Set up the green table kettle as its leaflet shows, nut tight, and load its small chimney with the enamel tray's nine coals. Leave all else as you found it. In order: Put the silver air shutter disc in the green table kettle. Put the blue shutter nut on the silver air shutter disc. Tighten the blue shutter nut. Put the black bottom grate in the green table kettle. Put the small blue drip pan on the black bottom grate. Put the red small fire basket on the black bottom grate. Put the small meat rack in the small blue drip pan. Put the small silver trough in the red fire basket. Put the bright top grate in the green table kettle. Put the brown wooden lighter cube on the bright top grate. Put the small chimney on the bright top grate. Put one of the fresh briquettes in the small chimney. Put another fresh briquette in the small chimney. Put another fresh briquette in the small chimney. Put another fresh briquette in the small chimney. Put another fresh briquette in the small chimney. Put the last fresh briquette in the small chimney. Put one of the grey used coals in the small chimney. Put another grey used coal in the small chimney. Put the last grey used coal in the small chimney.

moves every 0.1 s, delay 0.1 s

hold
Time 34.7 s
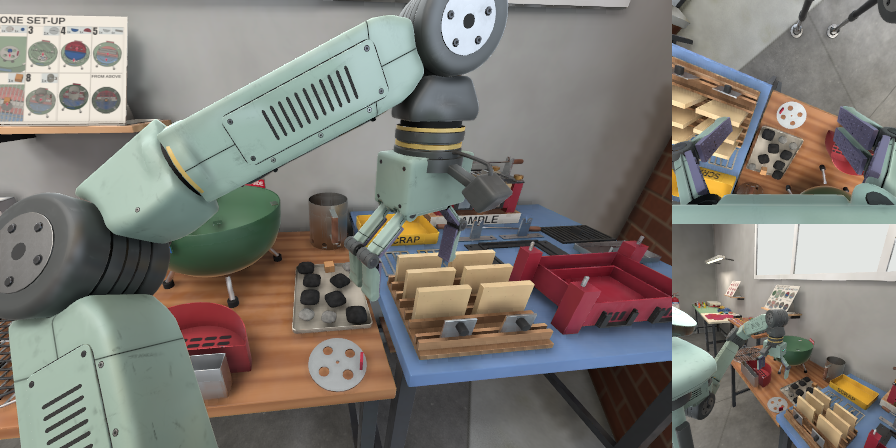C526 R525550317500600500412500452120e448532298 E472526

E503498
E508494
E511492
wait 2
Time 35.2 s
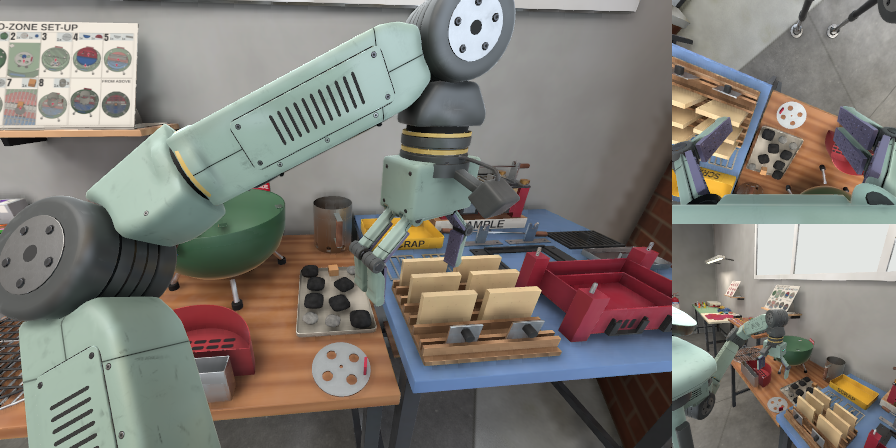C525 R527550317500600500411500454120e450533300 E473525

hold
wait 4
R500499500
R500496500e500496500
R500490500e500490500
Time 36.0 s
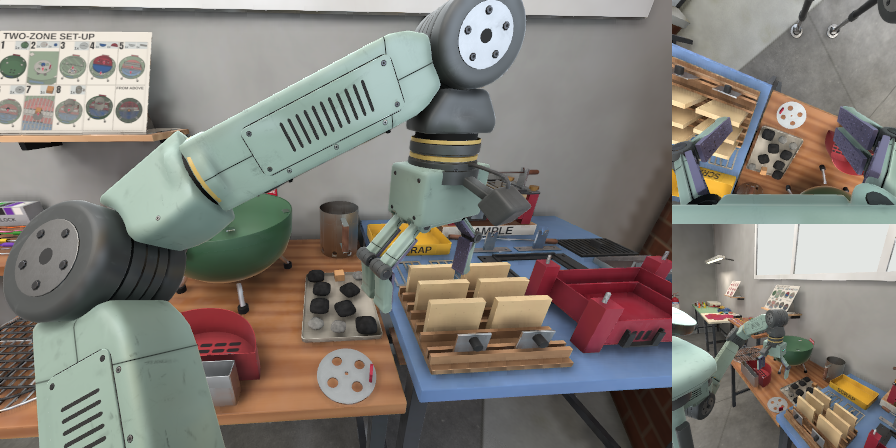C524 R528550316500600500410500456120e451533301 E474524

R500484500e500483500
R500479500e500479500
R500474500e501476500
R500473500e502476500
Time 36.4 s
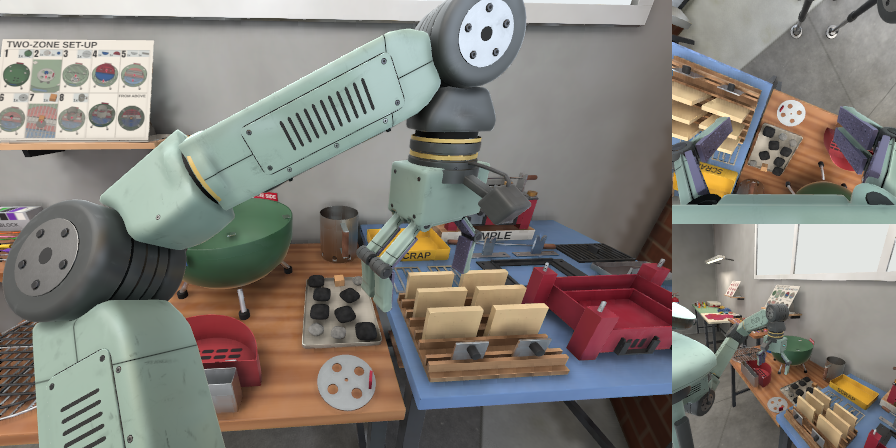C524 R528550316500600500410500456120e451533300 E474524

R500476500e501477500
R500476500e500477499
R500479500e500479500
R500480500e500480500
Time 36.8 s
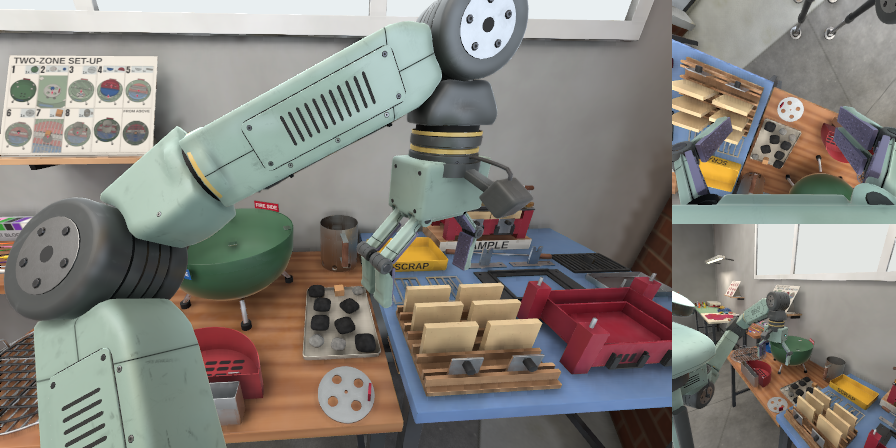C524 R528549316500600500410500456120e452532300 E474524

R500481500e500480500
R500480500e500480500
R500480500e500479500
R500480500e500479500
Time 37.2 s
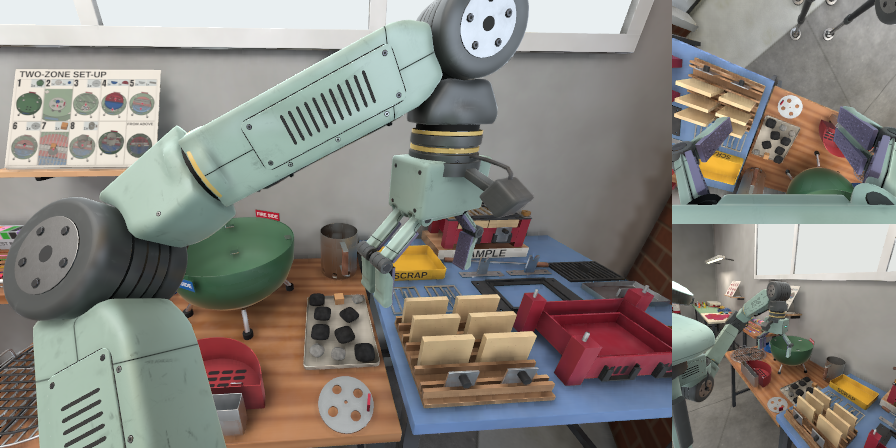C524 R528549316500600500410500456120e452532300 E474524

R500480500e500480500
R500481500e500480500
R500479500e500479500
R500479500e500479500
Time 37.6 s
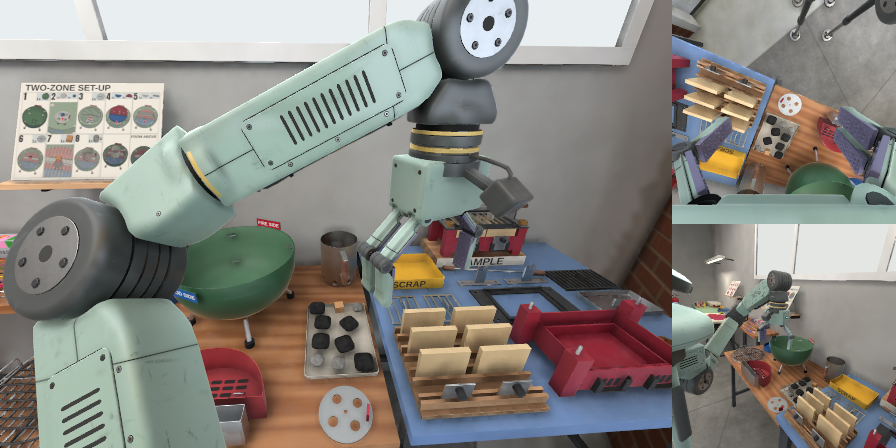C524 R528549316500600500410500456120e452532300 E474524

R500480500e500480500
R500482500e499481501
R500485500e498482501
R500492500e498488501
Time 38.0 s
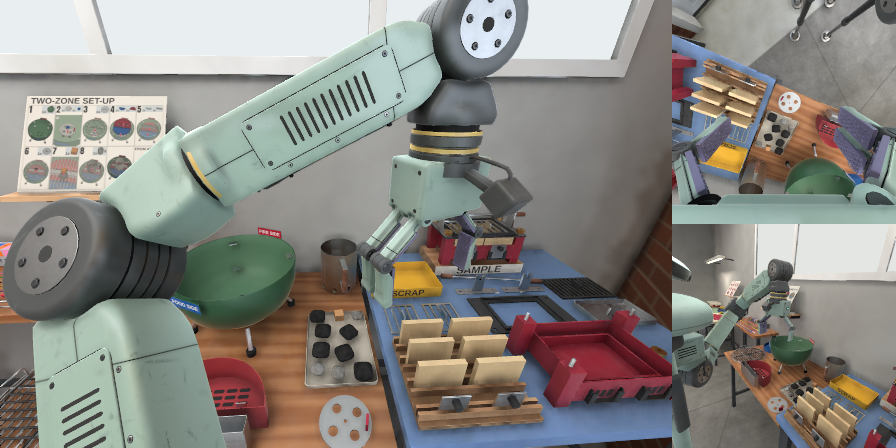C524 R528549316500600500410500456120e451533300 E474524

R500498500
hold
hold
hold
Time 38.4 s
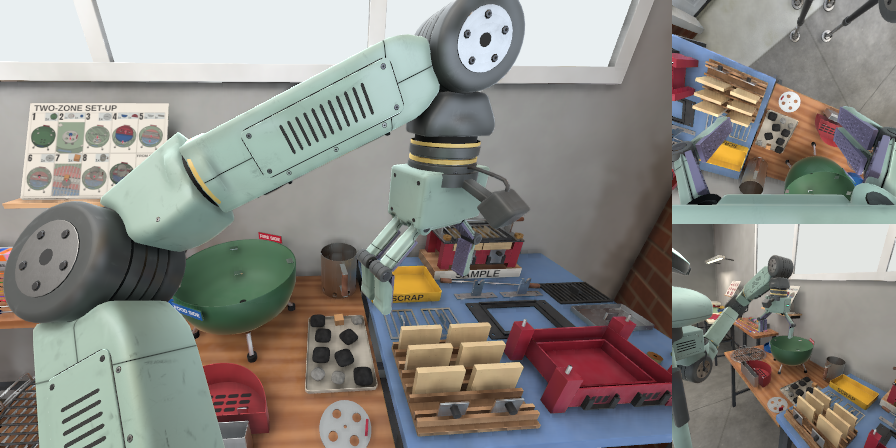C524 R528551316500600500410500456120e451533301 E474524

hold
B502501500
B509506500
B520513500
B531520500
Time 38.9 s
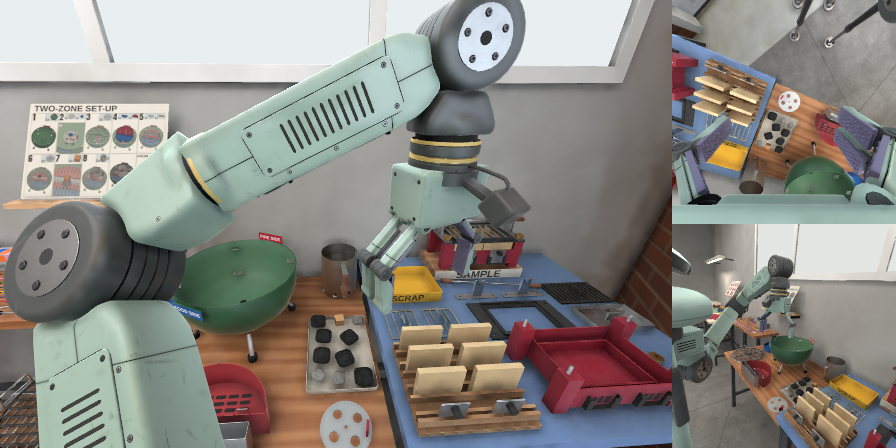C524 R528551316500600500410500456120e450533301 E474524

B540526500
B547530500
B553534499
B556536499
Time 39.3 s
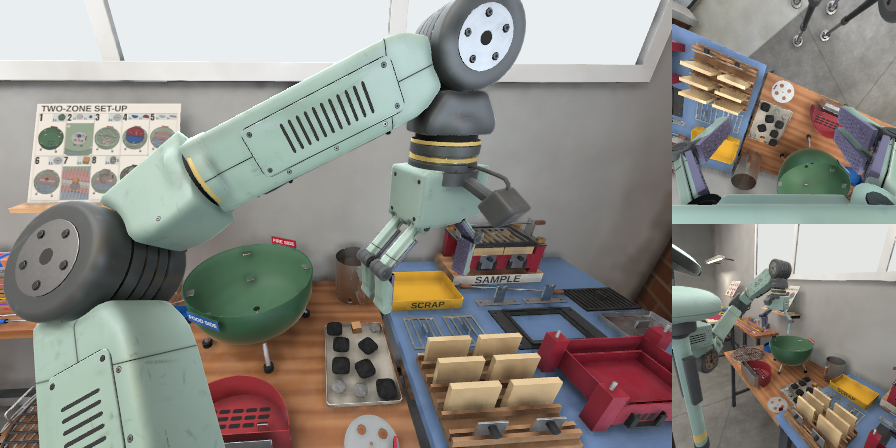C524 R528551316500600500410500456120e450533301 E474524

B555536500
B552533500
B547530500
B540526500
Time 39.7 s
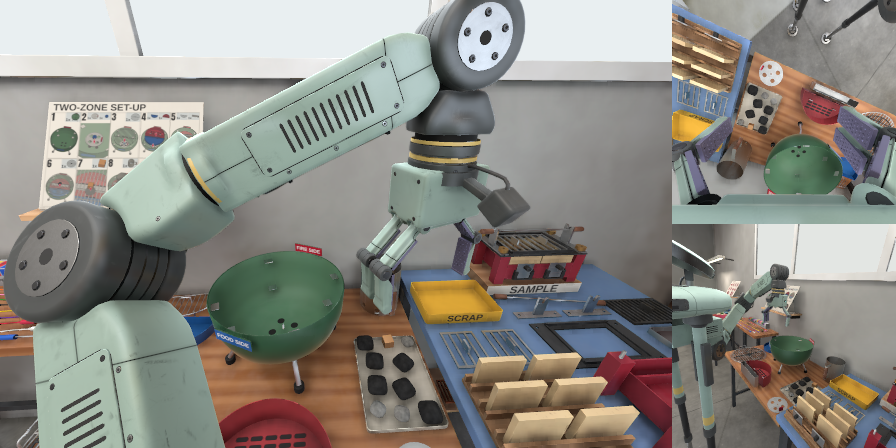C524 R528551316500600500410500456120e451533301 E474524

B530520500
B520513500
hold
hold
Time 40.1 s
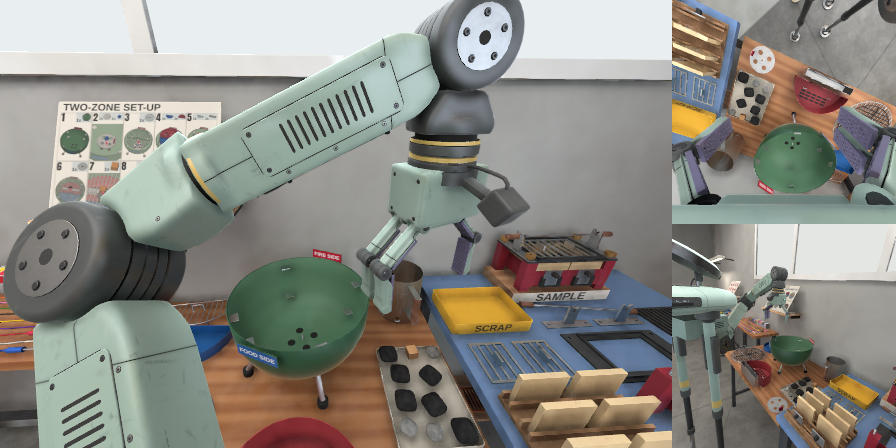C524 R528551316500600500410500456120e451533300 E474524

hold
hold
hold
hold
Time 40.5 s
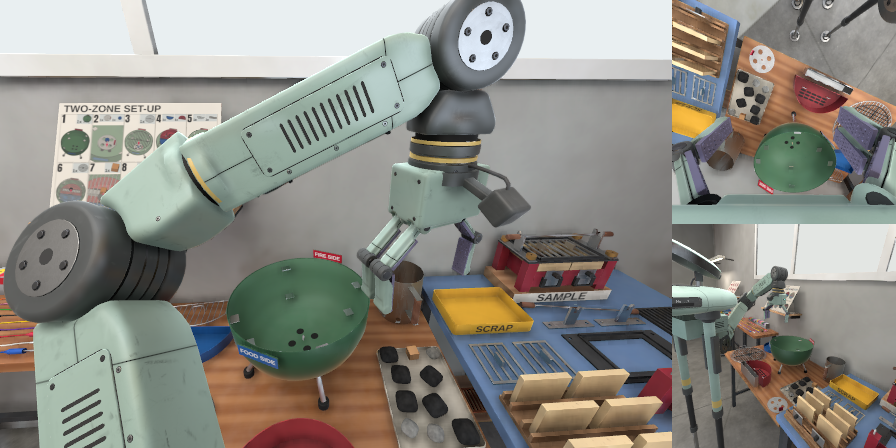C524 R528551316500600500410500456120e451533301 E474524

hold
E500501
E506516
E516544
E528574
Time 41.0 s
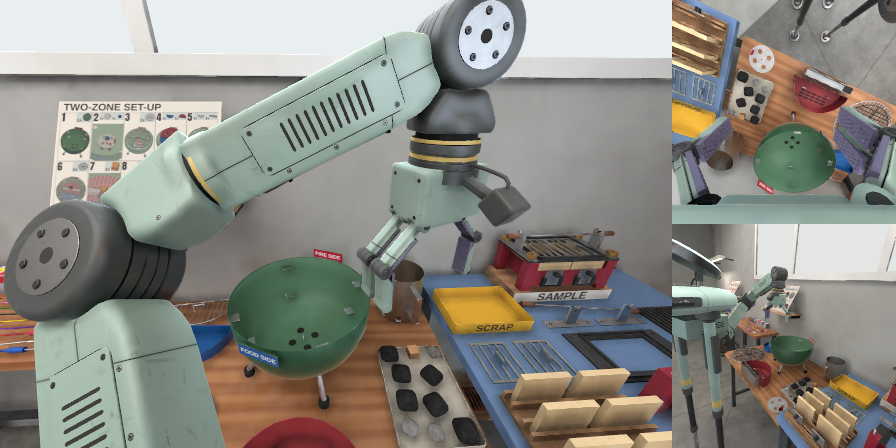C525 R529551316500600500410500456120e451533301 E474525

E534591
E532585
E522559
hold
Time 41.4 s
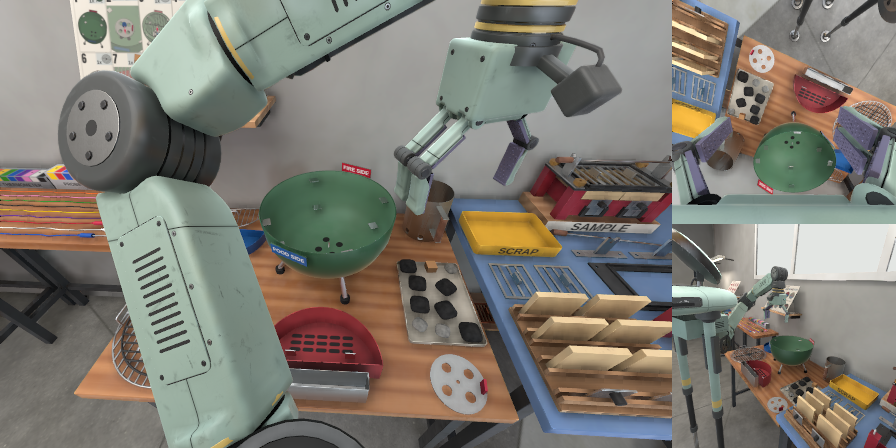C544 R540543314500600500405500468120e461526309 E481544

hold
hold
hold
hold
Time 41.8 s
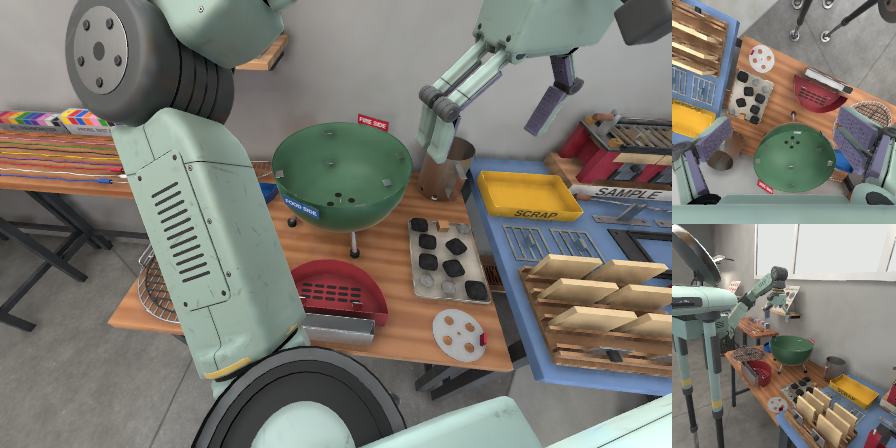C550 R543541314500600500404500472120e464524312 E484550

hold
R502505499500496500460
R504511498500492500460
R507518497500488500460
R510523496500484500460
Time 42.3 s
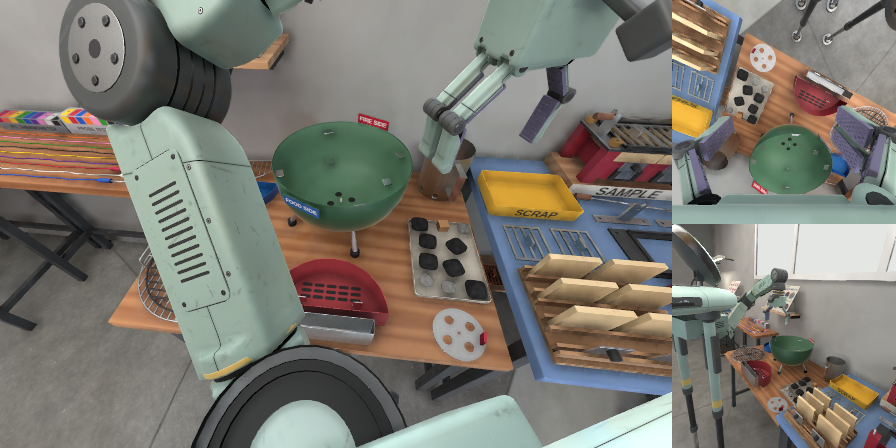C550 R544544314500600500407500464114e464523311 E484550

R512526496500481500460e501504504
R512527496500481500460e505513514
R512527496500481499460e508519519
R512527495500480499460e507516515
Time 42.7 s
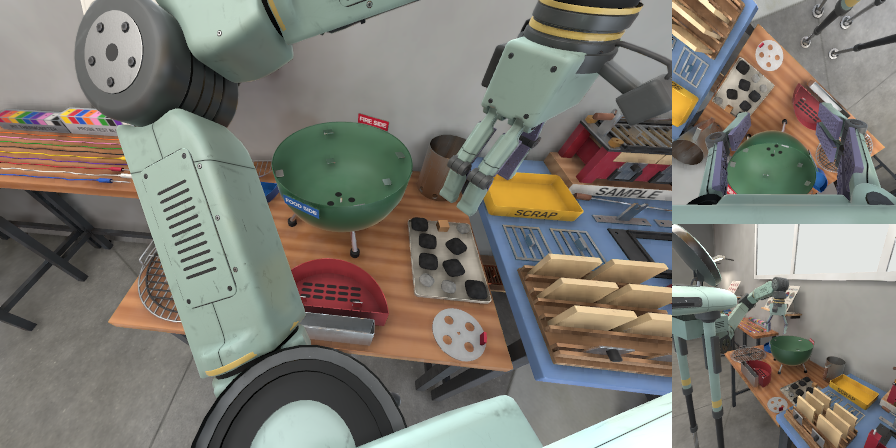C550 R549555312499600500419500441079e464525313 E484550

R512528495500480500460e508515514
R511527495500481500463e508512512
R512528495500480500500e509515514
R511527495500480500500e508511510
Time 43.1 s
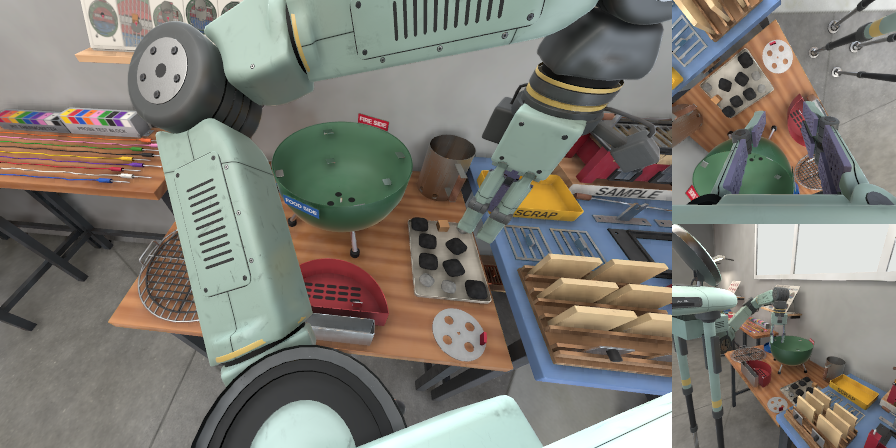C550 R554567310500600500440500420043e468531319 E484550

R512527495500480499500e508509508
R512527495500480499500e509512510
R512527496500481500500e509510509
R511527496500481500500e510512509
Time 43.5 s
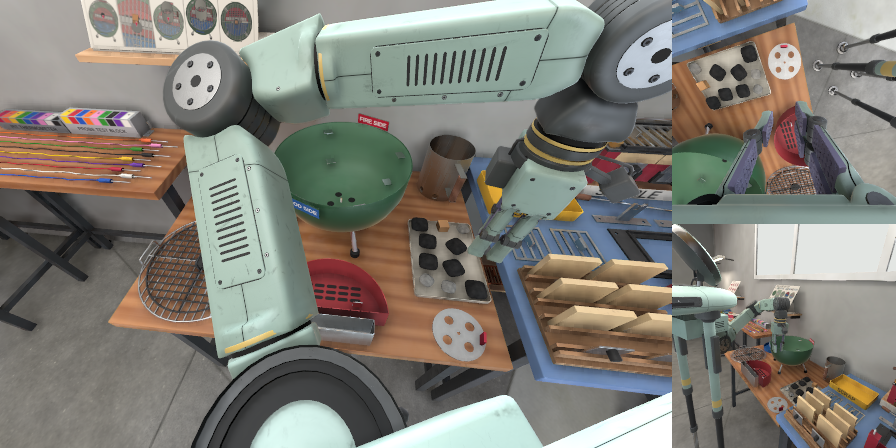C550 R559579308500600500465500406028e472536323 E484550

R511527495500480500500e511514510
R512528495500480499500e511512509
R512528496500480500500e512514510
R512528495500480500500e513515510
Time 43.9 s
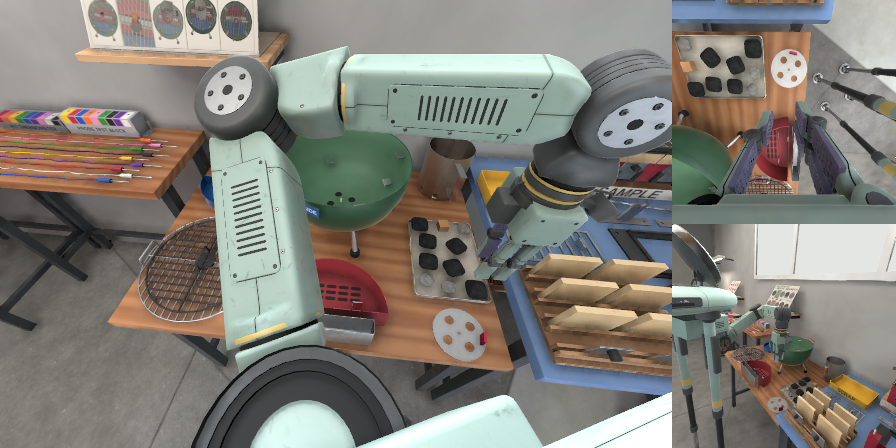C550 R564590306500600500493500400028e476541327 E484550

R512527495500480500500e511509507
R512527495500480499500e511504504
R511527495500480499500e514514507
R511527495500480500500e514518509
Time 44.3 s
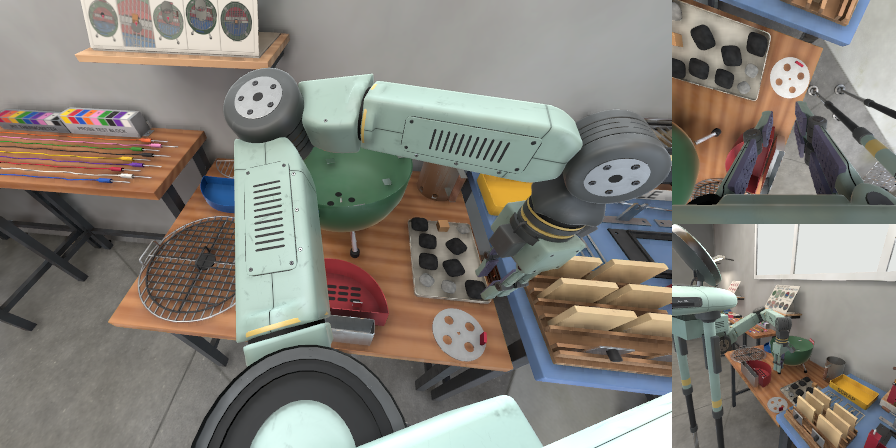C550 R569602304500600500522500402028e482545330 E484550

R512528495500480500500e515511506
R512527495500481500500e515504503
R512527495500481499500e513505503
R511527496500480499500
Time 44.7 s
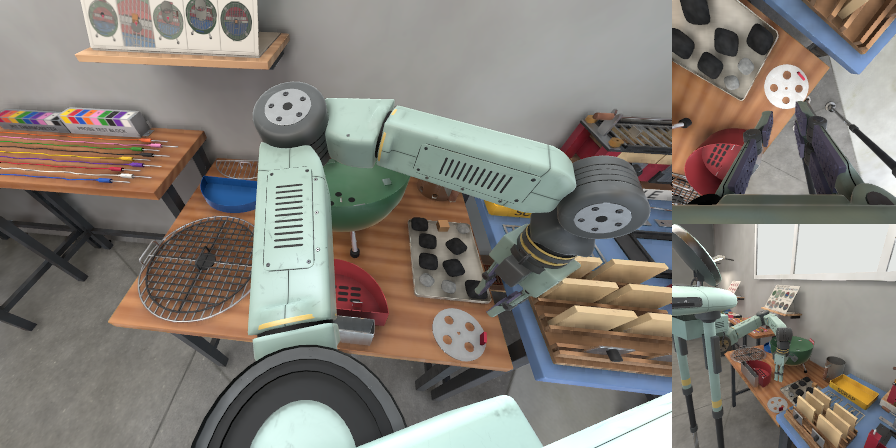C550 R574614302499600500549500413028e489550333 E484550

R511528496500480500500
R512527495500480500500
R512527495501480499500
R512527495500480499500
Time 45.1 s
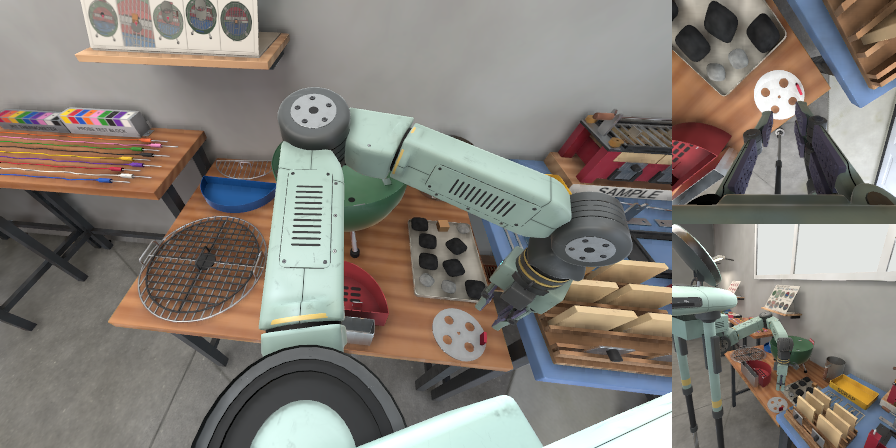C550 R579626300500600500572500431028e495552334 E484550

R511526495500481500500
R511527496500481500500
R510524496500483500500
R509520496500485499500
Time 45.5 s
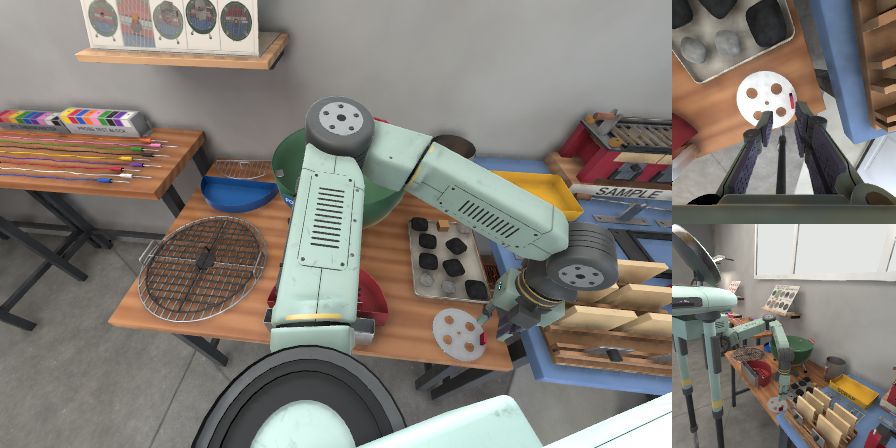C550 R584637298499600500589500454028e503555335 E484550

R507514498500489499500
R504510498500493500500
R502505499
hold
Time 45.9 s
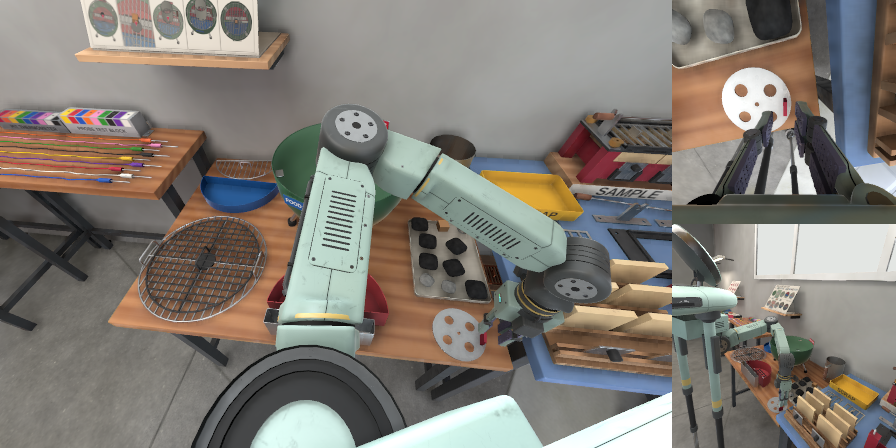C550 R586643297500600500594500467028e507558335 E484550

hold
hold
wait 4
R500509500
R500518500500499500500
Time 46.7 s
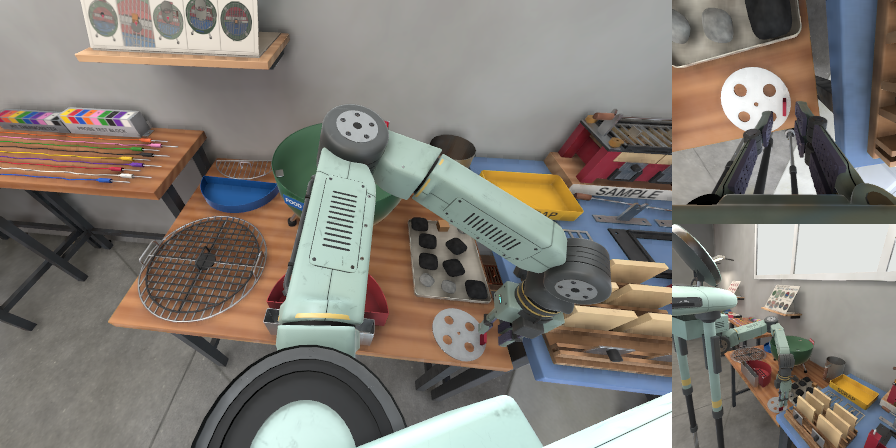C550 R586643297500600500594500467028e508558335 E484550

R500524500
R500523500
R500519500
R500513500500500499472
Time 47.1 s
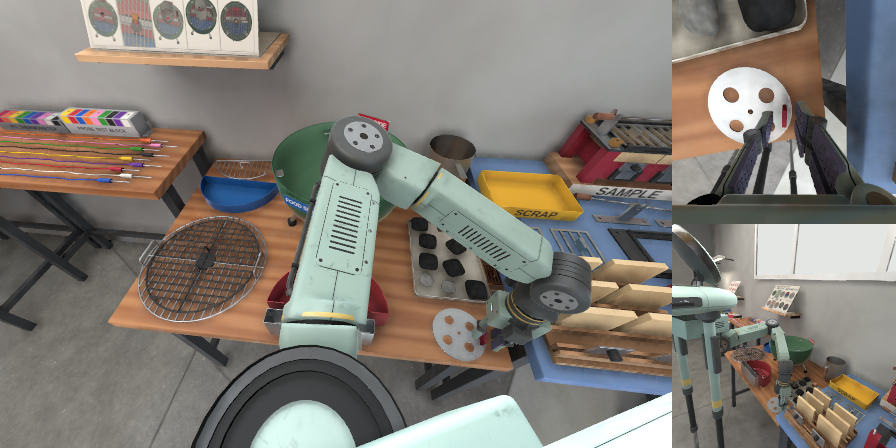C550 R586652297500600500595500467028e510562336 E484550

R500507500
R500503500
hold
hold
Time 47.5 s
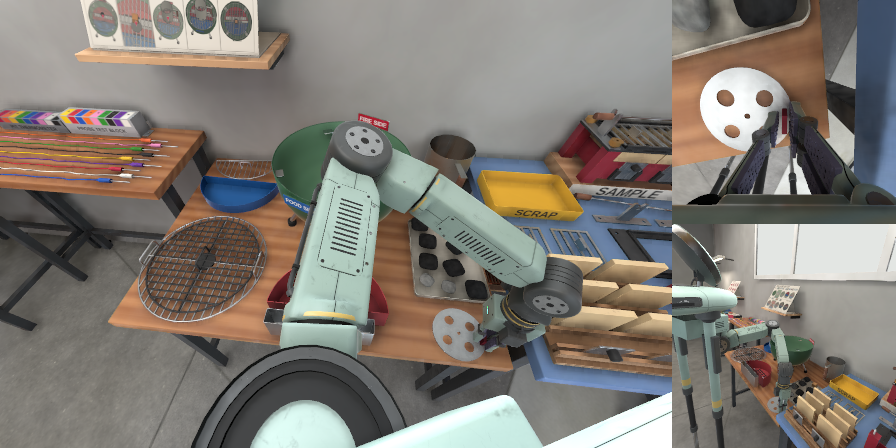C550 R586655297500600500595500467009e510564336 E484550

hold
R500490501
R498479502
R494466508500501500500
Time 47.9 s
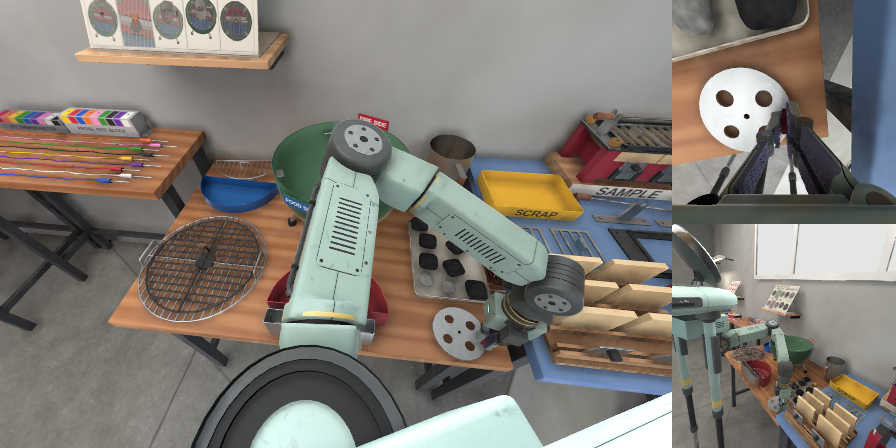C550 R586653297501600500595499467006e509564336 E484550

R489458515500502501500
R485453521500502501500
R482453524500502500500
R480456526500502500500
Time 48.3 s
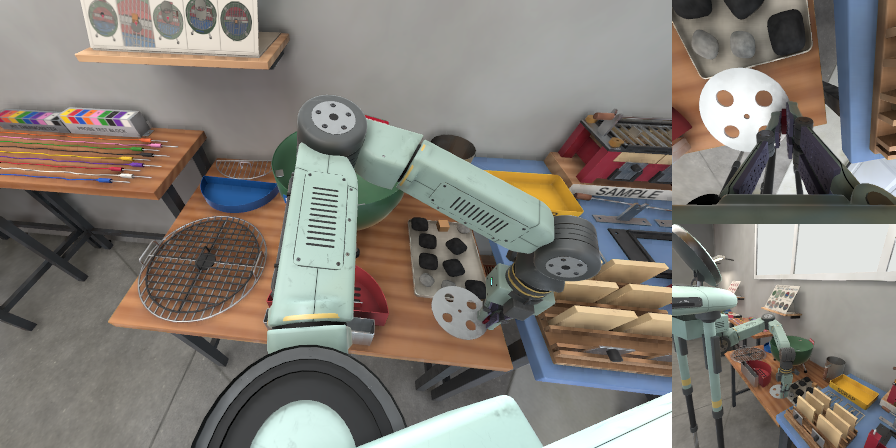C550 R581635304501600500594499465005e500554335 E484550

R479455529500502501500e465485493
R478457530500502501500
R477459531500502501500e468499495
R477461532500502501500e471507497
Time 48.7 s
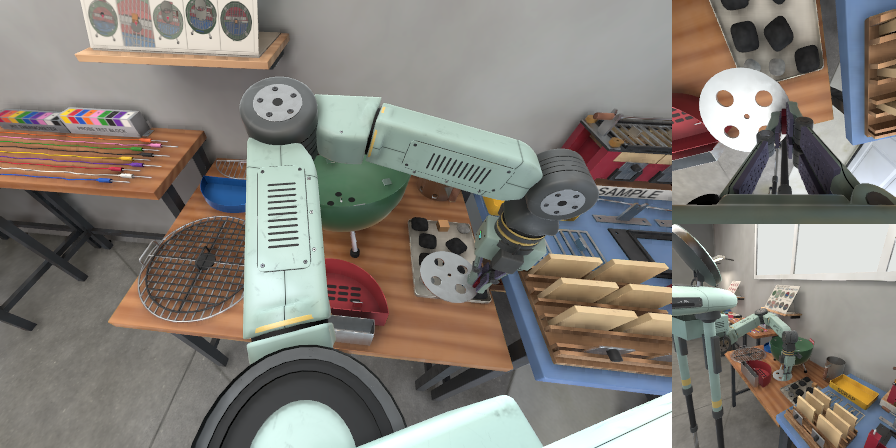C550 R572616316501600500593499462005e485548332 E484550

R475463534500502501500e473504495
R474466536
R473468537500502500500
R472472538500502500500
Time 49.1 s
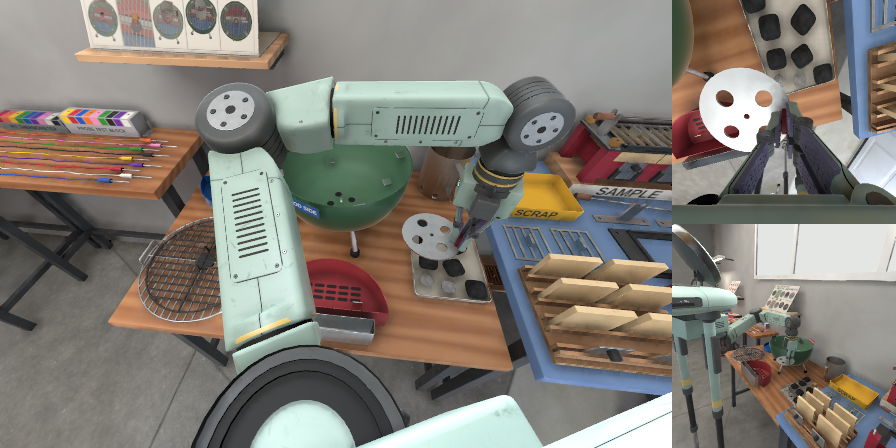C550 R562601330501600500592499460005e472548329 E484550

R470475541500502501500
R468481543501502501500e481495490
R467486544501502500500e483496491
R467493544501502500500
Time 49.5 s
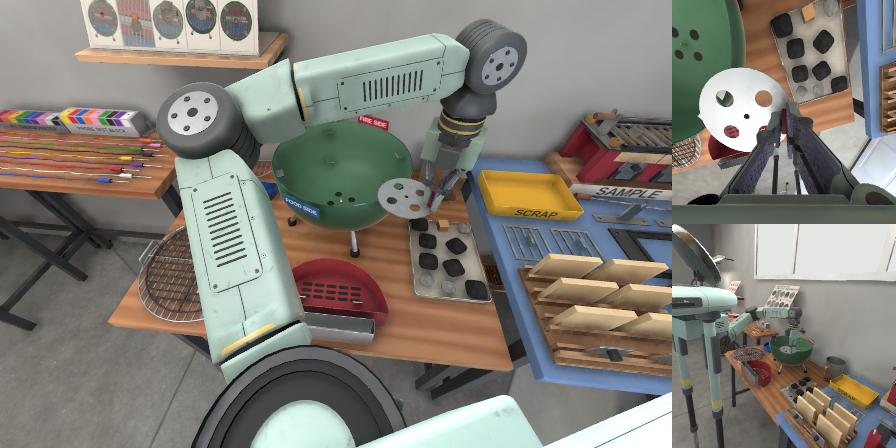C550 R549591347501600500590499457005e463547325 E484550

R467500545
R467511544500502501500
R468519542
R470528539501502500500
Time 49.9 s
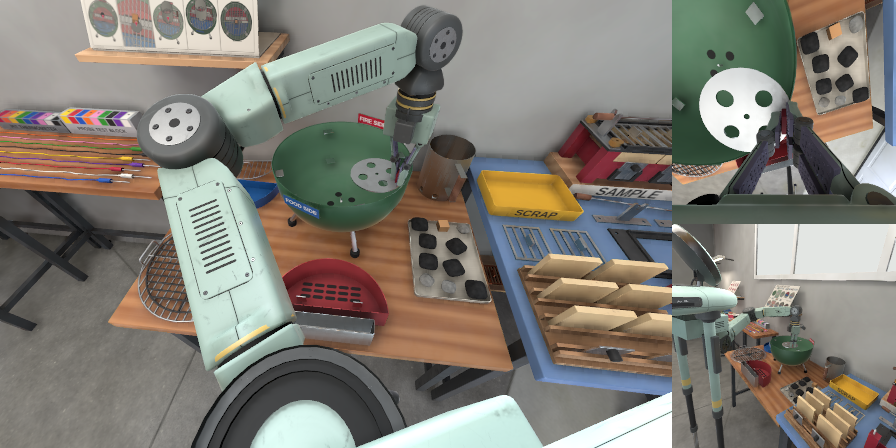C550 R535593365500600499589499454005e457549323 E484550

R473535535501502500500
R477540531501502500500
R480544528501502500500
R482548525501502500500
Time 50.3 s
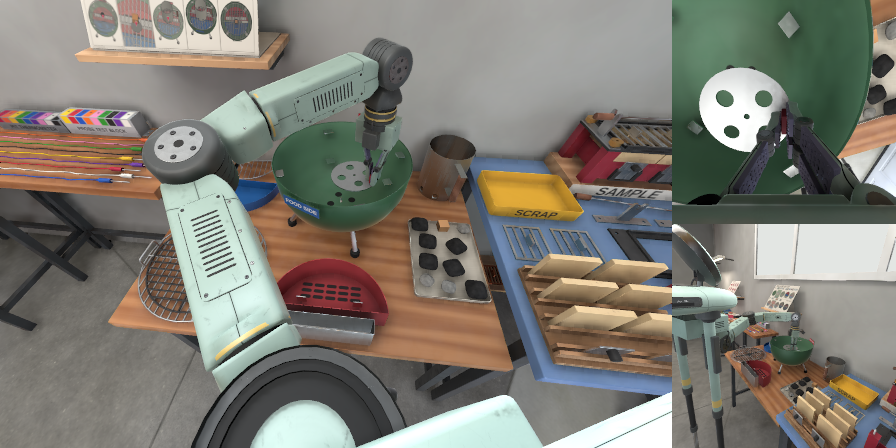C550 R524608380501600499588499452005e454558324 E484550

R484548521501502500500
R487545516
R491538511501501500500
R496529507
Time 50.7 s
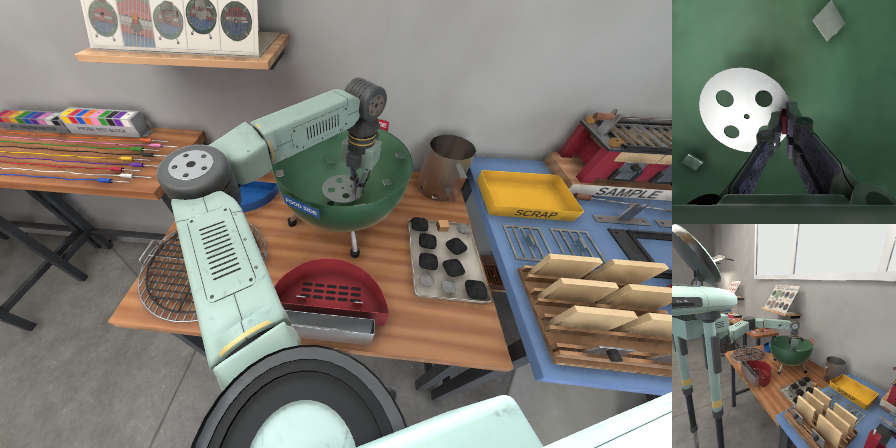C550 R517627388501600499587499450005e452568325 E484550

R499520503500501501500
R500510500
R500503499500500500500
R500500500
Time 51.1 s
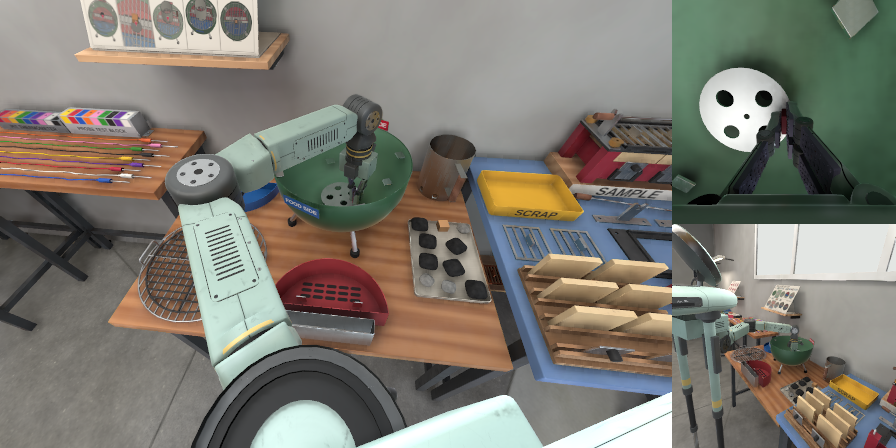C550 R516634389500600499586500449005e452572326 E484550

hold
hold
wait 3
R501504500
R501508499500501500500
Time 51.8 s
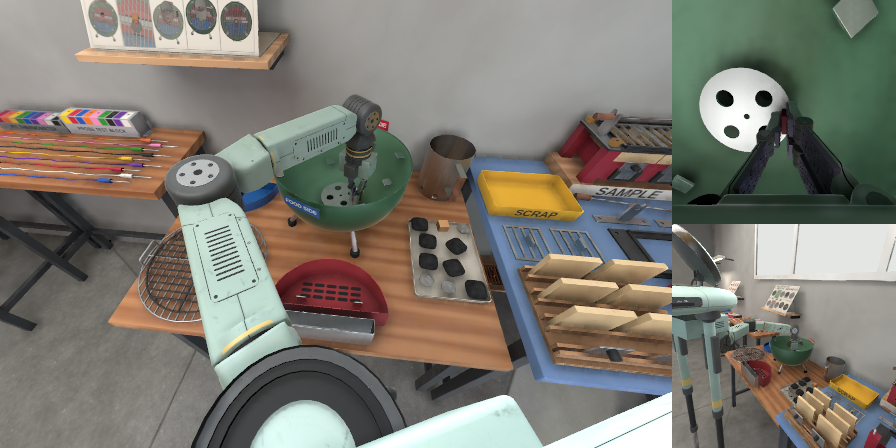C550 R517634389501600499586499449005e452572325 E484550

R501510500
R500509500
R500509500
R500508500
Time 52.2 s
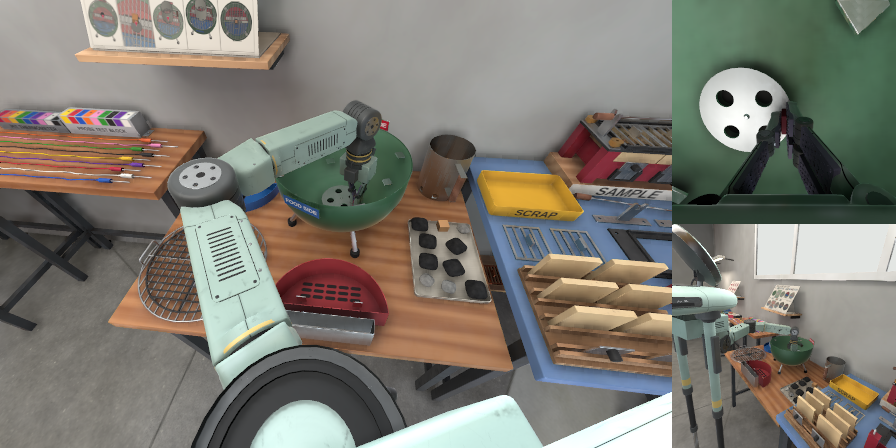C550 R517638389501600499586499448005e452574326 E484550

R500505500
R500502500
hold
hold
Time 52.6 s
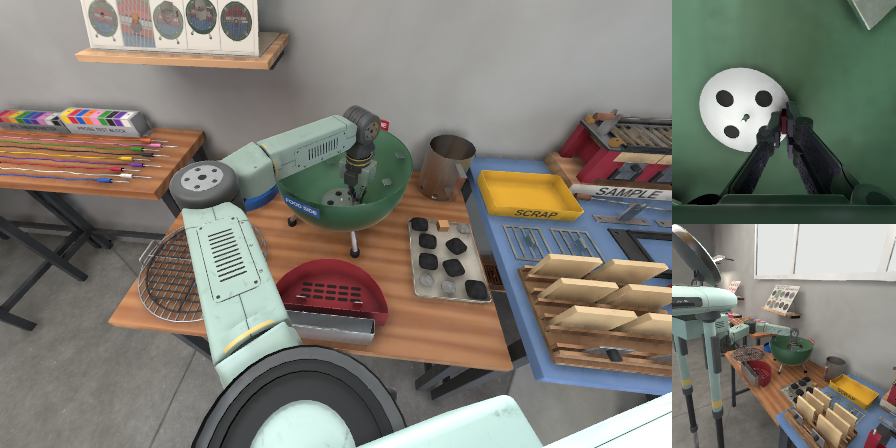C550 R517640389501600499586499448005e452575326 E484550

R500500500500500500512
hold
hold
hold
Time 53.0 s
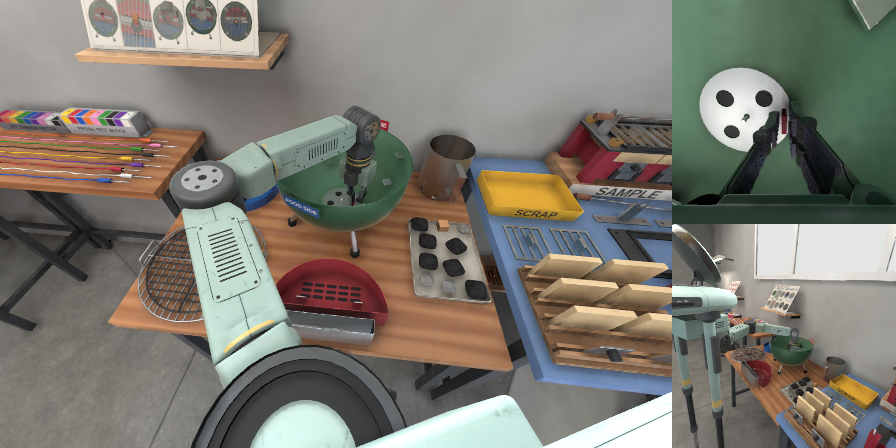C550 R517640389501600499586499448016e452575326 E484550

hold
hold
R500491500
R500481499500499500524
R498468496500495500500
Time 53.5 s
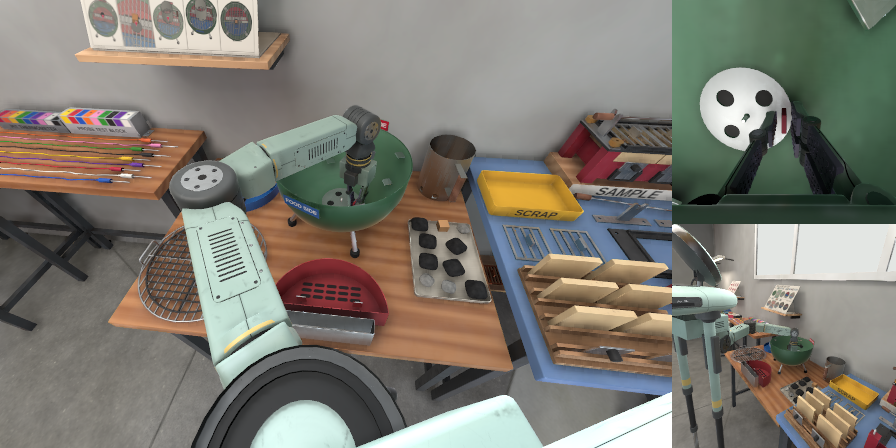C550 R517639389501600499586499448018e452575326 E484550

R496459491500490500500e493481494
R493455483500486500500e488479490
R491456477500484500500e484477486
R489457472500483500500e481478483
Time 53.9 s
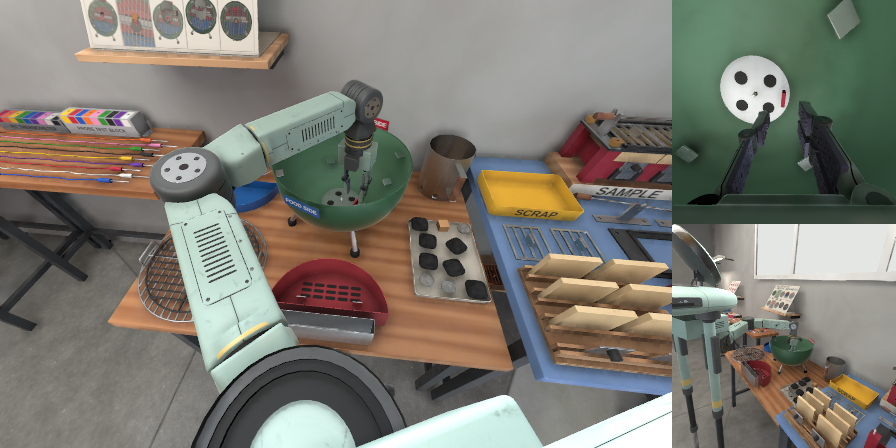C550 R515623385501600500592499460041e449567323 E484550

R489459468499483500500
R489463466499484500500
R488464463499483501500
R489467460499483501500
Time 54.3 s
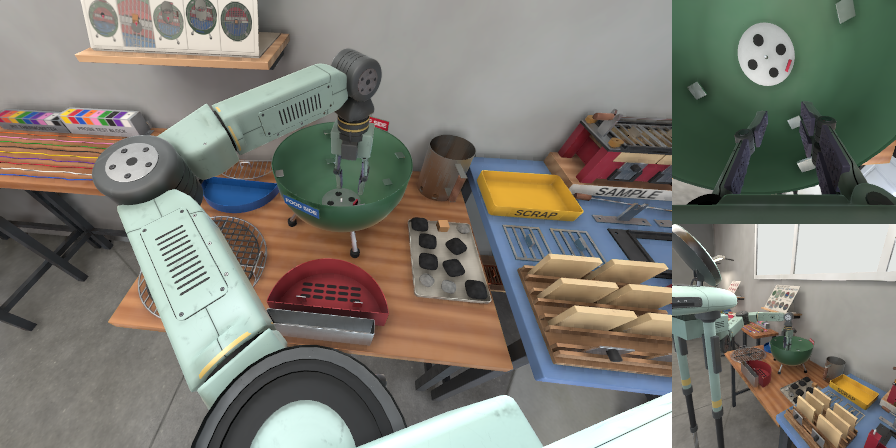C550 R511606372501600501599499483042e441558315 E484550

R491471459499484500500
R493478463499486500500
R494482467499488500500
R496487476499491500500
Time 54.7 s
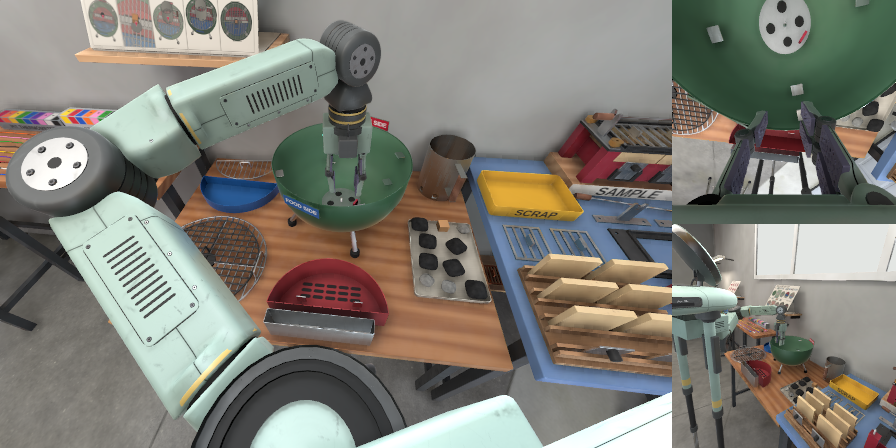C550 R507594356500600501600500506042e434549305 E484550

R498491483499494500500
R499496492499497500500
hold
hold
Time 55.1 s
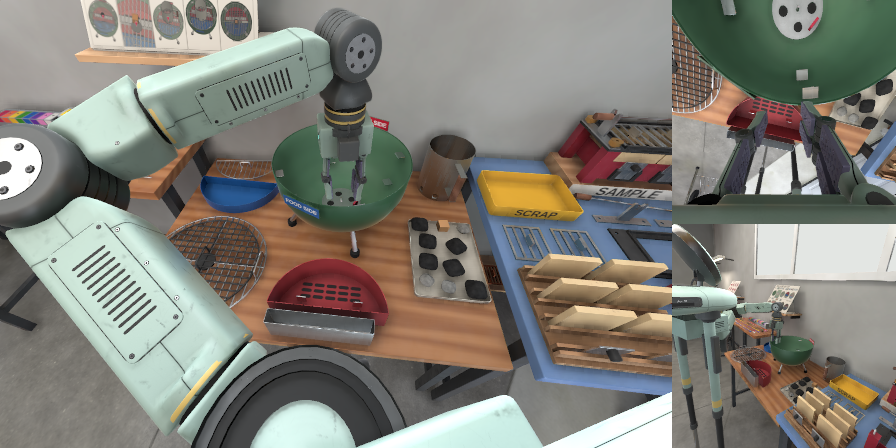C550 R506590348500600501599500515042e431546300 E484550

R500500500
B502503500
B506508500
B512515500
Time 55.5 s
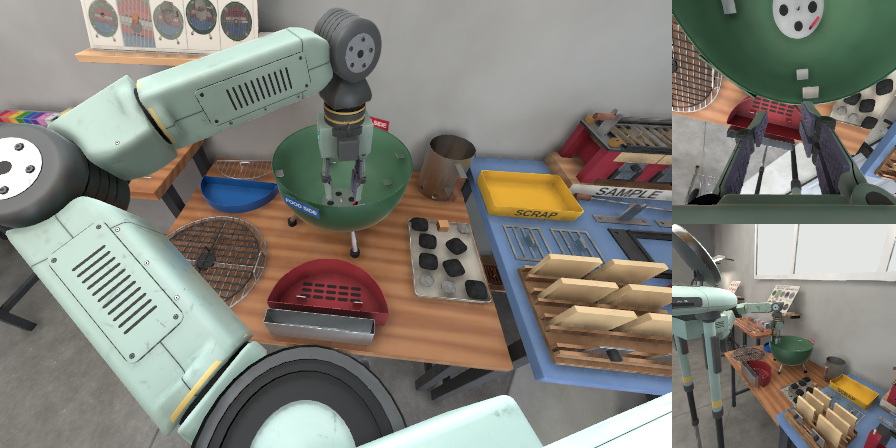C550 R506590348500600500599500516042e431546300 E484550

B517521500
B522527500
B525531500
B528535500
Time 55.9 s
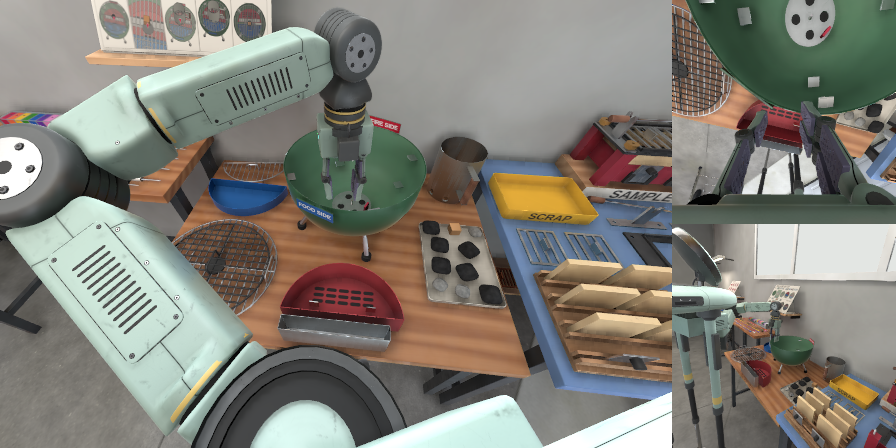C550 R506590348500600500599500516042e431546300 E484550

B531538500
B533541500
B534542500
B534542500
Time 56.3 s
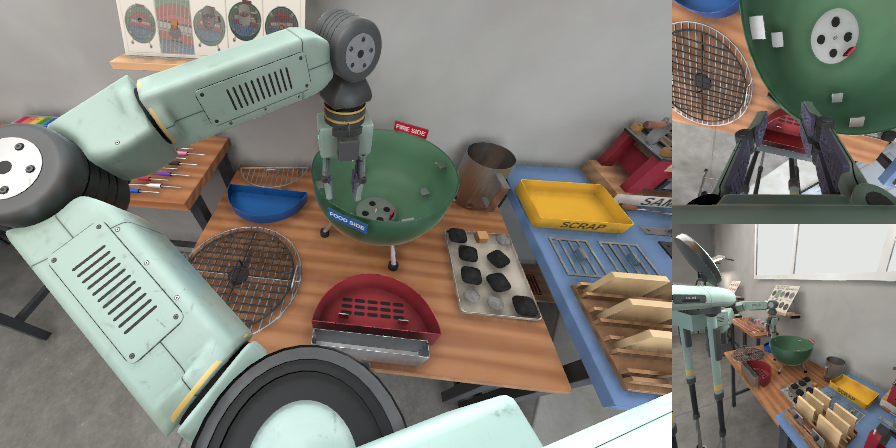C550 R506590348500600500599500516042e431546300 E484550

B534542500
B533542500
B532540500
B529536500
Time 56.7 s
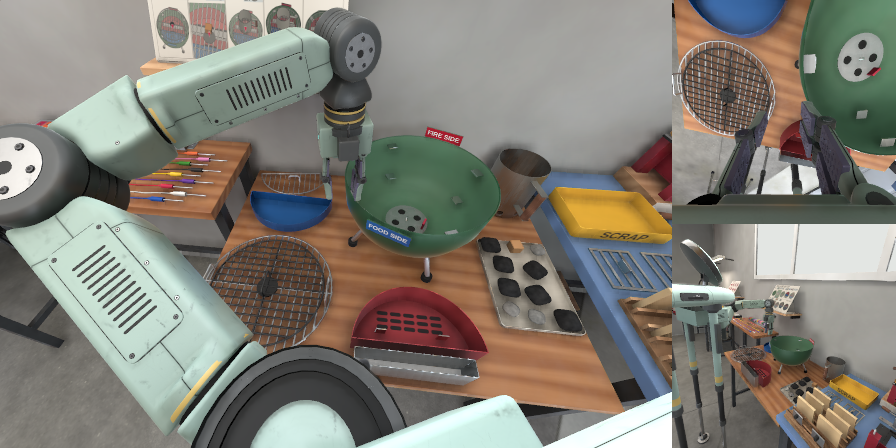C550 R506590348500600500599500516042e431546300 E484550

B527533500
B523528500
B518523500
B513517500
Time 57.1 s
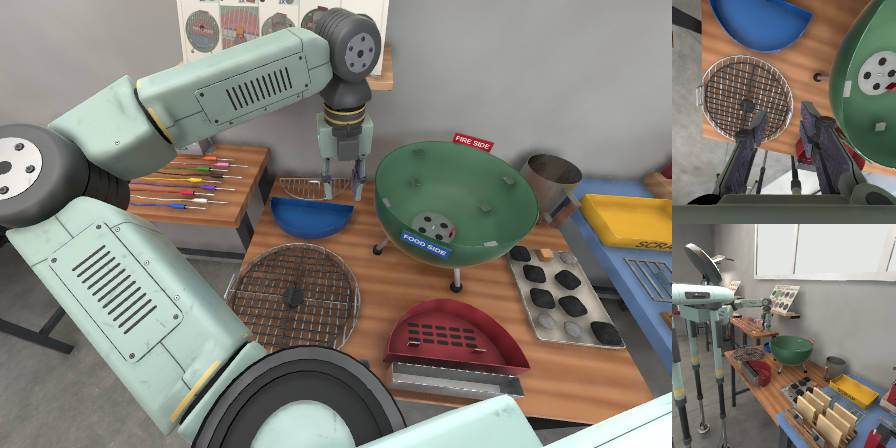C550 R506590348500600500599500516042e432546300 E484550

B508511500
hold
hold
hold
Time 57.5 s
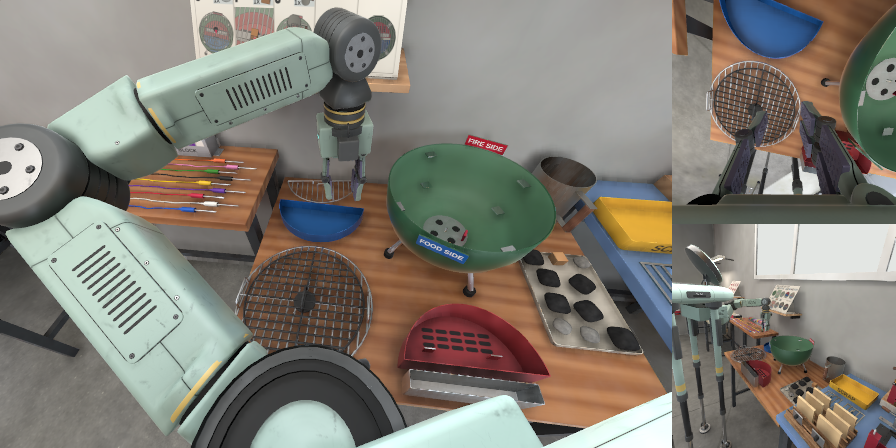C550 R506590348500600500599500516042e432546300 E484550

R503509503500503499500 B500500500
R505521507501507499500
R508535512501512498500
R509545516502516497500
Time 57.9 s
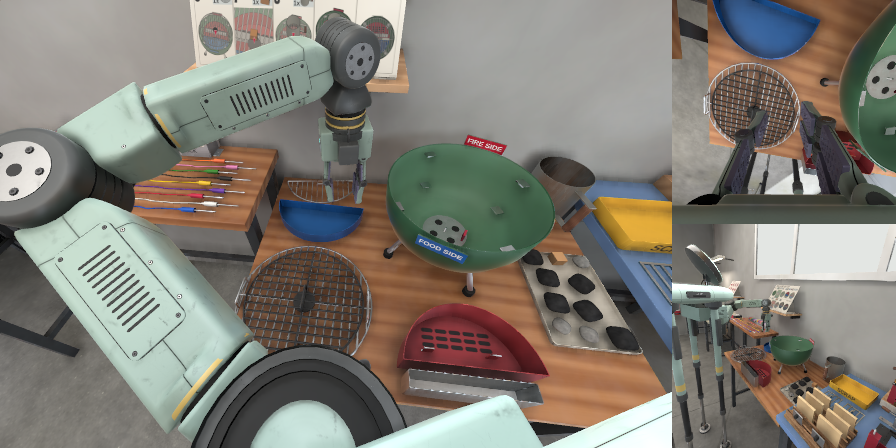C550 R507594350501600500599499511042e431548301 E484550

R509550520502519497500
R508551524503519497500
R507550529503519497500
R506547533503519497500
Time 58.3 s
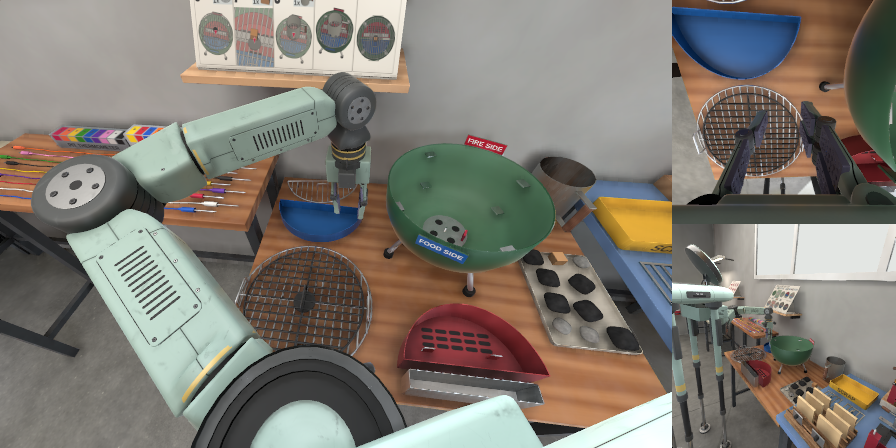C550 R510614358505600502599495486042e432561307 E484550

R507543537504519497500
R508540541505519497500
R512534544505519497500
R517529547505519497500
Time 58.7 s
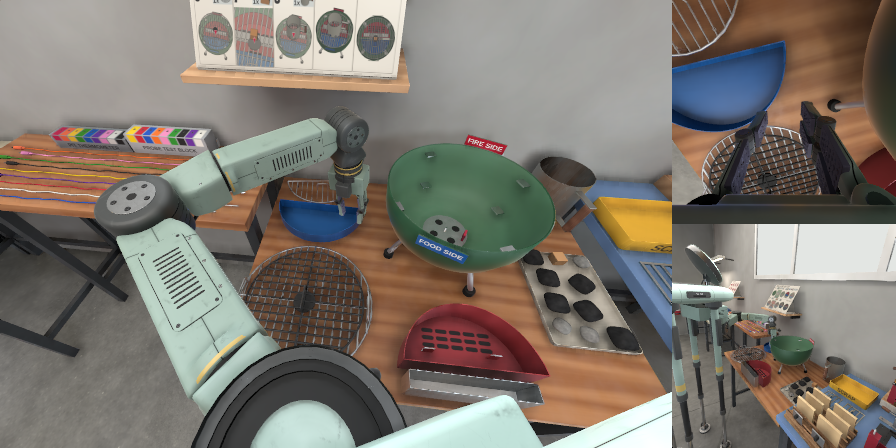C550 R513632373510599504591493459042e436573314 E484550

R523521548505519497500
R528515549505519497500
R533508547506518498500
R536504545506518498500
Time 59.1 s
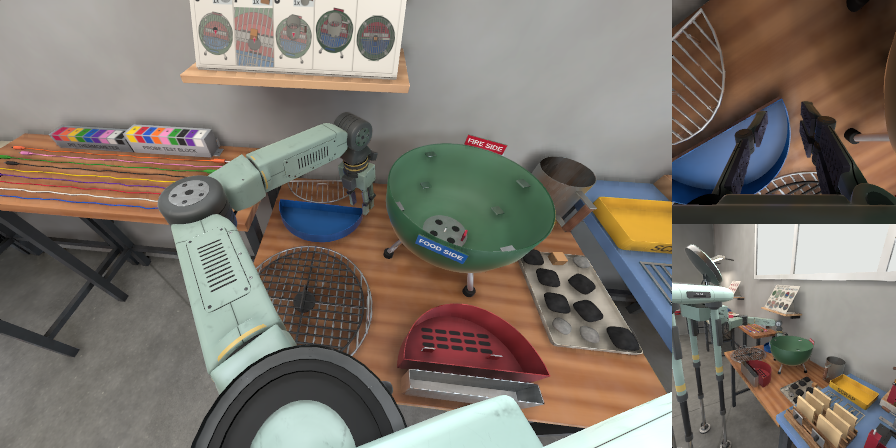C550 R522642392516599506576492435042e449580324 E484550

R539501544506518498500
R539500543507518498500
R536500537507516498500
R531501531506514498500
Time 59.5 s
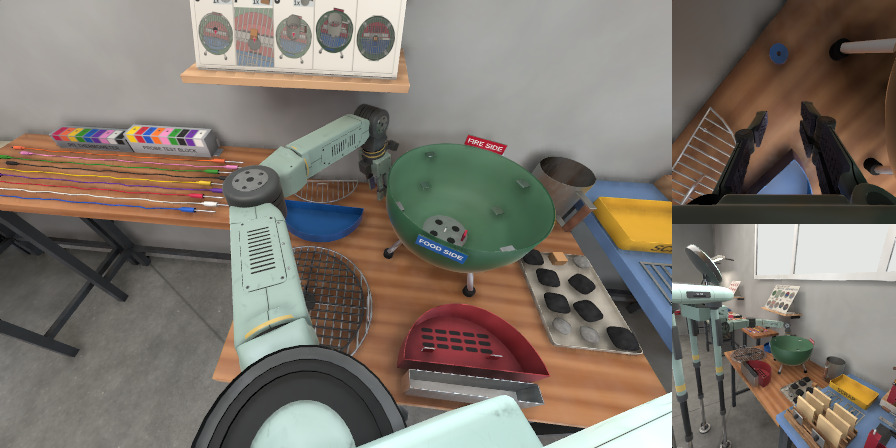C550 R538644410520598508556495417042e470582334 E484550

R524502523504510499500
R517501516503507499500
R509500509
hold
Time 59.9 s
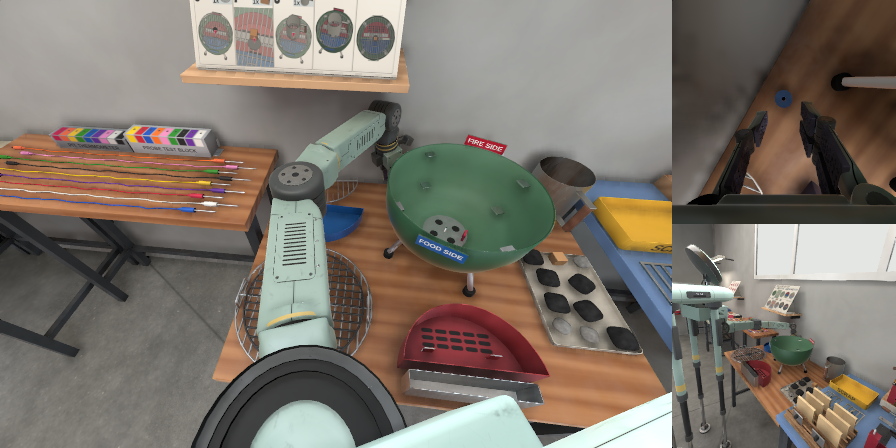C550 R548645420523597510542499409042e487583337 E484550

hold
hold
hold
R500499500
R500499501
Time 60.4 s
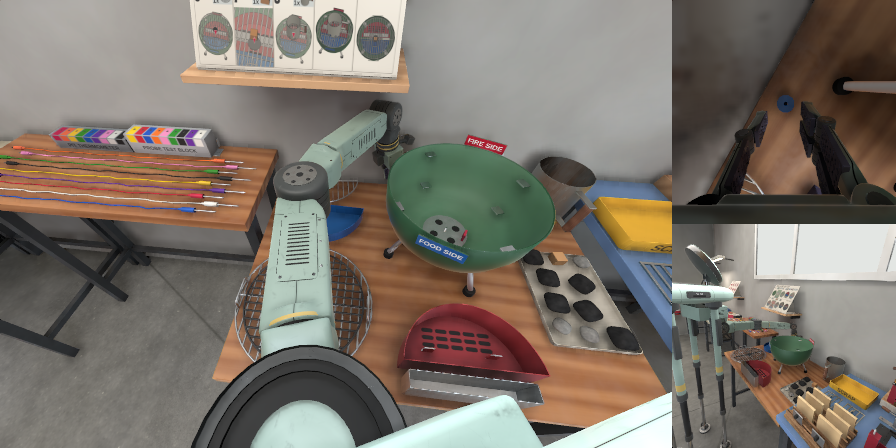C550 R549645421523597511541500409042e488584337 E484550

R500499501
hold
hold
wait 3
R504507500
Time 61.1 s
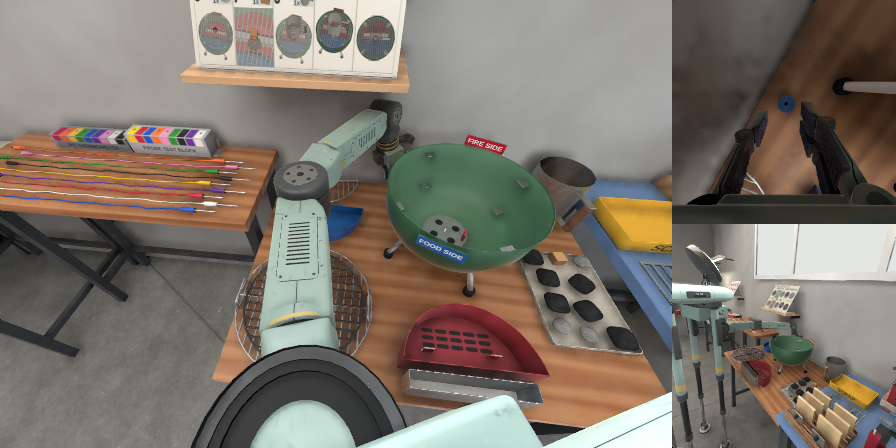C550 R549644421523597511541500409042e488583337 E484550

R507514501500501500500
R508519502
R506518502
R504516501
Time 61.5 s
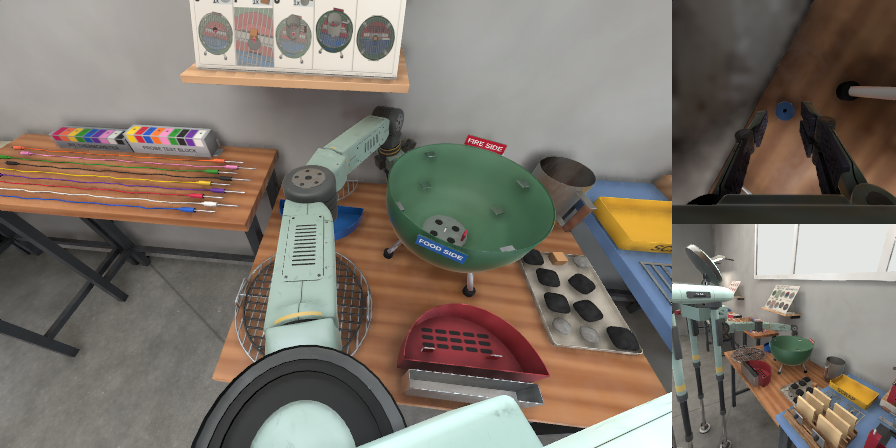C550 R551650422524597510540500409042e491586337 E484550

R503512501500500500470
R501507501
hold
R500501501
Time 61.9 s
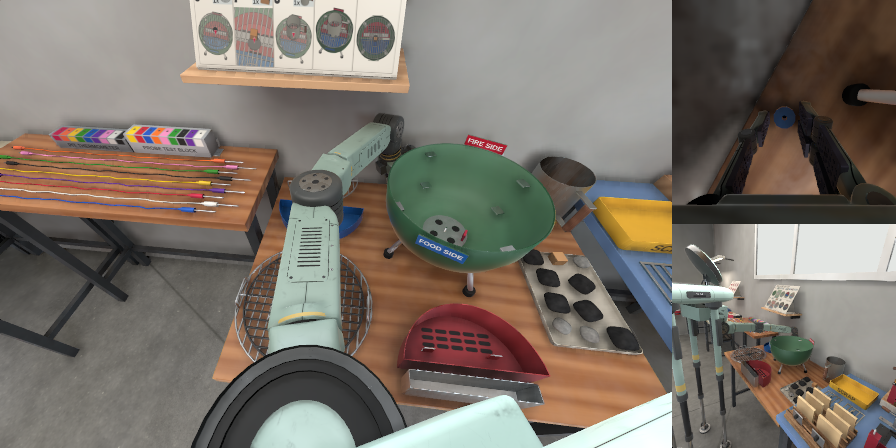C550 R552655422524597510540500409034e494588337 E484550

hold
hold
hold
hold
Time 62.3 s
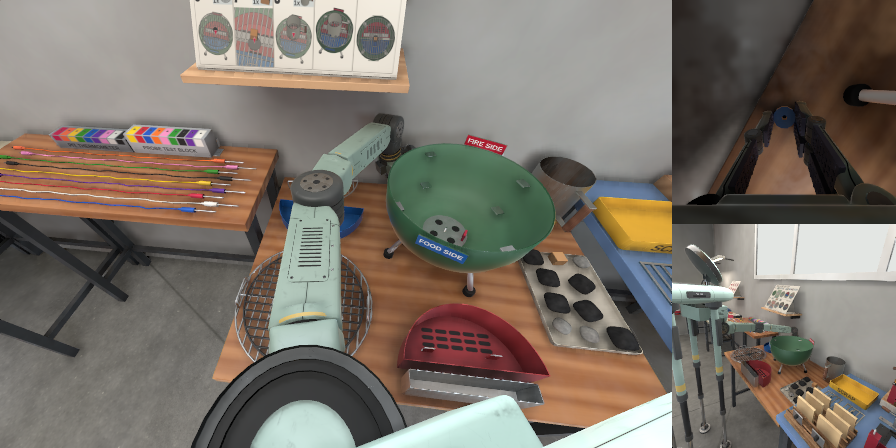C550 R552655423524597510540500409026e494588337 E484550

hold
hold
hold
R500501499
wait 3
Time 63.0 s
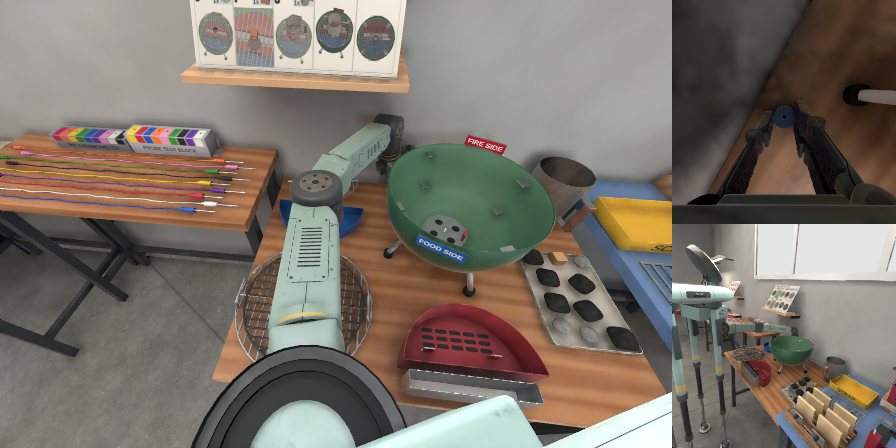C550 R552655422524597510540500409026e494588337 E484550

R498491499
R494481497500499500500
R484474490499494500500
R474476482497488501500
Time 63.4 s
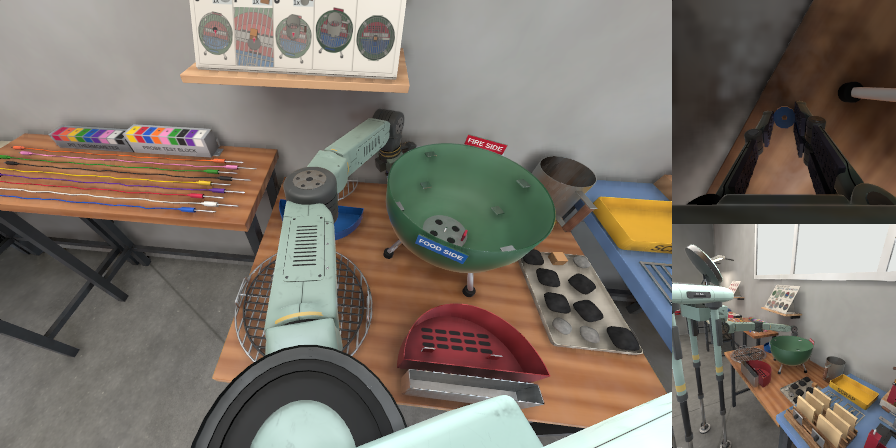C550 R551650421523597511542500409026e491586337 E484550

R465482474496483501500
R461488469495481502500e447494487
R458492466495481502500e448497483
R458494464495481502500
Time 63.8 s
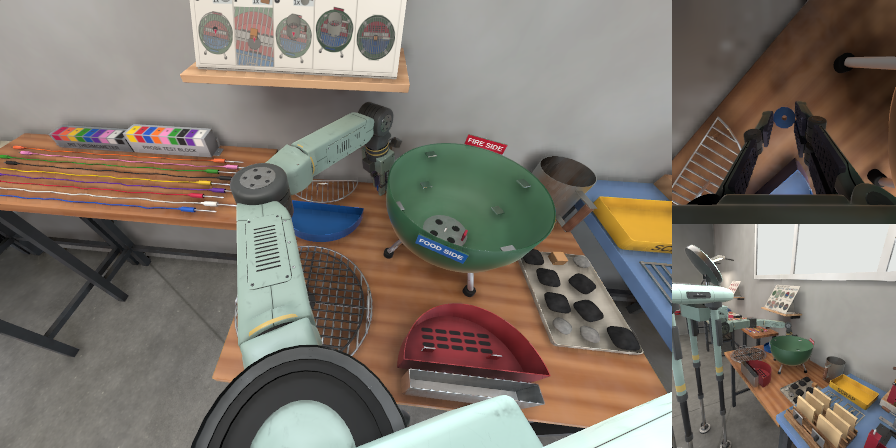C550 R536643410518598511563497422027e471582334 E484550

R460494464495481501500
R459496462495480502500
R460493462496480502500
R462490460496480502500
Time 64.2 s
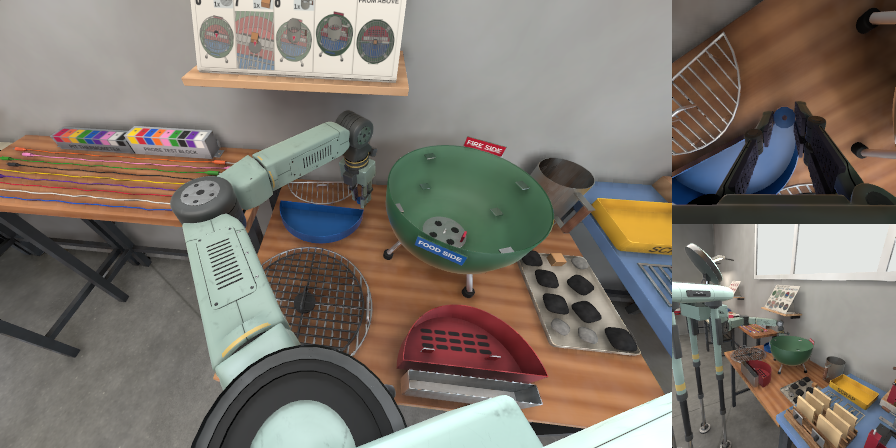C550 R519642395513599510582495443026e450582324 E484550

R464486459496480502500
R468483460497481502500
R474476460497480502500
R483469461497480502500
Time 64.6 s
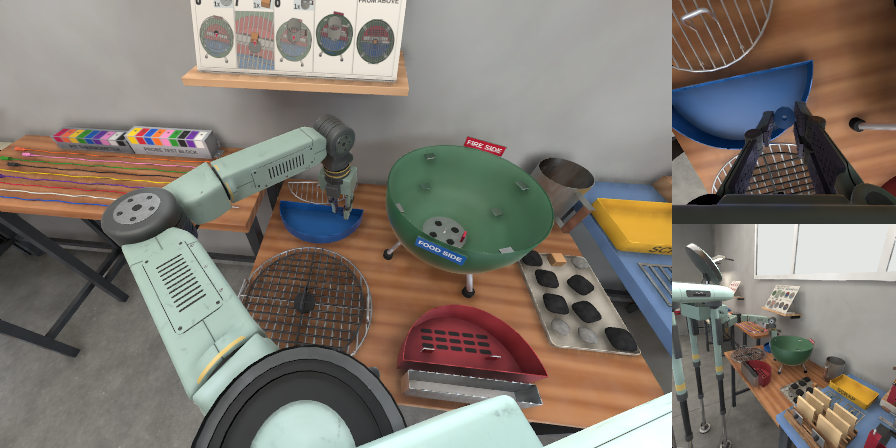C550 R505636378508599510595496468026e435577312 E484550

R493461464497480503500
R503456469498480502500
R514455475498480502500
R522454480498480502500
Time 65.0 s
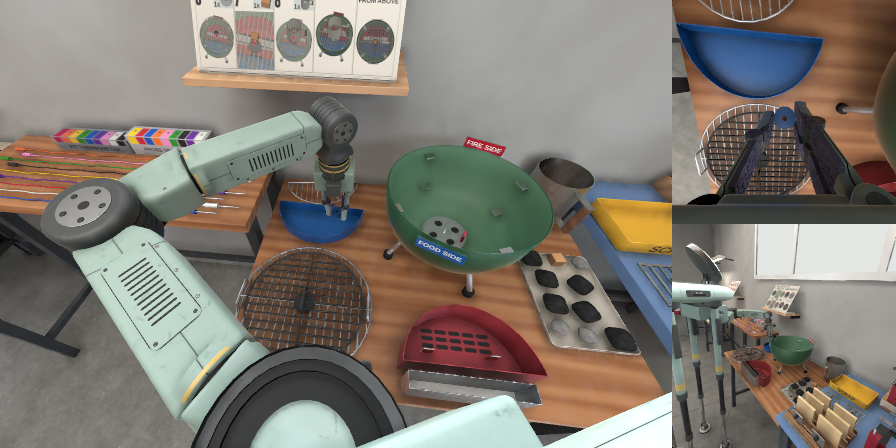C550 R503620363502600509600498497026e429567305 E484550

R530457485499480502500
R536459488500480502500
R541464492500480502500
R545469496500480502500
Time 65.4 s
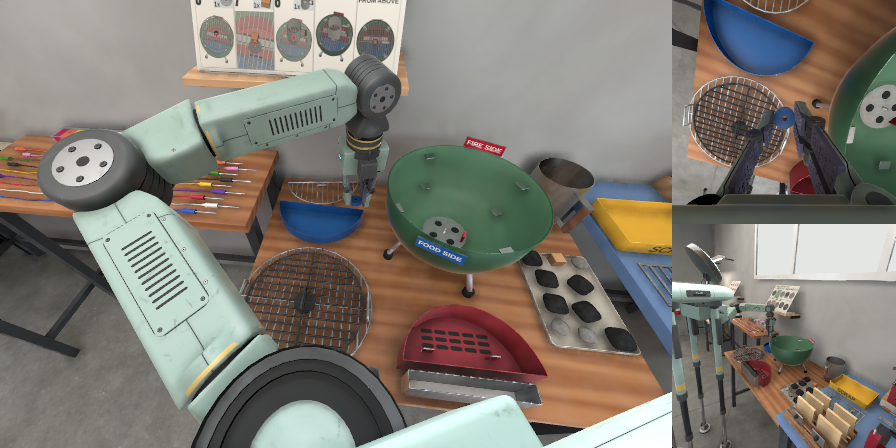C550 R516602357496600508597501525026e437553309 E484550

R549477499500480502500
R551484501501480502500
R553493504501481502500e553494524
R553500506502481502500e554507526
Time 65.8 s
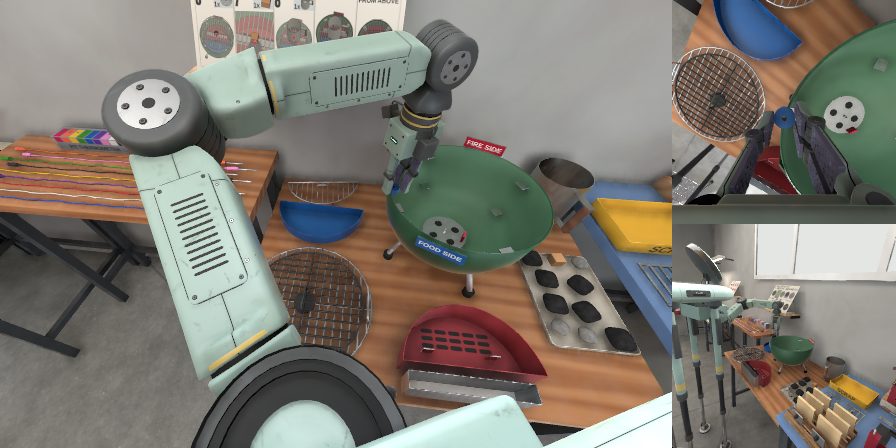C550 R537593357491599507585504552026e456541319 E484550

R552510507502481502500e554508523
R550515508503481502500e553503518
R547522508503481502500e551506514
R545529509503480502500e550511512
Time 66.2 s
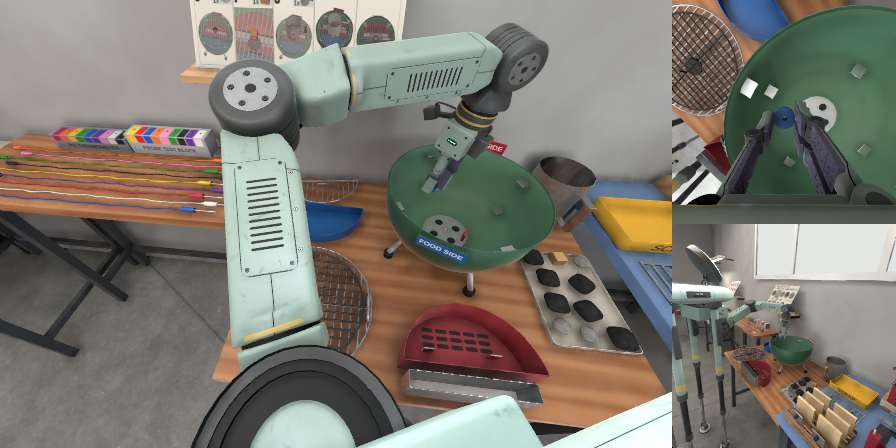C550 R556595360486599506570506571026e479542328 E484550

R539535509504481502500e545515510
R536540508504480502500
R529545507504481502500
R523548506504481502500e532519504
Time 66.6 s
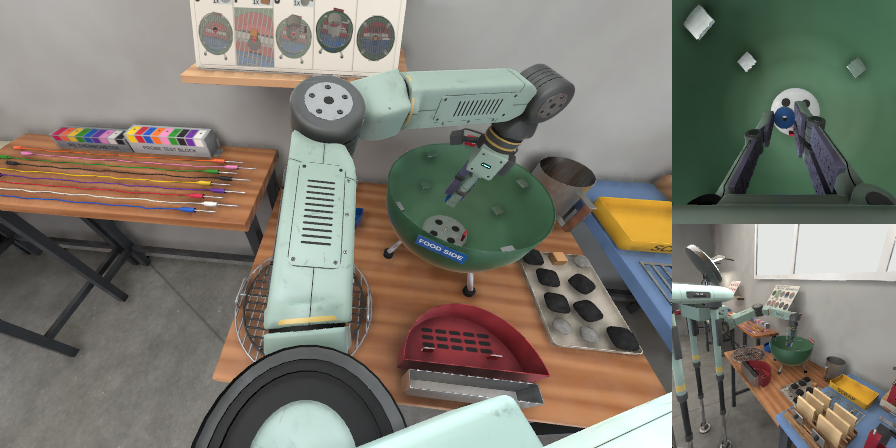C550 R575611364479598505543505590026e499548333 E484550

R514545504505483502500e523517503
R508539502504486502500e515515502
R503530501502491501500
R501522501501495500500
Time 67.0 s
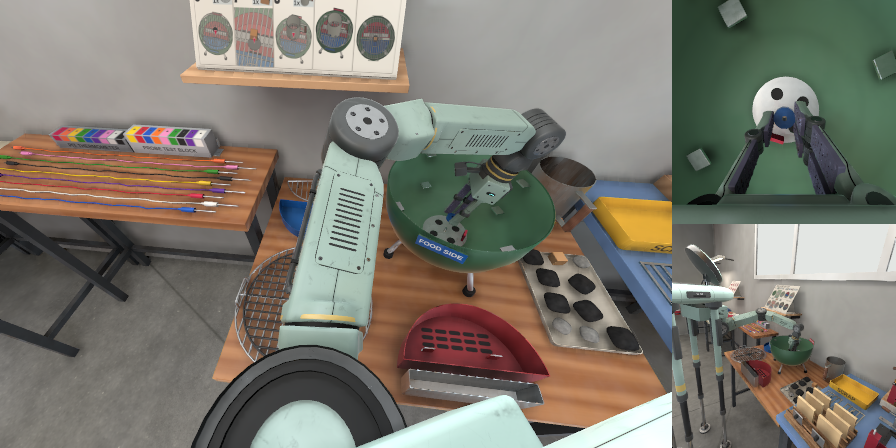C550 R580629365475597505521501598026e510555334 E484550

R499511501
hold
hold
hold
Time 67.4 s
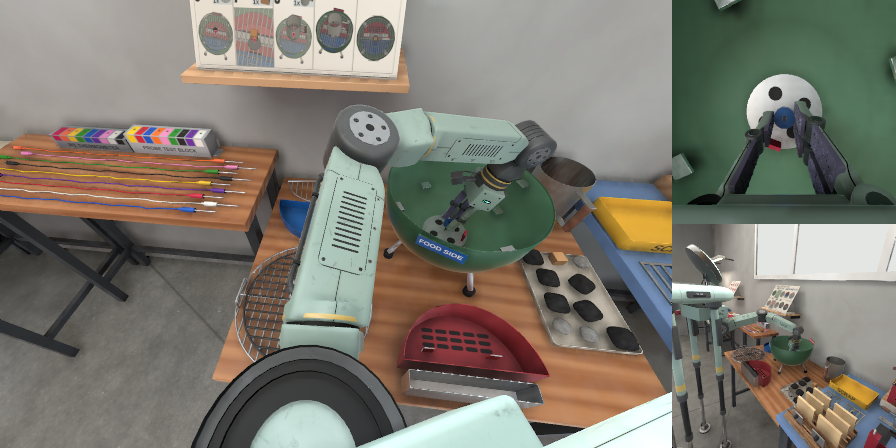C550 R580633365475597505519500598026e511558335 E484550

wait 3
R500502500500500499500
R500504500500500498500
R499505500500500498500
R500505500
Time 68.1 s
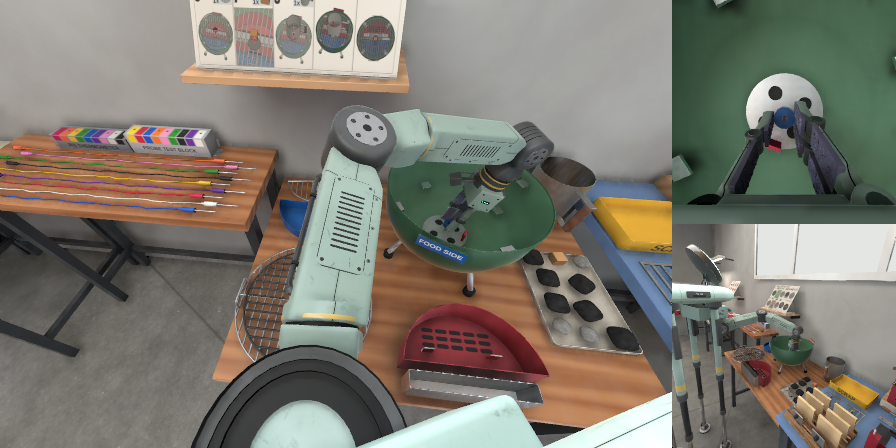C550 R580634365476597505519500598026e510558335 E484550

R500505500
R500504500
R500502500
hold
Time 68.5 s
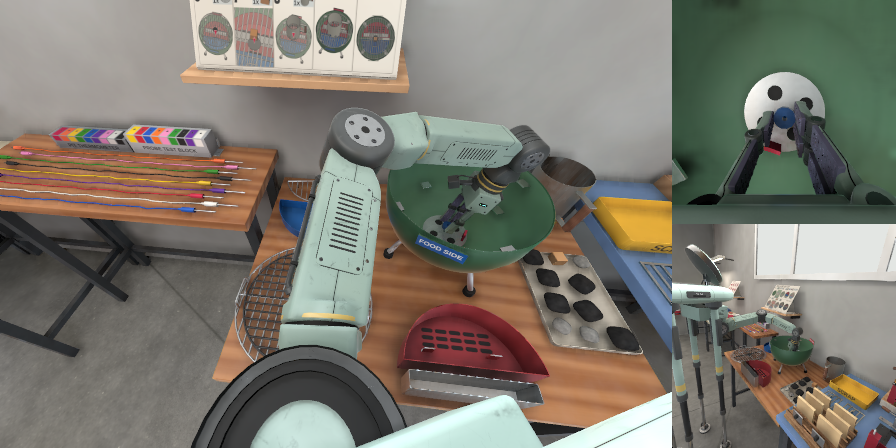C550 R580636365477597505519500598026e510559335 E484550

R500500500
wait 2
R500502500
R500504500
R500505500
R500504500500502500500
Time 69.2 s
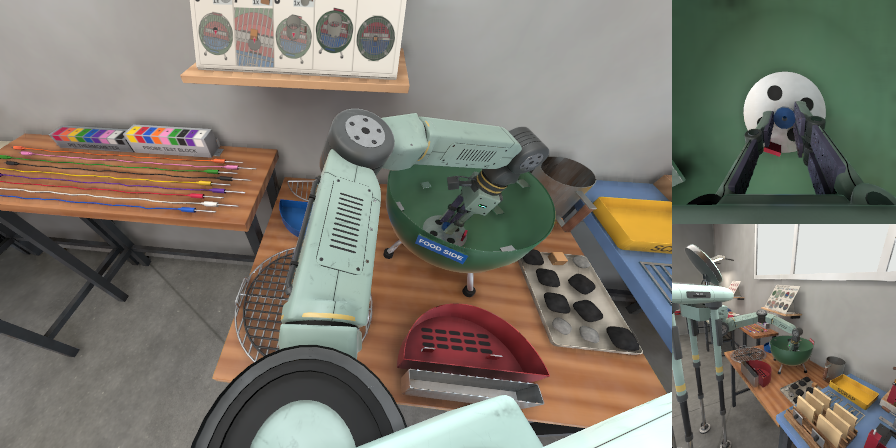C550 R580637365477597505519500598026e510560335 E484550

R500502500500508500500
R500501499500515500500
R500501499500520500500
R499500499500520500500
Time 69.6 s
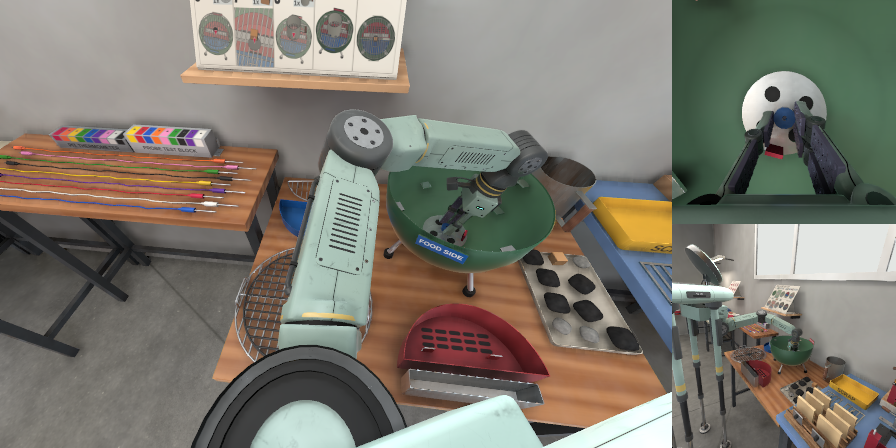C550 R580638365478597507530500595026e509560335 E484550

R499500499500520500500
R499500499500520500500
R500500499500520500500
R499500499500520500500
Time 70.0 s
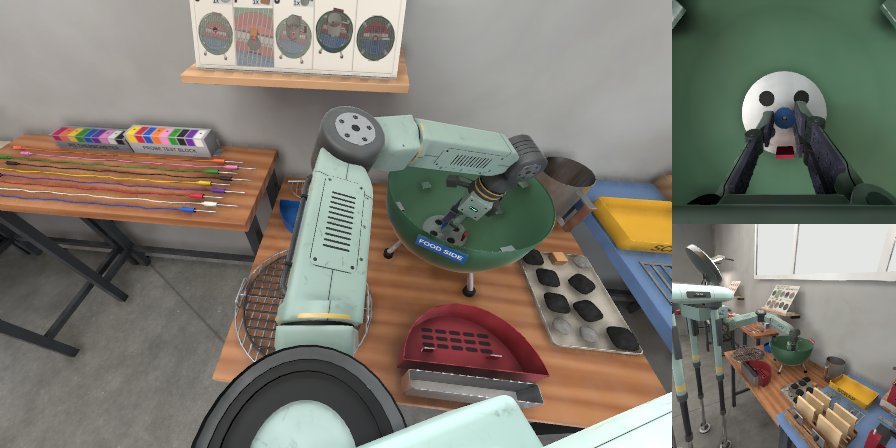C550 R580638365481597514556499583026e506559335 E484550

R499500499500518500500
R499500499500515500500
R500500499500509500500
hold
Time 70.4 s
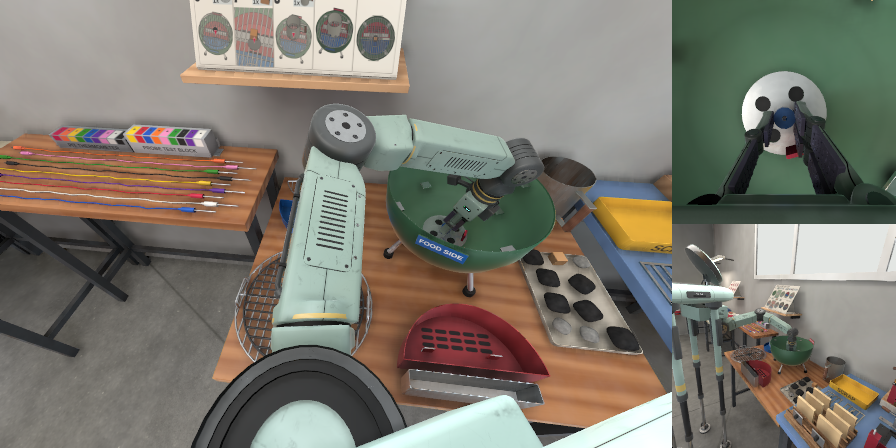C550 R580638365485597518576500565026e502558336 E484550

hold
R500500500500500500510
hold
hold
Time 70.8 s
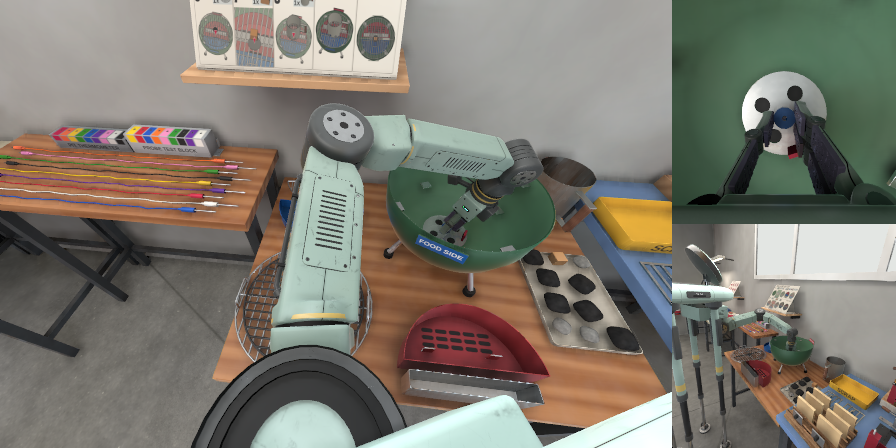C550 R580638365485597519578500563027e502558336 E484550

hold
R500501500499499499500
R499501501495497495500
R498501502491494492500
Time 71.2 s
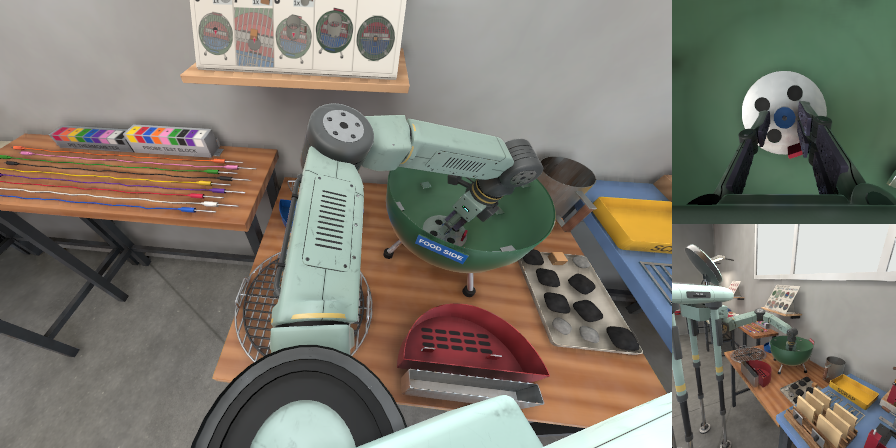C550 R580638365486597518578500563036e502558336 E484550

R497501503488492490500
R499501502488488490500
R499501501493474493500
R500500500498458497500
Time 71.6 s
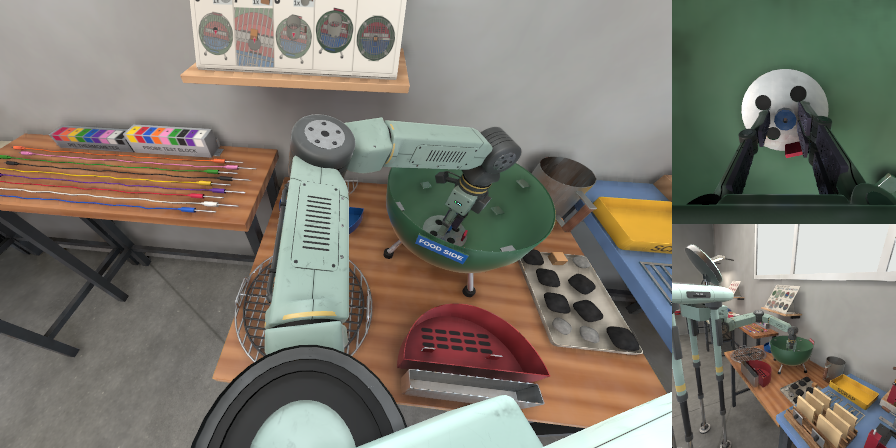C550 R579638365497600502570500572036e495563337 E484550

R500500500500450499500
R501500500500452500476
R500500500500468500500
R500499500500484500500
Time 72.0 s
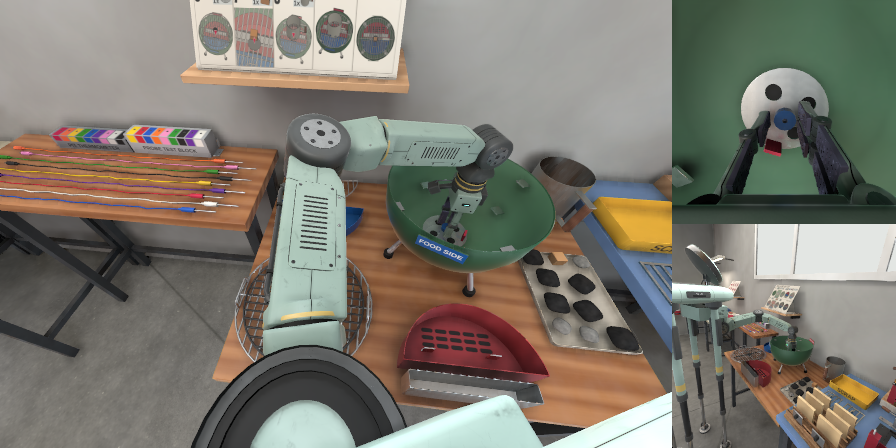C550 R579639365500600500512500599035e495562336 E484550

hold
hold
hold
R499500500500523500500
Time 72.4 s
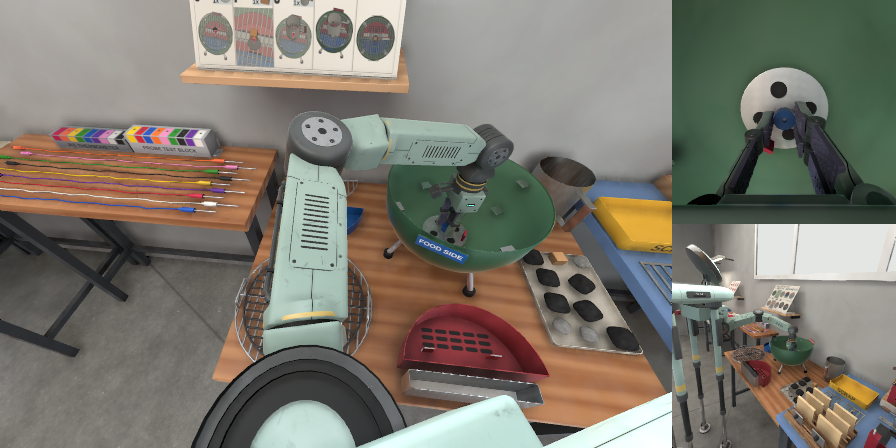C550 R579639365500600500498500600026e495561336 E484550

R499500500500546500500
R499500500500556500500
R499500500500557500500
R499500500500557500500
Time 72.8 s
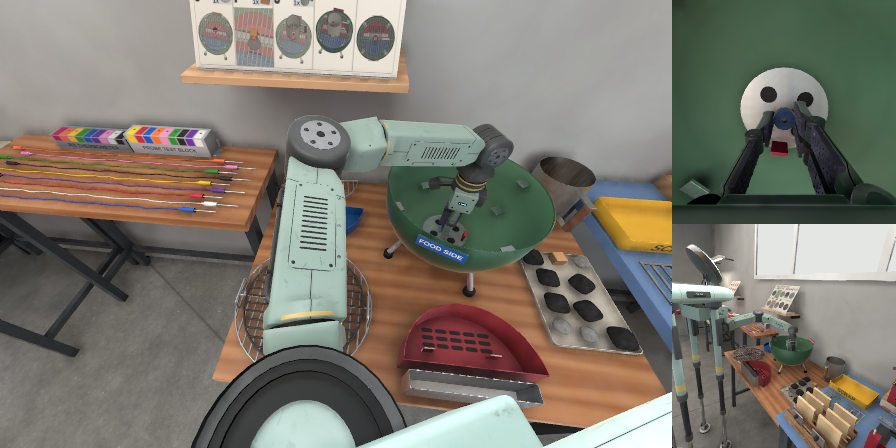C550 R579639365500600500548500588025e494563337 E484550

R499500500500557500500
R499500500500558500500
R499500500500558500500
R500500500500558500500
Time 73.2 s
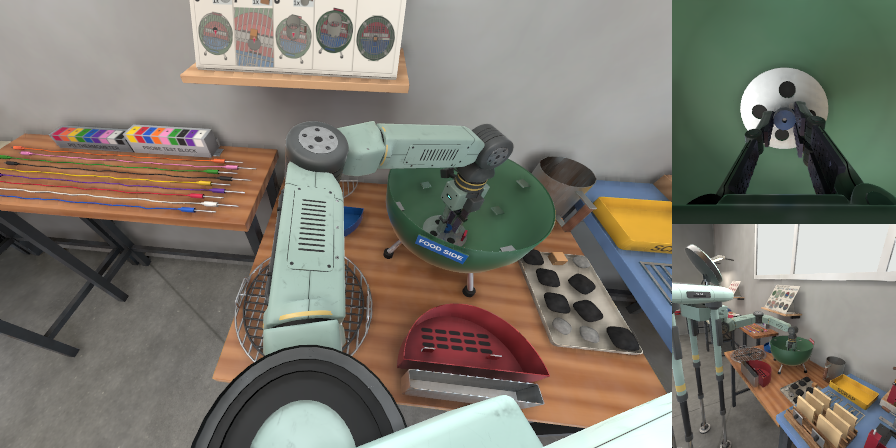C550 R579639366500600500597500524025e494565337 E484550

R500500500500558500500
R500500500500558500500
R500500500500557500500
R500500500500558500500
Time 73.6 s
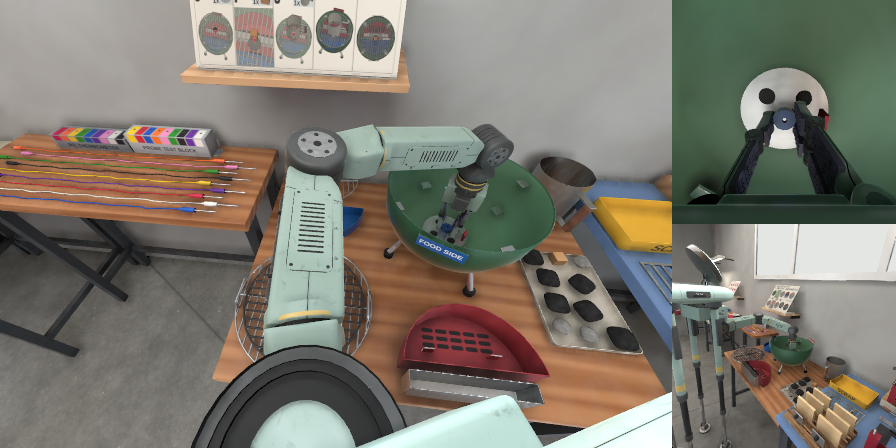C550 R579639366500600500583500444025e494567337 E484550

R500500500500557500500
R500500500500557500500
R500500500500557500500
R500500500500559500500
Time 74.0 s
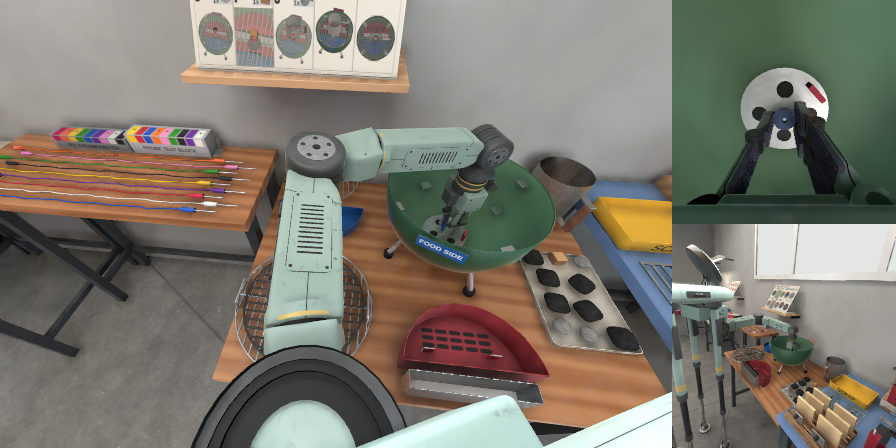C550 R579639366500600500516500401025e494569337 E484550

R500500500500557500500
R500500500500557500500
R500500500500556500500
R500500499500557500500
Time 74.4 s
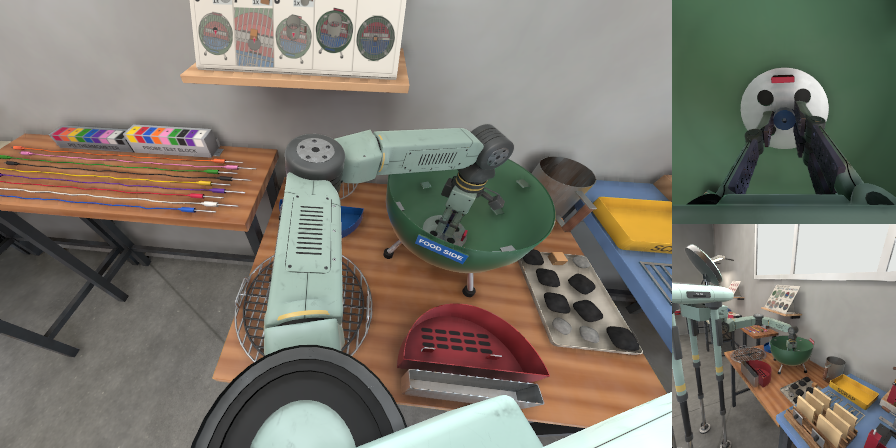C550 R579639366500600500445500417025e493571338 E484550

R500500499500558500500
R500500499500558500500
R500500499500558500500
R500500499500558500500
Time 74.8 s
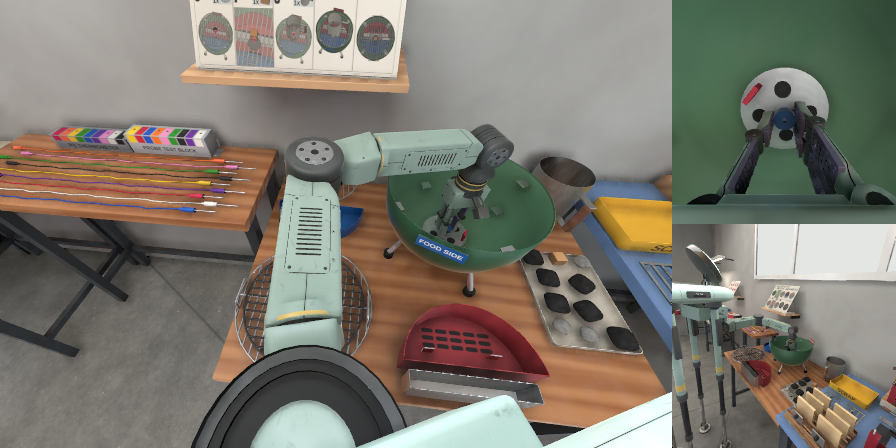C550 R579639366500600500400500494025e493572338 E484550

R499500499500557500500
R499500499500557500500
R499500499500554501510
R499500499500537501500
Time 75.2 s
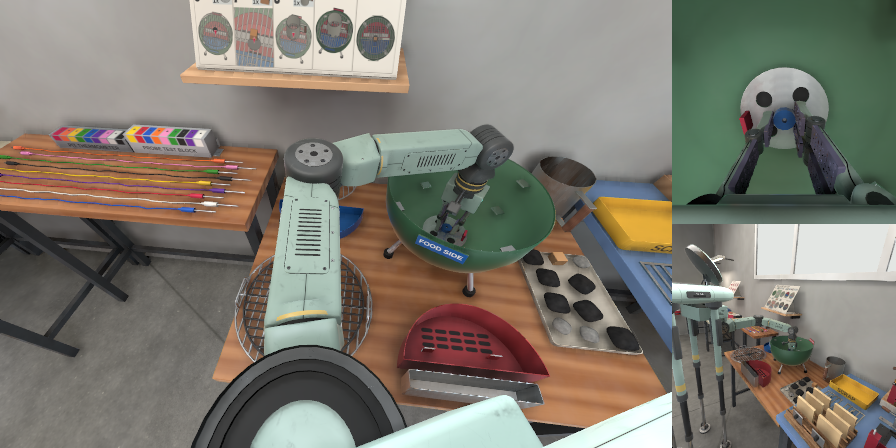C550 R579639366500600500428500570025e493573338 E484550

R499500500500517500500
R500500500500506500500
hold
hold
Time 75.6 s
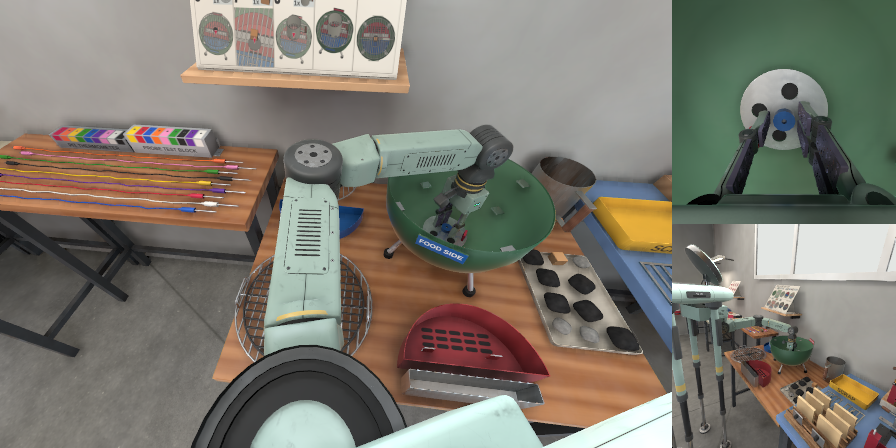C550 R579639365500600500457500590036e493573338 E484550

hold
hold
hold
R500500501500477500500
R500500501500454500500e500502500
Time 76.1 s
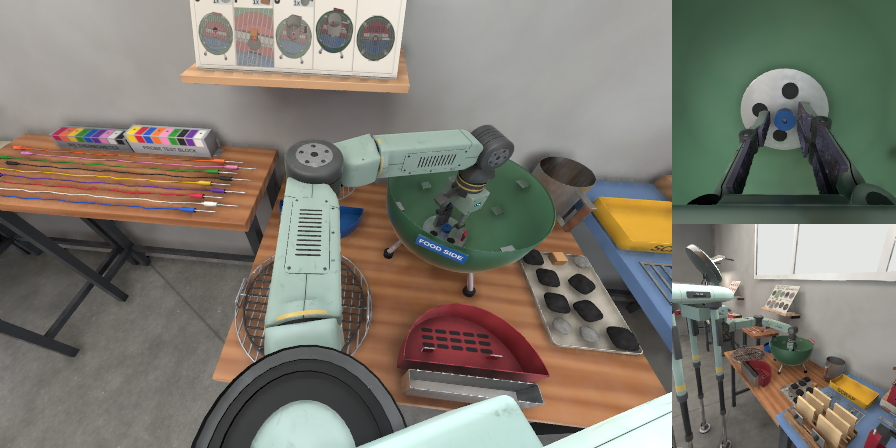C550 R579639365500600500454500589036e493573338 E484550

R501500500500445500500
R501500500500444500500
R500500501500444500500
R500500501500444500500
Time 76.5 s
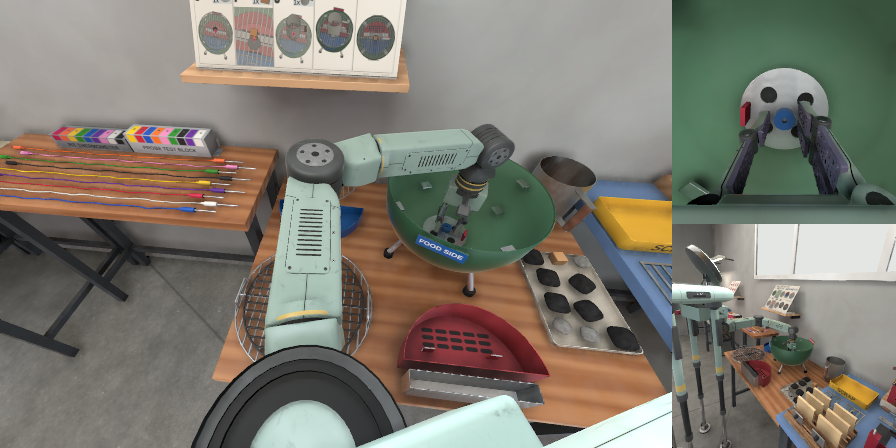C550 R579639366500600500405500530036e494573338 E484550

R500500500500443500500
R500500500500444500500
R500500500500443500500
R499500501500443500500
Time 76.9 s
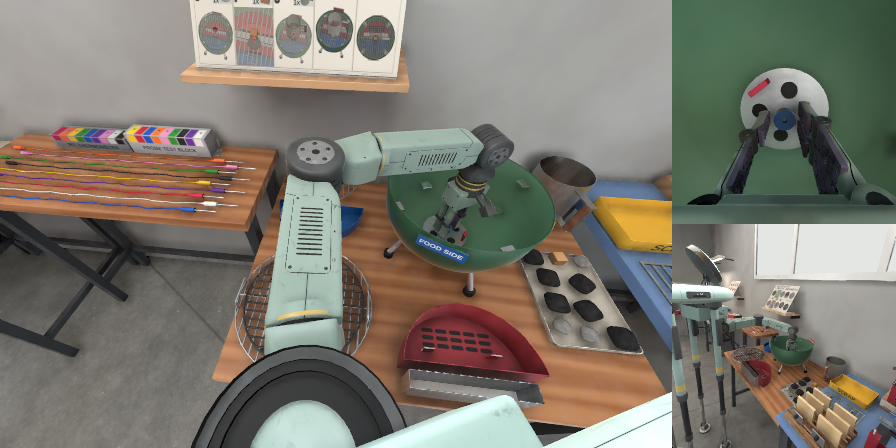C550 R579639366500600500413500451036e494572338 E484550

R500500500500443500500
R500500500500443500500
R500500500500444500500
R500500500500444500500e499501500
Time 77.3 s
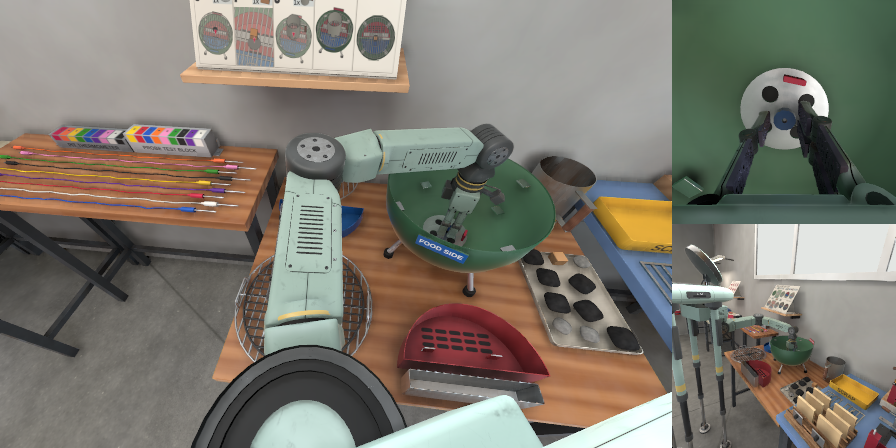C550 R579639366500600500476500403036e494570338 E484550

R499500500500443500500
R499500500500444500500
R500500500500444500500
R500500500500443500500
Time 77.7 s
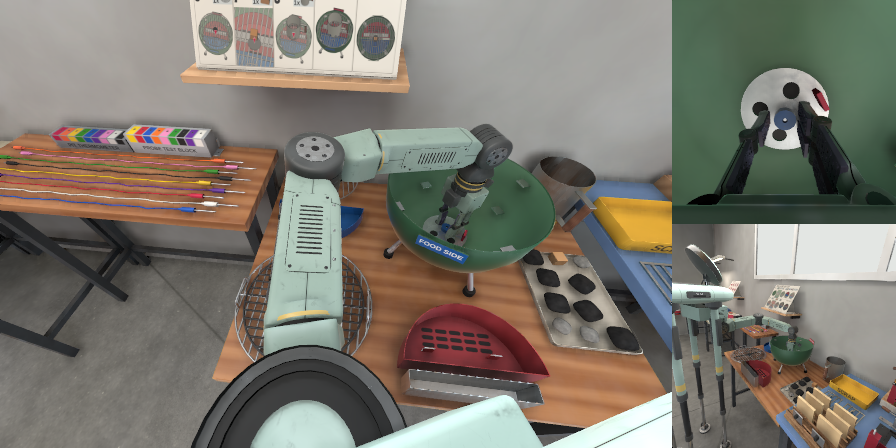C550 R579639366500600500554500416036e493570337 E484550

R500500500500444501500
R500500500500444500500
R500500499500444500500
R500500499500443500500
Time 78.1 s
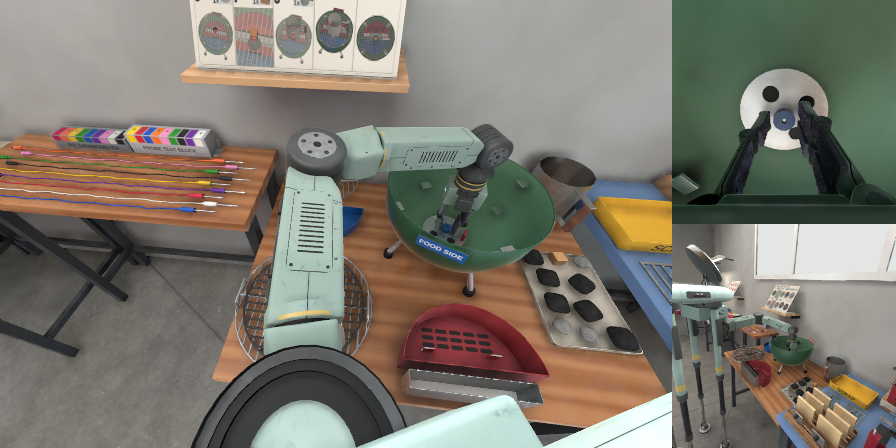C550 R579639366500600500598500482036e494568337 E484550

R500500499500444500500
R500500500500444500500
R500500500500444500500
R501500500500444500500
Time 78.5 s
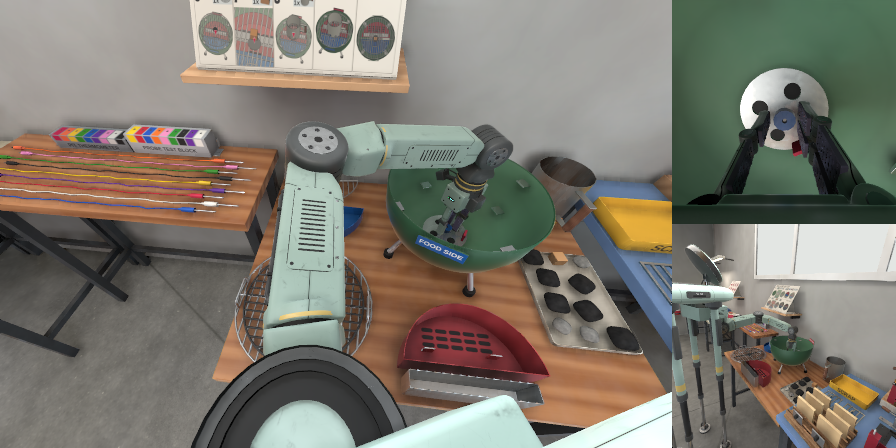C550 R579639366500600500580500560036e494565337 E484550

R500500500500444500500
R500499500500446500477
R500500500500463500500
R500500500500483500500
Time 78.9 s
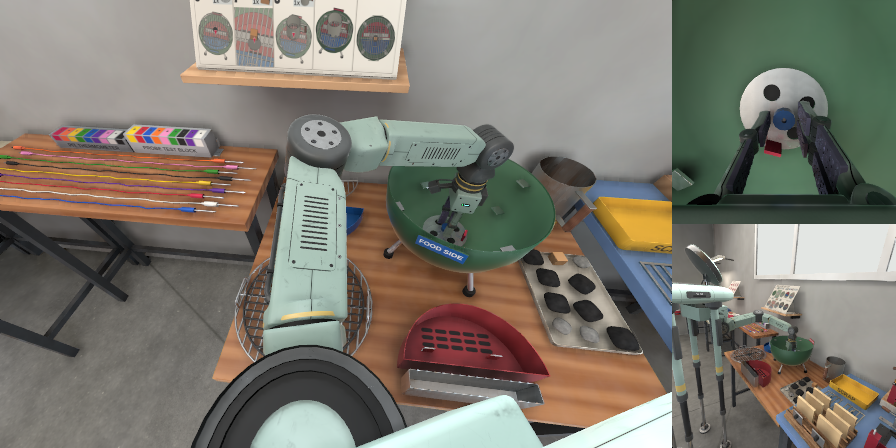C550 R579639366500600500516500599032e495562337 E484550

R500500500
hold
hold
R500500500500523500500
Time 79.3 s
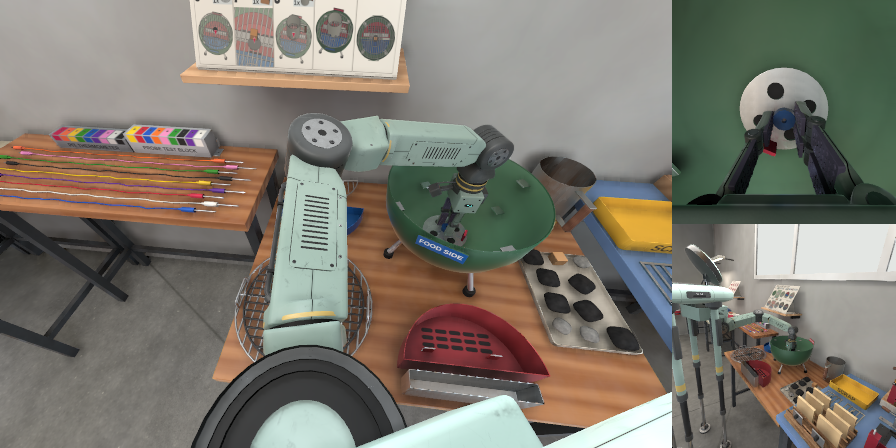C550 R579639366500600500508500600026e495562336 E484550

R500500500500546500500
R500500500500556500500
R500500500500556500500
R500500500500557500500
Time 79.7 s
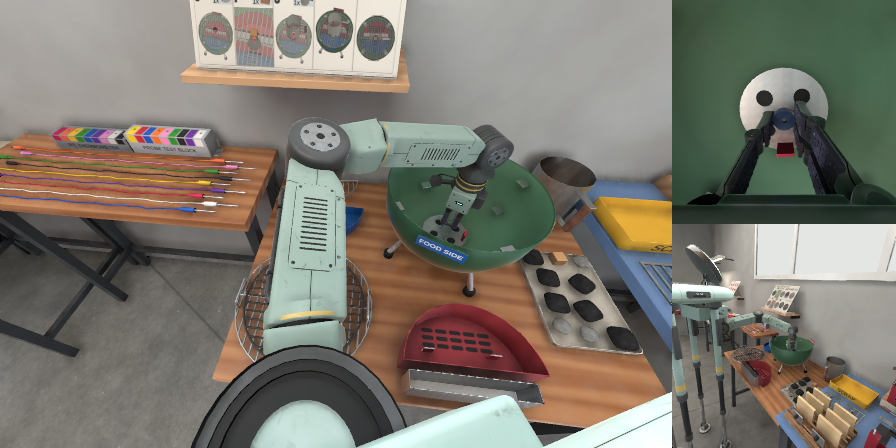C550 R579639366500600500564500577026e495563337 E484550

R500500500500556500500
R500500500500556500500
R500500501500557500500
R500500501500556500500
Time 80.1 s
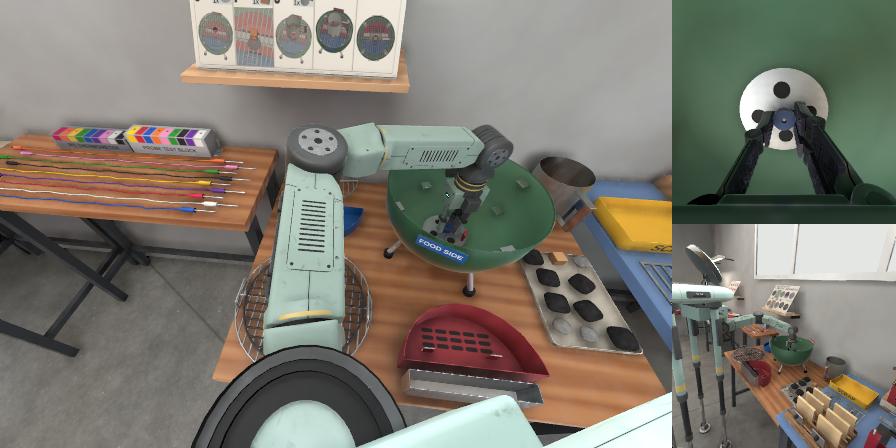C550 R579639366500600500600500506026e494566337 E484550

R500500501500556500500
R500500501500556500500
R500500501500556500500
R500500501500556500500
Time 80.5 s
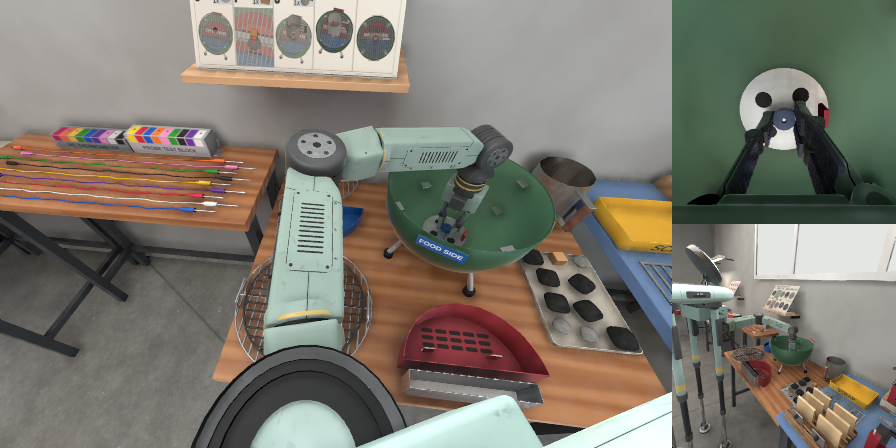C550 R579639366500600500573500431026e494568337 E484550

R500500501500557500500
R500500501500557500500
R501500501500557500500
R501500501500556500500
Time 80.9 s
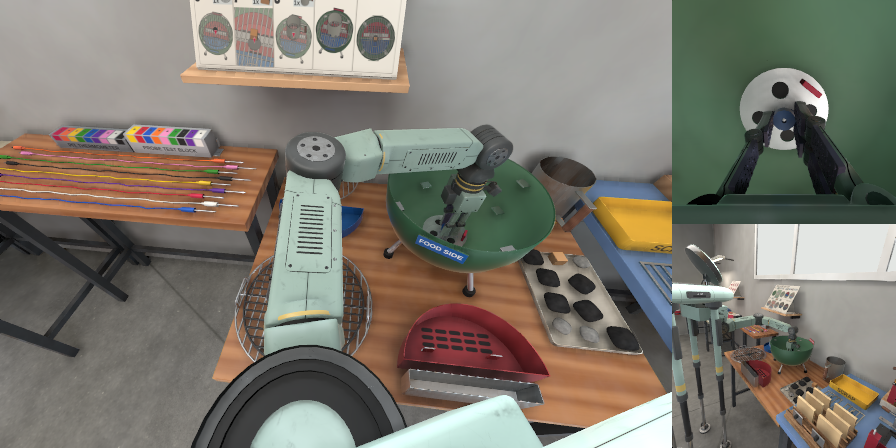C550 R579639366500600500499500400026e494570337 E484550

R501500501500556500500
R501500501500557500500
R501500501500557500500
R501500500500557500500
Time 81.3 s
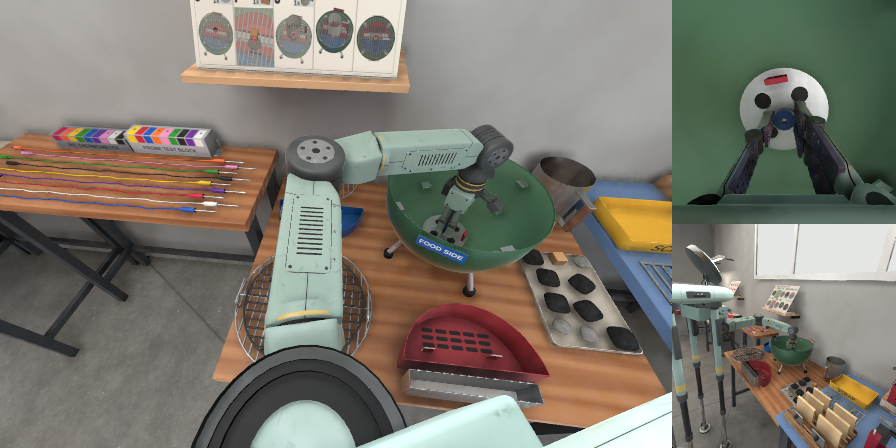C550 R579639366500600500427500432026e494571338 E484550

R501500500500556500500
R501500500500557500500
R501500500500557500500
R501500500500557500500
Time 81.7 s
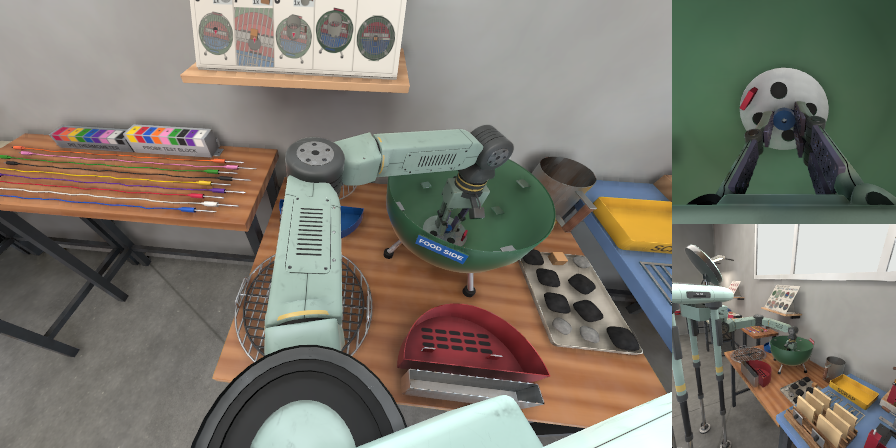C550 R579639366500600500400500506026e494572338 E484550

R501500500500557500500
R500500500500557500500
R500500500500553500510
R500500500500536500500
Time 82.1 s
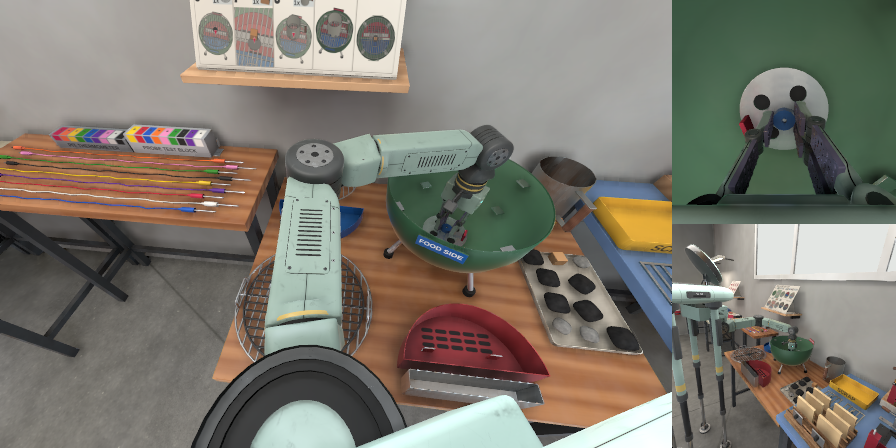C550 R579639366500600500436500577026e493573338 E484550

R500500500500517500500
R500500500500506500500
hold
hold
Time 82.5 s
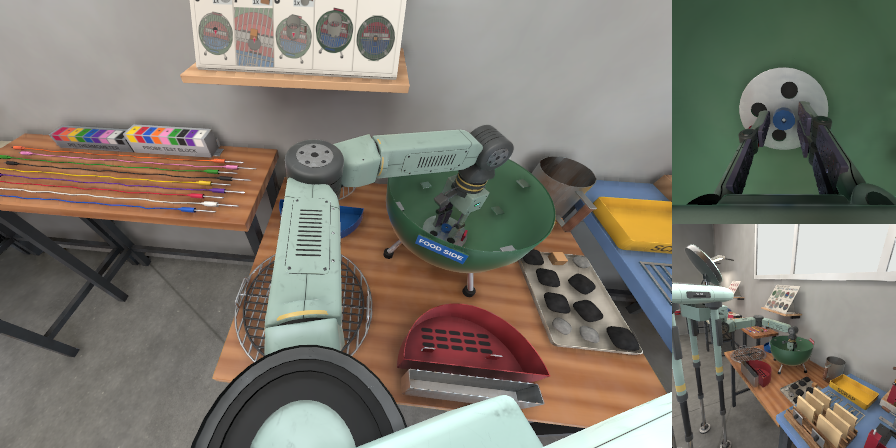C550 R579639366500600500458500591036e493573338 E484550

R501500499500477500500
R501500500500454500500e500503500
R500500500500444500500
R500500500500445500500
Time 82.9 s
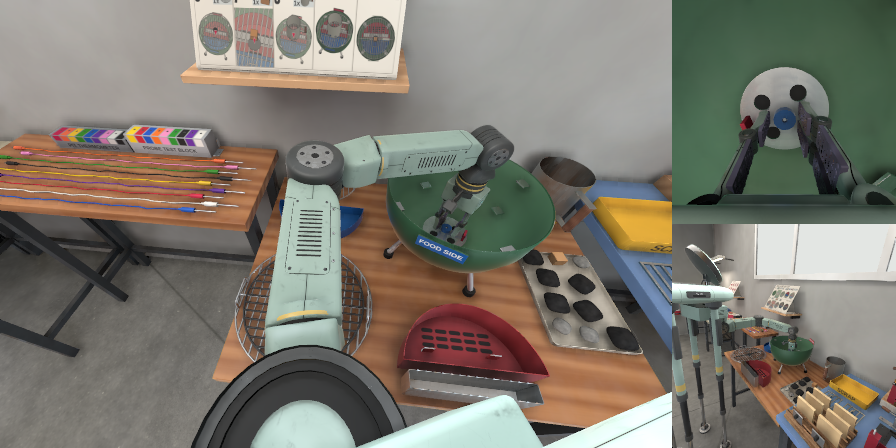C550 R579639366500600500425500566036e494574338 E484550

R500500500500443500500
R500500500500443500500
R500500500500443500500
R500500501500444500500
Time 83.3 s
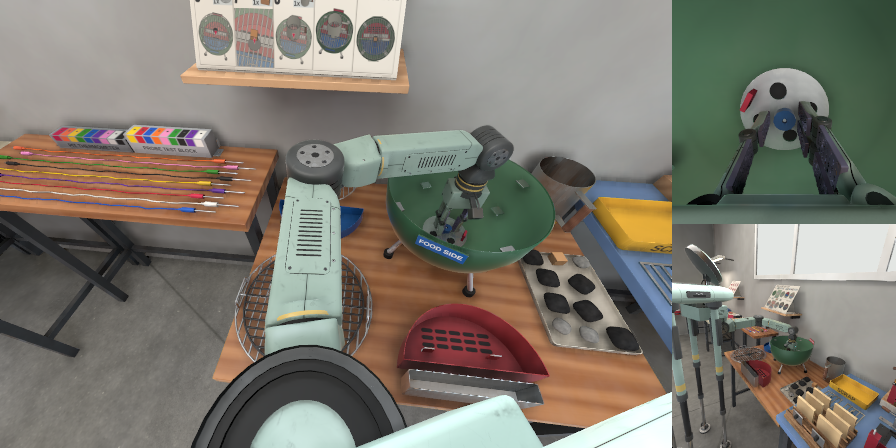C550 R579639366500600500400500490036e494573338 E484550

R500500500500443500500
R500500500500442500500
R500500500500443500500
R499500500500443500500
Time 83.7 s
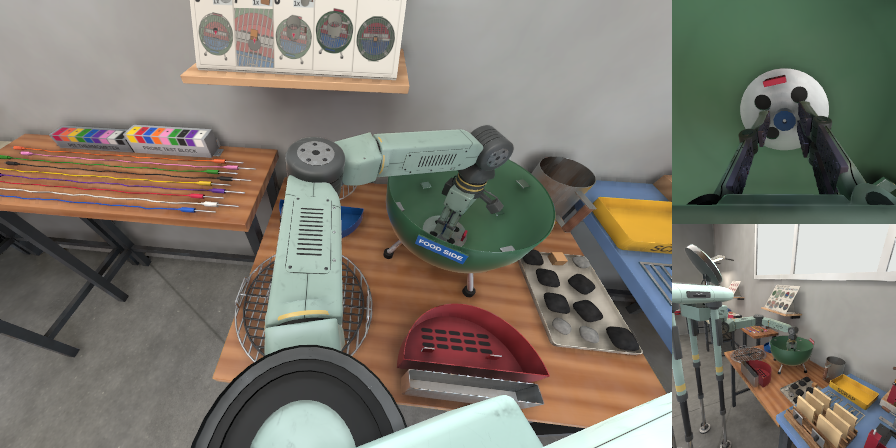C550 R579639366500600500440500420036e494572338 E484550

R499499500500445500500
R500499500500443500500
R500500500500443500500
R500500500500444500500
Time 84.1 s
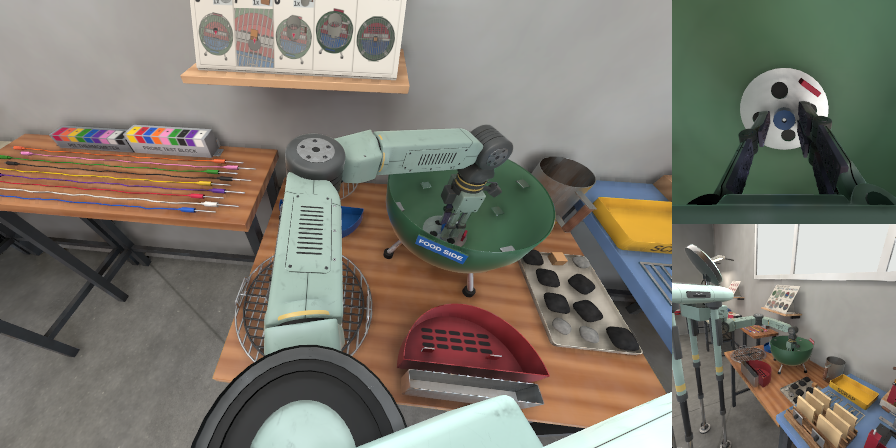C550 R579639366500600500516500401036e494570338 E484550

R499500500500444500500
R499500500500442500500
R500500500500443500500
R500500500500443500500
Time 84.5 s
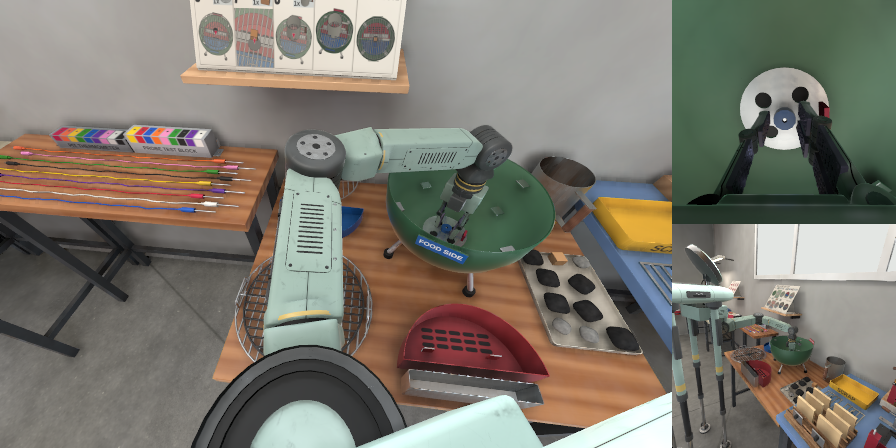C550 R579639366500600500583500444036e493569337 E484550

R500500499500443500500
R500500499500443500500
R500500499500443500500
R501500500500444500500e502499500
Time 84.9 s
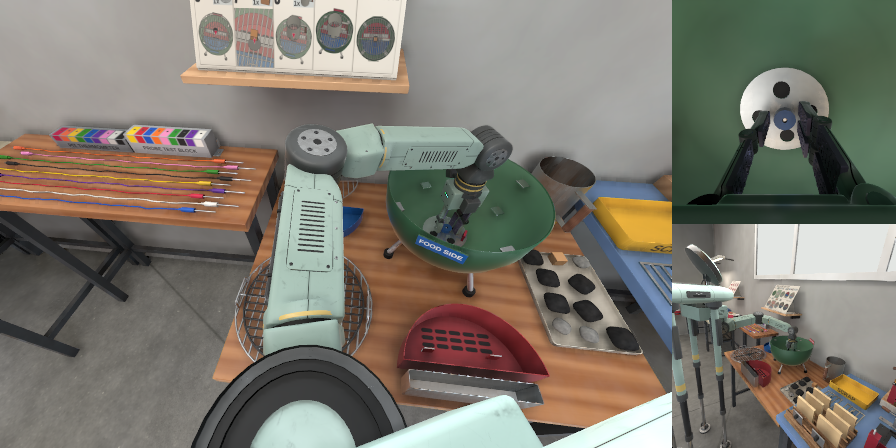C550 R579639366500600500597500523036e494566337 E484550

R501500500500444500500
R500500500500444500500
R500500499500445500500
R500500499499446500476
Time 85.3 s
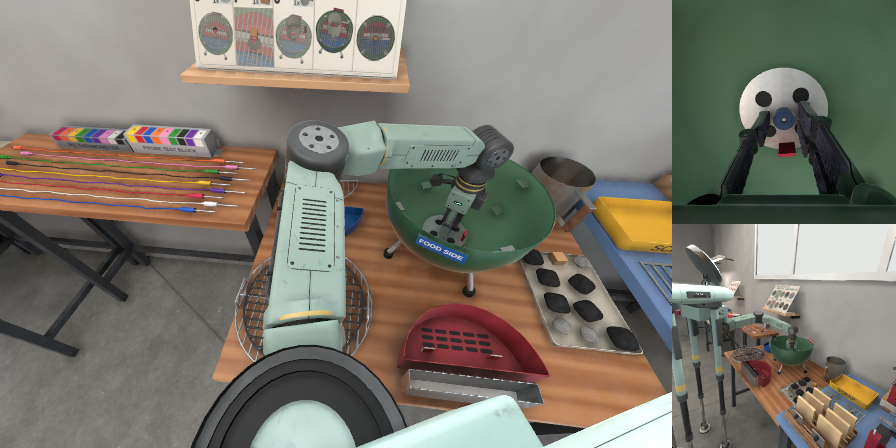C550 R579639366500600500551500586036e494565337 E484550

R500500500500463500500
R500500501500482500500
R500500500
hold
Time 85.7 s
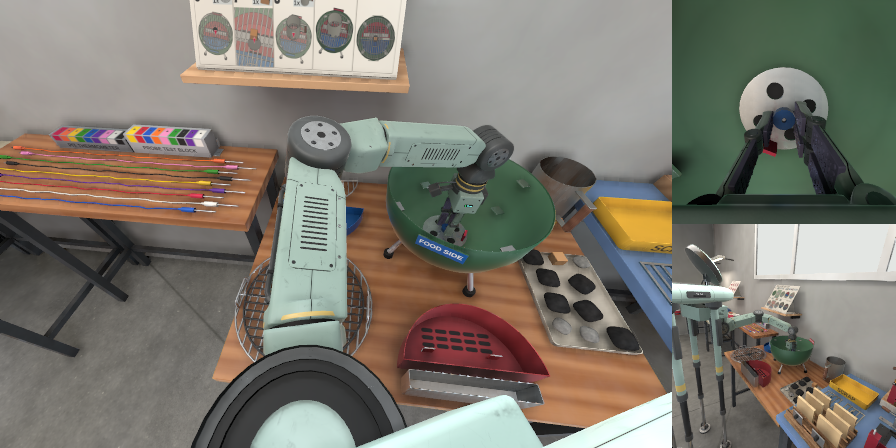C550 R579639366500600500508500600026e495563337 E484550

hold
hold
hold
R500500499500522500500
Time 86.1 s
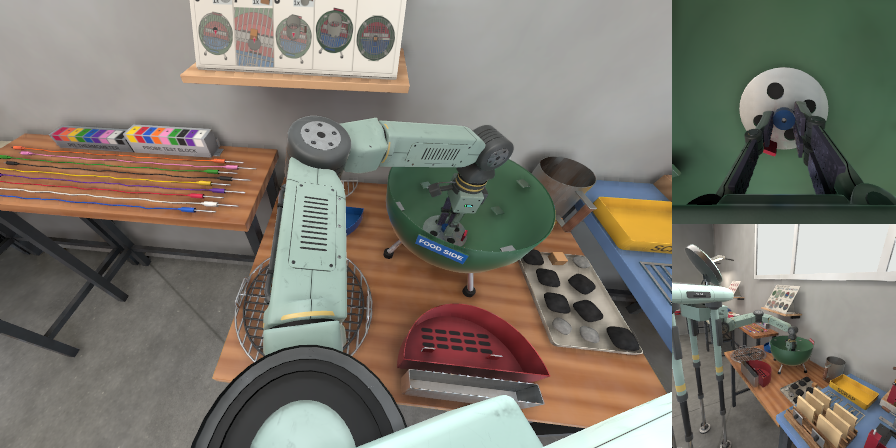C550 R579639366500600500508500600026e495563337 E484550

R500500499500545500500
R500500499500557500500
R500500499500558500500
R500500500500557500500
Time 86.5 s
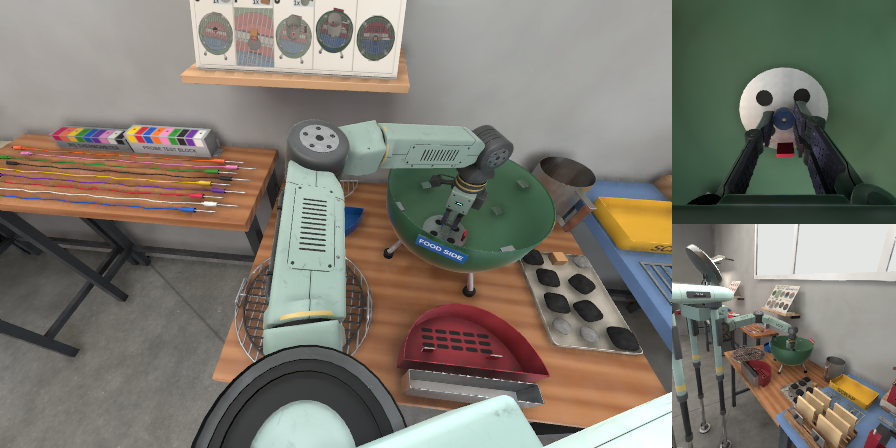C550 R579639366500600500563500577026e494564337 E484550

R500500500500558500500
R500500500500557500500
R500500500500557500500
R500500500500557500500
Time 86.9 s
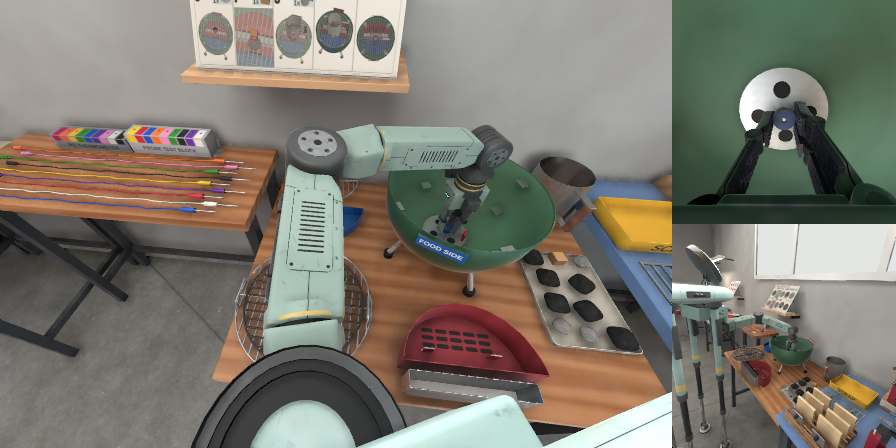C550 R579639366500600500600500506026e494567337 E484550

R500500500500557500500
R500500500500556500500
R500500501500557500500
R500500501500556500500
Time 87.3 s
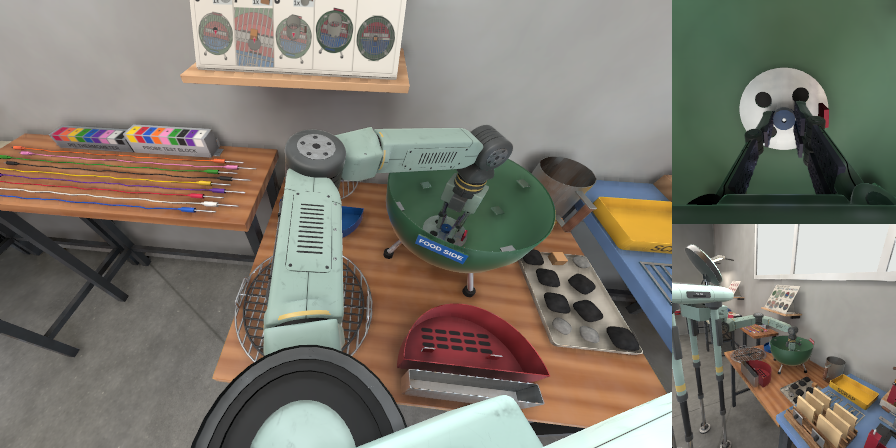C550 R579639366500600500573500432026e493569337 E484550

R501500501500557500500
R501500500500557500500
R501500500500557500500
R501500500500556500500
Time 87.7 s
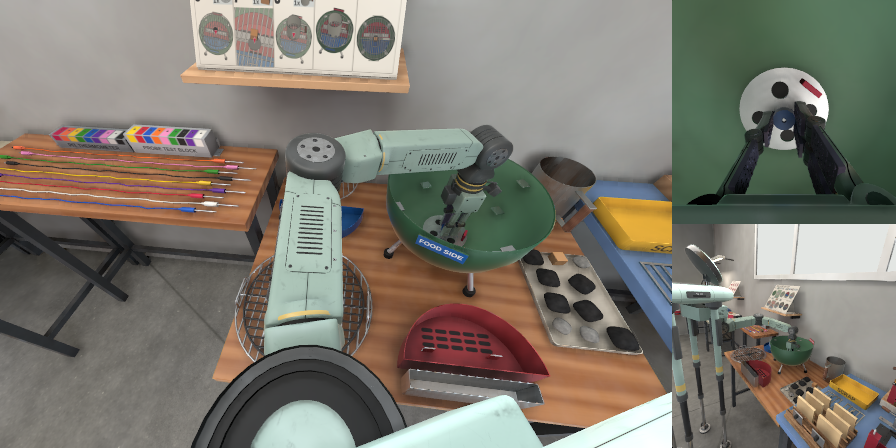C550 R579639366500600500499500400026e494570337 E484550

R501500500500556500500
R501500500500557500500
R501500500500556500500
R501500500500556500500
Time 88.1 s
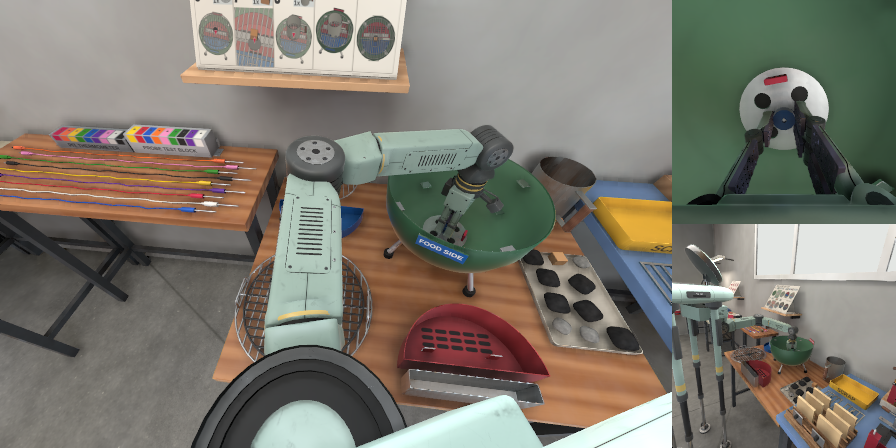C550 R579639366500600500427500432026e494571338 E484550

R501500499500557500500
R501500499500557500500
R501500499500557500500
R501500499500557500500
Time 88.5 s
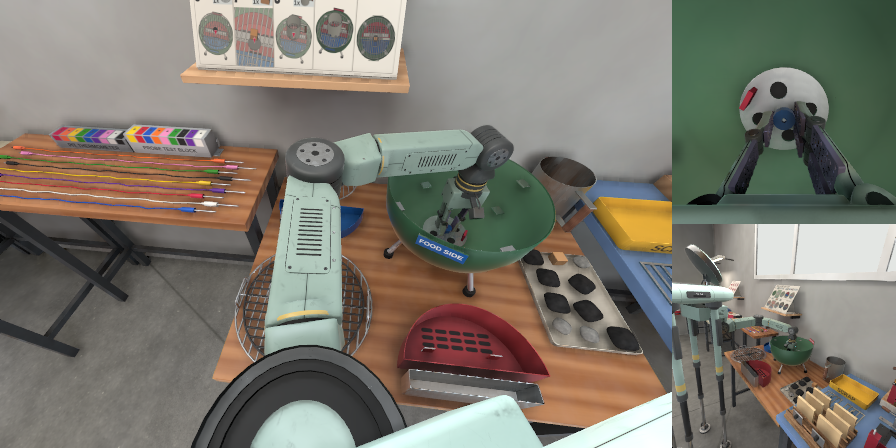C550 R579639366500600500400500507026e494572338 E484550

R501500499500556500500
R501500499500557500500
R500500499500552500510
R500500499500536500500
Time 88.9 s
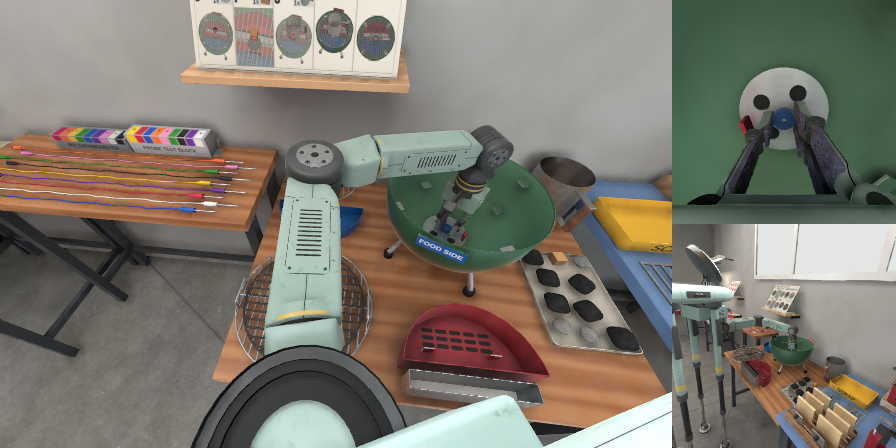C550 R579639366500600500436500577026e493573338 E484550

R500500499500518500500
R500500500500505500500
hold
hold
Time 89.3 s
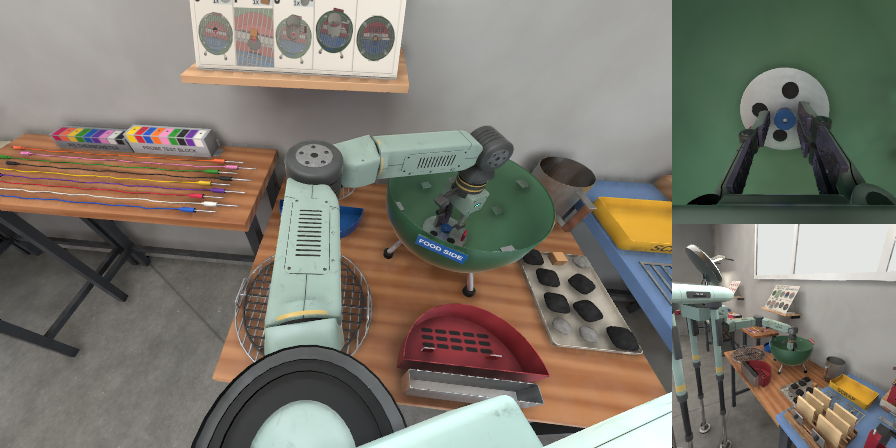C550 R579639365500600500457500590036e493573338 E484550

hold
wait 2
R500500500500478500500
R501500500500455500500
R501500500500444500500e500503500
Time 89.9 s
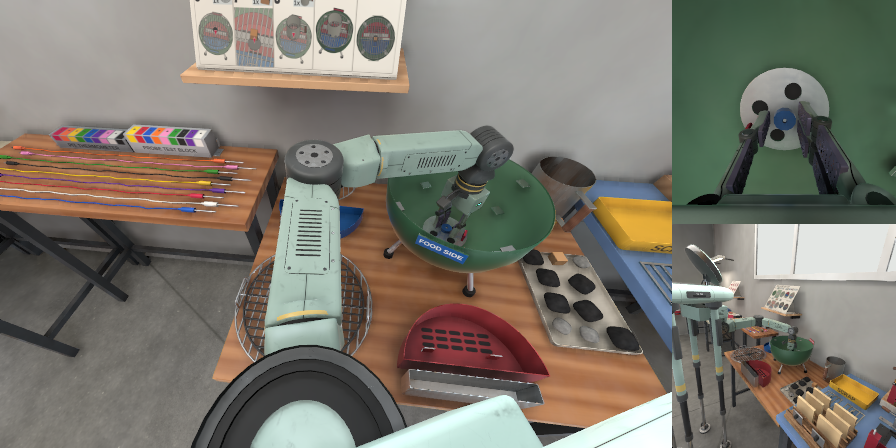C550 R579639365500600500439500579036e493573338 E484550

R500500500500444500500
R500500500500444500500
R500500501500443500500
R500500501500444500500
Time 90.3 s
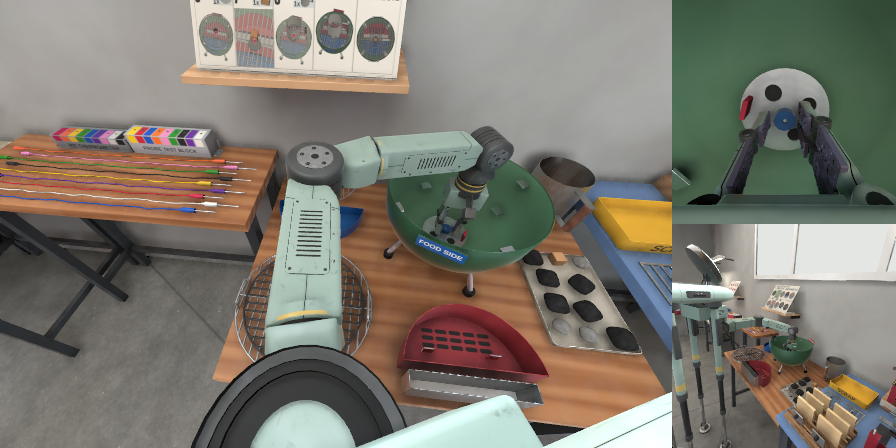C550 R579640365500600500401500510036e493574338 E484550

R500500500500443500500
R500500500500444500500
R500500500500444500500
R499500501500443500500
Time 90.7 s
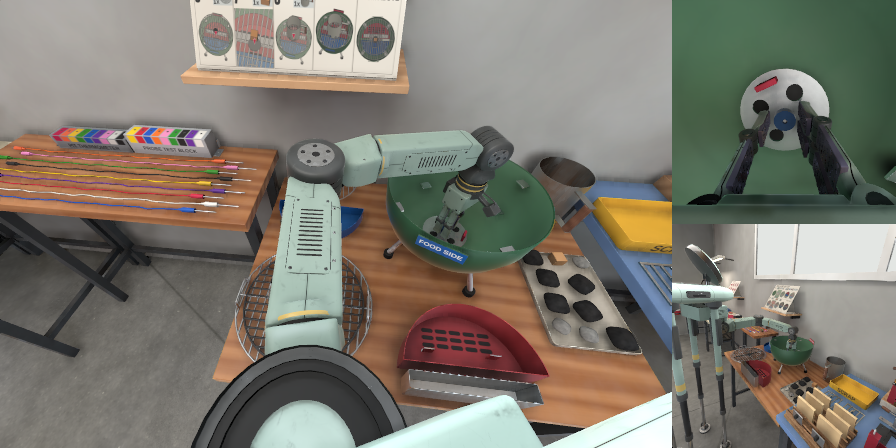C550 R579640366500600500424500435036e494573338 E484550

R499500500500443500500
R499500500500443500500
R500500500500443500500
R500499500500443500500
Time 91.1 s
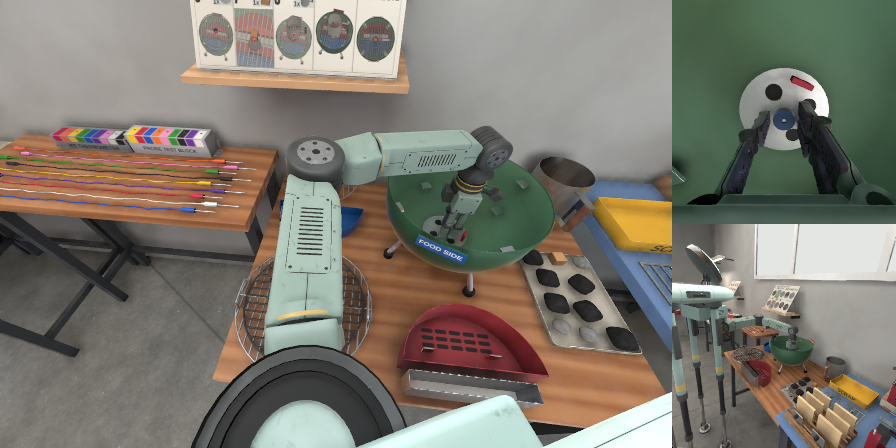C550 R579640366500600500496500400036e494572338 E484550

R500499500500444500500
R499500500500444500500
R499501500500444500500
R500500499500444500500
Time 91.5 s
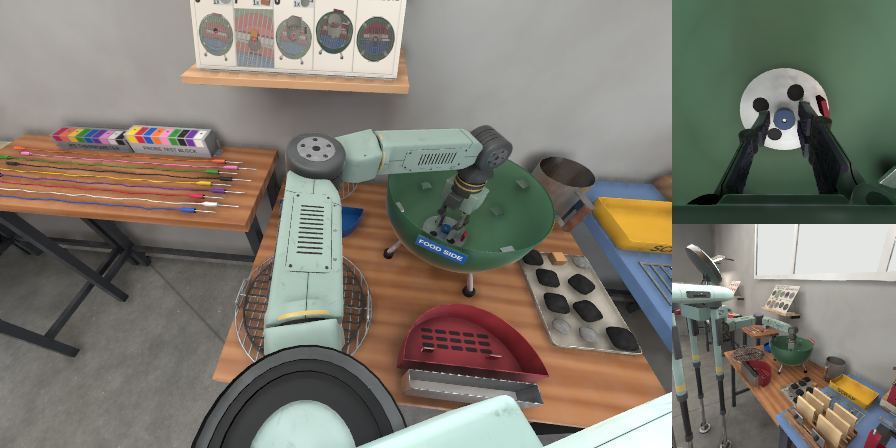C550 R579640366500600500570500428036e494570337 E484550

R500499499500443500500
R500499500500443500500
R500500500500444500500
R500501500500444500500
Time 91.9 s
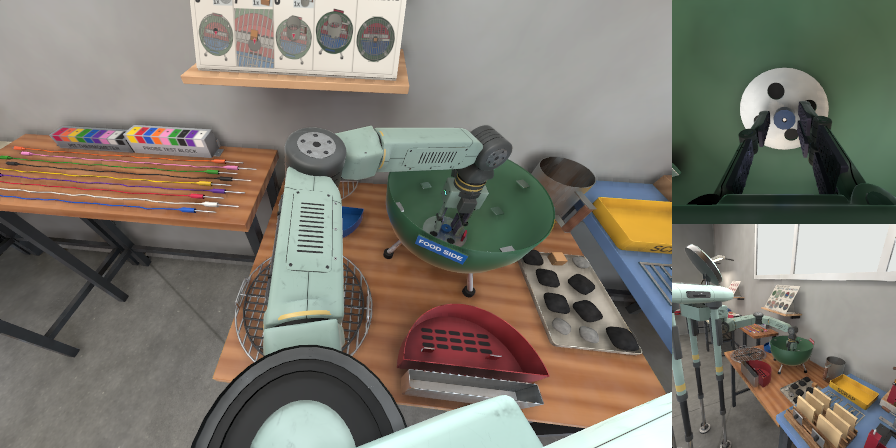C550 R579639366500600500600500502036e493568337 E484550

R501500499500443500500
R501500499500445500500
R500500500500444500500
R500500500500444500500
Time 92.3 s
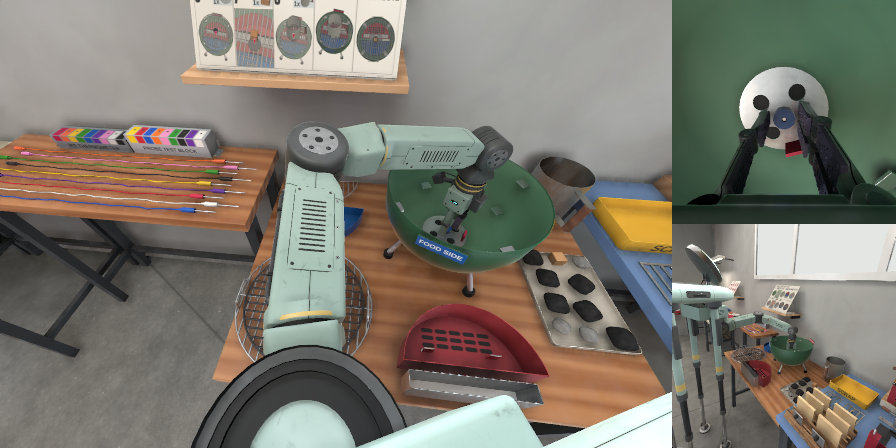C550 R579640365500600500567500574036e494565337 E484550

R500500500500447500476
R500500500500464500500
R500500500500482500500
hold
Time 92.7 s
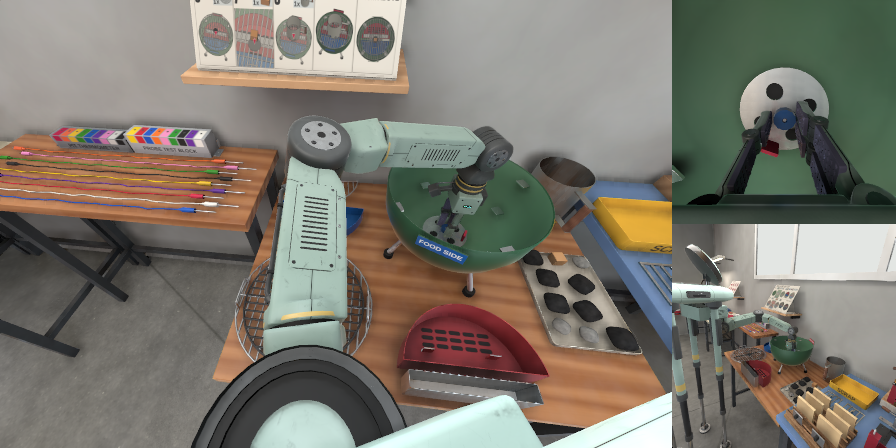C550 R579640366500600501510500599027e495563337 E484550

R500500499499499500500
hold
hold
hold
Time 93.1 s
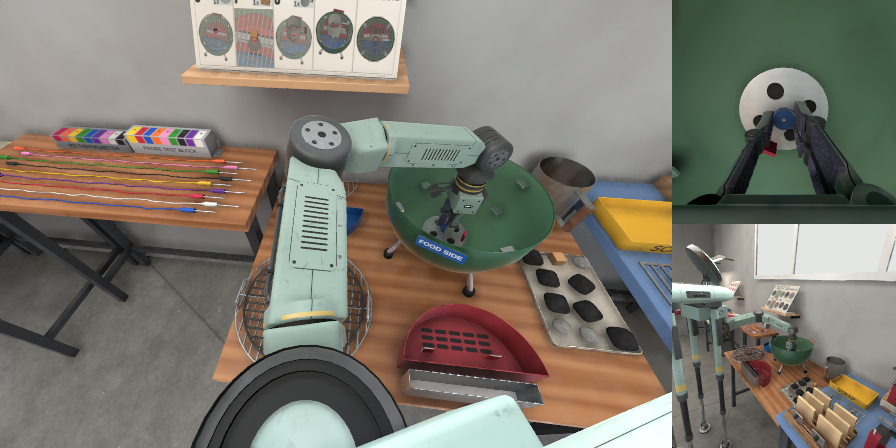C550 R579640366500600500508500600026e495563337 E484550

hold
R500500499499523500500
R500500499499546500500
R500500499500556500500
R500500499500557500500
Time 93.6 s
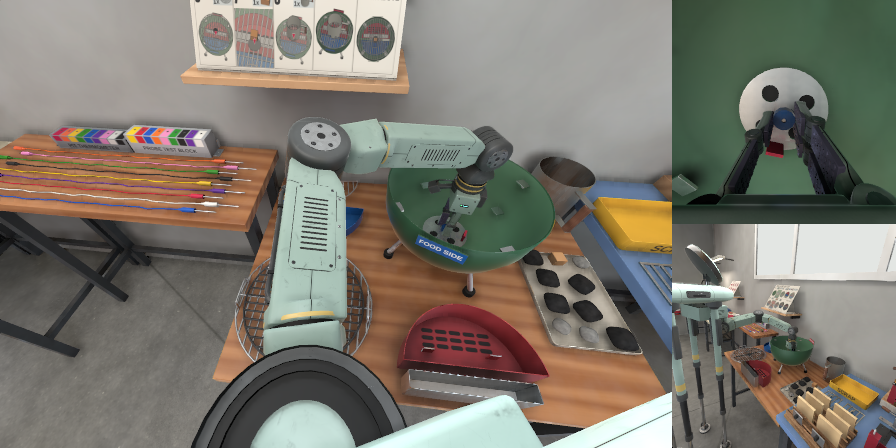C550 R579640366500600500538500593026e495564337 E484550

R500500500499557500500e499510501
R500500500500557500500
R500500500500558500500
R500500500500557500500
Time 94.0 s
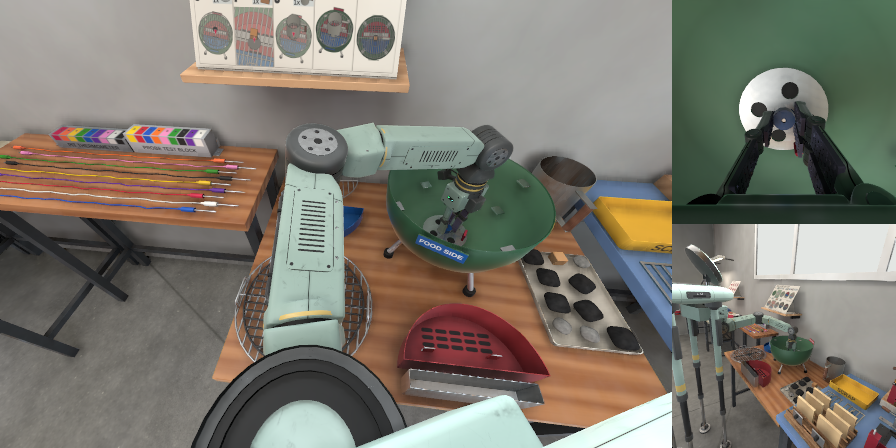C550 R579639366500600500593500536026e494566337 E484550

R500500500500557500500
R500500500500556500500
R500500500500556500500
R500500501500556500500
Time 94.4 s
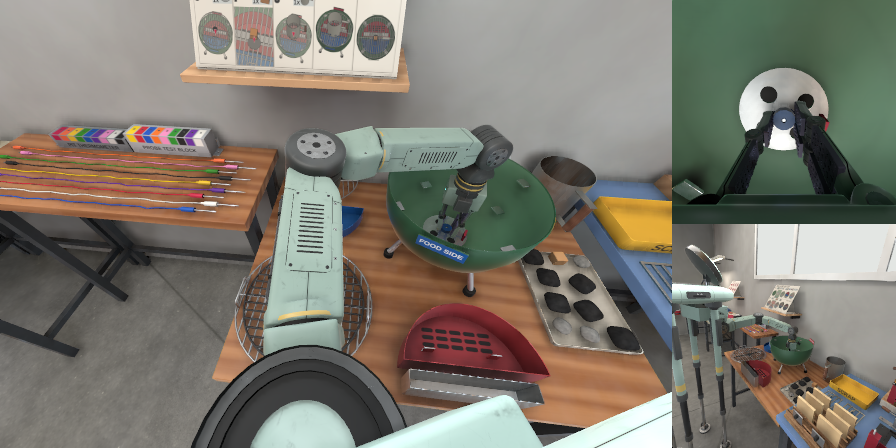C550 R579639366500600500590500456026e493568337 E484550

R500500501500557500500
R501500501500557500500
R501500500500556500500
R501500500500557500500
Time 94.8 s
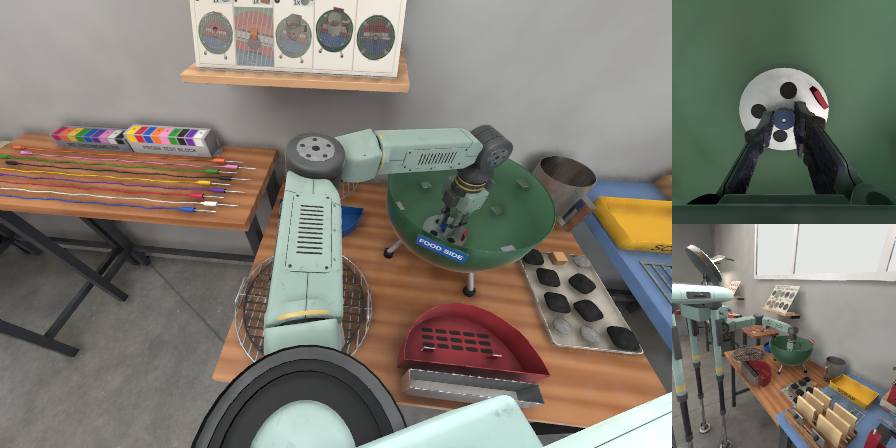C550 R579639366500600500530500405026e493570338 E484550

R501500500500556500500
R501500500500557500500
R501500500500556500500
R501500500500557500500
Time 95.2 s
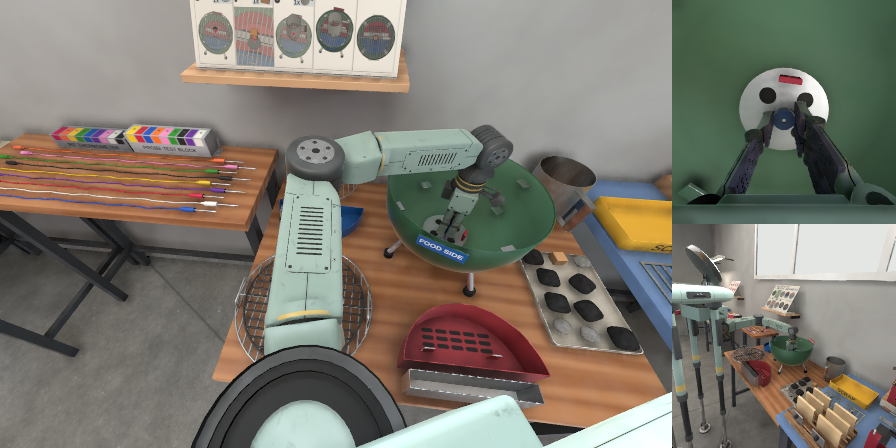C550 R579639366500600500451500413026e494571338 E484550

R501500500500556500500
R501500500500556500500
R501500500500557500500
R501500499500557500500
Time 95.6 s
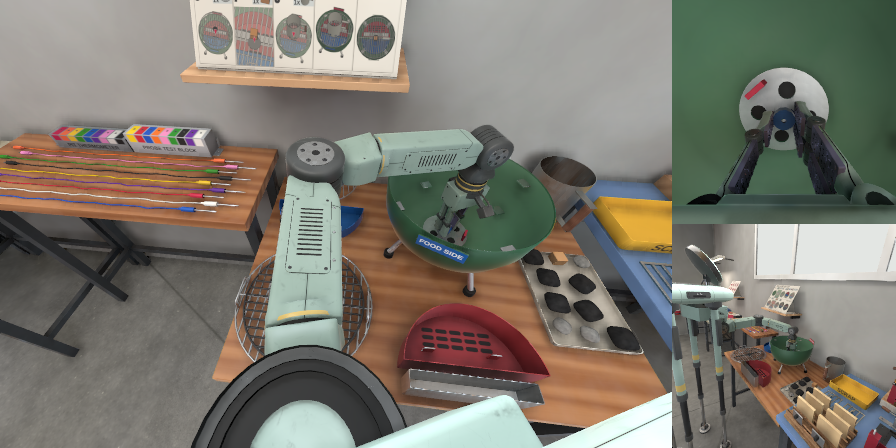C550 R579639366500600500403500476026e494572338 E484550

R501500499500557500500
R501500499500558500500
R501500499500556500500
R501500499500553500510
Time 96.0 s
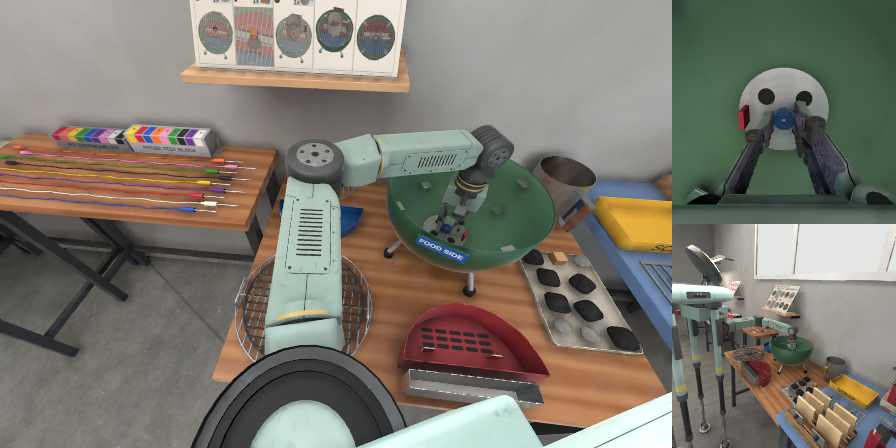C550 R579639366500600500416499555026e494573338 E484550

R501500499499537500500
R500500499500517500500
R500500500500506500500
hold
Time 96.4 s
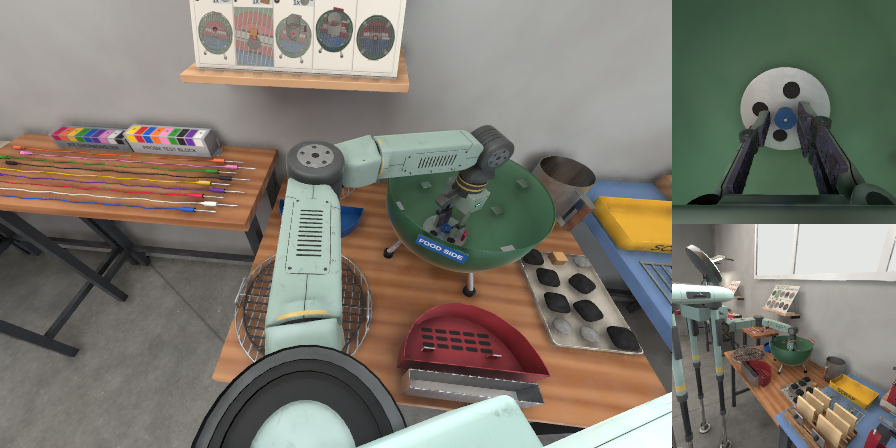C550 R579639365500600500457500590036e493573338 E484550

R500500500
hold
R500500500500496500500
R500500500500478500500
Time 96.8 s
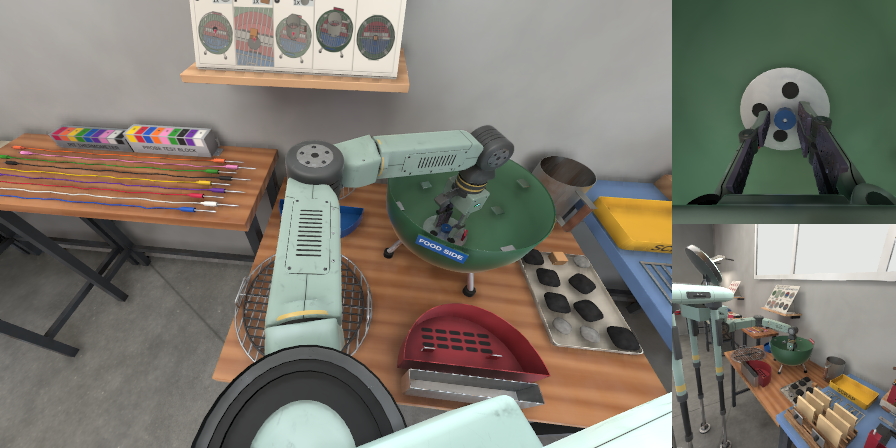C550 R579639365500600500458500591036e493573338 E484550

R500500501500459500500
R500500501500448500500
R500500500500445500500e499502500
R500500500500445500500
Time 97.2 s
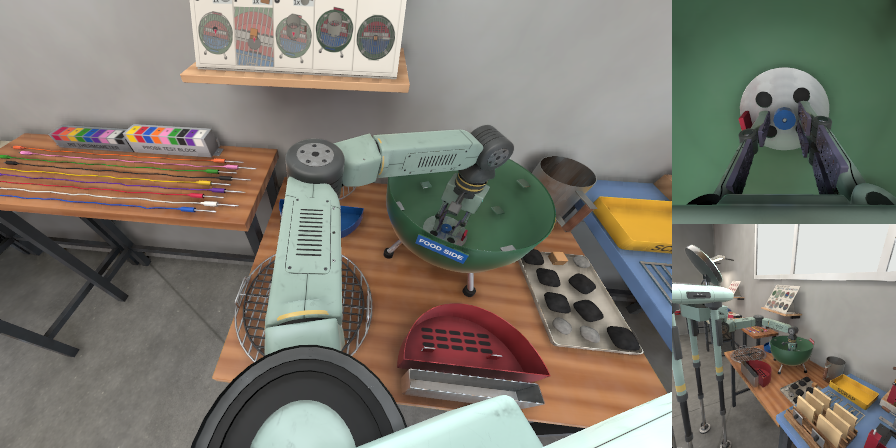C550 R579639366500600500414500552036e494573338 E484550

R500501500500446500500
R500500501500446500500
R500500501500446500500
R499500501500446500500
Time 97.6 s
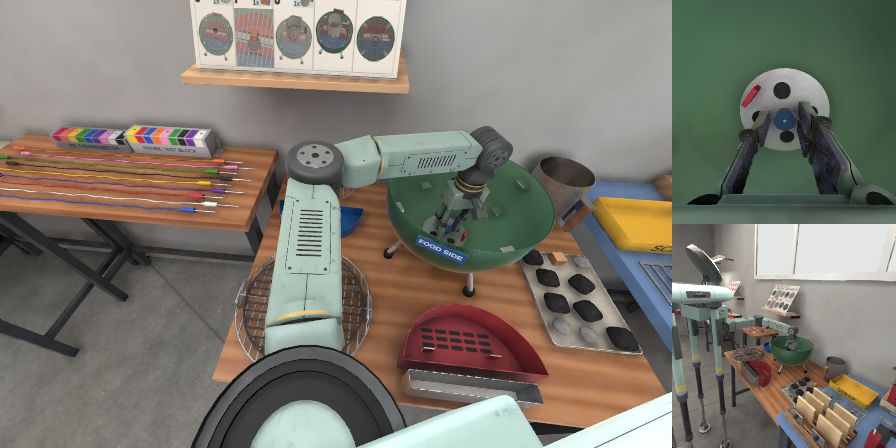C550 R579640366500600500403500477036e493574338 E484550

R499500500500446500500
R499500500500446500500
R500500500500445500500
R500500500500446500500
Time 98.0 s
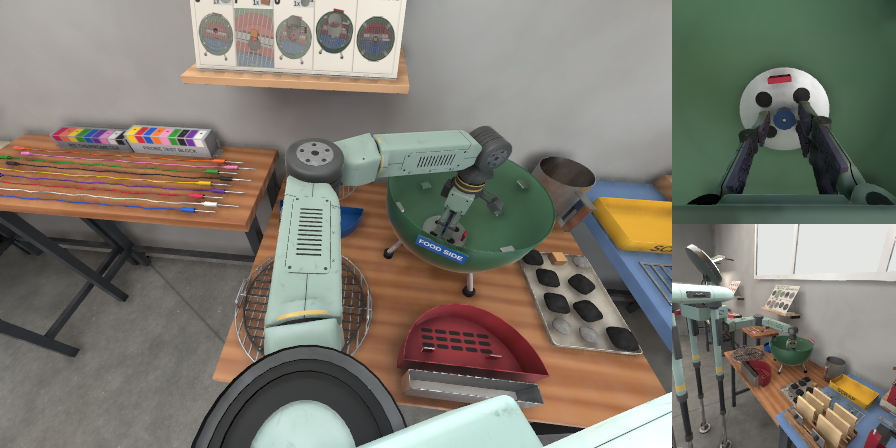C550 R579640366500600500448500415036e493572338 E484550

R500500500500447500500
R500500500500447500500
R499500500500446500500
R499500500500447500500
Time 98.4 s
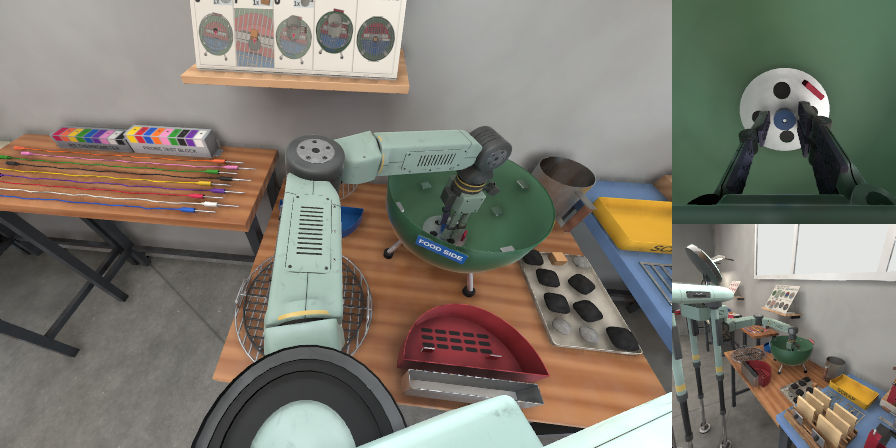C550 R579640366500600500523500403036e493571338 E484550

R499500500500446500500
R500500500500446500500
R500500499500447500500
R500500499500446500500
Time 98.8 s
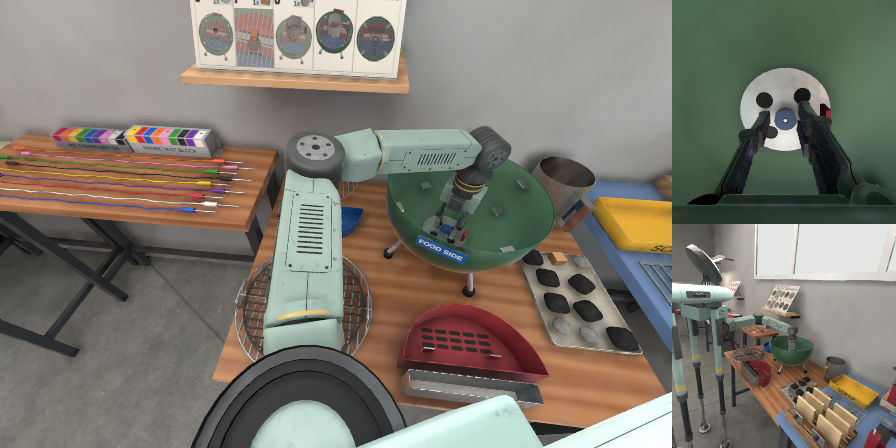C550 R579640366500600500585500447036e493569337 E484550

R500500500500449500477
R500500500500465500500
R500500500500483500500
hold
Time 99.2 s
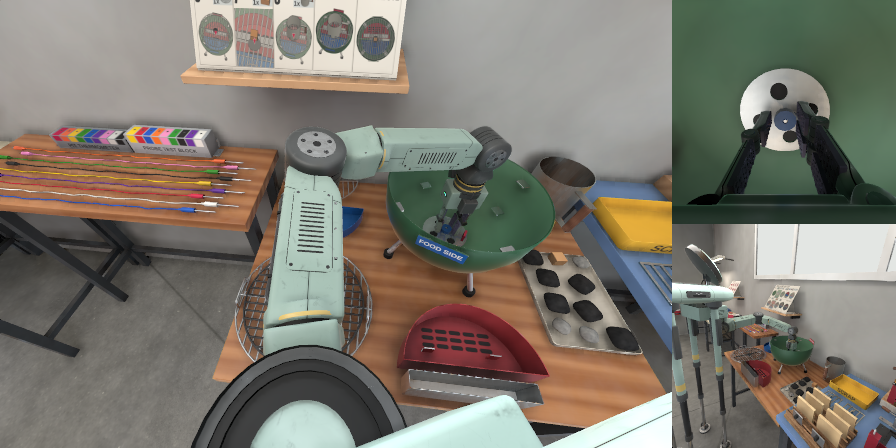C550 R579640366500600500600500503029e493567337 E484550

hold
hold
hold
hold
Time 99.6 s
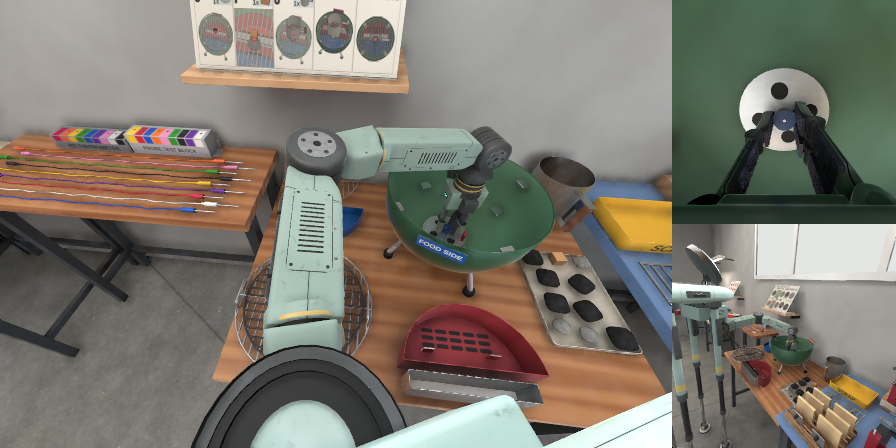C550 R579640366500600500600500506026e494567337 E484550

R500500500500521500500
R500500500500542500500
R500499500500552500500
R500499500500553500500
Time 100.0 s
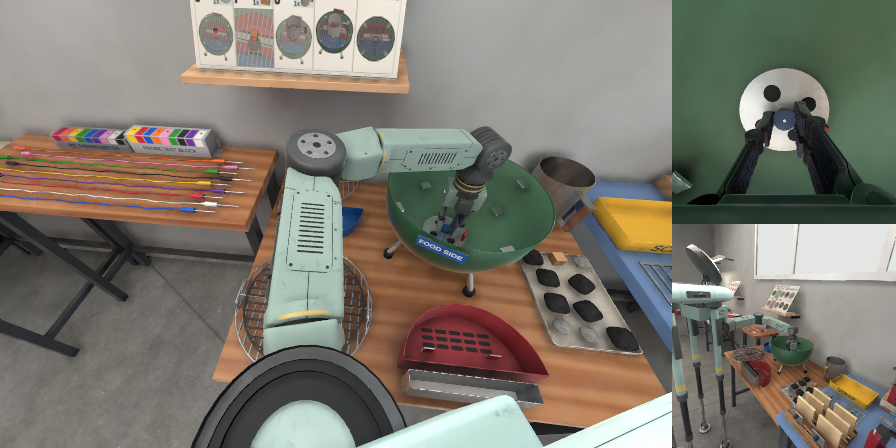C550 R579640366500600500595500468025e493568337 E484550

R500499500500553500500
R500499500500553500500e501508501
R500499500500553500500
R500499500500553500500
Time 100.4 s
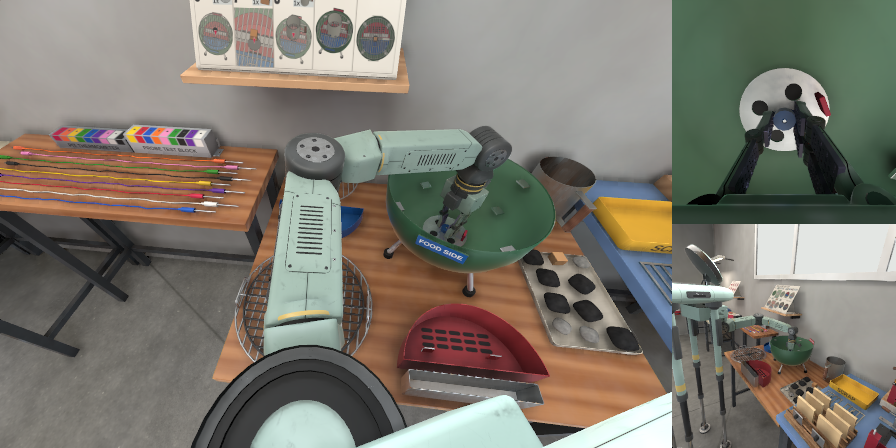C550 R579640366500600500546500411025e493570337 E484550

R500499500500553500500
R500499500500552500500
R500499500500553500500
R500499500500553500500
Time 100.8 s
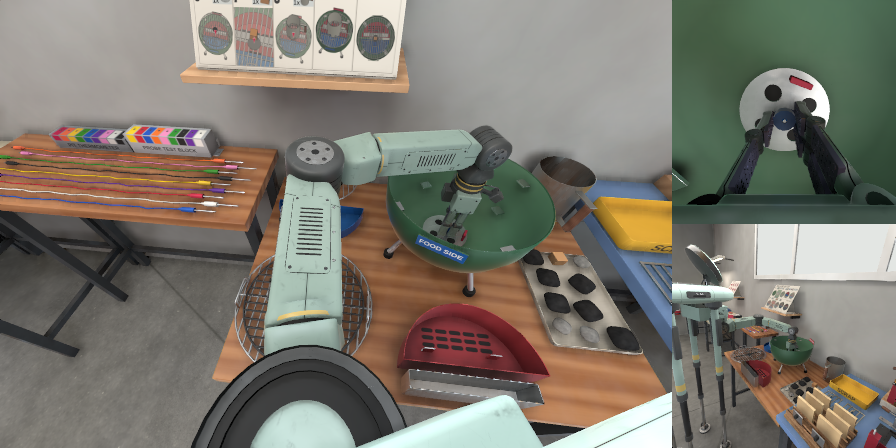C550 R579640366500600500472500404025e493572338 E484550

R500499500500554500500
R500499500500552500500
R500499500500536500500
R499499500500519500500
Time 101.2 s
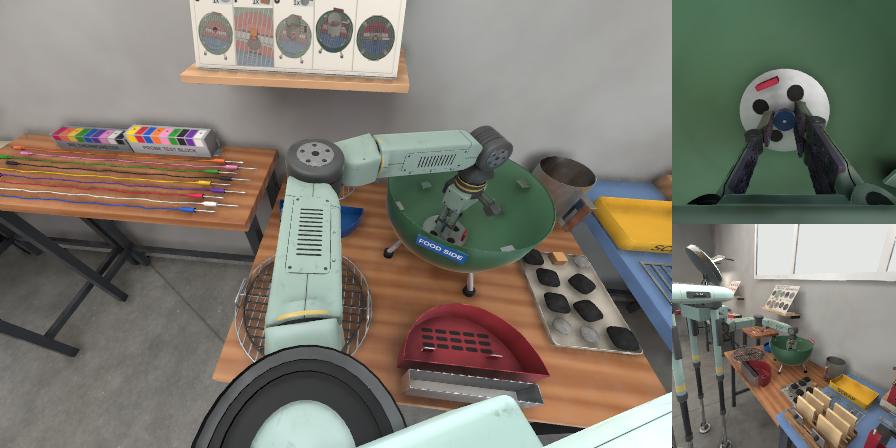C550 R579640366500600500416500446026e493573338 E484550

hold
hold
hold
R500499501501521500500
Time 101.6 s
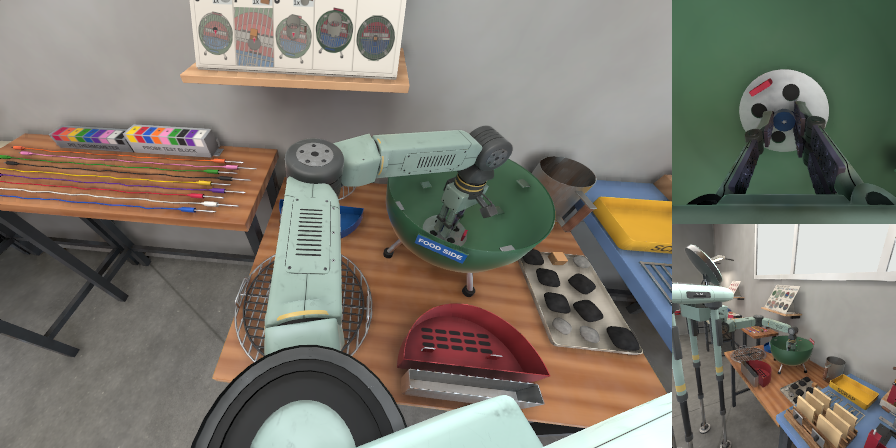C550 R579640366500600499412500453025e493573338 E484550

R500499501501537500500
R500499501501532500500
R500499500500518500500
hold
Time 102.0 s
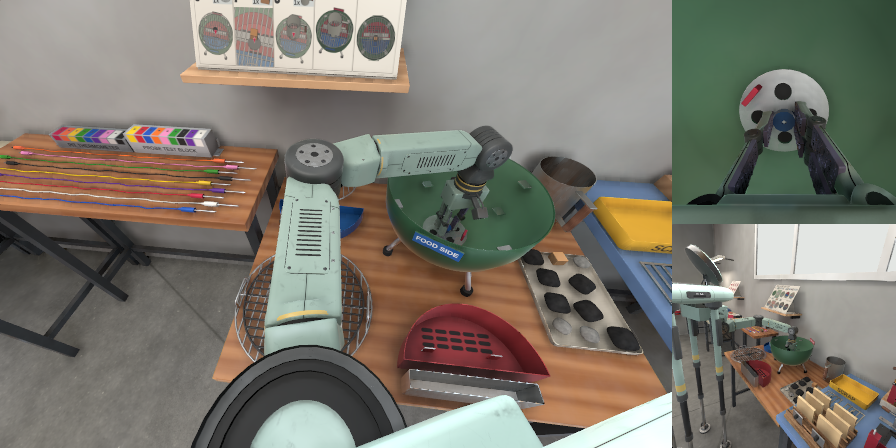C550 R579640366500600500401500486026e493573338 E484550

hold
R500499499500503500500
hold
R500499499500506500500
R500499499500522500500
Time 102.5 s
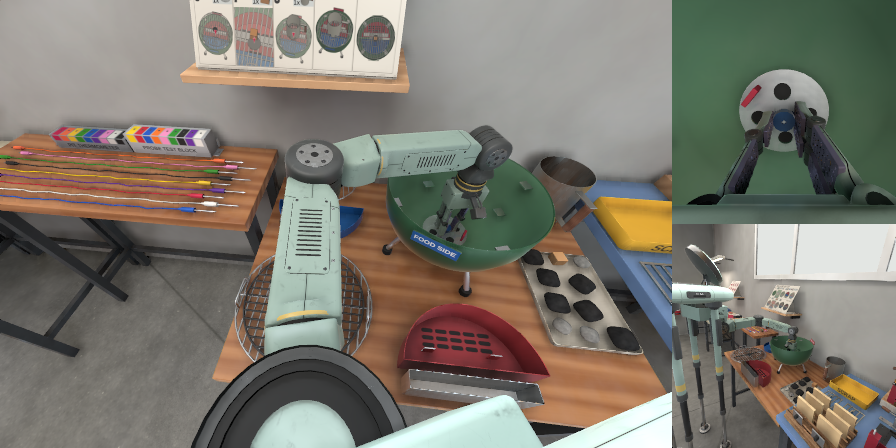C550 R579640366500600500401500489026e493573338 E484550

R500499499500536500500
R500499500500531500500
R501500500500518500500
hold
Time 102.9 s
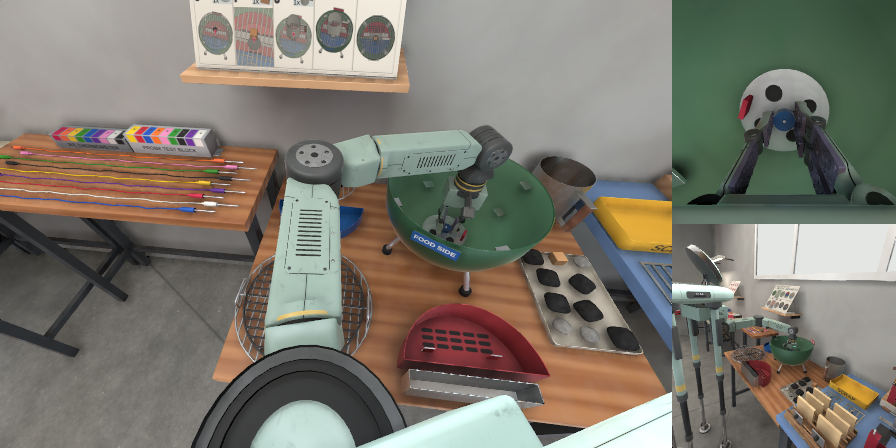C550 R579639366500600500403500525026e493573338 E484550

hold
hold
R500500498500520500500
R500500498500536500500
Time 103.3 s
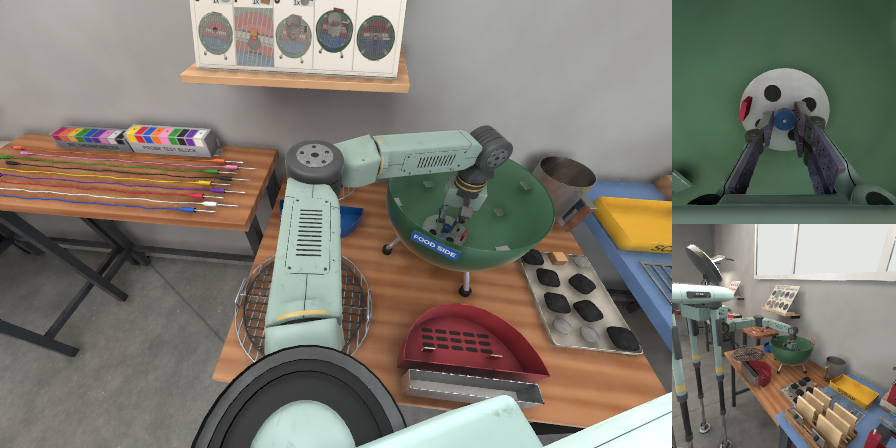C550 R579639366500600500405500530026e493573338 E484550

R500500498499531500500
R501500499499517500500
hold
R501500499500505500500
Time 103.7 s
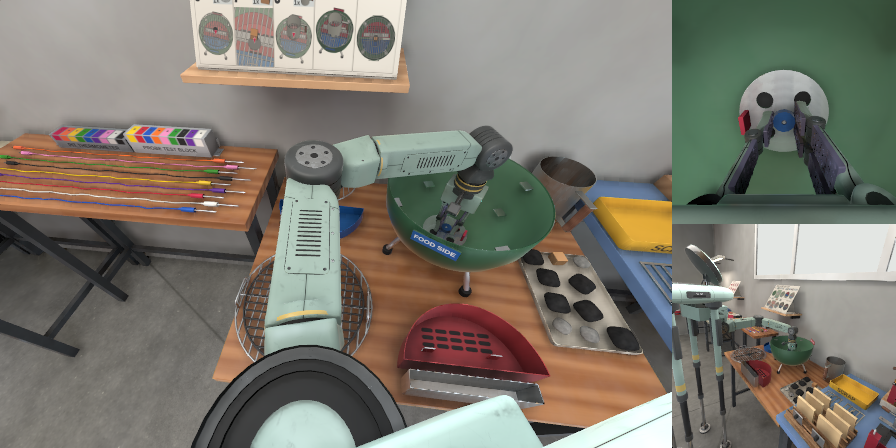C550 R579639366500600500420500560026e493574338 E484550

hold
hold
R501500500500503500510
hold
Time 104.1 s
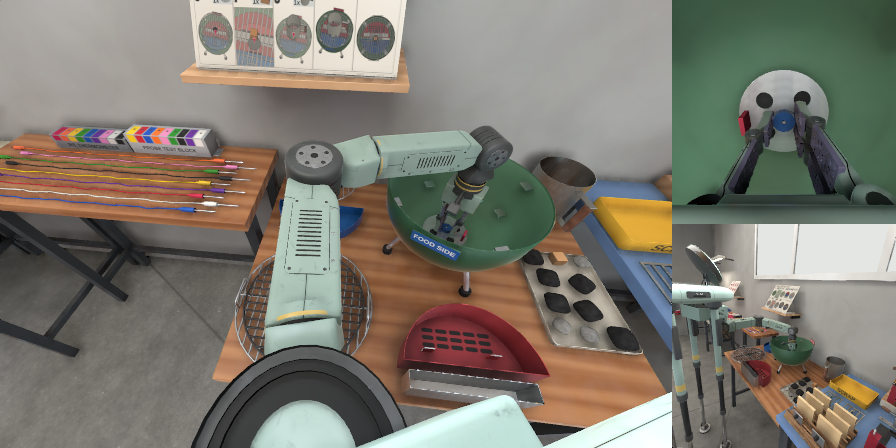C550 R579639366500600500421500561026e493574338 E484550

hold
R500500500
hold
hold
hold
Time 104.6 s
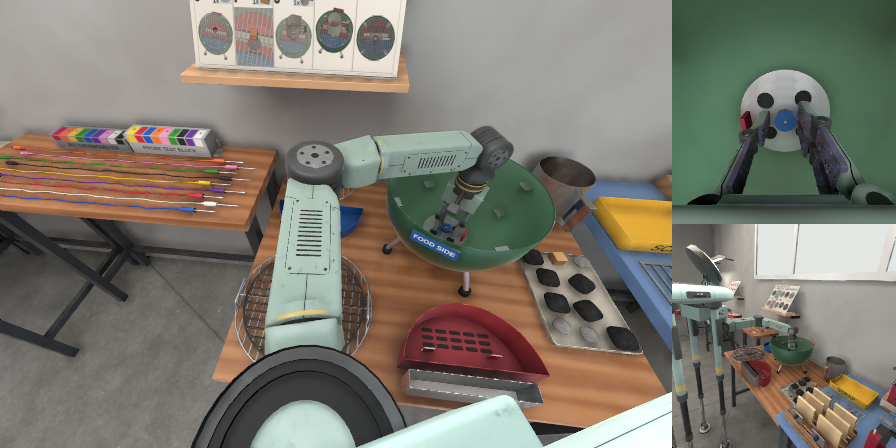C550 R579639366500600500422500563036e493574338 E484550

R500490500500500500492
R498478500500499500500
R492465497500497500500
R485458493500495500500
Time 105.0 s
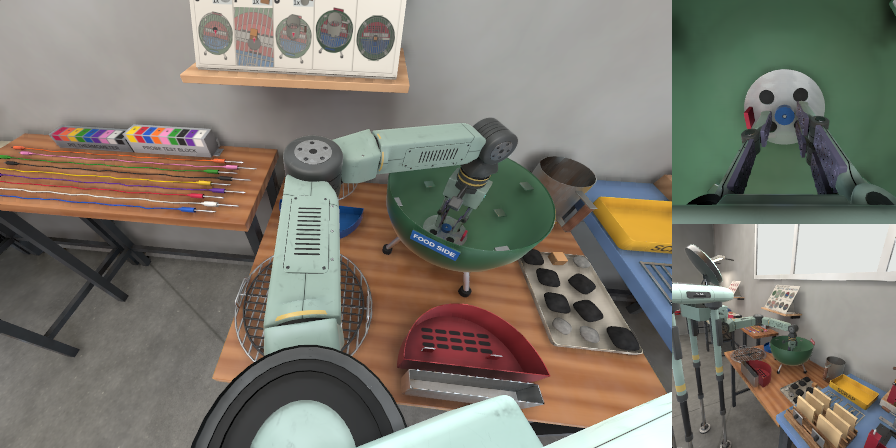C550 R579634365500600500422500562028e493571338 E484550

R477453490500494500500
R472455488499494500500
R467457486499493500500
R464459484499493500500
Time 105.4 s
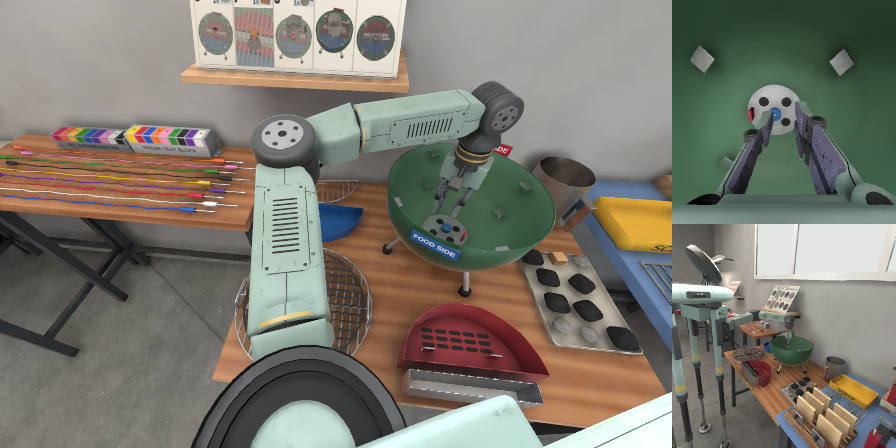C550 R570617362500600500418500557028e484562335 E484550

R462461483500493501500
R460465482500494501500
R457471481499494500500
R453479479499493500500
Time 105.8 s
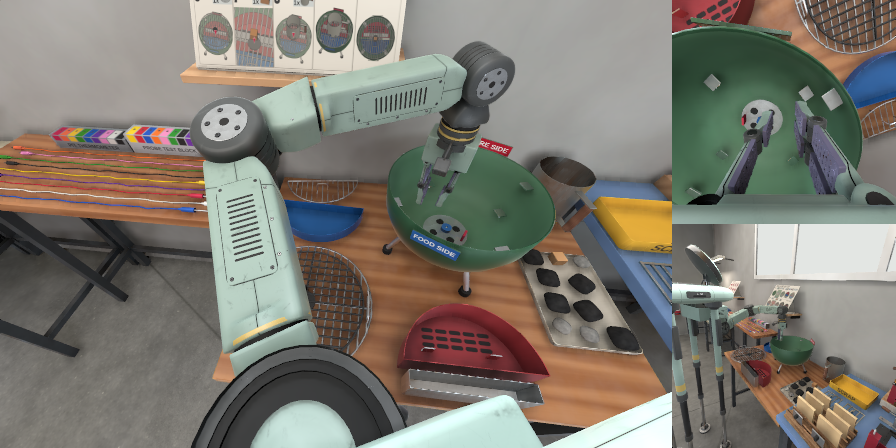C550 R552599354500600501412500547028e469553329 E484550

R451491478499493501500
R449501477499493501500
R452513478499494500500
R453522478499494500500
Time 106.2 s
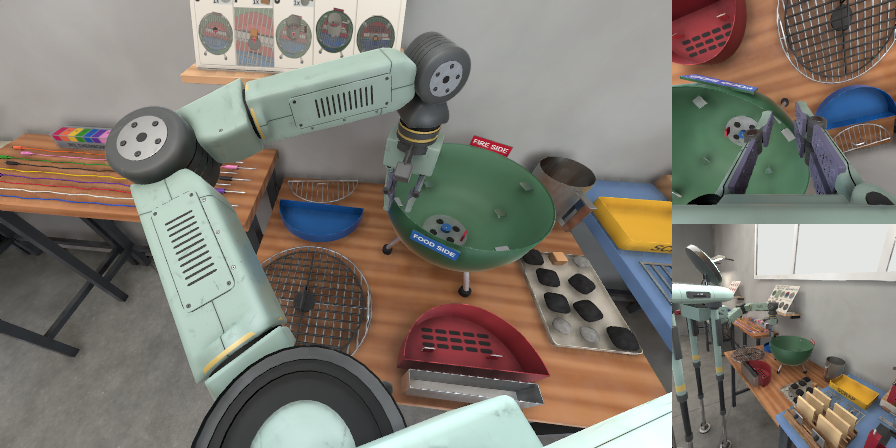C550 R532596344500600501408500538028e450551319 E484550

R455528478499493500500
R458531479499493501500
R459535480499493501500
R461536481499494500500
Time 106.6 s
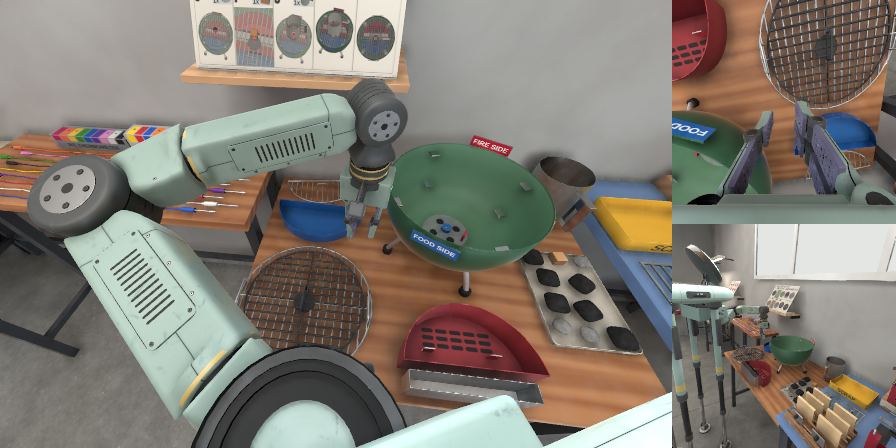C550 R514608335500600501404500529028e432559306 E484550

R461537481499494500500
R463536481500494500500
R463537481500493501500
R464537482500493501500
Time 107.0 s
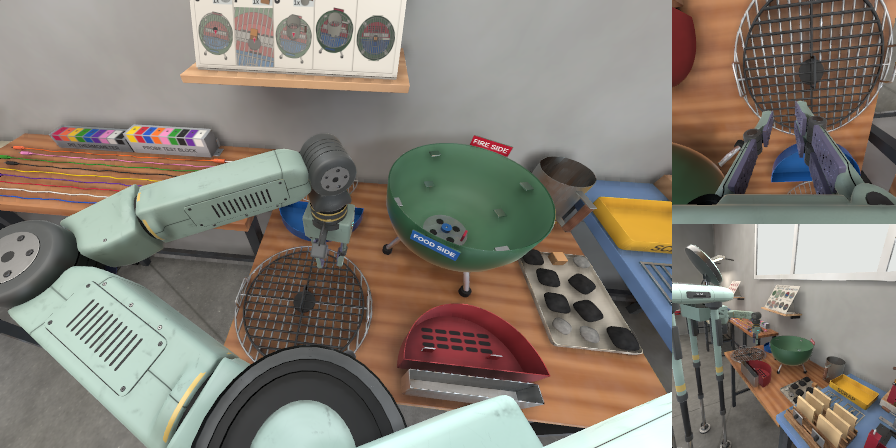C550 R498623327501600501402501520028e418569289 E484550

R468533484499494500500
R473528486500496500500
R481520490500497500500
R487514493500498501500
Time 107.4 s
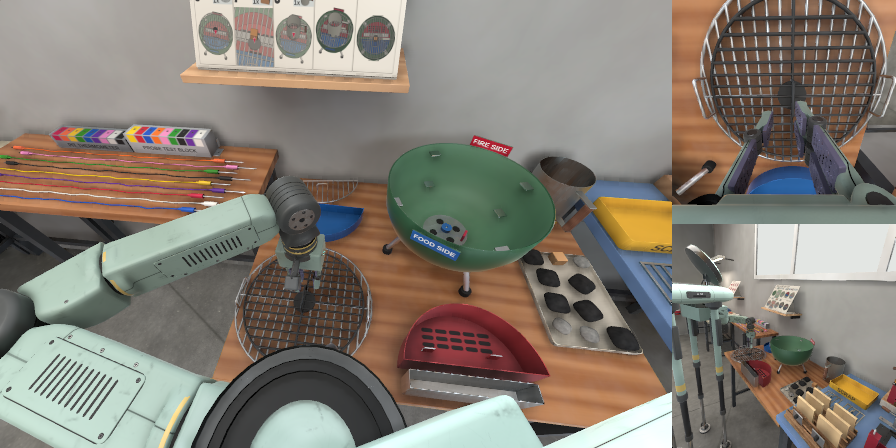C550 R485637321501600500401501513028e411577272 E484550

R493507497
hold
R500500500500499500500
hold
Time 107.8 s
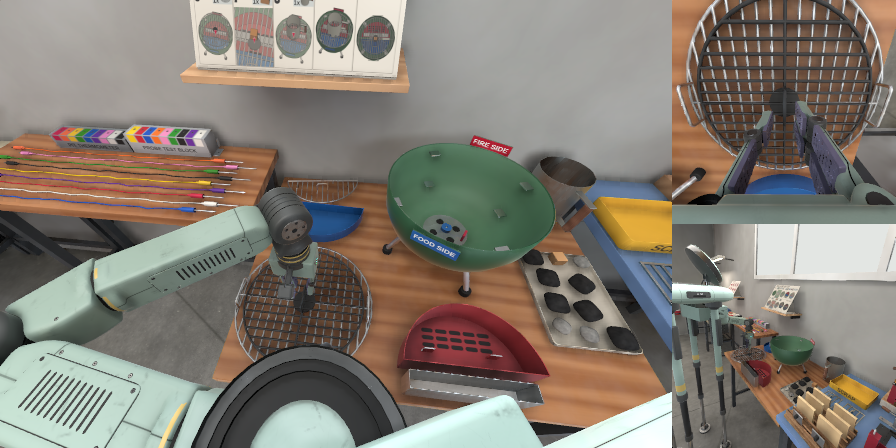C550 R483639320500600500401500511028e409579266 E484550

hold
R500509501
R500518501e501512501
R500523501e501514501
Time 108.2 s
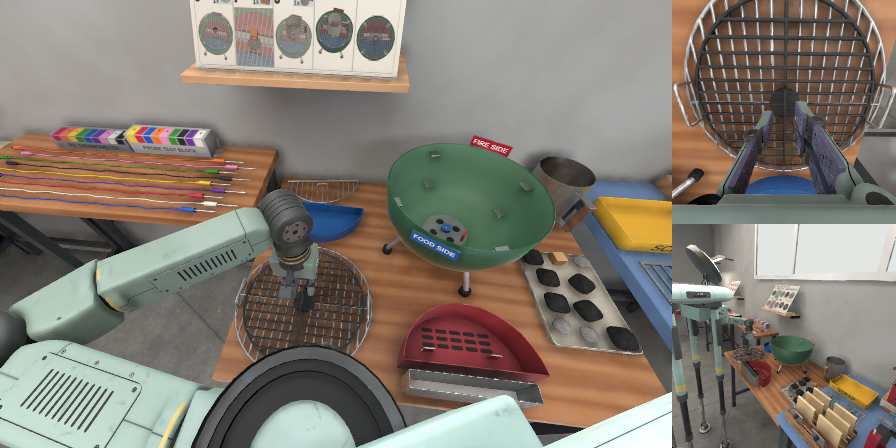C550 R483642320500600500401500511028e409580267 E484550

R500522500e501512500
R500518500e501510500
R500513500500500500472
R500508500
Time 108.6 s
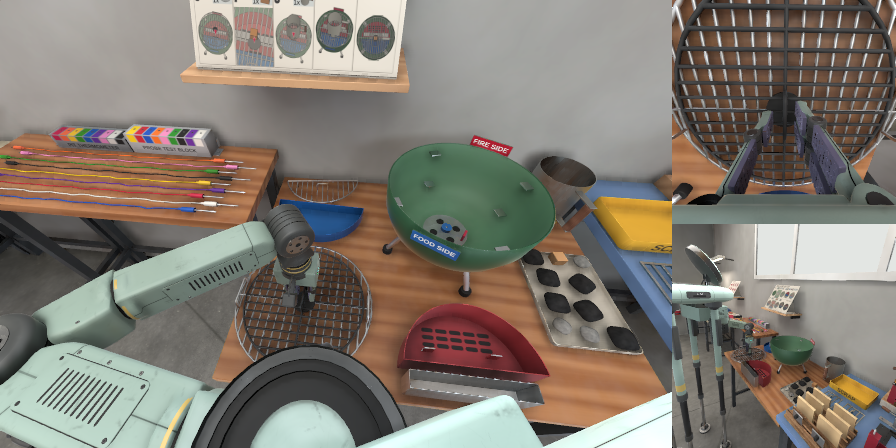C550 R483650320500600500401500511028e410585267 E484550

R500503500
hold
hold
R500500500
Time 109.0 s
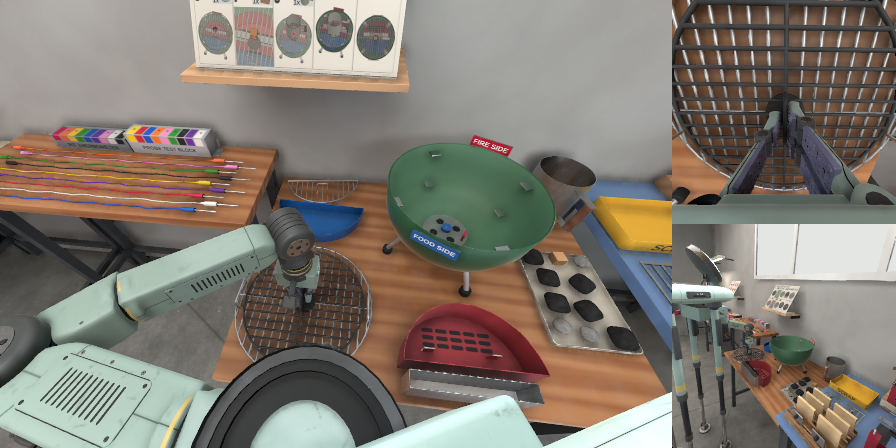C550 R483651320500600500401500511005e410586267 E484550

hold
hold
hold
R500490500
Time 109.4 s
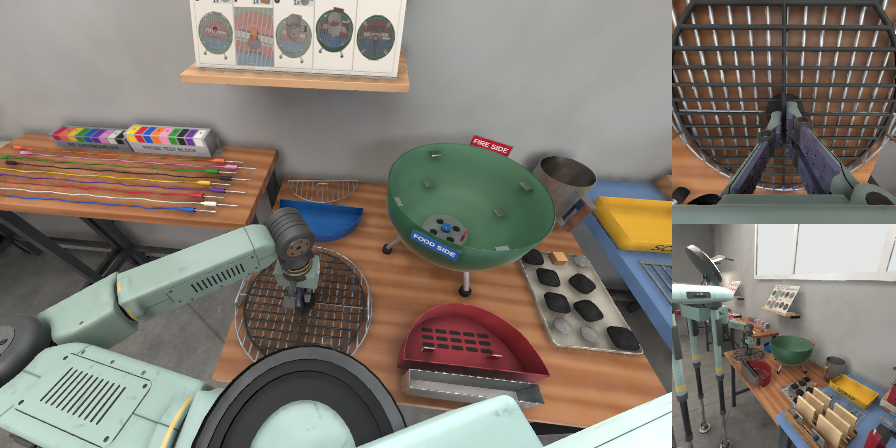C550 R483651320500600500401500511004e410586267 E484550

R500478500
R502462501500498500500
R504450502500495500500
R507444503500492500500
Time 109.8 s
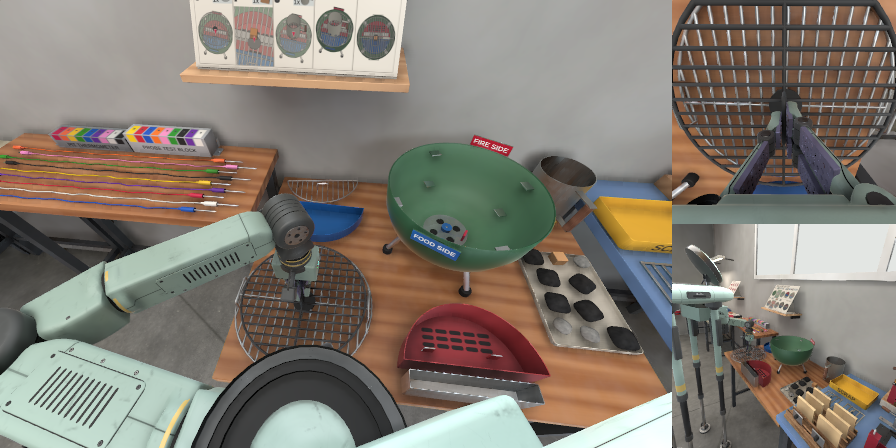C550 R483641320500600500400500508004e410581267 E484550

R511444505501490500500
R514445506501489500500
R516444507500488500500
R519447509500488500500
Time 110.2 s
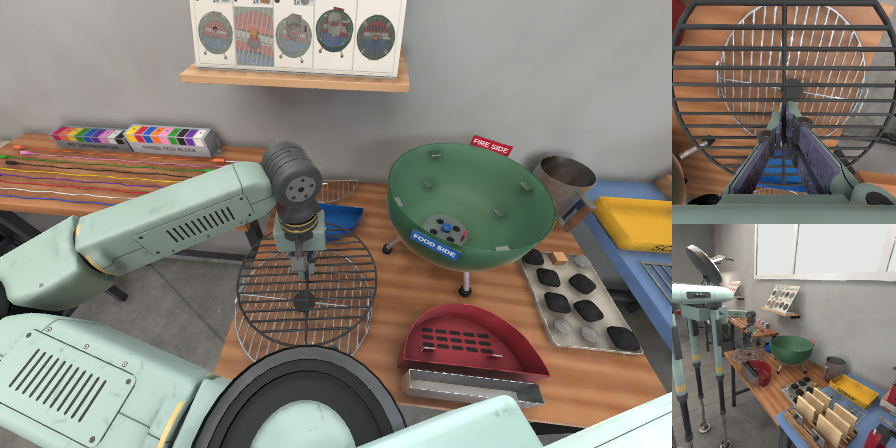C550 R488618322500600500400500493004e411568273 E484550

R522447511500488500500
R526451512501489500500
R530454514501489500500
R536462517500489500500
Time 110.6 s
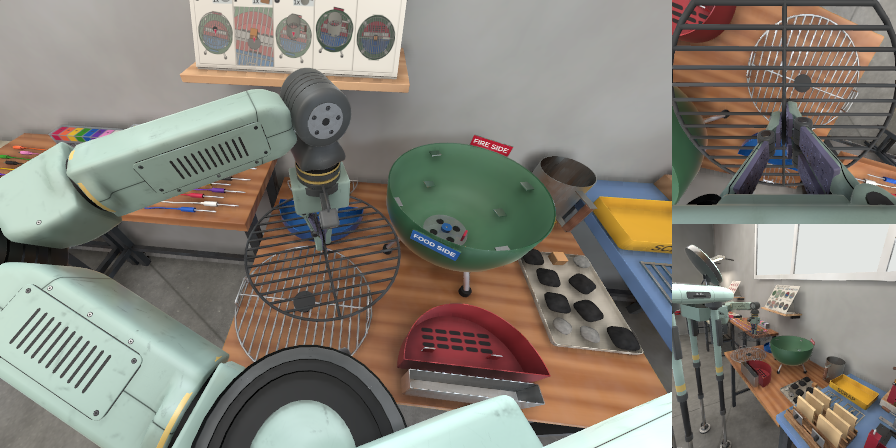C550 R498597326500600500403500476004e418553283 E484550

R541470520500489499500
R547478522501489499500
R549485523501489500500e539491544
R550491524501489500500e541497544
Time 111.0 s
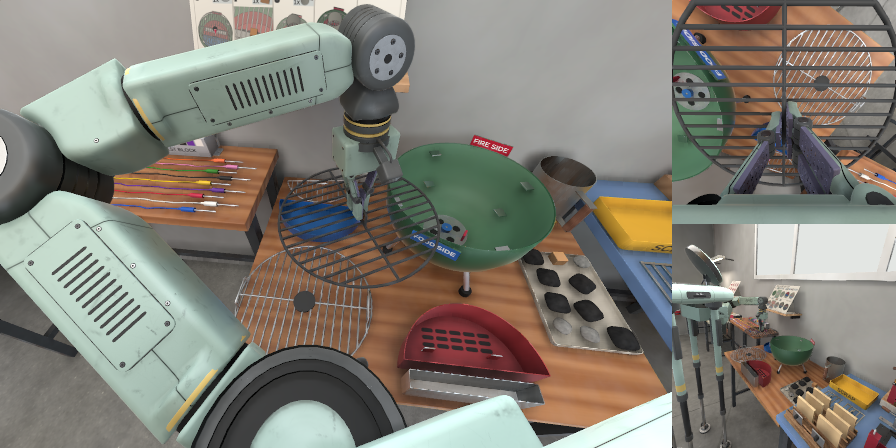C550 R515586335500600500408500460004e432540297 E484550

R551495525500489499500e543496539
R550496525501489499500e545502537
R551498524501489500500e547504534
R550500524501489500500
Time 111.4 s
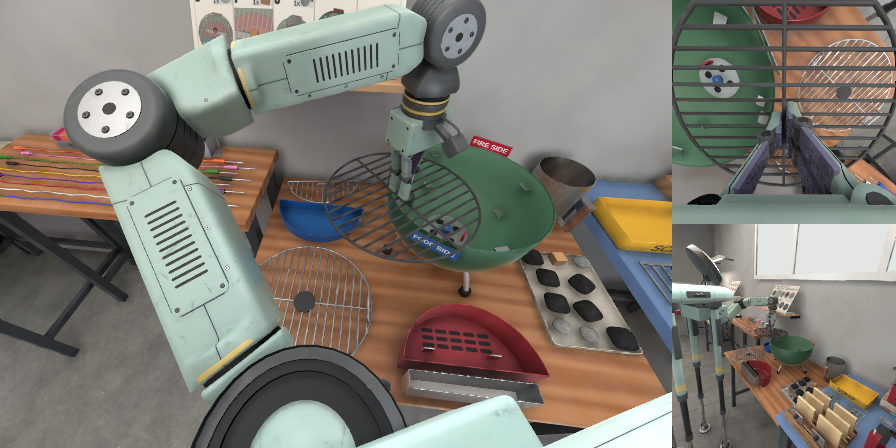C550 R537584345500600500417500445004e450539315 E484550

R550500525501488500500
R550501524501489499500
R551504525501489499500
R549507524501489499500
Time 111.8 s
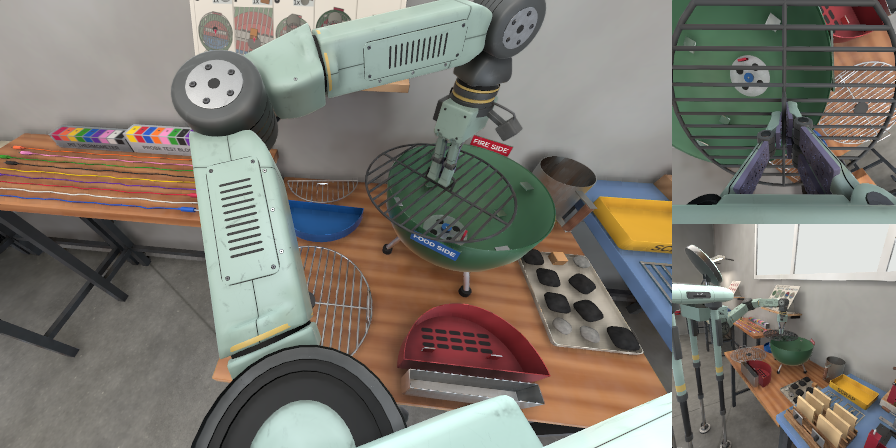C550 R558585355500600499427500431004e472539325 E484550

R546510523501489500500
R538515520501490500500
R529519515501492499500
R515519509501495499500
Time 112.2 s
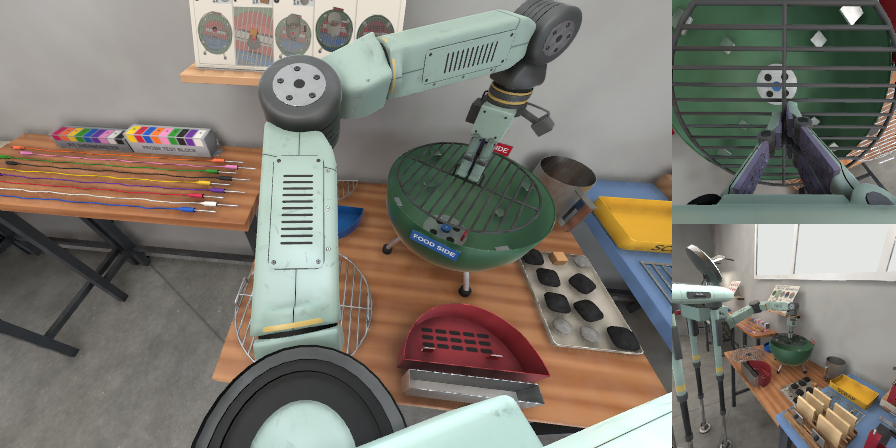C550 R576591364500600500439499421004e492541330 E484550

R506516504
R500509502500499500500
hold
hold
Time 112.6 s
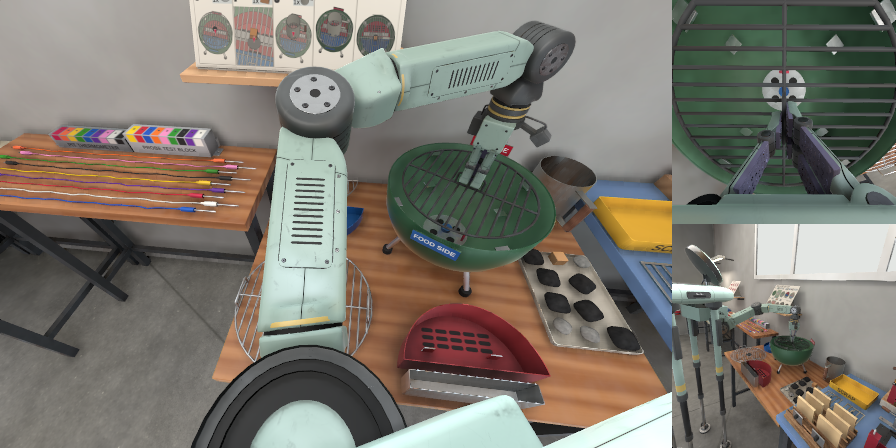C550 R579597366500600500442500418004e496545332 E484550

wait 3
R499497500
hold
hold
R500497499
hold
R500499499
R500507500
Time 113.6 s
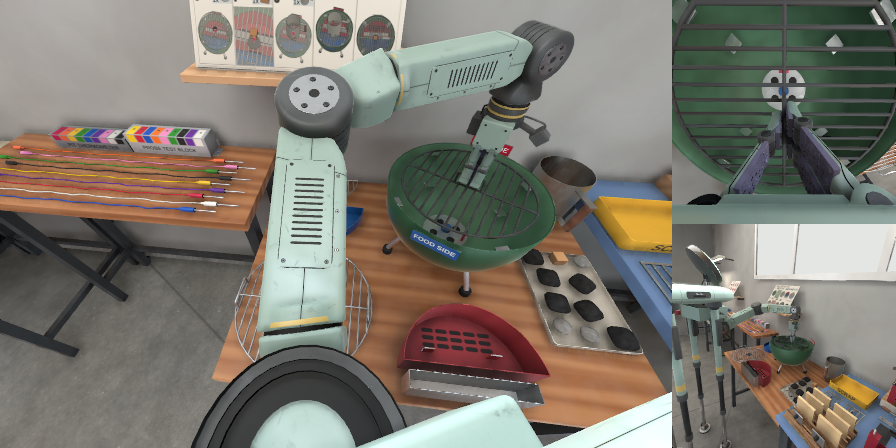C550 R579597366500600500442500418004e496545332 E484550

R500517500
R500526500
R500531500
R500534500
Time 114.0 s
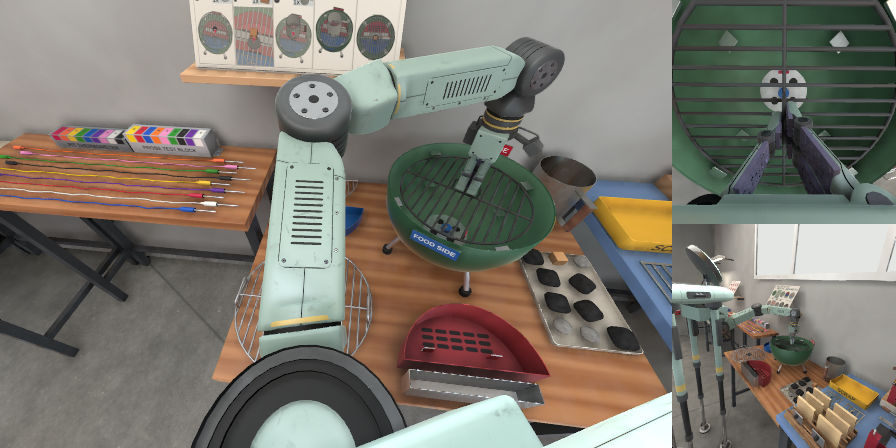C550 R579604366500600500442500418004e495548333 E484550

R500532500
R499528499
R500521499
R500516500
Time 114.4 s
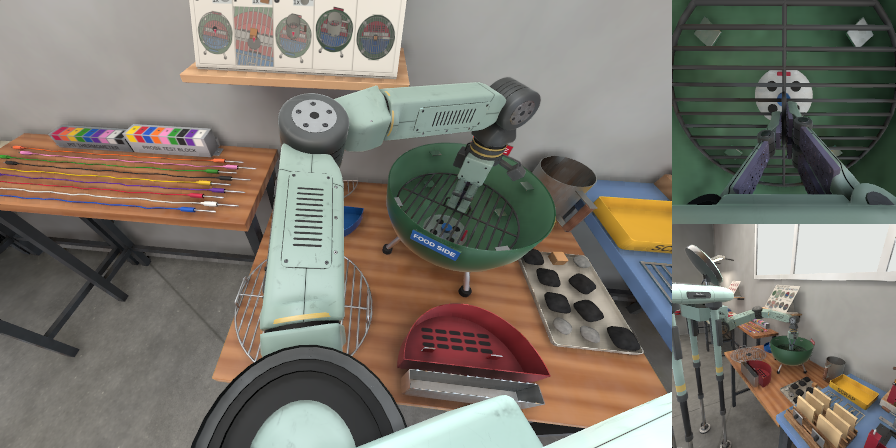C550 R579618366500600500442500418004e494554335 E484550

R500512500500501500510
R500507499
R500502499
hold
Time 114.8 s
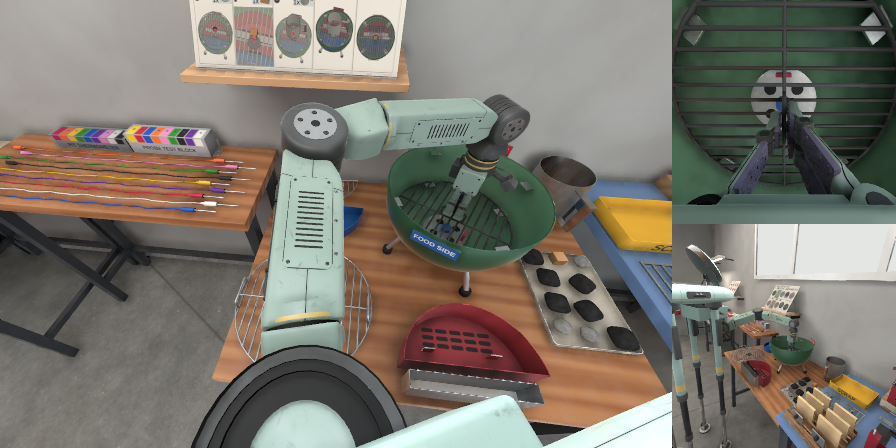C550 R579624366500600500441500419010e494557335 E484550

hold
hold
hold
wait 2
R500490500
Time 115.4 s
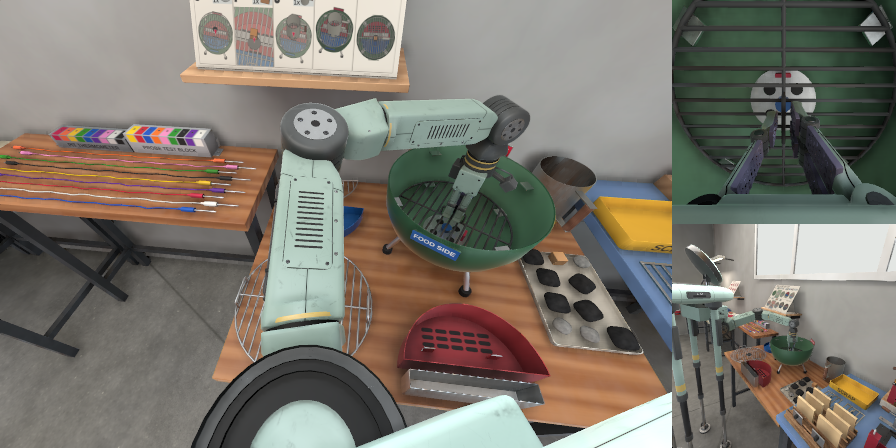C550 R579625366500600500441500419016e494558336 E484550

R498479500500499500503
R490467499500495500503
R480462497500491500500
R468462496500488500500
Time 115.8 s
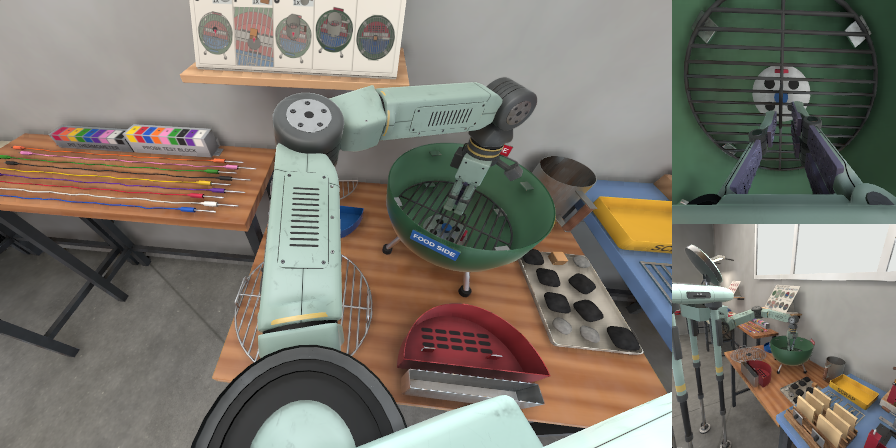C550 R576615366500600500445500416019e492554334 E484550

R459466494500487500500e461484489
R453470494500487500500e456492489
R450474494499487500500e456493486
R448478494499487500500e456490482
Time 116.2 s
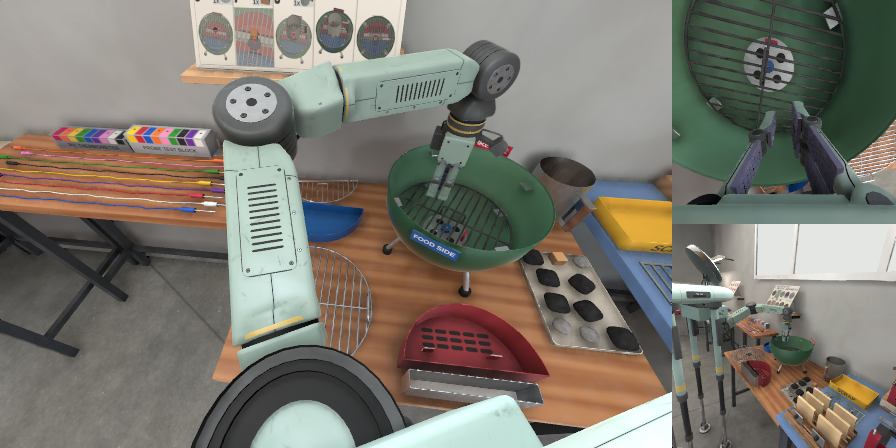C550 R559601363501600501461501408019e477547330 E484550

R446483494499486501500
R445489495499486501500
R445497496499487501500
R446510498499487500500
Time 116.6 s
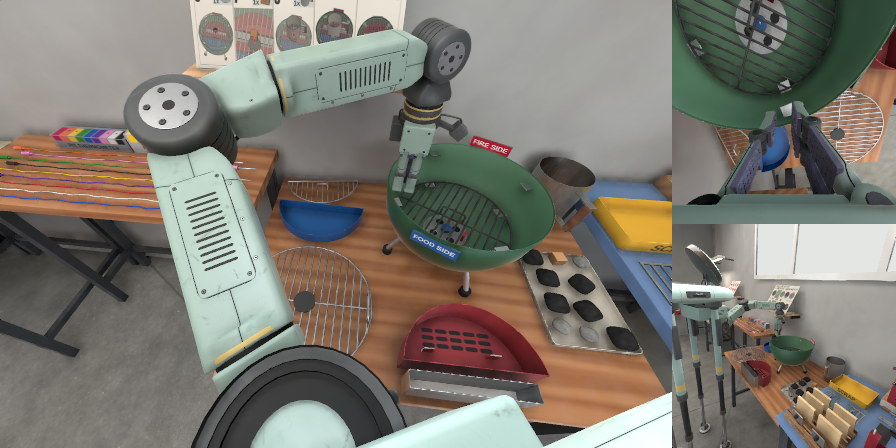C550 R540595361501600501478501402019e459543321 E484550

R451522500500487500500
R459535503500487500500
R467543505499487501500
R473549507499486501500
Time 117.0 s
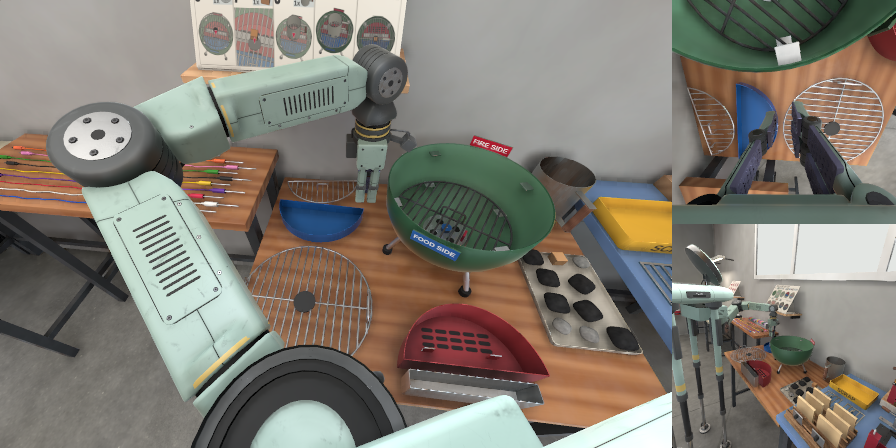C550 R518605361501600501499501400019e443546312 E484550

R476550509500487500500
R478550511500487500500
R480549511500487500500
R482545511500488501500
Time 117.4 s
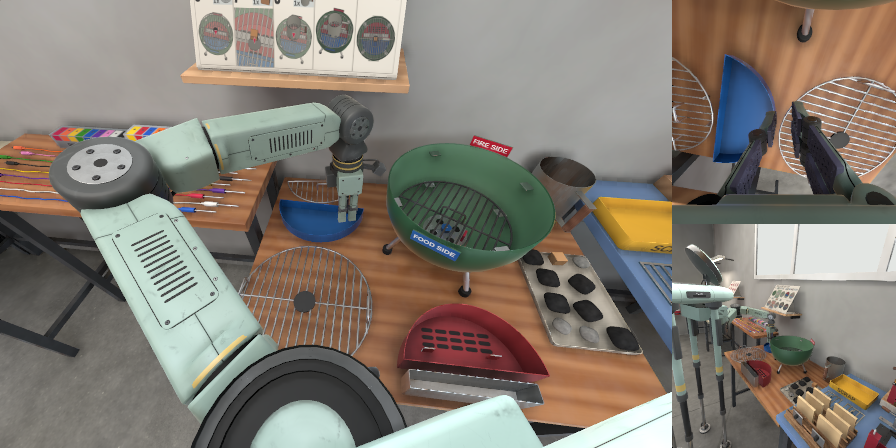C550 R508626365500600500519499402019e436555310 E484550

R485537510501491500500
R490527507501493500500
R493518505500495500500
R497509503
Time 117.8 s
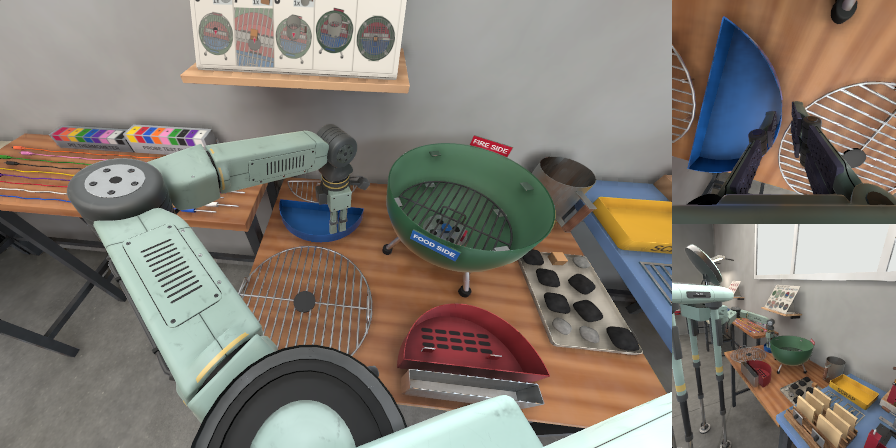C550 R502641368500600500531500405019e434563310 E484550

hold
hold
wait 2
R500508499
R501517499
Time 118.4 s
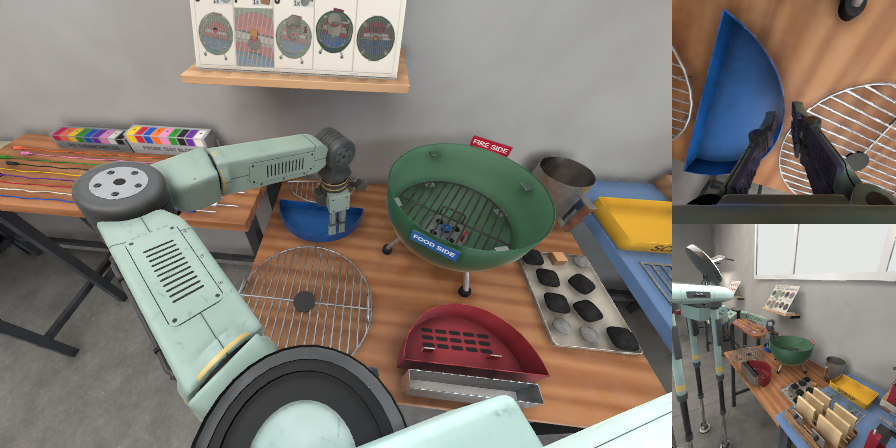C550 R502642369500600500532500405019e434564311 E484550

R501522499
R501520500501500500500
R500516500
R500512500500500500481
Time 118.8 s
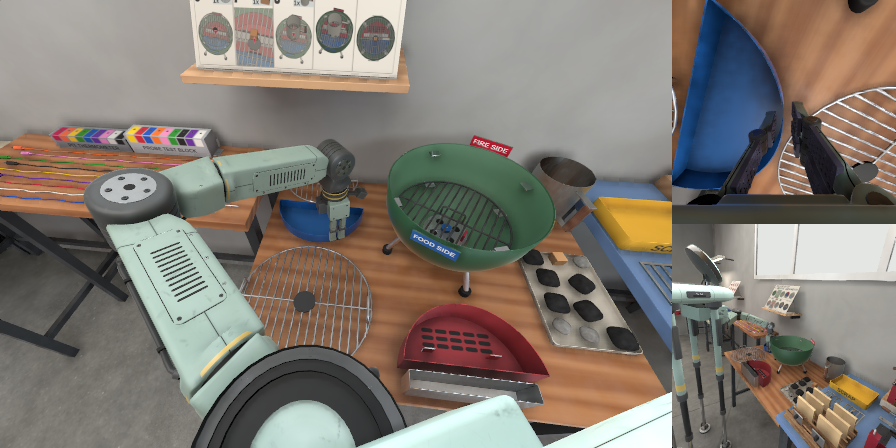C550 R502650369500600500532500405019e435568312 E484550

R500507500
R500503500
R500501500
hold
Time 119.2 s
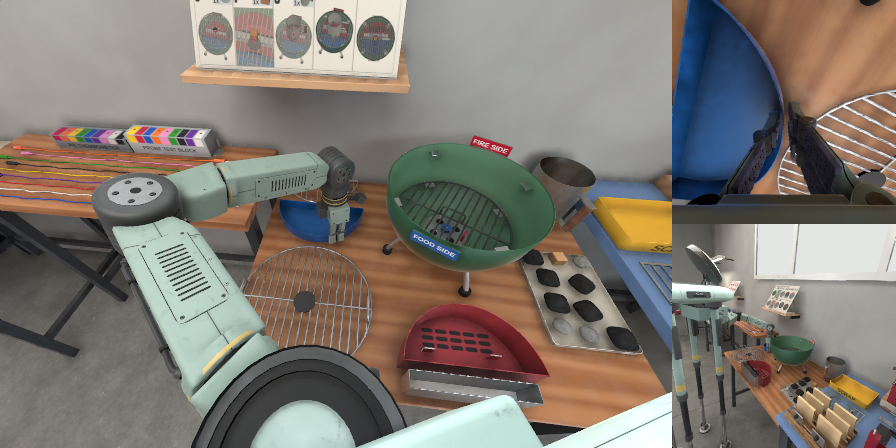C550 R502653369500600500532500405008e435570312 E484550

hold
hold
hold
R500490500
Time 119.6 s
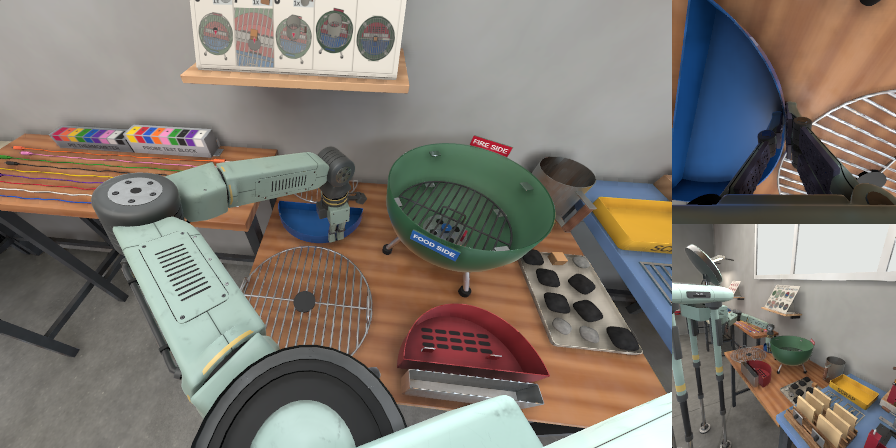C550 R502653369500600500532500405003e435570312 E484550

R500479500
R498464499501502500500
R496453497501504501500
R494446494501504501500
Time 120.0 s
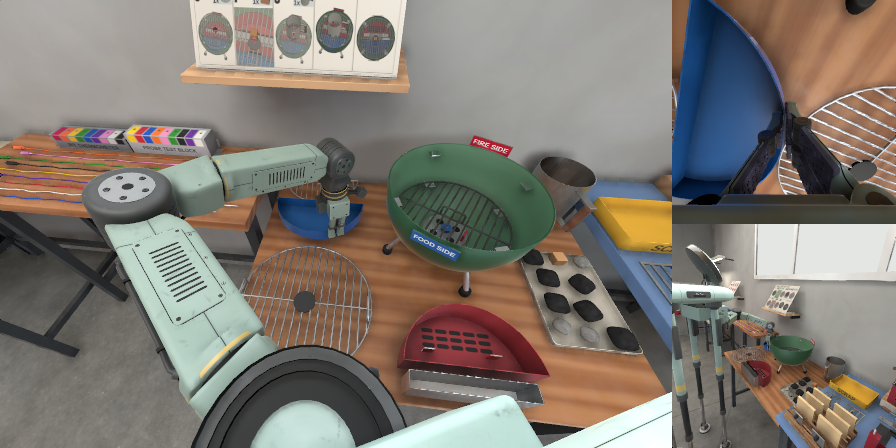C550 R502646368501600500531499405003e434566311 E484550

R495445492500504500500
R496446491500505500500
R498445490500505501500
R500445489501505501500
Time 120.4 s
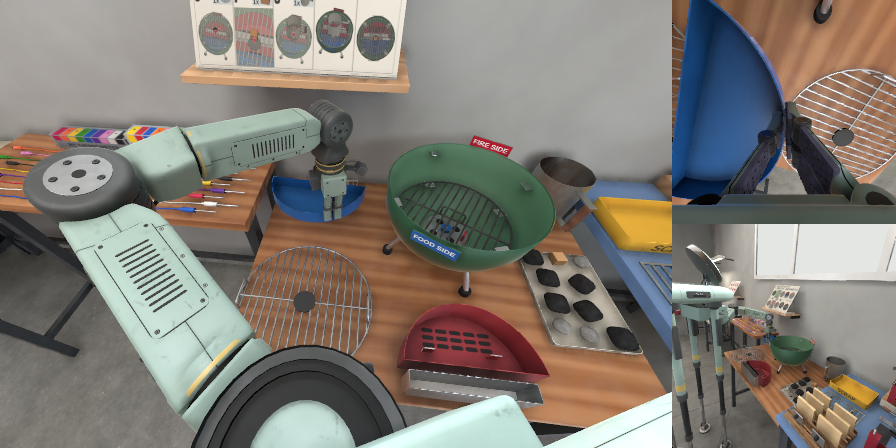C550 R499623365501600500525499403003e432555305 E484550

R504445488501505501500
R510447487500505500500e505481495
R518449486500504500500e507493504
R527456486500504501500e513494511
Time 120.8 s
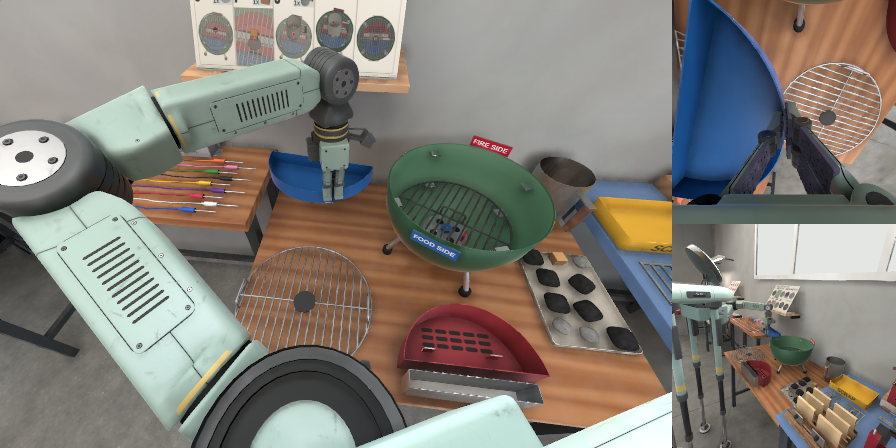C550 R501601360501600500518500402003e433545301 E484550

R535461486501505501500
R543470486501505500500
R548477487501505500500
R552485488500505500500e533494525
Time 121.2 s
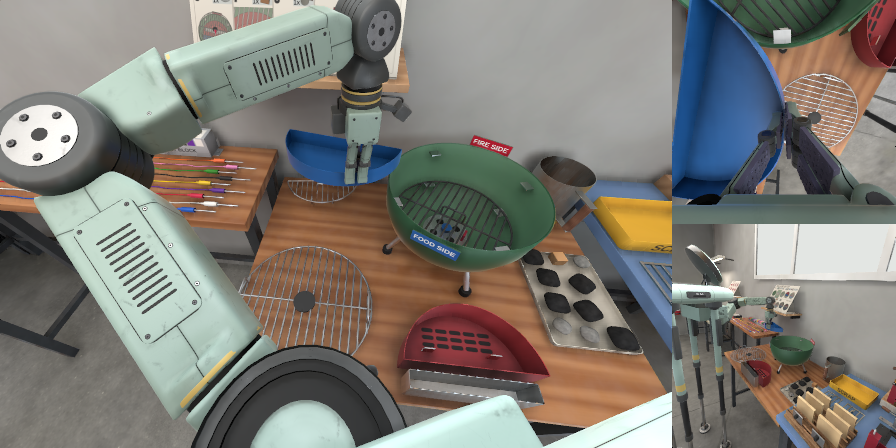C550 R515585354500600500512500401003e440540306 E484550

R553491488500505500500e535503529
R554496489501505500500e537502527
R554499489501504500500
R554503488501504500500
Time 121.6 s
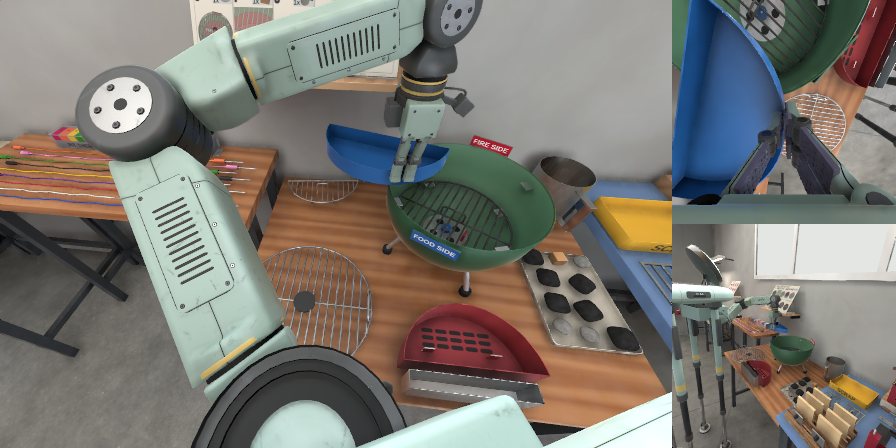C550 R537580349500600499504499400003e455539317 E484550

R552507488501505499500
R553511488501505499500
R549516488501504500500e541516520
R545523485501504500500e538522520
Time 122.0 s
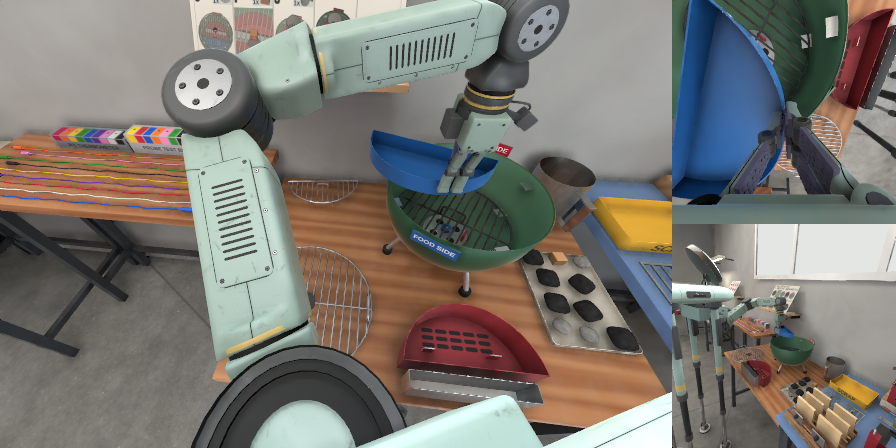C550 R559584344500600499498499400003e472538325 E484550

R539531482501505499500
R526537480501505499500
R512542480501505500500
R500540484501504500500
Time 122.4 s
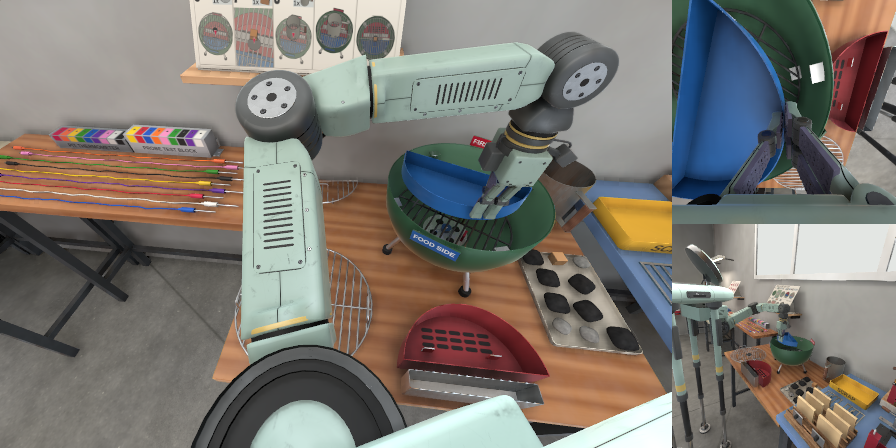C550 R575596337500600499491499400003e486546331 E484550

R494535489501503500500
R494526494
R496518497501501500500
R498508499
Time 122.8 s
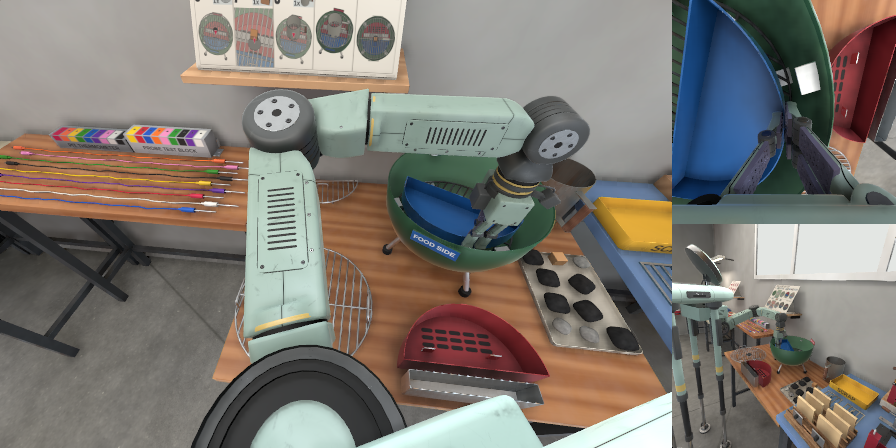C550 R575611332500600500487500401003e484553333 E484550

hold
R500499500
hold
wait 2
R500504501503501500500
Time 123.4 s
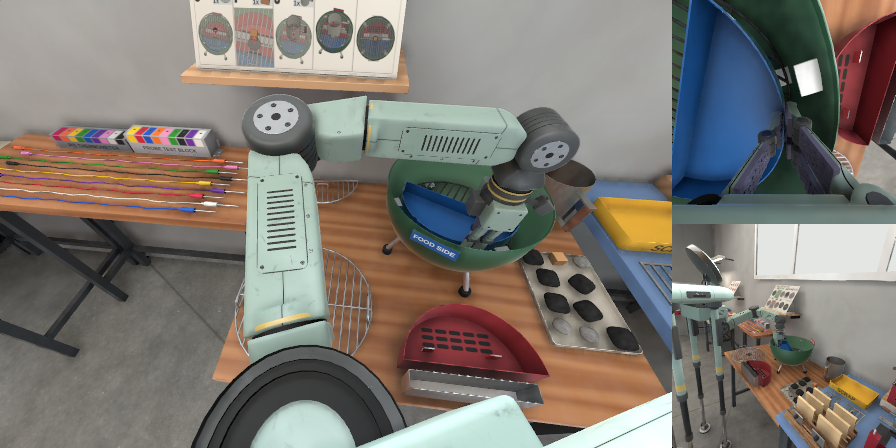C550 R574614332500600500486500401003e483554333 E484550

R500510501504503500500
R499516500
R499518500
R500517500
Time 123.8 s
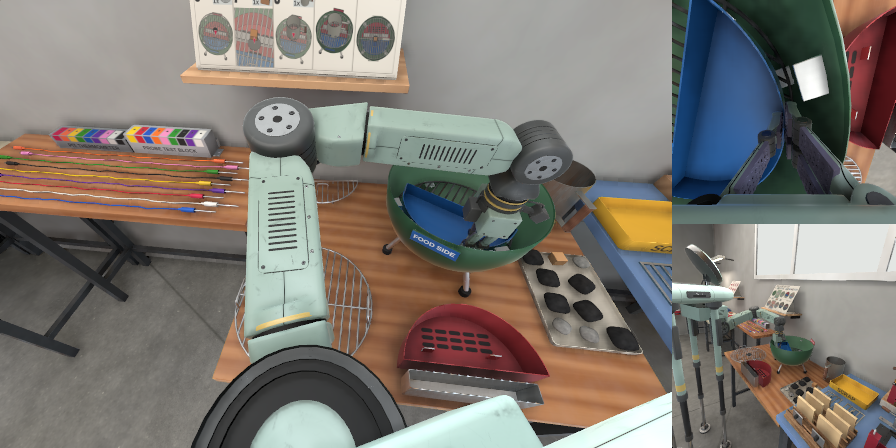C550 R574619332500600502483502401003e483555334 E484550

R500513500501500500510
R500507500501500500508
hold
R500501500
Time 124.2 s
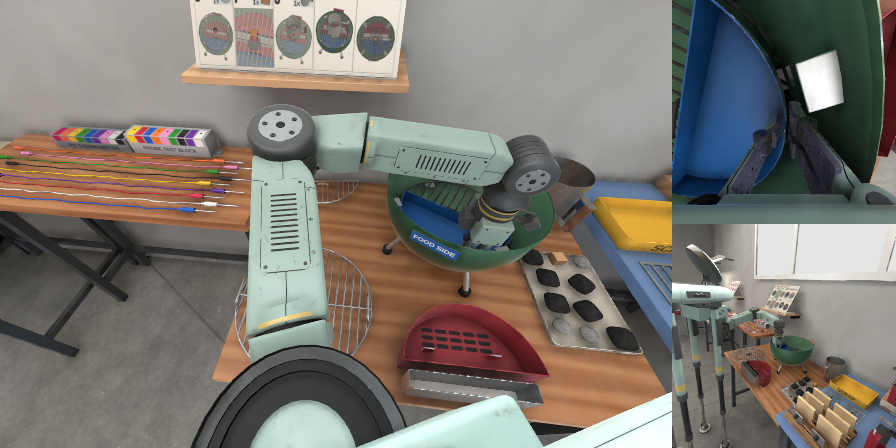C550 R574624332501600503483503401014e483557334 E484550

hold
hold
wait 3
R500491500
R500479500
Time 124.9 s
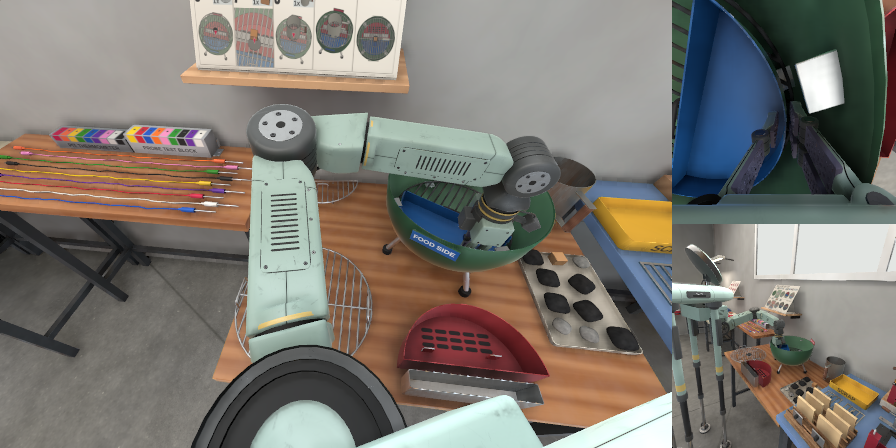C550 R574624332501600503483503401014e483557334 E484550

R499465503
R497456505499499500500
R496452500
R496453489499499500500
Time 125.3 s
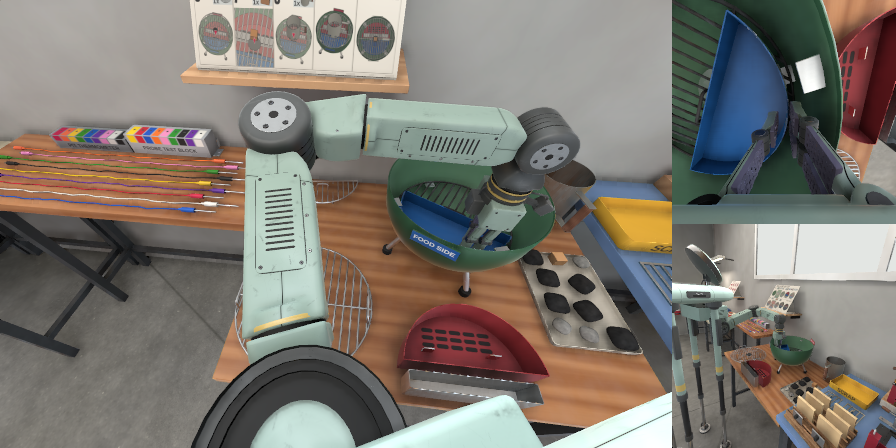C550 R573611333501600503484503401014e483552333 E484550

R497461474500499500500
R497475462500498500500
R497495454e503495498
R497510451499499501500e508512506
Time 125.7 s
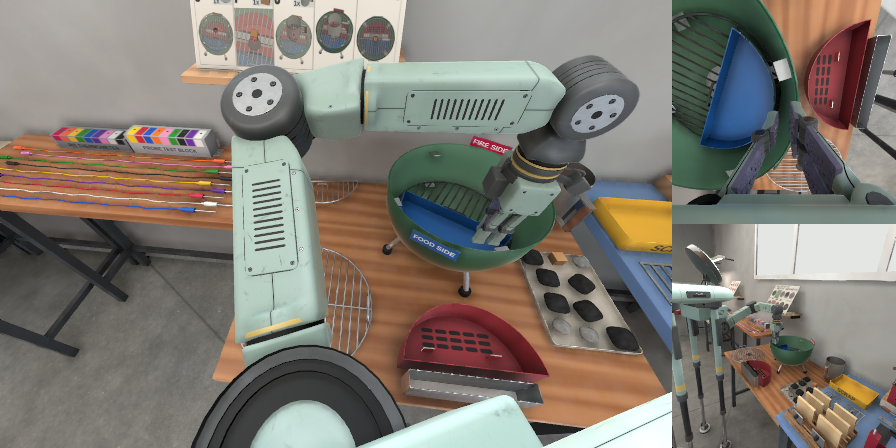C550 R572595324501600503486503401014e482543329 E484550

R497523452498499501500e510519509
R498531455e511514507
R498536458499499500500e513509505
R498539460499498500500e515508505
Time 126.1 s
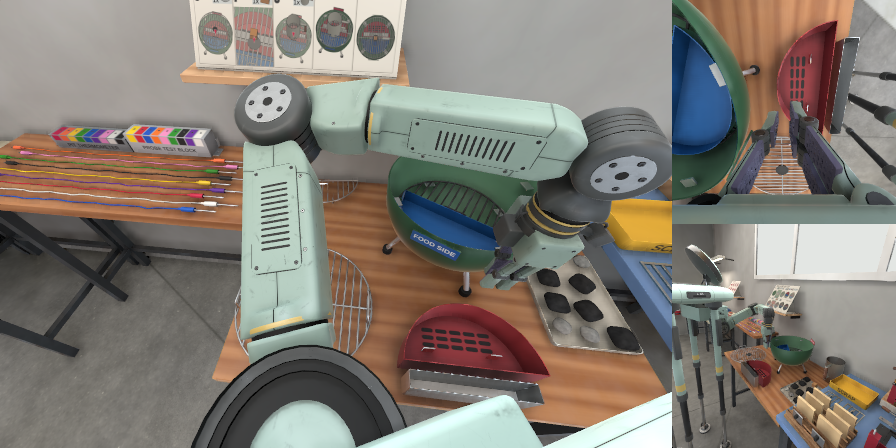C550 R571602304500600502487502401014e485547332 E484550

R498540462e518509505
R499539465499499500500e521510505
R499534470499499500500
R499530475
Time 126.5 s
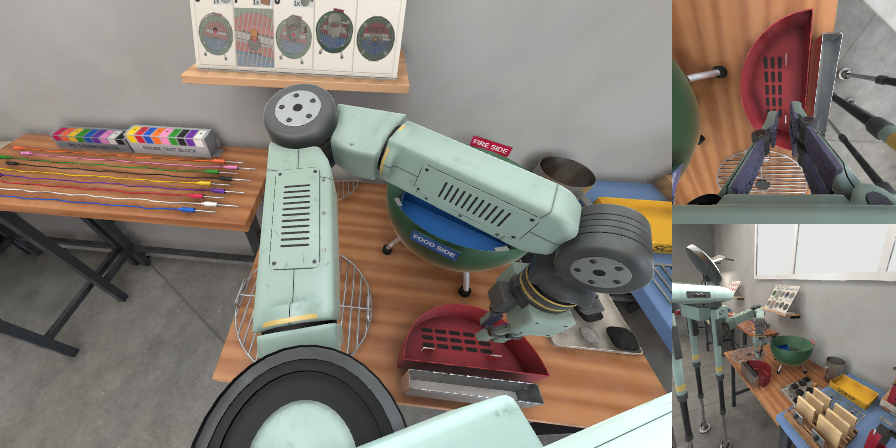C550 R570619288500600501489501401014e493551334 E484550

R499522482
R499515487
R499508493
R500502498
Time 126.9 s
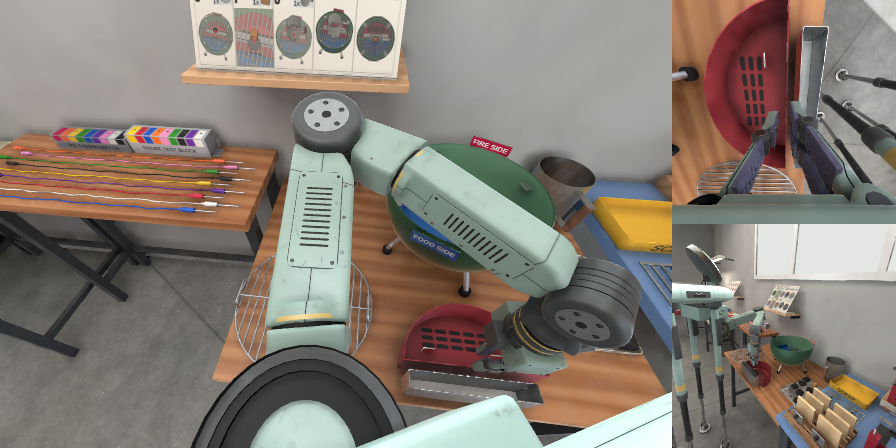C550 R570629279500600501490501401014e500554335 E484550

hold
hold
hold
hold
hold
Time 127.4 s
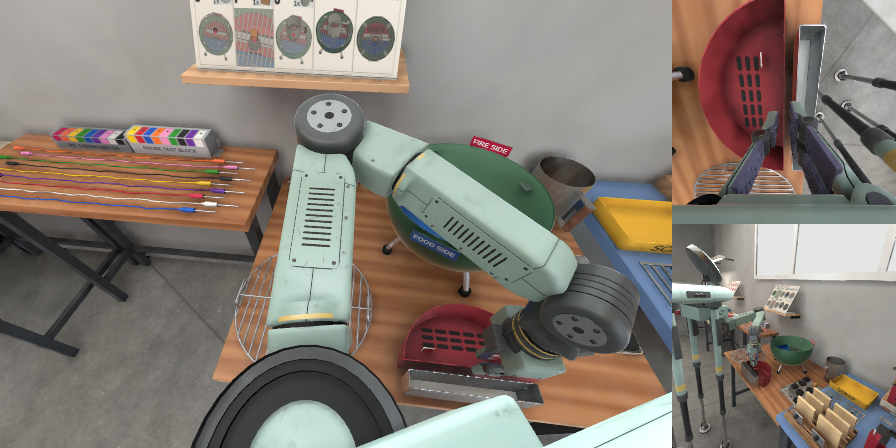C550 R570630279500600501490501401014e500554335 E484550

R501500500
hold
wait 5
R499505503
R499510505
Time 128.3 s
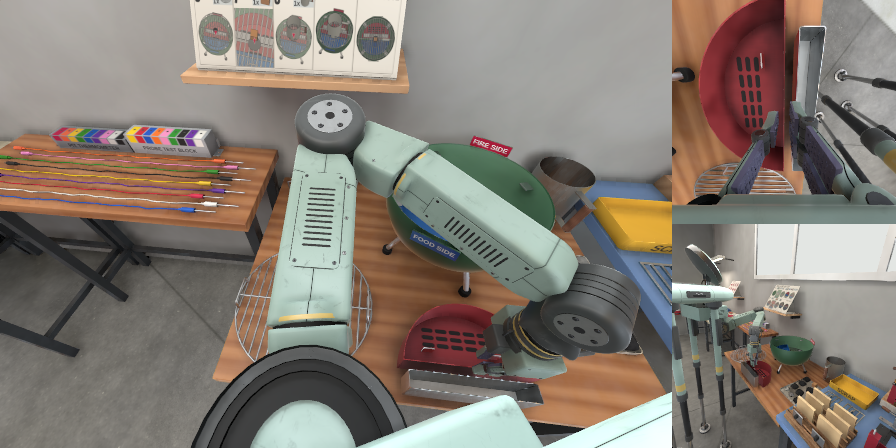C550 R570630279500600501490501401014e501554335 E484550

R500512504499500500500
R500512502
R500511501
R500509500
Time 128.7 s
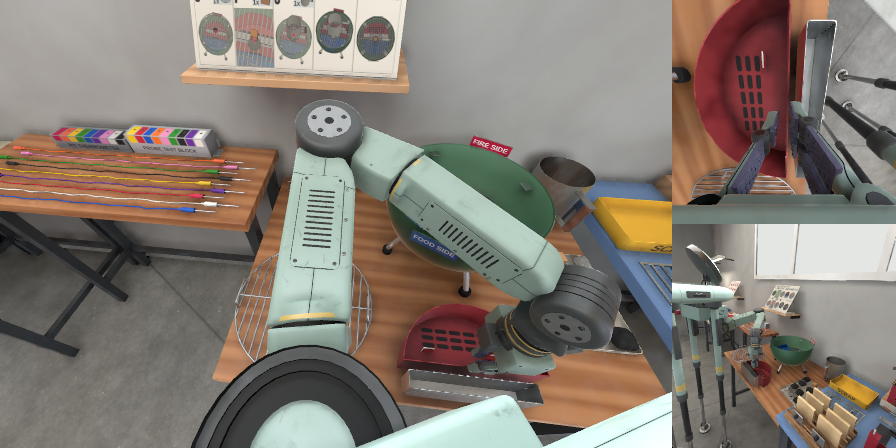C550 R570635281500600500490500401014e500557335 E484550

R500507498
R499505496
R499506497
R500509499
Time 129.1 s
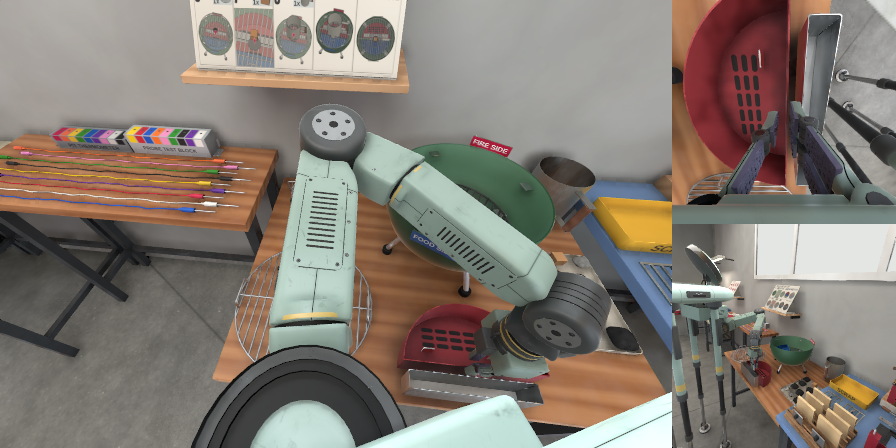C550 R570638280500600500490500401014e501558336 E484550

R500512500
R500513500
R500511500
R500511500500500500487
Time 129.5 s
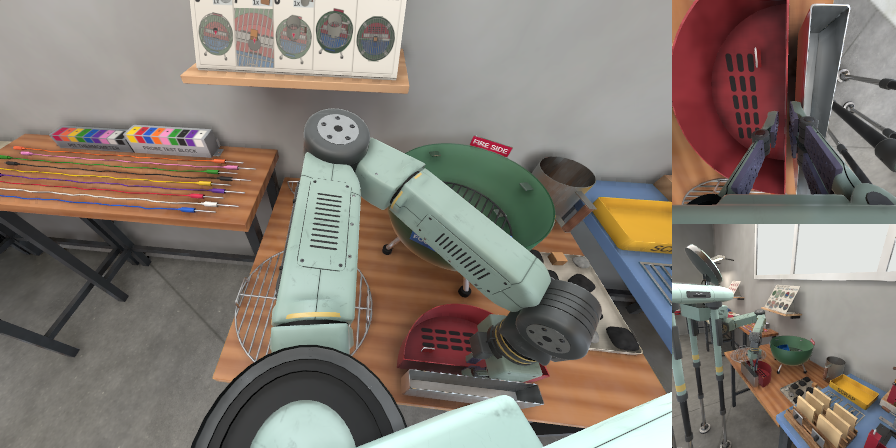C550 R570642280500600500490500401013e502560336 E484550

R500509499
hold
R500500500
hold
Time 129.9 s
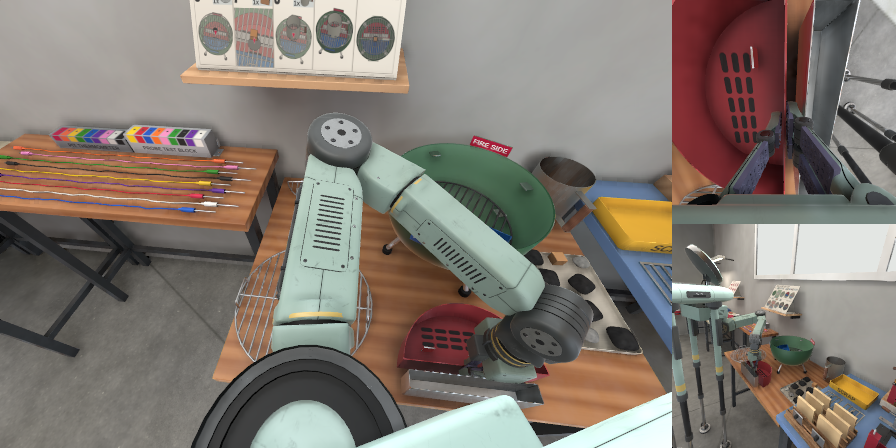C550 R570645280500600500490500401003e503562336 E484550

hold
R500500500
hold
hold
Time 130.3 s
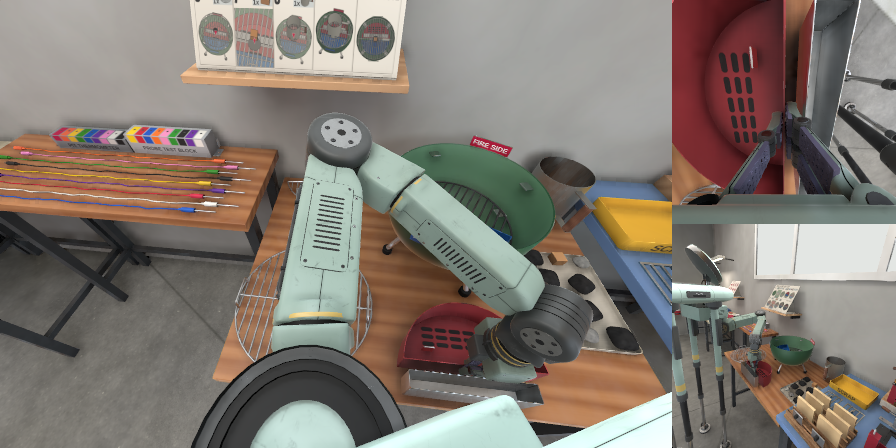C550 R570645280500600500490500401003e503562336 E484550

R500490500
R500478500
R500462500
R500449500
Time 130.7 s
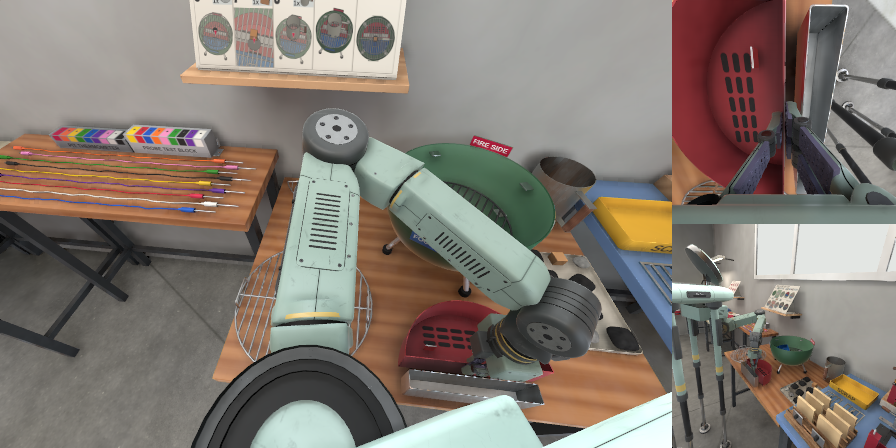C550 R570639280500600499490499401003e501560336 E484550

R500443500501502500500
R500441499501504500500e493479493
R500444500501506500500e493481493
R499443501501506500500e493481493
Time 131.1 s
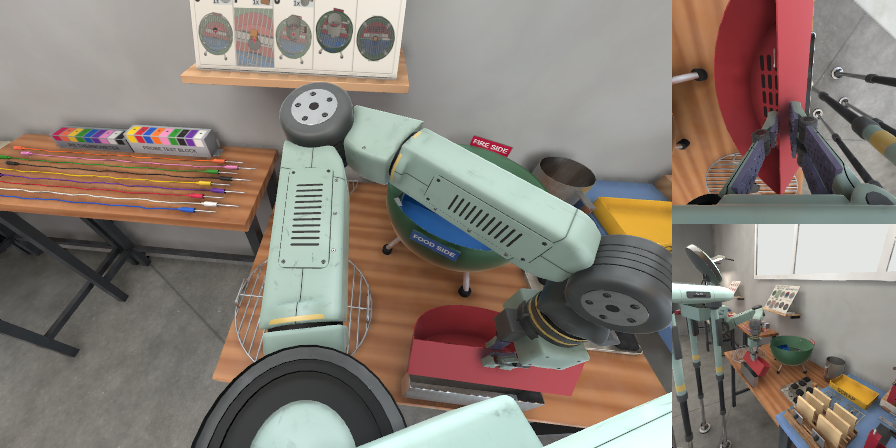C550 R569616279500600499486499401013e497550333 E484550

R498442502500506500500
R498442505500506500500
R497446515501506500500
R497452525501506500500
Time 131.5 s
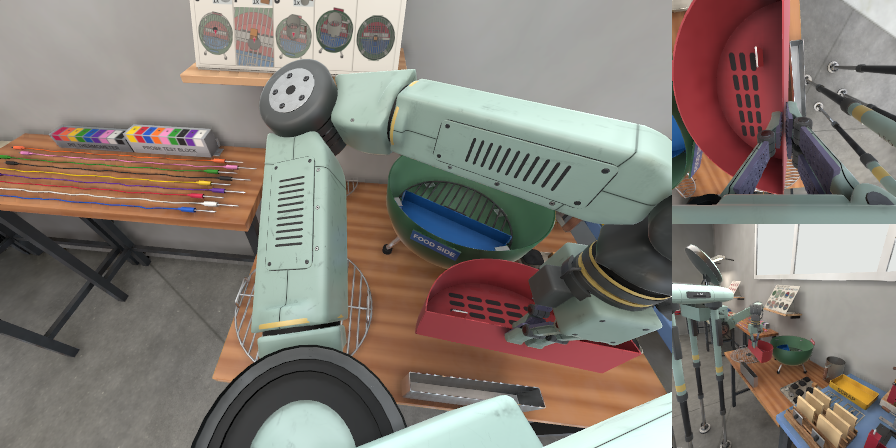C550 R568592281500600499477499403003e494543331 E484550

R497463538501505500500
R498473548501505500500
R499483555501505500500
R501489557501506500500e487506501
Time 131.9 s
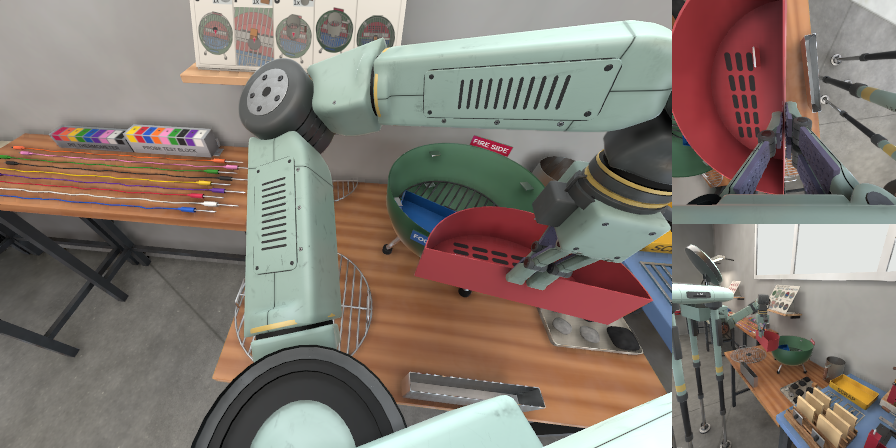C550 R567578298499600499469499405003e488542330 E484550

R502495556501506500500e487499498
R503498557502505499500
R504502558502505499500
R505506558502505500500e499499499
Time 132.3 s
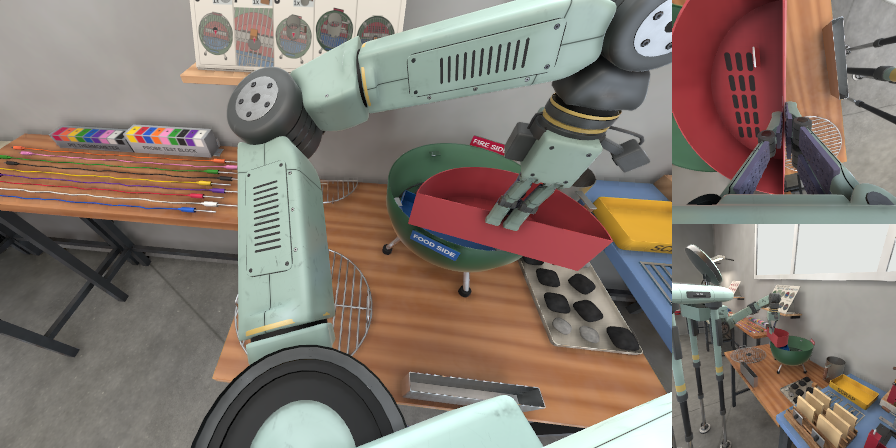C550 R568576321500600498461498408003e483544330 E484550

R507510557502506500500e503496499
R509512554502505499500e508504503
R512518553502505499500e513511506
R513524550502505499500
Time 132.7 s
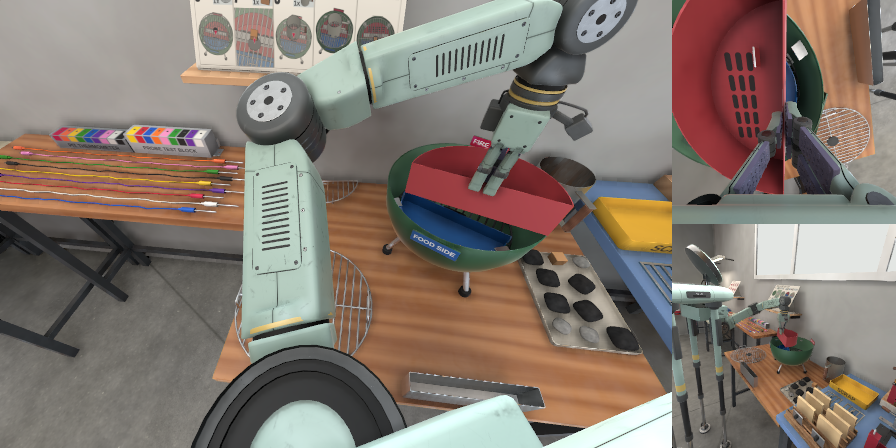C550 R571581345499600498453498412003e485546331 E484550

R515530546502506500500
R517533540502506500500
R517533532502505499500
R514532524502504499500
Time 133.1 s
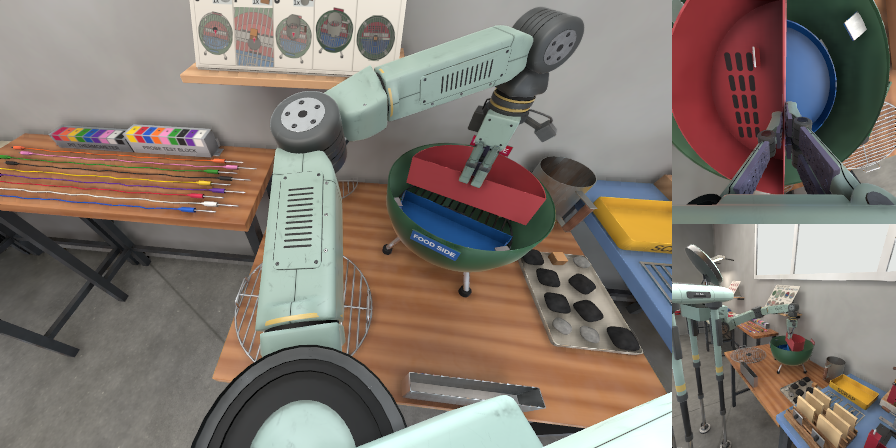C550 R577594363499600498445498416003e494553334 E484550

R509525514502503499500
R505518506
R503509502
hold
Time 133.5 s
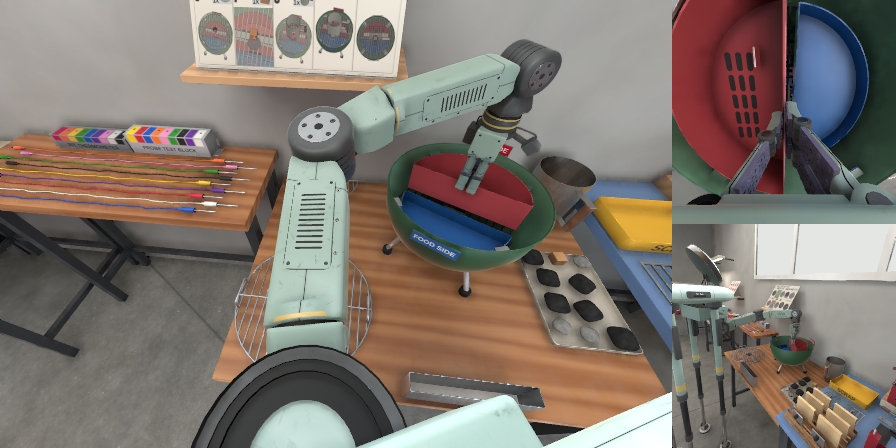C550 R580604368499600499442499418003e498559336 E484550

hold
hold
R501500499504500499500
R501504499507501499500
R501511499506501499500
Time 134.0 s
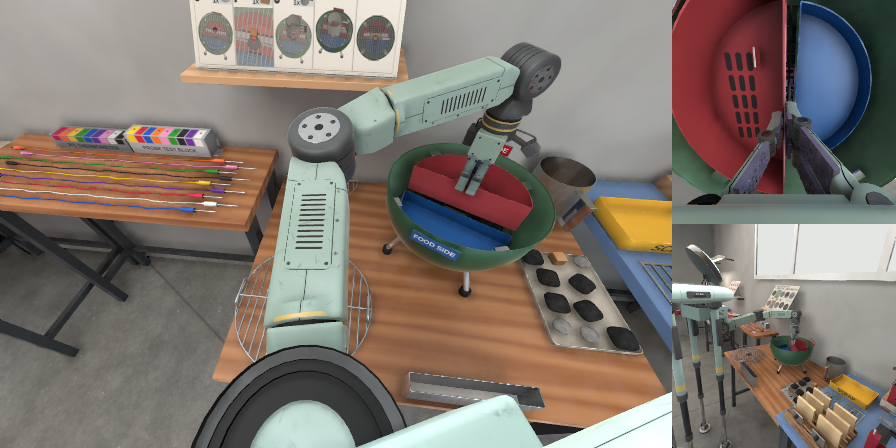C550 R580605368499600501443500418003e497559336 E484550

R500516499503500499500
R500517500
R500514500500500500510
R500507500500500500508
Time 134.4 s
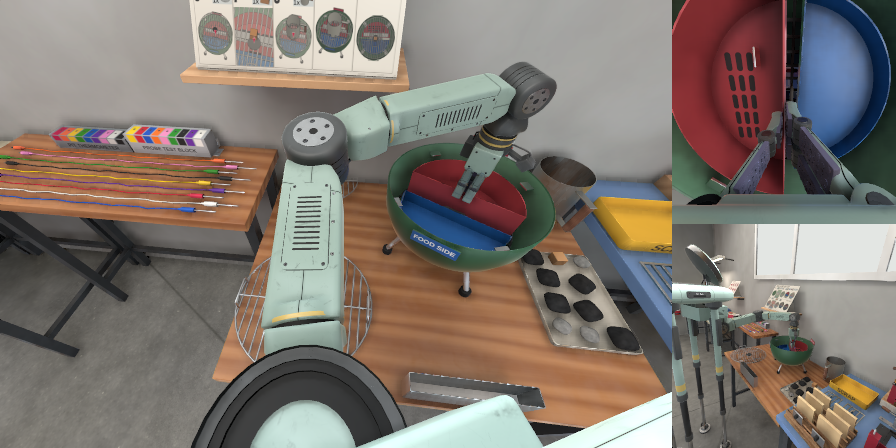C550 R580611368500600506442505419003e495562336 E484550

R500502500
hold
hold
hold
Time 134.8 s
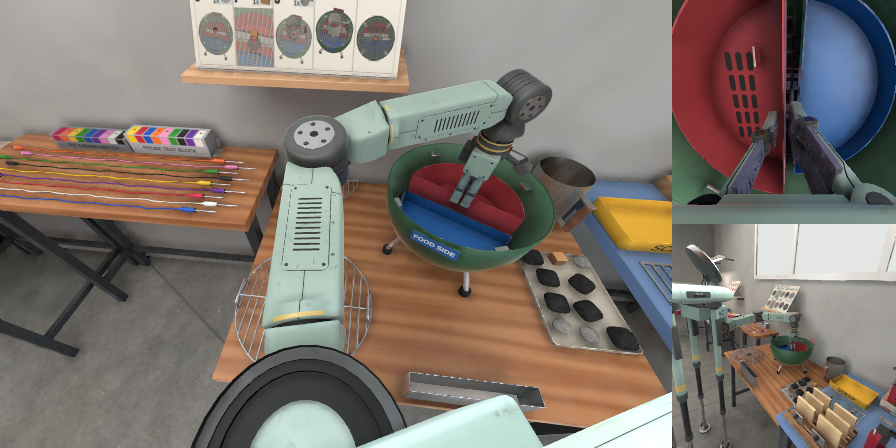C550 R581613368500600506442505419014e495563337 E484550

hold
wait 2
R500490499
R499480499500500500512
R492470497500499499500
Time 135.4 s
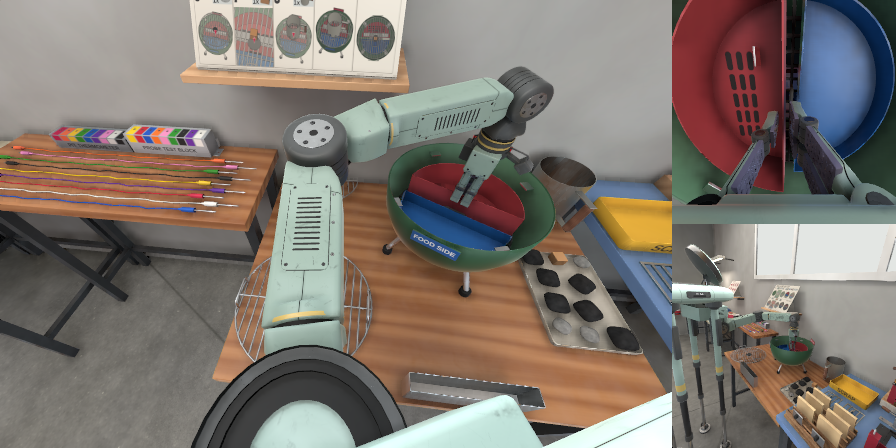C550 R580611368500600506442505419014e495562336 E484550

R483467495500497499500
R469469494500495500500
R459474492499494500500
R450479491499494500500
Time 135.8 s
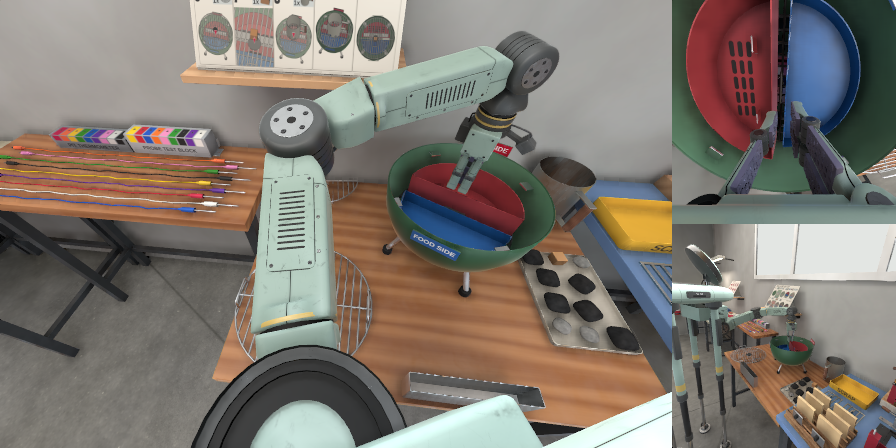C550 R571598366500600506446505416020e489556335 E484550

R447485491499494500500e453497489
R445490492499493500500e451497485
R445495493498493500500e451489479
R445502493498494500500e452491476
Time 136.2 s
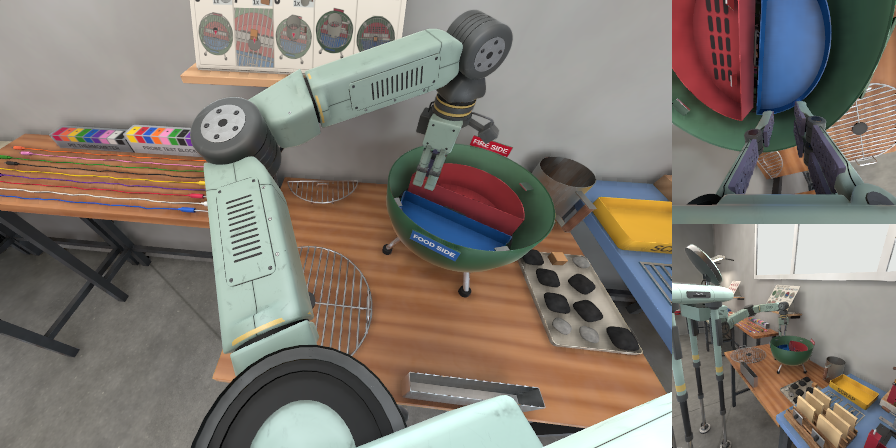C550 R549592362501600506455505411026e469553330 E484550

R446508494499494500500e454500476
R450518496499494500500
R452527499499493500500
R458535502498494501500
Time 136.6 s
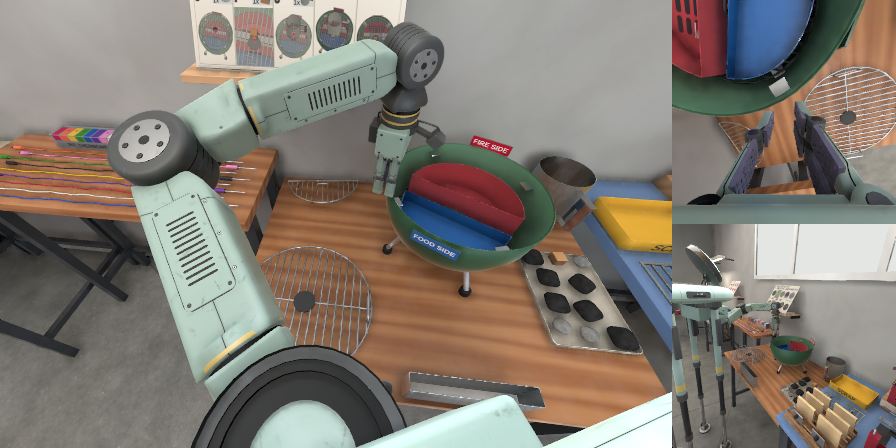C550 R527597360501600504463504407026e449552319 E484550

R464540504499494501500
R469545507499494500500
R473546511499493500500
R476547516499493500500
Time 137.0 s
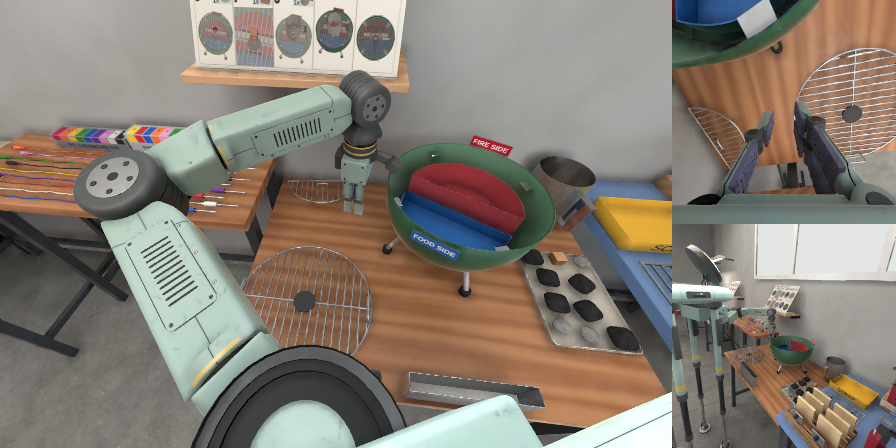C550 R512614362500600503471503404026e437561313 E484550

R479545520500494500500
R480543527500494500500
R480538534500494500500
R482528542500494500500
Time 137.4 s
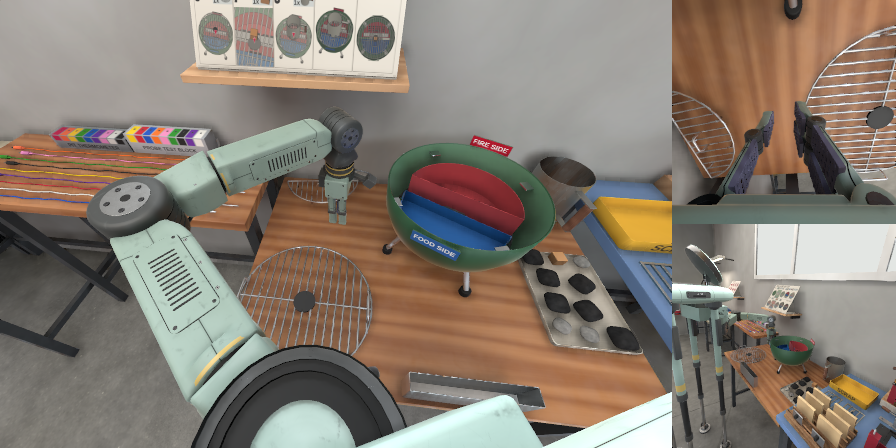C550 R503633372500600502481502402026e434571312 E484550

R484518547500494500500
R485509551500493500500
R486504554500493500500
R487499554501494500500
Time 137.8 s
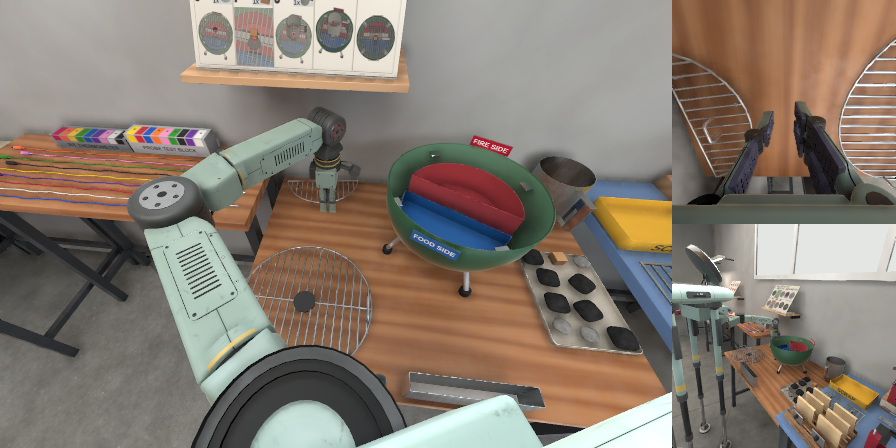C550 R496640392501600500490500400026e441576318 E484550

R489496552501494501500
R491495547501495501500
R493496540501496500500
R495497530501496500500
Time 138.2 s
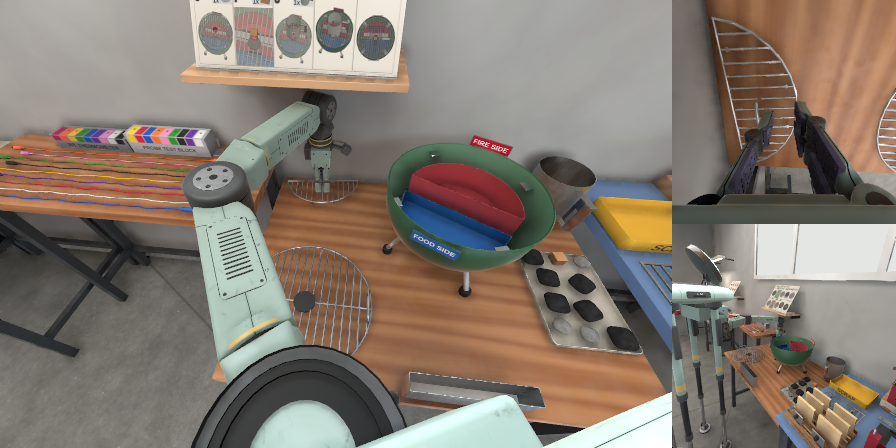C550 R491640412500600499498499400026e456577327 E484550

R497497521
R500497511
hold
hold
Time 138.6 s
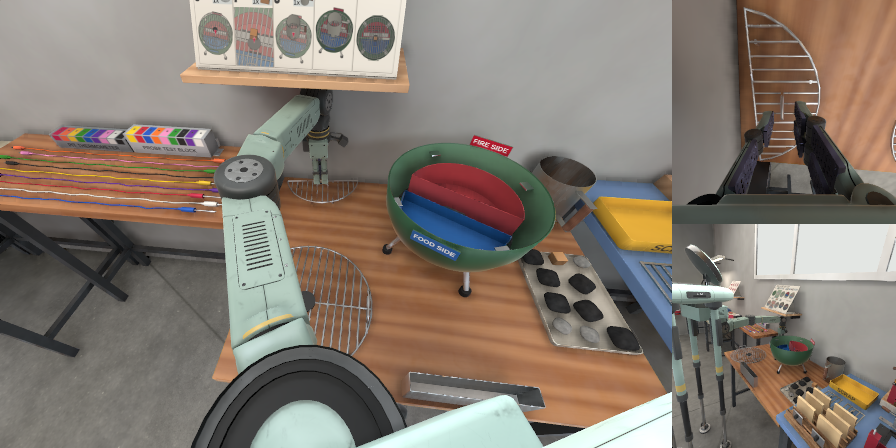C550 R490639419500600500501500400026e466577332 E484550

hold
R501507501
R501515501
R501519501
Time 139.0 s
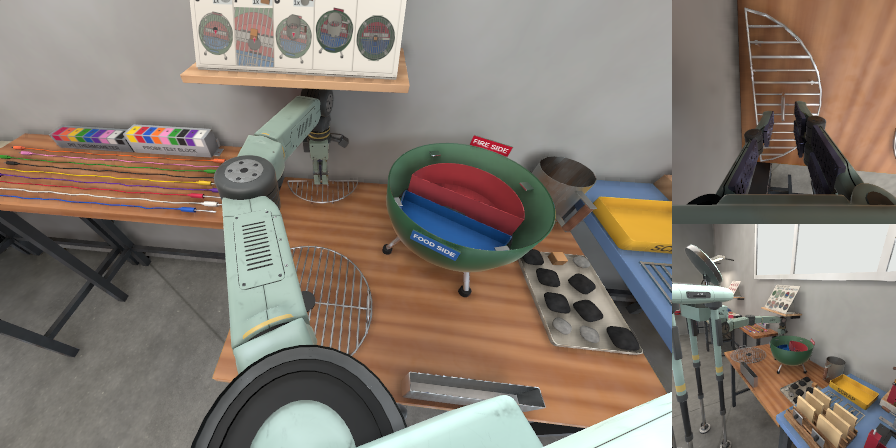C550 R490641420500600500501500400026e466577332 E484550

R501518501
R501514500
R500511500500500500474
R499506500
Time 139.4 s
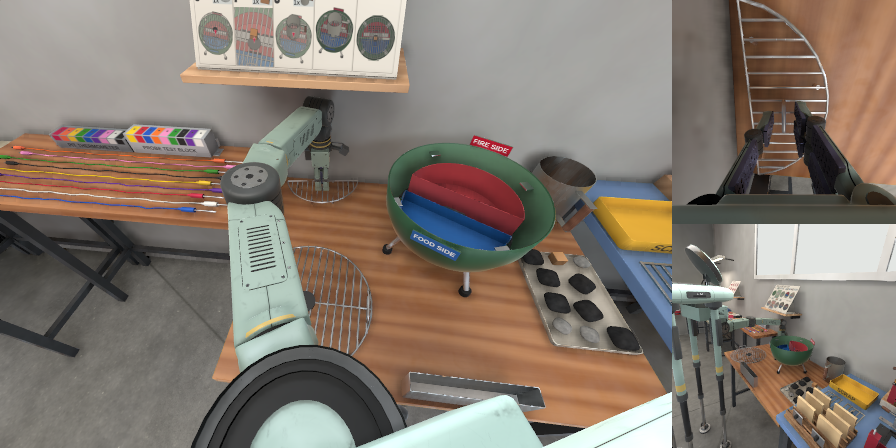C550 R491648420500600500501500400026e467581332 E484550

R500503500
hold
hold
hold
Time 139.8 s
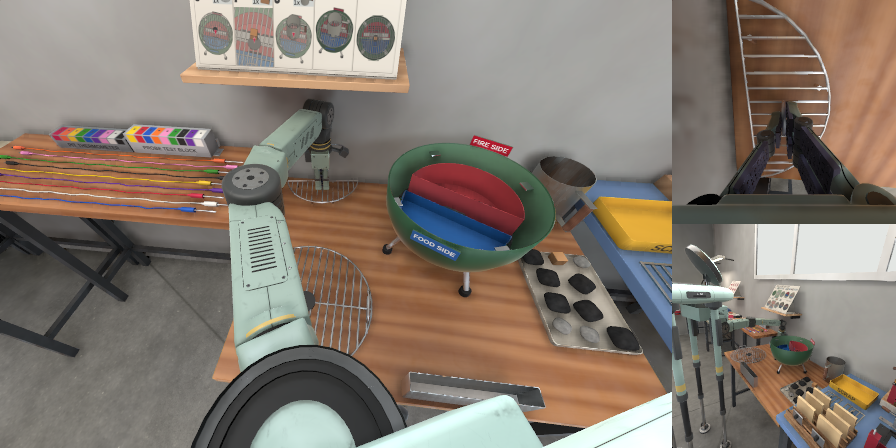C550 R491649420500600500501500400005e467582333 E484550

hold
hold
R500491498
R500482495
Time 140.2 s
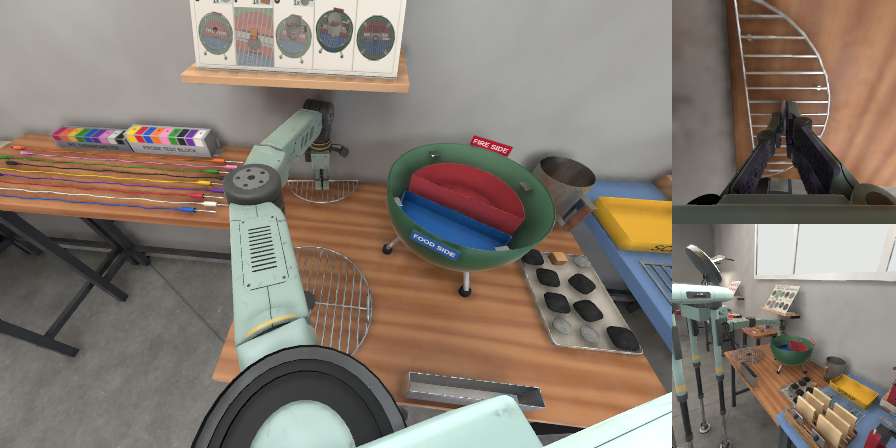C550 R491649420500600500501500400004e468581333 E484550

R500478485500502500500
R501482472500504500500
R500489458500504500500
R499495449499505500500e452500472
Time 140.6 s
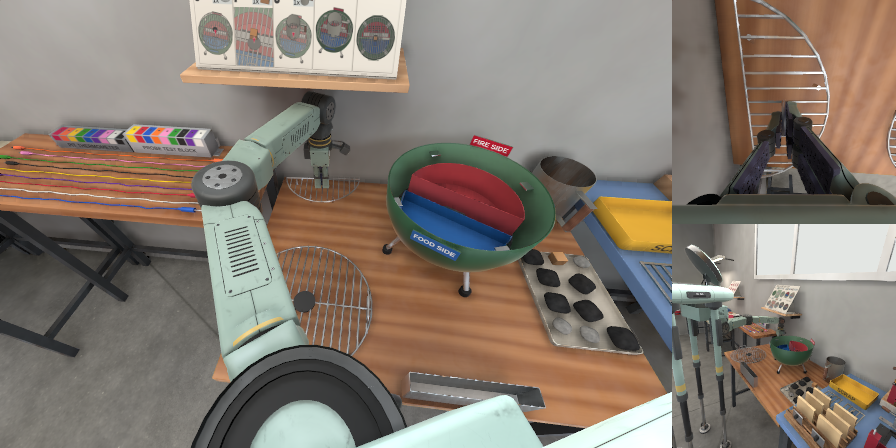C550 R491641411500600501497501400004e458577329 E484550

R499498445499505500500e456501470
R499498442499506499500
R496493444499506499500
R494487445498506500500
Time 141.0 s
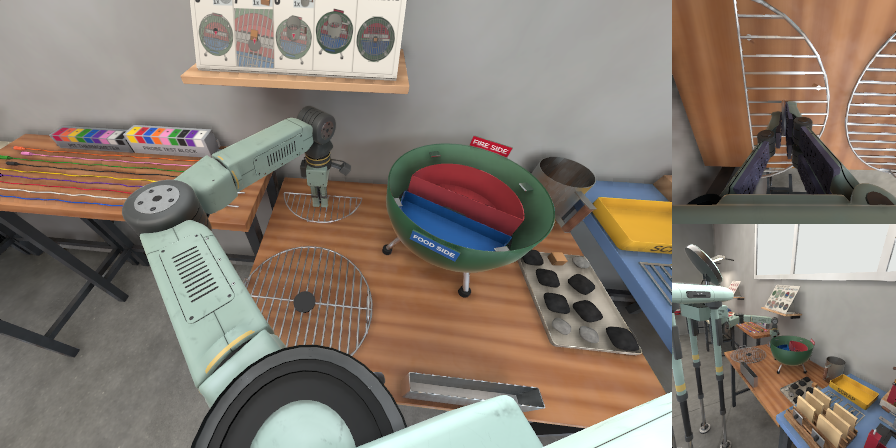C550 R491640388500600501489501401004e439577316 E484550

R493477449498505500500
R492469455499505500500
R491460461499506500500
R493454467499506500500
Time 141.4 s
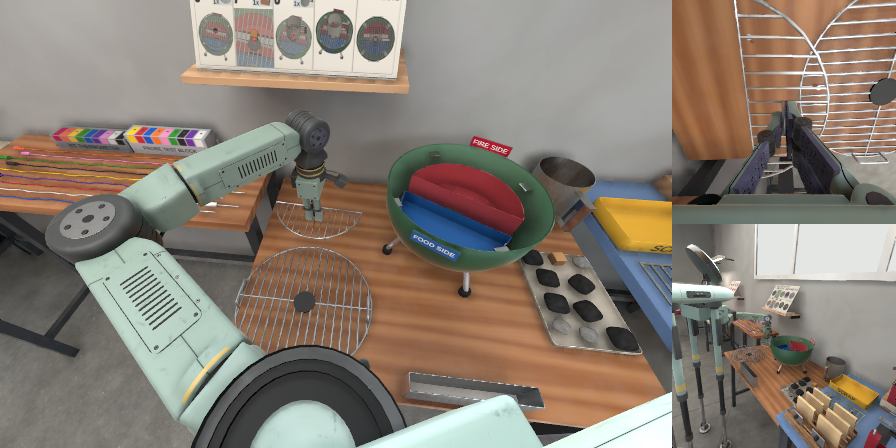C550 R487630368500600501482501402004e427572303 E484550

R499450474499506500500
R504448478499506500500
R512448483499505500500
R520450487499505500500
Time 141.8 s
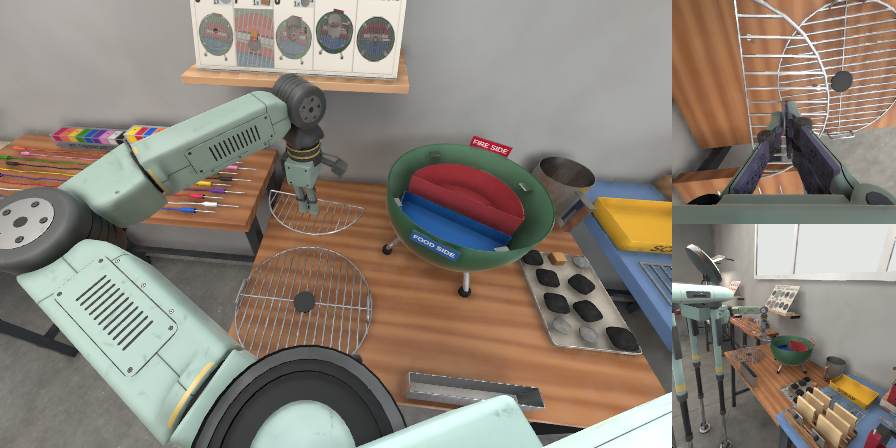C550 R487610357500600501474501404004e423562295 E484550

R530453490499506500500
R538460493500506500500
R546467495500506500500
R550475496500506500500
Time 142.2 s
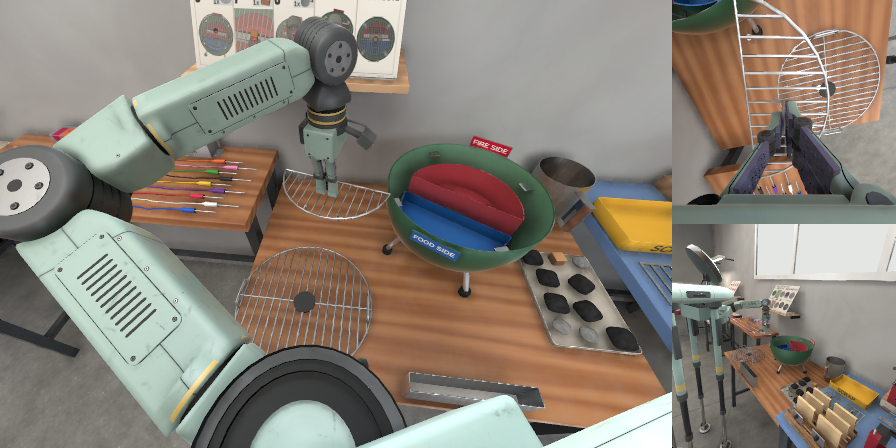C550 R501591353499600500466500406004e429551300 E484550

R554481497500505499500
R555487498500505499500
R557492499500506499500
R556496500500506500500
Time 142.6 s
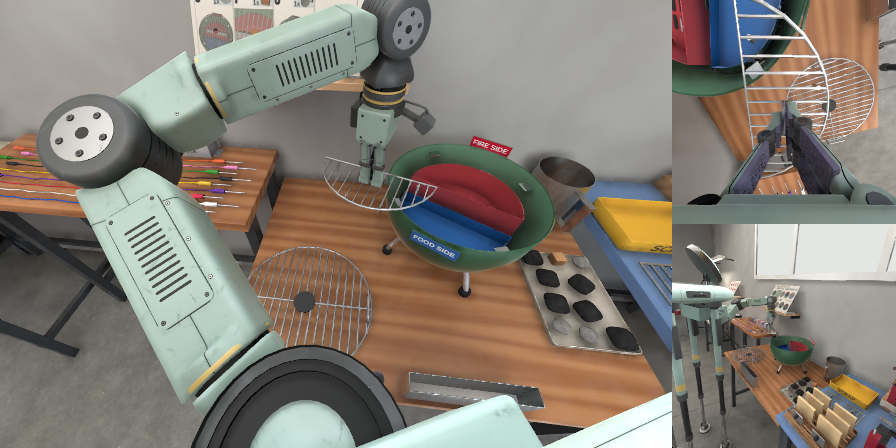C550 R523584352500600500459500409004e443544311 E484550

R556500499500506500500
R556505499500505499500
R554511500501505499500
R552516501501505499500
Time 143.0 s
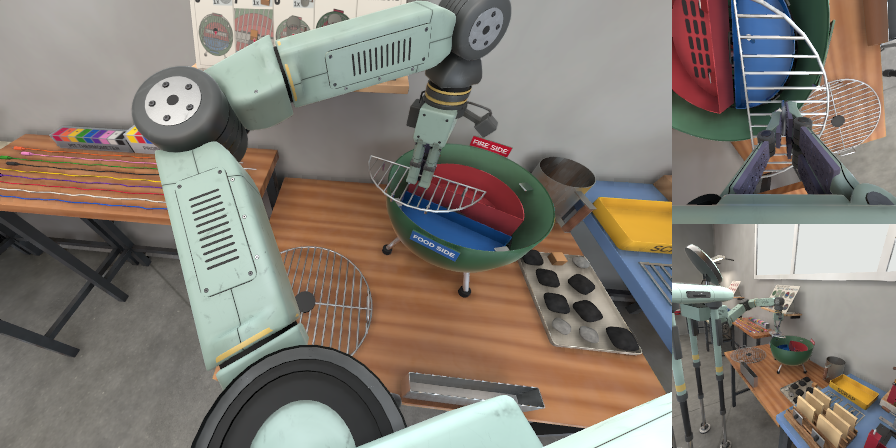C550 R547585352500600499451499413004e461541322 E484550

R547525501500506499500
R542532501500506499500
R529537501500505500500
R517536500501504500500
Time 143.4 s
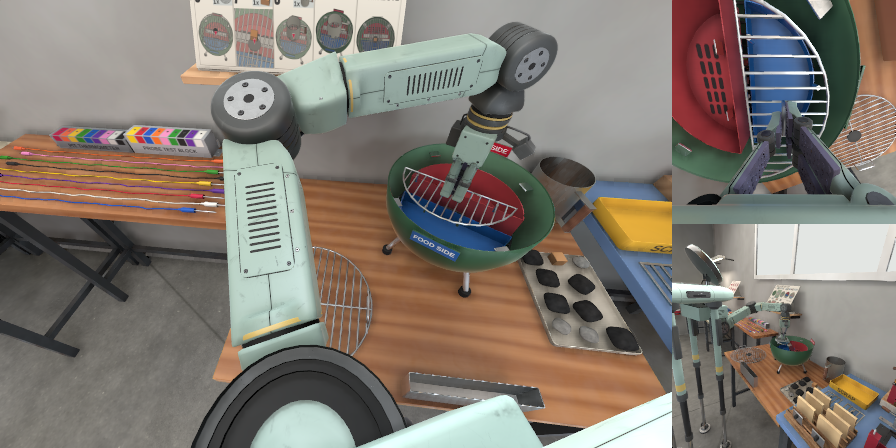C550 R566596352500600499444499417004e478545329 E484550

R507529500
R503520500500501499500
R500510500
hold
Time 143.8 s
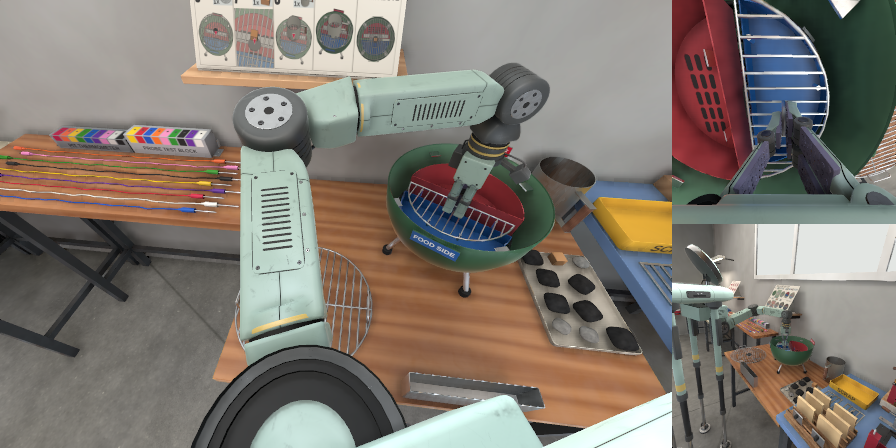C550 R569607352500600500442500419004e482551332 E484550

hold
R500499500
R500501500
R500506500499500501500
R501513500498500502500
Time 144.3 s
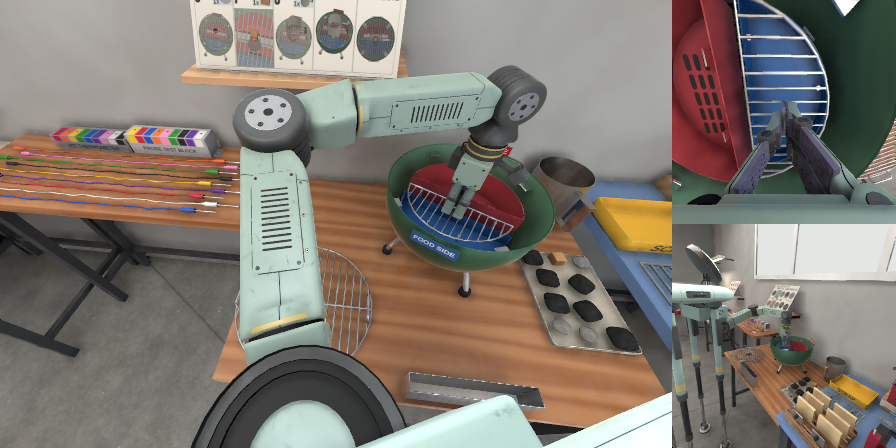C550 R569608352500600500442500419004e481552332 E484550

R501519500
R500522500
R499519500
R500514500500500500510
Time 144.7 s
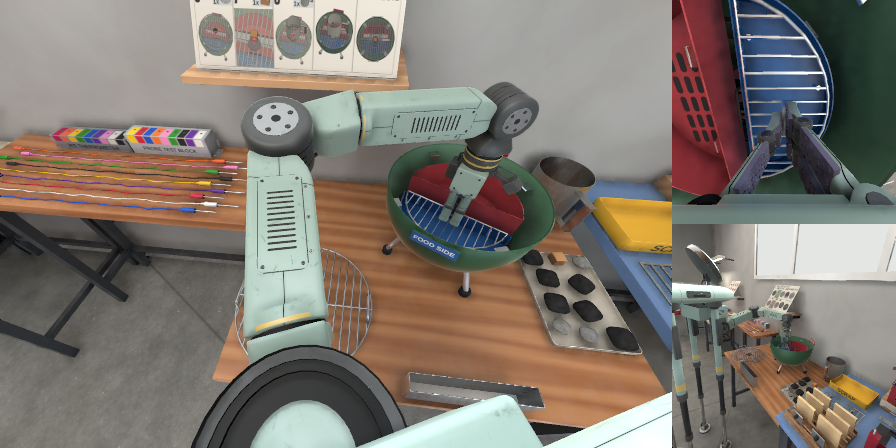C550 R569615352498600498442497419004e483555334 E484550

R500508500
R500503500
R500501500
hold
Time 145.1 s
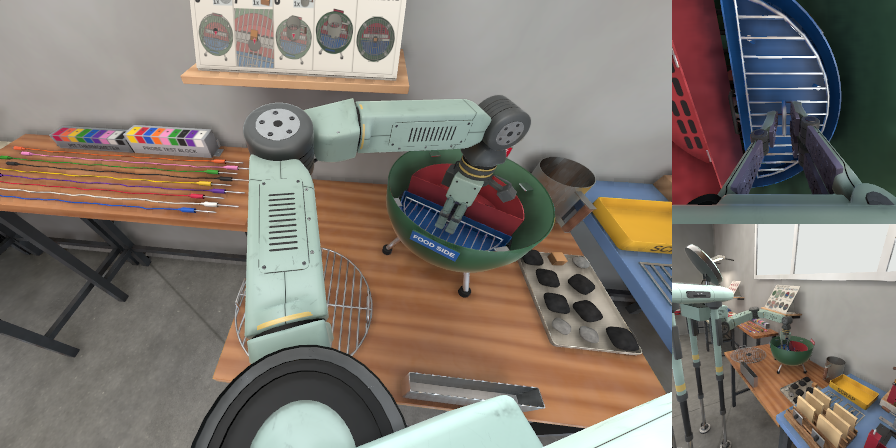C550 R569619352498600498442497419016e482557334 E484550

hold
hold
R500490500
R500480499
R500469493500498500500
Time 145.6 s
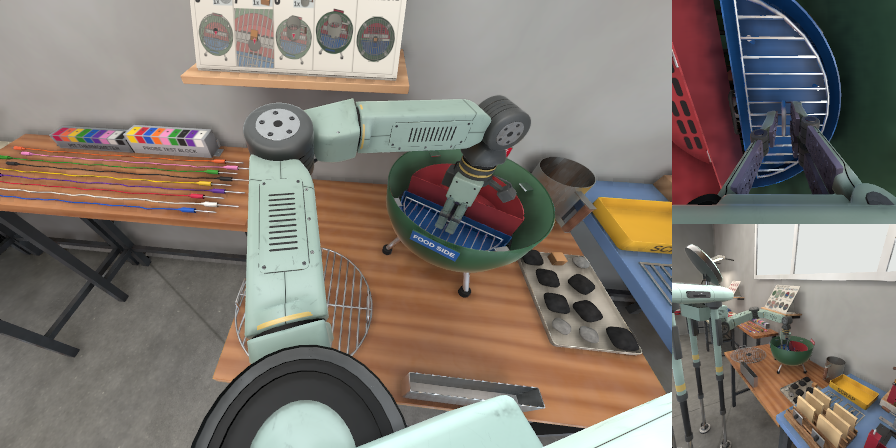C550 R569618352498600498442497419016e483556334 E484550

R500465483500495500500
R499464471500493500500
R498468461500492500500
R498473454500492500500
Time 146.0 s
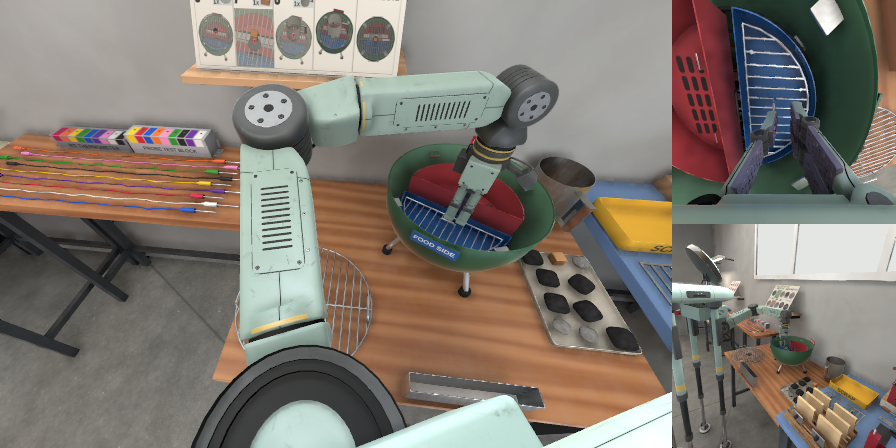C550 R569604346498600498447497415016e481549332 E484550

R498479450500492500500e496492495
R498488450500492500500e498503500
R498497448500492500500e500501500
R499508448500491500500e503498500
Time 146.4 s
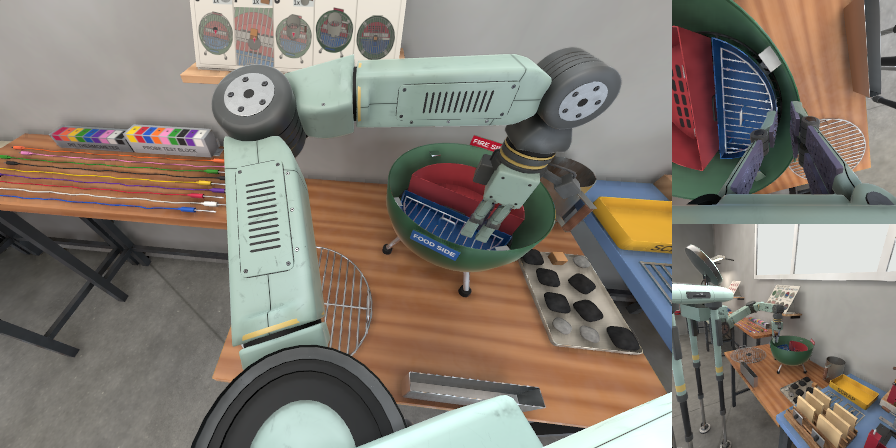C550 R568595326499600499457499410016e479544329 E484550

R499518450499491500500e507511506
R499527454499492500500e510516509
R499532457499492500500e512510506
R499534459500492500500e513503504
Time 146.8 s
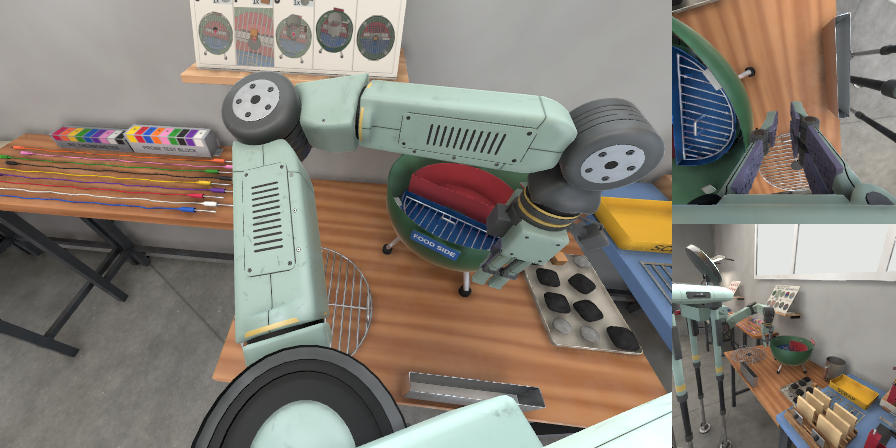C550 R568601305499600500469499405016e482546331 E484550

R498536460500492500500
R498536462500492499500
R498536464500492499500
R498531469500494499500
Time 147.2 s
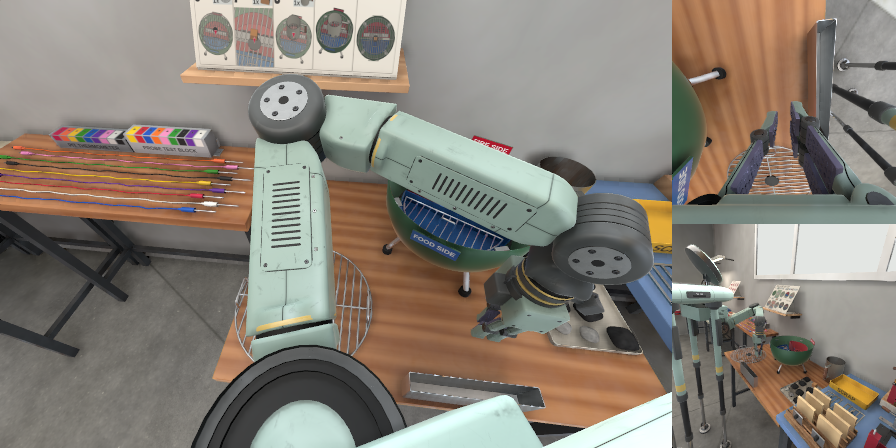C550 R567616288499600500480500402016e489547332 E484550

R498527473499495500500
R499520481499496500500
R499514486499497500500
R500506494500498499500
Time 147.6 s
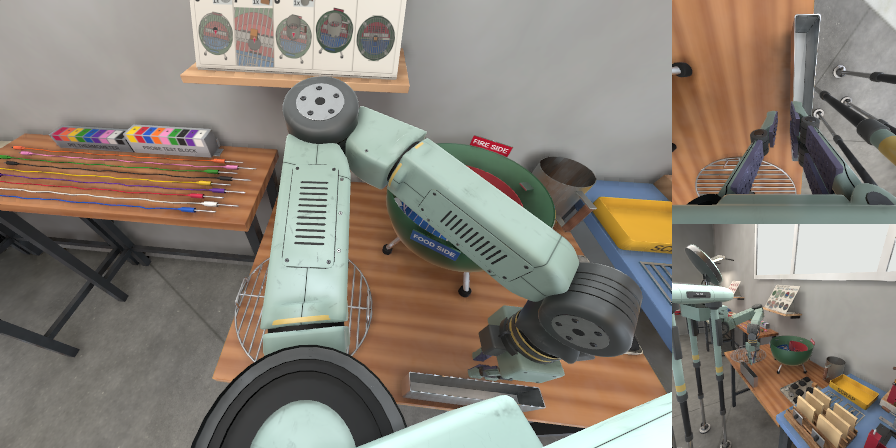C550 R567628276500600500488500401016e499548333 E484550

R500502498
R500500500500500500500
R500500500
R500502500
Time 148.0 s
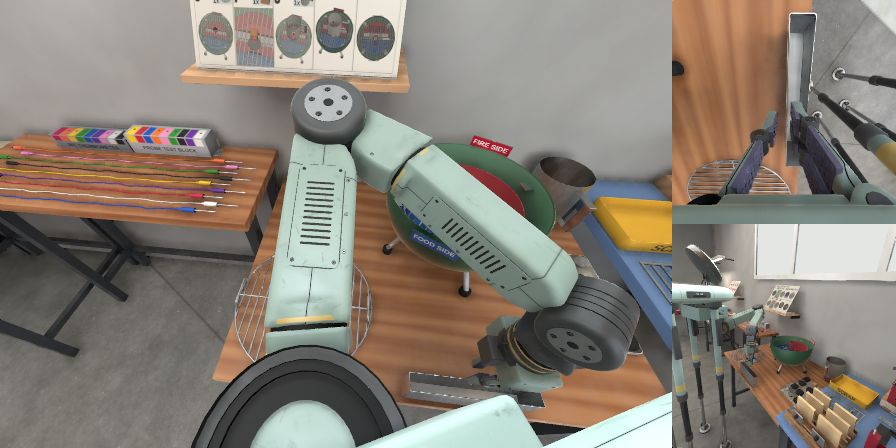C550 R566630275500600500490500401016e500548333 E484550

R500510499
R500519497
R500524498
R499525499
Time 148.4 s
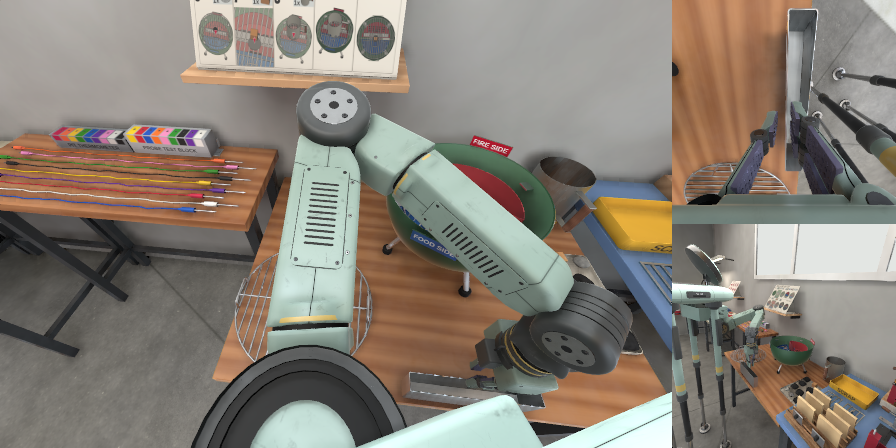C550 R567634274500600500490500401016e502550333 E484550

R500521500
R500514500500500500484
R500508500
R500503500
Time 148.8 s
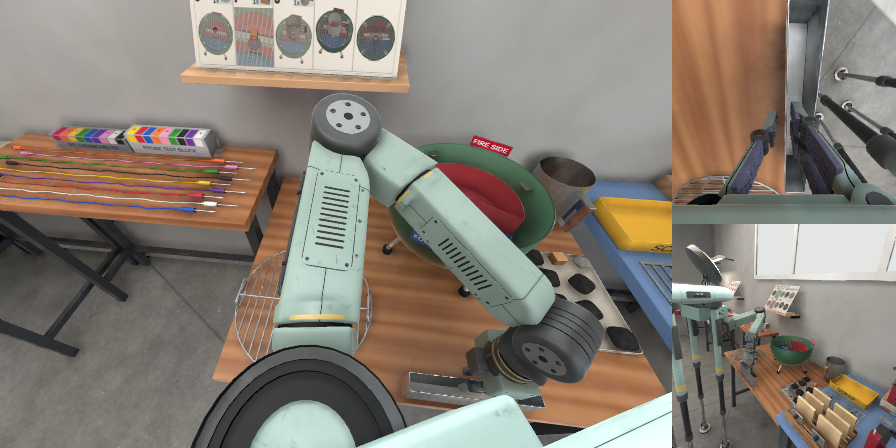C550 R566643274500600500490500401016e505554334 E484550

R500501500
hold
hold
hold
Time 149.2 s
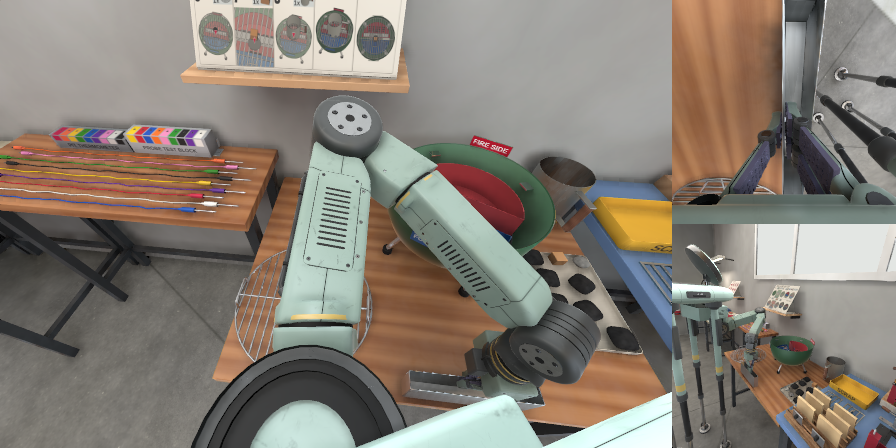C550 R566643274500600500490500401003e505555335 E484550

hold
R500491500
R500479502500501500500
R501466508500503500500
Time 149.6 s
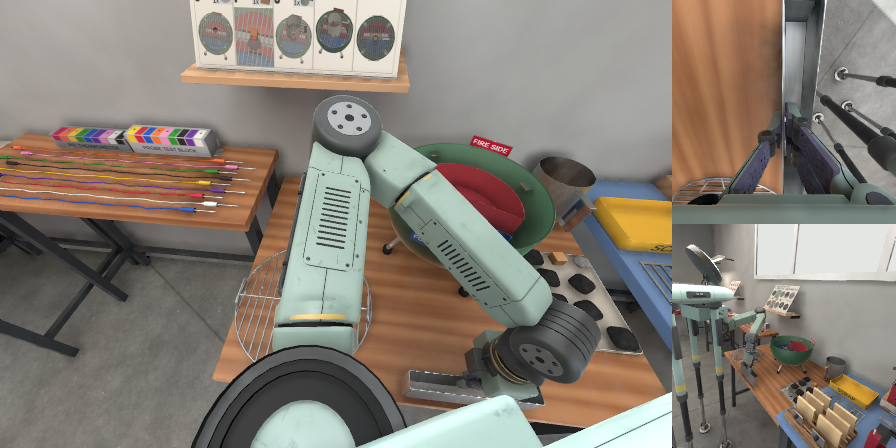C550 R566642274500600500490500401003e505554334 E484550

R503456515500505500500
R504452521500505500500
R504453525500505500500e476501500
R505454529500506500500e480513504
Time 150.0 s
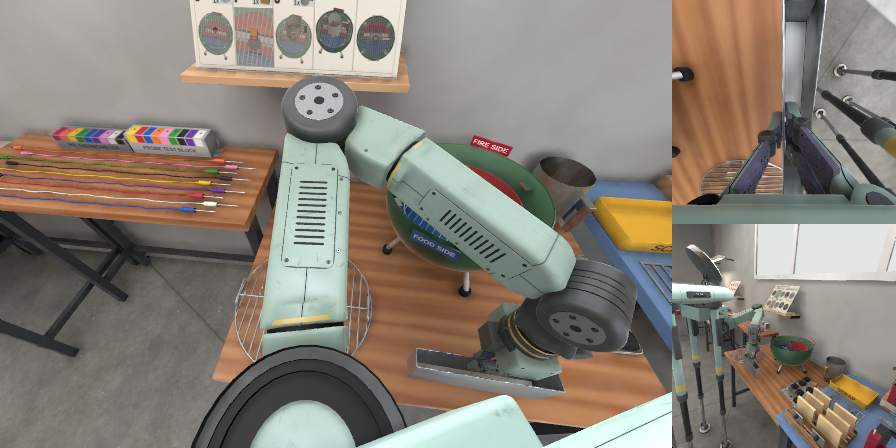C550 R567625280500600500484500401003e496547332 E484550

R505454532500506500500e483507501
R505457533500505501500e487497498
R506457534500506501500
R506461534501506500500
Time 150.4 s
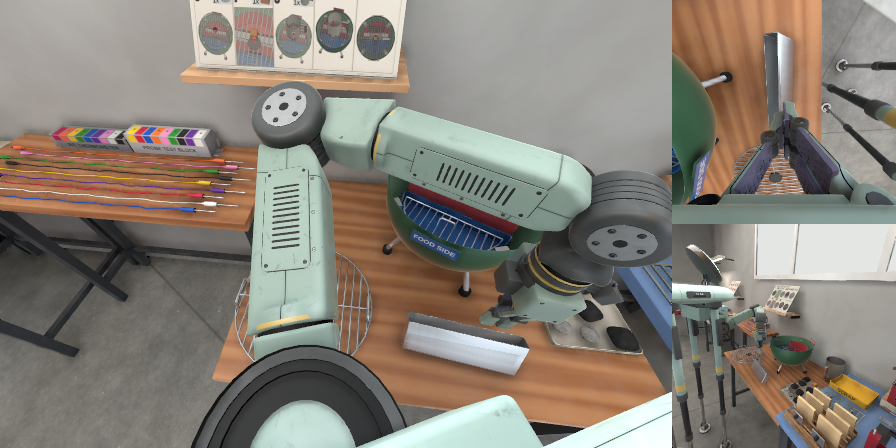C550 R569606293500600500476500403000e488549333 E484550

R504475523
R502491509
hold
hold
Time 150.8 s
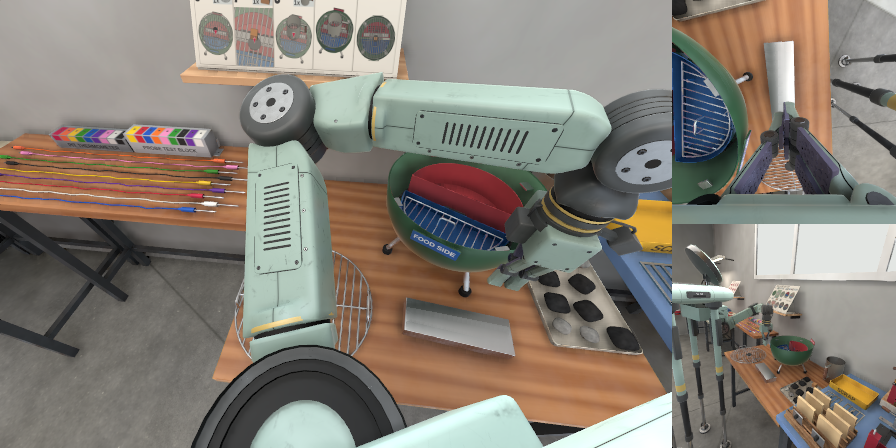C550 R571595302500600500471500404000e486547332 E484550

R500509500500500500540
R500520501500499500540
R501533502500498500540
R501543502500498500540
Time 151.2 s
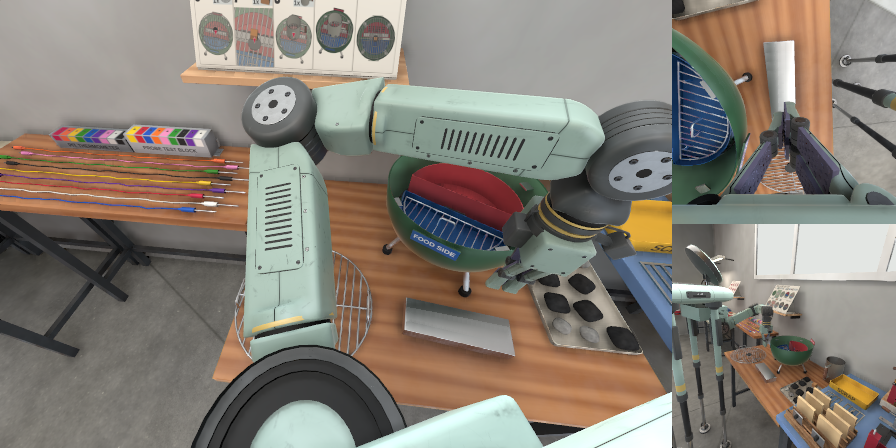C550 R571599302500600500471500404002e486548332 E484550

R501550501500498500540
R501552501500498500540
R501551501500498500540
R501549501500498499540
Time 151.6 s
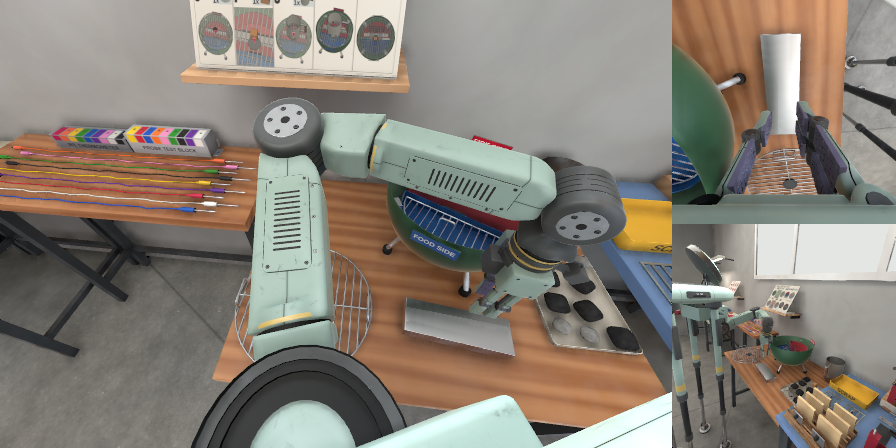C550 R571619303500600500474500403036e487556335 E484550

R501545501500498499540
R501537501500499500540e503522504
R501526501500499500532
R500518501
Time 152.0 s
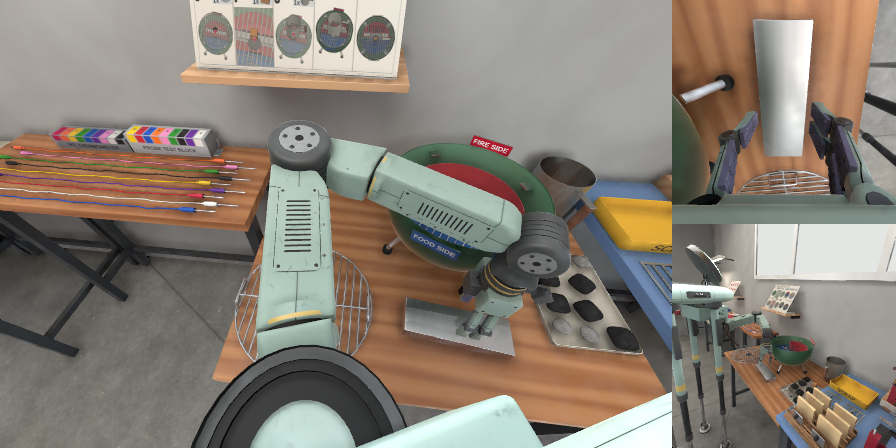C550 R572638303500600500476500403071e489566337 E484550

R500509501
hold
hold
R500500500
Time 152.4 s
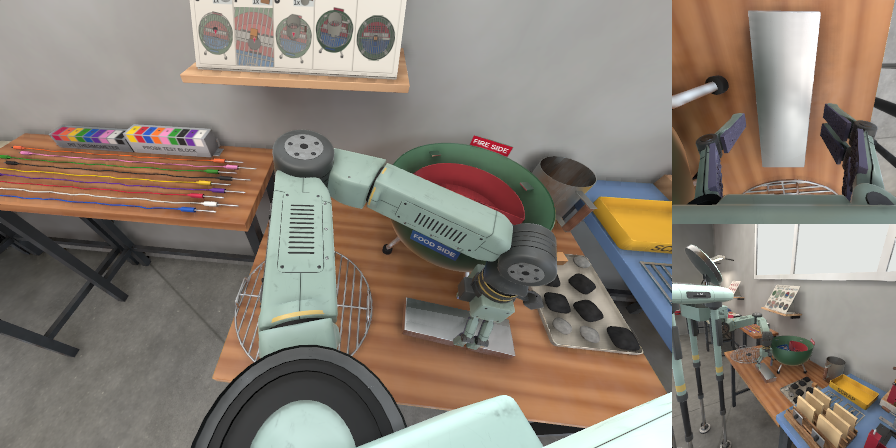C550 R572643303500600500477500403094e489569337 E484550

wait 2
R500509500
R499519500
R499524500
R500524501
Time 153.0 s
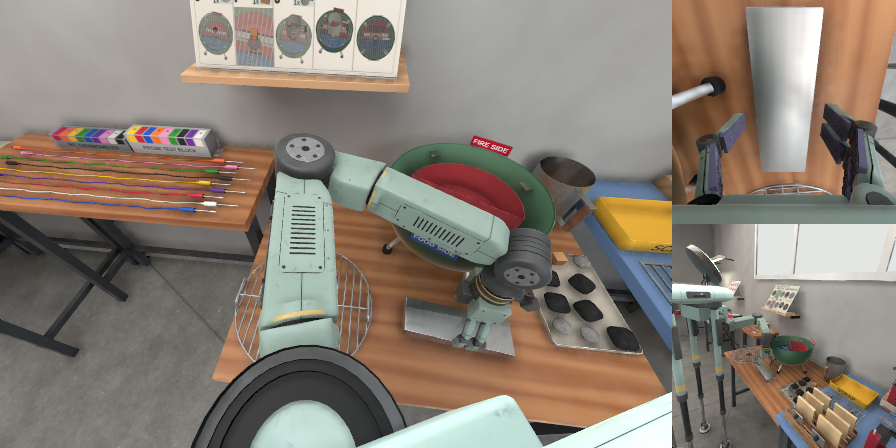C550 R572646303500600500477500403094e489570337 E484550

R500520500
R500514500501501500481
R500507500
R500503500500500499500
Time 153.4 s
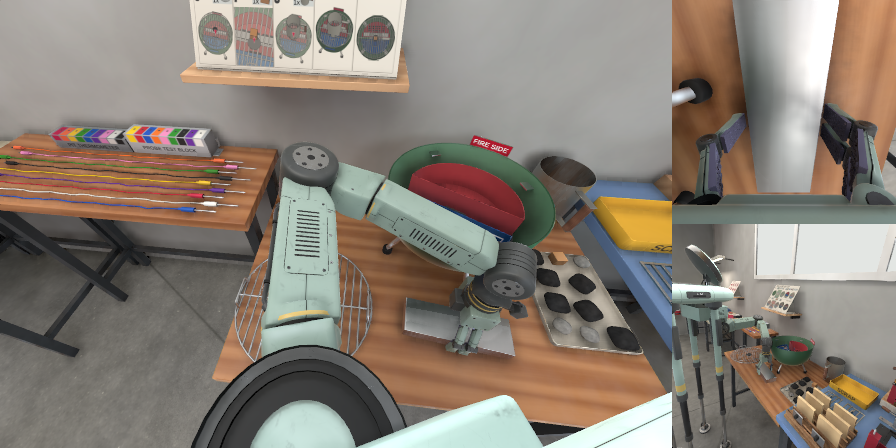C550 R572655303500600500477500403094e490574338 E484550

R500501500
hold
hold
hold
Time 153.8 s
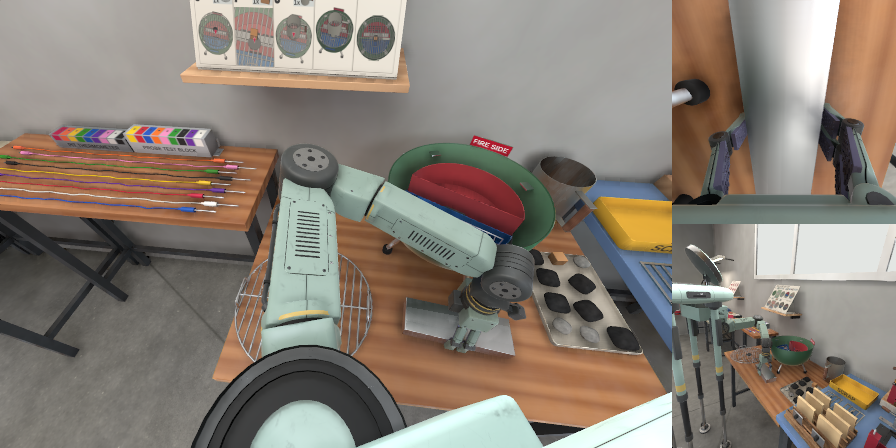C550 R572656303500600500477500403080e490575338 E484550

R500500500500500500494
hold
hold
R499499500500497500500
R499498499500493500500
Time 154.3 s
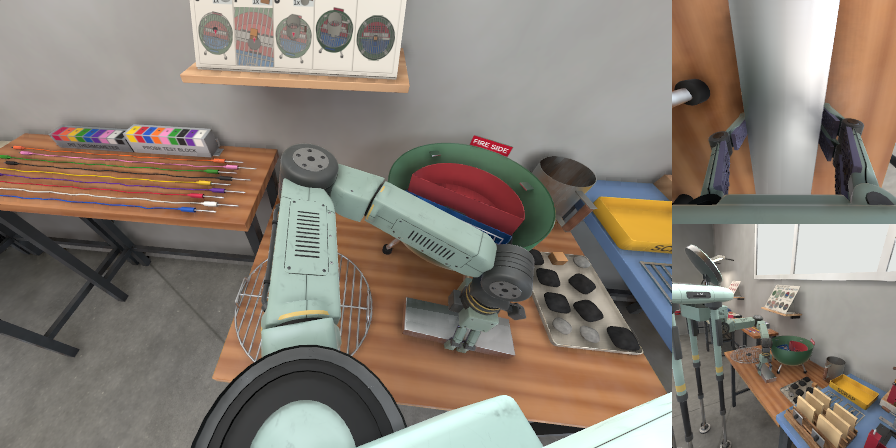C550 R572656303500600500477500403079e490575338 E484550

R497496498500489500500
R496495496500485500500
R494496496500483500500
R493497495500482500500
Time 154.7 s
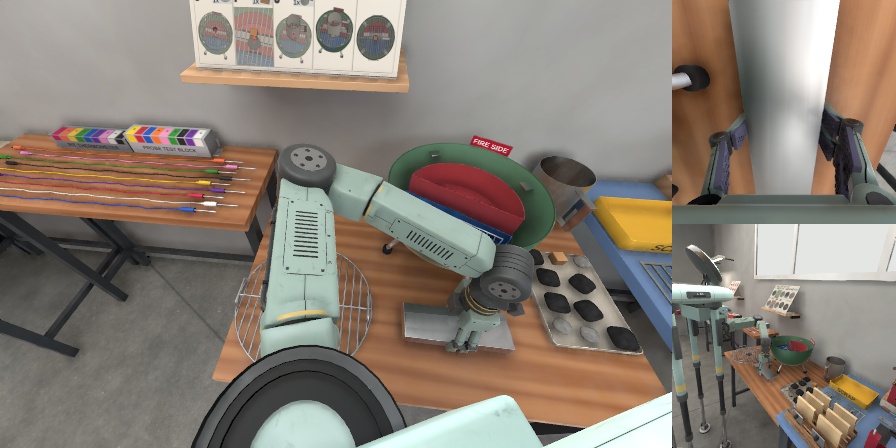C550 R571655302500600500492500400079e489575337 E484550

R493498495500482500500
R493499494500482501500
R492499494499482501500
R492499494499482500500
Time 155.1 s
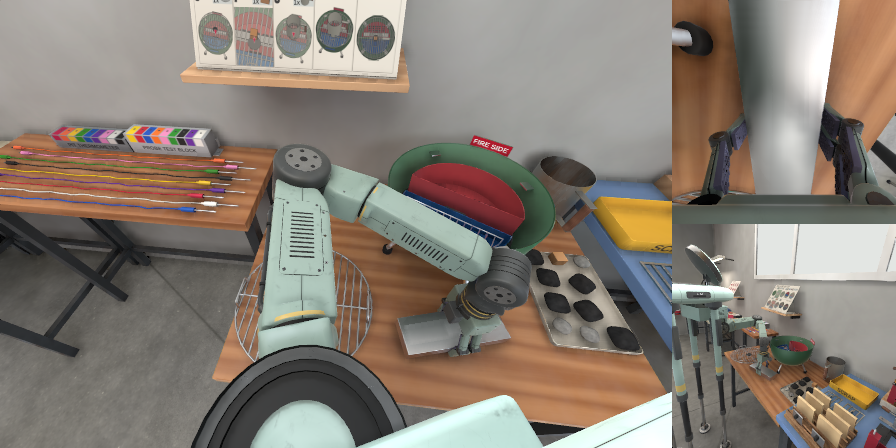C550 R568654300500600500518500402079e487575337 E484550

R493499495500482500500
R493499494500482500500
R493499494500482500500
R493499495500482500500
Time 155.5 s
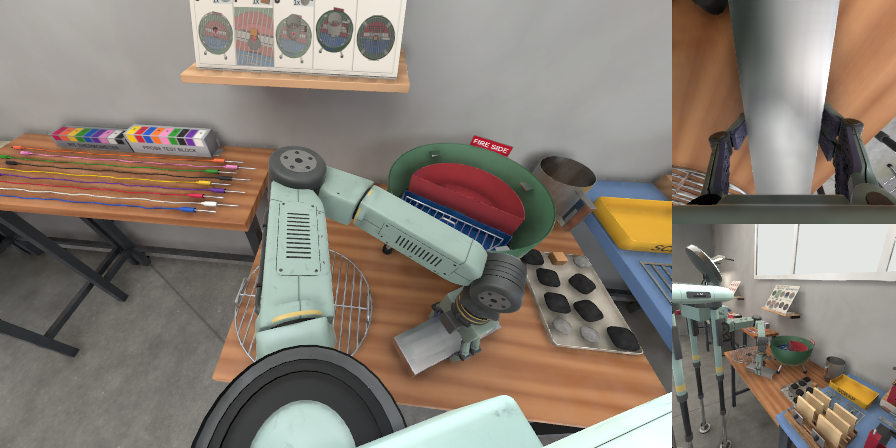C550 R565654298500600500544500410079e485576337 E484550

R493500495500482500500
R493500495500482500500
R493499494500482500500
R493499495500482500500e495506499
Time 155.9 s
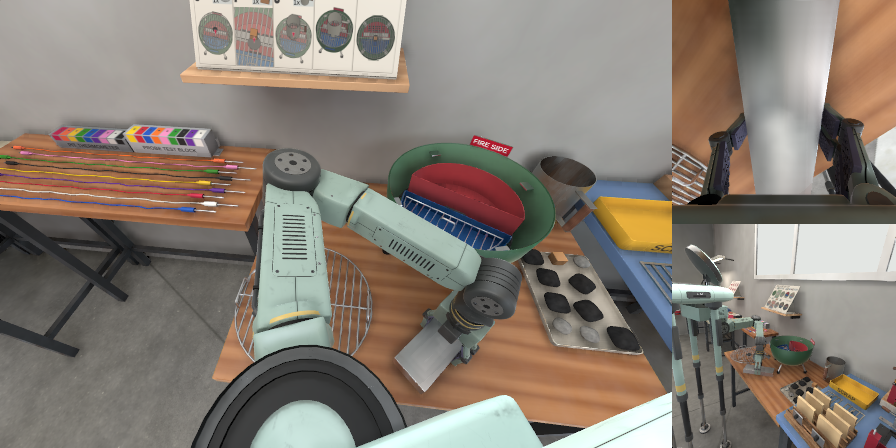C550 R562654296500600500566500425079e482577337 E484550

R495501496500485500500
R496502497500487500500
R498502498500491500500
R499503499500494500510
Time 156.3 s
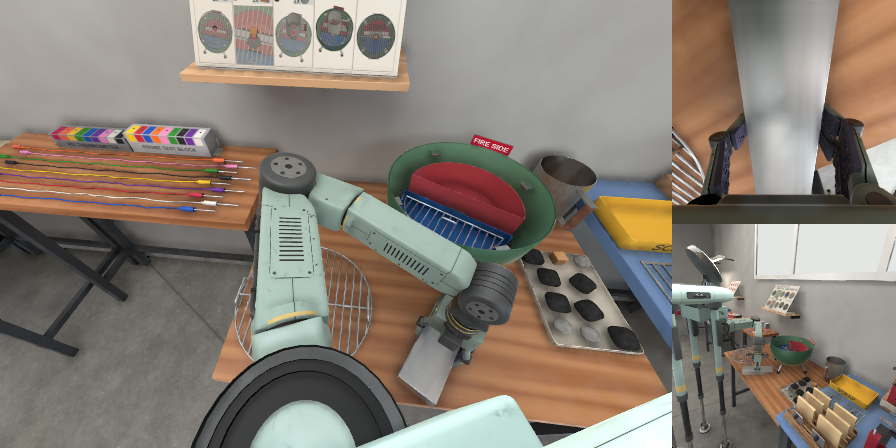C550 R559654294500600500581500442079e481579336 E484550

R499502500500497500508
hold
hold
hold
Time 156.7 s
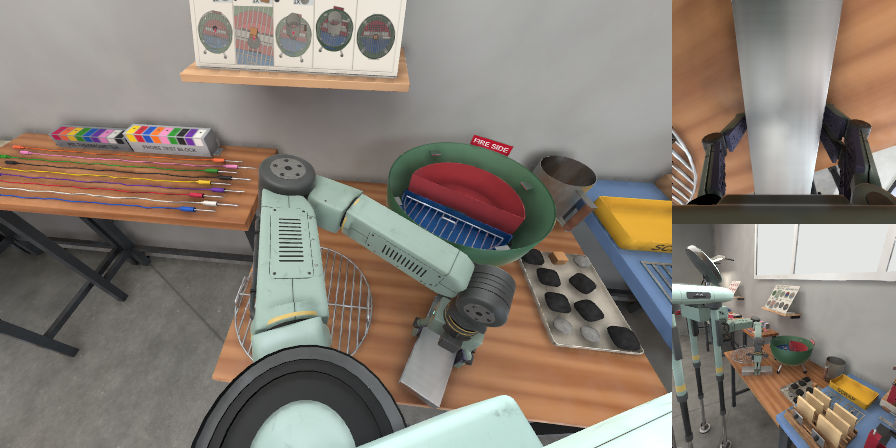C550 R559655294500600500585500447088e480579336 E484550

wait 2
R500490500498500498500
R500480500497500496500
R499472501496501494500
R498471501495501492460
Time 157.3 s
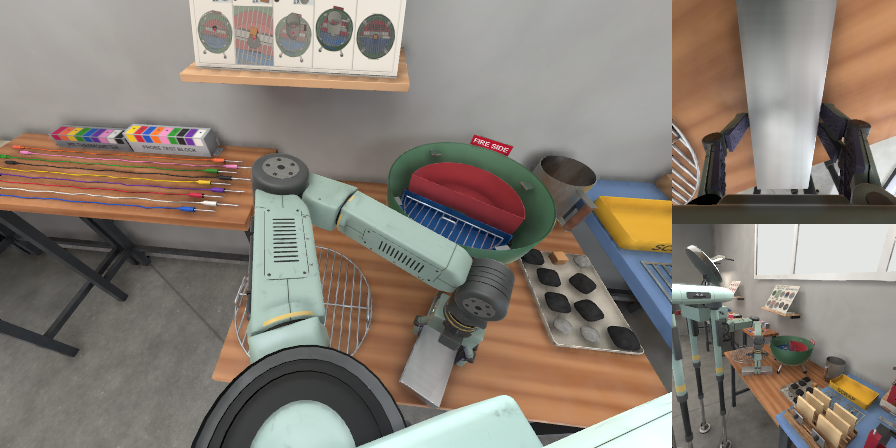C550 R559651294503600498585497447088e477578336 E484550

R496480503493501489460
R494492504492500487460
R492499505490500486460
R491501506490500485460
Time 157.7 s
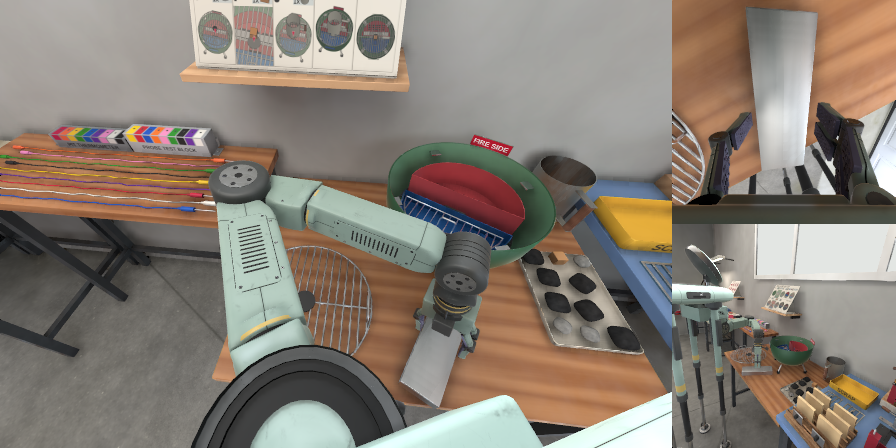C550 R557643295518598489582479447076e461580330 E484550

R490501507490500485463
R489502507490500484500
R490502507490500484500
R490503507490500484500
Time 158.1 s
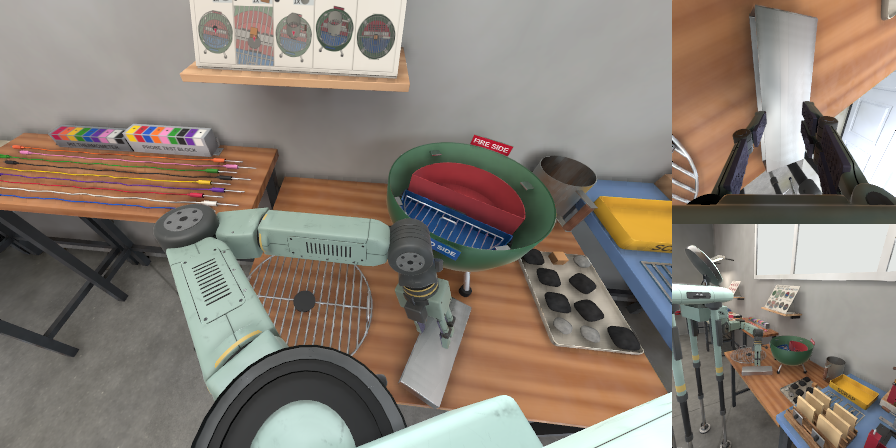C550 R553643297538589475575454452041e440593315 E484550

R491504506490500485500
R491505506490500485500
R493504505492500487500
R494503504494500489500
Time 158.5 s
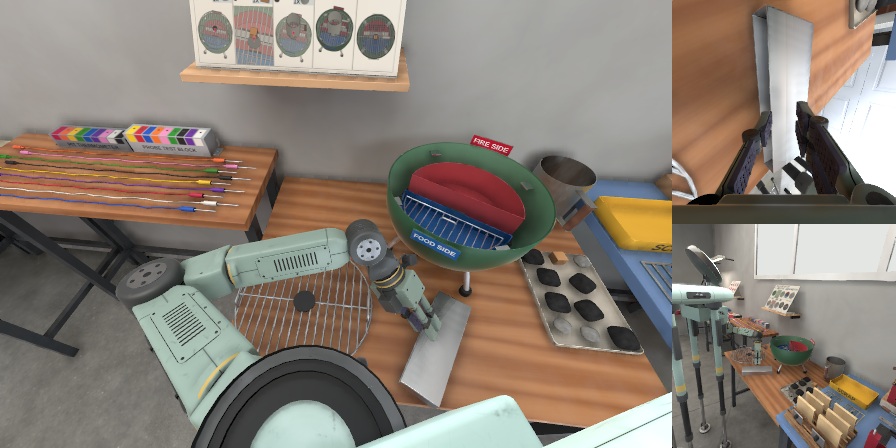C550 R549645300557573463561432461031e428607297 E484550

R495502503495500492500
R497502502496500495500
R499501501
R499501501
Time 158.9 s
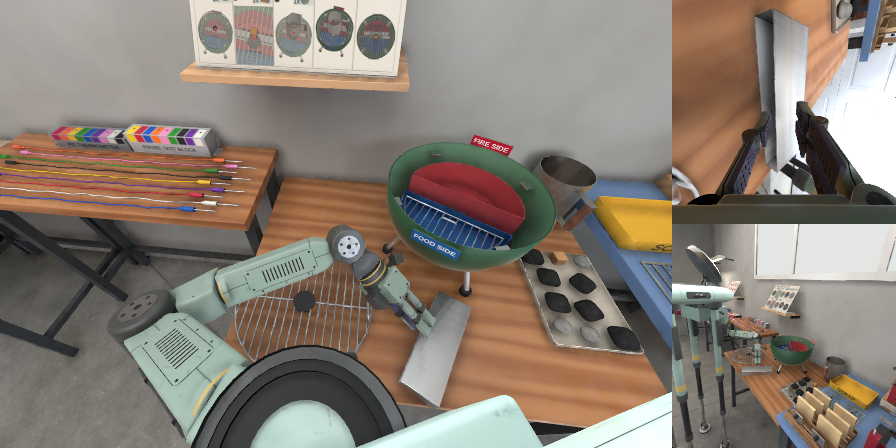C550 R547646302566562458552422466031e425614288 E484550

R499500501500500500500
hold
hold
R504504497
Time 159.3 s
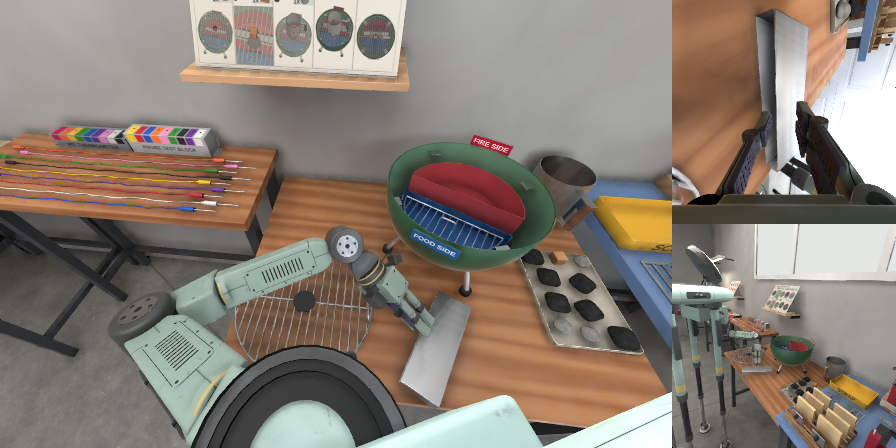C550 R547646302567561458552421467031e425614288 E484550

R509508494500501500500
R511510493
R510509493
R508508494
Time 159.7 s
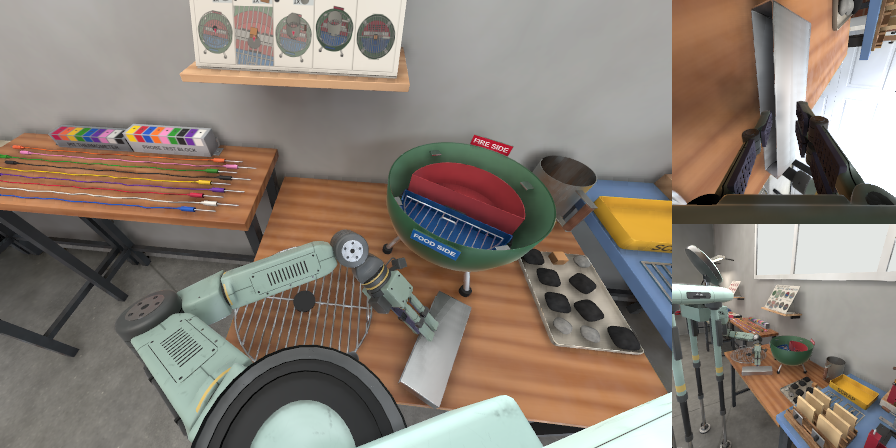C550 R550648300566561457551421466031e427616289 E484550

R507506495
R505503498
R503499499
R503495498e502501501
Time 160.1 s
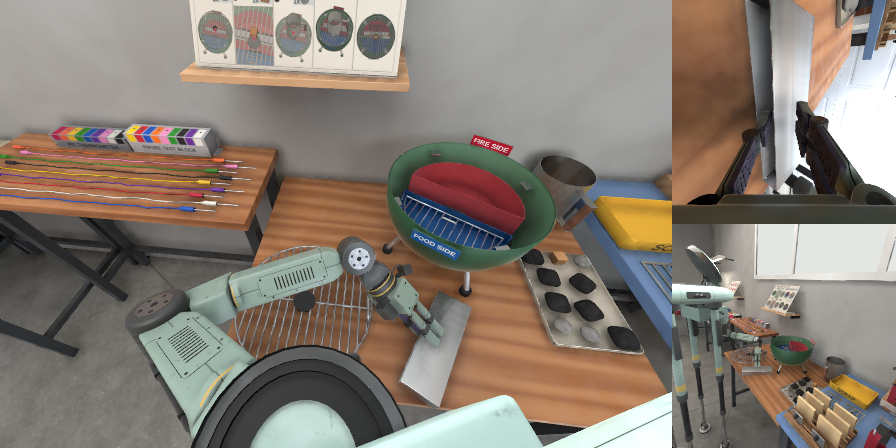C550 R553651298566561457551421466031e428617291 E484550

R505492496500500500470e503500503
R508490495e504499506
R509489494e505498508
R509489494
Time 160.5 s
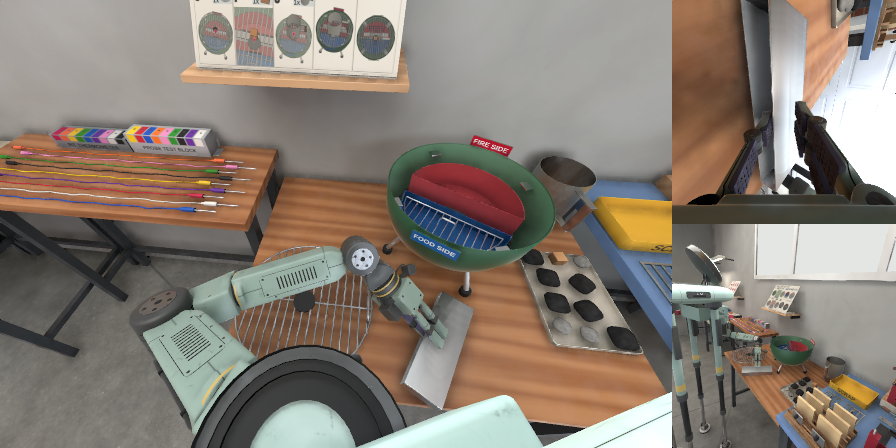C550 R554649297566561457552421466028e430617292 E484550

R509490494
R509491494
R508493495
R505496497
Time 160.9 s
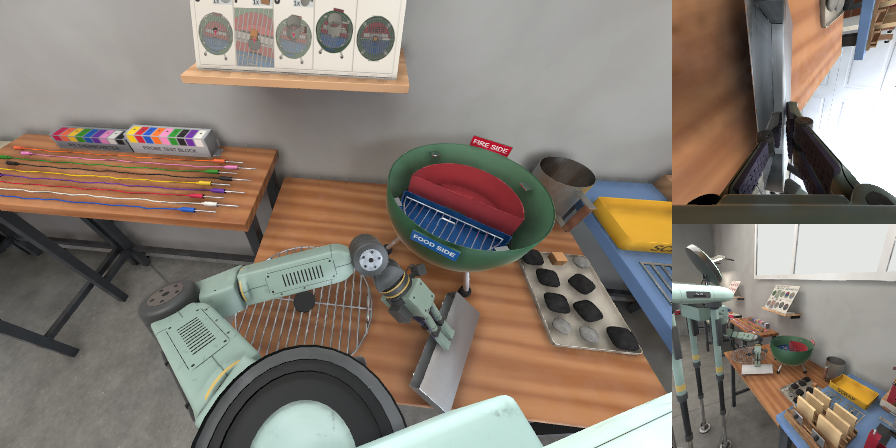C550 R559644294566561457551421467005e432617296 E484550

R503498498
hold
hold
hold
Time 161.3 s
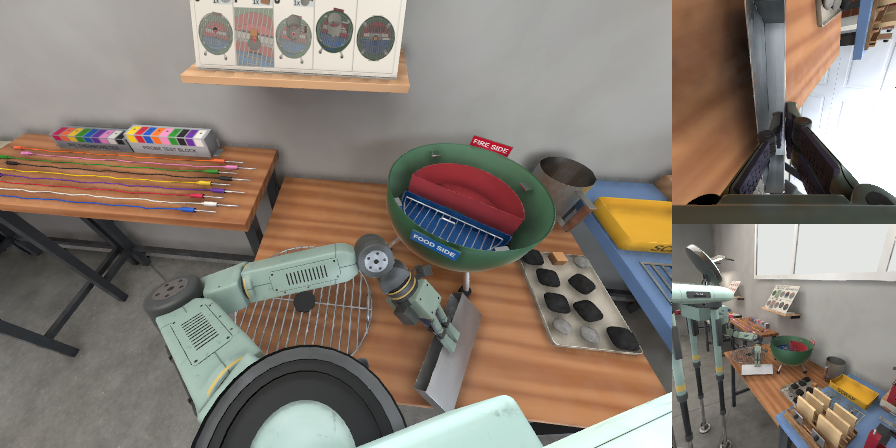C550 R561643293566562457552421466003e433616298 E484550

R503495497502500503500
R506491493504500506500
R511484487506500510500
R513478485508500513500
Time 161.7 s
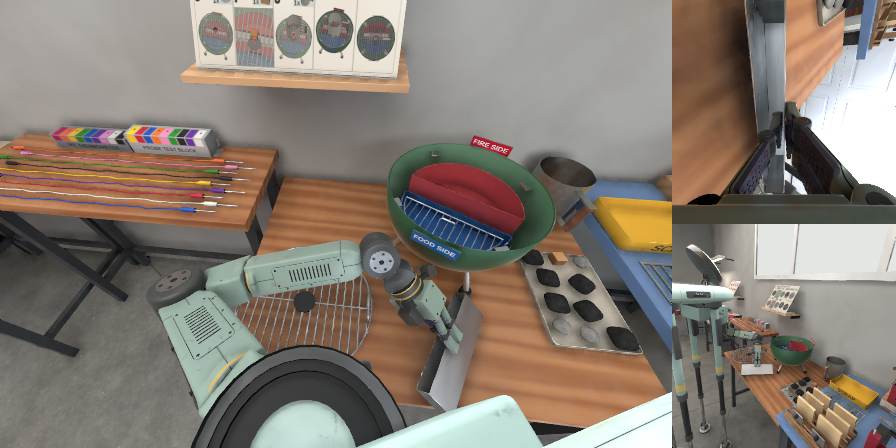C550 R562642292563566459555425464003e435613302 E484550

R513470486510500515500
R512463488510499515500
R511455492509499514500e552443541
R510449495508499514500
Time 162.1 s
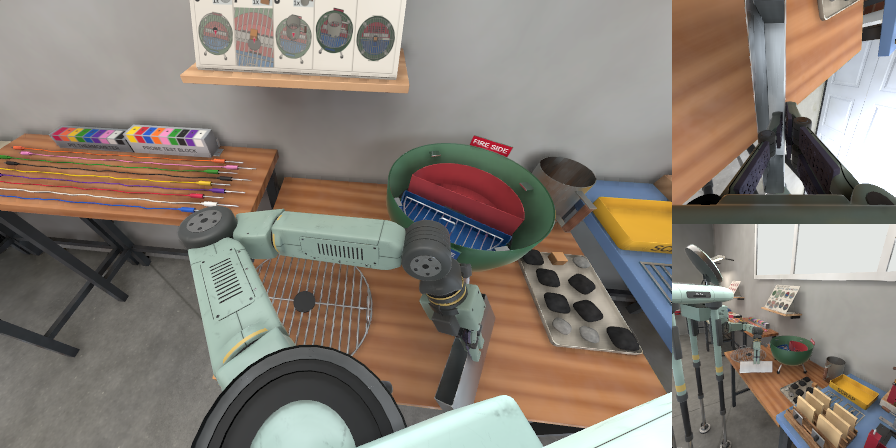C550 R567630286547583470570444455003e451592323 E484550

R509445497508499514500
R508444497509498514500
R508445497509498514500
R509444498509499515500
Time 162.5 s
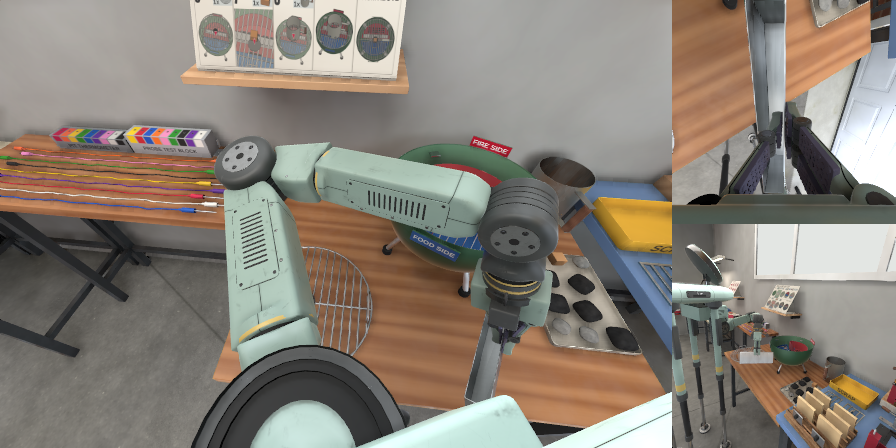C550 R571608284528594482580466451003e472565333 E484550

R509447502509499515500e544445489
R509448508509498514500e543460489
R508460516507494511500e533480494
R507472524505490508500e519487495
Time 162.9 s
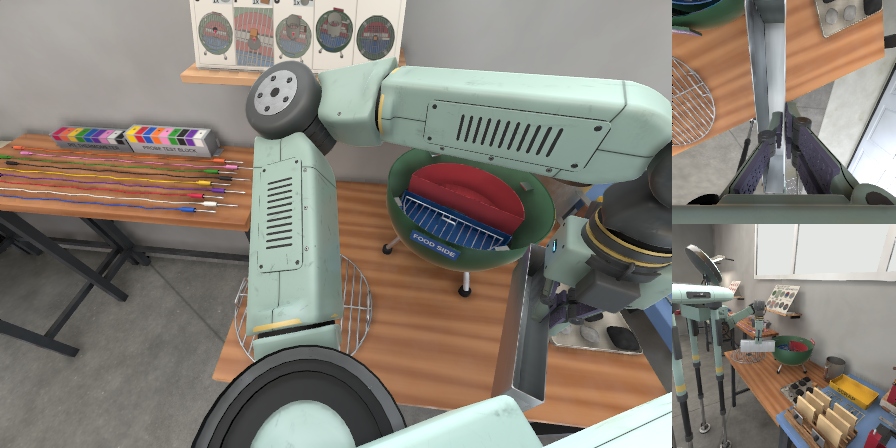C550 R574585285507600495586491450003e492542330 E484550

R506485530502486505500
R505490533501482502500
R505496538501480500500
R505499543501480499500
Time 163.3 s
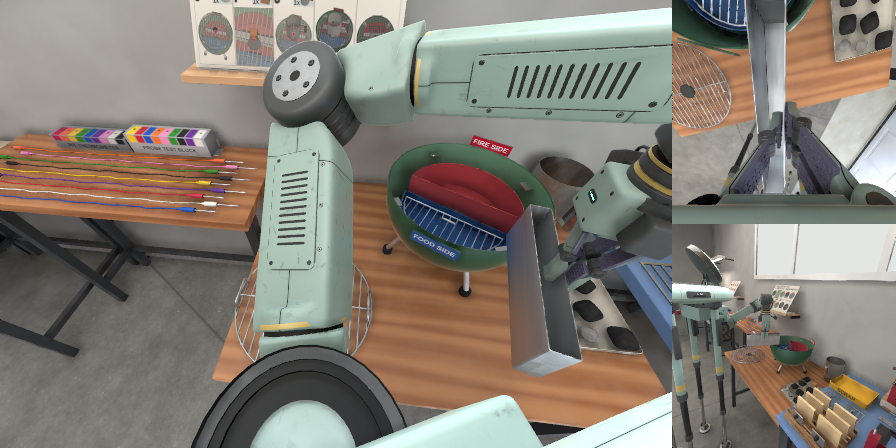C550 R577577296499600500594501467003e496537328 E484550

R505501545501481500500
R505501546501481500500e496502501
R505500546501481500500
R505500546501481500500
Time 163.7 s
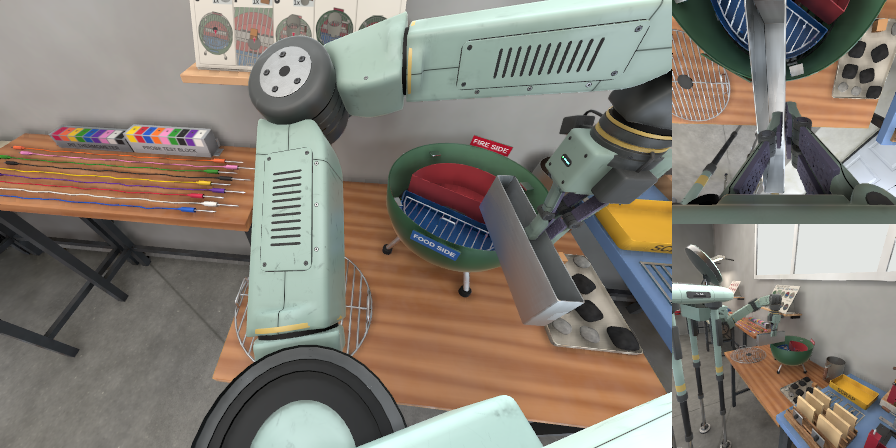C550 R579577314500600500600500495003e493537328 E484550

R506500545501481500500
R506501546501481500500
R506501545501481499500
R505500547501480499500
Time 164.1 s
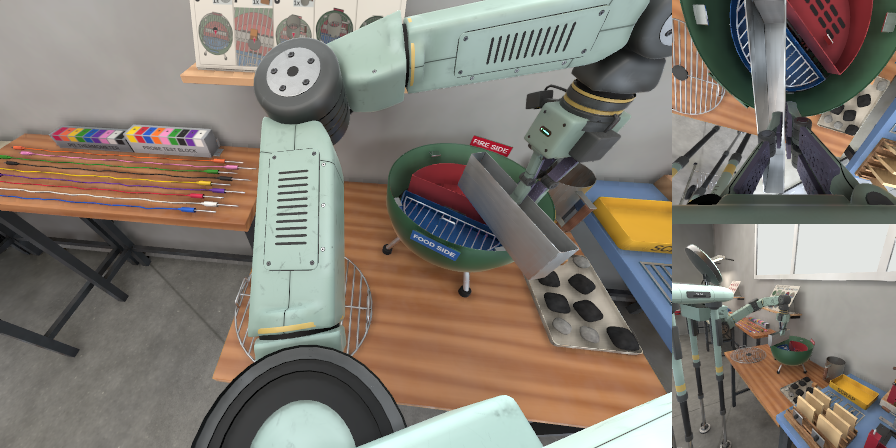C550 R581577333499600500597501523003e494537328 E484550

R505500545501481500500
R506500545501481500500
R506501545501481500500
R505503544501480500500
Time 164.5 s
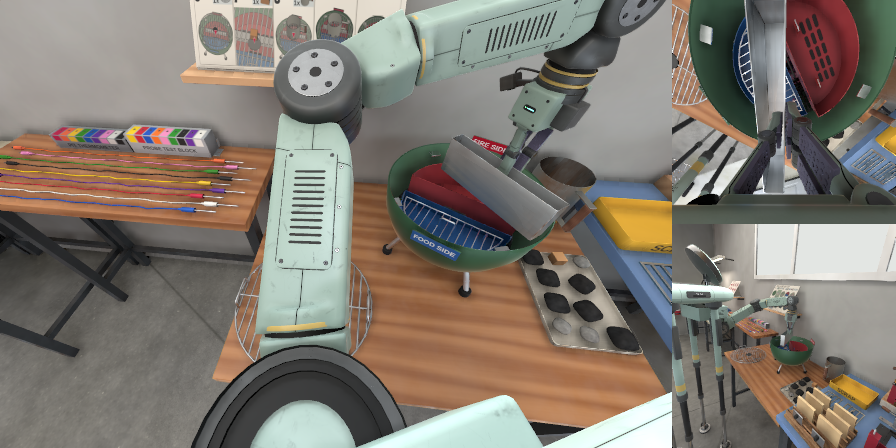C550 R584578353499600501587500549003e499537328 E484550

R505509539501481500500
R505515534501482500500
R504520526501484500500
R502522519501486500500
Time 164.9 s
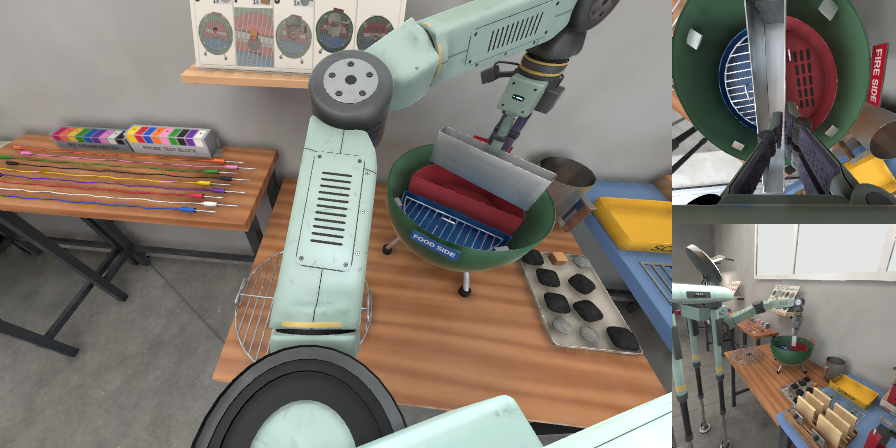C550 R586581370499600501570500572003e508540329 E484550

R501519510501491500500
R501516505500495500500
R500508501
R500502500500500500500
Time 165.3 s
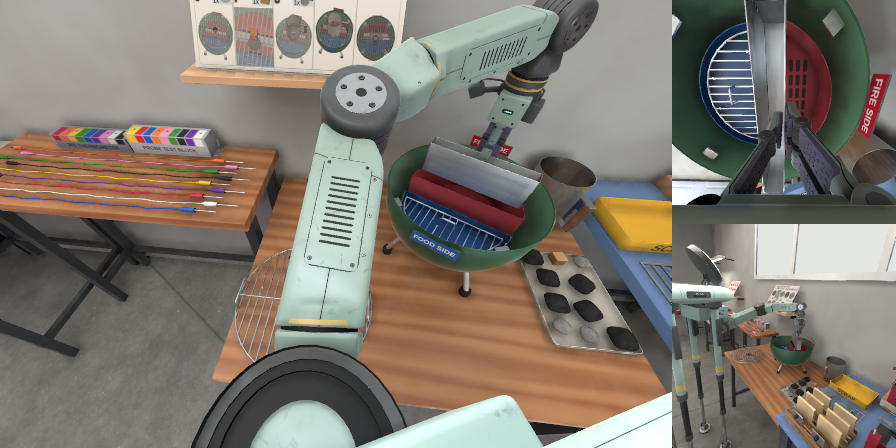C550 R586590375499600502558499581003e509544331 E484550

hold
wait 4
R500499499
hold
hold
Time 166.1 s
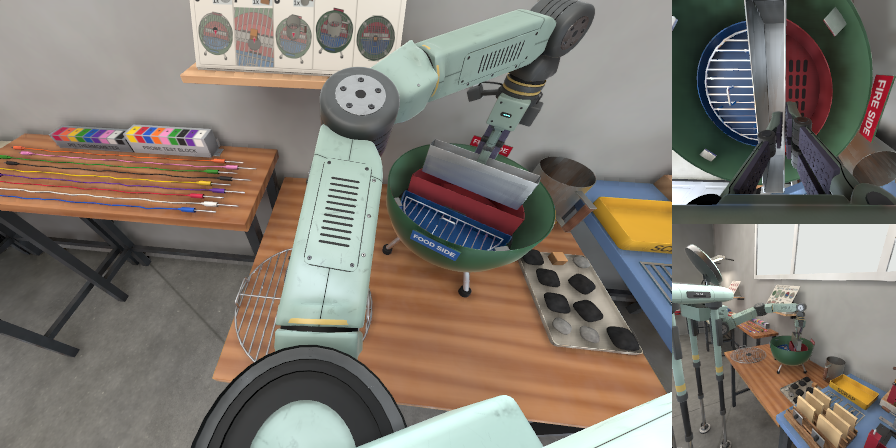C550 R586591375499600502558499581003e509545331 E484550

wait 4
R500506500498500501500
R499513500497500502500
R499520500
R499523499
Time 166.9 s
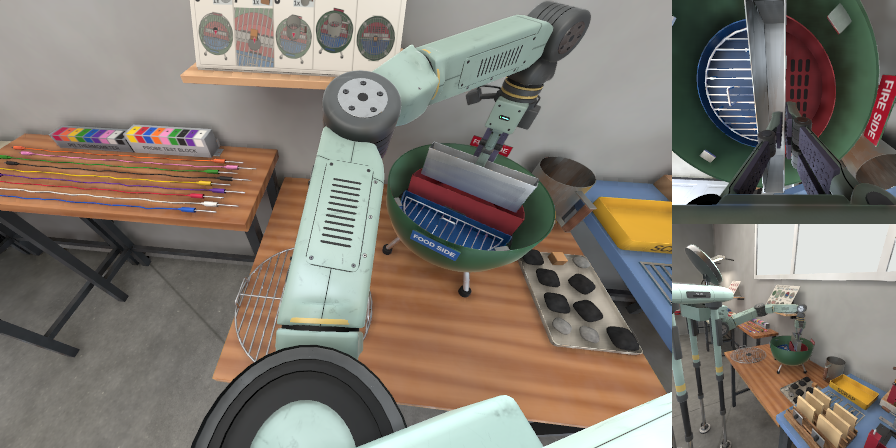C550 R586594375498600499558502581003e510546331 E484550

R499522498
R498519498
R499515499
R500514500e498510503
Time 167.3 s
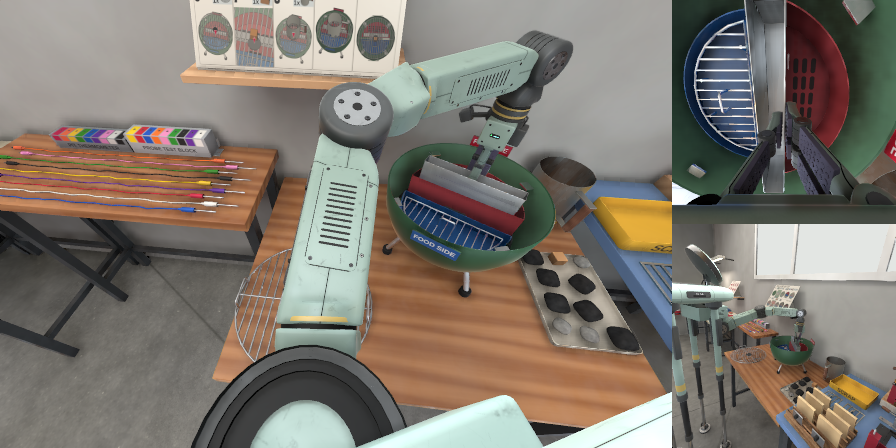C550 R586603375497600499558502581003e508550333 E484550

R500513500499500500500
R500513500
R500511500
R500510499500500500510
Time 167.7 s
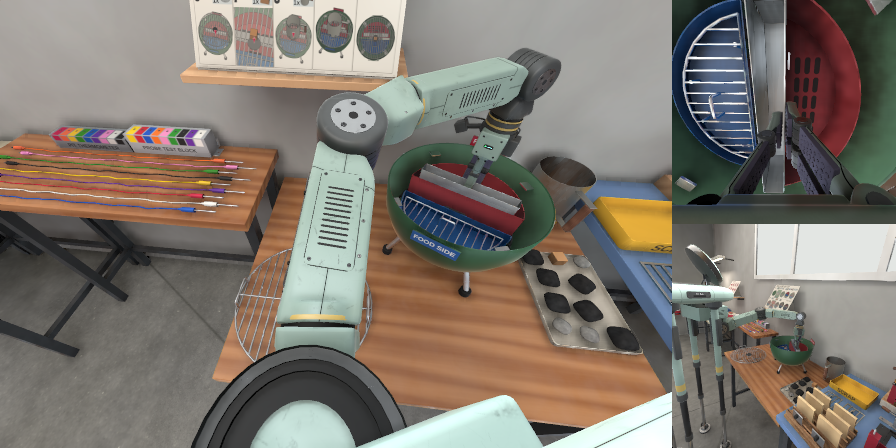C550 R586609375497600498558503581003e507554334 E484550

R499506500500500500508
R499503500
hold
hold
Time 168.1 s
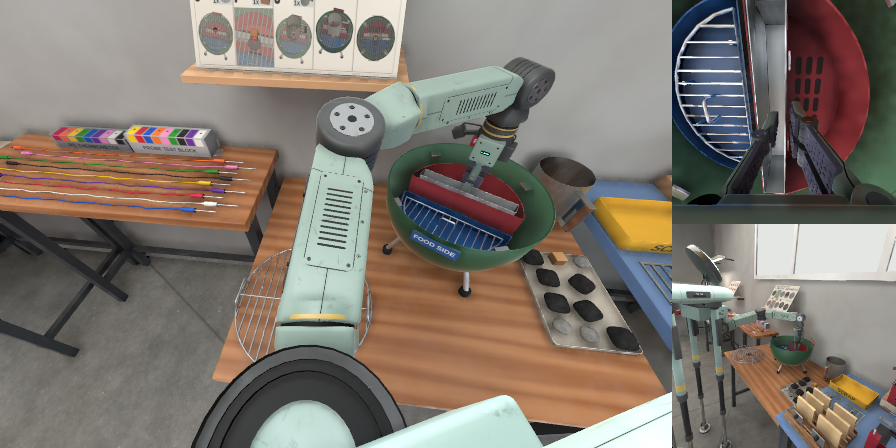C550 R585612375497600498558503581014e507555335 E484550

hold
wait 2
R501490500
R500480500500500500540
R496470497500502500540
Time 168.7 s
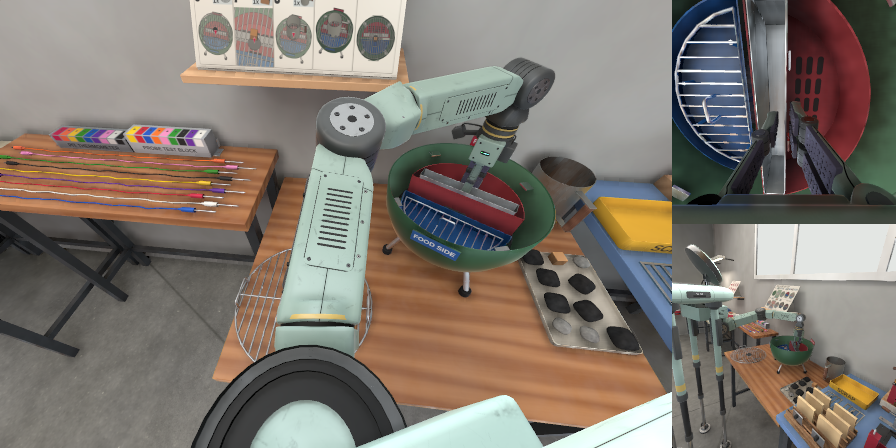C550 R586611375497600498558503581014e507555334 E484550

R488467492500504500540
R476470485500506500540
R465477479500507500540
R457484475500508499540
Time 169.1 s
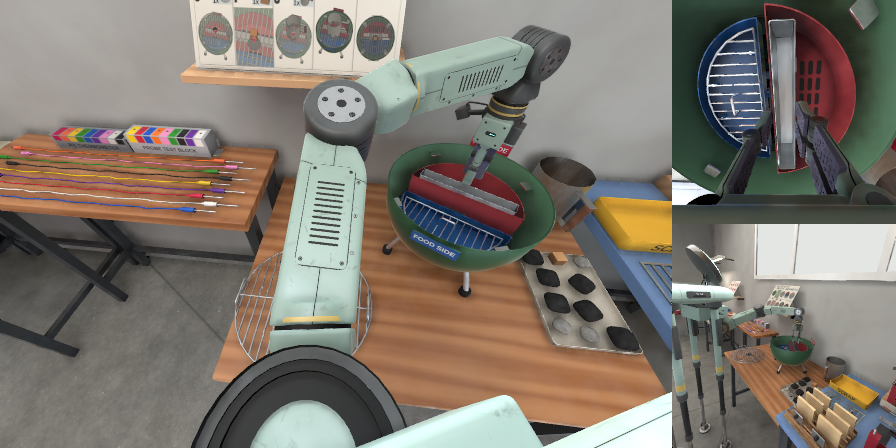C550 R581599372497600499562502578035e502548333 E484550

R453489475500508500540
R452493475499508500537
R450495477499508500500
R449497480499508500500e449502485
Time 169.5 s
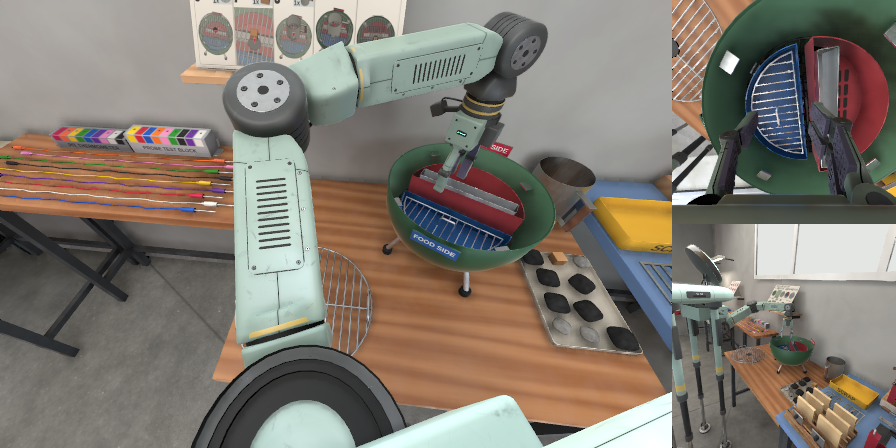C550 R562593361498600500571501571070e479542329 E484550

R448499483499508500500
R446502487498508500500
R446505491499509500500
R445509495499509500500
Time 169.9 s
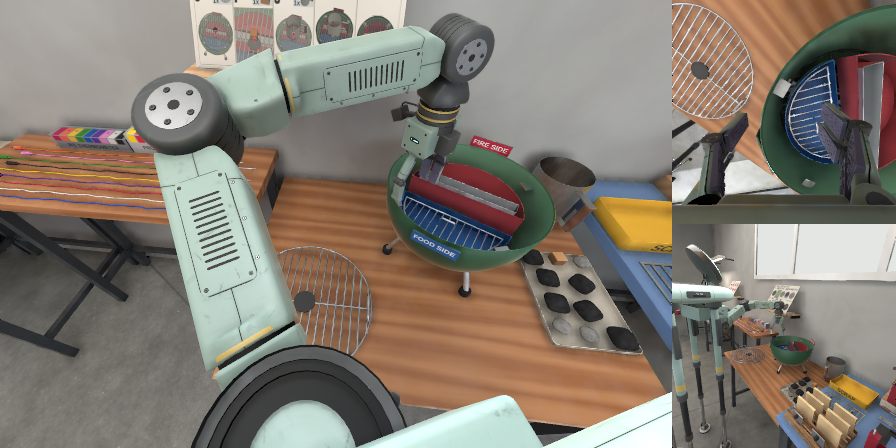C550 R540592354499600500579501562089e458544321 E484550

R446512497499508500500
R447517498499508500500e461521476
R449519499500508500500e464522475
R449522499500508501500e465523473
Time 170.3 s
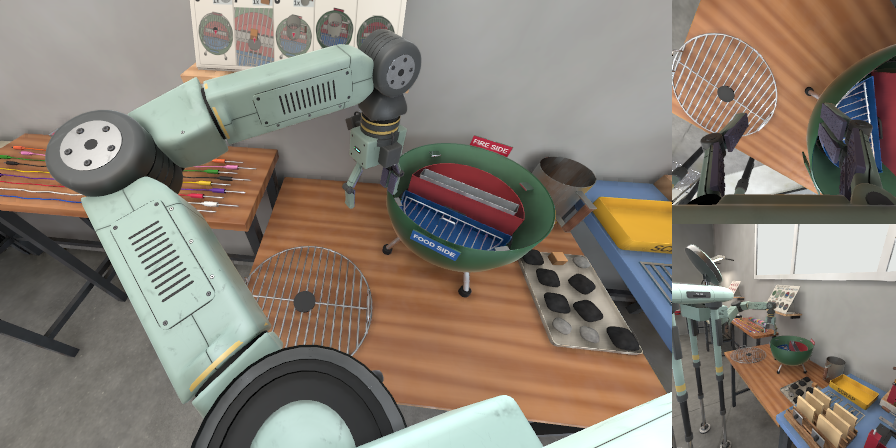C550 R518597352500600500586500552089e439550310 E484550

R451523499500508501500
R451525499500509500500
R451526499500509500500
R452527499500508500500
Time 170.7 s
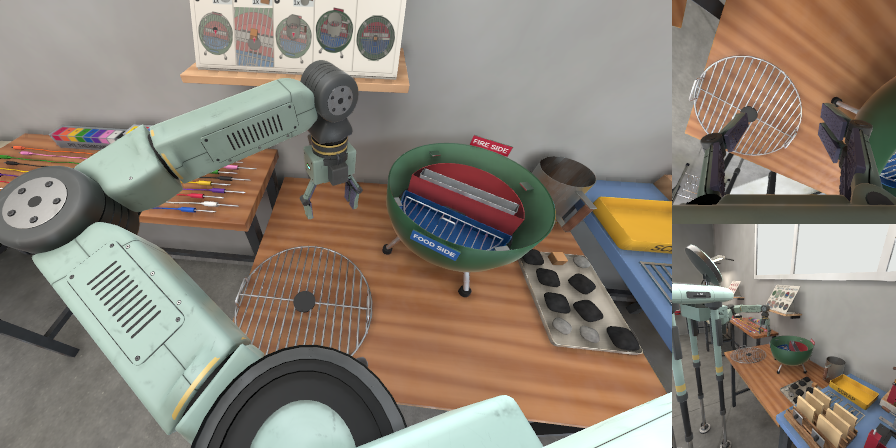C550 R497607352500600500591500541089e425559298 E484550

R455526499500507500500
R459524499500507500500
R466520499500506501500
R476515500500504501500
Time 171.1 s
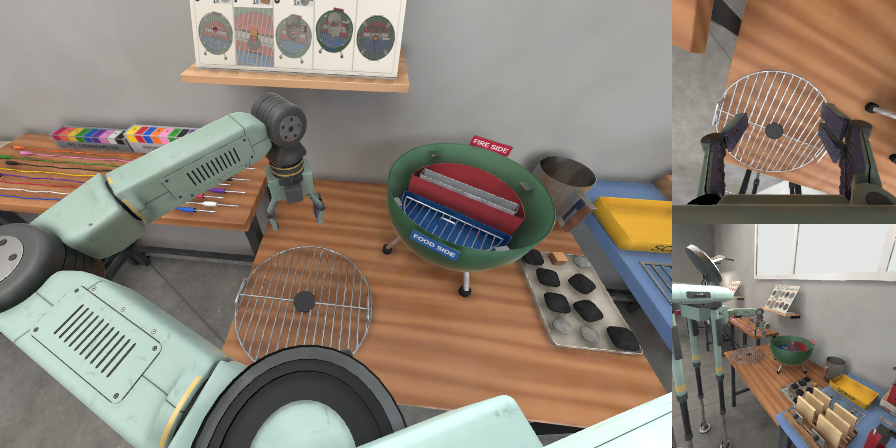C550 R479617351501600500595500531089e416568285 E484550

R483510500500503500500
R492505500
R497502500
hold
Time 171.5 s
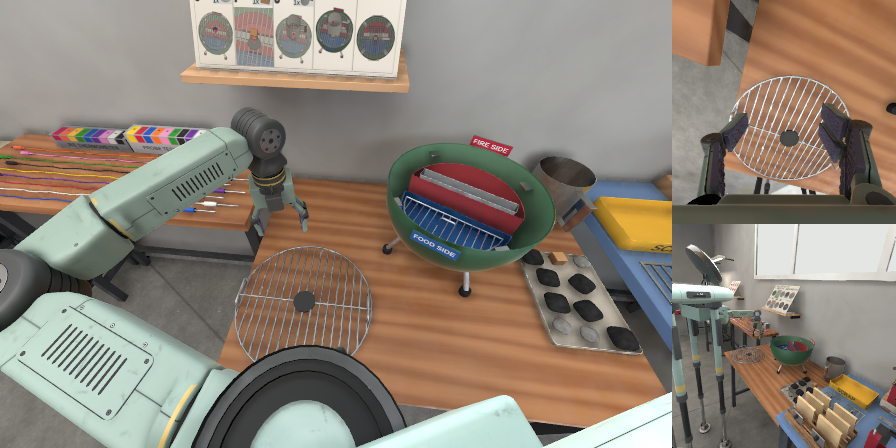C550 R470622351501600500597499525089e414571281 E484550

hold
B498499500
B493494500
B486487500
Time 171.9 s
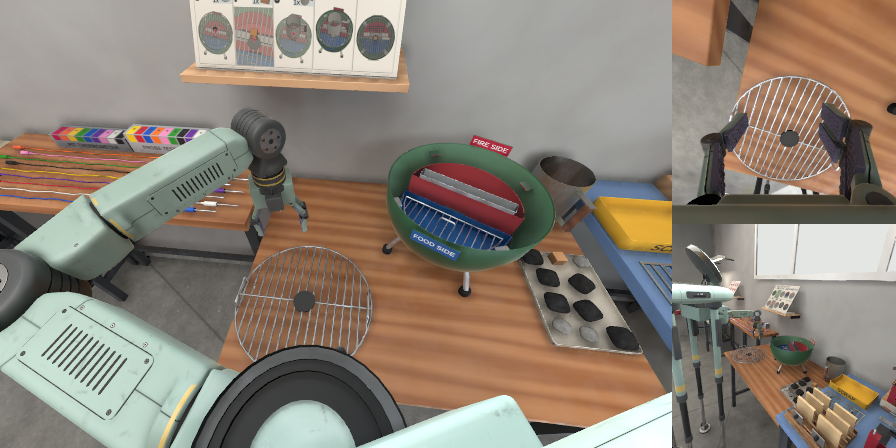C550 R470623351500600500597500525089e414571281 E484550

B479480500
B472474500
B466469500
B461464500
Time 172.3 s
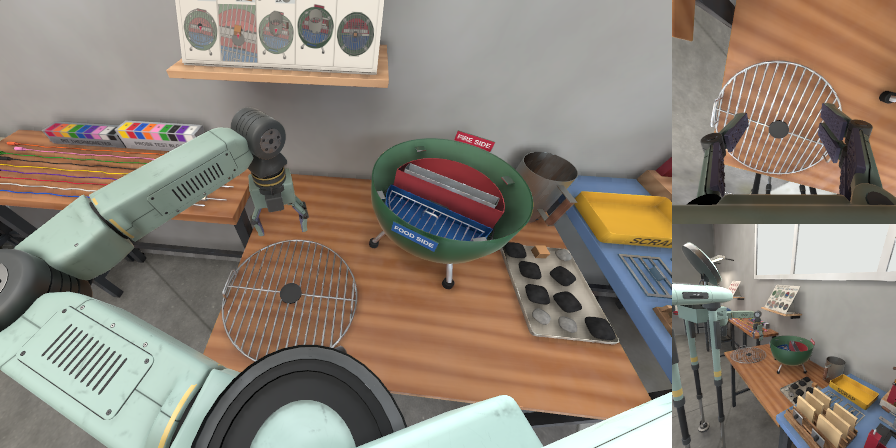C550 R470623351501600500597500525089e412571282 E484550

B458461499
B455459499
B454458500
B455458500
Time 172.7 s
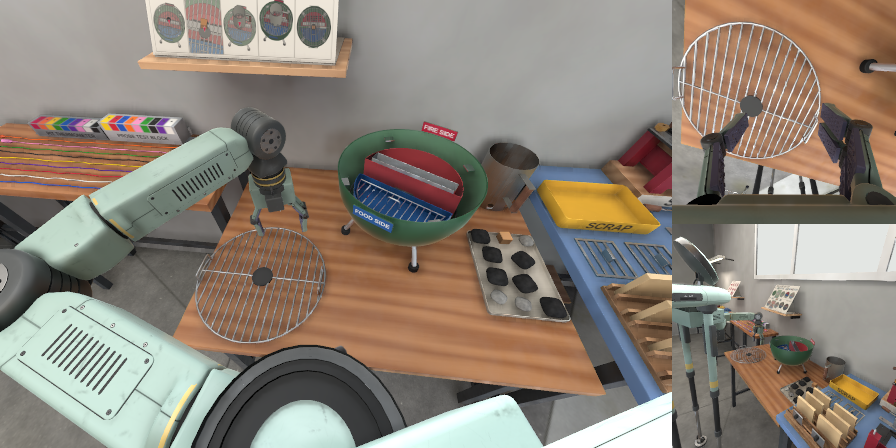C550 R470622351500600500597500525089e411571282 E484550

B456459500
B459462500
B463466500
B468471500
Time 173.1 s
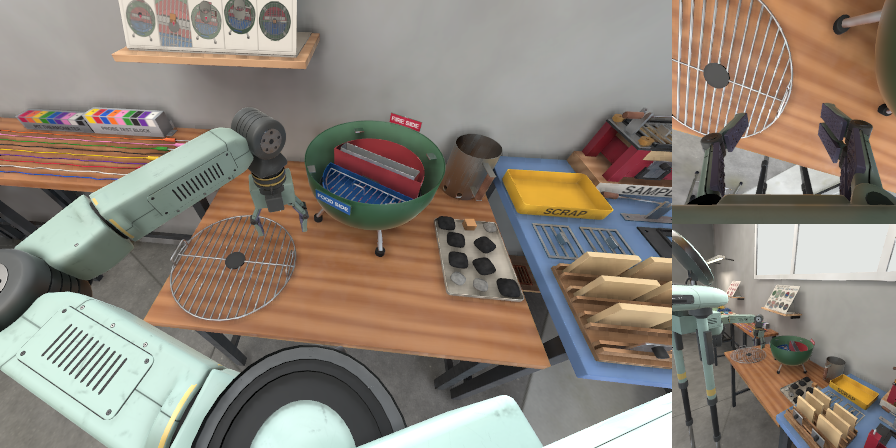C550 R470622351500600500597500525089e411571282 E484550

B474477500
B481483500
R499501500500500500500 B488488499
B495495499
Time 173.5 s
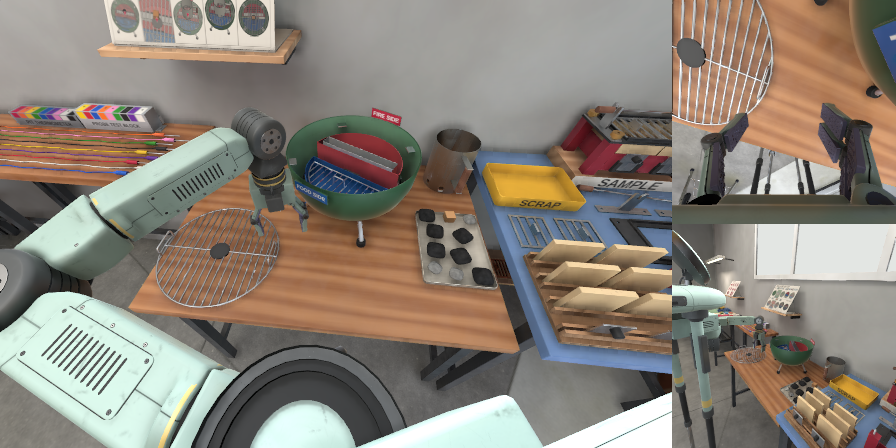C550 R470622351500600500597500525089e413571281 E484550

hold
hold
hold
hold
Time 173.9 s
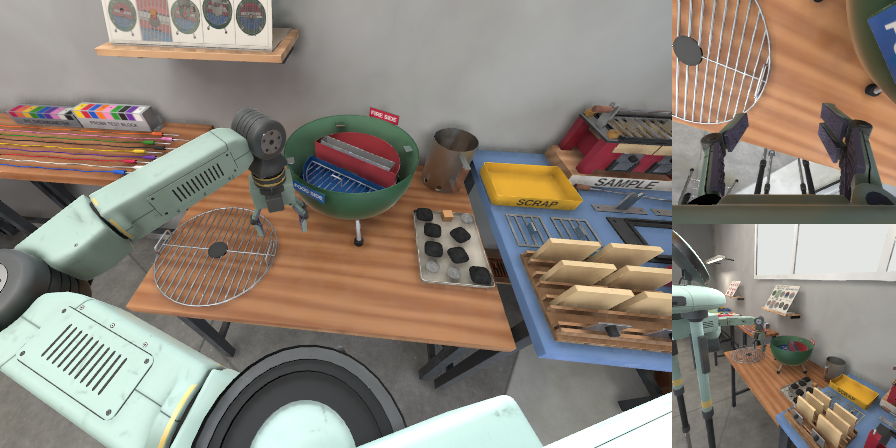C550 R470623351500600500597500525089e414571281 E484550

hold
hold
R491504500500502500500
R481509501500504500500
R469515501500506500500
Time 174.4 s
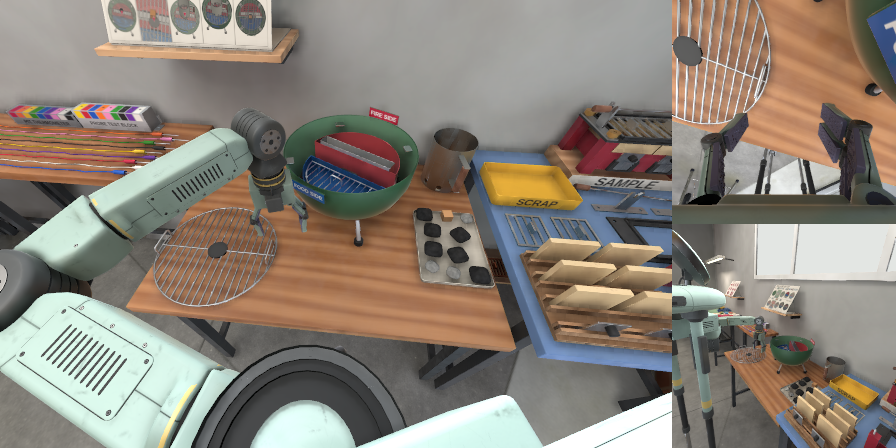C550 R469623351500600500597500524089e413571280 E484550

R461518501500507500500
R454521501500508500500
R452522502500509500500
R451523502500510500500
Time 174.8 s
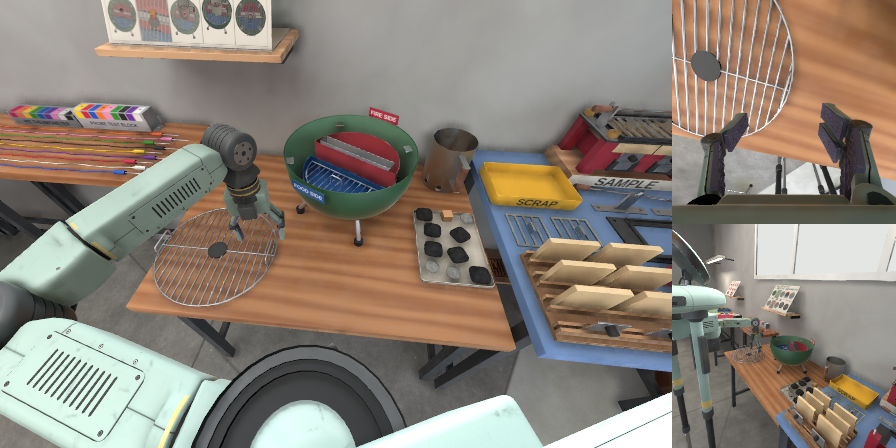C550 R453630351500600500599500514089e411576272 E484550

R450523502501510501500
R451523501501509501500
R453521501500509501500
R458519501500508500500
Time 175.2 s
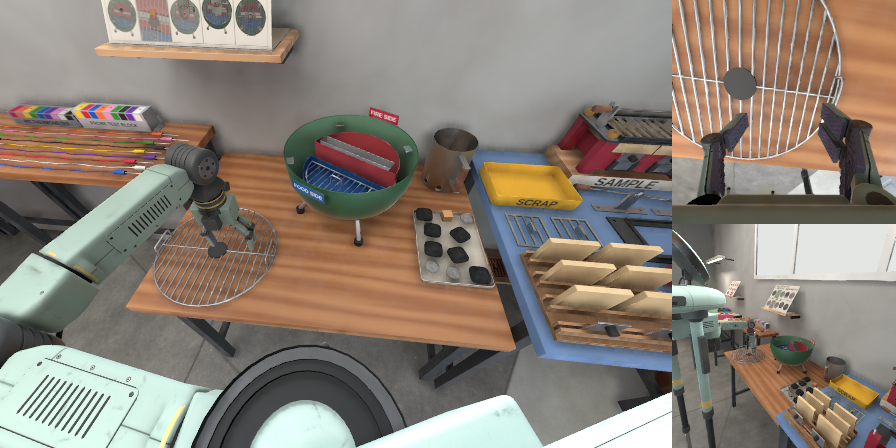C550 R432640352500600500600500500089e409580265 E484550

R465516502500507500500
R474512501500505501500
R483508501501503501500
R491504500e500505499
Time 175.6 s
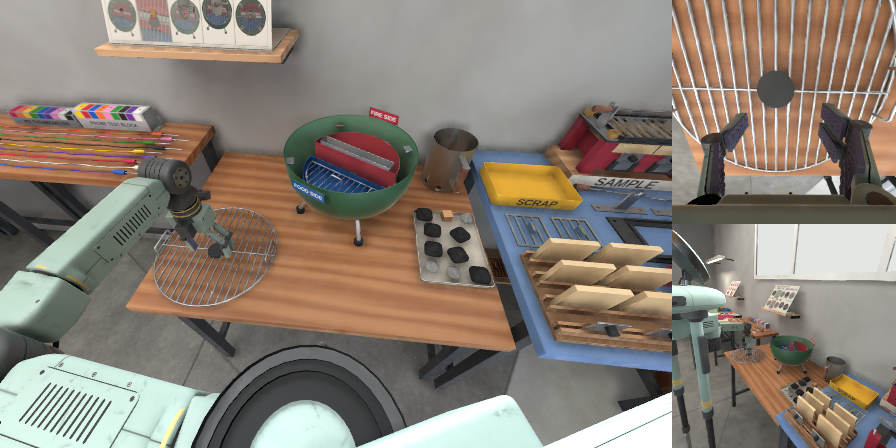C550 R417647352501600499599499490089e409583263 E484550

R497501500e500503499
Re500502499
hold
hold
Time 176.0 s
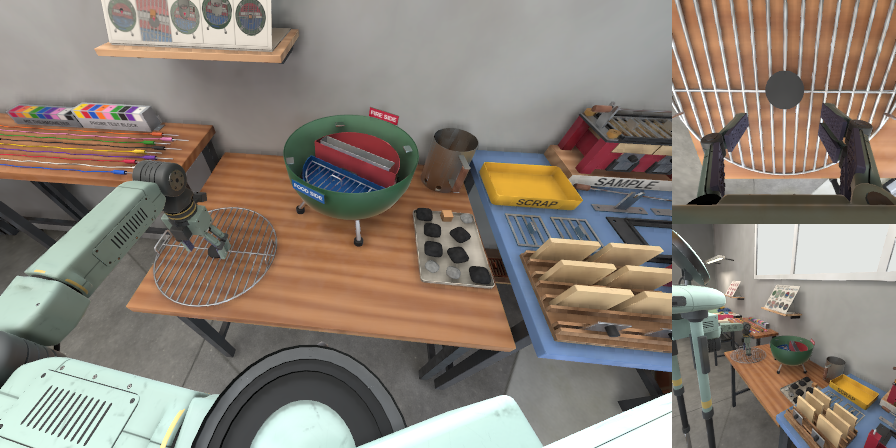C550 R415648353500600500599500489089e409584262 E484550

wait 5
R500500501
hold
hold
hold
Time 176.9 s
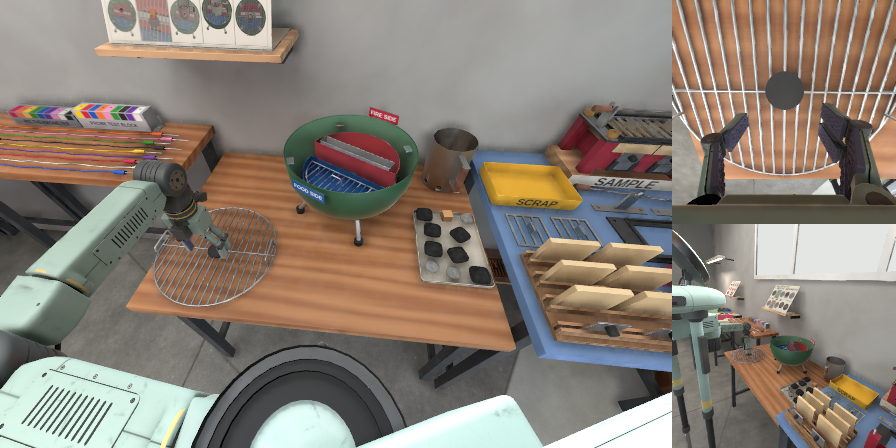C550 R415648353500600500599500489089e409584262 E484550

R500507500
R501515501499501500500
R501519501
R500518500
R500515500
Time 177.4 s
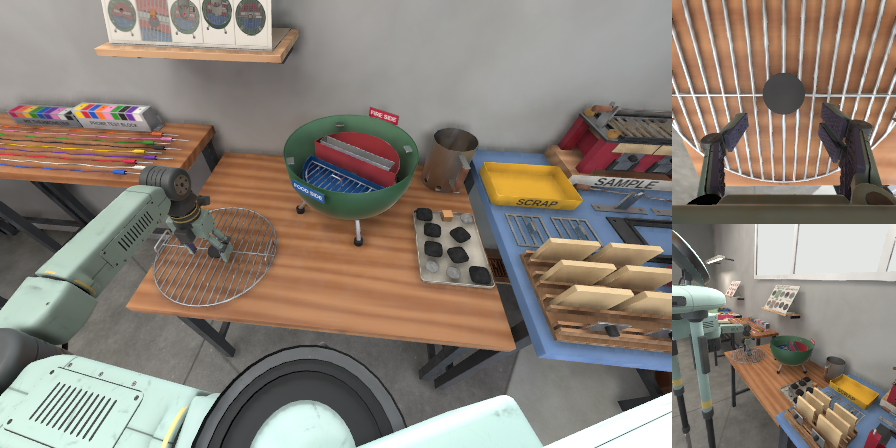C550 R415653353500600499599500488089e409586263 E484550

R500511500
R500506500
R500503500
hold
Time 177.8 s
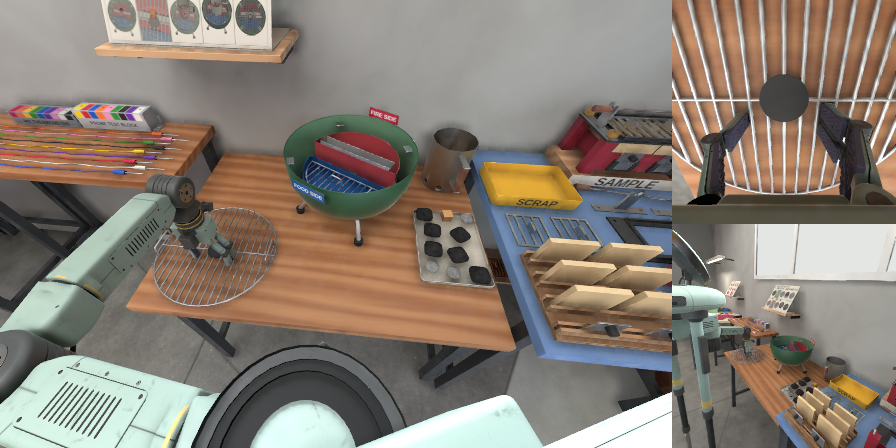C550 R415658353500600499599500488089e409589264 E484550

hold
R500500500500500500490
R500500500500500500490
R500501500500500500490
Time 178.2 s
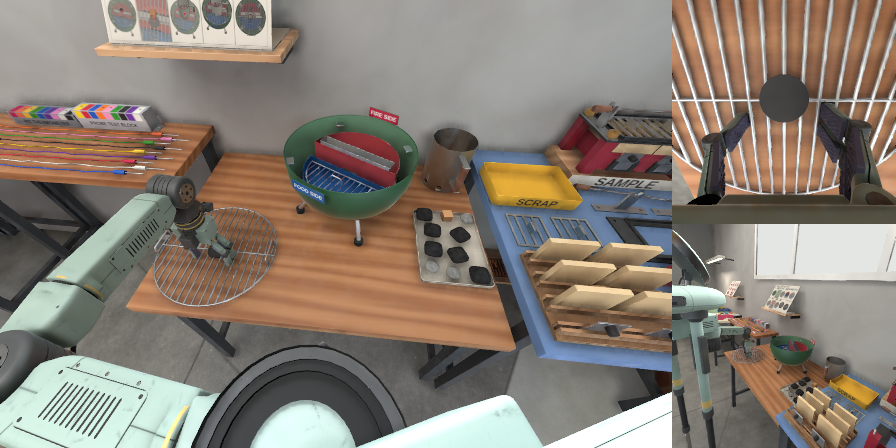C550 R415658353500600500599500488087e409589264 E484550

R500501500500500500491
hold
hold
hold
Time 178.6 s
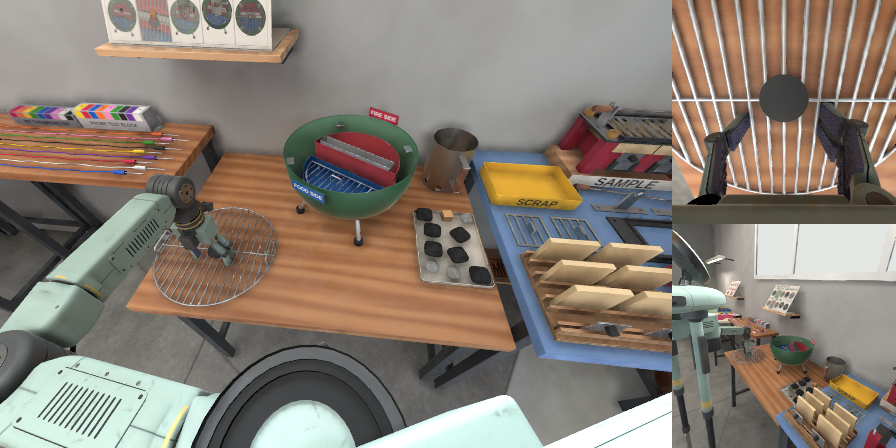C550 R415658353500600500599500488085e409589264 E484550

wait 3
R494499495500503500500
R486497488500508500500
R474497478500513500500
R465497471500516500500
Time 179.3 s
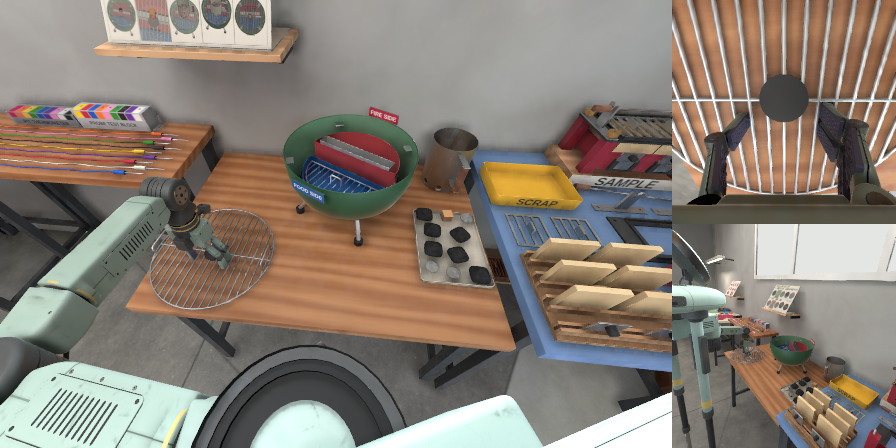C550 R412658350500600500598500480085e409588261 E484550

R460497468500517500500
R458497467500517500500
R459497467500517500500
R458497466500518500500
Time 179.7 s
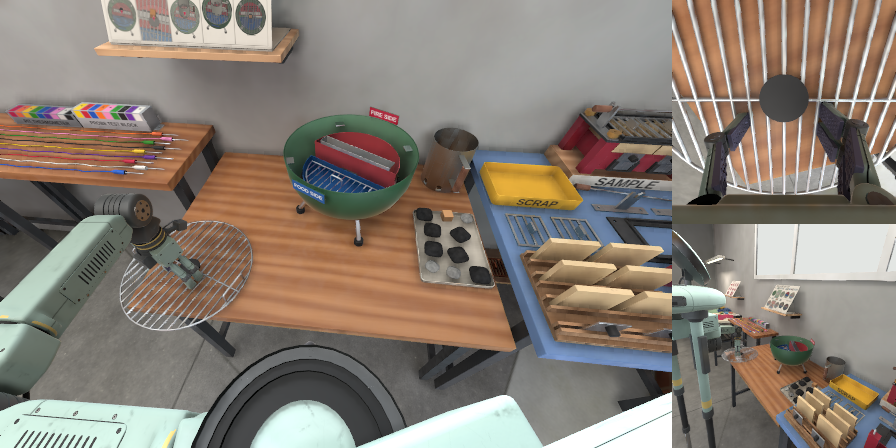C550 R396658337500600499589500454085e408587250 E484550

R459497466500518500500e501499475
R460497467500517500500e502499476
R465497471501515500500e501499483
R470497475500513500500e501499488
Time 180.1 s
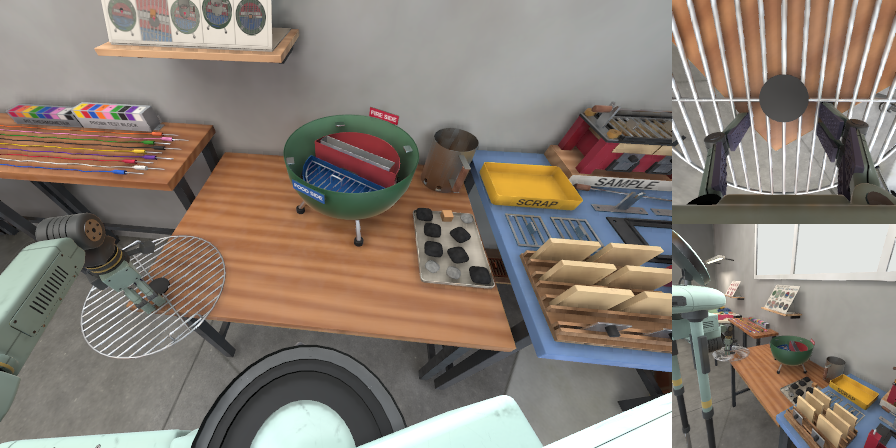C550 R379658323500600500573500431085e408586239 E484550

R479498482500509500500
R487499488500506500510
R493499495
R497499498
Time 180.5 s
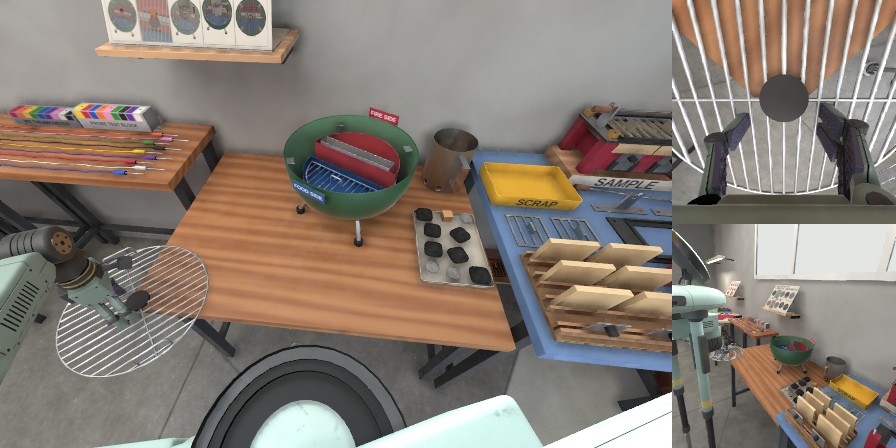C550 R370658316500600500563500422087e408586235 E484550

hold
R500501500500500500500
R500501500500500500492
hold
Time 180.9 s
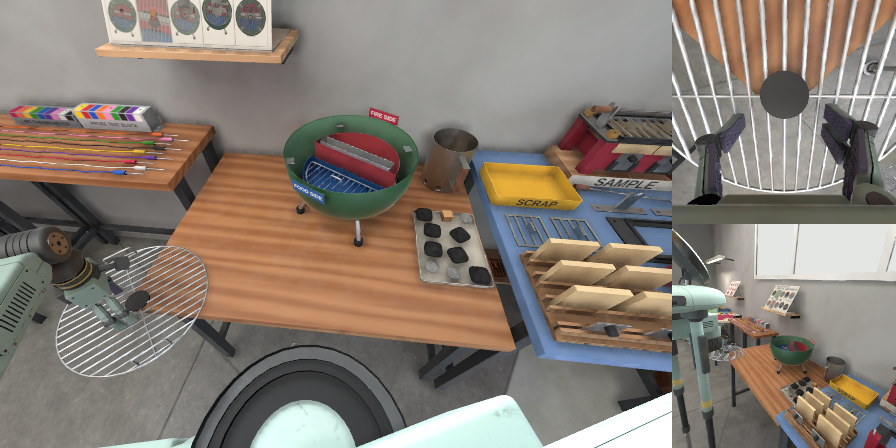C550 R370658316500600500563500422095e408586235 E484550

hold
hold
hold
R500501500502500498500
R501502500504500495500
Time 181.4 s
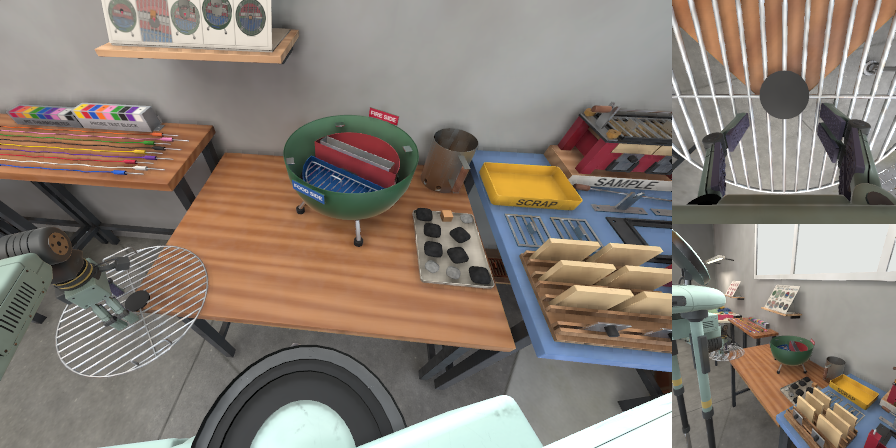C550 R370658316500600500563500422087e408586235 E484550

R501504500506500492500
R501505501508500490500
R500505500509500490500
R500505500509500490500
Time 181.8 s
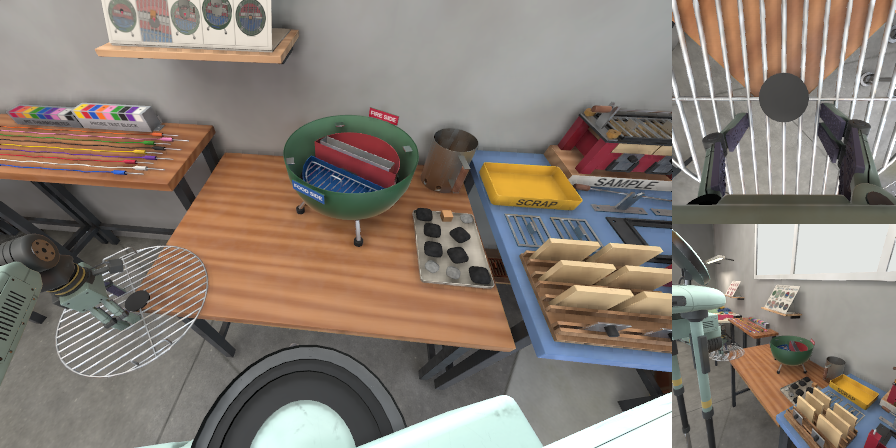C550 R370659316510599508563500422087e409590233 E484550

R500503501507500491500
R501503501505500493500
R502501502503500496500
R503501502502500498500
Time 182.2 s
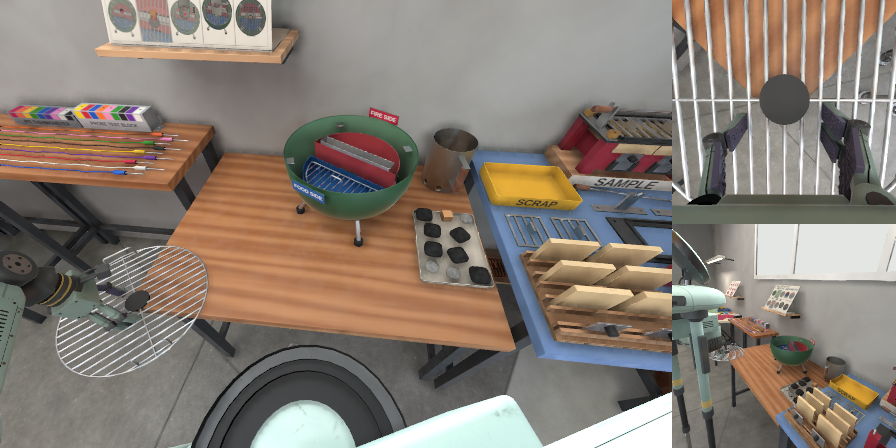C550 R370661316522596518563500422087e410595233 E484550

hold
R501501501
hold
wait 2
R500500500500500500486
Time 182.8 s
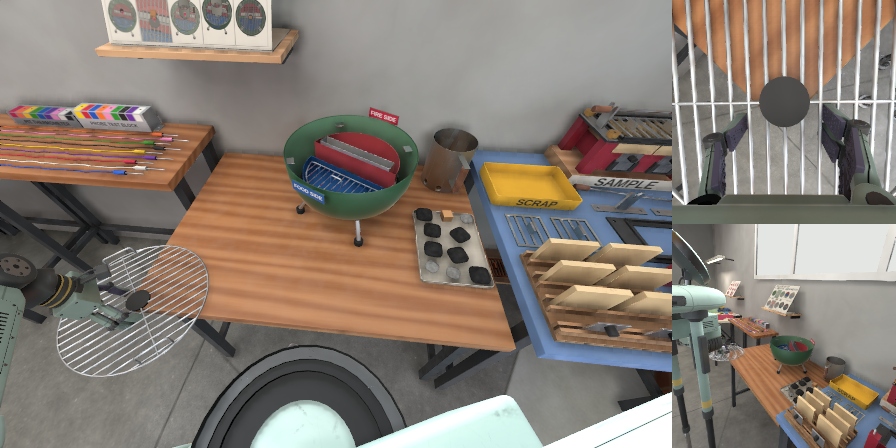C550 R371661317524595520563500422087e410596233 E484550

hold
hold
hold
hold
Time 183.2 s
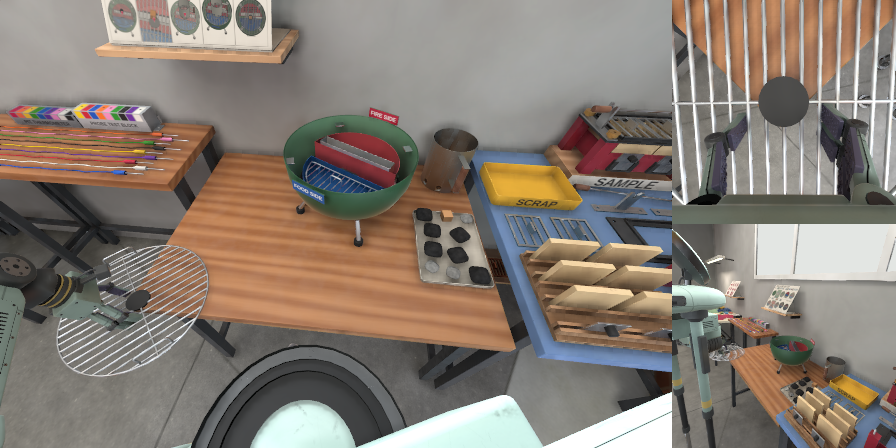C550 R371661317524595520563500422085e410596233 E484550

hold
hold
hold
R500491500
R501479501
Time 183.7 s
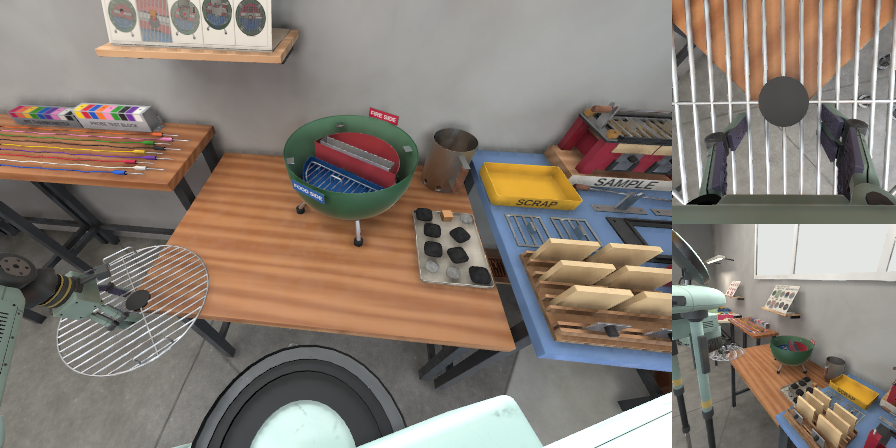C550 R371661317524595520563500422085e410596233 E484550

R506463504500499500500
R513450507
R522449513501498499500
R530454518501498499500
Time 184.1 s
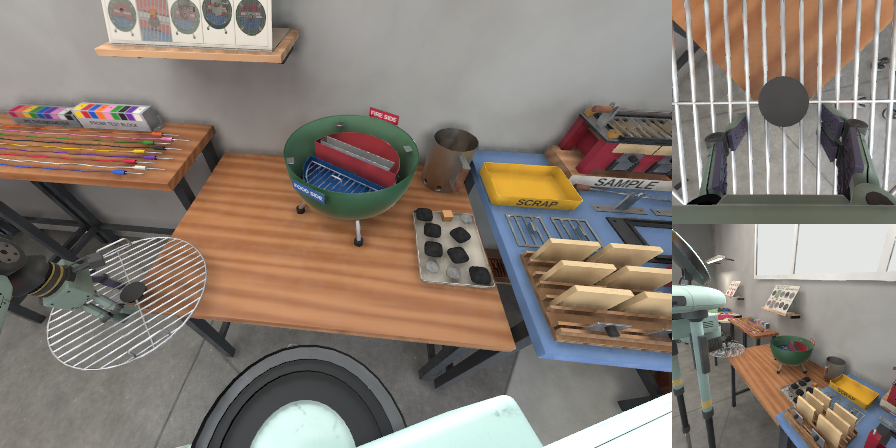C550 R374649318523595519564500423085e410589231 E484550

R536458522501498499500
R537460522501499499500
R538462523501499498500
R538464523501499498500
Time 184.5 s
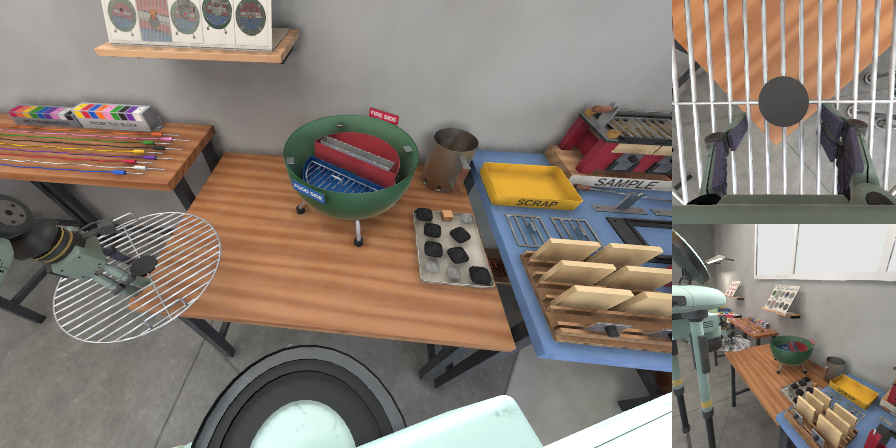C550 R388632327522596520567500426085e409581231 E484550

R539464523502498499500
R541464524
R541464524501498499500
R539466524
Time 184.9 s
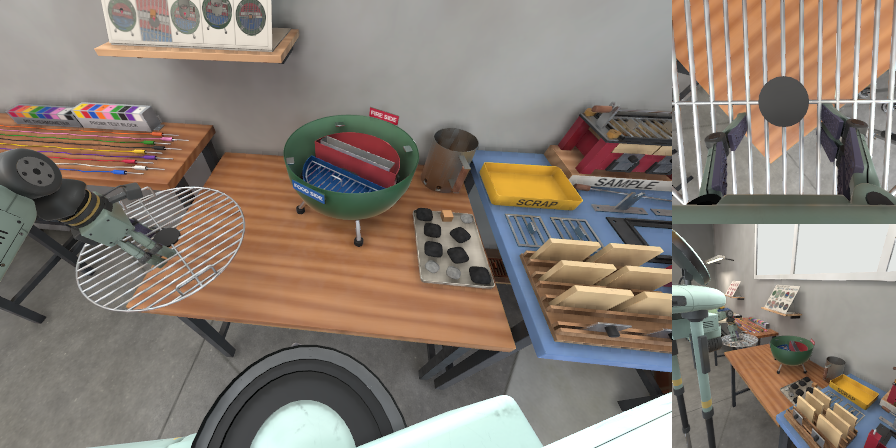C550 R405618337521595521569500428085e408574236 E484550

R540466524501498499500
R541467524
R542469525501499499500
R544472527501499499500
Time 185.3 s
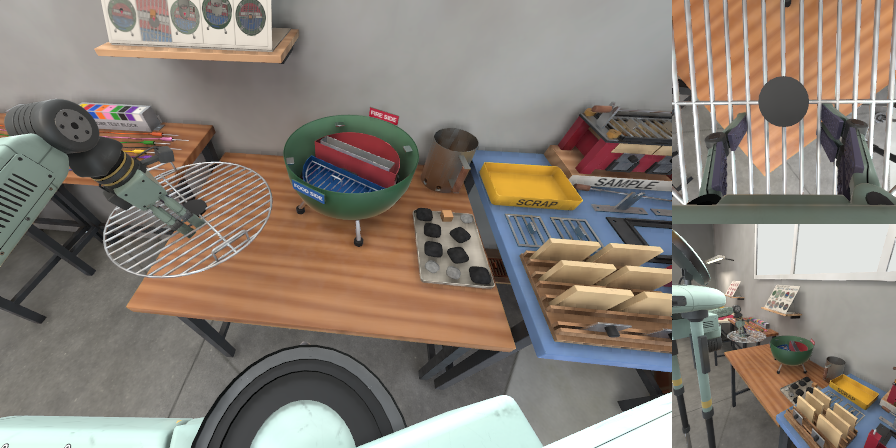C550 R421606347521596521572500430085e408566245 E484550

R544476527502498499500
R545479527502498499500
R545482528501498499500
R546485528501499499500
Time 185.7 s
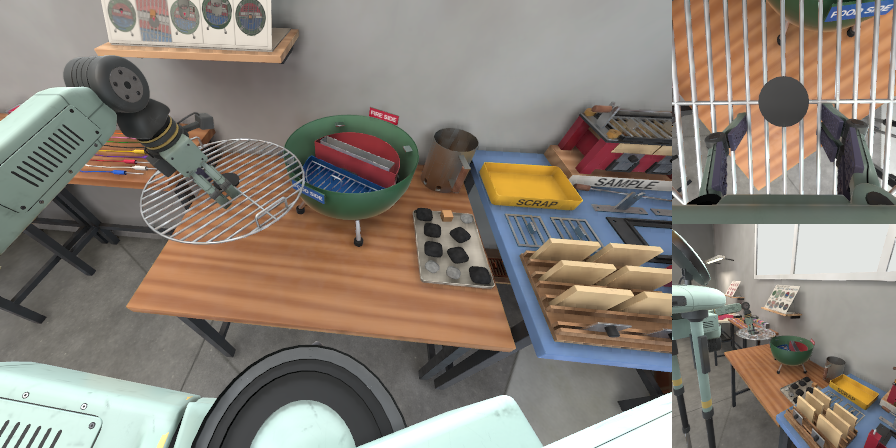C550 R440596359520595522574500433085e410558258 E484550

R547487528502499499500
R547487528502498499500
R546488528
R547490529501499499500
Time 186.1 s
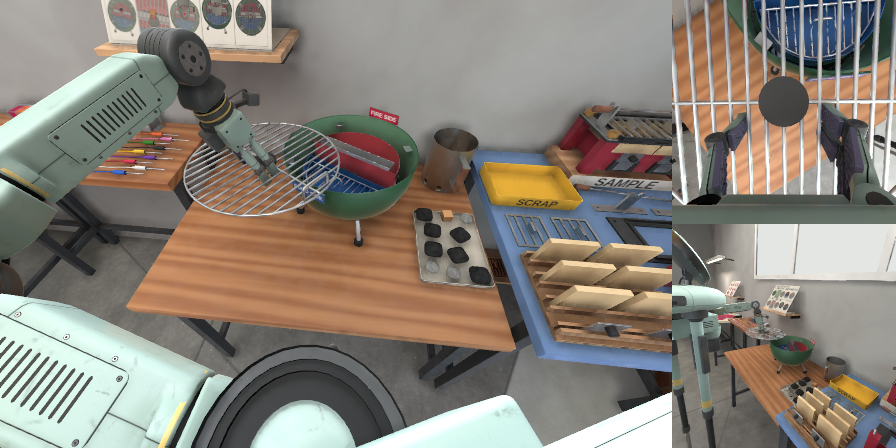C550 R460592371519595523577500436085e415552274 E484550

R548492528501498499500
R548492528502498500500
R547493528502498500500
R547495529502498499500
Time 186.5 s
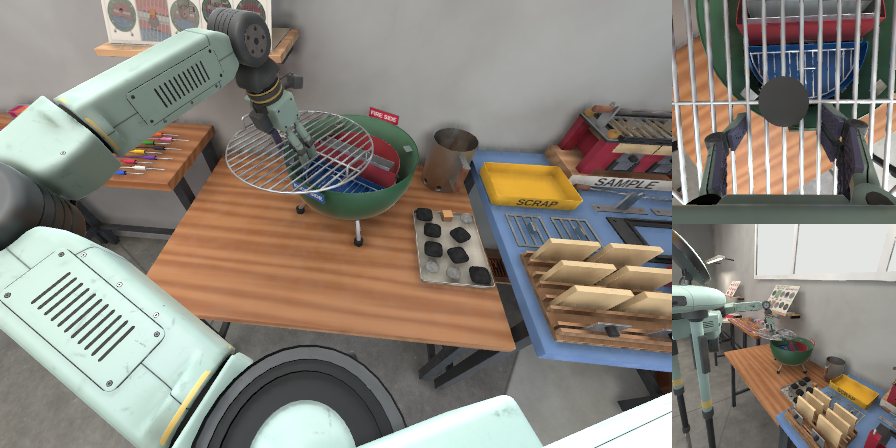C550 R480590383518596523579499438085e425547291 E484550

R547499529
R545502527502499499500
R537508522502498499500
R528512517
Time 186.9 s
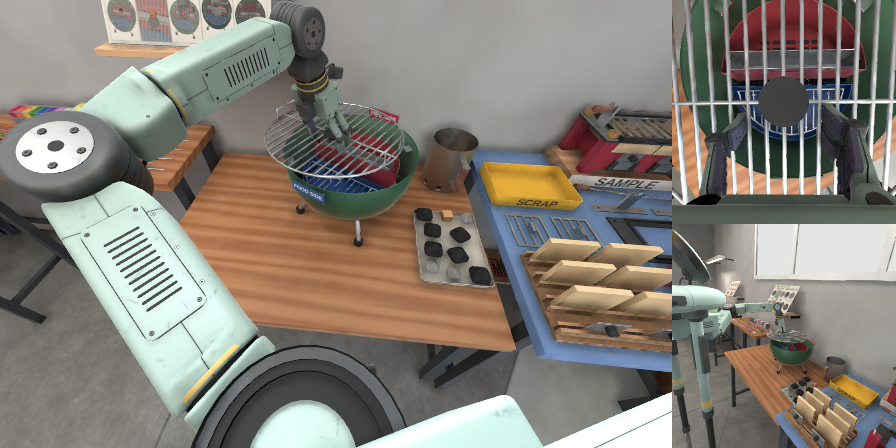C550 R500591395518596523580499440085e438546307 E484550

R515515510
R506513505
R501506501
hold
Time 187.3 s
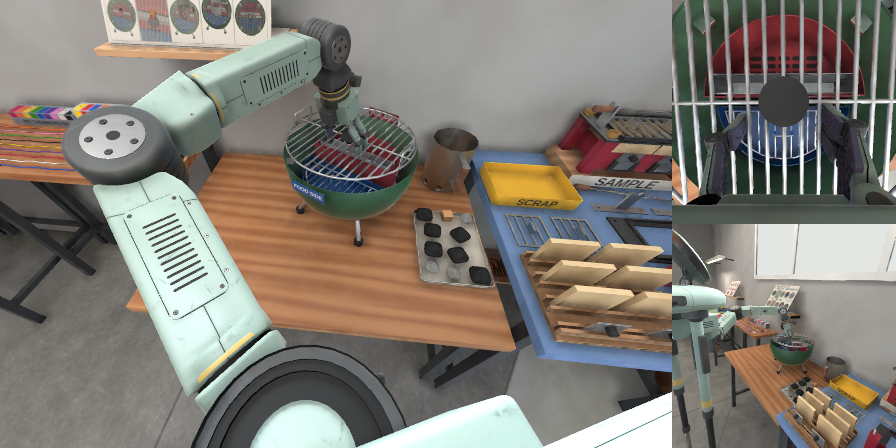C550 R509598400518595524581500441085e443548313 E484550

R499496499501499500500
hold
R499496499501500499500
R499497499
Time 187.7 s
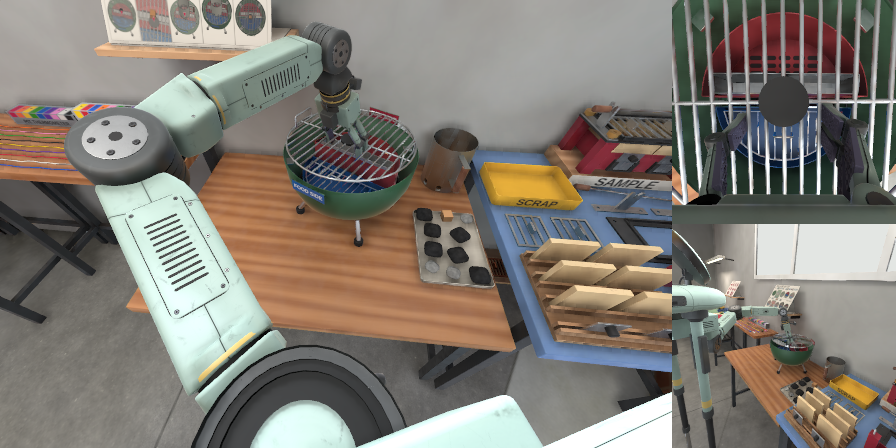C550 R509598400517595524582500442085e444549314 E484550

R499504499502501499500
R500511499502502499500
R500516499
R500516499
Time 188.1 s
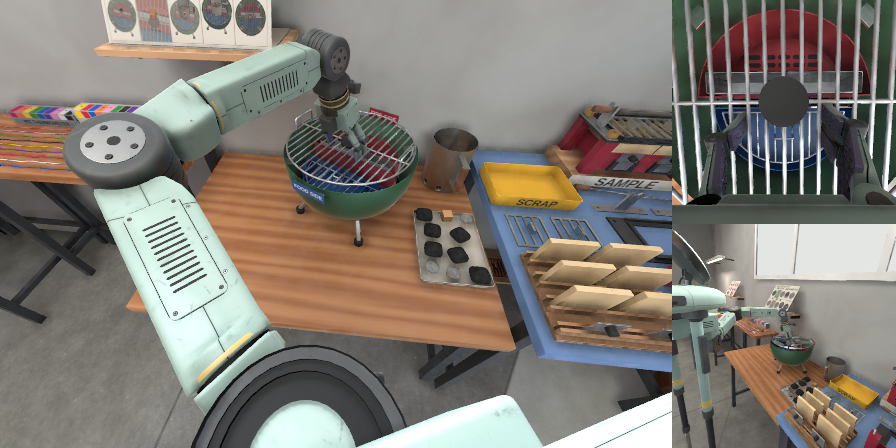C550 R509602400519595525581500441085e442550313 E484550

R500512499
R500511499500500500510
R500506500500500500503
R500501500
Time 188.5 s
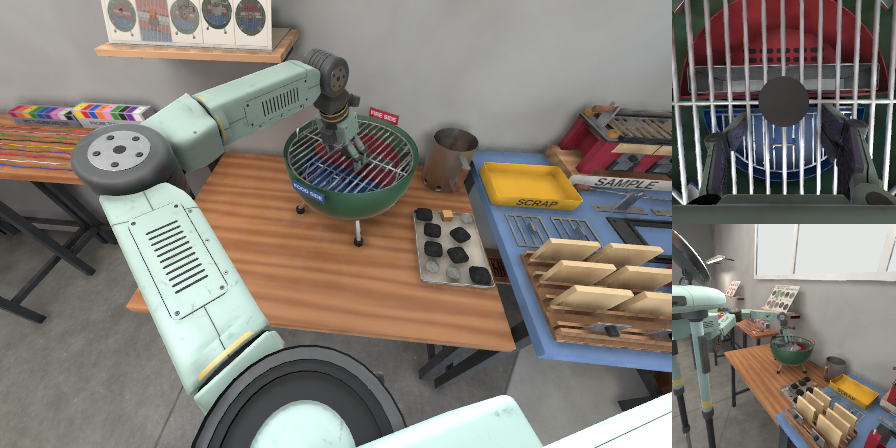C550 R509609400519595525580500440085e441554314 E484550

R500499499
hold
hold
hold
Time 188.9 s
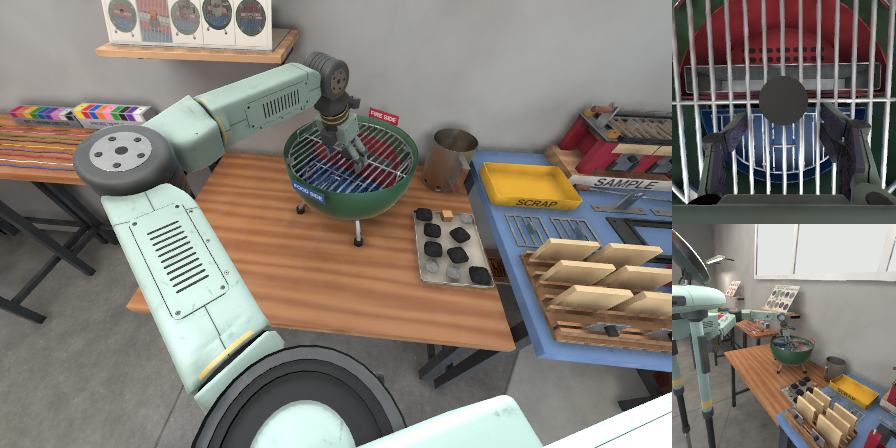C550 R509609401519595525580500440088e441554314 E484550

hold
hold
R498490497
R496479494500500500460
R498468491499499499460
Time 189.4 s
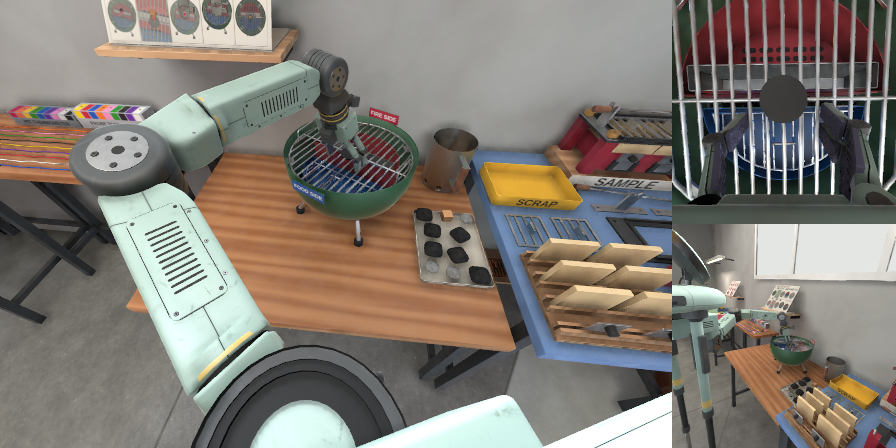C550 R508607400519595525580500440088e441553313 E484550

R504464490498497499460
R520466490497495499460e514484505
R537472491495493499500e523493515
R549481492494492499500e531497522
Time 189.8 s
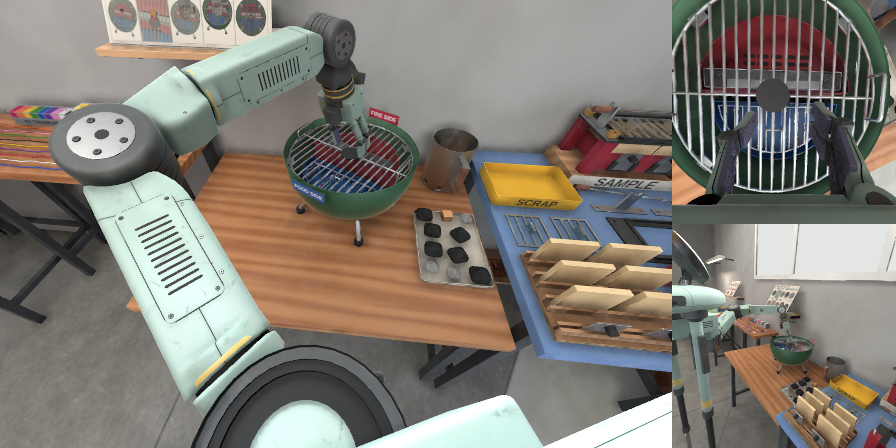C550 R513592396519595523583497445063e443547312 E484550

R556488493494492499500e537495523
R557494494494492500500e540500524
R559498494494491500500e544507526
R558504496495491499500
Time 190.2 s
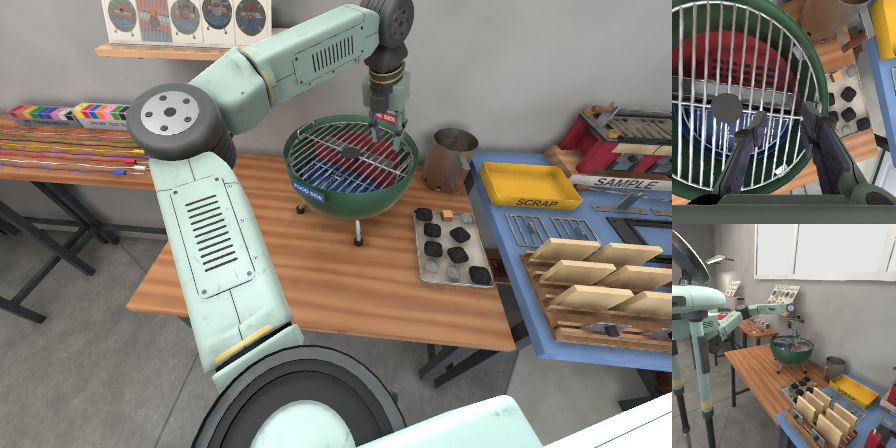C550 R536588393517597517589492456043e457546322 E484550

R558508496495491499500
R555512497495491499500
R555519497494491500500
R549529498495491500500
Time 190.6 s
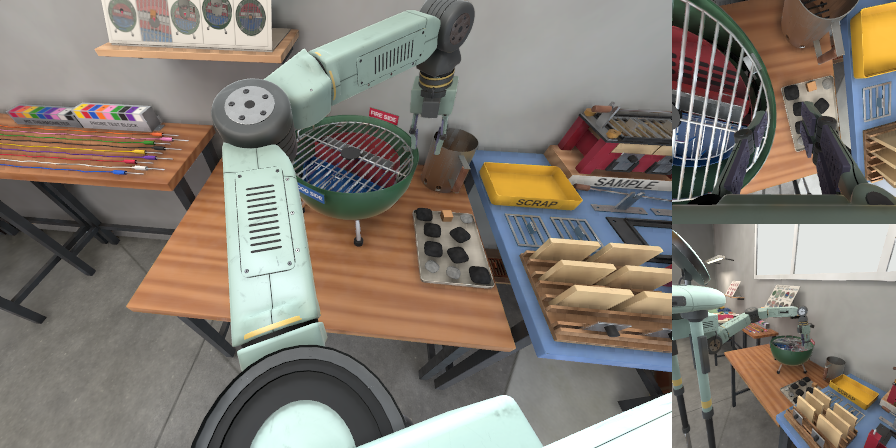C550 R560592391516598511594488469043e477548330 E484550

R544536498495492500500
R536544499495492499500
R530549501495491499500
R524554501495491500500
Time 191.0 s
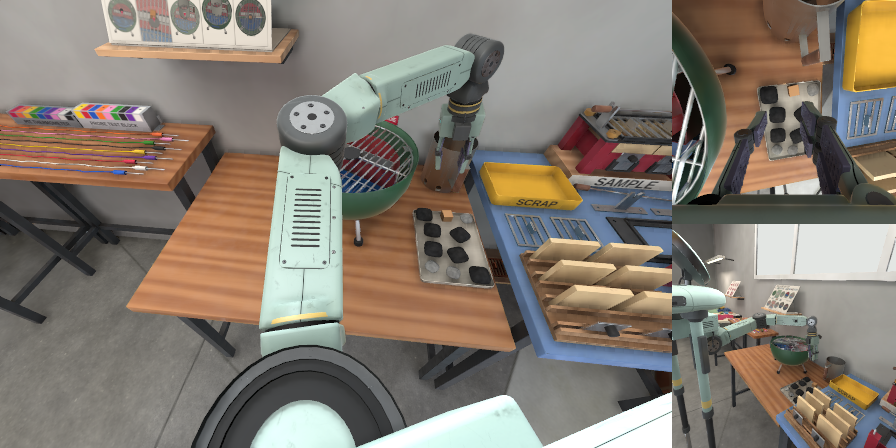C550 R578608391515599505597486482043e494555335 E484550

R520552500495491500500
R516549500496492500500
R512541501497493500500
R509531500498495501500
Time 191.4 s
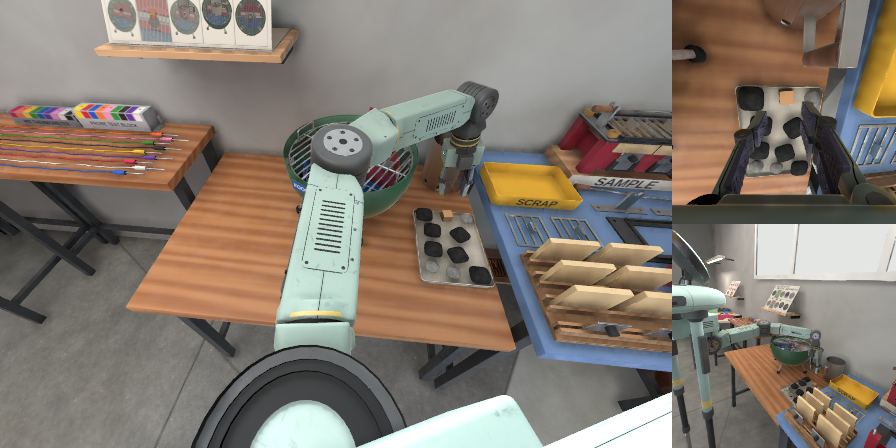C550 R586629391514599499599486495043e504566337 E484550

R506521500498497501500
R503510500
hold
hold
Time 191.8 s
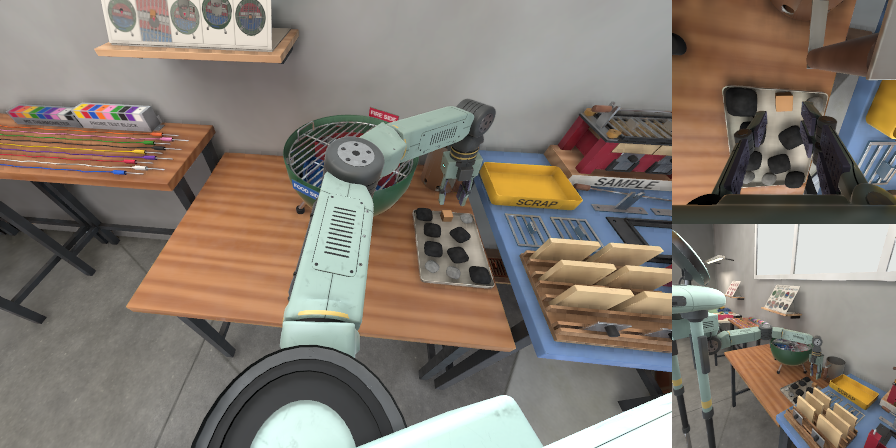C550 R588637391513599497599487500043e509572337 E484550

R499500500
R500501500
R501507500
R502514500
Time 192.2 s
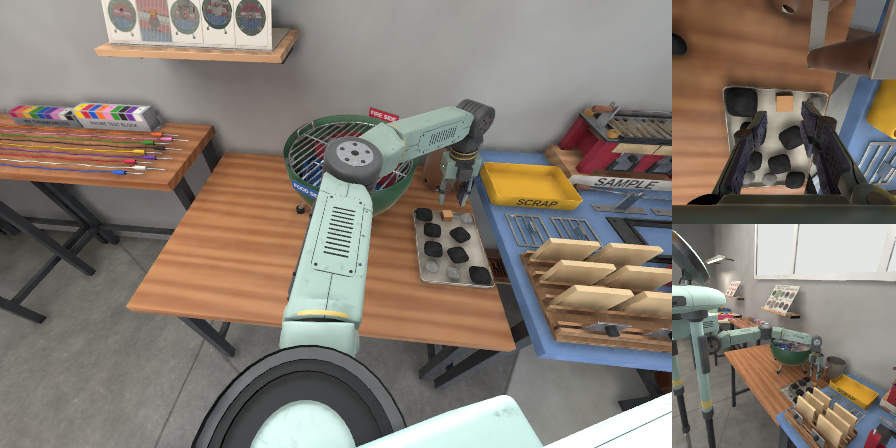C550 R588637391514599497599486499043e508572337 E484550

R503521500
R503524501
R503523500
R503518500
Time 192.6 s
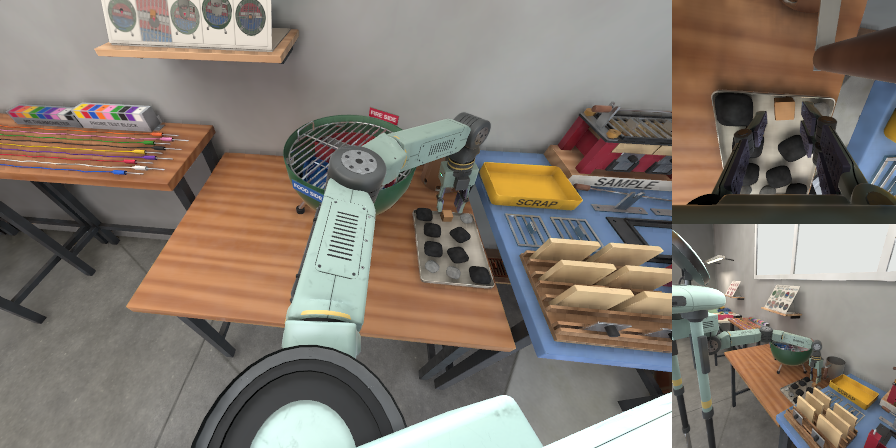C550 R589646391513599497599487499043e510576337 E484550

R502514499
R501510500500500499483
R501506500
hold
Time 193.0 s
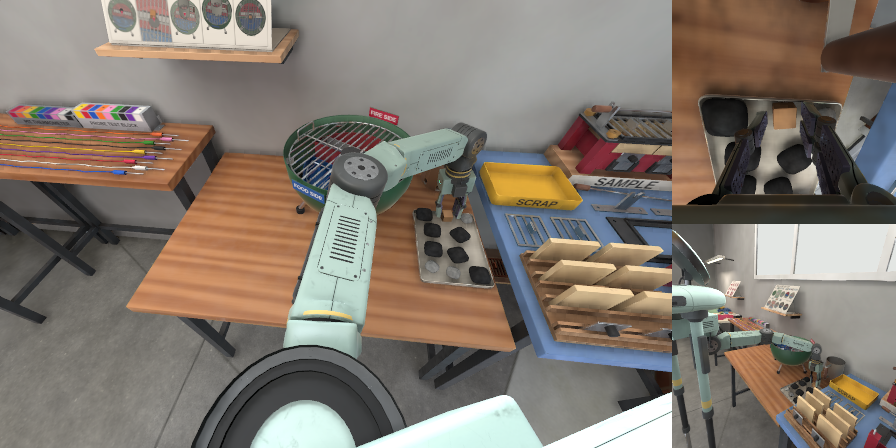C550 R590651391514599497599486499040e511579337 E484550

hold
hold
R500491500
R500480500501501501494
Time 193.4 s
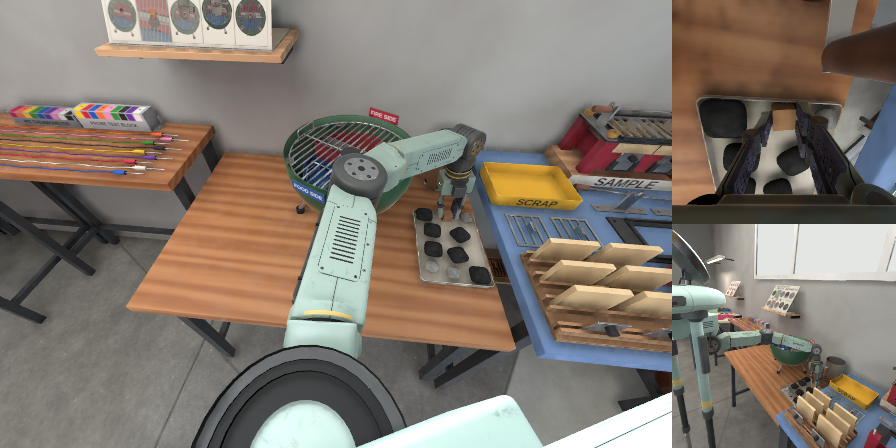C550 R590651391514599497599486499030e511579337 E484550

R499469500501505501500
R497465500501511501500
R495464501501515501500
R493464502501518502500
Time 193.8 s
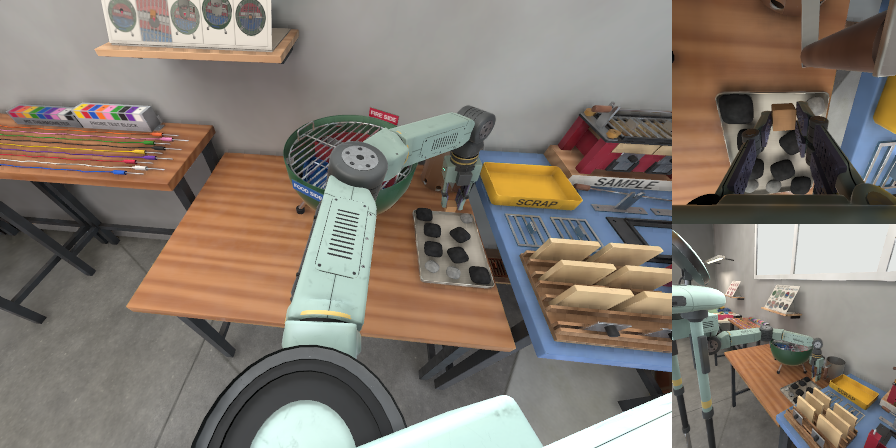C550 R589639391513599498598487489030e510574337 E484550

R491464502501519502500
R490465502501519501500
R487465503501519501500
R486466503501519502500
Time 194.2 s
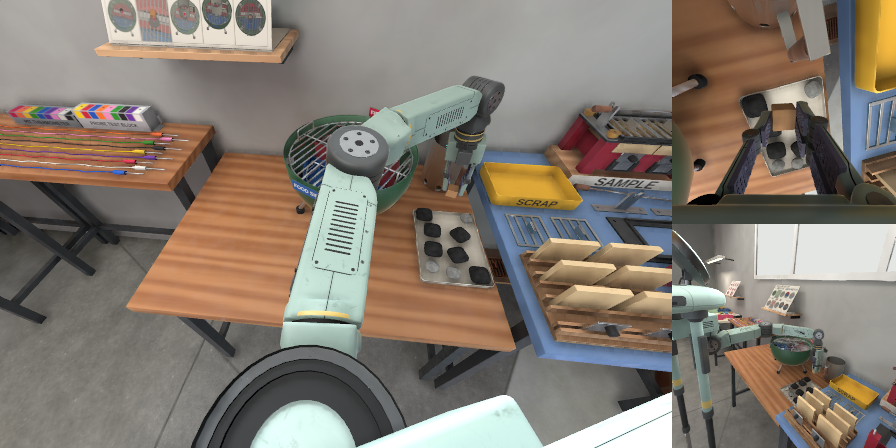C550 R585624392510599496592489462030e510566336 E484550

R485466503501519502500
R484468503501519502500
R482468504500520501500
R481468504500520501500
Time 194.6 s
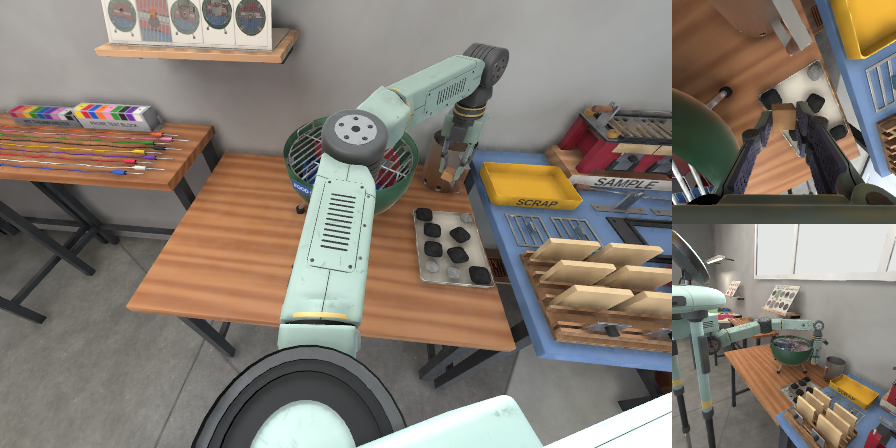C550 R579609393507600495578492438030e509560335 E484550

R479470504500519502500
R478471505501519502500
R476474505500519501500
R474475505500519501500
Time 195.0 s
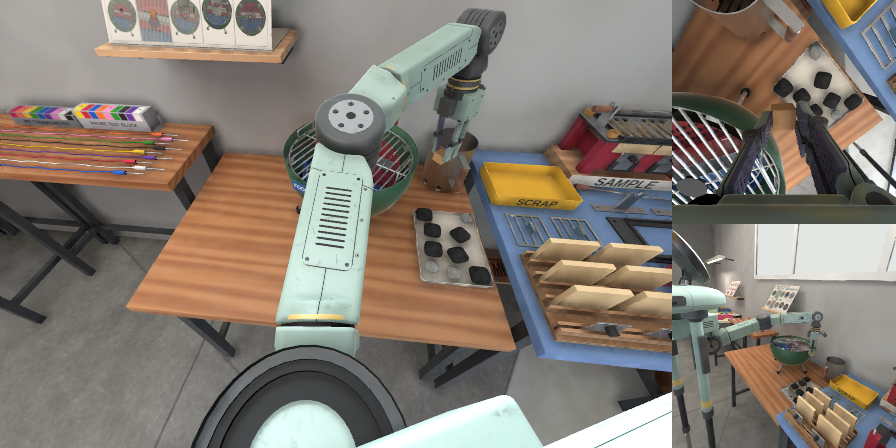C550 R570597395504600495557494418030e507554334 E484550

R472477506500519501500
R471479506500519501500
R469481506499519501500
R468483506499519502500
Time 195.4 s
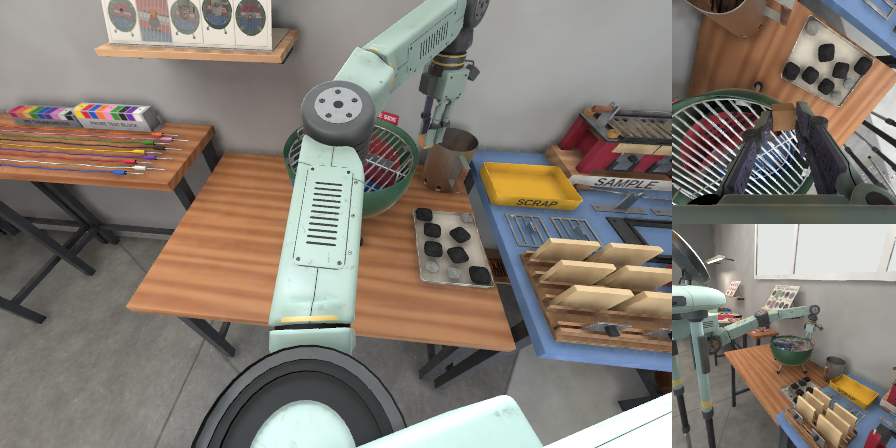C550 R558587397501600494532494406030e503549333 E484550

R467484506499519502500
R467487506499519501500
R465490506499519501500
R464492506499519501500
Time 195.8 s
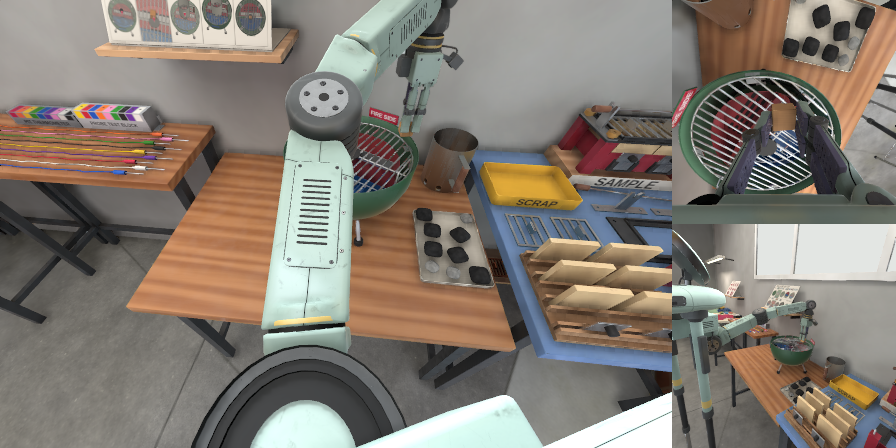C550 R544581400497600493505493400030e499546332 E484550

R465495507498519501500
R464498507498519501500
R464503507498519501500
R465507507498519500500
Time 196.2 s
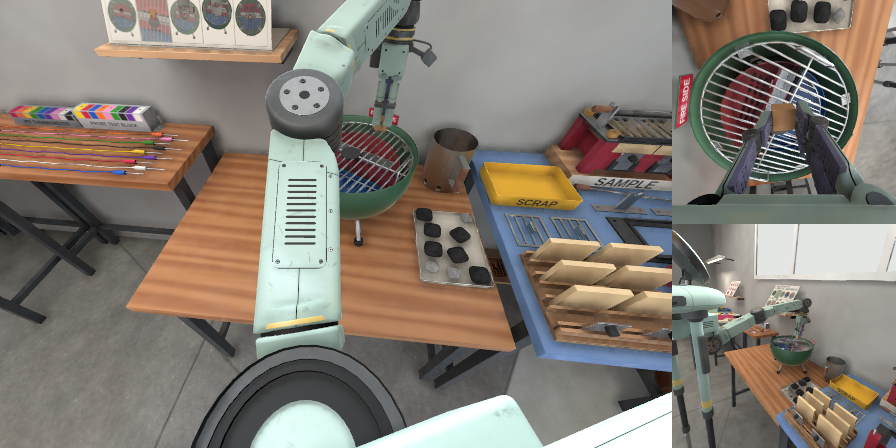C550 R529579403494599491477490403030e493545332 E484550

R469514507498519500500
R471519507498519501500
R479522505498517501500
R486522503499514500500
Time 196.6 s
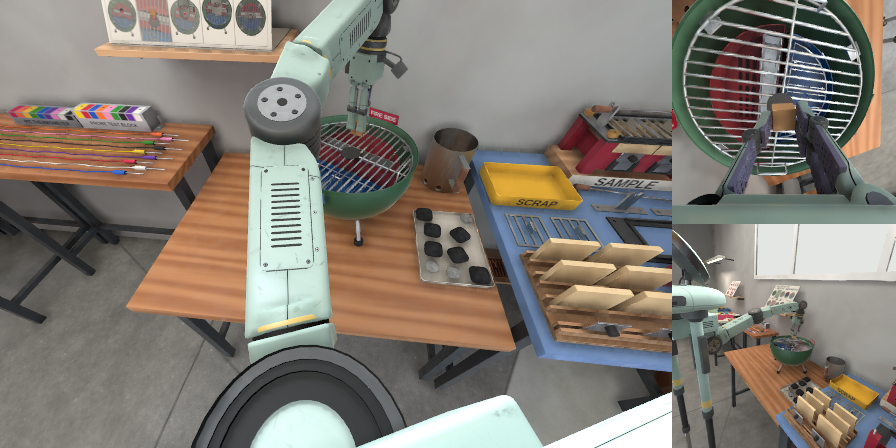C550 R516585405491599490452487413030e486548332 E484550

R493519502499509500500
R497515501499504500500
hold
R499503500
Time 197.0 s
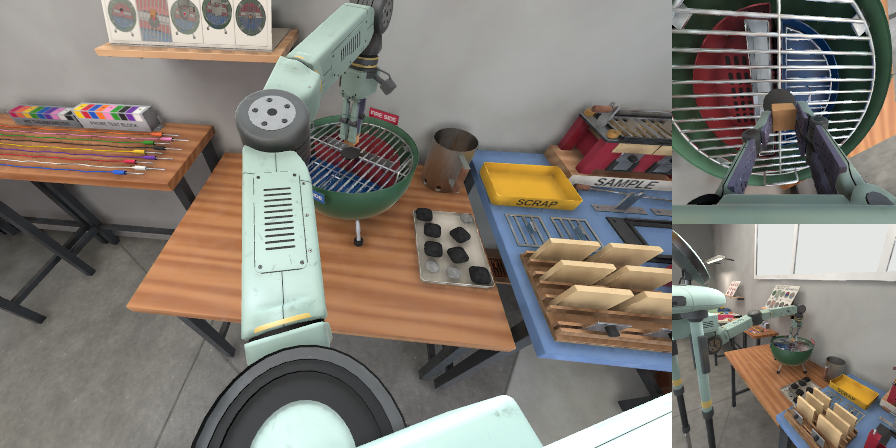C550 R513593406490599490443486419030e482552333 E484550

hold
R500500500
R501500500500501500500
R500504500
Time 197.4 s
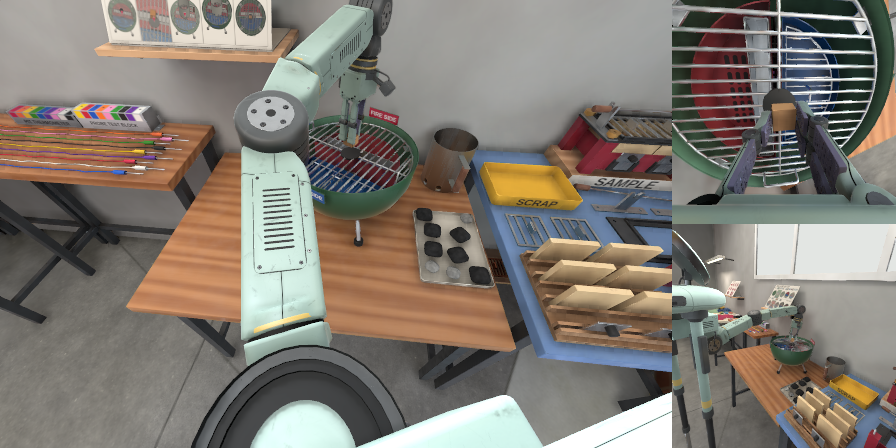C550 R513593406490599490443486419030e481552333 E484550

R500509499
R500512500
R500512500
R500511500
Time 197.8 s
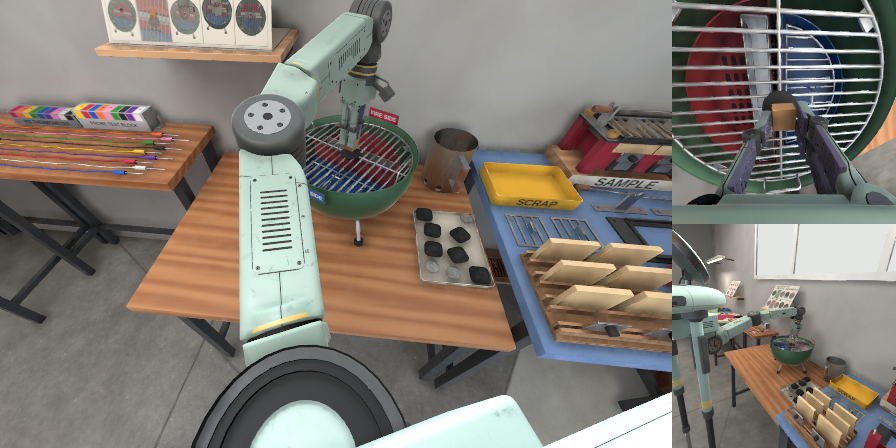C550 R513597406490599490442486420030e480553333 E484550

R500509500500500500510
R499505500
R499502500
hold
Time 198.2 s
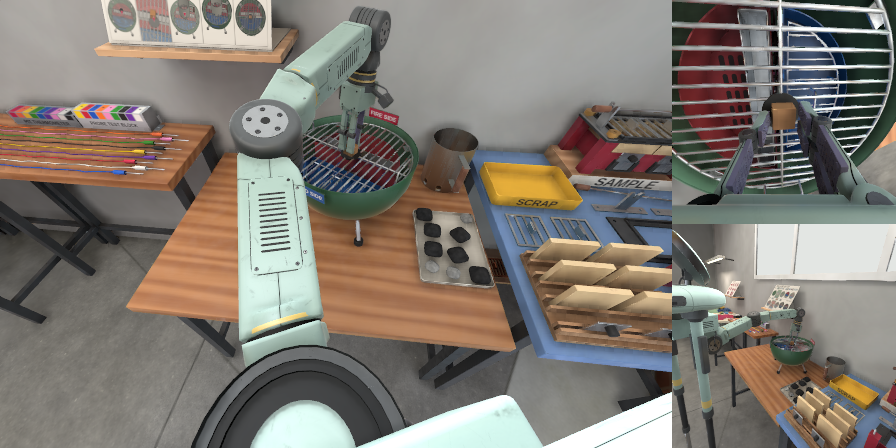C550 R513600406490599490442486420040e479555333 E484550

hold
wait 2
R501492501
R503483501500499500482
R506475498502498498500
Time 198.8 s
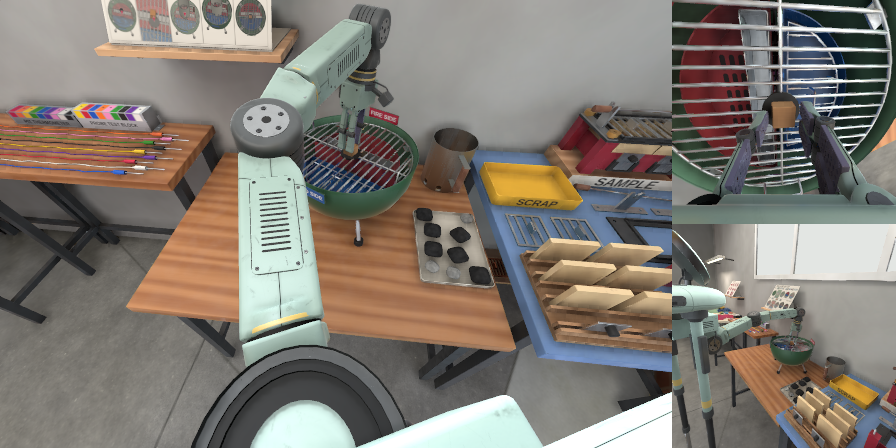C550 R513598406490599490442486420040e479555333 E484550

R510473494505496496500
R514478488506495495500
R517486482506495495500
R515495483505496495500
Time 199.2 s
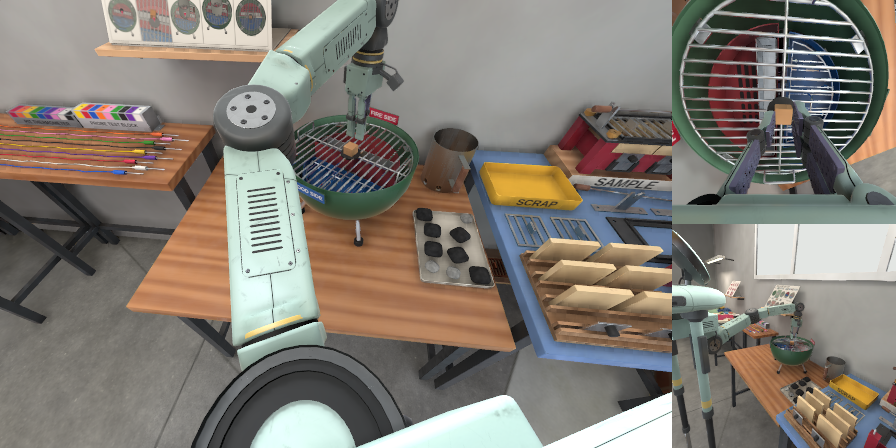C550 R518588403496600496446494416022e476550331 E484550

R510498487503497496500
R505500493
R502500498500499499500
hold
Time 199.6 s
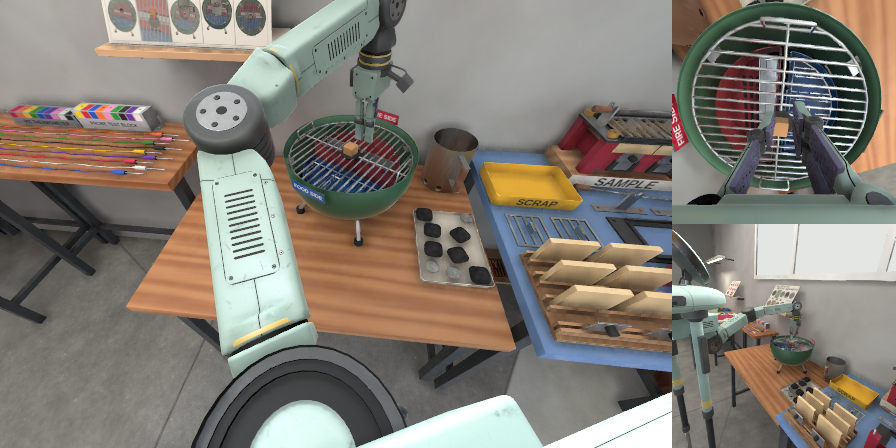C550 R522587398500600500449500414022e469548328 E484550

R500501500
hold
B501497498
B503490496
B504482493
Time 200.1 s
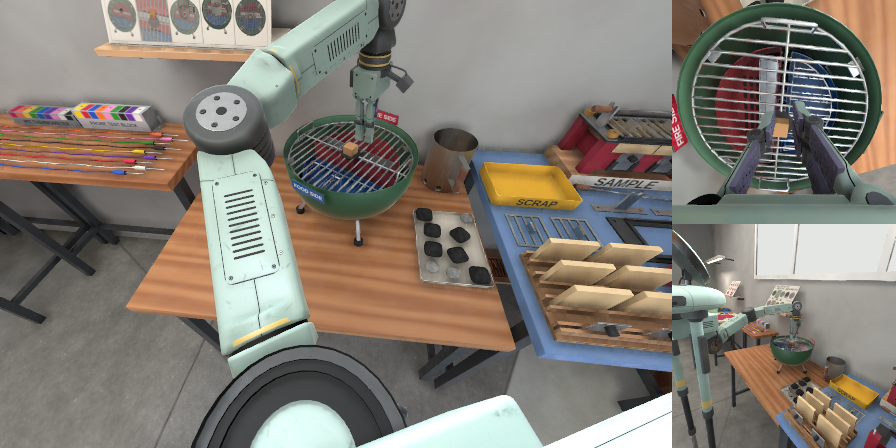C550 R522587398500600500450500414022e469549328 E484550

B506474490
R501500500 B507468487
B508464485
B508462484
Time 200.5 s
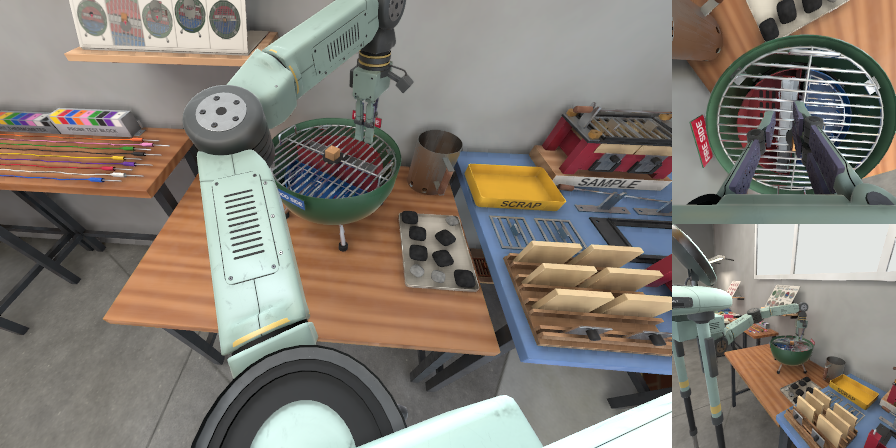C550 R522587398500600500450500414022e469549328 E484550

B508460484
B508460484
B509460484
B508464485
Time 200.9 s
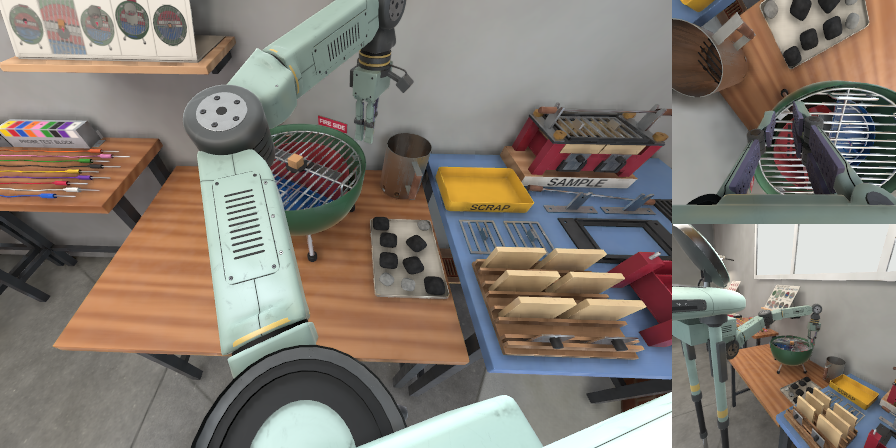C550 R522587398500600500450500414022e469549328 E484550

B507467487
B506473489
B504480492
B503488495
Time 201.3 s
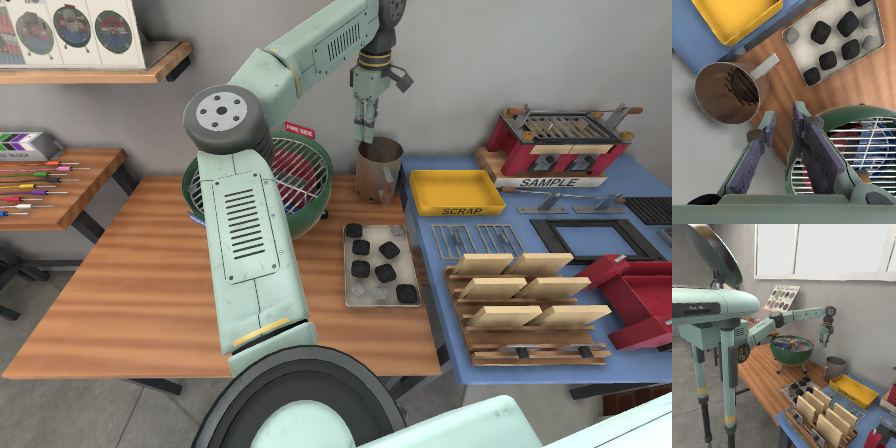C550 R521587398500600500450500414022e469549328 E484550

hold
hold
hold
hold
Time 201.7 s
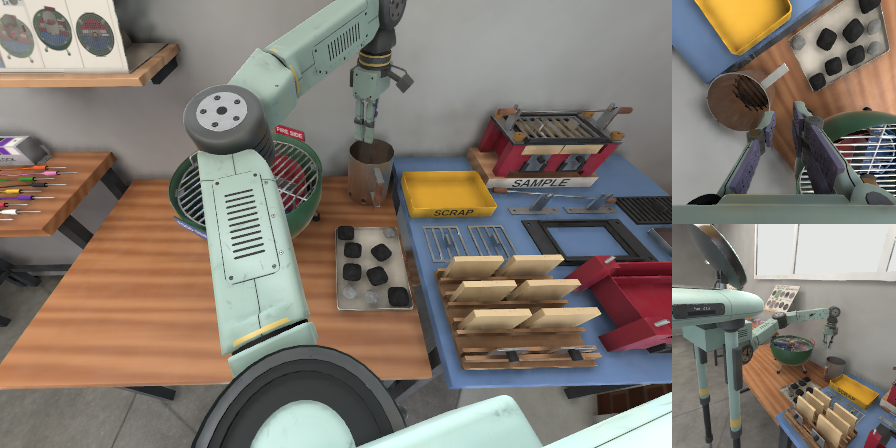C550 R522587398500600500450500414022e469548328 E484550

hold
R500508504
R500517508
R500528514
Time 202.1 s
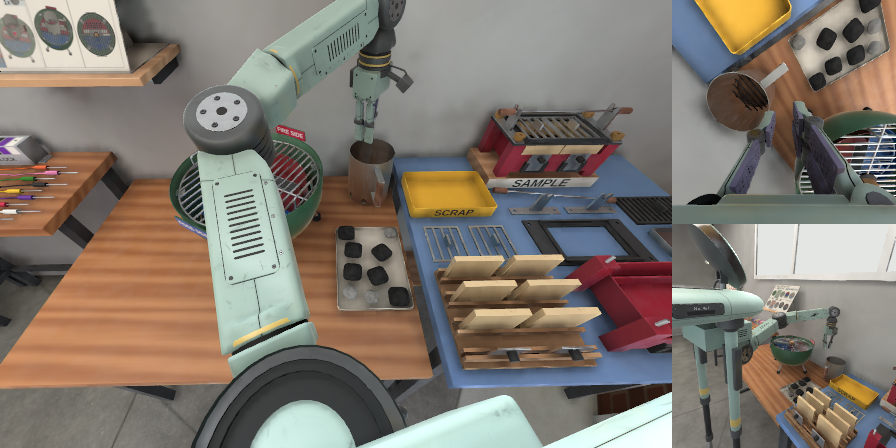C550 R522588399500600500450500414022e469549328 E484550

R500533517
R500534517
R501531515
R500523512
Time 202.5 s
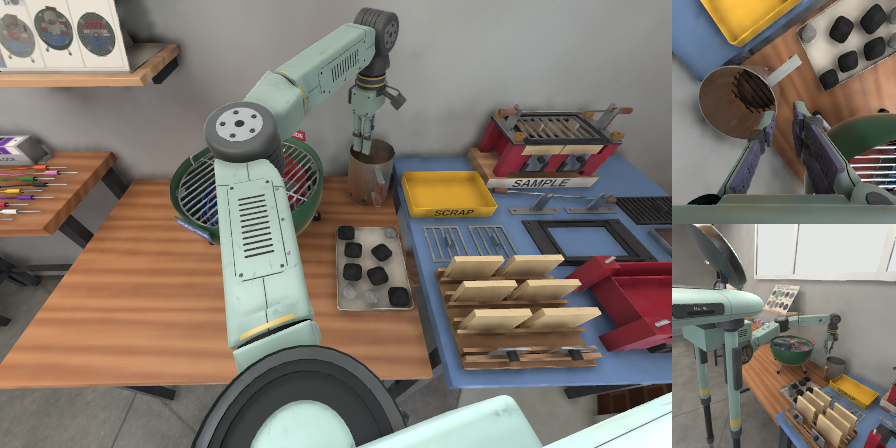C550 R522601405500600500450500414022e472556331 E484550

R500516508
R500508504500500500500
hold
hold
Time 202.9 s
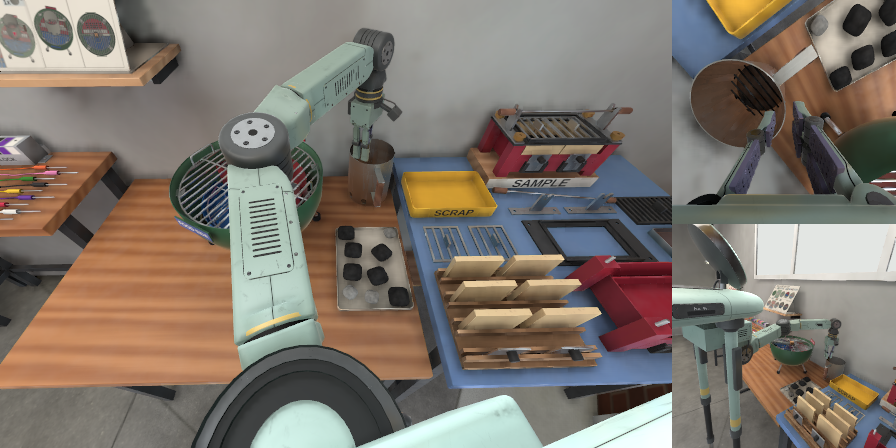C550 R522609409500600500450500414022e474560333 E484550

hold
hold
R500507499
R500514499
R500521499
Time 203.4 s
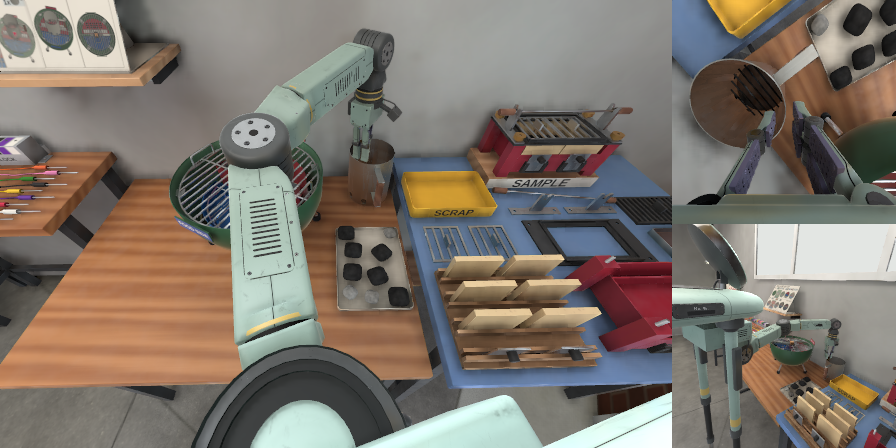C550 R522609409500600500450500414022e474560333 E484550

R500523500
R500522500
R500518500
R500514500
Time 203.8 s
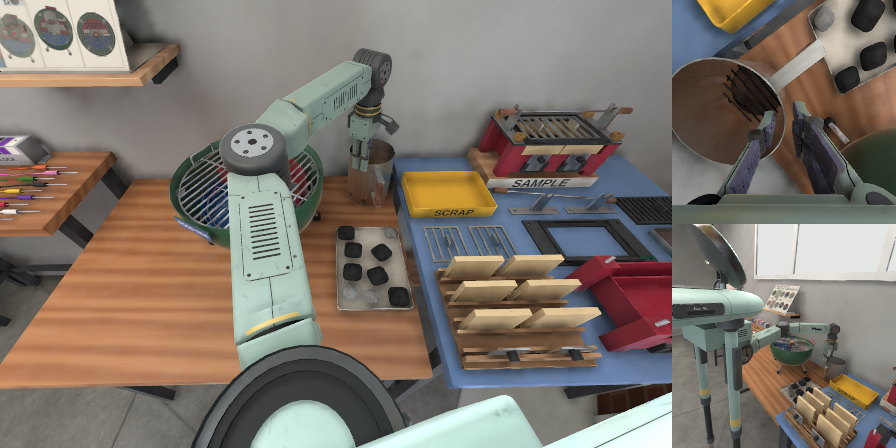C550 R522618408500600500450500414022e472564333 E484550

R500510500500500500478
R500506500
R500503500
R500501500
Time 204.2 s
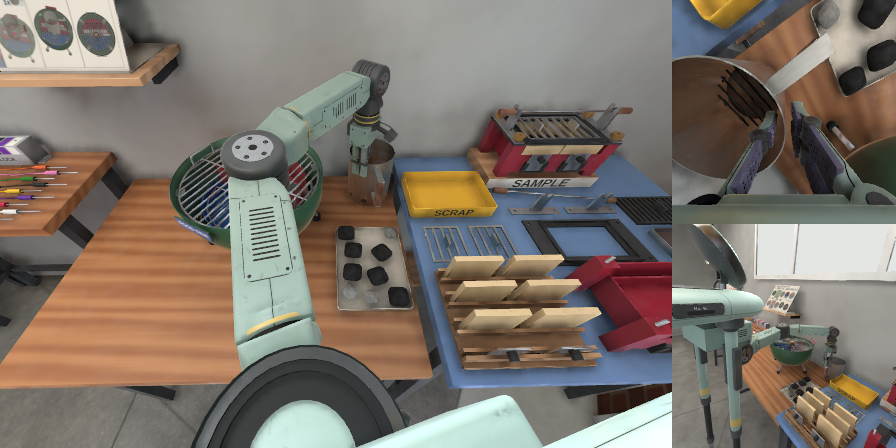C550 R522623408500600500450500414015e472567333 E484550

hold
hold
hold
R501490500
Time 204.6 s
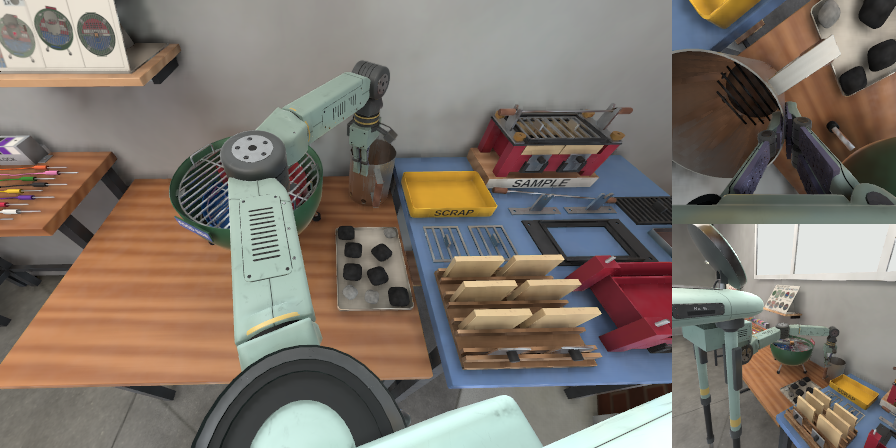C550 R522623408500600500450500414003e472567333 E484550

R501479499500499500500
R499463497501495500500
R496451494502491499500
R493444491501489499500
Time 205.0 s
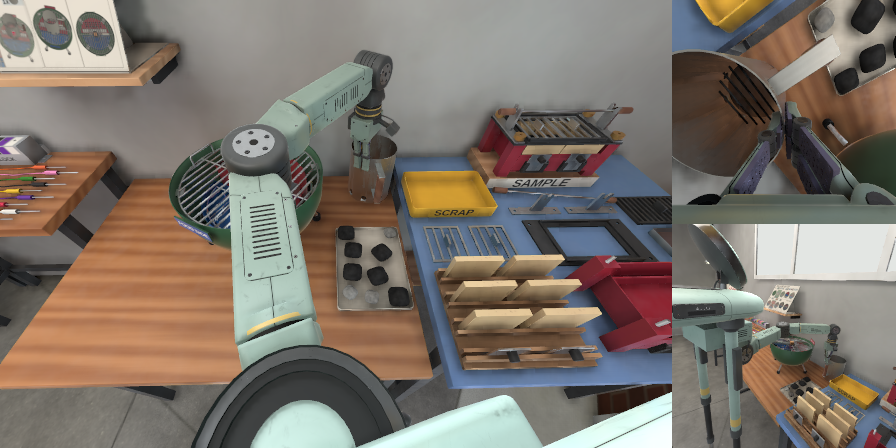C550 R522616408499600499452499412003e472563333 E484550

R491442488500488499500
R490444486501488499500
R488445485501488499500
R487446484501488499500
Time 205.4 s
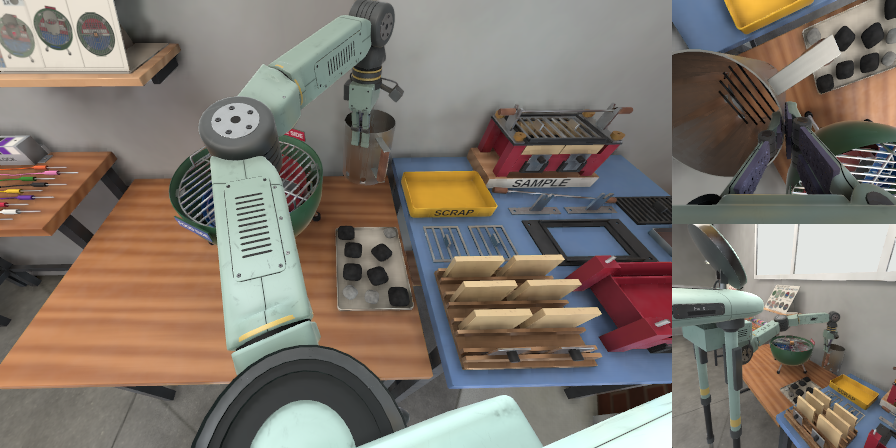C550 R518594403499600499468499405003e470551329 E484550

R485448483501488500500
R482449482501488500500
R479451481501488500500
R475454479501488499500
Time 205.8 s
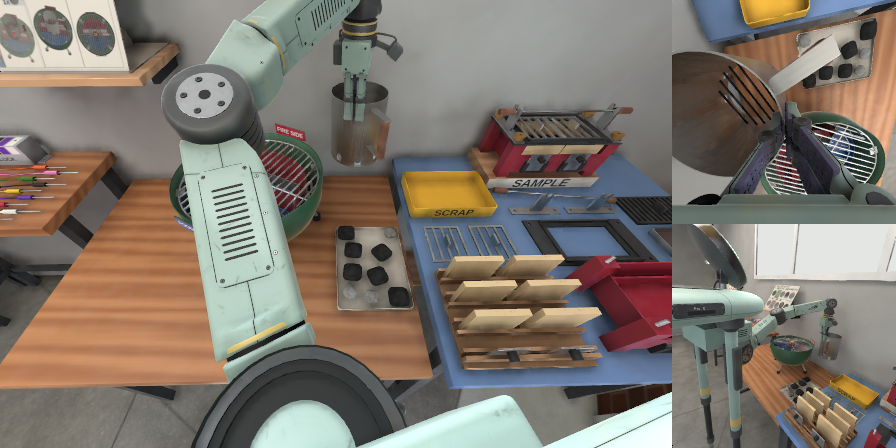C550 R512572396499600499485499401003e467540324 E484550

R470458476501488499500
R464466475501488500500
R458473474500488500500
R455483474500488500500
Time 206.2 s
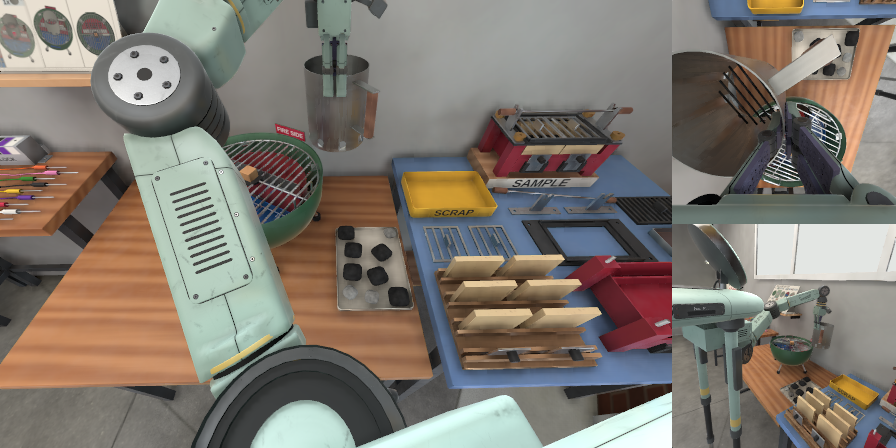C550 R499555386500600500503500400003e459532315 E484550

R453490475501488500500
R452495475501488500500
R450498475500488500500
R450502476500488500500
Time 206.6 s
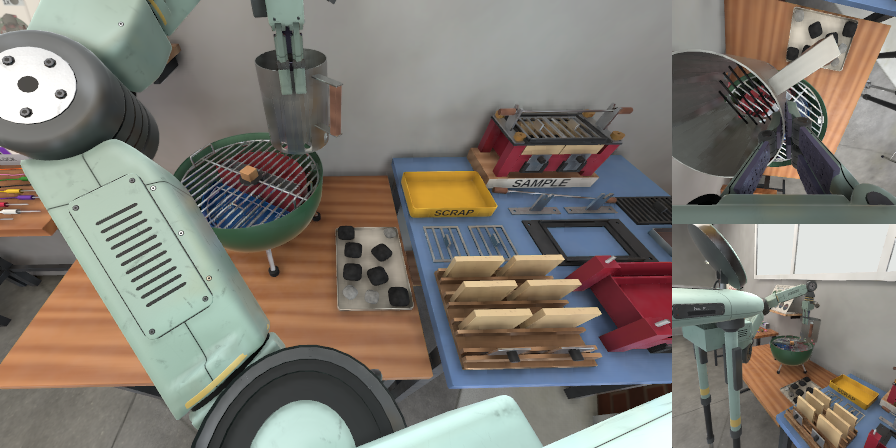C550 R480551375500600500521500402003e445529303 E484550

R452506478501488500500
R460511482501490500500
R469516486501492500500
R483517492500495500500
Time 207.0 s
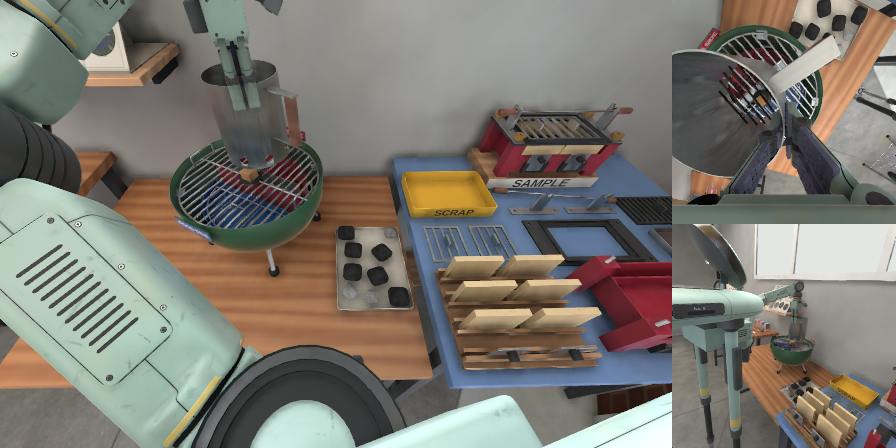C550 R461554366500600499537499407003e433531290 E484550

R493514496500497500500
R499506499501499500500
hold
R500498500
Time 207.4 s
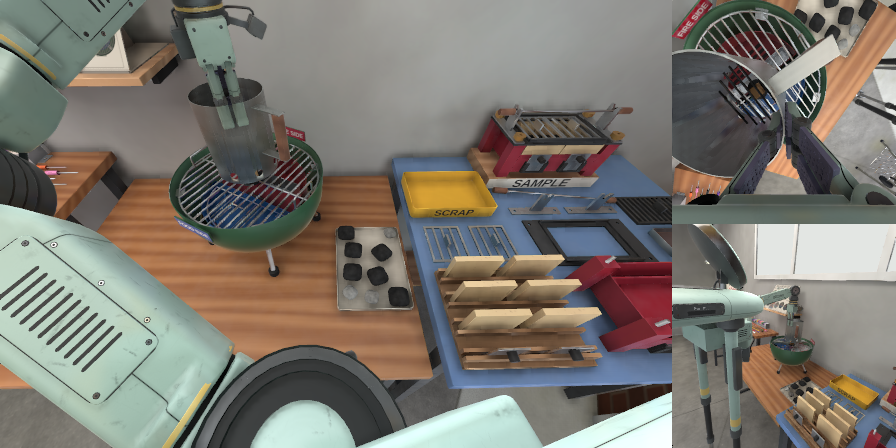C550 R456560364500600499542499409003e428535286 E484550

R500498500
R500498500502500500500
R500499500503498501500
R500502499504496501500
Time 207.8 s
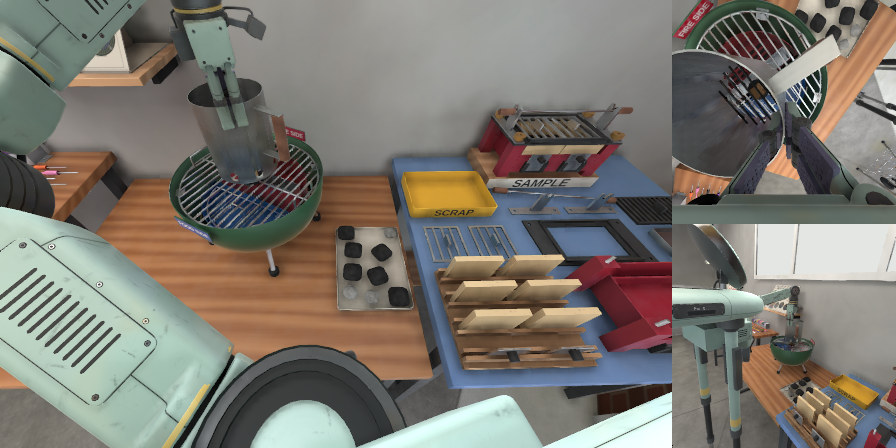C550 R456560364500600500542500409003e428535286 E484550

R501509500504496501500
R500515500503497501500
R500516500
R500514499
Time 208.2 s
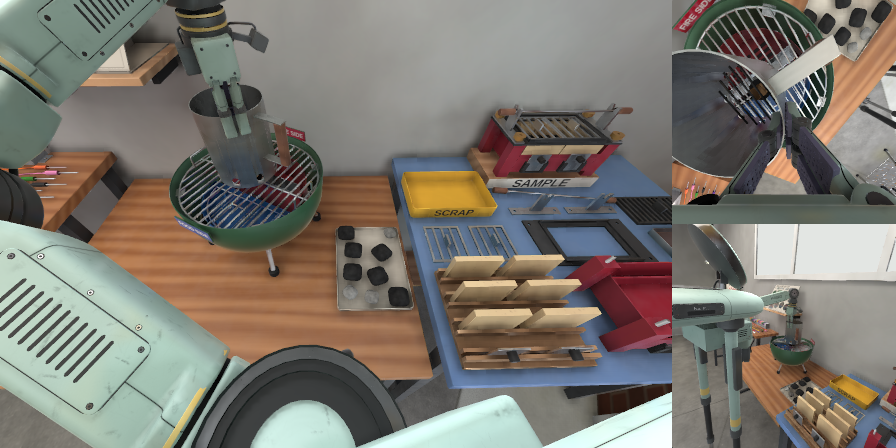C550 R456566364498600503547503412003e426536283 E484550

R500510500
R500509500500500500510
R500505500
R500501500
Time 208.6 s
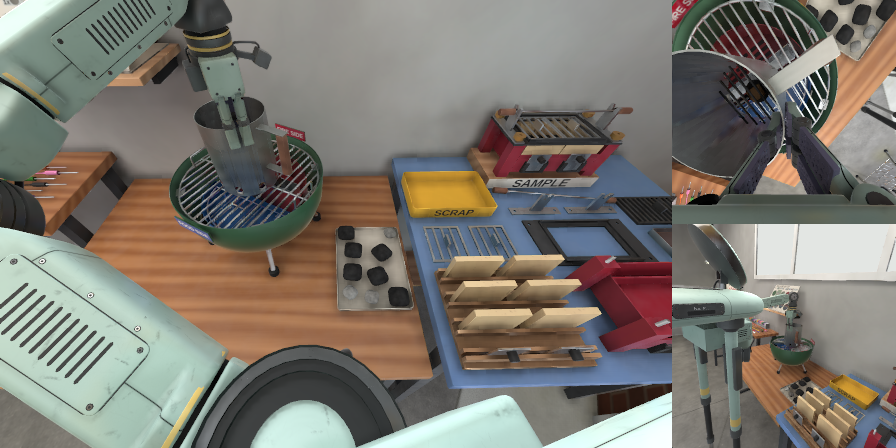C550 R456571364499600502547502412006e424539283 E484550

hold
R500501500
hold
hold
hold
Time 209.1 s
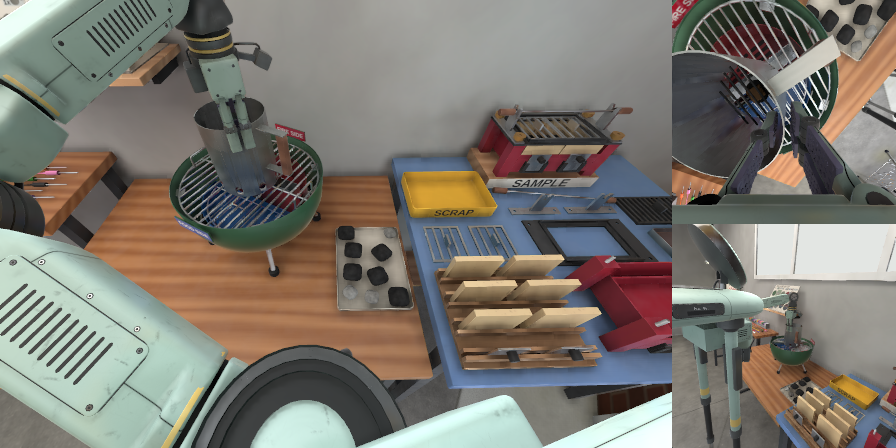C550 R456571364499600503547503412016e424539283 E484550

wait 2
R500490499
R501479499
R504470497
R508468493
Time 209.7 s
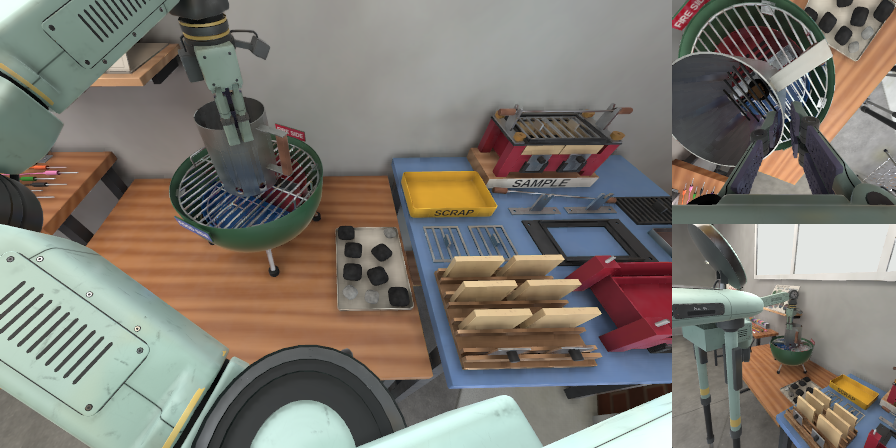C550 R456565364499600503547503412016e425537283 E484550

R518476486
R529490480
R536509477
R537523477
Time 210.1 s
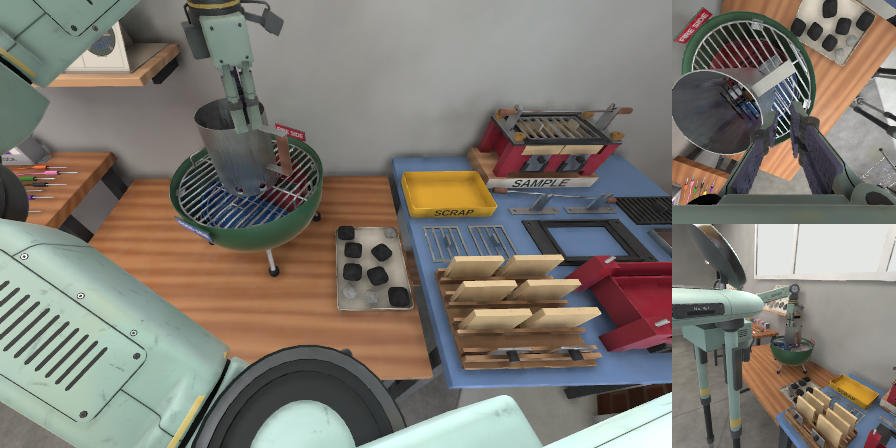C550 R465558357498600503547504412016e428532282 E484550

R537534481499500499500
R536540486
R533545491
R531547494499500499500e496520516
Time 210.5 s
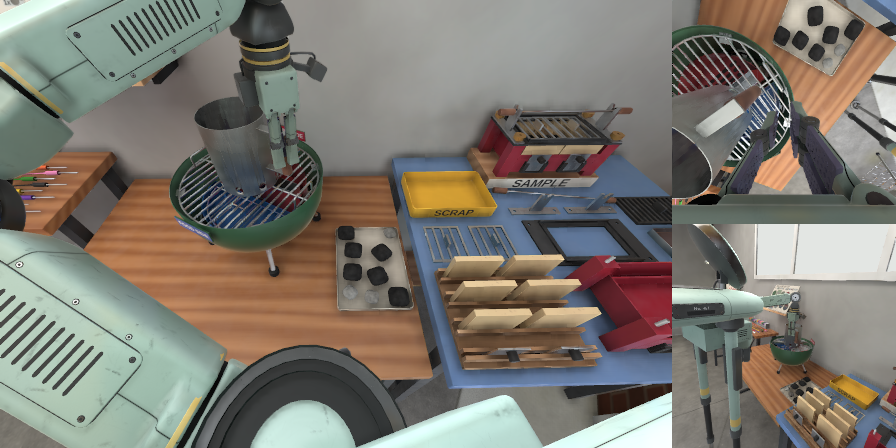C550 R480573350498600503547503412016e426534281 E484550

R529547497e497528523
R529548499499500499500
R528548500
R527549500
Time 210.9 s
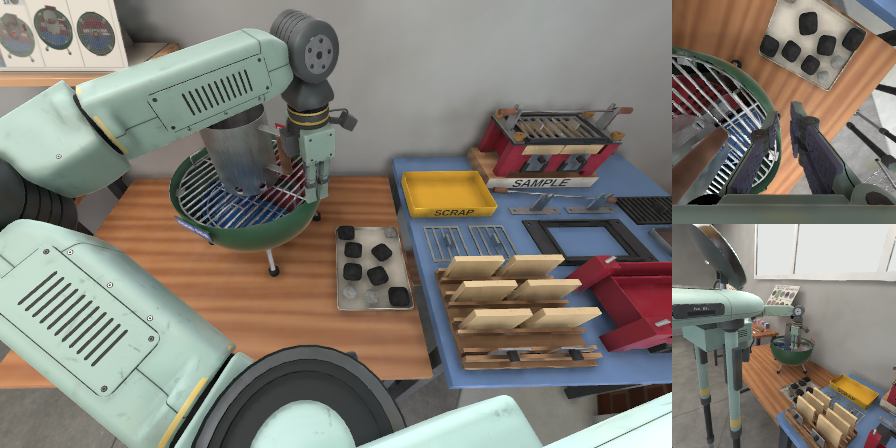C550 R493593349499600501547502412016e425543289 E484550

R526549501500500499500
R525548502
R522543502
R518535502500500499500
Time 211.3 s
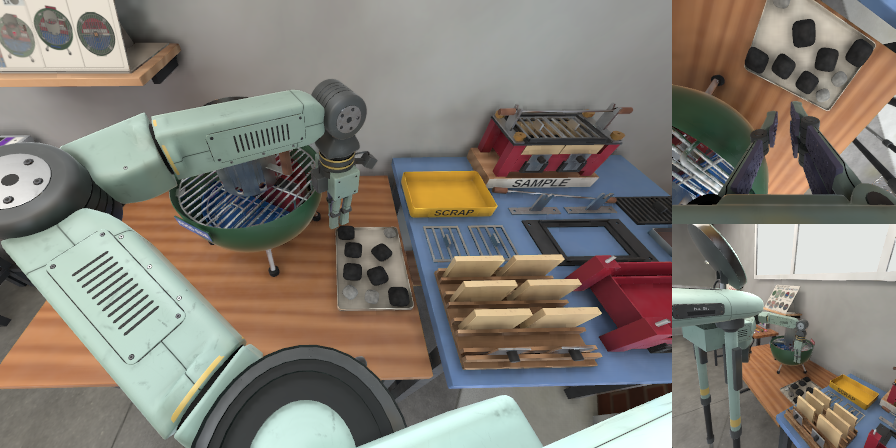C550 R504613349499600501547501412016e428550298 E484550

R514526501
R509518501
R505508501
R501502500
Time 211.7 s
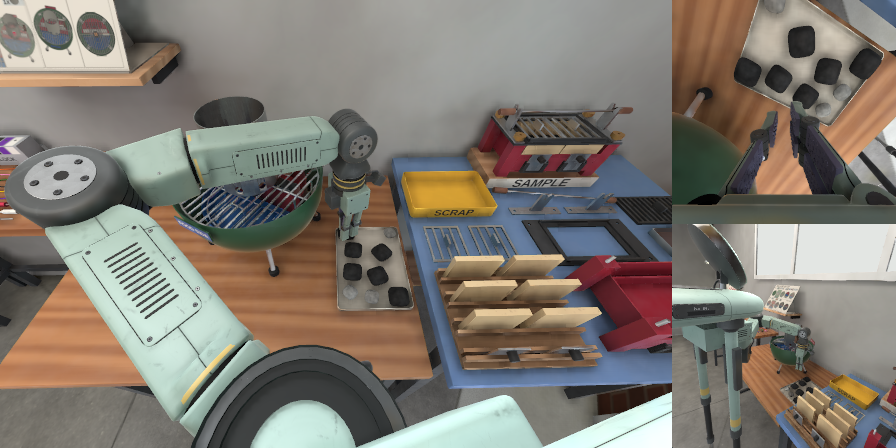C550 R509623350500600501547501412016e431555304 E484550

R500500500
hold
hold
B500495500
B501485500
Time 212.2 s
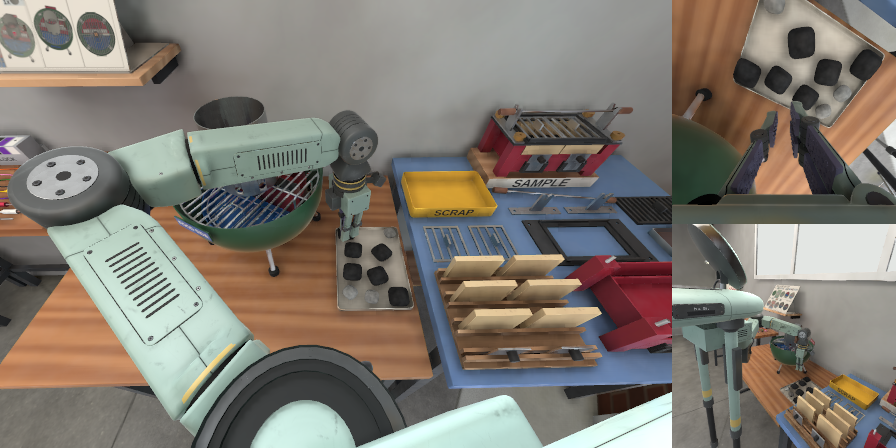C550 R509623350500600501547501412016e431555304 E484550

B501475500
B501470500
B501470500
B501476500
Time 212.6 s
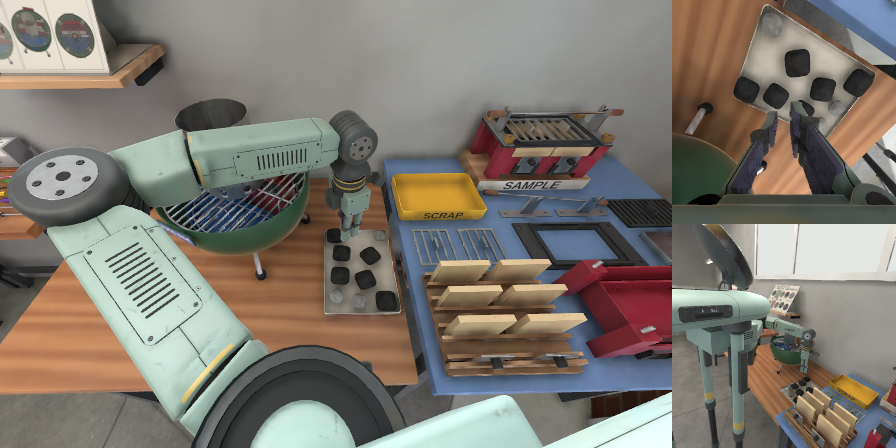C550 R509623350500600501547501412016e429555304 E484550

B501485500
hold
hold
hold
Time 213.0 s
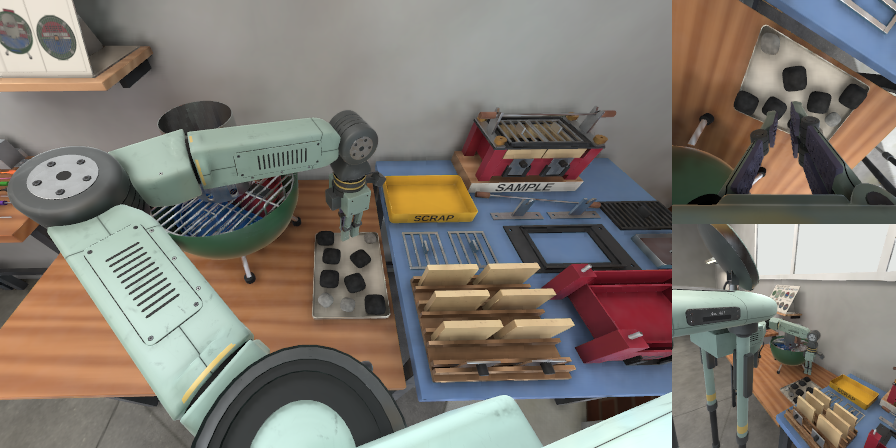C550 R509624350500600501547501412016e431555304 E484550

hold
hold
hold
hold
R501501500500503500540
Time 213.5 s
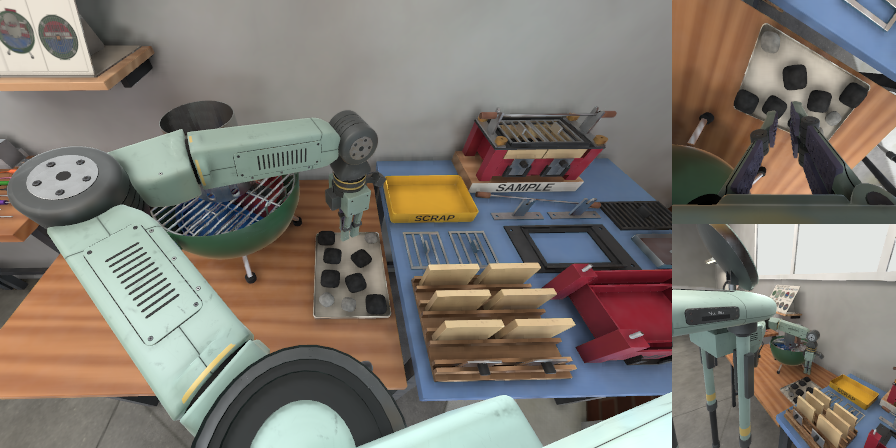C550 R509623350500600501547501412016e431555304 E484550

R502503500500507500540
R503505500500512500540
R504506500500516500540
R505507500500518500537
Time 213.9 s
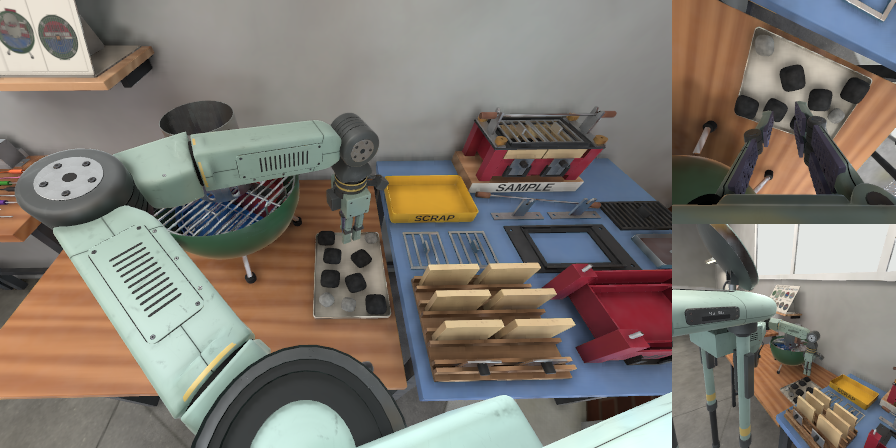C550 R510625350500600501536501407031e431556305 E484550

R505508500500519500500
R505508500500519500500
R505507500500519500500
R505507499500519500500
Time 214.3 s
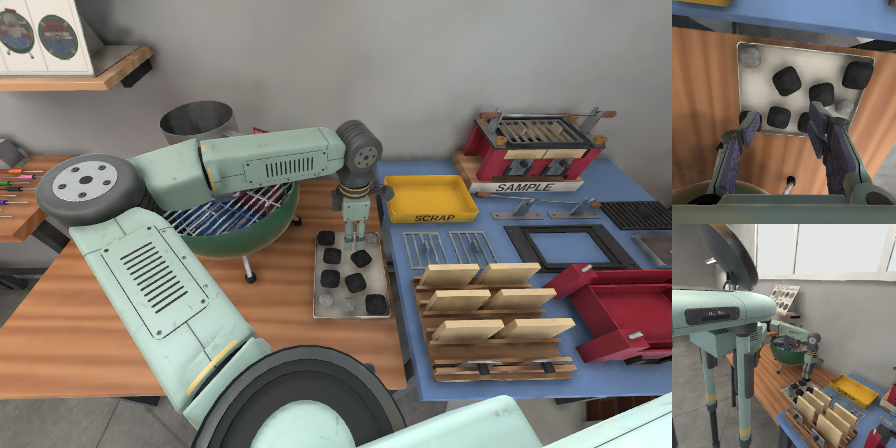C550 R512628350500600501508501400064e432559307 E484550

R505507500500519500500
R505507500500519500500
R505507500500519500500
R505507500500519500500
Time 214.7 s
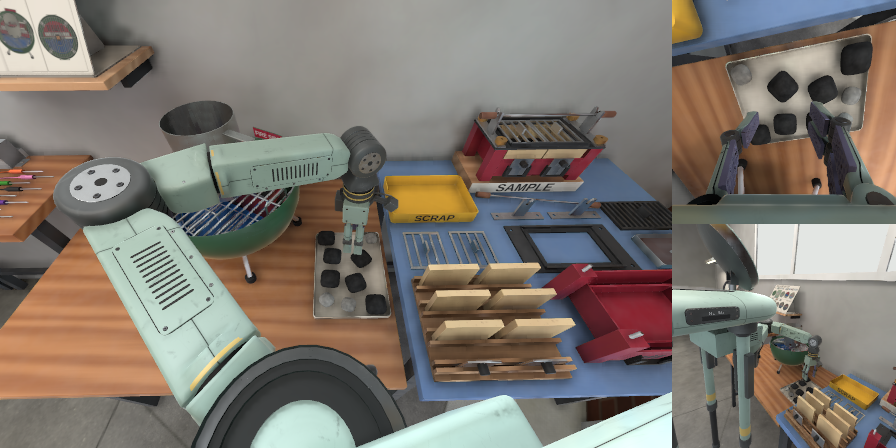C550 R514631350500600501484501401064e433562309 E484550

R505508500500519500500
R505508500500519500500
R505507500500519500500
R505507500500519500500
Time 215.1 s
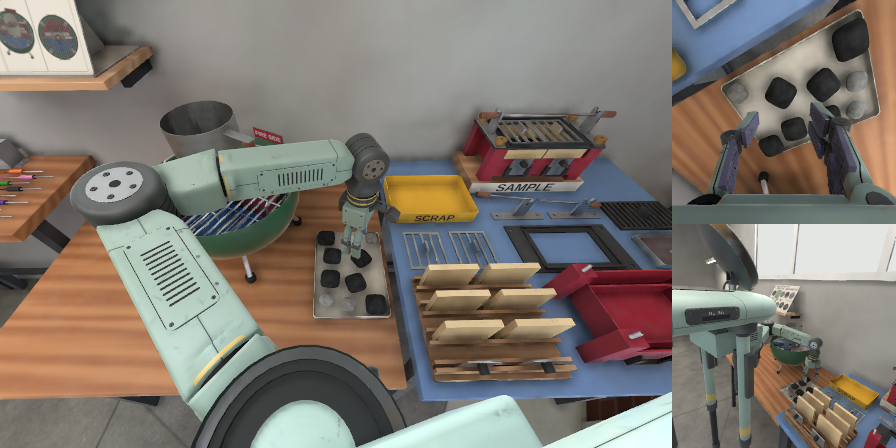C550 R516634350500600500454500411064e435564311 E484550

R505507499500519500500
R505508499500519500500
R505507500500519500500
R505506500500516500500
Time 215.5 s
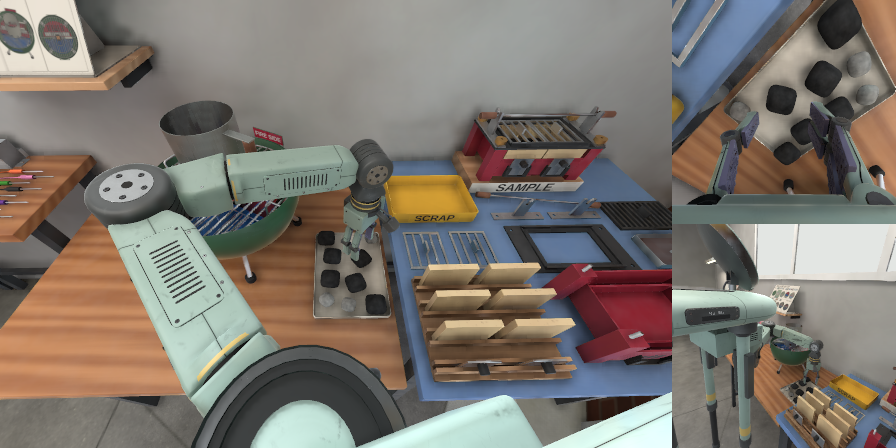C550 R518637350500600500431500427064e436567313 E484550

R504505500500514500500
R503504500500510500500
R502503500500507500500
hold
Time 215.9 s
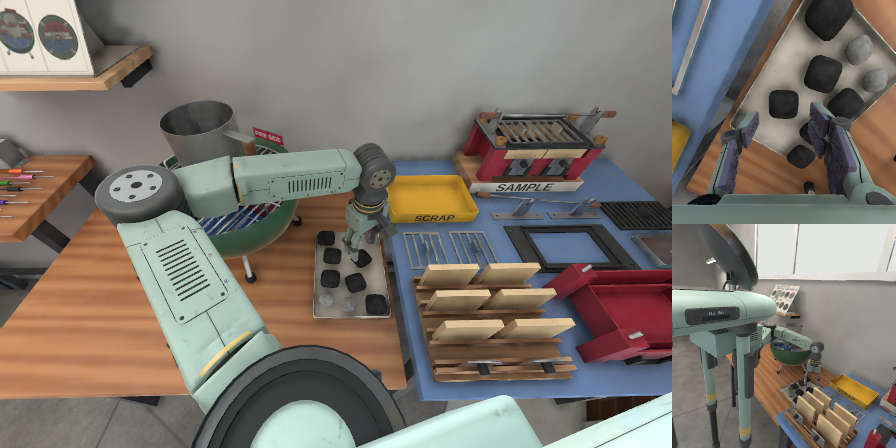C550 R520639350500600500419500441064e437568314 E484550

hold
hold
R500509500
R500518500
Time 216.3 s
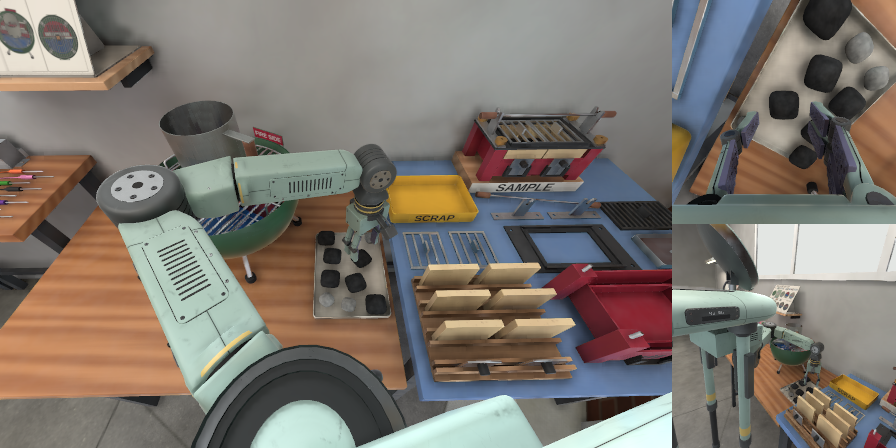C550 R520640350500600500418500443064e437568314 E484550

R501525500
R501526500
R500522500
R499516500500500500462
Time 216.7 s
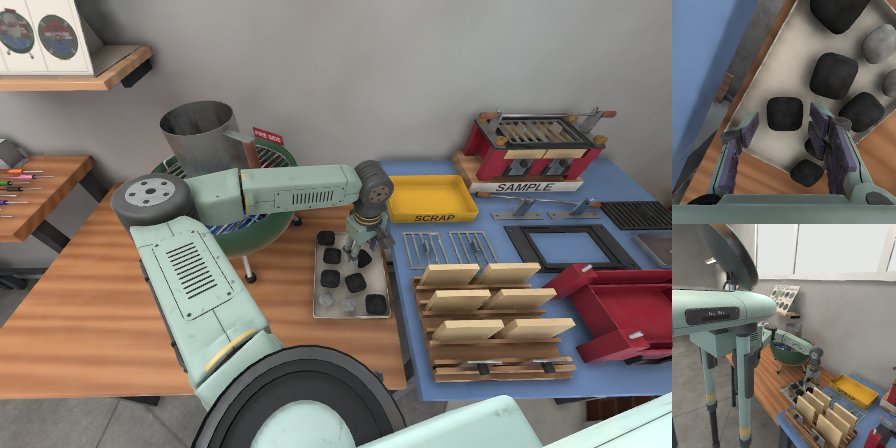C550 R520650350500600500418500443064e438573315 E484550

R500508500
R500504500
R500501500
hold
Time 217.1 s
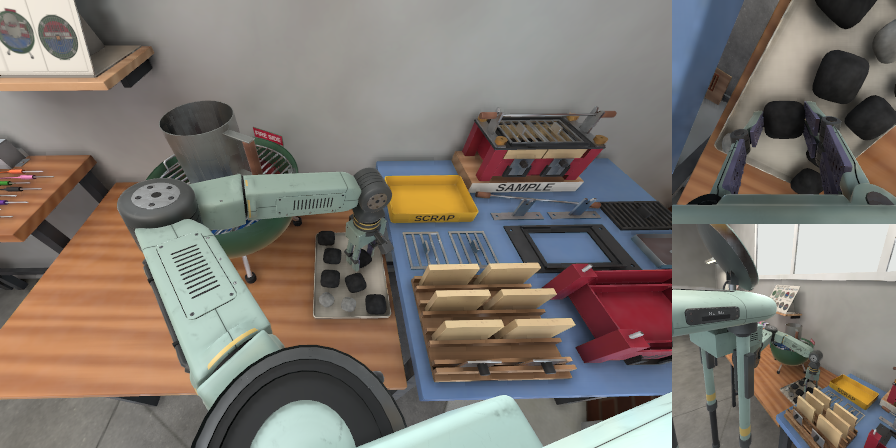C550 R520653350500600500418500443049e438575316 E484550

hold
R500490500
R499478500
R496464502500499500500e494484494
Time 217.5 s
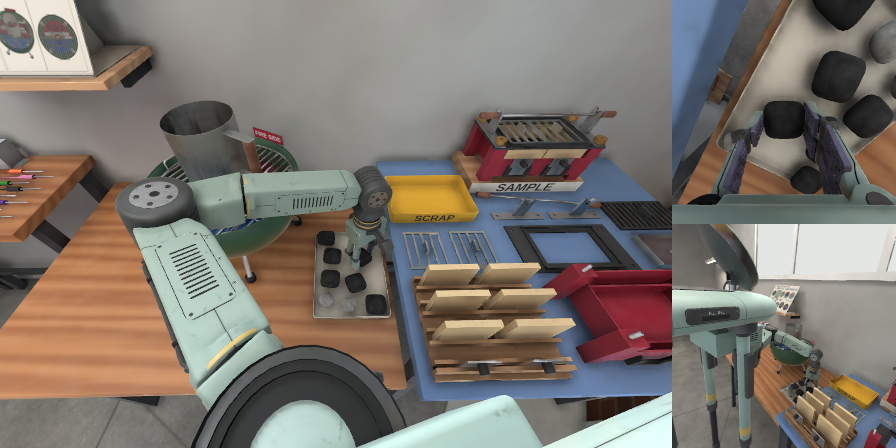C550 R520651349500600500418500443048e438574315 E484550

R491455505500498499500e491482490
R485451509500497499500
R479451512499496499500
R476451514499496499500
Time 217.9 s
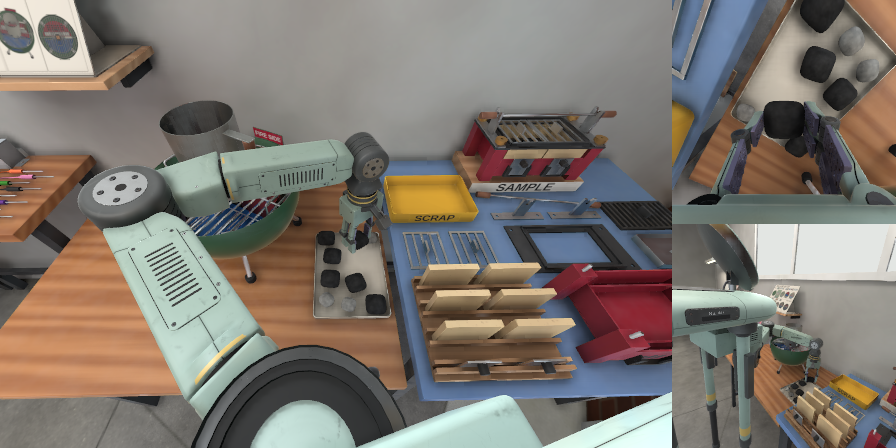C550 R515632352501600500420501440048e435567312 E484550

R475452515499496499500
R475453515499496499500
R475453516500496499500
R474453516500496500500
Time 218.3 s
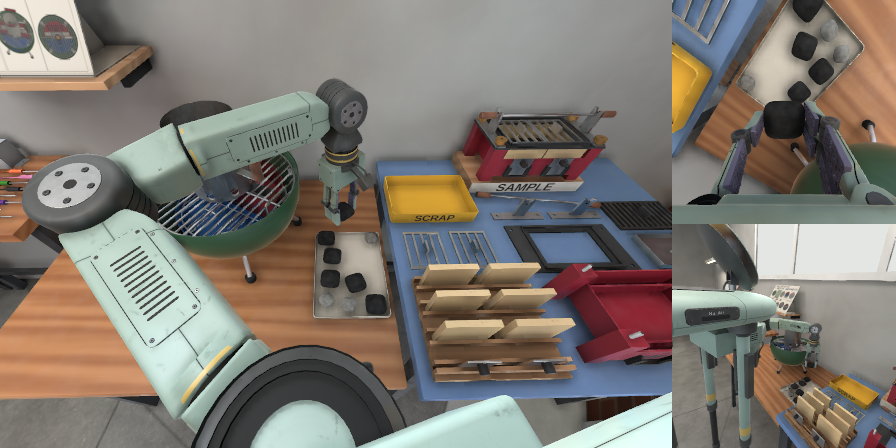C550 R505612358503600499424502435048e431558305 E484550

R474454516499496500500
R473453517499496499500
R472455516500496499500
R470455516500495499500
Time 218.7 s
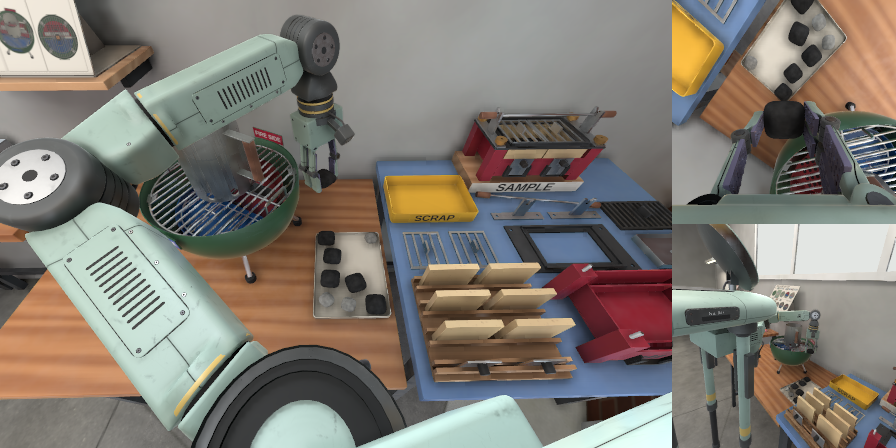C550 R494592365505600499428503431048e430551302 E484550

R470455515500495499500
R468456514499496500500
R466459513499496500500
R462461512500496499500
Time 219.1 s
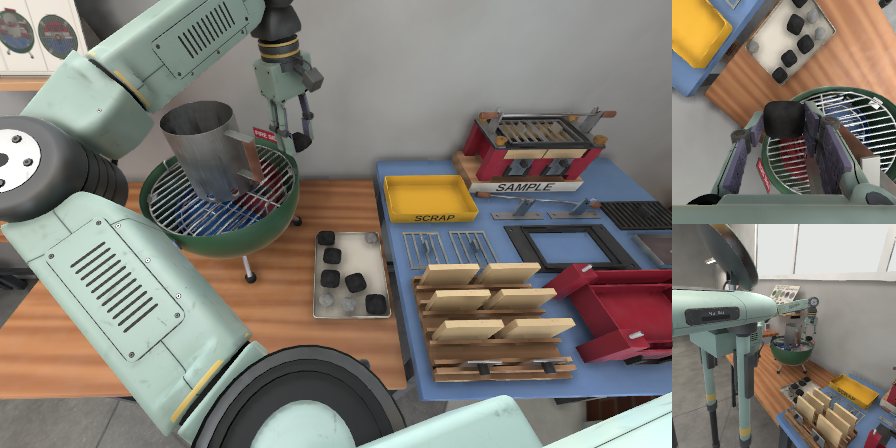C550 R481573371507600498432503426048e432544300 E484550

R460465510500496499500
R455469507500496500500
R451474505499496500500
R448482502499496500500e502488492
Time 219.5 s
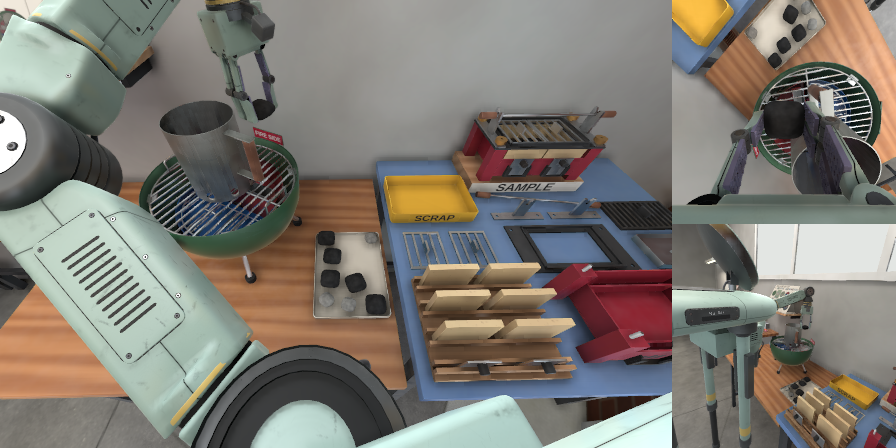C550 R463558375509600498437504423048e434538299 E484550

R448489500500496500500e500487490
R453496498500496500500e498491490
R459501498500497500500e498495493
R469504498500498500500e498498496
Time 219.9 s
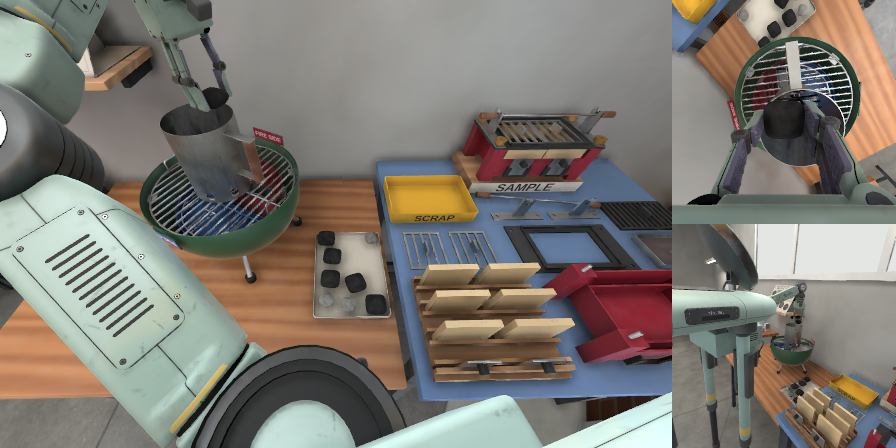C550 R442555375510599497441504419048e435534296 E484550

R479503498e498500498
R489502499
hold
hold
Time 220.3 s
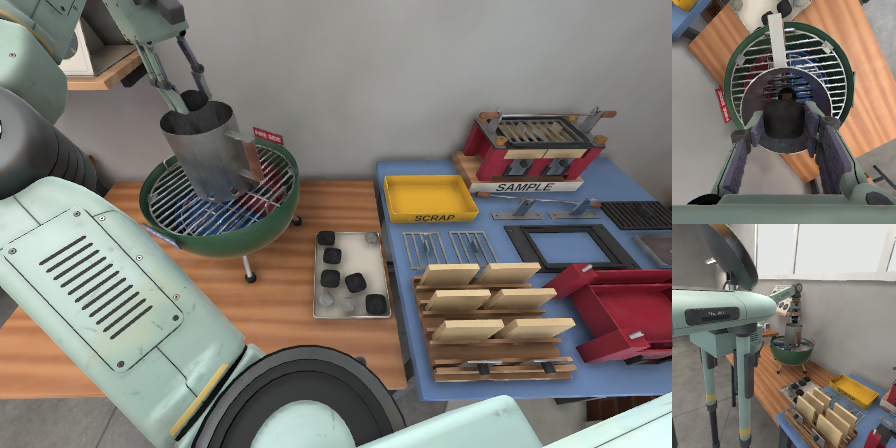C550 R435555374510599498442504418048e434534294 E484550

R500500500
R500501500
R501509500499499500500
R503521500
R504535499500500500500
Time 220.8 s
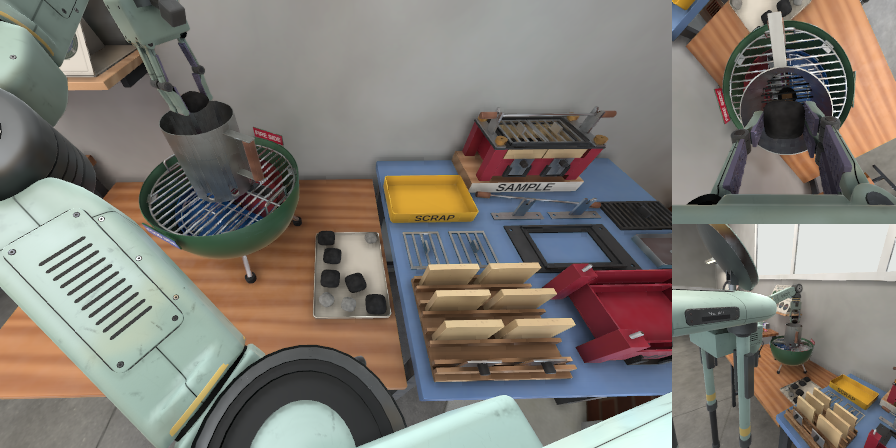C550 R435557374510599497443504418048e433534294 E484550

R504545499
R504548499
R505547499
R504540498
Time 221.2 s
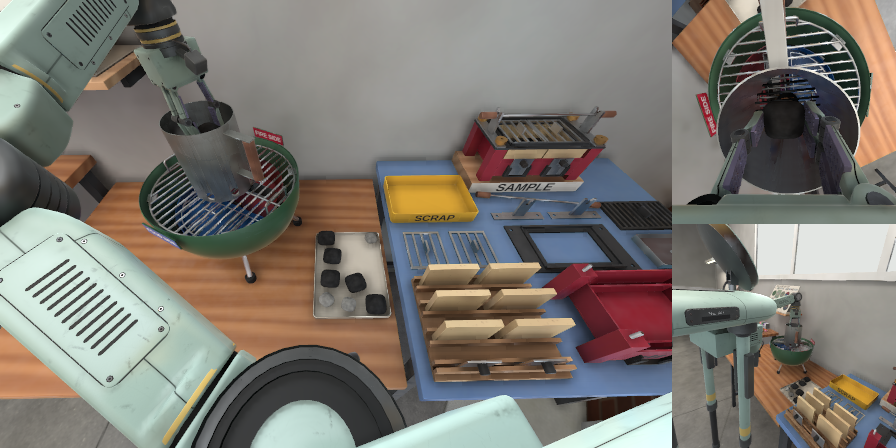C550 R437574374510599497443503418048e426542290 E484550

R503531499
R502521499
R502516500500500500510
R501509500500500500508
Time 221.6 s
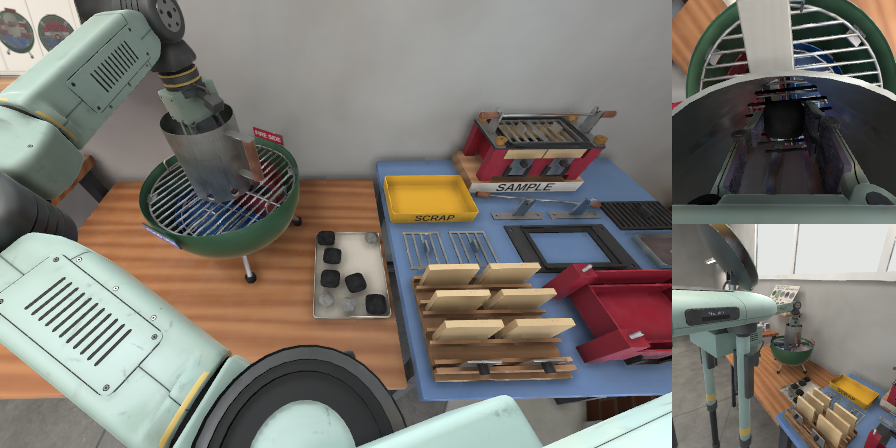C550 R438588373510599497443504418048e422549288 E484550

R500504500
hold
hold
R500500500
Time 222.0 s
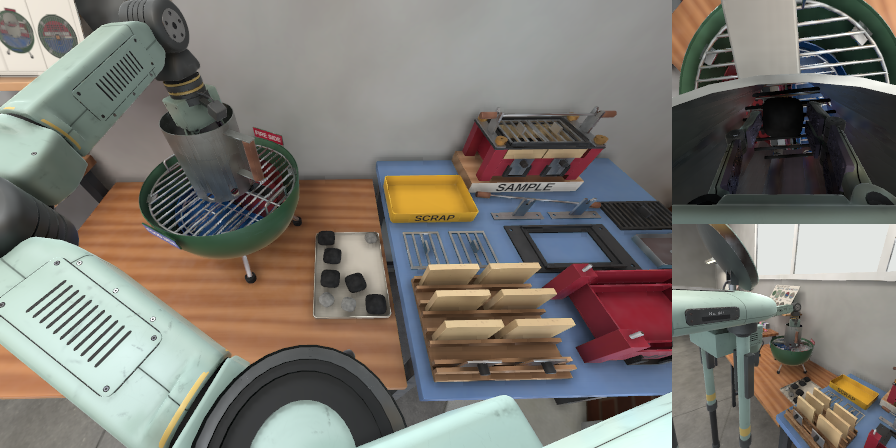C550 R438591373510599497443504418056e421550287 E484550

hold
hold
R499489500
R498477500
R497462501
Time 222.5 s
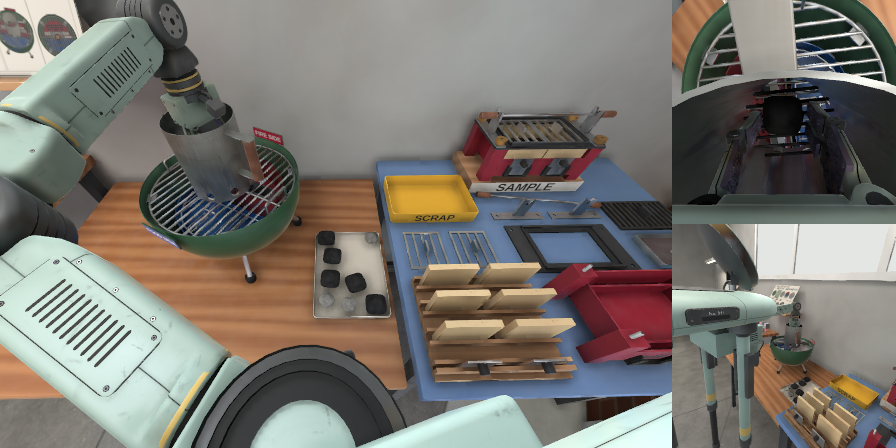C550 R438588373510599497443504418056e422549287 E484550

R496452502
R495447502
R496448501500500500507
R503454502500503501500
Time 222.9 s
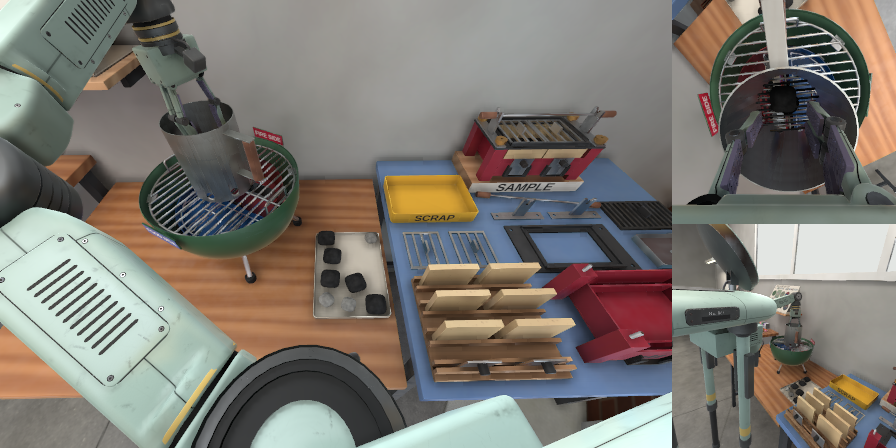C550 R436568374510599497443504418056e427541291 E484550

R514463504500506501500
R530475507501508502500
R544486508502510503500e515487508
R552499506502512503500
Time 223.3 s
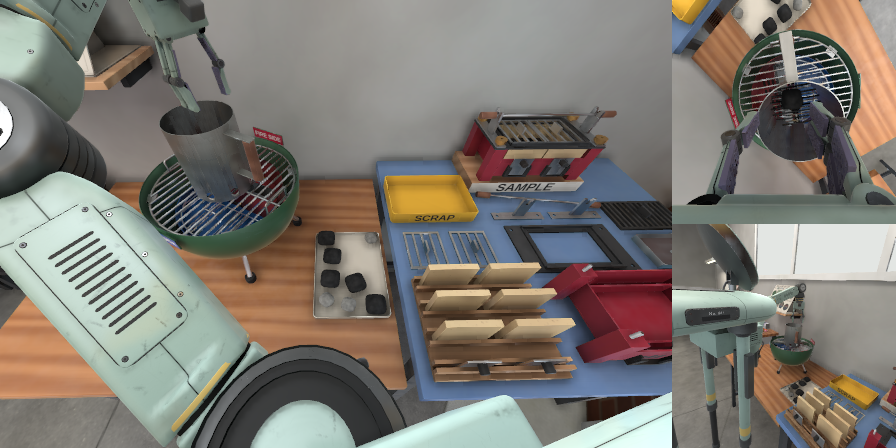C550 R444554376508600498436504423063e435534296 E484550

R554510504501512503500
R551522502501512502500
R548531499501513502500
R543538496501513502500
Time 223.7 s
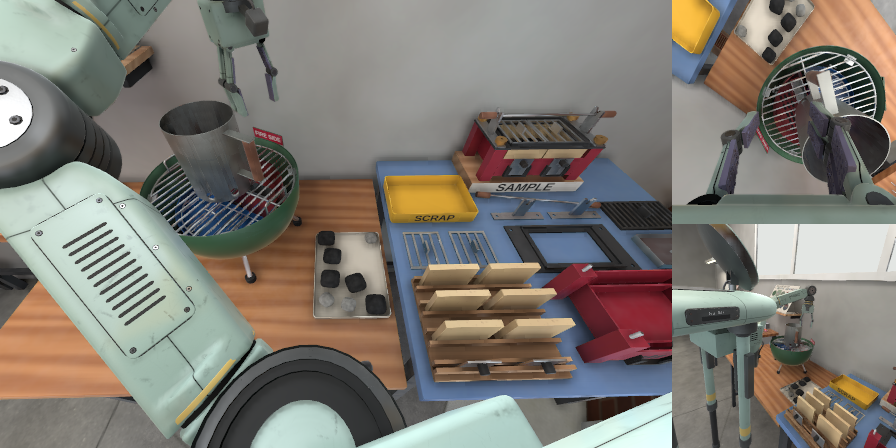C550 R466559377503600499423502436063e438532299 E484550

R541542495500512502500
R538545494500512502500
R534545493501512502500
R531546491501513502500e497514507
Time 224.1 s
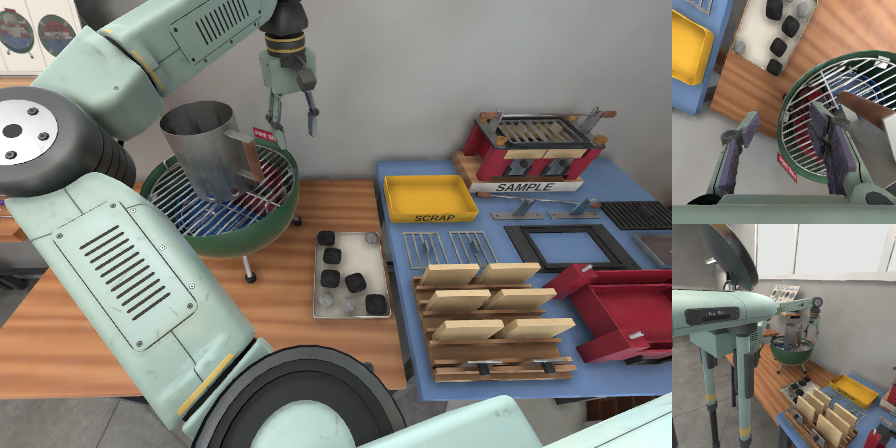C550 R483577375499600499413498451063e437538302 E484550

R530549490500513502500
R526550490500512502500
R522553490500512502500
R514553492500512502500
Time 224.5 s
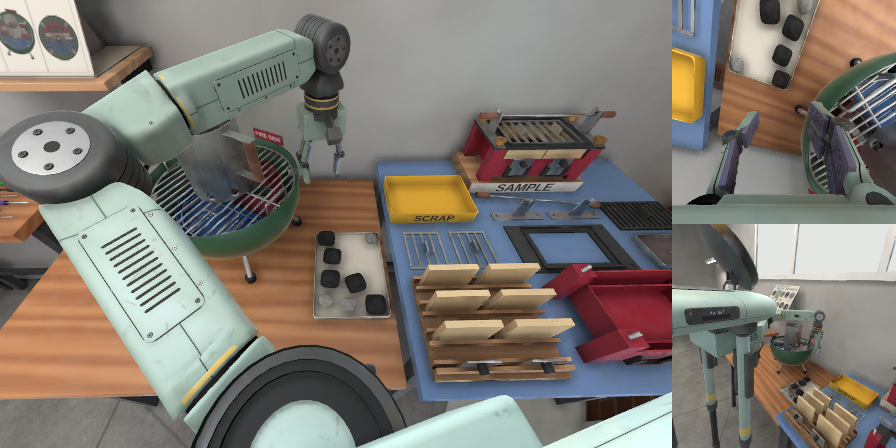C550 R495599371495600500405495468063e436545305 E484550

R508554493499513503500
R503555494499512503500
R500556495500512502500
R498551496500511502500
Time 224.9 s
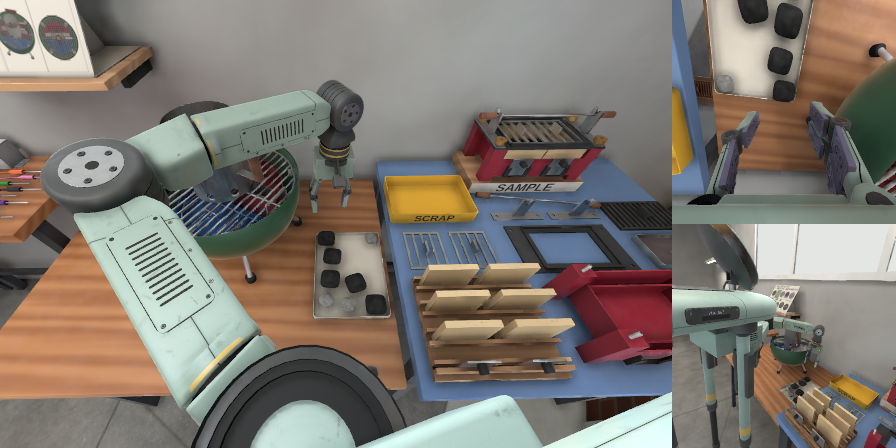C550 R498622368491600500401491486063e435555309 E484550

R498542497500509502500
R498532498500507502500
R498521499500505501500
R499511500
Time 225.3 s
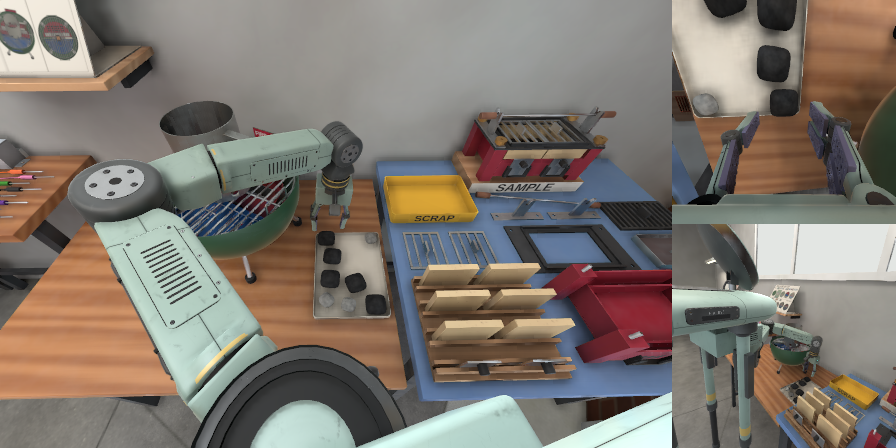C550 R497638367488599501401488498063e434564311 E484550

hold
hold
hold
R498508501
R497518501
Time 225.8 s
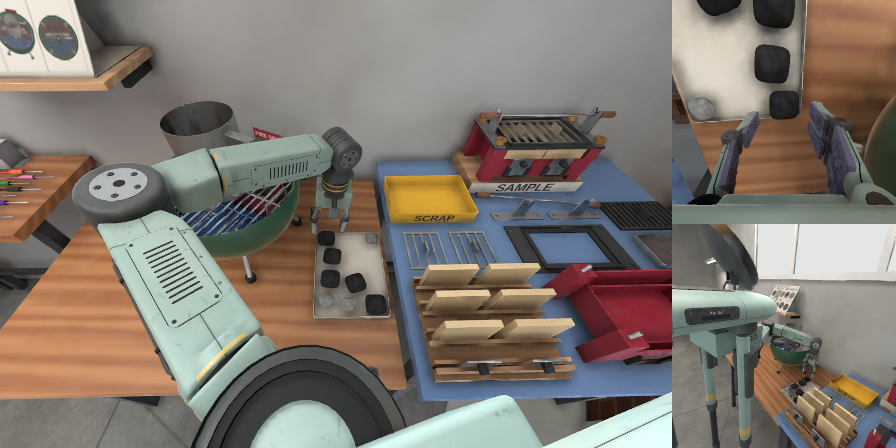C550 R497640367488599502401488499063e434565311 E484550

R497525501
R497526501
R498522500
R498516500500500500463
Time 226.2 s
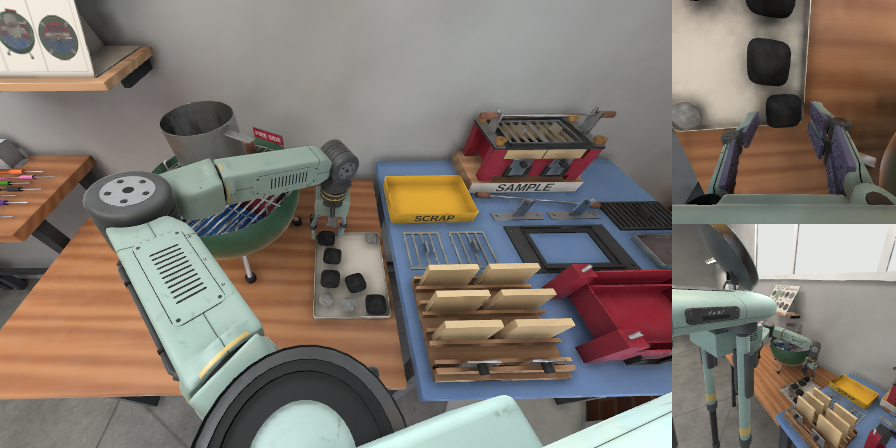C550 R496649367488599501401488499063e434569311 E484550

R499508500
R500503500
R500501500
hold
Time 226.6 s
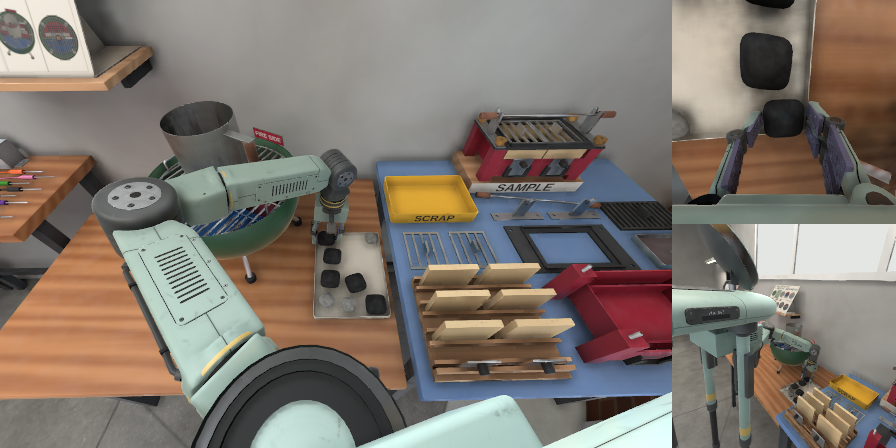C550 R496653367488599501401488499052e434572312 E484550

hold
hold
hold
hold
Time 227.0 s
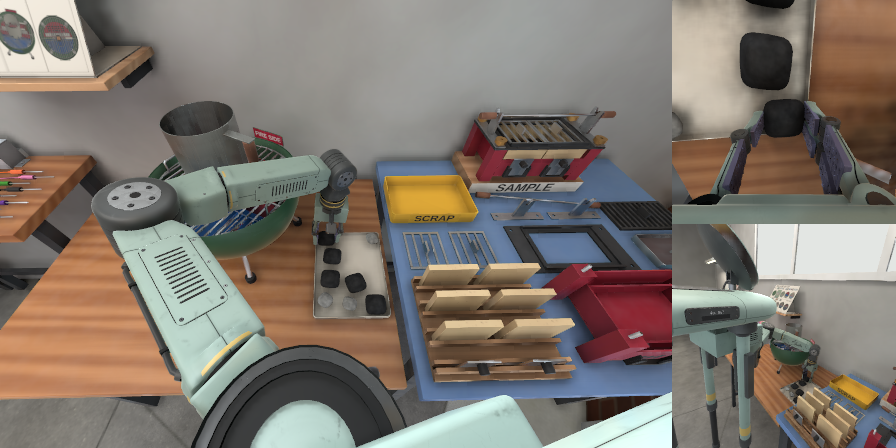C550 R496653367488599501401488499049e434572312 E484550

hold
hold
hold
hold
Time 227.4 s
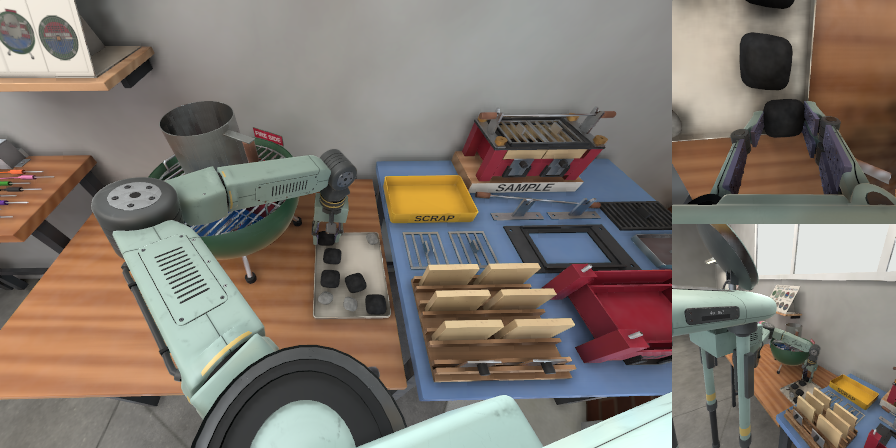C550 R496653367488599501401488499049e434572312 E484550

hold
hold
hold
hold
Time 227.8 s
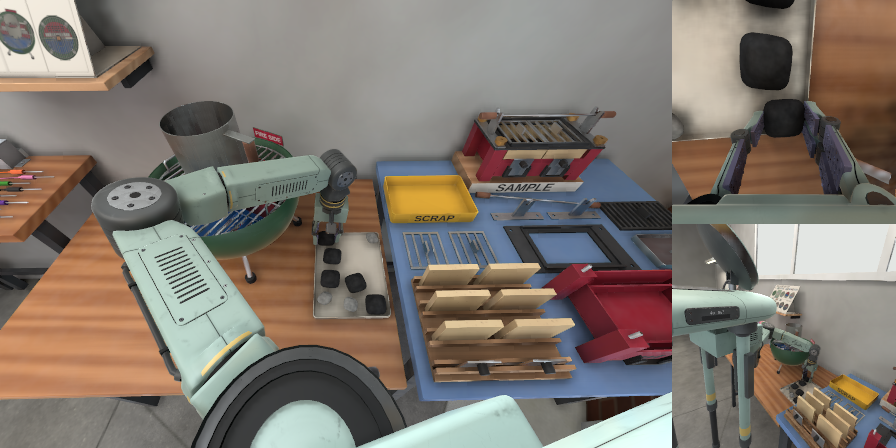C550 R496653367488599501401488499049e434572312 E484550

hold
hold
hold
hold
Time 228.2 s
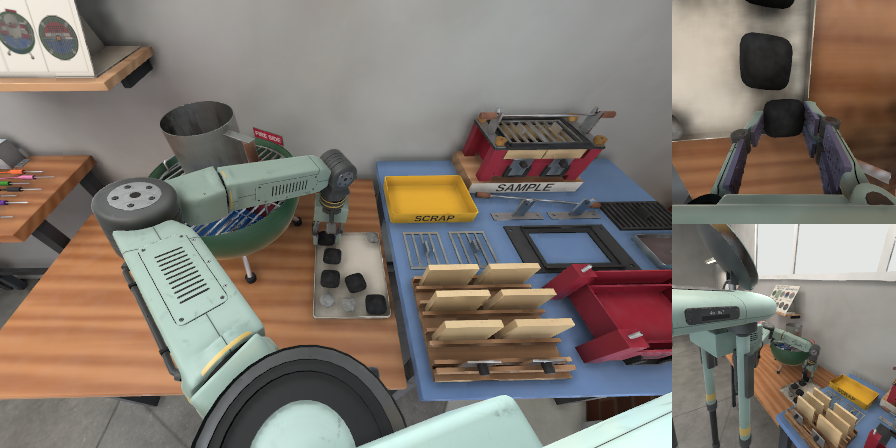C550 R496653367488599501401488499049e434572312 E484550

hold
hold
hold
R501490500
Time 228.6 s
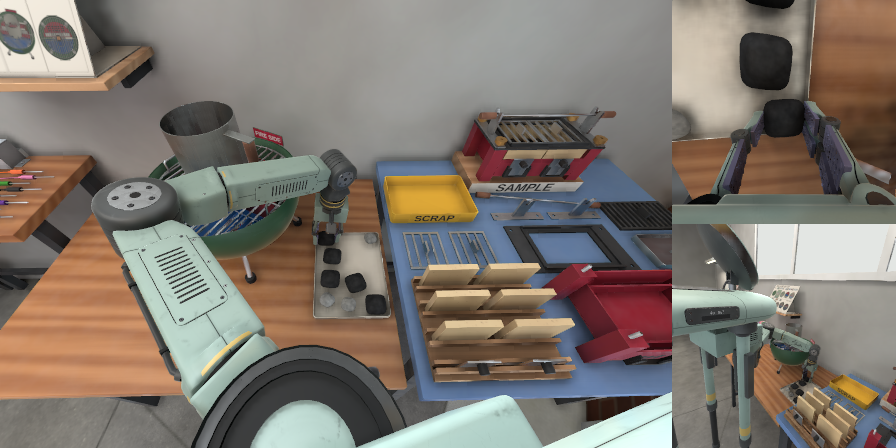C550 R496653367488599501401488499049e434572312 E484550

R503478500
R504463500501495500500
R504453500502490501500
R504446500502485501500
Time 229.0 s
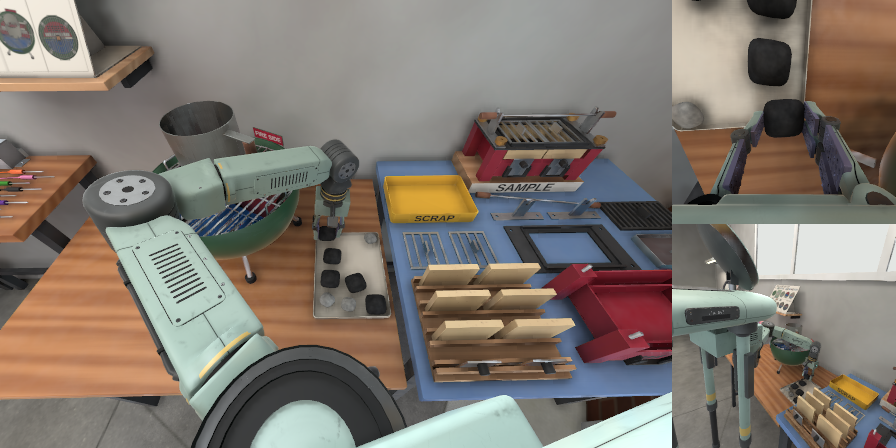C550 R497645367488599502401488497049e434567311 E484550

R503444501502483500500
R500444503503483500500
R496443504503482500500
R492443505503482500500
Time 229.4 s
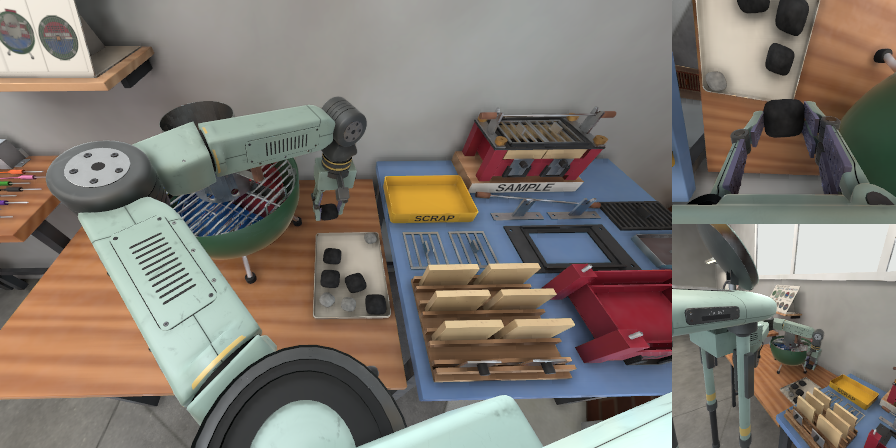C550 R497622368487599503404488474049e436555309 E484550

R489446507503483500500
R484447508503483500500
R479449509503483500500
R474450509504482500500
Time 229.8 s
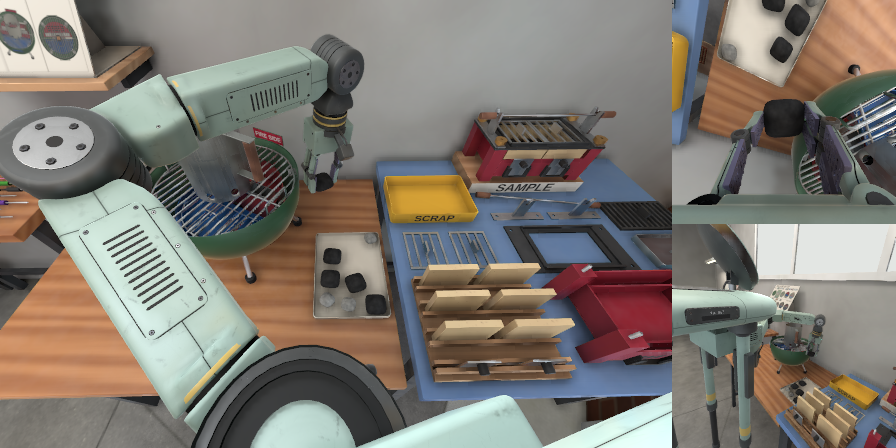C550 R493599370486599504414490450049e437543305 E484550

R470451509504482500500
R468454508504483500500
R466455507504483500500e498494492
R463458505503483500500e497498494
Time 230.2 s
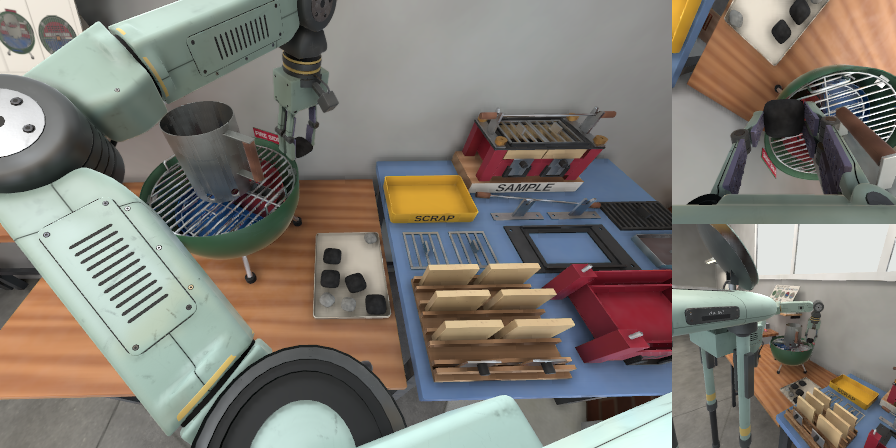C550 R481578374486599506430494429049e437534299 E484550

R459460504503482500500
R456464502504482500500
R453469501504482500500
R448479500504483500500
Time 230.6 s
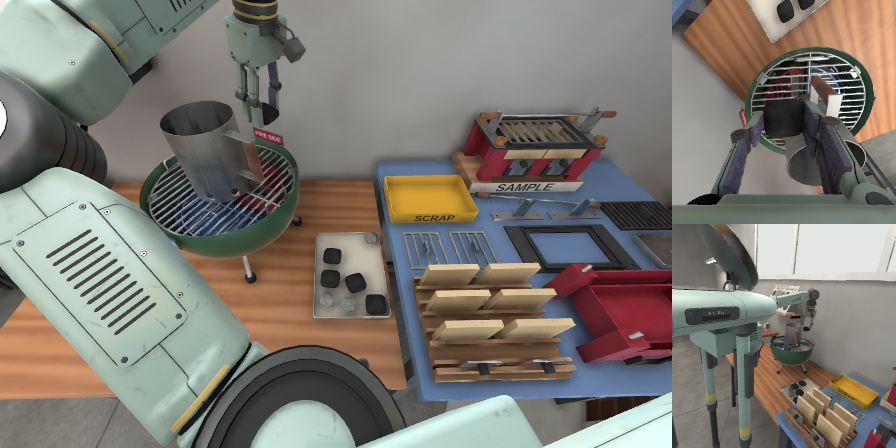C550 R465561376485599507450499414049e436531295 E484550

R447488499504483500500
R452497498504485500500
R458501498503487500500
R469503499502491500500
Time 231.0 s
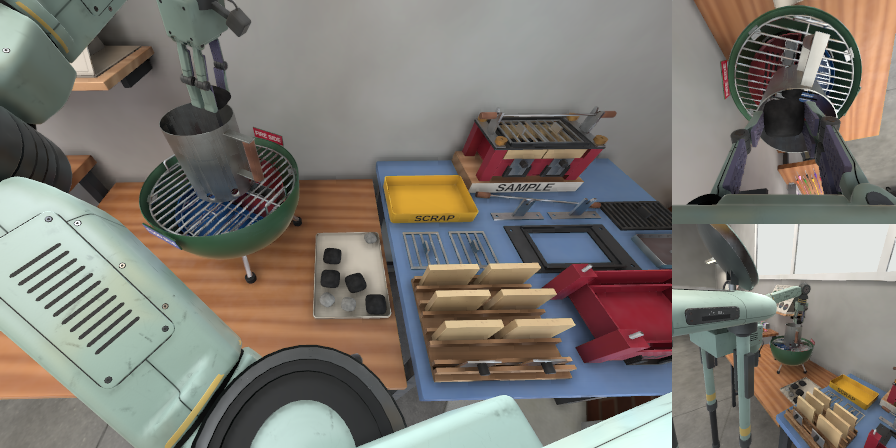C550 R443554375484598509472504404049e433530289 E484550

R479503499501493500500
R490502499
hold
hold
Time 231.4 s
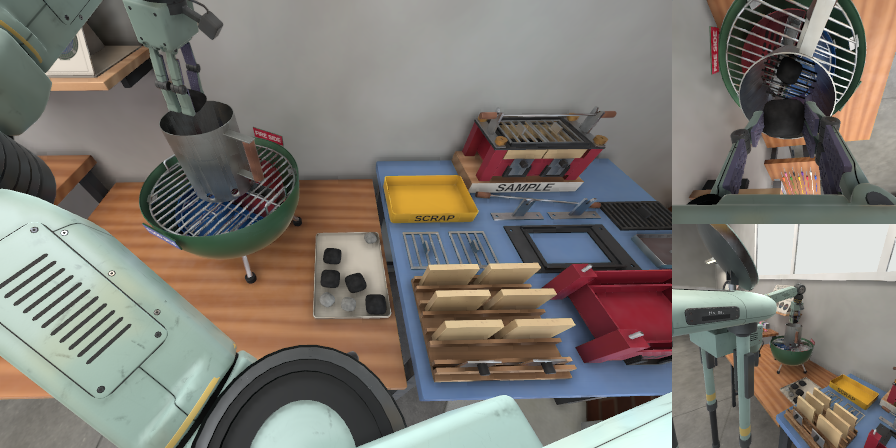C550 R433555375483598509483506402049e431531287 E484550

hold
R499508501
R498518501
R496531502
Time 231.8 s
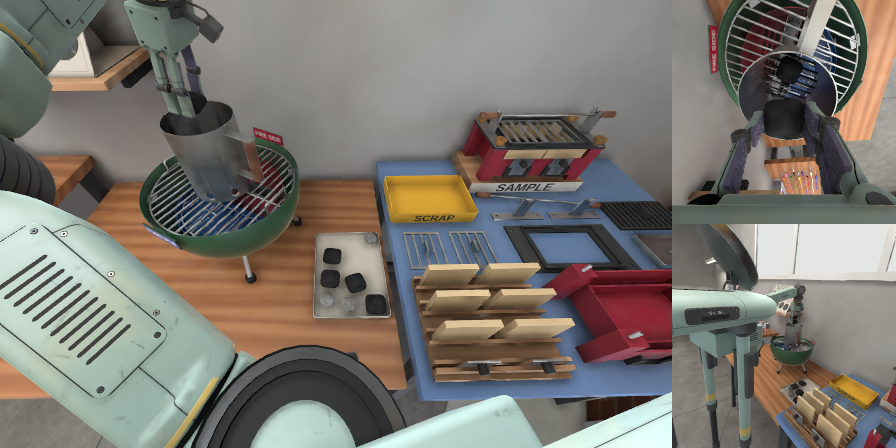C550 R433558375483598509482506402049e431531287 E484550

R495539504
R493543504501500499500
R494539504
R494533503
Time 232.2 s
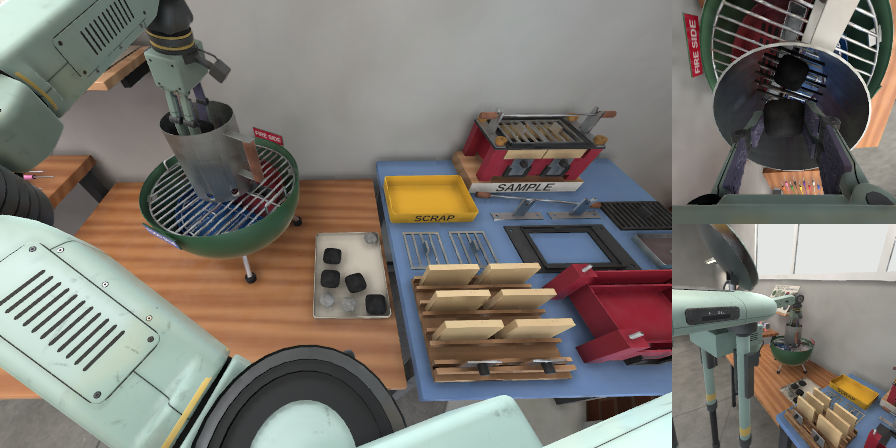C550 R431574376483598510482507402049e426538285 E484550

R496525503
R497519502
R498515501500500500510
R499508500500500500508
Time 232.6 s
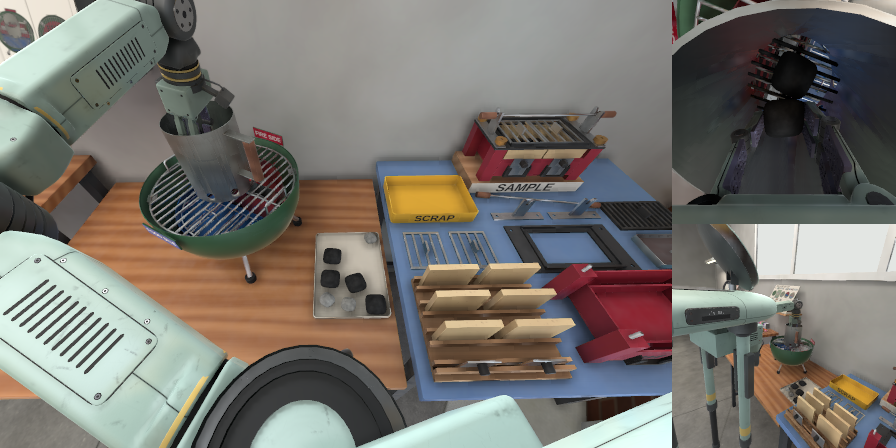C550 R429584377484598510482507402049e423544285 E484550

R499503500
hold
hold
hold
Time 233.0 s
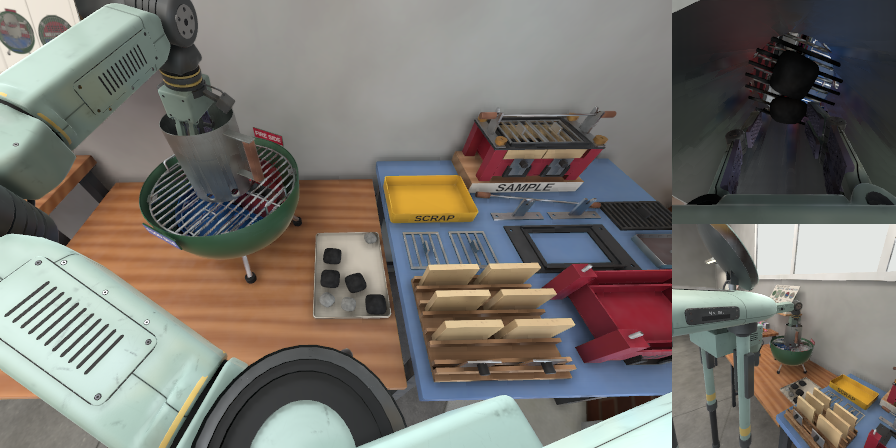C550 R429585377484598510482507402057e422545285 E484550

R500500500
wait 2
R502490499
R504478498
R507462497
R509452495500500500503
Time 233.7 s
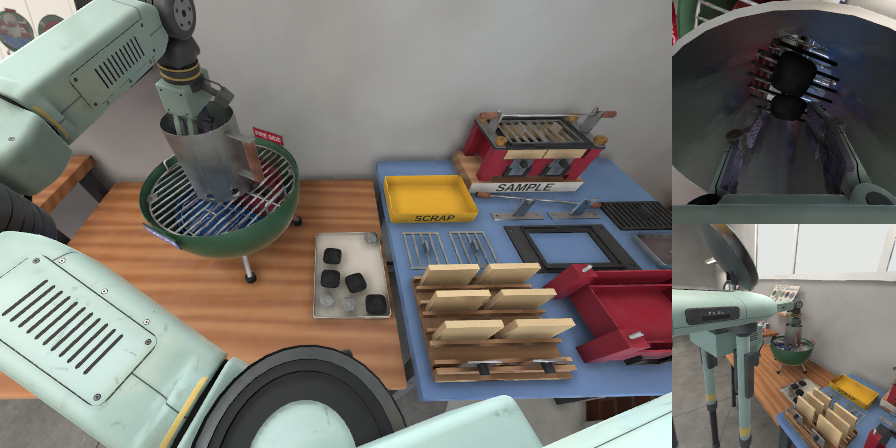C550 R429581377484598510482507402057e423543285 E484550

R510447494500498500503
R514447493500496499500
R524458490501490498500
R535468486501484497500
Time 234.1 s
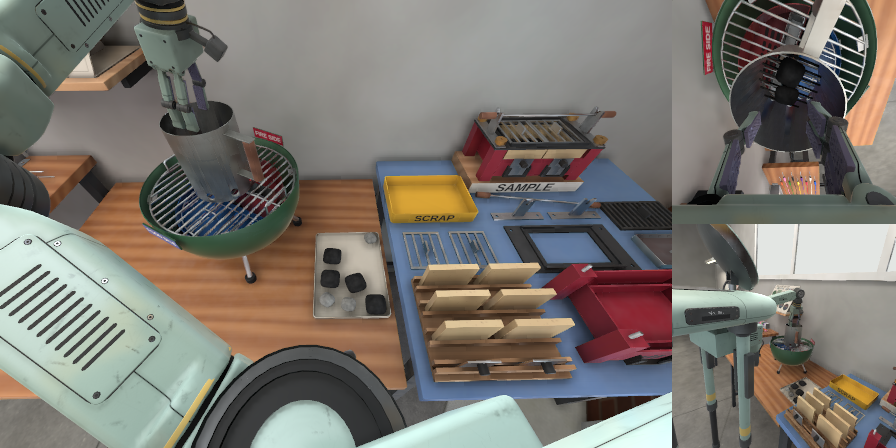C550 R434560375484598510485507401060e429533286 E484550

R544484483501481497500
R549496482501480497500
R548511483501480496500e497504500
R547521483501480496500e494510502
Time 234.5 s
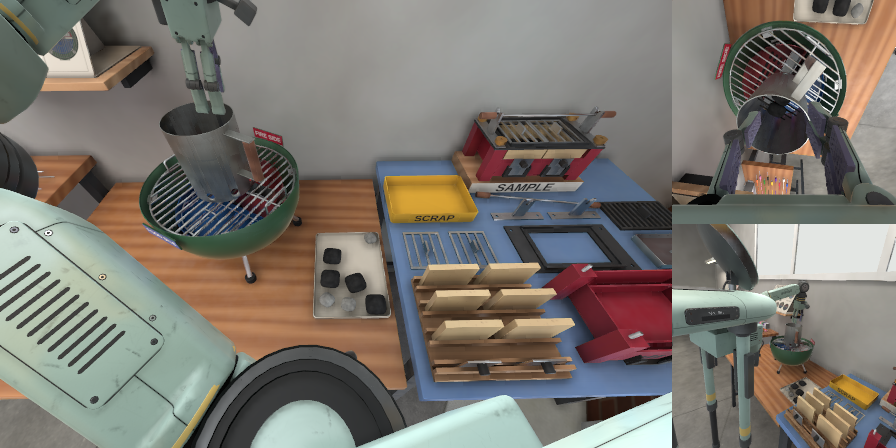C550 R451552368486599508510510401060e433526284 E484550

R544531485501480496500e494509502
R541535487501480496500e493513505
R538539488501480495500e492520510
R536543489501480495500e493518509
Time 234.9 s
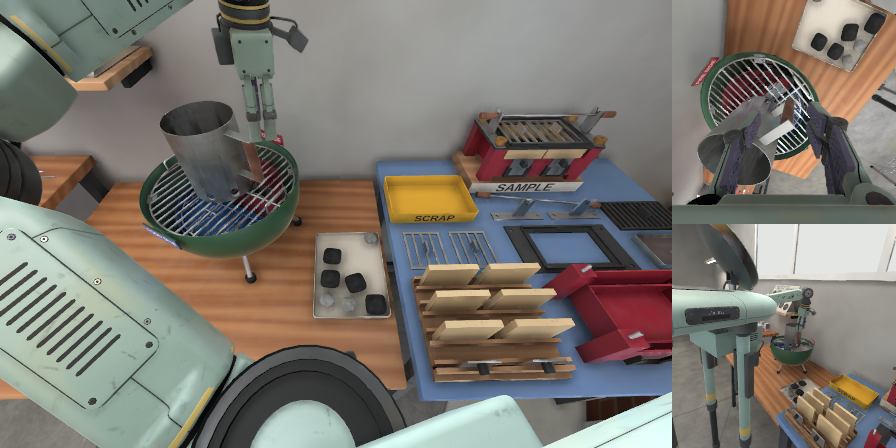C550 R470563362488599506539511409060e431530285 E484550

R532545490500480496500
R529546491500481496500e496518511
R526548492500481496500e494527514
R523550493500480496500e495525513
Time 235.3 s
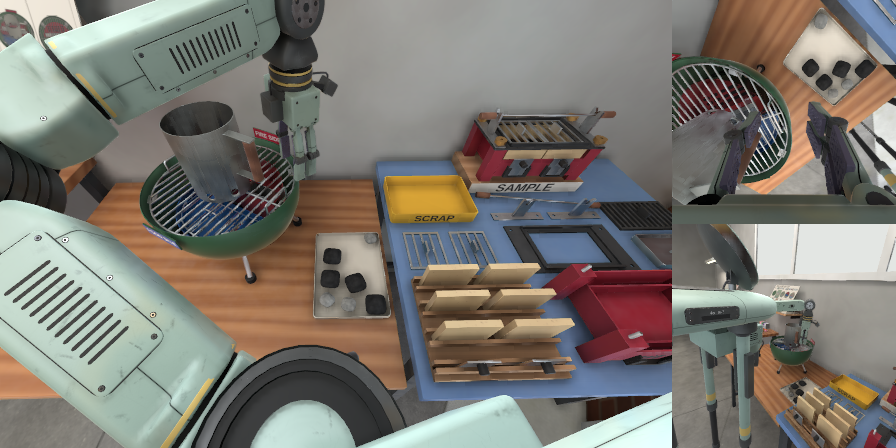C550 R483581357492600505564509424060e428537289 E484550

R520550493500480497500e497518510
R518552494500480497500
R515552495500480497500
R513553496500480497500
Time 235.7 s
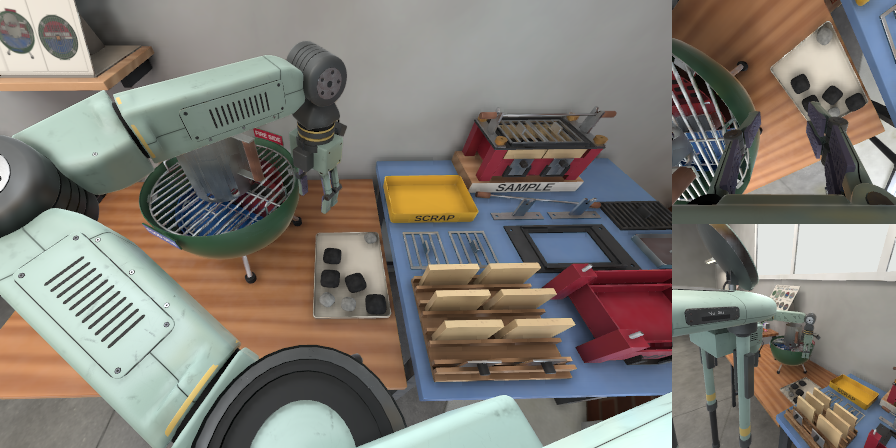C550 R492603354495600503584506445060e427545294 E484550

R512553496500480497500
R511551496500481497500
R509547496499482498500
R506539497499485498500
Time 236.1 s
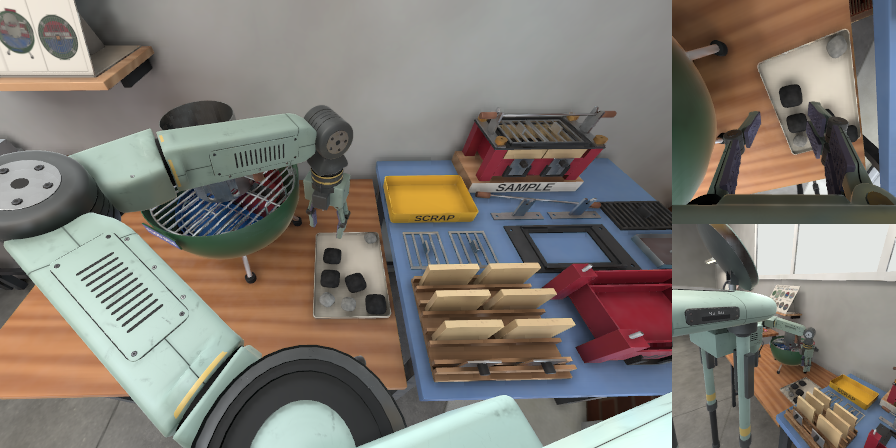C550 R498625353498600501596502472060e427553298 E484550

R504529498500489499500
R503520499500493499500
R502510500
hold
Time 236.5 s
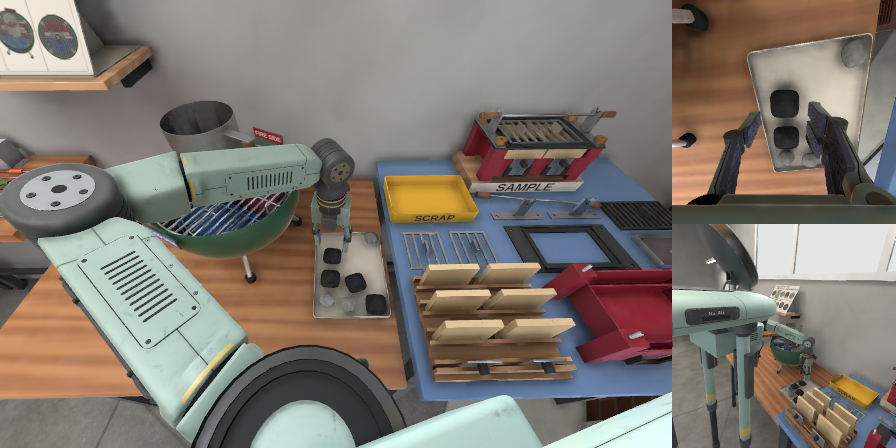C550 R500639352500600500599500489060e428558301 E484550

hold
hold
hold
R499509500500499500500
R499518500
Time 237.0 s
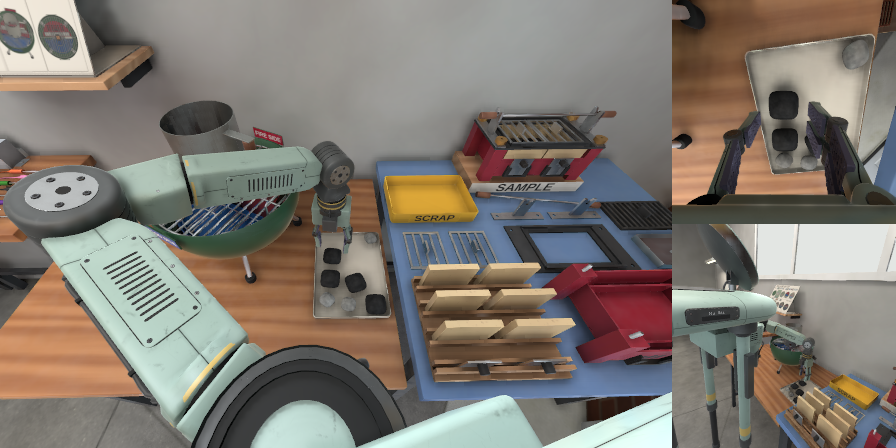C550 R500639352500600500599500489060e428559301 E484550

R500525499
R500526500
R500522500
R500516500501500500467
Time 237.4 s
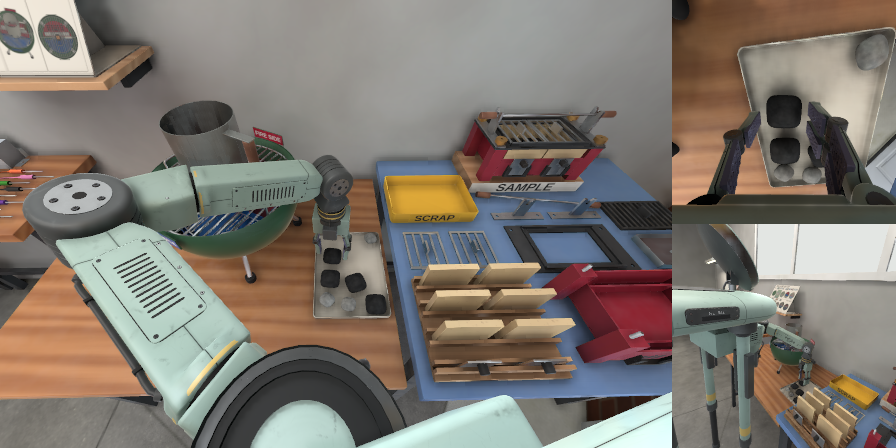C550 R500649352500600500600500490060e428564303 E484550

R500508500
R500504500
hold
hold
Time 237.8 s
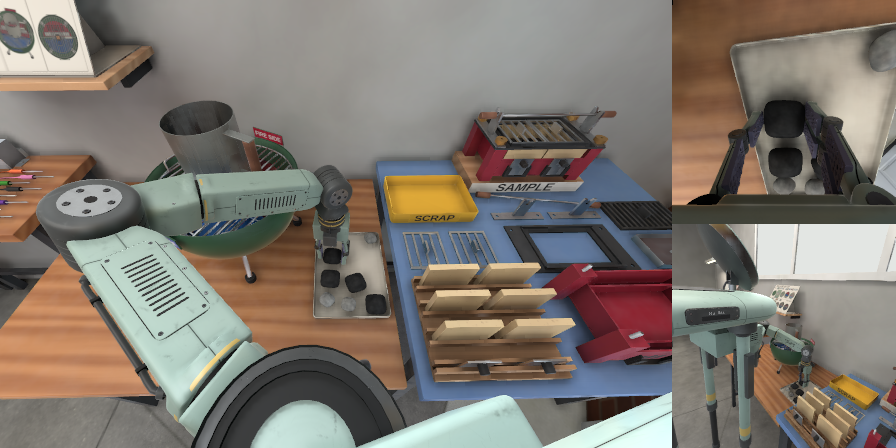C550 R500653352500600500600500490050e428566304 E484550

hold
hold
R500490500
R500478500500501500500
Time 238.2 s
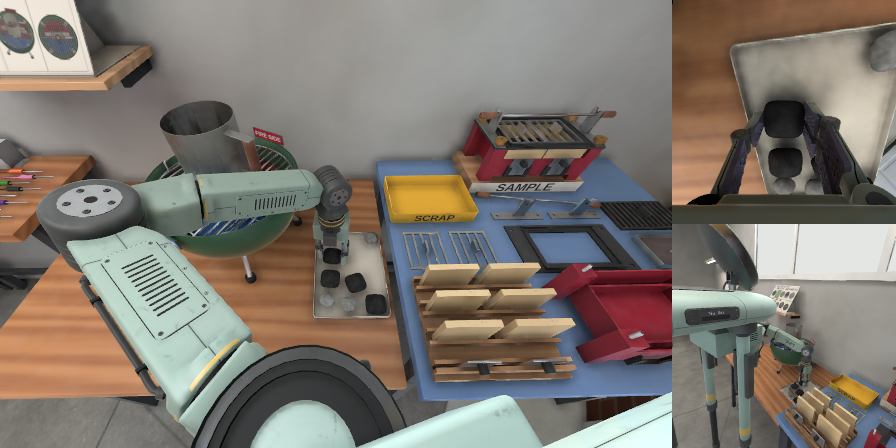C550 R500653352500600500600500490049e428566304 E484550

R499465501500506500500e497486493
R498456502500512500500
R496451505500516500500
R495451507500518500500
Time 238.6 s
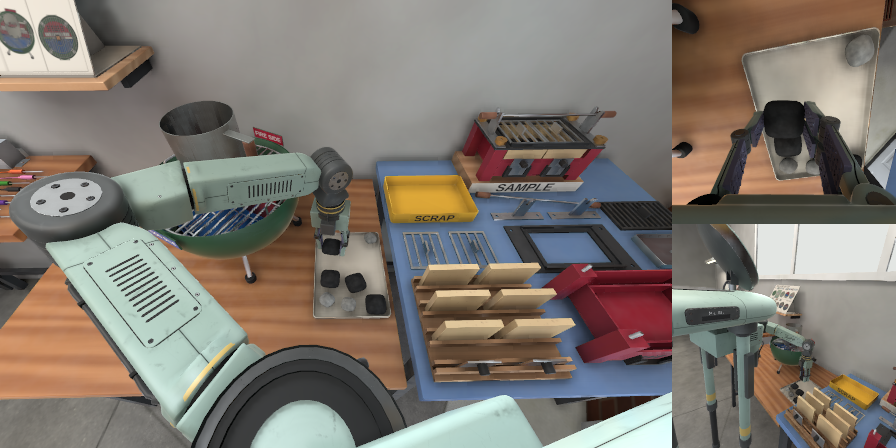C550 R499640352500600501598500482048e427560301 E484550

R493451510500520500500
R491451512500520500500
R489452514501520500500
R488454515501520500500
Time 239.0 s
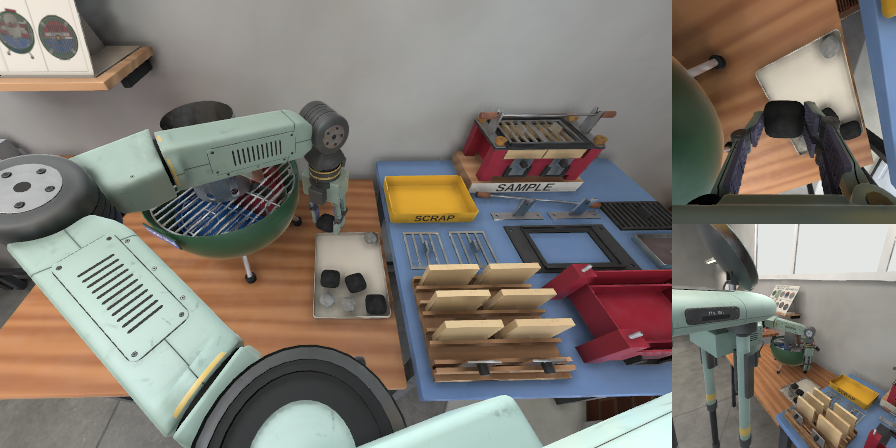C550 R497619356501600501589500455048e427552297 E484550

R486453517501520500500
R485454517501519501500
R483454517501520501500
R481455517501520501500
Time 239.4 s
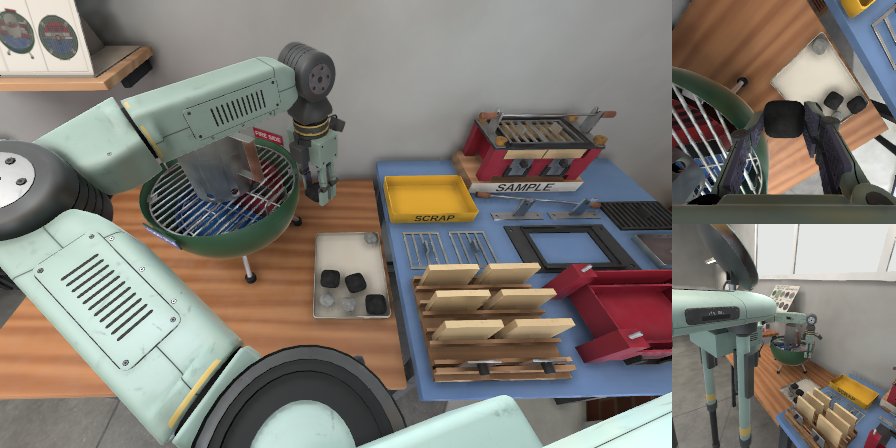C550 R491599363501600503573501432048e428547296 E484550

R480458517501519501500
R479458516501519501500
R476459514501520501500
R473458513501520501500
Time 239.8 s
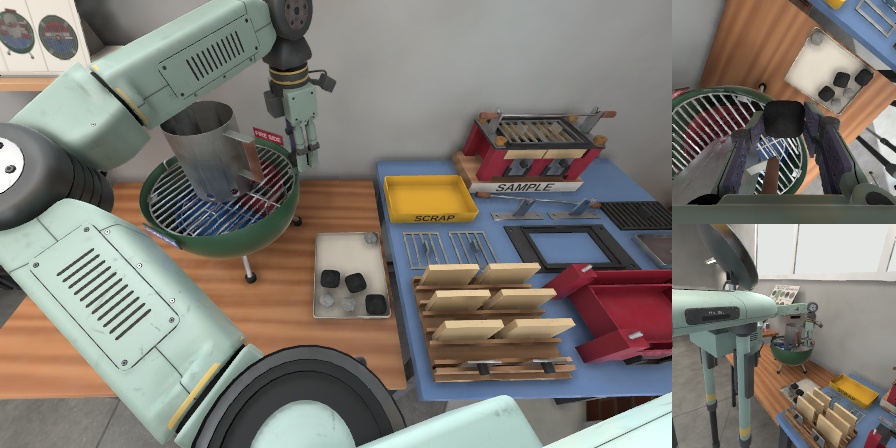C550 R483581369502600503551502414048e430543297 E484550

R470462512501519501500
R466464511501520501500
R462469508501520501500
R458473506501520501500
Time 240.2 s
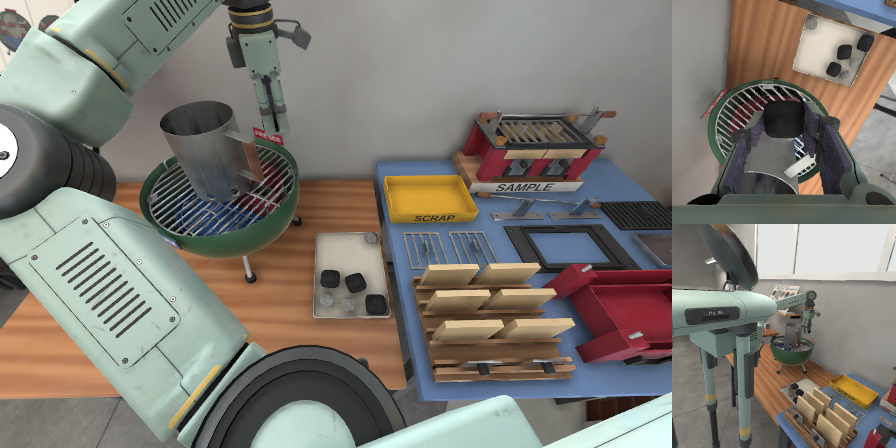C550 R470564374502600504524503403048e433539297 E484550

R454479505502520501500
R452487504502519502500
R450493503501519502500
R451497502501519502500
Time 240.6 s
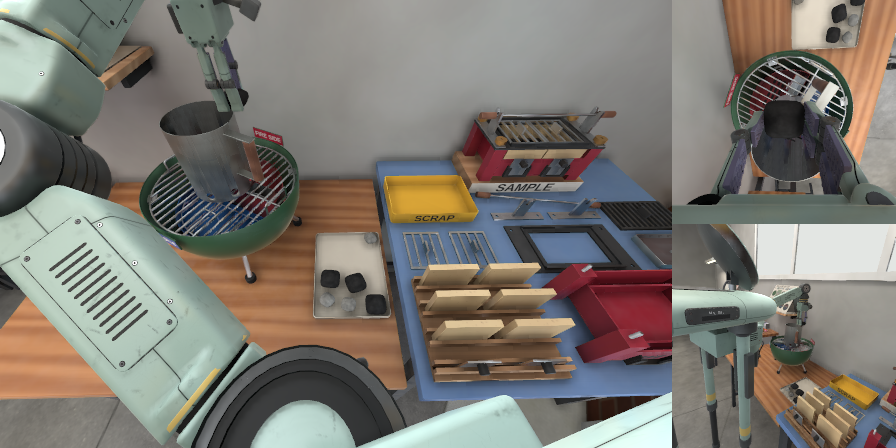C550 R451555377503600505495505400048e433538296 E484550

R456502501501517502500
R461504500501515501500
R472504500501511501500
R481503500501507501500
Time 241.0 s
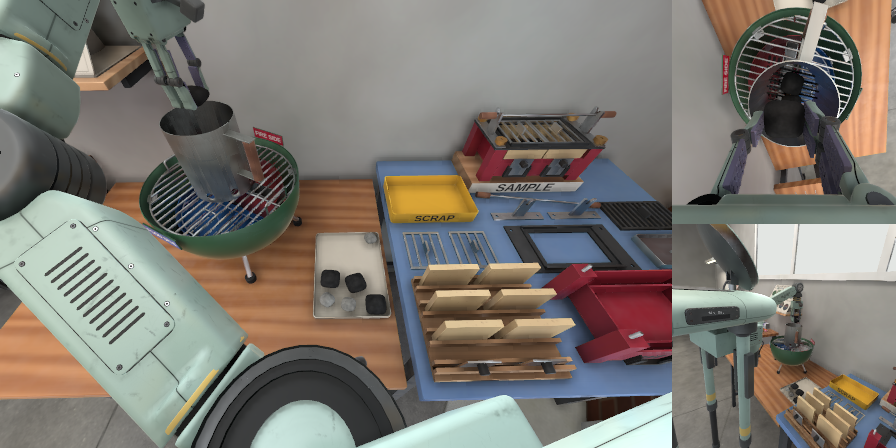C550 R433555377503600506471506405048e431539295 E484550

R491502500501504501500
R497501500
hold
hold
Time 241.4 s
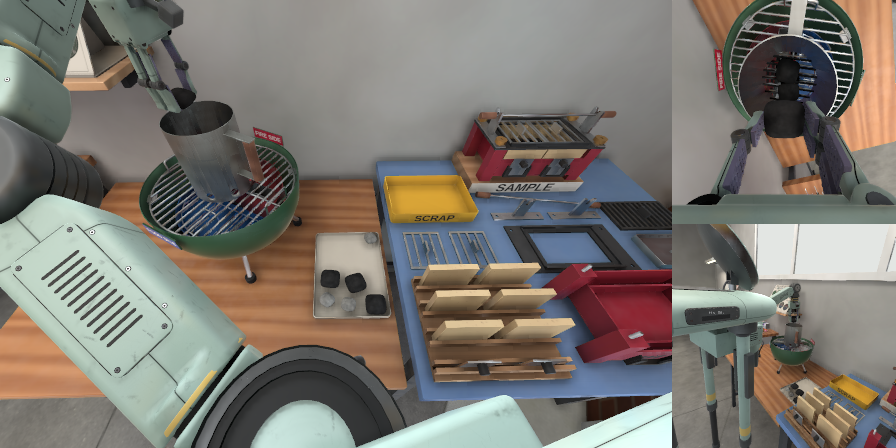C550 R427555377503600507464507407048e431540295 E484550

R506505499
R513512497502500500500
R516524497503500500500
R515532498503500500500
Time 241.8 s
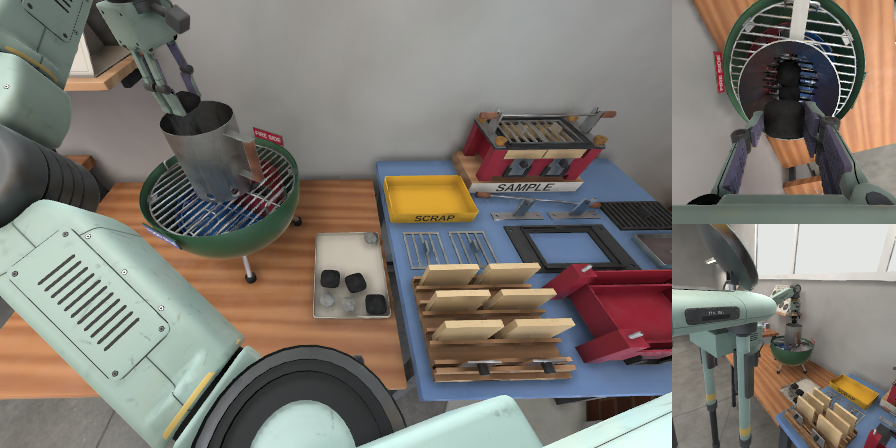C550 R430558376502600508464508407048e428541293 E484550

R510539501
R504539503e490513492
R501533503e494504492
R500526502e495503493
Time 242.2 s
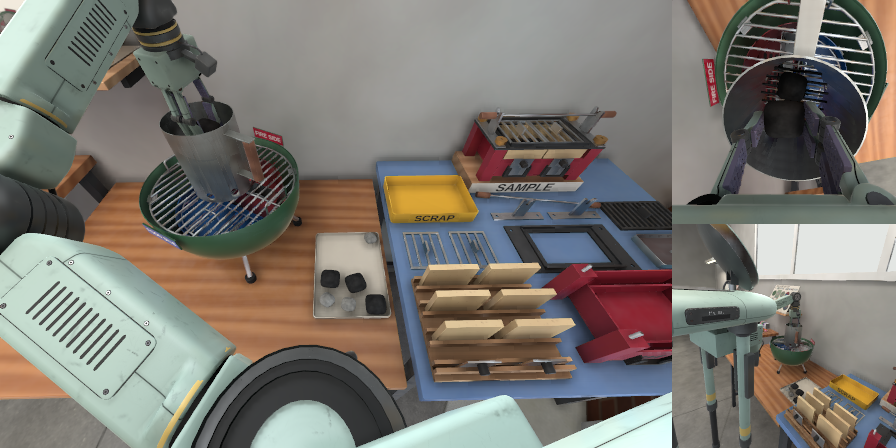C550 R434573377502599510464510407048e422549288 E484550

R501519502
R500514502500500500510
R500509501500500500508
R499504500
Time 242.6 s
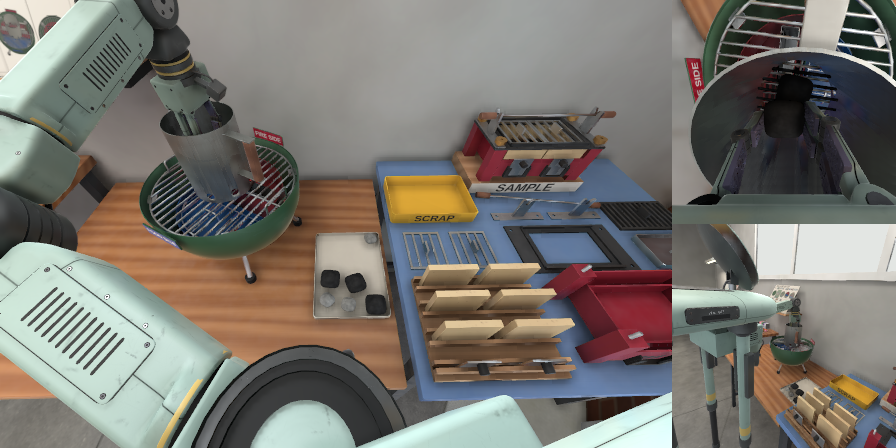C550 R435582377502599510464510407050e421551287 E484550

hold
hold
hold
hold
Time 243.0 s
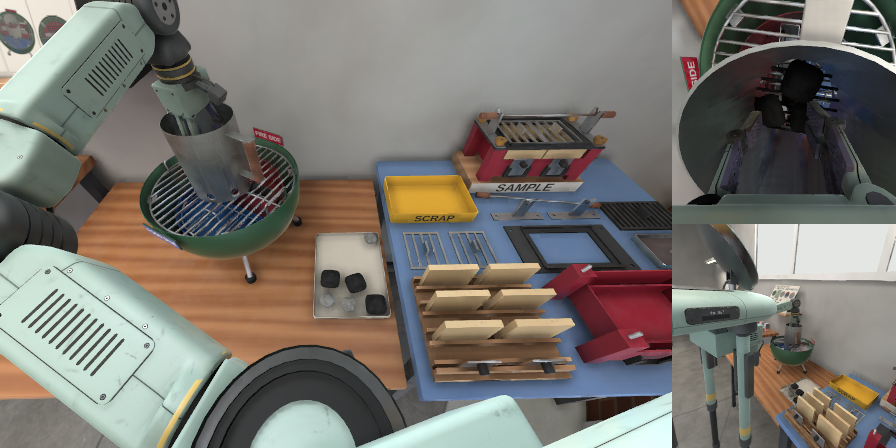C550 R434583377502599510464510407057e420551286 E484550

hold
hold
hold
R500490499
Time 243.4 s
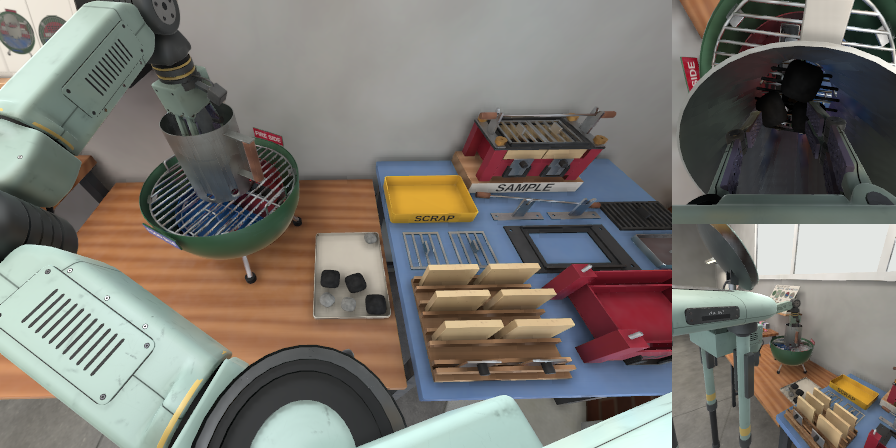C550 R434583377502599510464510407057e420551286 E484550

R500477498
R500462496
R500453495500499500508
R501449494500496500500
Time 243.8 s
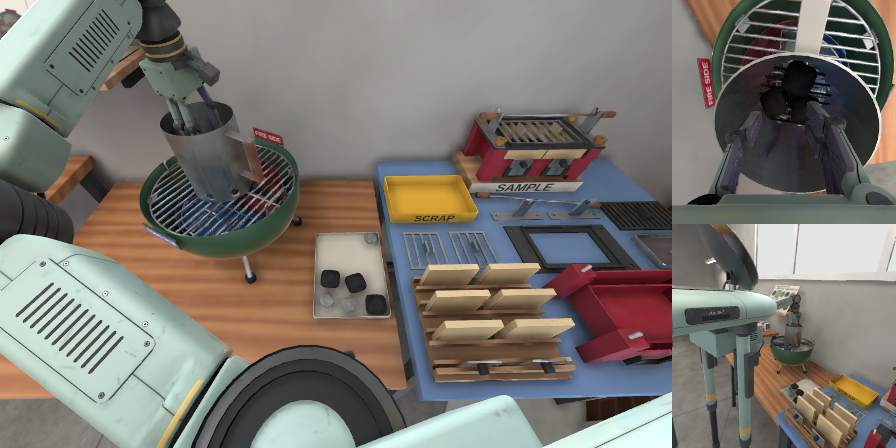C550 R434572376502599510464511407057e422547287 E484550

R506454493499493499500
R515465491499488499500
R525474488499483499500
R533485487499480499500
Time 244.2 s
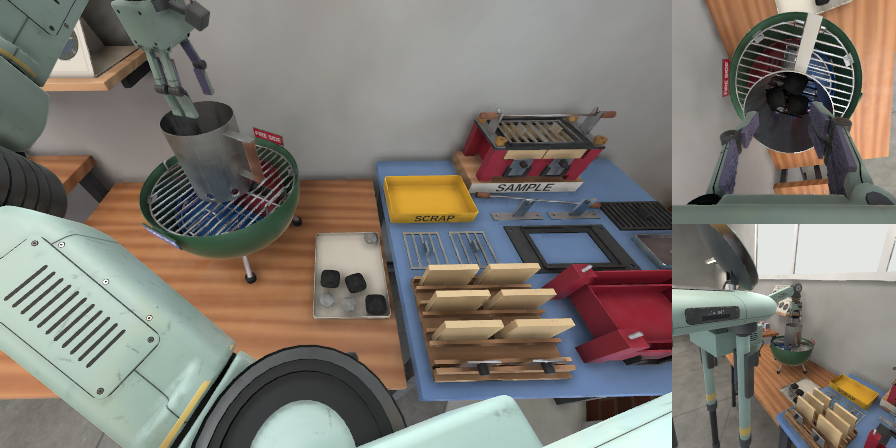C550 R438554373502599510477510403065e428537288 E484550

R536494486498480498500
R536503486498480498500
R537509487499480498500
R536514487499480498500
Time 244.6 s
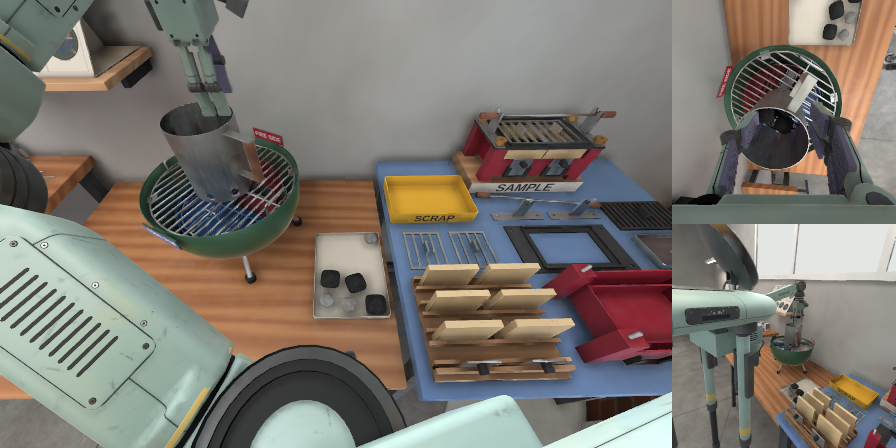C550 R453553367501600509507509401065e429532285 E484550

R534518488498480497500
R532521488498480497500
R531523488499480498500e495509501
R529525487499480499500e494511502
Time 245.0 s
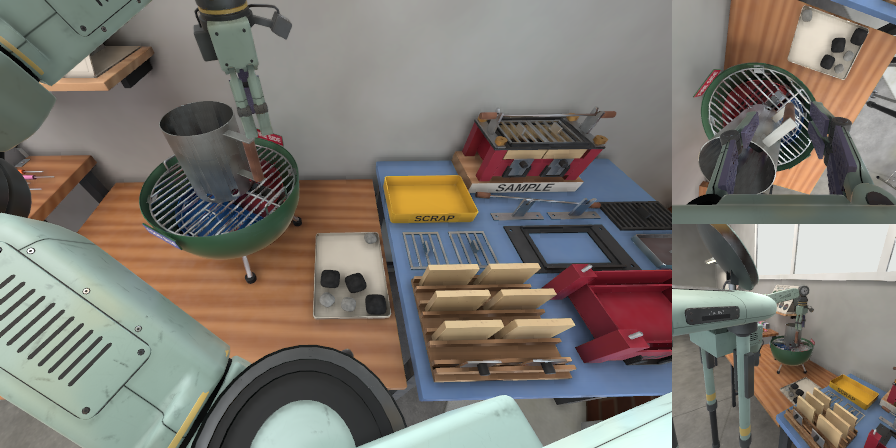C550 R468560362501600507535506407065e429531282 E484550

R528527488499480498500e496508501
R527527488499480498500e496511504
R526528487499480498500e495513506
R524530487498480498500e497508504
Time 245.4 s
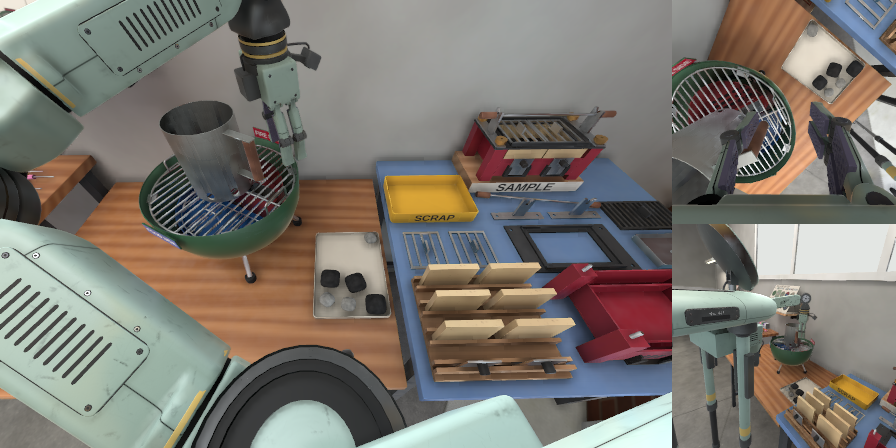C550 R480571357501600506561505421065e427535283 E484550

R522530487498480499500e497510505
R522532487499479499500e496516509
R521532488499480499500e497512507
R520533487499480499500e498510506
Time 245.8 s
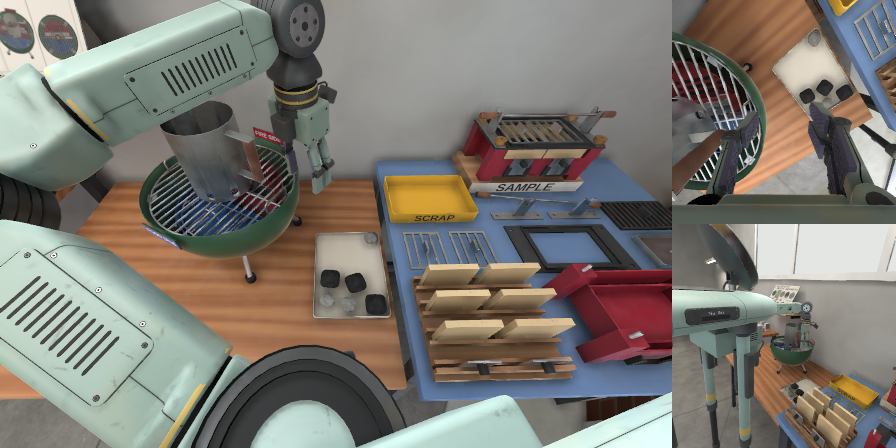C550 R489585351500600505581503442065e425540286 E484550

R519533487499480499500e497517509
R519534487499479498500e498517510
R517533487499480499500
R517533487499480499500
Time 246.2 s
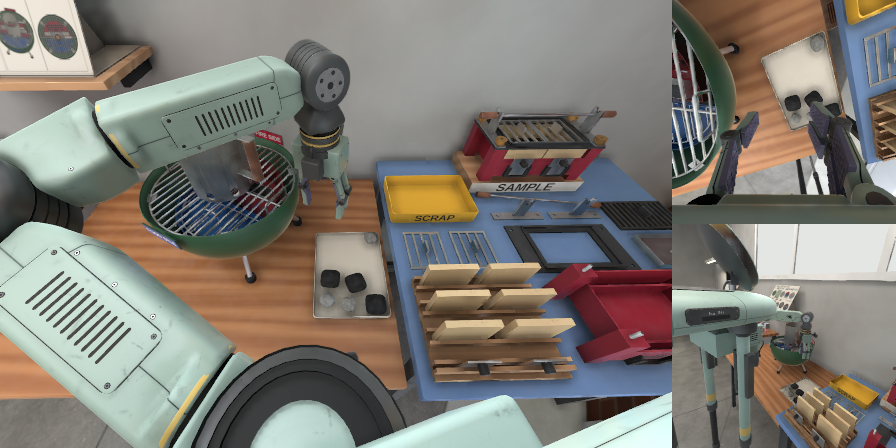C550 R497599346501600503595501468065e425545289 E484550

R517533487499480499500
R516534487499480499500e502509510
R516535487499480499500e501521515
R516536487499480499500e502523516
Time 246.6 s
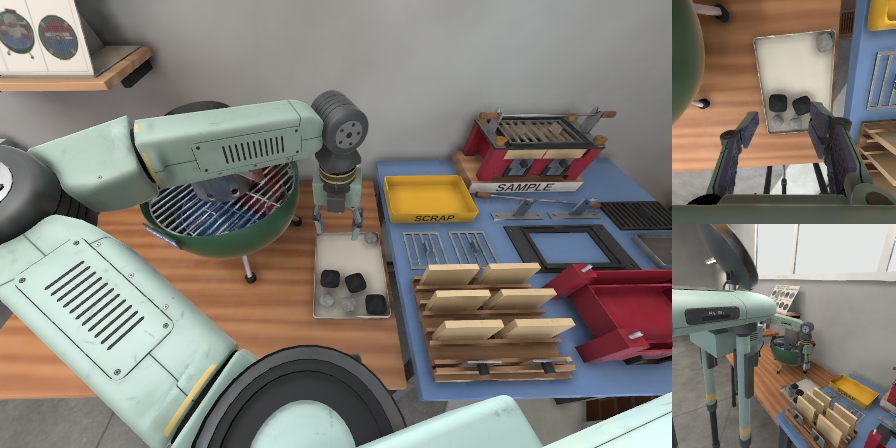C550 R504613340500600502600500497065e426547293 E484550

R515536487499480500500
R515535487499480500500
R514533488499480500500
R513530489500482500500
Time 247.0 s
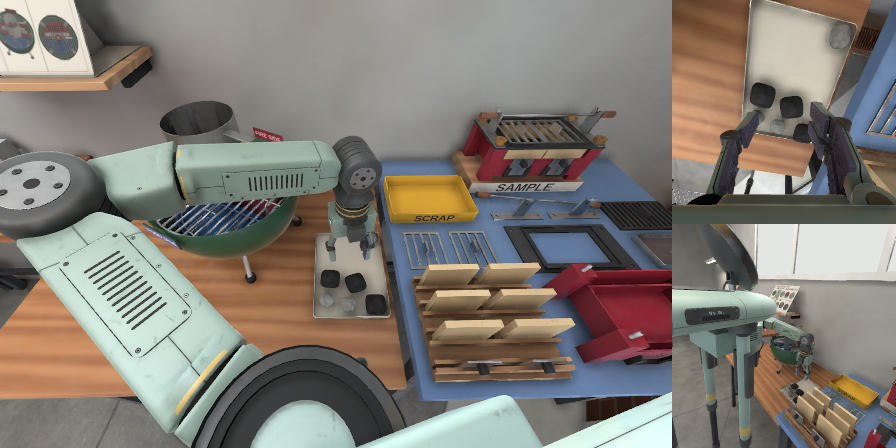C550 R511628335500600501597500526065e428553299 E484550

R511526490500485499500
R508519493500489499500
R505513495499492500500
R503507498
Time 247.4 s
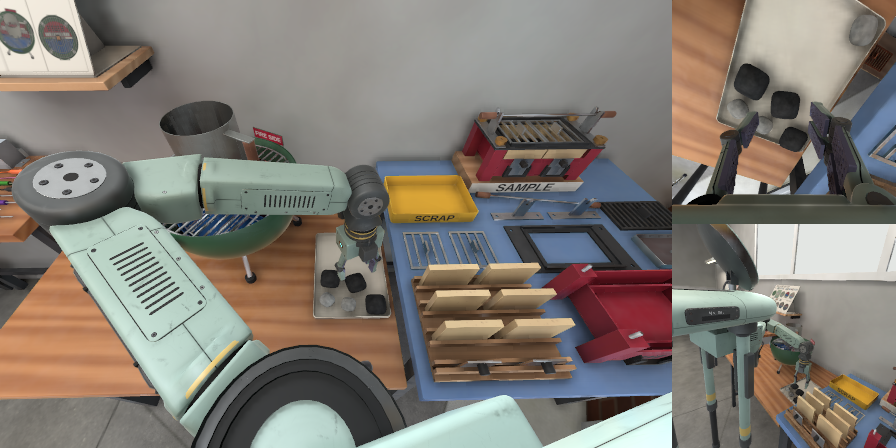C550 R515638331500600500590500544065e431556304 E484550

R501503499500499500500
R500500500
hold
R500501500
R500509501
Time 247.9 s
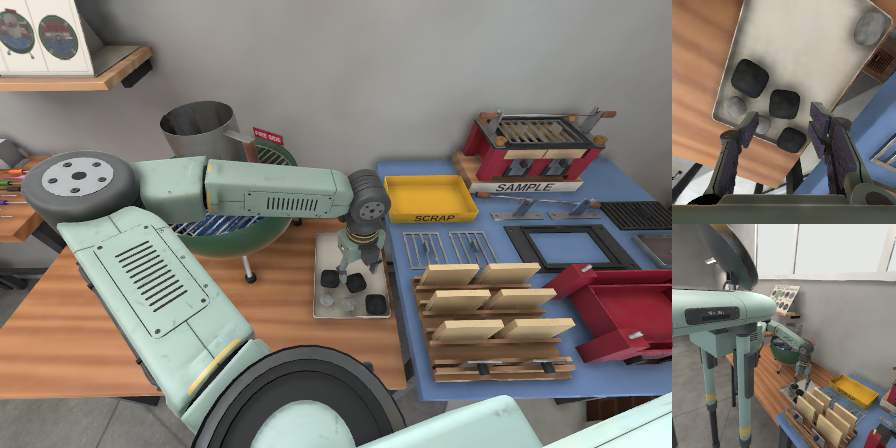C550 R515640331500600500589500546065e431557305 E484550

R500518501
R500524501
R500525500
R500522500
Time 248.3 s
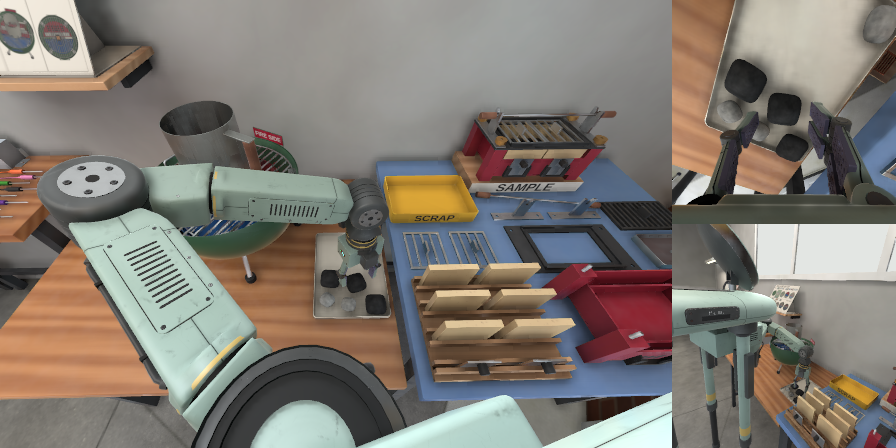C550 R515646331500600500589500546065e432560307 E484550

R500516500500500500462
R500508500
R500503500
hold
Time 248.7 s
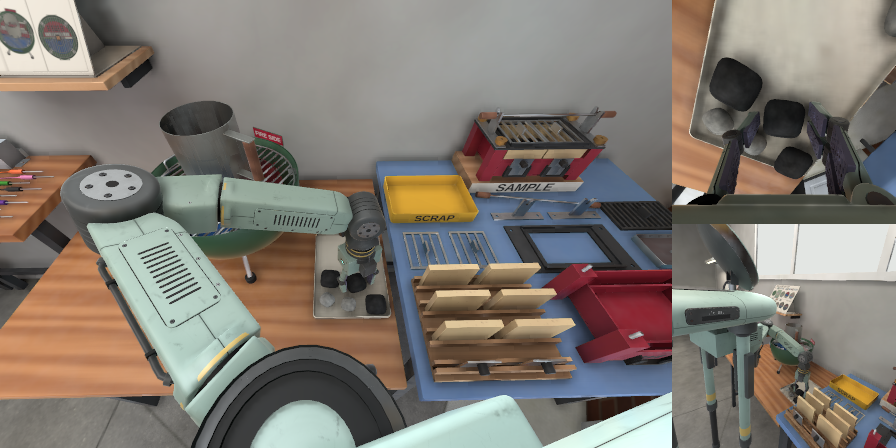C550 R515653331500600500589500546058e432564309 E484550

hold
R500491500
R499479500
R495465501
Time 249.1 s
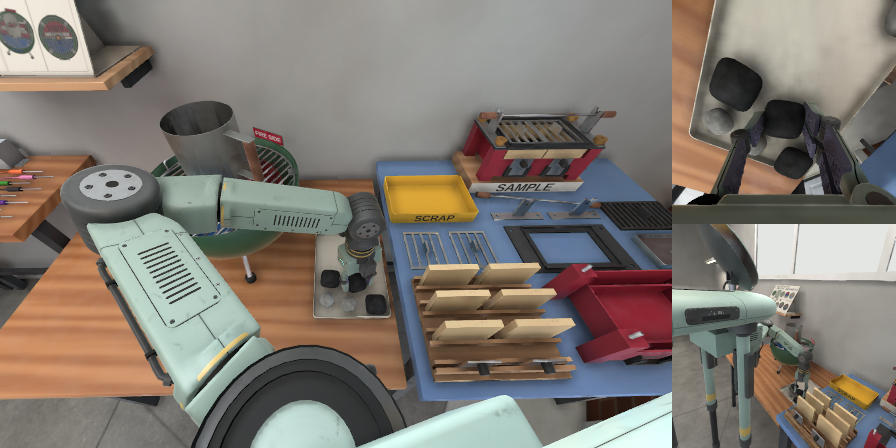C550 R515652331500600500589500546049e432563308 E484550

R490456502
R484453505e487481477
R478451506
R474452507
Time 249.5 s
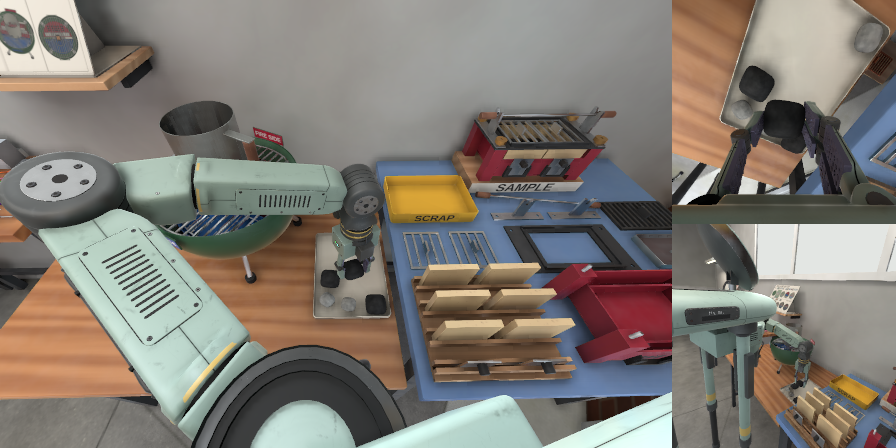C550 R511635332500600500589500546049e429555301 E484550

R472452507
R471453507500500500500
R470453506
R469453506
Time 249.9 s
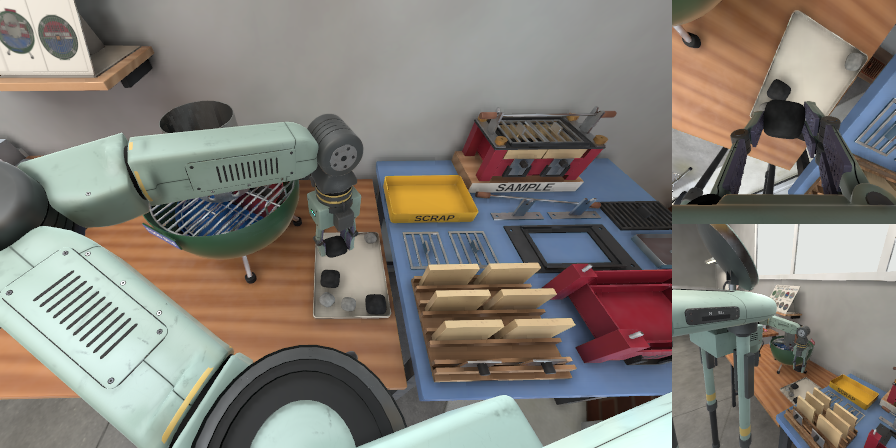C550 R500615335500600500589500546049e423547288 E484550

R469453506
R470455506e496492481
R469454507
R467455507
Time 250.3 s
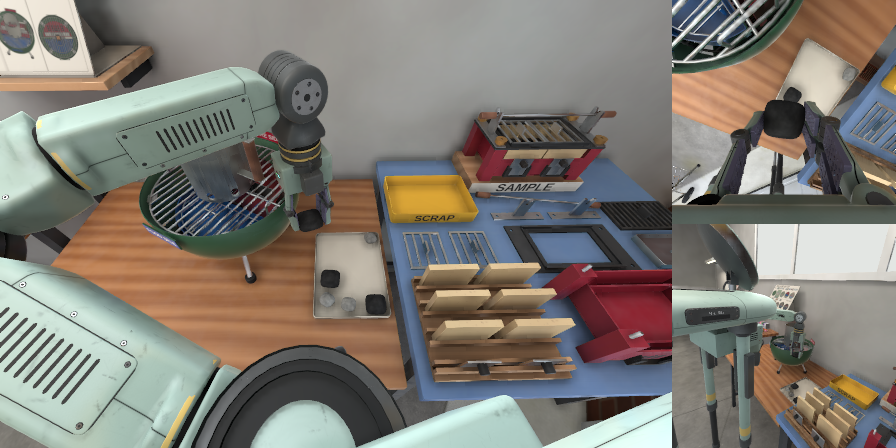C550 R487595337500600501589499546049e420543277 E484550

R466455508
R467457509
R465457512
R464460514
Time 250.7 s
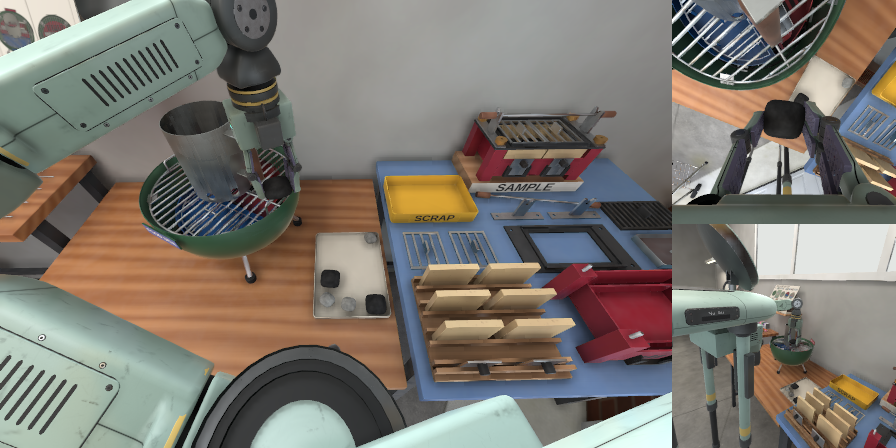C550 R474576340501600500589499546049e420539271 E484550

R463463517
R462468522
R461473527
R462482532
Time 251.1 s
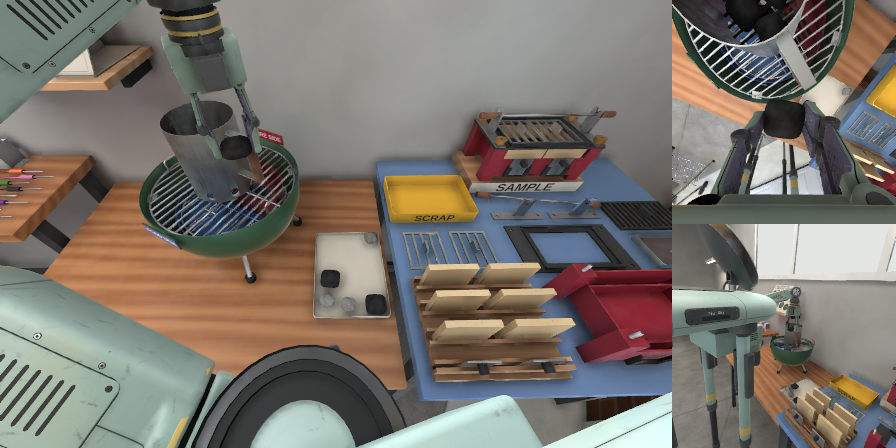C550 R458560348501600500589499546049e422535272 E484550

R463489536
R466496535
R472501531
R481503523
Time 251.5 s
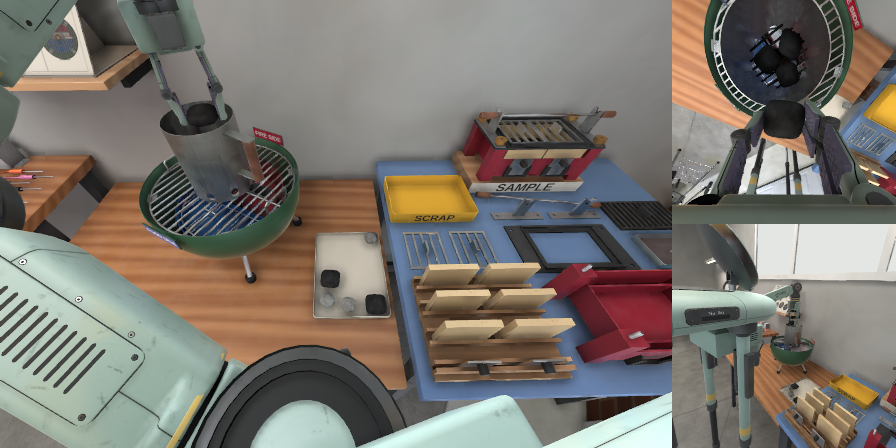C550 R443554361501600499589499546049e427534282 E484550

R487502517
R493502509
hold
R500501501
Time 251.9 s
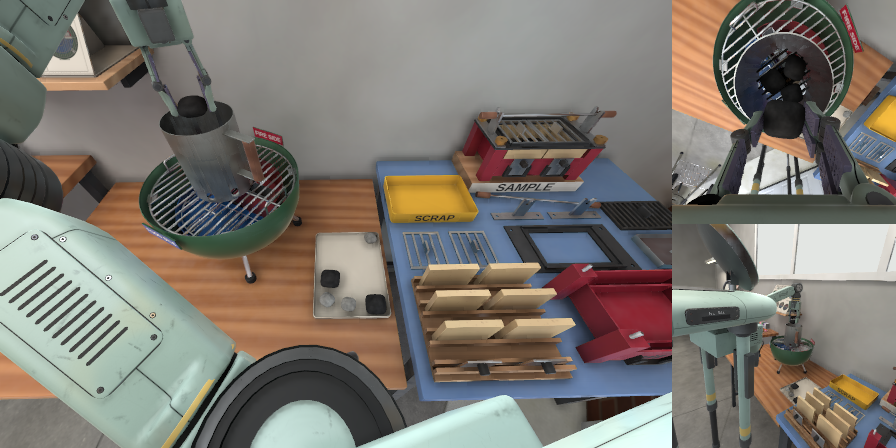C550 R437555368500600500589500546049e429534288 E484550

hold
R500501502
R498505506
R497511512
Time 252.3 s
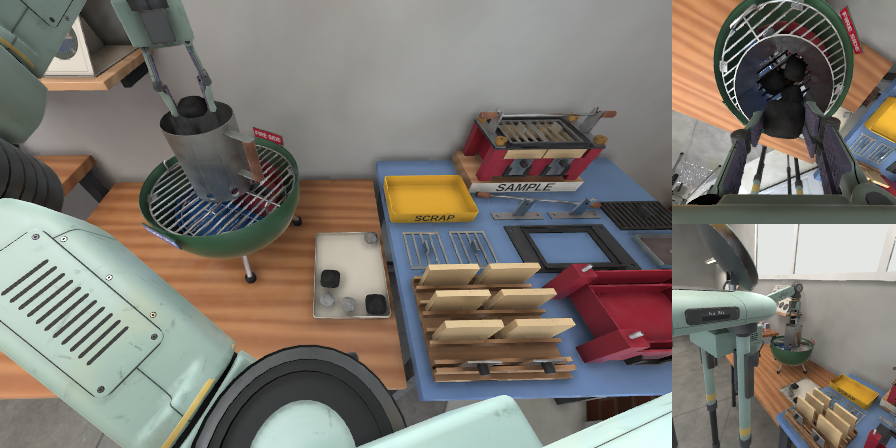C550 R437555369500600500589500546049e429534288 E484550

R497521516
R497530516
R497536510
R499537504
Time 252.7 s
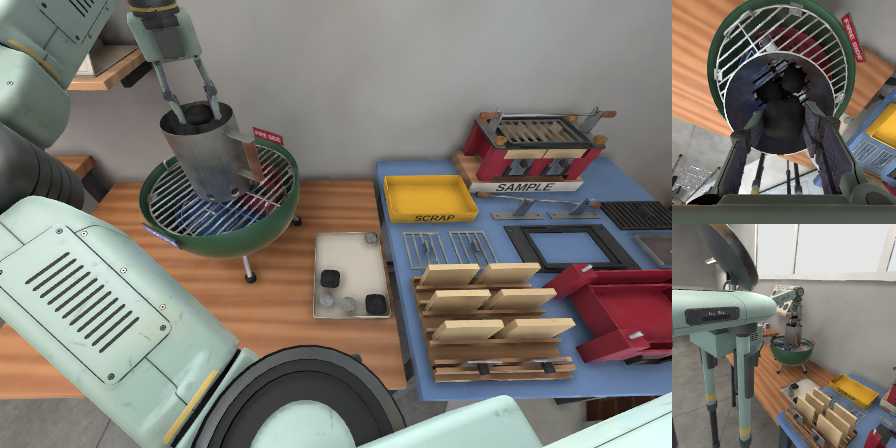C550 R435563374500600500589500546049e429538292 E484550

R500531500
R500525499
R500519500
R500513500500500500510
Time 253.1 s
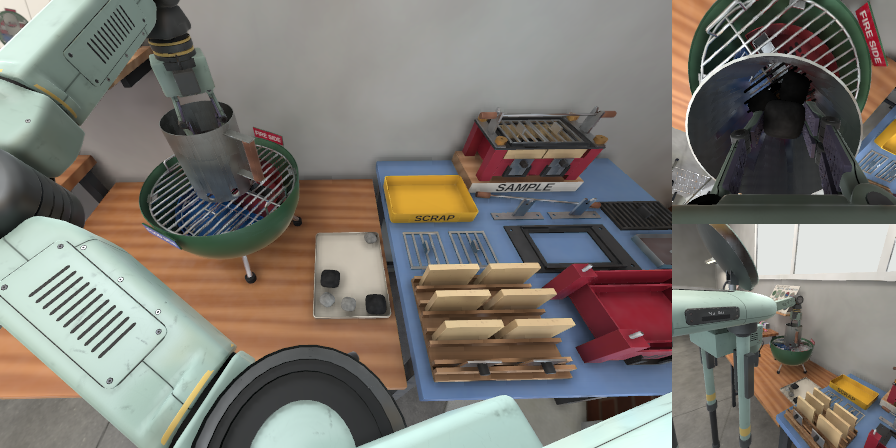C550 R435577375500600500589500546049e425545290 E484550

R500508500500500500508
R500504500
hold
hold
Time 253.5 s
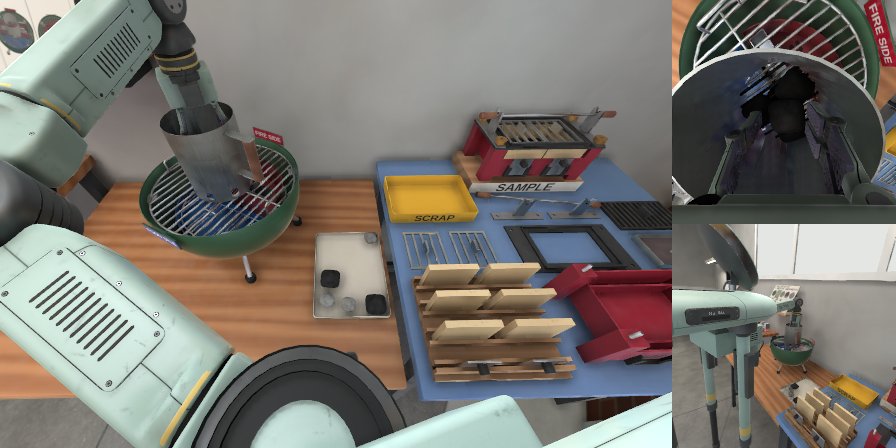C550 R435581375500600500589500546057e424547290 E484550

hold
hold
hold
R500490500
R500478500
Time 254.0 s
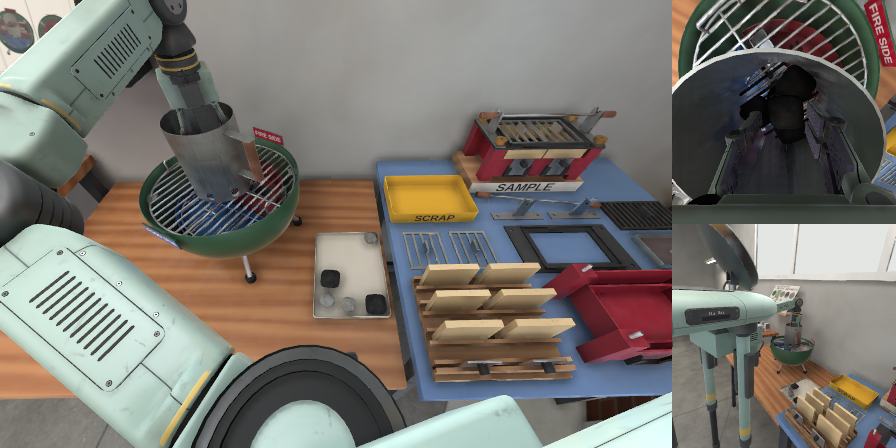C550 R435581375500600500589500546057e424547290 E484550

R500463500
R501455499500500500507
R504454497500501500500
R509460493
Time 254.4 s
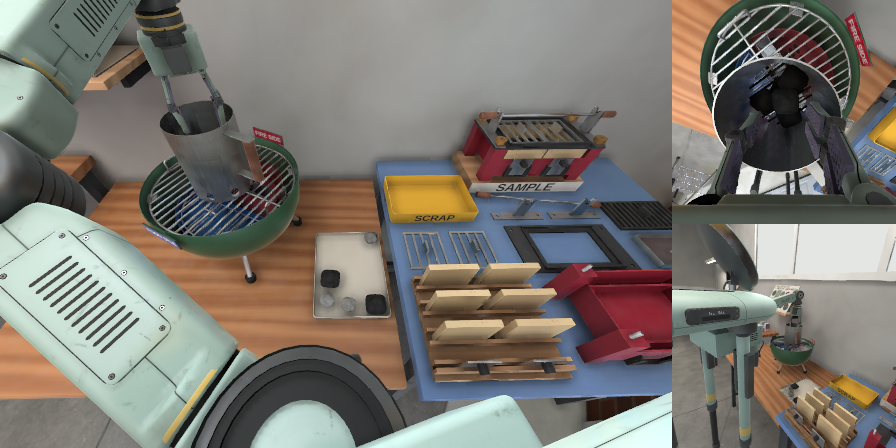C550 R435565375500600500589500546059e428540291 E484550

R521470485500503500500e504488495
R533481477500505500500
R541495471499505500500
R544506469499505500500
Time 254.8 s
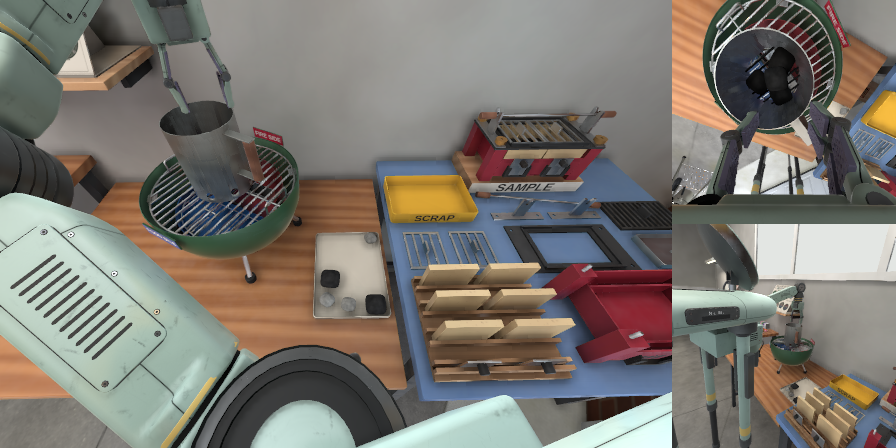C550 R445554368500600501591500542064e430534290 E484550

R544518470499505500500
R543526471500506499500
R541532473499506499500
R539534475499505499500
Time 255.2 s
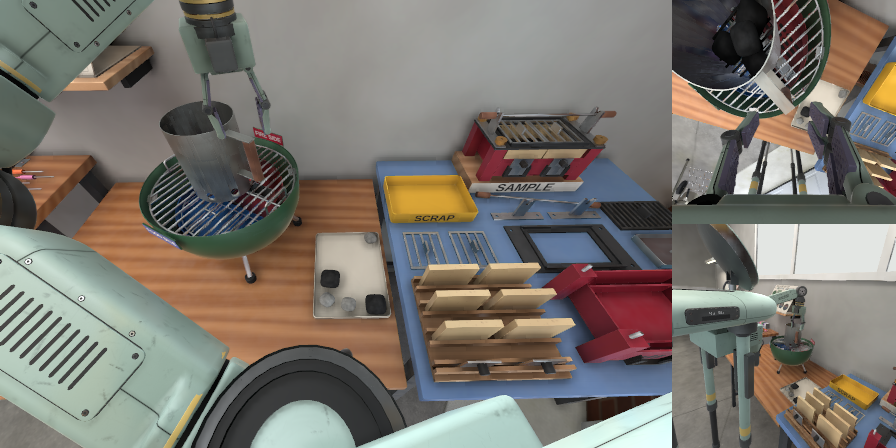C550 R463562356499600501594500534064e426535282 E484550

R537537476499505499500
R537540477500506499500
R535540478500506499500
R534541478499505499500
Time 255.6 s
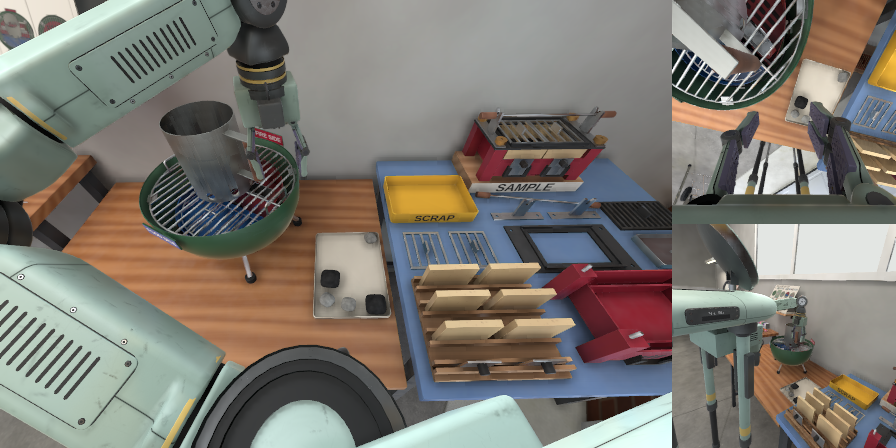C550 R479577346499600501596501527064e422540280 E484550

R534542479499505499500
R534543479500506499500e498516511
R533543479500506499500
R532542480499505499500
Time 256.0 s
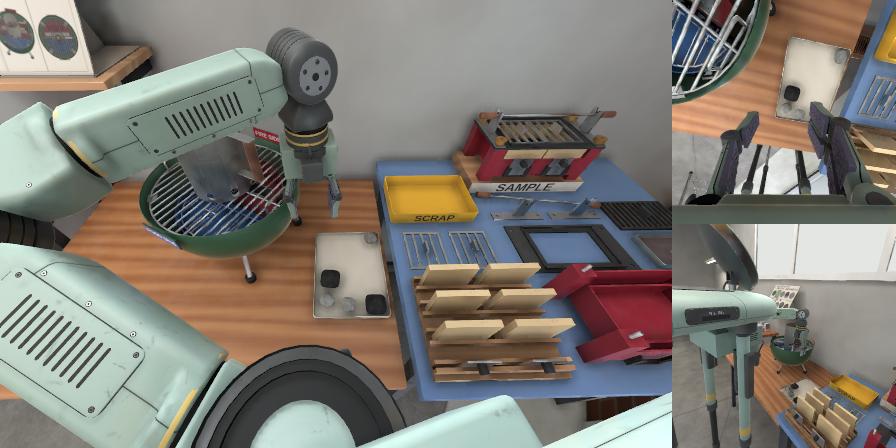C550 R493595337499600500598501519064e421545283 E484550

R532541480499505499500
R532541480500506499500
R532541481500506499500
R533542480500505500500
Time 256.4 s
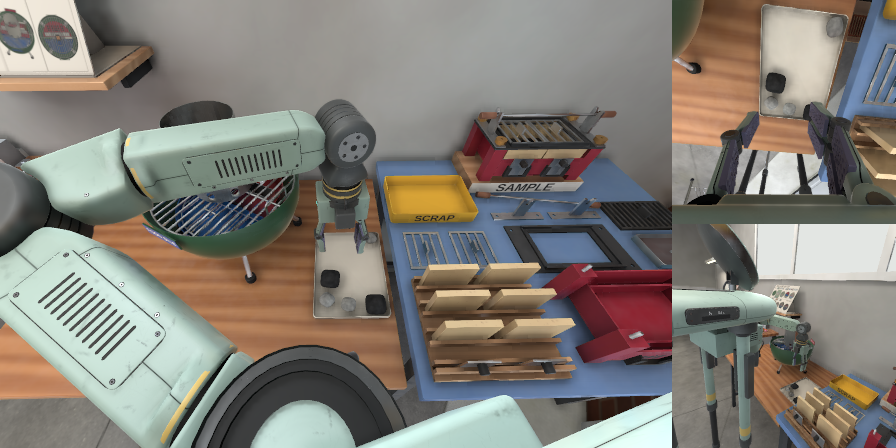C550 R507612329500600500599500511064e424549291 E484550

R532541480500505500500e517514531
R531539481500505499500
R528536483500505499500
R524531485500504499500
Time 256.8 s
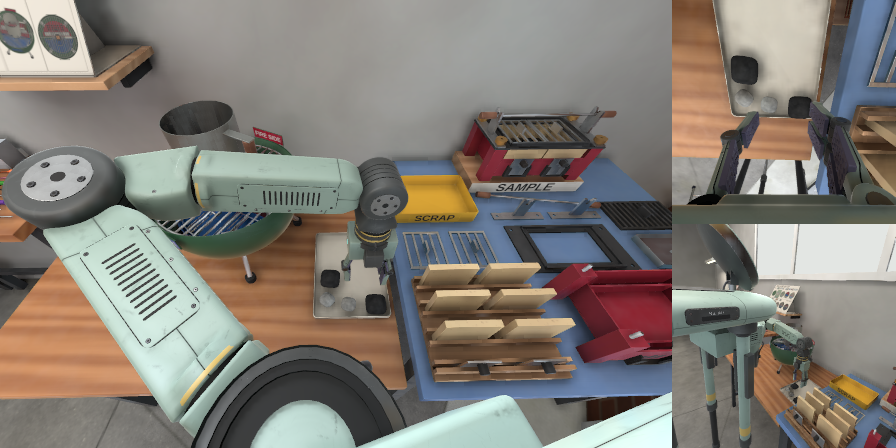C550 R520630321500600500600500504064e431554304 E484550

R517522489501503499500
R512515492
R506507496500501500500
hold
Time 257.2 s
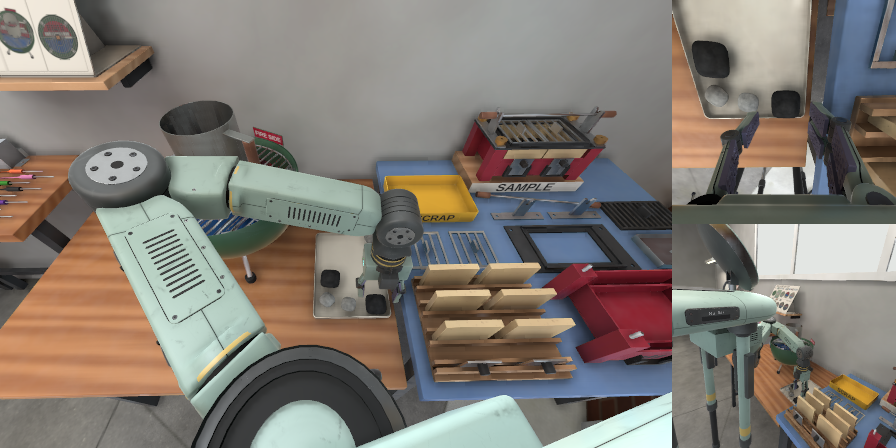C550 R527638317500600500600500500064e438558312 E484550

R500500500
hold
R500502500
R500509500
R500517500
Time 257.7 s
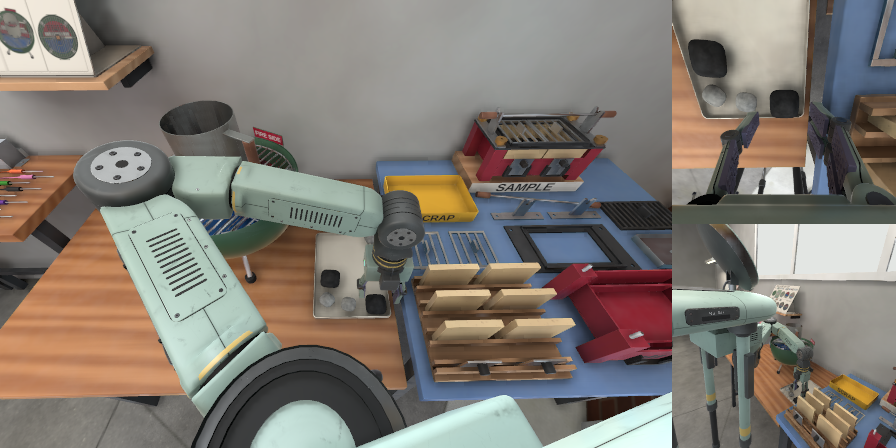C550 R527639316500600500600500500064e438559313 E484550

R500524501
R500526501
R500522500
R500515500500500500463
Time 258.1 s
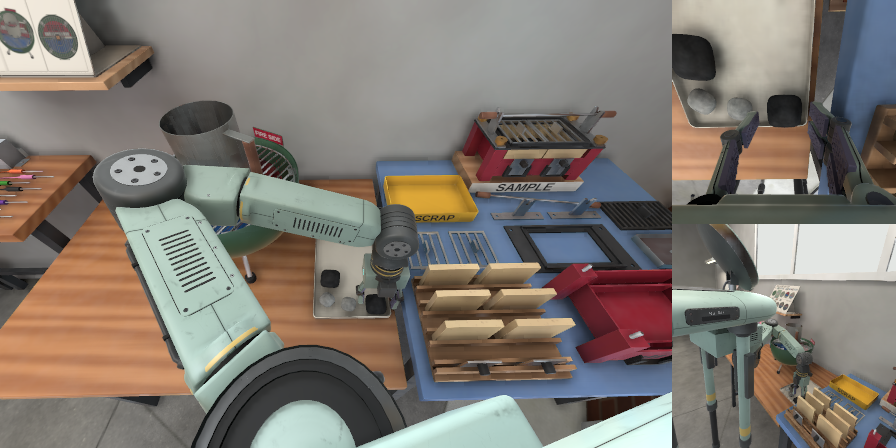C550 R527648317500600500600500500064e440563315 E484550

R500509500
hold
hold
hold
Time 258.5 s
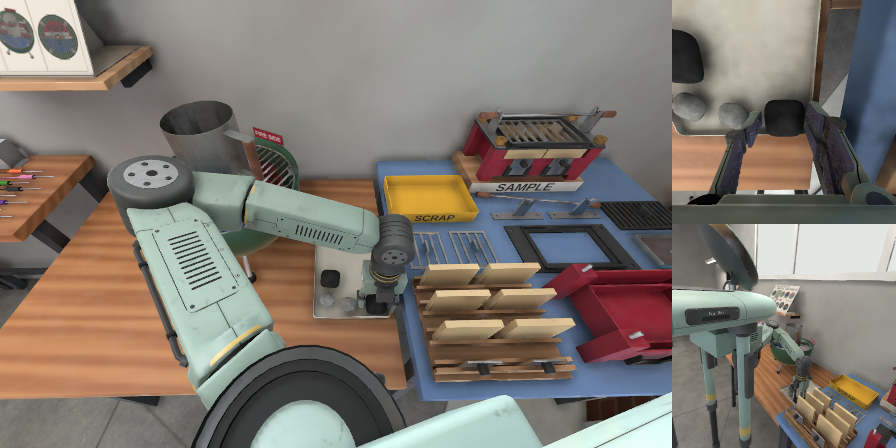C550 R527652317500600500600500500053e440566316 E484550

R500500500
hold
hold
hold
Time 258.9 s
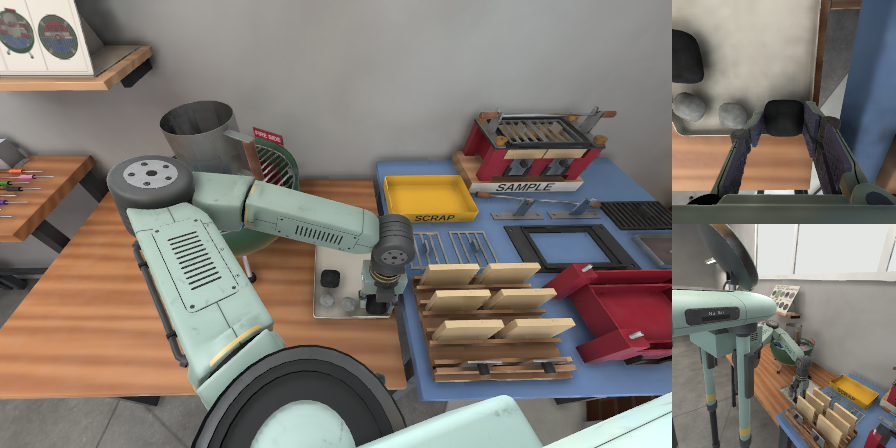C550 R527652317500600500600500500049e440566316 E484550

R500490500
R499479500
R495466502
R489458505
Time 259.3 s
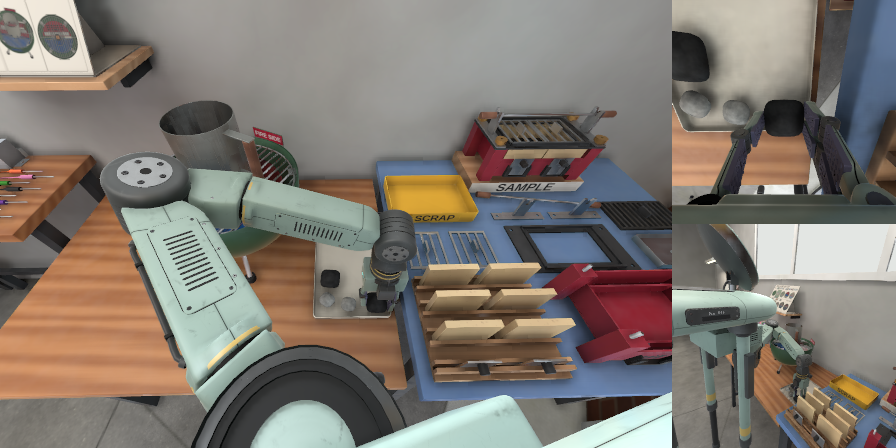C550 R527648317500600500600500500049e439563315 E484550

R481455508
R473455511e473484466
R468456513500500500500
R466459513
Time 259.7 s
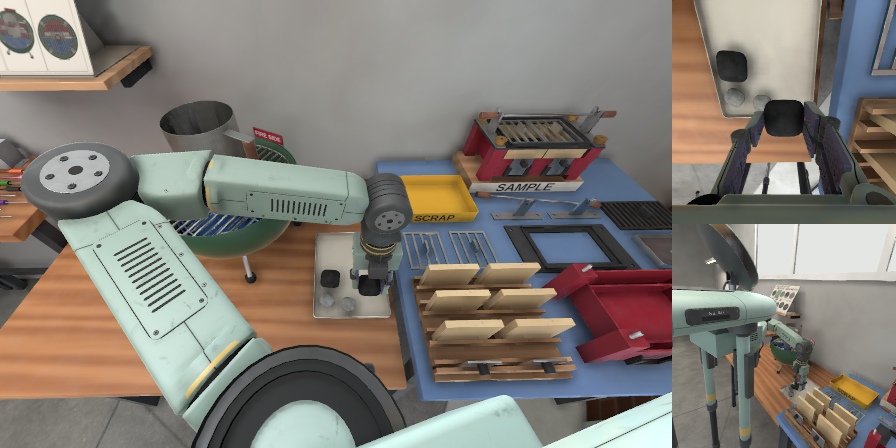C550 R519630320500600500600500500048e431554304 E484550

R465460513
R464460514
R464459513
R463459513
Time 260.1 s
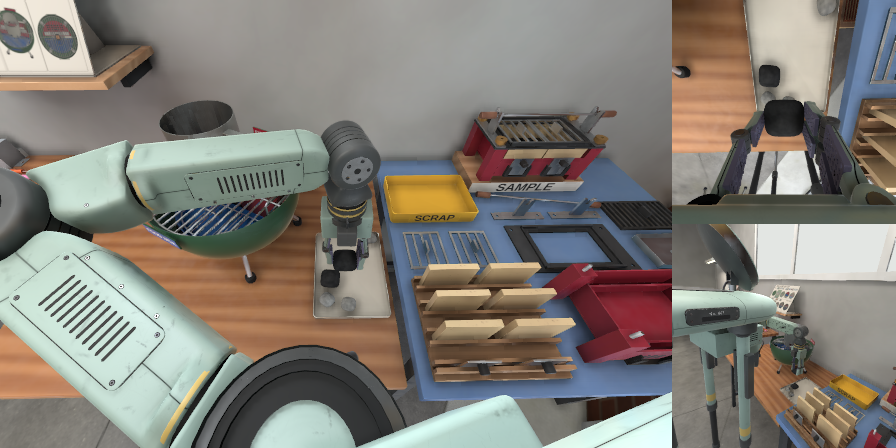C550 R505612325501600500600500500048e422550289 E484550

R464460513
R464460513
R464459514
R464460514e497496488
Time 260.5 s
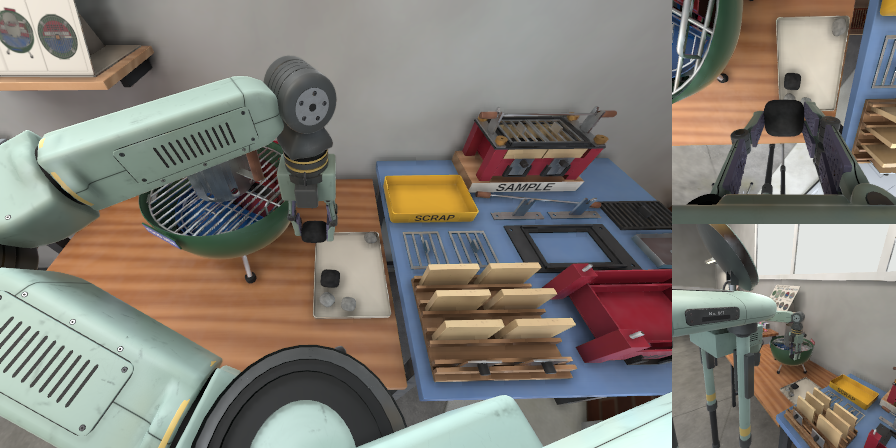C550 R490595330501600500600499500048e418547277 E484550

R463461515
R463462516
R463462518
R464464519
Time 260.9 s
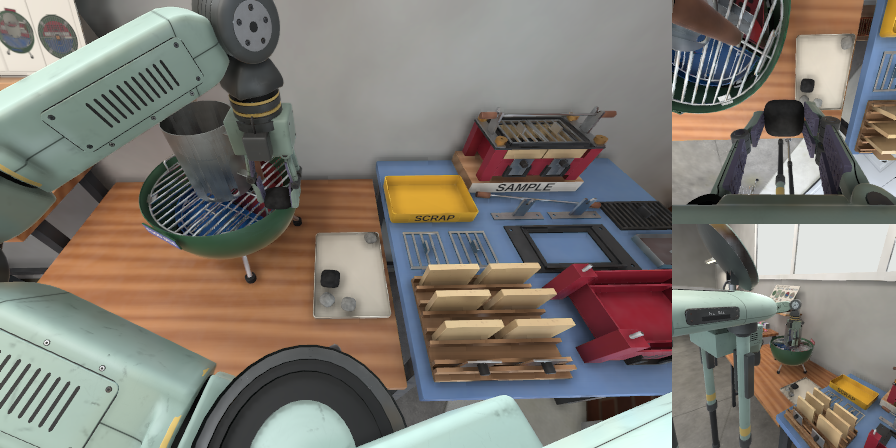C550 R475578337501600500600499500048e417545273 E484550

R463465522
R464468524e510482504
R463471527e513476504
R462474530e513481510
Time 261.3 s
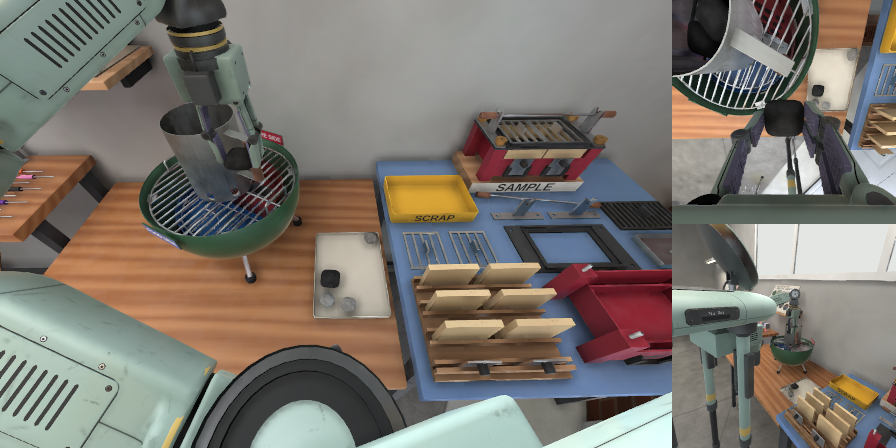C550 R459563345501600500600499500048e420540273 E484550

R461480533
R461487535
R465495532
R471500527
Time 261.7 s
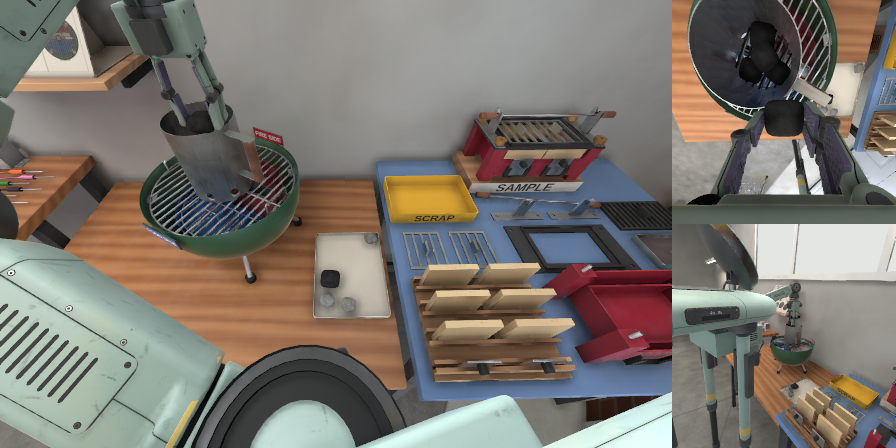C550 R443555358501600499600499500048e425535280 E484550

R478504521
R485505515
R493504508
hold
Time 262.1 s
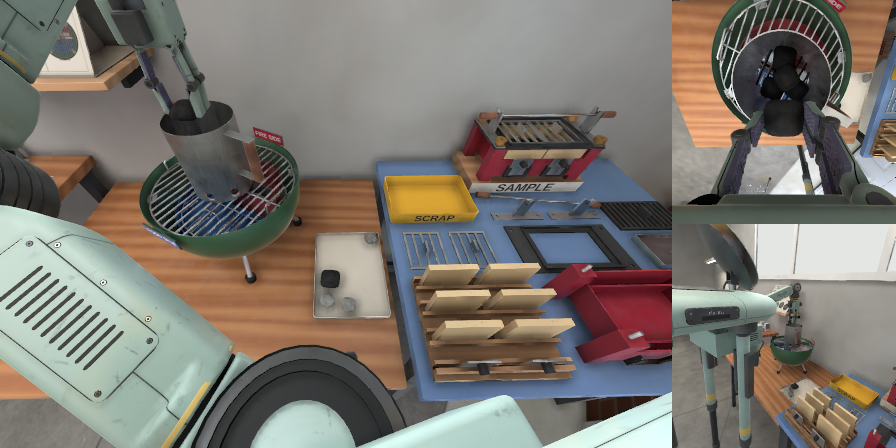C550 R434555367501600500600499500048e428536287 E484550

hold
hold
R501508505
R501517509
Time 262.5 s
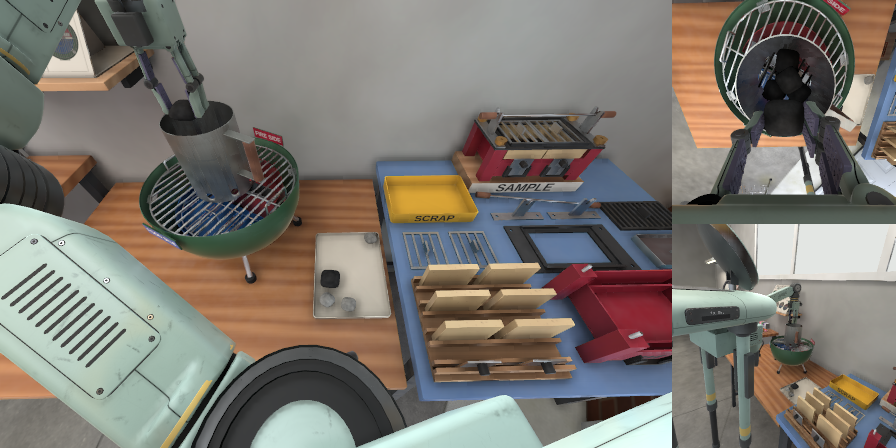C550 R433556368500600500600500500048e428536288 E484550

R501529509
R500536506
R500534503
R500528501
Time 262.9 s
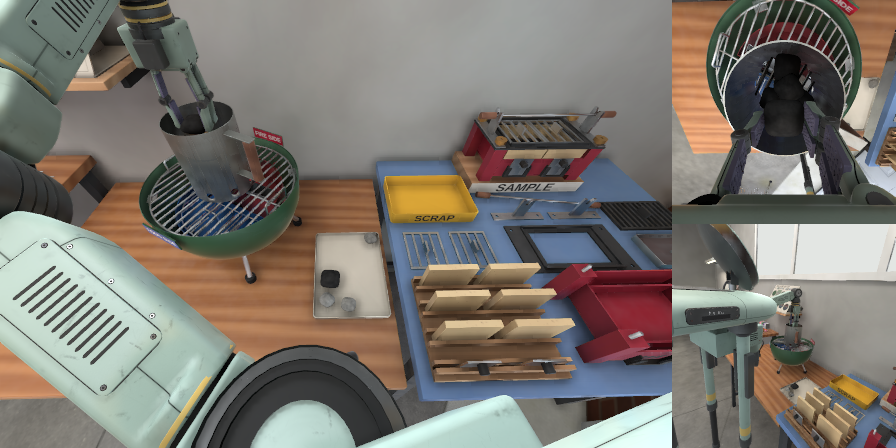C550 R433566371500600500600500500048e426541288 E484550

R500520500
R500515499500500500510
R500509500500500500508
R500504500
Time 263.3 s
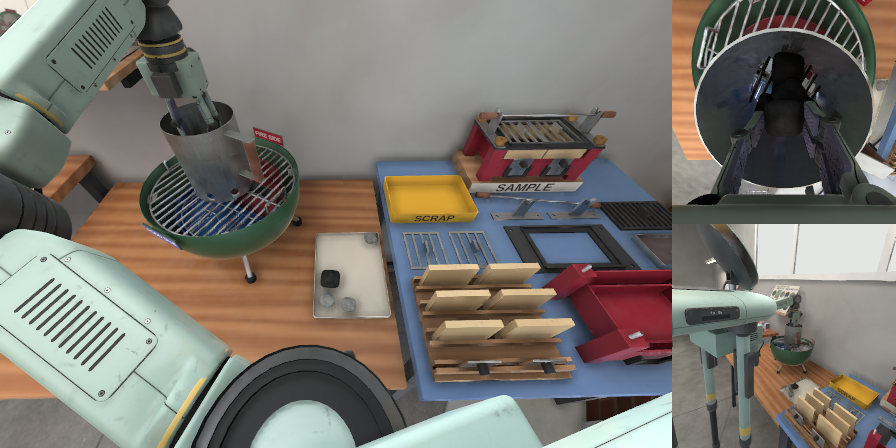C550 R434575371500600500600500500049e423546287 E484550

R500501500
hold
hold
hold
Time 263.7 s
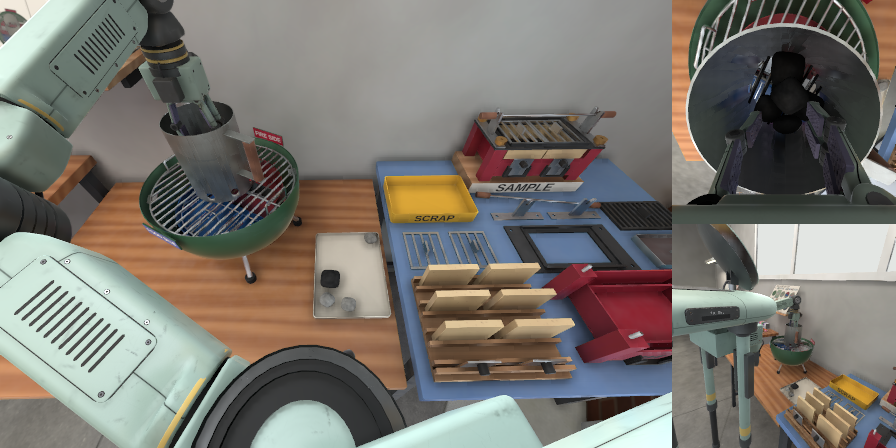C550 R434577371500600500600500500057e423546287 E484550

hold
R500490500
R500478500
R500464500
R501458499500500500507
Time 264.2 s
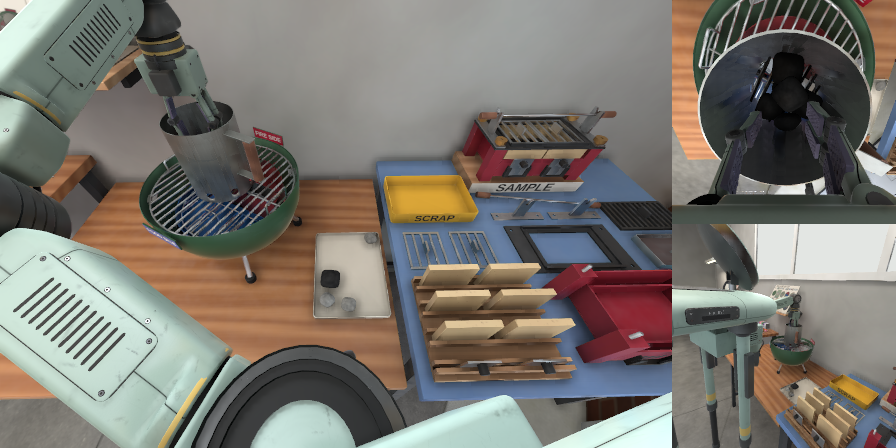C550 R434573371500600500600500500057e424544287 E484550

R508460495
R517469489500501500500
R528480480
R538490473
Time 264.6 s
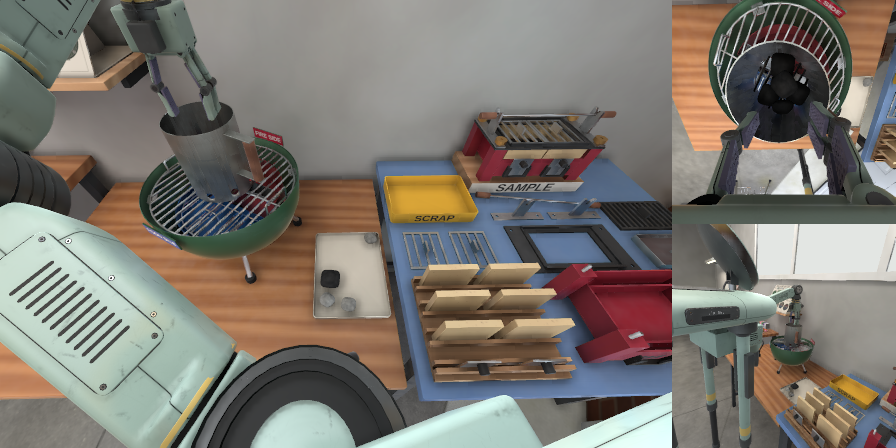C550 R437557369500600500600500499064e429536288 E484550

R543503469
R544515470499501500500
R542527472
R538533476499501499500
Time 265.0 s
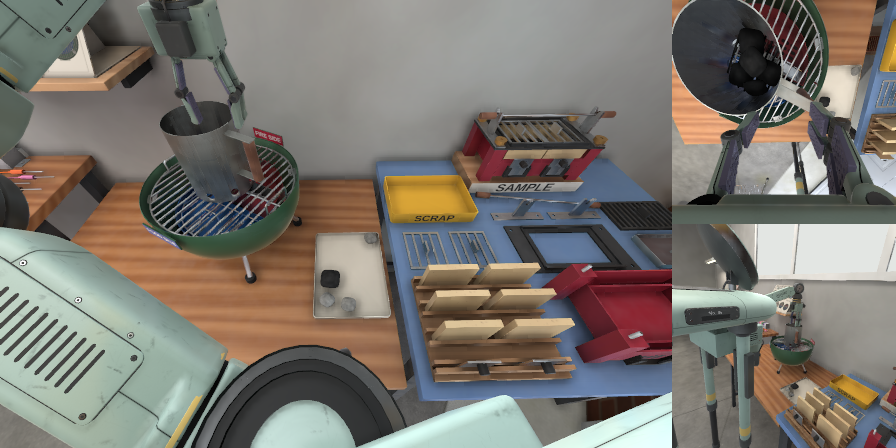C550 R454557357499600501600501498064e425534280 E484550

R535539478
R533543480500501498500
R530546482500501499500
R529548483
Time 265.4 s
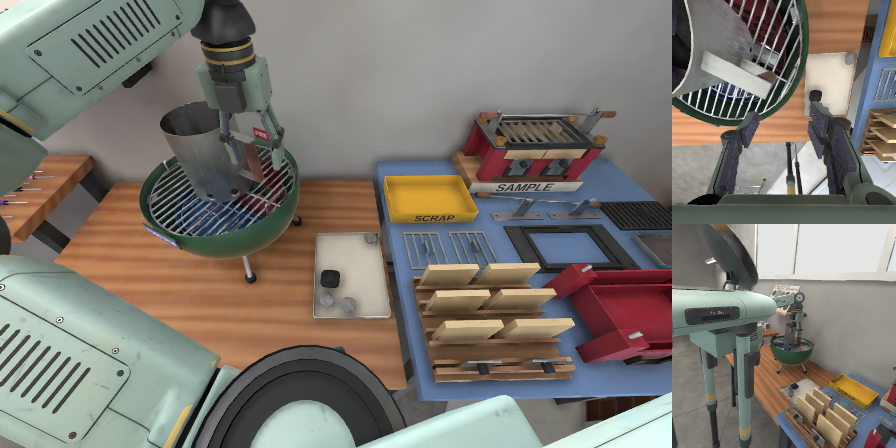C550 R469572348499600500600501497064e421539276 E484550

R527549485499501499500
R526549486
R525549487500501499500
R524549488500501499500
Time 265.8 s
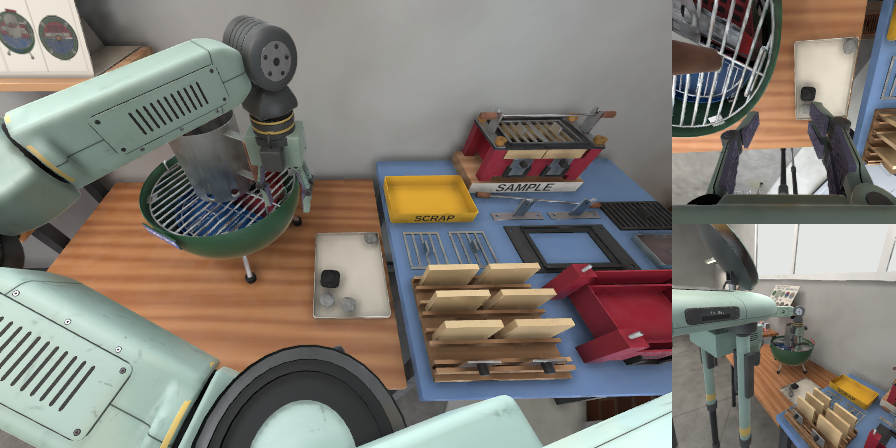C550 R480593341499600500600501496064e419545277 E484550

R523550489500501499500
R522551490500501499500
R521551492
R519550493500501500500
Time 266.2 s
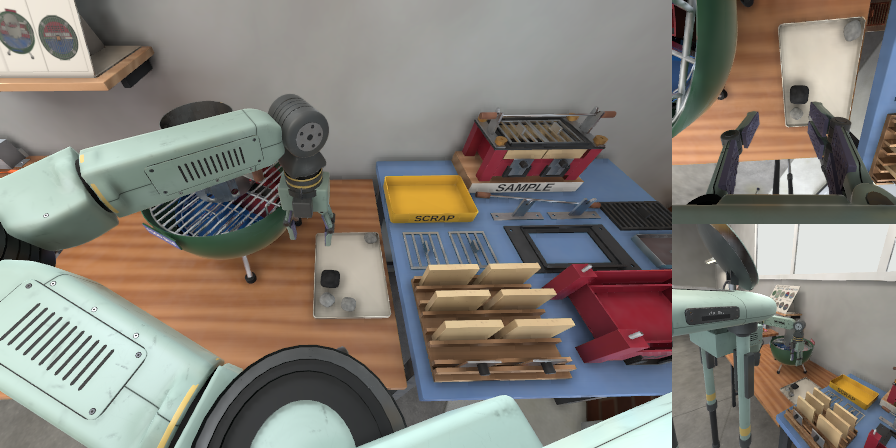C550 R490614337500600500600500494064e418552282 E484550

R516545495
R513539496501501500500
R509528498501501499500
R507520498
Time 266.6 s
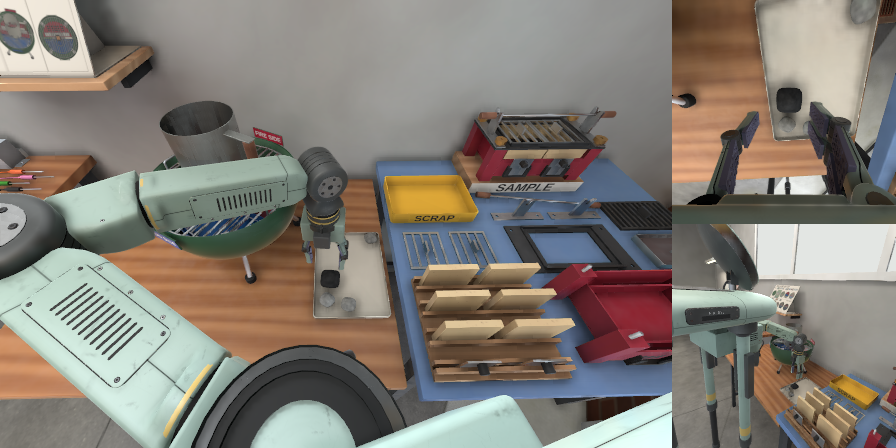C550 R497633334500600500600500493064e420559289 E484550

R503510499
hold
hold
hold
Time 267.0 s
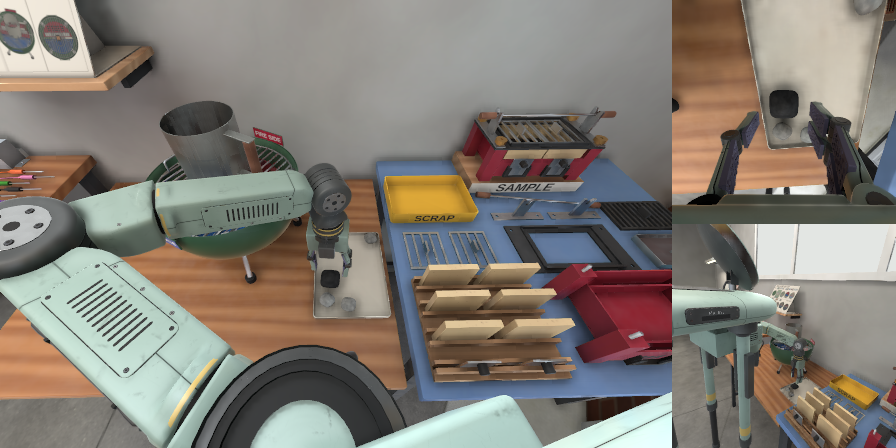C550 R499639334500600500600500492064e420562291 E484550

R500509500
R500518500
R500525500
R500526500
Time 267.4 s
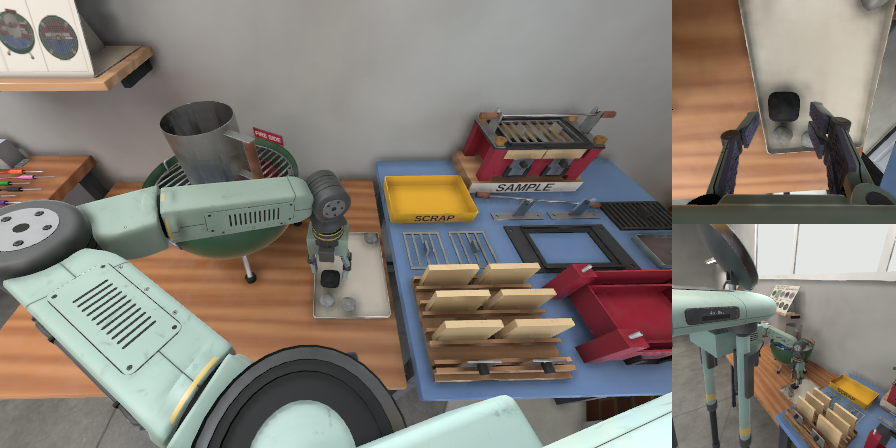C550 R499644334500600500600500493064e420564292 E484550

R501522500
R500515500500500501463
R500508500
R500503500
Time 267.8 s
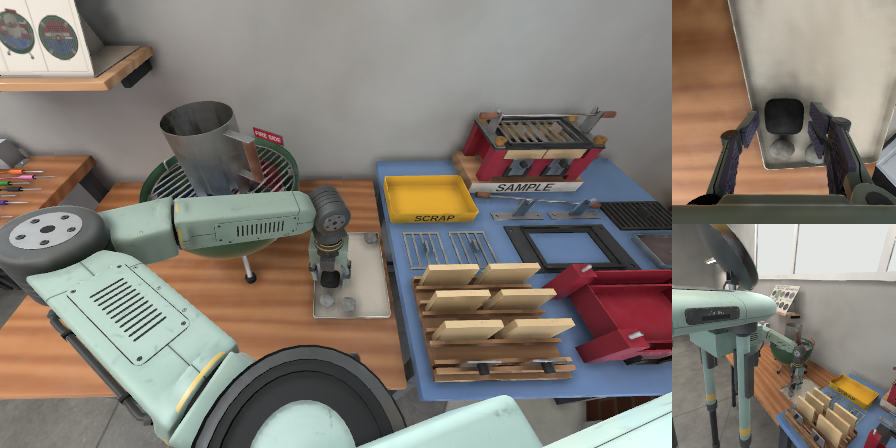C550 R499652334500600500600500493062e421568294 E484550

R500501500
hold
hold
hold
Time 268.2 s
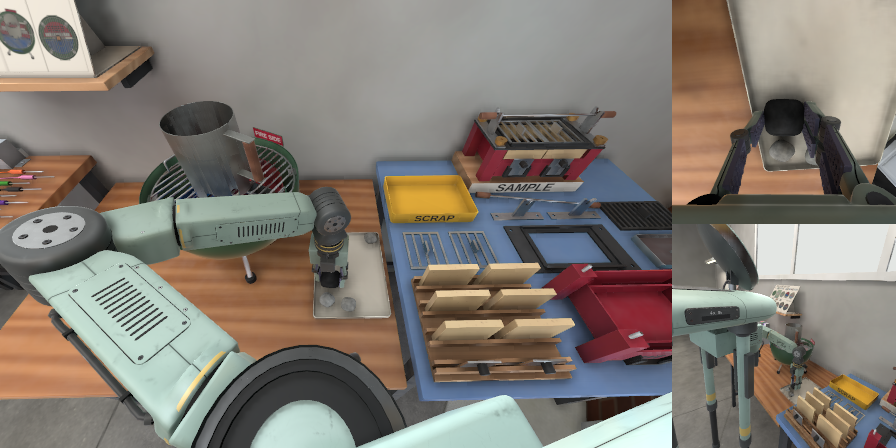C550 R499652334500600500600500493049e421568294 E484550

hold
R500490500
R499478500
R496464501e495485489
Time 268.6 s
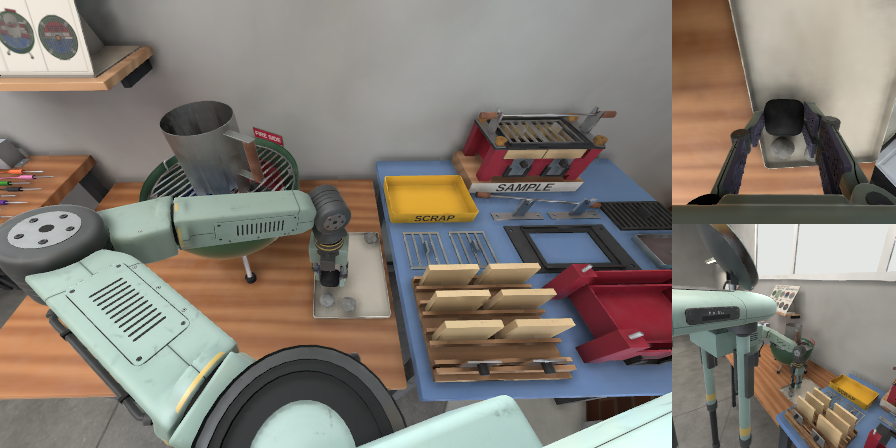C550 R499649334500600500600500493049e421568294 E484550

R492455502
R486449503
R481448504
R478448504
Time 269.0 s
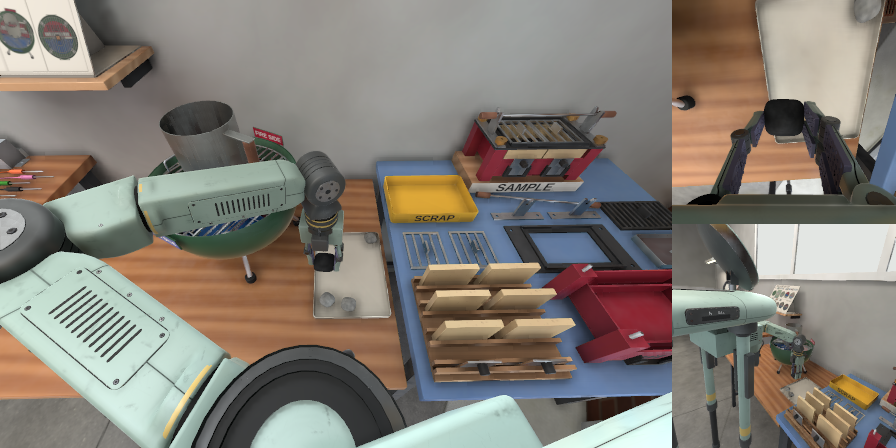C550 R494630335500600500600500493048e419559288 E484550

R477449504
R475449505
R474449506
R474449506
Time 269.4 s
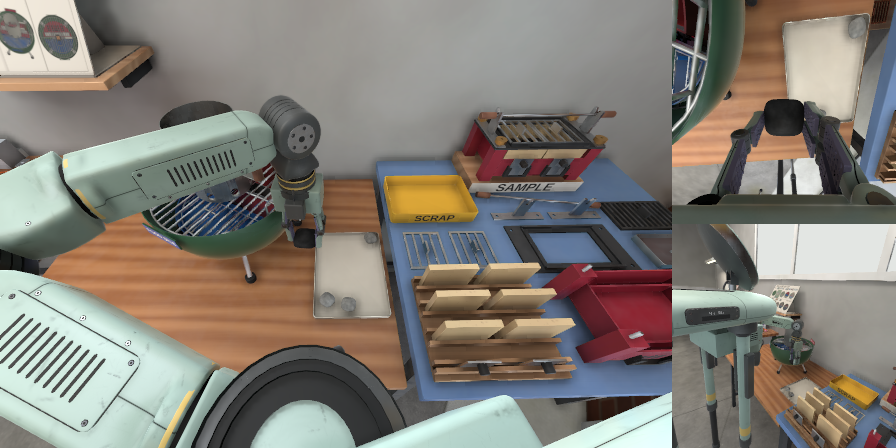C550 R484609337500600500600500492048e417550278 E484550

R474450506
R472450507
R472451508
R471452510e503490496
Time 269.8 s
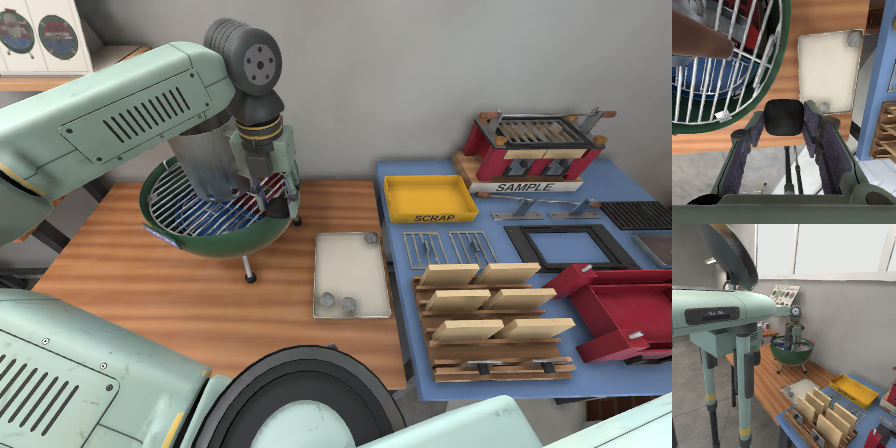C550 R473587339500600500600500493048e417544271 E484550

R470453511e505489499
R468455514
R467458517
R465461522
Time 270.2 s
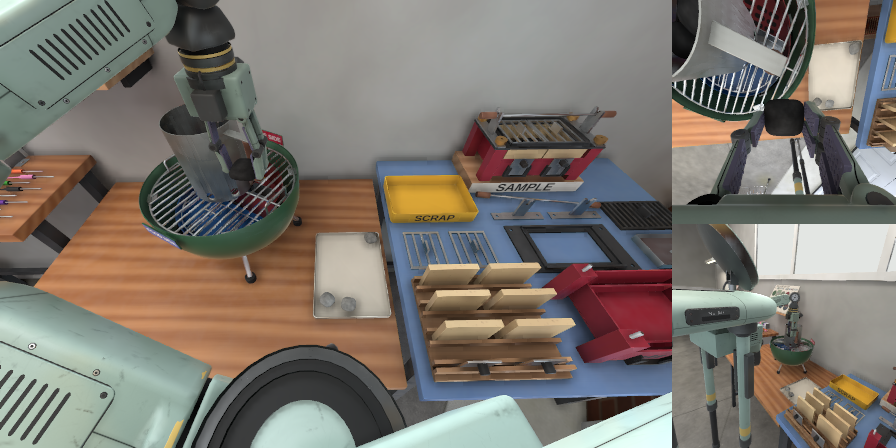C550 R461568344500600500600500492048e419539270 E484550

R463465526
R463475530
R461483535
R465494534
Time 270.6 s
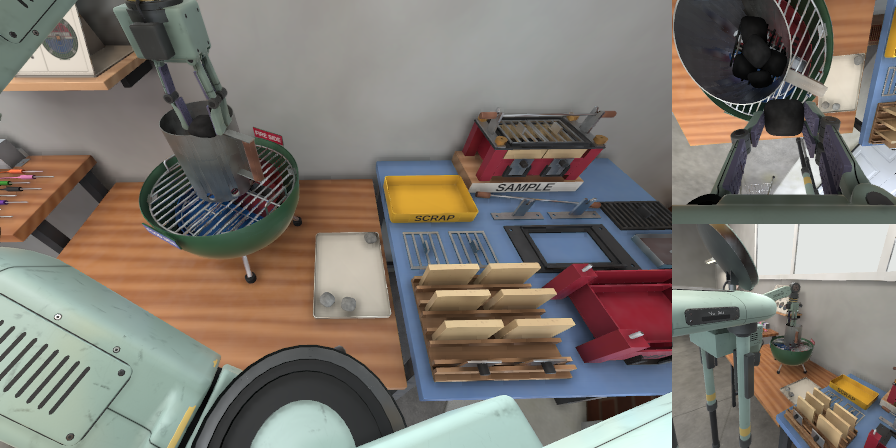C550 R445555355501600499600499493048e424534276 E484550

R470501530
R479505523
R485505516
R492504509
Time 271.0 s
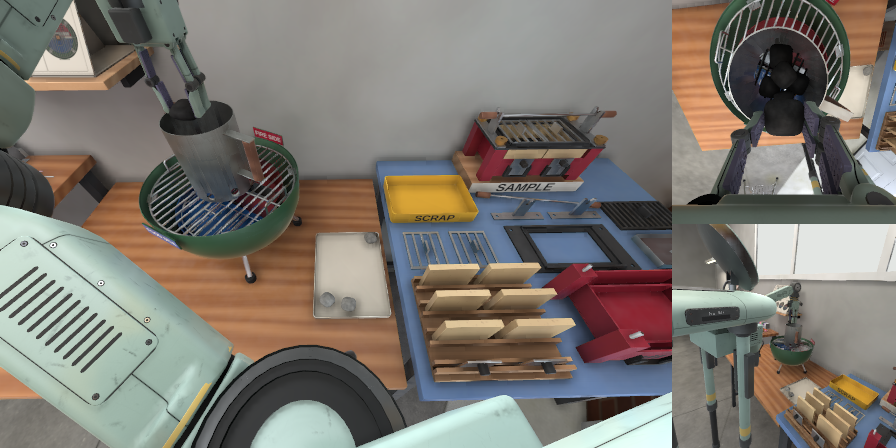C550 R434555366500600499600500493048e428534286 E484550

hold
hold
hold
R501508504
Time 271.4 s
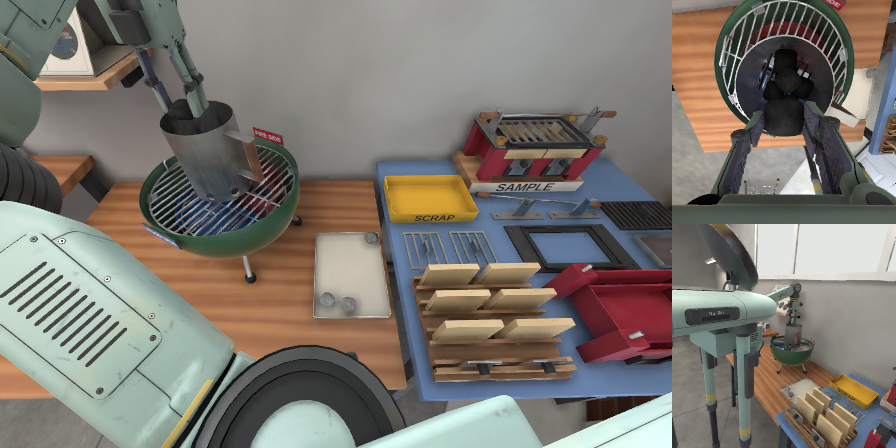C550 R433555368500600500600500493048e429535287 E484550

R501517508
R501529509
R501534506
R500532502
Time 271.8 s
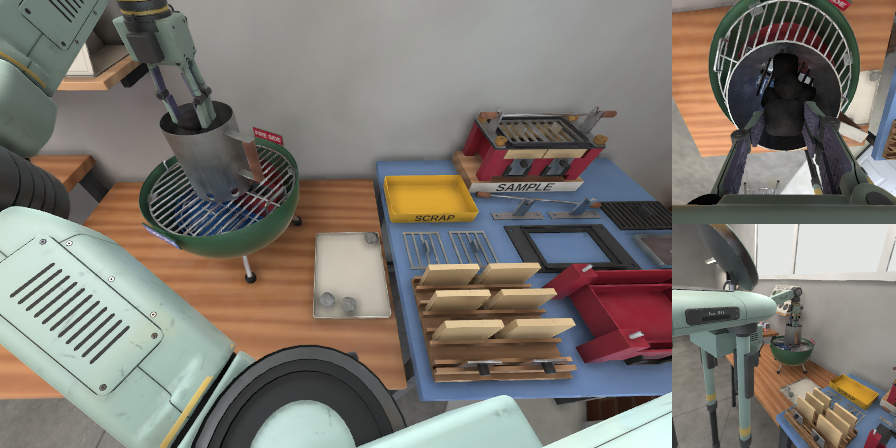C550 R433564371500600500600500493048e428538288 E484550

R500527500
R500520500
R500515500500500499510
R500509500500500499508
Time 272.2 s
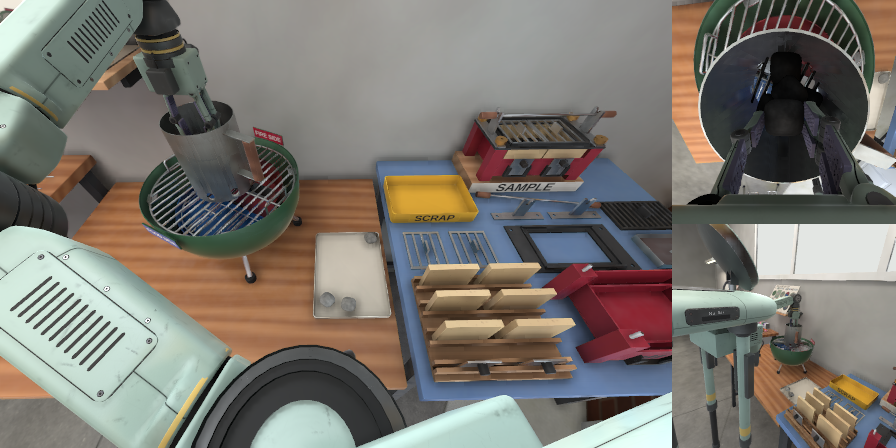C550 R433575371500600500600500493048e424544287 E484550

R500504500
R500501500
hold
hold
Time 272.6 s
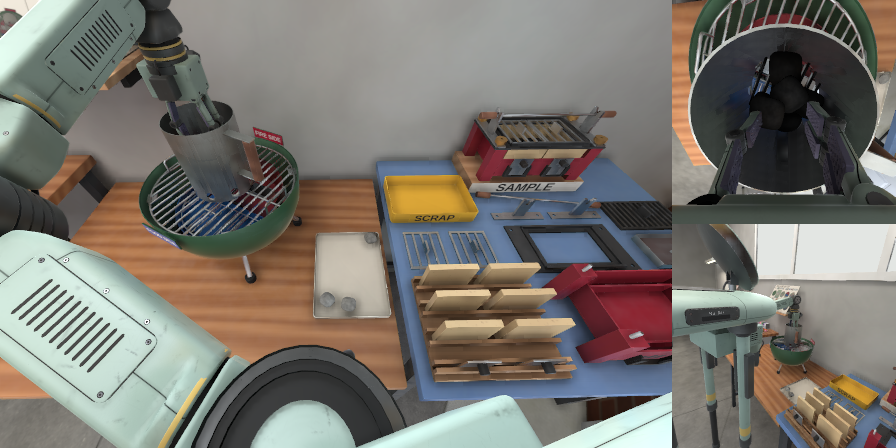C550 R433576371500600500600500493057e423545286 E484550

hold
hold
R500490500
R500478500
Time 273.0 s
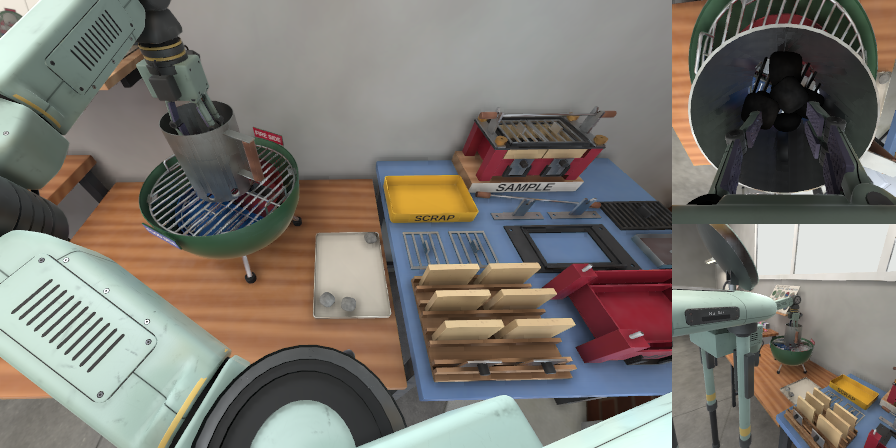C550 R433576371500600500600500493057e423545286 E484550

R500464500
R501457498500500500492
R505460490500497501500
R510470479500493501500
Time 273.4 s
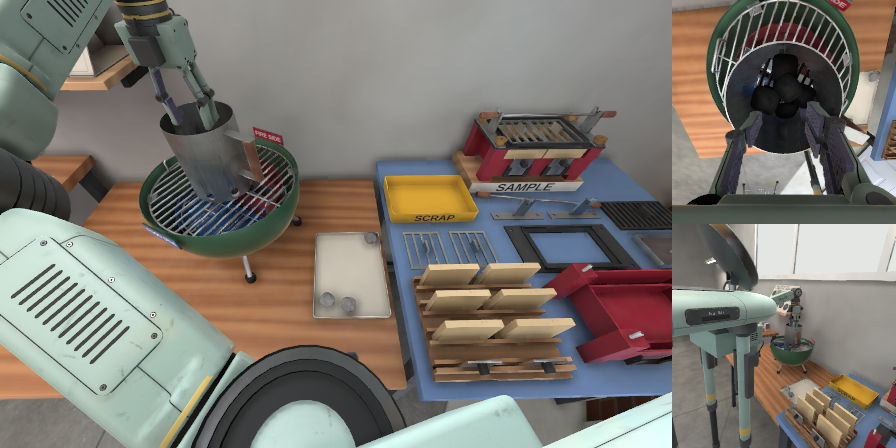C550 R433561370501600500600499493057e427539288 E484550

R518484467500489500500
R524497458500487499500
R528511456499486499500
R530521458499485499500
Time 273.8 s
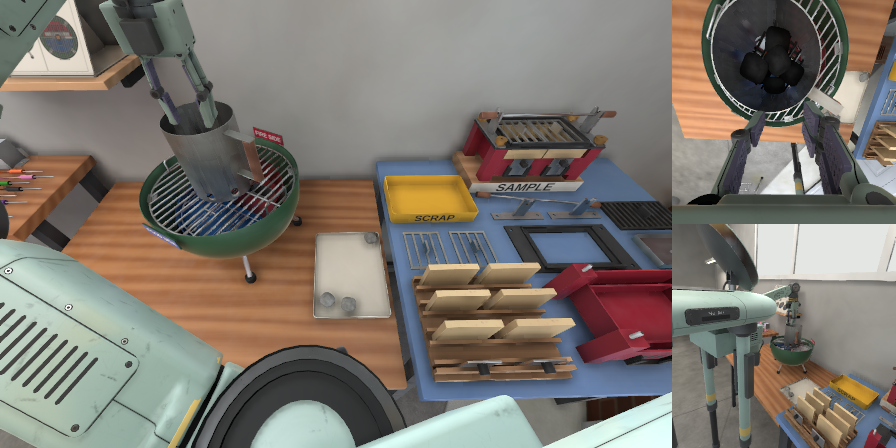C550 R442556356499600501600501509049e425533278 E484550

R532531463499485499500
R531538469499485499500
R530543475499485499500
R530546478500485499500
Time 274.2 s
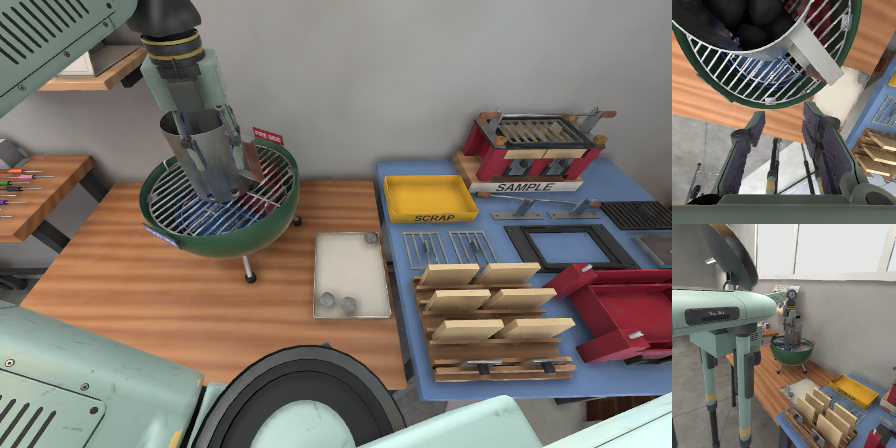C550 R455569342499600500595501530049e420535264 E484550

R529546481500486499500e492512491
R528548483499486499500e489523501
R528549485499485498500e490523505
R529549486500485499500e494515505
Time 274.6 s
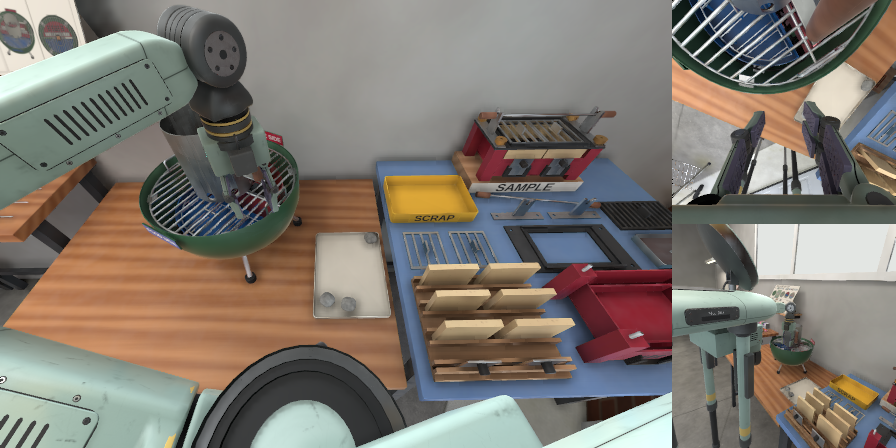C550 R467589334499600500587501550049e416540260 E484550

R528547486500486500500e494518509
R528548487500486499500e494525515
R529548488500486499500e496520517
R529547487500485500500e500511519
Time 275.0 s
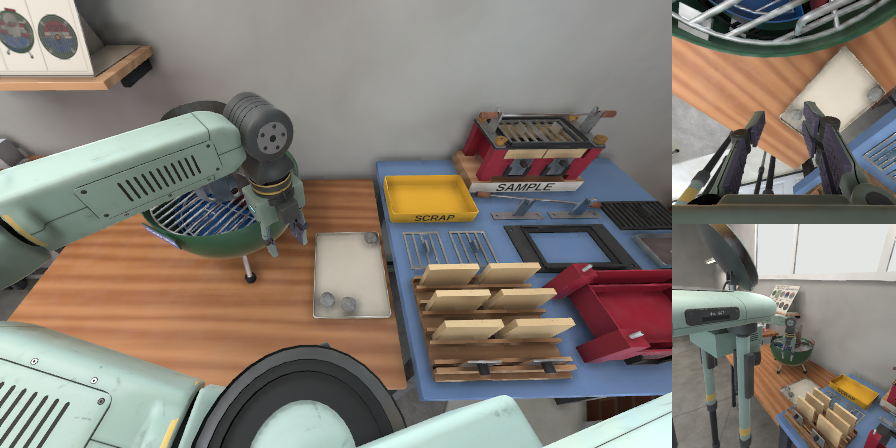C550 R479610328500600500574500567049e414548264 E484550

R529546487500485500500
R528545488500486499500
R526542489500488499500
R521534491501490500500
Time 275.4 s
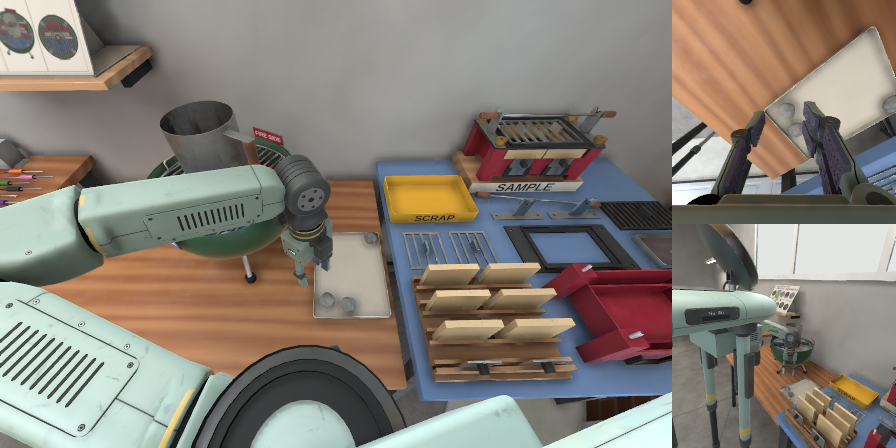C550 R491630323500600499559501581049e415552274 E484550

R516525493501492500500
R511517495500494499500
R506509498
R501503499500499500500
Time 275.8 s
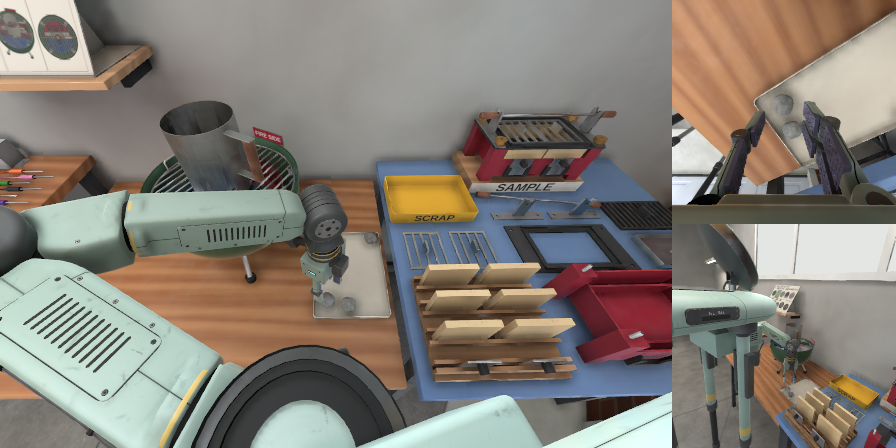C550 R497639320500600500550500587049e417555283 E484550

hold
hold
R500509500
R499518500
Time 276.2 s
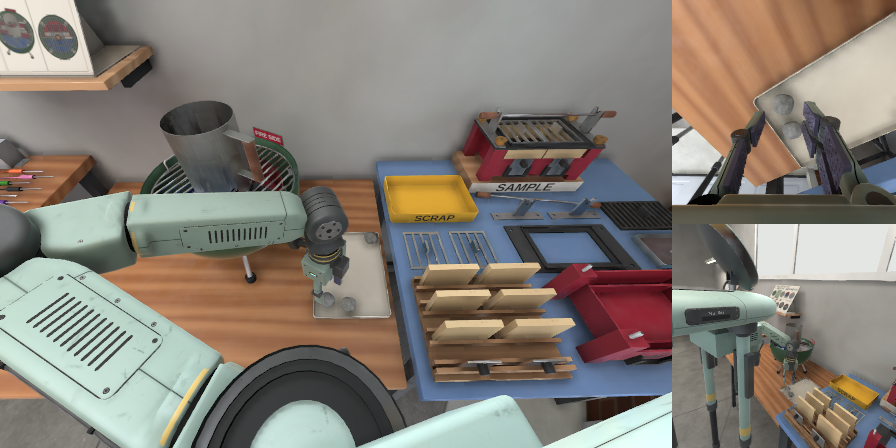C550 R497640320500600500550500587049e418556283 E484550

R499525499
R500526499
R500522500
R500515501500500500471
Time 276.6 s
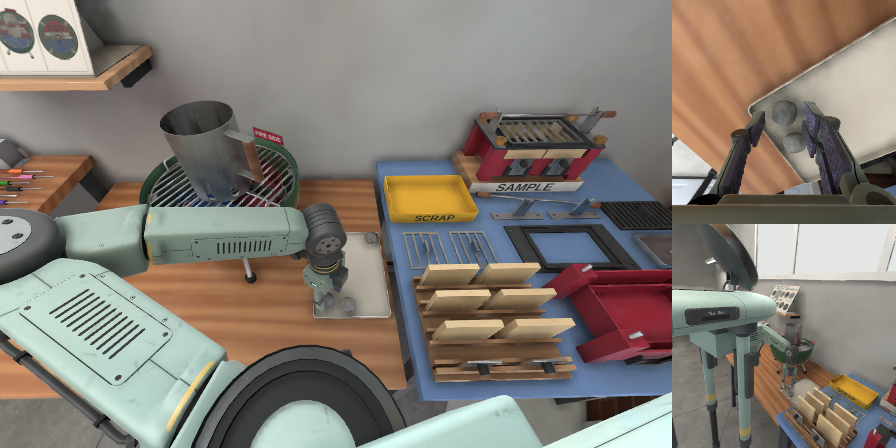C550 R497650320500600500550500587049e418561286 E484550

R500508500
hold
R500501500
hold
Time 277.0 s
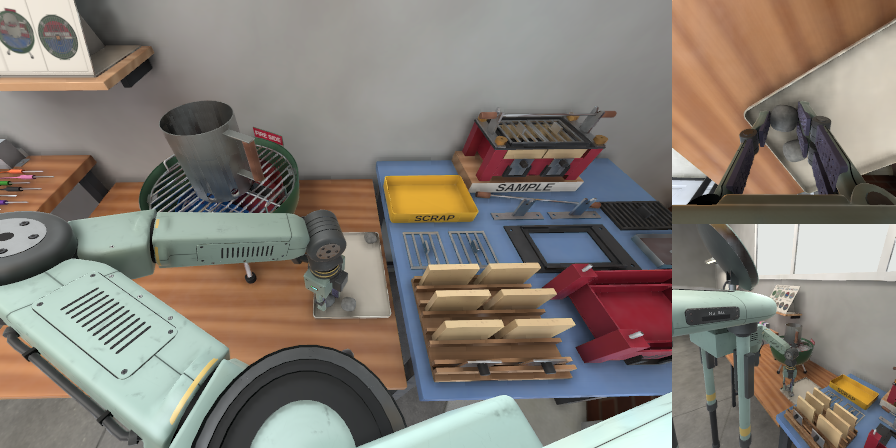C550 R497653320500600500550500587034e418563287 E484550

hold
R500490500
R499479500
R496465502
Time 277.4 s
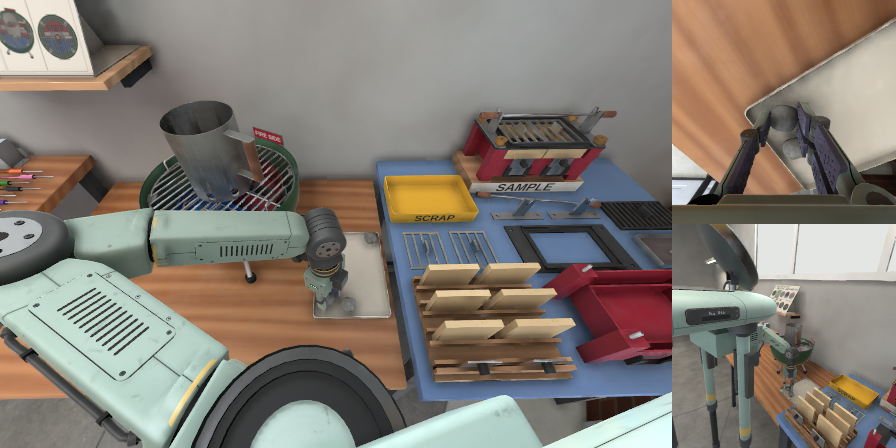C550 R497651320500600500550500587033e418562287 E484550

R492455505e496478480
R485451509500500500500e495479474
R480450512e495481472
R477451513
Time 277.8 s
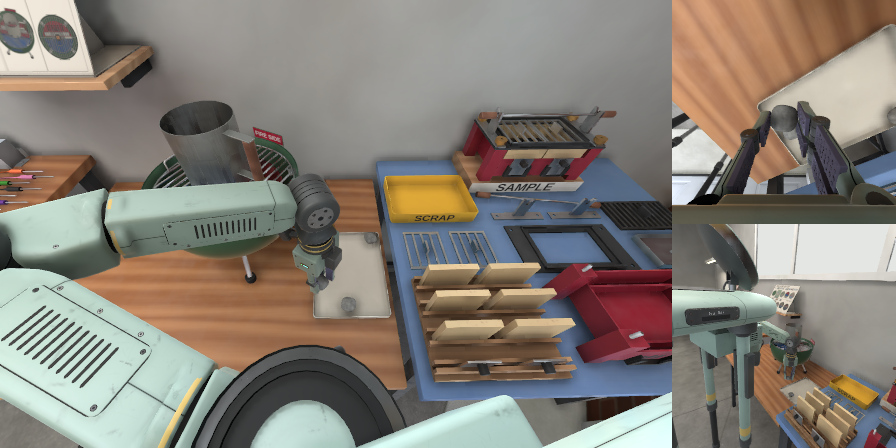C550 R492632323500600500550500587033e416553279 E484550

R475451514
R474452514
R473451515
R474453515
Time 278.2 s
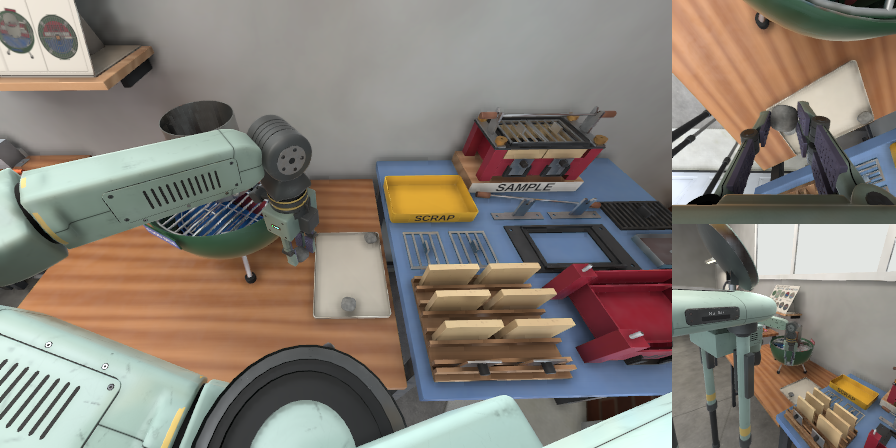C550 R482611328500600500550500587033e415547268 E484550

R473452516e502490491
R472452516e503490494
R472453516e504489497
R472454517
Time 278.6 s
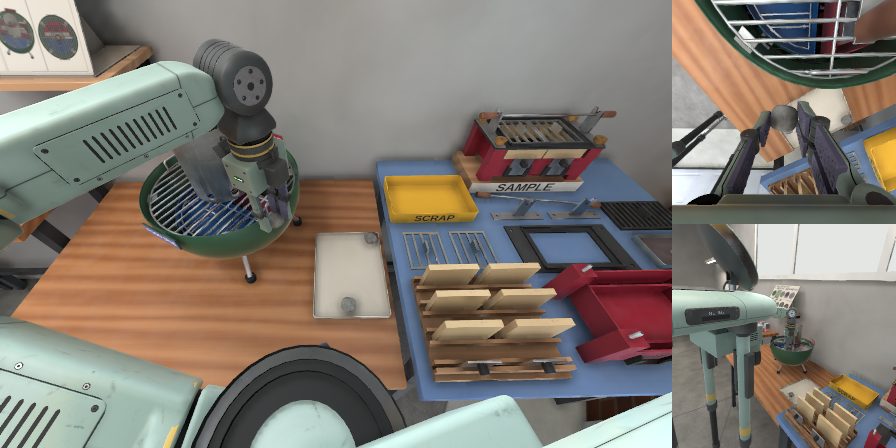C550 R471592334500600500550500587033e416542263 E484550

R471453518
R471455519
R471456521
R471459525
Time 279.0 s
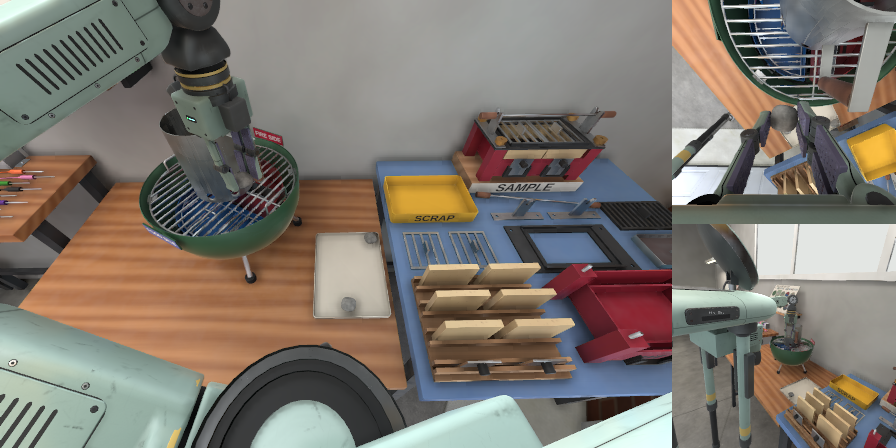C550 R459572342501600500550500587033e419537264 E484550

R470462529
R470468534
R471476538
R475486538
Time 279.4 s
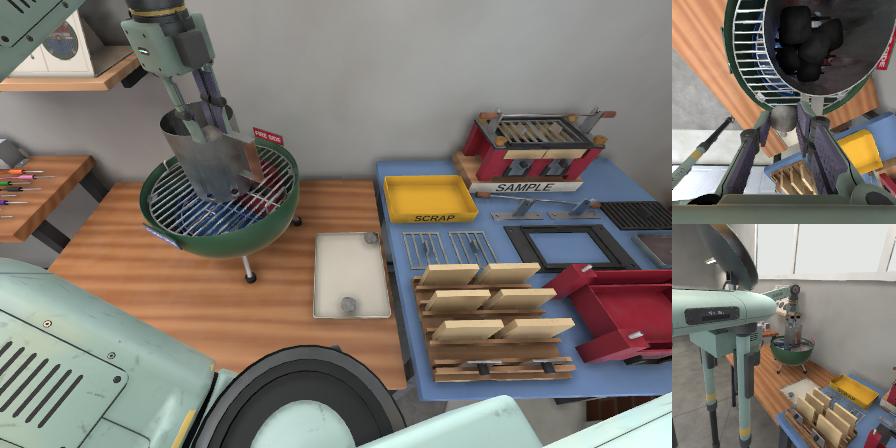C550 R447557354501600499550500587033e424532273 E484550

R479495536
R486501528
R490503520
R495503511
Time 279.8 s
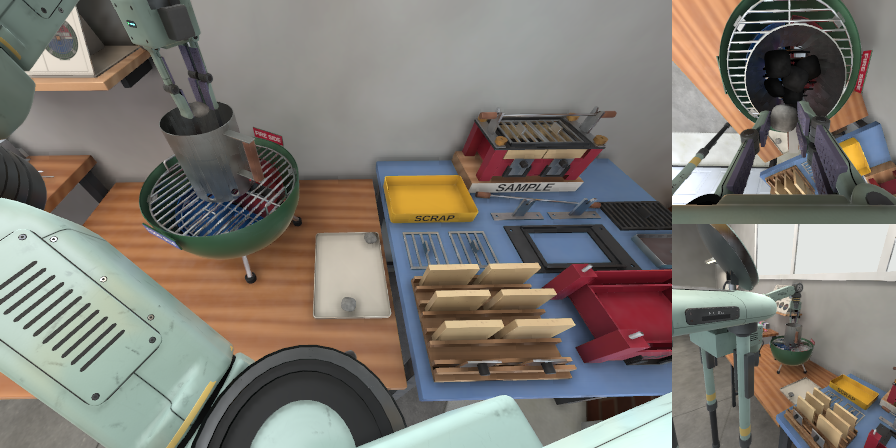C550 R439555367501600499550500587033e430531285 E484550

hold
hold
hold
R493507500
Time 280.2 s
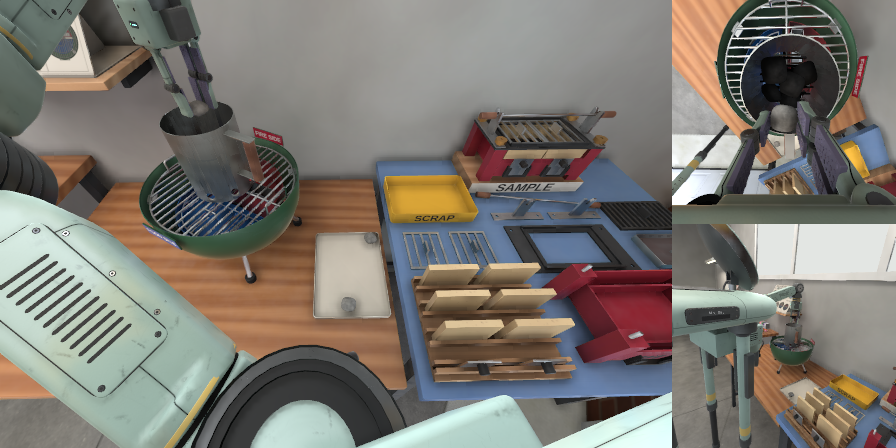C550 R438556369500600500550500587033e431532287 E484550

R488516501
R487529501
R491537500
R495536500
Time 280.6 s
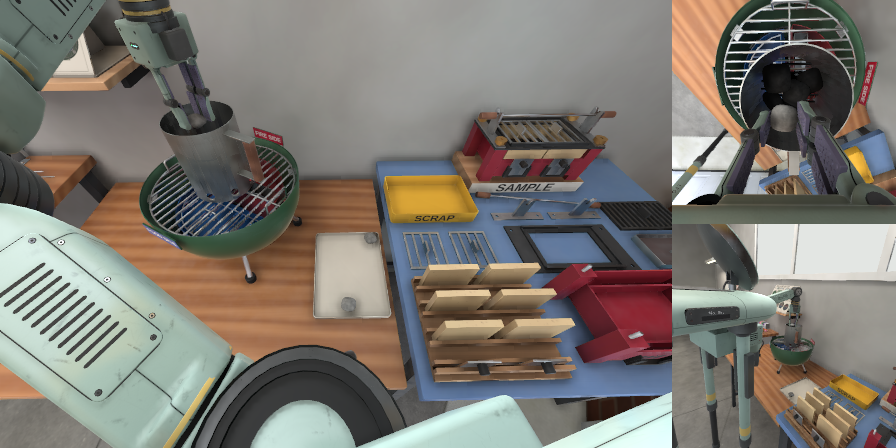C550 R434564369500600500550500587033e428535286 E484550

R499529500
R500522500
R500516500500500500510
R500509500500500500508
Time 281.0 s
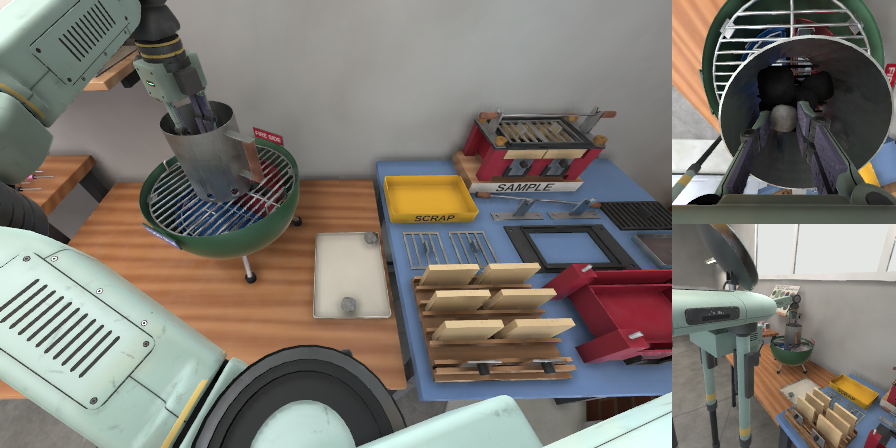C550 R434576369500600500550500587033e424540284 E484550

R500504500
hold
hold
hold
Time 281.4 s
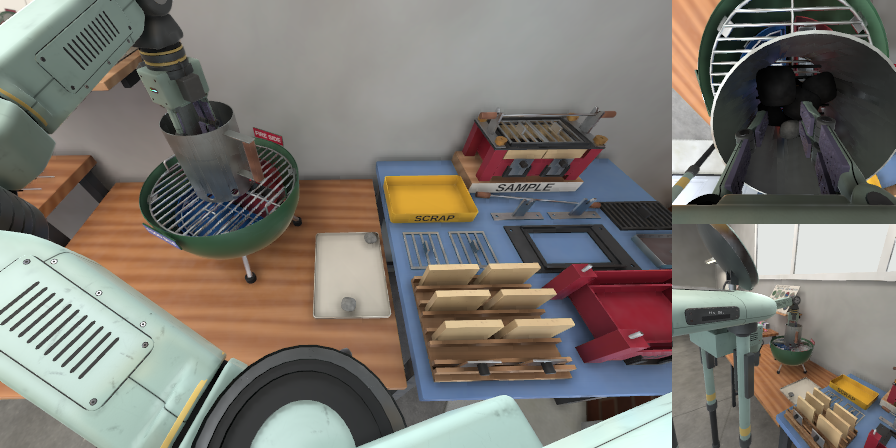C550 R434578369500600500550500587041e423542283 E484550

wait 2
R500490500
R500478500
R501465500
R501458499500500500508
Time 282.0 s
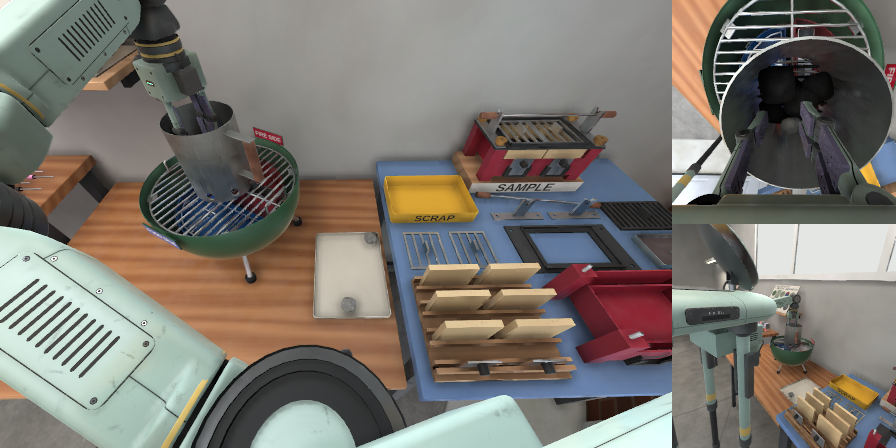C550 R434573369500600500550500587041e424540284 E484550

R505459492500503500500e510485502
R510467483500506500500
R518479471500509500500
R526490462500510500500
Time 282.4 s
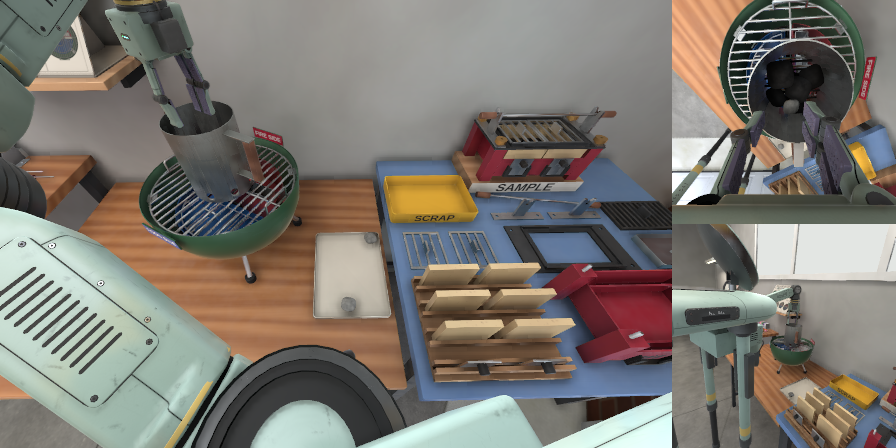C550 R436557366500600500553500585049e428533284 E484550

R532503458500512500500
R534514460499512500500
R535524463499512499500
R534531468499512499500
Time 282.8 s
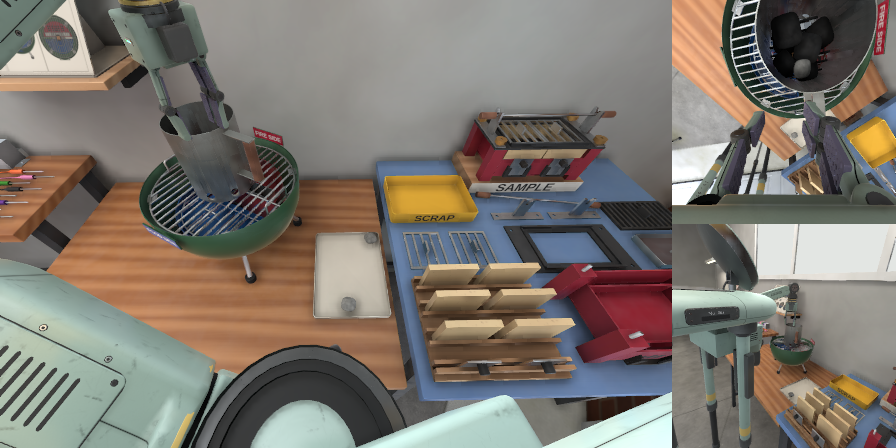C550 R448557350499600501567500575049e423532271 E484550

R533537472499512499500
R532541475499512499500
R532542478499512499500
R532545480499513499500e489524501
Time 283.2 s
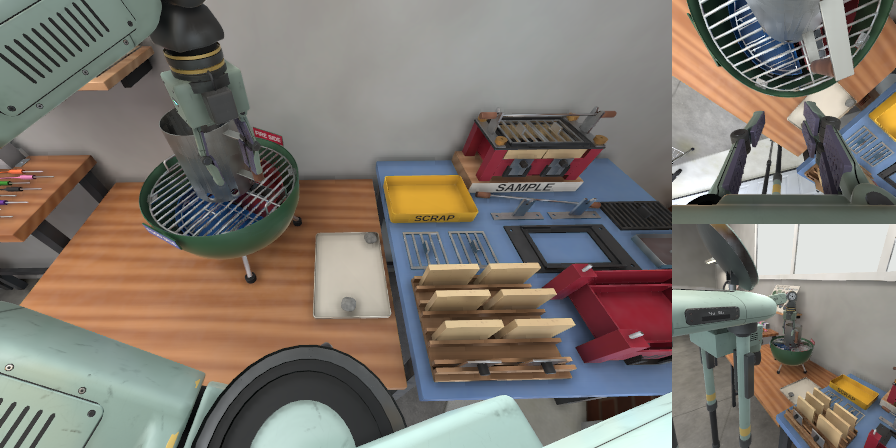C550 R462571338499600501578500562049e418538264 E484550

R531544483500513499500
R531546484500513499500
R531546484500512499500
R531546485500512499500
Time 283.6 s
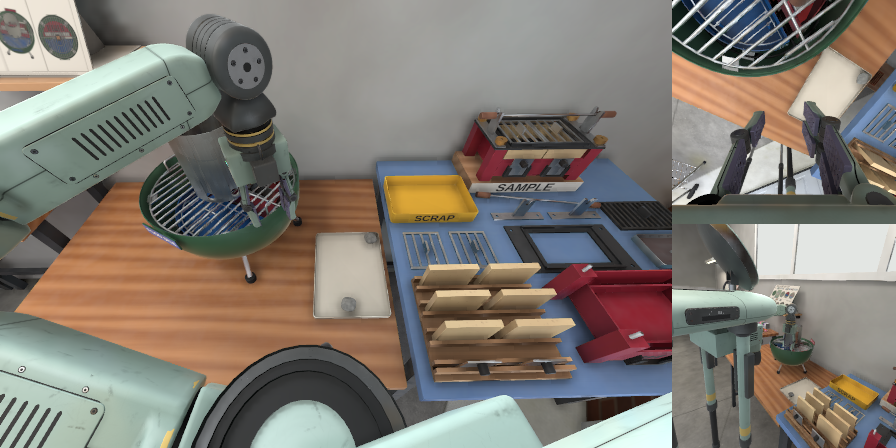C550 R475590330499600500589500546049e415547265 E484550

R530545486499512499500
R531545487499512499500
R532543488500512500500e503519527
R533544488501512500500e506518530
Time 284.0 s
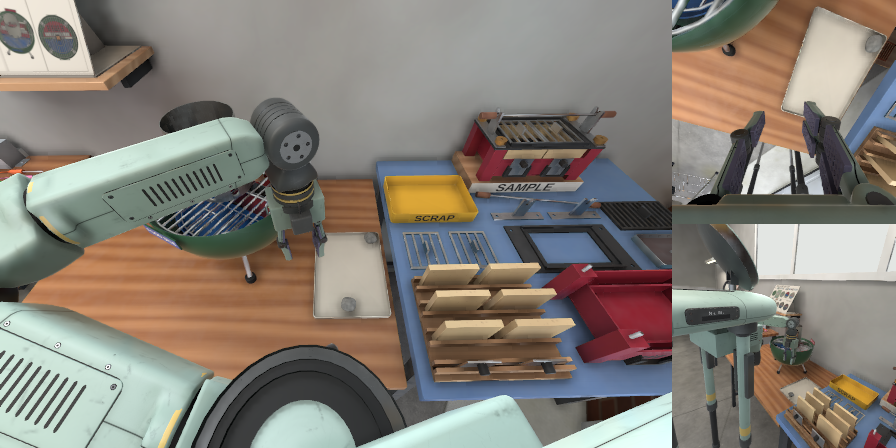C550 R488609324500600500595500530049e414554272 E484550

R533545489500512499500
R532543490500512499500
R529538491500511499500
R523531493500509500500
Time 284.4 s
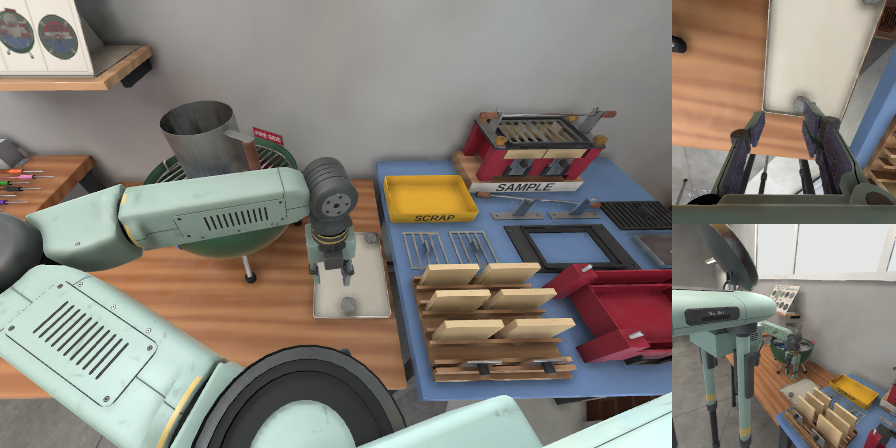C550 R502628319500600500599500513049e418561287 E484550

R517524495500507500500
R512516497501504499500
R506508498501502499500
hold
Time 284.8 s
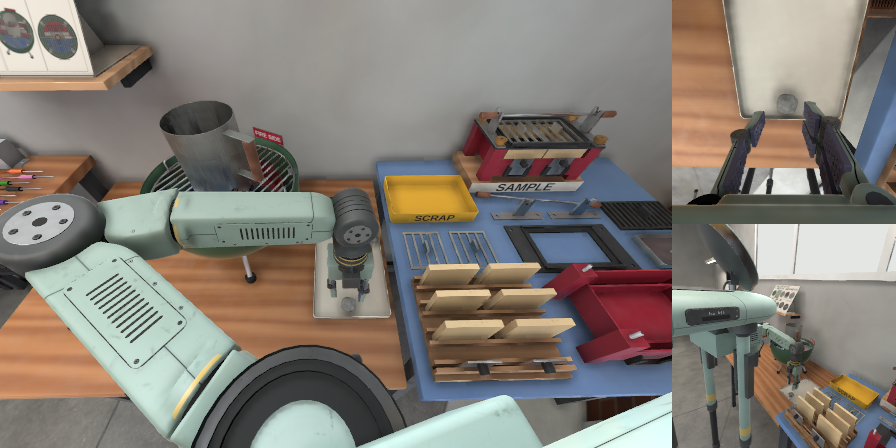C550 R509639317500600500600500503049e422565296 E484550

R500500501500500500500
R500500501
R500501500
R500509500
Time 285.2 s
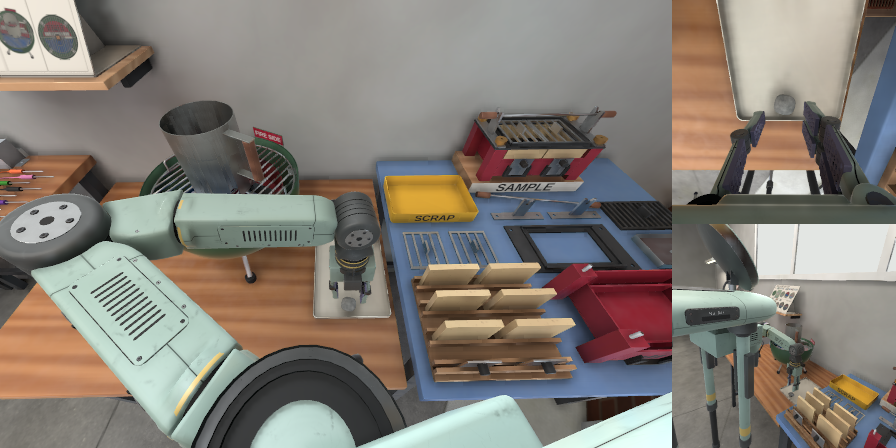C550 R510640317500600500600500502049e423566297 E484550

R501518501
R501524501
R500525500
R500522499
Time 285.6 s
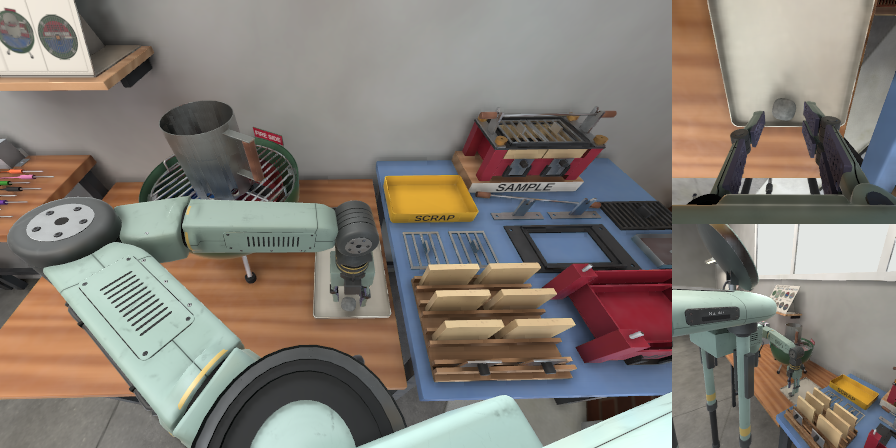C550 R510646317500600500600500502049e423569298 E484550

R500515500500500500471
R500508500
R500504500
hold
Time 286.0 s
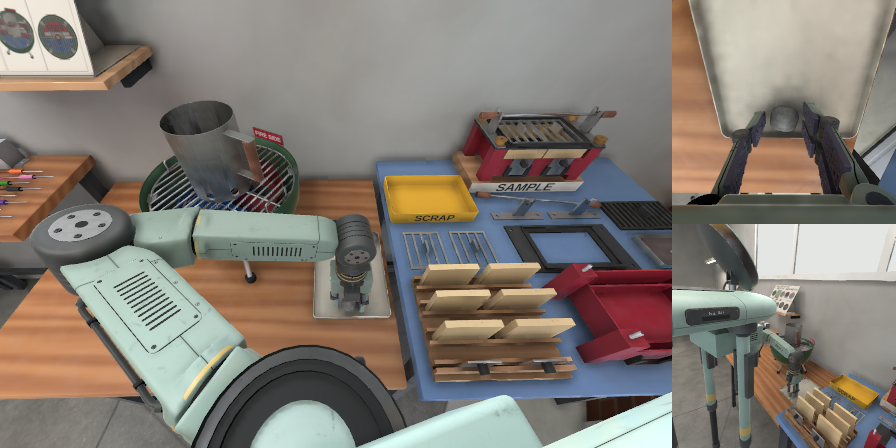C550 R510653317500600500600500502045e424573299 E484550

R500500500
hold
hold
hold
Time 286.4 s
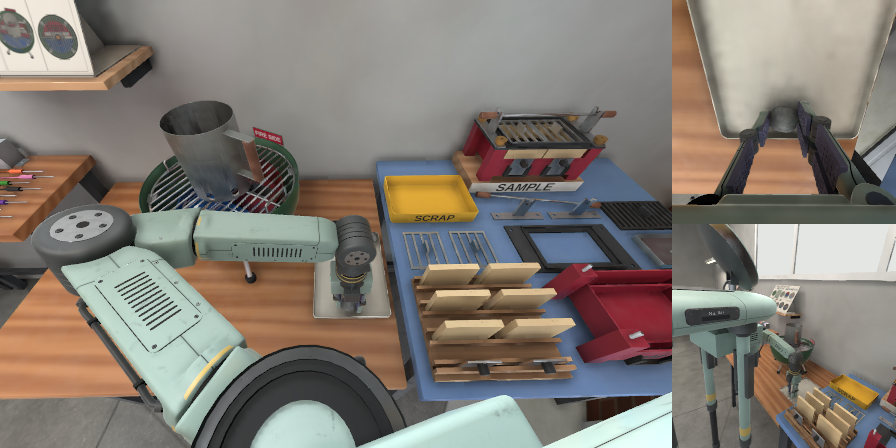C550 R510653317500600500600500502035e424573299 E484550

hold
R500490500
R499478500500501500500
R496464502500506500500e497482491
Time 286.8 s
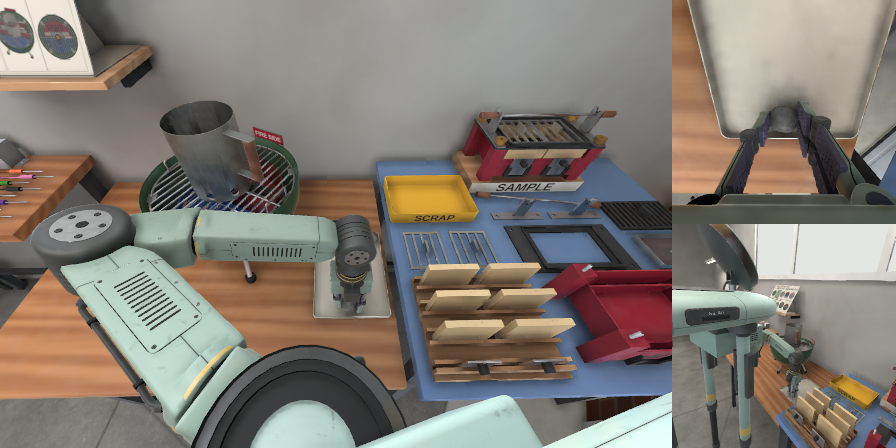C550 R510652317500600500600500502034e424572299 E484550

R493456505500511500500e493481486
R487450509500516500500
R482450512499519500500
R478451514499520500500
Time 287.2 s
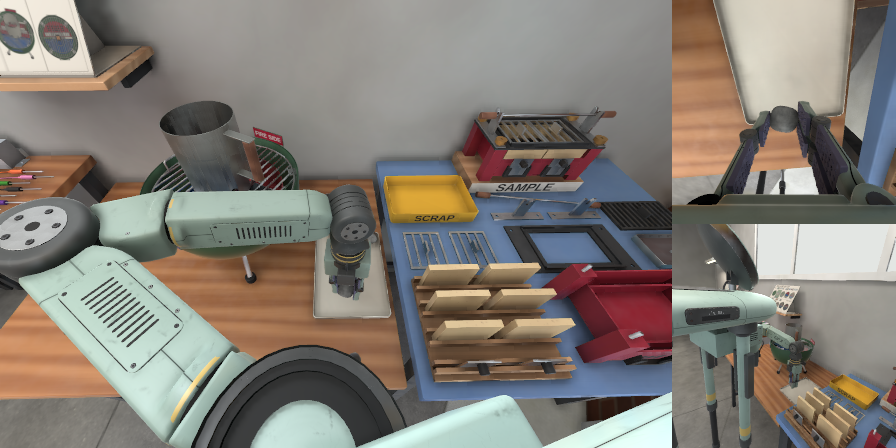C550 R507635319500600501599500487034e421564293 E484550

R476452515500519500500
R474452515500520501500e492493481
R473454515500520501500
R472455516499520500500
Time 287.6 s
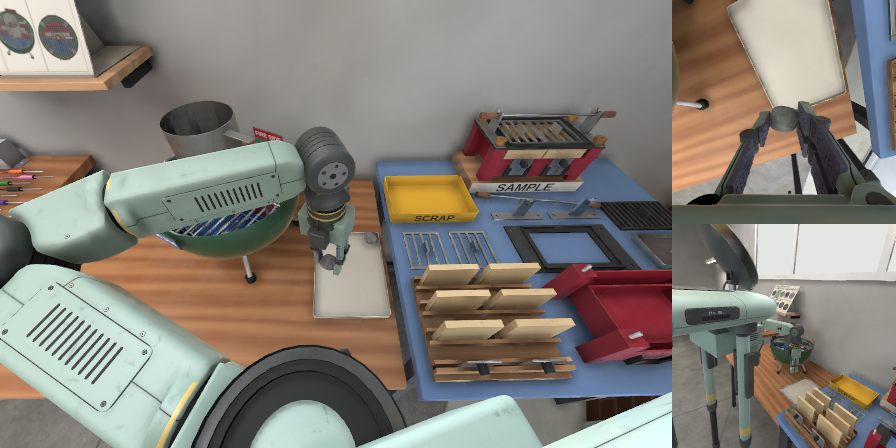C550 R499616324501600501593500463034e417558283 E484550

R470454516499520500500e498479481
R470455515500520501500e500477483
R469456515501520501500e502477484
R467457517500520500500e502480486
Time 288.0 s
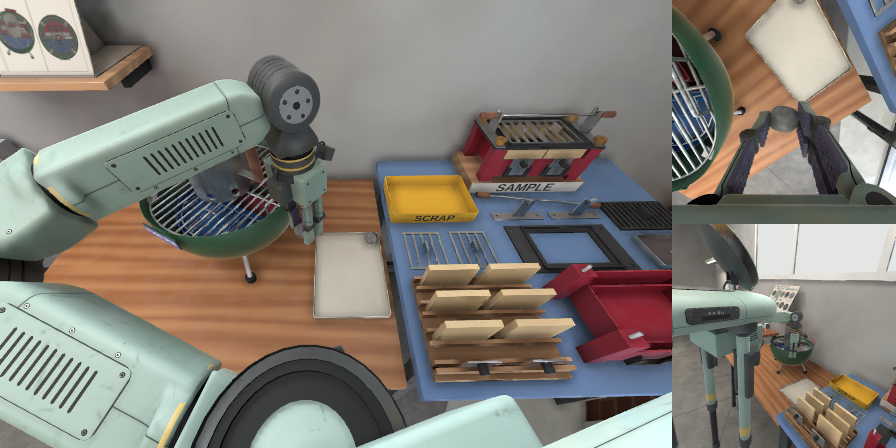C550 R486595331500600500577500436034e416552277 E484550

R466459517500519500500e503486493
R465460518500519501500e504485494
R464460519500520501500e506482496
R464462521500520501500e507486502
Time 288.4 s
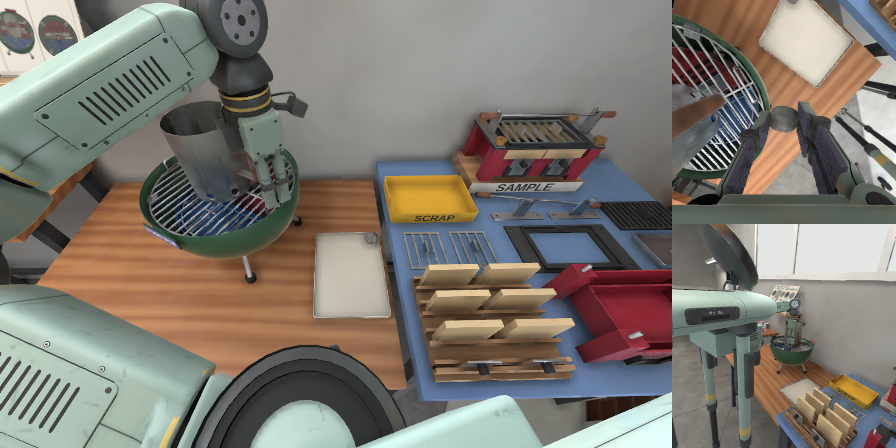C550 R472577338501600500555499417034e417546272 E484550

R464465523500520501500e508486504
R462470526500520501500e510484507
R461472530501520501500e511487514
R461479534501520501500e512492521
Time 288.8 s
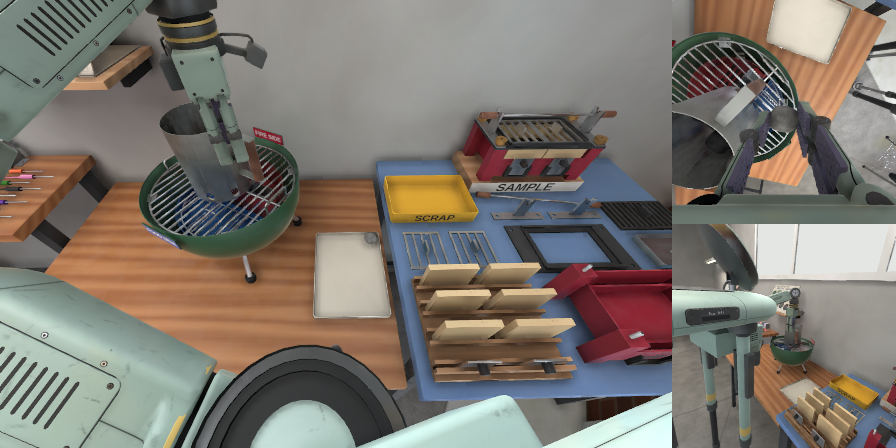C550 R458564346501600499532499405034e421539274 E484550

R462486537501519501500e514492523
R462491540501519501500e517491526
R464496541501519501500e520493530
R469500538501517501500e520496530
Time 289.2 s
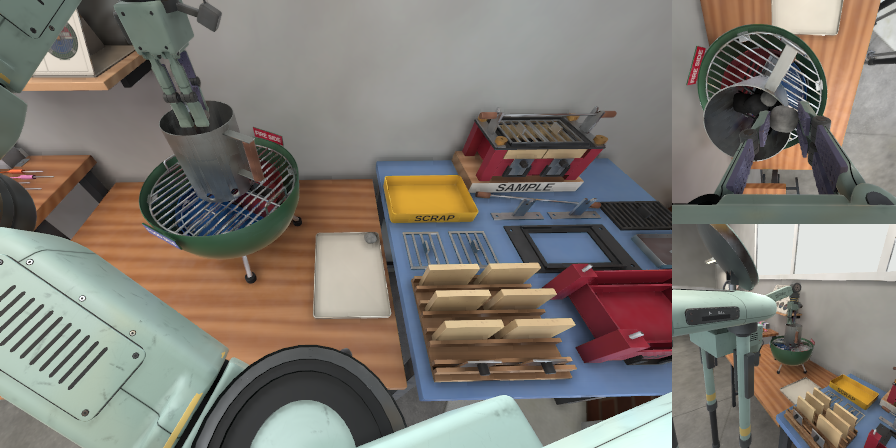C550 R440555362501600499500499400034e426535284 E484550

R474503534501514501500e519499529
R481503526501511502500e516500523
R487504518501508502500e512501517
R493502510
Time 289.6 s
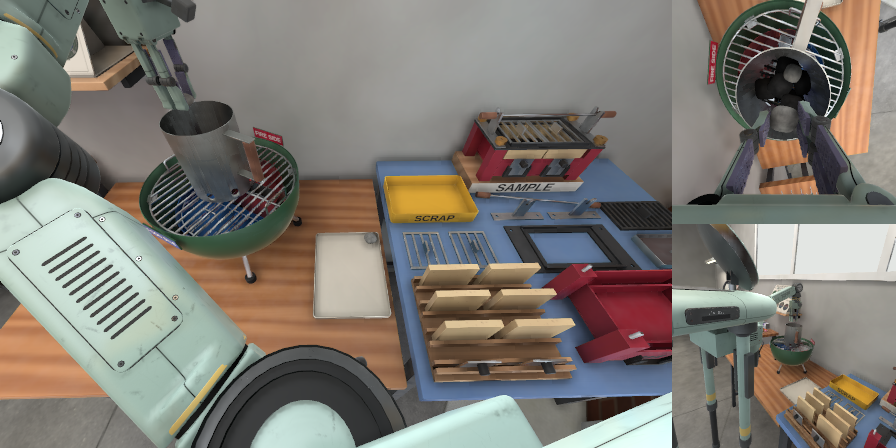C550 R429555376501600499479500402034e435535296 E484550

hold
hold
R500501500500500500500
R500502500
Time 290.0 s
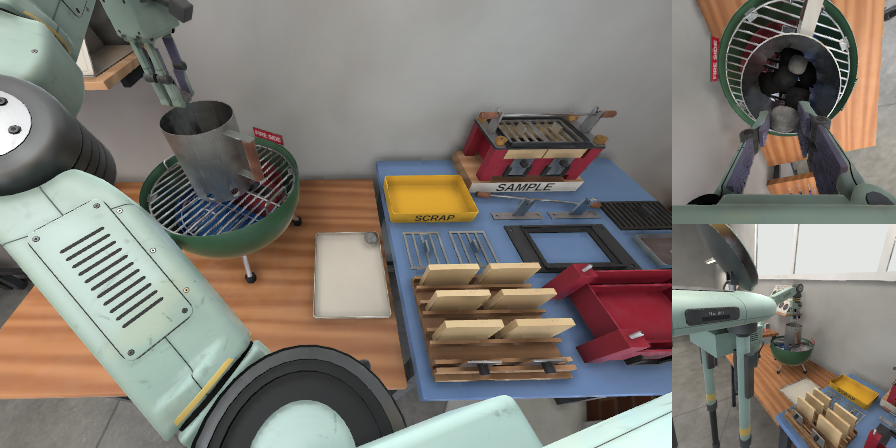C550 R427555378500600500476500403034e436534298 E484550

R502510500
R503519500
R502529499
R501535500
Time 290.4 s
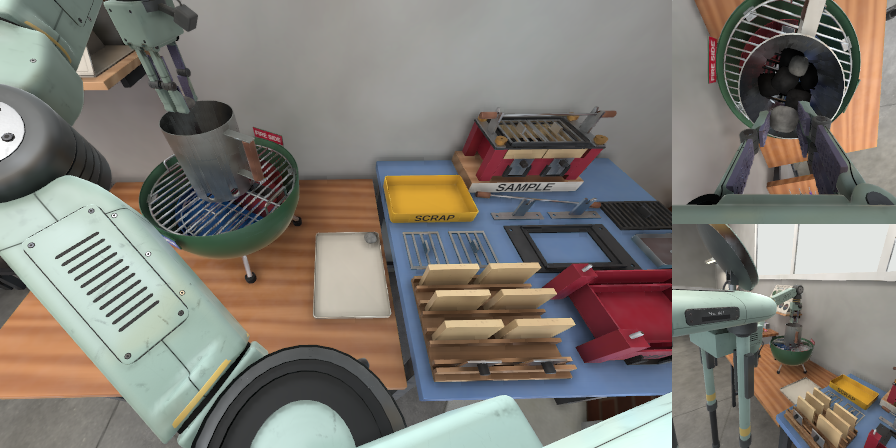C550 R428559378500600500476500403034e434536297 E484550

R501534500
R501528500
R500521499
R500515500500500500510
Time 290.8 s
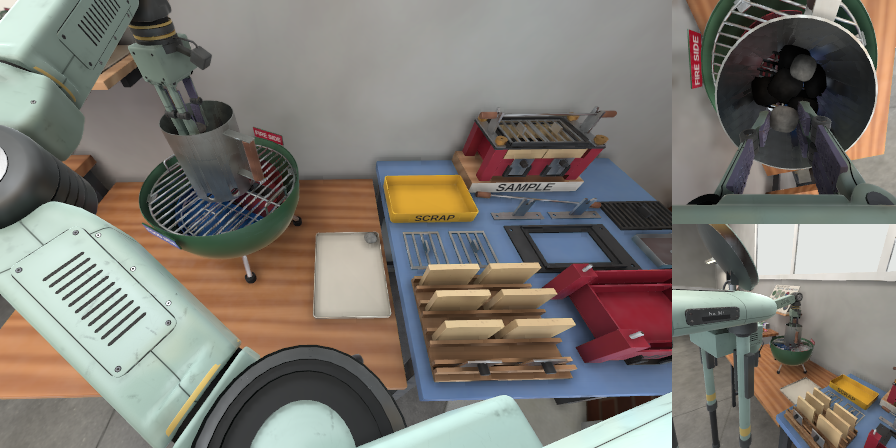C550 R429573378500600500476500403034e428543293 E484550

R500509500500500500508
R500504500
hold
hold
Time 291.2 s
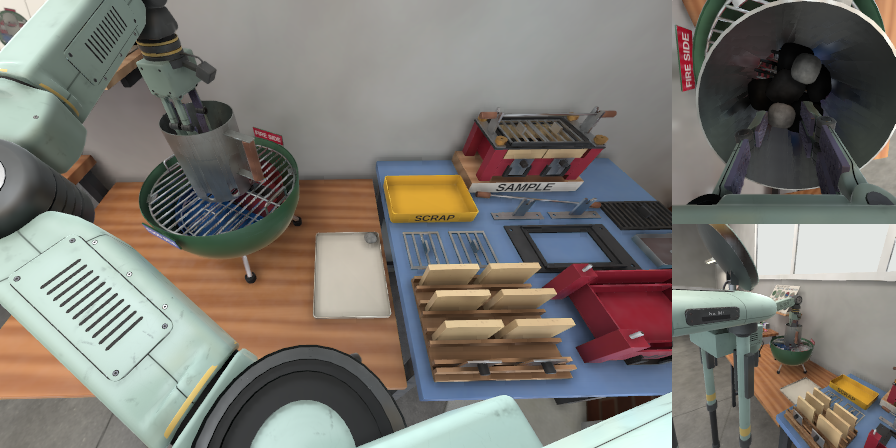C550 R429577378500600500476500403042e426545292 E484550

hold
hold
hold
hold
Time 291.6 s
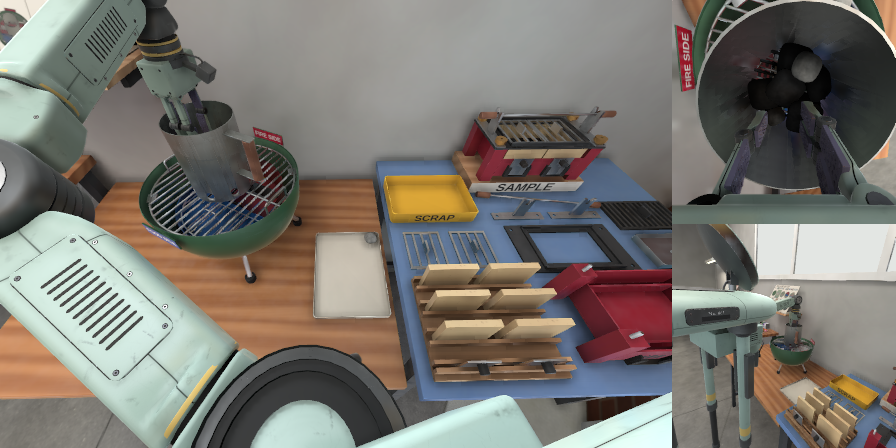C550 R429577378500600500476500403042e427545293 E484550

R500490500
R500478500
R500464500
R502457500500500500506
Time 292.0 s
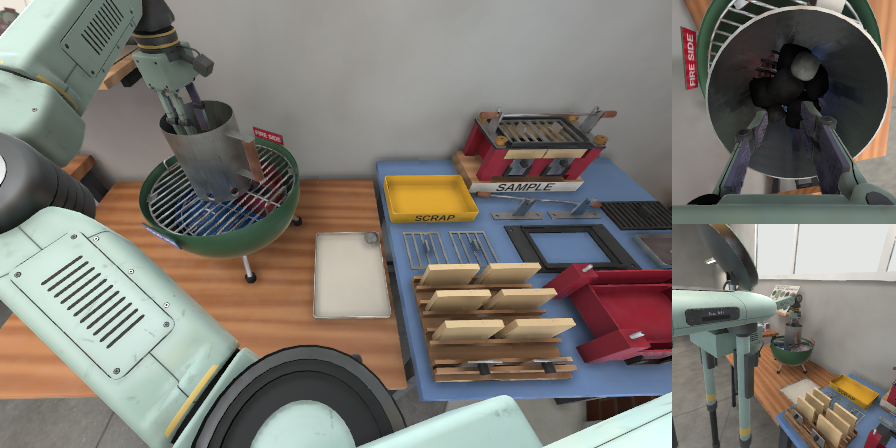C550 R429573378500600500476500403042e428543293 E484550

R511458500500503499500
R522467499500506499500
R536479498500508499500
R549488498500510499500
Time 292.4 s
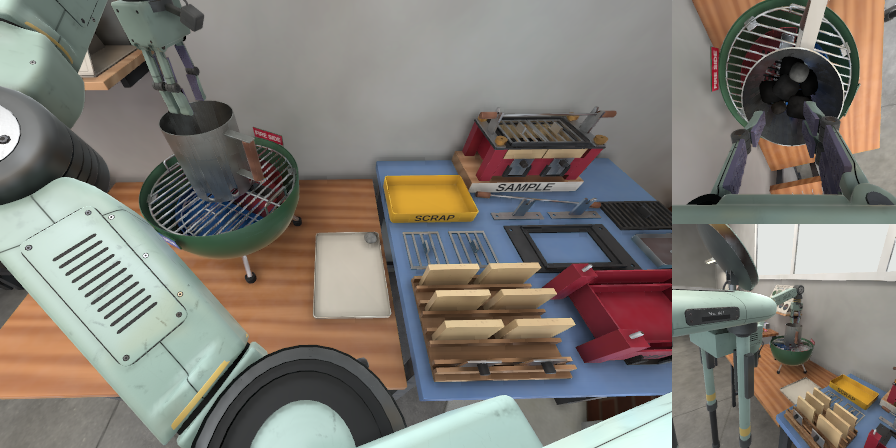C550 R433556378501600500472500404048e435535297 E484550

R555500497500510499500
R556509497500510498500
R553519496500511498500
R551526496500511498500
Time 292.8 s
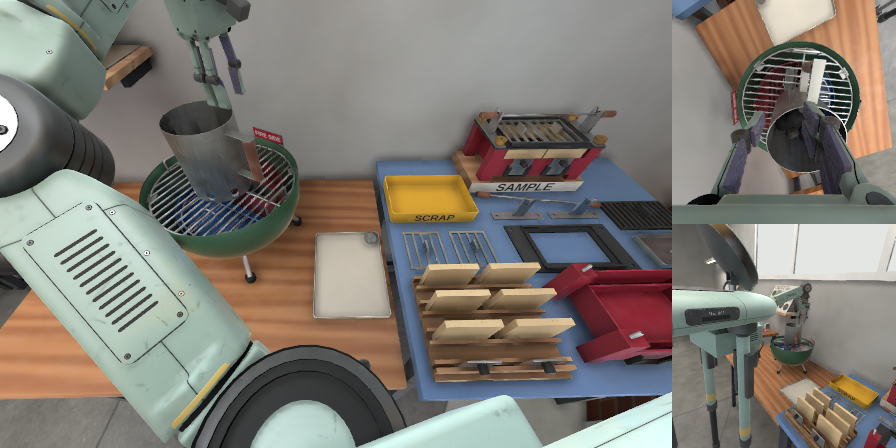C550 R455555377502600500459501409048e436534298 E484550

R547533496500511497500
R544537496500511497500e495515506
R541541496500510497500
R539542495500510497500
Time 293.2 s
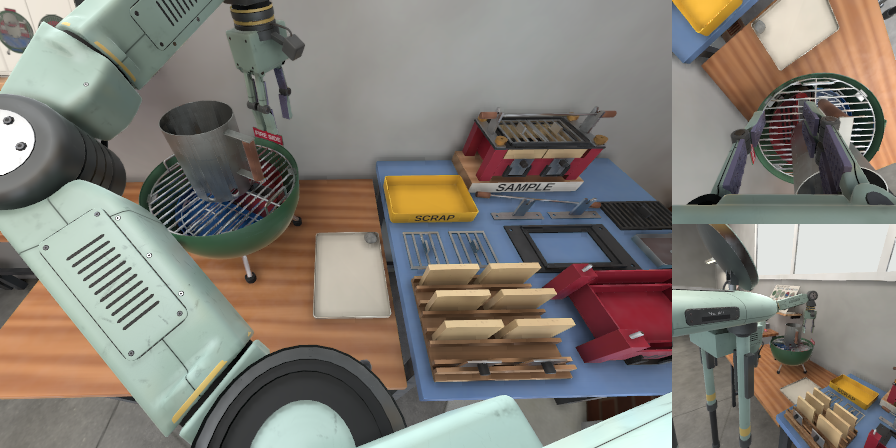C550 R475568375505600500444502417048e434540300 E484550

R537544495500510497500
R536545495501511498500
R536547496501511498500
R534545496501511498500
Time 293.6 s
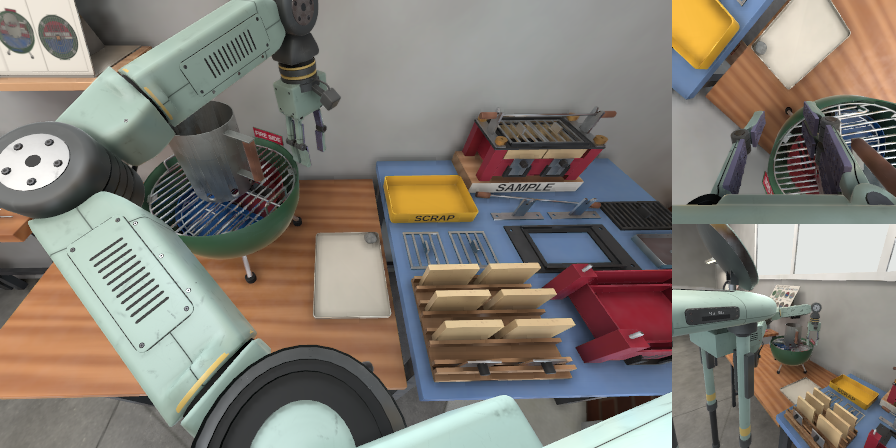C550 R491586373507600500433505426048e433548304 E484550

R533546495501510498500
R534547495501510498500
R532547495501510498500
R531547495501511498500
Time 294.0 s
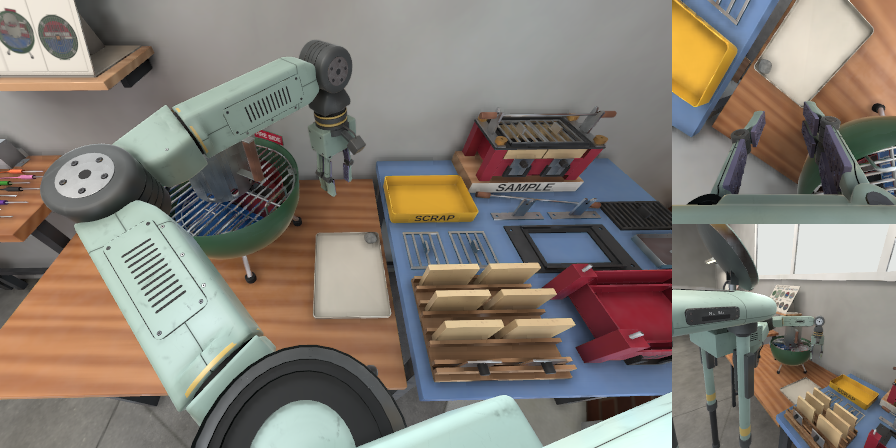C550 R505606371509600500422507437048e435558310 E484550

R530548496501511497500
R530548496501510497500
R526543496501509498500
R521536497501508499500
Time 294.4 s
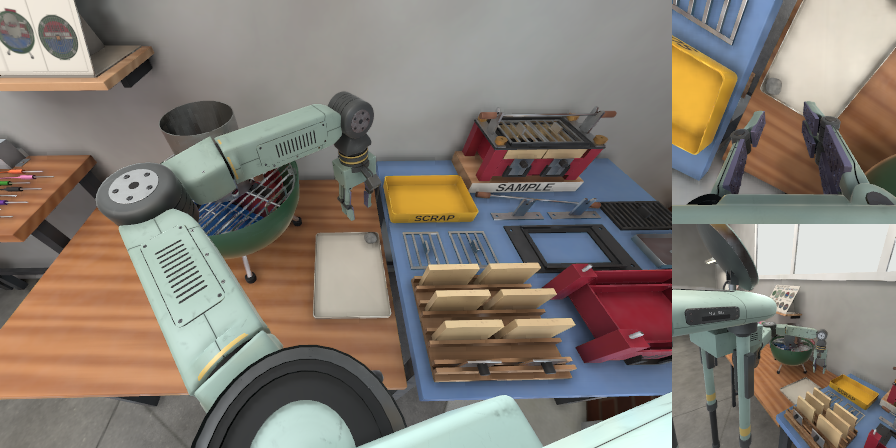C550 R518626369513599499414510450048e438569315 E484550

R515527498501506499500
R509518499501504499500
R505509499
hold
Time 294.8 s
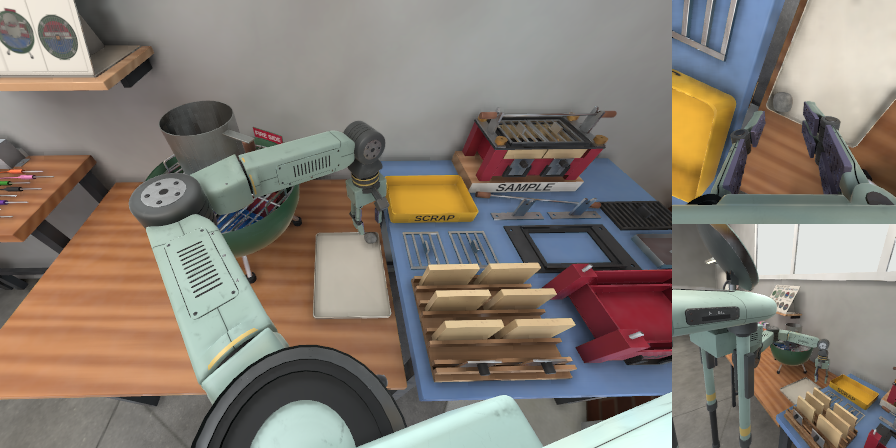C550 R525638368514599499410512459048e442576318 E484550

hold
hold
hold
R501509500
R502518500
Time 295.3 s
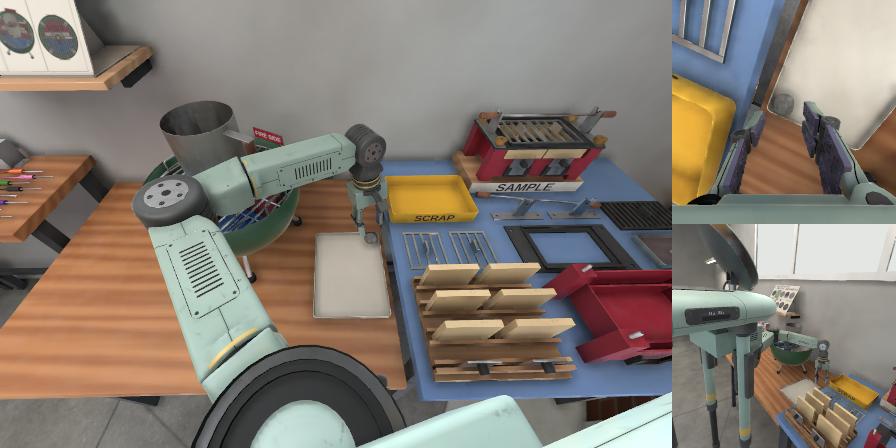C550 R526639368514599499410512459048e442576319 E484550

R503525500
R503526500
R503522500
R502515500500500500471
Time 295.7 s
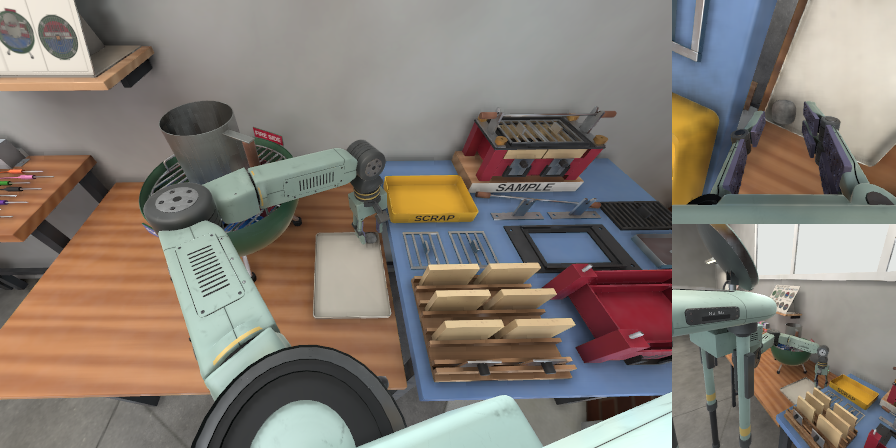C550 R527650368514599499410512459048e443581319 E484550

R502509499
hold
hold
R500500500
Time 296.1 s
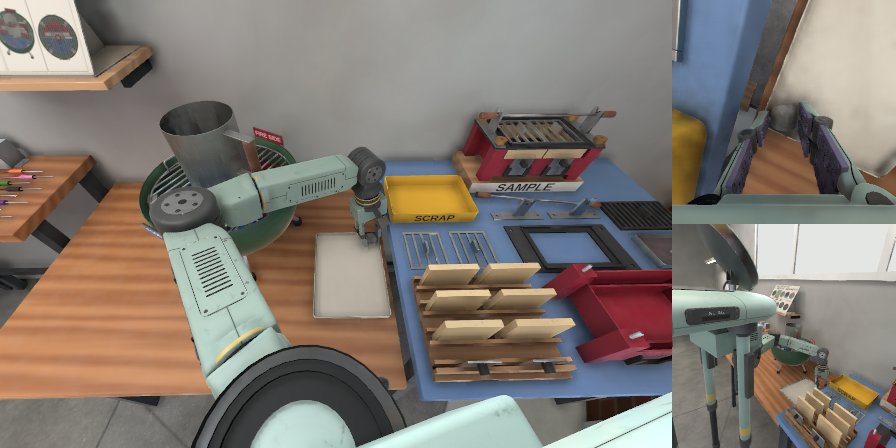C550 R527653368514599499410512459034e443583320 E484550

hold
hold
hold
hold
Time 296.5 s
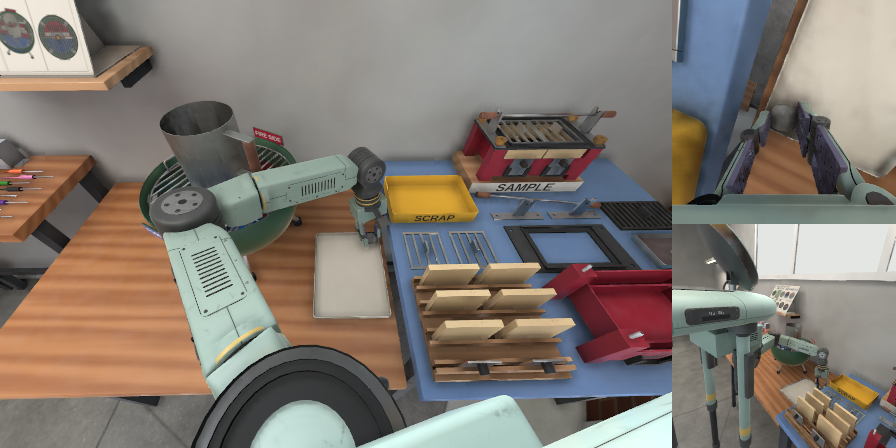C550 R527653368514599499410512459033e443583320 E484550

R498490500
R496479501
R492465502
R486456502500500501500
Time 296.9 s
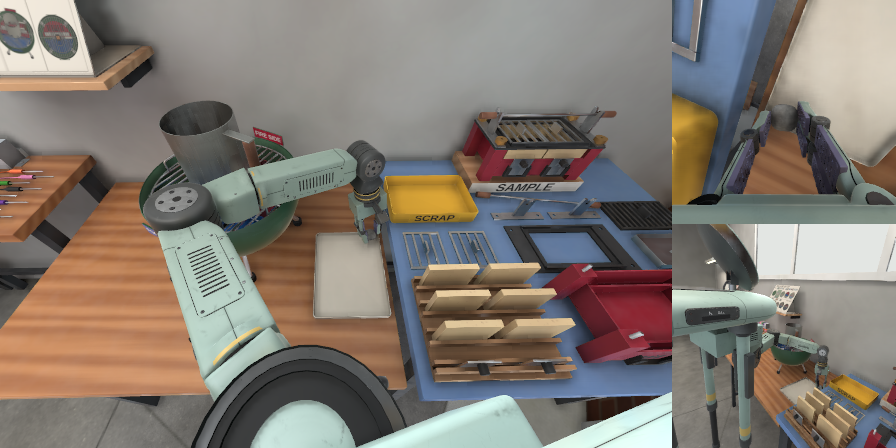C550 R526647368514599499410512459033e443581319 E484550

R479452504500500502500
R474452505500500502500
R470454507
R468455507500500502500
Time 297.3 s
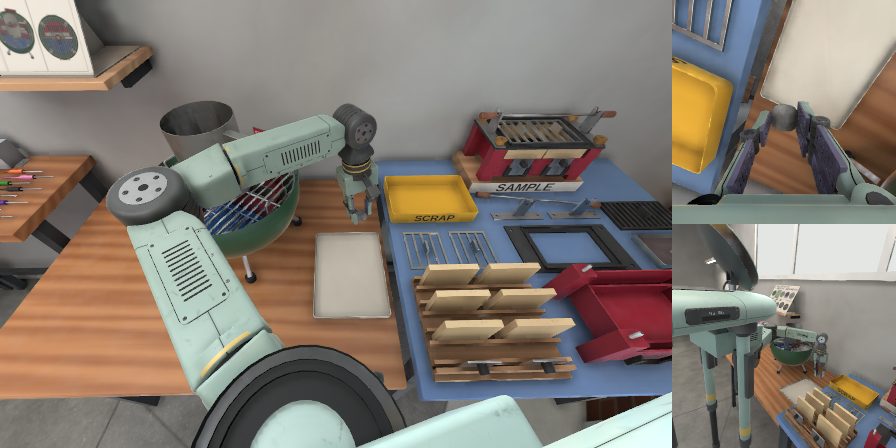C550 R517627370512599500409511459033e439570316 E484550

R467456507
R466457507500500502500
R466457508499500502500
R466457508499500502500
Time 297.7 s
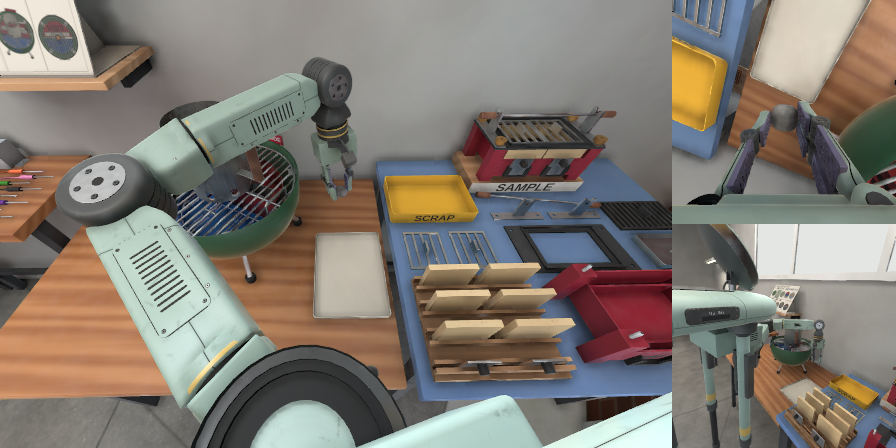C550 R503608373510600500409509459033e434561310 E484550

R466457508500500502500
R465456507500500502500
R465456507500500502500
R466456508500500502500
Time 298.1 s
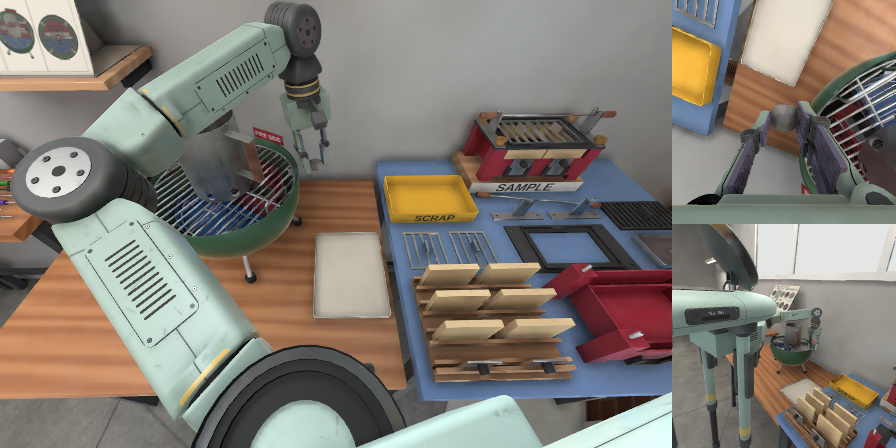C550 R488590376508600499409507459033e433553306 E484550

R466457508500500502500
R465458507500500503500
R463459507
R462461506501500502500
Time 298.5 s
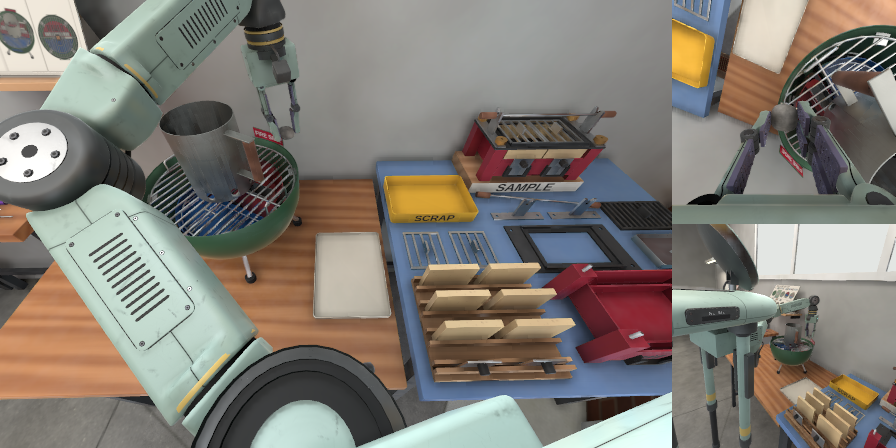C550 R474571379505600499409504459033e435544303 E484550

R458464506501500502500
R455469505500500503500
R452479504500500503500e507485497
R449487502e504487494
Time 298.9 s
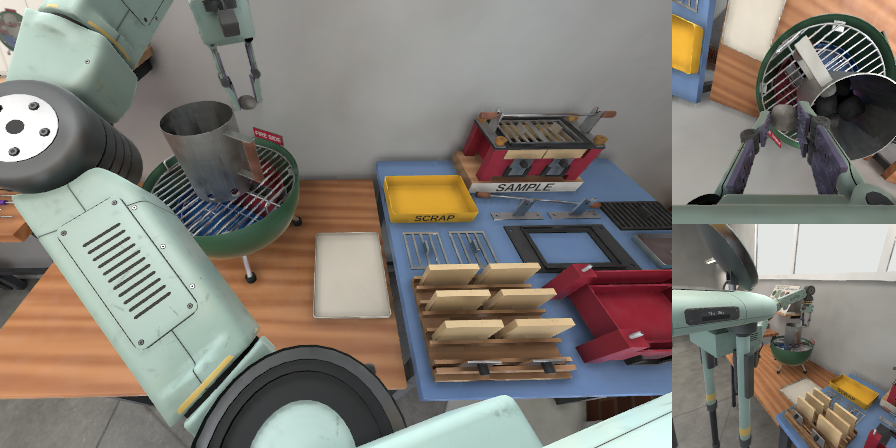C550 R456557381503600499409503459033e438537303 E484550

R451495501501500502500e500493495
R459501500e498499497
R469504501500500502500
R480504500
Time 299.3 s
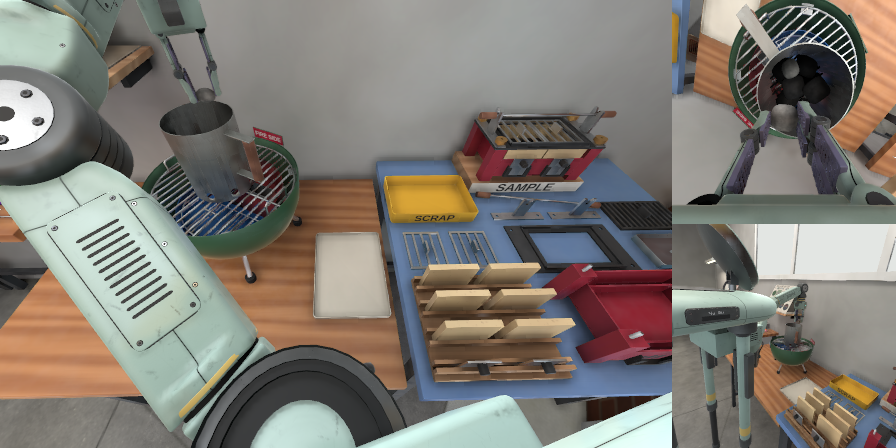C550 R437555382502600500409501459033e439534301 E484550

R490502500
hold
hold
hold
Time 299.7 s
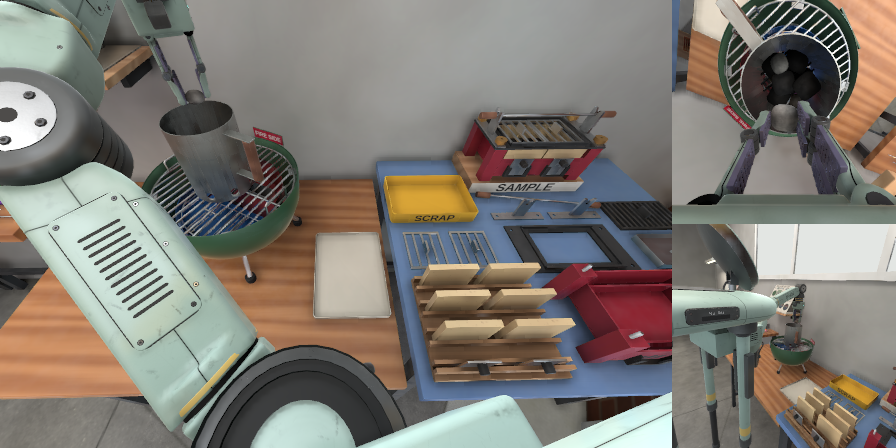C550 R433555382501600500409500459033e439535301 E484550

R500509499
R501518498
R501528497
R501533498500500500500
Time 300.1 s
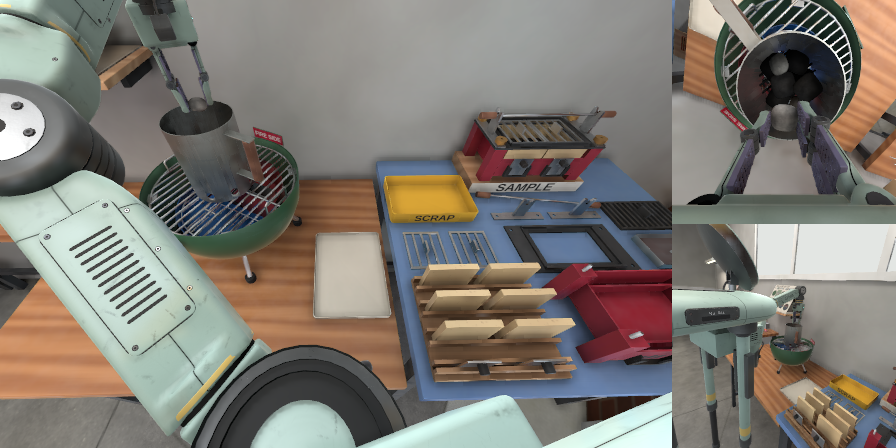C550 R433560381500600500409500459033e437536300 E484550

R500532499
R500527500
R500519500
R500514500500500500510
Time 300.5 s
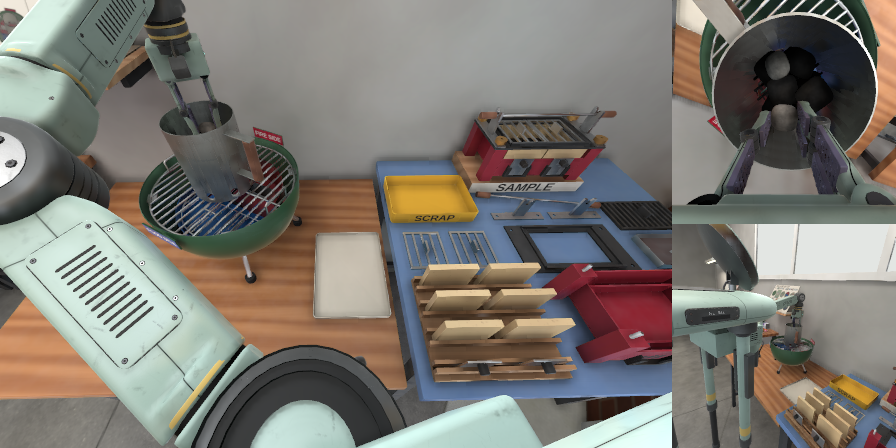C550 R433573381500600500409500459033e430542296 E484550

R500508500500500500508
R500504500
R500501500
hold
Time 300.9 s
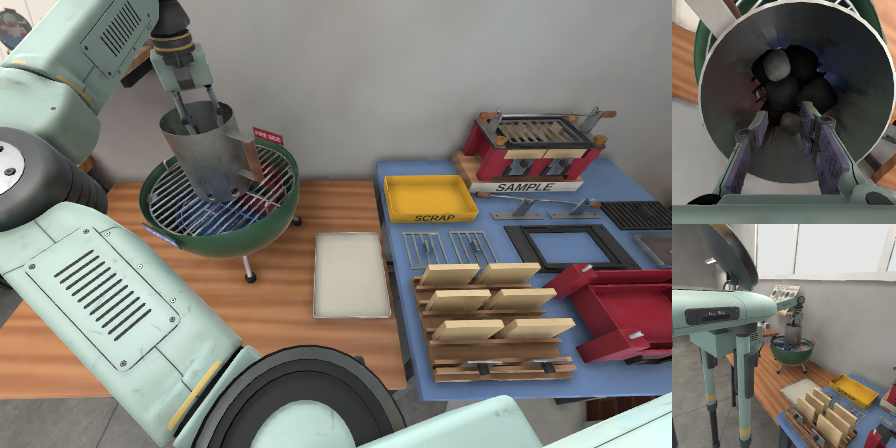C550 R433576381500600500409500459041e429544295 E484550

hold
hold
hold
R500489500
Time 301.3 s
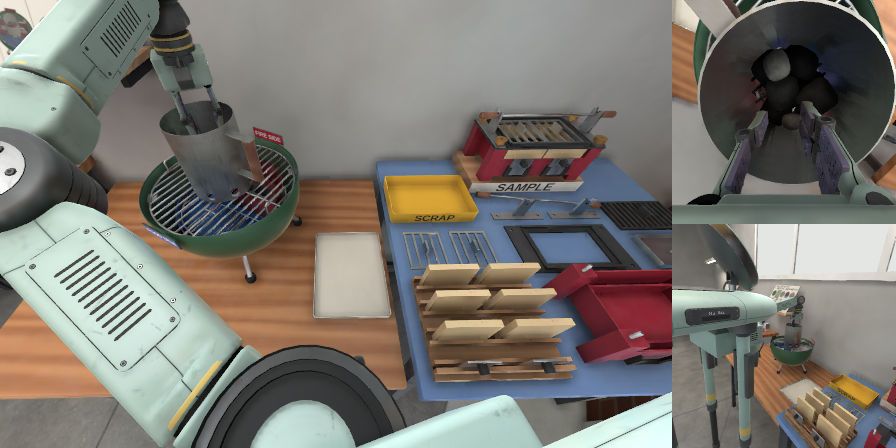C550 R433576381500600500409500459041e429544296 E484550

R500477500
R501463500
R500456498
R496457488
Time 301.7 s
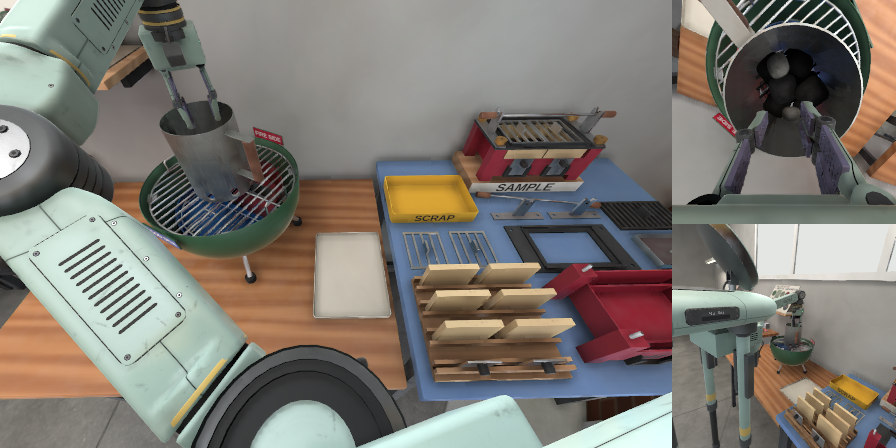C550 R433565381500600500409500459041e432540297 E484550

R492465476
R486478462e485486465
R483490451500500500540e475491452
R481504447500500500540e471500446
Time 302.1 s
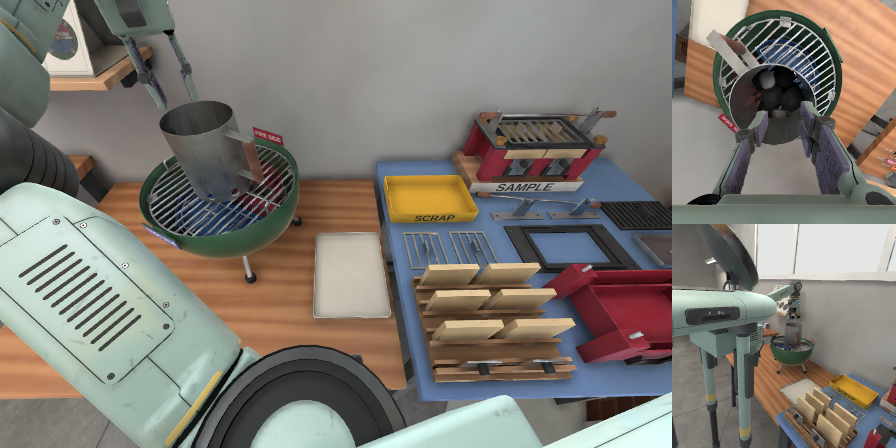C550 R429552369500600500409500459041e432533291 E484550

R481513447500500500540
R482522449499500499540
R484527451499500499540
R485533453499500499540
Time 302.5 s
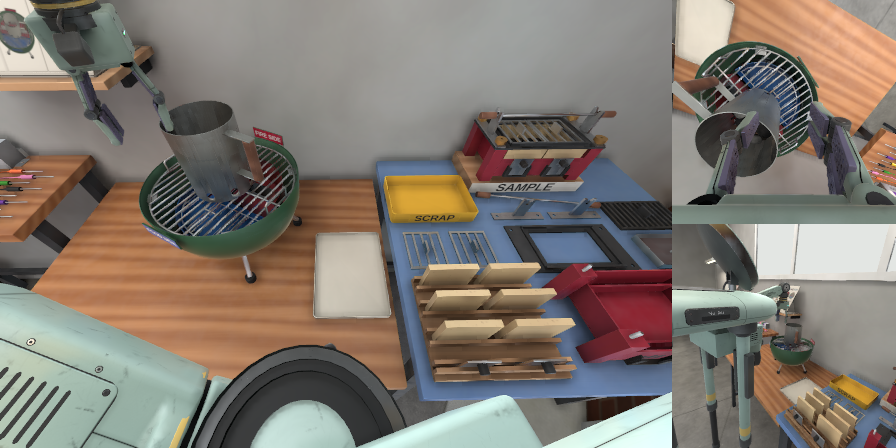C550 R422558347499600501409500459069e421534268 E484550

R486535457499500499540
R488534463499500499538
R490529470
R493522478
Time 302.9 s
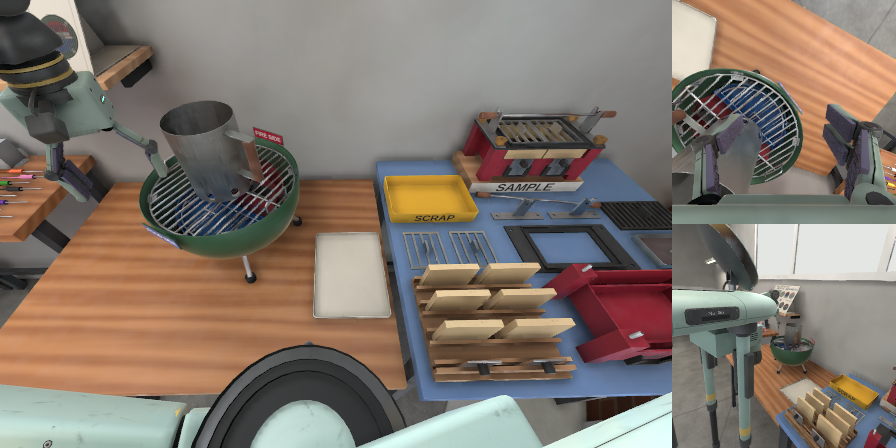C550 R416571330500600500409500459104e414543248 E484550

R495516484
R498508492500500500500
hold
hold
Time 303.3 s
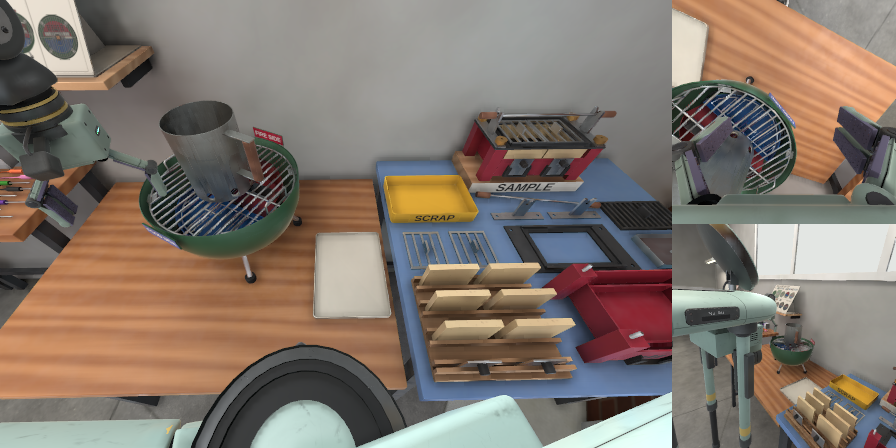C550 R415577325500600500409500459120e413548240 E484550

hold
hold
hold
hold
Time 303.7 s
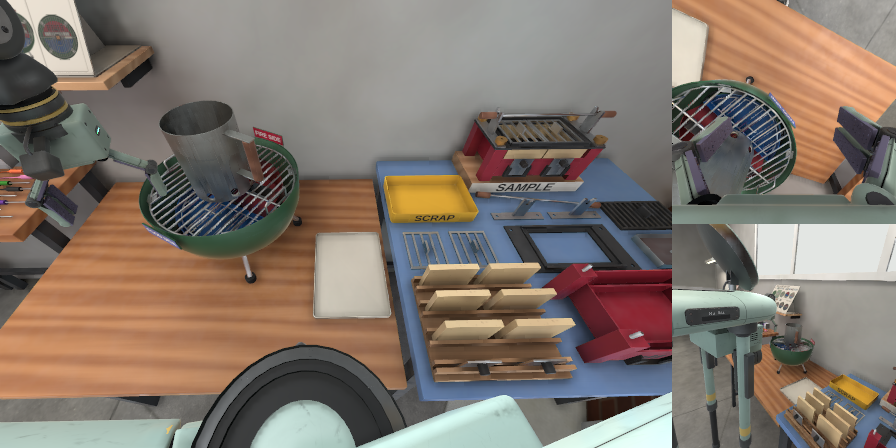C550 R415577325500600500409500459120e412548240 E484550

hold
hold
hold
hold
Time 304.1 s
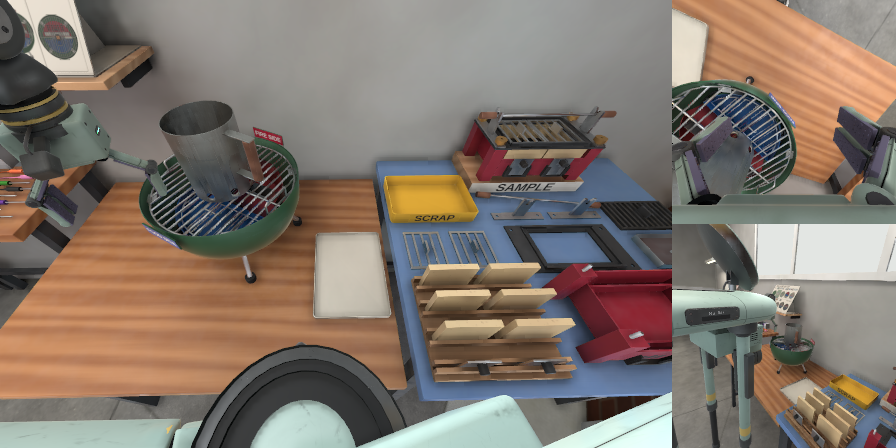C550 R415577325500600500409500459120e413548240 E484550

done
